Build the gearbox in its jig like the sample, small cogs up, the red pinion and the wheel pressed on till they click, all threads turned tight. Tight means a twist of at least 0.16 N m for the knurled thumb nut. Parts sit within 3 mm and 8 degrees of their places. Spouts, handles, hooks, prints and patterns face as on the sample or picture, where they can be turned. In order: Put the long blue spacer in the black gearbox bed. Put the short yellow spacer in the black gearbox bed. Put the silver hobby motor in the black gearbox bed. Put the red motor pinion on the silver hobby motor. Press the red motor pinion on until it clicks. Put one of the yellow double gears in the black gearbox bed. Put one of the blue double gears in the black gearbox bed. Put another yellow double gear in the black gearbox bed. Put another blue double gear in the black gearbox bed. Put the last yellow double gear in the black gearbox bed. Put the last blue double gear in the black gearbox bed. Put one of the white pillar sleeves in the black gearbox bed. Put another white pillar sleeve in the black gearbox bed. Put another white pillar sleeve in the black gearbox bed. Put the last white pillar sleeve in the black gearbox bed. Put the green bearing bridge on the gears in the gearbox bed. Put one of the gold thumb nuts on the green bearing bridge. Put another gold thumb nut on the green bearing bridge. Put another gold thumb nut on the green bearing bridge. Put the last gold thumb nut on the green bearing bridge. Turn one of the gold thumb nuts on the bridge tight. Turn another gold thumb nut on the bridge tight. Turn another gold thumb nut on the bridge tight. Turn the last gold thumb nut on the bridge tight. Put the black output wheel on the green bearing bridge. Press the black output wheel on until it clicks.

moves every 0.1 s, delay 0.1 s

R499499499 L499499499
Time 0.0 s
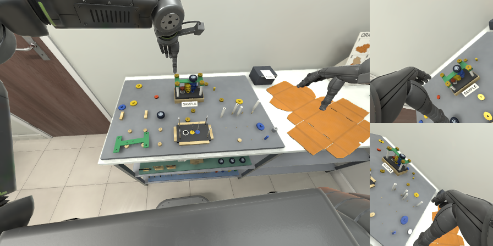C555 R596565325500600500489500599080t513490603i518589604m503590605r489590602l476588586e627553240 L489559362500600500512500401081t513510603i518411604m503410605r489410602l476412586e428507295

hold
Ri501500500r500491501l500498501
Rm501500500r500464495l502480506
Ri502500500m502500500r502446473l505455497
Rr502456456l506448473
Rl503467461
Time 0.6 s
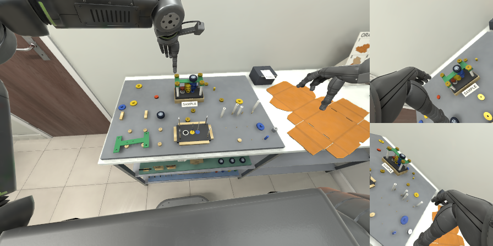C555 R596565325500600500489500599080t513490603i519589604m504590605r489554596l478566591e627553240 L489559362500600500512500401081t513510603i518411604m503410605r489410602l476412586e428507295

Rl502489470
Rl500500486
Ri500499500r500501495l501501495
R499505498500498500500t500506501i500491501m500494500r500501496 L497503496500502500500
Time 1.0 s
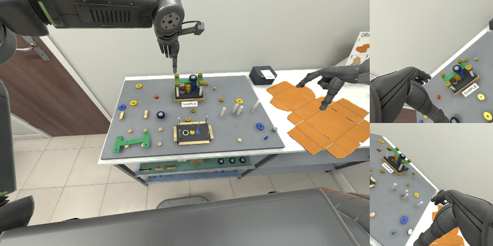C555 R596565325500600500489500599080t513489603i520589604m505590605r491533559l482532553e627553240 L489559362500600500512500401081t513510603i518411604m503410605r489410602l476412586e428507295

R499515498500496500500t500511501i500486501m500488500e499508495 L494507493500506500500
R499529497500492500500t500511501i500486501m500488500e498515490 L490514488500511500500
R498541497500488500500t500512500i500488500m500488500e496523490 L487520484500516500500
R498549497500486500500t500512500i500489500m500488500e495526488 L485525480500519499500
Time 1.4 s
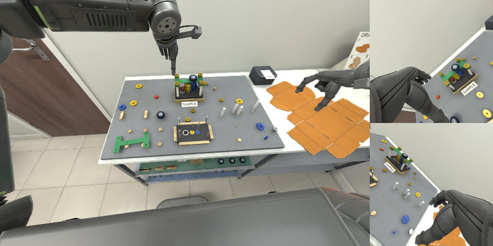C555 R596569325500600500485500599066t513499605i520576606m505579605r491534556l482533550e627555239 L488561360500600500506500400081t513510603i518411604m503410605r489410602l476412586e425508295

R497554497501485500500t500512500i500490500m500488500e494525487 L483527478500521499500
R497556497501484500500t500513500i500488500m500488500e493525489 L483528477500521499500
R498556497501484500500t500511500i500494500m500488500e493523490 L483528478500522500500
R498556497500484500500t500510500i500494500m500495500e493524493 L483528478500522500500
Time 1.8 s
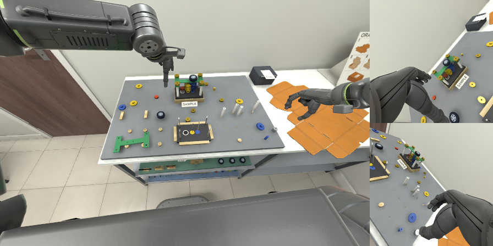C555 R596586324500600500469500595038t513513605i520562606m505565605r491534556l482533550e625563235 L483570354500600500484500401081t513510603i518411604m503410605r489410602l476412586e414512293

R498556497500484500500t500503500m500495500e494520495 L483529478500522500500
R498557498500485500500t500503500e496513497 L482529478500521500500
R498558498501486499500t500507498i500495498m500494498r500500499l500500499 L482529478500521500500
R499553498501489499500t500502500i500499500m500499500r501500500 L482528478500521500500
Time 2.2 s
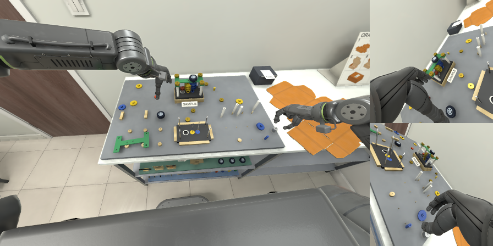C555 R595604324500600500452500588023t513521605i520557606m505557605r491534556l482533550e623569233 L478579348500600501461500408081t513510603i518411604m503410605r489410602l476412586e404518289

R499544497r501500500 L483527478499521500500
R499530498500497500500r500500501 L485524480499519499500
R499518498i500501500r499500500l500500501 L488520484500516499500
L491514489500511500500
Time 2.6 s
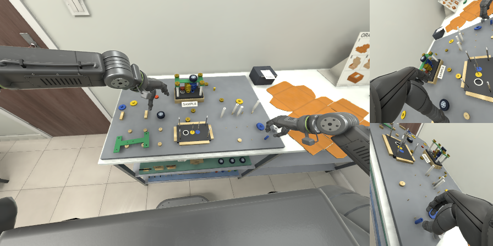C555 R595619324500600500444500583020t513523605i520556606m505556605r492534556l482533550e623571233 L473588341500600500441500419081t513510603i518411604m503410605r489410602l476412586e396524285

R500503499 L495508494500506500500
hold
L499500498
hold
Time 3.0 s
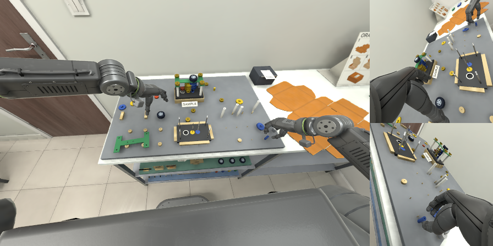C555 R595622324500600500444500583021t513523605i520556605m505556605r491534556l482533550e623572233 L471592339500600500433500425081t513510603i518411604m503410605r489410602l476412586e393527284

R499499499
hold
hold
hold
R498498498 L498499498
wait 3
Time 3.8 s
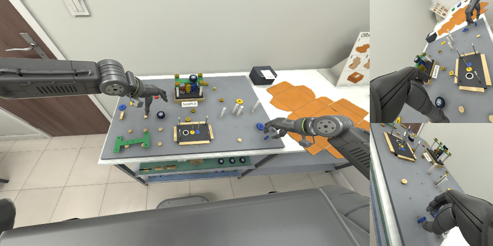C555 R595621324500600500444500583021t513523605i520556605m505556605r491534556l482533550e622572233 L470592338500600500433500425081t513510603i518411604m503410605r489410602l476412586e393527283

hold
R500505499t500504500i500496500m500496500
R500510498t500506500i500495500m500495500
R500513498i500495500m500495500
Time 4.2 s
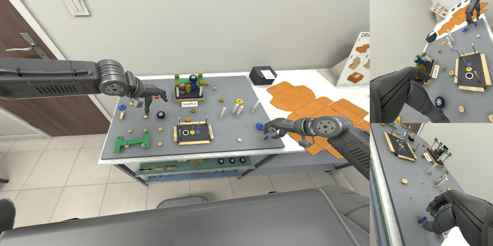C555 R595622324500600500444500583017t513524605i520554606m505554606r491534556l482533550e622572233 L470592338500600500433500425081t513510603i518411604m503410605r489410602l476412586e393527283

R499512498t500505500i500494500m500494500
R499508499t500505500i500494500m500495500
Rt500505500i500494500m500494500
Rt500505500i500494500m500494500
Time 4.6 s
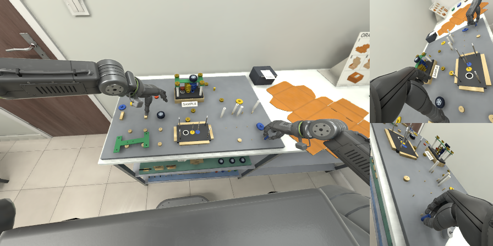C555 R595626323500600500444500583005t513530605i520548606m505548606r491534556l482533550e622572233 L470592338500600500433500425081t513510603i518411604m503410605r489410602l476412586e393527283

R500500499t500504499i499498499m500498499l500500499
Rt501507497i499497498m500498498r500500498l500500498
Ri499498498
Rr500500497l501500498
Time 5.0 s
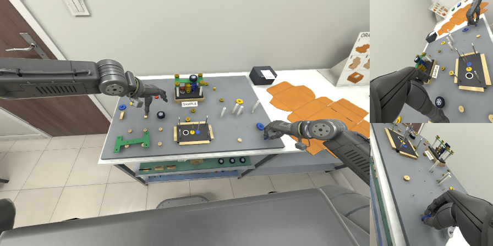C555 R595626323500600500444500583002t513532604i520547606m505547605r491533554l482533549e622572233 L470592338500600500433500425081t513510603i518411604m503410605r489410602l476412586e393527284

Rl501500498
R499497499
R499488499r500500498l500500498
R496476499
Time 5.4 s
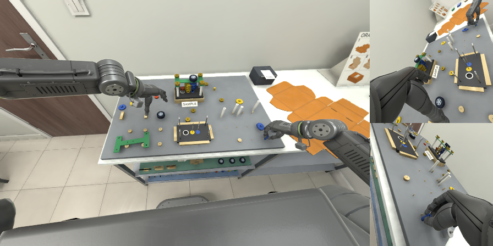C555 R595626323500600500444500583002t513532604i520547606m505547605r491533552l482533547e622572233 L470592338500600500433500425081t513510603i518411604m503410605r489410602l476412586e393527284

R484465500500499500500
R469459502e506488509
R454462503500498500500t500505499r500501499l500501499e508482520
R443468504500498500500
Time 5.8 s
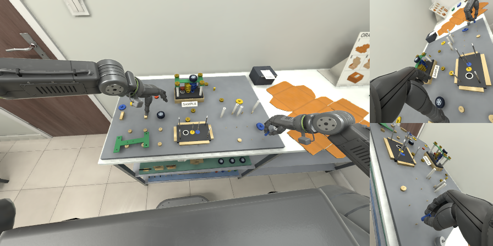C555 R587614324500600500443500582002t513532604i520547606m505547605r491533551l482534546e623569235 L470591338500600500433500425081t513510603i518411604m503410605r489410602l476412586e392527284

R437474505500498500500
R434476505500498500500
R434477505500498501500
R434477504500498501500
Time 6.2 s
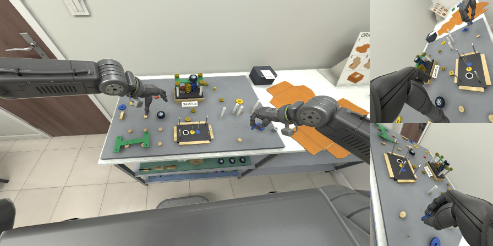C555 R567606326501600500442501581003t513532605i520547605m505547605r492534550l482534545e626559249 L470591338500600500433500425081t513510603i518411604m503410605r489410602l476412586e393527283

R434478504501498501500
R434478504501498501500e478423571
R433478504500497501500e468429570
R432478504e458438568
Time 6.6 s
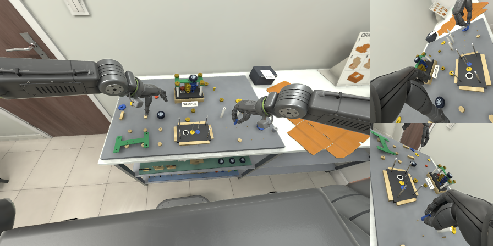C555 R547599328501600500440501580003t513532605i520547605m505547605r492534550l482534545e622535270 L470591338500600500433500425081t513510603i518411604m503410605r489410602l476412586e393527283

R431478504500497501500e453449563
R431481504500497501500e448459559
R433490504
R439501503500498501500
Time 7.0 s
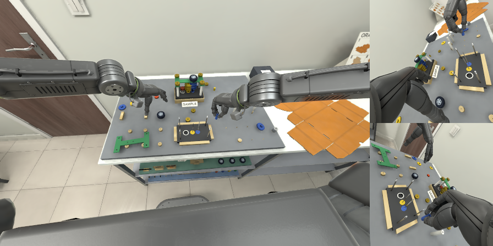C555 R528593330501600500438501579002t513532605i520547605m505547605r492534550l482534545e611523285 L470591338500600500433500425081t513510603i518411604m503410605r489410602l476412586e393527283

R456514502
R474521501
R489518500e486508515
R496511499e495504507
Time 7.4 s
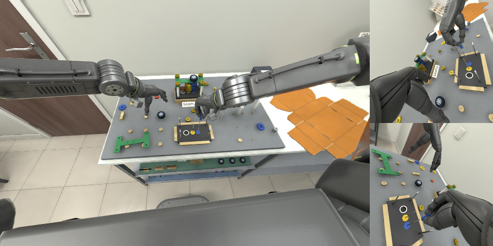C555 R515597331501600500437501578002t513532605i520547605m505547605r492534550l482534545e597520299 L471592338500600500433500425081t513510603i518411604m503410605r489410602l476412586e393527283

Re497501503
hold
hold
hold
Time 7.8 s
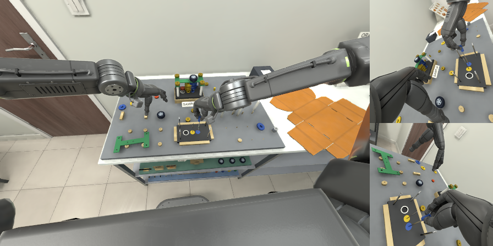C555 R514599331501600500437500578002t513532605i520547605m505547605r492534550l482534545e595520301 L470591338500600500433500425081t513510603i518411604m503410605r489410602l476412586e393527283

hold
hold
R501499499
R501500500
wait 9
R501500499
R502501500
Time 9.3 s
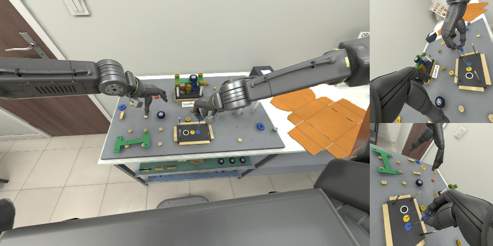C555 R515599331501600500437500578002t513532605i520547605m505547605r492534550l482534545e595521300 L470591338500600500433500425081t513510603i518411604m503410605r489410602l476412586e393527283

R502503500501499500500
R501505499
R500506499
R500507499500500500500
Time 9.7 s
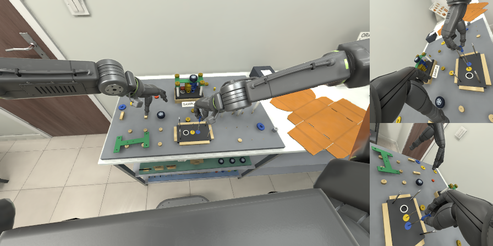C555 R515600331500600501437500577002t513532605i520547605m505547605r492534550l482534545e596521300 L470591338500600500433500425081t513510603i518411604m503410605r489410602l476412586e393527283

hold
hold
hold
hold
R500509499e497502504
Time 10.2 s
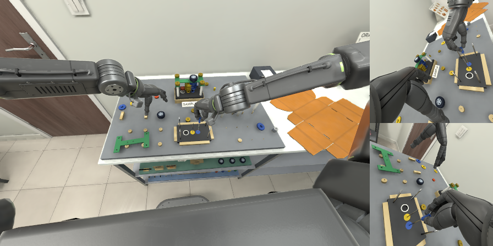C555 R515602331501600500437500577002t513532605i520547605m505547605r492534550l482534545e596522301 L470591338500600500433500425081t513510603i518411604m503410605r489410602l476412586e393527283

R500519499t499505498r500501499e492506508
R500528499e491513511
R500533499e490515513
R500535499e483511515
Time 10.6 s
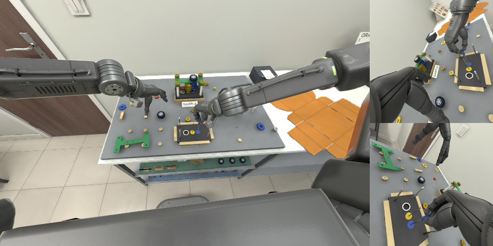C555 R515607331501600500437500577003t512532604i520547605m505547605r492535549l482534545e594524303 L470591338500600500433500425081t513510603i518411604m503410605r489410602l476412586e393527283

R500535499e478504516
R500532498e475499515
R500527498e473497514
R500517498e481497509
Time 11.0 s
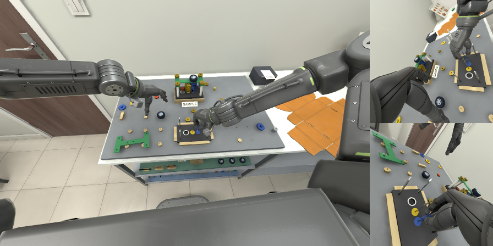C555 R515618331501600500437500577003t512531604i520547605m505547605r492535549l482534545e588527308 L470592338500600500433500425081t513510603i518411604m503410605r489410602l476412586e393527283

Re488497505
hold
hold
hold
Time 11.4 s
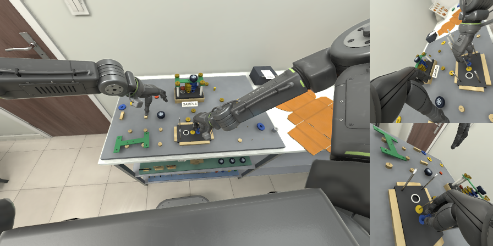C555 R515622331500600500437500577003t512531604i520547605m505547605r492535549l482534545e584526310 L470591338500600500433500425081t513510603i518411604m503410605r489410602l476412586e393527283

hold
R500500500t501504499i499498499m500498499
R500501500t500501500i500499500m500499500
Rt500499500i500501500m500501500
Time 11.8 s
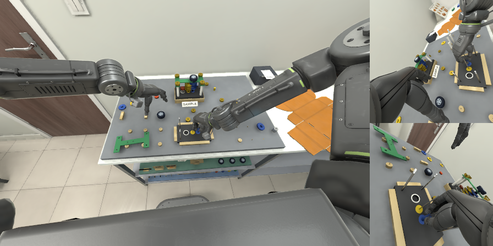C555 R515622331501600500437500577003t512531604i520547605m505547605r492535549l482534545e583526310 L470591338500600500433500425081t513510603i518411604m503410605r489410602l476412586e393527283

R500498499t500499500i500501500
R500489499t500498500i500502500m500502500
R500478499t500498500i500503500m500503500e507485492
R500463499t500497500i500503500m500503500e510477486
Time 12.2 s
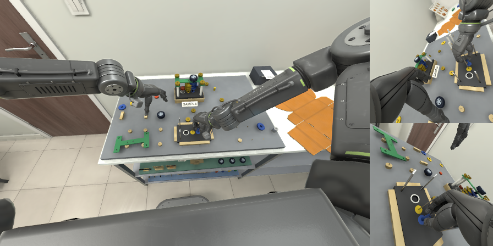C555 R515621331501600500437500577007t512529605i520549606m505549606r492535549l482534545e583525310 L470591338500600500433500425081t513510603i518411604m503410605r489410602l476412586e393527283

R500452498t500499500i500503500m500503500r500500502l500500501e512470481
R501448499t500499500l500499503e513468478
R500451498e513474479
R500466498r500500502l500500502e509482485
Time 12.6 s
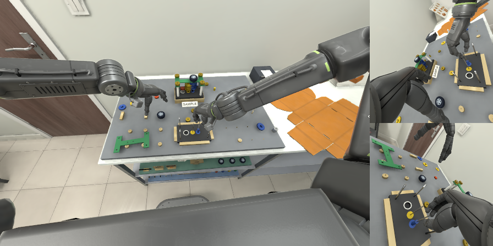C555 R515607331501600501437500577012t512527605i520552606m505552606r492535551l482534547e587517304 L470591338500600500433500425081t513510603i518411604m503410605r489410602l476412586e393527283

R500481499l500500501
Rr500500502l501500501
hold
R500499499r500500502l500500501
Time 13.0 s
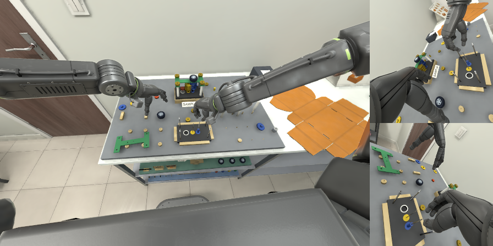C555 R515601331501600500437500577012t512527605i520552606m505552606r492535553l482533549e590512300 L470592338500600500433500425081t513510603i518411604m503410605r489410602l476412586e393527283

Rl500500501
B501499500
Rr500499501 B506492497
B514480492
B521470488
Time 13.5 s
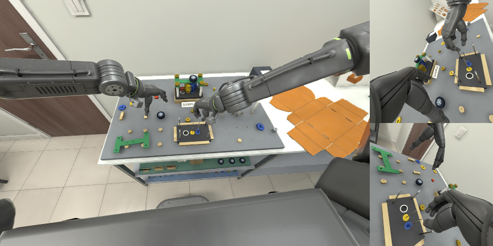C555 R516600332501600501437500577012t512527605i520552606m505552606r492534555l482533549e593512303 L471591339501600501433501425081t513510603i518411604m503410605r489410602l476412586e396527286

B524466487
B521470488
B513481493
hold
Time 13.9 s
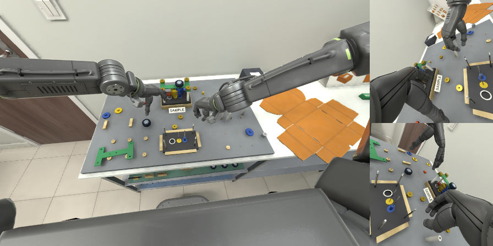C555 R514601331500600500437500577012t512527605i520552606m505552606r492534555l482533549e588512299 L470592338500600499433499425081t513510603i518411604m503410605r489410602l476412586e391527282

hold
hold
hold
hold
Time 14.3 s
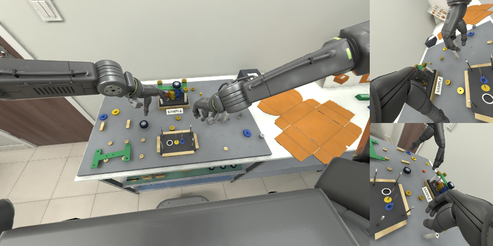C555 R515600331501600501436500577012t512527605i520552606m505552606r492534555l482533549e591512301 L470591338501600501433501425081t513510603i518411604m503410605r489410602l476412586e394527284

hold
hold
hold
hold
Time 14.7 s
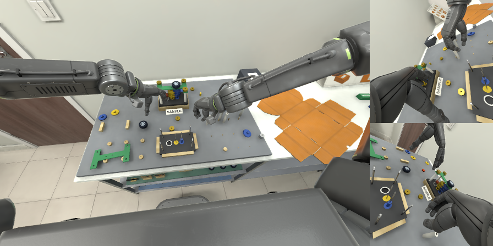C555 R515601331500600500437500577012t512527605i520552606m505552606r492534555l482533549e589512300 L470592338500600500433500425081t513510603i518411604m503410605r489410602l476412586e393527283

hold
hold
R501492499e503499497
R500483499e506495493
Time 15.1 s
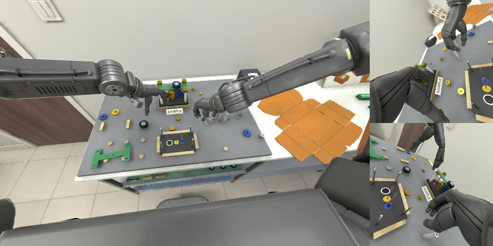C555 R515601331501600500437500577012t512527605i520552606m505552606r492534555l482533549e590512300 L470592338500600500433500425081t513510603i518411604m503410605r489410602l476412586e393527283

R500470499e508489487
R500462498e510486483
R500459498e509484481
R500461498e508487483
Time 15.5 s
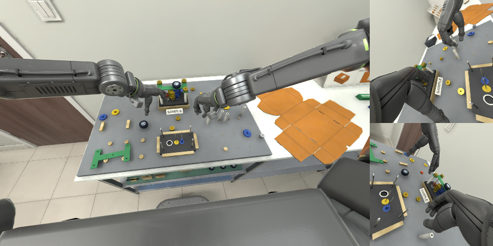C555 R515591331500600501437500577012t512527605i520552606m505552606r492534555l482533549e593508295 L470592338500600500433500425081t513510603i518411604m503410605r489410602l476412586e393527283

R500472499
hold
R500494499
hold
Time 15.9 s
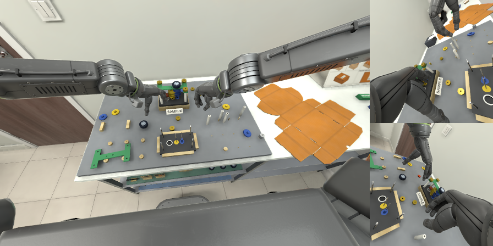C555 R515583331501600500437500577012t512527605i520552606m505552606r492534555l482533549e594506292 L470592338500600500433500425081t513510603i518411604m503410605r489410602l476412586e393527283

hold
hold
R501499499500501500500
R505497502500504501500
R513494507499510503500
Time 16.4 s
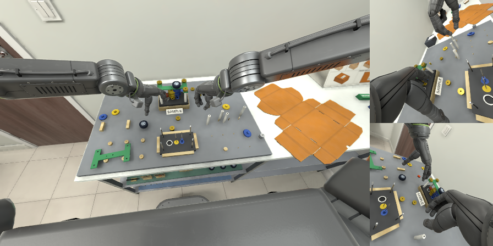C555 R515583331500600500437500578012t512527605i520552606m505552606r492534555l482533549e595506292 L470592338500600500433500425081t513510603i518411604m503410605r489410602l476412586e393527283

R524489514497518506500e516501486
R536484519495527510500e523502478
R548479523493536514500e529505470
R558475524491544519500e535510463
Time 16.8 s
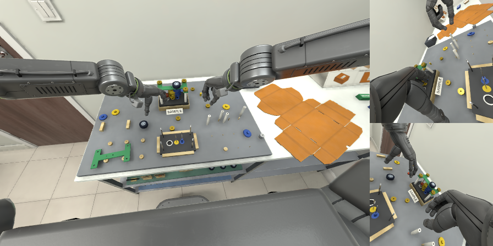C555 R523579336493600497455499589012t512527605i520552606m505552606r492534555l482533549e599506288 L470592338500600500433500425081t513510603i518411604m503410605r489410602l476412586e393527283

R566474523488550525500e540518457
R570475519485555533500e542528453
R571480514481558540500e542539452
R567486510477558547500e540552455
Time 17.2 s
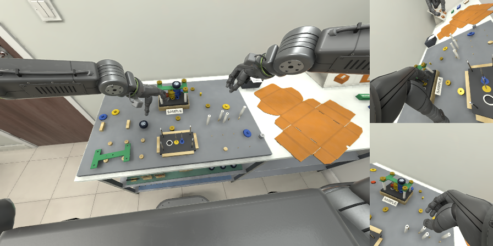C555 R543571343462592496508507599012t512527605i520552606m505552606r492534555l482533549e612511274 L470592338500600500433500425081t513510603i518411604m503410605r489410602l476412586e393527283

R559493507475554552500e535565460
R547502509475546553500e527573470
R535511514479534550500e517579485
R523521524487521541500e506580500
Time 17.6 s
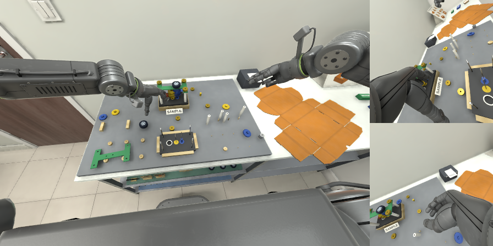C555 R560568348419558511545548575012t512527605i520552606m505552606r492534555l482533549e624531261 L470592338500600500433500425081t513510603i518411604m503410605r489410602l476412586e392527283

R510530535498507529500e496577515
R497539544508496515500e486571530
R481544551516488502500e477563543
R463545555522482492500e468550556
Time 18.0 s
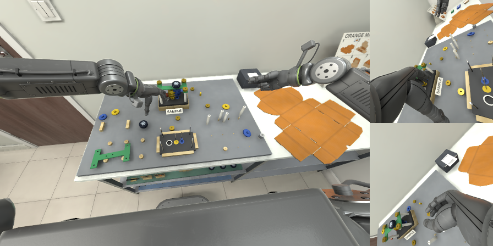C555 R563578361406530516532561573012t512527605i520552606m505552606r492534555l482533549e622561266 L470591338500600500433500425081t513510603i518411604m503410605r489410602l476412586e392527283

R445542556525478484500e461536564
R430535554527474477500e455520569
R421527549528471472500e450504572
R419518542527469468500e447488570
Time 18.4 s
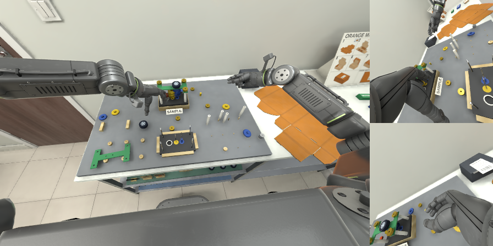C555 R548590376409542503520538590012t512527605i520552606m505552606r492534555l482533549e613570281 L470592338500600500433500425081t513510603i518411604m503410605r489410602l476412586e393527283

R424510534525469465500e447473565
R435503527522470463500e449463556
R448497521519472462500e451455548
R463491517516475462500e455451538
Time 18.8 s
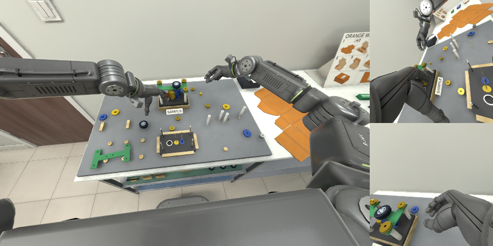C555 R523596388436576489492508599012t512527605i520552606m505552606r492534555l482533549e594561305 L470592338500600500433500425081t513510603i518411604m503410605r489410602l476412586e393527283

R478486515514479463500e459449530
R490481515512483466500e463450522 Le501500501
R499477515511486469500e467452515
R505474514510489472500e471459511
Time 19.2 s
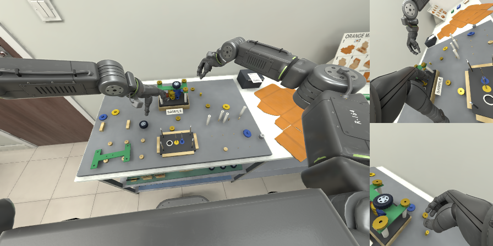C555 R518593392468594490474501596012t512527605i520552606m505552606r492534555l482533549e584549312 L470592338500600500433500425081t513510603i518411604m503410605r489410602l476412586e393527283

R509474513509492476500e476463506
R509476510508494480500e481472504
R508481508506496485500e485479502
R506487505e489487502
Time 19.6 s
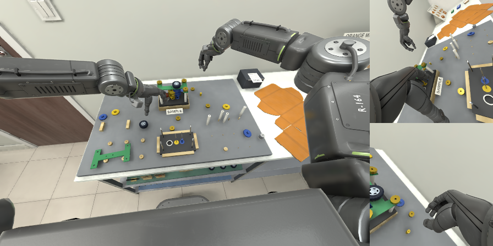C555 R522585397494600498465500594012t512527605i520552606m505552606r492534555l482533549e577536315 L470592338500600500433500425081t513510603i518411604m503410605r489410602l476412586e393526283

hold
hold
hold
hold
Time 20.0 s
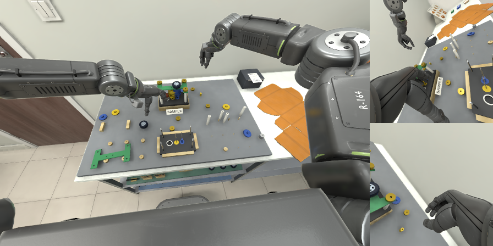C555 R523583398500600500463500593012t512527605i520552606m505552606r492534555l482533549e575533315 L470592338500600500433500425081t513510603i518411604m503410605r489410602l476412586e393527283

R500510498t500497500i500502500m500502500
R500523498t500494500i500505500m500505500
R500540498500500499500
R501553498
R501561498
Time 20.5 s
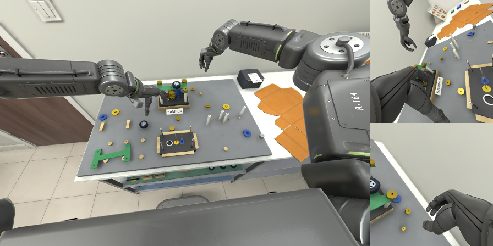C555 R523589398500600500464500593020t512523605i520556606m505556606r492534555l482533549e575535315 L470592338500600500433500425081t513510603i518411604m503410605r489410602l476412586e393527283

R501564498501500500500e491531506
R500563498e489530504
R500559498
R500548498
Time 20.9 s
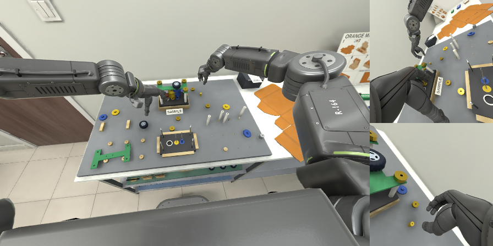C555 R523609398500600500464500593023t512522605i520557606m505557606r492534555l482533549e573545317 L470592338500600500433500425081t513510603i518411604m503410605r489410602l476412586e393527283

R501535498
R500521498
R500511498
hold
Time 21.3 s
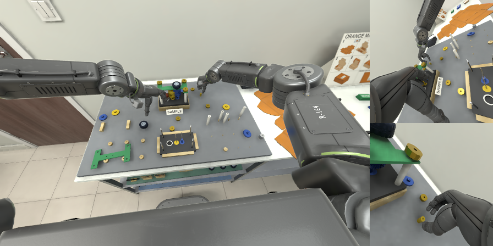C555 R523623398500600500463500593023t512521605i520557606m505557606r492534555l482533549e570552317 L470592338500600500433500425081t513510603i518411604m503410605r489410602l476412586e393527283

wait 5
R500499498
hold
hold
R500504498t501503500i500496500m500496500
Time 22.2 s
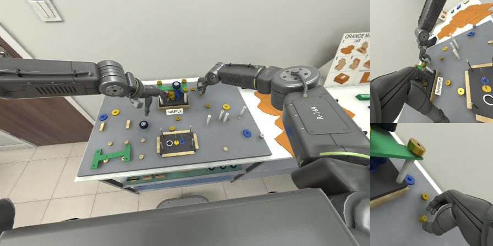C555 R523624398500600500463500593023t512521605i520557606m505557606r492534555l482533549e570553317 L470592338500600500433500425081t513510603i518411604m503410605r489410602l476412586e393527283

R500509498t501506500i500494500m500494500
R499512498i500494500m500494500
R499512498t500505500i500494500m500494500
Rt500504500i500494500m500494500
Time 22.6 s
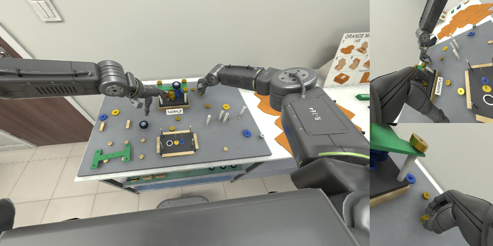C555 R523626398500600500463500593013t513526605i520552606m505552606r492534555l482533549e570554317 L470592338500600500433500425081t513510603i518411604m503410605r489410602l476412586e393527283

Rt500504500i500494500m500494500
R500501498i499493499m500494499
Rt500504499i499497499m500498499
Rt501508497m500498498r500500498l501500499
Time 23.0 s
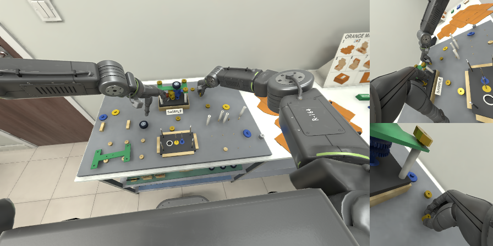C555 R523628398500600500464500593005t513528605i520546606m506546606r492534555l482533549e569556317 L470592338500600500433500425081t513510603i518411604m503410605r489410602l476412586e393527283

Rl500500498
Ri499498499r500500497
Rt500505498i499496498l500500498
R500497498
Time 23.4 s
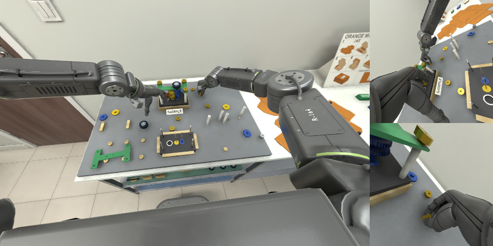C555 R523628398500600500464500593005t513529604i520547606m506547605r492534553l482533548e569556317 L470592338500600500433500425081t513510603i518411604m503410605r489410602l476412586e393527283

R500486498r500500498l501501498
R499473495500499500500
R494461484500497500500e516471498
R489454470500494500500
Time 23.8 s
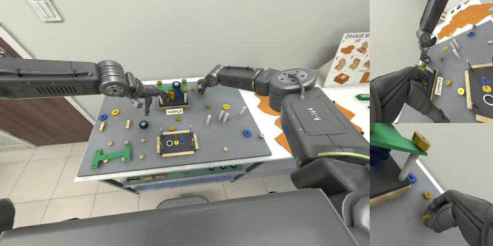C555 R523624397500600500463500593005t512529604i520546605m506547605r492534551l482534546e572551317 L470592338500600500433500425081t513510603i518411604m503410605r489410602l476412586e393527283

R483456455500491500500t501506499i499498500r500501499
R479460445500489500500
R477464439499487500500
R476467437499486500500e520474489
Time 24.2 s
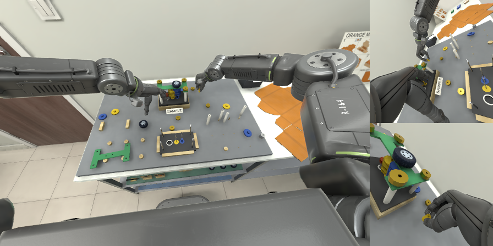C555 R518610386500600501456499590005t513529604i520547606m506547605r492535550l482534545e579541315 L470591338500600500433500425081t513510603i518411604m503410605r489410602l476412586e393526283

R474473435499486500500i499496498
R473480433499486500500
R473486431499486500500
R473489430499485500500
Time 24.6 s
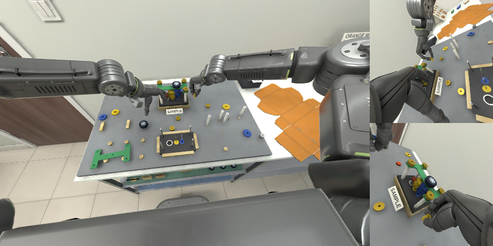C555 R510602367500600501443499582005t513529604i520547606m506547605r492535550l482534545e585534311 L470592338500600500433500425081t513510603i518411604m503410605r489410602l476412586e393526283

R473490430499485500500e502492497
R472492430499485500500e496492500
R472492430499485500500e493492502
R472493431499485500500e489493504
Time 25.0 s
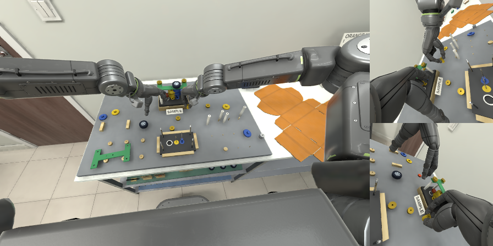C555 R501599345500600501431500572005t513529604i520547605m506547605r492535550l482534545e587532309 L470592338500600500433500425081t513510603i518411604m503410605r489410602l476412586e393526283

R473496432499485500500
R475501436499486500500
R481512452499489500500
R489521470
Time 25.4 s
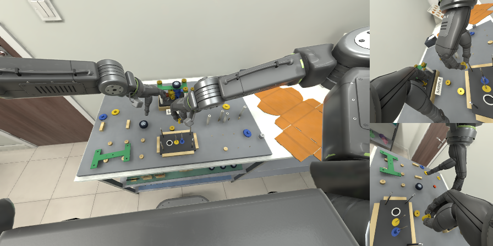C555 R493598324501600501420500560005t513529604i520547605m506547605r492535550l482534545e583530311 L470591338500600500433500425081t513510603i518411604m503410605r489410602l476412586e393526283

R495519485
hold
Rt500506498i500497499m499497499
hold
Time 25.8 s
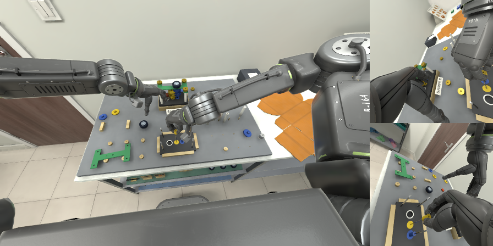C555 R490603317501600500417500556005t513529604i520547605m506547605r492535550l482534545e580535313 L470591338500600500433500425081t513510603i518411604m503410605r489410602l476412586e393526283

hold
hold
hold
hold
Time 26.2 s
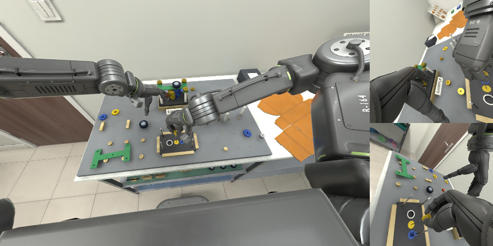C555 R490603316501600500417500555005t513529604i520547605m505547606r492535550l482534545e580535313 L470591338500600500433500425081t513510603i518411604m503410605r489410602l476412586e393526283

R500500500
R500500501
hold
hold
hold
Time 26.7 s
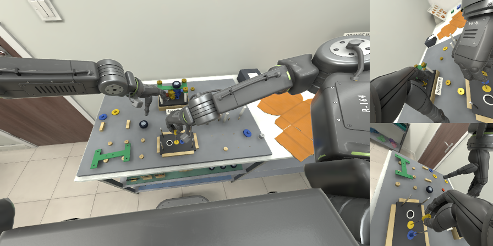C555 R490604317501600500417500555005t513529604i520547605m505547606r492535550l482534545e580535313 L470591338500600500433500425081t513510603i518411604m503410605r489410602l476412586e393526283

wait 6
R500500499501500501500
R500501500503500502500
R499502501504500502500
R500504500
R500506500
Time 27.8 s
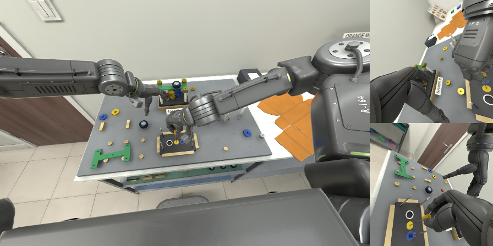C555 R490604317499600502417498555005t513529604i520547605m505547606r492535550l482534545e581536314 L470591338500600500433500425081t513510603i518411604m503410605r489410602l476412586e393526283

R500507499501500500500
R500506499
hold
hold
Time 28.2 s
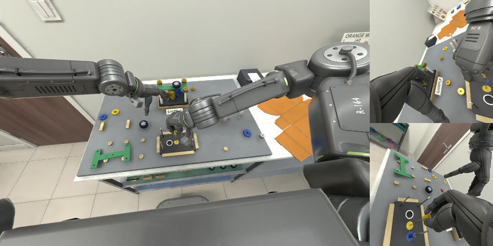C555 R489606318499600504417497555005t513529604i520547605m505547606r492535550l482534545e580538314 L470591338500600500433500425081t513510603i518411604m503410605r489410602l476412586e393526283

hold
hold
R500508499e497504501
R500517499e496511502
R500525499e498518503
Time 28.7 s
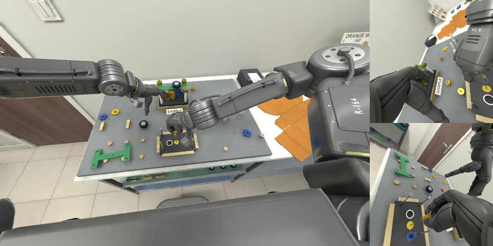C555 R489607317499600504417497555005t512529604i520547605m505547606r492535550l482534545e580539314 L470591338500600500433500425081t513510603i518411604m503410605r489410602l476412586e393526283

R501528499e498522503
R501530499e497522502 Le499501501
R501531499
R500528499
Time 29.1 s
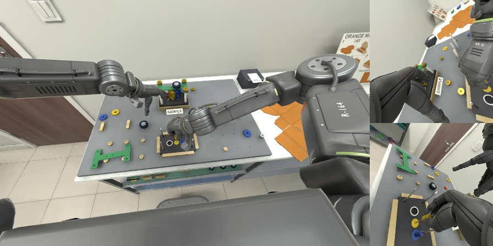C555 R489617317499600504417497555005t512529604i520547605m505547606r492535550l482534545e579547315 L470592338500600500433500425081t513510603i518411604m503410605r489410602l476412586e393527283

R500523500
R500515499
R501508499
hold
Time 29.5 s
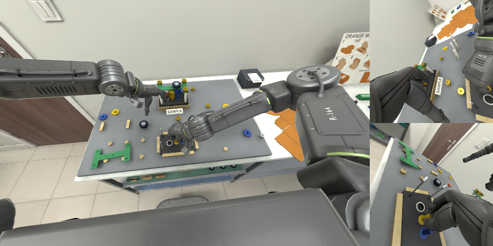C555 R489624318499600504417497555005t512529604i520547605m505547606r492535550l482534545e578551315 L470592338500600500433500425081t513510603i518411604m503410605r489410602l476412586e393527283

hold
hold
R500500499t501504499i499498499m500498499 L489499493500503500500
R500501499t500501500i500499500m500499500 L477499487500506500500
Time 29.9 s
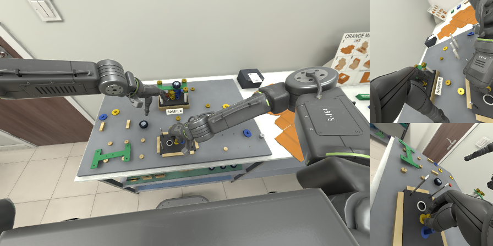C555 R489625318499600504417497555005t512529604i520547605m505547606r492535550l482534545e578552315 L470592338500600500433500426081t513510603i518411604m503410605r489410602l476412586e392527283

R500500499t500499500i500501500m500501500 L460499478500509500500
R500497499t500499500i500501500m500502500 L448500472500512500500
R500486499t500498500i500502500m500502500 L441500468500514500500
R500472499t500497500i500503500m500503500 L441500468500515501500
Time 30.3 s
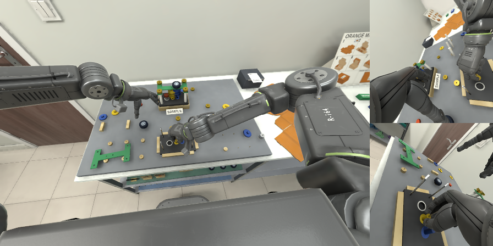C555 R489625318499600504417497555007t513528604i521548606m505548606r492535550l482534545e578552315 L460591333500600500427501431081t513510603i518411604m503410605r489410602l476412586e384530274

R500454499t500494500i500507500m500507500r500500501l500500501e504463499 L449499471500513501500e474516450
R504442499t500489500i500512500m500512500r500499502e508454495 L460499477499510501500
R517443500500501500500t500492500r500498503e520454487 L475499485499507500500
R533454501500502500500l500500501e536463478
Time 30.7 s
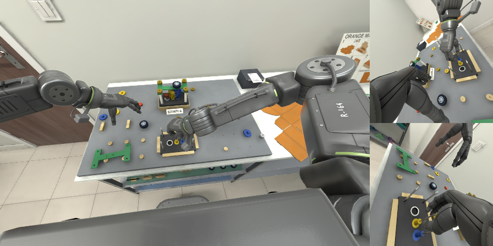C555 R490613318499600504417497555020t512522604i521555606m505555606r492534551l482534546e580543315 L443592324500600501418500442081t513510603i518411604m503410605r489410602l476412586e375536257

R550473503499503500500i499502500r500500502l500500501e550478469
R563490504499504500500m500501499l500500501e562492459
R570501504499505500500r500500501l500500501e565502451
R573507503499506500500r500500501l500500501e564511443 L501500498
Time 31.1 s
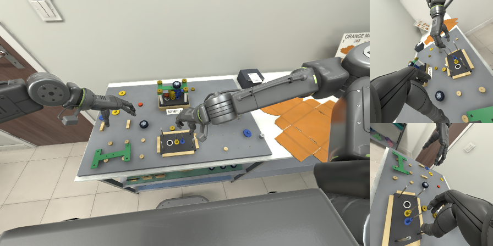C555 R503602319499600504418497558031t512517604i520561606m505561606r492533554l482534547e594534306 L440592322500600500416500445081t513510603i518411604m503410605r489410602l476412586e374537254

R574508503499506499500r500500501l500500501e561519436
R574509504499506499500r500501501l500498502e557527429
R574510504499505499500e548529426
R575511504499506499500
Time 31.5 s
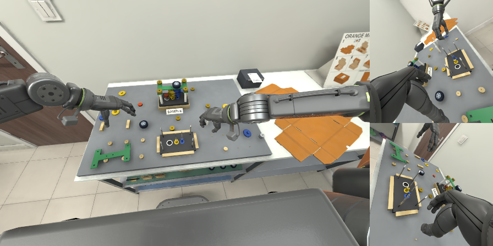C555 R525603321499600503422497563032t512517604i520561606m505562605r492533555l482534549e614539287 L439592322500600500416500445081t513510603i518411604m503410605r489410602l476412586e373537254

R575510504499506499500
R575510504499506499500
R574510504499505499500
R574510504499505499500
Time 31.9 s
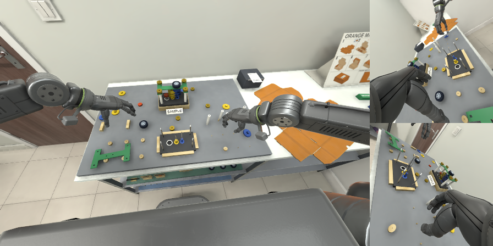C555 R552607323499600502427498568032t512517604i520561606m505562605r492534555l482532550e626549258 L439591322500600500416500445081t513510603i518411604m503410605r489410602l476412586e373537254

R574510504499506499500
R574510504499506500500e501514459
R570516503499505500500
R563522503499505500500
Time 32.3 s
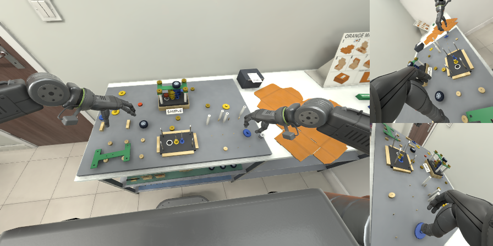C555 R575610325499600501431499572032t512517604i520561606m505562605r492534555l482532550e627553243 L439592322500600500416500445081t513510603i518411604m503410605r489410602l476412586e373537254

R545526502
R527527501
R512520500
R504513499e501494505
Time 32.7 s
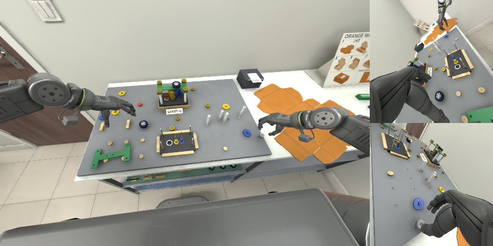C555 R589618326499600500433499575032t512517604i520561606m505562605r492534555l482532550e627554241 L439592322500600500416500445081t513510603i518411604m503410605r489410602l476412586e373537254

hold
hold
hold
hold
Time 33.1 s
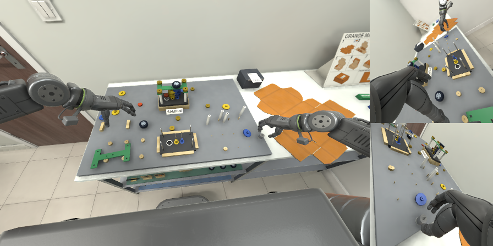C555 R590621325499600500434500575032t512517604i520561606m505562605r492534555l482532550e627553243 L439592322500600500416500445081t513510603i518411604m503410605r489410602l476412586e373537254

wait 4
R499499499
hold
hold
R499506499t500503500i500496500m500498500
R499513499t500505500i500494500m500496500
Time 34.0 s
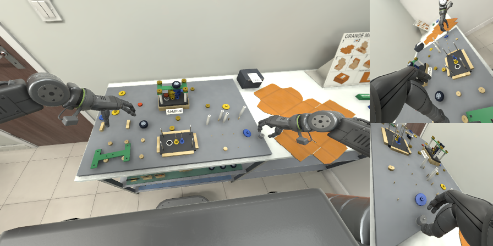C555 R590621325500600500434500575032t512517604i520561606m505562605r492534555l482532550e627553243 L439592322500600500416500445081t513510603i518411604m503410605r489410602l476412586e373537254

R499517499i500494500m500496500
R500517499t500504500i500494500m500496500
R500512499500500499500t500504500i500494500m500496500
Rt500504500i500494499m500496500
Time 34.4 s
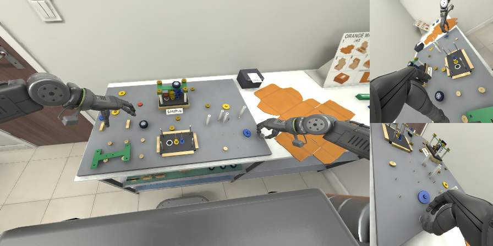C555 R589626325500600500434500575020t513522604i520554606m505557605r492534555l482532550e627552245 L439592322500600500416500445081t513510603i518411604m503410605r489410602l476412586e373537254

Rt500504500i500494499m500496500
Rt500504500i500494500m500496500
Rt500501500i500499500m501500500
Rt501506498i499499499m500499499
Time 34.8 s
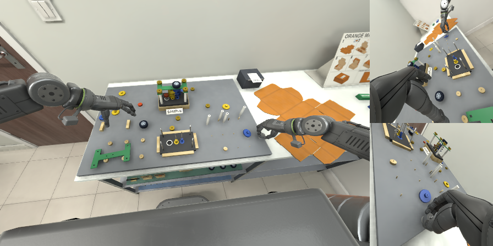C555 R589627326500600500434500575013t512525605i520548606m505554605r492534555l482532550e627552246 L439592322500600500416500445081t513510603i518411604m503410605r489410602l476412586e373537254

Rt501510497i499498498m500496498r500500498l501501498
Rt501511497i499497498
R499497499i499495498m500494498r500500497
R499487499l500500498
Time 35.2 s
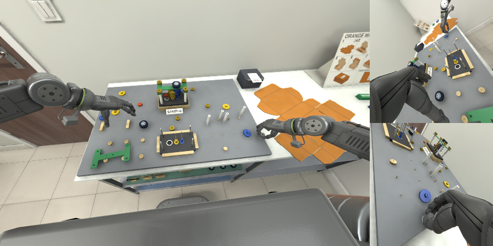C555 R589627325500600500434500575011t513527604i519548605m505554605r492534553l482533548e627552246 L439592322500600500416500445081t513510603i518411604m503410605r489410602l476412586e373537254

R495475499r500500498
R482466498i500496499r500500498l500500498
R466464496
R450469495r500500498l500501498
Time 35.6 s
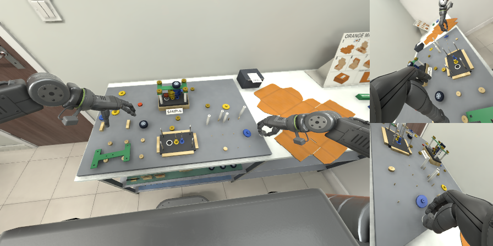C555 R585618325500600500434500575011t513527604i520548605m505554605r492534551l482533546e627552244 L439592322500600500416500445081t513510603i518411604m503410605r489410602l476412586e373537254

R439477494
R433483494i499497499r499500498l500501498
R430486493
R429486493
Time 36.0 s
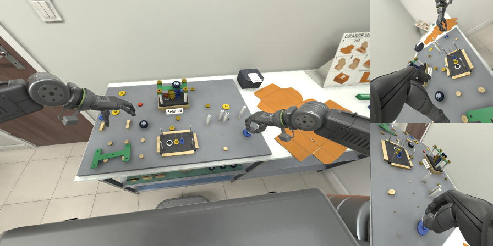C555 R568612324501600500434501575011t513527604i520547605m505554605r492534549l482534544e627550249 L439592322500600500416500445081t513510603i518411604m503410605r489410602l476412586e373537254

R429486493r500501499l500501499
R429487493
R430487493e477490566
R430487493e468489571
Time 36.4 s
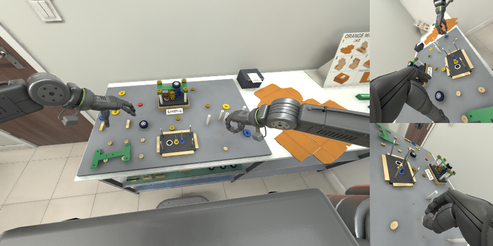C555 R545608322501600500434501575011t513527604i520548605m505554605r492535548l482535543e624548266 L439592322500600500416500445081t513510603i518411604m503410605r489410602l476412586e373537254

R430487493r500501499e462488572
R429487493e453489572
R429487493e445490569 L500499499
R429487493e437492564
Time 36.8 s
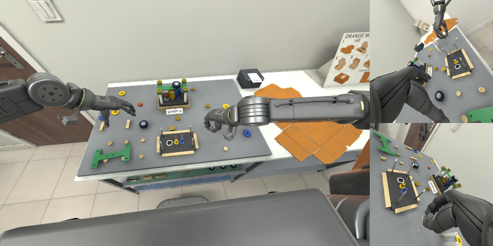C555 R523604320501600500434501575011t513527604i520548605m505554605r492536547l482535543e613544288 L439592322500600500416500445081t513510603i518411604m503410605r489410602l476412586e373537254

R430487493e433492557
R430490492e429495550
R430494492e428499543
R434506492e428509534
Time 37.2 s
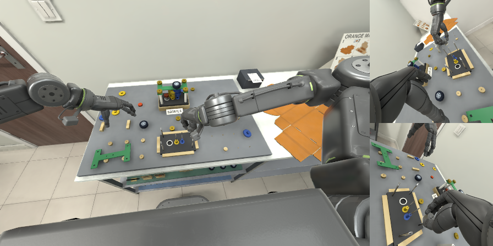C555 R497601318501600500434501575011t513527604i520548605m505554605r492536547l482535543e586542311 L440592322500600500416500445081t513510603i518411604m503410605r489410602l476412586e373537254

R441520493e435518526
R459539495e453529516 Le500503501
R478550497e470536507
R492552498501500501500e487536502
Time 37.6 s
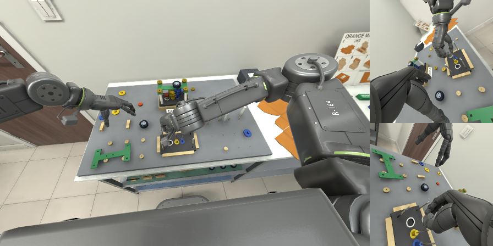C555 R483608317501600499434501575011t513527604i520548605m505554605r492536547l482535543e572546318 L440592322500600500416500445081t513510603i518411604m503410605r489410602l476412586e374537253

R500544499e495530499
R502529499
hold
hold
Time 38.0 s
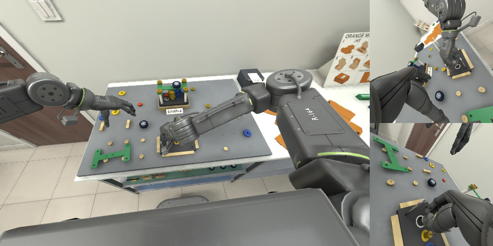C555 R481621317500600500434500575011t513527604i520548605m505554605r492536547l482535543e567555318 L440591322500600500416500445081t513510603i518411604m503410605r489410602l476412586e373537253

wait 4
Rt500509497i499498499m500493497r500501500
R502500500
hold
hold
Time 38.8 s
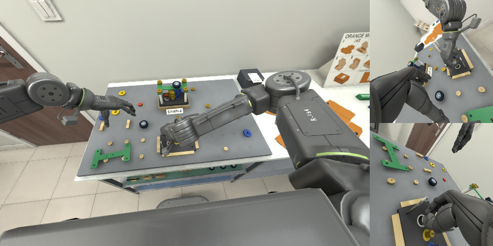C555 R481622317500600500434500575011t513527604i520548605m505554605r492536547l482535543e568556318 L440591322500600500416500445081t513510603i518411604m503410605r489410602l476412586e373537253

hold
R501499499
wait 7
R501500499500501500500
R500502498500503500500
R498503497501504500500
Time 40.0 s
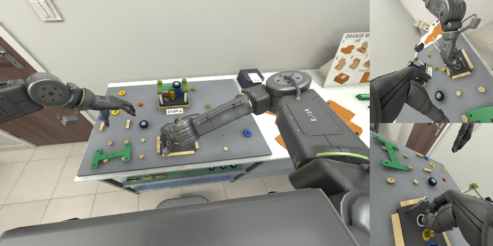C555 R482622317500600500434500575011t513527604i520548605m505554605r492536547l482535543e568557318 L440591322500600500416500445081t513510603i518411604m503410605r489410602l476412586e373537253

R498505497501504500500
R499506497
R500506498
R501506499
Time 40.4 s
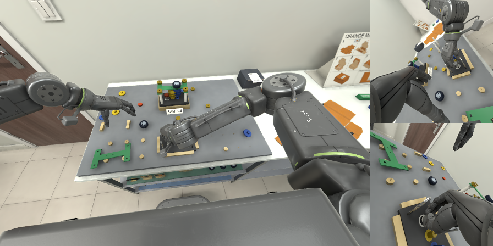C555 R481624316500600501437500578011t513527604i520548605m505554605r492536547l482535543e566559318 L440591322500600500416500445081t513510603i518411604m503410605r489410602l476412586e373537253

R501506499
R501506499
R501507499
R501507499
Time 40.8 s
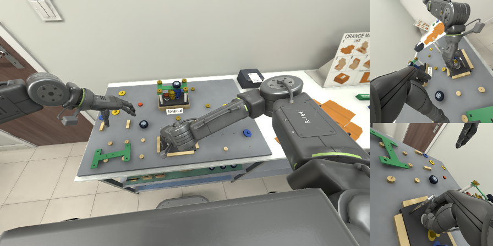C555 R481625316500600501437499578011t513527604i520548605m505554605r492536547l482535543e566560318 L440591322500600500416500445081t513510603i518411604m503410605r489410602l476412586e373537254

R501506499
hold
R501501500
R501498500
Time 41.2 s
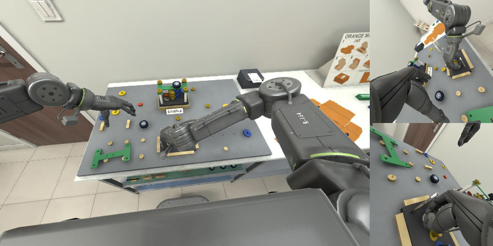C555 R481627316500600501437499578011t513527604i519548604m505554604r492536547l482535543e566561318 L440591322500600500416500445081t513510603i518411604m503410605r489410602l476412586e373537254

R501496500t499508498i500499500m499494498
hold
R501497499t499506498
Rt499505499i500499500m500495498
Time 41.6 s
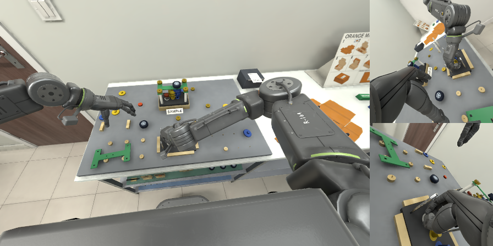C555 R481626316500600501437500578011t513527604i520548605m505554605r492536547l482535543e566561318 L440592322500600500416500445081t513510603i518411604m503410605r489410602l476412586e373537254

Rr500500501l500499501
hold
Rr500499501
hold
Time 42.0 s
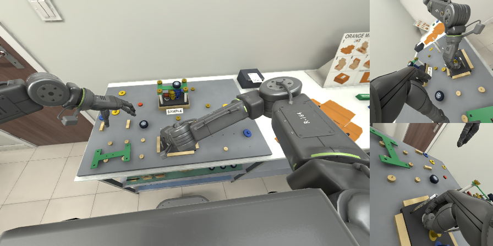C555 R481626316500600501437500578012t513526604i520548605m505554605r492536548l481535544e566561318 L440591322500600500416500445081t513510603i518411604m503410605r489410602l476412586e373537253

Rt499504499m500497499
Rt500501500i500500499m500499500r500501500
R501500499t500499500i500501500m500501500
Rt500498500i500502500m500502500
R501496499t500498500i500503501m500502500
R501486499t500497500i500503500m500503500e500488502
R501474499t500497500i500503500m500503500
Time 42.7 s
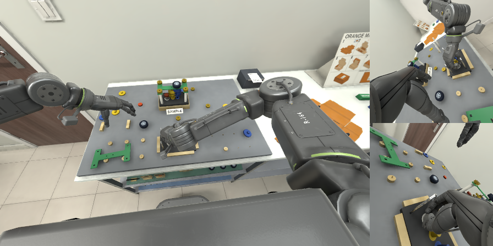C555 R481625316500600501437499578017t513524605i520551605m505557605r492536548l481535544e566560318 L440592322500600500416500445081t513510603i518411604m503410605r489410602l476412586e373537253

R501460499
R501450499e503463503
R501446499i500501500e501452502 Le500501501
R501452499i500504500m500499500r500498502l500500501e501452501
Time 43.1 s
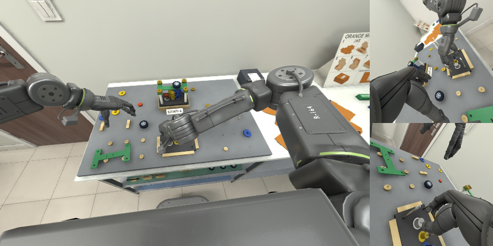C555 R481613316500600501437499578021t513522605i520552605m505559605r492536548l481535544e566553318 L440592322500600500416500445081t513510603i518411604m503410605r489410602l476412586e373537253

R501467498m500498500r500499502l500500503e499468499
Rr500497504l500499503 Le502497503
Ri500502500
Rr500498503l501498503
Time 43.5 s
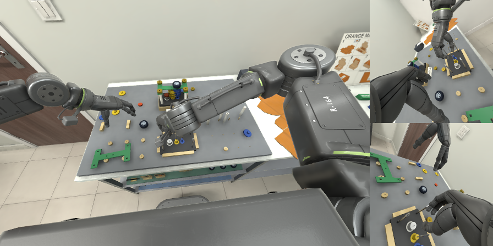C555 R481603316500600501437499578022t513521605i520556605m505557605r492534551l481534546e567541319 L440592322500600500416500445081t513510603i518411604m503410605r489410602l476412586e373538254

Rr500500503l501499503
Rr500501503
Rr500500501 B500501499
Rr500500501l500500501 B499508497
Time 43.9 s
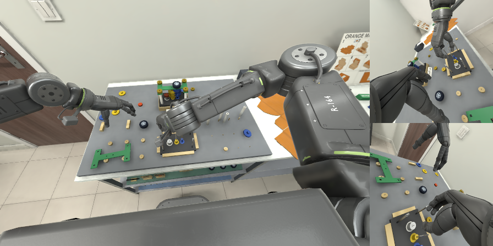C555 R481603316500600501437499578023t513521605i520557605m505557605r492534555l482533549e566541319 L440592322500600500416500445081t513510603i518411604m503410605r489410602l476412586e374537254

B499519493
B498530488
B498540484
B497548481
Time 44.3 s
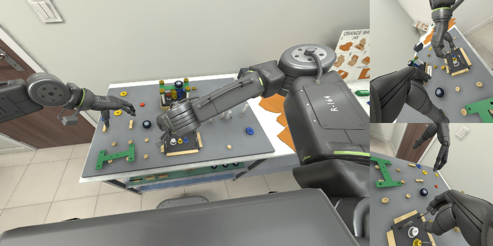C555 R480603316500600501437499578023t513521605i520557605m505557605r492533555l482533550e567541319 L439591322500600500416500445081t513510603i518411604m503410605r489410602l476412586e374537253

B497554478
B497557477
B497558477
B497557477
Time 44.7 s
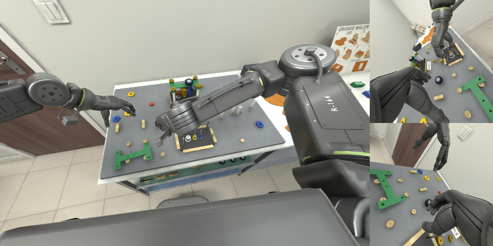C555 R481603316500600501437499578023t513521605i520557605m505557605r492533555l482533550e569541320 L440592322500600500416500445081t513510603i518411604m503410605r489410602l476412586e376537253

B498553478
B498547481
R503499500 B498538485
B498528489
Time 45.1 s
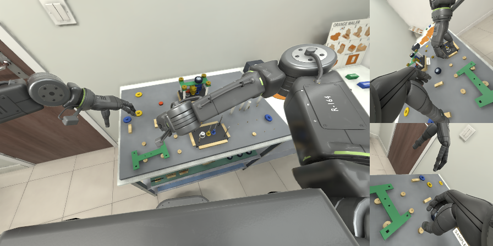C555 R481603316501600501437500578023t513521605i520557605m505557605r492533555l482533550e569541319 L440592322500600500416500445081t513510603i518411604m503410605r489410602l476412586e377537254

B499517493
B499507497
hold
hold
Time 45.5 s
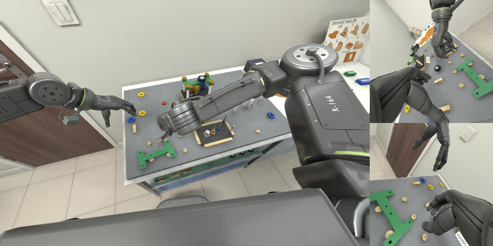C555 R481603316500600501437500578023t513521605i520557605m505557605r492533555l482533550e568541318 L440592322500600500416500445081t513510603i518411604m503410605r489410602l476412586e374537254

hold
hold
hold
hold
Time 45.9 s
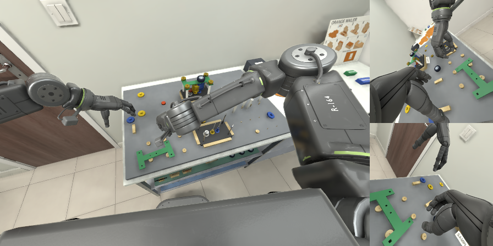C555 R481603316500600501437500578023t513521605i520557605m505557605r492533555l482533550e567541319 L440592322500600500416500445081t513510603i518411604m503410605r489410602l476412586e374537254

hold
R501500501t500499500m501501500
R499502510t500494500i500506500m501506500
R496504522500501500500
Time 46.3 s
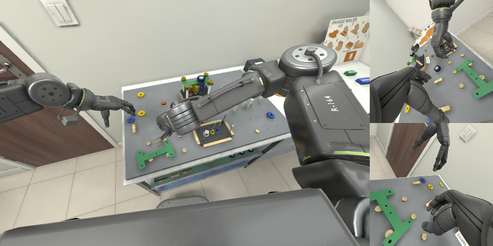C555 R481603316500600501437499578024t513521605i520557605m505557605r492533555l482533550e566541319 L440592322500600500416500445081t513510603i518411604m503410605r489410602l476412586e373537254

R493508538500502500500m500505500
R491510550500503500500e493506501
R489512559500504501500e490506502 Le500500501
R489513563500504501500
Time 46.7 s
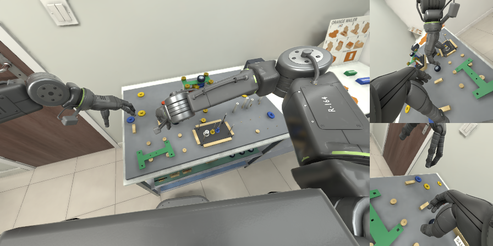C555 R478606331501600500439500580035t512516605i520563605m506563605r492533555l482533550e565542319 L440591322500600500416500445081t513510603i518411604m503410605r489410602l476412586e373537253

R489513565501504501500
R489514565501504501500
R488513565e475512503
R488513565501503501500e468512503
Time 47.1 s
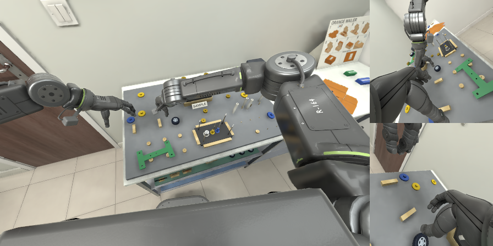C555 R473611352500600499443501582035t512516605i520563605m505563605r492533555l482533550e559546320 L440592322500600500416500445081t513510603i518411604m503410605r489410602l476412586e373537253

R488513565501504500500
R489514564501504500500
R490521558501504501500
R492528549
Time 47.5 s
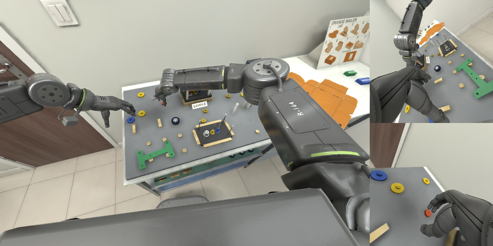C555 R470615370501600499445501584035t512516605i520563605m505563605r492533555l482533550e551550320 L440592322500600500416500445081t513510603i518411604m503410605r489410602l476412586e374537253

R495529533
R498525518
R500518507
R500511501
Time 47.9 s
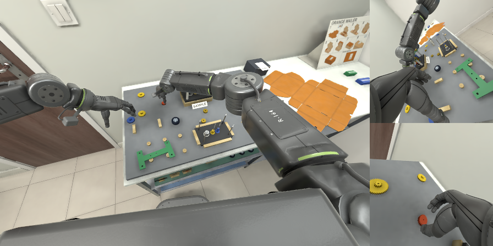C555 R468624380500600499447501585035t512516605i520563605m505563605r492533555l482533550e540558318 L440592322500600500416500445081t513510603i518411604m503410605r489410602l476412586e374537253

R501505500
hold
hold
hold
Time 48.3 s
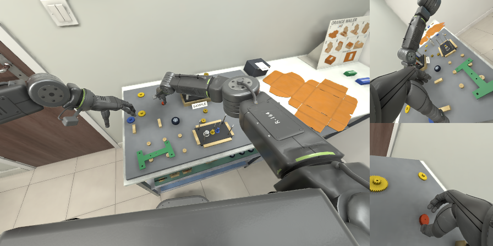C555 R468626381500600500447500585035t512516605i520563605m505563605r492533555l482533550e538560318 L440592322500600500416500445081t513510603i518411604m503410605r489410602l476412586e374537253

hold
hold
hold
R501499498
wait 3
R502504499500501500500t500506500i500496500m500495500
R502508500
R502511500t500506500i500496500m500495500
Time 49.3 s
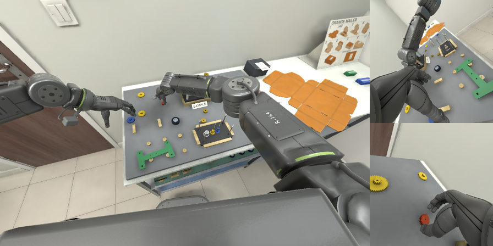C555 R468627381500600500447500585033t513516605i520562605m505562605r492533555l482533550e538560318 L440592322500600500416500445081t513510603i518411604m503410605r489410602l476412586e374537253

R502511499t500505500i500496500m500495500
Rt500504500i500496500m500495500
Rt500504500i500496500m500495500
R501501499t500499500i500496500m499500500
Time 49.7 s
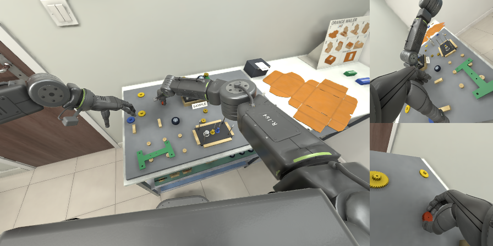C555 R468630381500600500448500585020t513523605i520557605m505556605r492533555l482533550e537563317 L440592322500600500416500445081t513510603i518411604m503410605r489410602l476412586e374537253

Ri500496501m500501500
Ri500496501
Ri500495500
Rt500502499i500498499m500499499
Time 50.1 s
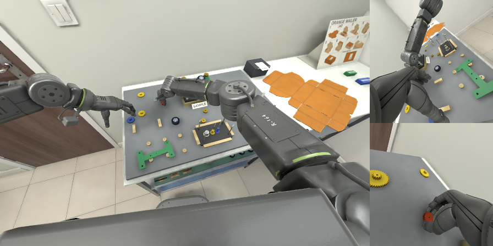C555 R468631381500600500448500585020t513522605i520553606m505556606r492533555l482533550e537563317 L440592322500600500416500445081t513510603i518411604m503410605r489410602l476412586e374537253

Rt501508499i499497499m500497499r500501499l500500499
Rr500500498l501500498
Rt500505499r500500497
Ri500497499l501500498
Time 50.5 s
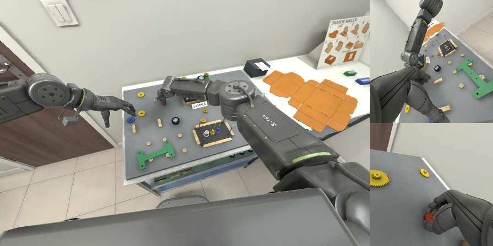C555 R468631381500600500448500585017t513524605i520551606m505555605r492534555l482533549e537563317 L440592322500600500416500445081t513510603i518411604m503410605r489410602l476412586e374537253

Rm500497499r500500498
Rl500501498
hold
Rt500505499r500501499
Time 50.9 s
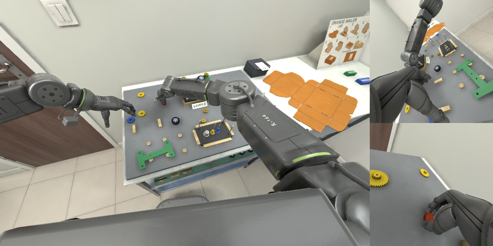C555 R468631381500600500448500585016t512524604i520551605m506555605r492534552l482533546e537563317 L440592322500600500416500445081t513510603i518411604m503410605r489410602l476412586e374537253

hold
Rr499501499
R502497499l500500499 L502499499
R502488498 L510499499500498500500
R504476496t501506499r500501499e510483505 L521499499500496500500
R513466488500498500500e528474508 L535499498500494500500
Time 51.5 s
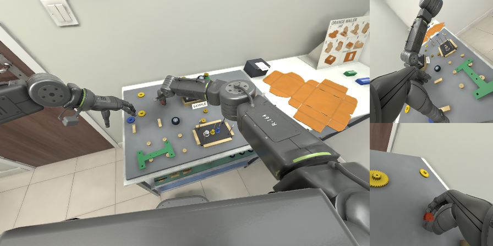C555 R468630381500600500448500585016t512524604i520551605m506555605r491534551l482534546e537563317 L440592322500600500417500445081t513510603i518411604m503410605r489410602l476412586e374537254

R524462478500496500500e544468509 L546499498500491500500
R536466467500494500500t500506498i499497499m500497499r500500499l500501499e559470506 L553499498501490500500
R545473459500493500500e565473501 L554499498501490500500
R549479455499493500500 L547499497501492500500
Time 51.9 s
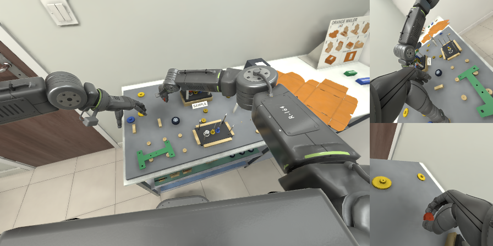C555 R474619376500600501445499583016t513524605i520551605m506555605r492535550l482534545e550553320 L453591322500600500422500438081t513510603i518411604m503410605r489410602l476412586e378533262

R550482453499492500500 L536499497500493500500
R550483452499492500500 L523499498
R551484452499492500500
R551483452499492500500e560485476
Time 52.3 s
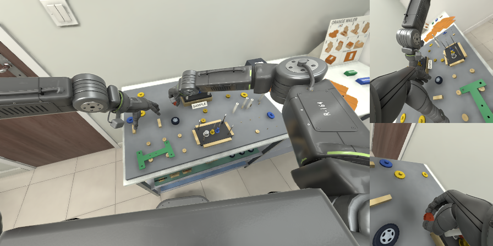C555 R489613362500600501438499579016t512524604i520551605m506555605r492535549l482535544e571547317 L465592321499600500427499432081t513510603i518411604m503410605r489410602l476412586e383529272

R551484452499492499500
R550484452499492499500
R550485452499492500500
R550489452499491500500
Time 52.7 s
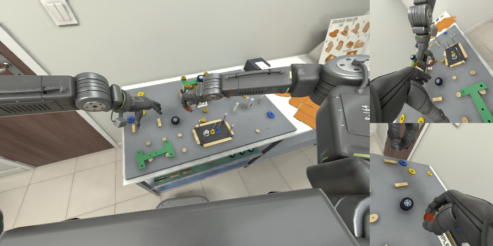C555 R505607348500600501432499573016t512524604i520551605m506555605r492535549l482535544e591542309 L466591322500600500427500431081t513510603i518411604m503410605r489410602l476412586e384529273

R549497453499492500500
R542514460499493499500e540505462
R532531468499495499500
R520538480 L500500499
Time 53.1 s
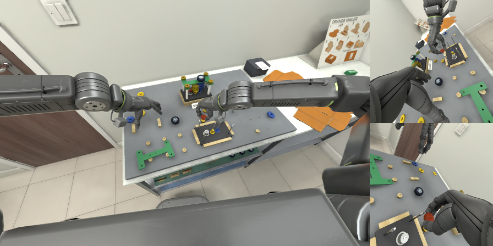C555 R520606334500600501426499567016t512524604i520551605m506555605r492535549l482535544e607542296 L466591322500600500427500431081t513510603i518411604m503410605r489410602l476412586e384529273

R510536489499498500500
R504525495
hold
hold
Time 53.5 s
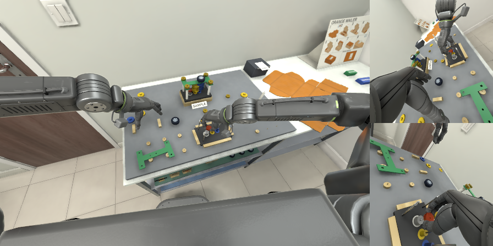C555 R525618329500600500424500565016t512524604i520551605m506555605r492535549l482535544e610548292 L466592322499600500427499431081t513510603i518411604m503410605r489410602l476412586e384529273

hold
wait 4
R499499500
L501500499
hold
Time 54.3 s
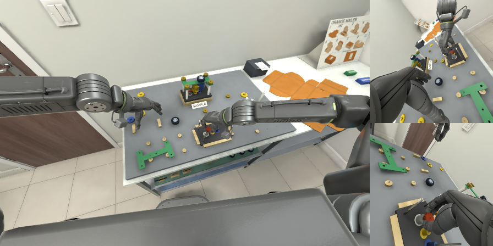C555 R525619329500600500424500565016t512524604i520551605m506555605r492535549l482535544e610548292 L466592322499600500427499431081t513510603i518411604m503410605r489410602l476412586e384529273

Rt501506499i500497499m499496498
hold
R500500499
hold
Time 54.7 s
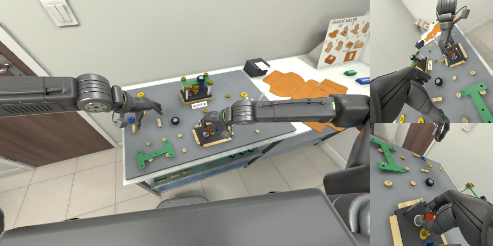C555 R525619329500600500424500565016t513524604i520550605m505554604r492535549l482535544e610548292 L466592322499600500427499431081t513510603i518411604m503410605r489410602l476412586e384529273

hold
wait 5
R498501499499500501500
R497502498497500502500
R497504498
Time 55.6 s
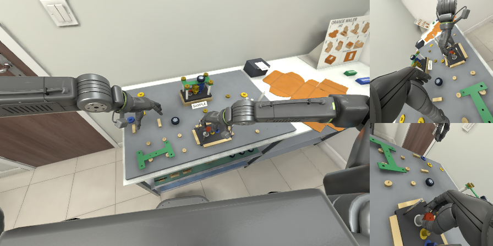C555 R525619329500600500424500565015t513524604i520550605m505554604r492535549l482535544e610548292 L466592322499600500427500431081t513510603i518411604m503410605r489410602l476412586e384529274

R498505498
R498506498t499506499i500498500m500497500
R499506498
R499505499
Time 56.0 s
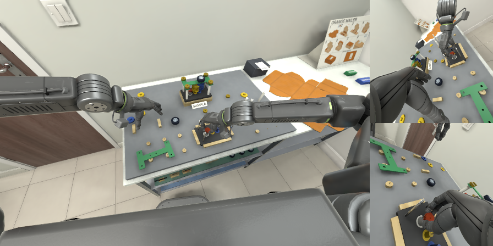C555 R524621328498600497424500565015t513524604i520550605m505555605r492535549l482535544e609549293 L466592322499600500427499431081t513510603i518411604m503410605r489410602l476412586e384529274

hold
R500501499
hold
hold
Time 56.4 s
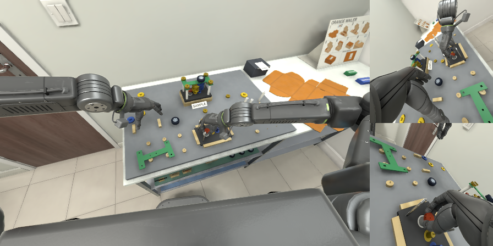C555 R524622329498600497424500565015t512524605i520550605m505555605r492535549l482535544e609550293 L466592322499600500427500431081t513510603i518411604m503410605r489410602l476412586e384529274

hold
R500499499
Rt500502500i500499500m500499500
R500497499t500499500i500501500m500501500
R500496499t500499500
R501493500501500499500t500498500i500502500m500502500
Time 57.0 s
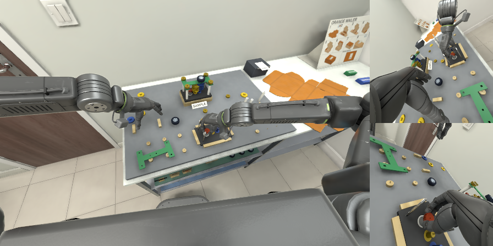C555 R524622328498600497424500565017t512524605i521550606m505556606r492535549l482535544e609550293 L466592322499600500427499431081t513510603i518411604m503410605r489410602l476412586e384529274

R502490501503500498500t500498500i500503500m500502500
R502491501t500497500i500504500m500503500
Rt500498500i500506500m500501500r500500502l500499502
Rt501499500r500499504
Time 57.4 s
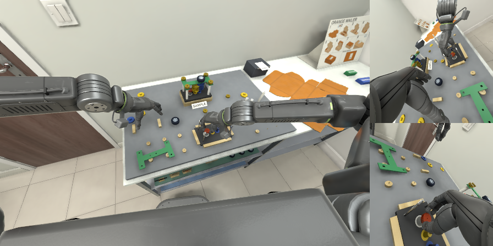C555 R525619329499600499424500565022t512521605i521553606m505558606r492535549l482535544e610549293 L466592322499600500427499431081t513510603i518411604m503410605r489410602l476412586e384529274

Rt501500500i499503500
Rr500499504l500500501
Rr500500502l500500501
Rt500504500i500496500m501497500r500500502l501499504
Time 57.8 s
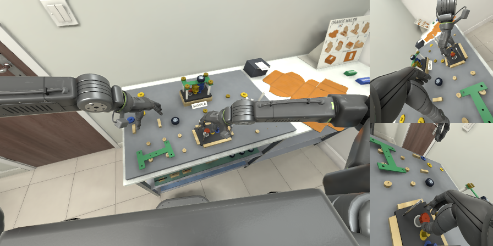C555 R525619329500600500424500565025t513520605i520558606m505558606r492534554l482534547e610549293 L466592322499600500427499431081t513510603i518411604m503410605r489410602l476412586e384529274

Rt500506500i500494500m501494500
Rt500506500i500494500
Rt500506500i500494500m500494500
Rt500505500i500494500m500494500
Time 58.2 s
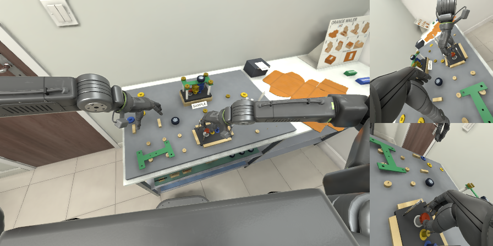C555 R525619329500600500424500565014t513526605i520552606m506553606r492534555l482533550e610549293 L466592322499600500427500431081t513510603i518411604m503410605r489410602l476412586e384529274

Rt500502499i500498499m500498499
R500500499t501510497i499494498m499494498r500500499l500500499
R500502499t500502500i500499500m500498500r500499500l500501500
R500505499t500507498i500496499m500496499r500500499l500500499
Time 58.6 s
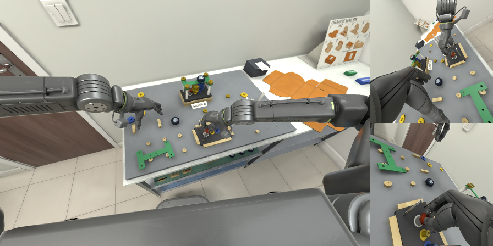C555 R525619329500600500424500565000t513534603i519546605m505546605r492534555l482533550e610549293 L466592322499600500427500431081t513510603i518411604m503410605r489410602l476412586e384529274

R500507499t501514494i499493497m500493496r500500498l500500498
R500509499t499498501i500501501m500501501r500500501l500500501
R500509499i500503501r500500501l500500501
R501510498m500503502
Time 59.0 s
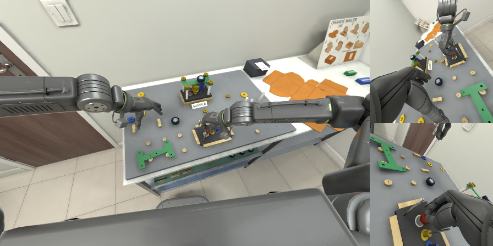C555 R525621329500600500424500565000t513537603i519543604m505544604r492533555l482533550e610550293 L466592322499600500427500431081t513510603i518411604m503410605r489410602l476412586e384529274

R501511499t500494502i501505502m500503501
R501512499t500493502i501505502
Rt500492502i501506502m500504502
Rt500491503i502506502
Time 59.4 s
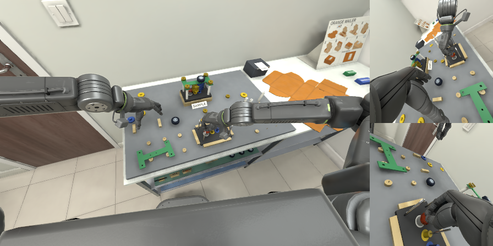C555 R524621330499600501424499565000t512536603i519544604m505545604r492534555l482533550e609550294 L466592322500600500427500431081t513510603i518411604m503410605r489410602l476412586e384529275

R502511499t500490503i502507502
Rt500489503i502508502m500505502
Rt500488504i502508503m501505503
Rt500487504i502509503
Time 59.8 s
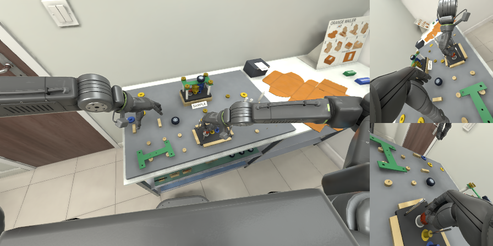C555 R524621330499600501424499565000t513536603i519545604m505546604r492534555l482533550e609550294 L466592322500600500427500431081t513510603i518411604m503410605r489410602l476412586e384529275

Rt500486504m501505503
Rt500484503
Rt500484503i502509502m500506503
Rt500483503
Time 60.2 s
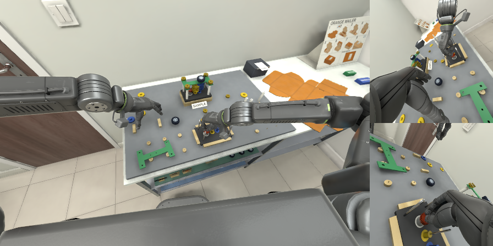C555 R524621330499600501424499565000t513536604i520546605m505546605r492534555l482533550e610550294 L466592322500600500427500431081t513510603i518411604m503410605r489410602l476412586e385529275

R501499500t500483503
R502497499t500482503i502509503
R502489499i501507502
R501476497t500497501i499496499m500505502
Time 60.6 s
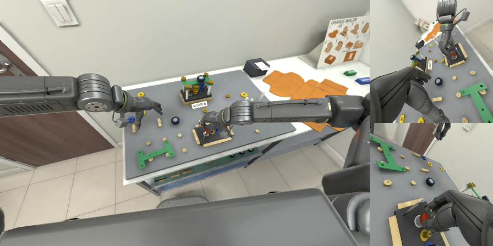C555 R525620330500600500424500565017t513522606i522554607m505549606r492534555l482533550e609549293 L466592322499600500427499431081t513510603i518411604m503410605r489410602l476412586e384529274

R500463497t500509499i499493498m500501500
R500458497t500512498m500497498
R500464498i499497499m500495498
R500477499t500505499
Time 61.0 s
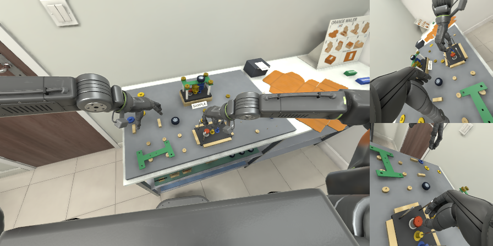C555 R525609329500600500424500565008t513528605i521548606m505550606r492534555l482533550e611546291 L466591322499600500427500431081t513510603i518411604m503410605r489410602l476412586e384529274

hold
R500496499
hold
hold
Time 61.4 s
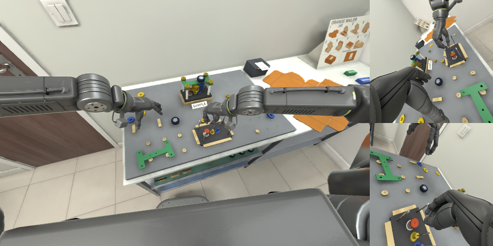C555 R525605329500600500424500565003t513531605i520547605m505547605r492534555l482533550e612543290 L466592322499600500427499431081t513510603i518411604m503410605r489410602l476412586e384529273

hold
Li499500500m500504500r500501500
Li498500500m500524497r500515501l500505502
Li496500500m501545480r500540492l503528506
Li496500500m501545466r502553468l506550491
Lm501527462r502539454l506548467
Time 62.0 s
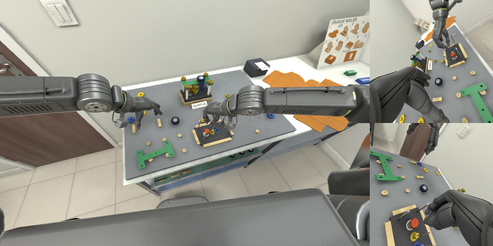C555 R525605329500600500424500565003t513531605i520547605m505547605r492534555l482533550e612543290 L466592322499600500427499431069t513510603i515411604m504446595r489439600l478429591e384529273

Lm501510476l502527462
Ll501505473
Lm500501497l500499492
R501499500 L499500500t500498501i500502501r500500498l501499496
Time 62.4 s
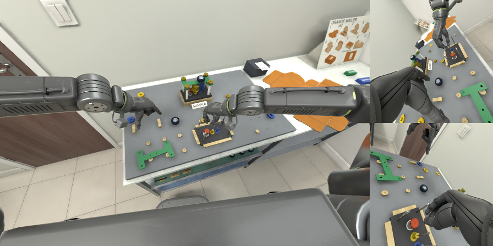C555 R525606329500600500424500565003t513531605i520547605m505547605r492534555l482533550e612543290 L466592322499600500427500431060t513511603i513412604m505463564r491467557l482468554e384529274

R510496505500498500500 L494505506500498500500t500493501i500507499m500500499
R522492512500496500500 L489511515500495500500t500490498i500512494
R538487520500494500500 L481519527500492499500t500488494i500513489
R550483526500492500500e517494472 L475525537501489499500i500511488
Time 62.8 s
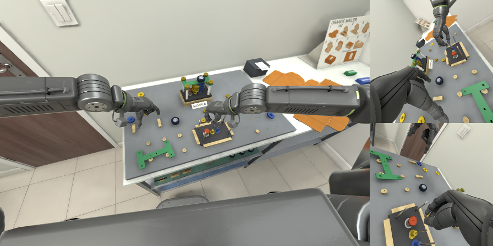C555 R527605331500600500423500564003t513531605i520547605m505547605r492534555l482533550e613543288 L465593324500600500429499430051t512506604i513421604m505464563r491467555l482467550e384530274

R558480531501491500500 L470530544501487500500i500510492
R561478533501490500500 L468532547501486500500i501510496
R562477534501490500500 L467534548500486500500t499504490i501509499e508513514
R561478533500490500500 L466534548501486500500t499500488i501505500
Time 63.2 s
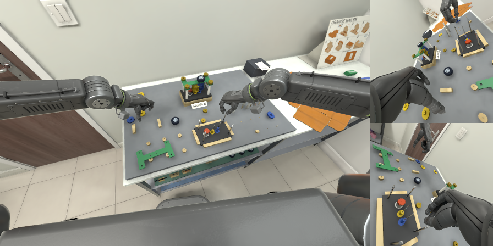C555 R547598342500600500417500555003t513531605i520547605m505547605r492534555l482533550e619542278 L455603339501600500440500420031t514493602i514437591m505464563r491467555l482467550e385536277

R553480528500491500500 L466533549501486501500t500492491i500503500
R543484522500492500500 L466534548501486501500t500490494i500501500
R527489513501495500500 L470538543501487500500t501490497
R514494506 L474541536501489500500t500497499i500503499
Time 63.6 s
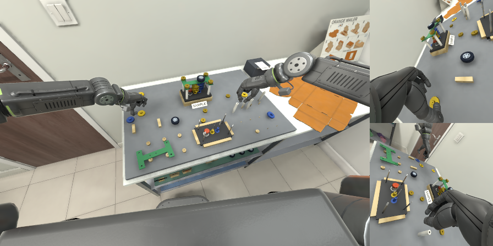C555 R562593350500600500412500548003t513531605i520547605m505547605r492534555l482533550e620542276 L446612352500600499451500413023t513488591i514441591m505464563r491467555l482467550e388539281

L482538524t500494499i502510497m500500498r500499498l500500498
L490531513501496501500t500499500i500499500m500499500r500499500l500501500
L495521505t501498500i500498501m500500501
L499512501501499500500i499494501m500500501r500500501l500500501e506505506
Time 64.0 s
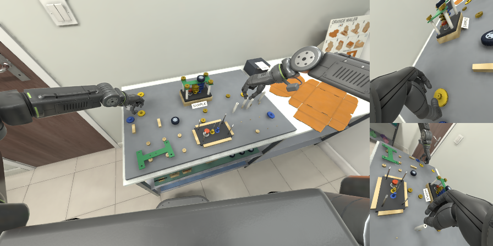C555 R566591352500600500411500546003t513531605i520547605m505547605r492534555l482533550e620542276 L439624362501600499459500409014t513481590i515447590m505463561r491466554l482467549e392546285

Lt500499500i499498501e503503503
hold
L499501499
hold
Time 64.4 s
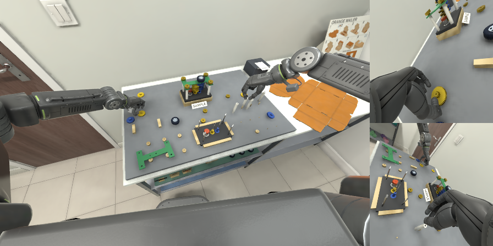C555 R566592352500600500411500546003t513531605i520547605m505547605r492534555l482533550e620542276 L439628363500600500460500408016t514480590i514441592m505463562r491466555l482467550e393548286

hold
hold
L500504499t501495500i501505500
L500509499
L501512499i501505500
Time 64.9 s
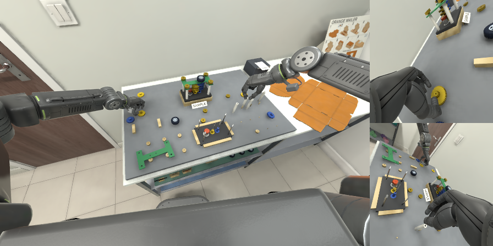C555 R566591352500600500411500546003t513531605i520547605m505547605r492534555l482533550e620542276 L439629363501600500460500408012t514478590i514443592m505463562r491466555l482467550e393548286

L500512499t500498500i500505500
Li500505500
Lt500498500i501505500
Lt500497500i501506500
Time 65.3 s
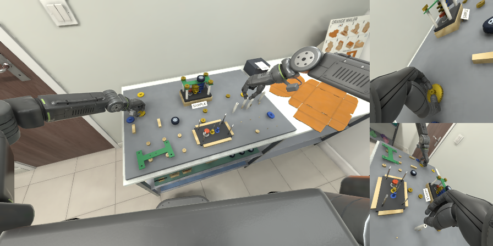C555 R566591352500600500411500546003t513531605i520547605m505547605r492534555l482533550e620542276 L439632363501600500460500408006t515475591i515449592m505464562r491466555l482467550e393551287

L500500499t500497500i501506500
Lt500501500i500503500
Lt500499498i500502498m500500499l501500499
Lt500496497i500502497m500500497r500500497l501500498
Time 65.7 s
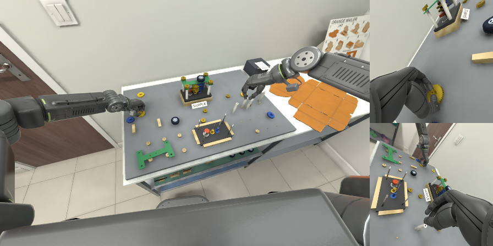C555 R566591352500600500411500546003t513531605i520547605m505547605r492534555l482533550e620542276 L439632363501600500460500408004t514475591i516454592m505463562r491466555l482467550e393551287

hold
L500497499t501495499i501504499m500500497l500500498
L501487498m500500497r500500498l500500498
L504475497t501497500r500500498e497485498
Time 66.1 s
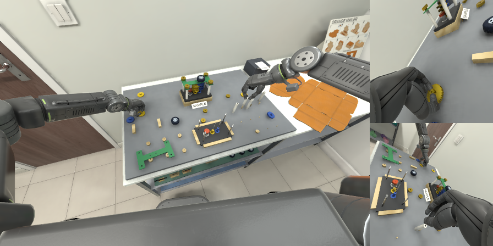C555 R566591352500600500411500546003t513531605i520547605m505547605r492534555l482533550e620542276 L439632363501600500460500408002t515473590i516453592m505463559r491466553l482467548e393551287

L516465493t500498499i500503498m500500498l500499498e499481500
L532462488t500498499i500503498r500499499e502480502
L547466483e508483507
L557473480
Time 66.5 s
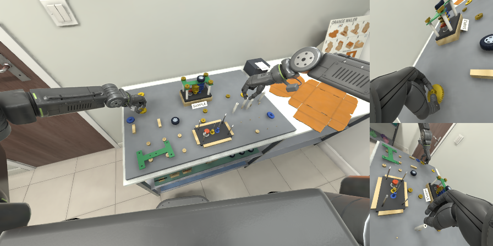C555 R566592352500600500411500546003t513531605i520547605m505547605r492534555l482533550e620542276 L445622361500600500460500408003t515473590i516454592m505463557r492466551l482466546e393546287

L563478478
L565482477
L566482476500500500500t501496499
L566483476t501495498i501504498r500500499e532497523
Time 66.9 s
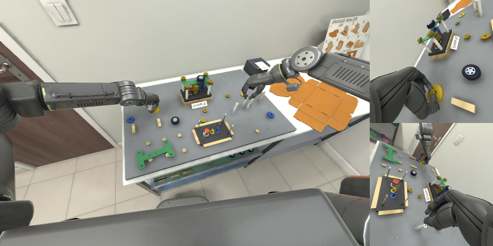C555 R566591352500600500411500546003t513531605i520547605m505547605r492534555l482533550e620542276 L465615354500600500460500408003t515474590i516454592m505463556r492465551l482466546e397543291

L566483476m500500499l500500499e537495524
L566483476r500499499e542493524
L566483476t500496499r500499499
L565483476
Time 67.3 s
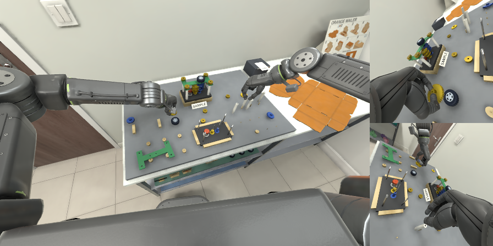C555 R566592352500600500411500546003t513531605i520547605m505547605r492534555l482533550e620542276 L489609346500600500460500408002t515473590i516454592m505463556r492465549l482466545e412541300

L565482476
L565482476e554494517
L566482476e556492514
R499499499 L565484477e558493511
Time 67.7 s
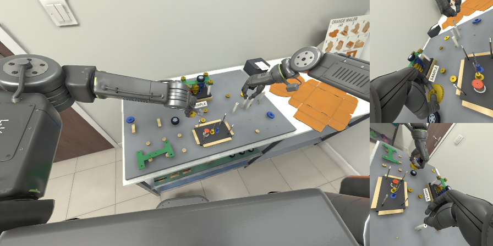C555 R566591352500600500411500546003t513531605i520547605m505547605r492534555l482533550e620542276 L508604340500600500460500408002t514473590i516454592m505463556r492465549l482466545e424540304

L563491477
L558501479e554511505
Re499497502 L542513484e539527503
Re499496502 L524521490e522535502
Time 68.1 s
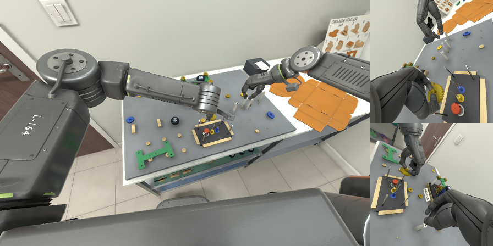C555 R566591352500600500411500546003t513531605i520547605m505547605r492534555l482533550e619542276 L527602333500600500460500408002t514473590i516454592m505463556r492465549l482466545e442539308

L510518495t501497499e510528501
Re499498502 L502512497i500503499e503518500
Lm500500501r500501501l501500501
hold
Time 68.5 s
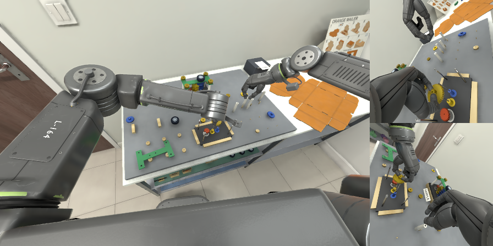C555 R566591352500600500411500546003t513531605i520547605m505547605r492534555l482533550e619541276 L532607332500600500460500408002t515473590i516453592m505463556r492465549l482466545e447547308

hold
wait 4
L498498499
hold
hold
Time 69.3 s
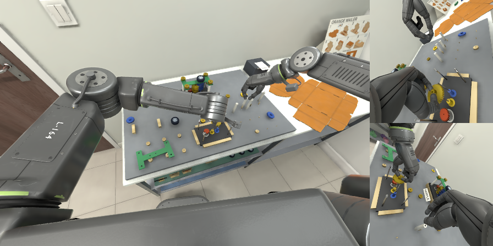C555 R566592352500600500411500546003t513531605i520547605m505547605r492534555l482533550e619541276 L532608332500600500460500408002t515473590i515453592m505463556r492465550l482466546e447549308

hold
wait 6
L499500499501500499500
L498501499502500498500
L498502499503500497500
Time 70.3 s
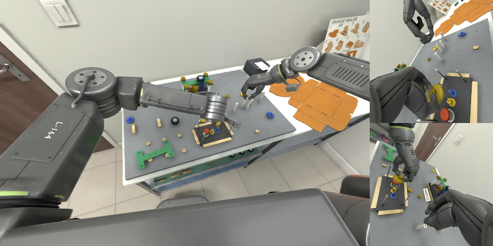C555 R566592352500600500411500546003t513531605i520547605m505547605r492534555l482533550e619541276 L531608332501600501460501408002t515473590i515453592m505463556r492465550l482466546e447549308

L498502499503500496500
L498503499503500496500
L498504499
L498505499
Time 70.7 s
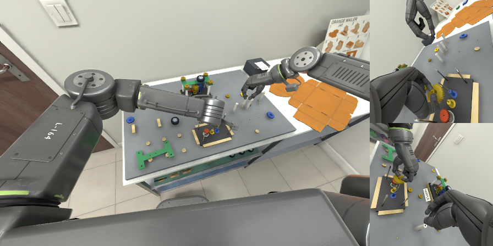C555 R566592352500600500411500546003t513531605i520547605m505547605r492534555l482533550e619541276 L531609332505600504461506408002t515473590i515453592m505463556r492465550l482466546e445550308

L499506499501500500500
L499505499
hold
hold
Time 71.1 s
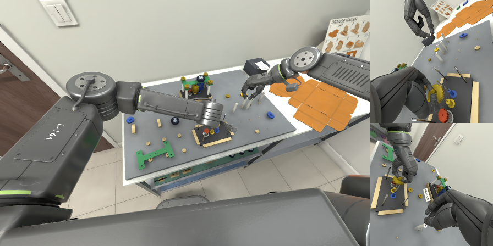C555 R566592352500600500411500546003t513531605i520547605m505547605r492534555l482533550e619541276 L531611332505600505460506408002t515473590i515453592m505463556r492465550l482466546e445551308

hold
hold
L499508499
L499517499
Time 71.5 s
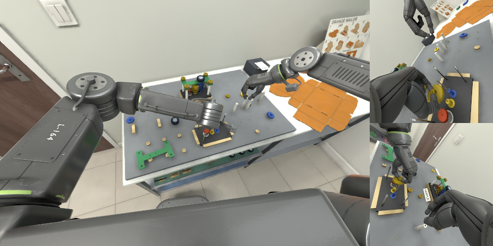C555 R566592352500600500411500546003t513531605i520547605m505547605r492534555l482533550e619541276 L531611332505600505461506408002t515473590i515453592m505463556r492465550l482466546e445552308

L499525499t499497499i501504497m500500501
L499529499
L499527498
L499523498e501524496
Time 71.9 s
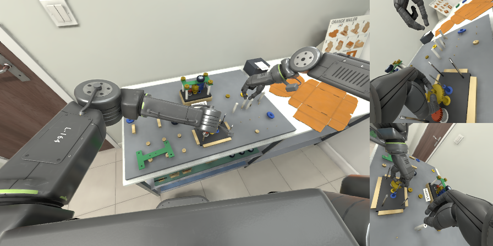C555 R566592352500600500411500546003t513531605i520547605m505547605r492534555l482533550e619541276 L531620332505600505461506408002t514473590i516454591m505464557r492465550l482466546e446558307

L499515498e499521496
L499508499e499515497
Le501505499
hold
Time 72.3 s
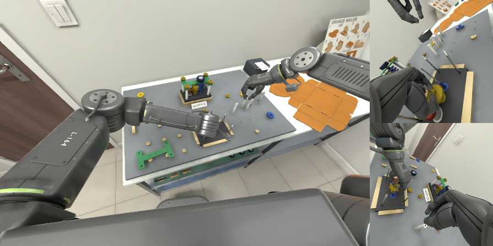C555 R566592352500600500411500546003t513531605i520547605m505547605r492534555l482533550e619541276 L531624332505600505461506408002t514473590i516454591m505464557r492465550l482466546e445562306

hold
hold
Rt500499500i501502501m500500499
Rt499490502i500512503m499494494
Rt499475502i498526502m499487479
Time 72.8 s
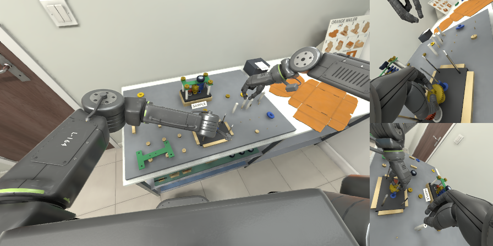C555 R566592352500600500411500546004t513531605i520549606m505547605r492534555l482533550e619541276 L531624332505600505461506408002t514473590i516454591m505464557r492465550l482466546e445562306

Rt500465499i496534499m500489466
Rt501468497i494530496m501496466 Lt501497499i500503499
Rt501479496m501501480
Ri496507498
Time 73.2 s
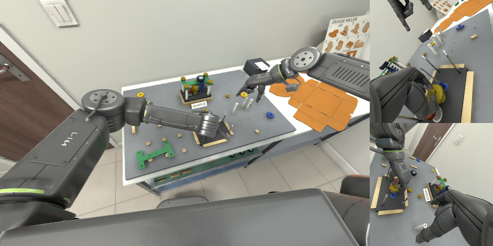C555 R566592352500600500411500546052t513495605i516585605m505535568r492534555l482533550e619541276 L531624332505600505461506408002t514473591i516454592m505464557r492465550l482466546e445562306

Rm500501497
hold
R505502500500501501500t500509500i500495501 Lt500498499i500502499
R515507501499505502500t500513497i500490499 L499500499t499500500i500501500
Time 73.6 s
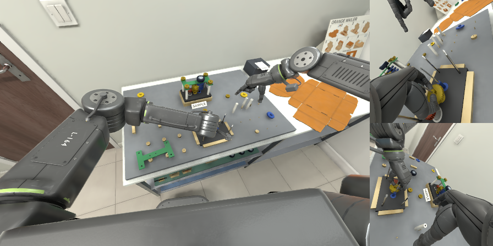C555 R566592352500600500411500546058t513491603i513587604m505536563r492534555l482533550e619541276 L531624332505600505461506408002t514473591i515453592m505464557r492465550l482466546e445562306

R528515503499509504500t500516490i500485491 Lt500501500i500499500
R542522505499513506500t500513488i500486487 Lt500502500i500498500
R551527506500516507500t500510490i500490489 L500492499t501503500i500497500
R557529507500518508500t501510495i501491495 L500480499t500503500i499497500
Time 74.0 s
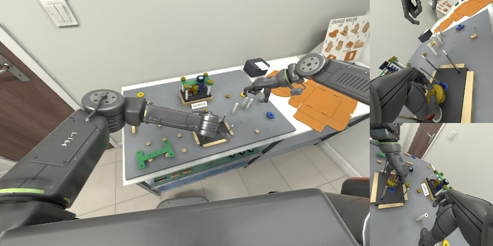C555 R575597353495600499416496555032t513509594i513570594m505536563r492534555l482533550e621543274 L531624332505600505461506408005t514475591i515452592m505463557r492465550l482466546e445563306

R558531507500518508500t501509498i501490498 L498464499i499494500m500500501r500500501l500500501
R560531507500519508500t500505499i500495499 L496449498500501500500t500499500m500500503r500500502l500501502
R560531507501519507500t500502500i500496500 L486443498499504500500i500497499m500500504r500500503l500501503e480466503
R560531507502519507500 L470447497499510501500l500501503e462465500
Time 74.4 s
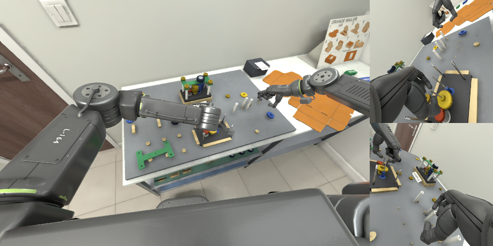C555 R593607356485599501430489570018t514518590i514561591m505536563r492534555l482533550e622547270 L530613332505600505460506409009t514477591i515446592m505464559r492466552l482467547e444558307

R556534507502518507500 L452456497498514502500m500500502e446466496
R549539506502516506500t500502500i500499500 L440466496498518503500r500500502e434473489
R537539504502512504500t500501499i501497499 L434472496498520503500m500500501l500500501e428475481
R522533502t500505498i501493497m500500498r500500498l500500498 L433476495498521503500
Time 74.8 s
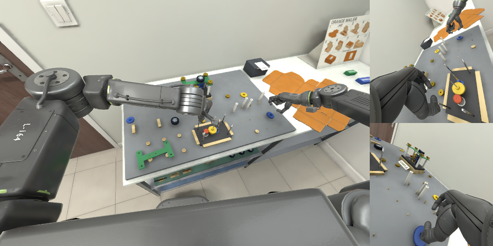C555 R611619359477597506446483582016t514519591i514559592m505536563r492534555l482533550e622551271 L516599332503600503447504416008t514476591i515446591m505464562r492466554l482468549e429548306

R510525500t500499500i500499500m500501500r500501500l501500500 L438480495498519503500r500501501
R503515499t500500501i499503501m500500501r500500501e496512504 L448483495498516502500
R501508499t500499501m500500501r500500501l500500501 L463488496499512501500
L478493498
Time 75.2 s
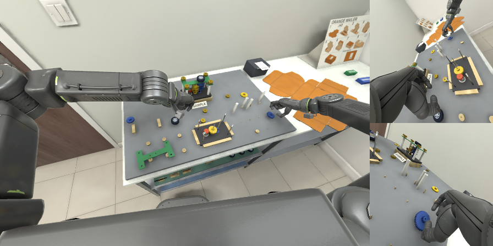C555 R615626359477597508449481584015t514520590i514558591m505537563r492534555l483533550e620555275 L498593330501600501431501428008t514476591i515446591m505464562r492466556l482468550e409541298

hold
L496499499
hold
hold
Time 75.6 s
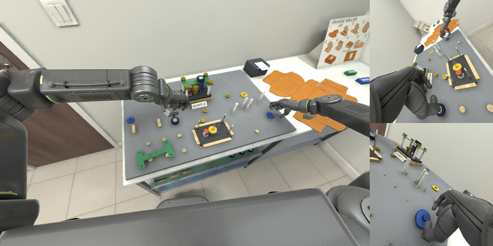C555 R615627359477597508449481584015t514520590i514559592m505537563r492534555l482533550e620556275 L494592330501600500428501431008t514476591i515446591m505464562r492467556l482468550e403540295

hold
hold
R498499499
R498498498
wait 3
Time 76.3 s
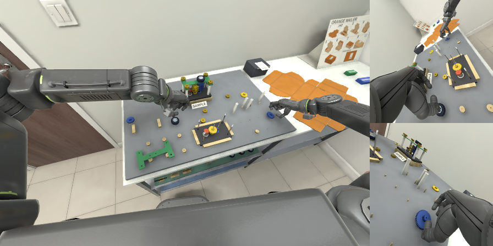C555 R615627359477597508449481584015t514520590i514559592m505537563r492534555l482533550e620556274 L494592330501600500428501431008t514476591i515446591m505464562r492467556l482468550e403540295

R499499499
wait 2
R498504499t501505500i501495500
R497509499500501500500
R496511500i501495500
R496510500i500495500
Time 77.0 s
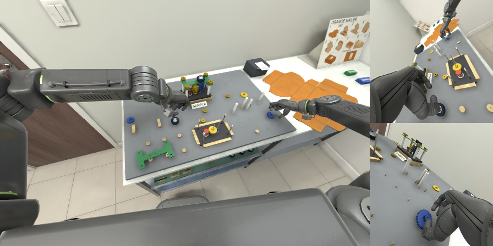C555 R615628359477597508449481584010t514523591i515556592m505537562r492534555l482533550e620557275 L494592330501600500428501431008t514476591i515446591m505464562r492467556l482468550e403540295

R497507500t500501500i500495500
Rt500501500i500495500
Rt500502500i501495500
Rt500503500i501495500
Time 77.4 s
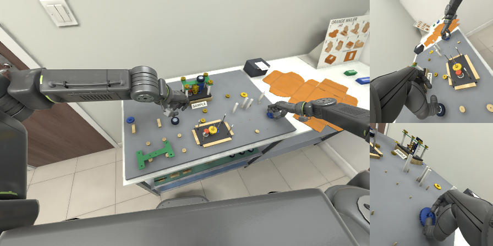C555 R614631359477597508450481585005t515525591i515550592m505536562r492534555l482533550e619558276 L494592330501600500428501431008t514476591i515446591m505464562r492467556l482468550e403540295

Rt500503500i501495500
Rt500499499i500499499
Rt500502498i500497498m500500499r500500499l500500499
Rt500503498m500500497r500500497l501500498
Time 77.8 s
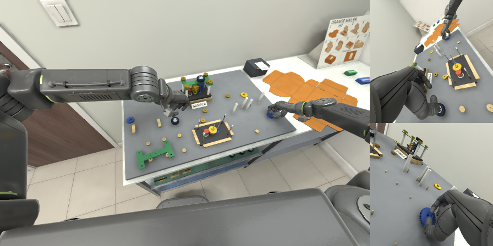C555 R614631360477597508450481585003t515526591i516547592m505536562r492534555l482533550e619558276 L494592330501600500428501431008t514476591i515446591m505464562r492467556l482468550e403540295

R499497499
R498487499m500500497l501500498e502498495
R496475498m500500498r500501498e506494489
R485465494500499498500m500500498l500501499
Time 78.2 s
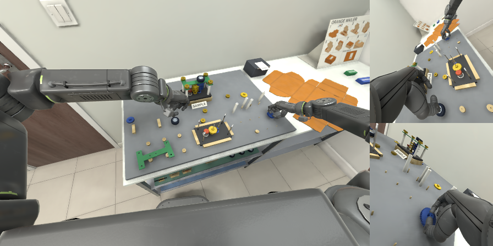C555 R614631360477597508450481585002t514527590i516547591m505537559r492534553l483533548e619558275 L494592330501600500428501431008t514476591i515446591m505464562r492467556l482468550e403540295

R471459489500498497500l500501499
R456462485499497496500
R446468481499496496500
R440474479499496495500
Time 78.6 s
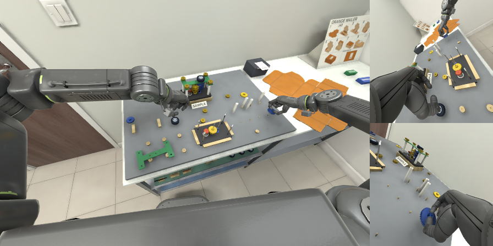C555 R607619357480598507448483584002t514527590i516547591m505537558r492535551l482534547e623552268 L494591330501600500428500431008t514476591i515446591m505464562r492467556l482468550e403540295

R437476478499496495500i501497499r500500499l500500499
R436477478498496495500t501504499i501496498m500500499
R435477478498495495500r500500498l500500499
R435478478498495495500m500501498l500500499
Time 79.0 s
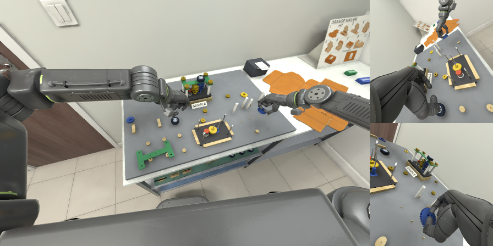C555 R588612351485599505444488582002t515527590i516546592m505537557r492535551l482534546e625549262 L494591330501600500428500431008t514476591i515446591m505464562r492467556l482468550e404540295

R436478479499496495500
R436478478499496495500r499501499
R436478478499496495500
R436478478499496495500
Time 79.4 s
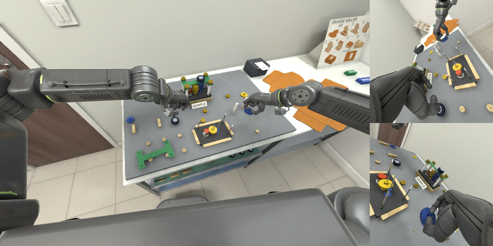C555 R568605344491600502439493579002t515527590i516546592m505538555r492535549l482534545e625549263 L494591330501600500428500431008t514476591i515446591m505464562r492467556l482468550e404540295

R437480478499496495500e489500532
R439490479499496495500e487500536
R445501481499497496500
R460514486499498497500
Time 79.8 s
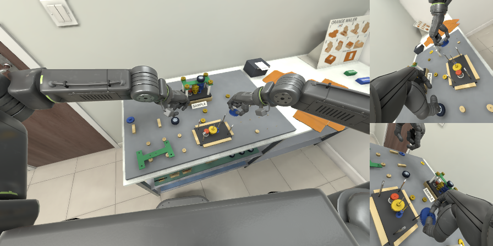C555 R546599336498600501435498576002t515527590i516546592m505538555r491535549l482534545e621549275 L494592330501600500428501431008t514476591i515446591m505464562r492467556l482468550e404540295

R477521491
R489518495500499499500
R496511497t500503499i500497499r500500501
Rm500499501
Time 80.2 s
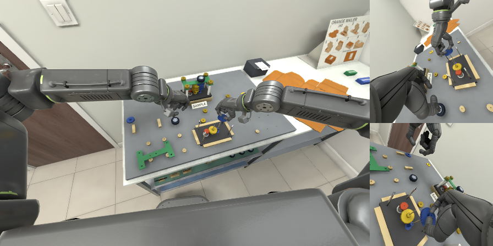C555 R538605334500600500434500575002t515527590i516546592m505538555r491535549l482534545e618551279 L494592330501600500428501431008t514476591i515446591m505464562r492467556l482468550e404540295

Rl500500501
Rr500500501
hold
hold
hold
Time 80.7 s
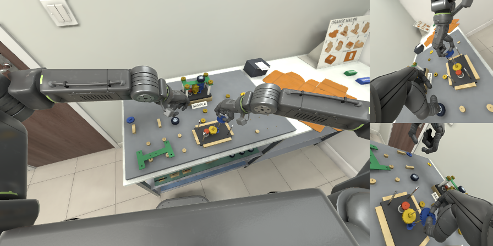C555 R538606334500600500434500575002t515527590i515547592m505537556r491535550l482534546e618552280 L494592330501600500428501431008t514476591i515446591m505464562r492467556l482468550e404540295

hold
R500499499
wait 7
R499500499
R499502500501500501500
R498503500502500501500
R498505499
R499505499
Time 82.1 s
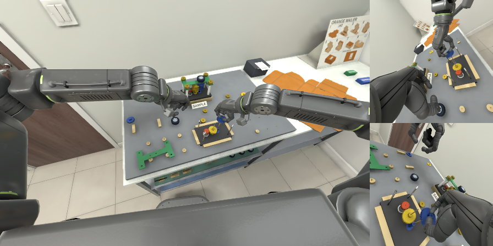C555 R538606334500600501434499575002t515527590i515547592m505537556r491535550l482534546e618552279 L494592330501600500428501431008t514476591i515446591m505464562r492467556l482468550e404540295

R499506499
R499505499
hold
hold
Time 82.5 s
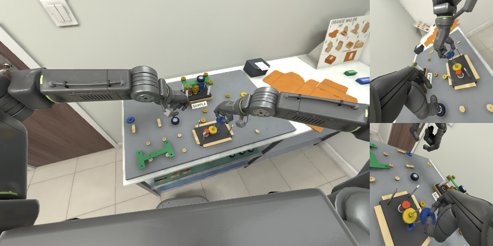C555 R538608334499600502434498575002t515527590i515547592m505537556r491535550l482534546e618552279 L494592330501600500428501431008t514476591i515446591m505464562r492467556l482468550e404540295

R500500499
hold
hold
R499508499
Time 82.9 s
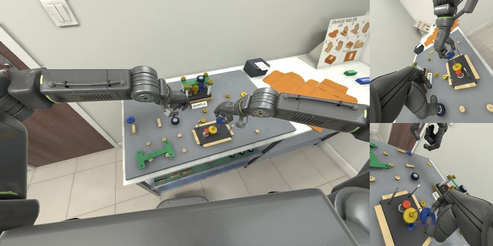C555 R538609334499600502434498575002t515527590i515547592m505537556r491535550l482534546e618553279 L494592330501600500428501431008t514476591i515446591m505464562r492467556l482468550e404540295

R499518499
R499526499
R499530499
R499529499
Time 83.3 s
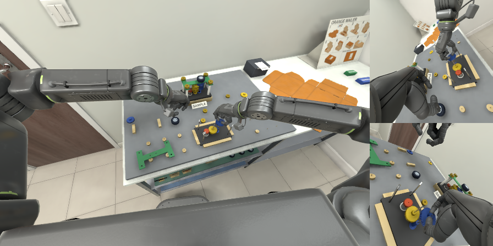C555 R538613334499600502434498575002t515527590i515546592m505537556r491535550l482534546e618554280 L494592330501600500428501431008t514476591i515446591m505464562r492467556l482468550e404540295

R499525499
R499516499
R500509499
hold
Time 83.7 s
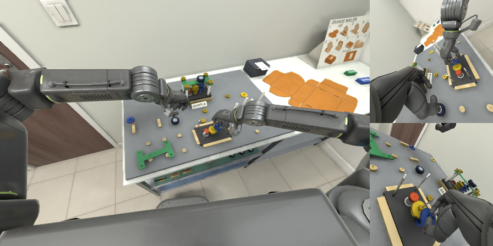C555 R538622334499600502434498575002t515527590i516546592m505537556r491535550l482534546e617558281 L494592330501600500428501431008t514476591i515446591m505464562r492467556l482468550e404540295

hold
hold
hold
Rt500501500i500498499
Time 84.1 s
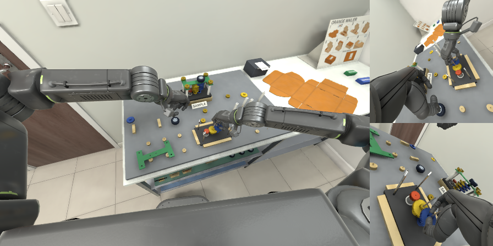C555 R538623334499600502434498575002t515527590i516546592m505537556r491535550l482534546e617558281 L494592330501600500428501431008t514476591i515446591m505464562r492467556l482468550e404540295

R499500499t500501500i500499500
Rt500499500i500501500
R499497499t500498500i500502500
R499485499t500498500i500503500
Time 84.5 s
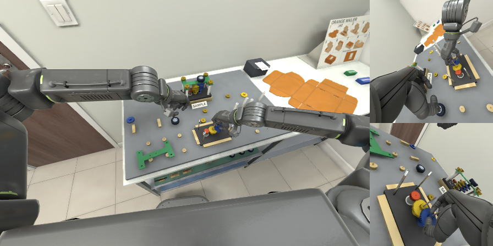C555 R538623334499600502434498575004t515525591i515547592m505537556r491535550l482534546e617558281 L494592330501600500428501431008t514476591i515446591m505464562r492467556l482468550e404540295

R499471499t500497500i500503500
R500454499t499492501i498510500m500500502r500500502l500500501
R502444502500501500500t499494500i498510499m500500504r500499503l501499502
R512450514500507500500t500498499m500500505r500498503l501499502e503481497
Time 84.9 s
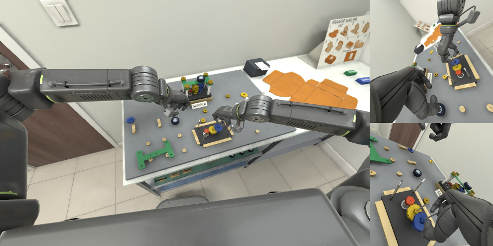C555 R538613334499600502434498575013t514520591i515554592m505536557r491535551l481534547e618555280 L494592330501600500428501431008t514476591i515446591m505464562r492467556l482468550e404540295

R523464528499513500500r500499503l501499502
R532483540499519500500i500501500m500500502
R538498548500523500500t500501500l500500501
R541507552500524499500m500500501r500500501l500500501
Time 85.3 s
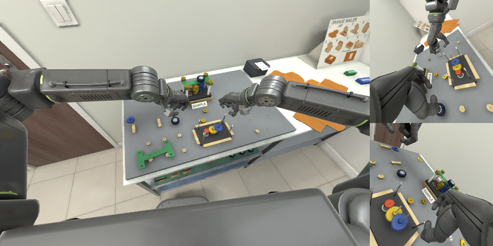C555 R547603345499600501448499585016t514519590i514559591m505536562r491534555l482533549e618550279 L494592330501600500428501431008t514476591i515446591m505464562r492467556l482468550e404540295

R543510553500525499500
R543512553500525499500
R543512553501525499500
R543513553501525499500
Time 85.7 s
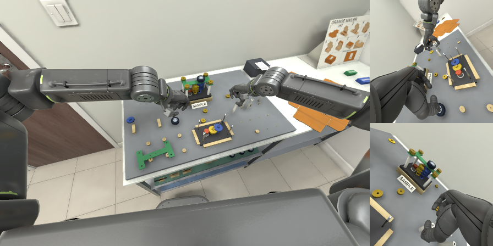C555 R558606360500600500470500595015t514520590i514559591m505536562r491534555l482533550e617551282 L494592330501600500428501431008t514476591i515446591m505464562r492467556l482468550e404540295

R544513554501525499500
R544513554501526499500e480504527
R543513553500526499500
R543514553501525499500
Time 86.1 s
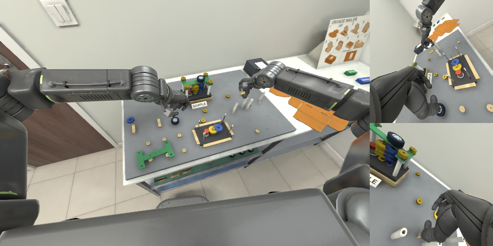C555 R573610378500600500497500600015t514520590i514559591m505536562r491534555l482533550e612553289 L494591330500600500428501431008t514476591i515446591m505464562r492467556l482468550e404540295

R541517552501525499500
R537527546501522499500
R532536539501519499500
R522539525501513499500
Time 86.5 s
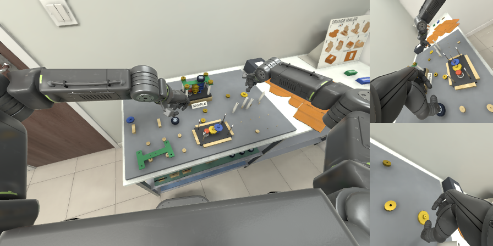C555 R586616394499600499523501597015t514520590i514559591m505536562r491534555l482533550e603556299 L494591330500600500428501431008t514476591i515446591m505464562r492467556l482468550e404540295

R512534514
R505524505
R501515500
R500507499
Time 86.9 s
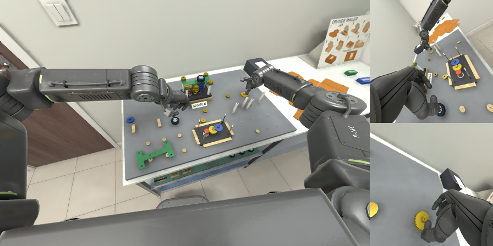C555 R590627400500600500531500595015t514520590i514559591m505536562r491534555l482533550e593562305 L494591330501600500428501431008t514476591i515446591m505464562r492467556l482468550e404540295

hold
R499501499
hold
hold
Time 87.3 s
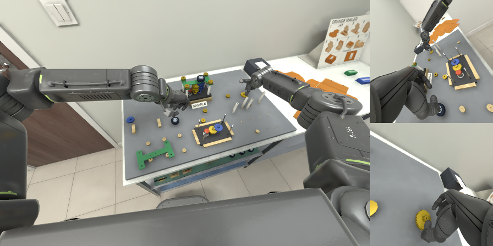C555 R590628400500600500531500595015t514520590i514559591m505536562r491534555l482533550e593563305 L494591330501600500428501431008t514476591i515446591m505464562r492467556l482468550e404540295

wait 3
R499498498
hold
R499498498
hold
hold
R499504498t500505500i500495500
R499509497
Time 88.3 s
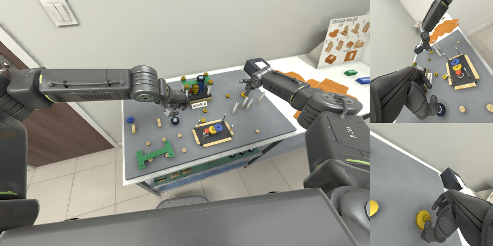C555 R590628400500600500531500595015t514520590i514559591m505536562r491534555l482533550e593563305 L494591330501600500428501431008t514476591i515446591m505464562r492467556l482468550e404540295

R499512497i500495500
R499511498i500495500
Rt500501500i500495500
Rt500502500i500495500
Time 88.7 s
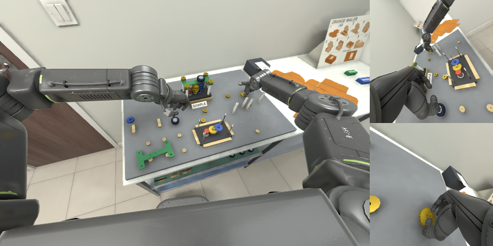C555 R590632399500600500531500595007t514525591i515553592m505536562r491534555l482533550e592565305 L494591330501600500428501431008t514476591i515446591m505464562r492467556l482468550e404540295

Rt500503500i500495500
Rt500503500i500495500
Rt500503500i500495500
Rt500500499i500499499
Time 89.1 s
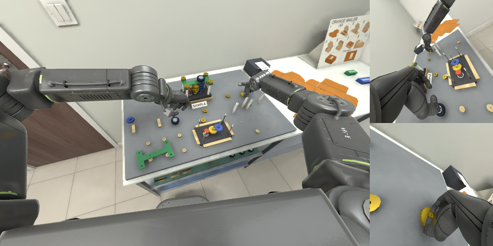C555 R590632399500600500531500595003t514527591i515548592m505536562r491534555l482533550e592565305 L494591330501600500428501431008t514476591i515446591m505464562r492467556l482468550e404540295

Rt501502498i501497498m500500498r500500498l500501499
Rm500500497l501500498
R499497498t501505498i501496498r500500497
R499486498m500500497l501500498
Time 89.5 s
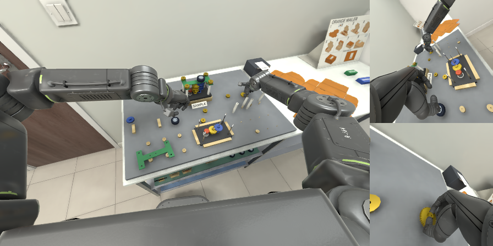C555 R590632399500600500531500595002t515527590i516547592m505536560r491534554l482533548e592565305 L494591330501600500428501431008t514476591i515446591m505464562r492467556l482468550e404540295

R497473496500499500500m500500497r500500498l500500498
R489463486500494500500r500500498l500500498e522479489
R479459475500488500500m500500497r500500498
R469463463500483500500
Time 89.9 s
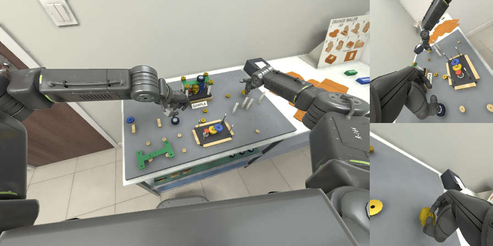C555 R587623396500600500526500596002t515527590i516547592m506537557r492533551l482533546e598560302 L494591330501600500428501431008t514476591i515446591m505464562r492467556l482468550e404540295

R463469456500479500500
R459475452499476500500i500496498m500501499r500501499l500501499
R458480450499475500500
R457482450499474501500
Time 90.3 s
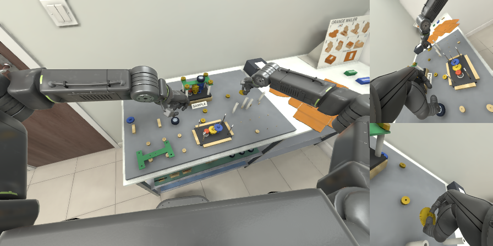C555 R577615385501600501506499600002t515527590i515547592m506537555r492534550l482533545e607556295 L494592330501600500428501431008t514476591i515446591m505464562r492467556l482468550e404540295

R457484450499474501500
R457484449499474501500r500501499
R457484449499474500500
R457484449499474500500e511491485
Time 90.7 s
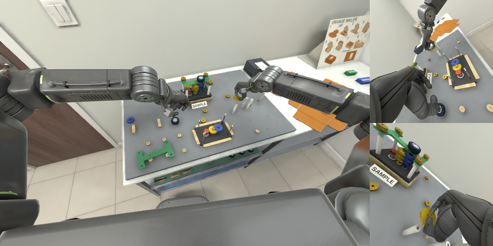C555 R564610369500600501478500598002t515527590i515547592m506537555r492535549l482534545e613554287 L494592330501600500428501431008t514476591i515446591m505464562r492467556l482468550e404540295

R457484449499475500500
R456485449499475501500
R456485450499474501500
R457485450499474501500
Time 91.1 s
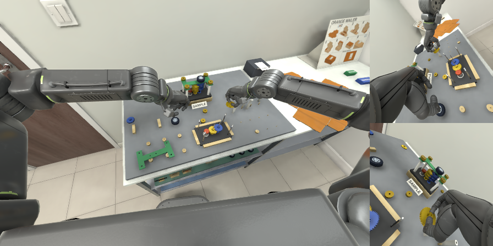C555 R549605352500600501449500586002t515527590i515547592m506537555r492535549l482534545e617551282 L494592330501600500428501431008t514476591i515446591m505464562r492467556l482468550e404540295

R457486450499474500500
R458492451499475500500
R461500454500477500500
R471513466499483501500
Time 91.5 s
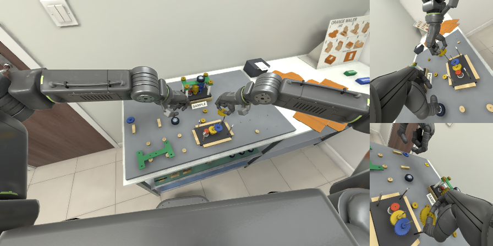C555 R536602337501600501428500569002t515527590i515547592m506537555r492535549l482534545e617551282 L494592330501600500428501431008t514476591i515446591m505464562r492467556l482468550e404540295

R483522479499490501500
R492520489
R496512495500498500500
hold
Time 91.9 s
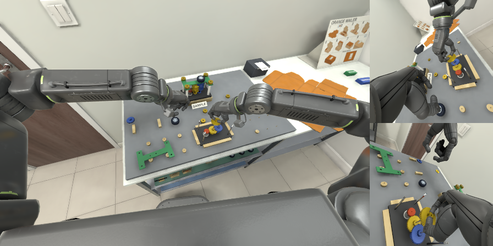C555 R532608331500600500422500563002t515527590i515547592m506537555r492535549l482534545e616553283 L494592330501600500428501431008t514476591i515446591m505464562r492467556l482468550e404540295

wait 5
R500500499
R500500500
hold
hold
hold
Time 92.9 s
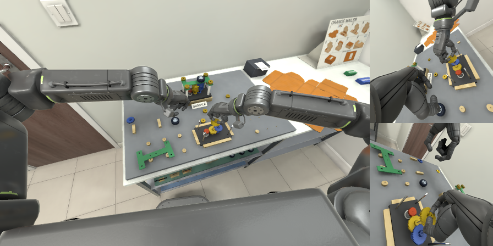C555 R532609332500600500422500562002t515527590i515547592m506537555r492535549l482534545e616554283 L494592330501600500428501431008t514476591i515446591m505464562r492467556l482468550e404540295

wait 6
R500500499502500502500
R500502500503500504500
R500504500503500504500
R500505500
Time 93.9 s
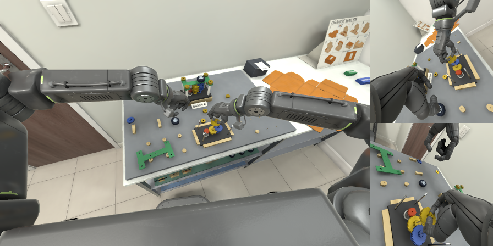C555 R532609332498600502422497562002t515527590i515547592m506537555r492535549l482534545e616554283 L494592330501600500428501431008t514476591i515446591m505464562r492467556l482468550e404540295

R500506500
R500506499
R499505499
Rt500503499
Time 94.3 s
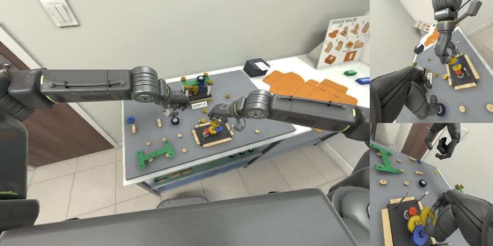C555 R532611332496600503422495562002t515527590i515547592m506537555r492535549l482534545e617555282 L494592330501600500428501431008t514476591i515446591m505464562r492467556l482468550e404540295

hold
hold
hold
R500509499e498500503
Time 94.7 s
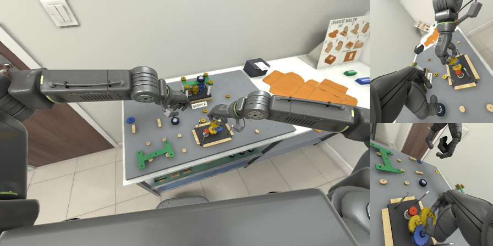C555 R532612332496600503422495562002t515527590i515547592m506537555r492535549l482534545e616555282 L494592330501600500428501431008t514476591i515446591m505464562r492467556l482468550e404540295

R500519499
R500526499
R499526498
R499518498
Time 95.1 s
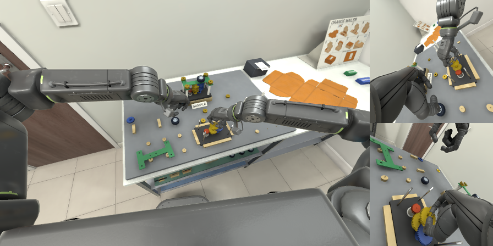C555 R532618332496600503422495562002t515527590i516547591m506537555r492535549l482534545e616557283 L494592330501600500428501431008t514476591i515446591m505464562r492467556l482468550e404540295

hold
hold
hold
hold
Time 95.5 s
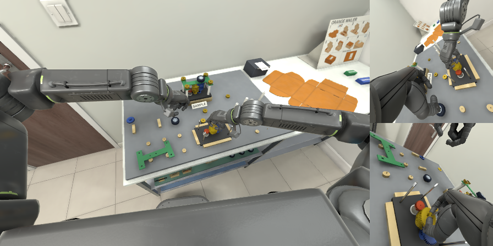C555 R532621332496600503422495562002t515527590i516547592m506537555r492535549l482534545e615558283 L494592330501600500428501431008t514476591i515446591m505464562r492467556l482468550e404540295

R500500499t500503499
Rt500501500i500499500
Rt500499500i500501500
R499497499t500498500
R499487499t500498500i500502500
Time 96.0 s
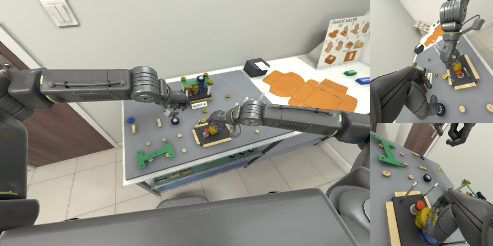C555 R532621332496600503422495562003t514526590i515547592m506537555r492535549l482534545e615558283 L494592330501600500428501431008t514476591i515446591m505464562r492467556l482468550e404540295

R499474499t500497500i500502500
R499461499t500497500i499503500
R500454499500499500500t500499500i499505500m500499503r500499502l500500501
R499464499t500501500m500500505r500498503l501499502
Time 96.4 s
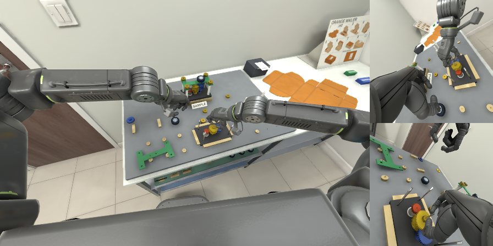C555 R532615332496600503422495563008t514523590i515550592m506537555r492535549l482534545e616555282 L494592330501600500428501431008t514476591i515446591m505464562r492467556l482468550e404540295

R500479499m500500505r500498503l501498503
Rm500500504r500499503
Rm500500503
Rr500500502l500500501
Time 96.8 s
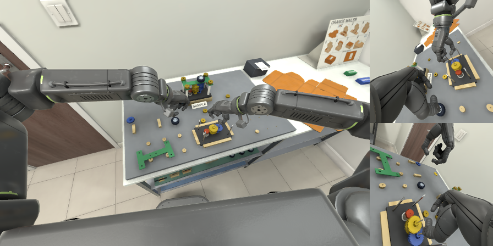C555 R532606332496600503422495562009t514524590i515554592m506537560r492533552l483532547e617553282 L494592330501600500428501431008t514476591i515446591m505464562r492467556l482468550e404540295

hold
Rl500500501
Rr500501501 B499499504
Rl500501501 B498496511
R499499498 B497493520
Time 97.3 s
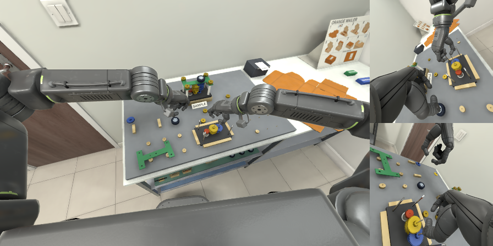C555 R532606332496600503422495562009t514524590i515554592m506537562r492533554l482532549e617553281 L494592330501600500428501431008t514476591i515446591m505464562r492467556l482468550e404540295

Rr500500501 B495490528
Rl500500501 B493488536
B492486543
B492483550
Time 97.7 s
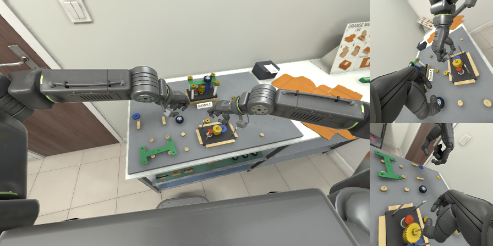C555 R532606332496600503422495562009t514524590i515554592m506537562r492534555l482533550e617552281 L494592330501600500428501431008t514476591i515446591m505464562r492467556l482468550e404540295

B491481556
B490479561
B489477566
B488476571
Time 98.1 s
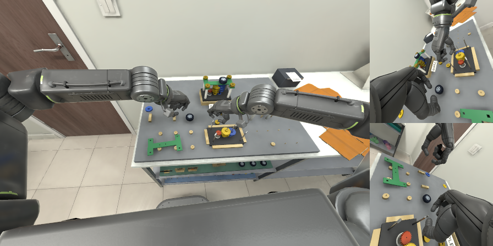C555 R532606332496600503422495562009t514524590i515554592m506537562r492534556l482533550e617553281 L494592330501600500428501431008t514476591i515446591m505464562r492467556l482468550e404540295

B487475576
B487473578
B487472580
B487472581
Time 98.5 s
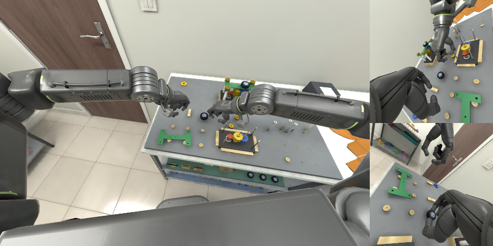C555 R532606332496600503422495562009t514524590i515554592m506537562r492534556l482533550e617553282 L494592330501600500428501431008t514476591i515446591m505464562r492467556l482468550e404540295

B487472582
B487472581
B488473580
B488473578
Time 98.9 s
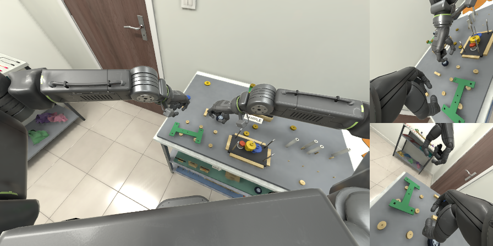C555 R532606332496600503422495562009t514524590i515554592m506537562r492534556l482533550e617553285 L494592330501600500428501431008t514476591i515446591m505464562r492467556l482468550e403540292

B488474576
B488476572
B489477567
B489479562
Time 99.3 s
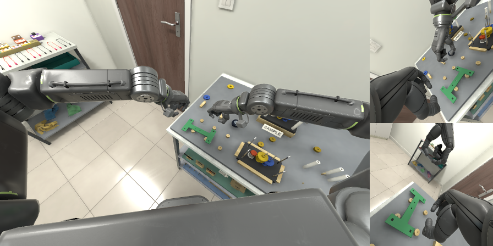C555 R532606332496600503422495562009t514524590i515554592m506537562r492534556l482533550e617553282 L494592330501600500428501431008t514476591i515446591m505464562r492467556l482468550e404540295

B490481556
B492483550
B493485543
B494488536
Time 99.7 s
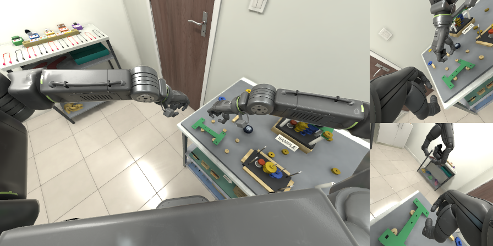C555 R532606332496600503422495562009t514524590i515554592m506537562r492534556l482533550e617553282 L494592330501600500428501431008t514476591i515446591m505464562r492467556l482468550e404540296

B495491528
B496493521
B497496513
hold
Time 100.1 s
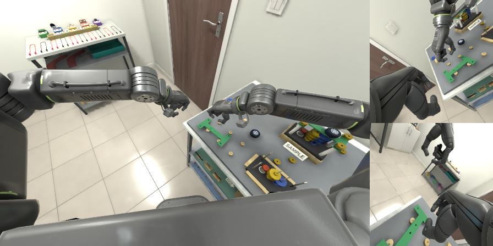C555 R532606332496600503422495562009t514524590i515554592m506537562r492534556l482533550e617553282 L494592330501600500428501431008t514476591i515446591m505464562r492467556l482468550e404540295

hold
hold
hold
hold
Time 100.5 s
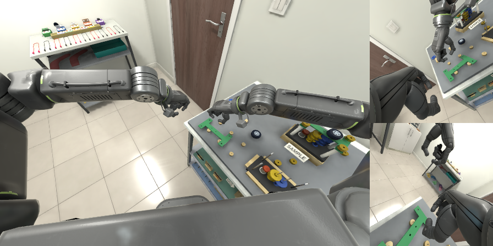C555 R532606332496600503422495562009t514524590i515554592m506537562r492534556l482533550e617553281 L494592330501600500428501431008t514476591i515446591m505464562r492467556l482468550e404540295

R502499498
R512498498500501500500t500496500i500505499
R525497497500503500500
R542495495500505500500t500496500
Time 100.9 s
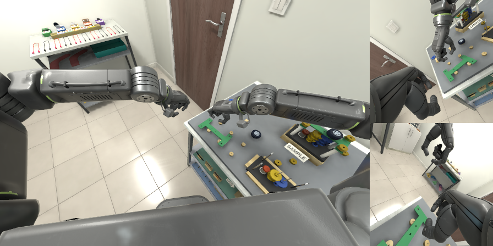C555 R533606332496600503422495562010t514523590i514555592m506537562r492534556l482533550e618552280 L494592330501600500428501431008t514476591i515446591m505464562r492467556l482468550e404540295

R556493494500506499500
R565492493500507499500
R569491493499508499500
R570492493499508499500
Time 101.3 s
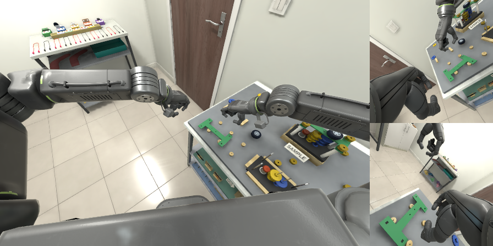C555 R548604331497600503425495567016t514520590i514559591m506537562r492534556l482533550e624549267 L494592330501600500428501431008t514476591i515446591m505464562r492467556l482468550e404540295

R570491493499508499500
R570491493500508499500
R570491492500508499500e503494457
R571492492499508499500e501497461
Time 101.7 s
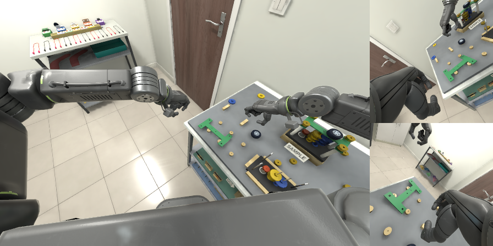C555 R571601329497600503432496573016t514520590i514559591m506537562r492534556l482533550e627546249 L494592330501600500428501431008t514476591i515446591m505464562r492467556l482468550e404540295

R571492492499508499500
R570491493499508499500
R570491493499508499500
R570491493500508499500
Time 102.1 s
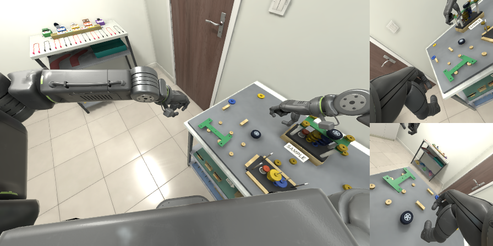C555 R597599327498600502439497579016t514520590i514559591m506537562r492534556l482533550e627545236 L494592330501600500428501431008t514476591i515446591m505464562r492467556l482468550e404541296

R570491492500508499500
R570491492500508499500
R570492493499508499500
R570494493499508499500e501505504
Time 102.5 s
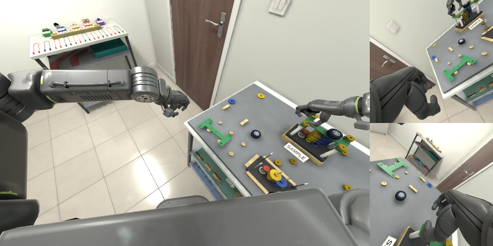C555 R620596325498600502447498585016t514520590i514559591m506537562r492534556l482533550e626544233 L494592330501600500428501431008t514476591i515446591m505464562r492467556l482468550e404541296

R571497493499508499500
R571501493499508499500
R570505493499508499500
R567512493499507498500
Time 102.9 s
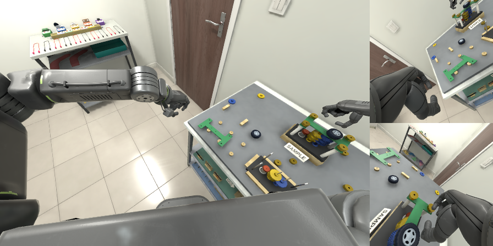C555 R643595323498600501454499589016t514520590i514559591m506537562r492534556l482533550e627546236 L494592330501600500428501431008t514476591i515446591m505464562r492467556l482468550e403540296

R560521494500507498500
R543537496
R524553497
R510563499
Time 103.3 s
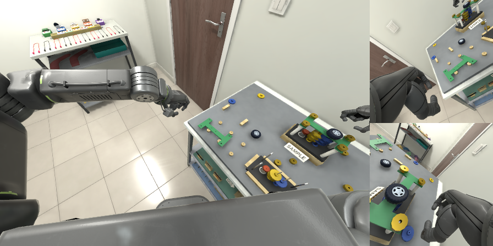C555 R660602321499600501460499592016t514520590i514559591m506537562r492534556l482533550e627547243 L494592330501600500428501431008t514476591i515446591m505464562r492467556l482468550e403540295

R503564499
R501554499
R501540498
R500524498
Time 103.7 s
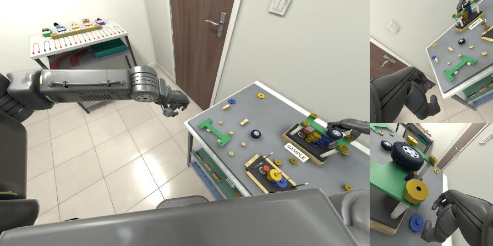C555 R662621321499600501460499592016t514520590i514559591m506537562r492534556l482533550e627550252 L494592330501600500428501431008t514476591i515446591m505464562r492467556l482468550e403540295

R499513499
hold
hold
hold
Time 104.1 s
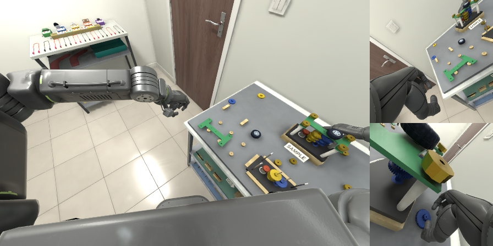C555 R663628321500600501461499592016t514520590i514559591m506537562r492534556l482533550e626551256 L494592330501600500428501431008t514476591i515446591m505464562r492467556l482468550e403540295

hold
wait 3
R498498498
hold
hold
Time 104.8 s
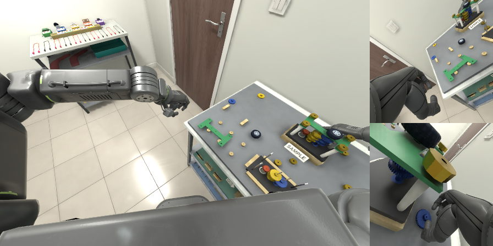C555 R663628321500600501461500592016t514520590i514559591m506537562r492534556l482533550e626551256 L494592330501600500428501431008t514476591i515446591m505464562r492467556l482468550e403540295

hold
hold
R498503498t500505500i500496500
R497507498
Ri500496500
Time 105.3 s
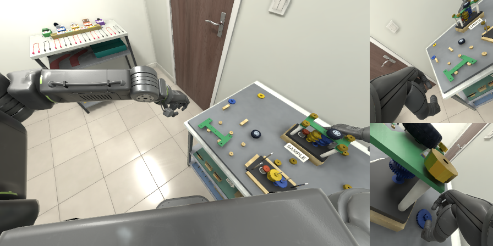C555 R662629321500600501461499592013t514522590i514557591m506537562r492534556l482533550e626551256 L494592330501600500428501431008t514476591i515446591m505464562r492467556l482468550e403540295

R497503498i500496500
Rt500501500i500496500
Rt500502500i500496500
R499499499t500502500i500496500
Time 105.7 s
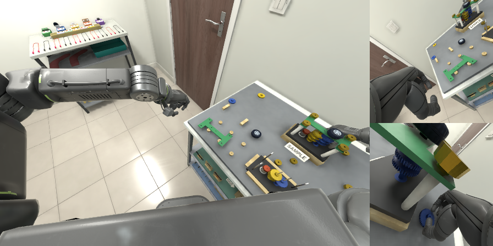C555 R662630321500600501461500592007t514525590i515552591m506537562r492534556l482533550e626551255 L494591330501600500428501431008t514476591i515446591m505464562r492467556l482468550e403540295

Rt500503500i500496500
Rt500503500i500496500
Rt500503500i500495500
Rt500503500i500495500
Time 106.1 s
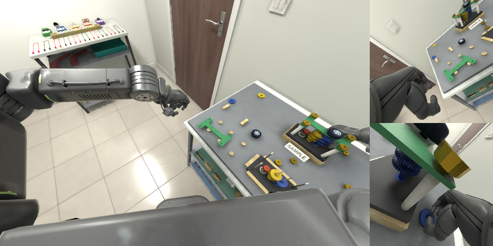C555 R662630321500600501461500592001t514528591i515547592m506537562r492534556l482533550e626551256 L494591330501600500428501431008t514476591i515446591m505464562r492467556l482468550e403540295

Rt500503500i500495500
R499498499499501500500t500498500i499506500
R500497500499505500500t500492500i498513500
R501496500499508500500t500490501i499513500
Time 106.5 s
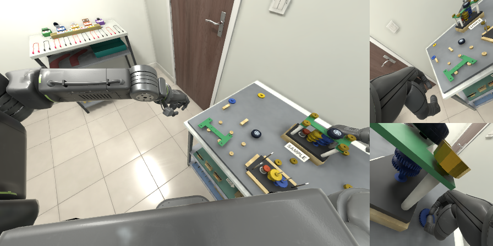C555 R662630321500600500461500592000t514529591i515547592m506537562r492534556l482533550e626551256 L494591330501600500428501431008t514476591i515446591m505464562r492467556l482468550e403540295

R501496500i499508500
R500497500500504500500t500497500
hold
hold
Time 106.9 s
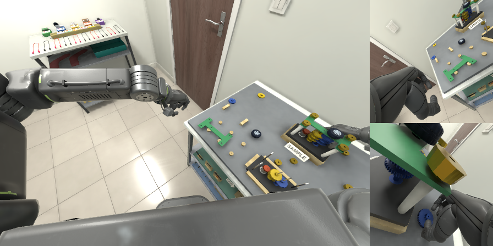C555 R662629321500600499467501595014t514521591i514558592m506537562r492534556l482533550e626551254 L494591330501600500428501431008t514476591i515446591m505464562r492467556l482468550e403540295

hold
R498505498t500503500i500497500
R498509499t501505500i501495500
R499509499i501495500
Rt500503500i501495500
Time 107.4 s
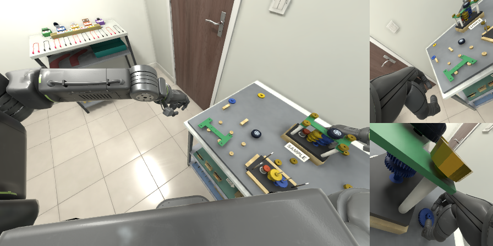C555 R662631321500600499468501595010t514523591i514556592m506537562r492534556l482533550e626551255 L494591330501600500428501431008t514476591i515446591m505464562r492467556l482468550e403540295

Ri501495500
Ri500495500
Rt500502499i500495500
Rt500503500i500495500
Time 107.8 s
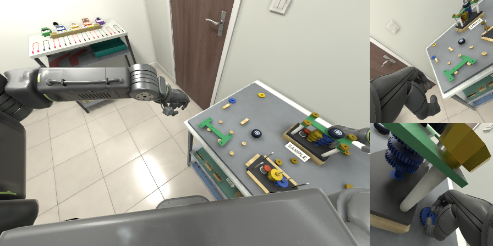C555 R662631321500600499468501595004t515526591i516549592m506537562r492534556l482533550e626551256 L494590330501600500428501431008t514476591i515446591m505464562r492467556l482468550e403540295

Rt500500499i500499499
Rt500502498i500498498m500499499r500500498l500500499
R499497499t501503498m500500497l501500498
R499487499t501504498i501496498r500500497
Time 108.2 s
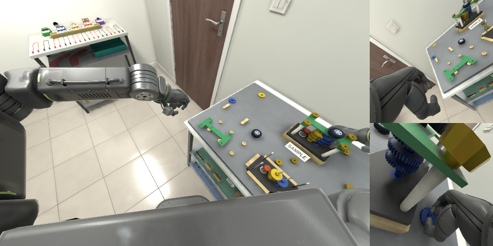C555 R662631321500600499468501595003t514526590i515547591m506537562r492534555l482533550e626551256 L494590330501600500428501431008t514476591i515446591m505464562r492467556l482468550e403540295

R498473499i501496499m500500497l501500498
R498456499t500503499i501497499m500500497r500500498l500500498e502496475
R499441499i500497499r500500498l500500498
R499432499m500500498r500500498
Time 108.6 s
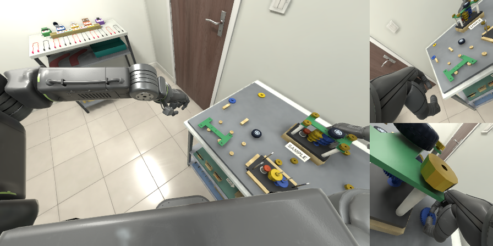C555 R662625321500600499467501595002t515527590i516547591m506537558r492534552l483533548e627550251 L494590330501600500428500431008t514476591i515446591m505464562r492467556l482468550e403540295

R497430498t500504499i500496498l500501499
R487433499500499499500m500500499r500501498l500501499
R474440501500497500500m500500499l500501499
R456456503500494500500l500501499
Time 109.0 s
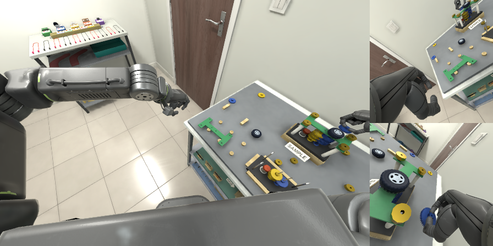C555 R661604322500600500467500595002t515527590i516547592m506537556r492534550l482533546e627548242 L494590330501600500428500431008t514476591i515446591m505464562r492467556l482468550e403540295

R442473504500492500500
R433487504500491500500
R429495505500491500500
R427500505500490501500
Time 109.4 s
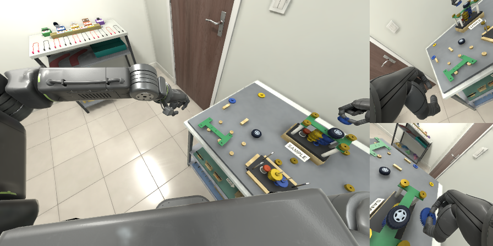C555 R643592323501600500460501592002t515527590i516547592m506537555r492534549l482534545e627546234 L494590330501600500428500431008t514476591i515446591m505464562r492467556l482468550e403540295

R426503505500490501500e500500496
R425504505500490502500e500501501
R425504505500490502500e501501506
R425504505500490501500
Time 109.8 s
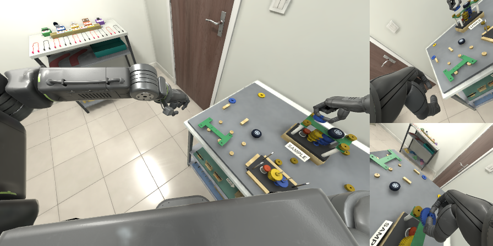C555 R623593325502600500452501588002t515527590i516547592m506537555r492534549l482534545e626545233 L494590330500600500428500431008t514476591i515446591m505464562r492467556l482468550e403540295

R426504505500490501500
R426504505500490501500
R426504505500490501500
R426504505500490501500
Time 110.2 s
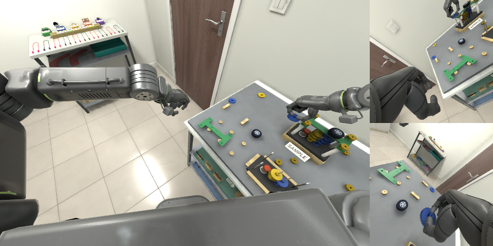C555 R600594327502600500443501582002t515527590i516547592m506537555r492534549l482534545e627545237 L494590330500600500428501431008t514476591i515446591m505464562r492467556l482468550e404540295

R426504504500490501500
R426503505500490501500
R427503504500490501500
R427503504500491501500
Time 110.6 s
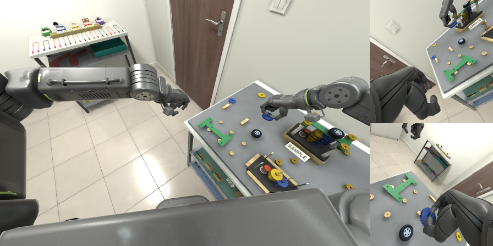C555 R574596330501600500433501574002t515527590i516547592m506537555r492534549l482534545e627546252 L494590330500600500428500431008t514476591i515446591m505464562r492467556l482468550e404540295

R427503505500491501500
R427503505500491501500
R427503505500490501500e480507562
R428503505501490501500e474505562
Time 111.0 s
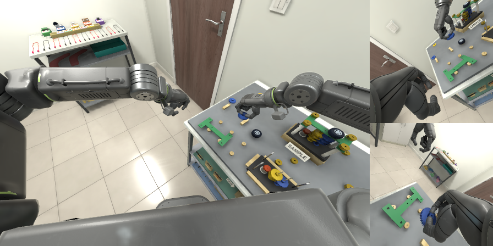C555 R554597331501600499427501568002t515527590i516547592m506537555r492534549l482534545e624548265 L494590330500600500428501431008t514476591i515446591m505464562r492467556l482468550e404540295

R428503504501490500500
R428503504501491500500
R429503504500491501500
R434502504500492501500
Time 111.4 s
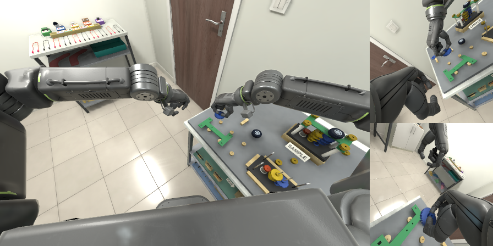C555 R531598333501600499420501560002t515527590i516547592m506537555r492534549l482534545e615550285 L494590330500600500428500431008t514476591i515446591m505464562r492467556l482468550e404540295

R442502504500493501500
R461501502501495500500
R479500500
hold
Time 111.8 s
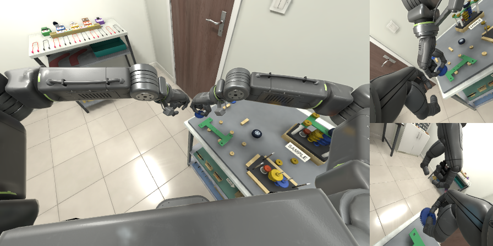C555 R511599335501600499415501553002t515527590i516547592m506537555r492534549l482534545e602552300 L494590330501600500428501431008t514476591i515446591m505464562r492467556l482468550e404540295

hold
R498499499
Li500497501
L500500498
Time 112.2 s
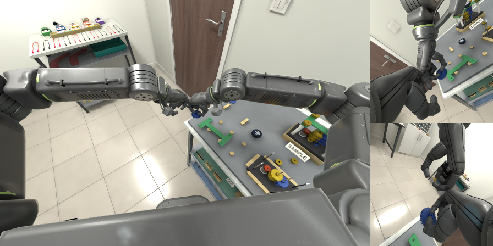C555 R510599335500600500415500552002t515527590i516547592m506537555r492534549l482534545e602553300 L494590330501600500428501431007t514476591i515448591m505464562r492467556l482468550e403540295

L492500496500500501500
L481500494i500497501
L465500491500498501500
L452499489500497501500
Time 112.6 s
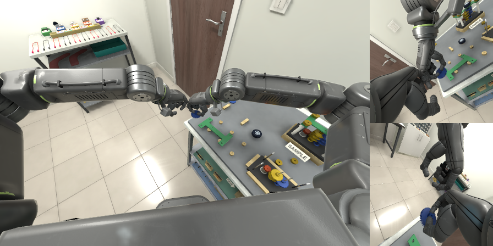C555 R510599335500600500415500552002t515527590i516547592m506537555r492534549l482534545e601553301 L492590329501600500428501430009t514475591i515445592m505464562r492467556l482468550e401540294

L444499486500496500500i500501499
L441499486500496500500
L445500486e463502455
L452500488499497501500e469500459
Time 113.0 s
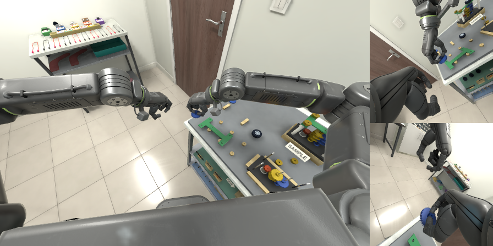C555 R510599335501600500415501552002t515527590i516547592m506537555r492534549l482534545e602552301 L473590326501600501431501427009t514476591i515445591m505464562r492467556l482468550e385541278

L468500492
hold
hold
hold
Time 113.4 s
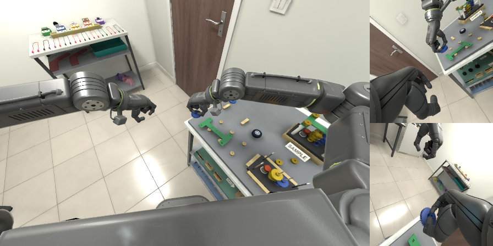C555 R510599335501600500415501552002t515527590i516547592m506537555r492534549l482534545e602553301 L463590323500600500433500426009t514476591i515446591m505464562r492467556l482468550e381541272

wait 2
L500499498
hold
B500500498
B501502493
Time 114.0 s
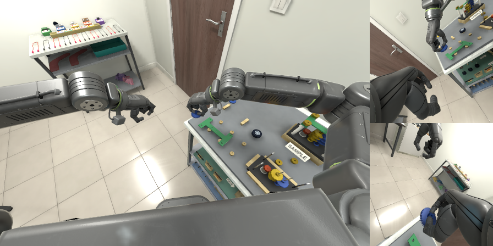C555 R510599335501600500415501552002t515527590i516547592m506537555r492534549l482534545e602552301 L463590323500600500433500426009t514476591i515446591m505464562r492467556l482468550e381541271

B502504486
B502505479
B503507471
B504509464
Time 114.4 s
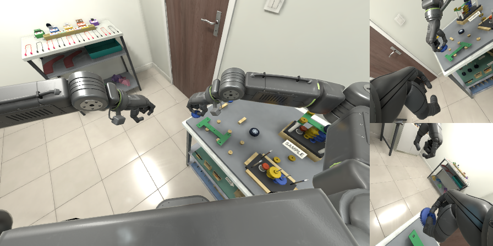C555 R510599335501600500415501552002t515527590i516547592m506537555r492534549l482534545e602552301 L463590323500600500433500426009t514476591i515446591m505464562r492467556l482468550e381541271

B505511457
B506512451
B507513446
B507515440
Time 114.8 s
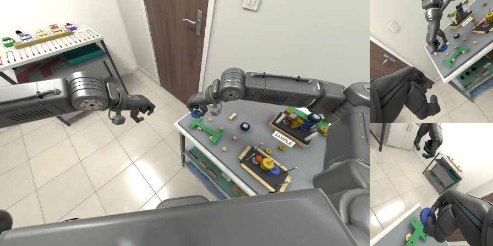C555 R510599335501600500415501552002t515527590i516547592m506537555r492534549l482534545e601553301 L463590323500600500433500426009t514476591i515446591m505464562r492467556l482468550e381541271

B508516435
B509517431
B509518427
B509518423
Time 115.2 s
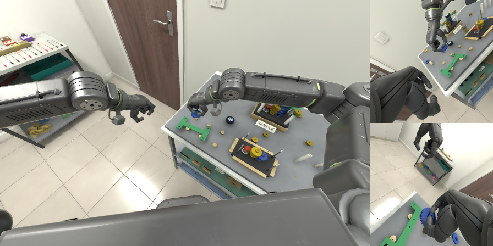C555 R510599335501600500415501552002t515527590i516547592m506537555r492534549l482534545e602553301 L463590323500600500433500426009t514476591i515446591m505464562r492467556l482468550e381541271

B510519421
B510519420
B510520418
B511520417
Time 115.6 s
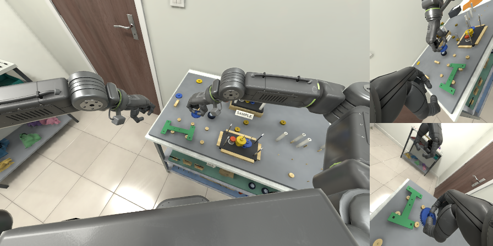C555 R510599335501600500415501552002t515527590i516547592m506537555r492534549l482534545e601553301 L463590323500600500433500426009t514476591i515446591m505464562r492467556l482468550e381541271

B511520417
B510520419
B510519420
B510519422
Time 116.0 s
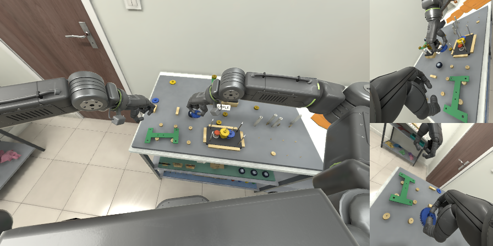C555 R510599335501600500415501552002t515527590i516547592m506537555r492534549l482534545e602552301 L463590323500600500433500426009t514476591i515446591m505464562r492467556l482468550e381541271

B509518425
B509517429
B508516433
B508515437
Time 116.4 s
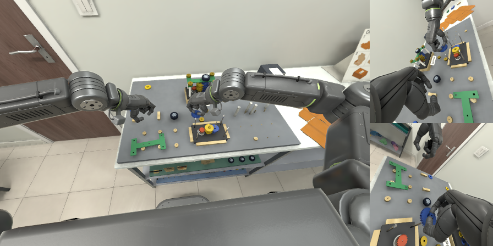C555 R510599335501600500415501552002t515527590i516547592m506537555r492534549l482534545e602552301 L463590323500600500433500426009t514476591i515446591m505464562r492467556l482468550e381541271

B507514442
B506513448
B505512454
B505510460
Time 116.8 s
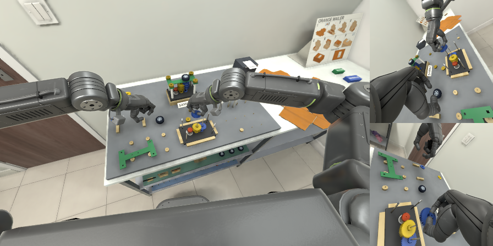C555 R510599335501600500415501552002t515527590i516547592m506537555r492534549l482534545e602552301 L463590323500600500433500426009t514476591i515446591m505464562r492467556l482468550e381541271

B504508467
B503506474
B502505481
B501503489
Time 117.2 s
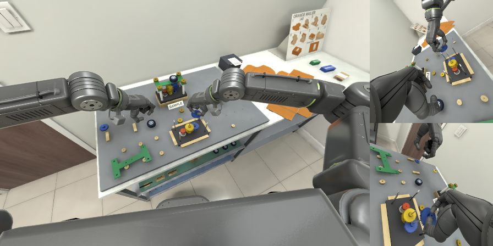C555 R510599335501600500415501552002t515527590i516547592m506537555r492534549l482534545e602552301 L463590323500600500433500426009t514476591i515446591m505464562r492467556l482468550e381541271

hold
hold
hold
hold
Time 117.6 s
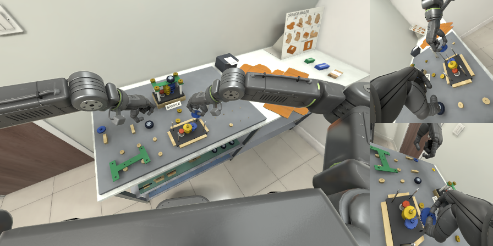C555 R510599335501600500415501552002t515527590i516547592m506537555r492534549l482534545e602552301 L463590323500600500433500426009t514476591i515446591m505464562r492467556l482468550e381541271

R499488499
R498479499500499500500
R495489499500498500500
R493508498500497501500
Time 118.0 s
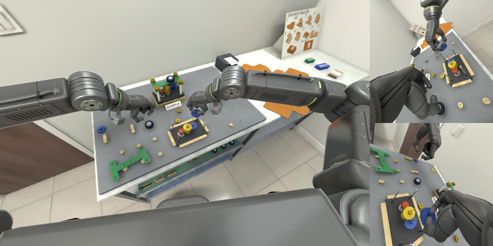C555 R510596335501600500415501552002t515527590i516547592m506537555r492534549l482534545e601551301 L463590323500600500433500426009t514476591i515446591m505464562r492467556l482468550e381541271

R493524499
R496529499
R498522498
R500513498
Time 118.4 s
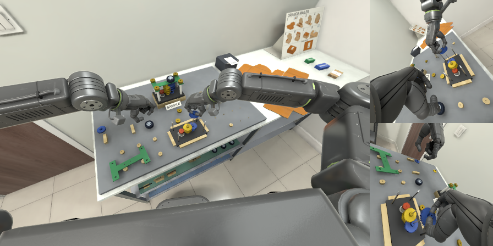C555 R508601335500600500413500550002t515527590i516547592m506537555r492534549l482534545e600554302 L463590323500600500433500426009t514476591i515446591m505464562r492467556l482468550e381541271

hold
R500501499
hold
hold
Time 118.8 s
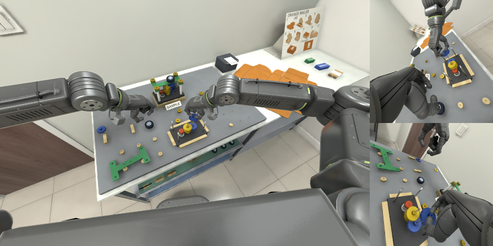C555 R508604335500600500413500550002t515527590i516547592m506537555r492534549l482534545e600556302 L463590323500600500433500426009t514476591i515446591m505464562r492467556l482468550e381541271

hold
hold
R501500499
R502500500
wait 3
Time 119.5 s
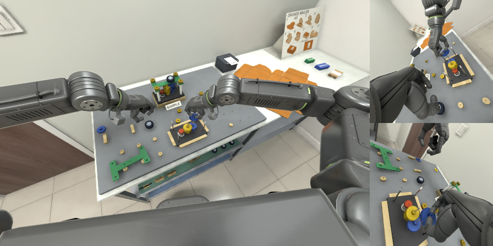C555 R508604335500600500413500550002t515527590i516547592m506537555r492534549l482534545e600556302 L463590323500600500433500426009t514476591i515446591m505464562r492467556l482468550e381541271

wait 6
R499500498501500501500
R498502498503499502500
R498503498504499503500
R498505498
R499506498
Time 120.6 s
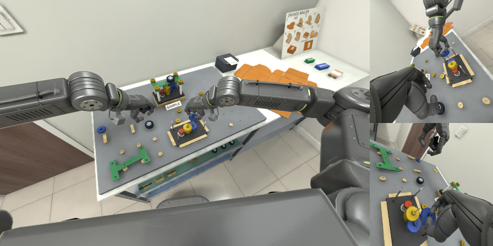C555 R508605335498600502413497549002t515527590i516547592m506537555r492534549l482534545e601557301 L463590323500600500433500426009t514476591i515446591m505464562r492467556l482468550e381541271

R500506499
R500505499
R500503499
hold
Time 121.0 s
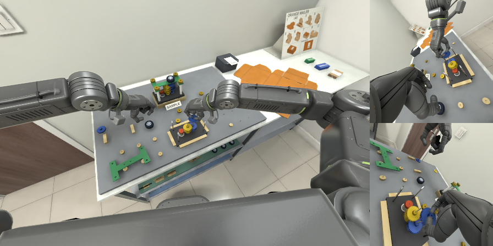C555 R507607335497600503413496549002t515527590i516547592m506537555r492534549l482534545e601558301 L463590323500600500433500426009t514476591i515446591m505464562r492467556l482468550e381541271

hold
hold
R500511499
R500521499
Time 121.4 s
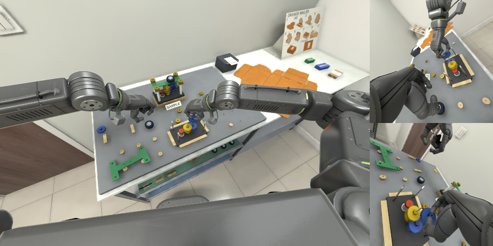C555 R507607335497600503413496549002t514527590i516547592m506537555r492534549l482534545e601558301 L463590323500600500433500426009t514476591i515446591m505464562r492467556l482468550e381541271

R500528499
R501528499e497510500
R501520499
hold
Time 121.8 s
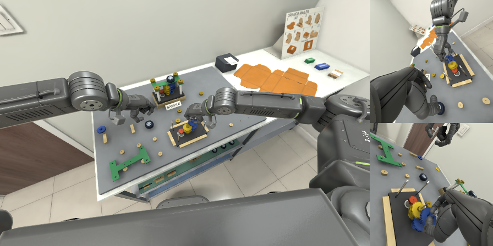C555 R507615335497600503413496549002t514527590i516547592m506537555r492534549l482534545e600561301 L463590323500600500433500426009t514476591i515446591m505464562r492467556l482468550e381541271

hold
R500501499
hold
hold
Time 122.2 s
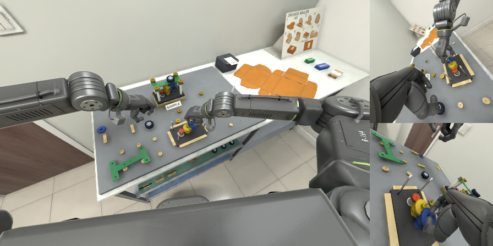C555 R507618335497600503413496549002t514527590i516547592m506537555r492534549l482534545e600562301 L463590323500600500433500426009t514476591i515446591m505464562r492467556l482468550e381541271

R500500499t501503500r499501499 L491503507500496500500t500503500i499497500
Rt500501500i500499499r500501500 L480507516500491500500t500505500i499495500
Rt500499500i500501500r500499500 L467512527500486500500t500504500
R500497499t500499499i500502500r500499500 L457516535500481500500i500498500
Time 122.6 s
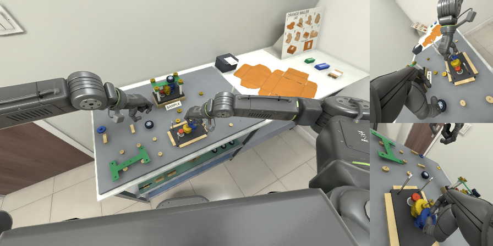C555 R507618335497600503413496549003t515526591i515547592m506537555r492535549l482534545e600562301 L458592327500600499439500421015t514479591i514441591m505464562r492467556l482468550e380542270

R500488499t500498499i500502500 L450518540501479500500
R501476499t500497500i500502500 L448520542501477500500
R502462500t500496500i500503500 L446520543501476501500
R505452503500499500500t500499500i499505500m500500503r500500503l500499502 L446521544500476501500e502506505
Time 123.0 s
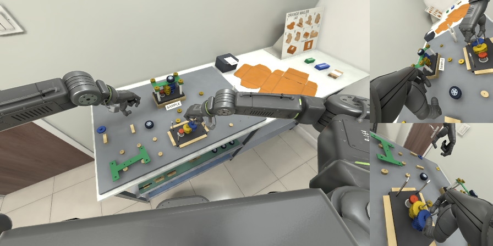C555 R508614335497600503413496549007t515524590i515550592m506537555r492534549l482534545e600561301 L444598339501600499456500410015t514480591i514441591m505464562r492467556l482468550e379545268

R515451512499497500500t500501500m500500505 L446520544500476501500e504504509
R526458522499494499500l500499503 L446520544501476501500
R537467531499492499500m500500504r500500502l501499502 L446520544501476501500
R543474536498491498500t500501500l501499502 L447520544501476501500
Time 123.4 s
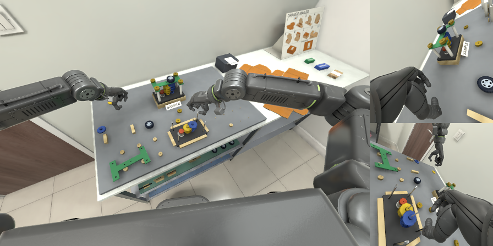C555 R513599339498600503411497546009t514524590i515554592m506537560r492534552l482533547e603554300 L427604354501600499481499402015t514480591i514441591m505464562r492467556l482468550e380547269

R545478538498490498500r500500502 L446520545501476501500
R543481537499491499500l500500501 L446520545501476501500
R536484531499492499500r500500502l500500501 L446520544501476501500
R528489523500494499500 L447520544501477501500
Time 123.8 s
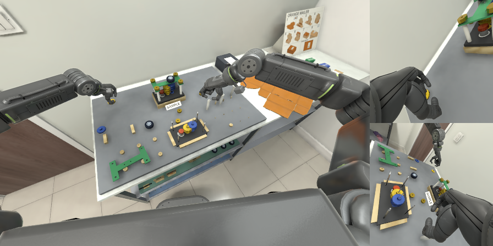C555 R527593352499600500407499537008t514525590i515554592m506537562r492534554l482532549e606551297 L409611368501600499507499400015t514480591i514441591m505464562r492467556l482468550e383550275

R518493514500496499500 L451525541501478501500
L457531536501481501500e537520536
R504498502 L470532524501486501500
L483529514
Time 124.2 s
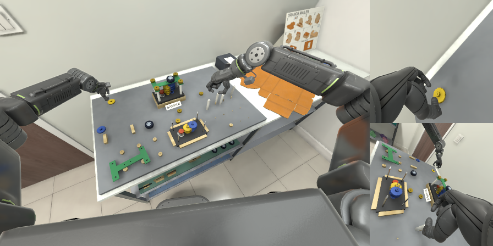C555 R532590356500600500405500532008t514525590i515554592m506537562r492534555l482532550e606550297 L393621382501600499531498405015t514480591i514441591m505464562r492467556l482468550e394557287

L493520506502496501500
L498512502
L500506499
hold
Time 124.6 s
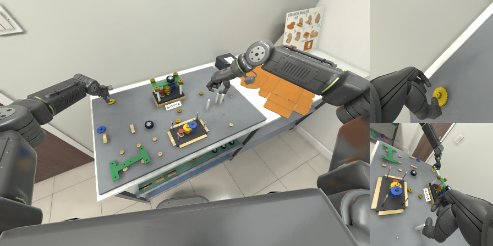C555 R533590356500600500405500532008t514525590i515554592m506537562r492534555l482532550e606550297 L391626383500600500535500406015t514480591i514441591m505464562r492467556l482468550e398560289

hold
hold
L500499499
hold
hold
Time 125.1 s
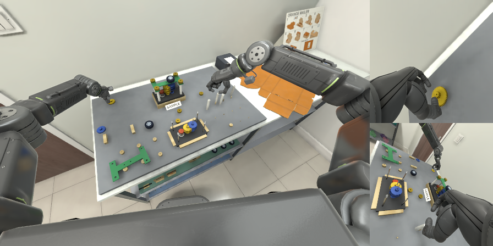C555 R533590357500600500405500532008t514525590i515554592m506537562r492534555l482532550e606550297 L391627384500600500535500406015t514480591i514441591m505464562r492467556l482468550e398560289

L501504499t500497500i500503500
L502508498t500495500i500505500
L502511498t501495500
L501511498i501505500
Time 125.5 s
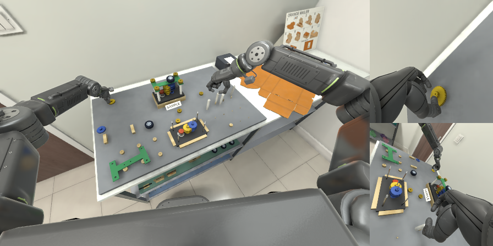C555 R532590357500600500405500532008t514525590i515554592m506537562r492534555l482532550e606550297 L391629384500600500534500406009t514476591i514445592m505464562r492467556l482468550e399561290

Li501505500
Lt500499500i501505500
Lt500498500i501505500
Lt500497500i500505500
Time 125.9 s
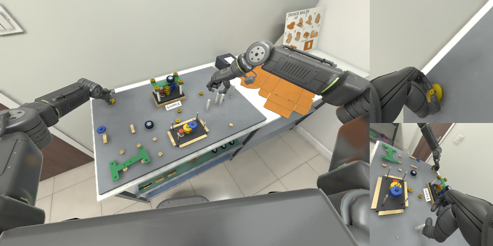C555 R532590356500600500405500532008t514525590i515554592m506537562r492534555l482532550e606550297 L391631383500600500535500406005t515474591i515450592m505464562r492467556l482468550e399562290

Lt500497500i500505500
Lt500501499i500501499
Lt500498498i501503498m500500498r500499498l501499499
Lm500500497r500500497l501500498
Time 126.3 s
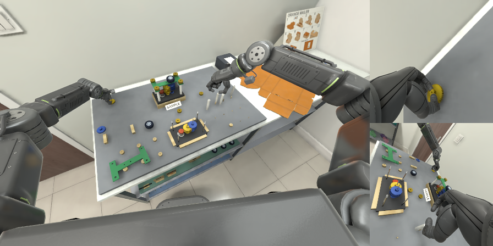C555 R533590357500600500405500532008t514525590i515554592m506537562r492534555l482532550e606550297 L391631383500600500535500406003t515474590i516453592m505464562r492466555l482467550e399562290

Lt500495498i500504498
Lm500500497r500500498l500500498
L502499498m500500497r500500498l500500498
Lr500500498
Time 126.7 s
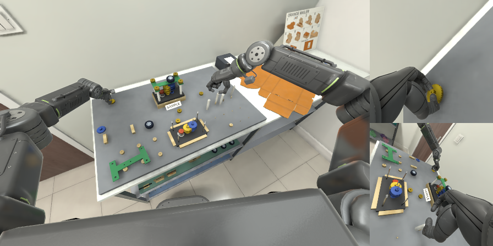C555 R532590356500600500405500532008t514525590i515554592m506537562r492534555l482532550e606550297 L391631383500600500535500406002t514473590i516453591m505463558r492466552l482467548e399562290

L502499498m500500498r500500498l500500498
hold
hold
hold
L501486498m500499499r500499499l500499499
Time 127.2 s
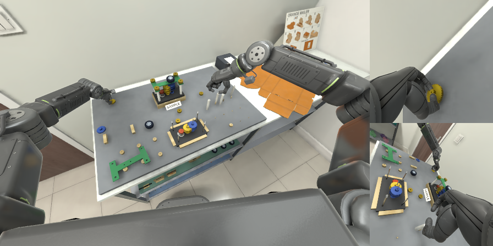C555 R532590356500600500405500532008t514525590i515554592m506537562r492534555l482532550e606550297 L392631383500600500535500406002t514473590i516453591m506463556r492466550l482467545e399562290

L504474497
L516465491500502500500
L532463484500505500500
L546469476500508500500e480477485
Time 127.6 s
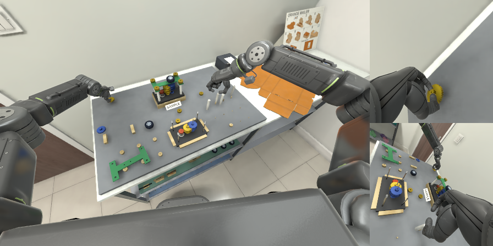C555 R533590356500600500405500532008t514525590i515554592m506537562r492534555l482532550e606550297 L394624382500600500534500406002t514473590i516453591m506462555r492465549l482466545e394557287

L556476472500509500500
L561483469499510500500
L564486468499510499500
L565487468499510499500
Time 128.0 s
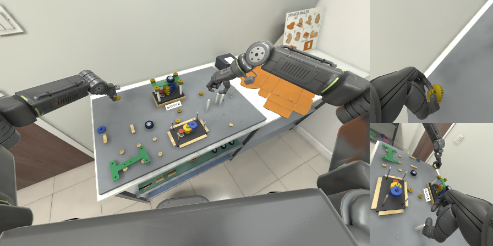C555 R533590357500600500405500532008t514525590i515554592m506537562r492534555l482532550e606550297 L409617376499600501526501403002t514473590i516453591m506462555r492465549l482466545e390553283

L564487468499510499500e500492501
L565487468499511500500
L565487468499511500500
L565487468500511500500
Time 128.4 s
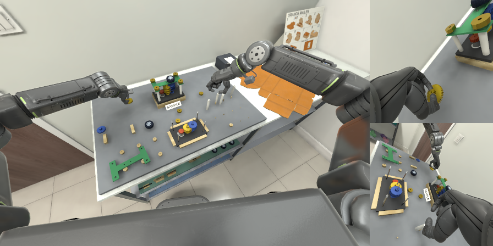C555 R532590357500600500405500532008t514525590i515554592m506537562r492534555l482532550e606550297 L429612366500600500515500401002t514473590i516453591m506462555r492465549l482466545e389550283

L565487468500510499500
L565488468499510499500e516495516
L564487468499510499500e519494518
L564487468499511500500e522494520
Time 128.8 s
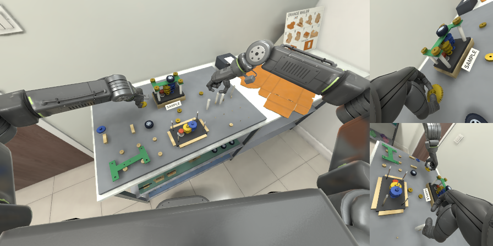C555 R532590357500600500405500532008t514525590i515554592m506537562r492534555l482532550e606550297 L453608355500600500502500400002t514473590i516453591m506462555r492465549l482466545e394548287

L564487468500511500500e526494522
L564487468500511500500
Re499500501 L564487469500510500500e534488524
L563487469500510499500e538481524
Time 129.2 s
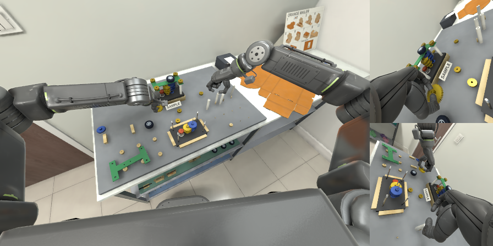C555 R532590357500600500405500532008t514525590i515554592m506537562r492534555l482532550e606550297 L471604346500600500492500400002t514473590i516453591m506462555r492465549l482466545e400547293

L563488469500510499500e546472524
L561492469500510500500e548474522
L557499471499509500500e549476519
L541510478499507500500e540489514
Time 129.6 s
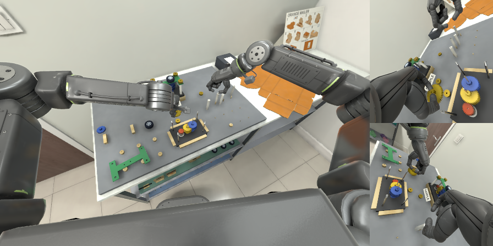C555 R532590357500600500405500532008t514525590i515554592m506537562r492534555l482532550e606550297 L491601337500600501481501402002t514473590i516453591m506462555r492465549l482466545e413540300

L524519486e525500509
L510517493
L503511497
hold
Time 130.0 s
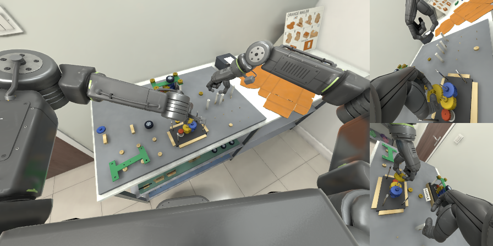C555 R532590357500600500405500532008t514525590i515554592m506537562r492534555l482532550e605550297 L502606332500600500475500403002t514473590i516453591m506462555r492465549l482466545e424538304

hold
hold
hold
hold
hold
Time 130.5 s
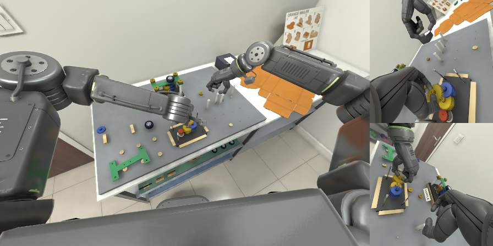C555 R532590357500600500405500532008t514525590i515554592m506537562r492534555l482532550e605550297 L502607332500600500475500403002t514473590i516453591m506462555r492465549l482466545e424538304

L498500499
L497500499t501497499i501504498r499499499
hold
hold
hold
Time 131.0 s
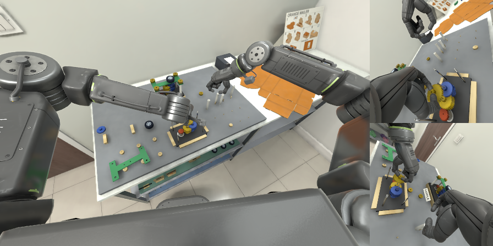C555 R532590357500600500405500532008t514525590i515554592m506537562r492534555l482532550e605550297 L502607332500600500475500403003t515473590i516453591m506462555r491465549l482466544e423539304

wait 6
L499500500502500500500
L497502500504500499500
L497504500505500498500
L497505500
L498506499
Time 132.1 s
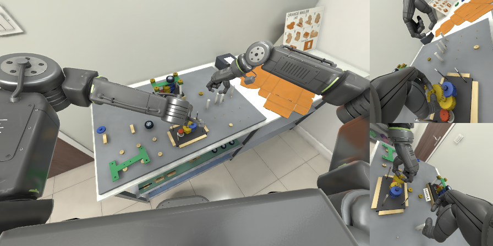C555 R532590357500600500405500532008t514525590i515554592m506537562r492534555l482532550e605550297 L501608332501600503475503403003t515473590i516453591m506462555r491465549l482466544e422540304

L499506499
L500505499
hold
hold
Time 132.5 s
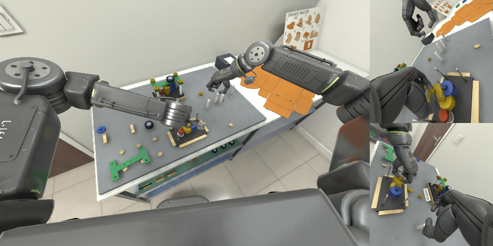C555 R532590357500600500405500532008t514525590i515554592m506537562r492534555l482532550e605550297 L501610332502600504475505403003t515473590i516453591m506462555r491465549l482466544e423541304

hold
hold
L499507499
L499513498
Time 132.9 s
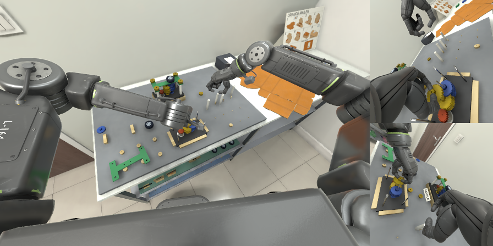C555 R532590357500600500405500532008t514525590i515554592m506537562r492534555l482532550e605550297 L501610332502600504475505403003t515473590i516453591m506462555r491465549l482466544e423542304

L499517498
L499516499
L499511499500501500500
hold
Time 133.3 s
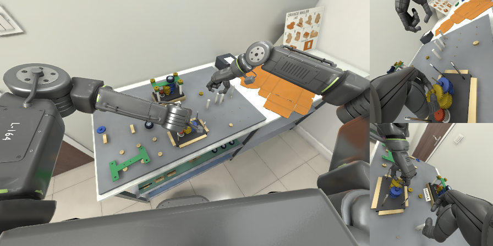C555 R532590357500600500405500532008t514525590i515554592m506537562r492534555l482532550e605550297 L501615332501600504475504403003t515473590i516453591m506462555r491465549l482466544e423545305

hold
hold
hold
L499500499t500498500i500502499
L499501499t501500500i500501500
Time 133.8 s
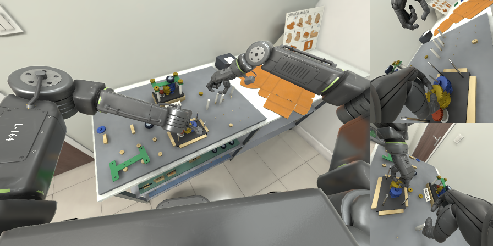C555 R532590357500600500405500532008t514525590i515554592m506537562r492534555l482532550e605550297 L501616332501600504474504404003t515473590i516453591m506462555r491465549l482466544e423546305

L499500499t500501500i500499500
L499497499t500502500i500498500
L499486499t500502500i500497500e499489499
Re499500501 L497474499t500503500i500497500e497480498
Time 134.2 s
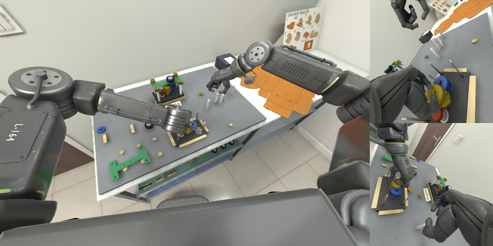C555 R532590357500600500405500532008t514525590i515554592m506537562r492534555l482532550e605550297 L501616332501600504474504404005t515475591i516452592m506462555r491465549l482466544e423545304

L488463499500499500500t499507501i499490500m500501503r500501502l500500501
L475460499t499505500m500501504r500501504l500501503
L457473500t499502500m500500505
L442488501499499500500i499497500m500500504r500500503l500500503e447489473
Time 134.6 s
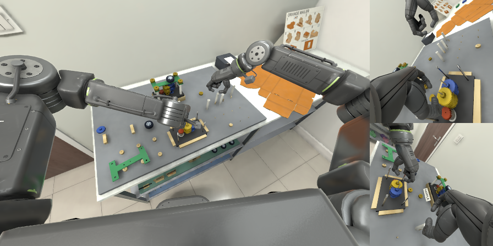C555 R532590357500600500405500532008t514525590i515554592m506537562r492534555l482532550e605550297 L496605332501600504475505403015t514481591i515443592m506463558r491466551l482467546e415537301

L433501502499498500500m500500503e444496468
L429508501r500500502e444501463
L429510501499498501500l501500501e447503460
L429511500499498501500m500500501e449505456
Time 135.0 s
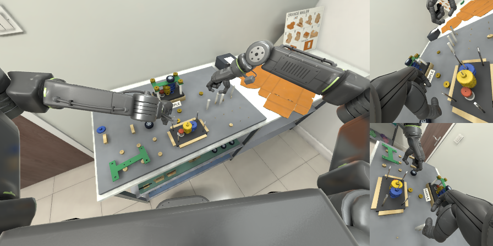C555 R532590357500600500405500532008t514525590i515554592m506537562r492534555l482532550e606550297 L479604333502600504476504403016t514480591i514441592m506463562r491466553l481466548e402536293

L429511501499498501500r500500501e454505454
L429511501l500500501e458505452
L428511502499498501500e462505451
L429511501r500501501l500501501
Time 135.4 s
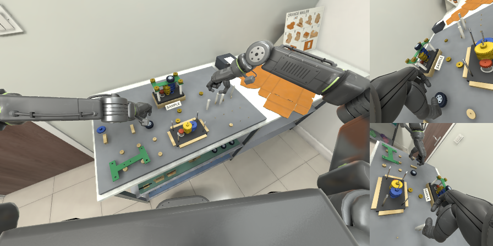C555 R532590357500600500405500532008t514525590i515554592m506537562r492534555l482532550e606550297 L456608334501600503478503403015t514480591i514441592m506463562r491466555l482467549e386538279

L429511501499498500500e472513452
L429511501499498500500
L429511502
L429511502499498501500e484513461
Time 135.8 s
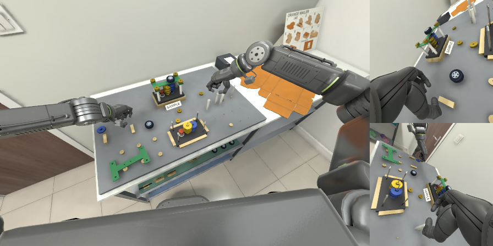C555 R532590357500600500405500532008t514525590i515554592m506537562r492534555l482532550e606550297 L431612335501600501480501402015t514480591i514441592m506463562r491467556l482468550e375542259

L429510502e489510466
L429512501500498501500
L434518501500498501500
L442524501
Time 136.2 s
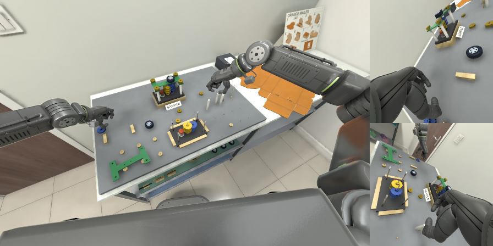C555 R533590357500600500405500532008t514525590i515554592m506537562r492534555l482532550e606550297 L411616336501600500481500402015t514480591i514441592m506463562r491467556l482468550e372545251

L459527500
L476526500500499501500
L490519499
L497512499
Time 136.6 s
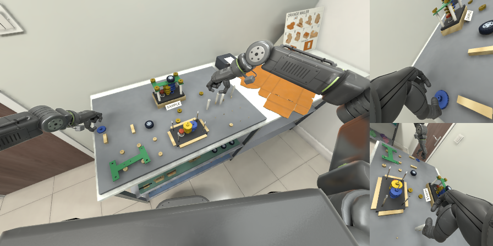C555 R533590357500600500405500532008t514525590i515554592m506537562r492534555l482532550e606550297 L396624336501600500483500402015t514480591i514441592m506463562r491467556l482468550e372547249

hold
hold
hold
hold
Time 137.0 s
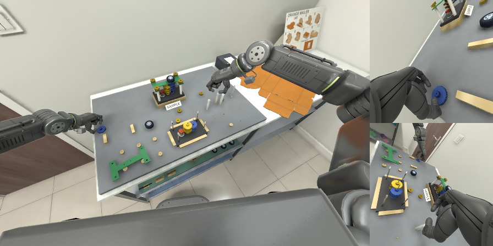C555 R532590357500600500405500532008t514525590i515554592m506537562r492534555l482532550e606550297 L394627336500600500483500401015t514480591i514441592m506463562r491467556l482468550e372548250

hold
hold
L502499499
L503499499
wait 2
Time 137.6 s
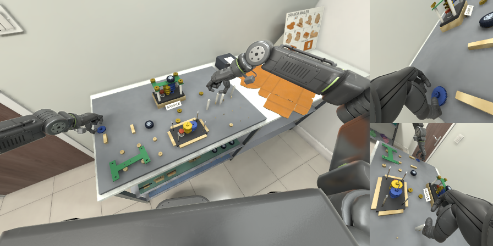C555 R533590357500600500405500532008t514525590i515554592m506537562r492534555l482532550e606550297 L395627336500600500483500401015t514480591i514441592m506463562r491467556l482468550e372548250

hold
hold
L501504499t501495500i501505500
L501509499
L501512499i501505500
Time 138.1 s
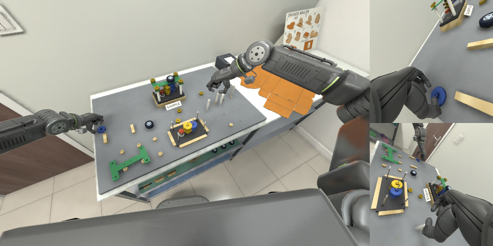C555 R532590357500600500405500532008t514525590i515554592m506537562r492534555l482532550e606550297 L395628336500600500483500401012t514478591i514443592m506463562r491467556l482468550e372548250

L501511499i500505500
L500507499i500505500
Lt500499500i500505500
Lt500497500i501505500
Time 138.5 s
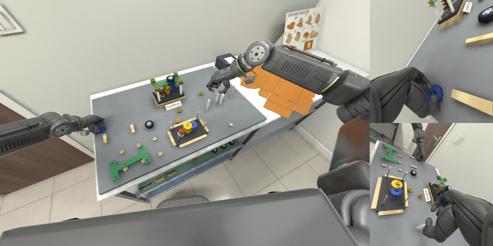C555 R532590357500600500405500532008t514525590i515554592m506537562r492534555l482532550e606550297 L395631336500600500483500401006t515475591i515449592m506463562r491467556l482468550e372549251

Lt500497500i501505500
Lt500496500i501505500
Lt500500499i500501499
Lt500497497i500503497m500500498r500500498l501499498
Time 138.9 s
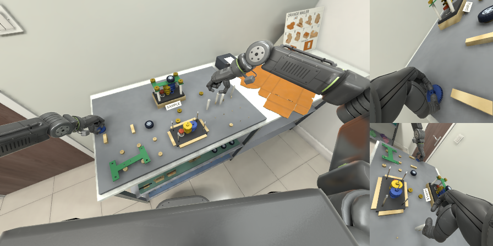C555 R532590357500600500405500532008t514525590i515554592m506537562r492534555l482532550e606550297 L395631336500600500483500401002t515473591i516453592m506463562r491467556l482468550e372549252

Lm500500497
L501497500t501495498i501504498r500500497l501500498
L502486499m500500497l500500498
L505474499m500500497r500500498l500500498
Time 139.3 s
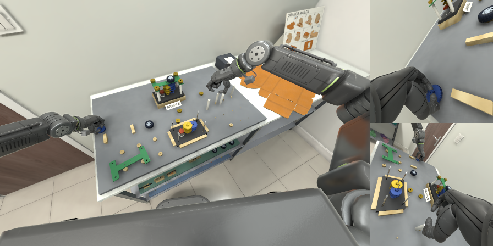C555 R533590357500600500405500532008t514525590i515554592m506537562r492534555l482532550e606550297 L395631336500600500483500401002t515473590i516453591m506463560r491467553l482467548e372549251

L519465499t500496499r500500498l500500498
L536462499m500500497r500500498l500500498
L553466499
L564473498
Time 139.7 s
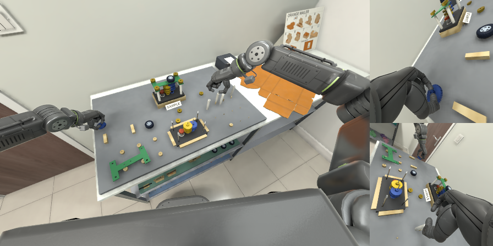C555 R533590357500600500405500532008t514525590i515554592m506537562r492534555l482532550e606550297 L404619336500600500483500401002t515473590i516453592m506463556r492467551l482467546e372547250

L569479498i500505498r500499499l500499499
L572481498
L572482498
L572482498e519493544
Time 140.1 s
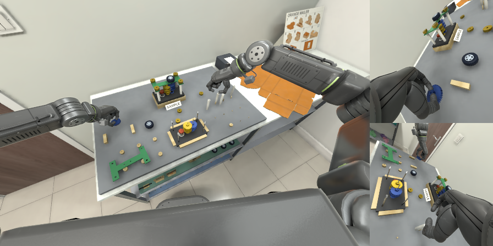C555 R532590357500600500405500532008t514525590i515554592m506537562r492534555l482532550e606550297 L424614336500600500483500401002t515473590i515453592m506463555r492466550l482466545e373546256

L572483498r500499499e525492549
L573483498
L573483497
L572482497
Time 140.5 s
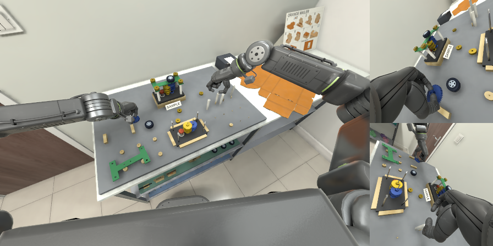C555 R532590357500600500405500532008t514525590i515554592m506537562r492534555l482532550e606550297 L450607336500600500483500401002t515473590i515454592m506463555r492465549l482466545e383543275

L572482497e545492551
L572482498e549491549
L572482498e553490546
L572483497e558484542
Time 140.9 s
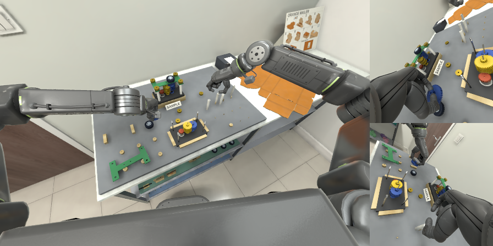C555 R532590357500600500405500532008t514525590i515554592m506537562r492534555l482532550e606550297 L470603335500600500483500401002t515473590i515454592m506463555r492465549l482466545e393541287

L572483497500501499500e566471537
L571485497e570468531
L569492497e572471525
L563501497e569481519
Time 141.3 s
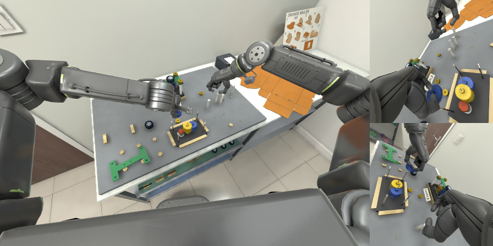C555 R532590357500600500405500532008t514525590i515554592m506537562r492534555l482532550e606550297 L493598335500600500483500402002t515473590i515454592m506463555r492465549l482466545e413534300

L546514497e553496514
L527521498
L511519499
L502511499
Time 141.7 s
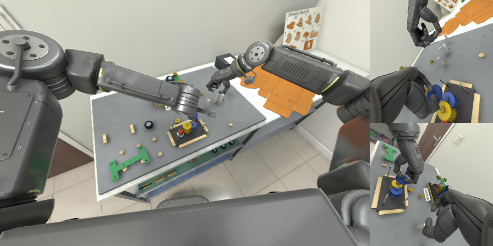C555 R532591357500600500405500532008t514525590i515554592m506537562r492534555l482532550e605550297 L507603335500600500483500402002t515473590i515454592m506463555r492465549l482466545e432532305

hold
hold
hold
hold
L499500499
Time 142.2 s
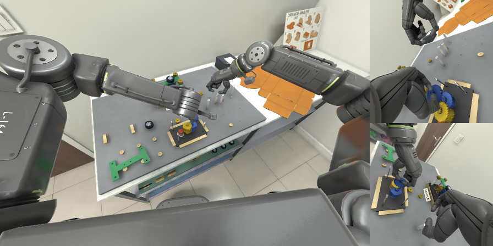C555 R532591357500600500405500532008t514525590i515554592m506537562r492534555l482532550e605550297 L508604334500600500482500402002t515473590i515454592m506463555r492465549l482466545e432533306

hold
L498500499
L497500499
hold
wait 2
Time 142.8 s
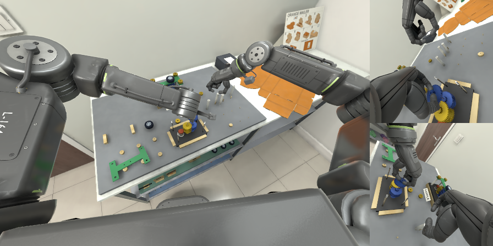C555 R532591357500600500405500532008t514525590i515554592m506537562r492534555l482532550e605550297 L507605335500600500482500402002t515473590i515454592m506463555r492465549l482466545e432533306

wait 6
L500500499501499500500
L500501499501499501500
L500503499
L500504499501500501500
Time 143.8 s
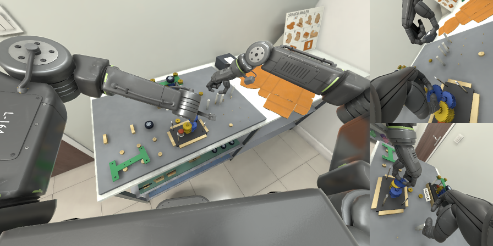C555 R532591357500600500405500532008t514525590i515554592m506537562r492534555l482532550e605550297 L507605335500600500483500401002t515473590i515454592m506463555r492465549l482466545e432533306

L500505499501500500500
L499506499
L499506499
hold
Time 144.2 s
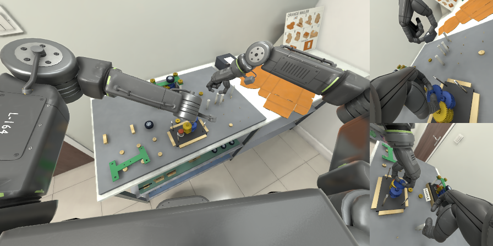C555 R532591357500600500405500532008t514525590i515554592m506537562r492534555l482532550e605550297 L507607335499600501483501401002t515473590i515454592m506463555r492465549l482466545e433534306

hold
hold
hold
Lt501497499i501505497
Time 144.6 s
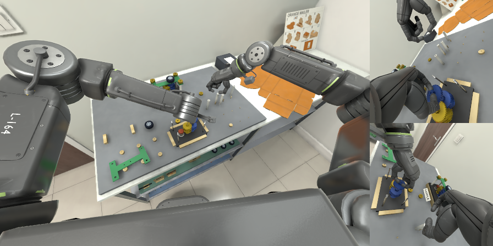C555 R532591357500600500405500532008t514525590i515554592m506537562r492534555l482532550e605550297 L507608335500600501483501401002t515473590i515453592m506463555r492465549l482466545e433535306

hold
hold
L500499498
hold
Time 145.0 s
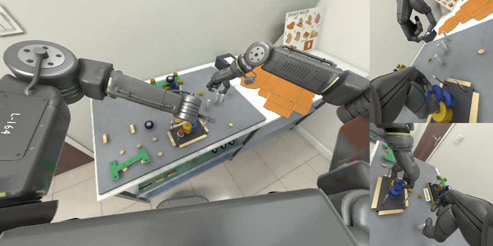C555 R532591357500600500405500532008t514525590i515554592m506537562r492534555l482532550e605550297 L507608335500600501483501401002t515473591i516454592m506463555r492465549l482466545e433535306

hold
hold
L499506499
L499513499
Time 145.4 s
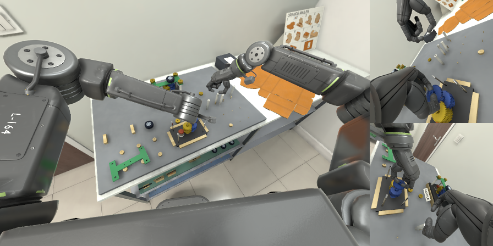C555 R532591357500600500405500532008t514525590i515554592m506537562r492534555l482532550e605550297 L508608335500600501483501401002t515473591i516454592m506463555r492465549l482466545e433535306

L499518499
L499518499e505511502
L499513499
hold
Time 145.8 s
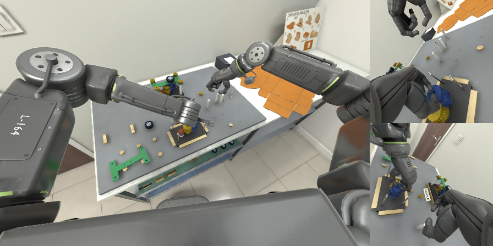C555 R532591357500600500405500532008t514525590i515554592m506537562r492534555l482532550e605550297 L508613335499600501483501401002t515473591i516454592m506463555r492465549l482466545e434538307

hold
hold
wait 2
Rt500497504i499504505
Rt500488511i498514512
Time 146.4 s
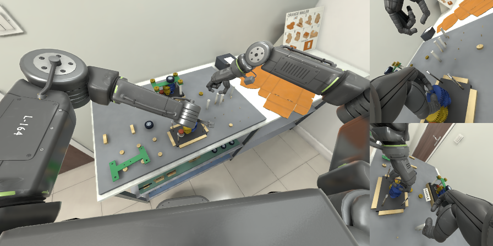C555 R532591357500600500405500532009t514524591i514555593m506537562r492534555l482532550e605550297 L508614335500600501483501401002t515473591i516454592m506463555r492465549l482466545e434539307

Rt499475514i498527513
Rt500472510i499526507
Rt499476502i501519499
Rt499487499
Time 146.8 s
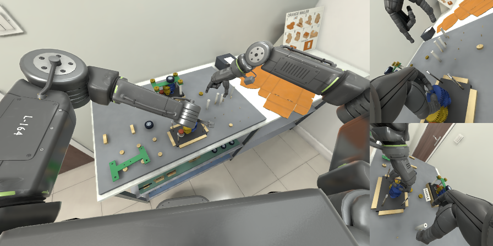C555 R532591357500600500405500532049t514498605i512583606m506537562r492534555l482532550e605550297 L508614335500600501483501401002t515473591i516454592m506463555r492465549l482466545e434539307

hold
hold
hold
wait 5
R498506506499501500500t499510501i499488502 Lt500498500i500502499
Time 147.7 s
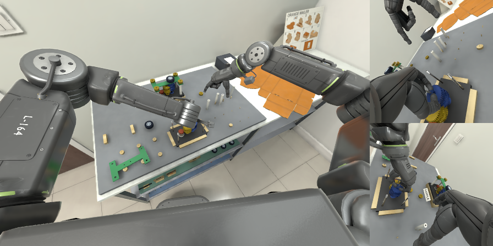C555 R532591357500600500405500532060t513490603i513589603m506537562r492534555l482532550e605550297 L508614335500600501483501401002t515473591i516454592m506463555r492465549l482466545e434539307

R496513515497503501500t499516501i499482502 L499500499t500501500i500501500
R495524525495506502500t500515501i500483501 Li500499500
R494532532494507502500t500512500i500488500 L499498499t500502500i500498500
R494538530495507502500t500512500i500489500 L499488499t500502500i500497500
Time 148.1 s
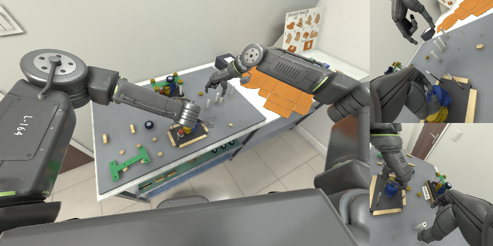C555 R531595362499600496407500536036t512505605i513571605m506537562r492534555l482532550e603551300 L507614335499600501483501401004t515475591i515453592m506463555r492465549l482466545e434539307

R495540524496506502500t500504500i500497500 L498475499t500503500i500497500
R497534515t501507499i501494499m500500498r500500498l500501499 L490462500500502500500i499494500m500500502r500500502l500500501
R498525507t500502500i500497500m499500501r499500500l500501500 L480455501500505500500t500499500m500500504r500501504e471468488
R498515502t500503500r500500501l500500501e494505504 L463460504500510500500m500500505
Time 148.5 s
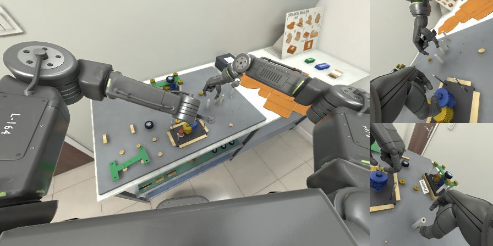C555 R530607369496600491409500541023t513514604i513563605m506537561r492534554l482533549e596557304 L506607335500600501482501402009t515478591i515448592m506463556r492465550l482466545e432535306

R499508500t500500501i500500501r500500501l500500501 L449470506500514500500m500500505r500501504l501502503
Rt500506499i500495499m500500499r500500499l500500499 L439479508499517500500r500500502
Rt500502500i500499500m501500500r499500500l501500500 L435484509499518500500r500500502
Rt500503499i500497499r500500501 L433486509499518500500l500500502e438494461
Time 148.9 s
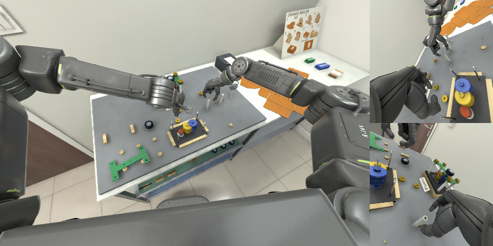C555 R530610370496600492409500542018t513517604i513560605m505536562r492534555l482533549e595558305 L491597337500600501467501405009t515476591i515446592m506464562r492466554l482468548e416527299

Rt500500501i500502500m500500501r500500501l500500501 L434487509500518500500r500500501e444494459
L435487509500517500500e450496458
L437488509500517500500e458500461
L446490507500514500500e467503467
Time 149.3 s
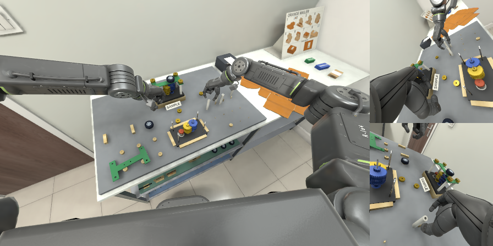C555 R530610370496600492409500542018t513518605i513561605m505536562r492534556l482533550e595558305 L470593340500600500449500414009t515476591i515446592m506464562r492466555l482468549e397525286

Rt500500499 L458492506500512500500e477504476
L474494503e487503486
Le495501494
hold
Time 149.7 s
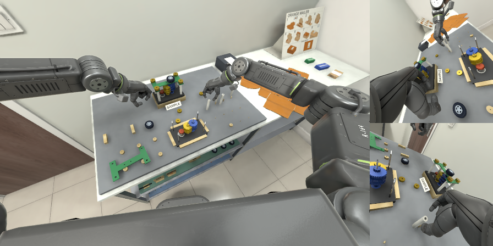C555 R530610370496600492409500542018t513518604i513561605m505536562r492534556l482533550e595558305 L457590342500600500439500420009t515476591i515446592m506464562r492466555l482468549e388526277

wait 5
L501500499
hold
hold
hold
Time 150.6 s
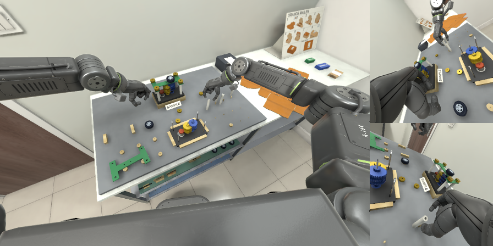C555 R530610370496600492409500542018t513518604i513561605m505536562r492534556l482533550e595558305 L456590343500600500439500421009t515476591i515446592m506464562r492466555l482468549e388526277

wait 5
R500507499t500501500i500499500
R501515499t500504500i500496500
R501521499
R501520499t500504500i500496500
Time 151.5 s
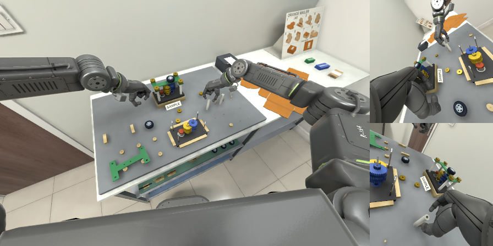C555 R530613370496600492409500542015t513520604i513559605m505536562r492534556l482533550e595559305 L456590343500600500439500421009t515476591i515446592m506464562r492466555l482468549e388526277

R500515499t500503500i500496500
Rt500503500
Rt500503500i500496500
R500500498t500503500i500496500
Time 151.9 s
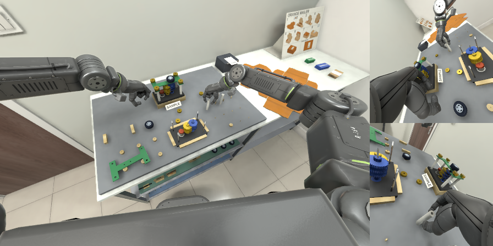C555 R530618370496600492409500542009t513524604i513555605m505536562r492534556l482533550e594562305 L456590343500600500439500421009t515476591i515446592m506464562r492466555l482468549e388526277

Rt500503500
Rt499503500i500496500
Rt499503500i500496500
Rt499503500i500496500
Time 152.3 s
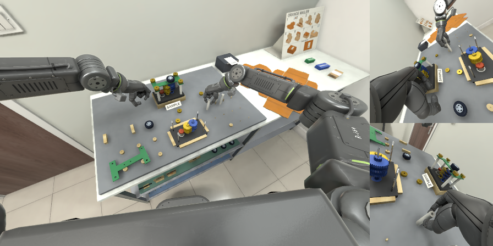C555 R530618370496600492409500542004t513527604i513551605m505536562r492534556l482533550e594562305 L456590343500600500439500421009t515476591i515446592m506464562r492466555l482468549e388526277

Rt500501500i500499500
Rt501505498i501495498m500500498r500500498l500500498
Rm500500497l501500498
Rt501507498i501494498r500500497
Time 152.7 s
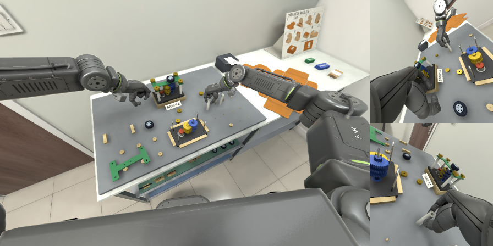C555 R530618370496600492409500542003t512527604i513549605m505537562r492534555l482533549e594562305 L456590343500600500439500421009t515476591i515446592m506464562r492466555l482468549e388526277

Rm500500497l501500498
Rm500500497r500500498
Rt501506499r500500498l500500498
hold
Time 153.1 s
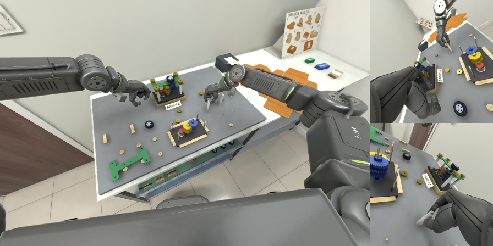C555 R530618370496600492409500542002t513528604i513550605m505537558r492534552l482533547e594562305 L456590343500600500439500421009t515476591i515446592m506464562r492466555l482468549e388526277

Rm500500498r500501498l500501498
R500497499
R500487499
R498474497
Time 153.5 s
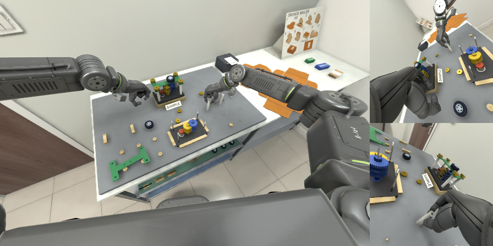C555 R530617370496600492409500542002t513528604i513550605m505537556r492534550l482534545e594562305 L456590343500600500439500421009t515476591i515446592m506464562r492466555l482468549e388526277

R490461491
R480454482
R467457472e504479500
R458463464e500479503
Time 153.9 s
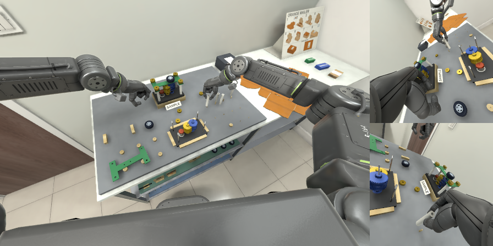C555 R527606367496600492409500542002t513528604i513550605m505537556r492534550l482534545e596558304 L456590343500600500439500421009t515476591i515446592m506464562r492466555l482468549e388526276

R452468460
R450471458
R450472457
R450472456
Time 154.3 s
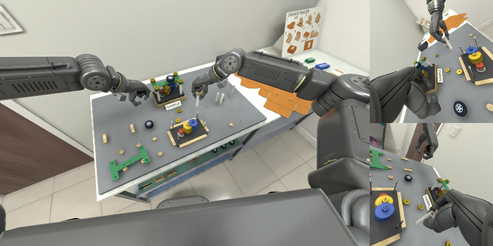C555 R512595355497600492409500542002t513528604i513550605m505537556r492534550l482534545e595551306 L456590343500600500439500421009t515476591i515446592m506464562r492466555l482468549e388526277

R449472456
R449474456
R450484458e471487516
R454495461e471491515
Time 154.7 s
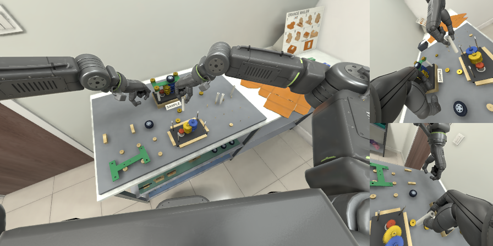C555 R495587341497600492409500542002t513528604i513550605m505537556r492534550l482534545e590546310 L456590343500600500439500421009t515476591i515446592m506464562r492466555l482468549e388526277

R467510471
R481520482
R492518491
R498511496
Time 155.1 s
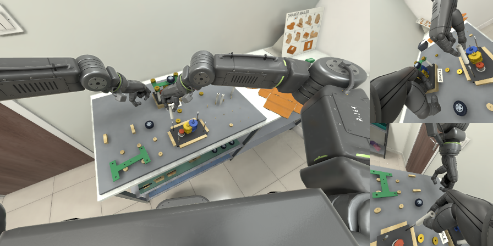C555 R485591332497600492409500542002t513528604i513550605m505537556r492534550l482534545e582546314 L456591343500600500439500421009t515476591i515446592m506464562r492466555l482468549e388526277

hold
hold
hold
hold
hold
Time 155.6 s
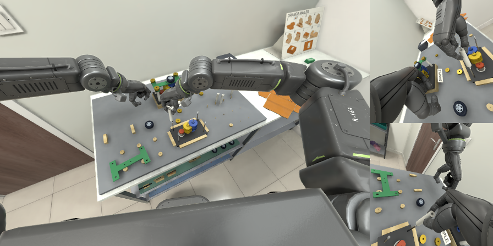C555 R485592332496600492409500542002t513528604i513550605m505537556r492534550l482534545e582547314 L456590343500600500439500421009t515476591i515446592m506464562r492466555l482468549e388526277

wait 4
R501500499
R502502500501501501500
R502504501
R502505500
R501505500
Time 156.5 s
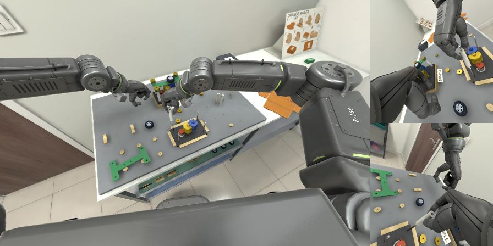C555 R485593333496600492409499542002t513528604i513550605m505537556r492534550l482534545e582548313 L456590343500600500439500421009t515476591i515446592m506464562r492466555l482468549e388526277

R501506499
R501505499
R501504499
hold
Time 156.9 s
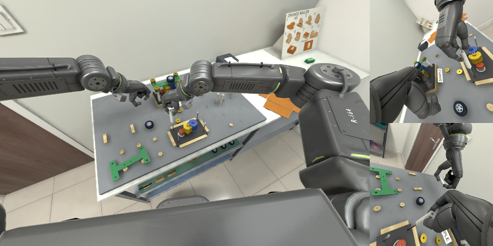C555 R485595333495600493409499542002t513528604i513550605m505537556r492534550l482534545e582549313 L456590343500600500439500421009t515476591i515446592m506464562r492466555l482468549e388526277

hold
hold
R500508499
R500518499
R500526499
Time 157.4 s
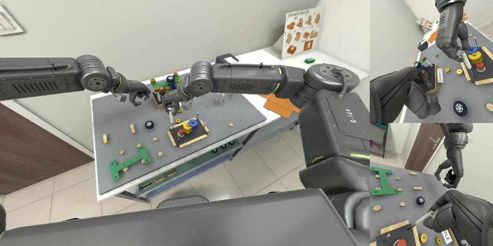C555 R485597333495600493409499542002t513528604i513550605m505537556r492534550l482534545e582550313 L456590343500600500439500421009t515476591i515446592m506464562r492466555l482468549e388526277

R500531499
R501533499
R501533499
R501530499500499500500e496512500
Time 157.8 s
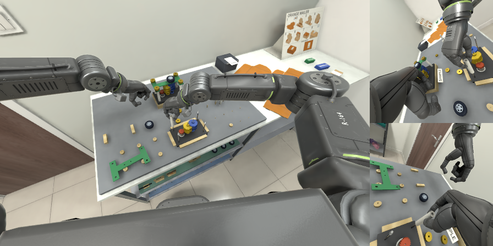C555 R485605333495600492409499542002t513528604i513550605m505537556r492534550l482534545e582554313 L456590343500600500439500421009t515476591i515446592m506464562r492466555l482468549e388526277

R500525498e497510500
R500516499
hold
R501503499
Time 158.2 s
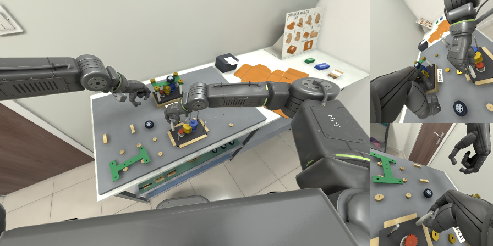C555 R485614333496600492409499542002t513528604i513550605m505537556r492534550l482534545e581558313 L456590343500600500439500421009t515476591i515446592m506464562r492466555l482468549e388526277

hold
hold
hold
Rt501505499i500496499 L501500499500503500500
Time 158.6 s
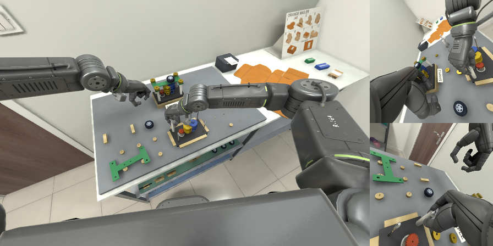C555 R485614333496600492409499542002t513528604i513550605m505537556r492534550l482534545e581559313 L456590343500600500439500421009t515476591i515446592m506464562r492466555l482468549e388526277

R500500499t500502500i500499500 L501499499500507500500
Rt500499500i500501500 L500499499500511500500
R500497499t500498500 L500499499500515500500
R500486499t500498500i500502500 L500499499500517500500
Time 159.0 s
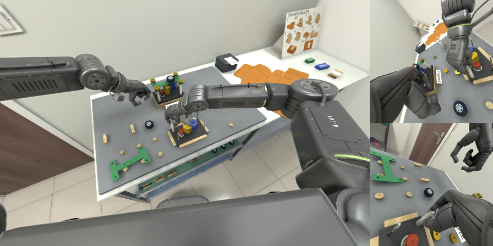C555 R485615333496600492409499542004t513527605i513551605m505537556r492534550l482534545e581559313 L456590343500600500433500426009t515476591i515446592m506464562r492466555l482468549e388527277

R501472500500501500500t500497500i500502500 L501500499500517499500
R505457502500503500500t500495500i500506500m500500501r500500501l500500501 L500499499500514499500
R512450506500506500500t500492500i499509500m500499503r500500502l500499502 L500500498500511500500
R524460515500511500500r500500503 L501499499501507500500
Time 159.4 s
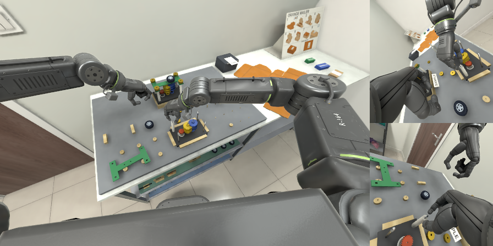C555 R486606333495600492410499543010t512523605i513555605m505537556r492534550l482534546e582555313 L456590343500600500421500439009t515476591i515446592m506464562r492466555l482468549e387530277

R536478524500517500500m500499503r500500503l501499502e525487488
R545492531500522500500m500500502l501499502e528492485 L501499499
R549499534500524500500m500500502r500500502 Le502499502
R550502534500525500500m500500502l500500501
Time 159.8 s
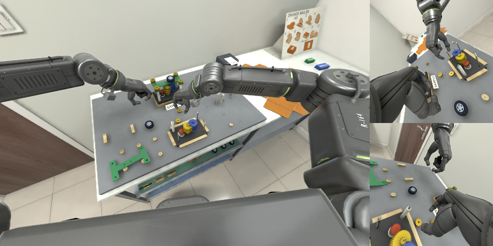C555 R497598341494600493420499559018t512518605i512561605m505536560r492534554l482532548e589550310 L456590343500600500418500443009t515476591i515446592m506464562r492466555l482468549e387531277

R550502534500525500500l500500501
R550502534500525500500m500501501r500500501
R550502535500525499500m500501501l500500501
R550502535500525499500
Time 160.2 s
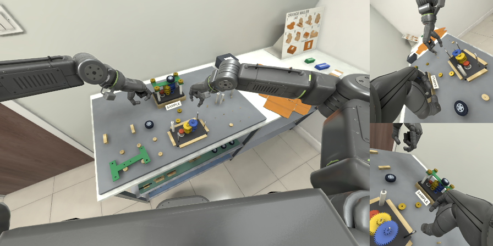C555 R515599354492600495442499581018t512518605i512561605m505536561r492534555l482532549e599550303 L456590343500600500418500443009t515476591i515446592m506464562r492466555l482468549e387531277

R550503535500525499500
R550503534500525500500
R550503534501525499500
R550502534501525499500e505500495
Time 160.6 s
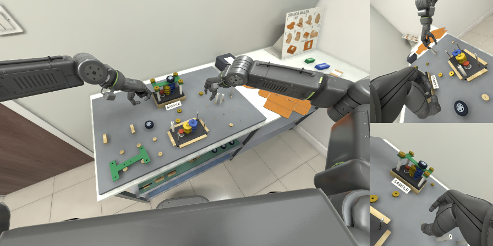C555 R530600366491600497466500594019t512518605i512561605m505536562r492534555l482532550e603551300 L456590343500600500418500443009t515476591i515446592m506464562r492466555l482468549e387531277

R549503534501525499500e503499497
R547509533500523500500e500501500
R542517529500521500500e497505503
R530522521500515500500
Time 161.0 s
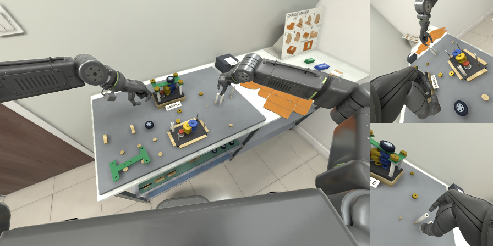C555 R544603376491600499489500599019t512518605i512561605m505536562r492534555l482532550e604551299 L456591343500600500418500443009t515476591i515446592m506464562r492466555l482468549e387531277

R518524511501509499500
R508519504
R502512501
R500506500
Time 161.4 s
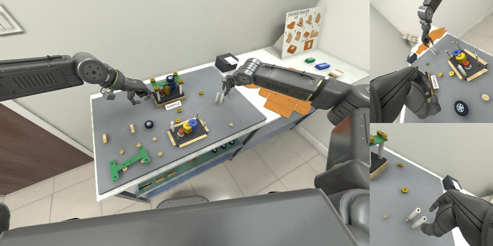C555 R550609380491600500499500600019t512518605i512561605m505536562r492534555l482532550e603553299 L456590343500600501418500443009t515476591i515446592m506464562r492466555l482468549e387530277

hold
R500501499500500500500
hold
hold
hold
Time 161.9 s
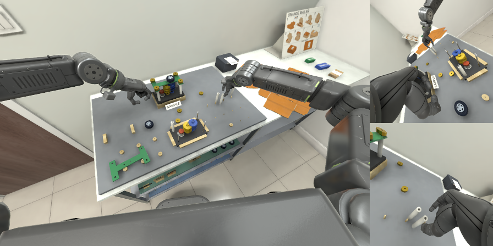C555 R550610380491600500500500600019t512518605i512561605m505536562r492534555l482532550e603553299 L456590343500600500418500443009t515476591i515446592m506464562r492466555l482468549e387531277

R500507499t500506500i500494500
R500514499
R499519499i500494500
R499519499t500505500i501494500
R499514499t500504500i501494500
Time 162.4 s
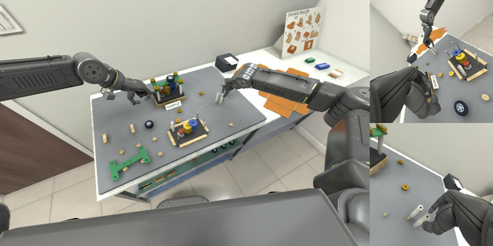C555 R550614380491600500500500600010t512523605i512555606m505536562r492534555l482532550e602556300 L456590343500600500418500443009t515476591i515446592m506464562r492466555l482468549e387531277

R500507499t500505500i501494500
Rt500505500i500494500
Rt500505500i500494500
Rt501504498i501495498
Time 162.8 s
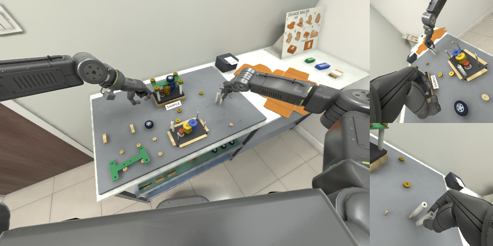C555 R550617380491600500500500600003t513527605i513550606m505536562r492534555l482532550e602556300 L456590343500600500418500443009t515476591i515446592m506464562r492466555l482468549e387530277

Rt501506498i501493497m500500498r500500498l500501498
Rm500500497l501500498
Rr500500497l501500498
R500497499i501495498m500500497l500500498
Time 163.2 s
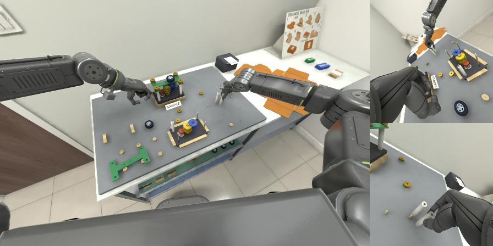C555 R550617380491600500500500600003t513527605i513549605m505537560r492534554l482533548e602556300 L456590343500600500418500443009t515476591i515446592m506464562r492466555l482468549e387531277

R499487498
R497473496500499500500m500500497r500500498l500501498
R488460488500496500500
R478453478500492500500e505479498
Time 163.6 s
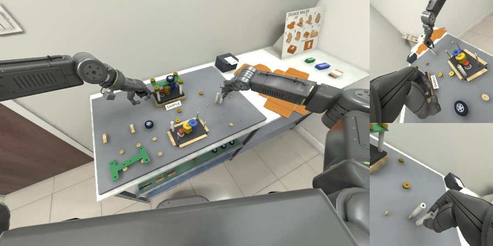C555 R550614380491600500499500600003t513527605i513549605m506537557r492534552l482533546e602555299 L456590343500600500418500443009t515476591i515446592m506464562r492466555l482468549e387530277

R467453468500489500500t500506498r500501499e505480497
R460457461500486500500
R456460457500485500500
R454462455499484500500
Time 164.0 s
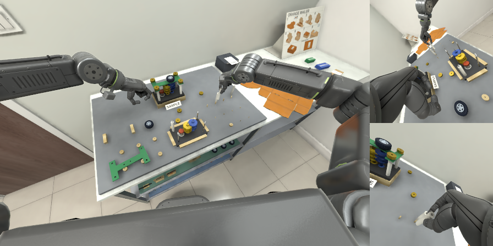C555 R541600372491600500489499599003t513528604i513549605m506537556r492535550l482534545e604549298 L456590343500600500418500443009t515476591i515446592m506464562r492466555l482468549e387530277

R453463454499483500500
R453466453499483500500
R453477454499483500500e489489510
R456491456499484500500e488494511
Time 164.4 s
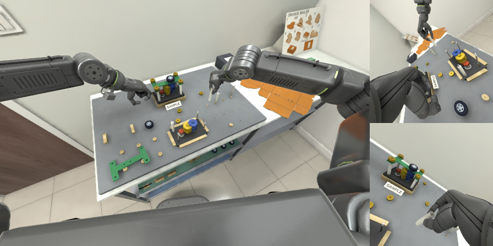C555 R526588358492600498472500596002t512528604i513549605m506537556r492535550l482534545e604546299 L456590343500600500418500443009t515476591i515446592m506464562r492466555l482468549e387531277

R467508467500488500500e491502509
R480520479e494508506
R491519490
hold
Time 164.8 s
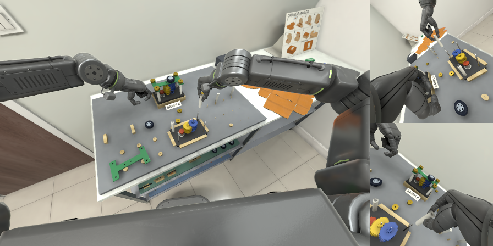C555 R515589347492600497459500591002t512528604i513549605m506537556r492535550l482534545e601545302 L456590343500600500418500443009t515476591i515446592m506464562r492466555l482468549e387531277

hold
hold
hold
hold
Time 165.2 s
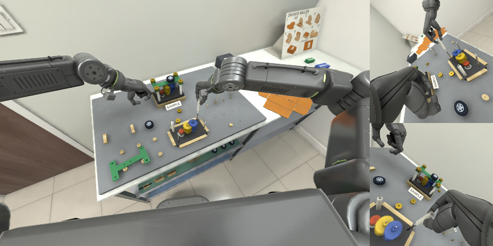C555 R514592346492600497458500591002t512528604i513549605m506537556r492535550l482534545e600546302 L456590343500600500418500443009t515476591i515446592m506464562r492466555l482468549e387531277

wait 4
R500500499
R500501500499499500500
R500503501499499499500
R500505501
R500506500
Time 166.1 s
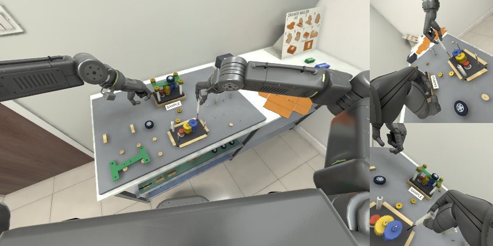C555 R514593346493600496457501590002t512528604i513549605m506537556r492535550l482534545e600547303 L456590343500600500418500443009t515476591i515446592m506464562r492466555l482468549e387531277

R500506499
R500506499
hold
hold
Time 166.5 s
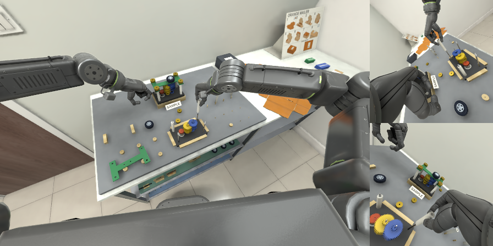C555 R514594346493600495457501590002t512528604i513549605m506537556r492535550l482534545e600547303 L456590343500600500418500443009t515476591i515446592m506464562r492466555l482468549e387531277

R500501499
hold
hold
hold
R500508499
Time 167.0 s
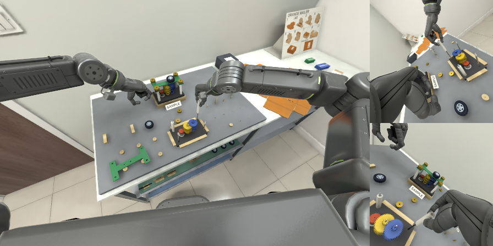C555 R514595346493600496457501590002t512528604i513549605m506537556r492535550l482534545e599548303 L456590343500600500418500443009t515476591i515446592m506464562r492466555l482468549e387531277

R500518499
R500527499
R501531499
R500532499
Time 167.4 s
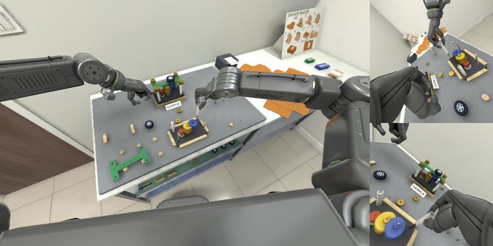C555 R514601346493600495457501590002t512528604i513549605m506537556r492535550l482534545e599550303 L456590343500600500418500443009t515476591i515446592m506464562r492466555l482468549e387531277

R500532499
R500530499
R500526498
R500517498e498505501
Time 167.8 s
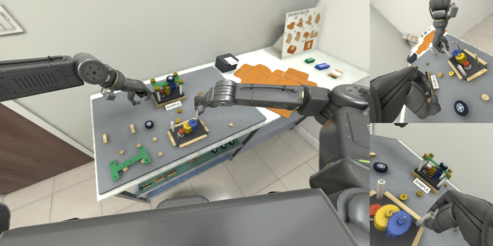C555 R514611346493600495457501590003t512528604i513549605m506537556r492535550l482534545e599555303 L456590343500600500418500443009t515476591i515446592m506464562r492466555l482468549e387531277

hold
hold
hold
hold
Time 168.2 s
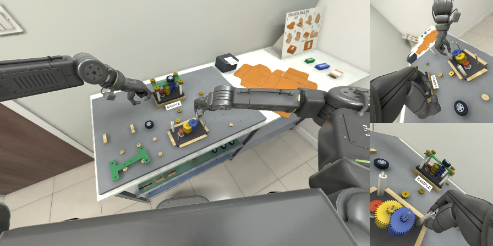C555 R514614346493600495457501590003t512528604i513549605m506537556r492535550l482534545e598557303 L456590343500600500418500443009t515476591i515446592m506464562r492466555l482468549e387531277

Rt501505499i500496499 L505500489
R500500500t500502500i500499500 L510500478
Rt500499500i500501500 L516499464
R500497499t500498500i500501500 L520499456e497489491
R500485499t500498500i500502500 L520499457
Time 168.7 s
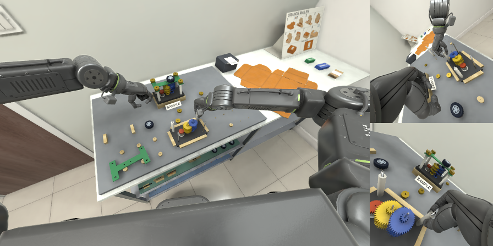C555 R514614346493600495457501590004t512527605i513550606m506537556r492535550l482534545e598557303 L459590337500600501418500442009t515476591i515446592m506464562r492466555l482468549e386530275

R502471500t500498500i500502500 L517500464499500500500
R507457505t500495500i500506500m500500501r500500501l500500501 L511500476
R513451511t500492500i499509500m500500502r500500502l500499502
R527462524
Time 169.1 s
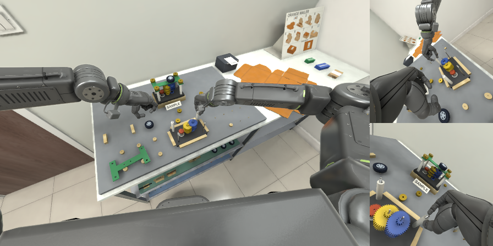C555 R515607347493600496457501590008t512524605i513553606m506537556r492535550l482534546e599553303 L464590326500600501418500442009t515476591i515446592m506464562r492466555l482468549e385527273

R540479536m500500502l500499502
R549493545i500502500m500500502r499500502
R554500549l500500501e511496490
R555502550m500500502l500500502
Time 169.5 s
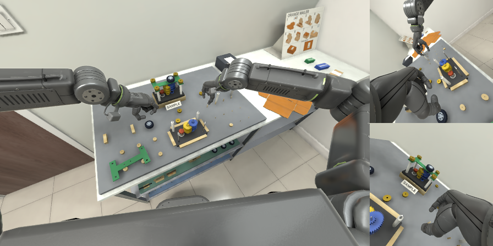C555 R525598357493600495457501590018t512518605i512560606m506537559r492535552l482532548e603549299 L465590325500600500418500442009t515476591i515446592m506464562r492466555l482468549e385527273

R555503550501501501500m500500503r500500501
R555503550r500500501
R556503550
R556504550r500499501
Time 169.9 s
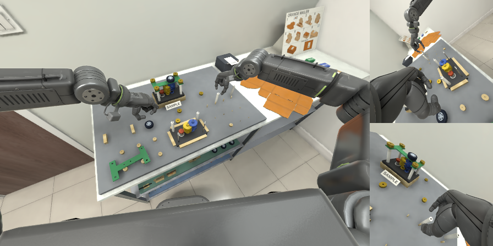C555 R542599373492600495457501590019t512517605i513561606m506536562r491535554l482532550e605549298 L465590325500600500418500442009t515476591i515446592m506464562r492466555l482468549e385527273

R555505550
R552510548
R547517543
R534523530
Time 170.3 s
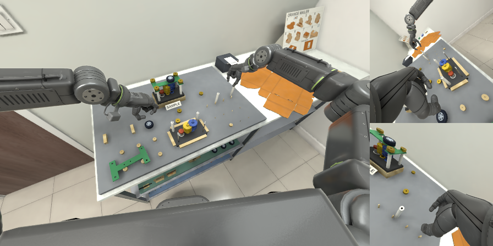C555 R560601390492600495457501590019t512517605i513561606m506536562r491534555l482532550e600552302 L465590325500600500418500442009t515476591i515446592m506464562r492466555l482468549e385527273

R519526517
R508522506
R502514501
hold
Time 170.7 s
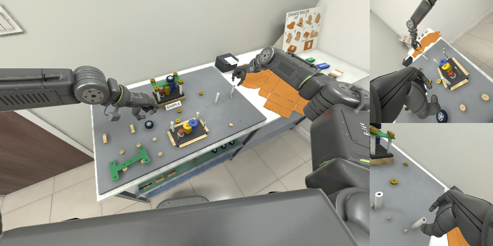C555 R569609398492600496458501591019t512517605i513561606m506536562r491534555l482532550e593557306 L465590325500600500418500442009t515476591i515446592m506464562r492466555l482468549e385527273

hold
hold
R499500499
hold
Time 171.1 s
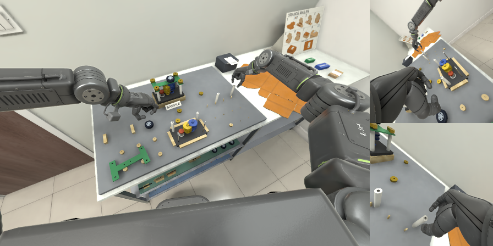C555 R569610398492600496458500591019t512517605i513561606m506536562r491534555l482532550e593558306 L465590325500600500418500442009t515476591i515446592m506464562r492466555l482468549e385527273

hold
R499507499t500503500i500496500
R499514499t500505500i500494500
R499519499t500505500i500494500
R500519499t500505500i500494500e492508504
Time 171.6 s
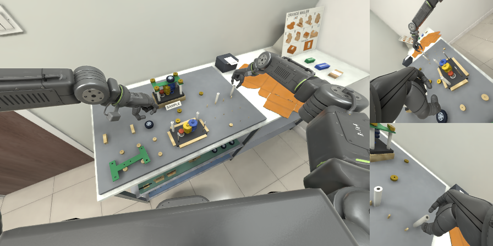C555 R569613398492600496458501591014t512520605i513557606m506536562r491534555l482532550e593559307 L465590325500600500418500442009t515476591i515446592m506464562r492466555l482468549e385527273

R500514498501500500500t500505500i500494500e496504502
Rt500504500i500494500
R500502498t500505500i501493500
Rt500505500i501493500
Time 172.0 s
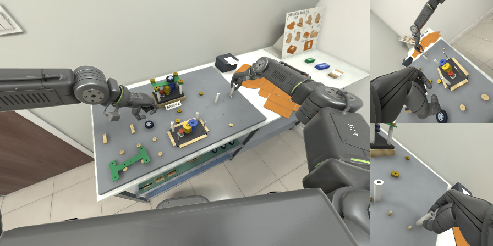C555 R569618398492600496458500591005t512526605i513550606m506536562r491534555l482532550e592560307 L465590325500600500418500442009t515476591i515446592m506464562r492466555l482468549e385527273

Rt500501499i500496499
Rt501506498i501493497m500500499r500500499l501501499
Ri501493497m500500497r500500497l501500498
Rt501508498i501496498
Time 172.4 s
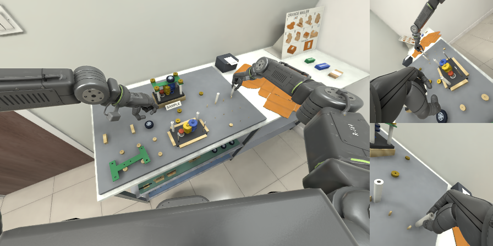C555 R569618398492600496458500591004t512525605i514546606m506537562r491534555l482533549e592560307 L465590325500600500418500442009t515476591i515446592m506464562r492466555l482468549e385527273

Ri501497498m500500497l500500498
Ri501497498m500500497r500500498l500500498
Ri500497498r500500498
R499499498
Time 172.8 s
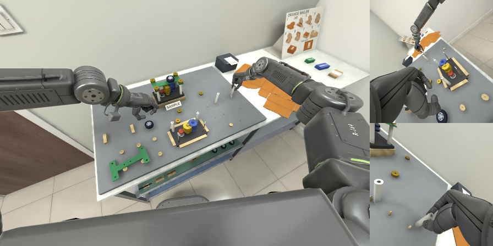C555 R569618398492600496458500591004t512524605i514545606m506537558r491534552l482533547e592560307 L465590325500600500418500442009t515476591i515446592m506464562r492466555l482468549e385527273

Ri500497498m500500499r500501498l500501499
hold
hold
R499487498t502508498i501497498l500501499
R498475496500499500500i501498498
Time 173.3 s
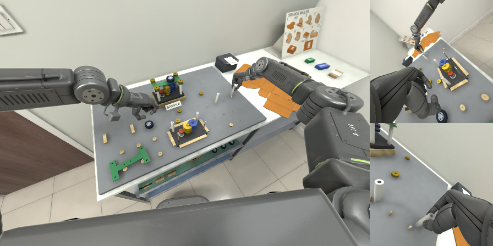C555 R569618398492600496458500591004t512524605i514545606m506537556r492535550l482534545e592560307 L465590325500600500418500442009t515476591i515446592m506464562r492466555l482468549e385527273

R491463486500498500500
R482459473500497500500
R473462460500496500500
R466469451500495501500
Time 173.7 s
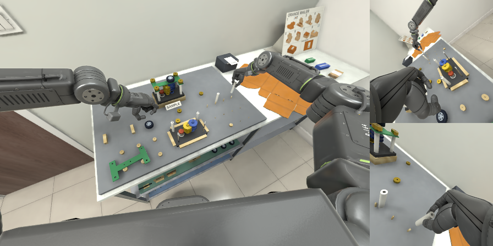C555 R567608395492600496456500590003t513526604i514548606m506537556r492535550l482534545e597556304 L465590324500600500418500442009t515476591i515446592m506464562r492466555l482468549e385527273

R462475445499494501500t500506498i500494498
R461477444499493501500
R460479443499493500500e518487482
R460478443499493500500
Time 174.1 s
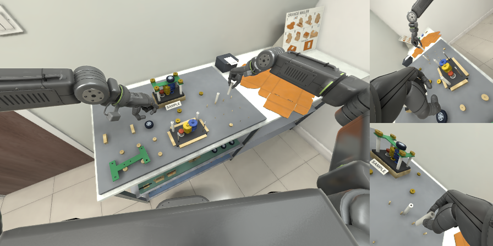C555 R556599380492600496451499587003t513527604i513548605m506537556r492535550l482534545e607551296 L465590325500600500418500442009t515476591i515446592m506464562r492466555l482468549e385527273

R460479442499494501500
R460479442499494501500
R460479443499494501500
R460479443499493500500
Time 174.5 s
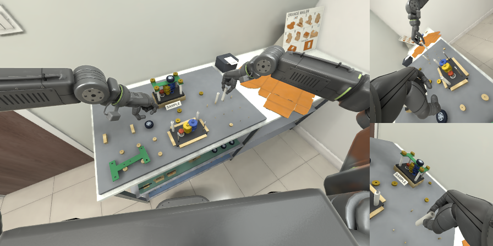C555 R543592362493600496445499584003t513527604i513548605m506537556r492535550l482534545e611547290 L465590325500600500418500442009t515476591i515446592m506464562r492466555l482468549e385527273

R460479443499493500500
R460481443499493500500
R462490445499494500500
R465501450499494500500e494496508
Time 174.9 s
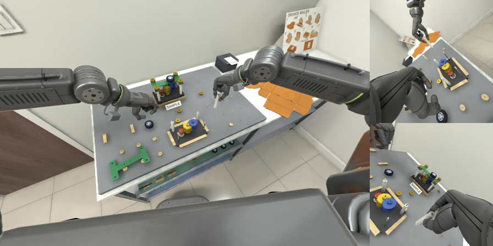C555 R529585342493600495439500579003t513527604i513548605m506537556r492535550l482534545e612545290 L465590325500600500418500442009t515476591i515446592m506464562r492466555l482468549e385527273

R475514464
R485521478
R493519489
R497511495500499501500
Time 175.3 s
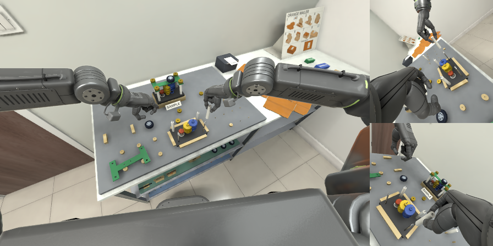C555 R522589332494600494436500577003t513527604i513548605m506537556r492535550l482534545e611545291 L465590325500600500418500442009t515476591i515446592m506464562r492466555l482468549e385527273

hold
R500501498
hold
hold
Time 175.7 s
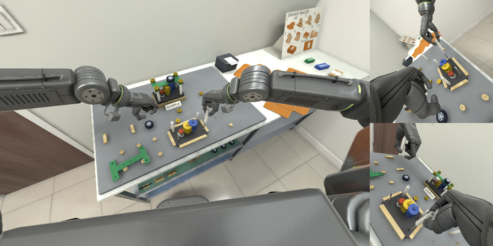C555 R521592331493600494435500576003t513527604i513548605m506537556r492535550l482534545e611547291 L465590325500600500418500442009t515476591i515446592m506464562r492466555l482468549e385527273

hold
hold
R500499500
R500500500
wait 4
R500499499
Rt499505499i501493498
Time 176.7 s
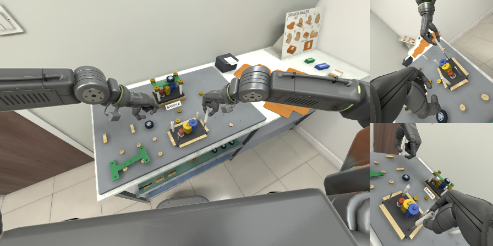C555 R521592331493600494435500576003t513527604i513548605m506537556r492535550l482534545e611547291 L465590325500600500418500442009t515476591i515446592m506464562r492466555l482468549e385527273

hold
hold
hold
R500501500501500499500
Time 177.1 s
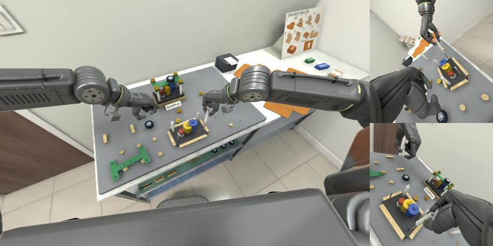C555 R521592331493600494435500576003t512526604i513547605m506537556r492535550l482534545e611547291 L465590325500600500418500442009t515476591i515446592m506464562r492466555l482468549e385527273

R500503502502500498500t501507498i501494498
R500505502
R500506501
R500506500
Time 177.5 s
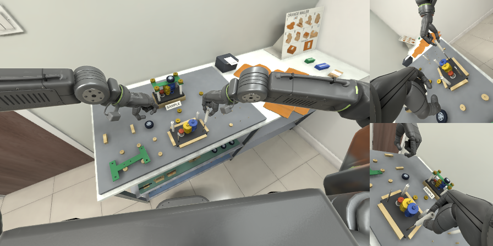C555 R521593332494600496435500576003t512527604i513548606m506537556r492535550l482534545e611547292 L465590325500600500418500442009t515476591i515446592m506464562r492466555l482468549e385527273

R500506499
R500505499
hold
hold
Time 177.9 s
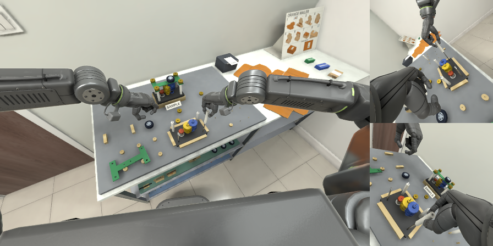C555 R521595332495600496435500576003t512527604i513548606m506537556r492535550l482534545e610548292 L465590325500600500418500442009t515476591i515446592m506464562r492466555l482468549e385527273

hold
hold
R499508498
R499518498t502506499
R500527499
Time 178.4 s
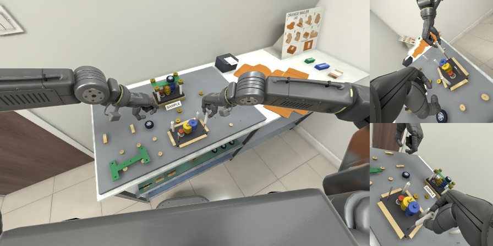C555 R521597332495600496435500576003t512527604i513548606m506537556r492535550l482534545e610548292 L465590325500600500418500442009t515476591i515446592m506464562r492466555l482468549e385527273

R500531499
R500532499
R500533498
R500530499
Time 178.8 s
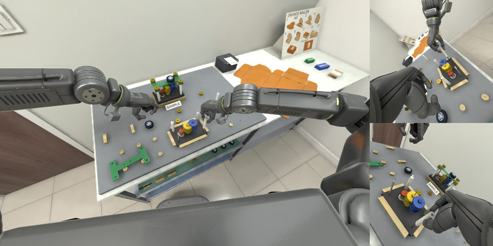C555 R521606332495600496435500576003t513526604i513548606m506537556r492535550l482534545e610552292 L465590325500600500418500442009t515476591i515446592m506464562r492466555l482468549e385527273

R500525499
R500516499
hold
R500503499
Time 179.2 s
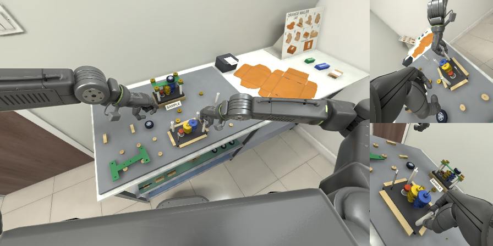C555 R521614332494600496435500576003t513526604i513548606m506537556r492535550l482534545e609557292 L465590325500600500418500442009t515476591i515446592m506464562r492466555l482468549e385527273

hold
hold
hold
R500500499t500505499i501496499
Rt500502500i500499500
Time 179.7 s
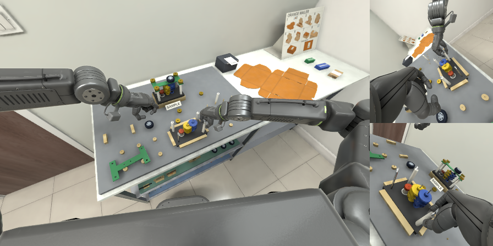C555 R521615332495600496435500576003t513526604i513548606m506537556r492535550l482534545e609557292 L465590325500600500418500442009t515476591i515446592m506464562r492466555l482468549e385527273

Rt500499500i500501500
R500497499t500498500
R500487499t500498500i500501500
R500474500t500497500i499502500e501486501
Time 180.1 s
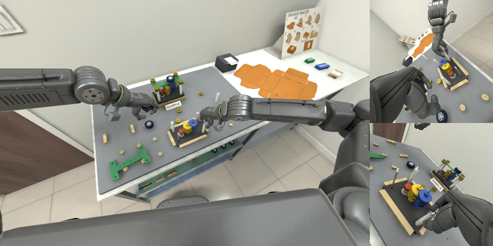C555 R521614332494600496435500576005t513525605i513549606m506537556r492535550l482534545e609557292 L465590325500600500418500442009t515476591i515446592m506464562r492466555l482468549e385527273

R502459503500499500500t500495500i499507500m500500501r500500501l500500501e502480500
R505451510500497500500t500492500i499511500m500499503r500500502e503476499
R512461526500493500500t500495500m500500504r500500503l500500502e501480500
R520477543499489500500m500500504r500500503l501498503
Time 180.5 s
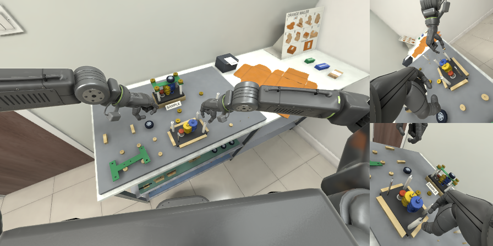C555 R522601335495600496433500574017t513518605i512559606m506536559r492535551l481534546e610550292 L465591325500600500418500442009t515476591i515446592m506464562r492466555l482468549e385527273

R525491555499487500500
R528499561500485501500r500500502l501499502
R528502562500485501500m499500501r500500502 L500499499
R528503562500484501500l500500501
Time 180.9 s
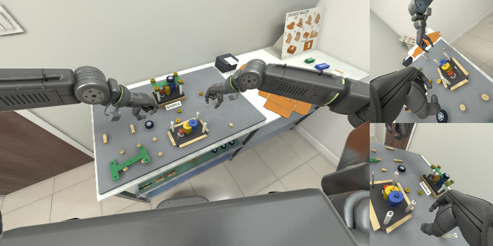C555 R530599351496600493424501565018t513517605i512561606m506536561r492534554l482533549e609549293 L465591325500600500418500442009t515476591i515446592m506464562r492466555l482468549e385527273

R528504562500484501500l500500501
R528506561500484501500r500499501l500500501
R526513556501486501500
R522521549501488500500
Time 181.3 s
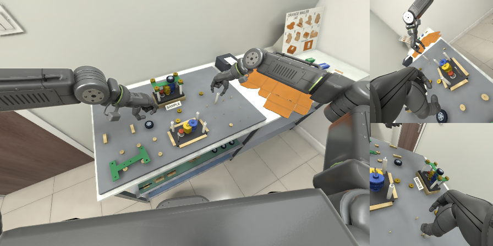C555 R539601371496600491414501550018t513517605i512561606m505536562r492534555l482533550e602552301 L465590325500600500418500442009t515476591i515446592m506464562r492466555l482468549e385527273

R515526532501491500500
R508525517
R503518506
R501512501
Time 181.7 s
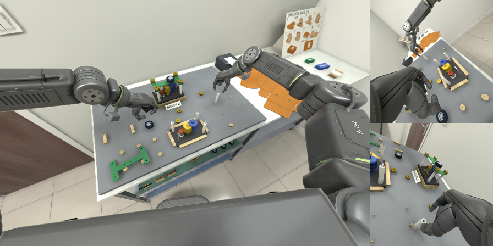C555 R544609382496600491409500542018t513517605i512561606m505536562r492534556l482533550e590558308 L465590324500600500418500442009t515476591i515446592m506464562r492466555l482468549e385527273

hold
hold
hold
R500500498
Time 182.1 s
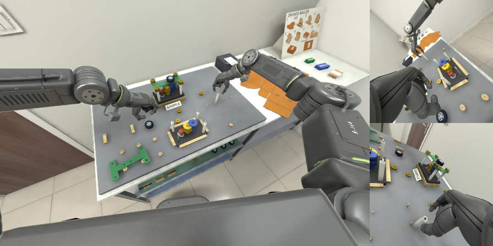C555 R544610383496600492409500542018t513517605i512561606m505536562r492534556l482533550e590558308 L465590325500600500418500442009t515476591i515446592m506464562r492466555l482468549e385527273

hold
hold
R501507498t500504500i500495500
R501514498t500506500i500492500e496504502
R500520498
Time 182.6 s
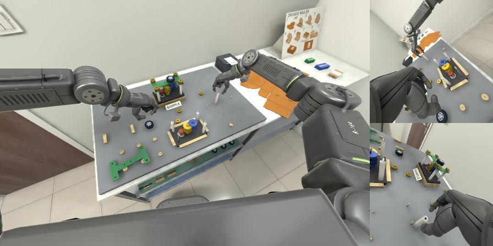C555 R544612382496600492409500542016t513519605i512559606m505536562r492534556l482533550e590559308 L465590325500600500418500442009t515476591i515446592m506464562r492466555l482468549e385527273

R500519499t500505500i501492500
R500513499t500505500i501492500
R500507499t500505500i501492500
Rt500505500i501492499
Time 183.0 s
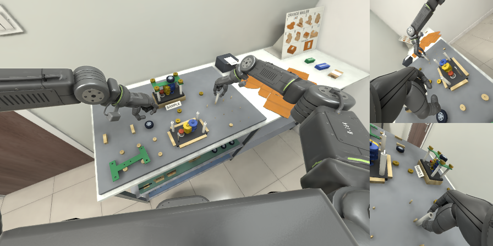C555 R544617382496600492409500542006t513525605i513550606m505536562r492534556l482533550e589561308 L465590325500600500418500442009t515476591i515446592m506464562r492466555l482468549e385527273

Rt500503499i501494498
Rt500507498i501491497m500500498r500500498l500500498
Ri501493497m501500497
Rr500500497
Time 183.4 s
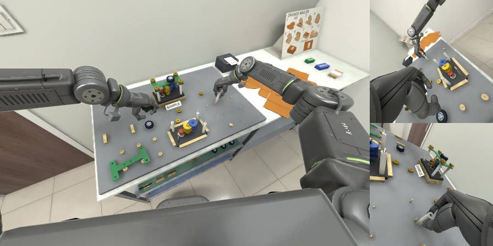C555 R544618382496600492409500542003t513525605i514547606m505536562r492533555l482533550e589561309 L465590325500600500418500442009t515476591i515446592m506464562r492466555l482468549e385527273

Rm500500497l501500498
R500497498
R500487498m500500498r500500498l501500498
R498474497
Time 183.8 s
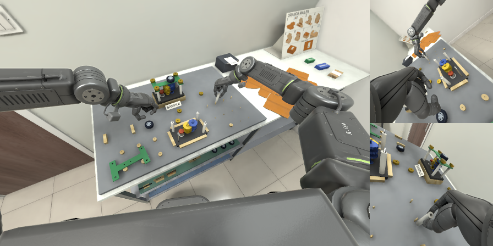C555 R544617382496600492409500542003t513526605i513547606m505536558r492533552l483533547e589561308 L465590325500600500418500442009t515476591i515446592m506464562r492466555l482468549e385527273

R492461489
R484453479t501507498m500501499r500501499l500501499
R474456466e521477490
R467462457
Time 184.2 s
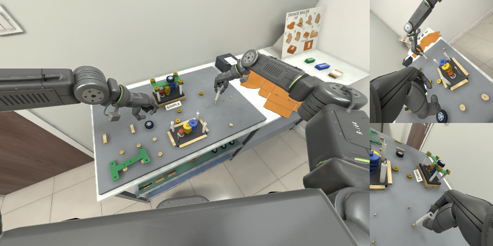C555 R541606379496600492409500542003t513526605i513547606m505537556r492534551l482533545e594555306 L465590324500600500418500442009t515476591i515446592m506464562r492466555l482468549e385527273

R462468450
R459472447
R458473446
R457475445
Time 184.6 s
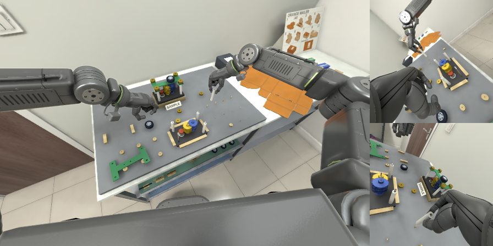C555 R531597366497600493409500542003t513526605i513547606m505537556r492534550l482534545e599550303 L465590325500600500418500442009t515476591i515446592m506464562r492466555l482468549e385527273

R457479444e502486499
R456482444e497485502
R456485443
R456486443
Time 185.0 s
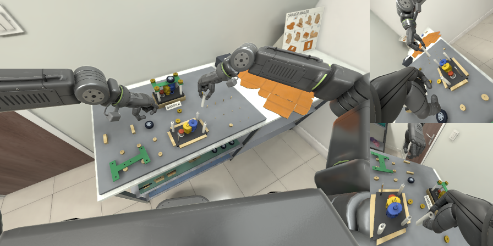C555 R517590349497600493409500542003t513526605i513547606m505537556r492534550l482534545e601546301 L465591325500600500418500442009t515476591i515446592m506464562r492466555l482468549e385527273

R455487443
R456489444
R458496446
R462505451
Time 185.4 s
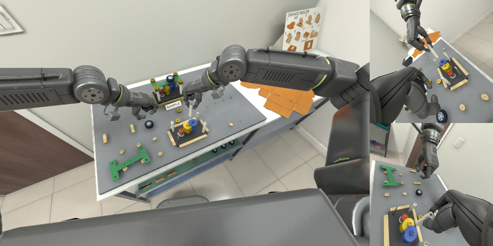C555 R503585331497600492409500542003t513526605i513547606m505537556r492534550l482534545e597542304 L465590325500600500418500442009t515476591i515446592m506464562r492466555l482468549e385527273

R473516463
R484523478
R493519489
R498511495
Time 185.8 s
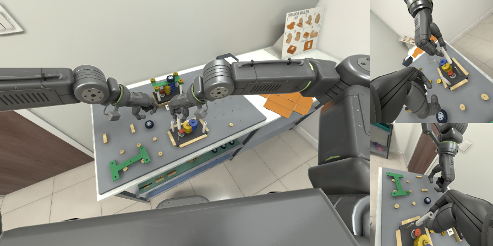C555 R493589319497600492409500542003t513526605i513547606m505537556r492534550l482534545e591542309 L465590325500600500418500442009t515476591i515446592m506464562r492466555l482468549e385527273

hold
hold
hold
hold
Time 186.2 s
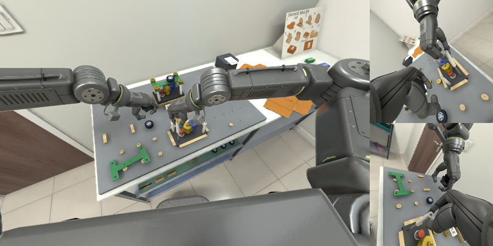C555 R492592318496600492409500542003t513526605i513547606m505537556r492534550l482534545e590544309 L465590325500600500418500442009t515476591i515446592m506464562r492466555l482468549e385527273

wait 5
R499501501498500499500e496495502
R498502502496500498500e492497504
R498504502496500498500
R499506501497500498500
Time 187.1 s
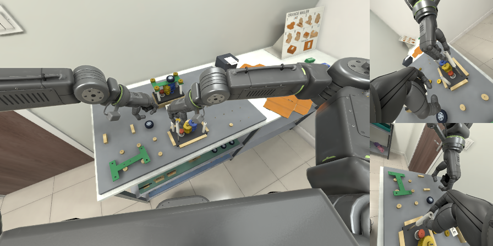C555 R492593318498599489409502542003t513526605i513547606m505537556r492534550l482534545e589544310 L465591325500600500418500442009t515476591i515446592m506464562r492466555l482468549e385527273

R500507500
R501506499
R501504499
hold
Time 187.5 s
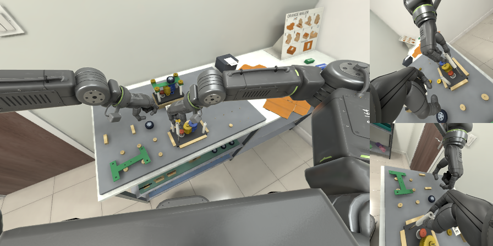C555 R492595318499599487409504542003t513526605i513547606m505537556r492534550l482534545e588545310 L465591325500600500418500442009t515476591i515446592m506464562r492466555l482468549e385527273

hold
R500500499
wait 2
R500509499
R501518498t502507498i501494498r500501499
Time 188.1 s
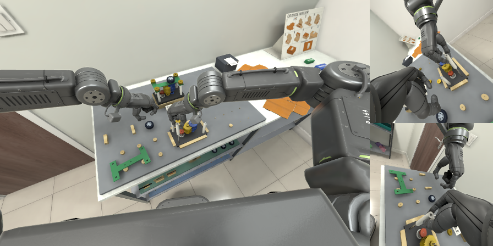C555 R492596319499599488409504542003t513526605i513547606m505537556r492534550l482534545e588546310 L465591325500600500418500442009t515476591i515446592m506464562r492466555l482468549e385527273

R501527498
R501531499
R500532499
R500532499
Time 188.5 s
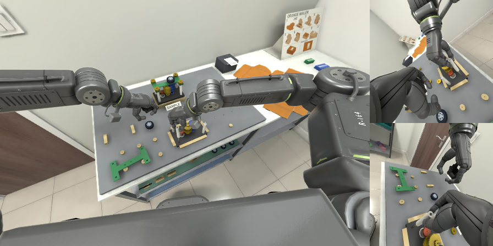C555 R492603318499599487409504542003t514527604i513547606m505537556r492535550l482534545e588550311 L465591325500600500418500442009t515476591i515446592m506464562r492466555l482468549e385527273

R501530499
R501525499
R501517499
hold
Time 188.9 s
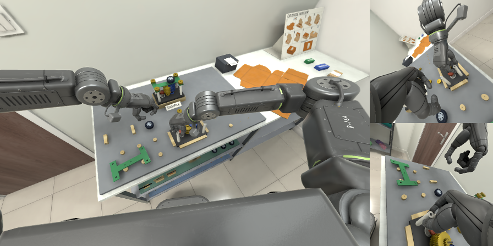C555 R492614318499599487409504542003t514526604i513547606m505537556r492535550l482534545e587557310 L465591325500600500418500442009t515476591i515446592m506464562r492466555l482468549e385527273

hold
hold
hold
Rt499507498
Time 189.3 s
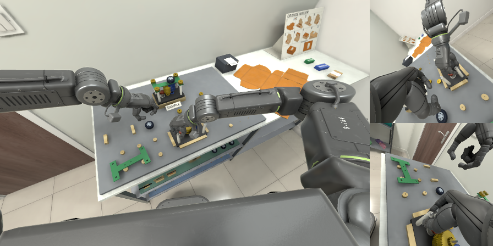C555 R492615318499599488409504542003t514526604i513547606m505537556r492535550l482534545e588557310 L465591325500600500418500442009t515476591i515446592m506464562r492466555l482468549e385527273

Lt500502503i500497504m499500504
Lt500511511i500486512m499497519
Lt499524514i502474513m499478537
Lt500530509i503473507m500456537
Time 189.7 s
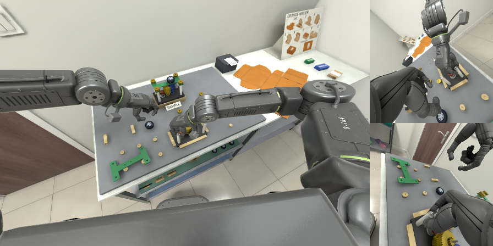C555 R492615318499599488409504542003t513527604i513548606m505537556r492535550l482534545e588557310 L465591325500600500418500442019t515482598i514436601m505463574r492466555l482468549e385527273

Lt498523502i505481501m500452523
Lt498513498i504490498m501469506
Li503496499m501484500
hold
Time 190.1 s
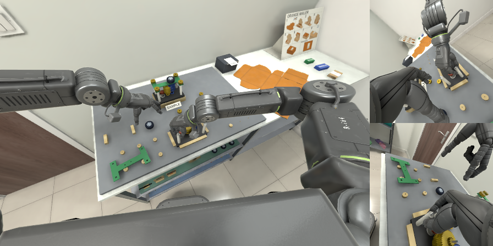C555 R492615318499599488409504542003t513527604i513548606m505537556r492535550l482534545e587557310 L465591325500600500418500442081t513509604i519412605m505415605r492466555l482468549e385527273

hold
hold
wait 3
R500500499t501505499i501495499 L498502496500504500500t500493501i500502500m500503500
Rt500502500i500498500 L496504494501509499500t500487501i500507500m500509500
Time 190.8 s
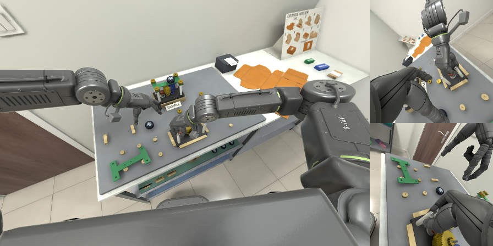C555 R492615318499599488409504542003t513527604i513548606m505537556r492535550l482534545e587557310 L465591325500600500418500443081t513510603i520414605m505410605r492466555l482468549e385527273

Rt500499500i500501500 L493507490501515499500t500485501i500510500m500512500
R500497499t500499500 L491509487501519498500t500488500m500512500
R500487499t500498499i500502499 L489510485501522498500t500488500i500508499m500512500
R501474499t500498500i500502500e503483501 L489511484500523498500t500493500i500510500m500512500
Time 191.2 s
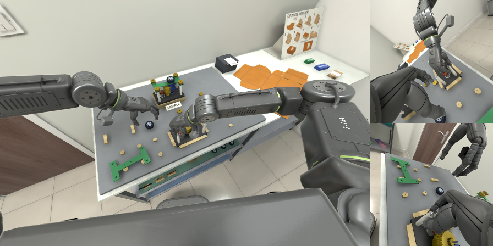C555 R492615318499599487409504542005t513525605i513549606m505537556r492535550l482534545e587557310 L462594322501600501410502457057t513494605i520424606m505424605r492466555l482468549e383530271

R507459501501501500500t500496500i499504500e509474498 L489511484500524498500i500499500m500501500
R515450505501502500500t500498500i499505500m500500501r500500501l500500501e514469494 L489511484500524497500t500492499i500501500m500501500r500500499l500499499
R531456511502504500500t500501500m500500502r500499503e528474483 L489511485500524497500t500499500i500503500m500502500r500501500l500500501e495516495
R546468517503505499500m500501503r500499504e539481472 L488511484500524497500t500499500i500504500m500505500r500500501e497514497
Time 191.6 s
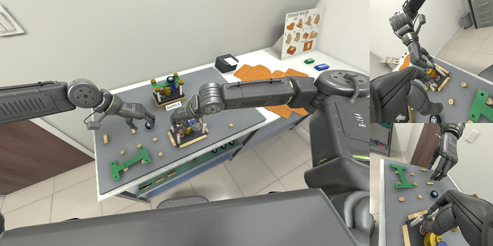C555 R496600320498599489410503544010t513522604i513554606m505537557r492535551l482534546e592548308 L458598316504600500401504485042t513485604i520430606m505430605r492466555l482467549e379538267

R558479521504506499500m500500502r500499504l500500501 L489511485500524498500i500505500m500505500r500500501
R563486523504507499500m500500502r500500502l500500501 L489511484500524498500t500497500i500501500m500501500
R565489524504507499500i500499500r500500502l500500501 L489512485500523498500t500493499i500503499m500502499r500500498l501499498
R565490524504507499500m500500502l500500501 L488512485500523498500t500501500i500502500m500501500r500500499l500499500
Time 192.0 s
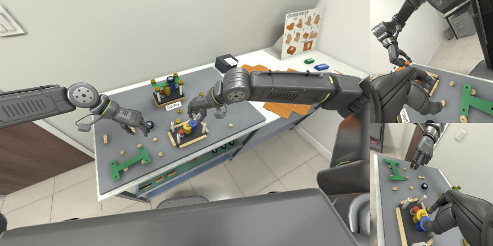C555 R512596327498600493413502549009t513524604i512555606m506537559r492534554l482534547e603546300 L455601312507600499401507508039t513485604i520433606m505434605r492466556l482468550e378541267

R565490524505507498500l500500501 L488512485499524498500i500501500
R562491523505507498500l500500501 L488511485499524498500r500500501l500500501
R554492520504506498500m500500501l500499503 L488511485499524498500
R542494515503505499500 L488511484499524498500e503505507
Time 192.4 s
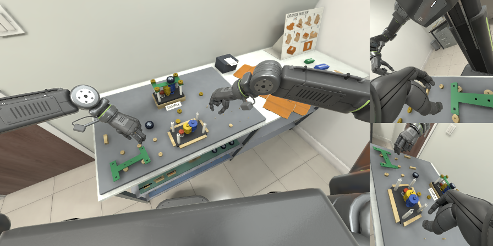C555 R534592336499600498418500557009t513524604i513554606m506537561r492534555l482533548e617546283 L450606307509600496407509536039t513486604i520435605m505435605r492466555l482467550e378545267

R526496509m500499501 L488511485499524499500e503504508
R513498504 L488512485498524499500e505503510
L488512485498523499500
L488512485498523499500
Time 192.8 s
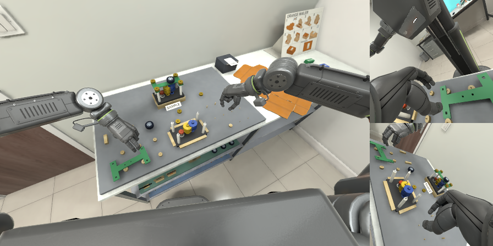C555 R541592338500600500419500559008t513524604i513554606m506537562r492534555l482533550e619546279 L447610302509599492420512559039t513486604i520435605m505435605r492466556l482467550e379547270

L488512485498523499500e505500510
R500499499 L488513485498523499500e507497512
Re499499500 L490519486498522499500e510494516
L491525487499519499500e510498516
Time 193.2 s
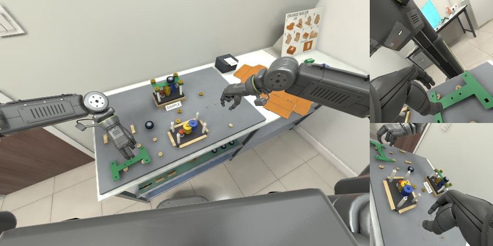C555 R541592339500600500419500559008t513524604i513554606m506537562r492534555l482533550e619546279 L443614298508599488438514577039t513486604i520435605m505435605r492466556l482467550e381547273

L494528491499514499500e510502515
L496527495
L498520497
L499513498
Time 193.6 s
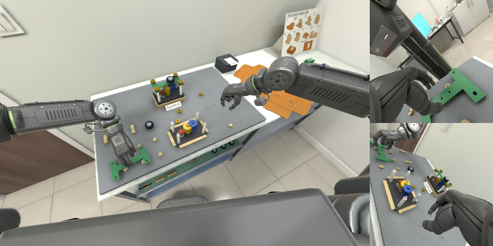C555 R541591339500600500419500559008t513524604i513554606m506537562r492534555l482533550e619546279 L441623296507599486448516584039t513486604i520435605m505435605r492466556l482467550e384548277

hold
hold
hold
hold
L500505498t500497500i500503500m500503500
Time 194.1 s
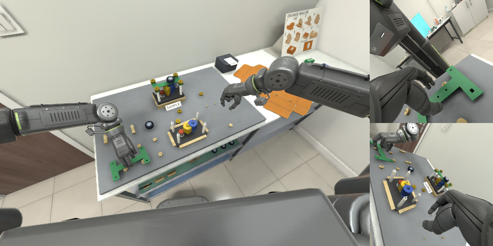C555 R541591339500600500419500559008t513524604i513554606m506537562r492534555l482533550e619546279 L441624295507599486448516584039t513486604i520435605m505435605r492466556l482467550e384548277

L500511497i500502500m500501500
L500514497t500493499i500503499m500503499r500500498l500500498
L501513498t500499500i500501500m500501500r499500500l500501500
L501509498t500496500i500503500m500503500r500500499l500500499
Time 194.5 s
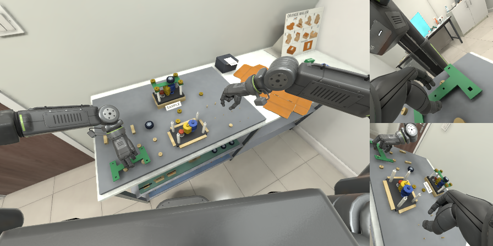C555 R541591339500600500419500559008t513524604i513554606m506537562r492534555l482533550e619546279 L441628295507599486448516584031t513482604i520438605m505438605r492466555l482467549e385550278

L500505498500500501500t500501501i500501501m500501501r500500501l500500501
Lt500497500i500501500m500501500
Lt500501500
Lt500502500
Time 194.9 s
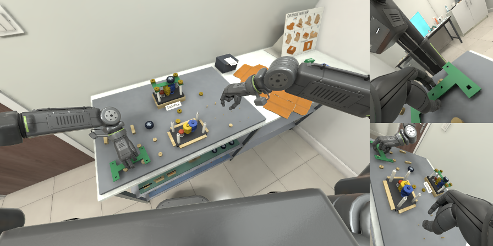C555 R541591339500600500419500559008t513524604i513554606m506537562r492534555l482533550e619546279 L441629295506599486448515584029t512481604i520439605m505439605r492466556l482467550e385551278

hold
Lt500498500i500502500m500502500
Lt500496500i500505500m500505500
L500499500
Lt500496500i500505500m500505500
Lt500499500i500501500m500501500
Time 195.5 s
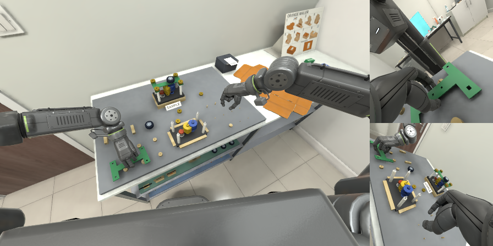C555 R541591339500600500419500559008t513524604i513554606m506537562r492534555l482533550e619546279 L441629295506599486448515584024t512479605i520443605m505443605r492466556l482467550e385551278

R500499499 Lt501494499i500502499m500502499r500500499l501500499
Lt501490498i500503499m500503499r500500497l501500498
hold
Li499505499m500505498l501500498
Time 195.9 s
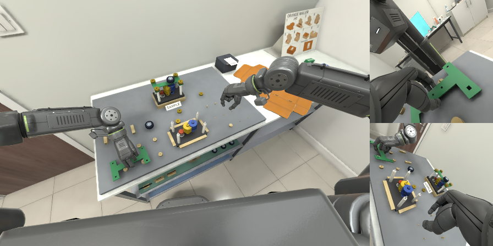C555 R541591339500600500419500559008t513524604i513554606m506537562r492534555l482533550e619546279 L441629295506599486448515584023t513478605i520443605m505443605r492466554l482467549e385551278

Lr500500498l500500498
Lr500500498
Lt501491498r500500498l500500498
hold
Lr500500498l500499498
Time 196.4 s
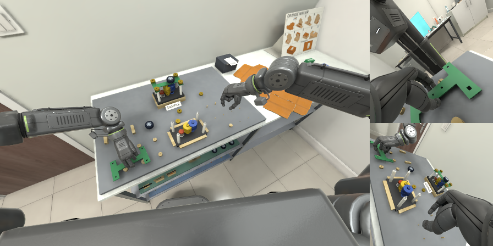C555 R541591339500600500419500559008t513524604i513554606m506537562r492534555l482533550e619546279 L441629295506599486448515584022t513478605i520444605m505444605r492467550l482466545e385551278

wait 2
L500496499r500499498l500499498
L500492499
L500487499
L500483499
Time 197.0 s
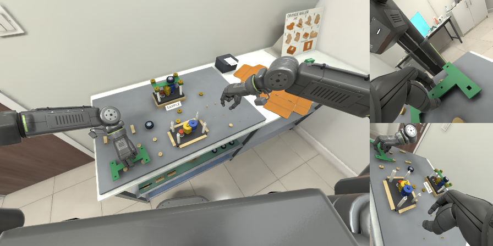C555 R541591339500600500419500559008t513524604i513554606m506537562r492534555l482533550e619546279 L441627295506599486448515584022t513478605i520444605m505444605r492466548l482465543e385550277

L500478499r500499499e496487496
L500475498
L500480499
hold
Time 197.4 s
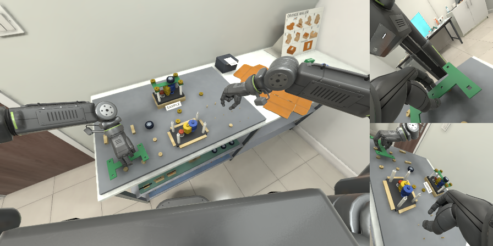C555 R541591339500600500419500559008t513524604i513554606m506537562r492534555l482533550e619546279 L441621295506599486448515584022t513478605i520444605m505444605r492465547l482465543e384547276

L500495499
hold
hold
hold
B500498503
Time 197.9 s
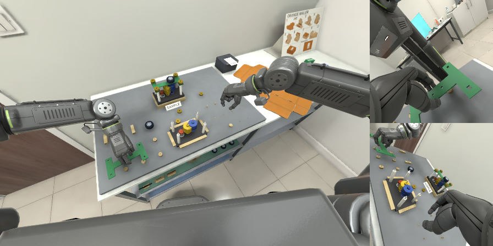C555 R541591339500600500419500559008t513524604i513554606m506537562r492534555l482533550e619546279 L441619295506599486448515584022t513478605i520444605m505444605r492465547l482465543e383546276

B500494511
B500487523
B500479536
B500472547
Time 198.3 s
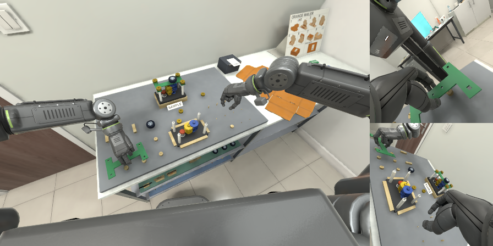C555 R541591339500600500419500559008t513524604i513554606m506537562r492534555l482533550e620546279 L442619295506599486448515584022t513478605i520444605m505444605r492465547l482465543e384546276

L502499499 B500467557
B501463564
B501460570
B501458574
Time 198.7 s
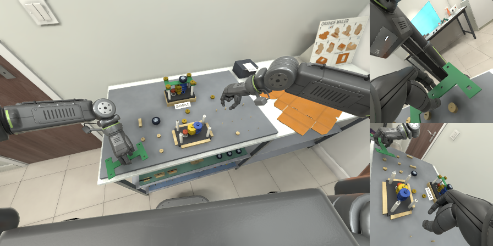C555 R541591339500600500419500559008t513524604i513554606m506537562r492534555l482533550e619546280 L441619295506599486448515584022t513478605i520444605m505444605r492465547l482465543e383546276

B502457576
B502457575
B501459572
B501462568
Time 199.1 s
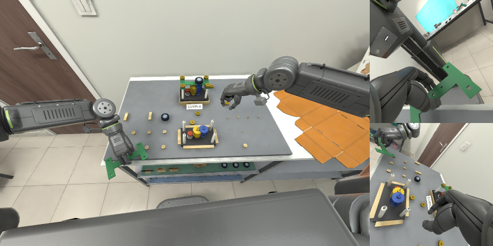C555 R541591339500600500419500559008t513524604i513554606m506537562r492534555l482533550e619546280 L441619295506599486448515584022t513478605i520444605m505444605r492465547l482465543e383546276

B501465561
Lt500490497i500504499m500504499r499499500 B500470552
B500476542
B500482531
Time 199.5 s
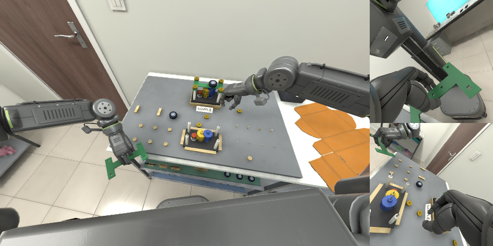C555 R541591339500600500419500559008t513524604i513554606m506537562r492534555l482533550e618546279 L441619295506599486448515584022t513478605i520444605m506444605r492465547l482465543e383546276

B500489519
B500496508
hold
hold
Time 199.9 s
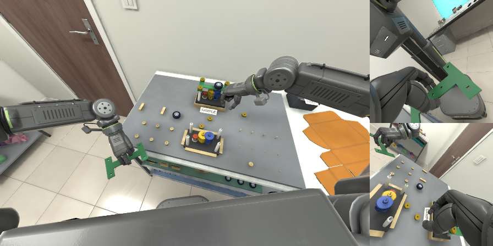C555 R541591339500600500419500559008t513524604i513554606m506537562r492534555l482533550e618546279 L441619295506599486448515584022t512478604i520443605m506443605r491464547l482465543e383546276

hold
hold
L502499499500499500500
L505498501500496500500
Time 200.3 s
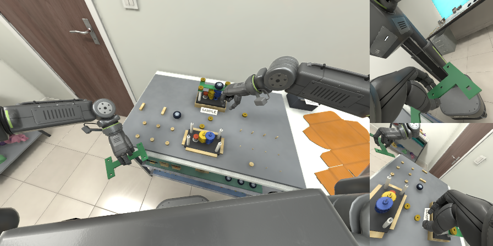C555 R541591339500600500419500559008t513524604i513554606m506537562r492534555l482533550e619546279 L441619295506599486448515584022t512478604i520443605m506443605r491464547l482465543e383546276

L510496502501491500500
L517494504501485501500
L523493506501480501500
L527492507501477501500
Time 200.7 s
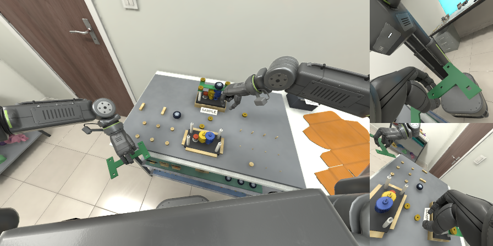C555 R541591339500600500419500559008t513524604i513554606m506537562r492534555l482533550e619546279 L444618296507599487441515579022t512478604i520443605m506443605r491464547l482465543e383546275

L529491508502475501500e499496499
L529491508502474501500t501491498m499505498e501494500
L529491508501474501500
L529491507501475501500
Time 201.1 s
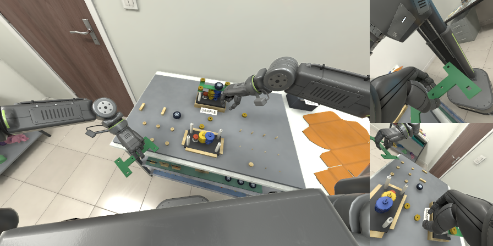C555 R541592339500600500419500559008t513524604i513554606m506537562r492534555l482533550e619546279 L454616299508599491420512559022t512478604i520443605m505443605r491464547l482465543e383545275

L529490508501475501500
L530490507501475501500
L530491507501474501500e506486507
L530491508501474501500
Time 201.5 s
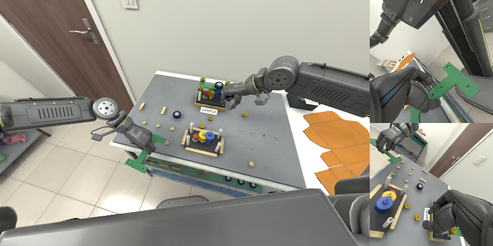C555 R541591339500600500419500559008t513524604i513554606m506537562r492534555l482533550e619546279 L464613302508599494407510535022t512478604i520443605m505443605r491464547l482465543e384541277

L529491508501475501500
L529491508501475501500e513482513
L529490507501475501500e515483514
L530490508501475501500e518481516
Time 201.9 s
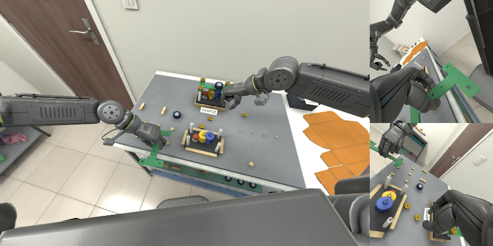C555 R541591339500600500419500559008t513524604i513554606m506537562r492534555l482533550e619546279 L472611304507600496401508511022t512478604i520443605m505443605r491464547l482465543e387537280

L530491507500475501500e522481518
L530491506500475501500e521489518
L530490506499475501500e518501517
L530490507500475500500
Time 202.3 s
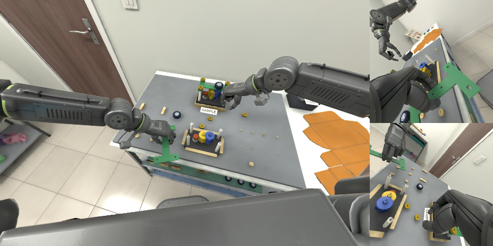C555 R541591339500600500419500559008t513524604i513554606m506537562r492534555l482533550e619546279 L481608307505600499402505483022t512478604i520443605m505443605r491464547l482465543e393531285

L530490509500474500500
L530490510500473500500
L530490510500473500500
L530490509500473500500
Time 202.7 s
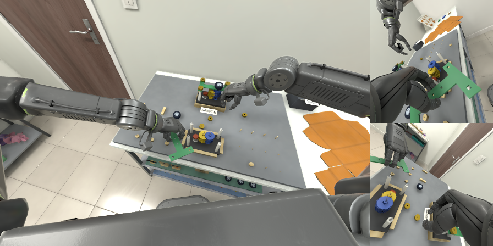C555 R541591339500600500419500559008t513524604i513554606m506537562r492534555l482533550e619546279 L491605310504600499410503457022t512478604i520443605m505443605r491464547l482465543e399535291

L530490509500474501500
L530490508500474501500
L529491508500475501500e540502521
L529491508499475500500e544494519
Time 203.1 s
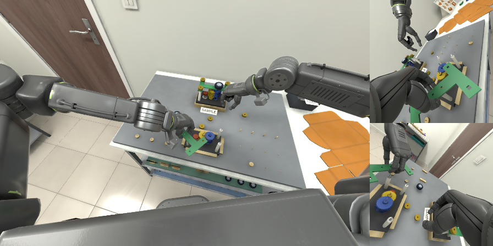C555 R541591339500600500419500559008t513524604i513554606m506537562r492534555l482533550e619546279 L500602313503600499426502433022t512478604i520443605m505443605r491464547l482465543e408539298

L529491508499475500500e547491517
L529490508499474500500e548490515
L529491508499475501500e549488513
L528493508499475501500e552482509
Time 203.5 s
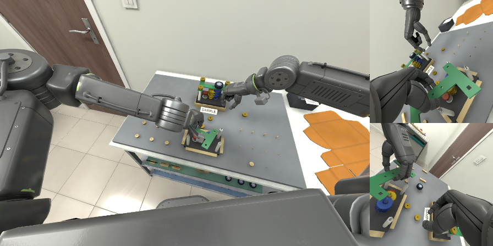C555 R541591338500600500419500559008t513524604i513554606m506537562r492534555l482533550e618545279 L510599316502600498447500415022t512478604i520443605m505443605r491464547l482465543e423536304

L526498507499477501500e550482506
L519509505500482500500e542486503
L511519502500489500500e530496502
L505518500e515503502
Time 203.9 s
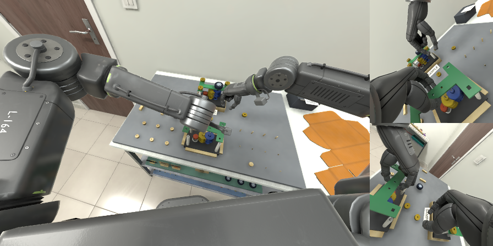C555 R541591339500600500419500559008t513524604i513554606m506537562r492534555l482533550e618546279 L518599319502600497471498404022t512478604i520443605m505443605r491464547l482465543e438532306

Le508503501
hold
hold
hold
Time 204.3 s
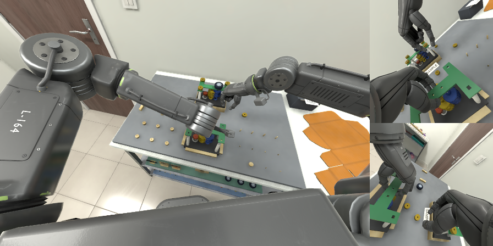C555 R541591339500600500419500559008t513524604i513554606m506537562r492534555l482533550e618546279 L520604319502600497475498403022t512478604i520443605m505443605r491464547l482465543e442532307

hold
hold
L498499500
L497499500
hold
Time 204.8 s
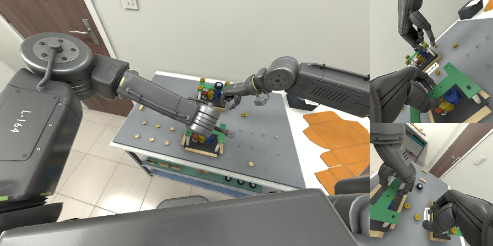C555 R541591339500600500419500559008t513524604i513554606m506537562r492534555l482533550e618546279 L520604319502600498475498403022t512478604i520443605m505443605r491464547l482465543e442532307

hold
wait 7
L500500498
L500502498502500500500
L500504498
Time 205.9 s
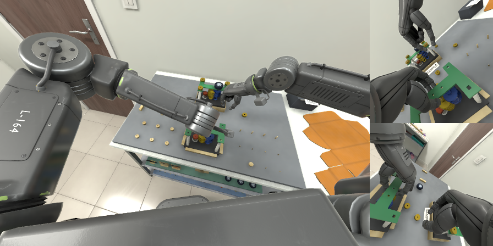C555 R541591339500600500419500559008t513524604i513554606m506537562r492534555l482533550e618546279 L519604319502600498475499403022t512478604i520443605m505443605r491464547l482465543e442532307

L499505498502500499500
L499506498
L499506499
L499506499
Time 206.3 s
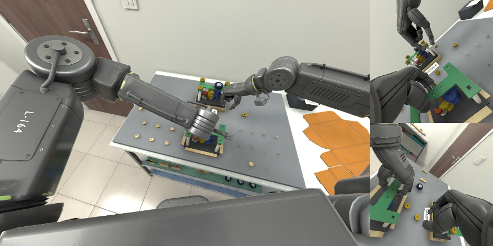C555 R541591339500600500419500559008t513524604i513554606m506537562r492534555l482533550e618546279 L520606319503600500475500403022t512478604i520443605m505443605r491464547l482465543e442533307

L499506499t502491498i499505499m500504499
L499505499
L499505499
L499505499
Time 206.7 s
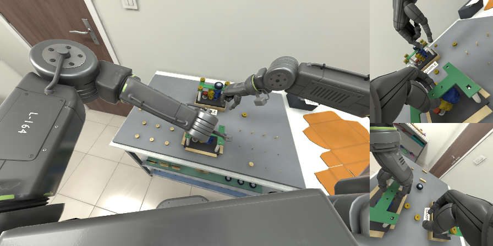C555 R541591339500600500419500559008t513524604i513554606m506537562r492534555l482533550e618546279 L520608319503600500475500403022t513478604i520443605m505443605r491464547l482465543e443535307

L499506499
L499505499
hold
hold
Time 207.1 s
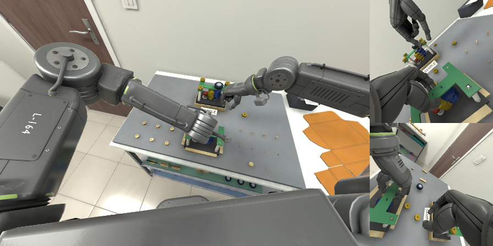C555 R541591339500600500419500559008t513524604i513554606m506537562r492534555l482533550e618546279 L519610319503600500475500403022t513478604i520443605m505443605r491464547l482465543e443536307

Lt500491498
hold
hold
Ri500502500m500500501
Rt500493501i500510501m499501507
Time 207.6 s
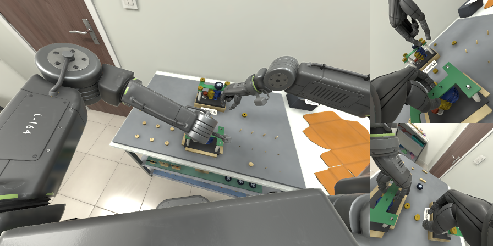C555 R541591339500600500419500559008t513524604i513554606m506537562r492534555l482533550e618546279 L519610319503600500475500403022t513478604i520443605m505443605r491464547l482465543e443537307

Rt499481502i502521502m498507525
Rt500471500i504528500m497533540
Rt500472498i507525497m499549534
Rm500539518
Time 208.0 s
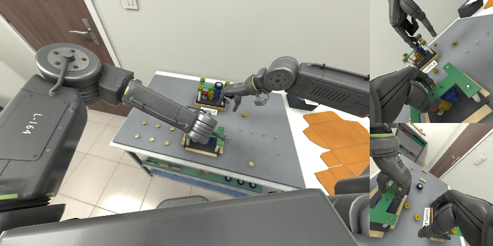C555 R541591339500600500419500559051t512502606i515579607m503553597r492534555l482533550e618546279 L519610319503600500475500403022t513478604i520443605m505443605r491464547l482465543e443537308

Rm503525502
Rm502511499
hold
hold
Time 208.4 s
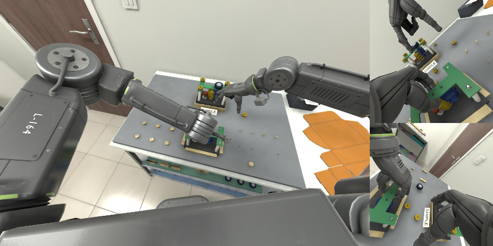C555 R541591339500600500419500559080t513490603i520589604m505588605r492534555l482533550e618546279 L519610319503600500475500403022t513478604i520443605m505443605r491464547l482465543e443537307

hold
R505500509500503500500t500509501i500495501m500494500 Lt500495499i500503499m500503499
R511501521500507500500t500515501i500490501m500489500 L500500499t500499500i500501500m500501500
R519502537500513500500t500515501i500487501m500488500 Lt500501500i500499500m500499500
R525503549500517500500t500513500i500489500m500488500 L499498499t500501500i500498500m500498500
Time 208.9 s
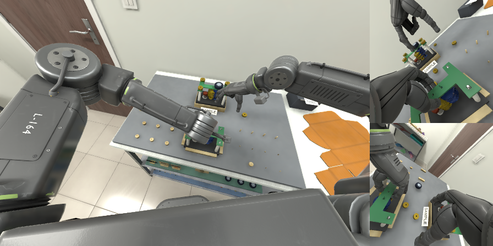C555 R542591341500600500421500561074t513497604i520583606m505584605r492534555l482533550e618546280 L520610319503600500475500403023t513479604i520443605m505443605r491464547l482465543e443537308

R529503556500519500500t500512500i500490500m500488500 L498488499t500502500i500497500m500497500
R531503559501520500500t500507500i500490500m500488500 L496478500500501500500
R532503560501521499500t500504500i500501500m500499500 L487469506500505501500i500498500m500498500r500500501l500500501
R532504561501521499500t500508500i500499500m500499500r500500498l501500498e482499525 L475466512500510501500t500501500r501503503l501502502e464474491
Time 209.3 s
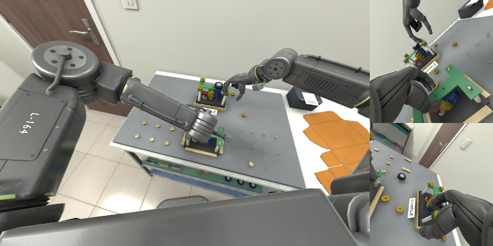C555 R551593358499600499434500575044t513512604i520569606m505569605r492534555l482533550e615546284 L519607319503600500475500403028t513481604i520440605m505440605r491464547l482465543e442535307

R531504561501521499500t500501500i500496500m500497500r499500500l501500500 L463470518500515501500r500502505l500502504e450476487
R531505561501521499500t500502500i500496500m500496500l500500499 L455477523500518501500r500501503l500501503e442480483
R530512558501520499500t500498500i500500499m500498500r500500501l500500501 L451482525500520501500r500500502l500500502
R528524554501519499500i500499500 L450484526501521501500r500500502l501500501
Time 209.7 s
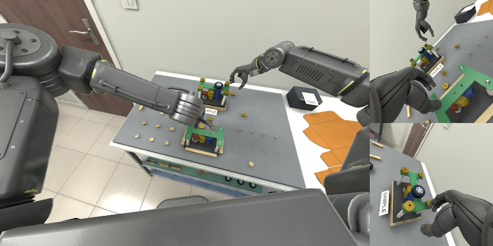C555 R562595380499600499455501589038t513516605i520566606m505566605r491534555l482533550e607546295 L508597326501600499459500409030t513481604i520439605m505439605r491466551l481467547e424526302

R524539544501516499500i500498500m500499500 L451485526501521500500l501500501
R519551534502513499500t500499500 L452486525501520500500r500500502l500500501
R514559525502510499500 L459488521501517500500r500500502l500500501
R511560519501507499500 L468490517501513500500l500500501e477494484
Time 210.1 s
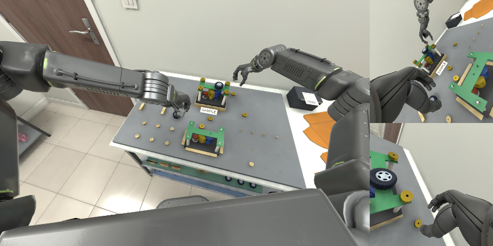C555 R569605393499600499469501595038t512515605i520565606m505565605r492534555l482533550e601551301 L494593333500600499442500419030t513481604i520439605m505439605r492466553l482467548e411525296

R507550513501505499500 L480493510501509501500r500500502l500500501e488495491
R504538507 Ll500500501
R502524502 Ll500500501
R501513500 L499499499500500500500l501500501
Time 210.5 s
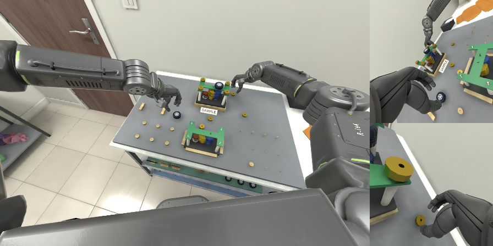C555 R572622399500600499475501597038t512514605i520565606m505565605r492534555l482533550e594559305 L486591338500600500432500426030t513481604i520439605m505439605r492467555l482467549e405523292

hold
R499502499
L499500499
hold
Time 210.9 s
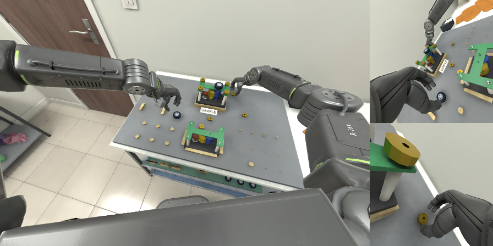C555 R573625399500600500476500597038t512514605i520565606m505565605r492534555l482533550e592561306 L486591338500600500432500426030t513481604i520439605m505439605r492466556l482467550e405523292

R499499498
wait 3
R498498498
L500500498
hold
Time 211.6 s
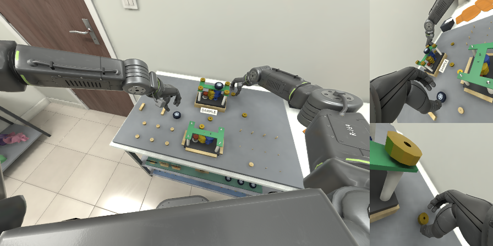C555 R573626399500600500476500597038t512514605i520565606m505565605r492534555l482533550e592561306 L486591338500600500432500426030t513481604i520439605m505439605r492466556l482467550e405523292

R499498498
hold
hold
R499503498t500503500i500497500m500497500
R498508497t500505500i500494500m500495500
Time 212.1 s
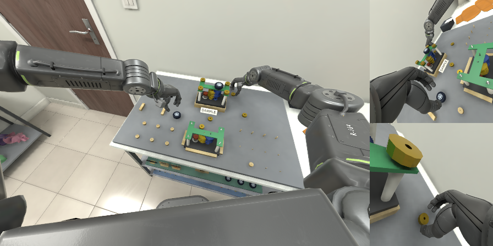C555 R572626399500600500476500597037t512515605i520564606m505564605r492534555l482533550e592561306 L486591338500600500432500426030t513481604i520439605m505439605r492466556l482467550e405523292

R498511497m500495500
R498511498t500505500i500494500m500495500
R499507498t500504500i500494500m500495500
Rt500504500i500494500m500495500
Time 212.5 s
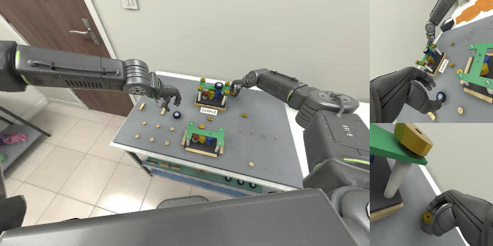C555 R572629399500600500476500597026t513520605i520558606m505558605r492534555l482533550e592563306 L486591338500600500432500426030t513481604i520439605m505439605r492466556l482467550e405523292

Rt500505500i500494500m500495500
Rt500501500i500498500m500499500
Rt501506499i500497499m500498499r500500499l500500499
Rt501509497i499497498m500498498r500500497l500500498
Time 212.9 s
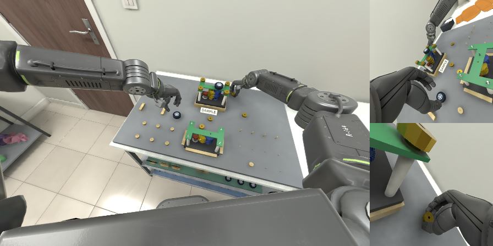C555 R572629399500600500476500597021t512520605i520554606m505555606r492534555l482533550e592563306 L486591338500600500432500426030t513481604i520439605m505439605r492466556l482467550e405523292

hold
Rt501509498i499495499m500495499l501500498
R499497499i500494499r500500498l501500498
R499489499r500500498
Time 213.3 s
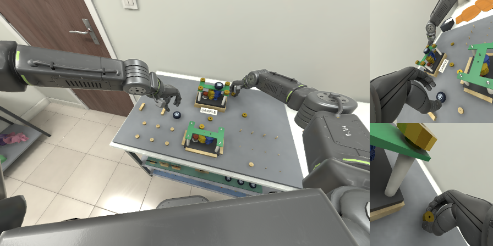C555 R572630399500600500476500597020t513522604i520554606m505555605r492534553l482533548e592563306 L486591338500600500432500426030t513481604i520439605m505439605r492466556l482467550e405523292

R499482499
R499482498r500500498l500500498
hold
R499494498
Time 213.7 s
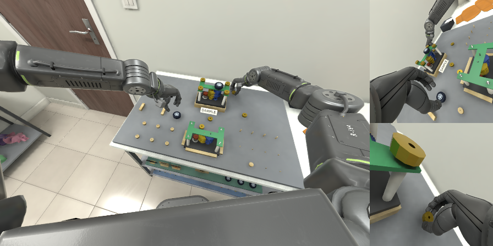C555 R572625399500600500476500597020t513522605i521553606m505555605r492534550l482533545e593561306 L486591338500600500432500426030t513481604i520439605m505439605r492466556l482467550e405523292

hold
Rr499501499l500501499
hold
B500500499
B497501491
B492504476
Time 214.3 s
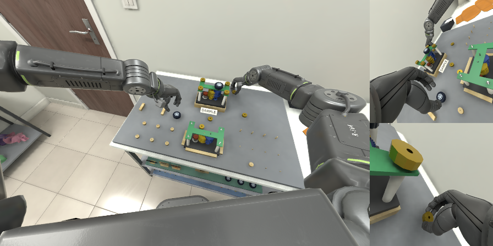C555 R572625399500600500476500597020t513522605i521553606m505555605r491534549l482534544e593561305 L486591338500600500432500426030t513481604i520439605m505439605r492466556l482467550e405523292

Rr500501499l500501499 B486507459
B481509446
B479510438
B478511435
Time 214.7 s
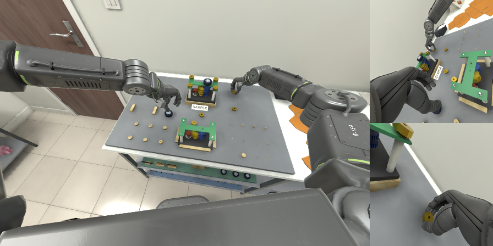C555 R572625398500600500476500597020t513522605i521553606m505555606r491535548l482535544e595561301 L486591337500600500432500426030t513481604i520439605m505439605r492466556l482467550e406523292

B478510436
B481509443
R499499499 B485508454
B489505468
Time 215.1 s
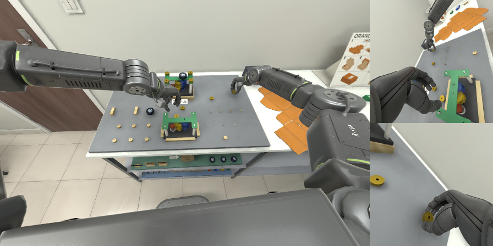C555 R572625399500600500476500597020t513522605i521553606m505555605r491535548l482535543e593561306 L486591338500600500432500426030t513481604i520439605m505439605r492466556l482467550e404524292

B495502485
hold
L499500500
hold
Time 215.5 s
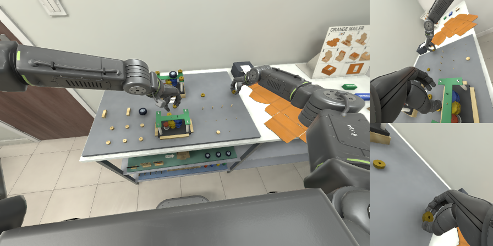C555 R572625399500600500476500597020t513522605i521553606m505555605r491535548l482535543e593561306 L486591338500600500432500426030t513481604i520439605m505439605r492466556l482467550e405524292

hold
hold
hold
hold
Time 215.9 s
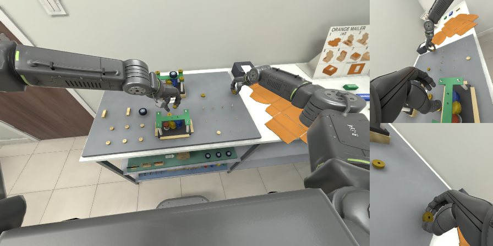C555 R572625399500600500476500597020t513522605i521553606m505555605r491535548l482535543e593561305 L486591338500600500432500426030t513481604i520439605m505439605r492466556l482467550e405523292

hold
hold
hold
R499486498 L489499500
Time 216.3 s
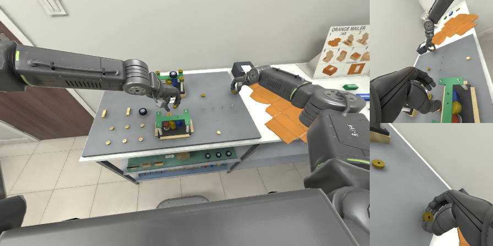C555 R572625399500600500476500597020t513522605i521553606m505555605r491535548l482535543e593561305 L486591338500600500432500426030t513481604i520439605m505439605r492466556l482467550e405523292

R496474496 L477499502500499500500
R484464488500498500500 L461500505500498500500
R471461479500495500500 L449500506
R457466470500493500500 L441500507500497500500e467505472
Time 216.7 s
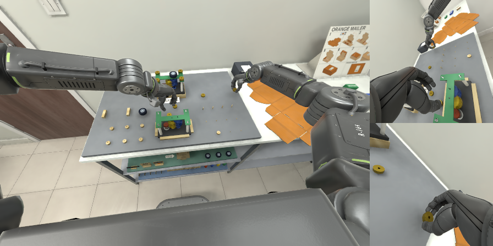C555 R571619398500600500476500597020t513522605i521553606m505555605r491535548l482535543e595558304 L480591339500600500433500426030t513481604i520439605m505439605r492466556l482467550e400524289

R449474463500492500500 L438499508500497500500
R444480460500491500500 L438499509500497500500
R442483458500491500500e505490497 L441499509500497500500
R441484458499490500500e501490500 L450500507
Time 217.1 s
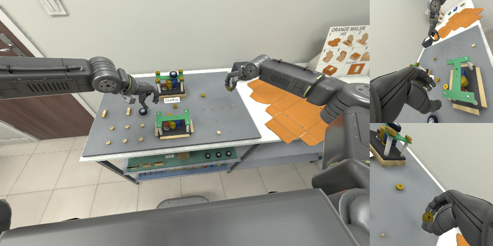C555 R554609386500600501467500594020t513522605i521553606m505555605r491535548l482535543e601552301 L459591342500600500435500424030t513481604i520439605m505439605r492466556l482467550e387527277

R442484458499490501500 L461500505500498500500
R442485458499490501500 L475500502
R442485458500491501500
R442485458500491500500
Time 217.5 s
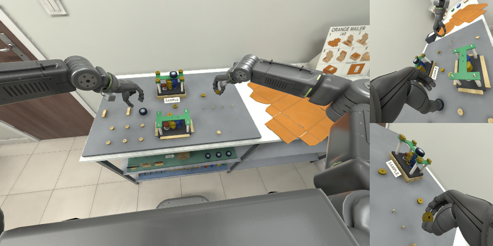C555 R538605375500600500458500591020t513522605i521553606m505555606r491535548l482535543e601550301 L448591344501600500437500423030t513481604i520439605m505439605r492466556l482467550e384530273

R442484458500491500500e484495513
R442484458499490500500t502509498i498495499e481493515 L500499499
R442486458499490500500e477494517
R444491459499491500500e474495518
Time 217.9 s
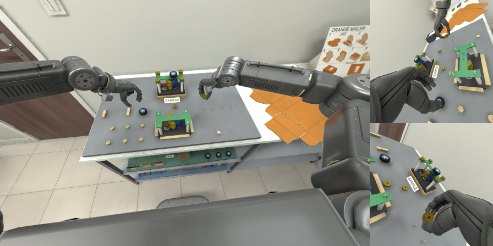C555 R517600360501600500448500586020t513522605i520553606m505555605r491535548l482535543e595549306 L447592344500600500437500422030t513481604i520439605m505439605r492466556l482467550e383530272

R448498462500492501500
R462509472500494501500
R477518483
R490517491
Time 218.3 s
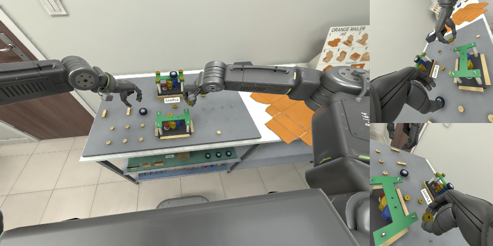C555 R502600350500600500441500581020t514521605i519553606m505554605r491535548l482535543e588549310 L447591344500600500437500422030t513481604i520439605m505439605r492466556l482467550e383530272

R496511496
R499504498500499500500
hold
Rt499509498m500496498
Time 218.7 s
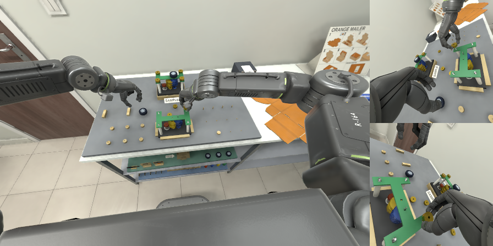C555 R500603348500600500440500580020t514521605i519553606m505554605r491535548l482535543e587551311 L447591344500600500437500422030t513481604i520439605m505439605r492466556l482467550e383530272

R501500499
hold
hold
R502500499 L501499499
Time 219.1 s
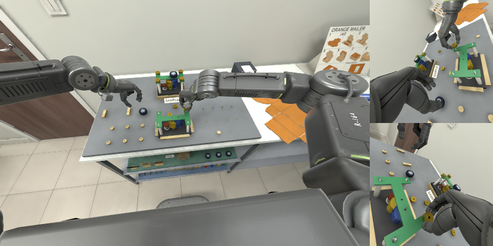C555 R500604348500600500440500580020t513522605i519553606m505555605r491535548l482535543e587551311 L447591344500600500437500422030t513481604i520439605m505439605r492466556l482467550e383530272

R502500500 L502499500
R502500500
R502500500
hold
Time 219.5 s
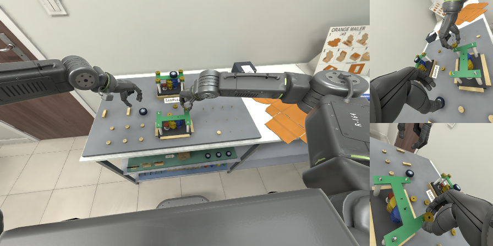C555 R500604349500600500440500580020t513522605i519553606m505555605r491535548l482535543e588551311 L447591344500600500437500422030t513481604i520439605m505439605r492466556l482467550e384530272

hold
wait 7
R499500500499500502500
R498502500498500504500
R499503500
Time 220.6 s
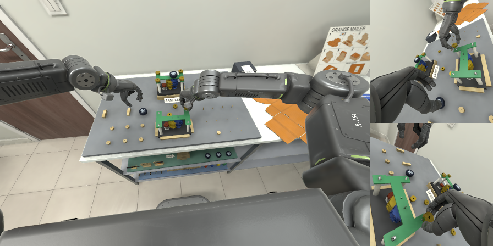C555 R500604349499600500440500580020t513522605i519553606m505555605r491535548l482535543e588552310 L447591344500600500437500422030t513481604i520439605m505439605r492466556l482467550e384530272

R499504500
R500504499
R500505499
R500505499
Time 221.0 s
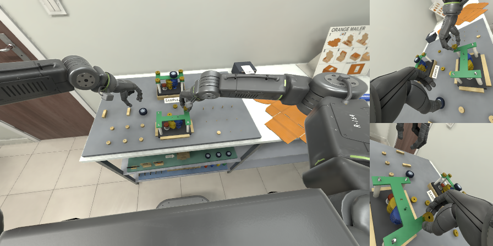C555 R500605349497600498440499580020t513522605i519553606m505555605r491535548l482535543e588553310 L447591344500600500437500422030t513481604i520439605m505439605r492466556l482467550e384530272

R500504499
R500503499
hold
R501500499
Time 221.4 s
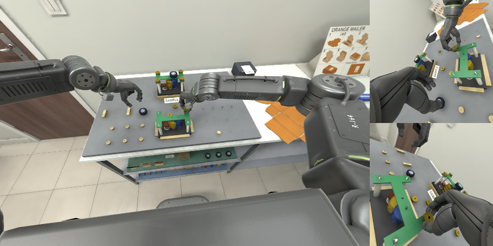C555 R500607349497600498440500580020t513522605i519553606m505555605r491535548l482535543e588554310 L447591344500600500437500422030t513481604i520439605m505439605r492466556l482467550e384530272

hold
hold
R501500499t500505499i500498499m500498499 L508504505t500504500i500496500m500496500
Rt499500500i500499500m500499500 L517510511500499500500
Rt500499500i500501500m500501500 L529518521500498501500
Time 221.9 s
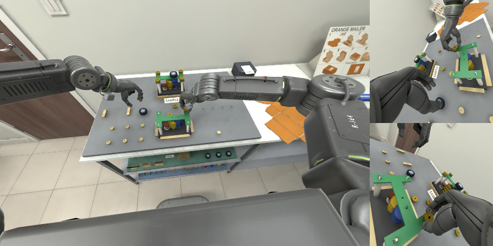C555 R500607349497600498440499580020t512521605i520554606m505555605r491535548l482535543e588554310 L448592345500600500437500422033t513483604i520438605m505438605r492466556l482467550e384530273

R501498499t500498500i500502500m500502500 L538524528500497500500t500502500e535501541
R501488499t500498500i500502500m500502500 L544527532501496500500e541507545
R504476500500499500500t500497500i500503500m500503500 L547529534501496500500e546510545
R516467502501495500500i499503500 L548530534501496500500e549516543
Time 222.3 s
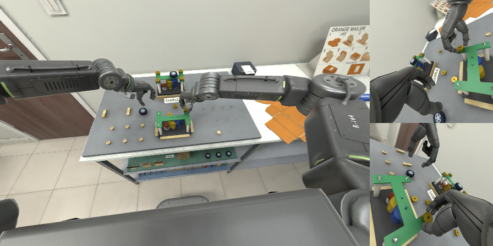C555 R500605349497600498440499580025t512519605i520556606m505557605r491535548l482535543e588553310 L459600354500600499440499420038t512486604i520436605m505435605r492466556l482467550e393530284

R529464504501490499500t500499500i500505500m500502500r500500502l500499502 L548530534501497500500e552519540
R543469506501484498500t500501500r500498503l501498503 L548530535501497500500
R550475508501481498500i501502500r500499505l501498503 L547531534501497500500
R547483508501483498500i500500499l500499504 L542536530501497500500
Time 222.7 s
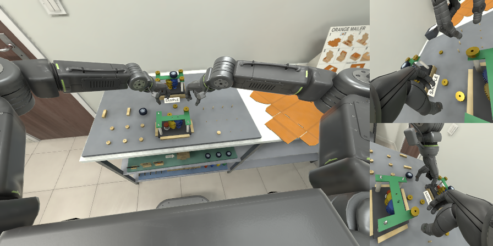C555 R510595351499600499431500572029t512518605i520561606m505559605r492534550l482533546e595547306 L474609366500600499442499418038t512486604i520436605m505435605r492466556l482467550e409536297

R538488506501486499500r500500503l500500503 L534540524501497500500
R523493503 L522536515
R511496501r500500502l501500501 L511529508
L504518502
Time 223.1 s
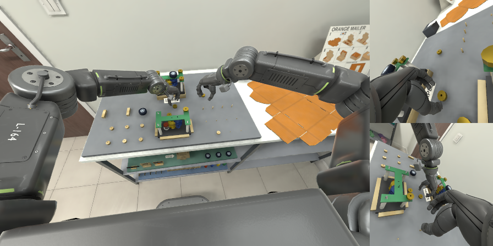C555 R521592353499600500421500562029t512519605i519560605m505560605r492534554l482533549e603546299 L484621373499600499445499417038t512486604i520436605m505435605r492466556l482467550e423546304

Rl500500501 L500511500
hold
hold
hold
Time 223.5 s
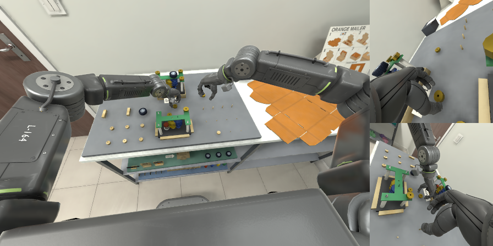C555 R522591353500600500421500561029t512519605i519560605m505560605r492534555l482533550e603546299 L485625374500600500445499417038t512486604i520436605m505435605r492466556l482467550e425549305

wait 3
R498499498 L499499498
L498499498
hold
R498499499
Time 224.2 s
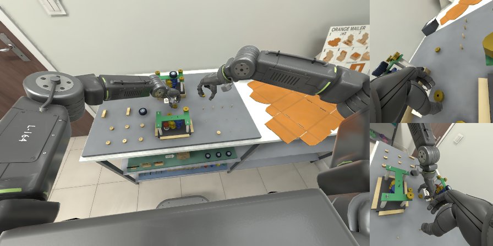C555 R521591353500600500421500561029t512519605i519560605m505560605r492534555l482533550e603546299 L485625374500600500445500417038t512486604i520436605m505435605r492466556l482467550e425549305

hold
R499499499
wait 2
L500504498t500495500i500505500m500505500e503501500
L500509497e505503501
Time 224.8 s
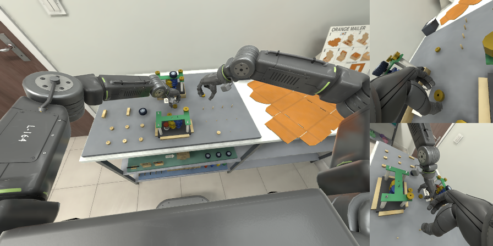C555 R521591353500600500421500561029t512519605i519560605m505560605r492534555l482533550e603546299 L485625374500600500445500417038t512486604i520436605m505436605r492466556l482467550e425549305

L500512498t500495500i500505500m500505500
L500512498t500495500i500505500m500505500
L500508499t500496500i500505500m500505500
Lt500496500i500505500m500505500
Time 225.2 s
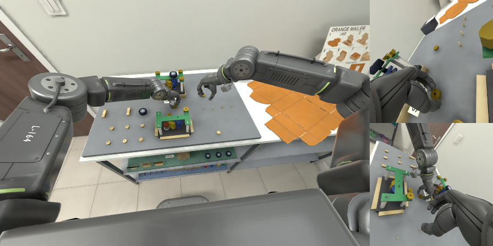C555 R521592353500600500421500561029t512519605i519560605m505560605r492534555l482533550e603546299 L485629374500600500445499417026t513480605i520441605m505441605r492466556l482467550e426551305

Lt500501500i500506500m500506500
Lt500497499i500502499m500502499
Lt501491498i499502499m500502498r500500498l500500499
Lt501489498l500500498
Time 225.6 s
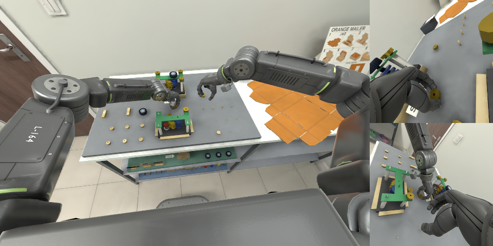C555 R521592353500600500421500561029t512519605i519560605m505560605r492534555l482533550e603546299 L485630374500600500445500417022t512481605i520446606m505446606r492466556l482467550e427551305

Li499503499m500503499r500500497
Ll501500498
L500497498t500493498i500505499r500500498l501500498
L499487497r500500498
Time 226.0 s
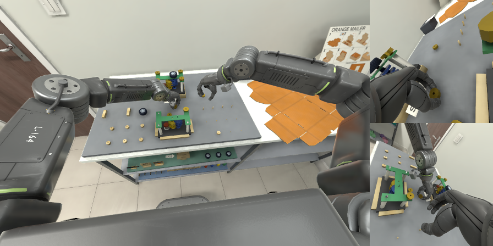C555 R521592353500600500421500561029t512519605i519560605m505560605r492534555l482533550e603546299 L485630374500600500445500417021t513478604i520445605m505445605r492467553l483467547e427551305

L498474496
L493458488i499504499r500500498l500500498
L488448478
L482445467e463456483
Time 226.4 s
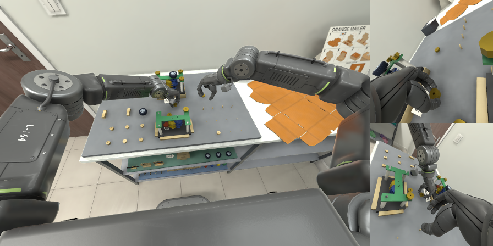C555 R521592353500600500421500561029t512519605i519560605m505560605r492534555l482533550e603546299 L484623373499600500445500416021t512478604i520445605m505445605r492467551l483467546e424547305

L477446459
L474449454500500499500r500499499l500499499
L473453452
L472467450
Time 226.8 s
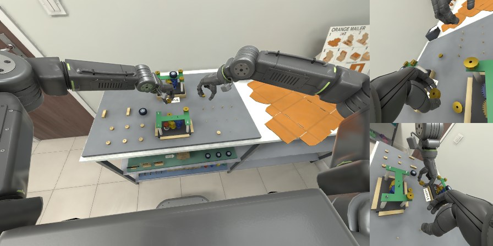C555 R521591353500600500421500561029t512519605i519560605m505560605r492534555l482533550e603546299 L478606362500600501445500416021t512478604i520445605m505445605r492467550l482467544e411533298

L472484451e462486469
L479504462r499499499l500499500
L487517476
L495518488
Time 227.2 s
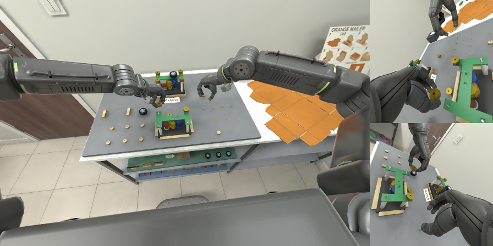C555 R521591353500600500421500561029t512519605i519560605m505560605r492534555l482533550e603546299 L470599348500600501445501416021t512478604i520445605m505445605r492466549l482466544e398528289

hold
L500505497
hold
hold
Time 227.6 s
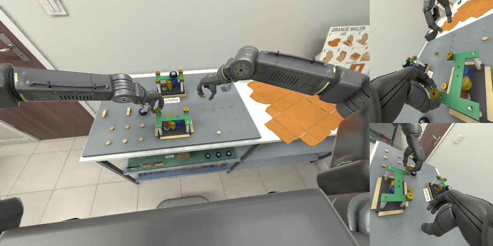C555 R521592353500600500421500561029t512519605i519560605m505560605r492534555l482533550e603546299 L469604345500600500445501416021t512478604i520445605m505445605r491465548l482465544e397530288

hold
hold
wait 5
L500501499
L500502500
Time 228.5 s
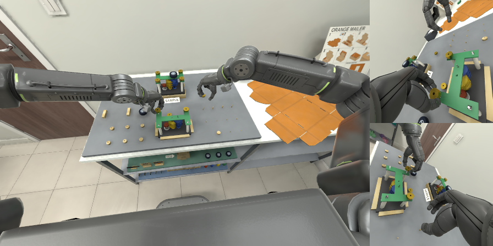C555 R521592353500600500421500561029t512519605i519560605m505560605r492534555l482533550e603546299 L468604345500600500445500416021t512478604i520445605m505445605r491465548l482465544e397531288

L500503500
L500504499
L500504499
L500505499
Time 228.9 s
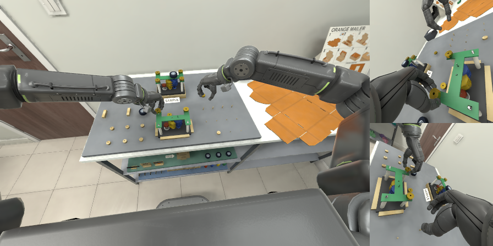C555 R521592353500600500421500561029t512519605i519560605m505560605r492534555l482533550e603546299 L469605345500600500445500416021t512478604i520445605m505445605r491465548l482465544e397531288

L500505499
L500505499
hold
hold
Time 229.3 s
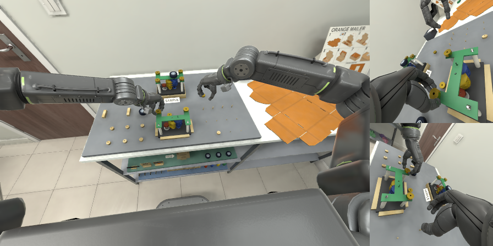C555 R521592353500600500421500561029t512519605i519560605m505560605r492534555l482533550e603546299 L469607345500600500445500417021t512478604i520445605m505445605r491465548l482465544e397532289

hold
hold
R490503500500496500500t500496500i500504500m500505500 L499500498t501496499i500502499m500502499
R480508501500492500500 Lt500499500i500501500m500501500
R466514503500486500500e474504522 Lt500501500i500499500m500499500
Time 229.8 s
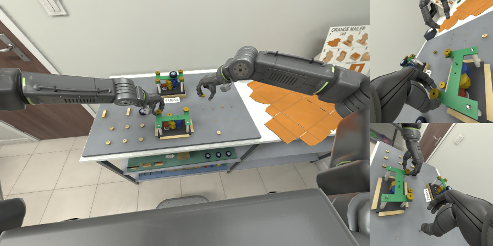C555 R520592353500600500420500560032t512517605i519562605m505562605r492534555l482533550e603546300 L468607345500600500445500416021t513478604i520445605m505444605r491465548l482465544e397533289

R456519504501482500500 L499497499t500502500i500498500m500498500
R449522504501480500500 L499486498t500503500i500498500m500498500
R446523505501479500500 L496474496500499500500i500498500m500498500e496483492
R445525505500479500500 L483467487500497500500t500501500e485480480
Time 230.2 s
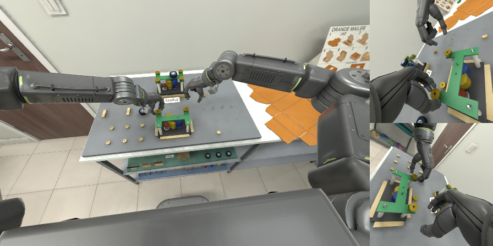C555 R506598355500600500410500543037t512515605i519564605m505564605r492534555l482533550e594548307 L468605345500600500445500416026t512480604i520442605m505442606r491465548l482465544e397532288

R446527504500479500500 L469467476500494500500i500498500m500498500r500500502l500500501e474481467
R448532504501480500500 L455474467500492500500l501502503
R451536503501481501500 L447481461500490500500r500501505l500501503e456506445
R457543503501483501500 L444486458500490500500e455517438
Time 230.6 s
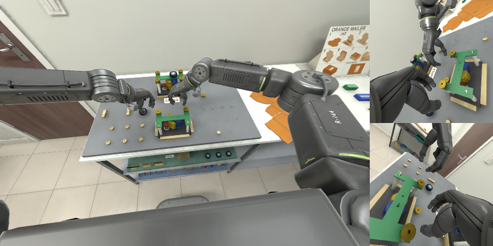C555 R487609357501600500402501519037t512515605i519564605m505564605r492534555l482533550e573556316 L456595336501600501452501412028t512481604i520440605m505440606r491466551l482466546e386527274

R465546502501486501500 L444490459499490500500r500501504l500500501
R477541501501491500500 L452492464499491501500r500500502l500500501
R488532500501495500500 L463494471499493501500r500500502l500500501
R496520500 L478496481l500500501
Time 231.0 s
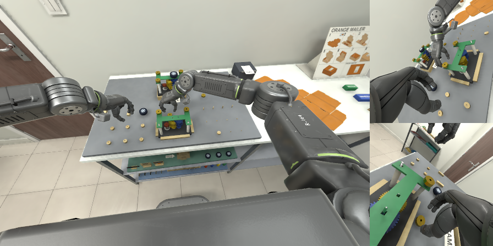C555 R479621358500600500400500507037t512515605i519564605m505564605r492534555l482533550e564563317 L442592326501600501460501408029t512481604i520440605m505440606r491466555l482466547e377532259

R500512500 Ll500500501
hold
L499500498
Ll501500501
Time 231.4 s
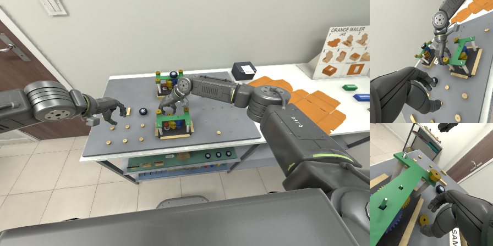C555 R478625358500600500400500506037t512515605i519564605m505564605r492534555l482533550e560567317 L437592323500600500462500407029t512481604i520440605m505440606r491466556l481466549e373535251

hold
hold
Ll500501501
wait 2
R502499499 L502499499
R503499499 L502499500
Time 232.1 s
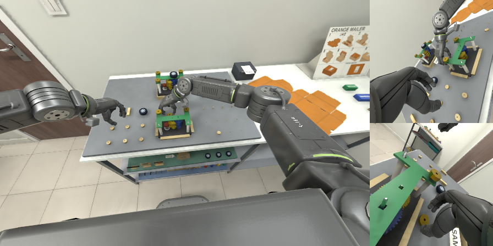C555 R478626358500600500400500506037t512515605i519564605m505564605r492534555l482533550e561567317 L437592323500600500463500407029t512481604i520440605m505440606r491466556l482467550e373535251

hold
L502499500
hold
hold
hold
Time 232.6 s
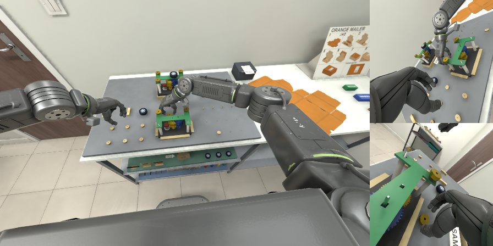C555 R478625358500600500400500506037t512515605i519564605m505564605r492534555l482533550e561567317 L437592323500600500463500407029t512481604i520440605m505440606r491466556l482467550e373535251

R502504499t500507500i500496500m500495500
R502509499
R502512499t500507500i500496500m500495500
R501511499t500505500i500496500m500495500
R501508499t500505500i500496500m500495500
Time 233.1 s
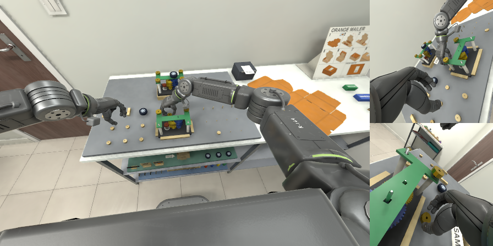C555 R479628358500600500400500506026t512521605i519560605m505560605r492534555l482533550e561568316 L437592323500600500463500407029t512481604i520440605m505440606r491466556l482467550e373535252

Rt500504500i500496500m500495500
Rt500499499i500496500m500500499
Rt500505499i500499500m500498499
R501500499t501510497i500499499m500496498r500500498l501500498
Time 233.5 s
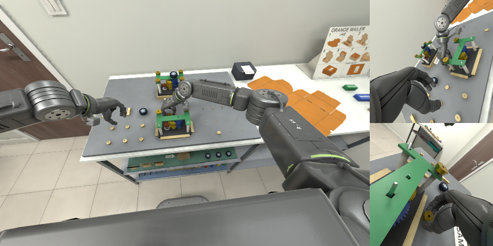C555 R479630358500600500400500506021t512522605i520557605m505556606r492534555l482533550e560569316 L437592323500600500462500407029t512481604i520440605m505440606r491466556l482467550e373535252

Rt501509498m500497499
Rt501506499r500500498
Rr500500498l500500498
R501497499r500500498
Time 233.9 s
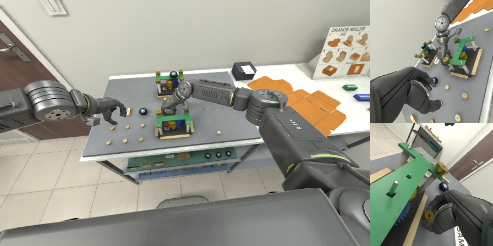C555 R479630358500600500400500506020t513524604i520558605m505557605r492534553l482533548e560569316 L437592323500600500462500407029t512481604i520440605m505440606r491466556l482467550e373535252

R501486499r500500498l500500498
R501471499t500506498r500501498l500501498e505483504
R501452499i500497500e507475506
R500439496e509468506
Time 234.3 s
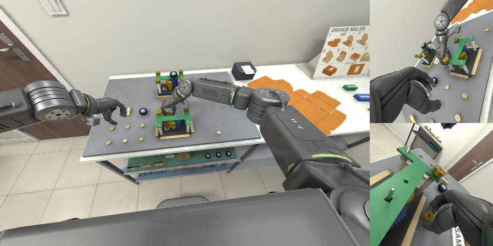C555 R479627358500600500400500506020t513524605i520558605m505557605r492534551l482533546e561568316 L437592323500600500462500407029t512481604i520440605m505440606r491466556l482467550e373535251

R497436483r500501499e512465505
R493440469t500507498m500496499e513467503
R489450453t500508498i499497499r500500499l500501499e514468501
R487461442499500500500r500500499
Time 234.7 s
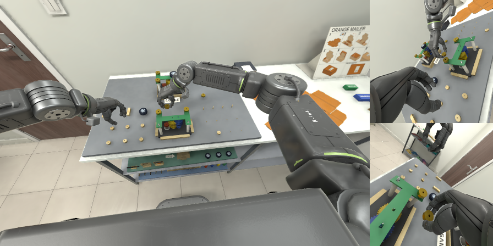C555 R478607354500600501400500506020t513524604i520557605m505557605r492535550l482534545e565557318 L437592323500600500462500407029t512481604i520440605m505440606r491466556l482467550e373535251

R485476436
R485491437
R489509452
R494520470
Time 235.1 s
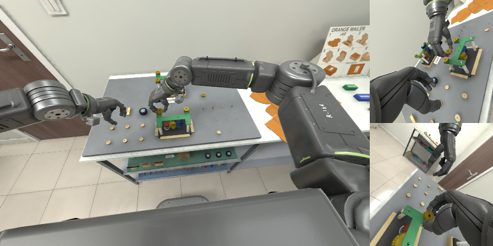C555 R472598334500600501400500506020t512524604i520557605m505557605r492535549l482535544e568549318 L437591323500600500462500407029t512481604i520440605m505440606r491466556l482467550e373535252

R498519486
R500512494
hold
hold
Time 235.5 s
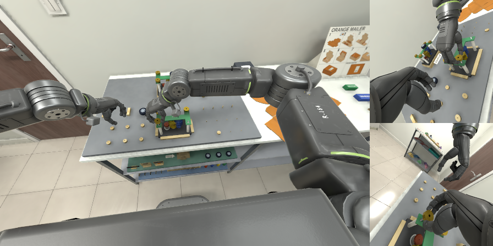C555 R471603329500600500400500506020t512524604i520557605m505557605r492535549l482535544e568552318 L437592323500600500463500407029t512481604i520440605m505440606r491466556l482467550e373535252

hold
hold
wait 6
R502501499501500501500
R502503499501500502500
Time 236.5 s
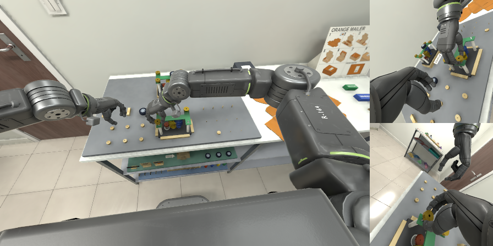C555 R471604329500600500400500506020t512524604i520557605m505557605r492535549l482535544e568552318 L437592323500600500462500407029t512481604i520440605m505440606r491466556l482467550e373535252

R502504499501500502500
R502504499
R501504499
R501505499t501507499m500495499r500500499
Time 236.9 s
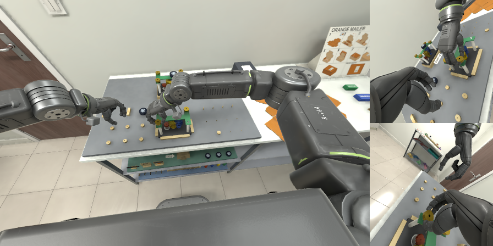C555 R471605329499600501400498506020t512524604i520557605m505557605r492535549l482535544e568553318 L437591323500600500462500407029t512481604i520440605m505440606r491466556l482467550e373535252

R501505499
R501505499
hold
hold
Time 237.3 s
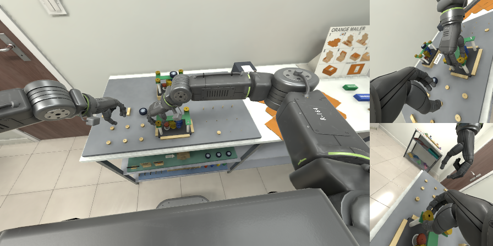C555 R471607329498600501400498506020t513524605i520557605m505557606r492535548l482535544e568554318 L437592323500600500462500407029t512481604i520440605m505440606r491466556l482467550e373535252

hold
hold
R501500499t500504499i500498500m500498499 L501493499500503500500
R501501499t500501500i500499500m500499500 L501487499500506500500
R501500499t500499500i500501500m500501500 L501478499500510500500
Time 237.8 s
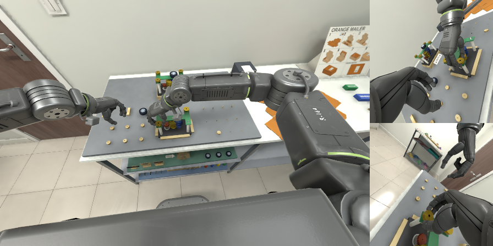C555 R471607329498600501400498506021t513524605i520557605m505557606r492535548l482535544e568554318 L437591323500600500461500408029t512481604i520440605m505440606r491466556l482467550e373535251

R501497499t500498500i500502500m500502500e501497500 L501472499500514500500
R502487500t500498500i500503500m500503500e500489501 L501468499500516500500
R504476503500501500500t500497500i500503500m500503500e505486500 L501467499500517500500
R515474515500506500500t500492500i500507500m500506500r500500501l500500501e512486498 L501471499500515500500
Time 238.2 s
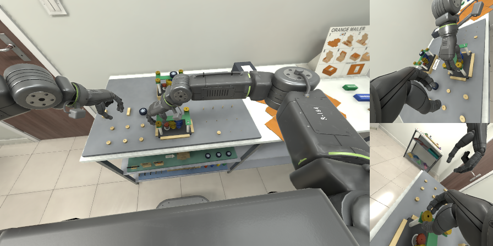C555 R472604329498600501400498506026t513521605i520560605m505560606r492535548l482535544e569552318 L437581323500600500446500416029t512481604i520440605m505440606r491466556l482467550e373533249

R526478529500511500500i500505500l500500502e521488495 L502477499500512500500
R537490542500516500500i500502500r500499505l501498504 L502485499500508500500
R542500549500519500500r500500504l500499503
R545507553500520500500r500500503
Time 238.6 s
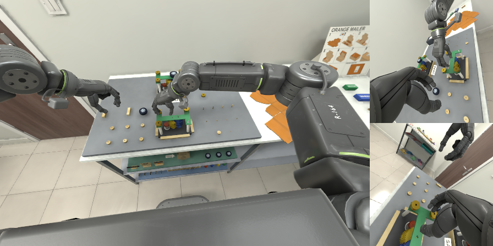C555 R479599339499600501402498518037t513515605i520565605m505565606r492535551l482534547e574549317 L437575323500600500438500422029t512481604i520440605m505440606r491466556l482467550e373532249

R546511554500520500500r500500502l500500501
R546513554500521499500l500500501
R547515553500521499500r500500502e513505494
R546516553500521499500r500500501l501500501e508505496
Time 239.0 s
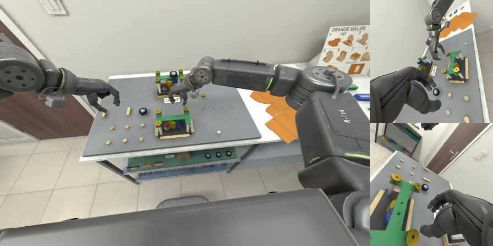C555 R493603356499600500408499540038t513514605i520564605m505565606r492535554l482533549e581551314 L437575323500600500437500422029t512481604i520440605m505440606r491466556l482467550e373531249

R546517553500520500500r500499502l501499501e504506498
R546517553501520500500r500499501
R546518553501520500500
R546518553501520499500
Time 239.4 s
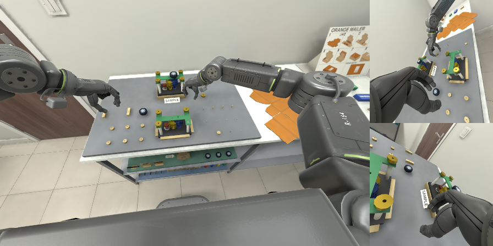C555 R508609374499600500419499559038t513514605i520564605m505565606r492534555l482533550e583553313 L437575323500600500437500422029t512481604i520440605m505440606r491466556l482467550e373532249

R545519553500520499500
R542524549500519499500
R536530543500517500500
R526531529501512500500
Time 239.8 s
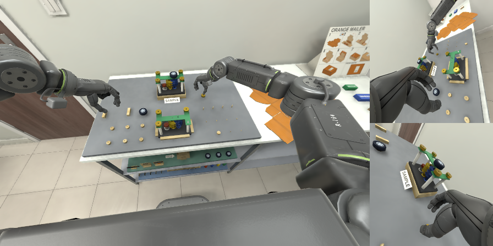C555 R522616390499600499434500575038t513514605i520564605m505565606r492534555l482533550e581557313 L437575323500600500437500422029t512481604i520440605m505440606r491466556l482467550e373532249

R515529516
R506521506501503499500
R502513501
R500506500
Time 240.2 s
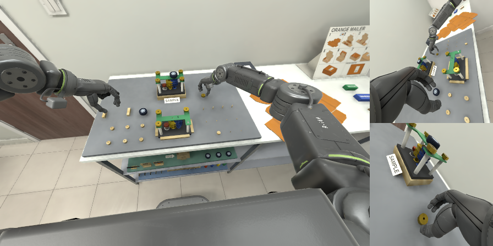C555 R527625396500600499440500580038t513514605i520564605m505565606r492534555l482533550e576563314 L437575323500600500437500422029t512481604i520440605m505440606r491466556l482467550e373532249

hold
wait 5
R500499498
hold
hold
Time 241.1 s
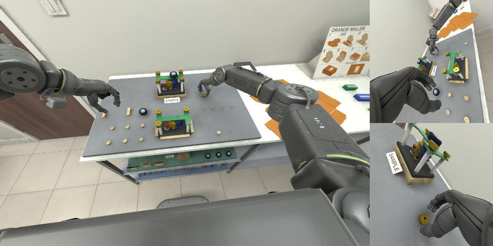C555 R527626396500600500440500580038t513514605i520564605m505565606r492534555l482533550e575563314 L437575323500600500437500422029t512481604i520440605m505440606r491466556l482467550e373532249

hold
R500504498t500506500i500495500m500494500
R499508497
R499511497t500506500i500495500m500494500
R500511498t500505500i500495500m500494500
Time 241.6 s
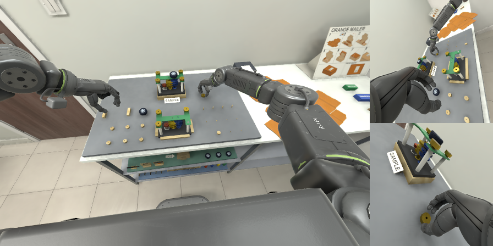C555 R526628396500600500440500580027t513519605i520559605m505559606r492534555l482533550e574565314 L437575323500600500437500422029t512481604i520440605m505440606r491466556l482467550e373532249

R500507499t500505500i500495500m500494500
Rt500505499i500495500m500494499
Rt500500499i500495500m500499499
Ri500497500
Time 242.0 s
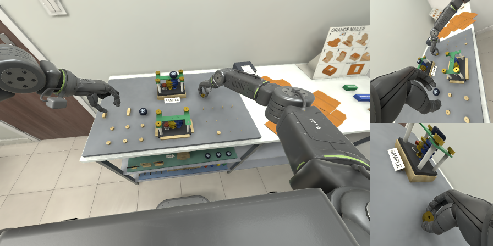C555 R526630396500600500440500580021t513521605i520555605m505555606r492534555l482533550e574566314 L437575323500600500437500422029t512481604i520440605m505440606r491466556l482467550e373532249

Rt500507499i500499500m500496499
Rt501510498i499499499r500500498l500500498
Rt501509499
Rt500507499r500500497
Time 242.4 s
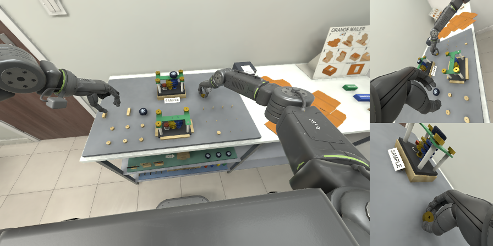C555 R526630396500600500440500580020t513522604i520554605m505555606r492534554l482533549e573566314 L437575323500600500437500422029t512481604i520440605m505440606r491466556l482467550e373532249

R501498498l500501498
R501488498r500500498e504491500
R500476496e508484502
R496464486m500495498r500501498l500501498
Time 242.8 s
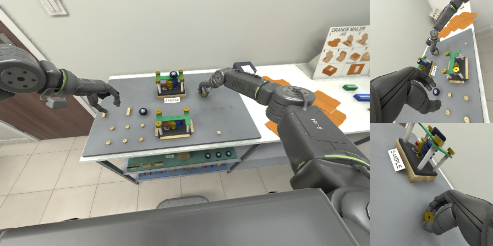C555 R526628396500600500440500580020t513522605i520555605m505555606r492534552l482533547e574565314 L437575323500600500437500422029t512481604i520440605m505440606r491466556l482467550e373532249

R491458472i500497499
R485460458t500507498
R482466447t500508498r499501499
R480471442t500509498r499501498l500500499
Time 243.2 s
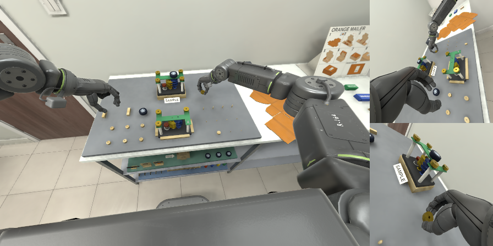C555 R523616388500600500440500580020t513522605i520554605m506555606r492535550l482534545e582556313 L437575323500600500437500422029t512481604i520440605m505440606r491466556l482467550e373532249

R479473439
R478474438e519484490
R477474438e516485491
R477474438e512486493
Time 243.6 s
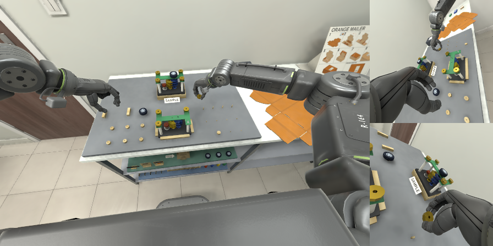C555 R516607369500600501440500580020t513522605i520554605m506555606r491535548l482534544e591551309 L437575323500600500437500422029t512481604i520440605m505440606r491466556l482467550e373532249

R478474438e508488495
R478475438e503490498
R478478438e500491500
R478488441e495496504
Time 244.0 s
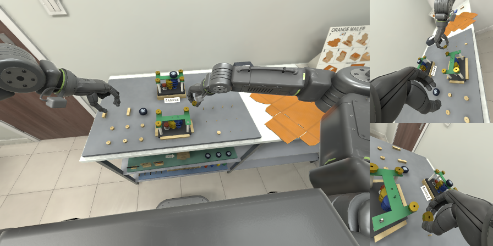C555 R509600350500600500440500580020t513522605i520555605m506555606r491535548l482534544e594547307 L437575323500600500437500422029t512481604i520440605m505440606r491466556l482467550e373532249

R480500446e492502506
R486514460e492509505
R492521476e494512504 L501500499
R497518489
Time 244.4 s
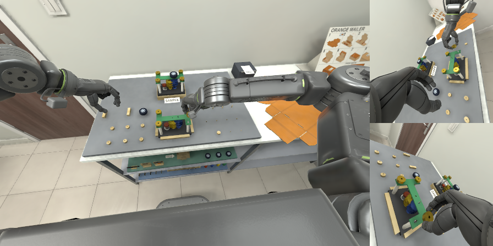C555 R503600334500600500440500580020t513522605i520555605m506555606r491535548l482534544e593547308 L437575323500600500437500422029t512481604i520440605m505440606r491466556l482467550e373532249

hold
hold
hold
hold
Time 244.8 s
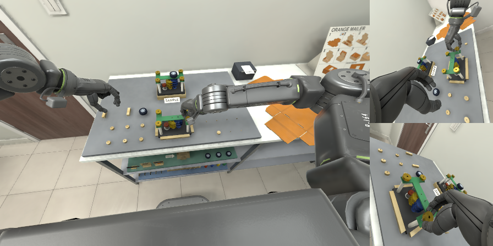C555 R502604332500600500440500580020t513522605i520555605m506555606r491535548l482534544e592549308 L437575323500600500437500422029t512481604i520440605m505440606r491466556l482467550e373531249

hold
hold
hold
R501500500
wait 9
R500500499501500498500
R499501499502500497500
R498501499502500496500
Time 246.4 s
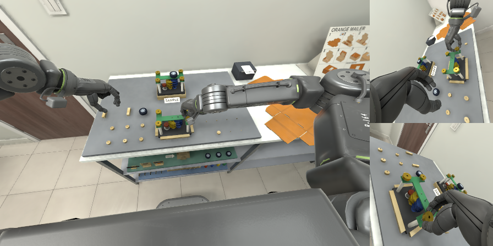C555 R503604333501600500440500580020t513522605i520555605m506555606r491535548l482534544e592549309 L437575323500600500437500422029t512481604i520440605m505440606r491466556l482467550e373532249

R499502499502500496500
R499503499
R500504499
R501504499
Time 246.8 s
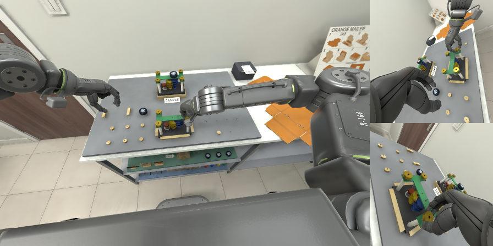C555 R502605333505600502440501580020t513522605i520555605m506555606r491535548l482534544e590549310 L437575323500600500437500422029t512481604i520440605m505440606r491466556l482467550e373532249

R501505499
R501505499
hold
R501502499
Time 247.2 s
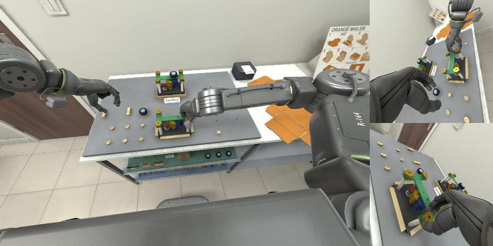C555 R502607333505600502440501580020t513522605i520555605m506555606r491535548l482534544e589550310 L437575323500600500437500422029t512481604i520440605m505440606r491466556l482467550e373532249

hold
hold
hold
R501501499499498503500t500505499i500498500m500497499 L509505500500496500500t500503500i500497500m500497500
R502501499498494505500t500501500i500499500m500499500 L519512502500491500500
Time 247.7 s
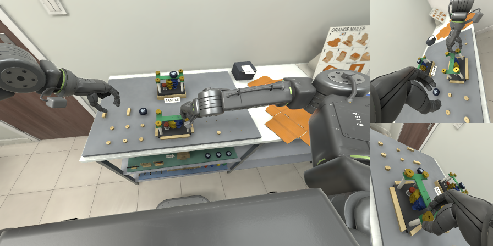C555 R502607333505600502440501580020t513522605i520555605m506555606r491535548l482534544e590550310 L438575323500600500438500422029t512481604i520440605m505439606r491466556l482467550e373531250

R503501499498485505500t500499500i500501500m500501500 L531520504500485500500t500503500e512485528
R503501499498474503500t500498500i500502500m500502500 L540525506500481500500
R502501499499460501500t500498500i500503500m500502500 L546528507501479500500
R501500499499450501500t500497500i500503500m500503500 L549530507501478500500
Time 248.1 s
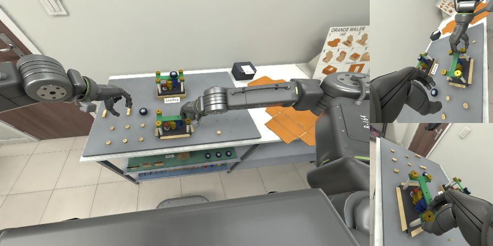C555 R503608333501600500426501567024t513520605i520557605m506557606r491535548l482534544e593550308 L447582325500600499451499413034t512484604i520437606m505437606r491466556l482467550e376528257

R501499500500445501500t500495500i500507500m500507500r500500501l500500501 L550530507501477499500
R500498501500442502500i500505500m500507499r500500503l500500503 L550532506501477499500
R499497501500441502500m500504499r500500503l500499503 L546537506501478499500e546508560
R499497500500440503500m500500499r500500503l500500503 L540542505501481499500e545516554
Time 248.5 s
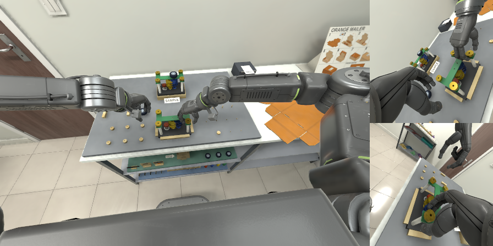C555 R503608333502600500401502514035t513516605i520563605m506564605r491535550l481534546e594547307 L462592327499600499474499404035t512484604i520437606m505437606r491466556l482467550e387525275

R498497499500439503500m500499500r501498503 L527542503501487499500e534521539
R498497498500440503500r500498503 L515538501
R498498497499444502500r500499503l501500501e462510518 L506526499501495499500
R498498497499450501500l501499502e462498517 L502514499501495499500
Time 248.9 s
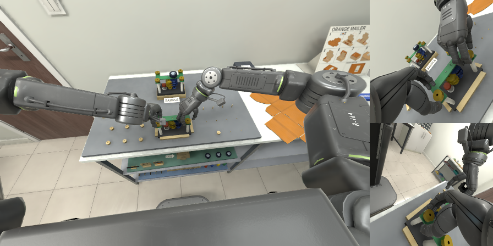C555 R503608333500600500413501450035t513515605i520563605m506564605r492533554l481534548e586551311 L470605329500600500487500401035t512484604i520437606m505437606r491466556l482467550e398530289

R499498498500465501500 L500505499501489500500
L500501499500482500500
L501499499500475500500e523494514
L501499498500472500500e529484515
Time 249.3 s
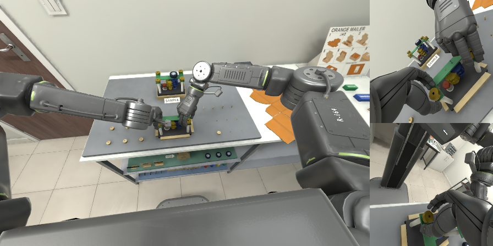C555 R503608332499600500438499422035t513515605i520563605m506564605r491534556l482533550e578551315 L471608329500600500505500400035t512484604i520437606m505437606r491466556l482467550e403533293

L501499499500475501500e530481514
L500499499500482501500e524486510
L499499499500489501500
L499499499501495500500
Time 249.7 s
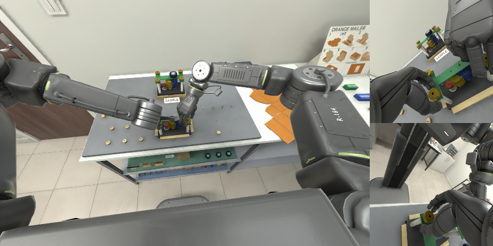C555 R502608332499600500438500422035t513515605i520563605m506564605r491534556l482533550e577551315 L471607328500600500526500403035t512484604i520437606m505437606r491466556l482467550e409529296

hold
hold
hold
hold
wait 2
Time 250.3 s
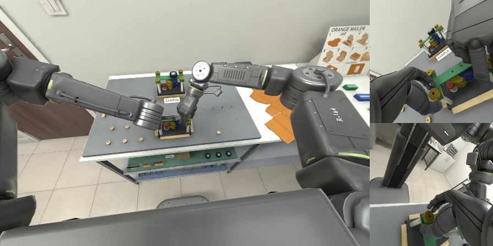C555 R503608332499600500438500422035t513515605i520563605m506564605r491534556l482533550e577551315 L471607329500600501529501404035t512484604i520437606m505437606r491466556l482467550e411528297

hold
L499500499
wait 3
R500500499500502499500t500504500i500497500m500497500 L500500499500502500500t500497500i500503500m500503500e501495499
R500500499500506499500t500506500i500495500m500495500 L500501498500506500500t500495500i500506500m500506500e501492498
R500500499500516500500i500495500m500495500 L500501498500516500500
R500500499500527500500t500505500i500495500m500495500e518495493 L501500499500527500500t500496501i500506500m500506500
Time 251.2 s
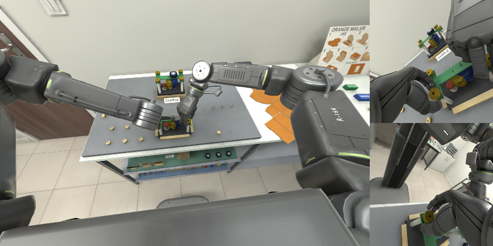C555 R503608332500600500436500423030t513518605i520561605m506561605r491534556l482533550e578551315 L470608329500600500527500404030t512482604i520440606m505440606r491466556l482467550e411527297

R500500499500543500500t500504500i500496500m500495500 L500500499499543500500t500496501e468501480
R500499499500557500500t500505499m500498500r500500499 L500499498499557500500t501500500i500501500m500501500e455511472
R500499499500564500500t500508498i499496499m500497499r500500498l500500498 L499499498500564500500t501496498i499502499m500503498r500500499l501500499e455515470
R500499499500565501500t501511496i499495498m499495497 L499499498501566499500t501493498i499504499m500504498r500500497l501500498e465511474
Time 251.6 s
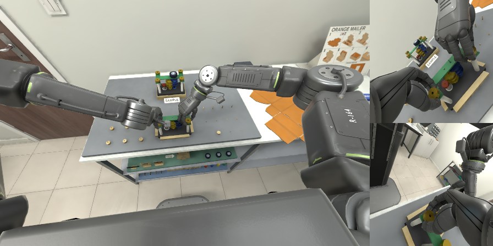C555 R503608333501600500411501455021t513522605i521556606m506557606r491534556l482533550e585548312 L471608328499600499487499401022t513478605i520444606m505444606r491466556l482467550e403527291

R500498498500558502500t501510497r500500497l501500498e516473489 L500499498501559498500t500491497i499506498m500506497
R500497497500550503500t501511497i499493498m500494498l501500498e510483493 L500499498501551498500i499508498m500507498l501500498e503478494
R499497497500543503500r500500498 L500498500501543498500t501493498m500508497r500500498l501500498e511478501
R499498498500540502500r500500498l500500498 L500498502502539499500r500500498e500503501
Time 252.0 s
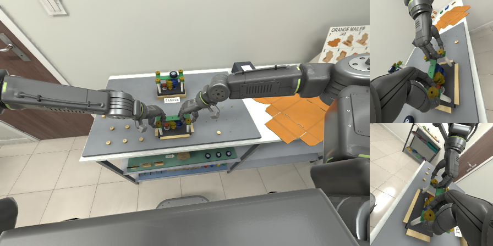C555 R503608333502600500402502519019t513524604i521557605m505556604r492534553l482533547e592540308 L471609328499600498428498431020t512475603i520444605m505443605r491466553l482467548e396526285

R499498499500545501500r500500498l500500498 L501498502502543499500m500507498r500500498l500500498e485541499
R498498499501552500500 L500498500500551499500i499506498r500500498l500500498
R498498500501561500500i498492498r500500498l500501498 L499498498499561498500t500490498m500504499r500500498
R499498500502567501500e463508520 L499498497499568497500
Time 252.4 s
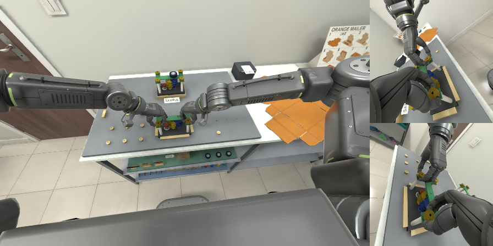C555 R503608332501600499422502563019t512525604i521556605m505557605r492533550l482533545e592542308 L471608329497600500404497471020t514477604i520445605m505445605r492467551l482467546e394533286

R500498500502567501500e451490523 L501498497499567497500t499491498m500505498r500499498l500499498
R500497500502560501500r500501499l500501499e443471522 L501498498499561497500e533518525
R500497500502546500500e448464516 L501498498500546498500
R501497500502528499500 L501497498500528499500
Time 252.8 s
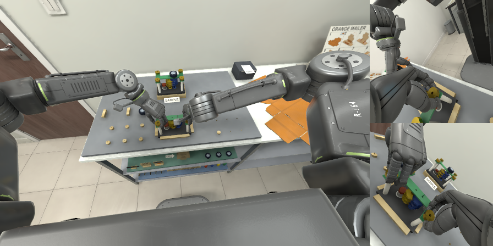C555 R502608332499600499488501599019t512524604i520556605m505556605r492534549l482535543e576537315 L470608329499600500412499547020t513477604i520445605m505445605r492466549l482466543e401545293

Lr500499499l500499499
Rt503512497r500501499
hold
hold
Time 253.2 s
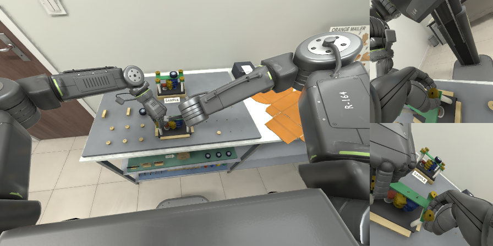C555 R503608332500600500505500600019t512524604i520556605m505556605r492534548l482535543e571535316 L471608328500600500421500562020t512477604i520445605m505445605r492465548l482465543e403545295

Lt501490497i500504499r500499499
hold
hold
R500498498
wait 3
R500498499500498500500t501506498i499497499m500498499e499494499 L501499499500498500500t501495499i499502500m500502499
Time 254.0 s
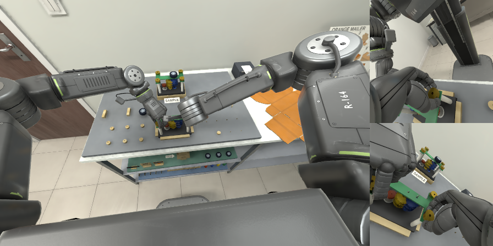C555 R503608332500600500506500600019t513524604i520556605m505556605r492535548l482535543e571534316 L471608328500600500421500562020t513477604i520445605m505445605r492464547l482465542e403545295

R500498499500494500500t500499500i500499500m500499500e500489498 L501498499500494500500t500499500i499500500m500500501
R500498499500485500500i500501500m500501500e506483495 L500498499500484500500t500501500i500499500m500499500
R500498499500473500500t500499500i500502500m500502500 L500498498500473500500t500501500i501498500m500498500
R501499498500457500500t500499500i500503500m500503500 L500499499501457500500t500502500i501498500m500498500e475488480
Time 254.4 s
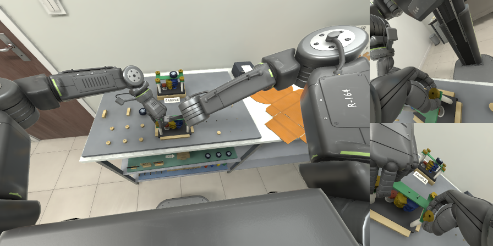C555 R502608332500600500496500600022t513521604i520556605m505557605r492535548l482535543e573530315 L471608328500600500416500554023t513479604i520444605m505444606r492464547l482465542e401545293

R501499499500443500500t500498500i500503500m500503500 L500500499501444500500t500502500i500498500m500498500
R501499499500438500500t500498500e540496482 L500500499501438499500i500498500
R502499498500437501500t500498500r500500501l500500501e535499483 L501499499500437499500e488459483
R501499499500443502500r500498502l500498502 L501498499500443498500
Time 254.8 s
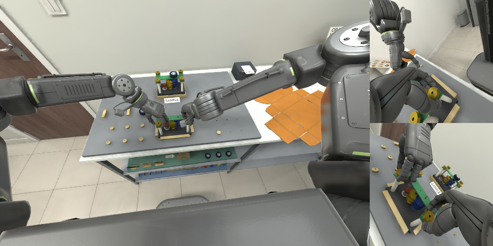C555 R502608332502600499441502581027t513520604i520560605m505560605r492535548l482535543e584528310 L470608329498600501400498497027t512481604i521442605m505441606r492464547l482465542e393537286

R500499499500450502500r500499505l500499502e501480493 L501497498500451498500e510453496
R500498501501457502500t500499500l501499504e490475497 L502497496500459497500e504478497
R499497502501462502500l501499503e496494500 L501498496500462498500m500499500r500500501l500500501e494507496
R499497503502461502500r500500502 L501499497500459498500i499499500m500498500r500503503l500501502
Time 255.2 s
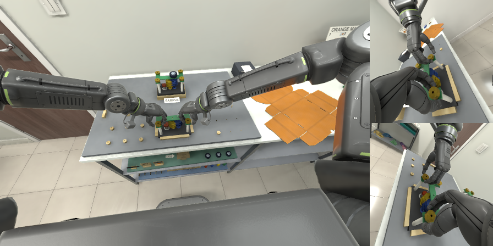C555 R503608332502600498409502542029t513519604i520560605m505561605r492534552l482534546e585524308 L470608329498600500413498450027t512481604i521441605m505441605r492464547l482465542e395526285

R498498501501454501500l500500501 L500499500501452499500r500502505
R500499499500446501500r500500502l500500501 L501498502502445499500
R501498497499438502500l500500501e492551512 L501497503502438500500m500501499l500500501e518519521
R500498497498433502500l500500501 L501497502502434500500l500500501e534503530
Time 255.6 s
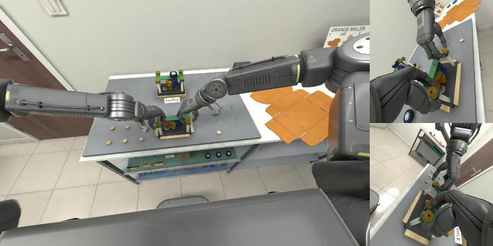C555 R503608333503600501400503496029t513518604i520560605m505560605r492534554l482533548e587534310 L470608328499600498447498415029t512481604i520440605m505439606r492466551l482466544e393535285

R499498497498436503500r500500501l500500501 L501498501502437500500r500500502l500500501e548485534
R499498498499446502500l500500501 L500498500503446500500l500500501e551475530
R499498498499464502500 L500498499502464501500l501502503
R500498498500480501500 Lr500500502
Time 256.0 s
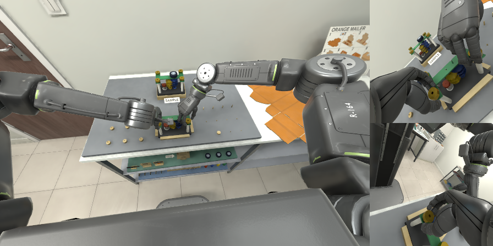C555 R502607332500600500429500429029t513518604i520560605m505560605r492534555l482533549e578545315 L471608328501600499518499402029t512481604i520440605m505440605r492466553l481466546e408531296

R500499498 L500499499501492501500i500499500
L499499499l500500501
Ll500500501
hold
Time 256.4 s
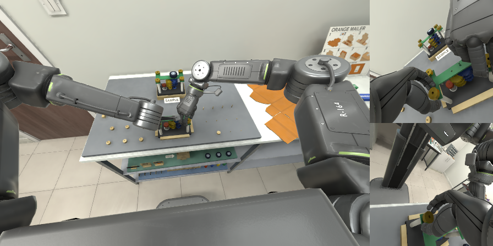C555 R502607332499600500438500422029t513518604i520560605m505560605r492534555l482533550e576545316 L471608328500600500529500404029t512481604i520440605m505440605r492466555l482468548e410530297

hold
Ll500499501
R500500499
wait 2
R500500499500502500500t500505500i500495500m500495500 L500500499500502500500t500496500i500504500m500504500e503495500
R500501499500506500500 L500501499499506500500e501491498
R500501499500516500500t500505500m500495500 L500500499499515500500t500496500i500504500
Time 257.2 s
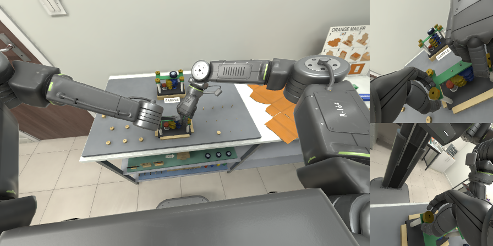C555 R502608332500600500438500422027t513519604i520559605m505559605r492534555l482533550e576545316 L471608328500600500528501404028t512481604i520440605m505440605r492466555l482467550e410530297

R500500499500527499500i499499500m500499500 L500500499500527500500t500499500i500501500m500500501e483492488
R500500499500544499500t501507498i499498499m500497499r500500498l500500499e527488488 L500499499500543500500t501495499i500502500m500501500
R500500499500557500500t502511497i499495499m500495498l501500498 L500500499500557499500t501491498i500504499m500504499r500500498l501500498e461503473
R500500499501562501500r500500497 L500499498500563499500t501489497i499505499m500505498e456513470
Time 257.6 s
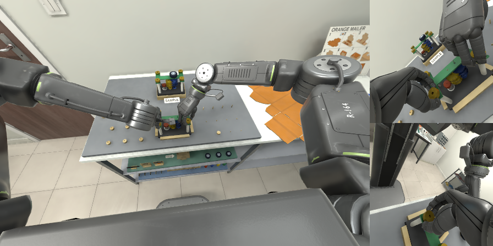C555 R502608333501600500415501447020t512523604i520556605m505556605r492534554l482533549e584542313 L471608329499600499496499400022t513477604i520443605m505443605r492466555l482467550e403527292

R500499499501562501500t501510498i499493499m500494498l501500498 L499499498500563499500i499506499m500506498r500500497e464514474
R499499498500557502500r500500498l500500498 L499499499501558499500t499490498m500507498l500500498e479503482
R500498497500549502500t500510497r500500498l500500498e485448494 L500499500501550498500t499491498r500500498
R500499496499542502500t500511497i499494498r500500498l500500498e494475496 L500498500501543498500t499492498i499506498r500500498l500500498e505482499
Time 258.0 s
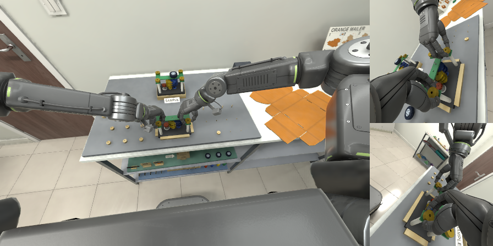C555 R502608333502600501400502504019t513523604i520556605m506556605r492534552l483533547e587531310 L471608328498600498440498420020t514475604i520444605m505442605r492466552l483467547e395529286

R500499497499539502500e508509498 L500498502501539498500r500500498l500499498e501499501
R500499498500542502500r500500498l500501498 L500499502501541499500
R500499500501549501500 L501499501501547499500r500500498l500499498
R500498501501556501500 L501498499500555498500
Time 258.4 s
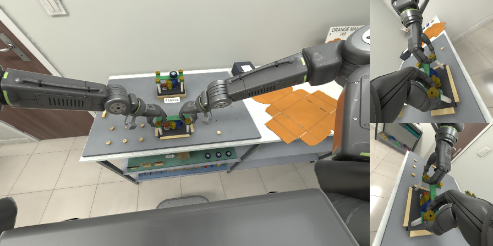C555 R502608332501600499412502548019t511524604i520556605m506557605r492534550l482533545e587528308 L470608329498600499410498456020t514476604i520444605m505443605r492466550l482466545e395528285

R499498501502564501500t504509498m499492498r500501498l500501499e477520516 L500498498499563498500
R500498501502567501500e458503520 L501498498499567497500t498490497m500505498r500499499l500499499e522535523
R500498500502563501500e445485519 L501498498499563497500
R500498500502552500500e444475514 L501498498499553497500
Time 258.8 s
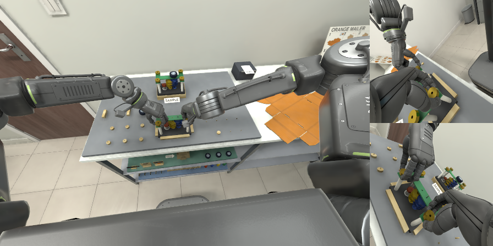C555 R502608332500600498459502591019t513524604i520556605m505556605r492534548l482535543e582535312 L470608329497600501402497518020t514476604i520444605m505443605r492466549l482466544e396542289

R500498499502535499500t501511497m500495498r499501499 L502498498499535498500
L502498498499519499500m500506498r499499499
hold
hold
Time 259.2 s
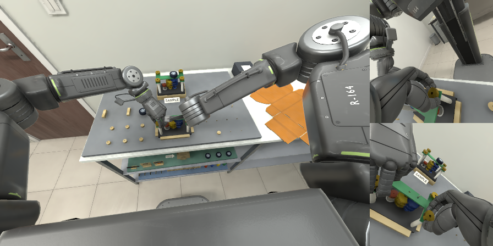C555 R503608332500600500503500600019t512523604i520555605m505556605r491535547l482535543e569529316 L471608329500600500420500560020t513476604i520445605m505444605r492465548l482465543e403545294

R501499499500501500500
hold
Lt498489497i500503499r500499499
R500499499t501507498i499496499m500496498 Lt499492499m500504499
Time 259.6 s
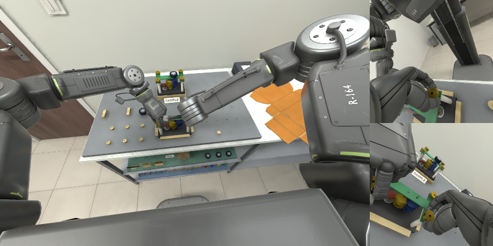C555 R503608332500600500506500600019t512524604i520555605m505556605r491535547l482535543e568528316 L471608328500600500421500562020t513477604i519445605m505444605r491465547l482465543e404545295

R500498499500498500500t500502500i500499500m500499500e498494499 L501498499500498500500t500498500i500501500m500501500r500499500
R500498499500493500500t500499500i500501500m500501500e500489497 L501498499500493500500t500501500i500499500m500499500r500501500
R500498499500483500500t500499500i500501500m500502500 L501498499500483500500i500498500
R501499499500471500500t500499500i500502500m500502500 L500499499500471500500t500501500i500497500m500498500
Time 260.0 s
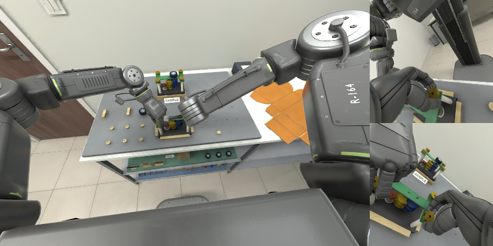C555 R502608332500600500501500600022t512522605i520556605m505557606r491535547l482535543e568527316 L471608328500600500419500558023t513479605i520444605m505443605r491465547l482465543e403545295

R501499499500455500500t500498500i500503500m500503500 L500499499500455500500t500501500m500497500e475489480
R501500499500443500500t500497500e548507485 L500499499500443500500
R501499498500438500500m500502500e548514484 L501499498500438500500t500502500i500499500r500500501l500501502
R502500498500438501500r500500501l500500501e540512485 L501499498501438499500i500499500l501502502
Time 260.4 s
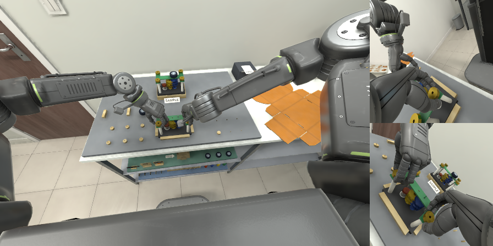C555 R502608332501600499447502585028t512519605i520559605m505560605r491535547l482535543e581527311 L470608329498600500400498504027t513480605i520441605m505440605r492465547l482465543e395540288

R502499499500443501500i500501500r500499503e522499489 L501498498501444499500r500500501l501502502
R501499500500450502500t501500500r500499506l500498504 L501497498500452498500r500500501l500501502e509457496
R500497501501457502500l500499503e492479497 L501497496499458497500r500500502l500500502e500486496
R498497503502462502500e499500500 L501498497500461498500i500499500r500501505l500500502e491514496
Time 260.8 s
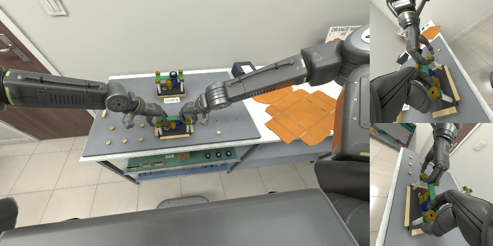C555 R503608332502600498409502540029t512519605i520560605m505561606r491534552l482533546e584524309 L470608328498600499414498449028t513481605i520441605m505440605r492465549l482467546e395526285

R498497503502459502500r500500502l500500501 L501499499501457499500t500501500l500500503
R499499501500452501500l500500501 L500499501502450499500r500501504
R501499498499444502500r500500502 L501498502502443499500
R501498497498436502500l501500501e488547513 L501497502502436499500r500500501e520517522
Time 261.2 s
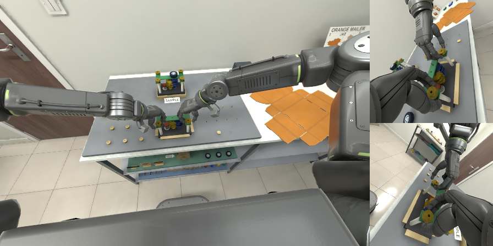C555 R503608333503600501400503501029t513519605i520560605m505561605r491534554l481534547e587531309 L471608328498600498443498418030t513482605i520440605m505439605r492466554l482467549e393533285

R500498497499433503500l501500501 L501497501502434499500e537499531
R498498497499438503500l500500501 L501497500502439500500l501500501e550482534
R498498497499449502500l500500501 L500498500502450501500r500500501e550475529
R499498498499467501500 L500498500502467501500
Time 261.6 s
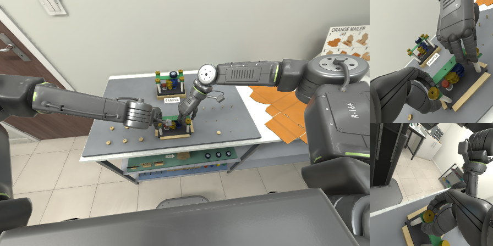C555 R503608333501600500422501437029t513519605i520560605m505561605r491534555l482534548e582544313 L471608328501600499508499400030t513482605i520440605m505440605r492466554l482467549e401535292

hold
R500499498500493500500
Rl500500501
hold
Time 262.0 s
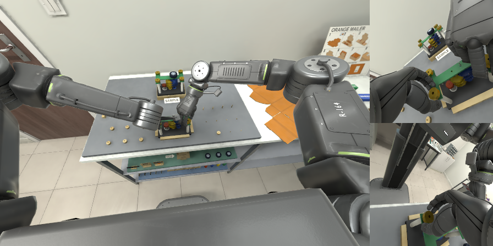C555 R502608332500600500438500422029t513519605i520560605m505561605r491534555l482534549e576546316 L471608328500600500529500404030t513482605i520440605m505440605r492466555l482467550e409531297

hold
R500500500500502500500t500504500i500496500m500496500l501499500 L500500499500502500500t500496500i500502500m500504500e501493499
R500501500500506500500t500505500i500495500m500495500l501499500 L500501499500506500500t500495500i500504501m500505500e501491498
R500500499501516500500t500505500i500495500m500495500 L499501499500516500500t500495500m500505500
R500500499501528500500t500503499i500499499m500498499 L500500499500527500500i500504500
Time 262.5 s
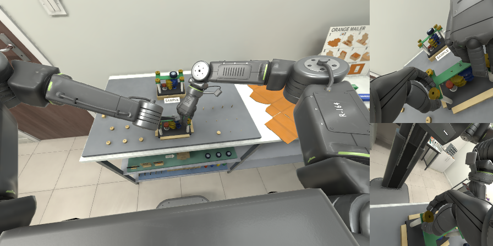C555 R502608332500600500436500423024t513521605i520557605m505558606r491534555l482533550e576546316 L471608328500600500527500404025t513479605i520441605m505443605r492466555l482467550e410529297

R501500499501544500500t501507498i499498499m500498498r500500499l500500499e529487487 L500500499500543500500t500496499i500501499m500502499
R500500499500557500500t501511497i499496499m500496498r500500498l500500498 L500500498500557500500t500491498i499502499m500503499r500500498l500500498e461502473
R500499499500562500500l501500498 L499499498500562500500t500490497m500504498e460506471
R500499499500562501500i499494499m500495499r500500498l501500498 L499499498500563500500i499502499r500500497e466510475
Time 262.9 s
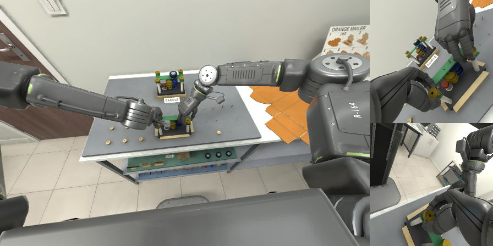C555 R502608333501600501411501455020t513524604i520557605m505556605r491534554l482533549e584542312 L471608328500600499487499401021t513477605i520444605m505444605r492466555l482467549e402527291

R499499499500557502500r500500498l501500498e496447491 L499499499500557499500t500491497i500504499m500506498l501500498e479503482
R500498498500549502500r500500498e490452493 L500499500501550498500r500500498
R500498496499542503500t501510498r500500498l500500498e497479496 L500498501501543498500m500508497r500500498l501500498e504484498
R500498496499539502500e508510498 L500498501501539498500r500500498l500500498e500499500
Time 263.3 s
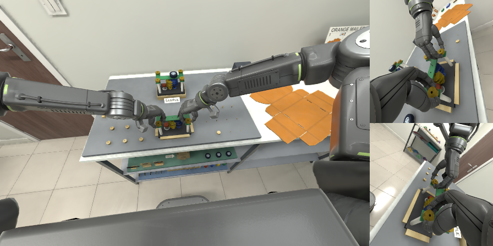C555 R503608333502600501403502523020t513524604i520556605m505556605r492534552l483533546e585525309 L471608328498600499425498434020t513475604i520443605m505442605r492467552l483467547e395527285

R499499498500542502500r500500498l500500498 L501498502501541499500
R499499500501549501500 L501498501501547499500t499492498m500507498r500500498l500500498
R499498501502556501500 L501498499500555498500
R499498501502563501500t503508498i499493498m500493498r500501498l500501499e476520516 L501498498499563498500
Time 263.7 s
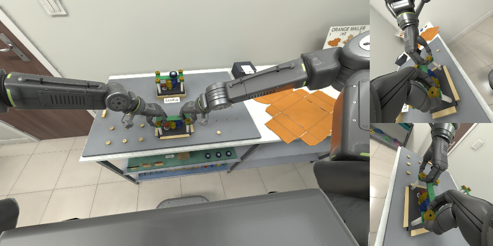C555 R502608332502600499419502559019t511525604i520557605m505557605r492534550l482533545e588531309 L470608329497600500405498468020t515476604i520444605m505444605r492467550l482467545e393532285

R499498501502567501500e457503520 L501498497498567497500t497491498r500499499l500499499
R499498500502563501500e445486520 L501498497498563497500
R500498500502553500500e445477515 L502498497498553498500
R500498499502535500500t501511497i500495499m500496499r500501499l500501499e457478508 L502498498499535498500
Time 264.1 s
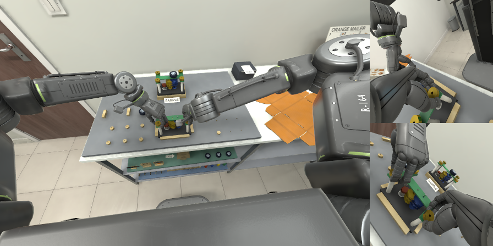C555 R502608332500600499475501597019t513523604i520556605m505555605r492535548l482534544e578534314 L470608329498600501406498535020t513476604i520444605m505444605r492466548l482466543e398544291

Li499502499m500505498r499499499l500499499
R501498499
R501498499500503499500
L501498498
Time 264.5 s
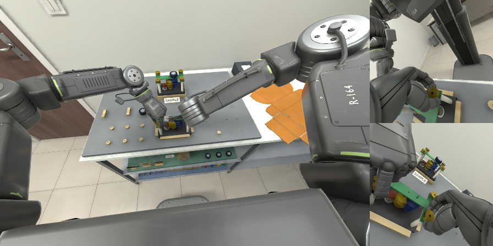C555 R502608332499600500505500600019t512524604i520556605m505556606r492535547l482535543e568528316 L471608329500600500421500561020t513477604i520444605m505444605r491465548l482465543e403546295

R500499499 Lt500489497r500499499
Rt503510497m500495497r499501500
Rt502507498i499496499m500496498r500501500 Lt500493498m500504499r500499500
R500498499500497500500t501502500i500499500m500499500r500500499 L501498498500498500500t500498500i500501500m500501500r500500501
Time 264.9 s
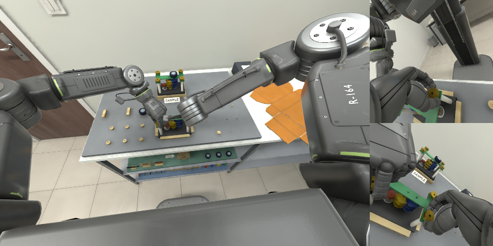C555 R503608332500600500506500600019t512524604i520556605m505556605r492536547l482535543e568528316 L471608328500600500421500562020t513477604i519444605m505444605r491464547l482465542e403546295

R500498499500493500500t500499500i500501500m500501501r500499500e502494498 L501498498500493500500t500501500i500499500m500499500
R500498499500483500500t500499500i500502500m500501500 L501498499500483500500t500501500i500498500m500498500r500501500
R500499499500472500500t500499500i500502500m500502500e520493493 L500499499500471501500t500501500i500497500m500498500e483493489
R501500499500455500500t500498500i500503500m500503500 L500500499500455501500t500501500m500497500
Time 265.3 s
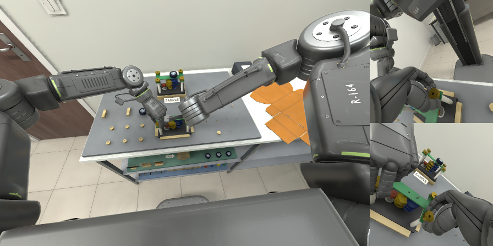C555 R502608332500600500499500600023t512522604i520557605m505557606r492535547l482535543e569527315 L471608328500600500417500556024t512479605i519443605m505443605r491465548l482465542e402546294

R501499499500443500500t500497500m500503500e546504484 L500500499500443500500i500499500e473480476
R502499498500437500500e546509483 L500499499501438500500t500502500r500500502l500500501
R502499498500438501500r500500501l500500501e540510484 L501498499501438499500i500499501r500500503l500502504
R501499499500443502500r500500503l501498502e523500489 L501497499501443498500r500501503e502451490
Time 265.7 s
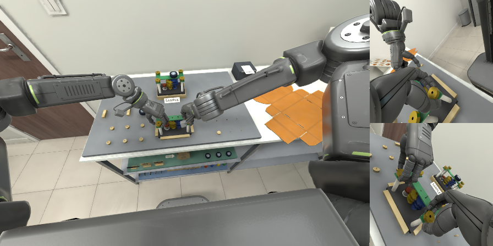C555 R502608332502600499447502585028t512519604i520560605m505560606r492535547l482535543e581527311 L470608329498600500400498504027t512480605i520441605m505440605r492465548l482465543e395540288

R500499500500450502500r500499503l500499504 L501497497500451497500r500500502e506462495
R500498501501456502500r500498503e494482498 L502498496500458497500r500500502e499488495
R499497502501460502500r500498503l500500502e501503500 L501498496500460498500r500500503l500500502e492513496
R498498503501457502500r500499502l500500501 L501499499500456499500r500500503
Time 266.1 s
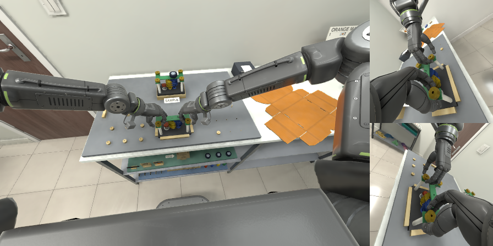C555 R503608332502600499408502540029t512519604i520560605m505561606r492534550l482533546e584524309 L470608328498600500414498449029t512481605i520440606m505440605r492466551l482467546e394528285

R499498501500451502500r500500502l500500501 L501498502501449499500l500500502
R500498498499443502500t501499500l500500501 L501498502502442499500r500500502l501500501
R501498497499436502500r500500502l501500501e486545514 L501497502502436499500l501500501e523517523
R500498497499433502500l501500501 L501497501503434500500l501500501e538498532
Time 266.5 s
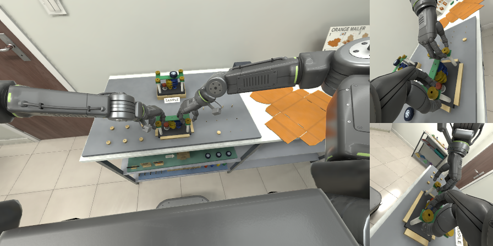C555 R503608333503600500400503491029t512519604i520560605m505561606r492533553l481533547e588536310 L470608328499600498451497413029t512481605i520440606m505440605r492466554l482467548e393536286

R499498497499438503500l500500501 L501498500502439500500i500499500e549480534
R499498498499451502500r500501501l500500501 L500498500502451501500l500500501e548474528
R499498498499469501500l500500501 L500498500502469501500
hold
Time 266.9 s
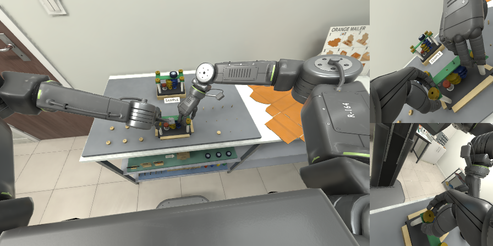C555 R503608333500600500428500431030t513518604i521560605m505561606r492533554l482533549e579545315 L471608328501600499515499401029t512481605i520440606m505440605r492466555l482467549e405533295

R499499498500494500500r500500501l500500501
hold
hold
Ri499500500
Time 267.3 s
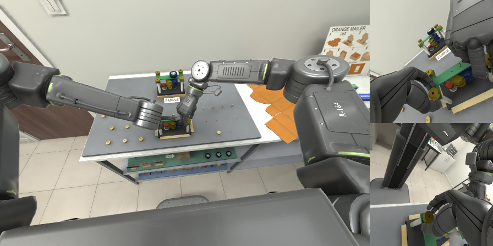C555 R502607332500600500438500422030t513518604i521560605m505561606r492534556l482533550e576545316 L471608329500600500529500404029t512481605i520439606m505440605r492466555l482467550e410531297

R501500499501501500500t500504500i499495500m500495500 L500500499500501500500t500495500i500506500m500504500e501496500
R501500499501503500500t500505500m500494500 L500500499500503500500m500505500e501492499
R501500499501508500500i500495500 L499500499500508500500t500495500m500505500e499493497
R500500499500518500500t500501500i500499500m500499499 L500500498500518500500t500496499i500502499m500501499
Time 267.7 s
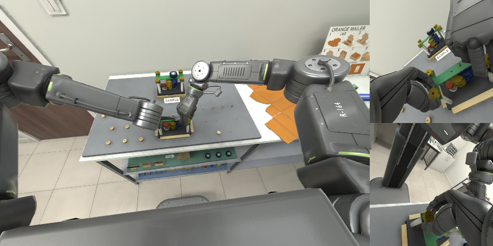C555 R502608332500600500436500423023t513521604i520556605m505557606r492534556l482533550e576545316 L471608329500600500527500404023t513478605i520444606m505443605r492466555l482467550e410530297

R500500500500532500500t500505499i500498499m500497498r500500499l501500499 L499500499500532500500t501492498i500504499m500503499r500500499l500500498e478494485
R500500500500548500500t501509498i499496499m500495498r500500497l501500498e531488486 L500500499499548500500t501488496i499505498m500504498r500500497l501500498
R501499499500559500500t501511497i499495498 L500500498500559500500e460504472
R500499499500563501500i499494498m500494498l500500498e524465484 L499499498500563500500t500489497i499506498m500506498l501499498e460511471
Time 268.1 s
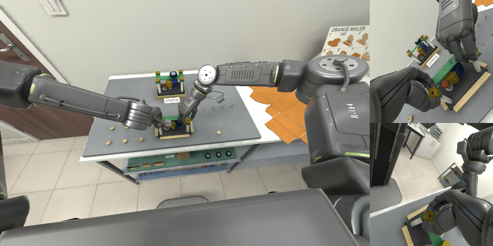C555 R502608333501600501413501451020t513523604i520556605m505556605r492534554l482533548e582544313 L471608329500600499490499400020t513476604i520444605m505443605r492466553l482467548e405528293

R500499499501562501500i499493498m500493498r500500498l500500498 L499500498500562499500r500500498e466514475
R499499499500555502500r500500498e492442492 L499499499501556499500i500507498r500500498l500500498
R500498497500547502500m500494499r500500498l500500498e490458494 L499499499501549498500r500500498l500500498e498487494
R500499496499541502500m500495499r500500498e502491496 L499499500501542498500e502490499
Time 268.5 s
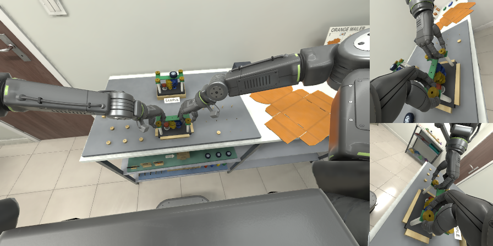C555 R503608333502600501401502516019t514523604i520555605m505555605r492533552l482533546e586530310 L471608328498600499431498428020t513475604i520444605m506442605r492466551l482466546e395530286

R500499497499540502500e511518499 L500499501501540498500t500492498m499508498r500500498l500500498e496511499
R500499499500546501500r500500498l500501498 L501499501501544499500
R500499500501552501500 L501499500500551499500
R500498501502559501500 L500499499499559498500t499490497m500506498r500499498l500499499
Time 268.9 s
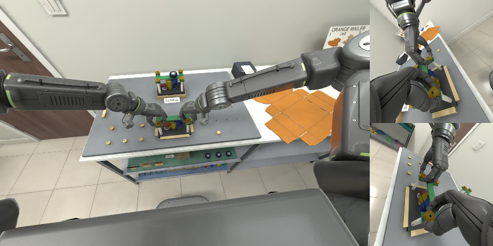C555 R502608332502600499418502558019t512524604i520556605m505556606r492533549l482534544e588530309 L470608329498600500406498466019t514476604i521444605m505444605r492466549l482467544e394530285

R500498501502566501500t502509498m500493497r500501499l500501499e469515518 L501499498499566497500e517540520
R500498500502566501500e452495520 L501499498498566497500
R500498500502560500500e441478518 L501498498499560497500
R500498499502546500500e448474512 L501498497499546498500
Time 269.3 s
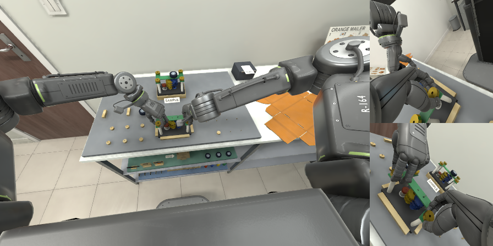C555 R502608332500600499474501596019t513523604i520555605m505555605r492534548l482535543e581535313 L470608329498600501406498534019t513476604i521445605m505444605r492465547l482466543e397543290

R501498499502528499500t501511497i500495499m500495498r499501499
L501498498499513499500t499489497i498506499r499499499l500499500
L502499498t499492498i499504499m500503499
Lr500499500
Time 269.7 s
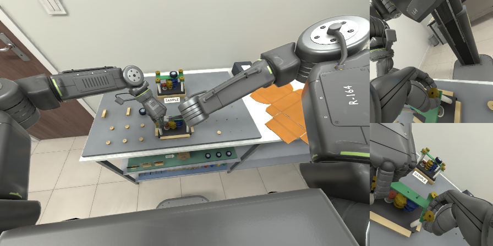C555 R502608332500600500505500600019t512523604i520555605m505555605r491535547l482535543e569529316 L470608328500600500421500561020t513477604i520445605m505444605r491465547l482465543e403545294

Li499504499
hold
R500498499500499500500t501505499i499497499m500497499 L501499499500499501500t500496500i500502500m500502500
R500498499500497500500t501500500i500501500m500499500e500495499 L501498499500497501500t500499500i501500500m500501500
R500498499500490500500t500499500m500501500e505492497 L501498499500490500500t500501500i500499500m500499500
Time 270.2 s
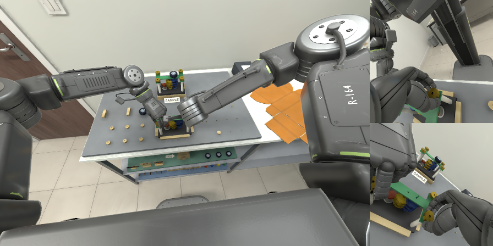C555 R503608332500600500505500600020t512523604i520555605m505556605r491535547l482535543e568528316 L471608328500600500421500561021t513478605i520445605m505444605r492464547l482465543e404546295

R500498499500480500500t500499500i500502500m500502500 L500499499500480500500t500501500i500498500m500498500
R501499499500465500500t500498500i500502500m500503500e526493490 L500499499500465500500t500502500i500497500m500497500
R501499499500449500500t500498500i500503500m500503500 L500499499501449500500m500497500
R501500499500440500500t500498500e548506483 L500499499501439500500t500502500i500498500r500501501l500501501e471477476
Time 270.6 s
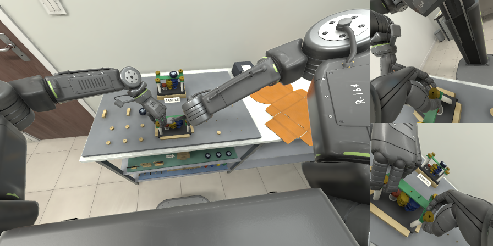C555 R502608332500600500486500599024t512521604i520557605m505558605r491535547l482535543e572526314 L471608329500600500411500546025t513479605i520443605m505442605r492464547l482465543e400545293

R501499498500437500500e546512484 L500499498501437500500i500498500r499500503l500501503
R502499499500439501500i500501500r500500501l500500501e536511486 L501498498501440499500r500502505
R501499500500445502500r500499505l500498504 L501498498500447498500e504453493
R501499500500452502500l500499503e498482495 L502498497500454497500l500500501e503472495
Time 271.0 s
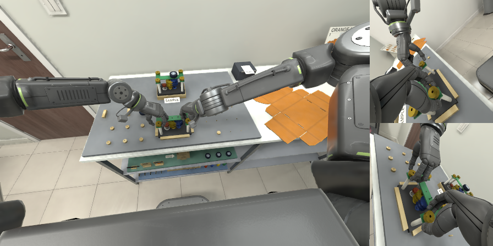C555 R503608332502600499428502570028t512519604i520559605m505560605r491535548l482535543e585528310 L470609329497600500402497480029t513481605i520440605m505440605r491465550l481466545e393535286

R499498502501458502500e496490499 L502498496500458497500r500500502l500500501e495501495
R498497503502459502500r500500502l500500501 L501498497500458498500r500500502l500500501e490521496
R498497502501454502500r500500502 L500498500501453499500t500501500l501502503
R499498499500448502500l500500501 L500498502502447499500r500500502l501501503
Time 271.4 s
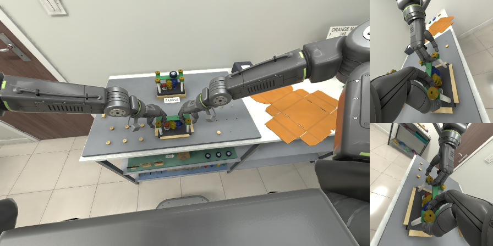C555 R503608333502600500403502526028t512519604i520560605m505560605r491534552l481534546e586525309 L471608328499600499423498436029t513481605i520440605m505439605r492466553l481466547e393531284

R501499498499441502500r500500502l501500501 L501498503502440499500m501501500r500500501l501501502e513521517
R500498497499434502500l501500501 L501497502502434499500e530507528
R499498497499436502500i499501500l500500501 L501497501502436500500e544489534
R499498497499442502500l500500501 L501498500502443500500e552476533
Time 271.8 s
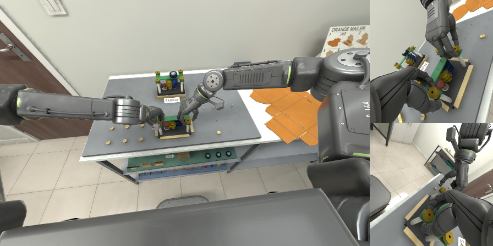C555 R503608333502600501406502466028t512519604i521560605m505560605r491534555l482534548e586541312 L470608328500600498475498403030t513482605i520440605m506440605r492466555l482467549e395538288

R499499498499458501500r500500501 L500498500502459501500e543476524
R500499498 L500498499502476501500l500500501
R500499498500489500500
Rl500500501 L499499498500496501500
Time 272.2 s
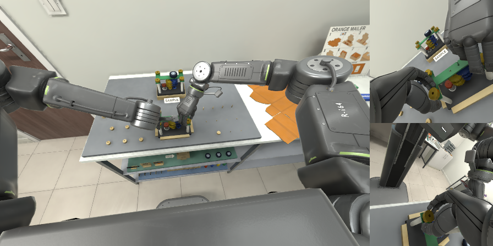C555 R502608332500600500435500424029t512519604i520561605m505560605r491534555l482534549e576545315 L471608328501600500525500403030t513482605i520440605m506440605r492466555l482467550e408532296

L499500499r500500501
R500499499500500500500
Rt500501500i500499500m500499500l501499501 Lt500498500i499501500m499501500
R500500499500502500500t500504500i500496500m500495500 L500500499500501500500t500494500i499505500m499505500e501497500
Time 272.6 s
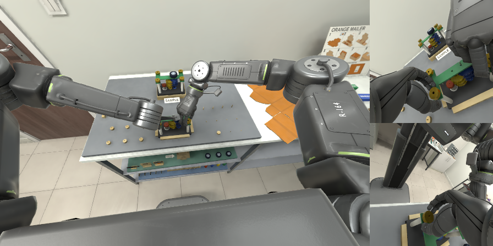C555 R502608332500600500438500421029t512519604i520561605m505560605r491534556l481534549e576546316 L470608328500600500529500404030t513482605i520440605m506440605r492466556l482467550e409531297

R500500499500504500500m500495500 L500500499500504500500e501494499
R500500499500512500500t500504500i500495500m500496500 L500500499500512500500t500499500i500501500m500501500e495492495
R500500499500523500500t500502500i500499500 L500500499500523500500t500495498i500502499m500501499r500500499l500500499
R500500499500539500500t501506498i500498499m500497498r500500498l500500498e526492489 L500500499500539500500t501490497i500504499m500503498r500500497l500500498e475493482
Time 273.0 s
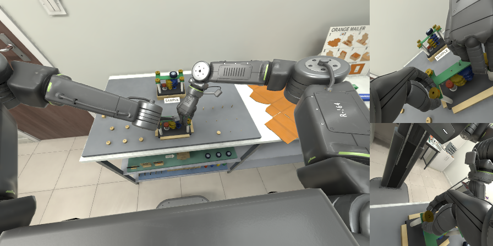C555 R502608332500600500434500424022t512522604i520557605m505556606r491534556l482533550e577546316 L471608329500600500524500403023t513478605i520443605m505443605r492466556l482467550e409530296

R500500499501554500500t501510498i500497499m500495498 L500499499500554500500t501488497i500505499m500505498
R500500499501561500500t502510497i500496499r500500497l501500498e530473484 L500499499500561500500i499505499l501500498e462503472
R500499499501563501500l501500498 L499499498500563499500i499505499m500505499r500500498l501500498e465506473
R500499499500559502500t501510497i499495499m499494498r500500498 L499499498500559499500i499506499r500500498e479498481
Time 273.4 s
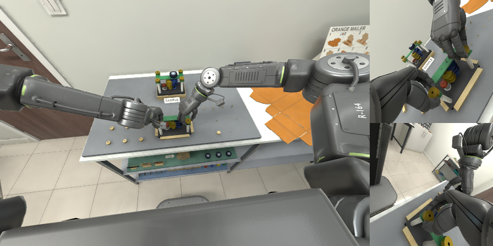C555 R503608333502600501406502466020t513523604i520556605m506556605r491534554l482533548e586541312 L471608329499600499474499403020t513476604i520444605m505444605r492466553l482467548e400528290

R500498498500551502500r500500498l500500498e490447493 L500499499501552498500t500491498r500500498l500500498
R500498496499543502500t500510498i499494499r500500498l500500498e492467496 L500499499501544498500i499507498m500506498r500500498l500500498e511473499
R499498496499538502500r500500498e504499498 L500499501501538498500e509485502
R499499497500538502500 L501499502501537499500m500507498r500500498l500500498e494517501
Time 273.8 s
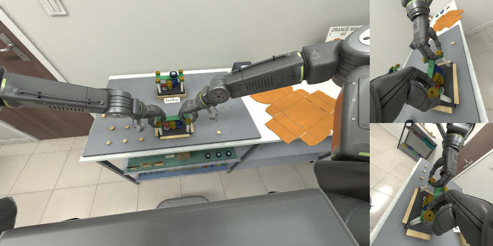C555 R503608333502600501403502525019t513524604i520556605m505555605r492534551l482533546e586526309 L471608328499600499424498436020t512475604i520443605m505443605r492466551l482467546e397524286

R499499499501546501500r500500498l500501498 L501499502501544499500e481553499
R499498501501555501500 L500499500500553499500
R499498501502563501500 L499498498499563498500t499489497i500504499m501502499r500499499l500499499
R500498501502568502500t504509498m501493498r500501499l500501499e464511519 L500498497498569497500
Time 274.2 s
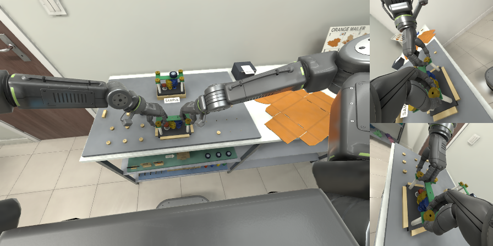C555 R503608332502600499431502572019t511524604i520556605m504556605r492533549l482534544e587535310 L470609329497600500401497484020t514477604i520444605m505445605r492466549l482467544e394538287

R500498500502565501500e449492520 L501498497498566497500
R500498500502557501500e442475516 L501498497499557497500t499490497m500505498r499499499l500499499e532515526
R500498499502540500500 L501498498499540498500
R500498499502523499500t502511497r500501499
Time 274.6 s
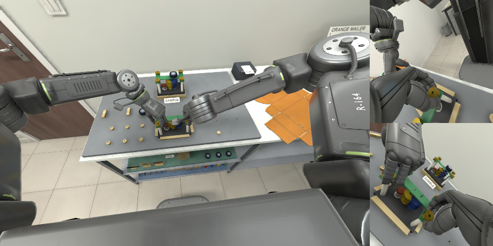C555 R502608332499600499492501600019t512523604i520555605m505555605r492534548l482535543e572531315 L470608329499600500414499550020t513476604i520444605m505444605r492465548l482465543e402545294

R500498499501511499500 L502498498500510500500
L501498498500504500500
R500499499
L501499498
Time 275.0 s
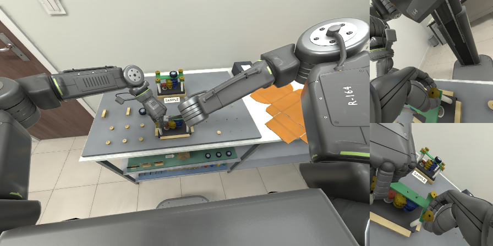C555 R502608332500600500505500600019t512523604i520556605m505555605r492535548l482535543e569530316 L470608329500600500421500562020t513477604i520445605m505444604r491465547l482465543e403545295

Rt502509498i499496499m500495499r500501499 Lt500491498i499504499m500504499r500499499
R500498499500498500500t501504499i499498499m500498499e498494499 L501499498500498500500t500496499i500501500m500502500
R500498499500495500500t500499500i500501500m500500499r500499500e499490498 L501498498500495500500t500501500i500499500m500499500r500501500
R500498499500487500500t500499500i500501500m500501500r500499501e506489496 L500498498500486500500r500501501
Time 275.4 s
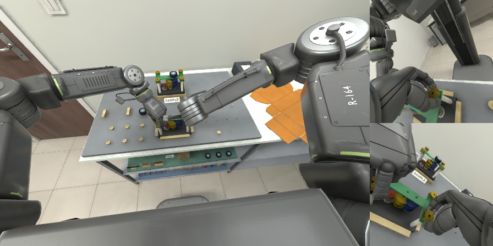C555 R502608332500600500504500600021t512522604i520556605m505556605r492536547l482535543e568528316 L471608328500600500420500561022t513478604i520444605m505444605r491464547l482465543e403545295

R500498499500476500500t500498500i500502500m500502500 L500498499500476500500t500501500i500498500m500498500
R501499499500460500500t500498500i500503500m500502500e530493489 L500499499500460501500t500501500i500497500m500497500e477490482
R501499499500445500500t500497500i500503500m500503500e543501485 L500499499500445501500t500502500m500497500
R501499499500438500500e548508483 L500499499501438500500t500502500l500500501
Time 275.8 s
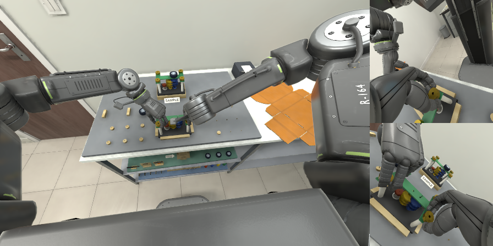C555 R502608333501600499467501595026t512520604i520559605m505559605r492535548l482535543e576526313 L470608329499600500404499527026t513480605i520442605m505441605r491465548l482465543e397543290

R502500498500437500500m500502500r500500502l500500501e543512484 L501499499501437499500t500502500i500499500r500501502l500501503
R502500499500441501500r500500503l500499503e530507487 L502498499501442498500i500499500r500501505
R501499499500448502500r500499503l500499502 L501498498500449498500e511449496
R500498501501454503500t501500500r500500502l501499504e497483496 L501498496500455498500l500500501e506472497
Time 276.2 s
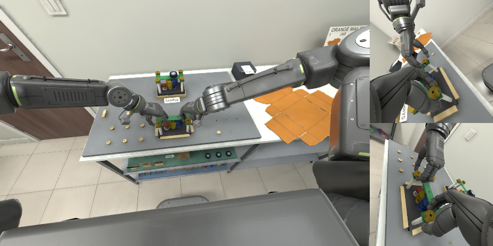C555 R503608332503600499420503560029t512519604i520560605m505561605r492535550l482534545e586528310 L470608329498600500405498468029t512481604i520440605m505440605r491466551l481466545e394533286

R499497502501459502500r500500502e499498500 L501498496500459498500r500500502l500500502e495503496
R498498503502458502500r500500502l500499503 L501498498500457498500r500500502
R498498501501453501500 L501498501501451499500
R499499499500446502500r500500502 L501498503502445499500m500501500r500500502l500500501
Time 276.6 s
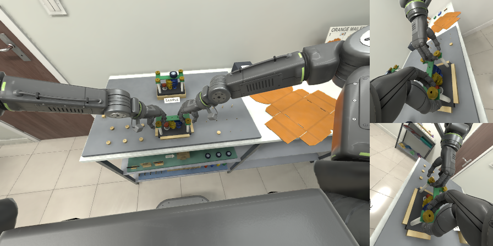C555 R503608333502600500401502517029t513519604i520560605m505561605r492534553l482533548e587527309 L470608328499600498430498429030t512482604i520440605m505439605r491466554l481466547e394529285

R501498497499438502500l500500501e489546512 L501497502503438500500r500500501e516520520
R500498497498434502500r500500502 L501497501503434500500l501500501e535504530
R499498497498437502500 L501497501502438500500l501501502e547486533
R499498498499446502500 L500498500502447500500e551475529
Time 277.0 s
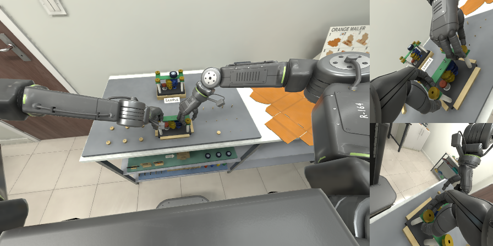C555 R503608333502600501412502453029t513519604i520560605m505561605r492534555l482533549e585542312 L471608328500600498489498401029t512482604i520440605m505440605r491466555l482466548e397536289

R499498498499463502500 L500498500502464501500
R500498498500480501500
hold
hold
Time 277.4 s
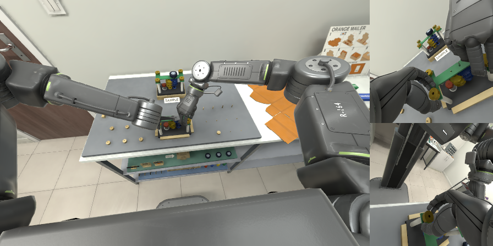C555 R502607332500600500437500422029t513519604i520560605m505561605r492534555l482533550e576546316 L471608328500600500527500404029t512482604i520440605m505440605r491466555l482467550e409530296

L499500499500499500500
R500500499
hold
Rt500503500i500497500m500497500 Lt500497500i500502500m500502500e501496500
R500500499500502500500t500505500i500495500m500495500 L500500499500502500500t500495500i500504500m500504500
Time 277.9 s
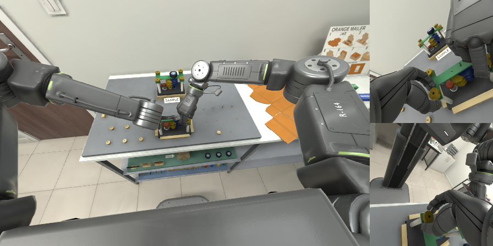C555 R502607332500600500438500422029t513519604i520560605m505561605r492534555l482533550e576546316 L470608329500600500529500404029t512482604i520440605m505440605r491466555l482467550e410529297

R500501499500506500500i500495500m500495500 L500500499500506500500t500495500e500491498
R500501499500516500500i500498499m500498499 L500500499500515500500t500499500i500502500m500502500
R500500499500527500500t500507498i499498499m500497498r500500499l501500499 L500500499500527500500t500496499i499500500
R500500499500544500500t501511497i499496499m500495498r500500497l501500498e527488488 L500500499500543500500t501491497i499502499m500502499r500500498l500500498
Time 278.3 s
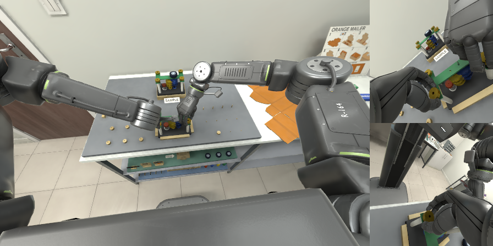C555 R502608333500600500430500428022t512522605i520556605m505557605r492534555l482533550e577546315 L471608329500600500519500402023t512479605i520443605m505443605r491466555l482467550e410527296

R500499499500557500500 L500500498500557500500t501488497i499504499m500504499e459506473
R500499499501562500500t502510498i499494499l501500498 L500499498500563500500t500490497m500504498r500500497l501500498e457512471
R500499499501562501500m499494499r500500498l500500498 L499499498500563499500i500505499m500506498l501499498e464513474
R499499499500557502500r500500498e499450491 L499499499500558499500t500491498r500500498
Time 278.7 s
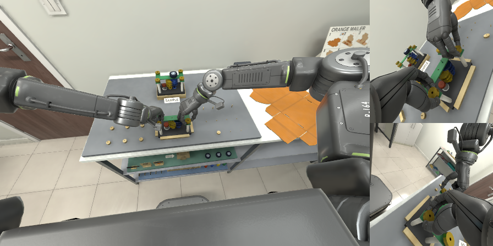C555 R503608333502600501401503488019t513524604i520556605m505556605r492534552l483533547e587536310 L471608328498600498453498412020t513475604i520443605m505442605r492466552l482467547e396529287

R500499498500549502500t500510497r500500498l500500498e493458494 L500499499501550498500t500492498i499506499r500500498l500500498e499485493
R500499496499543502500e500485496 L500499500501544498500r500500498l500500498e506481499
R500499497499540502500t498510497m500496498r500500498l500501498e509512498 L500499501501540498500e499502500
R499499498500544502500 L500499502501542499500r500500498l500500498
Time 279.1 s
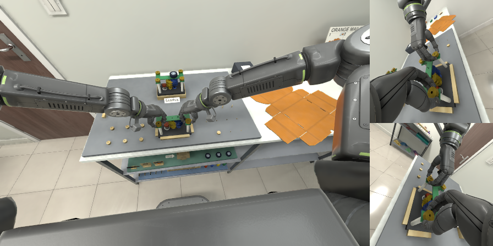C555 R503608332502600500406502533019t513524604i520556605m505556605r492534550l482533545e586527309 L471608328498600499418498443020t512475604i520443605m505442605r492467550l482466545e396525285

R499499500501550501500 L501499501500548499500
R499498501502557501500t502509498m501493498r499501498l500501499 L501499499500556498500
R500498502502564501500e474518516 L501498498499564497500r500499499l500499499e510546517
R500498501502567501500e456501520 L501498498498567497500
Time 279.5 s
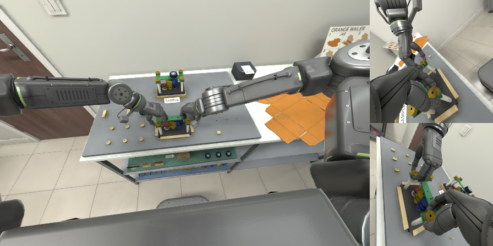C555 R503608332501600499437502577019t511524604i520556605m505557605r492535548l482534543e588535310 L470609329497600501400497492020t514476604i520444605m505444605r492467549l482467544e394536286

R500498501502562501500e445484519 L501498498498562497500
R500498500502551500500e446476515 L501498497498551498500
R501498500502533499500 L501498497499533498500t498491498r500499499l500499500
hold
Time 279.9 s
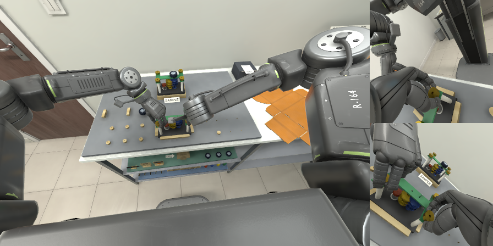C555 R502608332499600500499500600020t512523604i520555605m506556605r491535547l482535543e571531316 L470608329500600500418500557020t513476604i520444605m505444605r492465548l482465543e403545294

Rt502511497m499495498r500501499
hold
R500499499500501500500
Lt501490497i500503499r500499499
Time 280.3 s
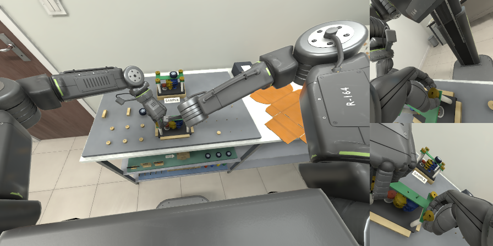C555 R503608332500600500505500600019t512524604i520555605m505556605r491536547l482535543e569531316 L470608328500600500421500562020t511477604i520445605m505444605r492465547l482465543e403545295

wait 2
R501498499500498500500t502509497m500496498e498493498 L501498499500498500500t501491498m500504499
R501498499500494500500t501504499i500498499m500498499e500489497 L501498499500494500500t500496499i500501499m500502499
R500498499500485500500t500499500i500501500m500501500 L501498498500485500500t500501500i500499500m500499500
R500498498500473500500 L501498498500473501500
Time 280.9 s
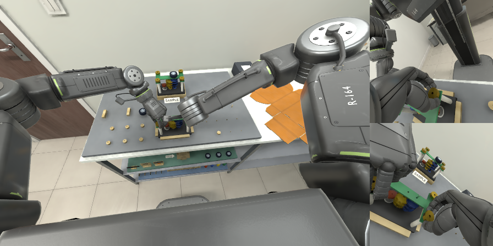C555 R502608332500600500503500600020t513523604i520556605m505556605r491536547l482535543e569529316 L471608328500600500420500560020t512477604i520445605m506444605r492464547l482465543e403545295

R501499498500457500500t500499500i500502500m500502500e532494488 L500499499500456501500t500501500i500498500m500498500e476489481
R501499498500443500500t500498500i500503500m500503500e543499484 L500499499500443500500t500502500i500497500m500498500
R501499499500438500500t500497500i500503500m500503500e545504483 L500499499501438500500m500498500
R501499499500437500500r500500501l500500501e536505485 L501499499501438499500
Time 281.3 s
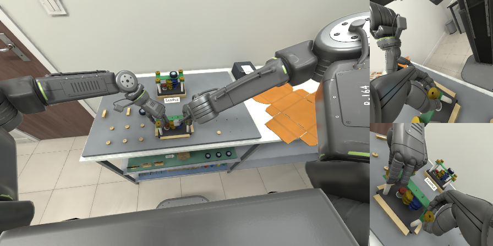C555 R502608332501600499464501593024t513521604i520558605m505558605r491536547l482535543e577527313 L470608329498600500403498523025t511479604i520442605m506441605r492464547l482465543e397542290

R501499499500443501500r500500503 L501498499501444498500
R501499500500452502500r500499503l500498504 L501498498500453498500e510455496
R500498500500460503500r500498505l500499503e485469496 L501497496500461497500e505476497
R499497502501465502500r500499504l500500503e489483499 L501498496500465498500t501501500r500501504l500501503e495504496
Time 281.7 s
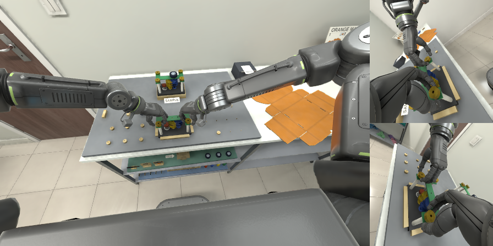C555 R503609332502600499415503553029t513519604i520560605m505561605r491535549l482534545e585525309 L470609329498600500408498461027t511480604i520441605m506440605r492464547l482465543e395528286

R498497503502465502500m501500500r500499503l501500501 L501498498500464499500i500499500r500501503e489522497
R498498502501457501500l501500501e522559505 L501499500501456499500r500502505l500501503
R500499499500447501500r500500502l500500501 L501499502501446500500r500501504l500500502
R503499498499438501500l500500501 L501498502502437500500t500501500e513524518
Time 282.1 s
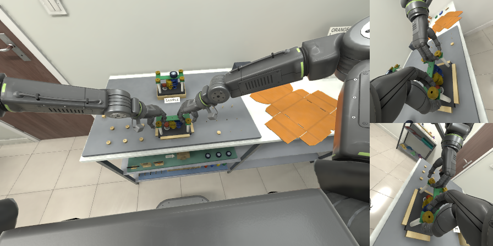C555 R502608333502600501401502515029t513519604i520560605m505561605r492534553l482533547e585527309 L471608328499600498431498428029t512481604i520440605m506439605r492465550l481466546e393531285

R503498497499432502500l500500501 L501498502502432499500r500500502l501501502e531508528
R500498497498435503500r500500501l500500501 L501497500503435499500e545490533
R499498497498442502500e463516516 L500497500503443500500r500500501l501501502e551475531
R499498498499459502500 L500498500502460501500r500500501e544476523
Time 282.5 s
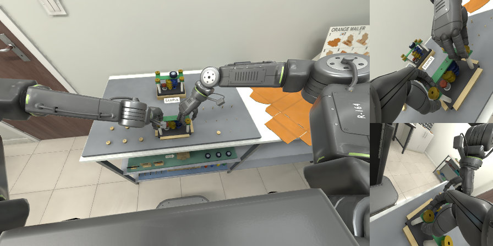C555 R503608333501600500419501442029t513519604i520560605m506561605r492534555l482534549e580545314 L471608328501600498502498400029t512482604i520440605m506440605r492466554l482467548e404533294

Lr500500501
Lr500500501l500500501
L499499498500496501500
hold
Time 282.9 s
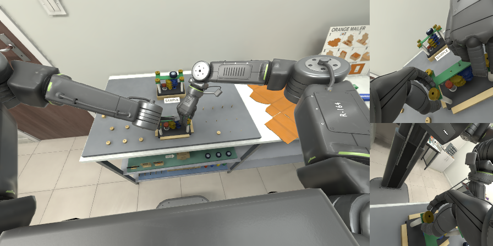C555 R502608332500600500437500422029t513519604i520560605m506561605r492534555l481534549e576545316 L471608328500600500528500404029t512482604i520440605m506440605r492466555l482467549e410530297

hold
R500500499500502499500t500501500i500498500m500498500l501499501 L500500499500502500500t501499500m500501500
R500501499500506499500t500505500i500495500m500495500 L500500499500506500500t501496500i500504500m500504500e500495498
R500501499500516500500 L500500499500516500500
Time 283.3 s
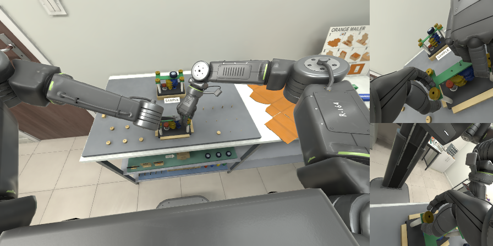C555 R502608332500600500438500422029t513519604i520560605m506560605r492534555l482533549e576545316 L471608328500600500529500404029t512482604i520440605m506440605r492466555l482467550e410529297

R500500499500527500500t500504500i500496500m500496500 L500500499500527500500t500496500m500504500e484492488
R501500499501543500500t500503499i500499499m500499499e529487487 L500500499500544500500t500501500i500499500m499500500
R500499499501557500500t501507498i499497499m499497498r500500498l500500498 L500499499500557500500t500496499i499500500m500501499l500500499e458506472
R500499499501562500500t502511497i499496499m499495498 L500499498500562499500t500491498i499503500m500503499r500500497l500500498e455513470
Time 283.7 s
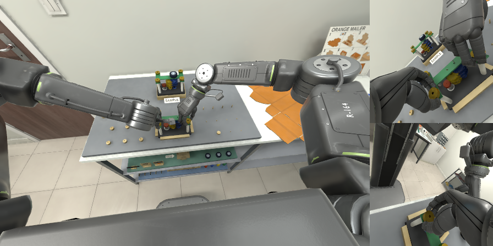C555 R502608333501600500420501440022t512522604i520556605m506557605r492534555l482533550e581544314 L471608329500600499503499400023t513479604i520443605m505444605r492466555l482467550e406527294

R499499499500562501500i499495499r500500497l501500498 L499499498500562499500t501489497i499504499m500505498e463513474
R499498499500557502500i499493499m500494499l501501498e494444491 L499499499501557498500t500492498i500504499l501500498e480501483
R500498498500549503500t500510498r500500498e485447493 L500499500501550498500t500492498i500506498m500508498r500500498l501500498
R500498496500541503500m500496499r500500498l500500498e492472496 L500498500501542498500r500500498e507480499
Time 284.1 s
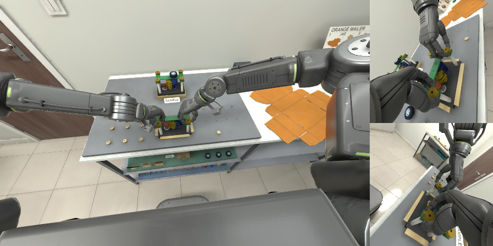C555 R503609333503600501401503511019t514523604i520556605m505555605r492534552l483533547e585526309 L470609328498600498434498425020t513475603i520442605m505442605r492466552l482467548e395528285

R500498496499537502500i499494498r500500498l500500498e507506498 L500498501501537499500i499506499r500500498l500500498e503495501
R500499497500539501500 L501498502501538499500r500500498l500500498
R500499500501546501500r500500498l500500498 L501499501501545499500
R499498501502554501500 L501498499500553498500m500506498r499500498l500500498
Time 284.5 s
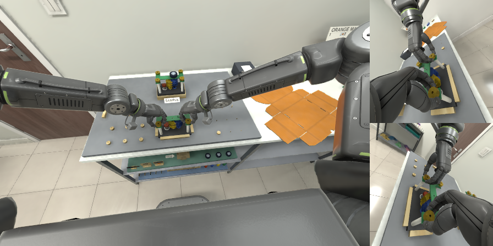C555 R503609332502600499411502546019t512524604i520556605m505557605r492534550l482533545e586527308 L470609329498600500411498454020t514476604i520443605m505444605r492466550l482467545e395527285

R499498501502562501500i499493498m500493497r500501498l500501498e481524515 L500498498499561498500
R500498501502567501500e463511519 L501498497498567498500
R500498500502564501500e451495519 L501498497498564497500
R500498500502555500500e445481515 L502498497498556497500r500499499l500499499
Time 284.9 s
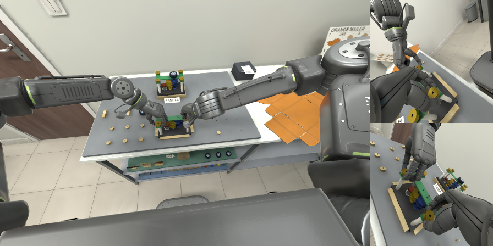C555 R502609332501600499456502590019t512524604i520556605m505556605r492534548l482534543e583535312 L470609329497600501401497515020t514476604i520444605m505444605r491466548l482467544e395541289

R500498499502538500500m500495498r500501499l500501500 L501498498499538498500
R501498499 L501498498500521499500
R501498499
L501498498500503500500
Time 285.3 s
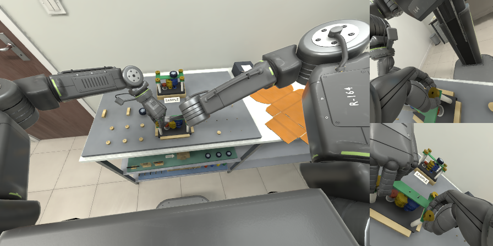C555 R502608332500600500503500600019t512524604i520555605m505556605r492535548l482535543e570530316 L471608329500600500420500560020t514476604i520444605m505444605r492466548l482466543e403545294

Li500504499r500499499l500499500
L501499498
Rt501508498i499495499m500496499r500501499e497497500 Lt499492498i500503499m500504498r500499500
R500498499500499500500t500503500i500498500m500499500r500501500 L501499498500498500500t500497500i500501500m500502500
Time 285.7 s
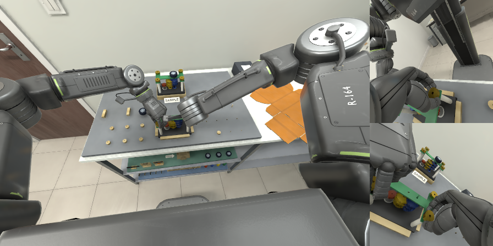C555 R502608332500600500505500600019t512524604i520555605m505556605r492535547l482535543e569530316 L471608329500600500421500562020t513477604i520444605m505444605r492465547l482465543e404546295

R500498499500495500500t500499500i500501500m500501500r500499500e499491498 L501498498500495500500t500501500i500499500m500499500r500501501l500501500
R500498499500486500500t500499500i500501500r500499500e507490496 L500498498500486500500i500498500r500501500
R501498499500474500500t500499500i500502500m500502500 L500498499500474500500t500501500i499497500m500498500
R501499499500458500500t500498500i500503500m500503500 L500499499500458500500t500501500i499497500m500497500e476489481
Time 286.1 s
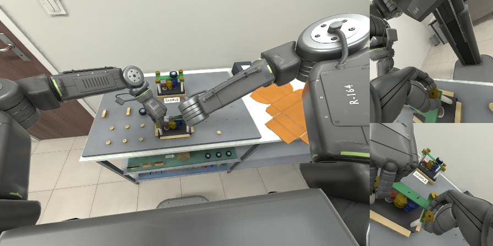C555 R502608332500600500500500600022t512522605i520556605m505557605r492535547l482535543e569528315 L471608328500600500418500557023t513479604i520444605m505443605r492465548l481466543e402546294

R501499498500444500500e545502484 L500500499500444500500i500498500
R501499498500438500500m500501500e547508483 L500499499501438500500
R502499498500438500500t500498500r500500501l500500501e542512484 L501499499501438500500t500501500m500499500r500500502l500500502
R501499499500442501500r500501504l500498502e528505488 L501498499501442499500t500502500i500499500r500499504l501501502
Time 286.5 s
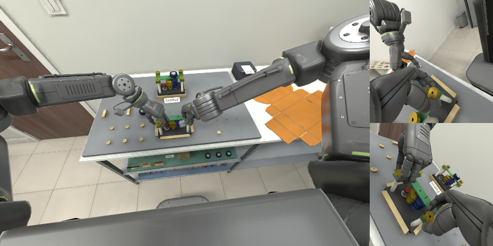C555 R502608332501600499450502586027t512520605i520559605m505560605r492535547l482535543e580527311 L470608329498600500400498507027t513480604i520441605m505441605r492466547l481466543e395540288

R501499500500448502500t501499500i500501500m500501500r500499505l501497503 L501498498500449498500e508455495
R500498501500454502500l501498504e497484497 L501497497500455497500t500501500r500500502l501500501e501481496
R499497502501458502500r500500502e501502500 L502498496500458497500r500500502l500500501
R498498502501456502500r500500502 L501498498501455498500l500500501
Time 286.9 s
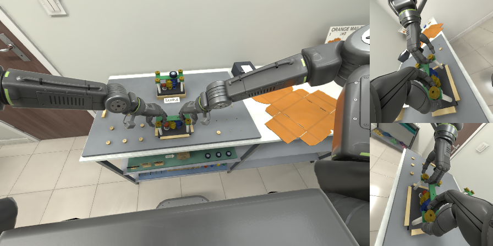C555 R503608332502600499407503537029t512519605i520560605m505561605r492534552l482533547e585526309 L470608328498600499416498446029t513481604i520440605m505439605r492465551l482467545e394528285

R498499501501451502500l500500501 L501498501501449499500r500500502l500500501
R499499499499444502500l500500501 L500498503502444499500l500500501
R500498498499437502500r499500501l500500501e485543513 L500498503502437500500m499505499l500500501e519519522
R499498497499434502500l500500501 L498498502502434500500r500501501l500500501e535502530
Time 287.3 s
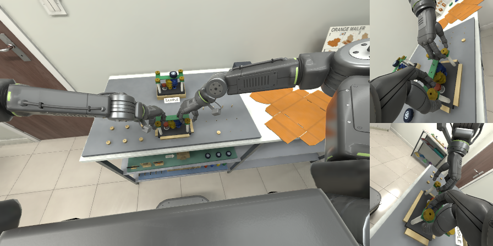C555 R502608333503600501401503484030t513519605i520562605m505561605r492534554l482533548e586540311 L471608328499600498457498410031t513481604i520440605m507436606r492465553l482467546e394536288

R498499497499438502500m501499500r500500501l500500501 L496499502502438500500m497507498l500500501e547484532
R498500497499448501500i500497500m501497500 L495499502502448501500m495507498l500500501e549475528
R499500498499466500500m501494499 L494499501502466501500m495508498e534478517
Rm501490499 L493499499501481502500m494507498l501500501
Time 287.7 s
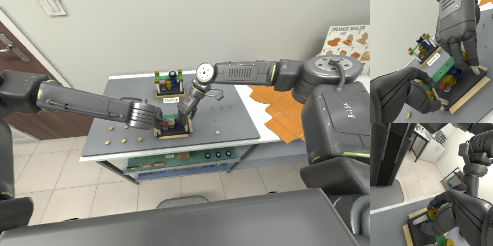C555 R502608333500600501426500432033t513519605i520561605m504567606r492534555l482533549e578545315 L472608328501600499512499401030t513481604i520440605m509437606r492466554l482467547e405533295

Ri500501500m502488498 Lm494506498
Rm502487498 Lm494506497
Rm501488497 Lm497504498
Rm500491497
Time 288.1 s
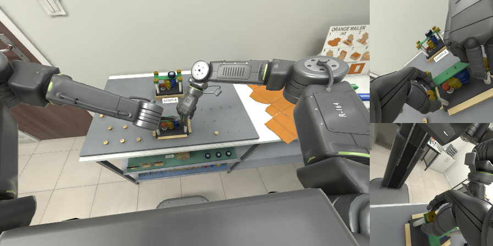C555 R502608332500600499438499422030t513519605i520561605m506562606r492534555l482533549e576546316 L471608329500600500528500404029t513481604i520440605m503441605r492466554l482467548e410530297

hold
Rm499492498 Lm500502500
R502500500501501500500t500504500i500496500m499496499r500499501l500500501 Lt500496500i500503500m502499500r500500501l500501502
R501501500501503500500t500505500i500495500m499498500 L500500499500502500500t500495500i500504500m502498501e499496499
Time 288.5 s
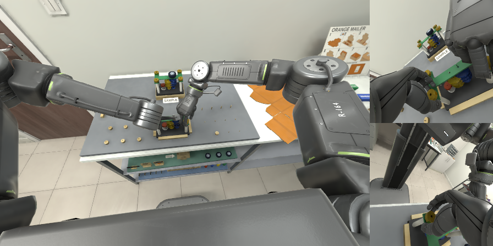C555 R502608332500600499438499421030t513519605i520561605m507561606r492534555l482533549e576546316 L471608329500600500529500404029t513481604i520440605m503441604r492466554l482467548e410529297

R502501500501508499500t500505500i500494500m499499500 L500501499500507500500r500500501e497493497
R502501500501518499500t500503499i499499500m499496499 L501500499500518500500t499500500i500499500
R501501500501531499500t501506498i499499499m499493498r500500498l501500498 L500500500500530500500t500496499i500501500m501503499l500499499
R501501500501547499500t501509497i499497498m499491497e531488486 L500500499499546500500t501491498i500503500m500506499r500500498l500500498
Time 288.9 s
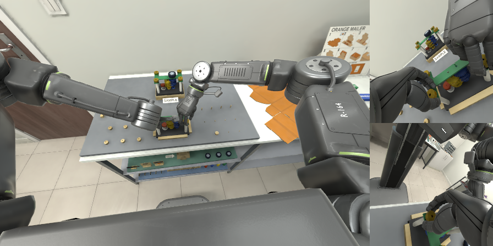C555 R502608332500600500432500426023t513524605i520556606m506563606r492533556l482533550e577546315 L471608329500600500521500402024t513477604i520443605m505439605r492466555l482468550e410528296

R501500501501559499500r500500497 L500500499499558500500t500499500i500502500m500503500r500500501l500499500e458504472
R502500501501563500500l501500498 L500499499500563499500t500503500i500499500m500499500r500500501l500500501e460508471
R502500502501563501500t500502499r500500498 L499500500500562499500t499500500i500500499m500501500r500500501l500500501e466511475
R502500502501557502500i499495499r500500498l500500498 L500500500501557498500t500493498i500503499m500503499r500500498l500500498
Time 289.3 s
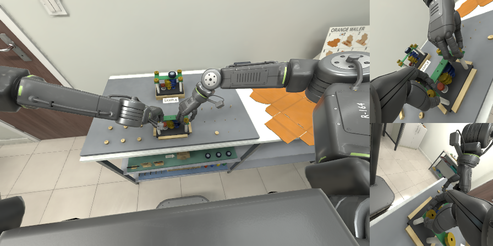C555 R502608333502600501404502474017t514530602i520557605m506563606r492533553l483533548e587540312 L471608329499600498466498406020t513475604i520445605m505441605r492466555l482467550e399528290

R503500500500550502500t498501500r500500498l500500498e494458494 L501499501501550498500t501489497i499505499m500505499l501500498e499485494
R503499498500544502500t497503499m500493498r500500498l500500498e503489496 L501499502501545498500t500491498r500500497e504488499
R502499498500543502500t497505499m500494499r500500498l500500498 L502498503501542499500m500506499l501500498e496512500
R502499499501547502500r500500498 L502498503501546499500t498493498r500500498
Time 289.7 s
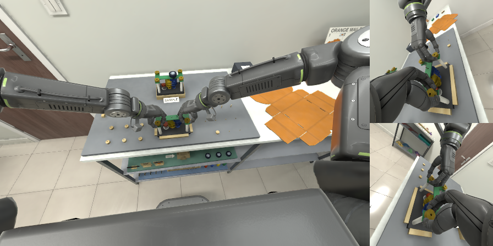C555 R503609333502600500405502531019t515528603i521559605m505561605r492533551l483533546e587528309 L471609328499600498419498441016t515473603i519447604m505441604r492466553l483467548e396526286

R502499500502553502500t499504499l500501499 L502498501501552498500i500502500r500500498l500500498
R501499501502560501500t500504499r499501499l500501499 L502498500500560498500t495491497r500500498l500500498e502547511
R501499501502567501500t501504499e468512518 L502498500499566497500
R502499501502566501500l500501499e452494520 L503498500499565497500t494492497r500500498l500500498e527528527
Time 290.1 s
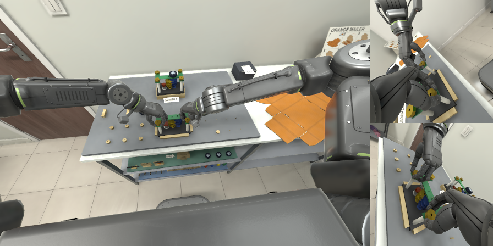C555 R503608333502600499435502576019t513528603i520558605m506562606r492533549l482533544e588536311 L470608329498600500400498491016t517473604i519447605m505442605r492466551l482467546e394538287

R502499500503559501500r500501499e444478518 L503498499499559498500
R502498499503544500500e451474512 L503498499499544498500
R503498499503526500500r500501499l500501499 L503499498499527499500r500499498l500499499
Rr500501499
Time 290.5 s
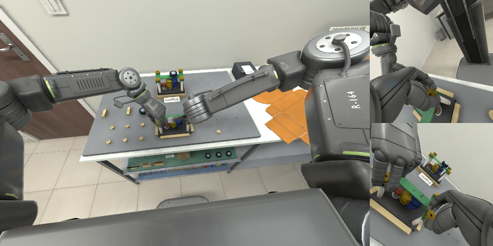C555 R502608333500600499495501600019t514527603i520558605m506561606r492534548l482534543e573532316 L470608329500600500415500553016t515474604i519448605m505442605r492467549l482467544e402545293

Rt500506498
R502499498 Lt494491498r499499499l500499499
hold
R502499499 L502499499500500500500m501503499
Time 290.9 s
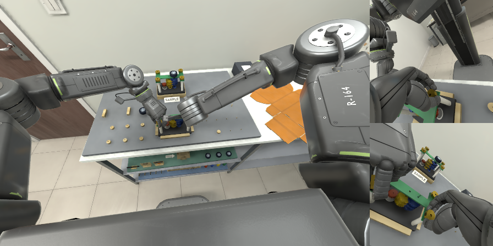C555 R503608333501600500506500600019t514527603i520558605m505561606r492535547l482535542e569530316 L471608329501600500421501561016t515474604i519449604m505443605r492465547l482466543e404545295

Lt494490497i500499500r500499500
R502499499
Lt495491497
Li500501500
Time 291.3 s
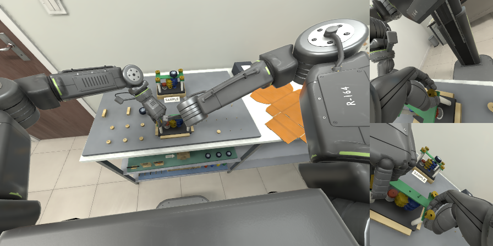C555 R503608333501600500506500600019t514528603i520558605m505561606r492535547l482535542e569530316 L470607329501600500421501561017t513474604i519448604m506442605r492464547l482465542e404545295

R502499499500499500500t500503499i499497499m500497499 L503500498500499501500t497495498m500503499
R502498498500497500500t500501500i500499500m500499500e501495499 L503500498500497501500t500499500i500501500m500501500
R502498498500491500500t500499500i500501500m500501500e505492497 L503500498500491501500t500501500i500499500m500499500
R502498498500480501500t500498500i500502500m500502500 L503500498500481501500t500501500i500497500m500498500
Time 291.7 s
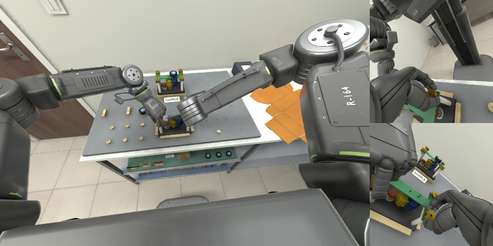C555 R503608333501600500505500600020t514527603i520558605m505561606r492535547l482535542e569530316 L470607329501600500420501560018t514475604i519448605m506442605r492464547l482465542e403545295

R502499499500466501500e526492490 L502500499500467501500t499501500i500497500m500497500e482494486
R501499499500450501500 L502500499500451501500t499501500i500496500m500496500
R501499498500440500500m500499500e545500483 L501499499500441500500i500497500m500498500e474478477
R501498498500436500500e542506483 L500499498500437500500t499500499m500501500
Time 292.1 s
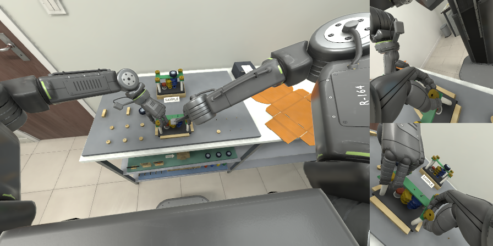C555 R503608333501600499475501597024t514525603i520561605m506563606r492535547l482535542e575527313 L471608329499600500406499533025t514479605i519445605m506439605r492464547l482465542e398543291

R501499498500437501500e533501485 L501498498500439499500
R501499499500445502500 L501498498500447498500t499502500i500498500r500500501l501502502
R500498499500453503500 L502498497500455497500l500502504e509461497
R500498500501460502500e488477498 L501498496500461498500r500500501l500501504e500490496
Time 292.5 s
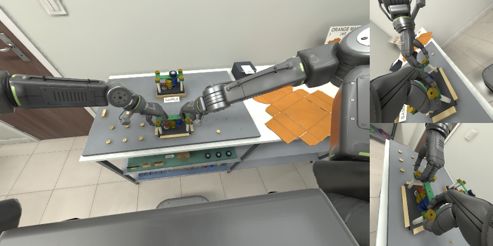C555 R503608332503600499420503560023t514525603i520561605m505562606r492535547l482535542e585527309 L470608329497600500406498467026t513479604i519443605m506440605r492464547l482466543e394530286

R498498501502463502500 L501498497500463498500t500501500i500499501r500503503e491515496
R497499501502458502500i500499500e519546503 L501498499501457499500m499500500
R499499500500449501500 L501498501501448499500r500502503l501500501
R502498499499439501500i500499500 L501498502502439500500
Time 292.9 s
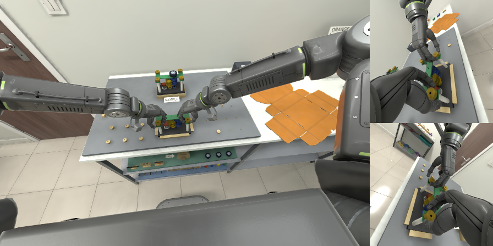C555 R502608333503600501401502513024t514524604i520560605m505562606r492535547l482535542e587531310 L471608328499600498433498426030t513481604i519441605m506437606r492467551l482467547e393532285

R502498499498432502500 L499499503502432500500m499504499e526515526
R499498498498433503500t500499500r500500501l500500501 L497499502502433500500m498506499r500499501e541496532
R498498497498439503500t500498500e464519517 L499498500502440500500l500500501e550478532
R499498497499454502500t499497500 L500498499502454501500e545474525
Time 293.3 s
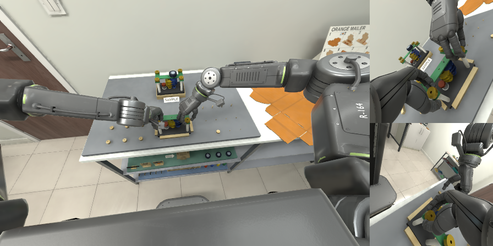C555 R503608333502600501412502453023t514524603i520559605m505562606r492535547l482535542e584543312 L471608328500600498488498401029t513481604i520440606m505438605r492467552l482467547e399535291

R499498497500472501500r500500501l500500501 L500498498502472501500i500500499
Rt499499500 Lm500503499r500500501
Rr500499501 Lm501503499
Rl500499500 Li500501500
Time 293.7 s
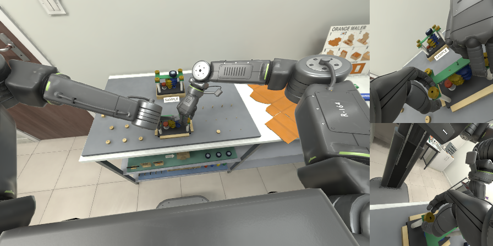C555 R502607332500600500437500422027t514521604i520559605m505562606r492535548l481535544e576545316 L471607328500600500528500404029t513481604i520439605m505439605r492466553l482467548e410529297

R500499499
Rt499501500 Li500502500
R500499499500501500500t499498501i500496500m500493499r500499507l501498506 L500500499500501500500t500496500i500499500m500501500r500500502l500500502
R500500499500503500500 L500500499500503500500m499500500e501493499
R500500499500510500500i500496500r500500505 L500500499500510500500t500496500e496491496
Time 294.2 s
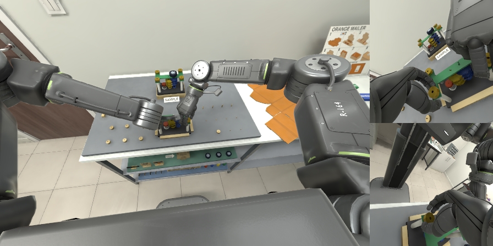C555 R503607332500600500438500422027t513520604i520558605m506560606r492534550l481534545e576545316 L471608328500600500529500404029t513481604i520439605m506439605r492466554l482467549e410529297

R500500499500521500500t500505499i499500500m500499499 L500500499500520500500t500499500i500501500m500502500
R501500499500535500500t500510498i499498500m500497499r500501498l500501499 L500500499500535500500t500496499i500504500m500504499r500500499l500500499
R500500499500551500500t501513497i499497499m500495498r500500497l501500498e531485486 L500500498499551500500t500492497i499506499m500506498r500500497l501500498e463502476
R500499498500560500500l501500498 L500499498500561500500t501491497e457509471
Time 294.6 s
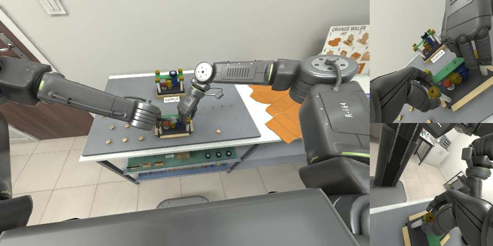C555 R502608333501600500424501435022t513521604i520555605m506556605r492534555l482533549e580544314 L471608329500600500510500401025t513477604i520440605m505440605r492466555l482467550e407527294

R500499498501563500500t501510498i500496499m499493498r500500498l501500498 L499499497500563500500t500492498i499505499m500507498l501500498e460515472
R500499498501560501500r500500498l500500498 L499499498501561499500i500505499r500500498l500500498e472507478
R500499498501553502500t500509498r500500498l500500498e489443492 L500499498501554498500t500494499r500500498
R501499497500545502500m500492497r500500498l500500498e489460495 L501499499501546498500r500500498l500500498e503481496
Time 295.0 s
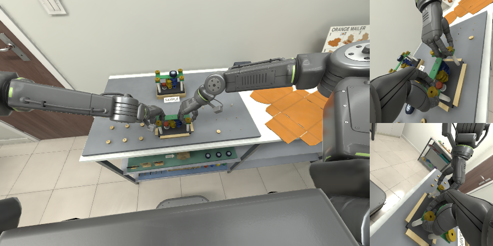C555 R503608333503600501400503497019t514524604i520554605m505556605r492534552l483533547e587533310 L471608328498600498446498416020t513473603i520441605m505440605r492466552l482467547e396529286

R501499496499540502500e502493497 L501499500501540498500r500500498e504490500
R501499497499540502500t499508498r500500498l500501498e513519499 L501499501501539499500t501494498r500500498l500499498
R501499500501546501500 L501499501500544499500t501493498r500499498
R501499501502552501500m500493498r500501498 L501499500500551499500m500505499l500499498
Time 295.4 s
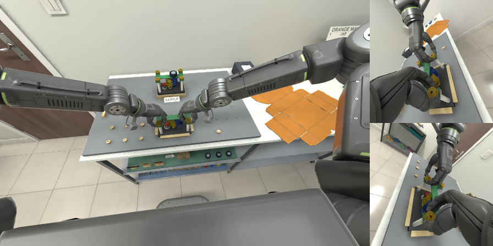C555 R503608332502600499410502543019t513524604i520554605m506557605r492534550l482533545e587526308 L470608328499600499413498451020t513474604i520442605m505442605r492467550l482466545e395526285

R501499502502560501500e486527513 L501498499499559498500
R501499501502566501500l500501499e467513518 L502498498499566498500
R502499500502566501500m499489497r499501499e451494520 L502498498499566497500t498492498r499499499l500499499
R502499500502559500500t501507498e443479517 L502498497499560497500
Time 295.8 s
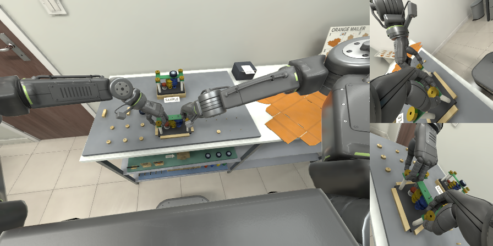C555 R502608332501600499450502587019t513525604i520555605m506558605r492535548l482534543e584535312 L470608329497600500400497508020t514475604i520443605m504442605r492466548l482466544e395540288

R502498499502544499500m499490497e450476511 L503498497499544498500
R503498499501526499500 L503499497500526499500
Lt499491497i499502500m501504499r500499499
Rt498505499i499498499m500495498r500501499 L502499498t499490497
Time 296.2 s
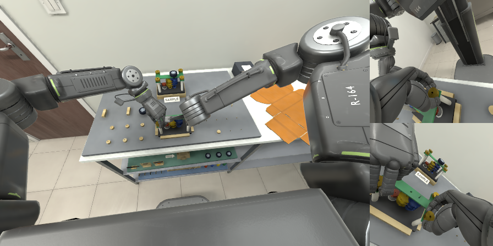C555 R503608332500600500502500600019t515523604i520554605m505556605r491535547l482535543e570528315 L471608328500600500419501558020t513476604i520444605m504443605r491465547l482465543e403545294

R502499499t498507498m500494498
Rt498508498i499497499
Rt498510497
R502499499500499500500t499505499i500498500m500497499 L502500499500499501500t500496499i500501500m500502500
R502499499500497500500t500499500i500501500m500501500e500494499 L502499499500497501500t500501500i500499500m500499500
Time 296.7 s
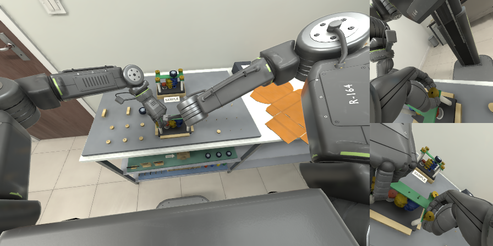C555 R503608332500600500506500600019t515523604i520554605m506556605r491536547l482535543e568528316 L471607328501600500421501561020t513476604i519443605m505443605r491464547l482465543e404545295

R502499499500489500500i500501500e505491497 L502499499500489501500
R502499499500478500500t500498500i500502500m500502500 L501500499500478501500t500501500i500498500m500498500
R501499499500463500500t500498500i500502500m500502500 L500500498500463501500t500501500i500498500m500498500
R501499498500447500500t500497500i500502500m500502500e544504486 L500499498501448501500e472486477
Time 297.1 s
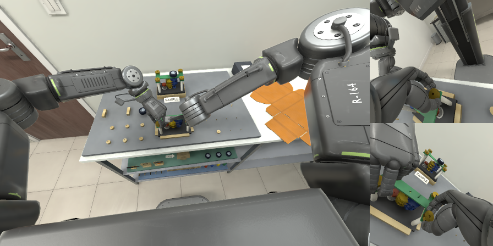C555 R503608333500600500491500600024t515521604i520557605m506558605r491536547l482535543e572526314 L471608329500600499413500549025t513479604i519442605m505441605r491464547l482465543e400545292

R501499498500439500500t500498500e551510483 L501499498501439500500
R501499498500437500500e545511483 L501499499501437499500e483464481
R501499498500439501500e532505486 L501498499501440499500t499501500r500501503l500502502
R501498499500446502500i499498499m500499499 L501497498500448498500t499502500i500499500l500501502e507451494
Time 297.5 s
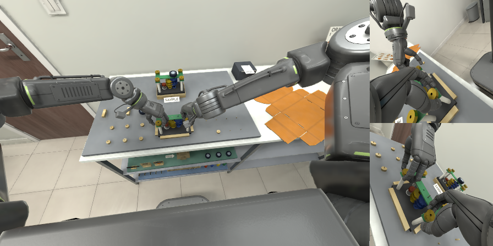C555 R503608332502600499440502580029t515519604i520560605m506561606r491536547l482535543e583527311 L470608329498600500400498495027t514479604i519441605m505440605r491464547l482465543e394538287

R500498499500453502500m500498499e496479495 L501497496500455498500r500502506l500501504e505471497
R499498501501459502500e496491499 L502498496500460498500e495501496
R498498502501459502500 L501499497500458498500r500500503l501502503
R499498502501454502500m500497500 L501499500501452499500r500500502l501501503
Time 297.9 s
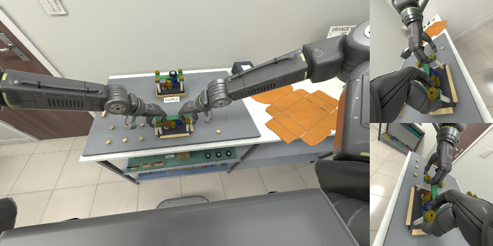C555 R503608332503600500405503530028t515519604i519559604m505561605r491536547l482535543e585525309 L470608328498600498420498440030t513481604i519440605m505438605r491466553l481466547e393530284

R500498500500447502500m500497500 L501498502502446499500r500500502
R501498498499439502500 L500498503502439500500e514522518
R500498498498433502500i501500500 L499498503502433500500m498506498e530507528
R498499497498436502500 L497498502502435500500m498508498e543489532
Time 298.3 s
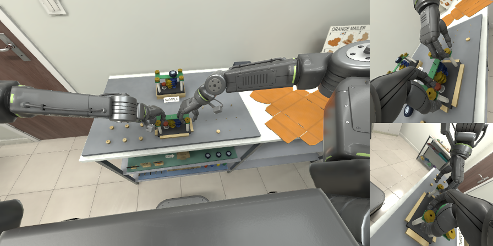C555 R503608333503600501402503482028t515519604i519559604m505561605r491536547l482535543e587537311 L471608328499600498458498409032t513481604i519440605m508434606r492466555l482467549e393536287

R498499498498443502500i500499500m501495499 L495499501502442501500m497509498e549475530
R499500498499460501500m501493498 L494499501502459501500m496510497e541476521
R499500497500477500500m501492498 L493499500502475502500m494510497
R499501498m501491498 Lm494510497
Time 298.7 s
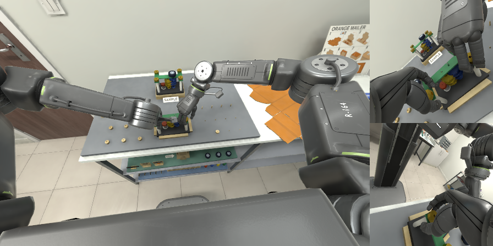C555 R502607332499600500431499427029t515519604i520558604m506564606r491536547l482535543e577545315 L472608328501600499519499402031t513481604i520441605m510436606r492466555l482467549e407531296

Rm500494499 Lm496507498
Rm500500501 L498500498m498502499
Rm499504501r500499501l500500501 L499500498i501499500m498502500
Lm499501500
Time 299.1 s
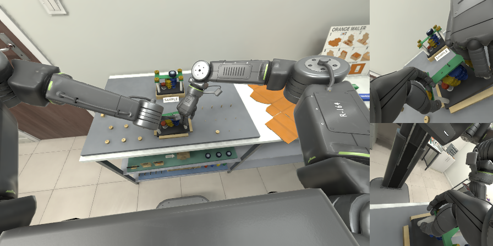C555 R502607332500600500438500422026t515519604i520558604m506556605r491536547l482535543e576545316 L471607329500600501529500404028t513481604i519441605m504442604r492466555l482467549e410529297

Rm500503500 Lm499501500
Rt498503500i500500501m500496500r500499508l501498507 L498500498499500500500t500497500i500502500m501500500r500500501l500500501
R499500499500502500500t498504500i500498501 L498501498499502500500t500496500i500504500m501499500e499496499
R500500499500506500500t498504500i500497501 L498501498499506500500t500496500e497494497
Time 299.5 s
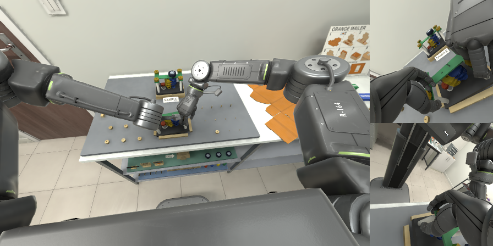C555 R502608332500600500438500422026t515519604i520558605m506559605r492534549l482534545e576545316 L471607328500600500529500404028t513481604i520440605m504441605r492466555l482467550e410529297

R500500499500516500500t499501500i500500499m500499500r500500502 L498501498499516500500t500497500i500504500m500499500
R500499499500529500500t500505499i500499499m500498499r500500499l500500499e519494492 L498501499499529500500t500498499i500499500m500502500r500500499l500500499e482494487
R499499499501545499500t501509498i500497499m499496498r500500497l500500498 L499501499499545500500t500494498i499501499m500504499r500500498l500500498
R499499499501558500500t501509498m499495498l501500498e532478484 L499500499500558500500t501491497i499502499m500505499r500500497l501500498e461504473
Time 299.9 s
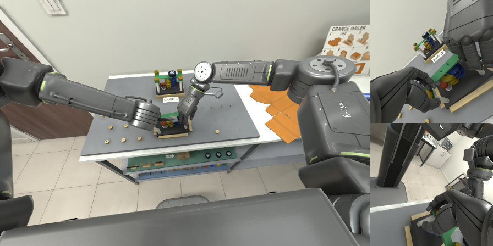C555 R503608332500600500427500432020t513523604i520556605m506556605r492534555l482533550e579545315 L471608328500600500514500401022t513477604i520445605m505440604r492466556l482467550e408527295

R499499500501563500500t500508498i499496500m499493498r500500498l501500498 L499500498500563500500l501500498e458510471
R499499502501563502500i499497499r500500498l501500498 L498501499500563500500i500502500m500504500r500500498l501499498e466513475
R498498503500552503500t500504499i500497499m498494498r500500498l500500498 L498502500500552499500t500497500i500502500r500500498e478508483
R498498500499537503500t499491503i501503501m499504502r500500503l500500501 L498500502501537498500i500502500m500505499r500500498l500500498
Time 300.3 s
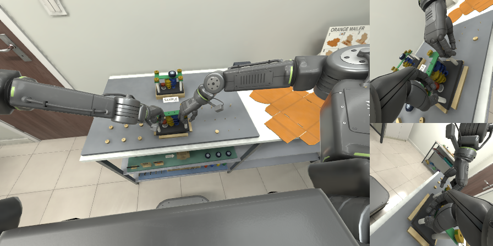C555 R503608334503600501400503498005t513534602i519551604m506550604r492534552l483533547e587532310 L470608328498600498445497416011t514468601i519447604m505444604r492466552l483467547e394529286

R500497497499524502500r500501503 L500498501501524498500t500498500i500502500m500503500r500500498l500500498
R501498497500517501500m500505502e491479498 L501498500501517498500t500498500i500502500m500503500r500500498
R501498497500514501500m500503501r500500502l500500502 L501498499501514499500t500497500i500503500m500503500r500500498l500500498
R501499498500513500500 L501498500501513499500t499510503i501497501m500498502r500500502l500500502
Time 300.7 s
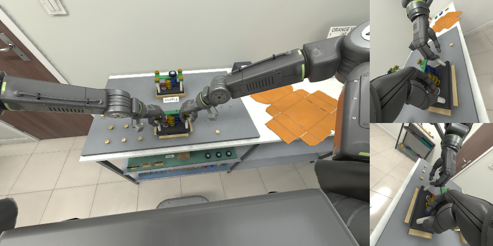C555 R503608333501600500403501524017t512525605i520554605m505556606r492535554l482533548e585524309 L471608328499600499425499434006t514466602i519449604m505447604r492466550l482466545e394528285

R500499498499513500500e504506500 L500499500500513500500
R500500499500513500500m500498499 L500500500500513500500m500497501r500500503l500501502
R500500499500513500500 L500500500500512500500l500500501e501503502
R501499500501513500500m500497499e510518500 L501499499500512500500r500500502l500500501
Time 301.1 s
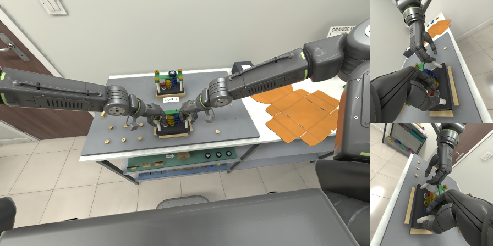C555 R503608332501600500407501537019t512524605i520555605m505558606r492534555l482533550e585524308 L471608329500600499416499446016t513475604i520446605m505446605r492466552l482467547e396525285

R501499500500514500500m500496499 L501499499500513500500
R501499499500519500500 L501500499500518500500r500500502l500500501
R501500500500532500500m499495498 L501500499500531500500l500500501
R501500500501545500500m499495498 L501500499500544500500r500500501l500500501
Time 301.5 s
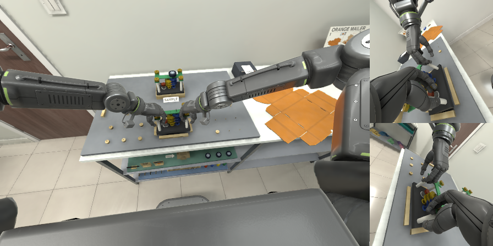C555 R503608332501600499416501554019t512524605i520555605m506557606r492534556l482533550e588531309 L471608329499600499407499462018t513476604i520446605m505445605r492466554l482467548e394531285

R501499501501557501500m499494498e480520514 L500499498500557499500r500500501l501500501
R502499502502565501500m498493498e464507519 L501500498499565498500
R504498502502557501500m498493498e460495517 L503500498499557498500l500500501
R503500499500491500500m497494498e506500497 L503500500500491501500l500500501
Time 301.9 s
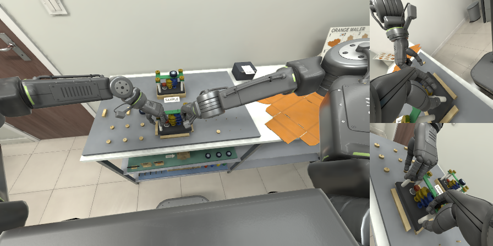C555 R502609332501600499461502592018t512524605i520555605m507555605r492534556l482533550e581535314 L471608329499600500402499521018t513476604i520446605m505445605r492466555l482467549e398544291

R502499498m498496499 Lr500500501
Rm498498500 L501497498
Rm499500500 L501496498501490499500r499500500
Rm499500500 Lr500500499
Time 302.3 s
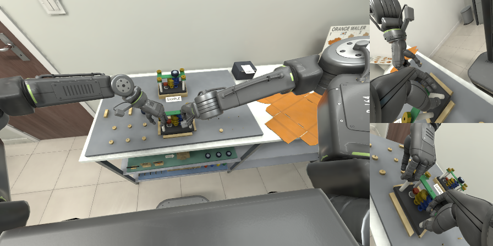C555 R502608332502600499449502586016t512524605i520555605m505551604r492534556l482533550e584535312 L470608329497600500400497507018t513476604i520446605m505445605r492466556l482467550e394540288

Rt500498500i500502500m500503500 L499500500t500503500i500497500m500497500
R502499501501498501500t500494499i500506500m500508500 L500500499500498498500t500506500i500494500m500493500
R503498501501494502500m500509500 L501499498500494497500m500493500
R502498501501485502500t500496500m500508500 L501499498500484498500m500494500
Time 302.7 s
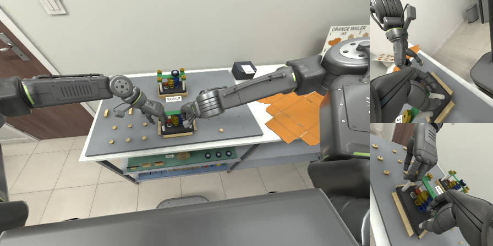C555 R502608332501600499446502584021t512522605i520557605m504555605r492534556l482533550e585535311 L470608329498600500400498504023t513478605i520443605m505442605r492466555l482467550e394540287

R501499500501474501500i500501500 L500499499500474499500e495483493
R501499500500463500500m501501500 L500499500500465500500
R501500498500455500500m501499501e498471495 L500499500500460500500m499500500
R501499499500452501500e489466497 L500500498500458500500e505470497
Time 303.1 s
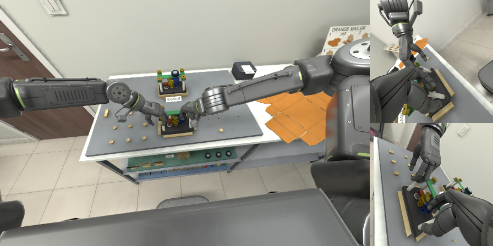C555 R502608333501600499427501569030t512518605i520560605m504562605r492534556l482533550e588534309 L470608329500600500402500481031t513482604i520440605m506437605r492466555l482467550e392536285

R500498502501454501500e494484499 L501499497500460499500m499502500e499490497
R499497504501458502500e505516501 L501498497500463498500m499503500
R498497502501460502500e513542502 L500498499501464498500m499505499
R499498499500458502500 L499499501501460499500m499506499
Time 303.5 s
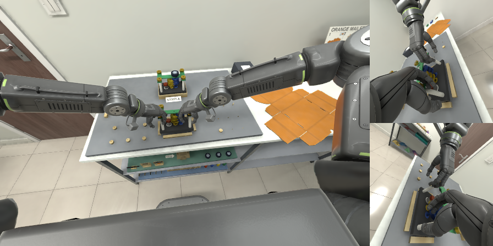C555 R503608333502600500403502525030t512518605i520560605m505561606r492534556l482533550e587528309 L470608328499600499419499441032t513482604i520440605m506435606r492466555l482467550e392530284

R500499498500456502500 L499499502501451500500m499507499
R499499497499462502500 L498499503501446500500m499508499
R498500497499475501500 L496498503501446499500m498508499e518512519
L494498502502456499500m497508499e521506518
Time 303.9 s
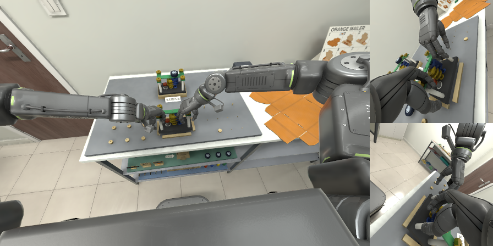C555 R502608333500600500402500480030t512518605i520560605m505561606r492534555l482533550e588542310 L471608328500600499455499411032t513482604i520440605m508436606r492466555l482467550e392538286

L493499501502471500500m496508499e514501512
Rr500499501 L493499500501484500500
Lm497505498
Lm497503498
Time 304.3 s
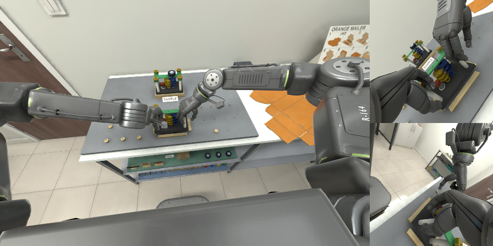C555 R502607333499600500405499470030t512518605i520560605m505561606r492534556l482533550e587544311 L471608329501600500490500401029t513482604i520440605m506442605r492466555l482467550e397538290

Lm497502499
Rr500500499 Lm498501500
Lm498500500
Lm499499500
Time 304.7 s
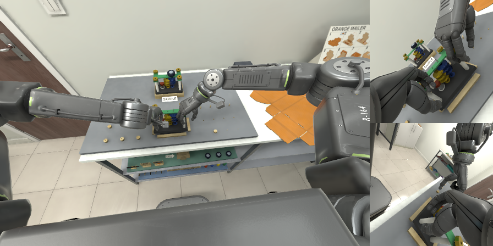C555 R502607333499600500405499470030t512518605i520560605m505561606r492534556l482533550e587544311 L471608329501600500492500400028t513482604i520440605m504443605r492466555l482467550e398538290

Rr499500499 L497499500m499498500
L499499500
R500500498 L500499499m499498500
R500500497 L501500499m499497500
R500500497 L502500498
R500501496 L502501496m500498501
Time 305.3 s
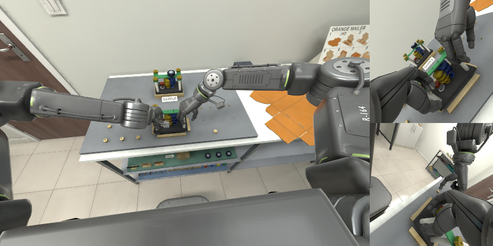C555 R502608332500600499405500470030t512518605i520560605m505561606r491534555l482533550e587544311 L471608329501600500492500400029t513482604i520440605m504441605r492466555l482467550e398538291

R500501495r501500500 L502501495m500498501
R500502494 L501502494
R500502493 L502503494
R500502493m500499499 L502503493
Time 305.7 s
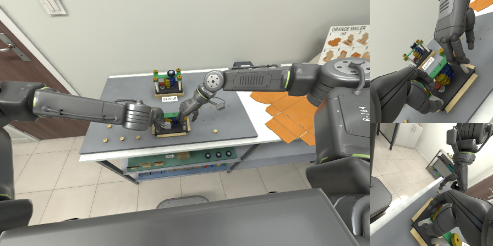C555 R502608331500600500405500470030t512518605i520560605m505561606r492534555l482533550e588544310 L472608328501600500493500400030t513482604i520440605m504438606r492466555l482467550e399539292

R500502493 L502502493m501500500
R501502493 L501502493m501501500
R501501492 L501501493
R501500492 L501500492
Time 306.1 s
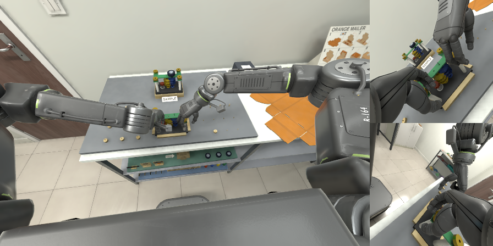C555 R503609329500600500405500470030t512518605i520560605m505560605r492534555l482533550e589544310 L473609325501600500493500400030t513482604i520440605m505439606r492466555l482467550e400540292

R501499491 L501500491
R501499491 L501499491
R500499492 L500499492
R500499495 L500499495
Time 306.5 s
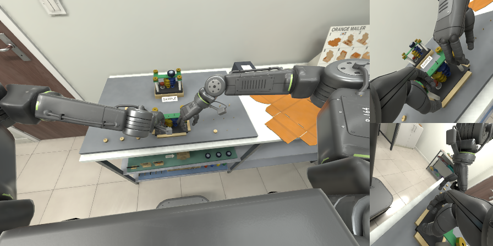C555 R503609327500600500405500470030t512518605i520560605m505560605r492534555l482533550e590544309 L473609323501600500493500400030t513482604i520440605m505439606r492466555l482467550e400540292

hold
hold
hold
R500490499t500497500i500503500m500503500 L500489499t500503500i500496500m500497500e503484500
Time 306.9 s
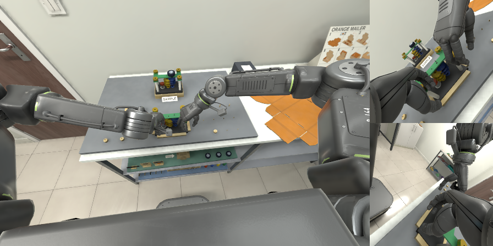C555 R503609326500600500405500470030t512518605i520560605m505560605r492534555l482533550e590544309 L473609322501600500493500400030t513482604i520440605m505439606r492466555l482467550e399540292

R500481500 L499480500e503472498
R498473502 L498472502e500468495
R496472506 L495470505e496473491
R491478513 L490476512500501500500
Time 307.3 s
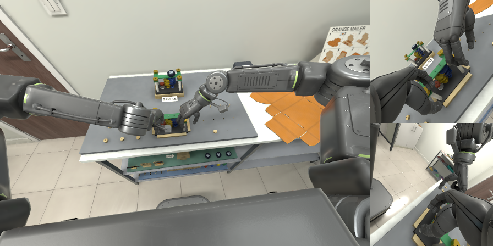C555 R503604327500600500405500470035t512516605i520563605m505563605r492534555l482533550e590542309 L473604323501600500493500400036t513485604i520436605m505436606r492466555l482467550e400534291

R488487519500501500500 L485486518
R488501520 L484501519500502500500
R490513516e484507509 L485513517
R494521510501501500500 L490522511e495519500
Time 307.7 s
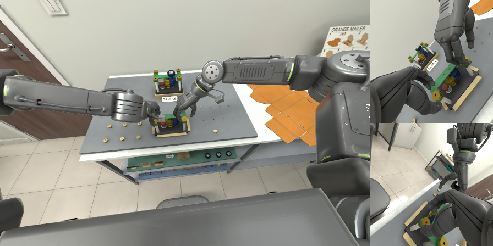C555 R499601333500600499404500471035t512515605i520563605m505563605r492534555l482533550e586541311 L468601329501600500491500400036t513485604i520436605m505436606r492466555l482467550e396531288

R497523505 L495524506
R499518501 L498519501
hold
hold
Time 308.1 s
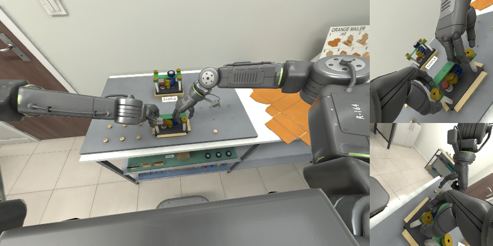C555 R498607334500600500404500471035t512515605i520563605m505563605r492534555l482533550e584543312 L467607331500600500491500400036t513485604i520436605m505436606r492466555l482467550e396536288

hold
hold
R500501500t501504500i500497500m500498500 L500501500500500501500t500496500i500502500m500504500
R501502500500502500500t501506500i500492500m500492500 L500503500500502501500t500491500i500508500m500509499
R501502500500511500500t500506500i500489500m500489500 L500503500500511501500t500489500i500512500m500511500
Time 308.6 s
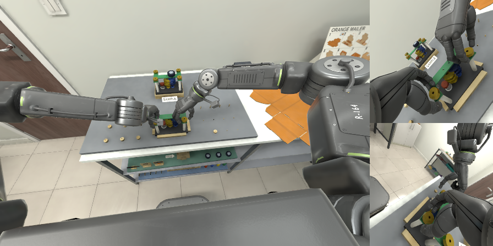C555 R498608334500600500404500471034t512516605i520563605m505563605r492534555l482533550e584544313 L467608331500600500491500400035t513484604i520436605m505437606r492466555l482467550e396537288

R501501500500522500500t500505500i500495500m500496500 L500502500500522500500t500496499i499502500m500502499
R500500499500530500500t500505500i500495500m500496500e504477496 L500500499500530500500t501490497i499502499m500504498r500500498l500500498
R500499499500534500500t501504499i499497499m500498499 L499500499500534499500t502480492i499506497m500507496
R500499499500535500500t502514496i499492498m500492498r500500498l500500499e498468497 L499500499500535500500t502476491i499510497m500511496r500500497l501500498e492487489
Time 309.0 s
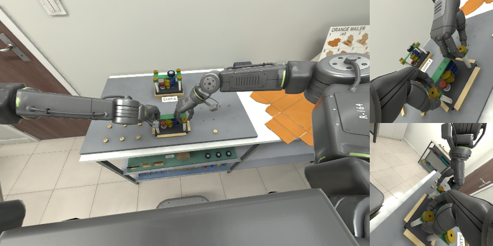C555 R498609335500600500401500490022t512521605i520555606m505556605r492534555l482533550e586541312 L467609331499600500472500404022t513477604i520443605m505443605r492466555l482467550e393537286

R500499499500535500500t503524491i498488496m500489495l500500498e498477497 L500499500500536499500t501479492i499510497l501500498e495488492
R500499498500536501500t503526490i498487496m499488495r500500497l501500498 L500499500500536500500t501478492i498512497m499512496r500500498e496493494
R500499498500534501500m499487494l501500498 L500499500500534499500r500500498l500500498e497499496
R500499500500526501500m498485494r500500498l501501498 L500499500501525499500r500500498l500500498
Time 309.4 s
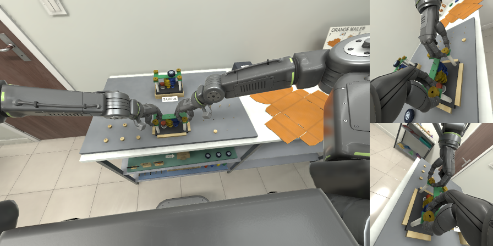C555 R499609335501600500404501528019t511523604i520553605m506556605r492534553l482533548e585533311 L467609331499600499437499422019t514475603i520443604m505444604r492466552l483467547e391533283

Rt507524491i498489496m498483493r500500498l500500498 Lr500500498
Rr500500498l500500498
Lt500479492m501512495r500499498l500499498
Rm499486494r500500498l500500498
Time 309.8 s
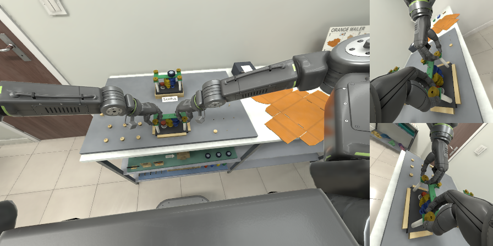C555 R498608335500600500412500548017t513524604i520552605m505555605r492534551l482533546e586533311 L466609331500600500422500437018t514474604i519443605m504444605r492467550l482467545e390533282

hold
Rt499519493i499492497m500491496 Lt499484494i499509497m500509496
Rt499506498i500497499m500497499r500500501l500500501 L501499499t500494498i500503499m500503499
R501499500t500499500i500501500m500501500 Lt500501500i500499500m499500500r500500501l500500501
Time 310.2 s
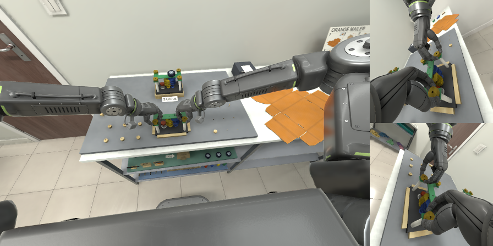C555 R498609335500600500413500548017t517524604i520552605m504554605r492533549l482533544e586533311 L466609331500600500422500437019t514475604i519443605m505444605r492466548l482466543e390533282

R501499500500497500500t500499500m500501500 L501499498500497500500i500498500m499499500
R501499499500493500500t499498500i500501500m500502500 L501499498500493500500t500501500i500498500m500498500
R501499499500480500500t499498500i500502500m500502500e494493501 L501500498500480501500t500501500i500497500m500498500
R500499499500467499500t498495500i500506500m500505500r500500501l500500501e499508502 L501500499500467501500t500503500m500497500
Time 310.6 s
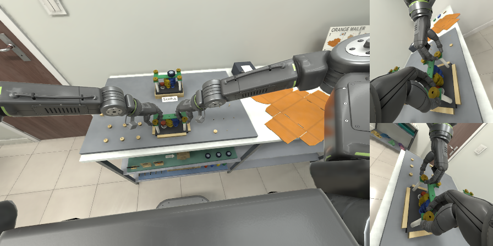C555 R498608335500600500411500546021t517521604i520555605m505556605r492533550l482533545e586533310 L467608331500600500424500435023t513477604i520441605m505442605r492466549l482466544e390534282

R500499500500454500500t498496500i499507500r500500503l500500502e504535503 L501499500500454500500i500499500
R500499500500447501500t497498500i500505500m501503500l500500503 L501499500501446500500t500502500i500501500m500498500
R500499499499451502500i500502500r500501503l500500503 L501499501502451499500
R500498498499462503500r500500502l500499502 L501499501502462499500
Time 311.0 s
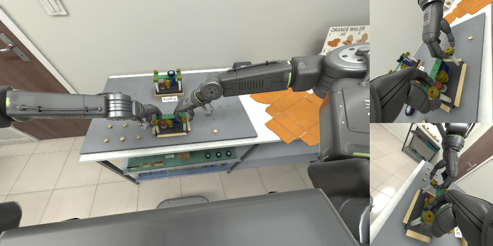C555 R499609335503600500400503506031t515517604i520561605m505561605r492533553l482533547e586539311 L467609331499600499457498410028t513479604i520439605m505439605r492466549l482466544e391538284

R499498497500477503500t499500500l500500501 L500499500502477500500t500502500r500500501l500501501
R499498497500488502500r499500501l500500501
L500499498t500502500i500499500r500501503l500500502
L500499498500499500500r500500504l500500503
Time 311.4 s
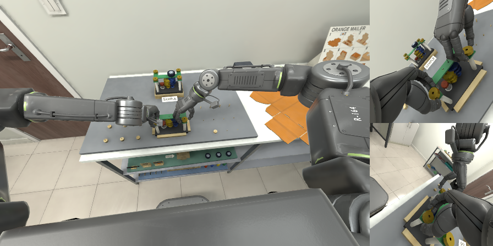C555 R498608335500600500404500473031t513517604i520562605m505561605r492534555l482533549e585546312 L467609331500600500489500401029t513481604i520440605m505439605r492466550l482467545e394542287

Lt499501500
L500499499r499500503l501501503
hold
Lt500501501l500500501
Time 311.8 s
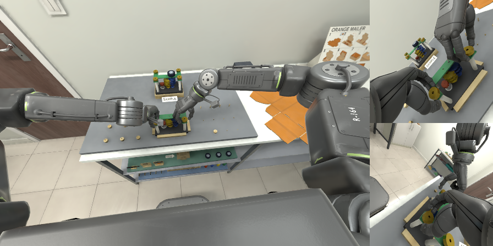C555 R498608335499600500404499471031t513517604i520562605m505561605r491534555l482533550e585547312 L467608331500600500490500400030t512482604i520439605m505439605r491466555l482467549e394542288

Rt500502500i500498500m500498500 Lt500499501i500501501m500501501r500500501l500500501
R501500499500502499500t500505500i500495500m500495500 L501499499500502500500t500496500i500504500m500504500
R501500500500505499500 L501498499500505500500t500495500i500504500
R501500500501515499500t500504500i500495500m500496500 L501498499500514500500t500495500i500505500m501505500
R501500499501525500500t499500500i500499500m500499500e509484495 L501499499500525500500t500498500i500501500m500501500
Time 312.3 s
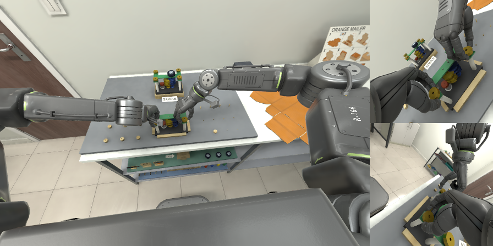C555 R498608335500600500403500475023t513521604i520557605m505556605r491534555l482533550e585546312 L467608331500600500487500401024t513479604i520443605m505442605r492466556l482467550e394541287

R501499499501537500500t500504499i500499499m500498499 L500499499500537500500t501494498i500503499m500502499r500500498l500500499
R501499498500545500500t501509498i499497499m500496498r500500498l501500498 L500500498499546500500t501489497i500505499m500504498l501500498e487485485
R500499498500550500500t501511497i499495499m500495498e504480496 L500499499500551500500m500505498r500500497
R500499497500551501500t501509498r500500498 L500499499500552499500i499506499m500506499l501500498
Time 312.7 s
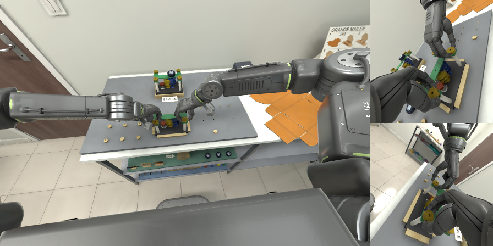C555 R499609335502600500402502521021t512523604i520557605m506558605r491534554l482533548e587537311 L467608331498600499443498418020t514475604i520444605m505442605r492466554l483467548e390537283

R500499499500552502500t502509498i499494499m499491498r500500498l501500498 L500498501501551499500t499492498m500507498r500500498l500500498e503486500
R500498500501553502500i500495499m498489497r500500498 L500498502501551498500r500500498l500500498e499508501
R500498502502554502500t503510498m498490497r500500498l500500498 L501498502501551498500r500500498l500500498
R501499503502552501500r500500498l500500498e479513511 L501498500500550498500i499506498r500500498
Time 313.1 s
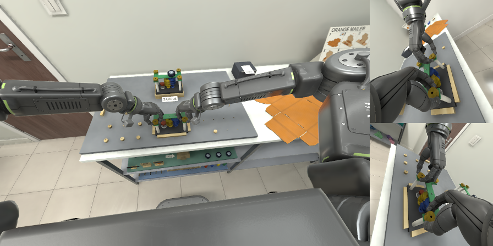C555 R498609334501600499424502565021t512524604i520554605m508561607r491534552l483533547e588540311 L467608331498600500411498455020t513475604i520444605m505442605r492467552l482467546e390535283

R503499504502547501500r500500498e477506511 L502499499500545498500r500500498l500499498
R505499504501534500500t501507498r500500498l500501498 L502499499499532498500
Rt500507498i499498500m496487496r500501498
R502500499500495500500t500506498m496487496 L502499499500495501500r500499498l500499499
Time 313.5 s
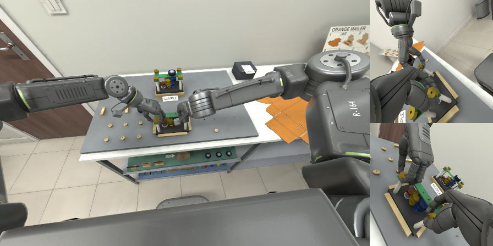C555 R498607334499600500460500591014t514530603i520551604m509561607r492533549l482533544e582541314 L468607332500600500400500498019t512474604i520443605m505441605r492467549l482466544e392542285

R502500498i500498500r500501499l500501499 L501500499
Rt499505499m497487496r500501499 Lt502495499m500510497l500499499
Ri500498500r500501499l500501499 Lr500499499
Rt499504499m498488496r500501499
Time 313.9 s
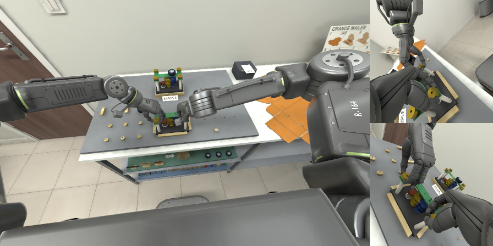C555 R497607334499600500453499588008t514533602i519549604m507557607r492535548l482535543e582541314 L467607331499600501400499492020t512474604i520444605m505441605r492466548l482465543e391542285

R503499500500499499500t499503499m498489496 L499499499500499500500t501496499i499504499m500506498
R503498500500495498500t499497500i500504500m498494497r500500501l500500501 L499497499t500499500i500501500m500501500
R503496500500491498500t498489502i501511501m499501499r500499503l500499503 L500495499499499499500t499501500i500499500m500499500r500501500
R504493501500489498500t498484502i501513501m499505499r500498507l501498506 L500493499t499502500i500499500m500499500
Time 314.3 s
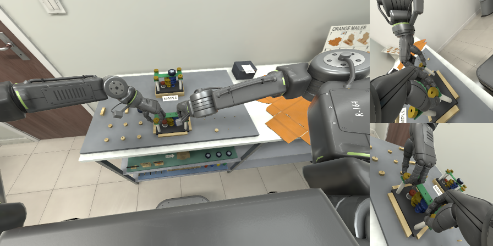C555 R497607334499600500450500587009t514532602i519550604m507557606r492535548l481535543e582541313 L467606331499600501400500491021t513475604i520442605m505440606r492465547l482465543e391542284

R505490502500488499500t499486502i501510501m499506499r500499506 L501491499499497500500t500503500i500499500m500499500
R506490503500486500500 L502490499499491500500t500503500i500498500m500498500e500489499
R505491503500482500500m499502500r500500502 L502491499500481501500t500504500i500497500m500497500r500500501l500500501
R504494501499474500500t500499500l500500501 L501494499500467501500t500505501m500499500r500501502
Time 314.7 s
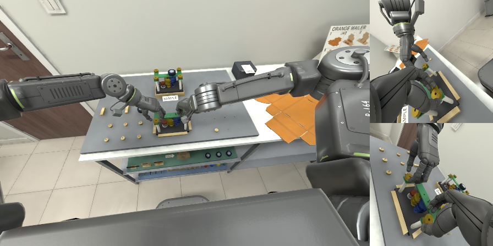C555 R499604335500600500436500577033t513516605i520562605m506563605r492534554l482533549e586538311 L468604332500600500402500482027t512478604i520440605m505438606r492466548l482465543e391539284

R503496500499468500500r500500501l500500501 L501497499500456501500r500500504l500502504
R502498499499461500500e505486495 L501498498500450500500t500503500r500500503l500501503e499480495
R501498500500456501500 L502498497500448499500r500499504
R500498501500453501500 L502498499501447498500r500499503l501501503
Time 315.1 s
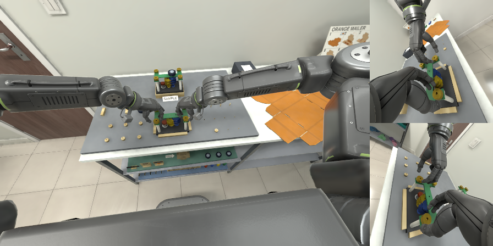C555 R499604335502600498414502551033t513516605i520562605m505563605r492534555l482533550e588536310 L467604331498600499418497443032t512482605i520438605m505438606r492466551l481466546e390532282

R499498501501451502500 L501497501502447498500r500500504l501501503
R499498500500450502500 L501497502503447499500t501501500
R499499499500449502500 L501497501503447499500e521507521
R499499498499457502500 L501498501502457500500
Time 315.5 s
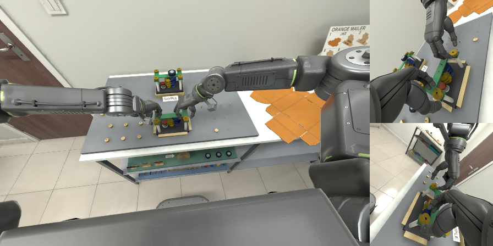C555 R500604335502600500400502494033t513516605i520562605m505563605r492534555l482533550e587541311 L468604331499600498470498405033t513483604i520438605m505438606r492466555l482467550e393536285

L501498500502472500500e517497515
R499499497500486501500
hold
hold
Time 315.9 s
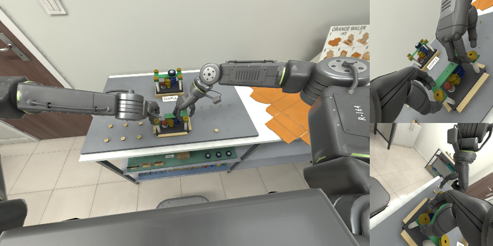C555 R499604335501600500405500470033t513516605i520562605m505563605r492534555l482533550e585544312 L468603332500600500493500400033t513484604i520438605m505438606r492466556l482467550e396535289

R500499499500500500500 L500500499500500500500
L500500499
hold
Rm500499500
R501504499 L501504499
R503510501 L502511499
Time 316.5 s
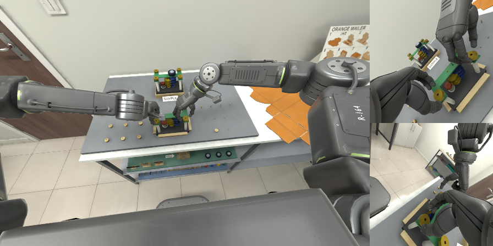C555 R499604335501600499405500470033t513516605i520562605m505563605r492534555l482533550e585544312 L468603332500600500493500400033t513484604i520438605m505438606r492466556l482467550e397535289

R503512501 L502513499
L501509499
hold
R501501499
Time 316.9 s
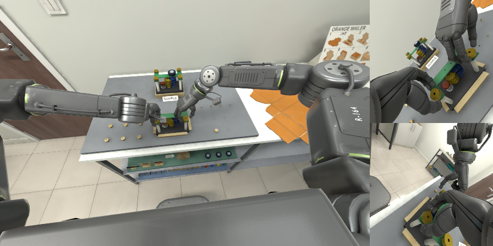C555 R500607336501600499405500470033t513516605i520562605m505562605r492534555l482533550e585546312 L468607332500600500493500400033t513484604i520438605m505438606r492466556l482467550e397537290

L500500498
hold
hold
Rt500501500i500499500m500499500 Li500501500m500502500
Rt500506500i500495500m500495500 L500500499t500494500i500506500m500506500
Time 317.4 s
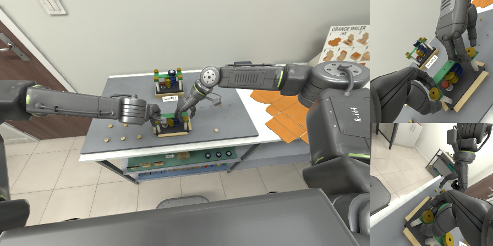C555 R500607336501600499405500470033t513516605i520562605m505562605r492534555l482533550e585547312 L468607331500600500493500400033t513484604i520438605m505438606r492466556l482467550e397538290

R500500498501502501500 L500500499500502500500t500490500
R500500498501511501500t500505500i500495500m500495500 L500500499500511500500t500493501i499506500m500506500
R500500498501522501500t500505500i500494500m500495500e509488495 L500500499500522500500t500496500i499505500m500506500
R501500499500530500500t500505500i500497500m500495500 L499499499500530500500t500496499i499504499m500504499
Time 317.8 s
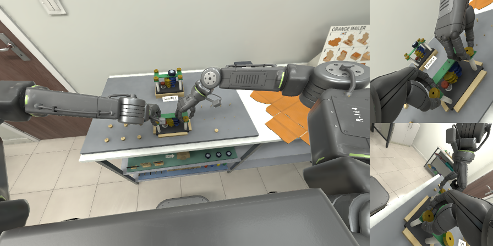C555 R500607336500600500403500476022t513522605i520557606m505557606r492534555l482533550e586546312 L468607331499600500487500401022t513477605i520444606m505443606r492466556l482467550e397538289

R500499499500534500500t500504499i499497499m500497499 L499499499500534499500t501485495i499508498m500507497r500500498l500500499
R500499499500535500500t502514495i498493497m500493496r500500498l500500499e503473496 L499500499500535499500t502476490i499512495m499511494l500500498e489489487
R500499498500535500500t503523491i498488496m500489494l500500498 L500500499500536499500t502475489i498513495m499512494r500500497
R500499498500536501500t503525490i498486495m500487494r500500497l501500498 L500499499500536500500t501474489i498515495m499514494l501500498
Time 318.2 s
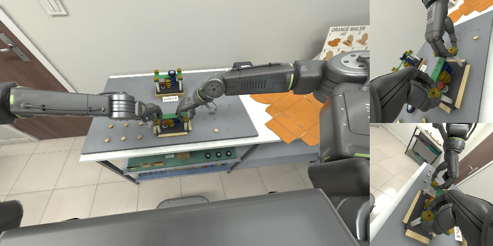C555 R500608336501600500402501518019t513524604i520556605m505555605r492534554l482533549e588537310 L468608332499600499448499415018t514475604i520445605m505445605r492466553l482467548e392535284

R500498498500534501500t503525490l501500498 L500498500500534500500t501475490m500513495r500500498l501499498e498491496
R500498498500525501500r500500498l501500498 L500498500501525499500r500500498
Rr500500498l500500498 Lr500500498l500500498
Ri497486496r500500498l500500498
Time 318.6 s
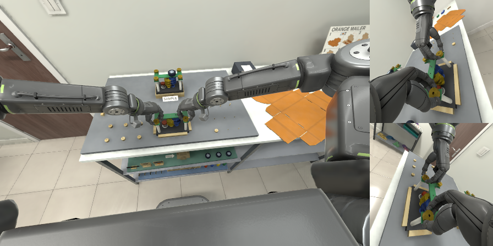C555 R500608335501600500410501544018t512525604i521555605m506555605r492534552l483533547e588535309 L468608332500600499426499433018t514476604i521446605m505445605r492466551l483466546e391532283

Lr499500498l500500498
R500499499r500500498l500500498
hold
R500499499500503500500 L500499499500502500500t501474490r500499498l500499499
R500499499500513500500t505525490r500501498l500501499 L500500499500512501500e500505501
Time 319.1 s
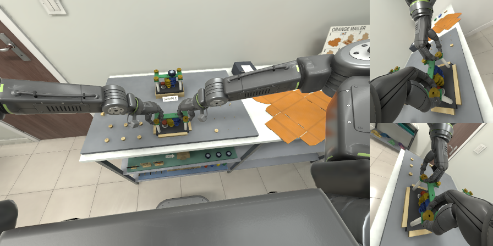C555 R500608335500600500412500547018t512525604i520555605m506555605r492534549l482533544e588535309 L468608332500600500424500435018t514476604i521446605m505445605r491466549l482467544e391533283

R500499499500525500500 L500499499500524500500
R500499499501534500500 L501499499500534500500
R500499500501538501500 L501499499500538499500t501475490r500499499l500499499
R500499500501540501500e485511509 L501499499500541499500
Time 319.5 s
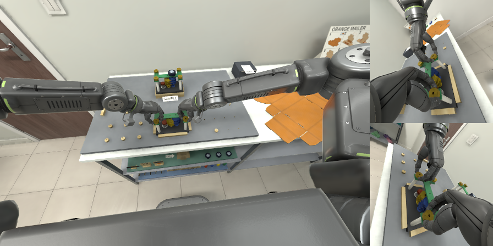C555 R500608335501600499427501568018t513525604i520555605m506555605r492534548l482534543e587539310 L468607332499600499410499456018t513475604i521446605m505445605r492465548l482466543e391536283

R500498500501541501500r499501499l500501499 L501499499500541499500
R500499499501541500500e473504513 L501499499500542499500t500476491i497513496m500512495r500499500
R500499499500539500500e468494513 L501499499500539499500
R500499499501528500500 L501499498500529499500
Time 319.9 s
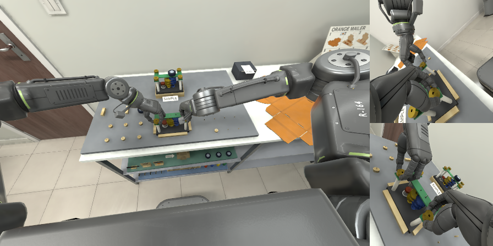C555 R500608336500600500459500591018t512524604i520555605m506555605r491535547l482535543e583541313 L468608332499600499400499494018t513475604i521446605m505445605r492464547l482465542e392542286

R500498499501516500500 L501499499
hold
hold
hold
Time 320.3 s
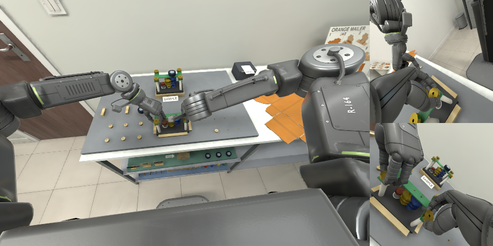C555 R500608335500600500482500598018t511524604i520555605m506555605r491535547l482535542e577539315 L468608332500600499402500519018t513476604i520446605m505445605r492464547l482465542e395546288

L501499498
Rt507525490r500501500 Lt500477491i498512496m500511496
hold
hold
hold
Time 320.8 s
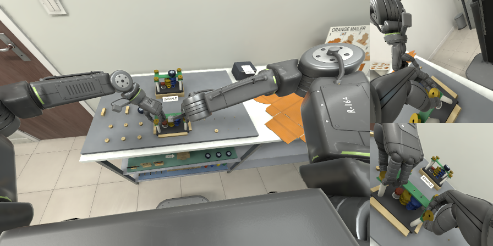C555 R500608335500600500482500598018t512524604i520555605m506555605r491536547l482535542e577539315 L468608332500600499402500519018t513476604i520446605m505445605r492464547l482465542e395546288

R500498499 Lt499478492m500510496
Li498511496
hold
hold
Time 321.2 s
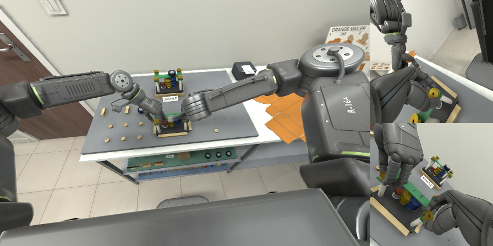C555 R500608335500600500482500598018t512524604i520555605m506555605r491536547l482535542e577539315 L468608332500600499402500519018t513476604i520446605m505445605r492464547l482465542e395546288

R500497499t504513496i499493498m499494498e497494500 L501498499t499488497i499505499m500505498
Rt499500500i500499500m500499500e497490500 L501497498t501500500i500500501m500501500
R500497499500498500500t500499500i500501500m500501500 L500497498500498500500t500501500i500499500m500499500
R501497499500495500500t500499500i500502500m501502500 L500498498501494500500t500501500i500499500m500498500
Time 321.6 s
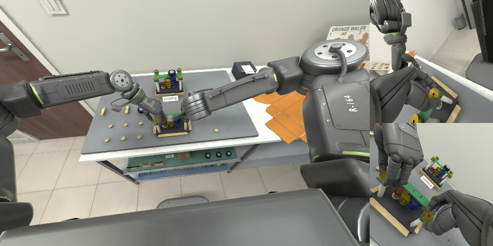C555 R500607335500600500482500598020t511522604i521555606m505556605r491536547l482535542e576537315 L468607331500600499402500519021t513478605i520445606m505445606r492464547l482465542e395545288

R501498499500485500500t501499500i500503500m500502500 L500498499501485500500t500501499i500498499m500497499
R501499499500474500500t501498500i500503500m500503500 L500499499500474500500t500502500i500497500m500497500
R501500499500460500500t501495500i499504500m500504500r500499503l500498502e526493488 L500500499500460500500t500504500i500495500m500495500r500500501l500501503e488481487
R501500499500449500500t500496500m500503500l500498504 L500500499500449500500m500497500r500502505l500501502
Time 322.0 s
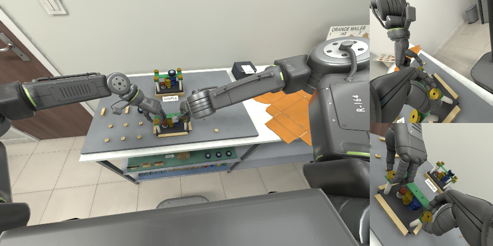C555 R500607335500600500464500593026t512520605i521559606m506559605r491536547l482535542e579536314 L468607332499600500400499500026t513480604i520442605m505442605r492464547l482465542e393544287

R501499499500445500500t500498500r500498506l500499503 L501499498501446500500t499502500r500501504l501502505
R501499498500446501500l501500505 L502498497500448499500l500501502e499472494
R501498499500450501500r500500503 L502497497500451498500r500502503l501502503
R500497501500453502500r500500502e496484498 L502498498501453498500r500502503l500501502
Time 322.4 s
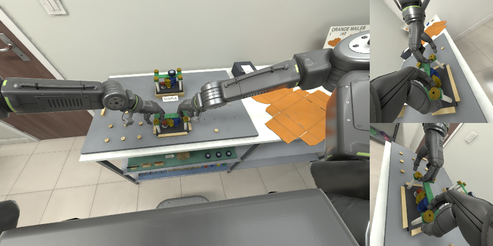C555 R500608335502600499418502558031t512517605i520561606m506561605r491534553l482533547e585531310 L468607331498600499416498446031t513483605i520439606m505439605r492465551l482467547e391534283

R499497503501456502500r500500502e503511501 L501498500502454499500
R498497503501458502500l500500501e510539503 L501497501502456499500l500500501
R499498500501457502500 L501497502502456499500r500499501l500500501
R501499498500456502500 L501498501502456499500
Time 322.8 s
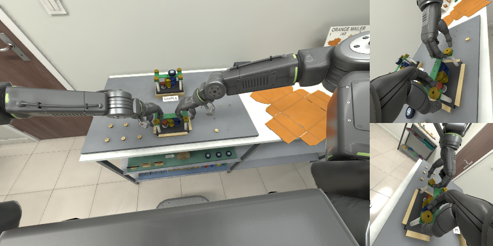C555 R500607336502600500401502513031t512517605i520561606m506561605r491534555l482533549e586531310 L468607331499600499452498412031t512483605i520439606m505439605r492467554l482468549e391536284

R501498498500460502500 L501499500502460499500
R500498498499472502500 L501499499501473500500r500500501l500499501
hold
L500499499
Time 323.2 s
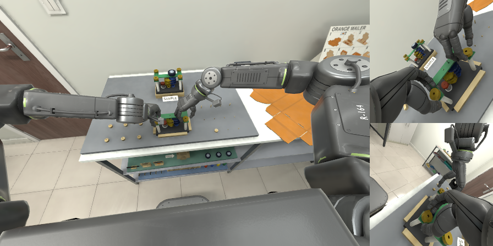C555 R500606336500600500404500473031t512517605i520561606m506561605r491534555l482533550e586544312 L468607331500600500491500400031t512483605i520439606m505439605r492466555l482467550e396540289

R500500498 L500499499500498500500
hold
hold
hold
hold
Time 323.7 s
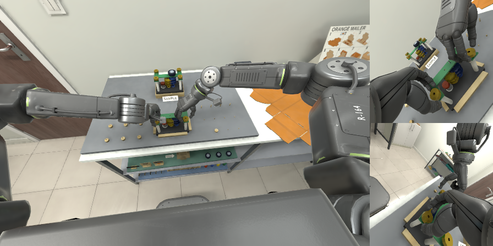C555 R500607335499600499404499471031t512517605i520561606m506561605r491534555l482533550e585544312 L468607332500600500492500400031t512483605i520439606m505439605r492467556l482467550e396540289

hold
R500500499
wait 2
R500501499501500499500t500505500i500494500m500495500 L500501498t500495500i500506500m500504500e501496501
R500502499501502499500 L500502498500502500500m500505500e500498500
R500502499501511500500t500505500i500494500m500495500 L500501498500511500500t500495500i500506500m500505500e495497495
R500501499500522500500t500505500i500498500m500494500 L499501499500522500500t500495500i500505500m500505500
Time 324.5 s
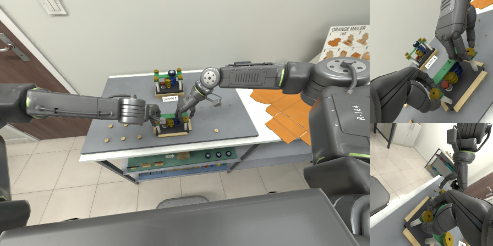C555 R500608335500600500404500472023t512521605i520557606m506557605r491534555l482533550e585544312 L468607331500600500491500400023t512479605i520444606m505443605r492467556l482467550e396540289

R500500499500530500500t500501500i500498500m500499500 L499500499500530500500t500495500i499502500m501500500
R500499499500534500500t501510497i499493498m499495498r500500499l500500499e505474495 L499499499500534500500t501491497i499507498m500504498r500500499l501500499
R500499498500535500500t503519493i498487496m499491495r500500497l500500498 L500499499500535500500t501482494i498512496m500508496r500500498l501500498
R500499498500535501500t504522492i498487495m499489495e498472497 L500499499500536499500t502475490i498516494m499513494r500500497
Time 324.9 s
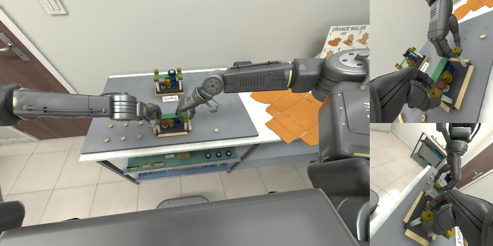C555 R500608336501600500400501504020t511523604i520556606m505555605r491534555l482533549e587540311 L468607331499600499460499408020t514476605i520444606m505444605r492467555l482467550e392538285

R500499497500535501500l501500498e499485498 L500499499500536499500l500500498e498483494
R500498498500534501500t505517495i498489497m500492498r500500498l501501498 L500498499501534499500t500476490i497516494m500513495r500500498l500500498
R499498499500525501500i498490497m500493497r500500498 L500498499501525499500r500500498l500500498
R499498500501515501500t506517495r500500498l500500498 Lm500512496r500500498l500500498
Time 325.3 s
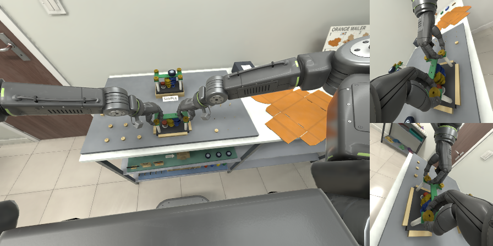C555 R500608335501600500408501540018t510524604i521555605m505555605r492534552l482534547e588533309 L468607331499600499429499430018t515475604i520445606m505446604r492467552l482467547e391534283

Rr500500498l500500498
R500498499t507520493i497488496m500492497r500500498 Lr500500498l500499498
Rt507522492i497487496m500491497r500501498l500500498
Rt508525490i497486495m500490496r500501498l500501498 Lt498476490r500500498l500499498
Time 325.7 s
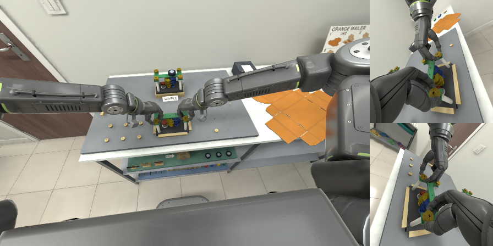C555 R500608335500600500412500548018t510524604i521555605m505554605r492534549l482534545e588534309 L468607331500600500423500436018t515476604i519445606m504446605r492467550l482466545e391532282

Rt506519494i498489497m500492497l500500499 Lt498481493i499513496m500508496
R500498499t502506499i499496499m500497499r500500501l500500501 L501498498t499493498i500504499m500503499r500500501l500501500
R500497498t500499500i500501500m500501500 L501497498t500501500i500499500m500499500l500500501
R500497498500498500500t500498500m500501500 L501497498500498500500t500501500i499499500m500499500r500500501l500500501
R500497498500493500500t500498500i500502500m500502500r500499500 L501498497500493500500t500502500i499498500m500498500
R501499498500480500500t500498500i500502500m500502500 L501499497500480501500t500501500i500498500m500498500
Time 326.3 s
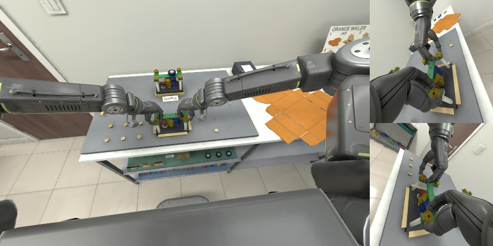C555 R500607335500600500412500547022t509522604i521556606m505556605r492535549l482534544e588533309 L468607331500600500424500435022t515478604i519443606m504444605r492467550l482466545e391532282

R500499499500465500500t501496500i499505500m500505500r500499501l500500501e499508502 L501500498500465501500t500504500i500496500m500495500r500500501l500500501
R500499500500452500500t502497500i499504500m500505500r500500502l500500502 L501499500500452500500t498504500m501495500r500500503l500500502
R500499500500446501500t502498500m500503500r500501504l500500503 L500498501501445500500i500498500l500500503
R499498499499452502500t502499500 L501497501502452499500m501499500r500500503e517511518
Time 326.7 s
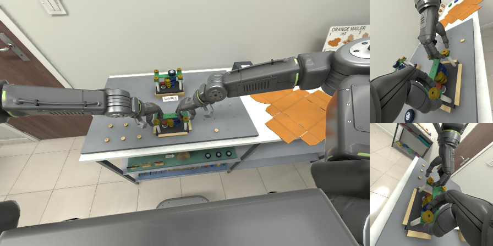C555 R500607336502600500402502519029t510519604i521560606m505560605r492534550l482534545e588535310 L468607331499600498447498415029t515481604i519439606m504439605r492467551l482466545e391535284

R499498498499463503500m500499500r500500503 L501498501502464499500m501501500r499499503l500501503
R499498497500478502500r500499502l500500501 L501499499502479500500t499500500
R499499498500489501500r500500502l500500501 L500499499l500500501
R500499498r500500502l501499502 Li501500499r500500501l501500501
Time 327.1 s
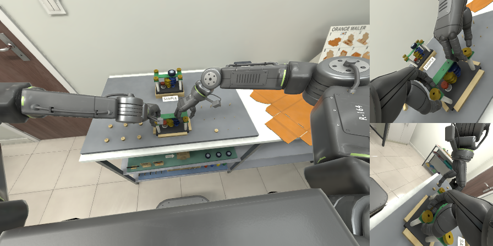C555 R500607335500600500403500475030t512518604i520561606m505561605r492534554l481534548e586544312 L468607331500600499489499401031t513482604i519439606m505439605r491466555l482467549e395538288

hold
hold
hold
R500501499t500504500i500494500m500495500 L499501499t500496500i500505500m500505500
Li500509500
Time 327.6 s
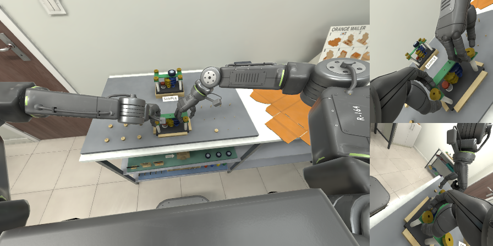C555 R500607335500600500404500471030t512518604i520561606m505561605r492534556l482533550e585545312 L468607331500600500492500400031t513482604i520439605m506439605r492466556l482467550e396539289

R500501498t500504500i500494500m500495500 L499501498t500496500i500504500m500505500
R500501498501501500500t500504501i500495500m500499500 L500501499500501500500t500496500i500502500m500505500
R500500498501507500500t500499500i499498499 L500500498500506500500i499499500m500501500
R500500498500513500500t502513496i498492497m500493497r500500499 L500500499500513500500t500494498i499504499m500504498
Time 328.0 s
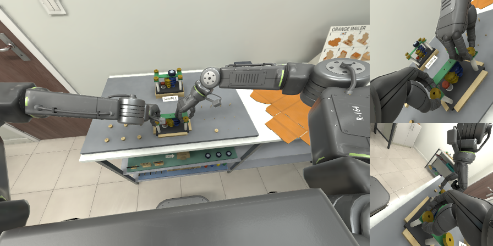C555 R500607335500600500404500471022t512521605i521556606m505557606r492534556l482533550e585545312 L468607331500600500492500400022t513478604i520443605m506444606r492466556l482467550e396539289

R500500499500518500500t503525490i498487495m499487494r500500497l500500498 L499500499500519500500t501481494i498511497m499510496r500500498l500500498
R500499499500521500500t503525491 L499500499500521499500t503471488i498517495m499516493
R500499499500522500500i498487496m499487495 L499499499500522499500t502477492i498514496m499512495r500500497e489494489
R500499499500523500500r500500498l501500498 L499499499500522500500t501477491i498514495m500512495l500500498
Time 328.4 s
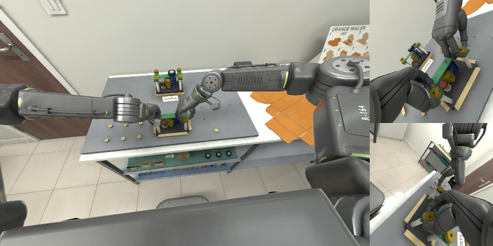C555 R500608335500600500401500488018t511524604i521553605m505555605r492534553l482533548e587543311 L468607331500600500475500403018t514476604i520444605m505446605r492466554l482467548e393539286

R500499499500523500500t506525490r500500498e499478498 L500499500500523500500r500500498
R500499499500522500500t508529488i497487495m500485494r500500498l501500498 L500499500500522500500t498476491i498516495r500500498l501500498
Rt508531486i497485494m500484493r500500498l500500498 L500499500501516500500t498473489i498518494m500513494r500500498l501499498
R500499499500509500500r500500498 Lt498470486i498520493m500515493r500500498
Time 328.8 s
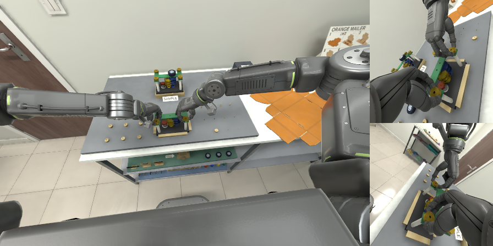C555 R500608335500600500401500516017t510524604i521553605m505555605r492534551l483533546e588535310 L467607332500600500450500414018t517475604i520444605m504447605r492466552l482467546e391536283

Rt508530486r500500498l500500498 Lt498469485r500500498l500500498
Rt509528488i497487495m500485494r500501498 Lt497470486r500500498l500500498
Rt509526489m500486494l500501499 Lt496471486i497518493m500514493r500499498
Rt509525490i497488496 Lt496473488i497518494m500513494
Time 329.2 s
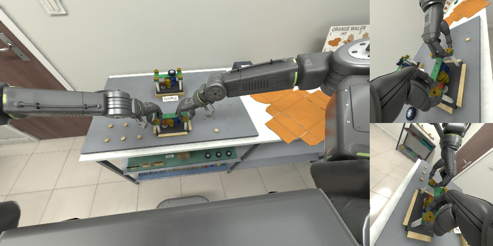C555 R500608335500600500402500520017t509524604i521552605m505555605r492534549l482533544e587534310 L467607332500600500446500416017t517475604i521444605m504447605r492467549l482466544e390536283

Rt508524491i497489496m499487495r499501499 Lt495475489i497517494m500512494r500499499l500499499
R501499499500501500500t508523491m498488495l500501499 L500499498500502500500t495476490i497516495r500499499
R501499499500507500500t508522492 L500499498499508500500t495477490i497515495m500511495
R501499499500514500500i498489496r500501499 L500500498499515500500t496478491
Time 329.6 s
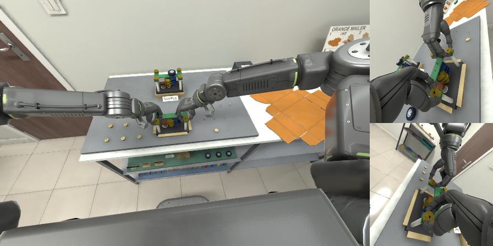C555 R500608335500600500402500520018t510524604i520553605m506555605r492535548l482534543e587534310 L467607332500600500445500416017t514475604i521444605m504446605r492465548l482465543e390536283

R500500498501520500500 L500500499500520500500r499499499
R500499498501521500500t505523491i497487496 L500500499500521500500m501511495
R500499498501516500500t506525490i497486495m500487495 L500499499500516500500
R500499499500510501500
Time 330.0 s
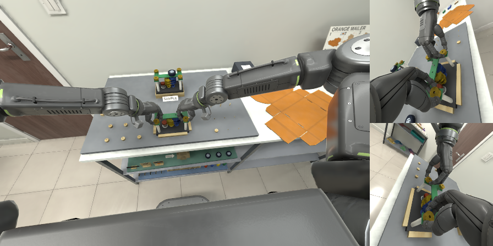C555 R500608335501600500407500537018t512524604i521553605m504555605r492536547l482535543e587532310 L467607332500600500431500427017t513475604i521444605m504447605r491464547l482465543e391533283

Rm500487494
Lt506482494i497516495m500508497
Lt510485496i497518494m499510496
Rt504525490i497487495m501489495 Lt511487496m499509496
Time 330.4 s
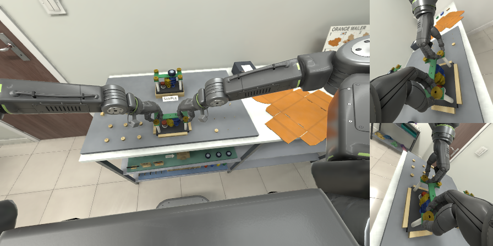C555 R500608335500600500410500545017t513523604i521553605m504554605r492536547l482535543e588533309 L467607332500600500426500433009t503469601i521445605m506449604r491464547l482465543e391532282

Lt509490497i498513496m499506497
L499499499t502496499i498504499m501500500
L498498500t499500499i499499500m501497501
L497498501t499501499i499498500m501496501
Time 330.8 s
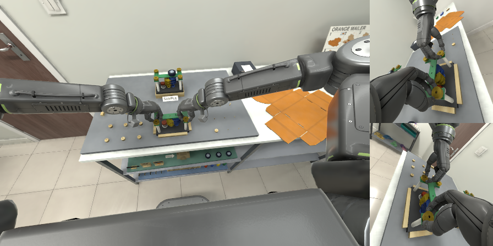C555 R500608335500600500411500545018t513523604i520553605m506554605r492536547l482535543e588533309 L467607332500600500426500433009t505470602i521445606m505452604r491464547l482465543e391532282

Rt504526489 Lt499502499i500499499m500496500
L498498500t500503500i500499499m500496500
Lt501507501i500496499m500492500r500501501l500501501
Rt505527489i498485495m499487495 Lt505508503i499495500r501502503
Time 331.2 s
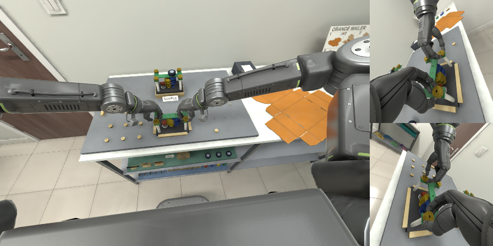C555 R500608335500600500411500545018t513524604i520554605m506555605r492536547l482535543e588533309 L466607333500600500426500433016t504472601i521441605m506446604r491464547l482465543e391532282

Lt506508503m500495501r500501505l500502504
Lt506506502i499500500m500497501
Lt504503501i500502500r500500502
Rt504525490i496487495 Lt503502500r500500502
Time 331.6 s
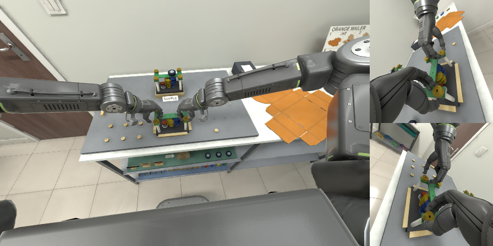C555 R500608335500600500411500545017t513524604i522553605m505555605r492536547l482535543e588533309 L466606333500600500426500433030t509480604i520437605m506440605r491466551l482467546e391532282

Ll501500501
Rt503518494i497491497m500491497 L501499498t501501500r500500502
R500498500t501506499i500496499m500497499 L504500495r500500502l501500501
R501497500t501500500i501500500m500501500 L507500493l500500501
R501497500500498500500t501499500i501501500m500501500 L507500493500498500500r500500502l500500501
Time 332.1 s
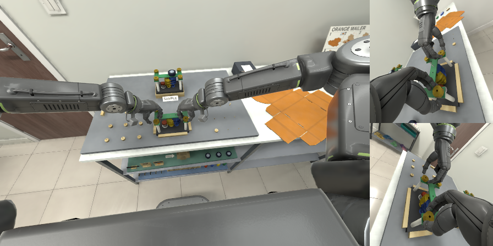C555 R500607335500600500411500545019t512523604i520554605m505555605r492536547l482535543e588533309 L466606333500600500426500433031t512482604i520439605m506439605r492466554l482467548e391532282

R501498500500493500500t500499500i500502500m500502500 L504500495500493500500l500500501
R501499499500480499500t500498500i500502500m500502500 L502500497500481500500l500500502
R500500499500467499500t500495500i500506500m500505500r500499501l500499501 L501500498500467500500
R500500500500455499500t500496500i499506500r500498503 L500500499501454500500
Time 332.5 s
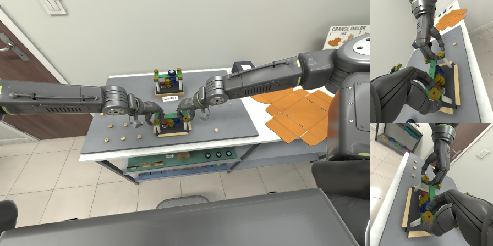C555 R500607335500600500407500538023t513521604i522556606m505558606r492536547l482535543e587532309 L468607331500600499431499428031t512482604i520439605m506439605r492466556l482467549e391533283

R499499500500449501500t500498500i499504500r500499505l500499503 L501498500502448500500
R499498498500454502500m500500499r500499504l500499503 L501498501502455499500
R499497497499465503500l501499505e492523506 L501497501502466499500e517505516
R499498497500479502500i499499500m500499500r500500502 L500498500501480500500
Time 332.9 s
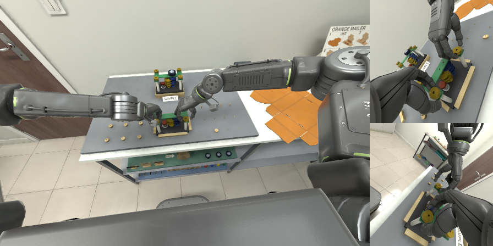C555 R500607336502600500401502489031t512518604i521562606m505561605r492534551l482534545e586540311 L468607331500600499474499403031t512482604i520439605m506439606r492466556l482467550e393539286

R500498498500489501500r500500502l500500503
hold
Rr500500502l500500501
R500500499
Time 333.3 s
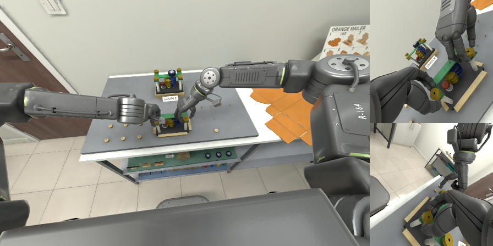C555 R500607335500600500404500471030t512518604i520561606m505561605r492534554l482533549e585543312 L468607331500600500491500400031t512482604i520439605m506439606r492466556l482467550e396539289

hold
hold
R500501499t500505500i500494500m500495500 L500501499t500495500i500505500m500506500
R500502500t500510500 L500502499t500490500i500510500
Rt500504500i500493500m500495500 Lt500496500i500505500m500506500
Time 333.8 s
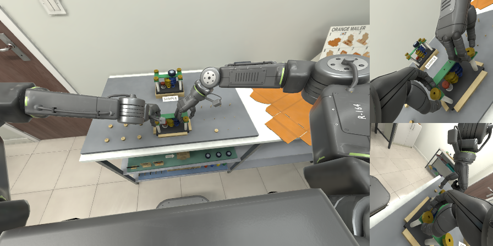C555 R500608335500600500404500471023t513521604i520557606m505557605r492534555l482533550e585543312 L468607331500600500491500400023t512478604i520443605m506443606r492466556l482467550e396539289

R500501500500502500500t500499500i500495500m500495500 L500501499500501500500i499503500m500501499
R500500499500508500500t501506498i500495498m500497498 L500501498500507500500t502488496i498506498m499507497r500500499l501500499
R501500499500515500500t502521493i498489496m500491496r500500498l500500498 L500500499500513500500t503474490i498512496m499513494r500500497l501500498
R501500499500521500500t504533485i497484493m500486493 L500500499500518500500t505466484i498518493m499518492
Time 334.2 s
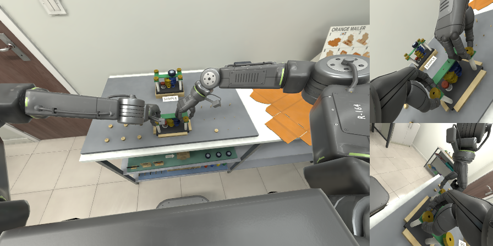C555 R500608335500600500403500475020t513522604i520554606m505555605r492534555l482533550e585543312 L468607331500600500488500401020t512476604i520444605m505444605r492466555l482467550e396539289

R501499499500524500500t505535484i497482493m499484493r500500497l501500498e505484496 L500499499500521500500l501500498
R500499499501524500500l501501498 L499499499500522499500t503467484i497518493r500500498l500500498
R500499499501525500500t508533484r500500498 L500499499500523499500r500500498
R500499499500525500500t510533484r500500498l500500498 L500499500501523499500r500500498l500500498
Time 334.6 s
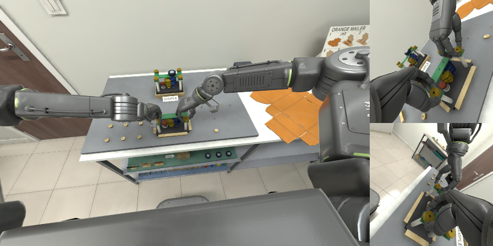C555 R500608335501600500400501500016t508525603i521553605m504554605r492534552l483533547e587539311 L468608332500600500466500406018t515475604i521445605m505445605r492466552l482467547e393539286

R500499499500524501500t511532485r500500498l500500498 L500499500501521500500
R500499499500517501500t512530486i496484494r500500498 L500499500501515500500t501468484r500500498l501499498
Rt513529487i496485494m501486493r500500498l500500498 L500499499500509500500
R500499499t511528488m501487494r500501498l500501498
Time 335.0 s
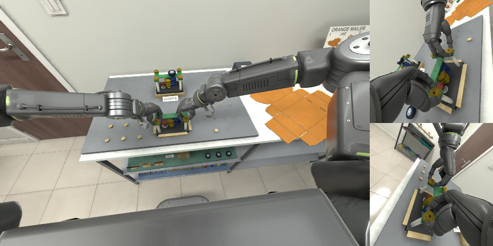C555 R500608335500600500403500523017t509524604i520554605m503554605r492534550l482534545e586532310 L468608332500600500447500415018t515475604i520445605m505446605r492466550l483467545e390537283

Rt509527489m501489495 Lt499468484r500499498l500500499
Ri498484494
Rr499501499l500501499
hold
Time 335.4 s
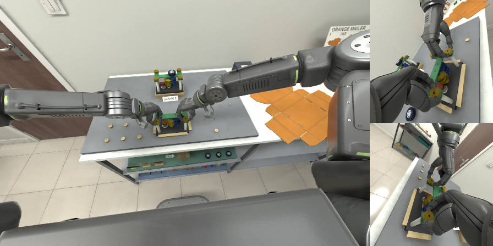C555 R500608335500600500403500525017t513524604i520555605m504553604r492535548l482535543e586531310 L468608332500600500445500416018t515475604i520445605m505446605r492465548l482466544e390537283

Ri497483494
Lt499468484m500516493r500499499l500499499
Rt505528488r500501500
hold
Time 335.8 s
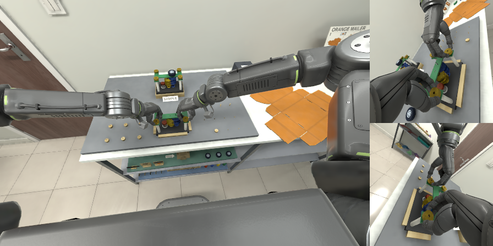C555 R500608335500600500403500525017t513524604i520555606m504553604r491535547l482535543e586531310 L468608332500600500445500416018t514475604i520445605m505445605r492465548l482466543e390537283

Lt498469485m499516493r499499499l500499500
hold
hold
Lt499470486i498517494m499515493
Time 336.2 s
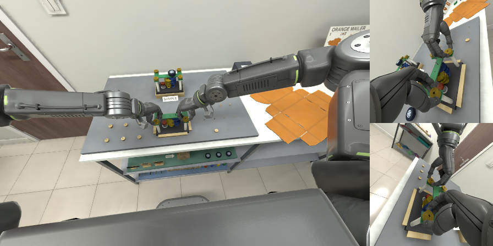C555 R500608335500600500403500525017t513524604i520555606m504553604r491536547l482535542e586531310 L468607332500600500445500416018t513475604i520445605m506445605r491464547l482465543e390537283

hold
hold
Lt499471487i496515495
Lt499472488m499515494
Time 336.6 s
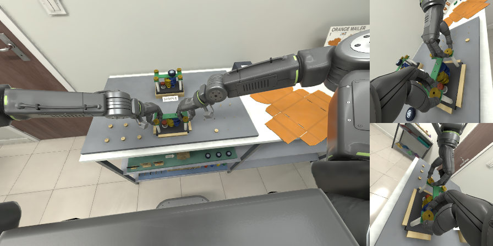C555 R500608335500600500403500525017t513524604i520555606m504553604r491536547l482535542e586531310 L468607332500600500445500416018t512475604i522446605m506445605r491464547l482465543e390537283

hold
Lm499514494
hold
hold
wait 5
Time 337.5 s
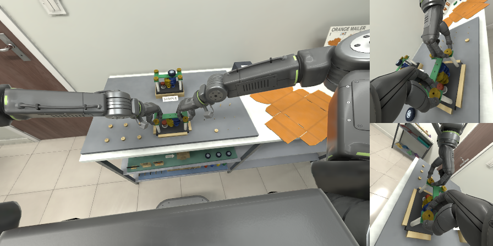C555 R500608335500600500403500525017t513524604i520555606m504554605r491536547l482535542e586531310 L468607332500600500445500416018t511475604i520445605m505445605r491464547l482465543e390537283

Rt505527488i497482493
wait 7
Rt504528488i497481493
hold
hold
hold
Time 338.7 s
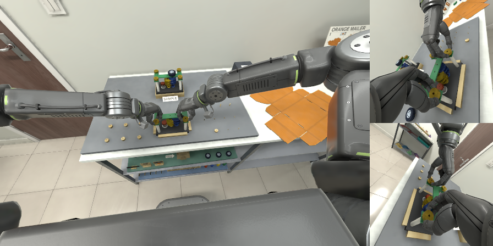C555 R500608335500600500403500525017t513525604i521555606m504554605r491536547l482535542e586531310 L468607332500600500445500416018t511476604i520445605m505445605r491464547l482465543e390537283

hold
hold
Lt502473489
hold
hold
hold
hold
hold
Rt505527489 Lt502472488
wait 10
Rt504526489i496481492m501490496
hold
hold
Rt504527488
hold
hold
hold
hold
hold
hold
hold
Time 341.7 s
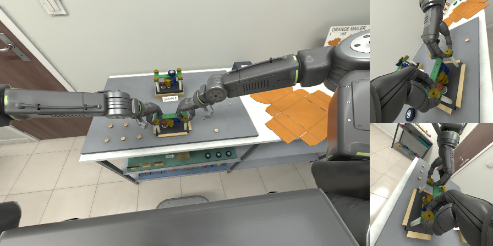C555 R500608335500600500403500525017t512524604i520555605m505554605r491536547l482535542e586531310 L468607332500600500445500417018t511476604i520445605m505445605r491464547l482465543e390537283

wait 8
Lt503471488i498516494
hold
hold
hold
hold
hold
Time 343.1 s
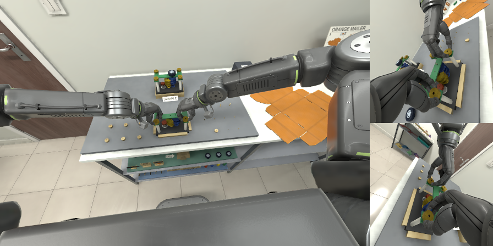C555 R500608335500600500403500525017t512524604i520555605m505554605r491536547l482535542e586531310 L468607332500600500445500416018t511475604i521446605m505445605r491464547l482465543e390537283

Lt503473488i497515494
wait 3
Lt503472488i497516494
hold
Lt503471487m500515494
hold
hold
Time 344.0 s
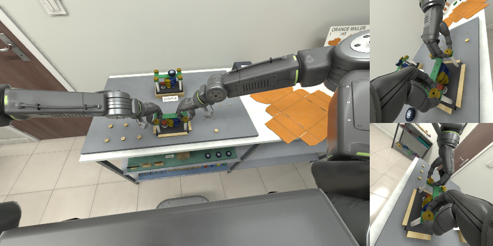C555 R500608335500600500403500525017t512524604i520555605m505554605r491536547l482535542e586531310 L468607332500600500445500417018t511475604i520445605m505445605r491464547l482465543e390537283

hold
Rt505528488i497480491m500489495
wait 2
Rt505529487i496479491
Rm500488495
Rt506530486
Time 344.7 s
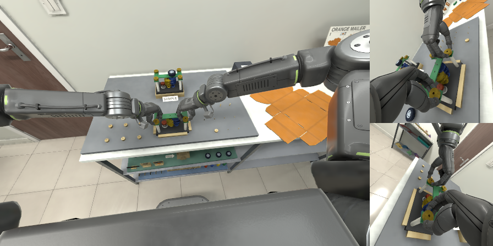C555 R500608335500600500403500525017t513524604i520555605m505554605r491536547l482535542e586531310 L468607332500600500445500417018t511475604i520445605m505445605r491464547l482465543e390537283

Rt506532485m500487494
Rt506533484i501478492
Rt505533484m500487494
Ri500478491
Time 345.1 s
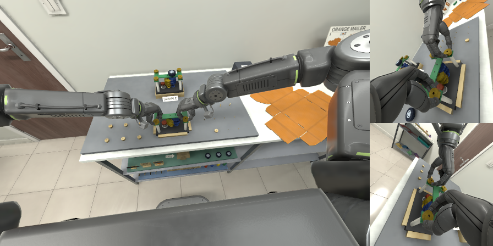C555 R500608335500600500403500525017t513524604i519556605m505553605r491536547l482535542e586531310 L468607331500600500445500417018t511476604i520445605m505445605r491464547l482465543e390537283

Rt504531485i497477490
Rt505530486m500488495
Ri497478491m500489495 Lt504472488
hold
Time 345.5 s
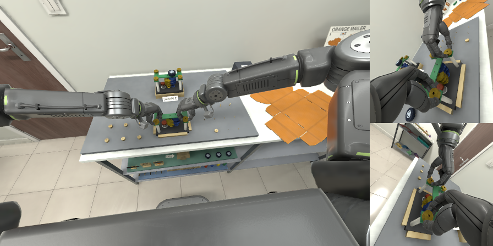C555 R500608335500600500403500525017t512524604i519555605m505554605r491536547l482535542e586531310 L468607331500600500445500417018t511476604i520445605m505445605r491464547l482465543e390537283

Rt505529487i499479492
R500499498500505500500t505531486m500488495e501502500
R500499498500513500500t505532484m500487494e504504499
R500499497500520500500 Le503497502
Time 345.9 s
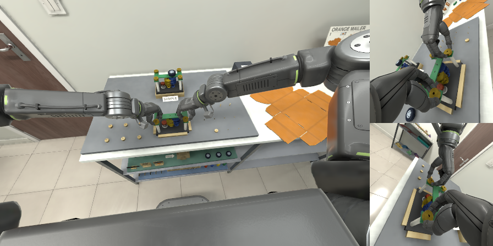C555 R500608335500600500403500526018t513524604i517556605m506554605r491536547l482535542e586531310 L468607331500600500445500417018t512476604i520445605m505445605r491464547l482465543e390537283

R500499497500524500500t505531486m499488495
R500499498500522500500
R500499498501515500500
R500499499t509529487
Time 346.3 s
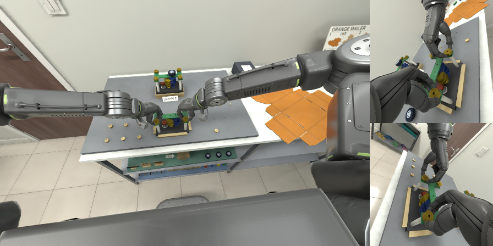C555 R500608335500600500412500547018t509525604i518555605m506555605r491536547l482535542e587533309 L468607331500600500445500417018t512476604i520445605m505445605r491464547l482465543e390536283

Rt510528488i499480493
Rm499488495
R500499499500501500500t509527489i500481493
hold
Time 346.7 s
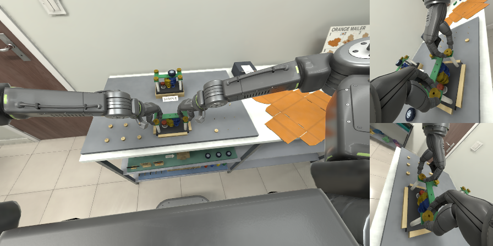C555 R500608335500600501415500552018t510524604i518555606m506554605r491536547l482535542e587534310 L468608332500600500445500417018t512476604i519445605m505445605r491464547l482465543e390536283

Rt508526489m499489495
Rt508525490m499490496
Ri496482493m499491496
Rt507524491
hold
Rt508525490
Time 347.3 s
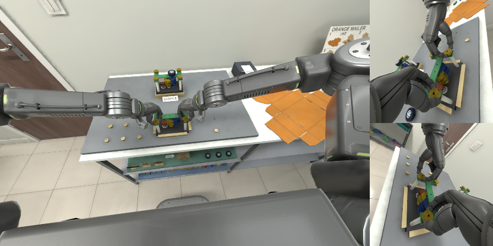C555 R500608335500600500415500553018t511524604i520555605m505554605r491536547l482535542e587534310 L468607331500600500445500417018t512476604i519445605m505445605r491464547l482465543e390536283

Lt502472488i498515494m500514494
Rt508527489m500490496
Rt508528488i498481492
hold
hold
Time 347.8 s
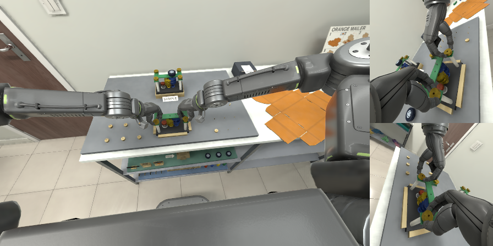C555 R500608335500600500415500553018t511524604i520555605m505554605r491536547l482535542e587534310 L468608332500600500445500417018t512476604i520445605m506445605r491464547l482465543e390536283

hold
Lt502471487i498516494
hold
hold
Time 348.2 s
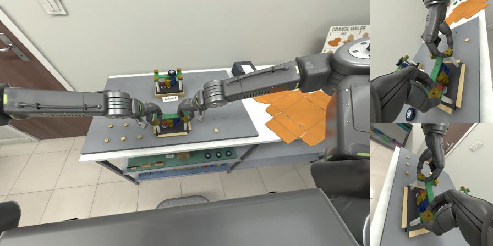C555 R500608335500600500415500553017t512524604i521555605m505553605r491536547l482535542e587534310 L468608331500600500445500416018t512476604i520446605m506445605r491464547l482465543e390536283

hold
hold
hold
Rt509528488
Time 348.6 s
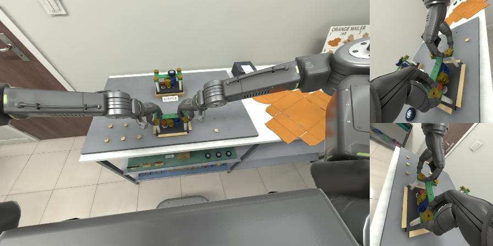C555 R500608335500600500415500553017t512524604i521555605m505553605r491536547l482535542e587534309 L468608331500600500445500416018t512476604i520446605m506445605r491464547l482465543e390536283

hold
hold
hold
hold
hold
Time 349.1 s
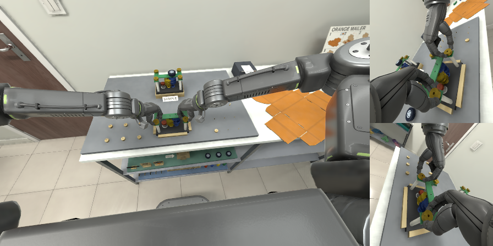C555 R500608335500600500415500553017t512524604i521555605m505553605r491536547l482535542e587534310 L468608331500600500445500416018t512476604i520446605m506445605r491464547l482465543e390536283

hold
hold
hold
hold
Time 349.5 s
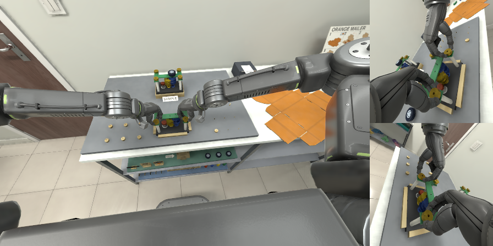C555 R500608335500600500415500553017t512524604i521555605m505553605r491536547l482535542e587534310 L468608331500600500445500416018t512476604i520446605m506445605r491464547l482465543e390536283

Rt510529487i496480492
hold
hold
Rt508530486i499480492m499490495
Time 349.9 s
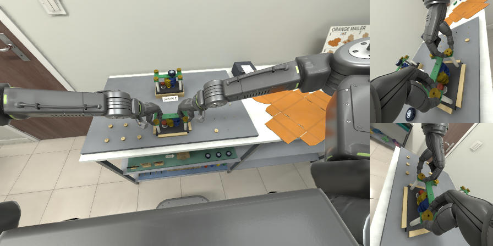C555 R500608336500600500415500553018t515524604i517555605m505553605r491536547l482535542e587534310 L468608331500600500445500416018t512476604i520446605m506445605r491464547l482465543e390536283

Rt506531486 Lt503472488i498515495
Rm500491496
hold
Rt505531485i499479492
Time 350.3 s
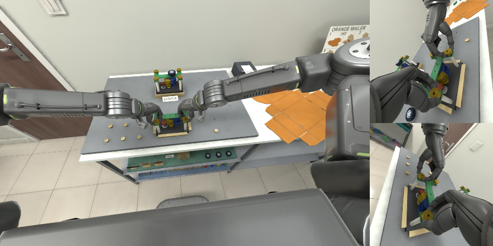C555 R500608336500600500415500553017t515524604i518555605m505552604r491536547l482535542e587534309 L468607331500600500445500416018t512476604i521446605m506445605r491464547l482465543e390536283

Lt503473488i496513495m499513494
Lt502473489
Rt504530487 Lt503474489
Lt503472488i498514495
hold
Rt503529487i499480492m500492496 Lt503471487m499514494
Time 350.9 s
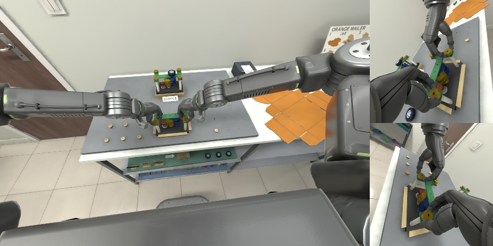C555 R500608336500600500415500553017t515524604i518556605m505552604r491536547l482535542e587534309 L468607331500600500445500417018t512476604i520446605m506445605r491464547l482465543e390536283

Rt503528488i499481493m500492497
hold
Rt504526489m500492497
Rt505525490
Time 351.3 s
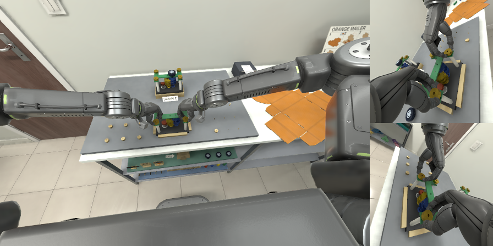C555 R500608335500600500415500553017t512524604i521555605m506553605r491536547l482535542e587534309 L468607332500600500445500416018t512476604i521446605m506445605r491464547l482465543e390536283

Ri497482493
Rt505524491m499493497 Lt504472488m498513494
Ri497483494
Rt505524491
hold
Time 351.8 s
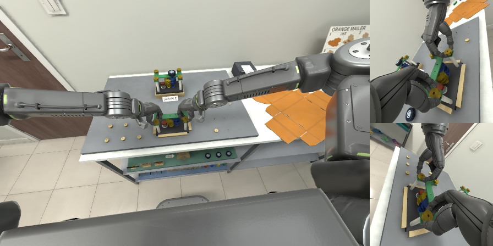C555 R500608335500600501415500553018t512524604i520555605m505553605r491536547l482535542e587534309 L468608331500600500445500417018t512476604i521446605m504446605r491464547l482465543e390536283

Rt505523491i497484494 Lt503473489i497513495m500512495
R500499498t502511497i499493498m500497499 L501499499t501487496i498506498m500506498
R500498498t500499500i501500500m500501500 L502498498t500501500i501500500m501500500
R500497498500498500500i501501500 L502498497500499500500t500501500i500499500m500499500
R500498498500495500500t500498500i500502500m500501500 L502498497500497500500t500501500i500498500m500498500
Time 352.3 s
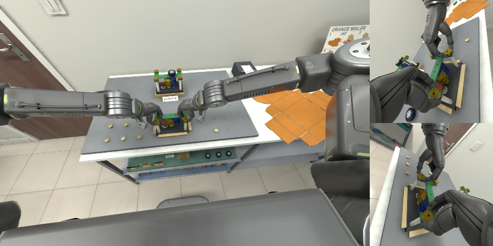C555 R500608335500600500415500553019t512523604i520556606m505554605r491536547l482535542e587534309 L468607331500600500445500417020t512477604i521445605m504445605r491464547l482465543e391536283

R500499498500483500500t501498500i500502500m500502500 L501498498500490500500t500501500i500498500m500498500
R500499499500470499500t501497500i500503500m500504500e497497501 L501499498500482500500t500503500i500496500m500497500
R500499500500458500500t501496500i500504500m500506500r500500501l500499503e502521502 L500499499500475500500t501504500i500495500m500495499r500502502l500502502
R500499501500449500500t500497500i499503500r500498505 L500499499500470500500i499497500m501495499r500501503l500501502
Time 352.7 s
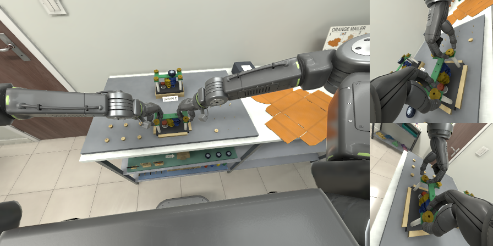C555 R500608335502600500406501534026t512520604i521559606m505558605r491536547l482535543e587533310 L468607331500600500456500410026t512480604i521442605m504441606r491464547l482465543e392538285

R500498500500447502500i499501500m500502500r500499504l501498505 L501499500501469500500m501498500r500502506l501502505
R500497498499454503500l500499502 L501499499501474500500r500501504l500501503
R499497497499467503500r500498503l501498503 L500499499501482500500r500500502
R499498497500481502500r500498503 L500500499500490500500m500501500r500500502l500500501
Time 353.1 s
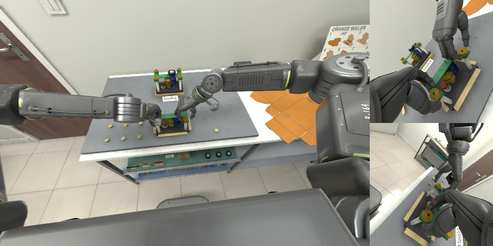C555 R500607336501600500401502487031t512517604i520561606m505561606r491535551l482533547e587543311 L468607331500600500483500401031t513483604i520440605m505438605r491466552l482467547e394539287

Rl501500503 Ll501500501
Rt500501500l500500501 L500499499r500501502l501500501
R500500499500499500500r500501501 Lr500500502l501500501e502497501
Rl500500501 Ll500500501
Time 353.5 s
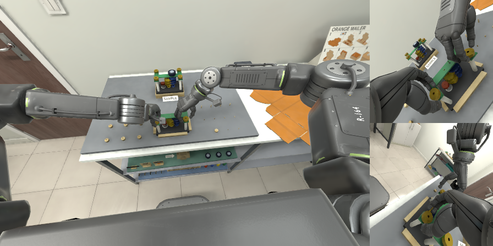C555 R500607335500600500404500471031t512517604i520561606m505561605r491533554l482532549e586546312 L468607331500600500492500400031t513483604i520440605m505439605r491466554l482467548e396540289

Rr500501501 Ll500500502
Ll500500501
hold
Rt500504500i500495500m500495500 L500500499t500496500i500504500m500504500
R500501498i500494500 L500501499t500490500m500505500
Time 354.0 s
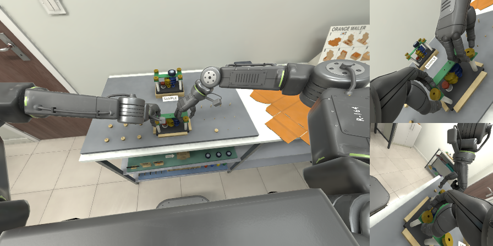C555 R500607335500600500404500471030t513518604i520561606m505561605r491534555l482532550e586546312 L468606331500600500492500400031t513483604i520440605m505439605r491466556l482467550e396539289

R501501498500504500500t500504500i500494500m500494500 L500501499500503500500i500505500m500505500
R501501498500512500500t500504501i500494500m500494500 L500501499500512500500t500496500i500505500m500505500
R501500499500521500500t500502499i500497499m500498499 L499501499500521500500t500500499i500501500m500501500
R500500499500527500500t501512496i499493497m500494497r500500498l500501498 L499501499500528500500t501491497i499503499m500504498r500500499e489495488
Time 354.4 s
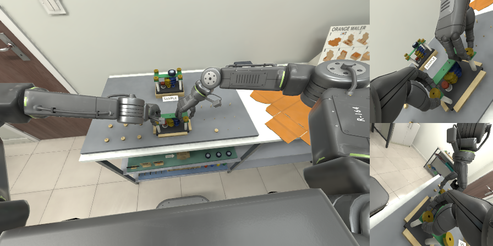C555 R500607335500600500403500475022t512521605i520556606m505556606r491534556l482532550e586545311 L468607331500600500488500401021t513477605i520444605m505443606r491466556l482467550e395539288

R500500499500530500500t503522492i498488496m500490495l501500498 L499500499501530500500t502481494i498508497m500509496r500500497l501500498
R500499499500532500500t504525491i498487496m500488495r500500497l501500498e501474497 L500499499501531500500t502474490i498513496m499513495
R500499499500532500500i498487496m499487495l501500498 L500499499500532500500
R501499499500532500500r500500498 L501499499500532500500i499514496r500500498l501500498
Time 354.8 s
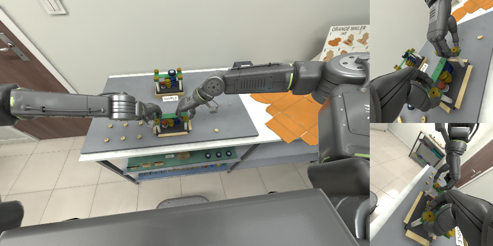C555 R500608335501600500400501506018t510524604i520554605m506555605r492534553l482533548e589540310 L468607331500600500458500409019t515475604i520443605m505444605r491466553l482467548e392537285

R501499499500528501500t509525491r500500498l500500498 L501499500500528500500t498477491r500500498
R501499500500519501500r500500498l500500498 L501498500501519499500t496478491r500500498l500500498
hold
R501499499t513524491i497487496r500500498l500500498 Lt494477491r500500498l500500498
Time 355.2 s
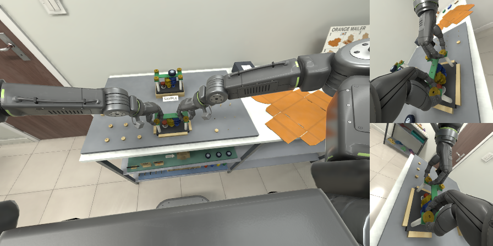C555 R500608335500600500407500536017t507524603i521553605m504554605r492534551l482533546e588534309 L468607331500600500432500427017t518474604i521444605m503446605r492466551l483467546e391534283

hold
R500499498t513524490i496486494m500490495r500501498l500501498
R501499499 L501499499500500500500t493477490r500499498l500499499
hold
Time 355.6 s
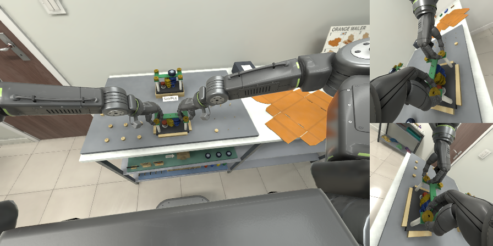C555 R500608335500600500408500539016t508525604i521554605m504553605r492534549l482534544e588534309 L468607331500600500430500429017t518474604i521444605m503446605r492466549l482467545e390534282

Lt492477490m502510496l500499499
Rt513524491m501491496r500501499l500501499
R500499498 Lt491477490r500499499l500499499
Rt513522491i498485495 Lt493477491i498512496m500509496
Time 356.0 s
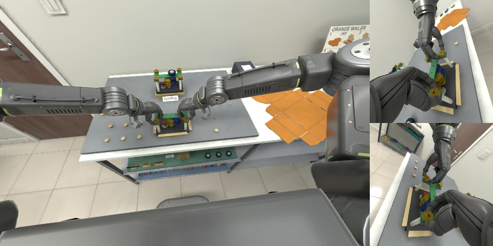C555 R500608335500600500408500539017t509525604i520555605m505553604r492535548l482535543e588534309 L468607332500600500430500428017t517475604i521444605m505446605r492465548l482466543e390534282

R500498497t506511497i499492498m499496498 L502499498t495489496i499506498m500505498
R500497496t499500500i499500500m499500500r500499501l500499501 L503497497t501500500i500499500m499500500r500501501l500501501
R500496496500499500500t500499500i499501500m499501500 L503497497500499500500t501501500m500499500
R500497497501496500500t501499500i499502500m500501500 L503497497500497500500t500501500i500498500m500498500
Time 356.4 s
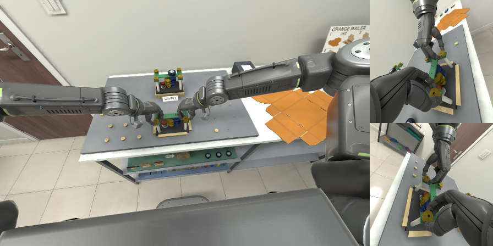C555 R500607335500600500408500539019t507523604i520556605m504554605r492535548l482534543e588534309 L468607331500600500430500428020t517477604i521444605m504445605r492465548l481466543e391534282

R501498498500487500500t501498500i500502500m500502500 L502498498500488501500t500501500i500497500m501498500
R501499499500475500500t501497500i500503500m500502500 L501499498500475501500t500502500i500496500m500497500
R500499499500463500500t502495500i500504499m501504499r500500502l501499502 L500499499500463501500t498504500m501495500r500500502l500500501
R500499499500454500500t503496501i500503500m501504500r500500503l501499504 L500500499501454500500t497504500i499498500r500502503l500500503
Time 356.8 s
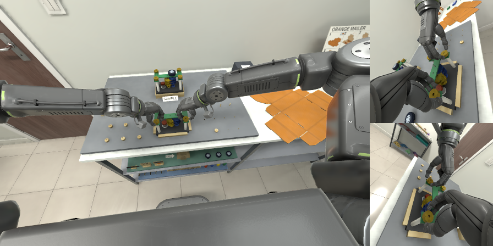C555 R500607335501600500403501523025t509521604i520559606m504558605r492534548l482534544e588534309 L469607331499600499443499418025t517479604i521441605m504441606r492466548l481466544e391535283

R499498499500455501500i500501500m501504500r500499503 L500499500501456500500t496503500r500500505e515510517
R499498498500463502500t502499500m501501500r500498503 L501498500502464499500m501500500l501502503
R499498498500476502500r500499503l500500501 L501498500501477500500m500501500r500499504l501501503
Rm500499500r500500502l500500501 L500499499501488500500r500500502l501500501
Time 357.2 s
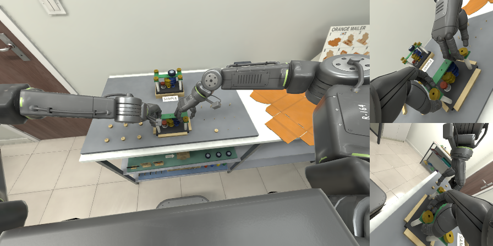C555 R500607335501600500402501478031t512517604i520561605m505561605r492533552l482533547e586543311 L468607331500600500484500401031t513482604i520439605m505438605r492466553l482467547e394539287

Rt501500500l500500501 Ll500500501
R500500499500498500500r500501501l500500501 Lr500500501l500500501
R500500499l500500502
Rr500500501 Ll500500501
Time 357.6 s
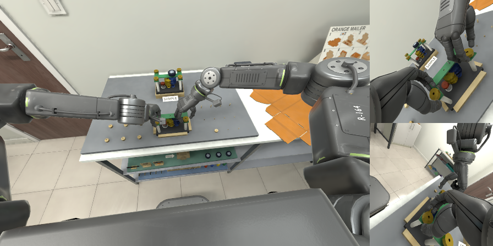C555 R500607335500600500404500471031t512517604i520561605m505561605r492533554l482533549e586544312 L468607331500600500491500400031t513482604i520439605m505439605r492466555l482467549e396540289

Rr500500501
hold
Rt500499500i500501500m500501500 Li500499500m500499500
R500492499i500502500m500502500 L500492500500499500500t500502500i500498500m500498500
R500481500500499500500 L500480501
R499474507500495500500 L500473507500494500500
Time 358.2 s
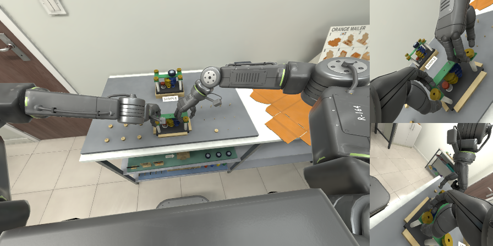C555 R500605335500600500404500471033t512517604i520562605m505562605r492533555l482533550e586544312 L468605331500600500491500400033t513483604i520438605m505438605r492466556l482467550e396538289

R498472516500490500500 L499473516500488500500e510480505
R497478526500484500500 L497479525500482500500e519476510
R496486533500480500500 L496487532500479500500e525476513
R496498534500479500500 L496498533500478500500e527481515
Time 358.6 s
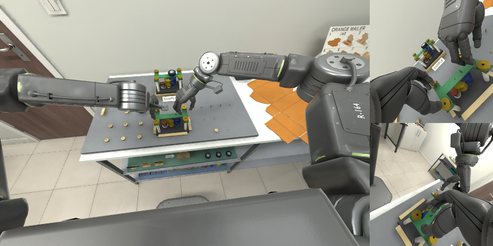C555 R499598342500600500410500457033t512517604i520563605m505563605r492533555l482533550e580543315 L468598338500600500508500400034t513484604i520438605m505437605r492466556l482467550e400531291

R496511531500481500500 L496509531500479500500e528492517
R497518522500485500500 L497517524501483500500e522502515
R498520513 L498520514e514508511
R499517505 L499518506
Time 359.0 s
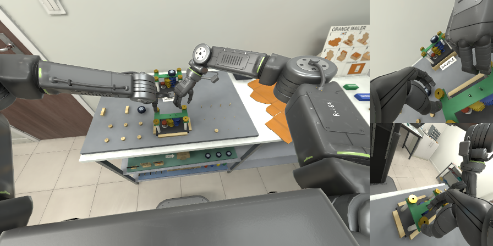C555 R498601350500600499418500442033t512517604i520563605m505563605r492533555l482533550e571546317 L467601346500600499526499403034t513484604i520438605m505437605r492466556l482467550e406529294

R500514501 L500515501
R500510499 L500511499
R500507499 L500507499
R500504499 L500504499
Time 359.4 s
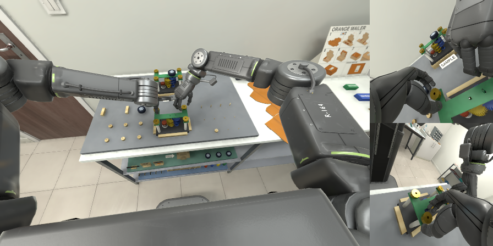C555 R498606351500600500419500441033t512517604i520563605m505563605r492533555l482533550e568550318 L466606347500600500528500404034t513484604i520438605m505437605r492466556l482467550e408532297

hold
hold
hold
R501500499501502500500t500503500i500497500m500497500 L500500499500502500500t500496500i500503500m500504500
R501501499501506500500t500505500i500495500m500496500 L500500499500506500500t500495500i500505500m500505500
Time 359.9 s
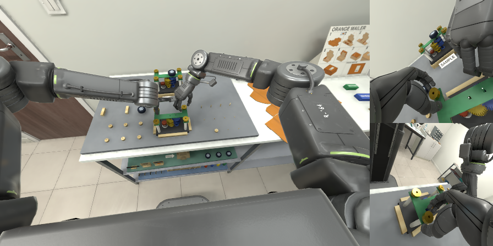C555 R498607351500600500419500441033t512517604i520563605m505563605r492533555l482533550e568550318 L466606347500600500528500404034t513484604i520438605m505437605r492466556l482467550e408533297

R500501499500515500500i500495500m500496500e511495497 L500500499500515500500t500495500m500505500
R500500499500526500500t500504500i500495500m500496500 L501500499500526500500t500496500i500505500m500505500
R500500499500541500500t500503500i500496500m500496500 L500500499500541500500t500496500i500504500e479496485
R500499499500552501500t500499500i500499500m500500501 L500500498500552500500t500497499i500501500m500502499r500500499
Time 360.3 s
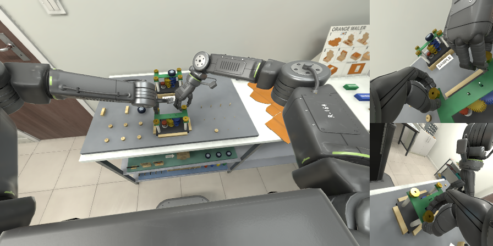C555 R498607351501600500410501457023t513522604i520557605m505557605r492533555l482533550e574548316 L467607347500600500510500400023t513478604i520443605m505443606r492466556l482467550e404533294

R501499498501559501500t501504499i500497499m500499499r500500499l500500499e529469488 L500499498500559500500t500493498i499502499m500503498r500500498l500499498
R500498498501561502500t501509498i499495498m500497498r500500498l500500498e514452490 L500499498500561500500t500491497i499504498m500505497r500500497l501500498e482498486
R500498498500557502500t501511497i499494498m500495498r500500497l501500498 L500498499501558499500m500506498l501499498
R500497497500552503500t501509498m500496499l501501498e492454495 L500498500501552498500i499506499m500508498r500500498l501499498
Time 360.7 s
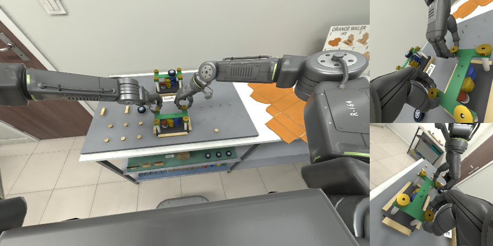C555 R498608352502600501402502519020t513523604i520557605m505556604r492533554l482533549e580535313 L466607347498600498449497414020t513475603i520444605m505442605r492466553l482467548e398531289

R500498496499549502500t501509498i499493499m500496499r500500498l501501498e495480498 L500498501501549498500r500500498l500500498
R500498497500553502500r500500498l500500498 L501498501501553498500t501492498r500500498l500500498
R500498499501558502500r500500498l500500498 L501498500501558498500r500500498l500500498
R499498501502563502500m500494498r500500498l500500498e483512509 L501498499500562498500m500505499r500500498e515541516
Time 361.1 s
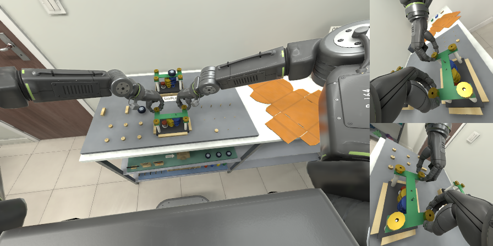C555 R499607351502600499427502569019t511525604i521557606m505557605r492533551l482533546e579531313 L466607348497600499410497455020t514477604i520445605m505444605r492466551l482467546e397540290

R499497501502563501500 L501498498500563497500
R499497500502558501500t503507498i498492498r500500498l500500498e462503512 L502498498499558498500t498491498m500505498r500500498l500499498
R499497500502549500500 L502498498499549498500
R500498499502532500500 L502498498499532499500
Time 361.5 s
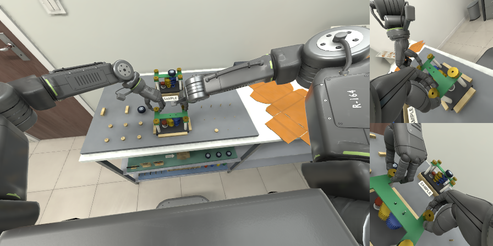C555 R498607351500600499478501597019t512524604i520556606m505556605r492533549l482534545e572532316 L466607348499600501401499512020t514477604i520445605m505444605r492466549l482466544e402547294

Rt503510497i499494498m500497499r499501499l500501499 Li500503499r499499499l500499499
L502498497500507500500
R500498499500503500500
Rt503509498i499495498r500501499 Lt497489497m500504499r500499499
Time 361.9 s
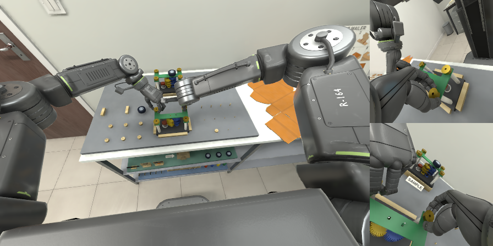C555 R498607351500600501505499600020t512523604i520556605m505556605r492534548l482534543e567533317 L466607348500600500408500539020t514477604i520445605m505445605r491466548l482465543e408550297

Rt503510498
R500498499500500500500t502507498i499496499m500498499 Lt498493498i500502499m500502499r500499500
R500497499500498500500t501502500i500499500m500499500r500500501 L502498499499498500500t500498500i500501500m500501500r500500501
R501497499500493500500t500499500i500501500m500501500r500499501 L502498499499493500500t501501500i500499500m500499500
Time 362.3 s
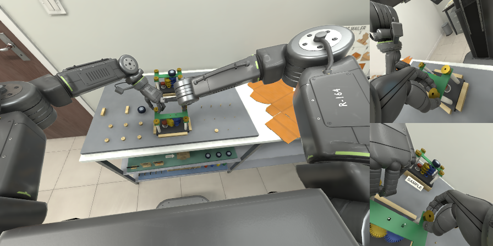C555 R498607351500600500506500600020t512523604i520556605m505556605r492535547l482535543e566533317 L466607347500600500408500540020t513478604i520446605m505445605r492465547l482465543e408550297

R501497499500482500500t500499500i500501500m500501500e512495496 L501498499500482501500t501501500i500498500m500498500r500501500e490495493
R501498499500470500500t500498500i500502500m500502500 L501499498500470501500t500501500i500497500m500497500
R501499499500457500500t500498500i500503500m500503500 L500499498500457501500t500501500i500497500m500497500e473486483
R501500499500447500500t500498500 L500499498500447500500t500502500i500497500
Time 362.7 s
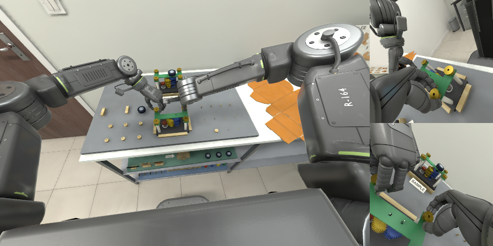C555 R498607351500600500490500599024t512521604i520557605m505557605r492534548l482535543e570531316 L467607348499600500403499524024t514480605i520444605m505443605r492465548l482465543e405548295

R501500499500442500500i500503500r500500502l500500501 L500499499501442499500m500498500r500500501l500501501e477470481
R501500499500441500500t501498500m500501500l500499503e519497492 L501498498501441499500t499501500i500498501m500498500r500500503l501502502
R501498499500444501500i500501500r500500504 L501498498501444498500l500501503e499453492
R501497501501448502500l500499504 L502498497500449498500i500499500r500501505l501502504e503466496
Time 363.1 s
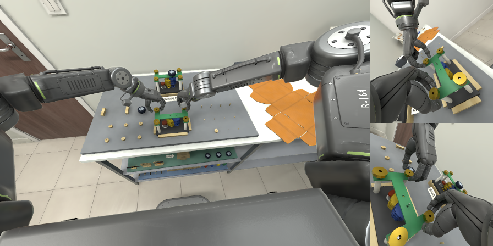C555 R498608351502600499435502576029t512519604i520561605m505560605r492534549l482534544e578530313 L466607348497600500407498465029t514482605i520441605m505440605r492466549l482466543e397540290

R500497502501449503500 L502498497500449498500l500501505e501487498
R499498502501445502500r500500502l501499502 L502498498500445498500t499500500r500500504
R499498500500440502500l500500501 L501498500502440499500r500500502
R499498498500437502500r500500502l500500501 L501497502503437499500m501500500
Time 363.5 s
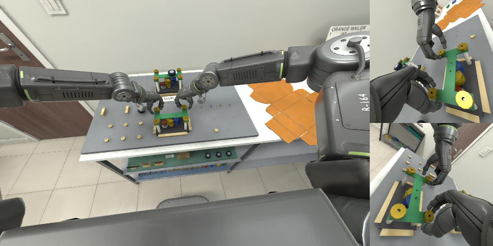C555 R498607352502600500404502528030t512518604i520561605m505561605r492534553l482533548e581536313 L466607347498600498441497419030t513482605i520440605m505439605r492467554l482467549e397532289

R499498497500438503500r500500502l500500502e470534512 L501497502504438499500r500500501e525507520
R499498497500443503500 L500497501503443500500e531500522
R499499497499455502500 L500497500502455500500
R500499498499471501500 L500498500501472501500l500500501
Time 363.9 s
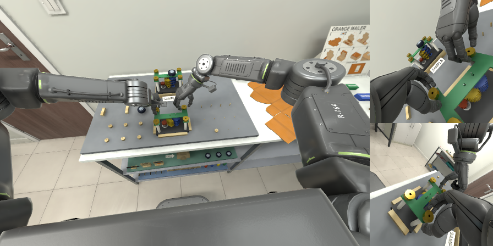C555 R498607352501600501407501463030t512518604i520561605m505561605r492534555l482533550e574548316 L467607347500600499503499400030t512482605i520440605m506439605r492466555l482467549e403535294

L500499499501486501500
hold
hold
R500499498501500500500 L500499499500499500500
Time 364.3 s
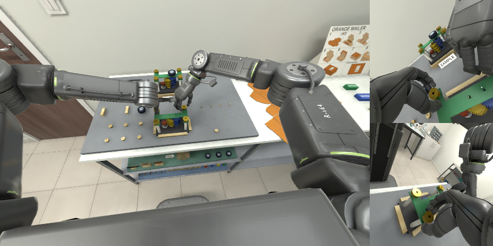C555 R498607351500600500419500441030t512518604i520561605m505561605r492534555l482533550e568550318 L467607347500600500528500404030t512482605i520440605m506439605r492466555l482467550e408535297

hold
hold
hold
R500500500500502500500t500504500i500496500m500495500 L500500499500502500500t500495500i500504500m500505500
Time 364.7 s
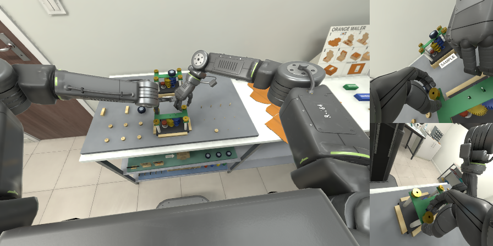C555 R498607351500600500419500441030t512518604i520561605m505561605r492534555l482533550e569550318 L467607347500600500528500404030t512482605i520440605m506439605r492466555l482467550e408535297

R500500500500506500500 L500500500500506500500
R500500500500516500500i500495500 L500500500500516500500t500495500i500504500m500505500
R500500499500527500500t500503500i500496500m500497500 L500500499500527500500t500499499i499499500m500501499e483498489
R500499499500541500500i500499500m500499500e529487492 L500499498500541500500t500495499i499501500m499502499r500500499l501500499
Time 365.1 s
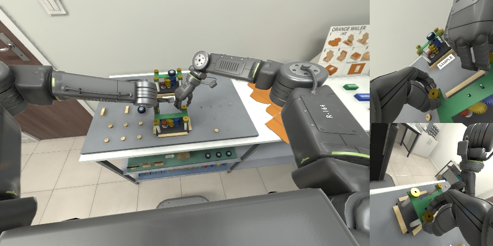C555 R498607352500600500412500453022t512522604i520556605m505556605r492534555l482533550e572550317 L467607348500600500514500401023t513478605i520443605m506443605r492466555l482467550e405535295

R501499499500552500500t501506499i499498499m500497499r500500498l501500498 L499499498500552500500t501490497i499503499m499504498r500500497l501500498
R501498498500559501500t501508498i499497499m500496498 L499499498500559499500t501490497m500505498e479490482
R500498498500561501500t501509498i499495499m500495498r500500497 L499499499500561499500t500490498i500505499m500507498l501500498
R500498498501557502500t501508498l501500498 L500498500501558499500t500492498r500500498l501500498e494492493
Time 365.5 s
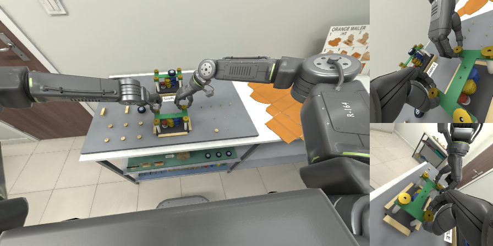C555 R498607352502600500400502503020t513523604i520557605m505556605r492534554l483533548e579544315 L466607347499600498463498407020t513475603i520443605m505442605r492466553l482467548e400533291

R500498497500552502500t501509497i499493498m500494498r500500498e492457496 L500498501501553498500i499506499r500500498
R500498496500551502500r500500498l500500498e496482498 L500498501501551498500i499505499r500500498l500500498
R500498497500555502500r500500498l500500498 L500498501501554498500r500500498l500500498
R500498499501559502500t501509498r500500498l500500498 L501498500501559498500
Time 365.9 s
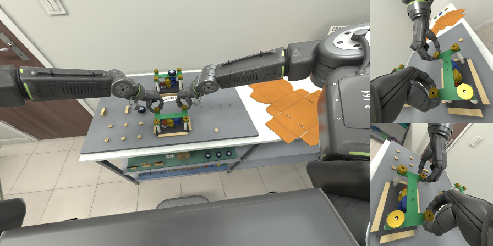C555 R499607351502600499423502564019t512524603i520557605m505556605r492534551l483533546e580531313 L466607348498600499413498450020t514476604i520444605m505444605r492467551l483467546e397536289

R499497500502563502500e479511510 L501498499500563498500t498491498m500505499r500500498l500500498
R499497500502562501500m500492498r500501498l500501498 L501498498500562497500
R500497500502558501500e461501512 L501498498500557497500
R500497499502547500500e462493509 L501498498499547498500
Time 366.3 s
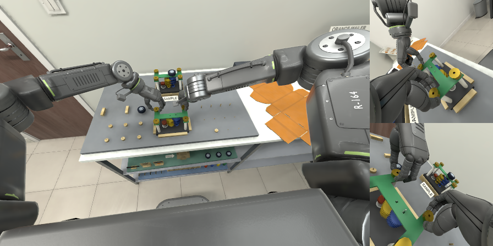C555 R498607351500600499472501596020t511523604i520556605m505555605r492534549l482533544e575533315 L466607348499600500400499506020t514476604i520444605m505444605r492467549l482467544e400546292

R500497499502531500500t503510498m499494498r499501499l500501499 L502498498499531499500t498490497r500499499l500499499
hold
hold
hold
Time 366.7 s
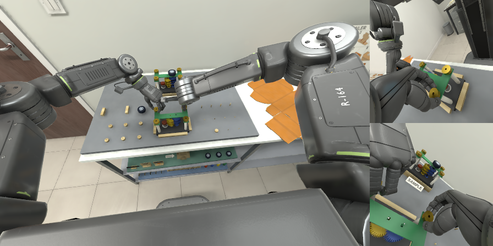C555 R498607351500600501505499600020t512523604i520555605m505555605r491535548l482535543e567531317 L466607348501600500408501539020t514476604i520445605m505444605r492466548l482466543e408550297

Rt503511497i500495499r500501499 Lt497490497m501504498r499499499l500499500
hold
R500498499500499500500t502507499i500497500m500497499 L501498498500499500500t498494498i500502499m500503499
R500498499500497500500t500501500i499499500m500499500r500499500 L501498498500497501500t500499500i500501500m499501500r501501501l500501500
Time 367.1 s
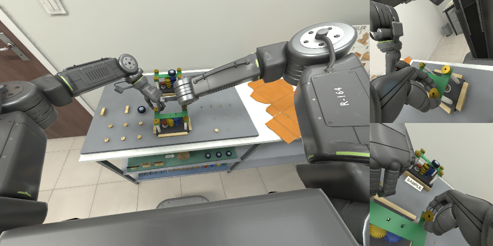C555 R498607351500600501506499600019t512523604i520555605m504555605r491536547l482535543e566531317 L466606348500600500408500540020t513477604i520445605m506444605r491465547l482465543e408550298

R500497499500492500500t500499500i499501500m500501500r500499501 L501497498500492501500t501500500i500499500m499499500
R501498499500482500500t500499500i499502500m500502500 L501498499500482501500t501501500i500498500m500498500e488494492
R501499499500469500500t500498500i500502500m500502500 L500499499500469500500t501501500i500497500m500497500
R501500499500456500500t500498500i500503500m500503500e529496491 L500499498500455500500t500502500i500497500m500497500
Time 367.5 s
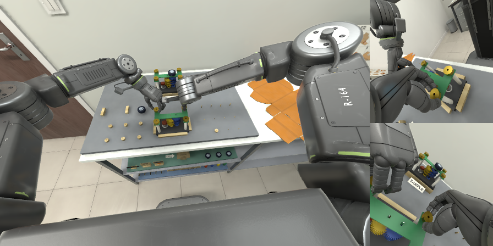C555 R498606351500600500489500599024t512521605i519557605m504557606r492535548l482535543e570531316 L466606348500600500403500524024t513479604i520443605m505442605r492466548l482466543e404549295

R501500499500446500500t500497500i500502500 L500499498500446500500m500497500
R501499499500441500500m500503500r500500502l500500501 L501499498500441500500t500502500r500500501l501500501e477471481
R501499499500440500500t501499500r500498503l500499503e520497492 L501498498501441499500i500499500l501501504
R501498499500444501500i500501500m501501500r500499505 L502498498501445498500t499501500i500499500r499500504l500500503e500452493
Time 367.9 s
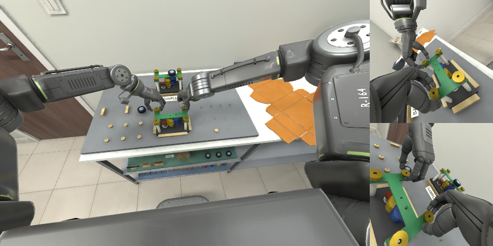C555 R498607351501600499440502580029t512518605i519559605m504560606r492535549l482535544e576530314 L466607348497600500404497471028t513481605i520441605m505439605r493466549l482466544e398544290

R501498501501448502500l500499504 L502498497501449498500l500500503e505463497
R500497502501449502500r500500502 L502498497500449498500i500499500l500500501e502487499
R499498502501445502500r500500502l501499503 L502499498500445498500r500500502l500500501
R499499500500440502500 L501498501502440499500l500500501
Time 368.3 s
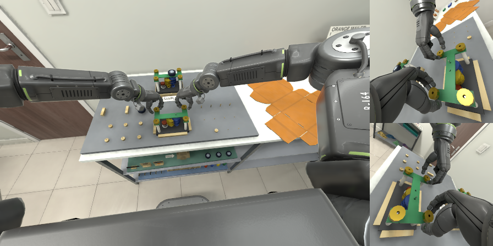C555 R498606352502600500406502534029t512518605i519560605m505561606r492533553l482533548e580532313 L466607347498600498436497423030t513482605i520440605m505439605r492466552l482467547e397532288

R499499498500436502500 L501497503503437499500m501501500r500500502
R499499497499438503500r500500501l500500501e469533512 L501497502503438499500r500500502l500500501e526508521
R499498498499444503500 L501497501503443500500l500500501e533499523
R499498498499457502500 L500498500502456500500l500500501e531492519
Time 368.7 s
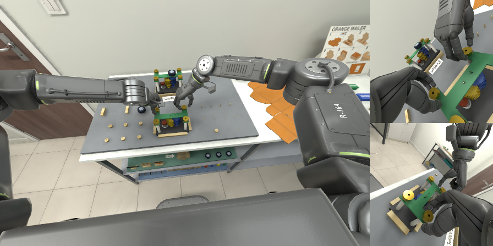C555 R498607352502600500405502468029t512518605i519560605m505561606r492533555l482533549e577547315 L466607347500600498498498400030t513482605i520440605m506439605r492466554l482467548e400536292

R500499498500473501500 L500498500502473501500r500500501l500500501
R500499498
Ll501500501
hold
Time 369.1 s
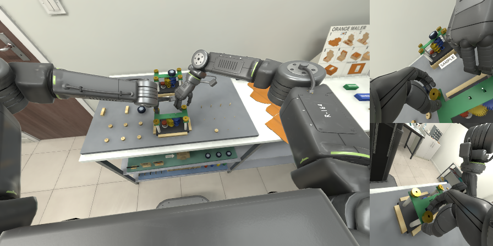C555 R498606352500600500419500441029t512518605i519560605m505561606r492533555l482533550e568550318 L467606348500600500528500404030t513482605i520440605m506440605r492466555l482467549e408533297

hold
R500499499500500500500
hold
R500500499500501500500t500505500i501495500m500494500 L500500498500501500500t500495500i500504500m500505500
R500501498500503500500 L500501498500503500500
R500501498500511500500t500505500i500495500 L500501498500510500500t500495500i500504500m500505500
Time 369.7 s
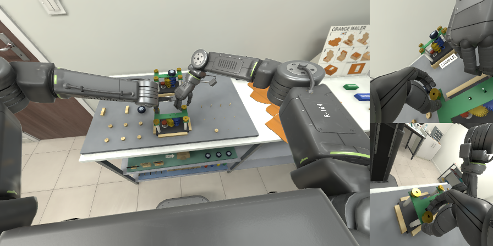C555 R498606352500600500419500441028t512519605i520559605m505559606r492533555l482533550e568550318 L466606348500600500528500404028t513481605i520440605m506441605r492466555l482467550e408533297

R500500499500521500500t500504499i499499500m500498499 L500501498500521500500t500499499i500499500m499501499
R501500499500534500500t501509498i499497499m500497498r500501498l500501498e526492493 L500500498499534500500t500495499i499501500m499503499r500500499l500500499e479497486
R501500499500547500500t502512496i499496498m500495497r500500497l501500498 L500500498499547499500t501490497i499503499m499505498r500500497l500500498
R501499498501556500500t502511497i500495498l501500498e531473488 L500499499500556499500t500493499i499503500m500504499e476492481
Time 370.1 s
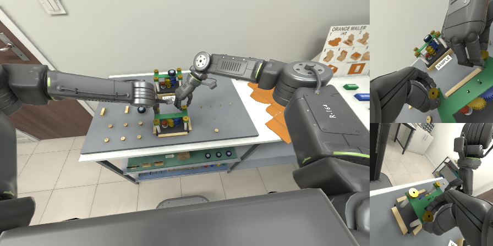C555 R498607352501600500407501463020t512523604i520556605m506556605r492534554l482533549e576547316 L466607347499600499503499400021t513477604i520442605m505443605r492466555l482467549e403533293

R500498498501561501500t502511497i499494498m499494498r500500498l501500498 L499499498500561499500i500503499m500505498l500500498
R500498498501559502500i499493499r500500498l500500498e506448492 L499499499501560499500t500494498i500504499r500500498l501500498
R500498497500554503500r500500498l500500498e495449494 L500498500501554499500t500493498m500507498r500500498e493500495
R500498497499549503500r500500498l500500498e494469497 L500498501502549498500i499505499m501508498r500500498l500500498
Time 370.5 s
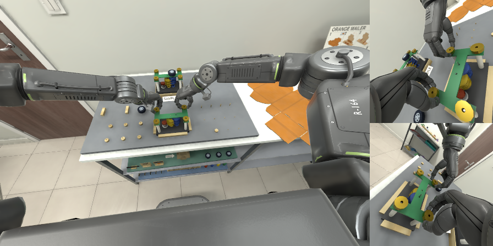C555 R498607352502600501404502527019t513524604i520556605m505555605r492534551l482533546e580533313 L466607347499600498441497419020t512475604i520442605m504442605r492466552l483467547e398529289

R500498497499551502500e497493500 L500498501501550498500r500500498l500500498
R500498498500556502500t500511497r500501498l500501498 L501498500501556498500r500500498
R500498499501561501500 L501498499500561498500t499492498m500506498r500500498l500499498
R499498500502564501500t502509498m501493498r500501498e476511511 L501498498500564498500r500499498
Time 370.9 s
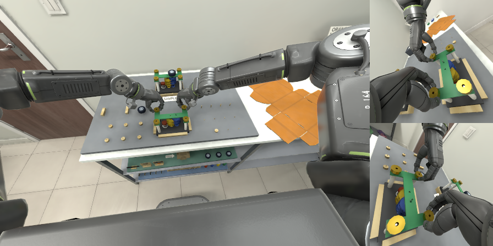C555 R499607351502600498428502569019t511525604i520557606m504556605r492534549l482533544e580531313 L466607348498600499411498455020t514476604i520443605m506444605r492467550l482467545e397538289

R500497500502561501500e465505512 L501498497500561497500
R500497500502555500500e462499511 L501498497499555497500
R500497499502540500500 L501497497500540498500
R500498499502524500500 L502497498500524499500r499499499l500499499
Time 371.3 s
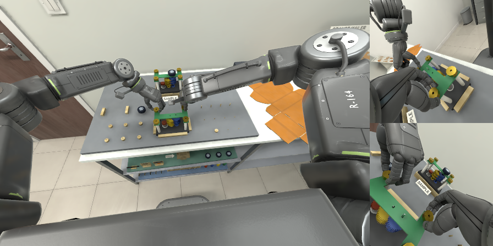C555 R498607351500600499485501599019t512523604i520556606m506555605r492535548l482534543e571533316 L466607348499600500402499520020t513476604i520443605m505444605r492466548l482466543e403549295

L502498498
hold
Rt503511497i499495498m499496498r500501499l500501499
hold
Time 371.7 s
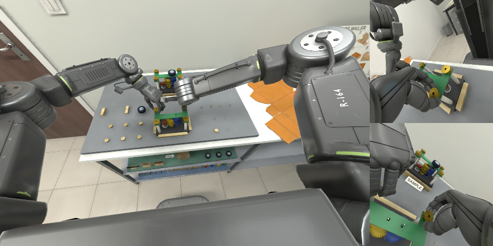C555 R498607351499600501506499600019t511523604i520555605m506555605r492535548l482534543e567533317 L466607347501600500408501540020t513477604i519444605m505444605r491465547l482465543e408550297

Rt503508498i500497499m500497499 Li500502500m500504499r500499500
R501498499500499500500t501504499i500498500m500499500 L501498498500498500500t499496499i500501500m500502500
R501497499500496500500t499500500i500500501m501500500r500499501l500499501 L501498498500496500500t500501500i500499500m500499500r500501500
R500497499500488500500t499499500i500501500m500501500 L501498498500488500500t500501500r500501500
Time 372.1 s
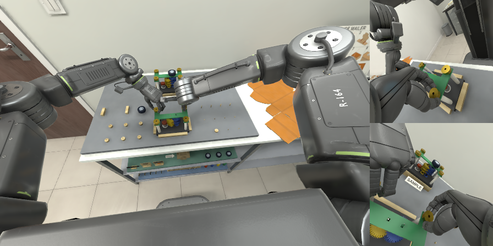C555 R498607351500600500506500600020t512523604i520556605m505555605r492535547l482535542e567533317 L466607347500600500408500540021t513477604i520444605m505444605r491464547l482465543e408550297

R500498499500477500500t500498500i500502500m500502500e515497496 L501498499500477501500t500501500i500498500m500498500e484494492
R501499499500463500500t500498500m500502500 L500499499500463501500t500501500i500497500m500497500
R501500499500451500500t500497500i500504500m500504500e521499493 L500499498500451500500t500502500e472483480
R501500499500443500500m500503500 L500499499501443500500i500499500
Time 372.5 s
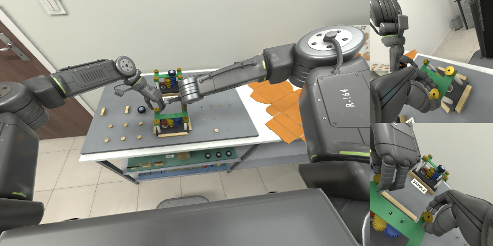C555 R498606351500600500484500599025t511520604i520557606m505557605r492534548l482534543e571532316 L466606347499600500402499519025t513479605i520442605m505442605r491465547l482465543e403548295

R501500498500439500500t501498500r500500502l500500501 L501499499501439499500t500502500i500499500m500499500r500500503l500501501e482463483
R502499499500440501500r500499505l501499504 L501499498501441498500m500499500r500501503l500502504
R501497501501445502500t501500500e510502496 L502498497501445498500r500501506l500501503
R500496503501449503500 L501498497500449498500l501501505e509463499
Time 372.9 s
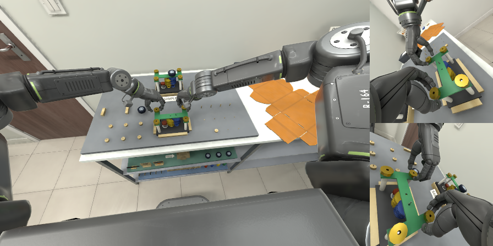C555 R499607351502600498423503563030t512518604i520561606m505561605r492534551l482533546e579529313 L466607348498600500414498449029t512481604i520440605m505440605r492466550l482466545e397533289

R499497502501448503500r500500502 L502498497500448498500
R500499501501444502500l500500501 L502498499500444498500i500499500r500500502l501501503
R499499499500440502500r500500502l500500501 L502497501502440499500e512508512
R499499498500437502500l500500501 L501497502503438499500r500500501l500500501
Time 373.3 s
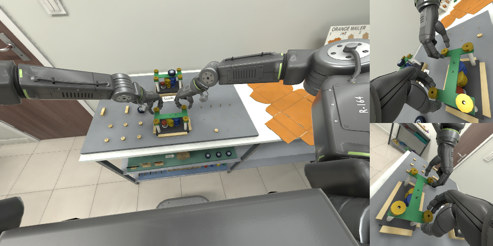C555 R498607352502600500402502519030t512518604i520561606m505561605r492533554l482533548e581539313 L466607347498600498449497414030t512482604i520440605m505439605r492467554l482467549e399529289

R499498497499441502500l500500502 L500497501503441500500e526506520
R499498497499447502500 L500498500503448500500
R499499498500463502500 L500498500502463500500
R499499498500479501500 Lr500500501
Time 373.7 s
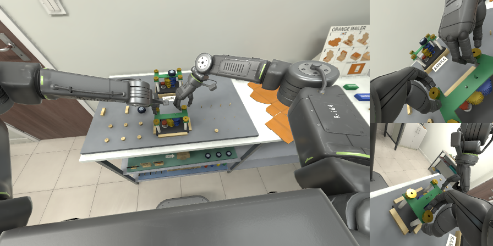C555 R498606352500600500413500451030t512518604i520561606m505561605r492533555l482533550e570550317 L466606347500600499516499401030t512482604i520439605m505439605r492467555l482467550e407532295

R500499498
hold
hold
hold
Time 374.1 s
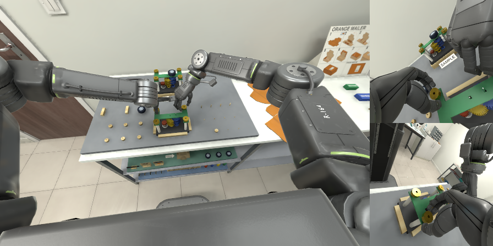C555 R498606352500600500420500441030t512518604i520561606m505561605r492533555l482533550e568551318 L466606347500600500528500404030t512482604i520439605m505439605r492467556l482467550e408532297

R501500499500502500500t500502500i500497500m500497500e500498500 L500501499500502500500t500498500i500501500m500502500
R501501499500506500500t500505500i500494500m500495500e505497498 L501501499500506500500t500495500i500504500m500505500
R501500498500516500500m500495500 L500501499500515500500
R500500498500527500500t500502500i500498500m500499500 L500500499500526500500t500496500i500504500m500504500e485496490
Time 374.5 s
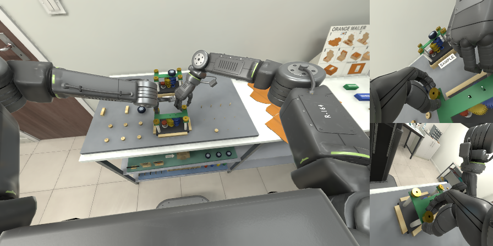C555 R498607351500600500417500443023t512521604i520557606m505557606r492533555l482533550e569550318 L467606347500600500525500403025t513479605i520441605m505442605r492467556l482467550e408532296

R501499499500541500500t501504499i499498499m500498499 L500500498500540500500t500499500i500499500m500501500
R501499499500552500500t501508498i499496499m500495498r500501498l500500498e532480489 L500500498500552500500t500495499i500501500m500503499r500500499e483498487
R501498499501559500500t501511497i499494498m500494498r500500497 L500499498500559500500t501491497i500503499m500505498r500500497l500500498
R500498498501561501500l501500498e515453490 L500499498500562499500t501489497i500505499m500506498e483496486
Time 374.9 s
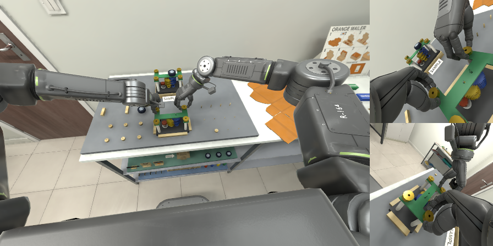C555 R498607352502600500401502485020t512523604i520556605m505557605r492534554l482533549e577547315 L467607347499600499481499402022t513476604i520442605m505442606r492467555l482467550e402532292

R500498498501558502500i499492498m500493498r500500498l501501498e502449493 L500498499501559499500l501500498
R501498498500554503500r500500498 L500497500501554498500i499506499m500509497r500500498l501499498
R501498497500552502500r500500498l500500498 L501497501502552498500m500510497r500500498
R501498497500555502500m499494498r499500498l500500498 L501498501501555498500r500500498l500500498
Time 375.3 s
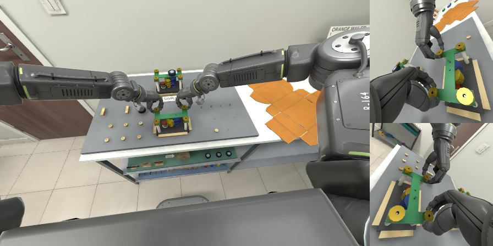C555 R499607352502600500412502547019t513524604i521556605m506556605r492534551l483534547e580532313 L466607347498600499426498433020t513474604i520443605m505442605r492467552l483467547e398530289

R500498498501560501500 L501498499500560498500m500508498r500500498l500500498
R500498500502563502500r500500498l500500498e478511510 L501498498499563497500e517541517
R501497500502562501500 L502497497499562497500t498491498m500506498r500500498l500500498
R501497500502557501500 L502497497499557497500
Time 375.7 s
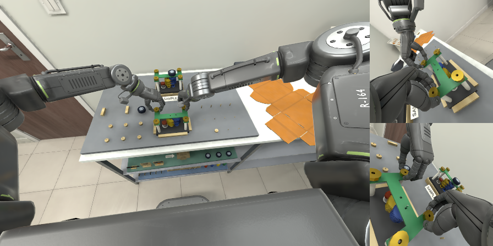C555 R498607351501600499458502591019t512524604i521556605m505556605r492533549l482534544e577530314 L466607348498600500400498491020t515475604i520443605m505443606r492467550l482466545e398543291

R501497499502546500500e469503509 L502497497500546498500
R501498499502529500500r499501499l500501499 L502498498500529498500t499490497r500499499l500499499
hold
hold
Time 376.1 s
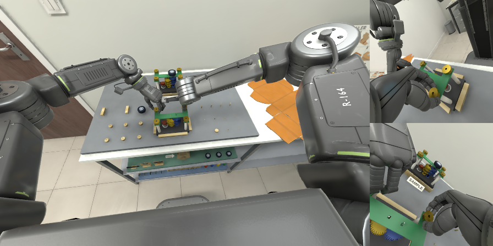C555 R499607351500600500503500600019t512523604i520555605m505555605r492534548l482534543e568532316 L466606347500600500407500537020t513476604i520444605m505443605r492466548l482466543e407549297

Lt499493498i499502499m500505498r500499499l500499499
Rt501511497i499495498m500496498r500501500l500501500 Ll500499500
hold
R501498499500499500500t500506499i499497499m500498499 L501499498500499501500t499496499i500501500m500502499
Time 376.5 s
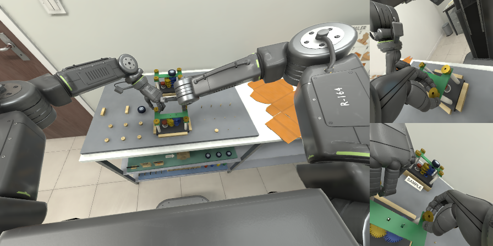C555 R498607351500600501506499600019t512523604i520555605m505555605r491535547l482535543e566532317 L466606347501600500408501539020t513476604i519444605m505444605r492465547l482465543e408549297

R501498499500497500500t500501500i500499500m500499500r500499500l500499500 L501498498500497501500t500499500m500501500l500501500
R501497499500491500500t500499500i500501500m500501500 L501498499500491500500t500501500i500499500m500499500
R501498499500480500500t500499500i500502500m500502500 L501498499500480500500t500501500i500498500m500498500e487494492
R501499499500467500500t500498500i500502500m500503500 L501499499500467500500t500501500i500497500m500497500
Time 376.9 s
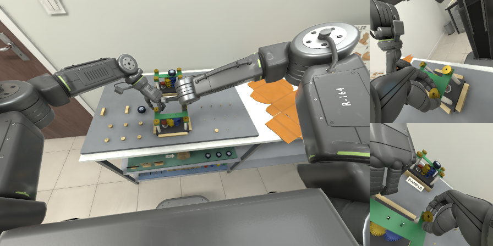C555 R498606351500600500497500600023t513521604i521557605m505556605r492534547l481534543e568531316 L466606347500600500405500531024t513479605i519443605m505443605r492465547l481466543e406549296

R500499499499454500500t500497500i500502500m500503500 L500499499500454500500t500501500i500497500m500496500
R501500498499445500500i500502500e530496489 L500499498500446500500t501502500i500499500e472478479
R501499498500441501500t500499500 L500499498501441500500
R501499499500441501500i500502500m500501500e519498492 L501498498501441499500t500502500i500499500r500502502l501501503
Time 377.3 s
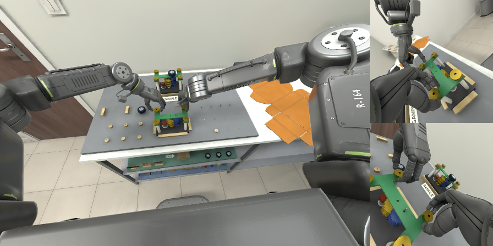C555 R498607351501600499452502588028t512519604i521559605m505559605r492534547l481534543e575531315 L466607348498600500401498485028t513480605i520440605m505439605r492465547l481466543e399545292

R500498500501445502500i500501500m500501500 L501498498501445498500r500501505e501454493
R500497502501449502500 L502498497500449498500l501501505e504469497
R499497502501449503500 L502499497500449498500r500500503e503489500
R499498501501444502500 L502498498501445498500r500500502l500500503
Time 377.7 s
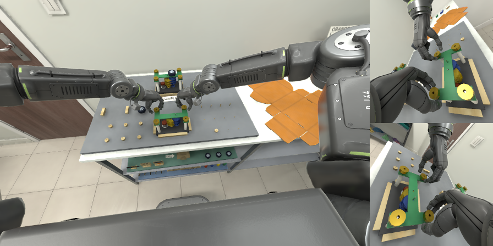C555 R499607351502600499411502545029t512519604i521560605m505560605r492534547l481534543e580531313 L466607347498600499427498431030t513482605i520439605m505439605r492466552l482467547e397532289

R499499499500439502500r500500502l501499502 L501498501502440499500r500500502
R499499498500436502500r500500504l501499504 L501497502503436499500m500502500
R499499498499438503500i499500500e467530512 L501497502503439499500r500500502l500500501e527505521
R499499497499444503500t500499500 L501497501503444500500e532498522
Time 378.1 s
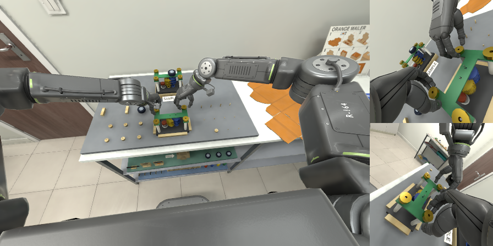C555 R498607352502600500402502482029t512519604i521560605m505560605r492534550l482533546e579545315 L466607347500600498484498401030t513482605i520439605m505439605r492466554l482467549e399534290

R499498498499458502500r500501503l500500501 L501497501502458500500
R500498498500475501500l500500501 L500498500501474501500
Rr500501503l500500501 L500499499m500499500
R500499498r500500502l500500501
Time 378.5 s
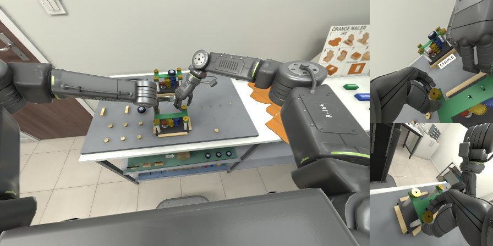C555 R498606351500600500419500442030t512518604i520560605m505560605r492535553l482533548e569550318 L466606347500600500527500404030t513482605i520439605m505440605r492467555l482467550e407533296

Rl500500501
Rl500500501 L500499499500500500500
R500500499r500499501l501500502 Lt500499500m500501500
R500500499500501500500t500505500i500495500m501495500 L500500499500502500500t500495500i500504501m500505500
R500501499500503500500 L500501499500504500500
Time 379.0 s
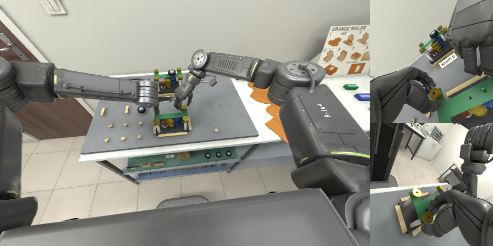C555 R498606351500600500420500440030t512518604i520560605m505560605r492534555l482533550e568550318 L466606347500600500529500404029t513481605i520439605m505439605r492467555l482467550e408533297

R500501499500511500500i500495500m500495500 L500502499500511500500t500495500i500505500m500505500
R500501499500522500500t500501500i500500499m500499500 L500501499500521500500t500498499i500501499m500502499
R501500499500536500500t501505499i500498500m500498499r500500498l500500499e527492492 L500500498500535500500t500494498i500503498m500503498r500499498l500500499e479498486
R501500499501548500500t501510498i499496499m500496498l500500498 L500500498500548500500t500492498i500503499m500503498r500500497l501500498
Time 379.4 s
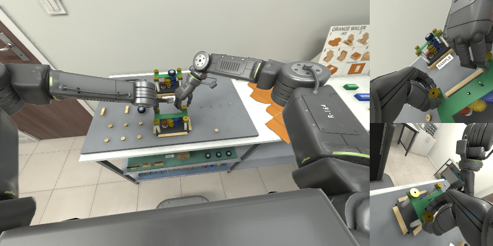C555 R498607352500600500412500453023t512521605i520556605m505557606r492534556l482533550e571550317 L466607347500600499515500401022t513477604i520443605m505443605r492466555l482467550e406534295

R501499499501556500500t501511497m500495498r500500497e531472488 L500499498500557499500i500504499m500504498e477490481
R500498498501561501500t501511497i499493498m499493498l501500498 L500499498500561499500t500492498m500505499r500500498l501500498
R500498498500560502500r500500498l501500498 L500499498500560499500t500492498i499506499m500506499r500500498l500500498
R500498497500555503500r500500498e496452494 L500498500501555498500t501492498m500508498r500500498l500500498e493502495
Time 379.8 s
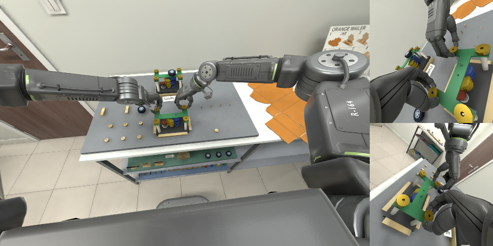C555 R498607352503600501401503513019t513524604i520556605m505556605r492533553l483533548e580542314 L466607347499600498455497411020t512474604i520443605m505442605r492466552l483467547e399531290

R501498497500551502500r500500498l500500498e496473497 L500498501502551498500t502493498m500509497r500500498l500500498
R500498497500552502500r500500498l500500498 L500498501502552498500r500500498
R500498498501557502500 L501498500501557498500t501492498r500500498l500500498
R500498499502562502500t501509498i499492498r500500498l500500498 L501498499500562498500m500506498
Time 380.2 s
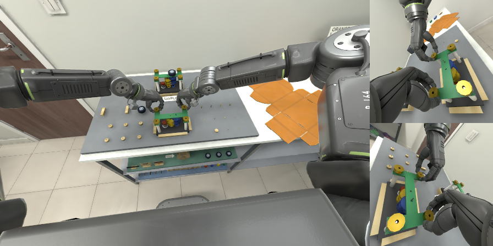C555 R499607351502600499429502571019t512525604i520557605m505557605r492533550l482533545e580531313 L466607348497600500409498458020t515475604i520443605m505444605r492466549l482467545e397538289

R500498500502564501500 L501498498499564497500r499499498l500499498e523537519
R500498500502560501500e466503512 L501498497499560497500
R500498500502553501500r500501499l500501499e462494510 L501498497499552497500
R500498499502537500500 L502498497500537498500
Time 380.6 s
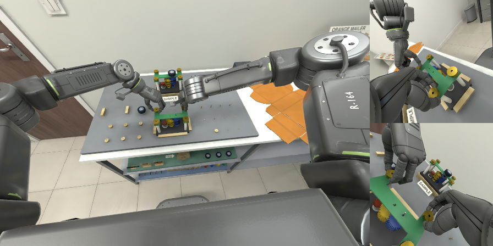C555 R498607351500600499480501598019t512524604i520556605m505555605r492533549l482533544e574534315 L466607348499600500401499515020t514476604i520443605m504444605r491466548l482466543e401547293

hold
Lt499490497r500499500l500499500
R501498499500503500500t502511497i499495499r499501499l500501499 L501498498
hold
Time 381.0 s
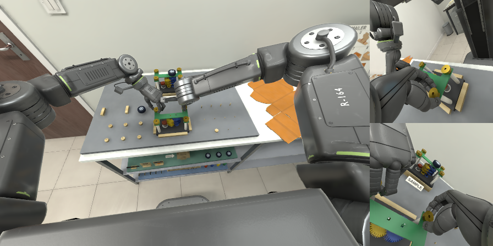C555 R498607351500600500505500600019t512523604i520555605m505555605r492534548l482534543e567532317 L466607347500600500408500539020t514476604i520444605m504444605r491465547l482465543e407549297

hold
R501498500500498500500t502509498i499496499m500496499 L501498499500498500500t499491498i500503499m501504499
R501498499500494500500t500504499i500498499m500499499 L501498499500494500500t500497500i500501500m500501500
R501498499500484500500t499500500i500501500m500501500 L501498499500484500500t500501500i500499500m500499500
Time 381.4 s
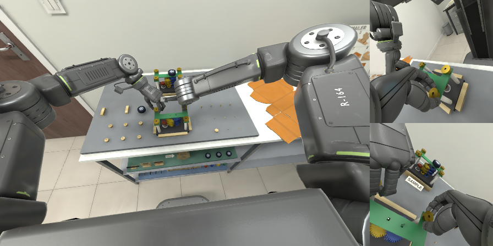C555 R498606351500600500504500600020t512522604i520555605m505555605r491535547l482535543e567532317 L466606347500600500408500538020t513477604i520444605m505444605r492465547l482465543e408549297

R500498499500473500500t500499500i500501500e518497495 L501498498500473500500t500501500e483493489
R500499499500460500500t500498500i500502500m500502500 L501499498500460500500t500501500i500498500m500498500
R501499498500449500500t500498500i500502500m500503500e529495490 L500499498500449500500t501502500i500497500m500498500
R501500498500442500500t500497500i500503500m500504500 L500499499500442500500m500497500
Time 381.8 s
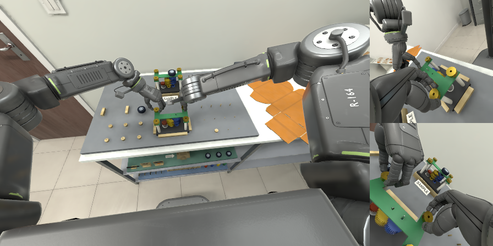C555 R498607351501600499466501594025t512520605i520557605m505557605r491535547l482535543e574531315 L466607347499600500400499500025t513479605i520442605m505442605r492465547l482465543e400546292

R501499499500440501500e522496491 L501498499501440499500t500502500i500498500m500498500r500500501l500500501e486460485
R501499500500442501500e515499494 L501498498501443498500t500502500r500500503
R501498501501446502500i500501500r500500501l500500501 L502498497500447498500i500499500r500501503l501502503e503462496
R500497502501448503500 L502498496500448498500t499501500r500501506l500501503e501485498
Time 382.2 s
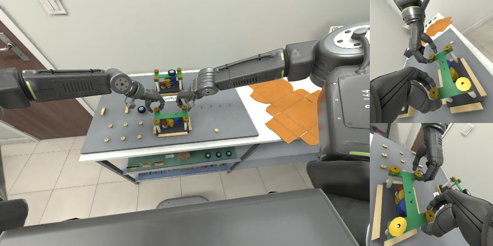C555 R499607351502600499420503560029t512518605i520560605m505561605r491535547l482535543e579530313 L466607348498600500416498446029t513481605i520440605m505440605r492465549l481465544e397536289

R499497502501445502500 L502499498500445499500l501502505
R499498500500440502500r500500502l501499502 L502498501502440499500m501500500
R499499499500436502500r500499504l500499502 L501498502503436499500r500500502
R499499498499437503500r500500503l500500503e470534512 L501497502503437499500l500500501e524508520
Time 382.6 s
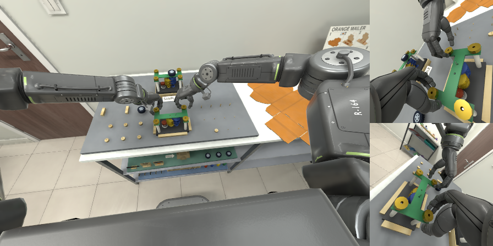C555 R498607352503600500400503505030t512518605i520560605m505560605r491535549l482535544e581540314 L466607347499600497461497408030t513482605i520440605m505438606r492466554l482467549e397533289

R499499497499442503500r500500503l500500501 L500497501503442500500e531500522
R499498497499453502500l500500501 L500497501502453500500e533491520
R499498497500470502500m501500500r500499502l500500501 L500498500502470501500
R500498498r500499502l501498503 L500498499501484501500
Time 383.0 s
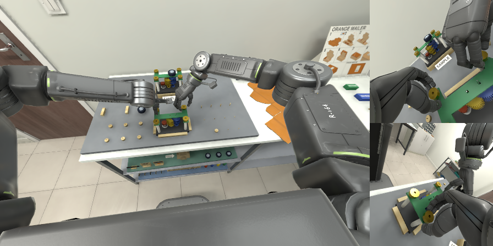C555 R498606351500600500417500444030t512518605i520560605m505560605r491534553l481534547e569550317 L467606347501600500524500403030t512482605i520440605m506439605r492466555l482467550e407533296

Rt501500500r500500502 L500499499
Rl501499502
Rr500500501l500500501
Rl500500501
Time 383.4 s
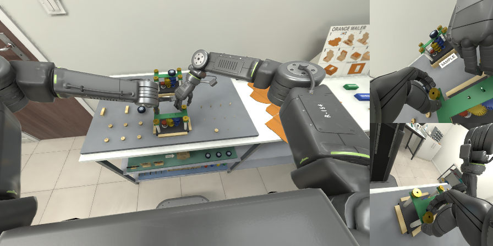C555 R498606351499600500420500440030t513518605i520560605m506560605r491534555l482533549e568550318 L466606347500600500529500404030t512482605i520440605m506439605r492466555l482467550e409533297

R500500499t500505500i500495500m500495500 L500500499500501500500t500495500i500504500m500505500
R499501500500503499500 L499500499500503500500i500505500
R499501500500508499500t500505500i500495500m500495500 L499501499500508500500t500495500m500505500
R499501500500519499500t500502499i500499499m500499499 L499500499500519500500t500498499i499500500m500501499
R500500499500531500500t500506498i499498499m499497498r500500498l500500499e523493494 L500500499500531500500t500494498i499502499m499503498r500500499l500500499e481498488
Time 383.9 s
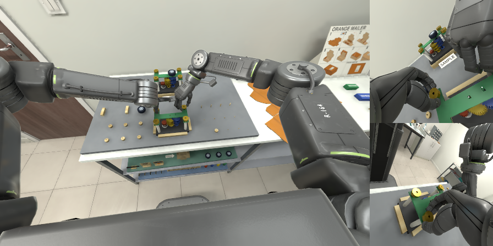C555 R498607352500600500418500443022t513522605i520556605m506557606r491534555l482533550e569550318 L466606347500600500526500403022t513478605i520443605m506442606r492466555l482467550e408533296

R501500499501544500500t501511497i499496499m499495498l501500498 L500500499500544500500t501490497i499504499m499505498r500500497l501500498
R501499499501554500500i499495499r500500497 L499499499500554499500e476493481
R501499499501560501500i499494499m500495499l501501498e525464489 L499499498500560499500t500490498i500505499m500505499l501500498e478495482
R500498498500561502500r500500498l501500498 L499499498500561499500m500506499r500500498l500500498e485496487
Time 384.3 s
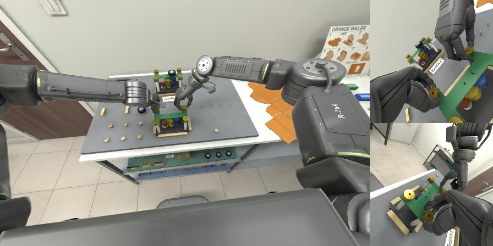C555 R498607352502600501402502481020t513524604i520557605m505556605r492533553l482533548e577546315 L466607347499600499484499401020t513476604i519443605m505443605r492466553l483467548e401532292

R500498498500557503500r500500498l500500498e501455494 L499499500501558499500m500506498r500500498
R500499497500553502500t500509498i499493498r500500498l500500498e501476496 L500498501502553498500i499506499m500508498r500500498l500500498
R500499497500553502500r500500498l500500498e503501499 L500498501502553498500
R500499498501557502500 L500499501501557498500r500500498l500499498
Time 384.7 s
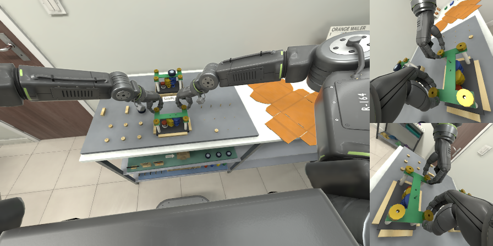C555 R498607352502600500410502544019t513524604i520556605m505556605r492533551l482533546e580533313 L466607347498600499428498431020t513475604i520443605m505442605r492466551l482467546e397532289

R499498500502562502500r500501498l500501498 L500499500500561498500
R499498501502564501500 L500499499499564497500t498491497i499506498m501506498r500499498e521539518
R499498501502561501500e467503512 L501498498499561497500
R500498500502555501500e459491511 L501498498499555497500
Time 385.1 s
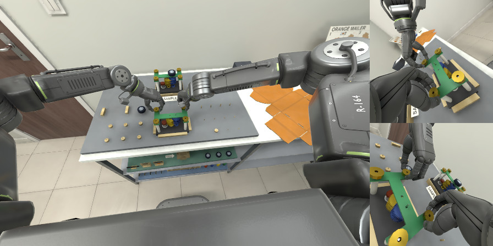C555 R498607351501600499462502592019t512524604i520556605m505556605r492534549l482534544e575537316 L465607348498600500400498496020t514475604i520443605m505443605r492466549l482466544e401547293

R500498500502540500500r500501499l500501499 L501498497499540498500r500499499l500499499
R500498499501524500500e475491505
R501498499 L502498497500511499500
L502498498500504500500
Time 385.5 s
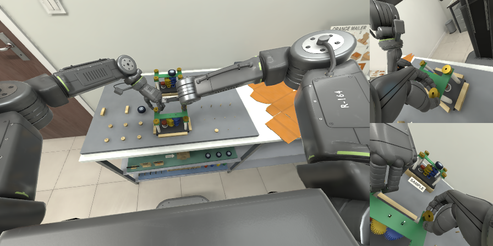C555 R498607351500600500503500600019t512523604i520555605m505555605r492535548l482535543e567534317 L466607347500600500407500537020t512476604i520444605m506443605r492465548l482465543e407549297

Rt503510497r500501499
hold
hold
hold
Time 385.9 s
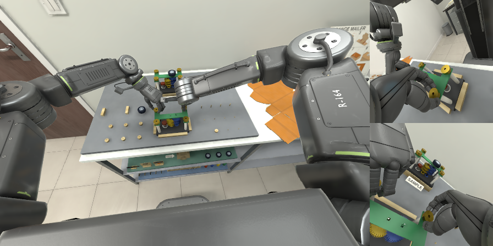C555 R498607351500600500505500600020t512523604i520555605m505555605r492536547l482535543e567534317 L466607347500600500408500539020t512476604i520445605m506444605r492465548l482465543e408550297

hold
hold
L501498498i500503499m500505498r499499499
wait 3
R500498499501498500500t502507498i499497499m500498499 L501498499500498500500t500493499i500502500m500503499
R500497499501494500500t500502500i500499500m500499500 L501498499500494500500t500498500i500501500m500501500
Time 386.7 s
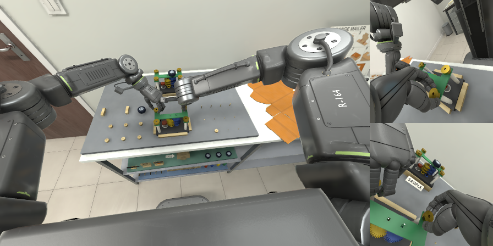C555 R498607351500600500505500600020t512523604i520555605m505555605r492536547l482535543e567534317 L466607347500600500408500539020t512477604i520445605m506444605r491464547l482465543e408549297

R500497499500485500500t500499500i500501500m500501500 L501498499500484500500t500501500i500499500m500499500
R500498499500474500500t500499500i500502500m500502500 L501498499500473500500t500501500i500498500m500498500
R501499499500460500500t500499500i500502500m500502500e525497492 L500498498500459500500t500501500i500497500m500498500e474489483
R501500499500448500500t500498500i500503500m500503500 L500499498500448500500t500502500i500497500m500497500
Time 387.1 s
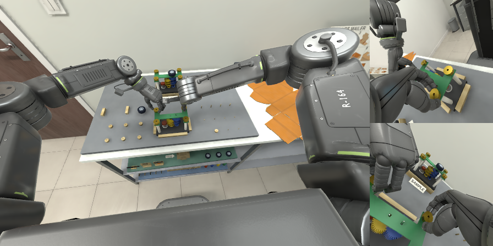C555 R498607352500600500486500599023t512521604i520557605m505557605r492536547l482535543e572533316 L466607347500600500402500520024t512479605i520443605m506442605r491464547l482465543e403548294

R501500499500441500500t500498500 L500499498501441500500i500499500e476469480
R501499499500438500500m500503500r500499502l500500501 L501499499501439499500t500502500i500499500r500502502l500500501
R501498500500441501500i500501500r500498505l500498505 L501498498501442498500r501502503l500502505
R500497502501446502500i500501500e513517498 L502498497500446498500i500498501r500501505e503464496
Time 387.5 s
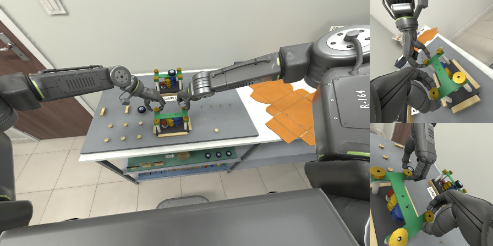C555 R498607351502600499436502577028t512519604i520559605m505559605r492536547l482535543e578530313 L466606348497600500406497466028t512481605i520441605m506440605r491464547l482465543e397540290

R499496502501447503500e515542501 L502498496500448498500r500500504l500501502e502486499
R500498501501444502500r500500503l501499502 L502499498500444498500r500501503l501500501
R501499500500439502500l501500501 L502498501502440499500r500501502l501500501
R500499499499436502500l501500501 L501497502503436499500r500500502
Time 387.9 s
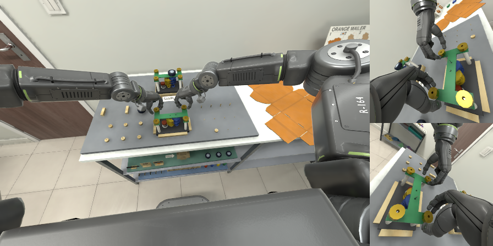C555 R498607352503600500404503527029t512519604i520560605m505561605r492534552l482533548e581539313 L466607347498600497441497419030t512481605i520439606m506438606r491466552l482467547e397532289

R499499498499438503500r500500502l500500501e466527512 L501497502503438499500l500500501e525507520
R499498497499443503500l500500501 L500497501503443500500l500500501e532498522
R499498497500455503500l500500501 L500498501502455500500l500500501
R499498497500471501500l500500501 L500498500502471501500r500500501
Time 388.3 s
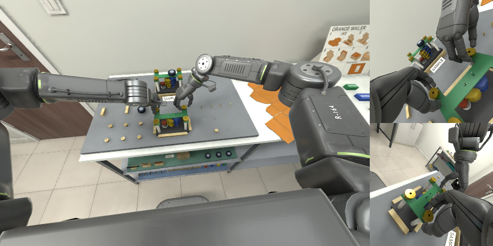C555 R498607352501600500408501462029t512519604i520560605m505561605r492534555l482533549e574549316 L466607347500600498504498400030t512481605i520439606m506439605r492466554l482467549e403534293

R500499498
Ll500500501
hold
R500499499500500500500
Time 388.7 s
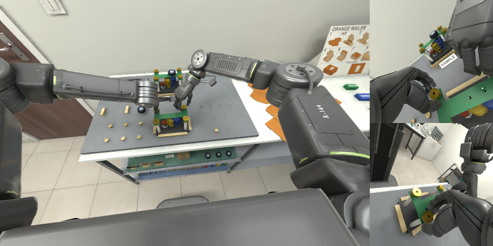C555 R498607352500600500420500440029t512519604i520560605m505561605r492534555l482533550e568551318 L466606347500600500529500404030t512481605i520439606m506439605r492466555l482467549e408534296

hold
hold
hold
L499500499
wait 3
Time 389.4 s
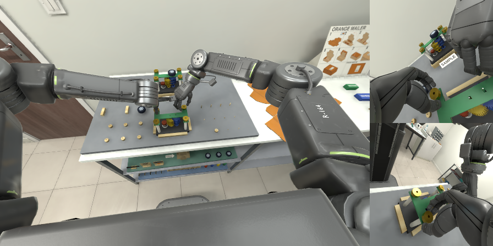C555 R498606352500600500420500440029t512519604i520560605m505561605r492534555l482533550e568551318 L466606347500600500529500404030t512481605i520439606m506439605r492466555l482467550e408534297

R500500499500502500500t501502500i500499500m500498500 L500500499500502500500t501497500i500504500m500503500
R500501499500506500500t501504500i500496500m500495500 L500501499500506500500t501494500i500506500m500506500
R500501499500516500500t500504500 L500501499500516500500
R501500498500527500500t500504500i500496500m500496500e521493495 L500501499500527500500t500495499i499503499m499502499l501500500
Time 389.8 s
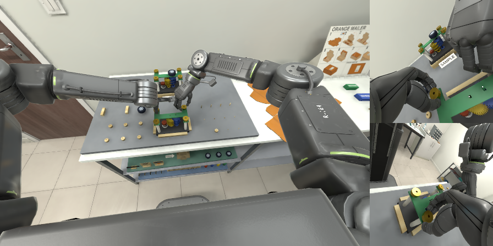C555 R498607352500600500418500443024t513521604i520558605m505558605r492534555l482533550e568551318 L466607347500600500526500403023t513478605i520443606m506443606r492466555l482467550e408534296

R501500499501541500500t500502500i499500500m500499500 L500500499500541500500t500492497i499505498m499503498r500500498l501500498
R501499499501552500500t501506498i499498499m500497498r500500498l500500499 L500500498500552499500t501489497i499506498m500504498e475495481
R501499498501559501500t502510497i499495499m500495498l501500498 L500500498500559499500m500505498r500500497l501500498
R500498498500561501500m500495498r500500497e518456490 L499499498500561499500i499507498l501500498
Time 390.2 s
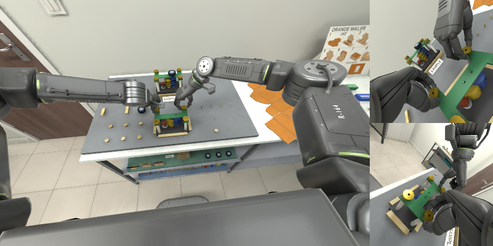C555 R498608352502600501400502493020t513524604i520557605m505556605r492534554l482533549e579545315 L466607347499600499472499404020t513476604i520444605m505443605r492466553l482467548e400533291

R500498497500558502500t501509498i499493499m500494498l501500498e506456493 L499499499501559499500r500500498e492493492
R500498497500554502500r500500498l501500498e501470496 L499498501501554498500t501492498m500507498r500500498l500500498
R500498497500553502500t500509498m500496499r500500498l500500498e499491499 L500498501502553498500
R499498498501556502500r500500498l500500498 L500498501501556498500r500500498l500500498
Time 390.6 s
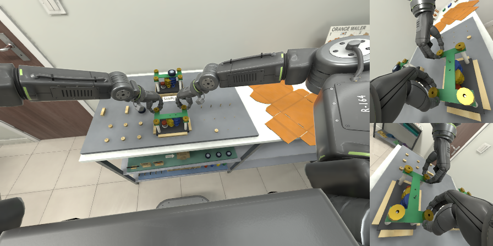C555 R498607352502600499415502553019t513524604i520557605m505555605r492534551l483533547e581535313 L466607347498600499421498438019t513475604i520444605m505443605r492466551l482467546e397533289

R499498499502560502500 L500498500501560498500
R499498500502564502500i499493498m500494498r500500498l500500498e478509510 L500498499500563497500t499491497r500500498l500499498
R499497500502562501500e468502512 L501498498499562497500
R499498500502557501500e459493512 L501498498499557497500
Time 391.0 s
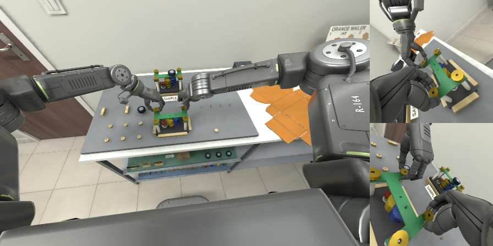C555 R498607351501600499458502591019t512524604i520557605m505555605r492534550l482533545e579537314 L465607348498600500400498491019t514475604i520444605m505444605r492466549l482467544e398544291

R500497500502545500500m500496498r499501498l500501499e460487509 L501498497499545498500t498491498m501505499r500499499l500499499
R500498500502529500500 L502497497500529498500
R500497499501515499500
L501498498
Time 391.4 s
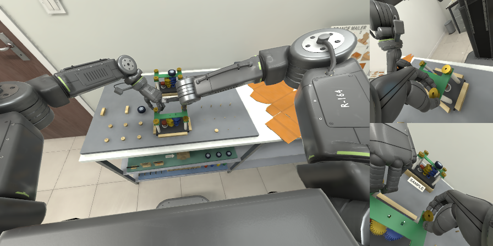C555 R498607351500600500503500600019t511523604i520556605m505555605r491535548l482534543e567533317 L466607347500600500408500538020t512477604i520445605m506444605r492465548l482465543e407550297

Lt501488497i499505499r500499499
R501499500t503510497i499495499r500501499l500501500
hold
hold
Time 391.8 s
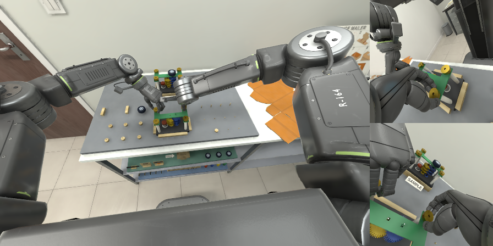C555 R498607352500600500505500600019t512523604i520556605m505555604r491535547l482534543e566533317 L466607348500600500408500540020t512477604i520445605m506444605r492465547l482465543e408550297

R501498499500498500500t502506499i499498499m500498500 L501498499500498500500t501494498i499503499m500502499
R500498499500494500500t500501500i500499500m500500501 L501498499500494500500t500499500i500501500m500501500
R500497499500485500500t499499500i500501500m500501500r500499500l500499500 L501498499500484500500t500501500i500499500m500499500
R500498499500474500500t499499500i500502500m500502500e518497495 L500498498500473500500t500501500i500498500m500498500e482493489
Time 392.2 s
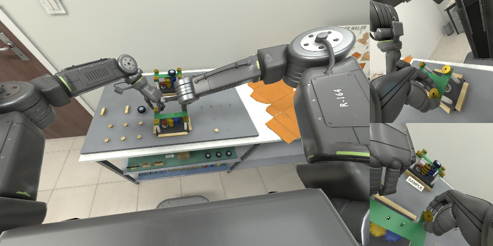C555 R498607352500600500502500600021t512522604i520556605m505555605r491535547l482535543e567533317 L466607348500600500407500536022t512478605i520445605m506444605r492465547l482465543e407550297

R501499499500460500500t499498500i500502500m500502499 L500499498500459501500t500501500i500497500m500497500
R501499499500448500500t500498500i500503500m500503500e530495490 L500499498500448500500t500502500i500497500m500497500
R501500499500441500500t500498500 L501499499500441500500t500503500i500497500m500497500
R501500498499438501500m500502500r500500503l501500503 L501498499500439499500m500499500r500500501l500500501e485462485
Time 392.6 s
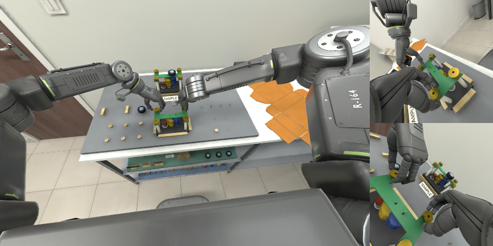C555 R498607352501600499459501591026t511520604i520559605m505558605r492534547l481534543e574532315 L466607348498600500400498491026t511480605i520441605m506440605r492465547l482465543e400546292

R501499499500441502500t501499500i500501500m500502500 L501498498501442498500t501502500r500500503l500501503
R500497502501447503500t501499500r500499506e510508497 L501498497501447498500r500501503e504458496
R500496503502449503500 L502498496500449498500r500501506l500501504e502483498
R499497502501446502500r500500503l500500501 L503498497500446498500r500501504e502503502
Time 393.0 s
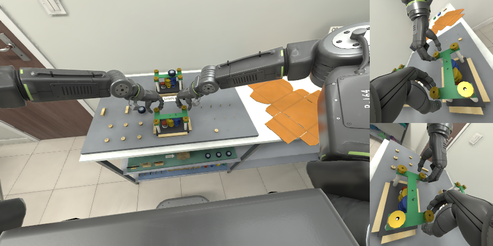C555 R498607352502600499410502543029t512518604i520560605m505560605r492533553l482534546e580532313 L466607347498600499429498429030t512482605i520440605m506440605r492466551l482466546e397532288

R500498500500441502500r500500502l500500501 L502498500501441499500r499500503l500500502
R499499498499437502500l500500501 L501498502503437499500r500500502l501500502
R499499497499437503500r500500502l500500501 L500497503503438500500e524509520
R499499497499442503500l500500501 L500497502503442500500m499501499e530500522
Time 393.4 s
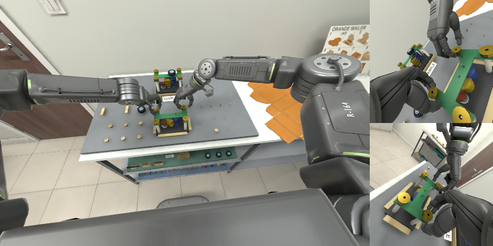C555 R498607352503600500401502487029t512518604i520561605m505560605r492533554l482534547e579544314 L466607347499600498478498402030t512482605i520440605m506439606r492466554l482467549e398535290

R499498498499453502500l500500501 L500498500502453500500e534492521
R500498498500470501500l500500501 L501498500502469500500
R500499498l500500501 L500499499501484501500
L500499499m500500501l500500501
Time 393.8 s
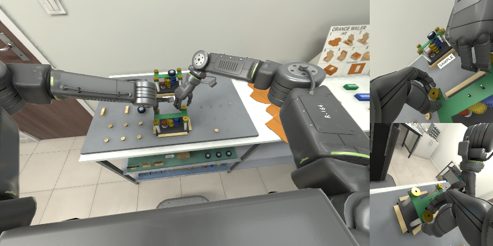C555 R498607352500600500418500443029t512518604i520561605m505560605r492534556l482534548e569550318 L466607347501600500526500403030t512482605i520440605m505440605r492466555l482467549e407534296

hold
R500499499500499500500
Rl501500501
hold
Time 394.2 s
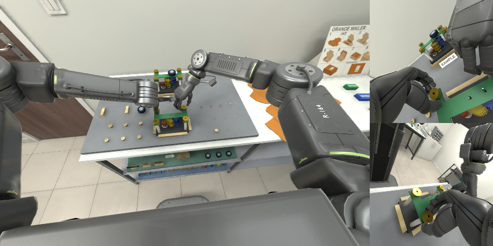C555 R498607352500600500420500440029t512518604i520561605m505560605r492534556l482534549e568551318 L466607348500600500529500404030t512482605i520440605m505440606r492466555l482467550e408533297

hold
R500500498500502500500t500504500i500496500m501496500l500499501 L500500499500502500500t500495500i500505500m500505500
R500501498500506500500i500495500 L500500499500506500500m500506500
R500501498500516500500t500504500i500495500m500496500 L500500499500516500500t500495500i500505500
R501500498501527500500t500501500i500499500m499500500e523492494 L500500499500527500500t500497499i499501500m500502499
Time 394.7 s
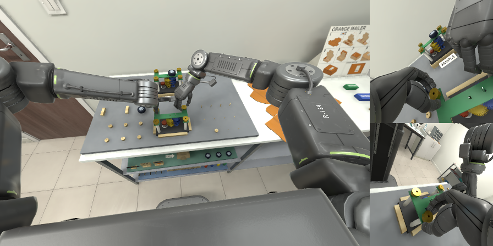C555 R498607352500600500419500442024t512521604i520558605m505558605r492534556l482533550e568551318 L466607348500600500527500404023t512479605i520443605m505443606r492466555l482467550e408533296

R501499499501541500500t501504499i499498499m500499499r500500499l500500499 L500500498500541500500t501492498i499503499m500503498r500500498l500500498
R501499499501552500500t501509498i499496499m500497499r500500497l501500498 L500500498500552499500t501489496i499504498m500505497e475495481
R500499498500559501500t501510497m500496498 L499499498500559499500t501490497i500505498r500500497
R500498498500561501500t501510498i499494499m500494499l501500498e515455491 L499499498500561499500t500490497i499506498m500507498l501500498
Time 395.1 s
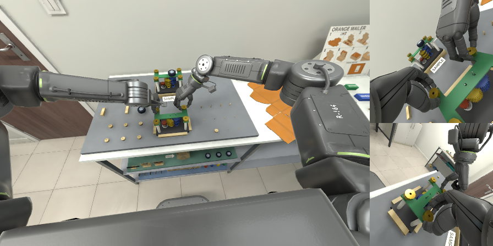C555 R498607352502600501403502477021t513523604i520557605m505557605r492534555l482533550e577547315 L466607347499600499489499401020t513476604i520444605m505444605r492466554l482467549e402533292

R500498498500558502500i499493499r500500498l501500498e503450493 L499498499501558499500t500491498i499507499r499500498e494491493
R500498498500553502500i499493498r500500498 L500498501502553498500t500492499r499500498l500500498
R500499497500551502500r500500498l500500498 L500498501502551498500r500500498l500500498
R500499497500554502500t500509497r500500498l500500498 L500498500501554498500
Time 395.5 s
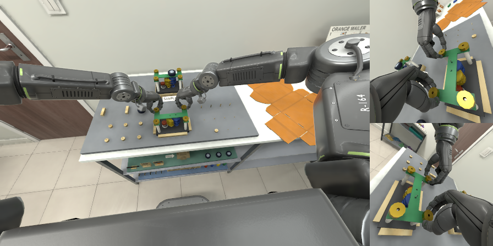C555 R498607352502600500409502540019t513524604i520557606m505556605r492533552l483533547e580533313 L466607347498600498431498428020t512475604i520443605m505443605r492466551l483467547e398530289

R499498498501559502500 L500498499500559498500t500491497r500499498l500500498
R499498500502563502500r500500498l500500498 L500498499499563497500
R499498501503562501500e472508511 L500498498499562497500e528533520
R500498500502558501500 L501498497499557497500t498491498r500499498l500499499
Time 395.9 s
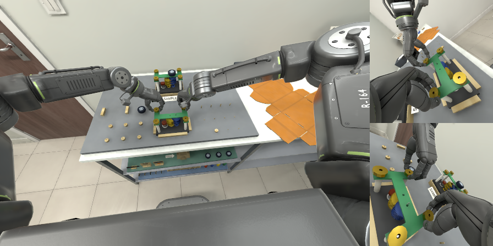C555 R498607351501600498448502586019t512525604i520557605m505556605r492533550l482533545e576531314 L466607348497600500402497481020t514476604i520443606m505444605r492465549l482467545e398544291

R500497500502547500500 L501498497499547497500
R500498499501530500500r500501499l500501499 L501498497500530498500
R500498499501515500500t500508498i499495499m500497498 L501498498500516499500
Rt500507499i499497500m500498499
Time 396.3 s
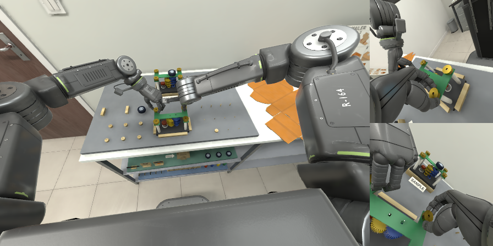C555 R498607351500600500500500600020t513523604i520556605m505555605r492533549l482533544e567533317 L466607347500600500406500534020t512476604i520444605m505444605r492464547l482466543e407550296

Rt501507499r499501499l500501500
Lt501491497i500504498m500505498r500499500l500499499
Ri500497499 Li500504499
R501499499500499500500t501505499i500498499m500499499 L501499499500499500500t500495499i500503499m500503499
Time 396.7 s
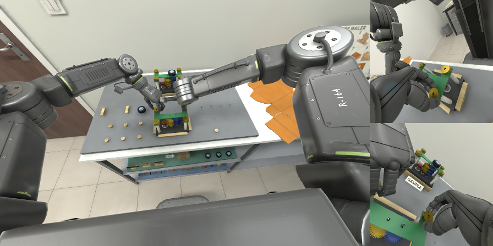C555 R498607352500600500505500600020t512522604i520556606m505555605r491535548l482534543e566533317 L466607348500600500408501540020t512477604i520445605m505444605r492464547l482465543e408550297

R501498499500497500500t500501500i500499500m500499500 L501498499500497500500t500499500i499501500m500501500r500501500l500501501
R501497499500492500500t500499500i500501500m500501500r501500500 L501497499500491500500t500501500i499499500m500499500r500501500
R500498499500482500500t500498500i500502500m500502500e513495496 L500497498500481500500t500501500i499498500m500498500e488494491
R500498499500469500500t500498500i500502500m500503500 L500498498500469501500t500502500i500497500m500498500
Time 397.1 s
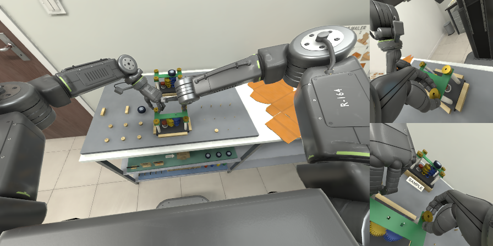C555 R498607352500600500500500600023t512521605i520557606m505556605r492535548l482534543e567533317 L466607348500600500406501535023t512479604i520444605m505443606r492465547l481466543e407550297

R500499499500456500500t500497500i500503500m500503500 L500499498500456501500t500502500i500497500m500497500
R501500498500446500500e529495490 L500499499500446500500t500503500i500497500m500497500e473479478
R501500498500440500500i500503500r499499502l500500501 L501499499501440499500
R501499498500439501500m500501500r499499505 L501499499501439499500r500500503l500500501
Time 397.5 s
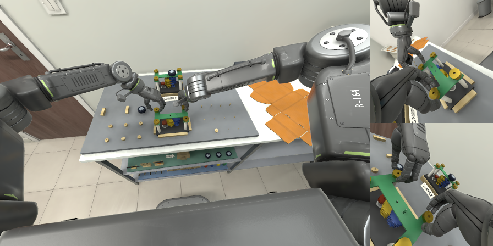C555 R498607351501600499454501589028t512518604i520560605m505559605r492535548l482534543e574531315 L466607348498600500401498487028t512481604i520440605m505440606r492465547l481466544e399546292

R501498500500443502500i500501500l500499504e510496495 L501498498501443498500r500501503l501501505
R500497502501448503500r500500503 L502498497500448498500t501501500r500501506l501501504e502469496
R499497503501448503500r500500502 L502498496500449498500e501490499
R499498501501444502500t501500500r500500502l501499502 L502499498501445498500r500501504l500500501e503507504
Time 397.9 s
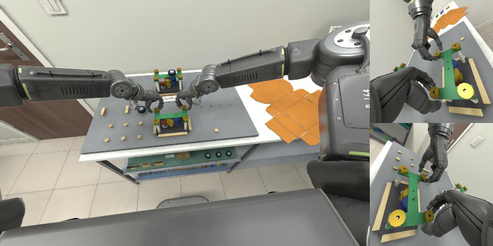C555 R498607352502600499411502545030t512518604i520561606m505560605r491534553l482534547e579529313 L466607347498600499427498431030t512482604i519439605m505439606r492466552l482467548e397532289

R499498499500439502500l501499502 L501498501502439499500r500500502l500500501
R499498498499436502500r500500502 L501497503503436499500m501501499l500500501
R499498498499438503500l500500501 L501497502503439499500l500500501e527505521
R500499498499444503500l500500501 L501497501503445500500e532498522
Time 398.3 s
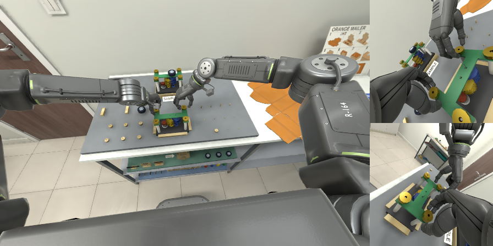C555 R498607352502600500404502474030t513518605i520561606m505560605r492534555l482533549e576547316 L466607347500600498492498400031t513482604i519439605m505439605r492466555l482467549e401535292

R500499498500458502500 L500498500502458500500l500500501
R500499497500475501500 L500498500501474501500
L500499499r500500501
hold
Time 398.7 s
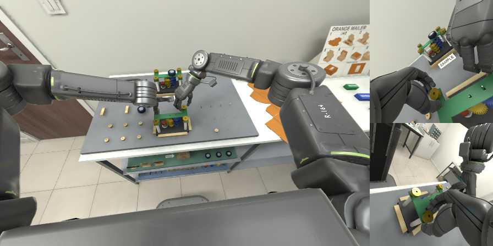C555 R498607352500600500419500441030t513518605i520561606m505560605r492534555l482532550e568550318 L466606347500600500528500404031t513482604i519439605m506439605r492466555l482467550e407534296

hold
R500499499
Rt500501500i500499500
R500500499500501500500t500505500i500494500m500496500 L500500499500502500500t500495500i500505500m500504500
R499500499500503500500 L500500498500504500500
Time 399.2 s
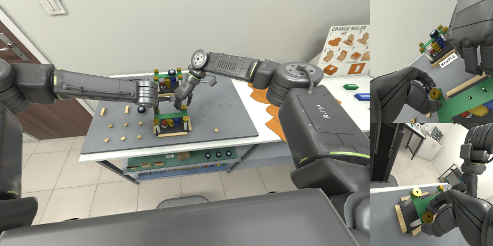C555 R498607352500600500420500440029t513518605i520560606m505560605r492534555l482532550e568550318 L466606348500600500529500404030t513482604i519439605m506439605r492466556l482467550e408534296

R499501499500511500500t500505500i500495500m500496500 L500500498500511500500i500505500m500504500
R500500499501522500500t500502500i499498500m500499500e517493496 L500500498500521500500t500499500i500501500m499500500
R500500499501536500500t500506498i499497499m500498499r500500499l500501499 L500500499500535500500t500496499i500502499m500501499r500500499
R501499499501548500500t501510497i499495498m500497498r500500497l501500498 L500500498500548500500t501491498i500504499m500503499r500500497l501500498e475496482
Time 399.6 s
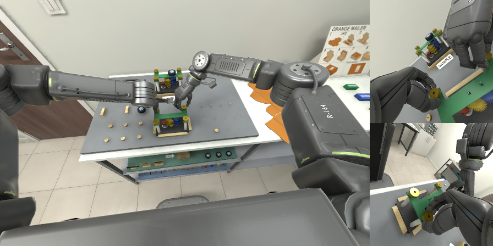C555 R498607352500600500412501453022t513522605i520556606m505557605r492534555l482533550e570550317 L466607347500600500514500401023t513478604i520443606m505442605r492466556l482467550e406534295

R501499498500557500500 L500499498500557499500t501490497i500505498m500505498
R500499498500561501500i499494498m500497499l501500498e520459490 L500499498500562499500t500490498i499506499m500506499
R500498498500560502500t501509498m500496499r500500498l500500498e507451492 L499499499500560499500t500492498i499507499r500500498l501500498
R500498497500555503500i499493498r500500498l500500498e500460494 L499498500502556498500m500507498r500500498e493501495
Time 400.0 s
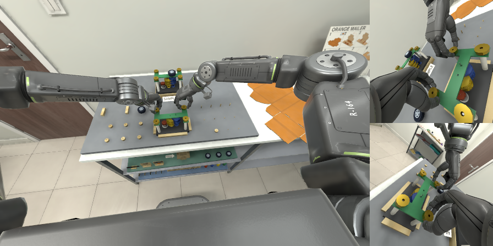C555 R498608352503600501401503512020t513524604i520556605m505556604r492534553l483533547e580542314 L466607347499600498454497411020t513474604i520443605m505441605r492466553l482467548e399532290

R500498496500552502500r500500498l500500498e502486497 L499498501502552498500i499507498m500509497r500500498l500500498
R499498497500554502500e501509501 L500498501502554498500r500500498l500500498
R499498499501559502500r500500498l500501498 L500498501501558498500
R499498501502563502500 L500498500500562497500m500506499r499500498l500500498
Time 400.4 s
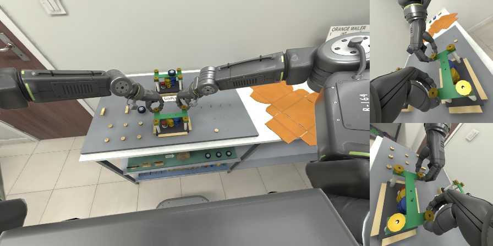C555 R498607351502600498425503566019t511525604i520556605m505557605r492533551l482533545e581534313 L466607347497600499412497452020t514476604i520444605m505443605r492466550l482467545e396535289

R499497501503564501500t504508498m500494498r500501498e471510512 L500498498499563497500
R499497501503559501500e464498512 L501498498499559497500
R499497500502551500500e459486510 L501498498499552497500i499505499m500506498r500499498l500499499
R500498499502535500500 L501498498500535498500
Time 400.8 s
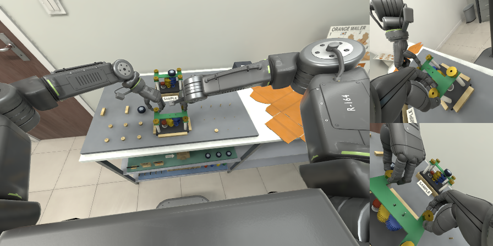C555 R498607351500600499481501598020t513524604i520556605m506556604r492534549l482534544e575537316 L466607348499600500401499516020t514476604i520445605m505443605r491466549l482467544e401548293

R500497499501520500500m499496499r500501499l500501499 L501497497500520499500
hold
L502498498t499491498i500503499m500504498r500499499l500499500
Lt499492498
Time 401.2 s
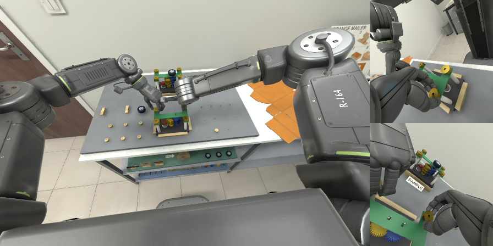C555 R498607351500600500504500600020t512523604i520555605m505556604r492535548l482535543e567534317 L466606347500600500408500539020t514477604i520445605m506444605r492465547l482466543e407550297

L501499499t498493498i500502499r500499500
Rt502511497i499494499r500501499 Lm500503499
Rt502508498i499496499m500498499 L501499499500499500500t499494499
R500498499500498500500t501503500i500499500m500499500r499500500 L501498499500497500500t500498500i500501500m500501500
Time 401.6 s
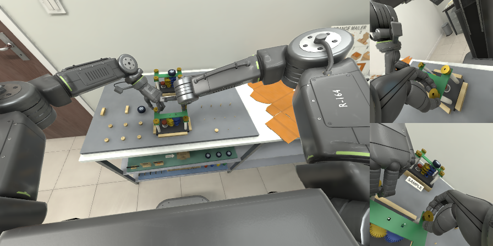C555 R498606351500600500505500600019t512523604i520555605m505555604r492536547l482535543e567534317 L466606347500600500408500539020t513477604i520445605m506444605r492464547l482465543e408550297

R501498499500494500500t500499500i500501500m500501500r500499501 L501497499500494500500t501500500i500499500m500499500
R501498499500485500500t500499500i500501500m500501500e510496497 L500498499500485500500t501501500i500498500m500498500e491495494
R501499499500474500500t500498500i500502500m500502500 L500498498500474500500t501501500i500497500m500498500
R501499499500460500500t500498500i500503500m500503500 L500499498500459500500t500502500i500497501m500497500
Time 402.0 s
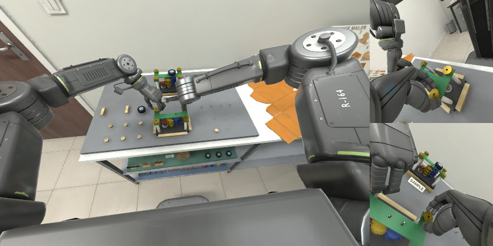C555 R498606352500600500495500600023t512521604i520557605m505557605r492535548l482535543e568533317 L466606347500600500405500530023t514479605i520444605m506442605r492464547l482465543e406549296

R501500498500448500500t500498500i500502500m500502500e529496490 L500499498500448500500e471482480
R501500499500441500500t500498500r500500501l500500501 L500499499500441500500t500502500i500498500r500501501l500500501
R501499498500438500500i500501500m500501500r500498502l500499503 L501499499501439499500t499502500l500501503
R501498499500441501500r500499505 L502498498501442498500i500498500r500501505e499451492
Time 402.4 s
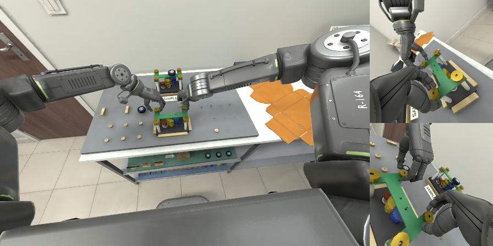C555 R498607351502600499443502582027t512519604i520559605m505559605r492535548l482535543e577532314 L466607348498600500403498474028t514481605i520441605m506440605r492465548l482465544e398544291

R500497502501447502500i500501500m501501500l501498503e509508498 L502498497501447498500i500499500r500501505l500500502e504459496
R499497503501449503500l501499502 L502498496500449498500l500500501e503483499
R500498502501446502500r500500502l501499502 L502499497500446498500l500500501e501505502
R500499500500441502500i500501500 L502498500501441498500r500500502l500500501
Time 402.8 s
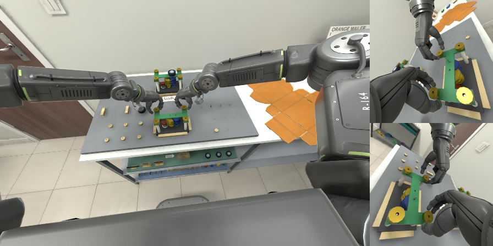C555 R498607352502600500407502536029t512519604i520560605m505560605r492534553l482533547e580533313 L466607347498600498434497425030t513482605i520440605m506439605r492466553l481466546e397532288

R499498499500437502500r500500502l500500502 L501498502503437499500l500500501
R499498497499437503500 L500497502503437499500l501501502e525506520
R499498497499442503500 L500497502503442500500e533498523
R499499497499453502500l500500501 L500497501502453500500e534493521
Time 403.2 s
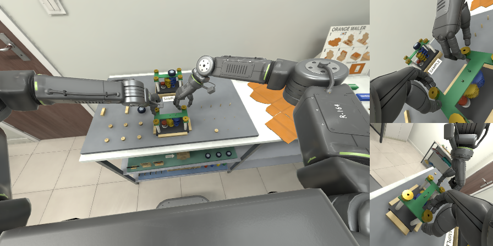C555 R498607352501600500407501463029t512519604i520561605m506560605r492534555l482533549e574549316 L466607347501600499503499400030t513482605i520440605m506439605r492466555l482467548e402535293

R500499498500470501500 L500498500502470501500
R500499498 L500499499501484501500l500500501
R500499498500494500500 Lr500500501
hold
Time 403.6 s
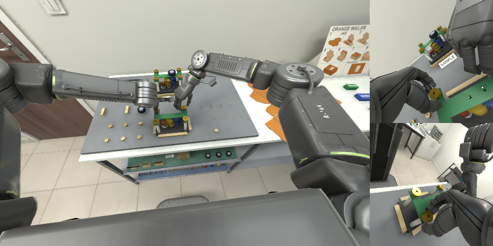C555 R498607352500600500419500441029t512519604i520561605m506560605r492534555l482533550e568551318 L466607347500600500528500404030t513482605i520440605m506439605r492466555l482467549e408534296

R500499499 L500499499
hold
hold
R501500499501502500500t500505500i500496500m500496500 L500500499500503500500t500495500i500504500m500504500
R501501498501506500500i500495500 L500501499500506500500t500494500m500505500
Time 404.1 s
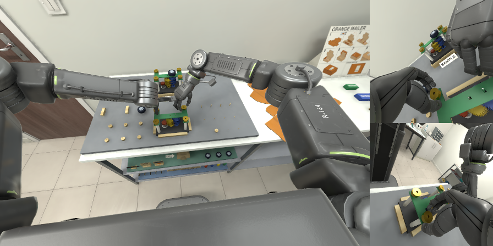C555 R498607352500600500420500440029t512519604i520561605m506560605r492534555l482533550e567551318 L466606347500600500529500404030t513482605i520440605m506439605r492466555l482467550e408533297

R501501498500516500500t500505500i500495500m500496500 L500501499500516500500i500504500
R500500498500527500500t501502500i499499500m499500500e521493495 L500500499500527500500t500498499i499500500m500501500e483497489
R501500499500541500500t501506498i499498499m500498499r500500499l500500499 L500499499500541500500t500494498i499502499m500502499r500500499l500500499
R500499499501552500500t502511497i499496499m500496499r500500497l500500498 L500499499500552500500t500490497i499504499m499504498r500500497l500500498
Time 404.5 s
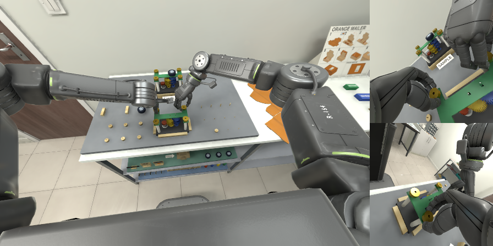C555 R498607352501600500410501456022t512522605i520557605m505557605r492534555l482533550e574549316 L466607347500600500510500400022t513477604i520443605m506443605r492466555l482467550e404533294

R500499498501559501500t501509498m500496499l501500498e529469489 L499499499500559499500t500490497i500505499e479491482
R500498498501561502500t501509498i499494499m500496499l501500498 L499499498500561499500i500505499m500506498l501500498
R500498497500558503500r500500498l501500498e505454493 L499498499501558499500r500500498l501499498e493491492
R500498497500554503500t501510497i499493498m500494498r500500498l500500498e501472496 L499498501502554498500i499506498r500500498
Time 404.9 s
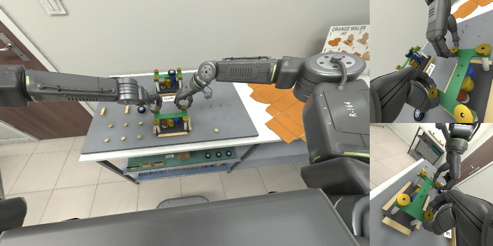C555 R498607352503600501401503511020t513524604i520557605m505557605r492534553l483533548e581541314 L466607347499600498456498410020t513475603i520443605m505442605r492466553l482467547e399531290

R500499497499553502500r500500498l500500498 L500498501502553498500t501493499i499506499m500508498r500500498l500500498
R499499498500556502500 L500498501501556498500
R499498500501560502500r500500498l500501498 L500498500500560498500t500492498m500506498r500500498l500500498
R499498500502563501500 L500498499499563497500
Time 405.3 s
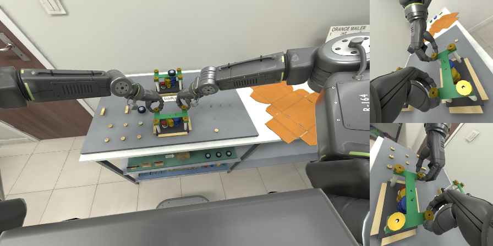C555 R498607351502600499424502565019t512525604i520557605m505557605r492533550l483533545e581534313 L466607348498600500413498451020t514475604i520444605m505443605r492466551l482466545e396536289

R499497500502562501500e468505512 L501498498499562497500e528532522
R499497500502557501500t502509498r499501499l500501499e461499512 L501498497499557497500t498492498r500499498l500499499
R500497500502546500500e464492509 L501497497499545498500
R500498499502529500500 L502497497499528498500
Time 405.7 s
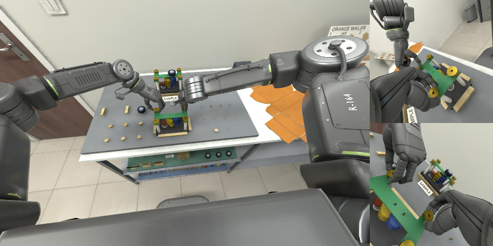C555 R498607351500600499480501598019t512524604i520557605m506556605r492534549l482534544e573536316 L465607348499600500401499515020t514475604i520444605m505443605r492466549l482466544e403548294

R500498499501515499500 L502498498500514499500t499493498i499504499m500505499r499499499
Rt502512497i499495499m499496499r500501499l500501499 L501498498t500494499i499502499m500504499
hold
Lr500499500
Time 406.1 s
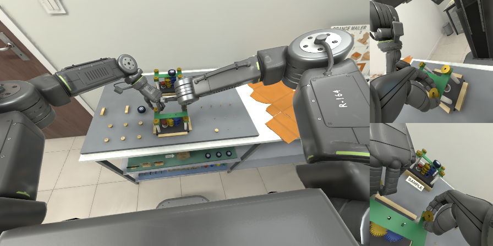C555 R498607351500600500505500600020t512524604i520556605m505556605r491535548l482535543e567534317 L466606348500600500408500539020t513476604i520444605m505443605r491465547l482465543e407549297

hold
R501498499500499500500t501506498i500497499m500497499 L501498499500499500500t500496499i500502500m500502499
R501498499500497500500t500501500i500499500m500499500 L501498498500497500500t500499500i500501500m500501500r500501500
R501497499500491500500t500499500i500501500m500501500 L501497498500491500500t500501500i500499500m500499500
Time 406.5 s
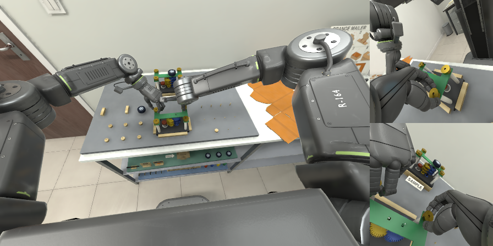C555 R498607351500600500504500600021t512523604i520556605m505556605r492535547l482535543e567534317 L466606348500600500408500538021t513477605i520444605m505443605r492464548l482465543e407549297

R500498499500481500500t500499500i500502500m500502500 L500498498500481500500t500502500i500498500m500498500
R500498499500468500500t500498500i500503500m500503500e522497494 L500499499500468500500t500502500i500497500m500497500e479492487
R501499499500454500500t500498500i500503500m500503500 L500499499500454501500t500502500i500497500m500497500
R501500499500445500500t500498500i500502500e531494489 L500499499500445500500t500503500r500500501l500500501
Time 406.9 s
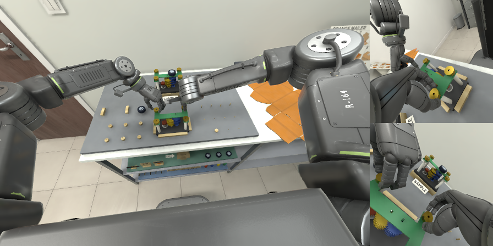C555 R498606351501600500482500598025t512521604i520559605m505558605r492535547l482535543e571534316 L466606348500600500401500516026t513479605i520442605m505440605r492465548l482465543e404548295

R502500498500439500500t500498500r500500501l500499502 L501499499500439500500r500500503l500501503
R501499498500439501500t501498500r500498503l501498503 L502499498501440499500r500501503l500501502e491457488
R501498500500443502500m501501500r500499505l501498505e510497495 L502498498501443498500r500502503l500502504e501455494
R500497502501447503500 L502498497500447497500r500502503e501473496
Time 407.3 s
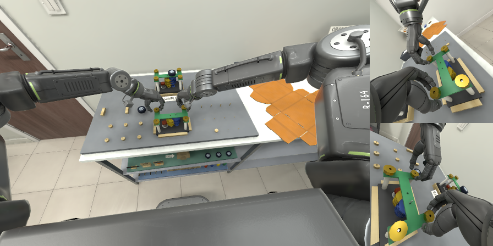C555 R498607351503600499421503561029t512518604i520560605m505560605r492534550l482533546e579530313 L466607348497600500416498446030t513481605i520440605m505439605r492466551l482466546e397535289

R499497503501446503500l500500503 L502498497500447498500l501501503
R499498502501442502500r500500502 L502498498501443498500
R499499499500438502500 L501498501502438499500r500500501
R500499498499436502500i500501500r500500502l500500501 L501497502503436499500m500501500r500499501l500500501
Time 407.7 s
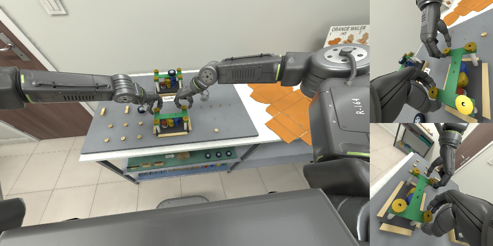C555 R498607352503600500401503513029t513518604i520560605m505561605r492534553l482533548e581539314 L466607347499600497454497411030t513482605i520440605m505438605r492467553l482467549e397533289

R499498497499440503500r500500502e465528512 L501497502503440500500e529505522
R499498497499446502500l500500501 L501497501503446500500r500499501e533495522
R499499498500462502500 L500498500502461500500
R499499498500478501500 Lr500500501
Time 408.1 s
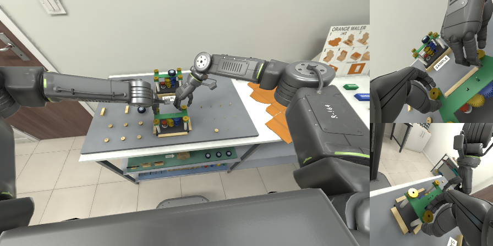C555 R498607352501600500413501451030t513518604i520561605m506561605r492534555l482533549e573549317 L466606347501600499516499401030t513482605i520440605m505439605r492466554l482467550e404535294

R500499498 Lr500500501
hold
hold
hold
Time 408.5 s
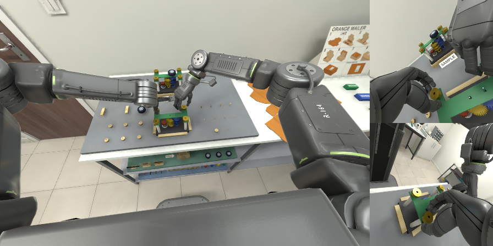C555 R498606352500600500420500440030t513518604i520561605m506561605r492534555l482533550e568550318 L466606347501600500529500404030t513482605i520440605m505439605r492466555l482467550e408533296

R500500499500502500500t500502500i500499500m500498500 L501500499500502501500t500497500i500501500m500502500
R500500499500506500500t500505500i500495500m500495500 L501501499500506501500t500494500i500504500m500505500e501497500
R500500499500515500500 L500501499500515500500i500504500m500505500
R500500499500527500500t500504500i500495500m500496500 L500500499500527500500i500504500m500504500
R501500499501543500500t500503499i500500499m500499499e532488491 L500499499500543500500t500496499i500501500m500502499
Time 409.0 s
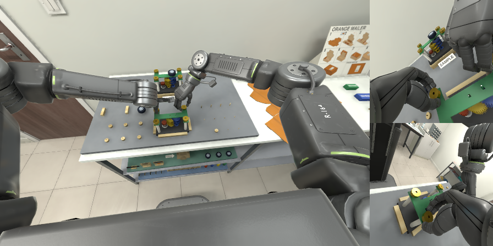C555 R498607352500600500416500445023t513521605i520557605m506557605r492534555l482533550e569550317 L466607347500600500523500403023t513478605i520443605m505443606r492466555l482467550e407533296

R501500499501556500500t501507498i499498499m500497498r500500498l501500499 L500499499500556500500t501492497i499502499m500503498r500499498l500499499e475494481
R501499498501559501500t501511497i499496499m500495498l501500498 L500499498500559499500t501488497i499504499m500505498r500500497l501500498
R500498498500556502500i499495499r500500497 L499499498500557499500t501490497m500505498
R500498498500552502500i499494499m499494499l500500498 L499498499501552499500t500490497i499506499m500507498r500500498l501500498
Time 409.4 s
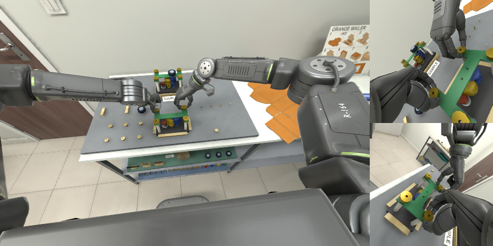C555 R498607352502600501400502495020t513524604i520557605m506557605r492534554l482533549e579544315 L466607347499600498470498405020t513475604i520443605m505443605r492466554l482467549e400531291

R500498497500550502500r500500498l500500498e494459496 L500498501502544498500r500500498l500500498e495504497
R500498496500549502500r500500498e497480498 L500498501502538498500t500492498r500500498
R499498497500551502500r500500498l500500498e498501501 L500498500501531498500r500500498l500500498
R499498499501558502500 L500498500501521499500
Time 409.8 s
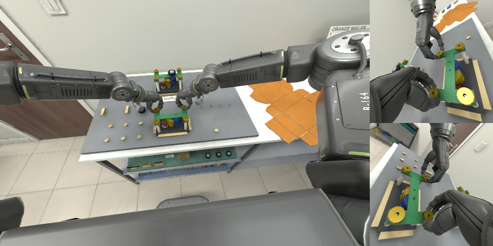C555 R498607351502600500417502555019t512524604i520557605m505556605r492534551l482533546e581532313 L466607347499600499423499436020t513475604i520443605m505443605r492466551l482467546e397533288

R499498500502563502500r500500498l500501498 L501498499t500490497m500506498r500500498l500499498
R499497500502561501500e475510511
R499497500502551501500e471500510
R500497500502533501500t503509498r500501498l500501499 Lt499489497m500505498r500499499l500499499
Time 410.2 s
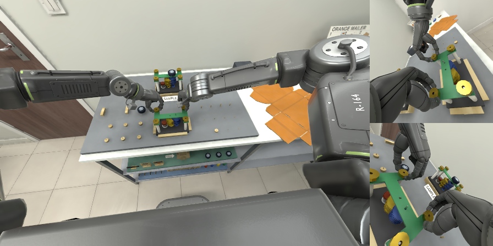C555 R498607351501600499460501592019t511524604i520556605m505556605r492534549l482534544e577535314 L466607347500600500415500447020t513476604i520444605m505444605r492466549l482466544e396535288

hold
hold
R501499500500503499500
Lr499499499
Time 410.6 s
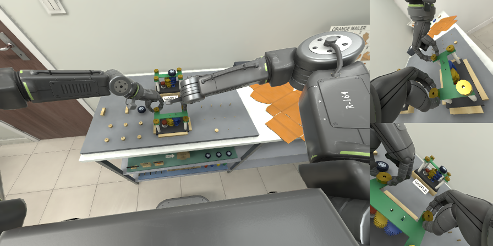C555 R498607351500600500487500599020t512523604i520556605m505555605r492535548l482535543e572535316 L466607348500600500415500447020t513476604i520444605m505444605r492466548l482465543e396535288

R500499499t501511497r500501499
hold
hold
hold
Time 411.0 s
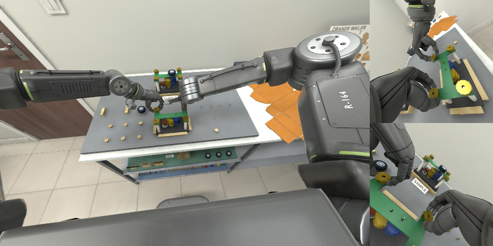C555 R498607352501600500488500599019t512523604i520556605m505555605r492535547l482535543e571535316 L466607348500600500415500447020t512476604i520444605m505444605r491465547l482465543e396535288

hold
L501498499
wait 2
R500498499500498500500t501507498i500497499m500497498 L501498499500498500500t500493498i500503499m500503499
R500497499500494500500t500502500i500499500m500499500 L501497498500494500500t500498500i500501500m500501500
R500497499500484500500t500499500i500501500m500501500 L501497498500485500500t500501500i500499500m500499500e504488501
R501498499500473500500t500499500i500502500m500502500 L501498498500475500500t500501500i500498500m500498500e505486501
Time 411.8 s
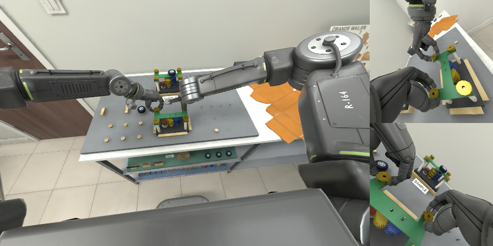C555 R498607351501600500486500599020t512523604i520556605m504555605r492535547l482535543e571534316 L466606348500600500416500445021t512477604i520444605m505443605r491465547l482465543e396534288

R501499499500462500500t500498500i500502500m500502500 L501499498500467500500t500501500i500497500m500498500
R501500499500453501500t500498500i500503500m500503500e522494491 L502499498500463500500t500502500i500497500m500497500
R501500499499447501500t500497500 L501499499500461500500t500503500
R501499499500445501500i500501500m500502500 L501499500501461500500
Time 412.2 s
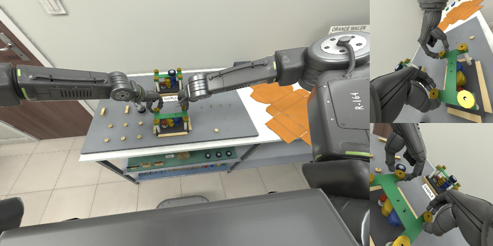C555 R498607352501600500451501587025t512521604i520559605m505558605r492535547l482535543e577534314 L466606347499600499437499422025t512479605i520441605m505440605r491465547l482465543e397530288

R500498500501446501500r500498502l500500501 L500499500501460500500r500500501l500500501
R500497502501448502500m500501500e510525500 L501498500502460499500r500501503
R500498502501448502500l500500502 L501498500502469499500t501501500l500502505
R500498500500446502500i500501500r500501504l501498504 L501499500501481500500r500501505l500501503
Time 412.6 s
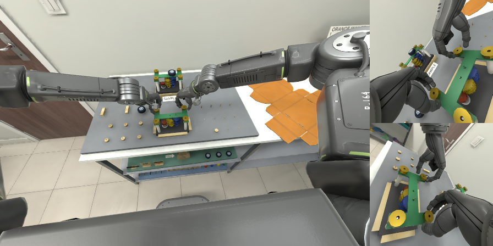C555 R498607351502600499411502545029t512519604i520560605m504560605r492534548l482535544e581533313 L466606347500600499476499403029t512481604i520440605m505439605r491465548l481465544e400532291

R500499499500446502500m501500500r500500504l500499503
R499499498500449502500t501500500 Lr500500504l501500501
R499498497500462502500r500499502l500500501 Lr500500502l501500501
Rr500500503l501499503 Lr500500502
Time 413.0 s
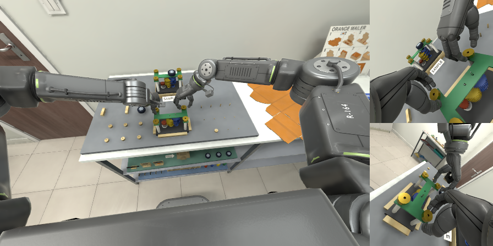C555 R498607352502600500401502489029t512518604i520561605m505561605r492534552l482534547e579547315 L466606347500600500492500400030t513482604i520440605m505439605r491466553l481466547e401533292

R500499498500490501500 Ll500500501
Ll500500501
R500500499 Ll500500501
Ll500500501
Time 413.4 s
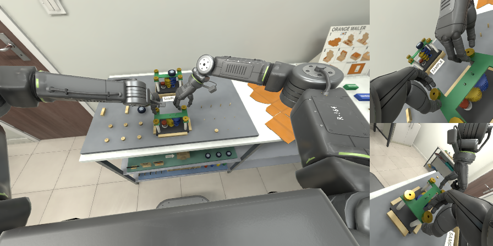C555 R498607352500600500405500470030t513518604i520561605m505561605r492534555l482533550e576550316 L466606347500600500492500400029t513482604i520440605m505439605r491466555l482467549e402533292

L500499499
hold
Rt500501500i500499500m500498500 Lt500498500i500502500m501502500l501501501
R500500499t500505500i500495500m500494500 L500501499t500495500i500505500m501505500
R500502499500501500500 L499502499500501500500i500505500m500505500
R500502499500509500500t500504500i500495500m500494500 L499502499500509500500t500495500i500505500m500505500
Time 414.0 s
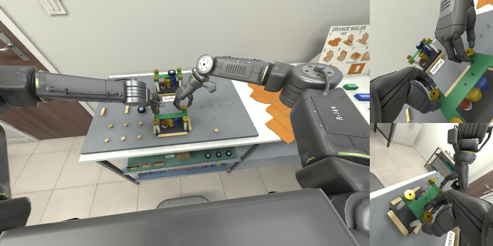C555 R498607352500600500405500470027t513520604i520559605m505559606r492534555l482533550e576550316 L466606347500600500492500400026t513480604i520442605m506441605r491466555l482467550e402533292

R500501498500520500500t500499500i500495500m500499500e510491497 L499501499500520500500t499500500i500501500m500501500
R500500499500529500500t500508498i499497499m500496498l500500499 L499501499500529500500t500492498i499504499m500504498r500500499l500500499
R500500499500534500500t502518495i499493498m499491496r500500498l500500498 L499500499500533499500t501482494i499509497m499509496r500500497l500500498
R501500499500535500500t503527490i498489496m499487494 L500500499500535499500t503474490i498514495m499513495
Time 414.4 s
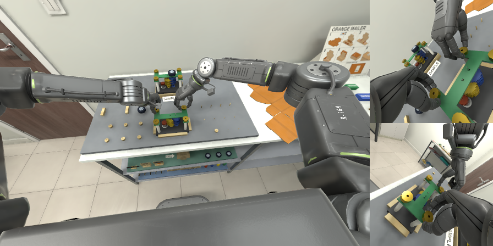C555 R498607352501600500401501486021t512522604i520555606m506556606r492534555l482533550e579548315 L466607348499600499476499403021t513477605i520444606m505443605r491466555l482468550e400533291

R500499499500536500500r500500497l501500498e505470496 L500499499500536499500t502476490l501500498
R500499499501536501500t503525490i498487496m500486495l501500498 L500499500501536499500t502476490i498514495m500513495r500500498l501499498e497499497
R500499498501535501500r500500498 L500499500501535499500r500500498
R500499498500527501500r500500498l500500498 L500499500501527499500r500500498l500500498
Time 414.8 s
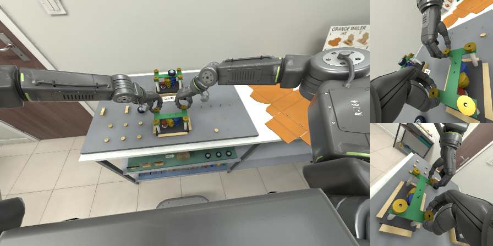C555 R498607352501600501405501531018t513524604i520555605m505554605r492534552l483533547e581536313 L466607348500600499436499423018t513475604i520445605m505445605r492466552l483467547e397532288

Lr500500498l500500498
Rm499486494r500500498l500500498
Lt502477492i498513496m500511496r500499498l500499498
Rm499487494r499500498l500500498 Lt501483494i499510497m500508497r500499498
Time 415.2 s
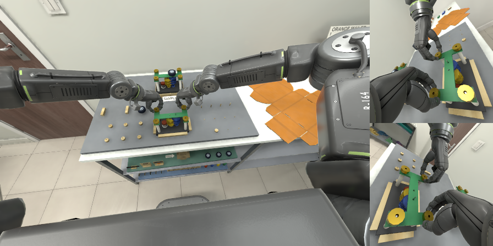C555 R498607352500600500412500547018t513524604i520555605m506554606r492533550l483533545e580532313 L466607348500600499424500436018t513476604i520445605m505445605r492466550l482467545e397533288

hold
Lr500499498l500499499
R500499499500501500500r500501499l500501499 L501499499500501500500i498510497
R500499498500509500500 L500499499500509501500
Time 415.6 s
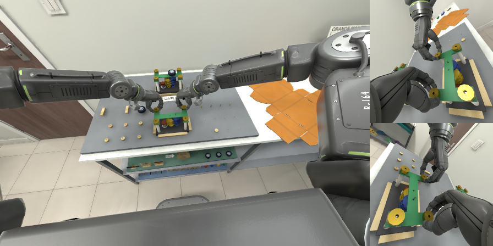C555 R498607352500600500412500548018t513524604i520555605m505554605r491533548l482533544e580532313 L466607348500600500423500436019t513476604i521445605m505445605r492465548l482465543e396533288

R500499498500520500500 L500499499500520501500
R500499498500529500500 L500498499500529500500
R500499498501534500500 L500498499500534499500t501481494i498511497r500499500
R500498499501535500500 L500498498501536499500t501480493m500509496
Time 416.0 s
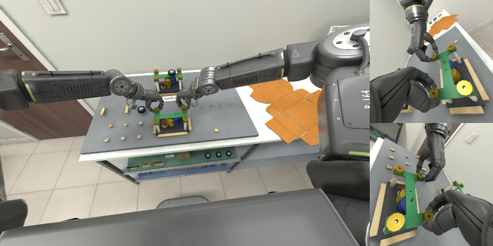C555 R498607351501600499424501565018t513524604i520555605m505555605r492534548l482534543e579531313 L466607348499600499412499453019t513476604i520445605m505445605r492465547l482465543e396540289

R500498499501536501500 L500498498501536499500t501478492i498513496m500511496
R500498499501536501500 L501499498501536499500t501477491i498514495e516519514
R500498499501536501500 L501499498500536499500
R500498499501528500500 L501499499500528499500t500482494i498511496m500508496
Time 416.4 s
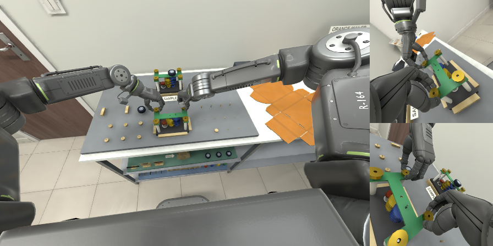C555 R498607351500600500451500587018t513524604i520555605m505554605r492534548l482534543e577533314 L466607348500600500401500486019t514476604i520445605m505445605r492464547l482465543e398546291

Lt500483495i499510497m500508497
hold
R500499499 Lt499480493i499512497
Lt500477491i498513496m500510496
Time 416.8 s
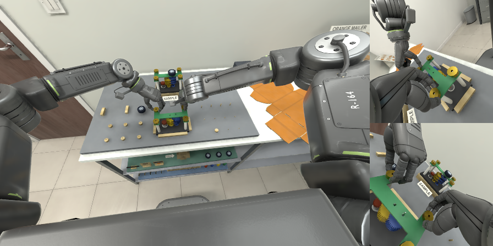C555 R498607351500600500473500596018t513524604i520555605m505554605r492534548l482534543e574534315 L466607348501600500400501510019t514476604i520445605m505445605r492464547l482465543e401548293

L501499498t500475490i498514495m499511496
Rt502522492i498489496m500489495r500501500l500501500 Lt500478492i498512496m499509496
R500498499t501509498i499496499m500495499 L501498498t500491498i499505499m500504499
Rt500499500i500501500m500501500r500499500l500499500 L501497498t500501500i500499500m501499500
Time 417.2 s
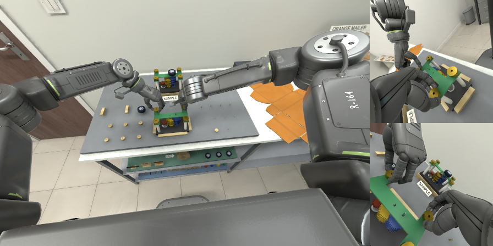C555 R498607351501600500473500596018t513524604i520555605m505555605r492535548l482535543e574534315 L466607348500600500401501510018t514476604i520445605m505446605r492464547l482465543e402548293

R500497499500498500500r500499500l500499500e499496500 L501497498500499500500t500501500i500499500m501498500
R500498499500496500500t500499500i500502500m500502500 L501497498500496500500t500501500i500498500m500498500
R500498499500487500500t500499500i500502500m500502500 L500498498500487500500t500501500i500497500m500498500
R501499499500476500500t500496500i500504500m500505500 L500499499500476501500t500503500i500495500m500496500
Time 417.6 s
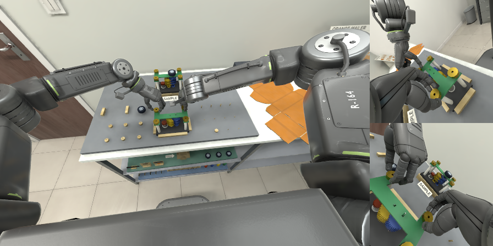C555 R498607351501600500470500596023t512521605i520557605m505557606r492534548l482534543e574533315 L466606348500600500400500508024t514479605i520443606m505443605r492464547l482465543e401548293

R501499499499461500500t500496500r500500503l501499502e517495493 L500500499500461501500t500504500e484482487
R501500499499449500500t500497500i500503500m500503499r500499503l501499504 L500500499500449501500t499502500r500500501l500500501
R501499499499444501500r500500505 L500499499501444500500t499501500r500503503l501502503
R500498500501445502500r500500504e509504497 L501498497501445499500r500502505l500502504
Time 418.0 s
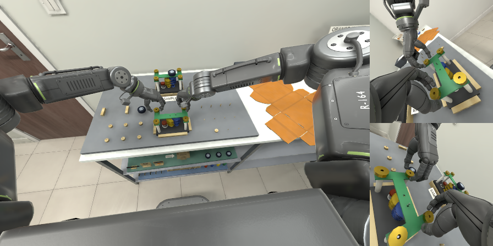C555 R498607351503600498427503569031t512517605i520561605m505561605r492533551l482533546e579531313 L466607348498600500409498458031t514482605i520439606m506440605r492465548l482466544e396540289

R499497502501446503500l500500501e512531500 L502498496500447498500t499500500r500501503l500501502e501477497
R499497502501444502500r500500502l500500501e509553503 L502498497500444498500r500500502l500500501e499498499
R500498501500441502500l500500501 L502498500501441498500r500500502l500500501
R500498498500442503500r500500501l500500501 L501497502503442499500
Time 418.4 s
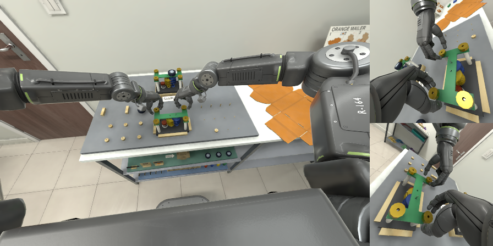C555 R498607352503600500403503523031t512517605i520561605m505561605r492533554l482533548e581538313 L466607347498600497442497418031t513482605i520439606m506439605r492466552l482467546e396534288

R500498497500451503500r500501501l500500501 L500496502504451499500r500500502l500500501
R500498497500467503500l500500502 L500497501503467499500r500500502l501500501
Lr500500502l501500503
Ll500500501
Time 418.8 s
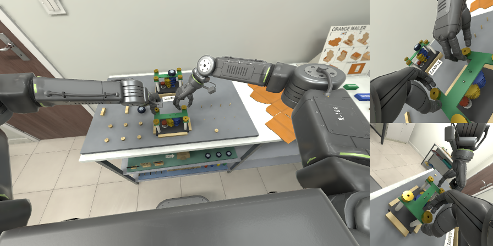C555 R498607352500600500403500474031t512517605i520561605m505561605r492534555l482533549e578550315 L466606347500600500488500401031t513482605i520439606m506439605r492466554l482467548e399537291

Ll500500501
Ll500500501
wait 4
L500500499
L499500499
hold
hold
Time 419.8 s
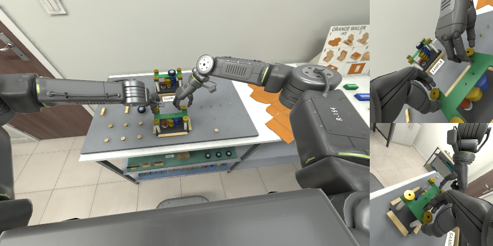C555 R498606352500600500404500471031t512517605i520561605m505561605r492534555l482533550e577551315 L466606348500600500492500400031t513482605i520439606m506439605r492466555l482467550e399538291

hold
R500501498t500501500i500499500 L500501499t500498500i500502500m500501500
R501502498500502500500t500505500i500495500m500494500 L500502499500501501500t500494500i500506500m500505500
R501502499500511500500m500490500e505495498 L500502499500510500500e500498499
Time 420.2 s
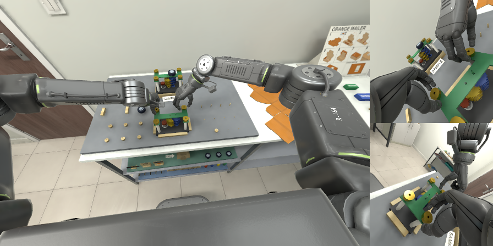C555 R498607352500600500404500471029t512519605i520560605m505560605r492534555l482533550e577551315 L466607348500600500492500400027t513480605i520441606m506441605r492466555l482467550e399538291

R501501499500522500500t500505500i500495500m500496500 L500501499500519500500t500495500i500506500m500505500
R500500499500530500500t500505500i500495500 L500500499500526500500t499500500i500501500m500505500
R500500498500534500500t501504499i500498499m500497499 L500499499500529500500t500495499i499504499m500502499
R500499498500535500500t502514496i499494498m500491497r500500498l500500499e510476495 L500500499500531500500t501484495i498509497m500506497r500500498l500500498
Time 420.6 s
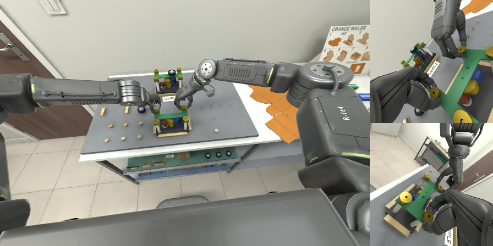C555 R498607352500600500400500494021t512522605i520556606m505557605r492534555l482533550e580548314 L466607348500600500472500404022t513478605i520443606m505445606r492466555l482467550e398537290

R500499499500536500500t503519494i498492497m499489496l501500498 L500500499500532500500t503475491i498515495m499510495e496491495
R500499498500536500500t503520493i498491497r500500497 L500499499500532499500t503475490i498515495m499512495r500500497l501500498
R500498498500534501500t503520493i498490497m499490496l501500498 L500498499501530499500t501475490i498516495l501500498
R500498498500524501500r500500498l500500498 L500498499501521499500r500500498
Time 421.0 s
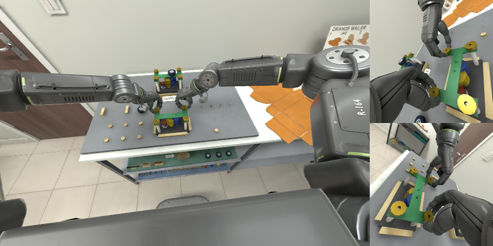C555 R498607352501600500406501533018t512523604i520555605m505554605r492534553l483533548e582539313 L466607348499600499441499419018t514475604i520444606m504445605r492466553l482467548e396535288

R500498499500514501500t504517495i499492498m500492497r500500498l500500498 L500498499501512499500t500476490r500500498l500500498
Rr500500498l500500498 Lr500500498l500500498
Rt505519494i498491498m500491497r500500498 L501499499
Rt504521492i498490497m500490496r499500498l500501498 Lt499476490r500500498l500500498
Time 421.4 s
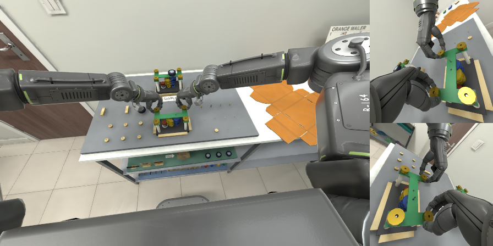C555 R498607352500600500412500548018t512523604i521555605m505554605r492534550l482533546e581534313 L466607348500600500430500429018t515475604i519443606m504446605r492466551l482467546e396534288

Rt504524491i498488496m500489495r499500498
R500499498500502500500t505525490r500501498
R500499498500510500500l500501499 Lr500499499l500499499
R500499497500519500500m500489495r500501499
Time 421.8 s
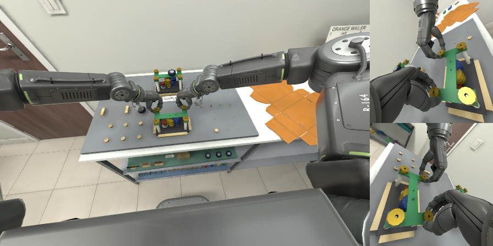C555 R498607352500600500413500549018t512524604i521554605m505554605r492534548l482534544e581534312 L466607348500600500430500429018t514475604i519444606m504446604r492466549l482467544e396534288

R500498498500526500500
R500498498501530500500 Lt498476490r499499499l500499499
R500498499501531500500
R500498499501532500500
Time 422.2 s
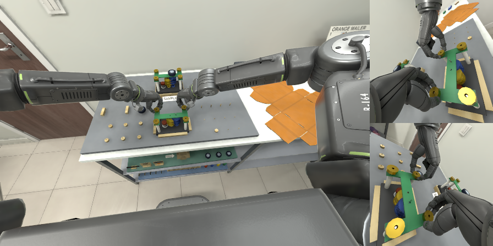C555 R498607351501600500429501571018t511524604i521554605m505554605r492535548l482535543e581533313 L466607348500600500430500429018t514475604i519444606m504446604r492465548l482466543e396534288

R500498499501532501500
R500498499501531501500
R500499499501523500500
Rt509524491i497487496r500501499l500501499
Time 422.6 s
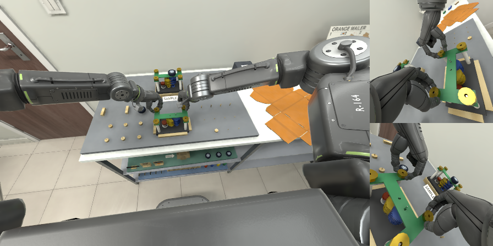C555 R498607351500600500457500590017t509524604i521554605m505555605r492535548l482535543e578536314 L466607348500600500430500429018t513475604i520444606m504446605r491465547l482465543e396534288

hold
R501499499500502500500
hold
Rt509525490m499487495
Rt507519494i497491497m499490497 Lt498481493i499512496m500508497r500499499
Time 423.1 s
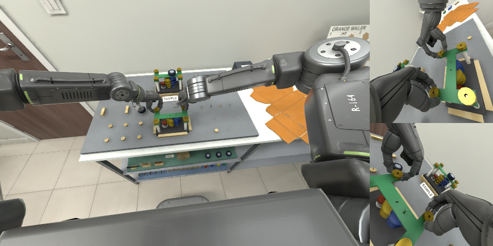C555 R498607351500600500464500593018t510524604i521554605m505555605r492536547l482536543e577536315 L466607348500600500430500429018t513475604i520444606m504446605r491465547l482465543e396534288

R500498500t502507499i499497499m500497499 L500498498t499494498i500504499m500503499r500499500
R500497500500500500500t499500500i500501500m501500500 L501497498t500501500i500499500m500499500r500501500
R500497500500498500500t500499500m501501500 L501496498500498501500t500501500m500499500r500501500
R500497499500494500500t500499500i500502500m500502500 L501497498500494501500t500502500i499498500m500498500
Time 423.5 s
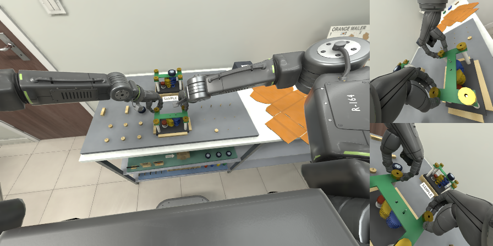C555 R498607351500600500464500593020t510522605i521555605m505555606r492536547l482536543e577536315 L466607348500600500430500429020t513477604i520443606m504445605r491464547l482465543e396534288

R500498499500485500500t500499500i500502500m500503500 L501498498500482501500t500502500i500498500m500498500
R501499499500474500500t500495500i500505500m500505500r500499501l500499501e511494495 L501500498500470500500t500505500i500496500m500495500r500500501l500500501
R501500499499461500500t501496500l501498502 L501500499500458500500t500504500i500497500m501496500r500501503
R501500498499451500500t502497500i499503500r500499505l501498505 L501499500501453500500i500499500m501497500l500502504
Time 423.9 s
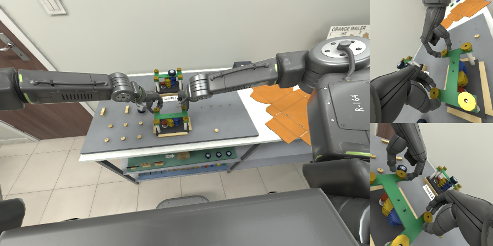C555 R498607352501600500447501585028t510519605i521559605m506560606r492535547l481535543e579535314 L466607347499600499446499416028t513480604i520439606m504440605r492465548l482465543e397534289

R501499499500447500500t502500500r500499504l500499503 L501498501502459499500m501500500r500501505l500501503
R500497501501447501500e508516499 L501498500502469500500r500500504l501502503
R499497502501446502500r500500502l500500501 L500498499501481500500r500500503l501501503
R499498501500443502500r500500502 Lr500499503
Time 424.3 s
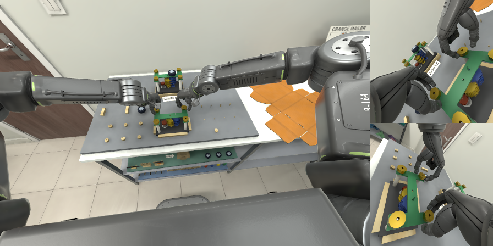C555 R498607351503600499413503549031t512517605i520561605m506561606r492534551l482533546e581534313 L466607348500600500483500401031t513482604i520439606m505439605r492467552l482467547e399536291

R500498499500443503500l500500501 L500499499500496500500r500500502
R499498497499447503500r500500502l500500501 Ll500500501
R499498497499460503500l500500501
R499499497500476502500r500500502l501499502 Ll500500501
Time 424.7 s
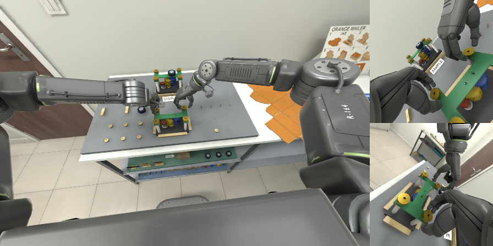C555 R498607352502600500400502491031t512518605i520561605m506561606r492534553l482533548e580547314 L466607348500600500492500400031t513482604i520439606m505439605r492466555l482468549e400537292

R499499498
Rl500500501
Rl500500501
hold
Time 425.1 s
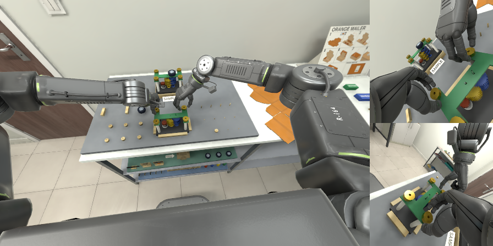C555 R498607351500600500404500471031t512518605i520561605m506561606r492534555l482533550e577550315 L466607348500600500492500400031t513482604i520439606m505439605r492466555l482468550e400537292

hold
R501500499t500504500i500496500m499495500 L501501499t500497500i500506499m500504500
R501501499500502500500t500505500i500495500m499494500 L501501499500501500500t500491500m500505500
R501502499500510500500t500505500i500495500m500494500 L501501499500510500500t500496500i500506500m500505500e498498498
R500501499500519500500t500505500i500495500m500494500e508492498 L501500499500519500500t500496500i500499500m500505500
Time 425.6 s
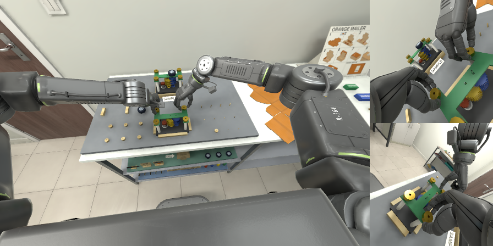C555 R498607352500600500404500472023t512521605i520557605m505557606r492534555l482533550e577550315 L466607348500600500491500400023t513478604i520443605m505443605r492466555l482468550e400537292

R500500499500526500500t500501500i500499500m500498499 L500500499501526500500t500496499i500502499m500502499
R500500499500530500500t501510497i499494498m500494497r500500499l500500499 L500500499501530500500t501485496i499507498m500506497r500500498l500499499
R501499499500531500500t503521493i498490497m500490495r500500497l501500498 L500500499500531500500t501481494i499509498m500508496l501500498e494493494
R500499498500531500500t504527489i498487495m499487494 L500499499500531499500t501483494r500500497
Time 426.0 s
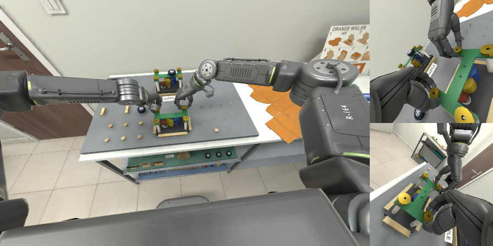C555 R498607352501600500400501499020t511523604i520555605m505555605r492534555l482533550e580547314 L466607348499600500464500407020t514476604i520444605m505444605r492466554l482467549e398535290

R500499499500531501500i498488496m499488495l501500498 L500499499500531499500t500483494i499510497m500509497l501500498
R500498499500530501500t507526490i498487496m499487495r500500498l501500498 L500499499501530499500t499483494i499511497r500500498l501500498
R500498499500522501500r500500498e497478499 L501499500501522500500t499481494m500510497r500500498
Rt509525490r500500498l500500498 Lt499479492i498513496m500511496r500500498l500500498
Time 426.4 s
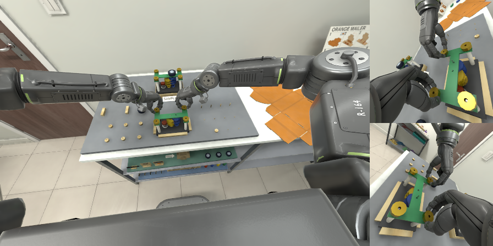C555 R498608352501600500405501532017t508525604i521554605m505554605r492534552l483533547e583540313 L466607348500600500435500424018t515475604i520444605m505445605r492466552l483467547e397533288

L501499499t499476490i498514495m500512495r500500498l500500498
Rt511526490r500500498l500500498 L501499499500502500500m500511495r500500498
Lt498476490i498513496r500499498l500499498
hold
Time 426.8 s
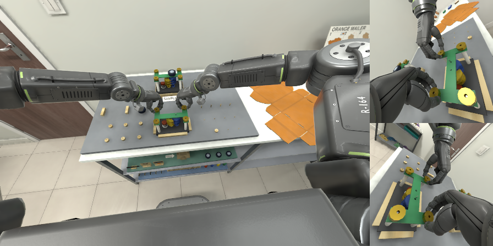C555 R498607352500600500408500539017t508524604i521554605m505554605r492534550l483533545e582536313 L466607348500600500430500429018t515475604i521445605m505445605r492467549l483467545e397533288

Rt511526489r499501498l500501499
Rt509520493i498490497m500490496 L501498498t498482494i498510498m500508497
R500497499t503507499i499497499m500497499r500499500l501500500 Lt499494498i499503499m500503499
Rt500499500i500501500m500501500r501499501l500499501 L501496498t500501500i500499500m500499500
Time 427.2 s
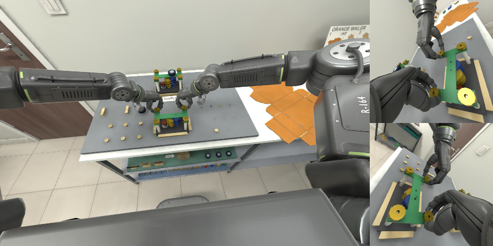C555 R498607352500600500408500539017t509524604i521554605m505554605r491535548l482533544e582536313 L466607348500600500430500429018t515475604i520444606m505445605r492466548l482466544e397533288

R500496499501498500500t500499500 L501497498500498500500t500501500e503494501
R501497499501494500500t500499500i500502500m500502500 L501497498500494500500t500501500i500498500m500498500e503494501
R501499499500483499500t500499500i500502500m500503500 L501499498500482500500t500501500i500498500m500498500
R501500499500470499500t501495500i500505500m500506500r500500501l500500501 L501499498500470500500t500503500i500496500m500496500
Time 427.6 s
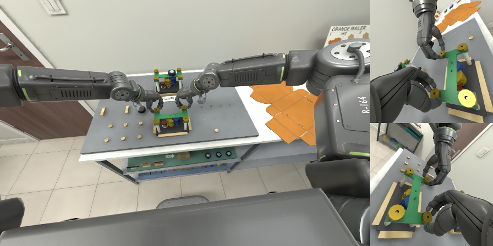C555 R498606352501600500405500533023t508521604i521557606m505556605r493534549l482532545e582537313 L466606348500600500435500424023t516478604i520442605m504442605r492466548l482466544e397531288

R500500498500458500500t502496500i499505500m500505500r499500502 L501499498500458500500i500498500
R500499498499452501500t503497500i499503500r499501504l500500504 L501499500501452500500m500497500
R499499498499458502500t503499500r499500504l500500503 L500498501502458500500t500502500m500499500r500500501l500500501
R499499498500468502500m501500500 L500498501502468500500t499502500r500501503l500501502
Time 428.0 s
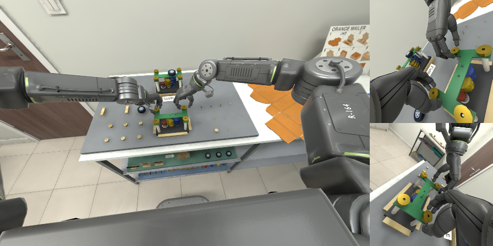C555 R498607352502600500400502493031t511518604i520561606m505561605r492534552l482532547e581545314 L466607347500600499470499405029t515480604i520440605m504439605r492466548l482466544e398533290

R499499498500481501500r500500502l501500501 L500498499501481500500t498501500m501501500l500501504
Rt501500500r500500502l501500501 Lt498501500r500501503
hold
Rl500500501 Li499499500r500500502l500500501
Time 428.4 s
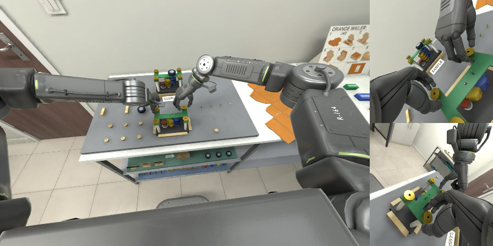C555 R498606351500600500404500471031t512518604i520561606m506561605r492534555l482532549e577550315 L466606348500600500492500400030t514482604i520440605m505440605r492467552l482467547e401534292

Lt499500500r500500502l500500501
Lm500499500l500500501
Ll500500501
Lr500500501l501500502
Rt500502500i500496500m500497500 L501500499t500498500i500503500m500503500r500499502
R501501499t500508500i500494500m500495500 L501502500t500495500i500505500m500505500l500500501
R501502499500501500500t500505500i500494500m500495500e501498499 L500503500500502499500i500505500m500505500
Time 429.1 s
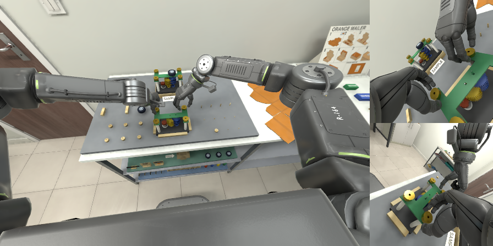C555 R498606352500600500404500471028t513518604i520559606m506560605r492534556l482532550e576550316 L466606348500600500492500400028t513481604i520440605m505440605r492467555l482467550e401535292

R501502499500510500500t500504500i500494500m500495500e505495498 L500502500500510499500t500496500i500505500m500505500e496499497
R501501499501520500500t500499500i500499500m500495500 L499501499500520500500t500499500i500505500m500501500
R501500499501528500500t501509498i499495498m499496498r500500499l500501500 L500500499501528500500t500495499i500503499m500502499r500500499
R501500499501532500500t502519494i498491497m499492496r500500498l500501498 L500500499501532500500t501485496i499507498m500507497r500500498l501499498
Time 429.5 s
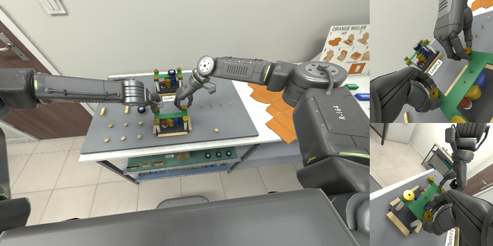C555 R498607352500600500402500479021t512522605i521555606m506556606r492534556l482532550e578548315 L466607348500600500483500401022t513478605i520444606m505444606r492466556l482468550e400534291

R501499499500533501500t503527490i498487495m499488494r500500497l501500498e511479495 L500500499500533500500t502476491i498512496m499511495r500500497e495491494
R500499499500534501500i498487496l501500498 L500499499500534500500t501475490i498513495m499512495
R500499499500534501500t505522492r500500498l501500498 L500499500500534500500i498515495m500513495r500500498l500500498e497498497
R500499499500532501500t507523491m500487495r500500498 L500499500501532499500r500500498l500500498
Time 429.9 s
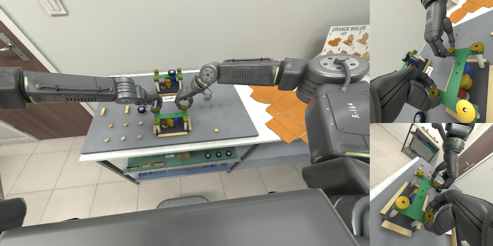C555 R498608352501600500402501520017t509525604i521554605m505556605r492534553l483533548e582540313 L466608348499600499445499416018t516475604i519444605m504445605r492466553l483467548e398532289

R500499499500523501500t509524491i497487496r500500498l500500498 L500499500501523499500t497477491r499500498
Rt510524491r500500498l500500498 Lt496477491r499500498l500500498
R500499499500506500500r500500498
Rt512525490r500500498l500501498 Lt495476490i499515495m500510496r500500498l500500498
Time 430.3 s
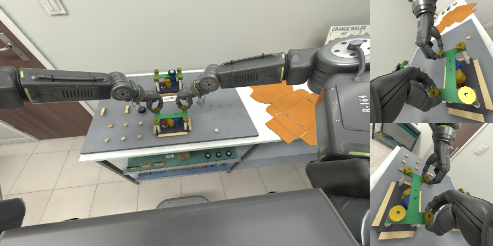C555 R498607351500600500409500542017t507525604i522553605m506555605r492533550l482533545e582534313 L466607348500600500427500431018t517476604i519444605m505446604r491466551l482467546e397533288

hold
R501499499 L501499498500501500500
Rt514525490i496487495r500501499l500501499 Lt494476490r500499498l500499499
hold
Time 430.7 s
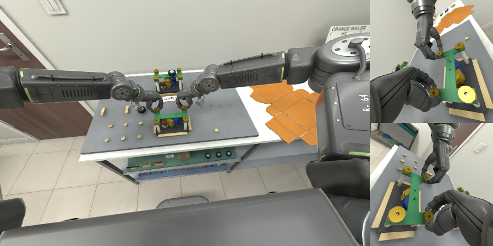C555 R498607351500600500410500543016t507525604i522553605m506555605r492533549l482534544e582534313 L466607348500600500427500432018t516476604i520445605m505446605r492466549l482467544e397533288

hold
hold
R500499499i496486495r500501499
R500498499t507513496i498493498m499494498 L501498498t498487496i499507498m500505498
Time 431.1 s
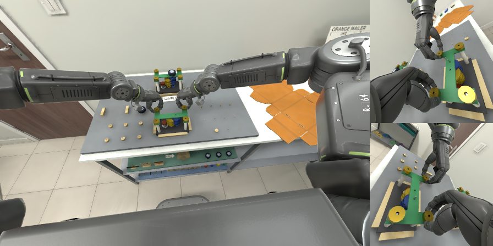C555 R498607351500600500410500543017t510524604i521554605m506555605r492534548l482535543e582534312 L466607348500600500426500432018t514476604i520445605m505446605r492465548l482466543e397533288

R500497499t499500500i501500500m500499500r500499500 L502497498t501500500i500501500m500501500
R500496499500499500500t500499500i500501500m500501500r500499501 L502496498500499500500t500501500i500499500m500499500
R500497499500497500500t500499500i500502500m501502500 L502497498500497500500t500501500i500498500m500498500
R501498499500488500500t501499500i499502500m500503500 L501498498500488500500t499501500i500497500m500498500
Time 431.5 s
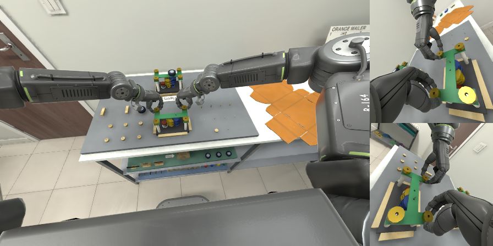C555 R498607352500600500410500543020t509522604i522555606m505555605r492534548l482535543e582534312 L466607348500600500427500432021t515478604i521444606m505445605r492465548l482466543e397533288

R501499499500475500500t500498500i500502500m500503500 L500499498500475501500t500502500i500497500m500498500
R501500499500461500500t501495500i499505500m500505500r500500502l500500502 L500499498500461501500t499504500i500497500m500496500r500500502l500500501
R500500498500450500500t502496500m500503500r500501504l500499503 L501499499500450500500m500495500r500501503l501502503
R500499498500451501500r500500504l501498503e484532507 L501498500502451499500t499502500l501501504
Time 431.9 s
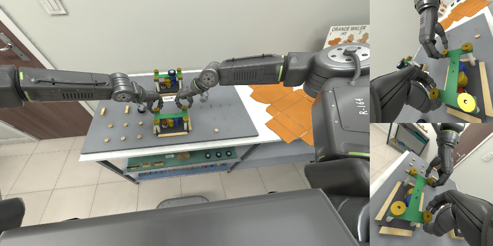C555 R498607352502600500401502516028t510519604i521560606m506560605r492534549l482535544e581543314 L466607347499600499449498414028t514481604i520440605m505440605r492466549l482466544e398533289

R499498498500460502500t502500500i499501500l500499504 L500498501502460499500m500499500r500500505l500500503
R499498498500473502500i499500500r500500502 L500498500502473499500t499500500m500501500r500500504l500500502
R500499498500485501500
Rr500500502l500500501 Lr500500502l500500501
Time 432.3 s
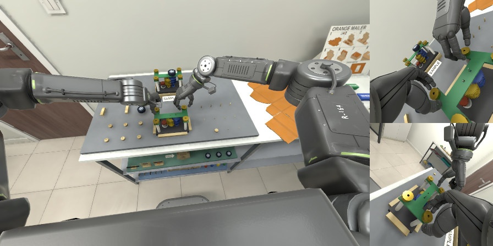C555 R498606352500600500403500476031t512518604i520561606m506561605r492534553l482533548e578548315 L466606348500600500486500401031t513482604i521440605m505438605r492466553l482466548e400534291

Rr500500502l501499502 Ll500500501
Ll500500501
Ll500500501
R500499499
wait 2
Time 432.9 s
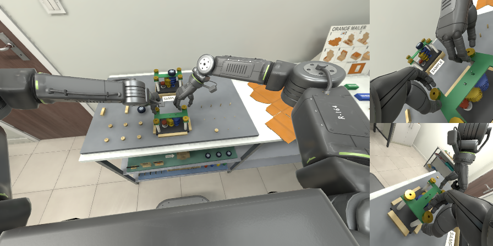C555 R498606351500600500404500471030t512518604i520561606m506561605r492534555l482532550e577549316 L466606348501600500491500400031t513482604i521440605m505439605r492466555l482467549e401535292

R500500499t500504500i500494500m500495500 L500501499t500495500i499506500m500505500
R500502499500502500500 L500502500500501501500
R500502499500510500500t500504500i500494500m500495500 L500502500500510501500t500495500i500506500m500505500e497497498
R500501499500520500500t500504500i500494500m500495500 L500501499500520500500t500496500i500501500m500505500
R500500499500527500500i500499499m500500499 L499499499500528500500t500499500i500502500m500501500
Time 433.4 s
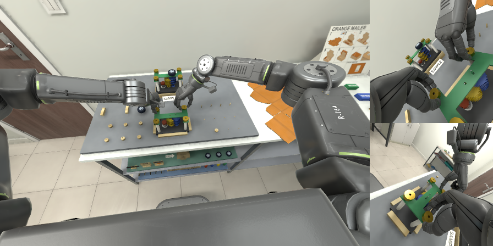C555 R498607351500600500404500474023t512521604i520556606m506557605r492534555l482532550e577549315 L466607348500600500489500401022t513479605i520444606m505443605r492466555l482467549e401535292

R500500499501530500500i499496499m499497499e512483495 L499499499500532500500t500489497i499506498m500504498r500500499l501500500e494498494
R501500499501532500500t502514496i499492497m499493497r500500498l500500498 L500499499500533500500t501482494i498511497m500508496r500500497l501500498e495491494
R500499499500532501500t504523492i498487496m499488496 L500499500500533499500t501482494i498511496
R501499499500532501500t505526490i498485495m500488495r500500497l501500498 L500499500500533499500t500482494i499512496m500508497e497498497
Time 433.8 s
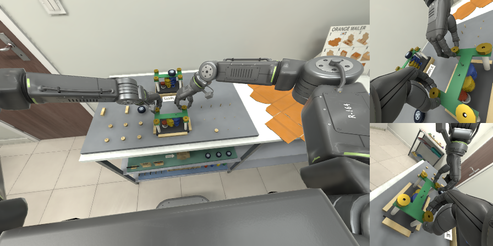C555 R498607352501600500400501505020t511522604i520555606m505555605r492534555l482532550e581544314 L466607348499600499457499410019t514477604i520445606m505445605r492466554l482467549e398533289

R500499498500531501500t505518494i498489497m500493497l501500498 L500498500501532499500t499481494i499513496m500508497r500500498l500500498
R500498498500522501500m500492497r499500498 L501498500501524499500t497479493i498515496m500509497r500500498
R500498499500513501500t507516495r499500498l500500498 Lt496477491i497516495m500510496r500500498l500500498
Rt508518494r500500498l500500498 Lt495475490r500500498l500499498
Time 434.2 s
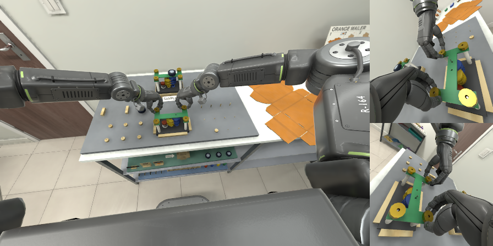C555 R498607352500600500408500538018t508524604i521554605m505555605r492534552l483532547e581534313 L466607348500600499428500430018t518476604i520445606m505447605r492466551l482467546e397533288

Rt509521493i497488496m499491496r500500498 Lr500500498
Rt510524491i496487495m499490496r500500498l500500498 Lt494475490r500499498l500499498
Rt510525490i496486495m499489495r500500498l500501498
Rt508519494i497489497m500492497l500500499 Lt496481493i499512496m500507497
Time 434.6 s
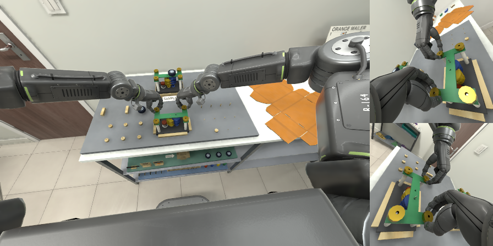C555 R498607352500600500409500541017t508524604i520554605m505554604r492534549l482533544e581534313 L466607348500600500426500432018t518476604i520445606m505447604r492466548l482465544e397533288

Rt503507499i500496499m500497499r500500501l500500501 Lt498493498i500504499m500502499l500500501
Rt500499500i501500500m500501500 Lt500501500i500499500m500499500r500501501
Rt500499500i501501500m500502500 Lt500501500
Rt500498500i500502500m500502500 Lt499501500i499498500m500498500
Rt501498500i500502500m500503500 L500499498t499502500i499498500m500498500
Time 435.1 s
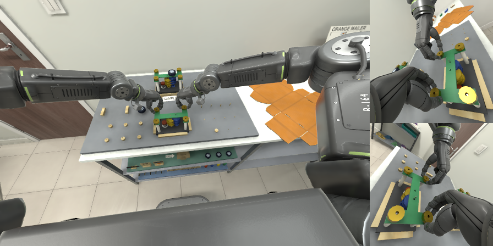C555 R498607352500600500409500541021t508522604i522555606m505555605r492534550l482533545e581533313 L466607348500600500426500432021t519478605i520444606m504445605r492466549l482465544e397533288

Rt501495500i499507499m500505500r500500501l501500501 Lt498505500i500494500m500494500r500500501l500501501
Rt503496500r500500503l500500502 Lt496505500m501494500r500500502l501502502
Rt503497500m500503500r500500503l500500503 Lr500499504l501501503
Rt503499500i499501500m500502500r500500503 Lt497501500i500499499r500500504l501501502
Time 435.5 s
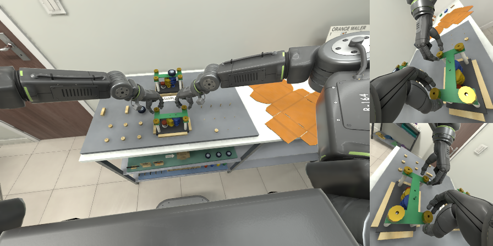C555 R498607352500600500409500541031t510518604i521562605m505560605r492534552l482533547e581533313 L466607348500600500426500433032t516483605i520438606m505439605r492467551l482467546e397533288

R500499498l500500502 Lt498500500
R500498498r500500502 L500498499l500500501
R500495498l500500501 L500495499t499500500r500500501l500500502
R500484498e501492498 L500486498
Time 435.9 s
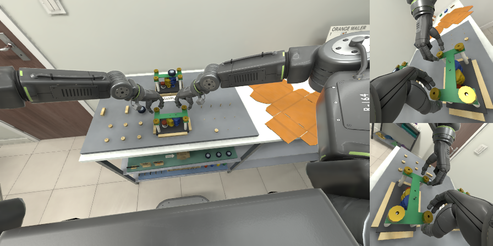C555 R498607352500600500409500541032t512517604i520562605m505562605r492534554l482533549e581533313 L466607348500600500426500433033t513483605i519438605m505438605r492467554l482467548e397533288

R500472497500498500500e503488496 L501476497500499500500r500500501
R501468493500493500500 L501471494500494500500l500500501
R502472488500486500500 L502473490500489500500
R502481483500480500500 L502481486500483501500
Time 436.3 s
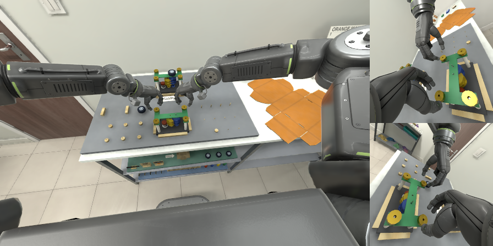C555 R498599351500600500407500538032t512517604i520562605m505562605r492534555l482533550e582530311 L466600347500600500428500430033t513483605i519438605m505438605r492467555l482467550e396530287

R502491481500476500500 L503490483500480501500
R502497479500475500500 L503496482500478500500
R502499479500474500500 L503499482500477500500
R503500478500474500500e503515501 L503499482501477500500
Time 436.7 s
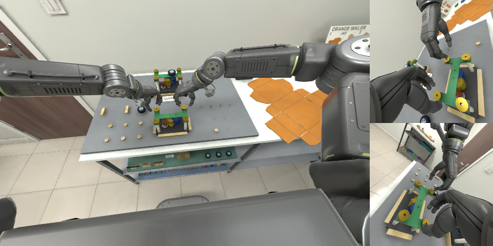C555 R499596345500600501401500513032t512517604i520562605m505562605r492534555l482533550e586533311 L467597343500600499445499416033t513483605i519438605m505438605r492467555l482467550e395525285

R503501478499474500500e500512502 L503500481501477500500
R502504479499474500500 L503500481501477500500
R502509480499476500500 L503500482500477499500
R501517485500482500500 L502504483500477499500
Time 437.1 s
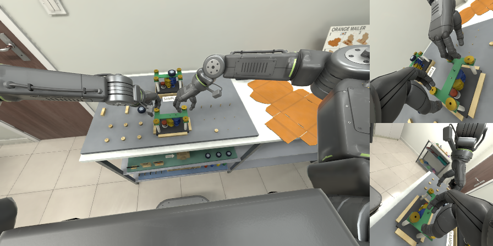C555 R500597338500600500401500484032t512517604i520562605m505562605r492534555l482533550e587538311 L467597337500600500468500405033t513483605i519438605m505438605r492467555l482467550e395526285

R501523490500488500500 L502509484500479500500e510504510
R501520494 L502516487500484500500e510507511
R501513497 L501521491e508511510
R501509498 L501521495500495500500e507512509
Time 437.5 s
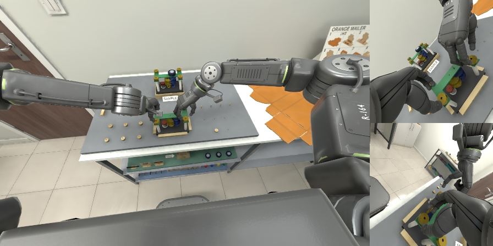C555 R500603335500600500404500471032t512517604i520562605m505562605r492534555l482533550e586543312 L468600332500600500489500401033t513483605i519438605m505438605r492467555l482467550e398527288

R500508499 L500518497
R500507499 L500512498
R500505499 L500507499
R500503499
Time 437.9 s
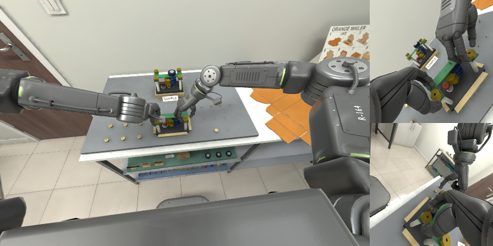C555 R500606335500600500404500471032t512517604i520562605m505562605r492534555l482533550e585544312 L468606332500600500492500400033t513483605i519438605m505438605r492467555l482467550e399531290

hold
hold
hold
R500501499t501502500i500498500m500498500 L499501499t500497500i500502500m500502500
R499503499500502500500t501508500i500492500m500492500 L499503498500502500500t500491500i500507500m500508500
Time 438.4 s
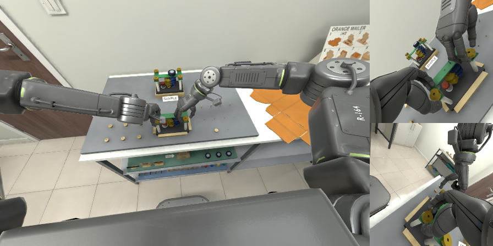C555 R500607335500600500404500471032t512517604i520562605m505562605r492534555l482533550e585545312 L468607332500600500492500400033t513483605i519438605m505438605r492467555l482467550e399531290

R499503499500510500500t501502500i500498500m500499500 L499503498500512500500t500494500m500505501
R499501498500520500500t501510498i499496499m500496499r500500499l501500499e507490496 L500501499500523500500t500492498i500503499m500503499l500500499
R500500498500527501500t500498500i500497500m500497500r500500501l500500501 L500500499500531500500t501484495i500506498m500506497r500500498l500500498
R500499498500530501500l500500501e506477495 L499499499500535500500t502475491i499510497m499511495
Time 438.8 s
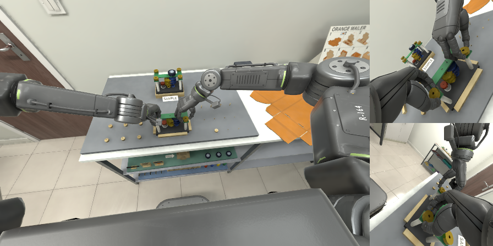C555 R500608335501600500401501487022t513522604i520557605m505557605r492534555l482533549e587543311 L468608331500600499473499404020t514476604i520444604m505443605r492467555l482467549e396531288

R500499499501532500500t500499500i500501500m500501500r500500501 L499499499500537500500t501476491m499512496r500500497l501500498e489495488
R500499499501532500500t501511498i499497499m500497498r500500499l500500499 L499499500500537500500i498511497m500512495l501500498e490498490
R501499499500532500500t502521494i498492497m500492496r500500497l501500498 L500499500501537499500t497478491r500500498e492501492
R500499498500530501500t503525491i498488496m500489495 L500499500501535499500t495479491r500500498l500500498e494503495
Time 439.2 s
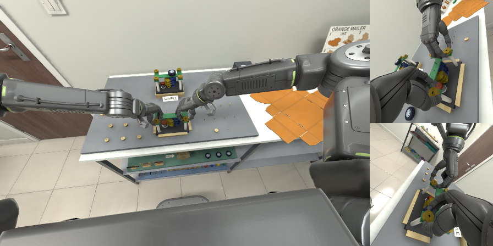C555 R500608335501600501403501522020t512523604i520556605m505555604r492534554l482533549e587533310 L468608331499600499437498422017t518474604i519443605m504445604r492467552l483467547e393530284

R500498498500522501500m500490496r500500497l501501498 L501498500501526499500t494481492i499511497m501510496r499500498l500500498
R499498499500513501500t504523491i498488496m500489496l501500498 L501498500t493479491i499512496m501511496r499500498
Rt506523492m499488496r500500498 Lt492479491r500500498l500499498
R500499499r500500498l500500498 Li499511497r500499498
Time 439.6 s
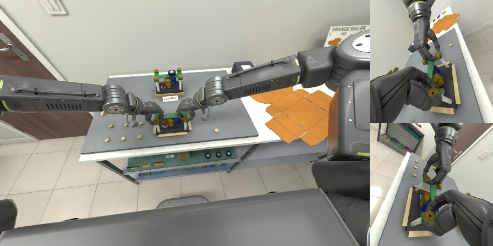C555 R500608335500600500408500540018t509525603i520555604m506556604r492534552l483533547e586530310 L468608332500600500422500438017t519474604i519445604m505444604r492467550l482467545e392530283

Rt508523491r500500498l500500498 Lt492479491i499510497
hold
Rt507518494i499491498m500491497r500500499l500500499 Lt495484494i499507498m500509497
Rt502506499i500497499m500497499l500500501 Lt497494498i500503499m500503499e499504500
Rt500499500i500501500m500501500r500500501 Lt500501500i500499500m500499500
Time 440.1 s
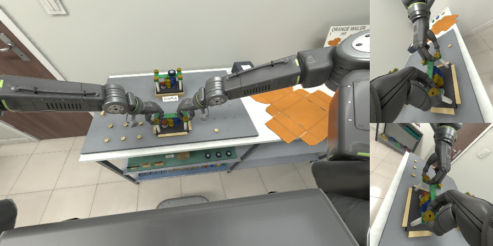C555 R500608335500600500409500541018t509525604i520555605m504555605r492533550l482533545e586530310 L468608332500600500421500438017t519474604i519445604m505444605r492466548l482466544e392530283

Rt500499500m500501500
R500499499t500498500i499502500m500502500 Lt499501500i500498500m500498500
Rt500498500i500502500m500502500 Lt499502500i500498500m500497500
Rt500497500i500504500m500504500 Lt498507500i500494500m500494500r500500501l500500501
Ri500502500m500502500 Lt495514500i500488500m500489500r500500502l500501503
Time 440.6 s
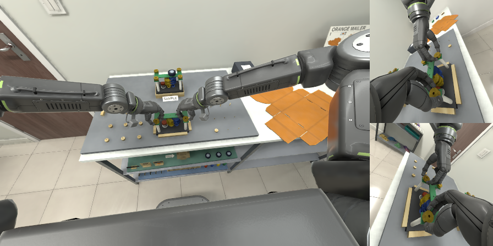C555 R500607335500600500409500541024t509521604i520558605m504558605r492533551l482533546e586530310 L468607332500600500421500438023t519477604i519442605m505442605r492466548l482466544e392531283

Rt501497500r500500501l500500501 Lt495517500i500485500m500487500r500500504
Rt503498500m501501500r500500502 Lt496512500i500490500l500501504
Ri500501500l500500502 Lt497506500r500500502l500500503
Rr500500502l500500502 Lr500500502
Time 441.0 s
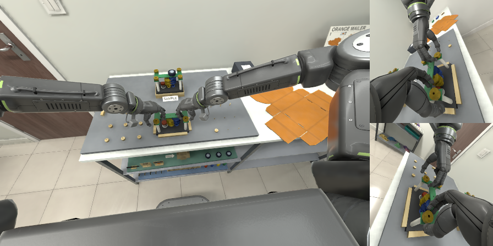C555 R500607335500600500409500541029t510518604i520560605m504560605r492533552l482533547e586530310 L468607332500600500421500438053t514494604i520428605m505428605r492466552l482467548e392531283

Rt502499500l500500502 Li500500501
Rr500500502 Lr500500502l501500501
Rl500500501 Lr500500502
R500498498l500500501 L500498499e497507499
R500496498r499500501 L500495499
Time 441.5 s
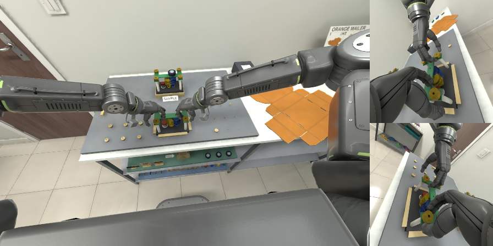C555 R500607335500600500409500541031t513517604i520561605m505561605r492533555l482533549e586530310 L468607332500600500421500438055t513495604i519427606m505427605r492466555l482467550e391532283

R500489499t500500501 L500487499
R501481500 L498479501
R507470506500503500500 L491474511501498500500
R515464514500505500500 L481476522501495500500
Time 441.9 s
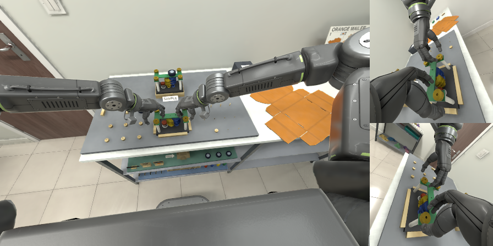C555 R500604335500600500409500541031t513517605i520561605m505561605r491533555l482533550e587529309 L467603332500600500421500438055t513495604i519427606m505427605r492466555l483467550e391532282

R526467525500509500500 L472489534501493500500
R533475534500511500500 L466504541500491500500
R538483539500513500500 L462517545500491500500
R538487539500513500500 L461524546501490501500e505518510
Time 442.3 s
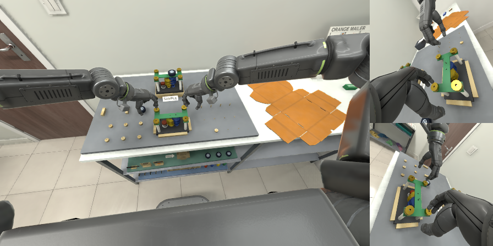C555 R508594344500600500413500550031t513517605i520561605m505561605r491533555l482533550e592525305 L459600343500600500426500433055t513495604i519427606m505427605r492466555l483467550e389531281

R533490533500512500500 L461527546501490501500e507520512
R526492525500509500500 L462528545501490501500e509521513
R516495515 L466534540501491501500e511526515
L472538532501493501500e512528515
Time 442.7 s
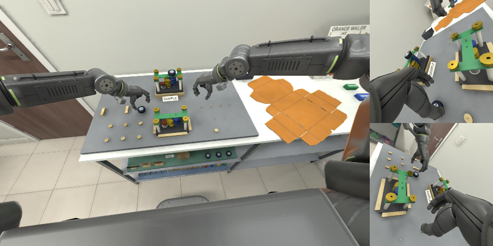C555 R518591354500600500420500560031t513517605i520561605m505561605r491533555l482533550e597526301 L446609358499600500434500425055t513495604i519427606m505427605r492466555l483467550e390537283

L481536521e510524511
L490529511
L496519504
L499511501
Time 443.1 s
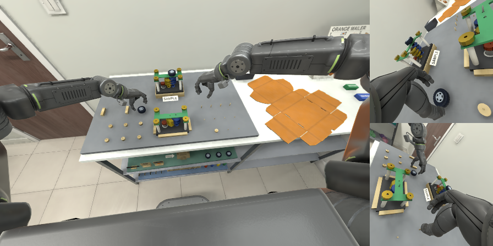C555 R519591356500600500421500561031t513517605i520561605m505561605r491533555l482533550e597526301 L440620365499600500437500422055t513495604i519427606m505427605r492466555l483467550e394545287

hold
hold
hold
hold
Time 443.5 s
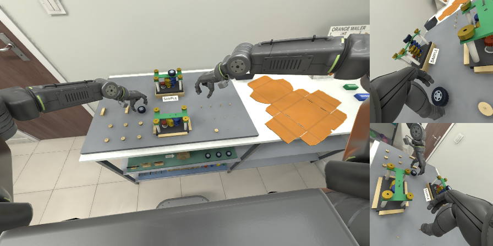C555 R519591356500600500421500561031t513517605i520561605m505561605r491533555l482533550e597526301 L440622366499600501437500422055t513495604i519427606m505427605r492466555l483467550e394547288

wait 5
L500504498t500496501i500501500m500502501
L501509498500499499500t500494501i500503500m500505501
L501512498t500494500
L501512499t500497500i500504500m500505500
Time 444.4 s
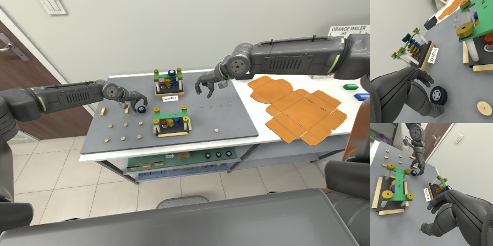C555 R519591356500600500421500561031t513517605i520561605m505561605r491533555l482533550e597526301 L440624365499600501438500422049t513491605i519429606m505430606r492466555l483467550e394548288

L500508499500500499500t500497500i500504500m500505500
Lt500496500i500504500m500506500
Li500505500m500506500
Lt500501500i500505500m500501500
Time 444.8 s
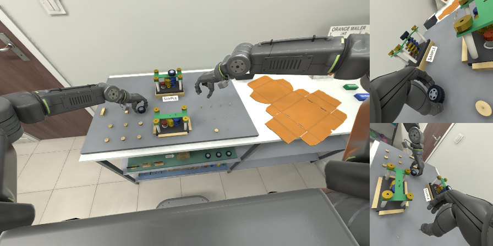C555 R519591356500600500421500561031t513517605i520561605m505561605r491533555l482533550e597526301 L440626365500600500438500422041t513488605i519434606m505436606r492466555l483467550e395550288

L500500499i500506500
Lt500500499i500501499m500502499
Lt500494499i500502499m500504499
Lt500490499i500503499m500505499r500500498l500500498
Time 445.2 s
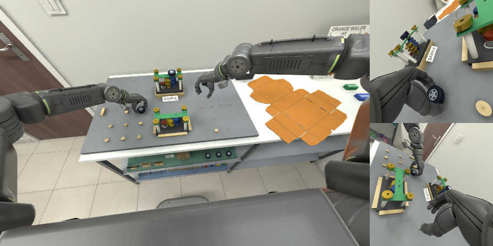C555 R519591356500600500421500561031t513517605i520561605m505561605r491533555l482533550e597526301 L440627365500600500438500422040t513489604i520437605m505436605r492466555l483467550e395550288

L500497498t500492499i500503500
L501487498r500500497l500500498
L502475498l500500498
L509460495r500500498e497476497
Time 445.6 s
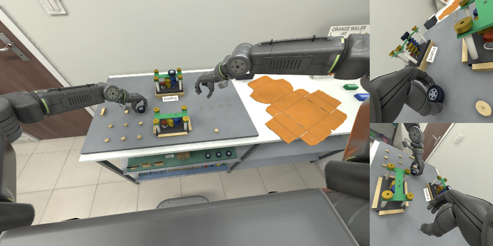C555 R519591356500600500421500561031t513517605i520561605m505561605r491533555l482533550e597526301 L440624365500600500438500422038t513487604i520437605m505437606r492466552l482467547e394549287

L517449491r500500498l500500498e498467497
L527445486m500505499r500500498
L535446482t501491499i500504499l500499498
L544454477m500506498r500499498
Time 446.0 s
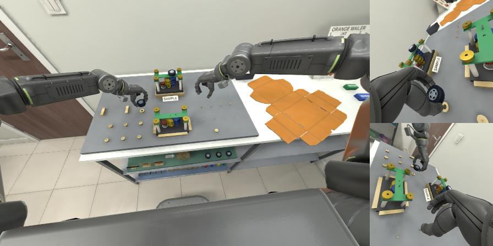C555 R519591356500600500421500561031t513517605i520561605m505561605r491533555l482533550e597526301 L446609363500600501438501422038t513487604i520437605m505437606r492466550l482467545e393540286

L550461474
L555471472l500499499e519469508
L558478471499500500500t500490499m500505499r499499499l500499499
L561482470
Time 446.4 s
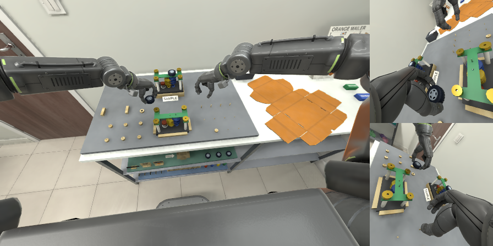C555 R519591356500600500421500561031t513517605i520561605m505561605r491533555l482533550e597526301 L464596354500600501438500422038t513488604i520438605m506437605r492465548l482465544e398527288

L561486469
L558495470
L552504473r500499499l500500499
L537516480e525504517
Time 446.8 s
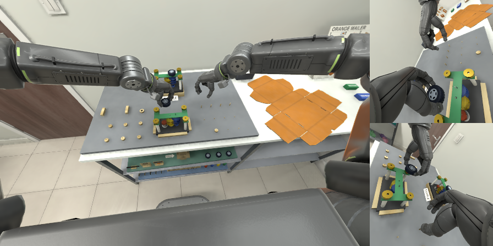C555 R519591356500600500421500561031t513517605i520561605m505561605r491533555l482533550e597526301 L481594346499600500438500422038t513487604i520438605m506437605r491465548l482465543e405522291

L522522488
L509519493
hold
L500504498
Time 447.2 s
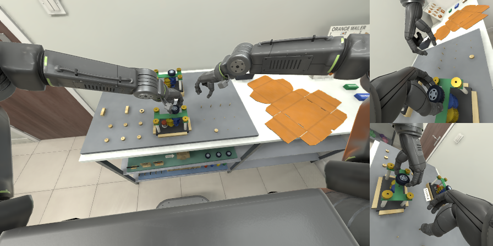C555 R519591356500600500421500561031t513517605i520561605m505561605r491533555l482533550e597526301 L488600342500600500438500422038t513487604i520438605m506437605r491464547l481465543e411524296

hold
hold
hold
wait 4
Lt501490499i499504500
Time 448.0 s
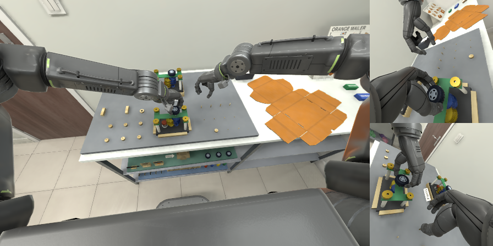C555 R519591356500600500421500561031t513517605i520561605m505561605r491533555l482533550e597526301 L488601342500600500438500422038t513487604i520438605m506437605r491464547l481465543e411525296

L500501499
L500503499499500499500
L500505499
L500505499
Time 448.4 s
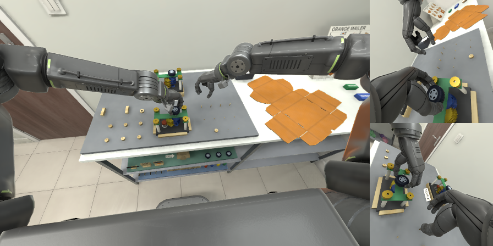C555 R519591356500600500421500561031t513517605i520561605m505561605r491533555l482533550e597526301 L489601342500600499438500422038t514487604i520437605m506437605r491464547l481465543e411526296

L500505499
L500506499
L500506499
L499506499
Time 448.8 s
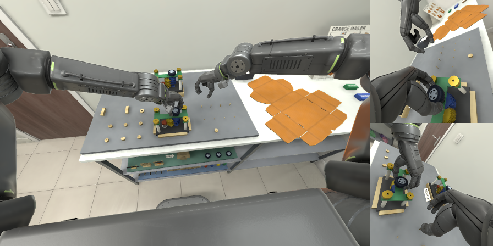C555 R519591356500600500421500561031t513517605i520561605m505561605r491533555l482533550e597526301 L489603342501600499438500422038t514487604i520437605m506437605r491464547l481465543e411527297

L499506499
L499505499
hold
L500502498
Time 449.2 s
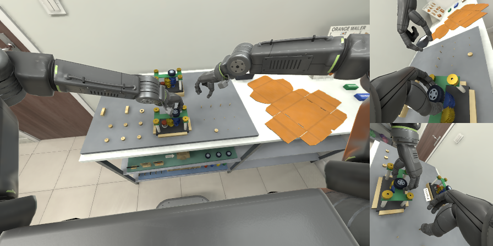C555 R519591356500600500421500561031t513517605i520561605m505561605r491533555l482533550e597526301 L489605342501600499438499422038t514487604i520437605m506437605r491464547l481465543e411529297

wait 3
L500499499t500493499i499503499m500504499
Lt500497500i500501500m500502500
L499497499t500501500i500499500m500499500
L499495499t500501500i500499500
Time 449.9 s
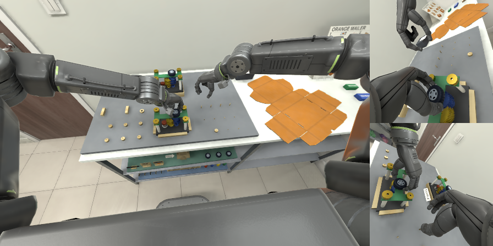C555 R519591356500600500421500561031t513517605i520561605m505561605r491533555l482533550e597526301 L489605342501600499438500422039t513488604i520437605m506437606r491464547l481465543e411529297

L499491499501500500500t500502500i500498500m500498500
L499487499501500501500t500502500i500497500m500498500
L499488499m500498500
Lt499500500i500497500m500497500r500501502l500500501
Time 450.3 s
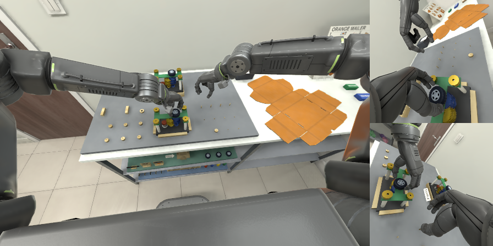C555 R519591356500600500421500561031t513517605i520561605m505561605r491533555l482533550e597526301 L488603342500600500438500422043t513490604i520434605m506434606r491464547l481465543e411528297

Lt500499500m500498500r500501503l501502505
Li500499500r500503504l500501504
Lt500499500r500501505l501502503
Ll501501502
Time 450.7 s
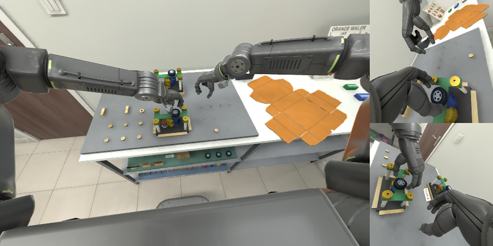C555 R519591356500600500421500561031t513517605i520561605m505561605r491533555l482533550e597526301 L488601342500600500438500422045t513490604i520432605m506432606r491466551l482467546e411526296

Lt500497500i500503500m500503500r500500504l501500503
Lt500495500i500505500m500506500l500500503
Li500505500
Lt499495500i500505500m500506500
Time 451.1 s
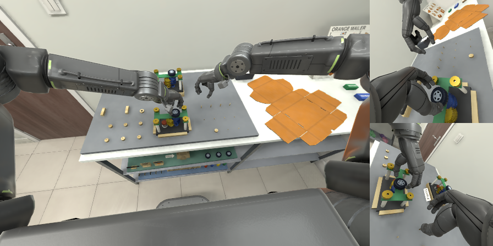C555 R519591356500600500421500561031t513517605i520561605m505561605r491533555l482533550e597526301 L488601342500600500438500422038t513486604i520436605m506436606r492467555l482467550e411526296

Lt499496500i500505500m500506500
Lt500496500i500505500m500506500
Lt500496500i500505500m500506500
Lt500496500i500506500m500506500
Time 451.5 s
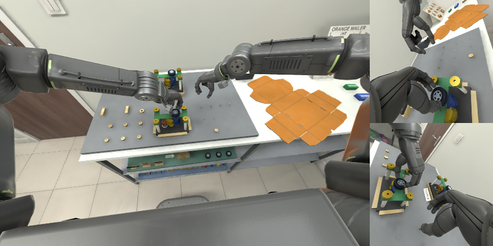C555 R519591356500600500421500561031t513517605i520561605m505561605r491533555l482533550e597526301 L488601342500600500438500422027t513482605i520442605m506443606r492467555l482467550e411526296

Lt500496500i500506500m500506500
Lt500495500i500506500m500506500
Lt500495500i500506500m500505500
Lt500495500i500505500
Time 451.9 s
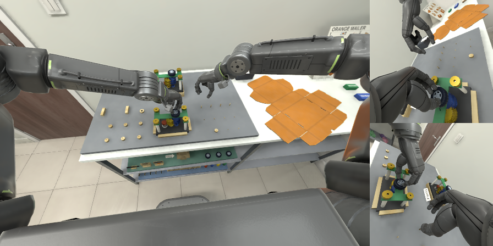C555 R519591356500600500421500561031t513517605i520561605m505561605r491533555l482533550e597526301 L488601342500600500438500422013t513476605i520450606m506451606r492467555l482467550e411526296

Lt500495500
Lt500495500
L500501498t500498499i500502499m500501499
L500504498t501492497i499504498m499504497r500499499l500500499
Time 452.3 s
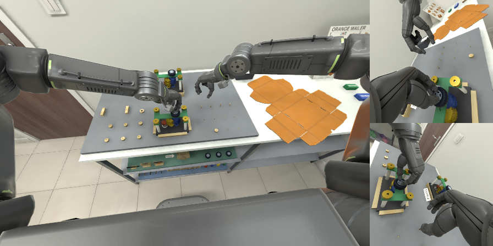C555 R519591356500600500421500561031t513517605i520561605m505561605r491533555l482533550e597526301 L488601342500600500438500422006t513471605i520453606m506453606r492467555l482467550e411526296

L500507499t500498500i500499500m499500500r500499500l501500500
L499509499i500498501m500499501
L499509499r500500501
L499511499t500498499i500501500m500501499
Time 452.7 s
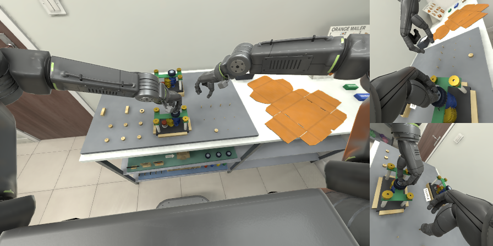C555 R519591356500600500421500561031t513517605i520561605m505561605r491533555l482533550e597526301 L489603343500600500438500422000t513466604i519455605m505454605r492466555l482467550e411527297

L499513499500500500500t500492497i500504499m500504498r500500498l500500498
Lt501491496
L499513499t500491497
Lt501495499i500501500r500500498l501500498
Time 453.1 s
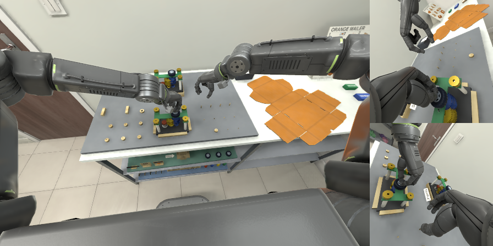C555 R519591356500600500421500561031t513517605i520561605m505561605r491533555l482533550e597527302 L489603343501600501438501422000t513464602i519457604m505457603r492466554l482467548e411528298

Lt500496499r500500498
Lt500497499m500500501r500500498l501500498
Lt500499500i500499501m500499501r500500498l500500498
Lt500501500r500500498
Lt500502501i500498501m500498501r500499498l500499499
L499499500500500500500i501497501r500499499l500499500
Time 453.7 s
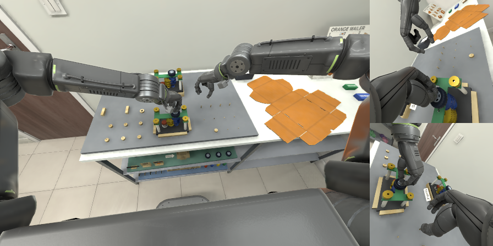C555 R519591356500600500421500561031t513517605i520561605m505561605r491533555l482533550e597527302 L489603344501600501438501422000t513464603i519457604m505457604r492466550l482467545e411529298

L498494499499500501500t500508502i501492502m500492502r500500501l500500501
L496487498t500518502i502482502m500483502r500500503l500501502
L488473496t500523501i502479501m500479501r500500503l500501504
L477462494t500519501i500482500m500483500r500500503l500500504
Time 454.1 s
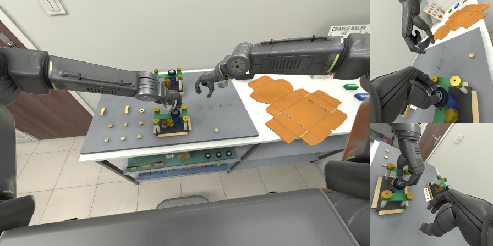C555 R519591356500600500421500561031t513517605i520561605m505561605r491533555l482533550e597526301 L488600342500600500438500422024t513479605i521442606m505441606r492466552l482467547e410526295

L461464492t500511500e469479472
L447473492r500500502e460486465
L438481492e455494460
L434485492e454502457
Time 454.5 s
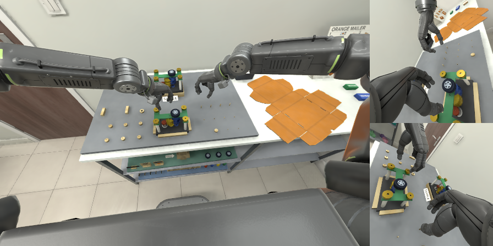C555 R519591356500600500421500561031t513517605i520561605m505561605r491533555l482533550e597526301 L473590341500600501438500422045t513489605i520432606m505432606r492466555l482467550e398521285

L433487491e456507455
L433488490e459511454
L434488490e463514454
L436488491e468516456
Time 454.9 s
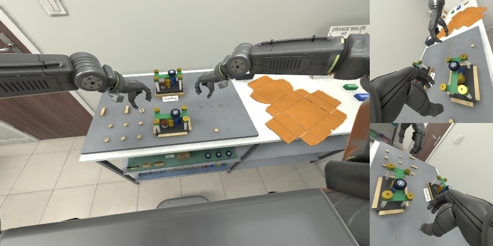C555 R519591356500600500421500561031t513517605i520561605m505561605r491533555l482533550e597526301 L455586338500600501438501422045t513489605i520432606m505432606r492466555l482467550e387522274

L446491492e476516464
L457493494e483512472
L473495496
hold
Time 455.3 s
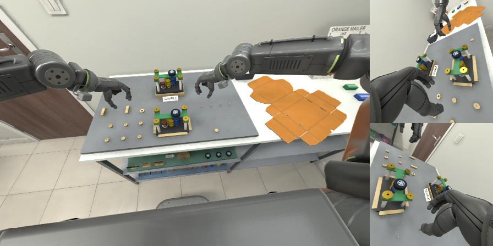C555 R519591356500600500421500561031t513517605i520561605m505561605r491533555l482533550e597526301 L438583337500600501438501422045t513489605i520432606m505432606r492466555l482467550e378527261

hold
hold
hold
hold
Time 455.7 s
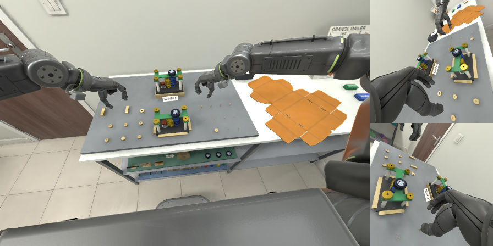C555 R519591356500600500421500561031t513517605i520561605m505561605r491533555l482533550e597526301 L436583336500600500438500422045t513489605i520432606m505432606r492466555l482467550e377528259

hold
hold
hold
hold
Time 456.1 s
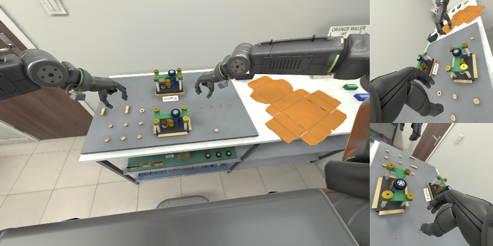C555 R519591356500600500421500561031t513517605i520561605m505561605r491533555l482533550e597526301 L436583336500600500438500422045t513489605i520432606m505432606r492466555l482467550e377528259

hold
hold
hold
hold
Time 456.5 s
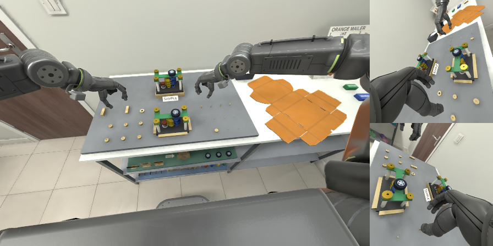C555 R519591356500600500421500561031t513517605i520561605m505561605r491533555l482533550e597526301 L436583336500600500438500422045t513489605i520432606m505432606r492466555l482467550e377528259

done
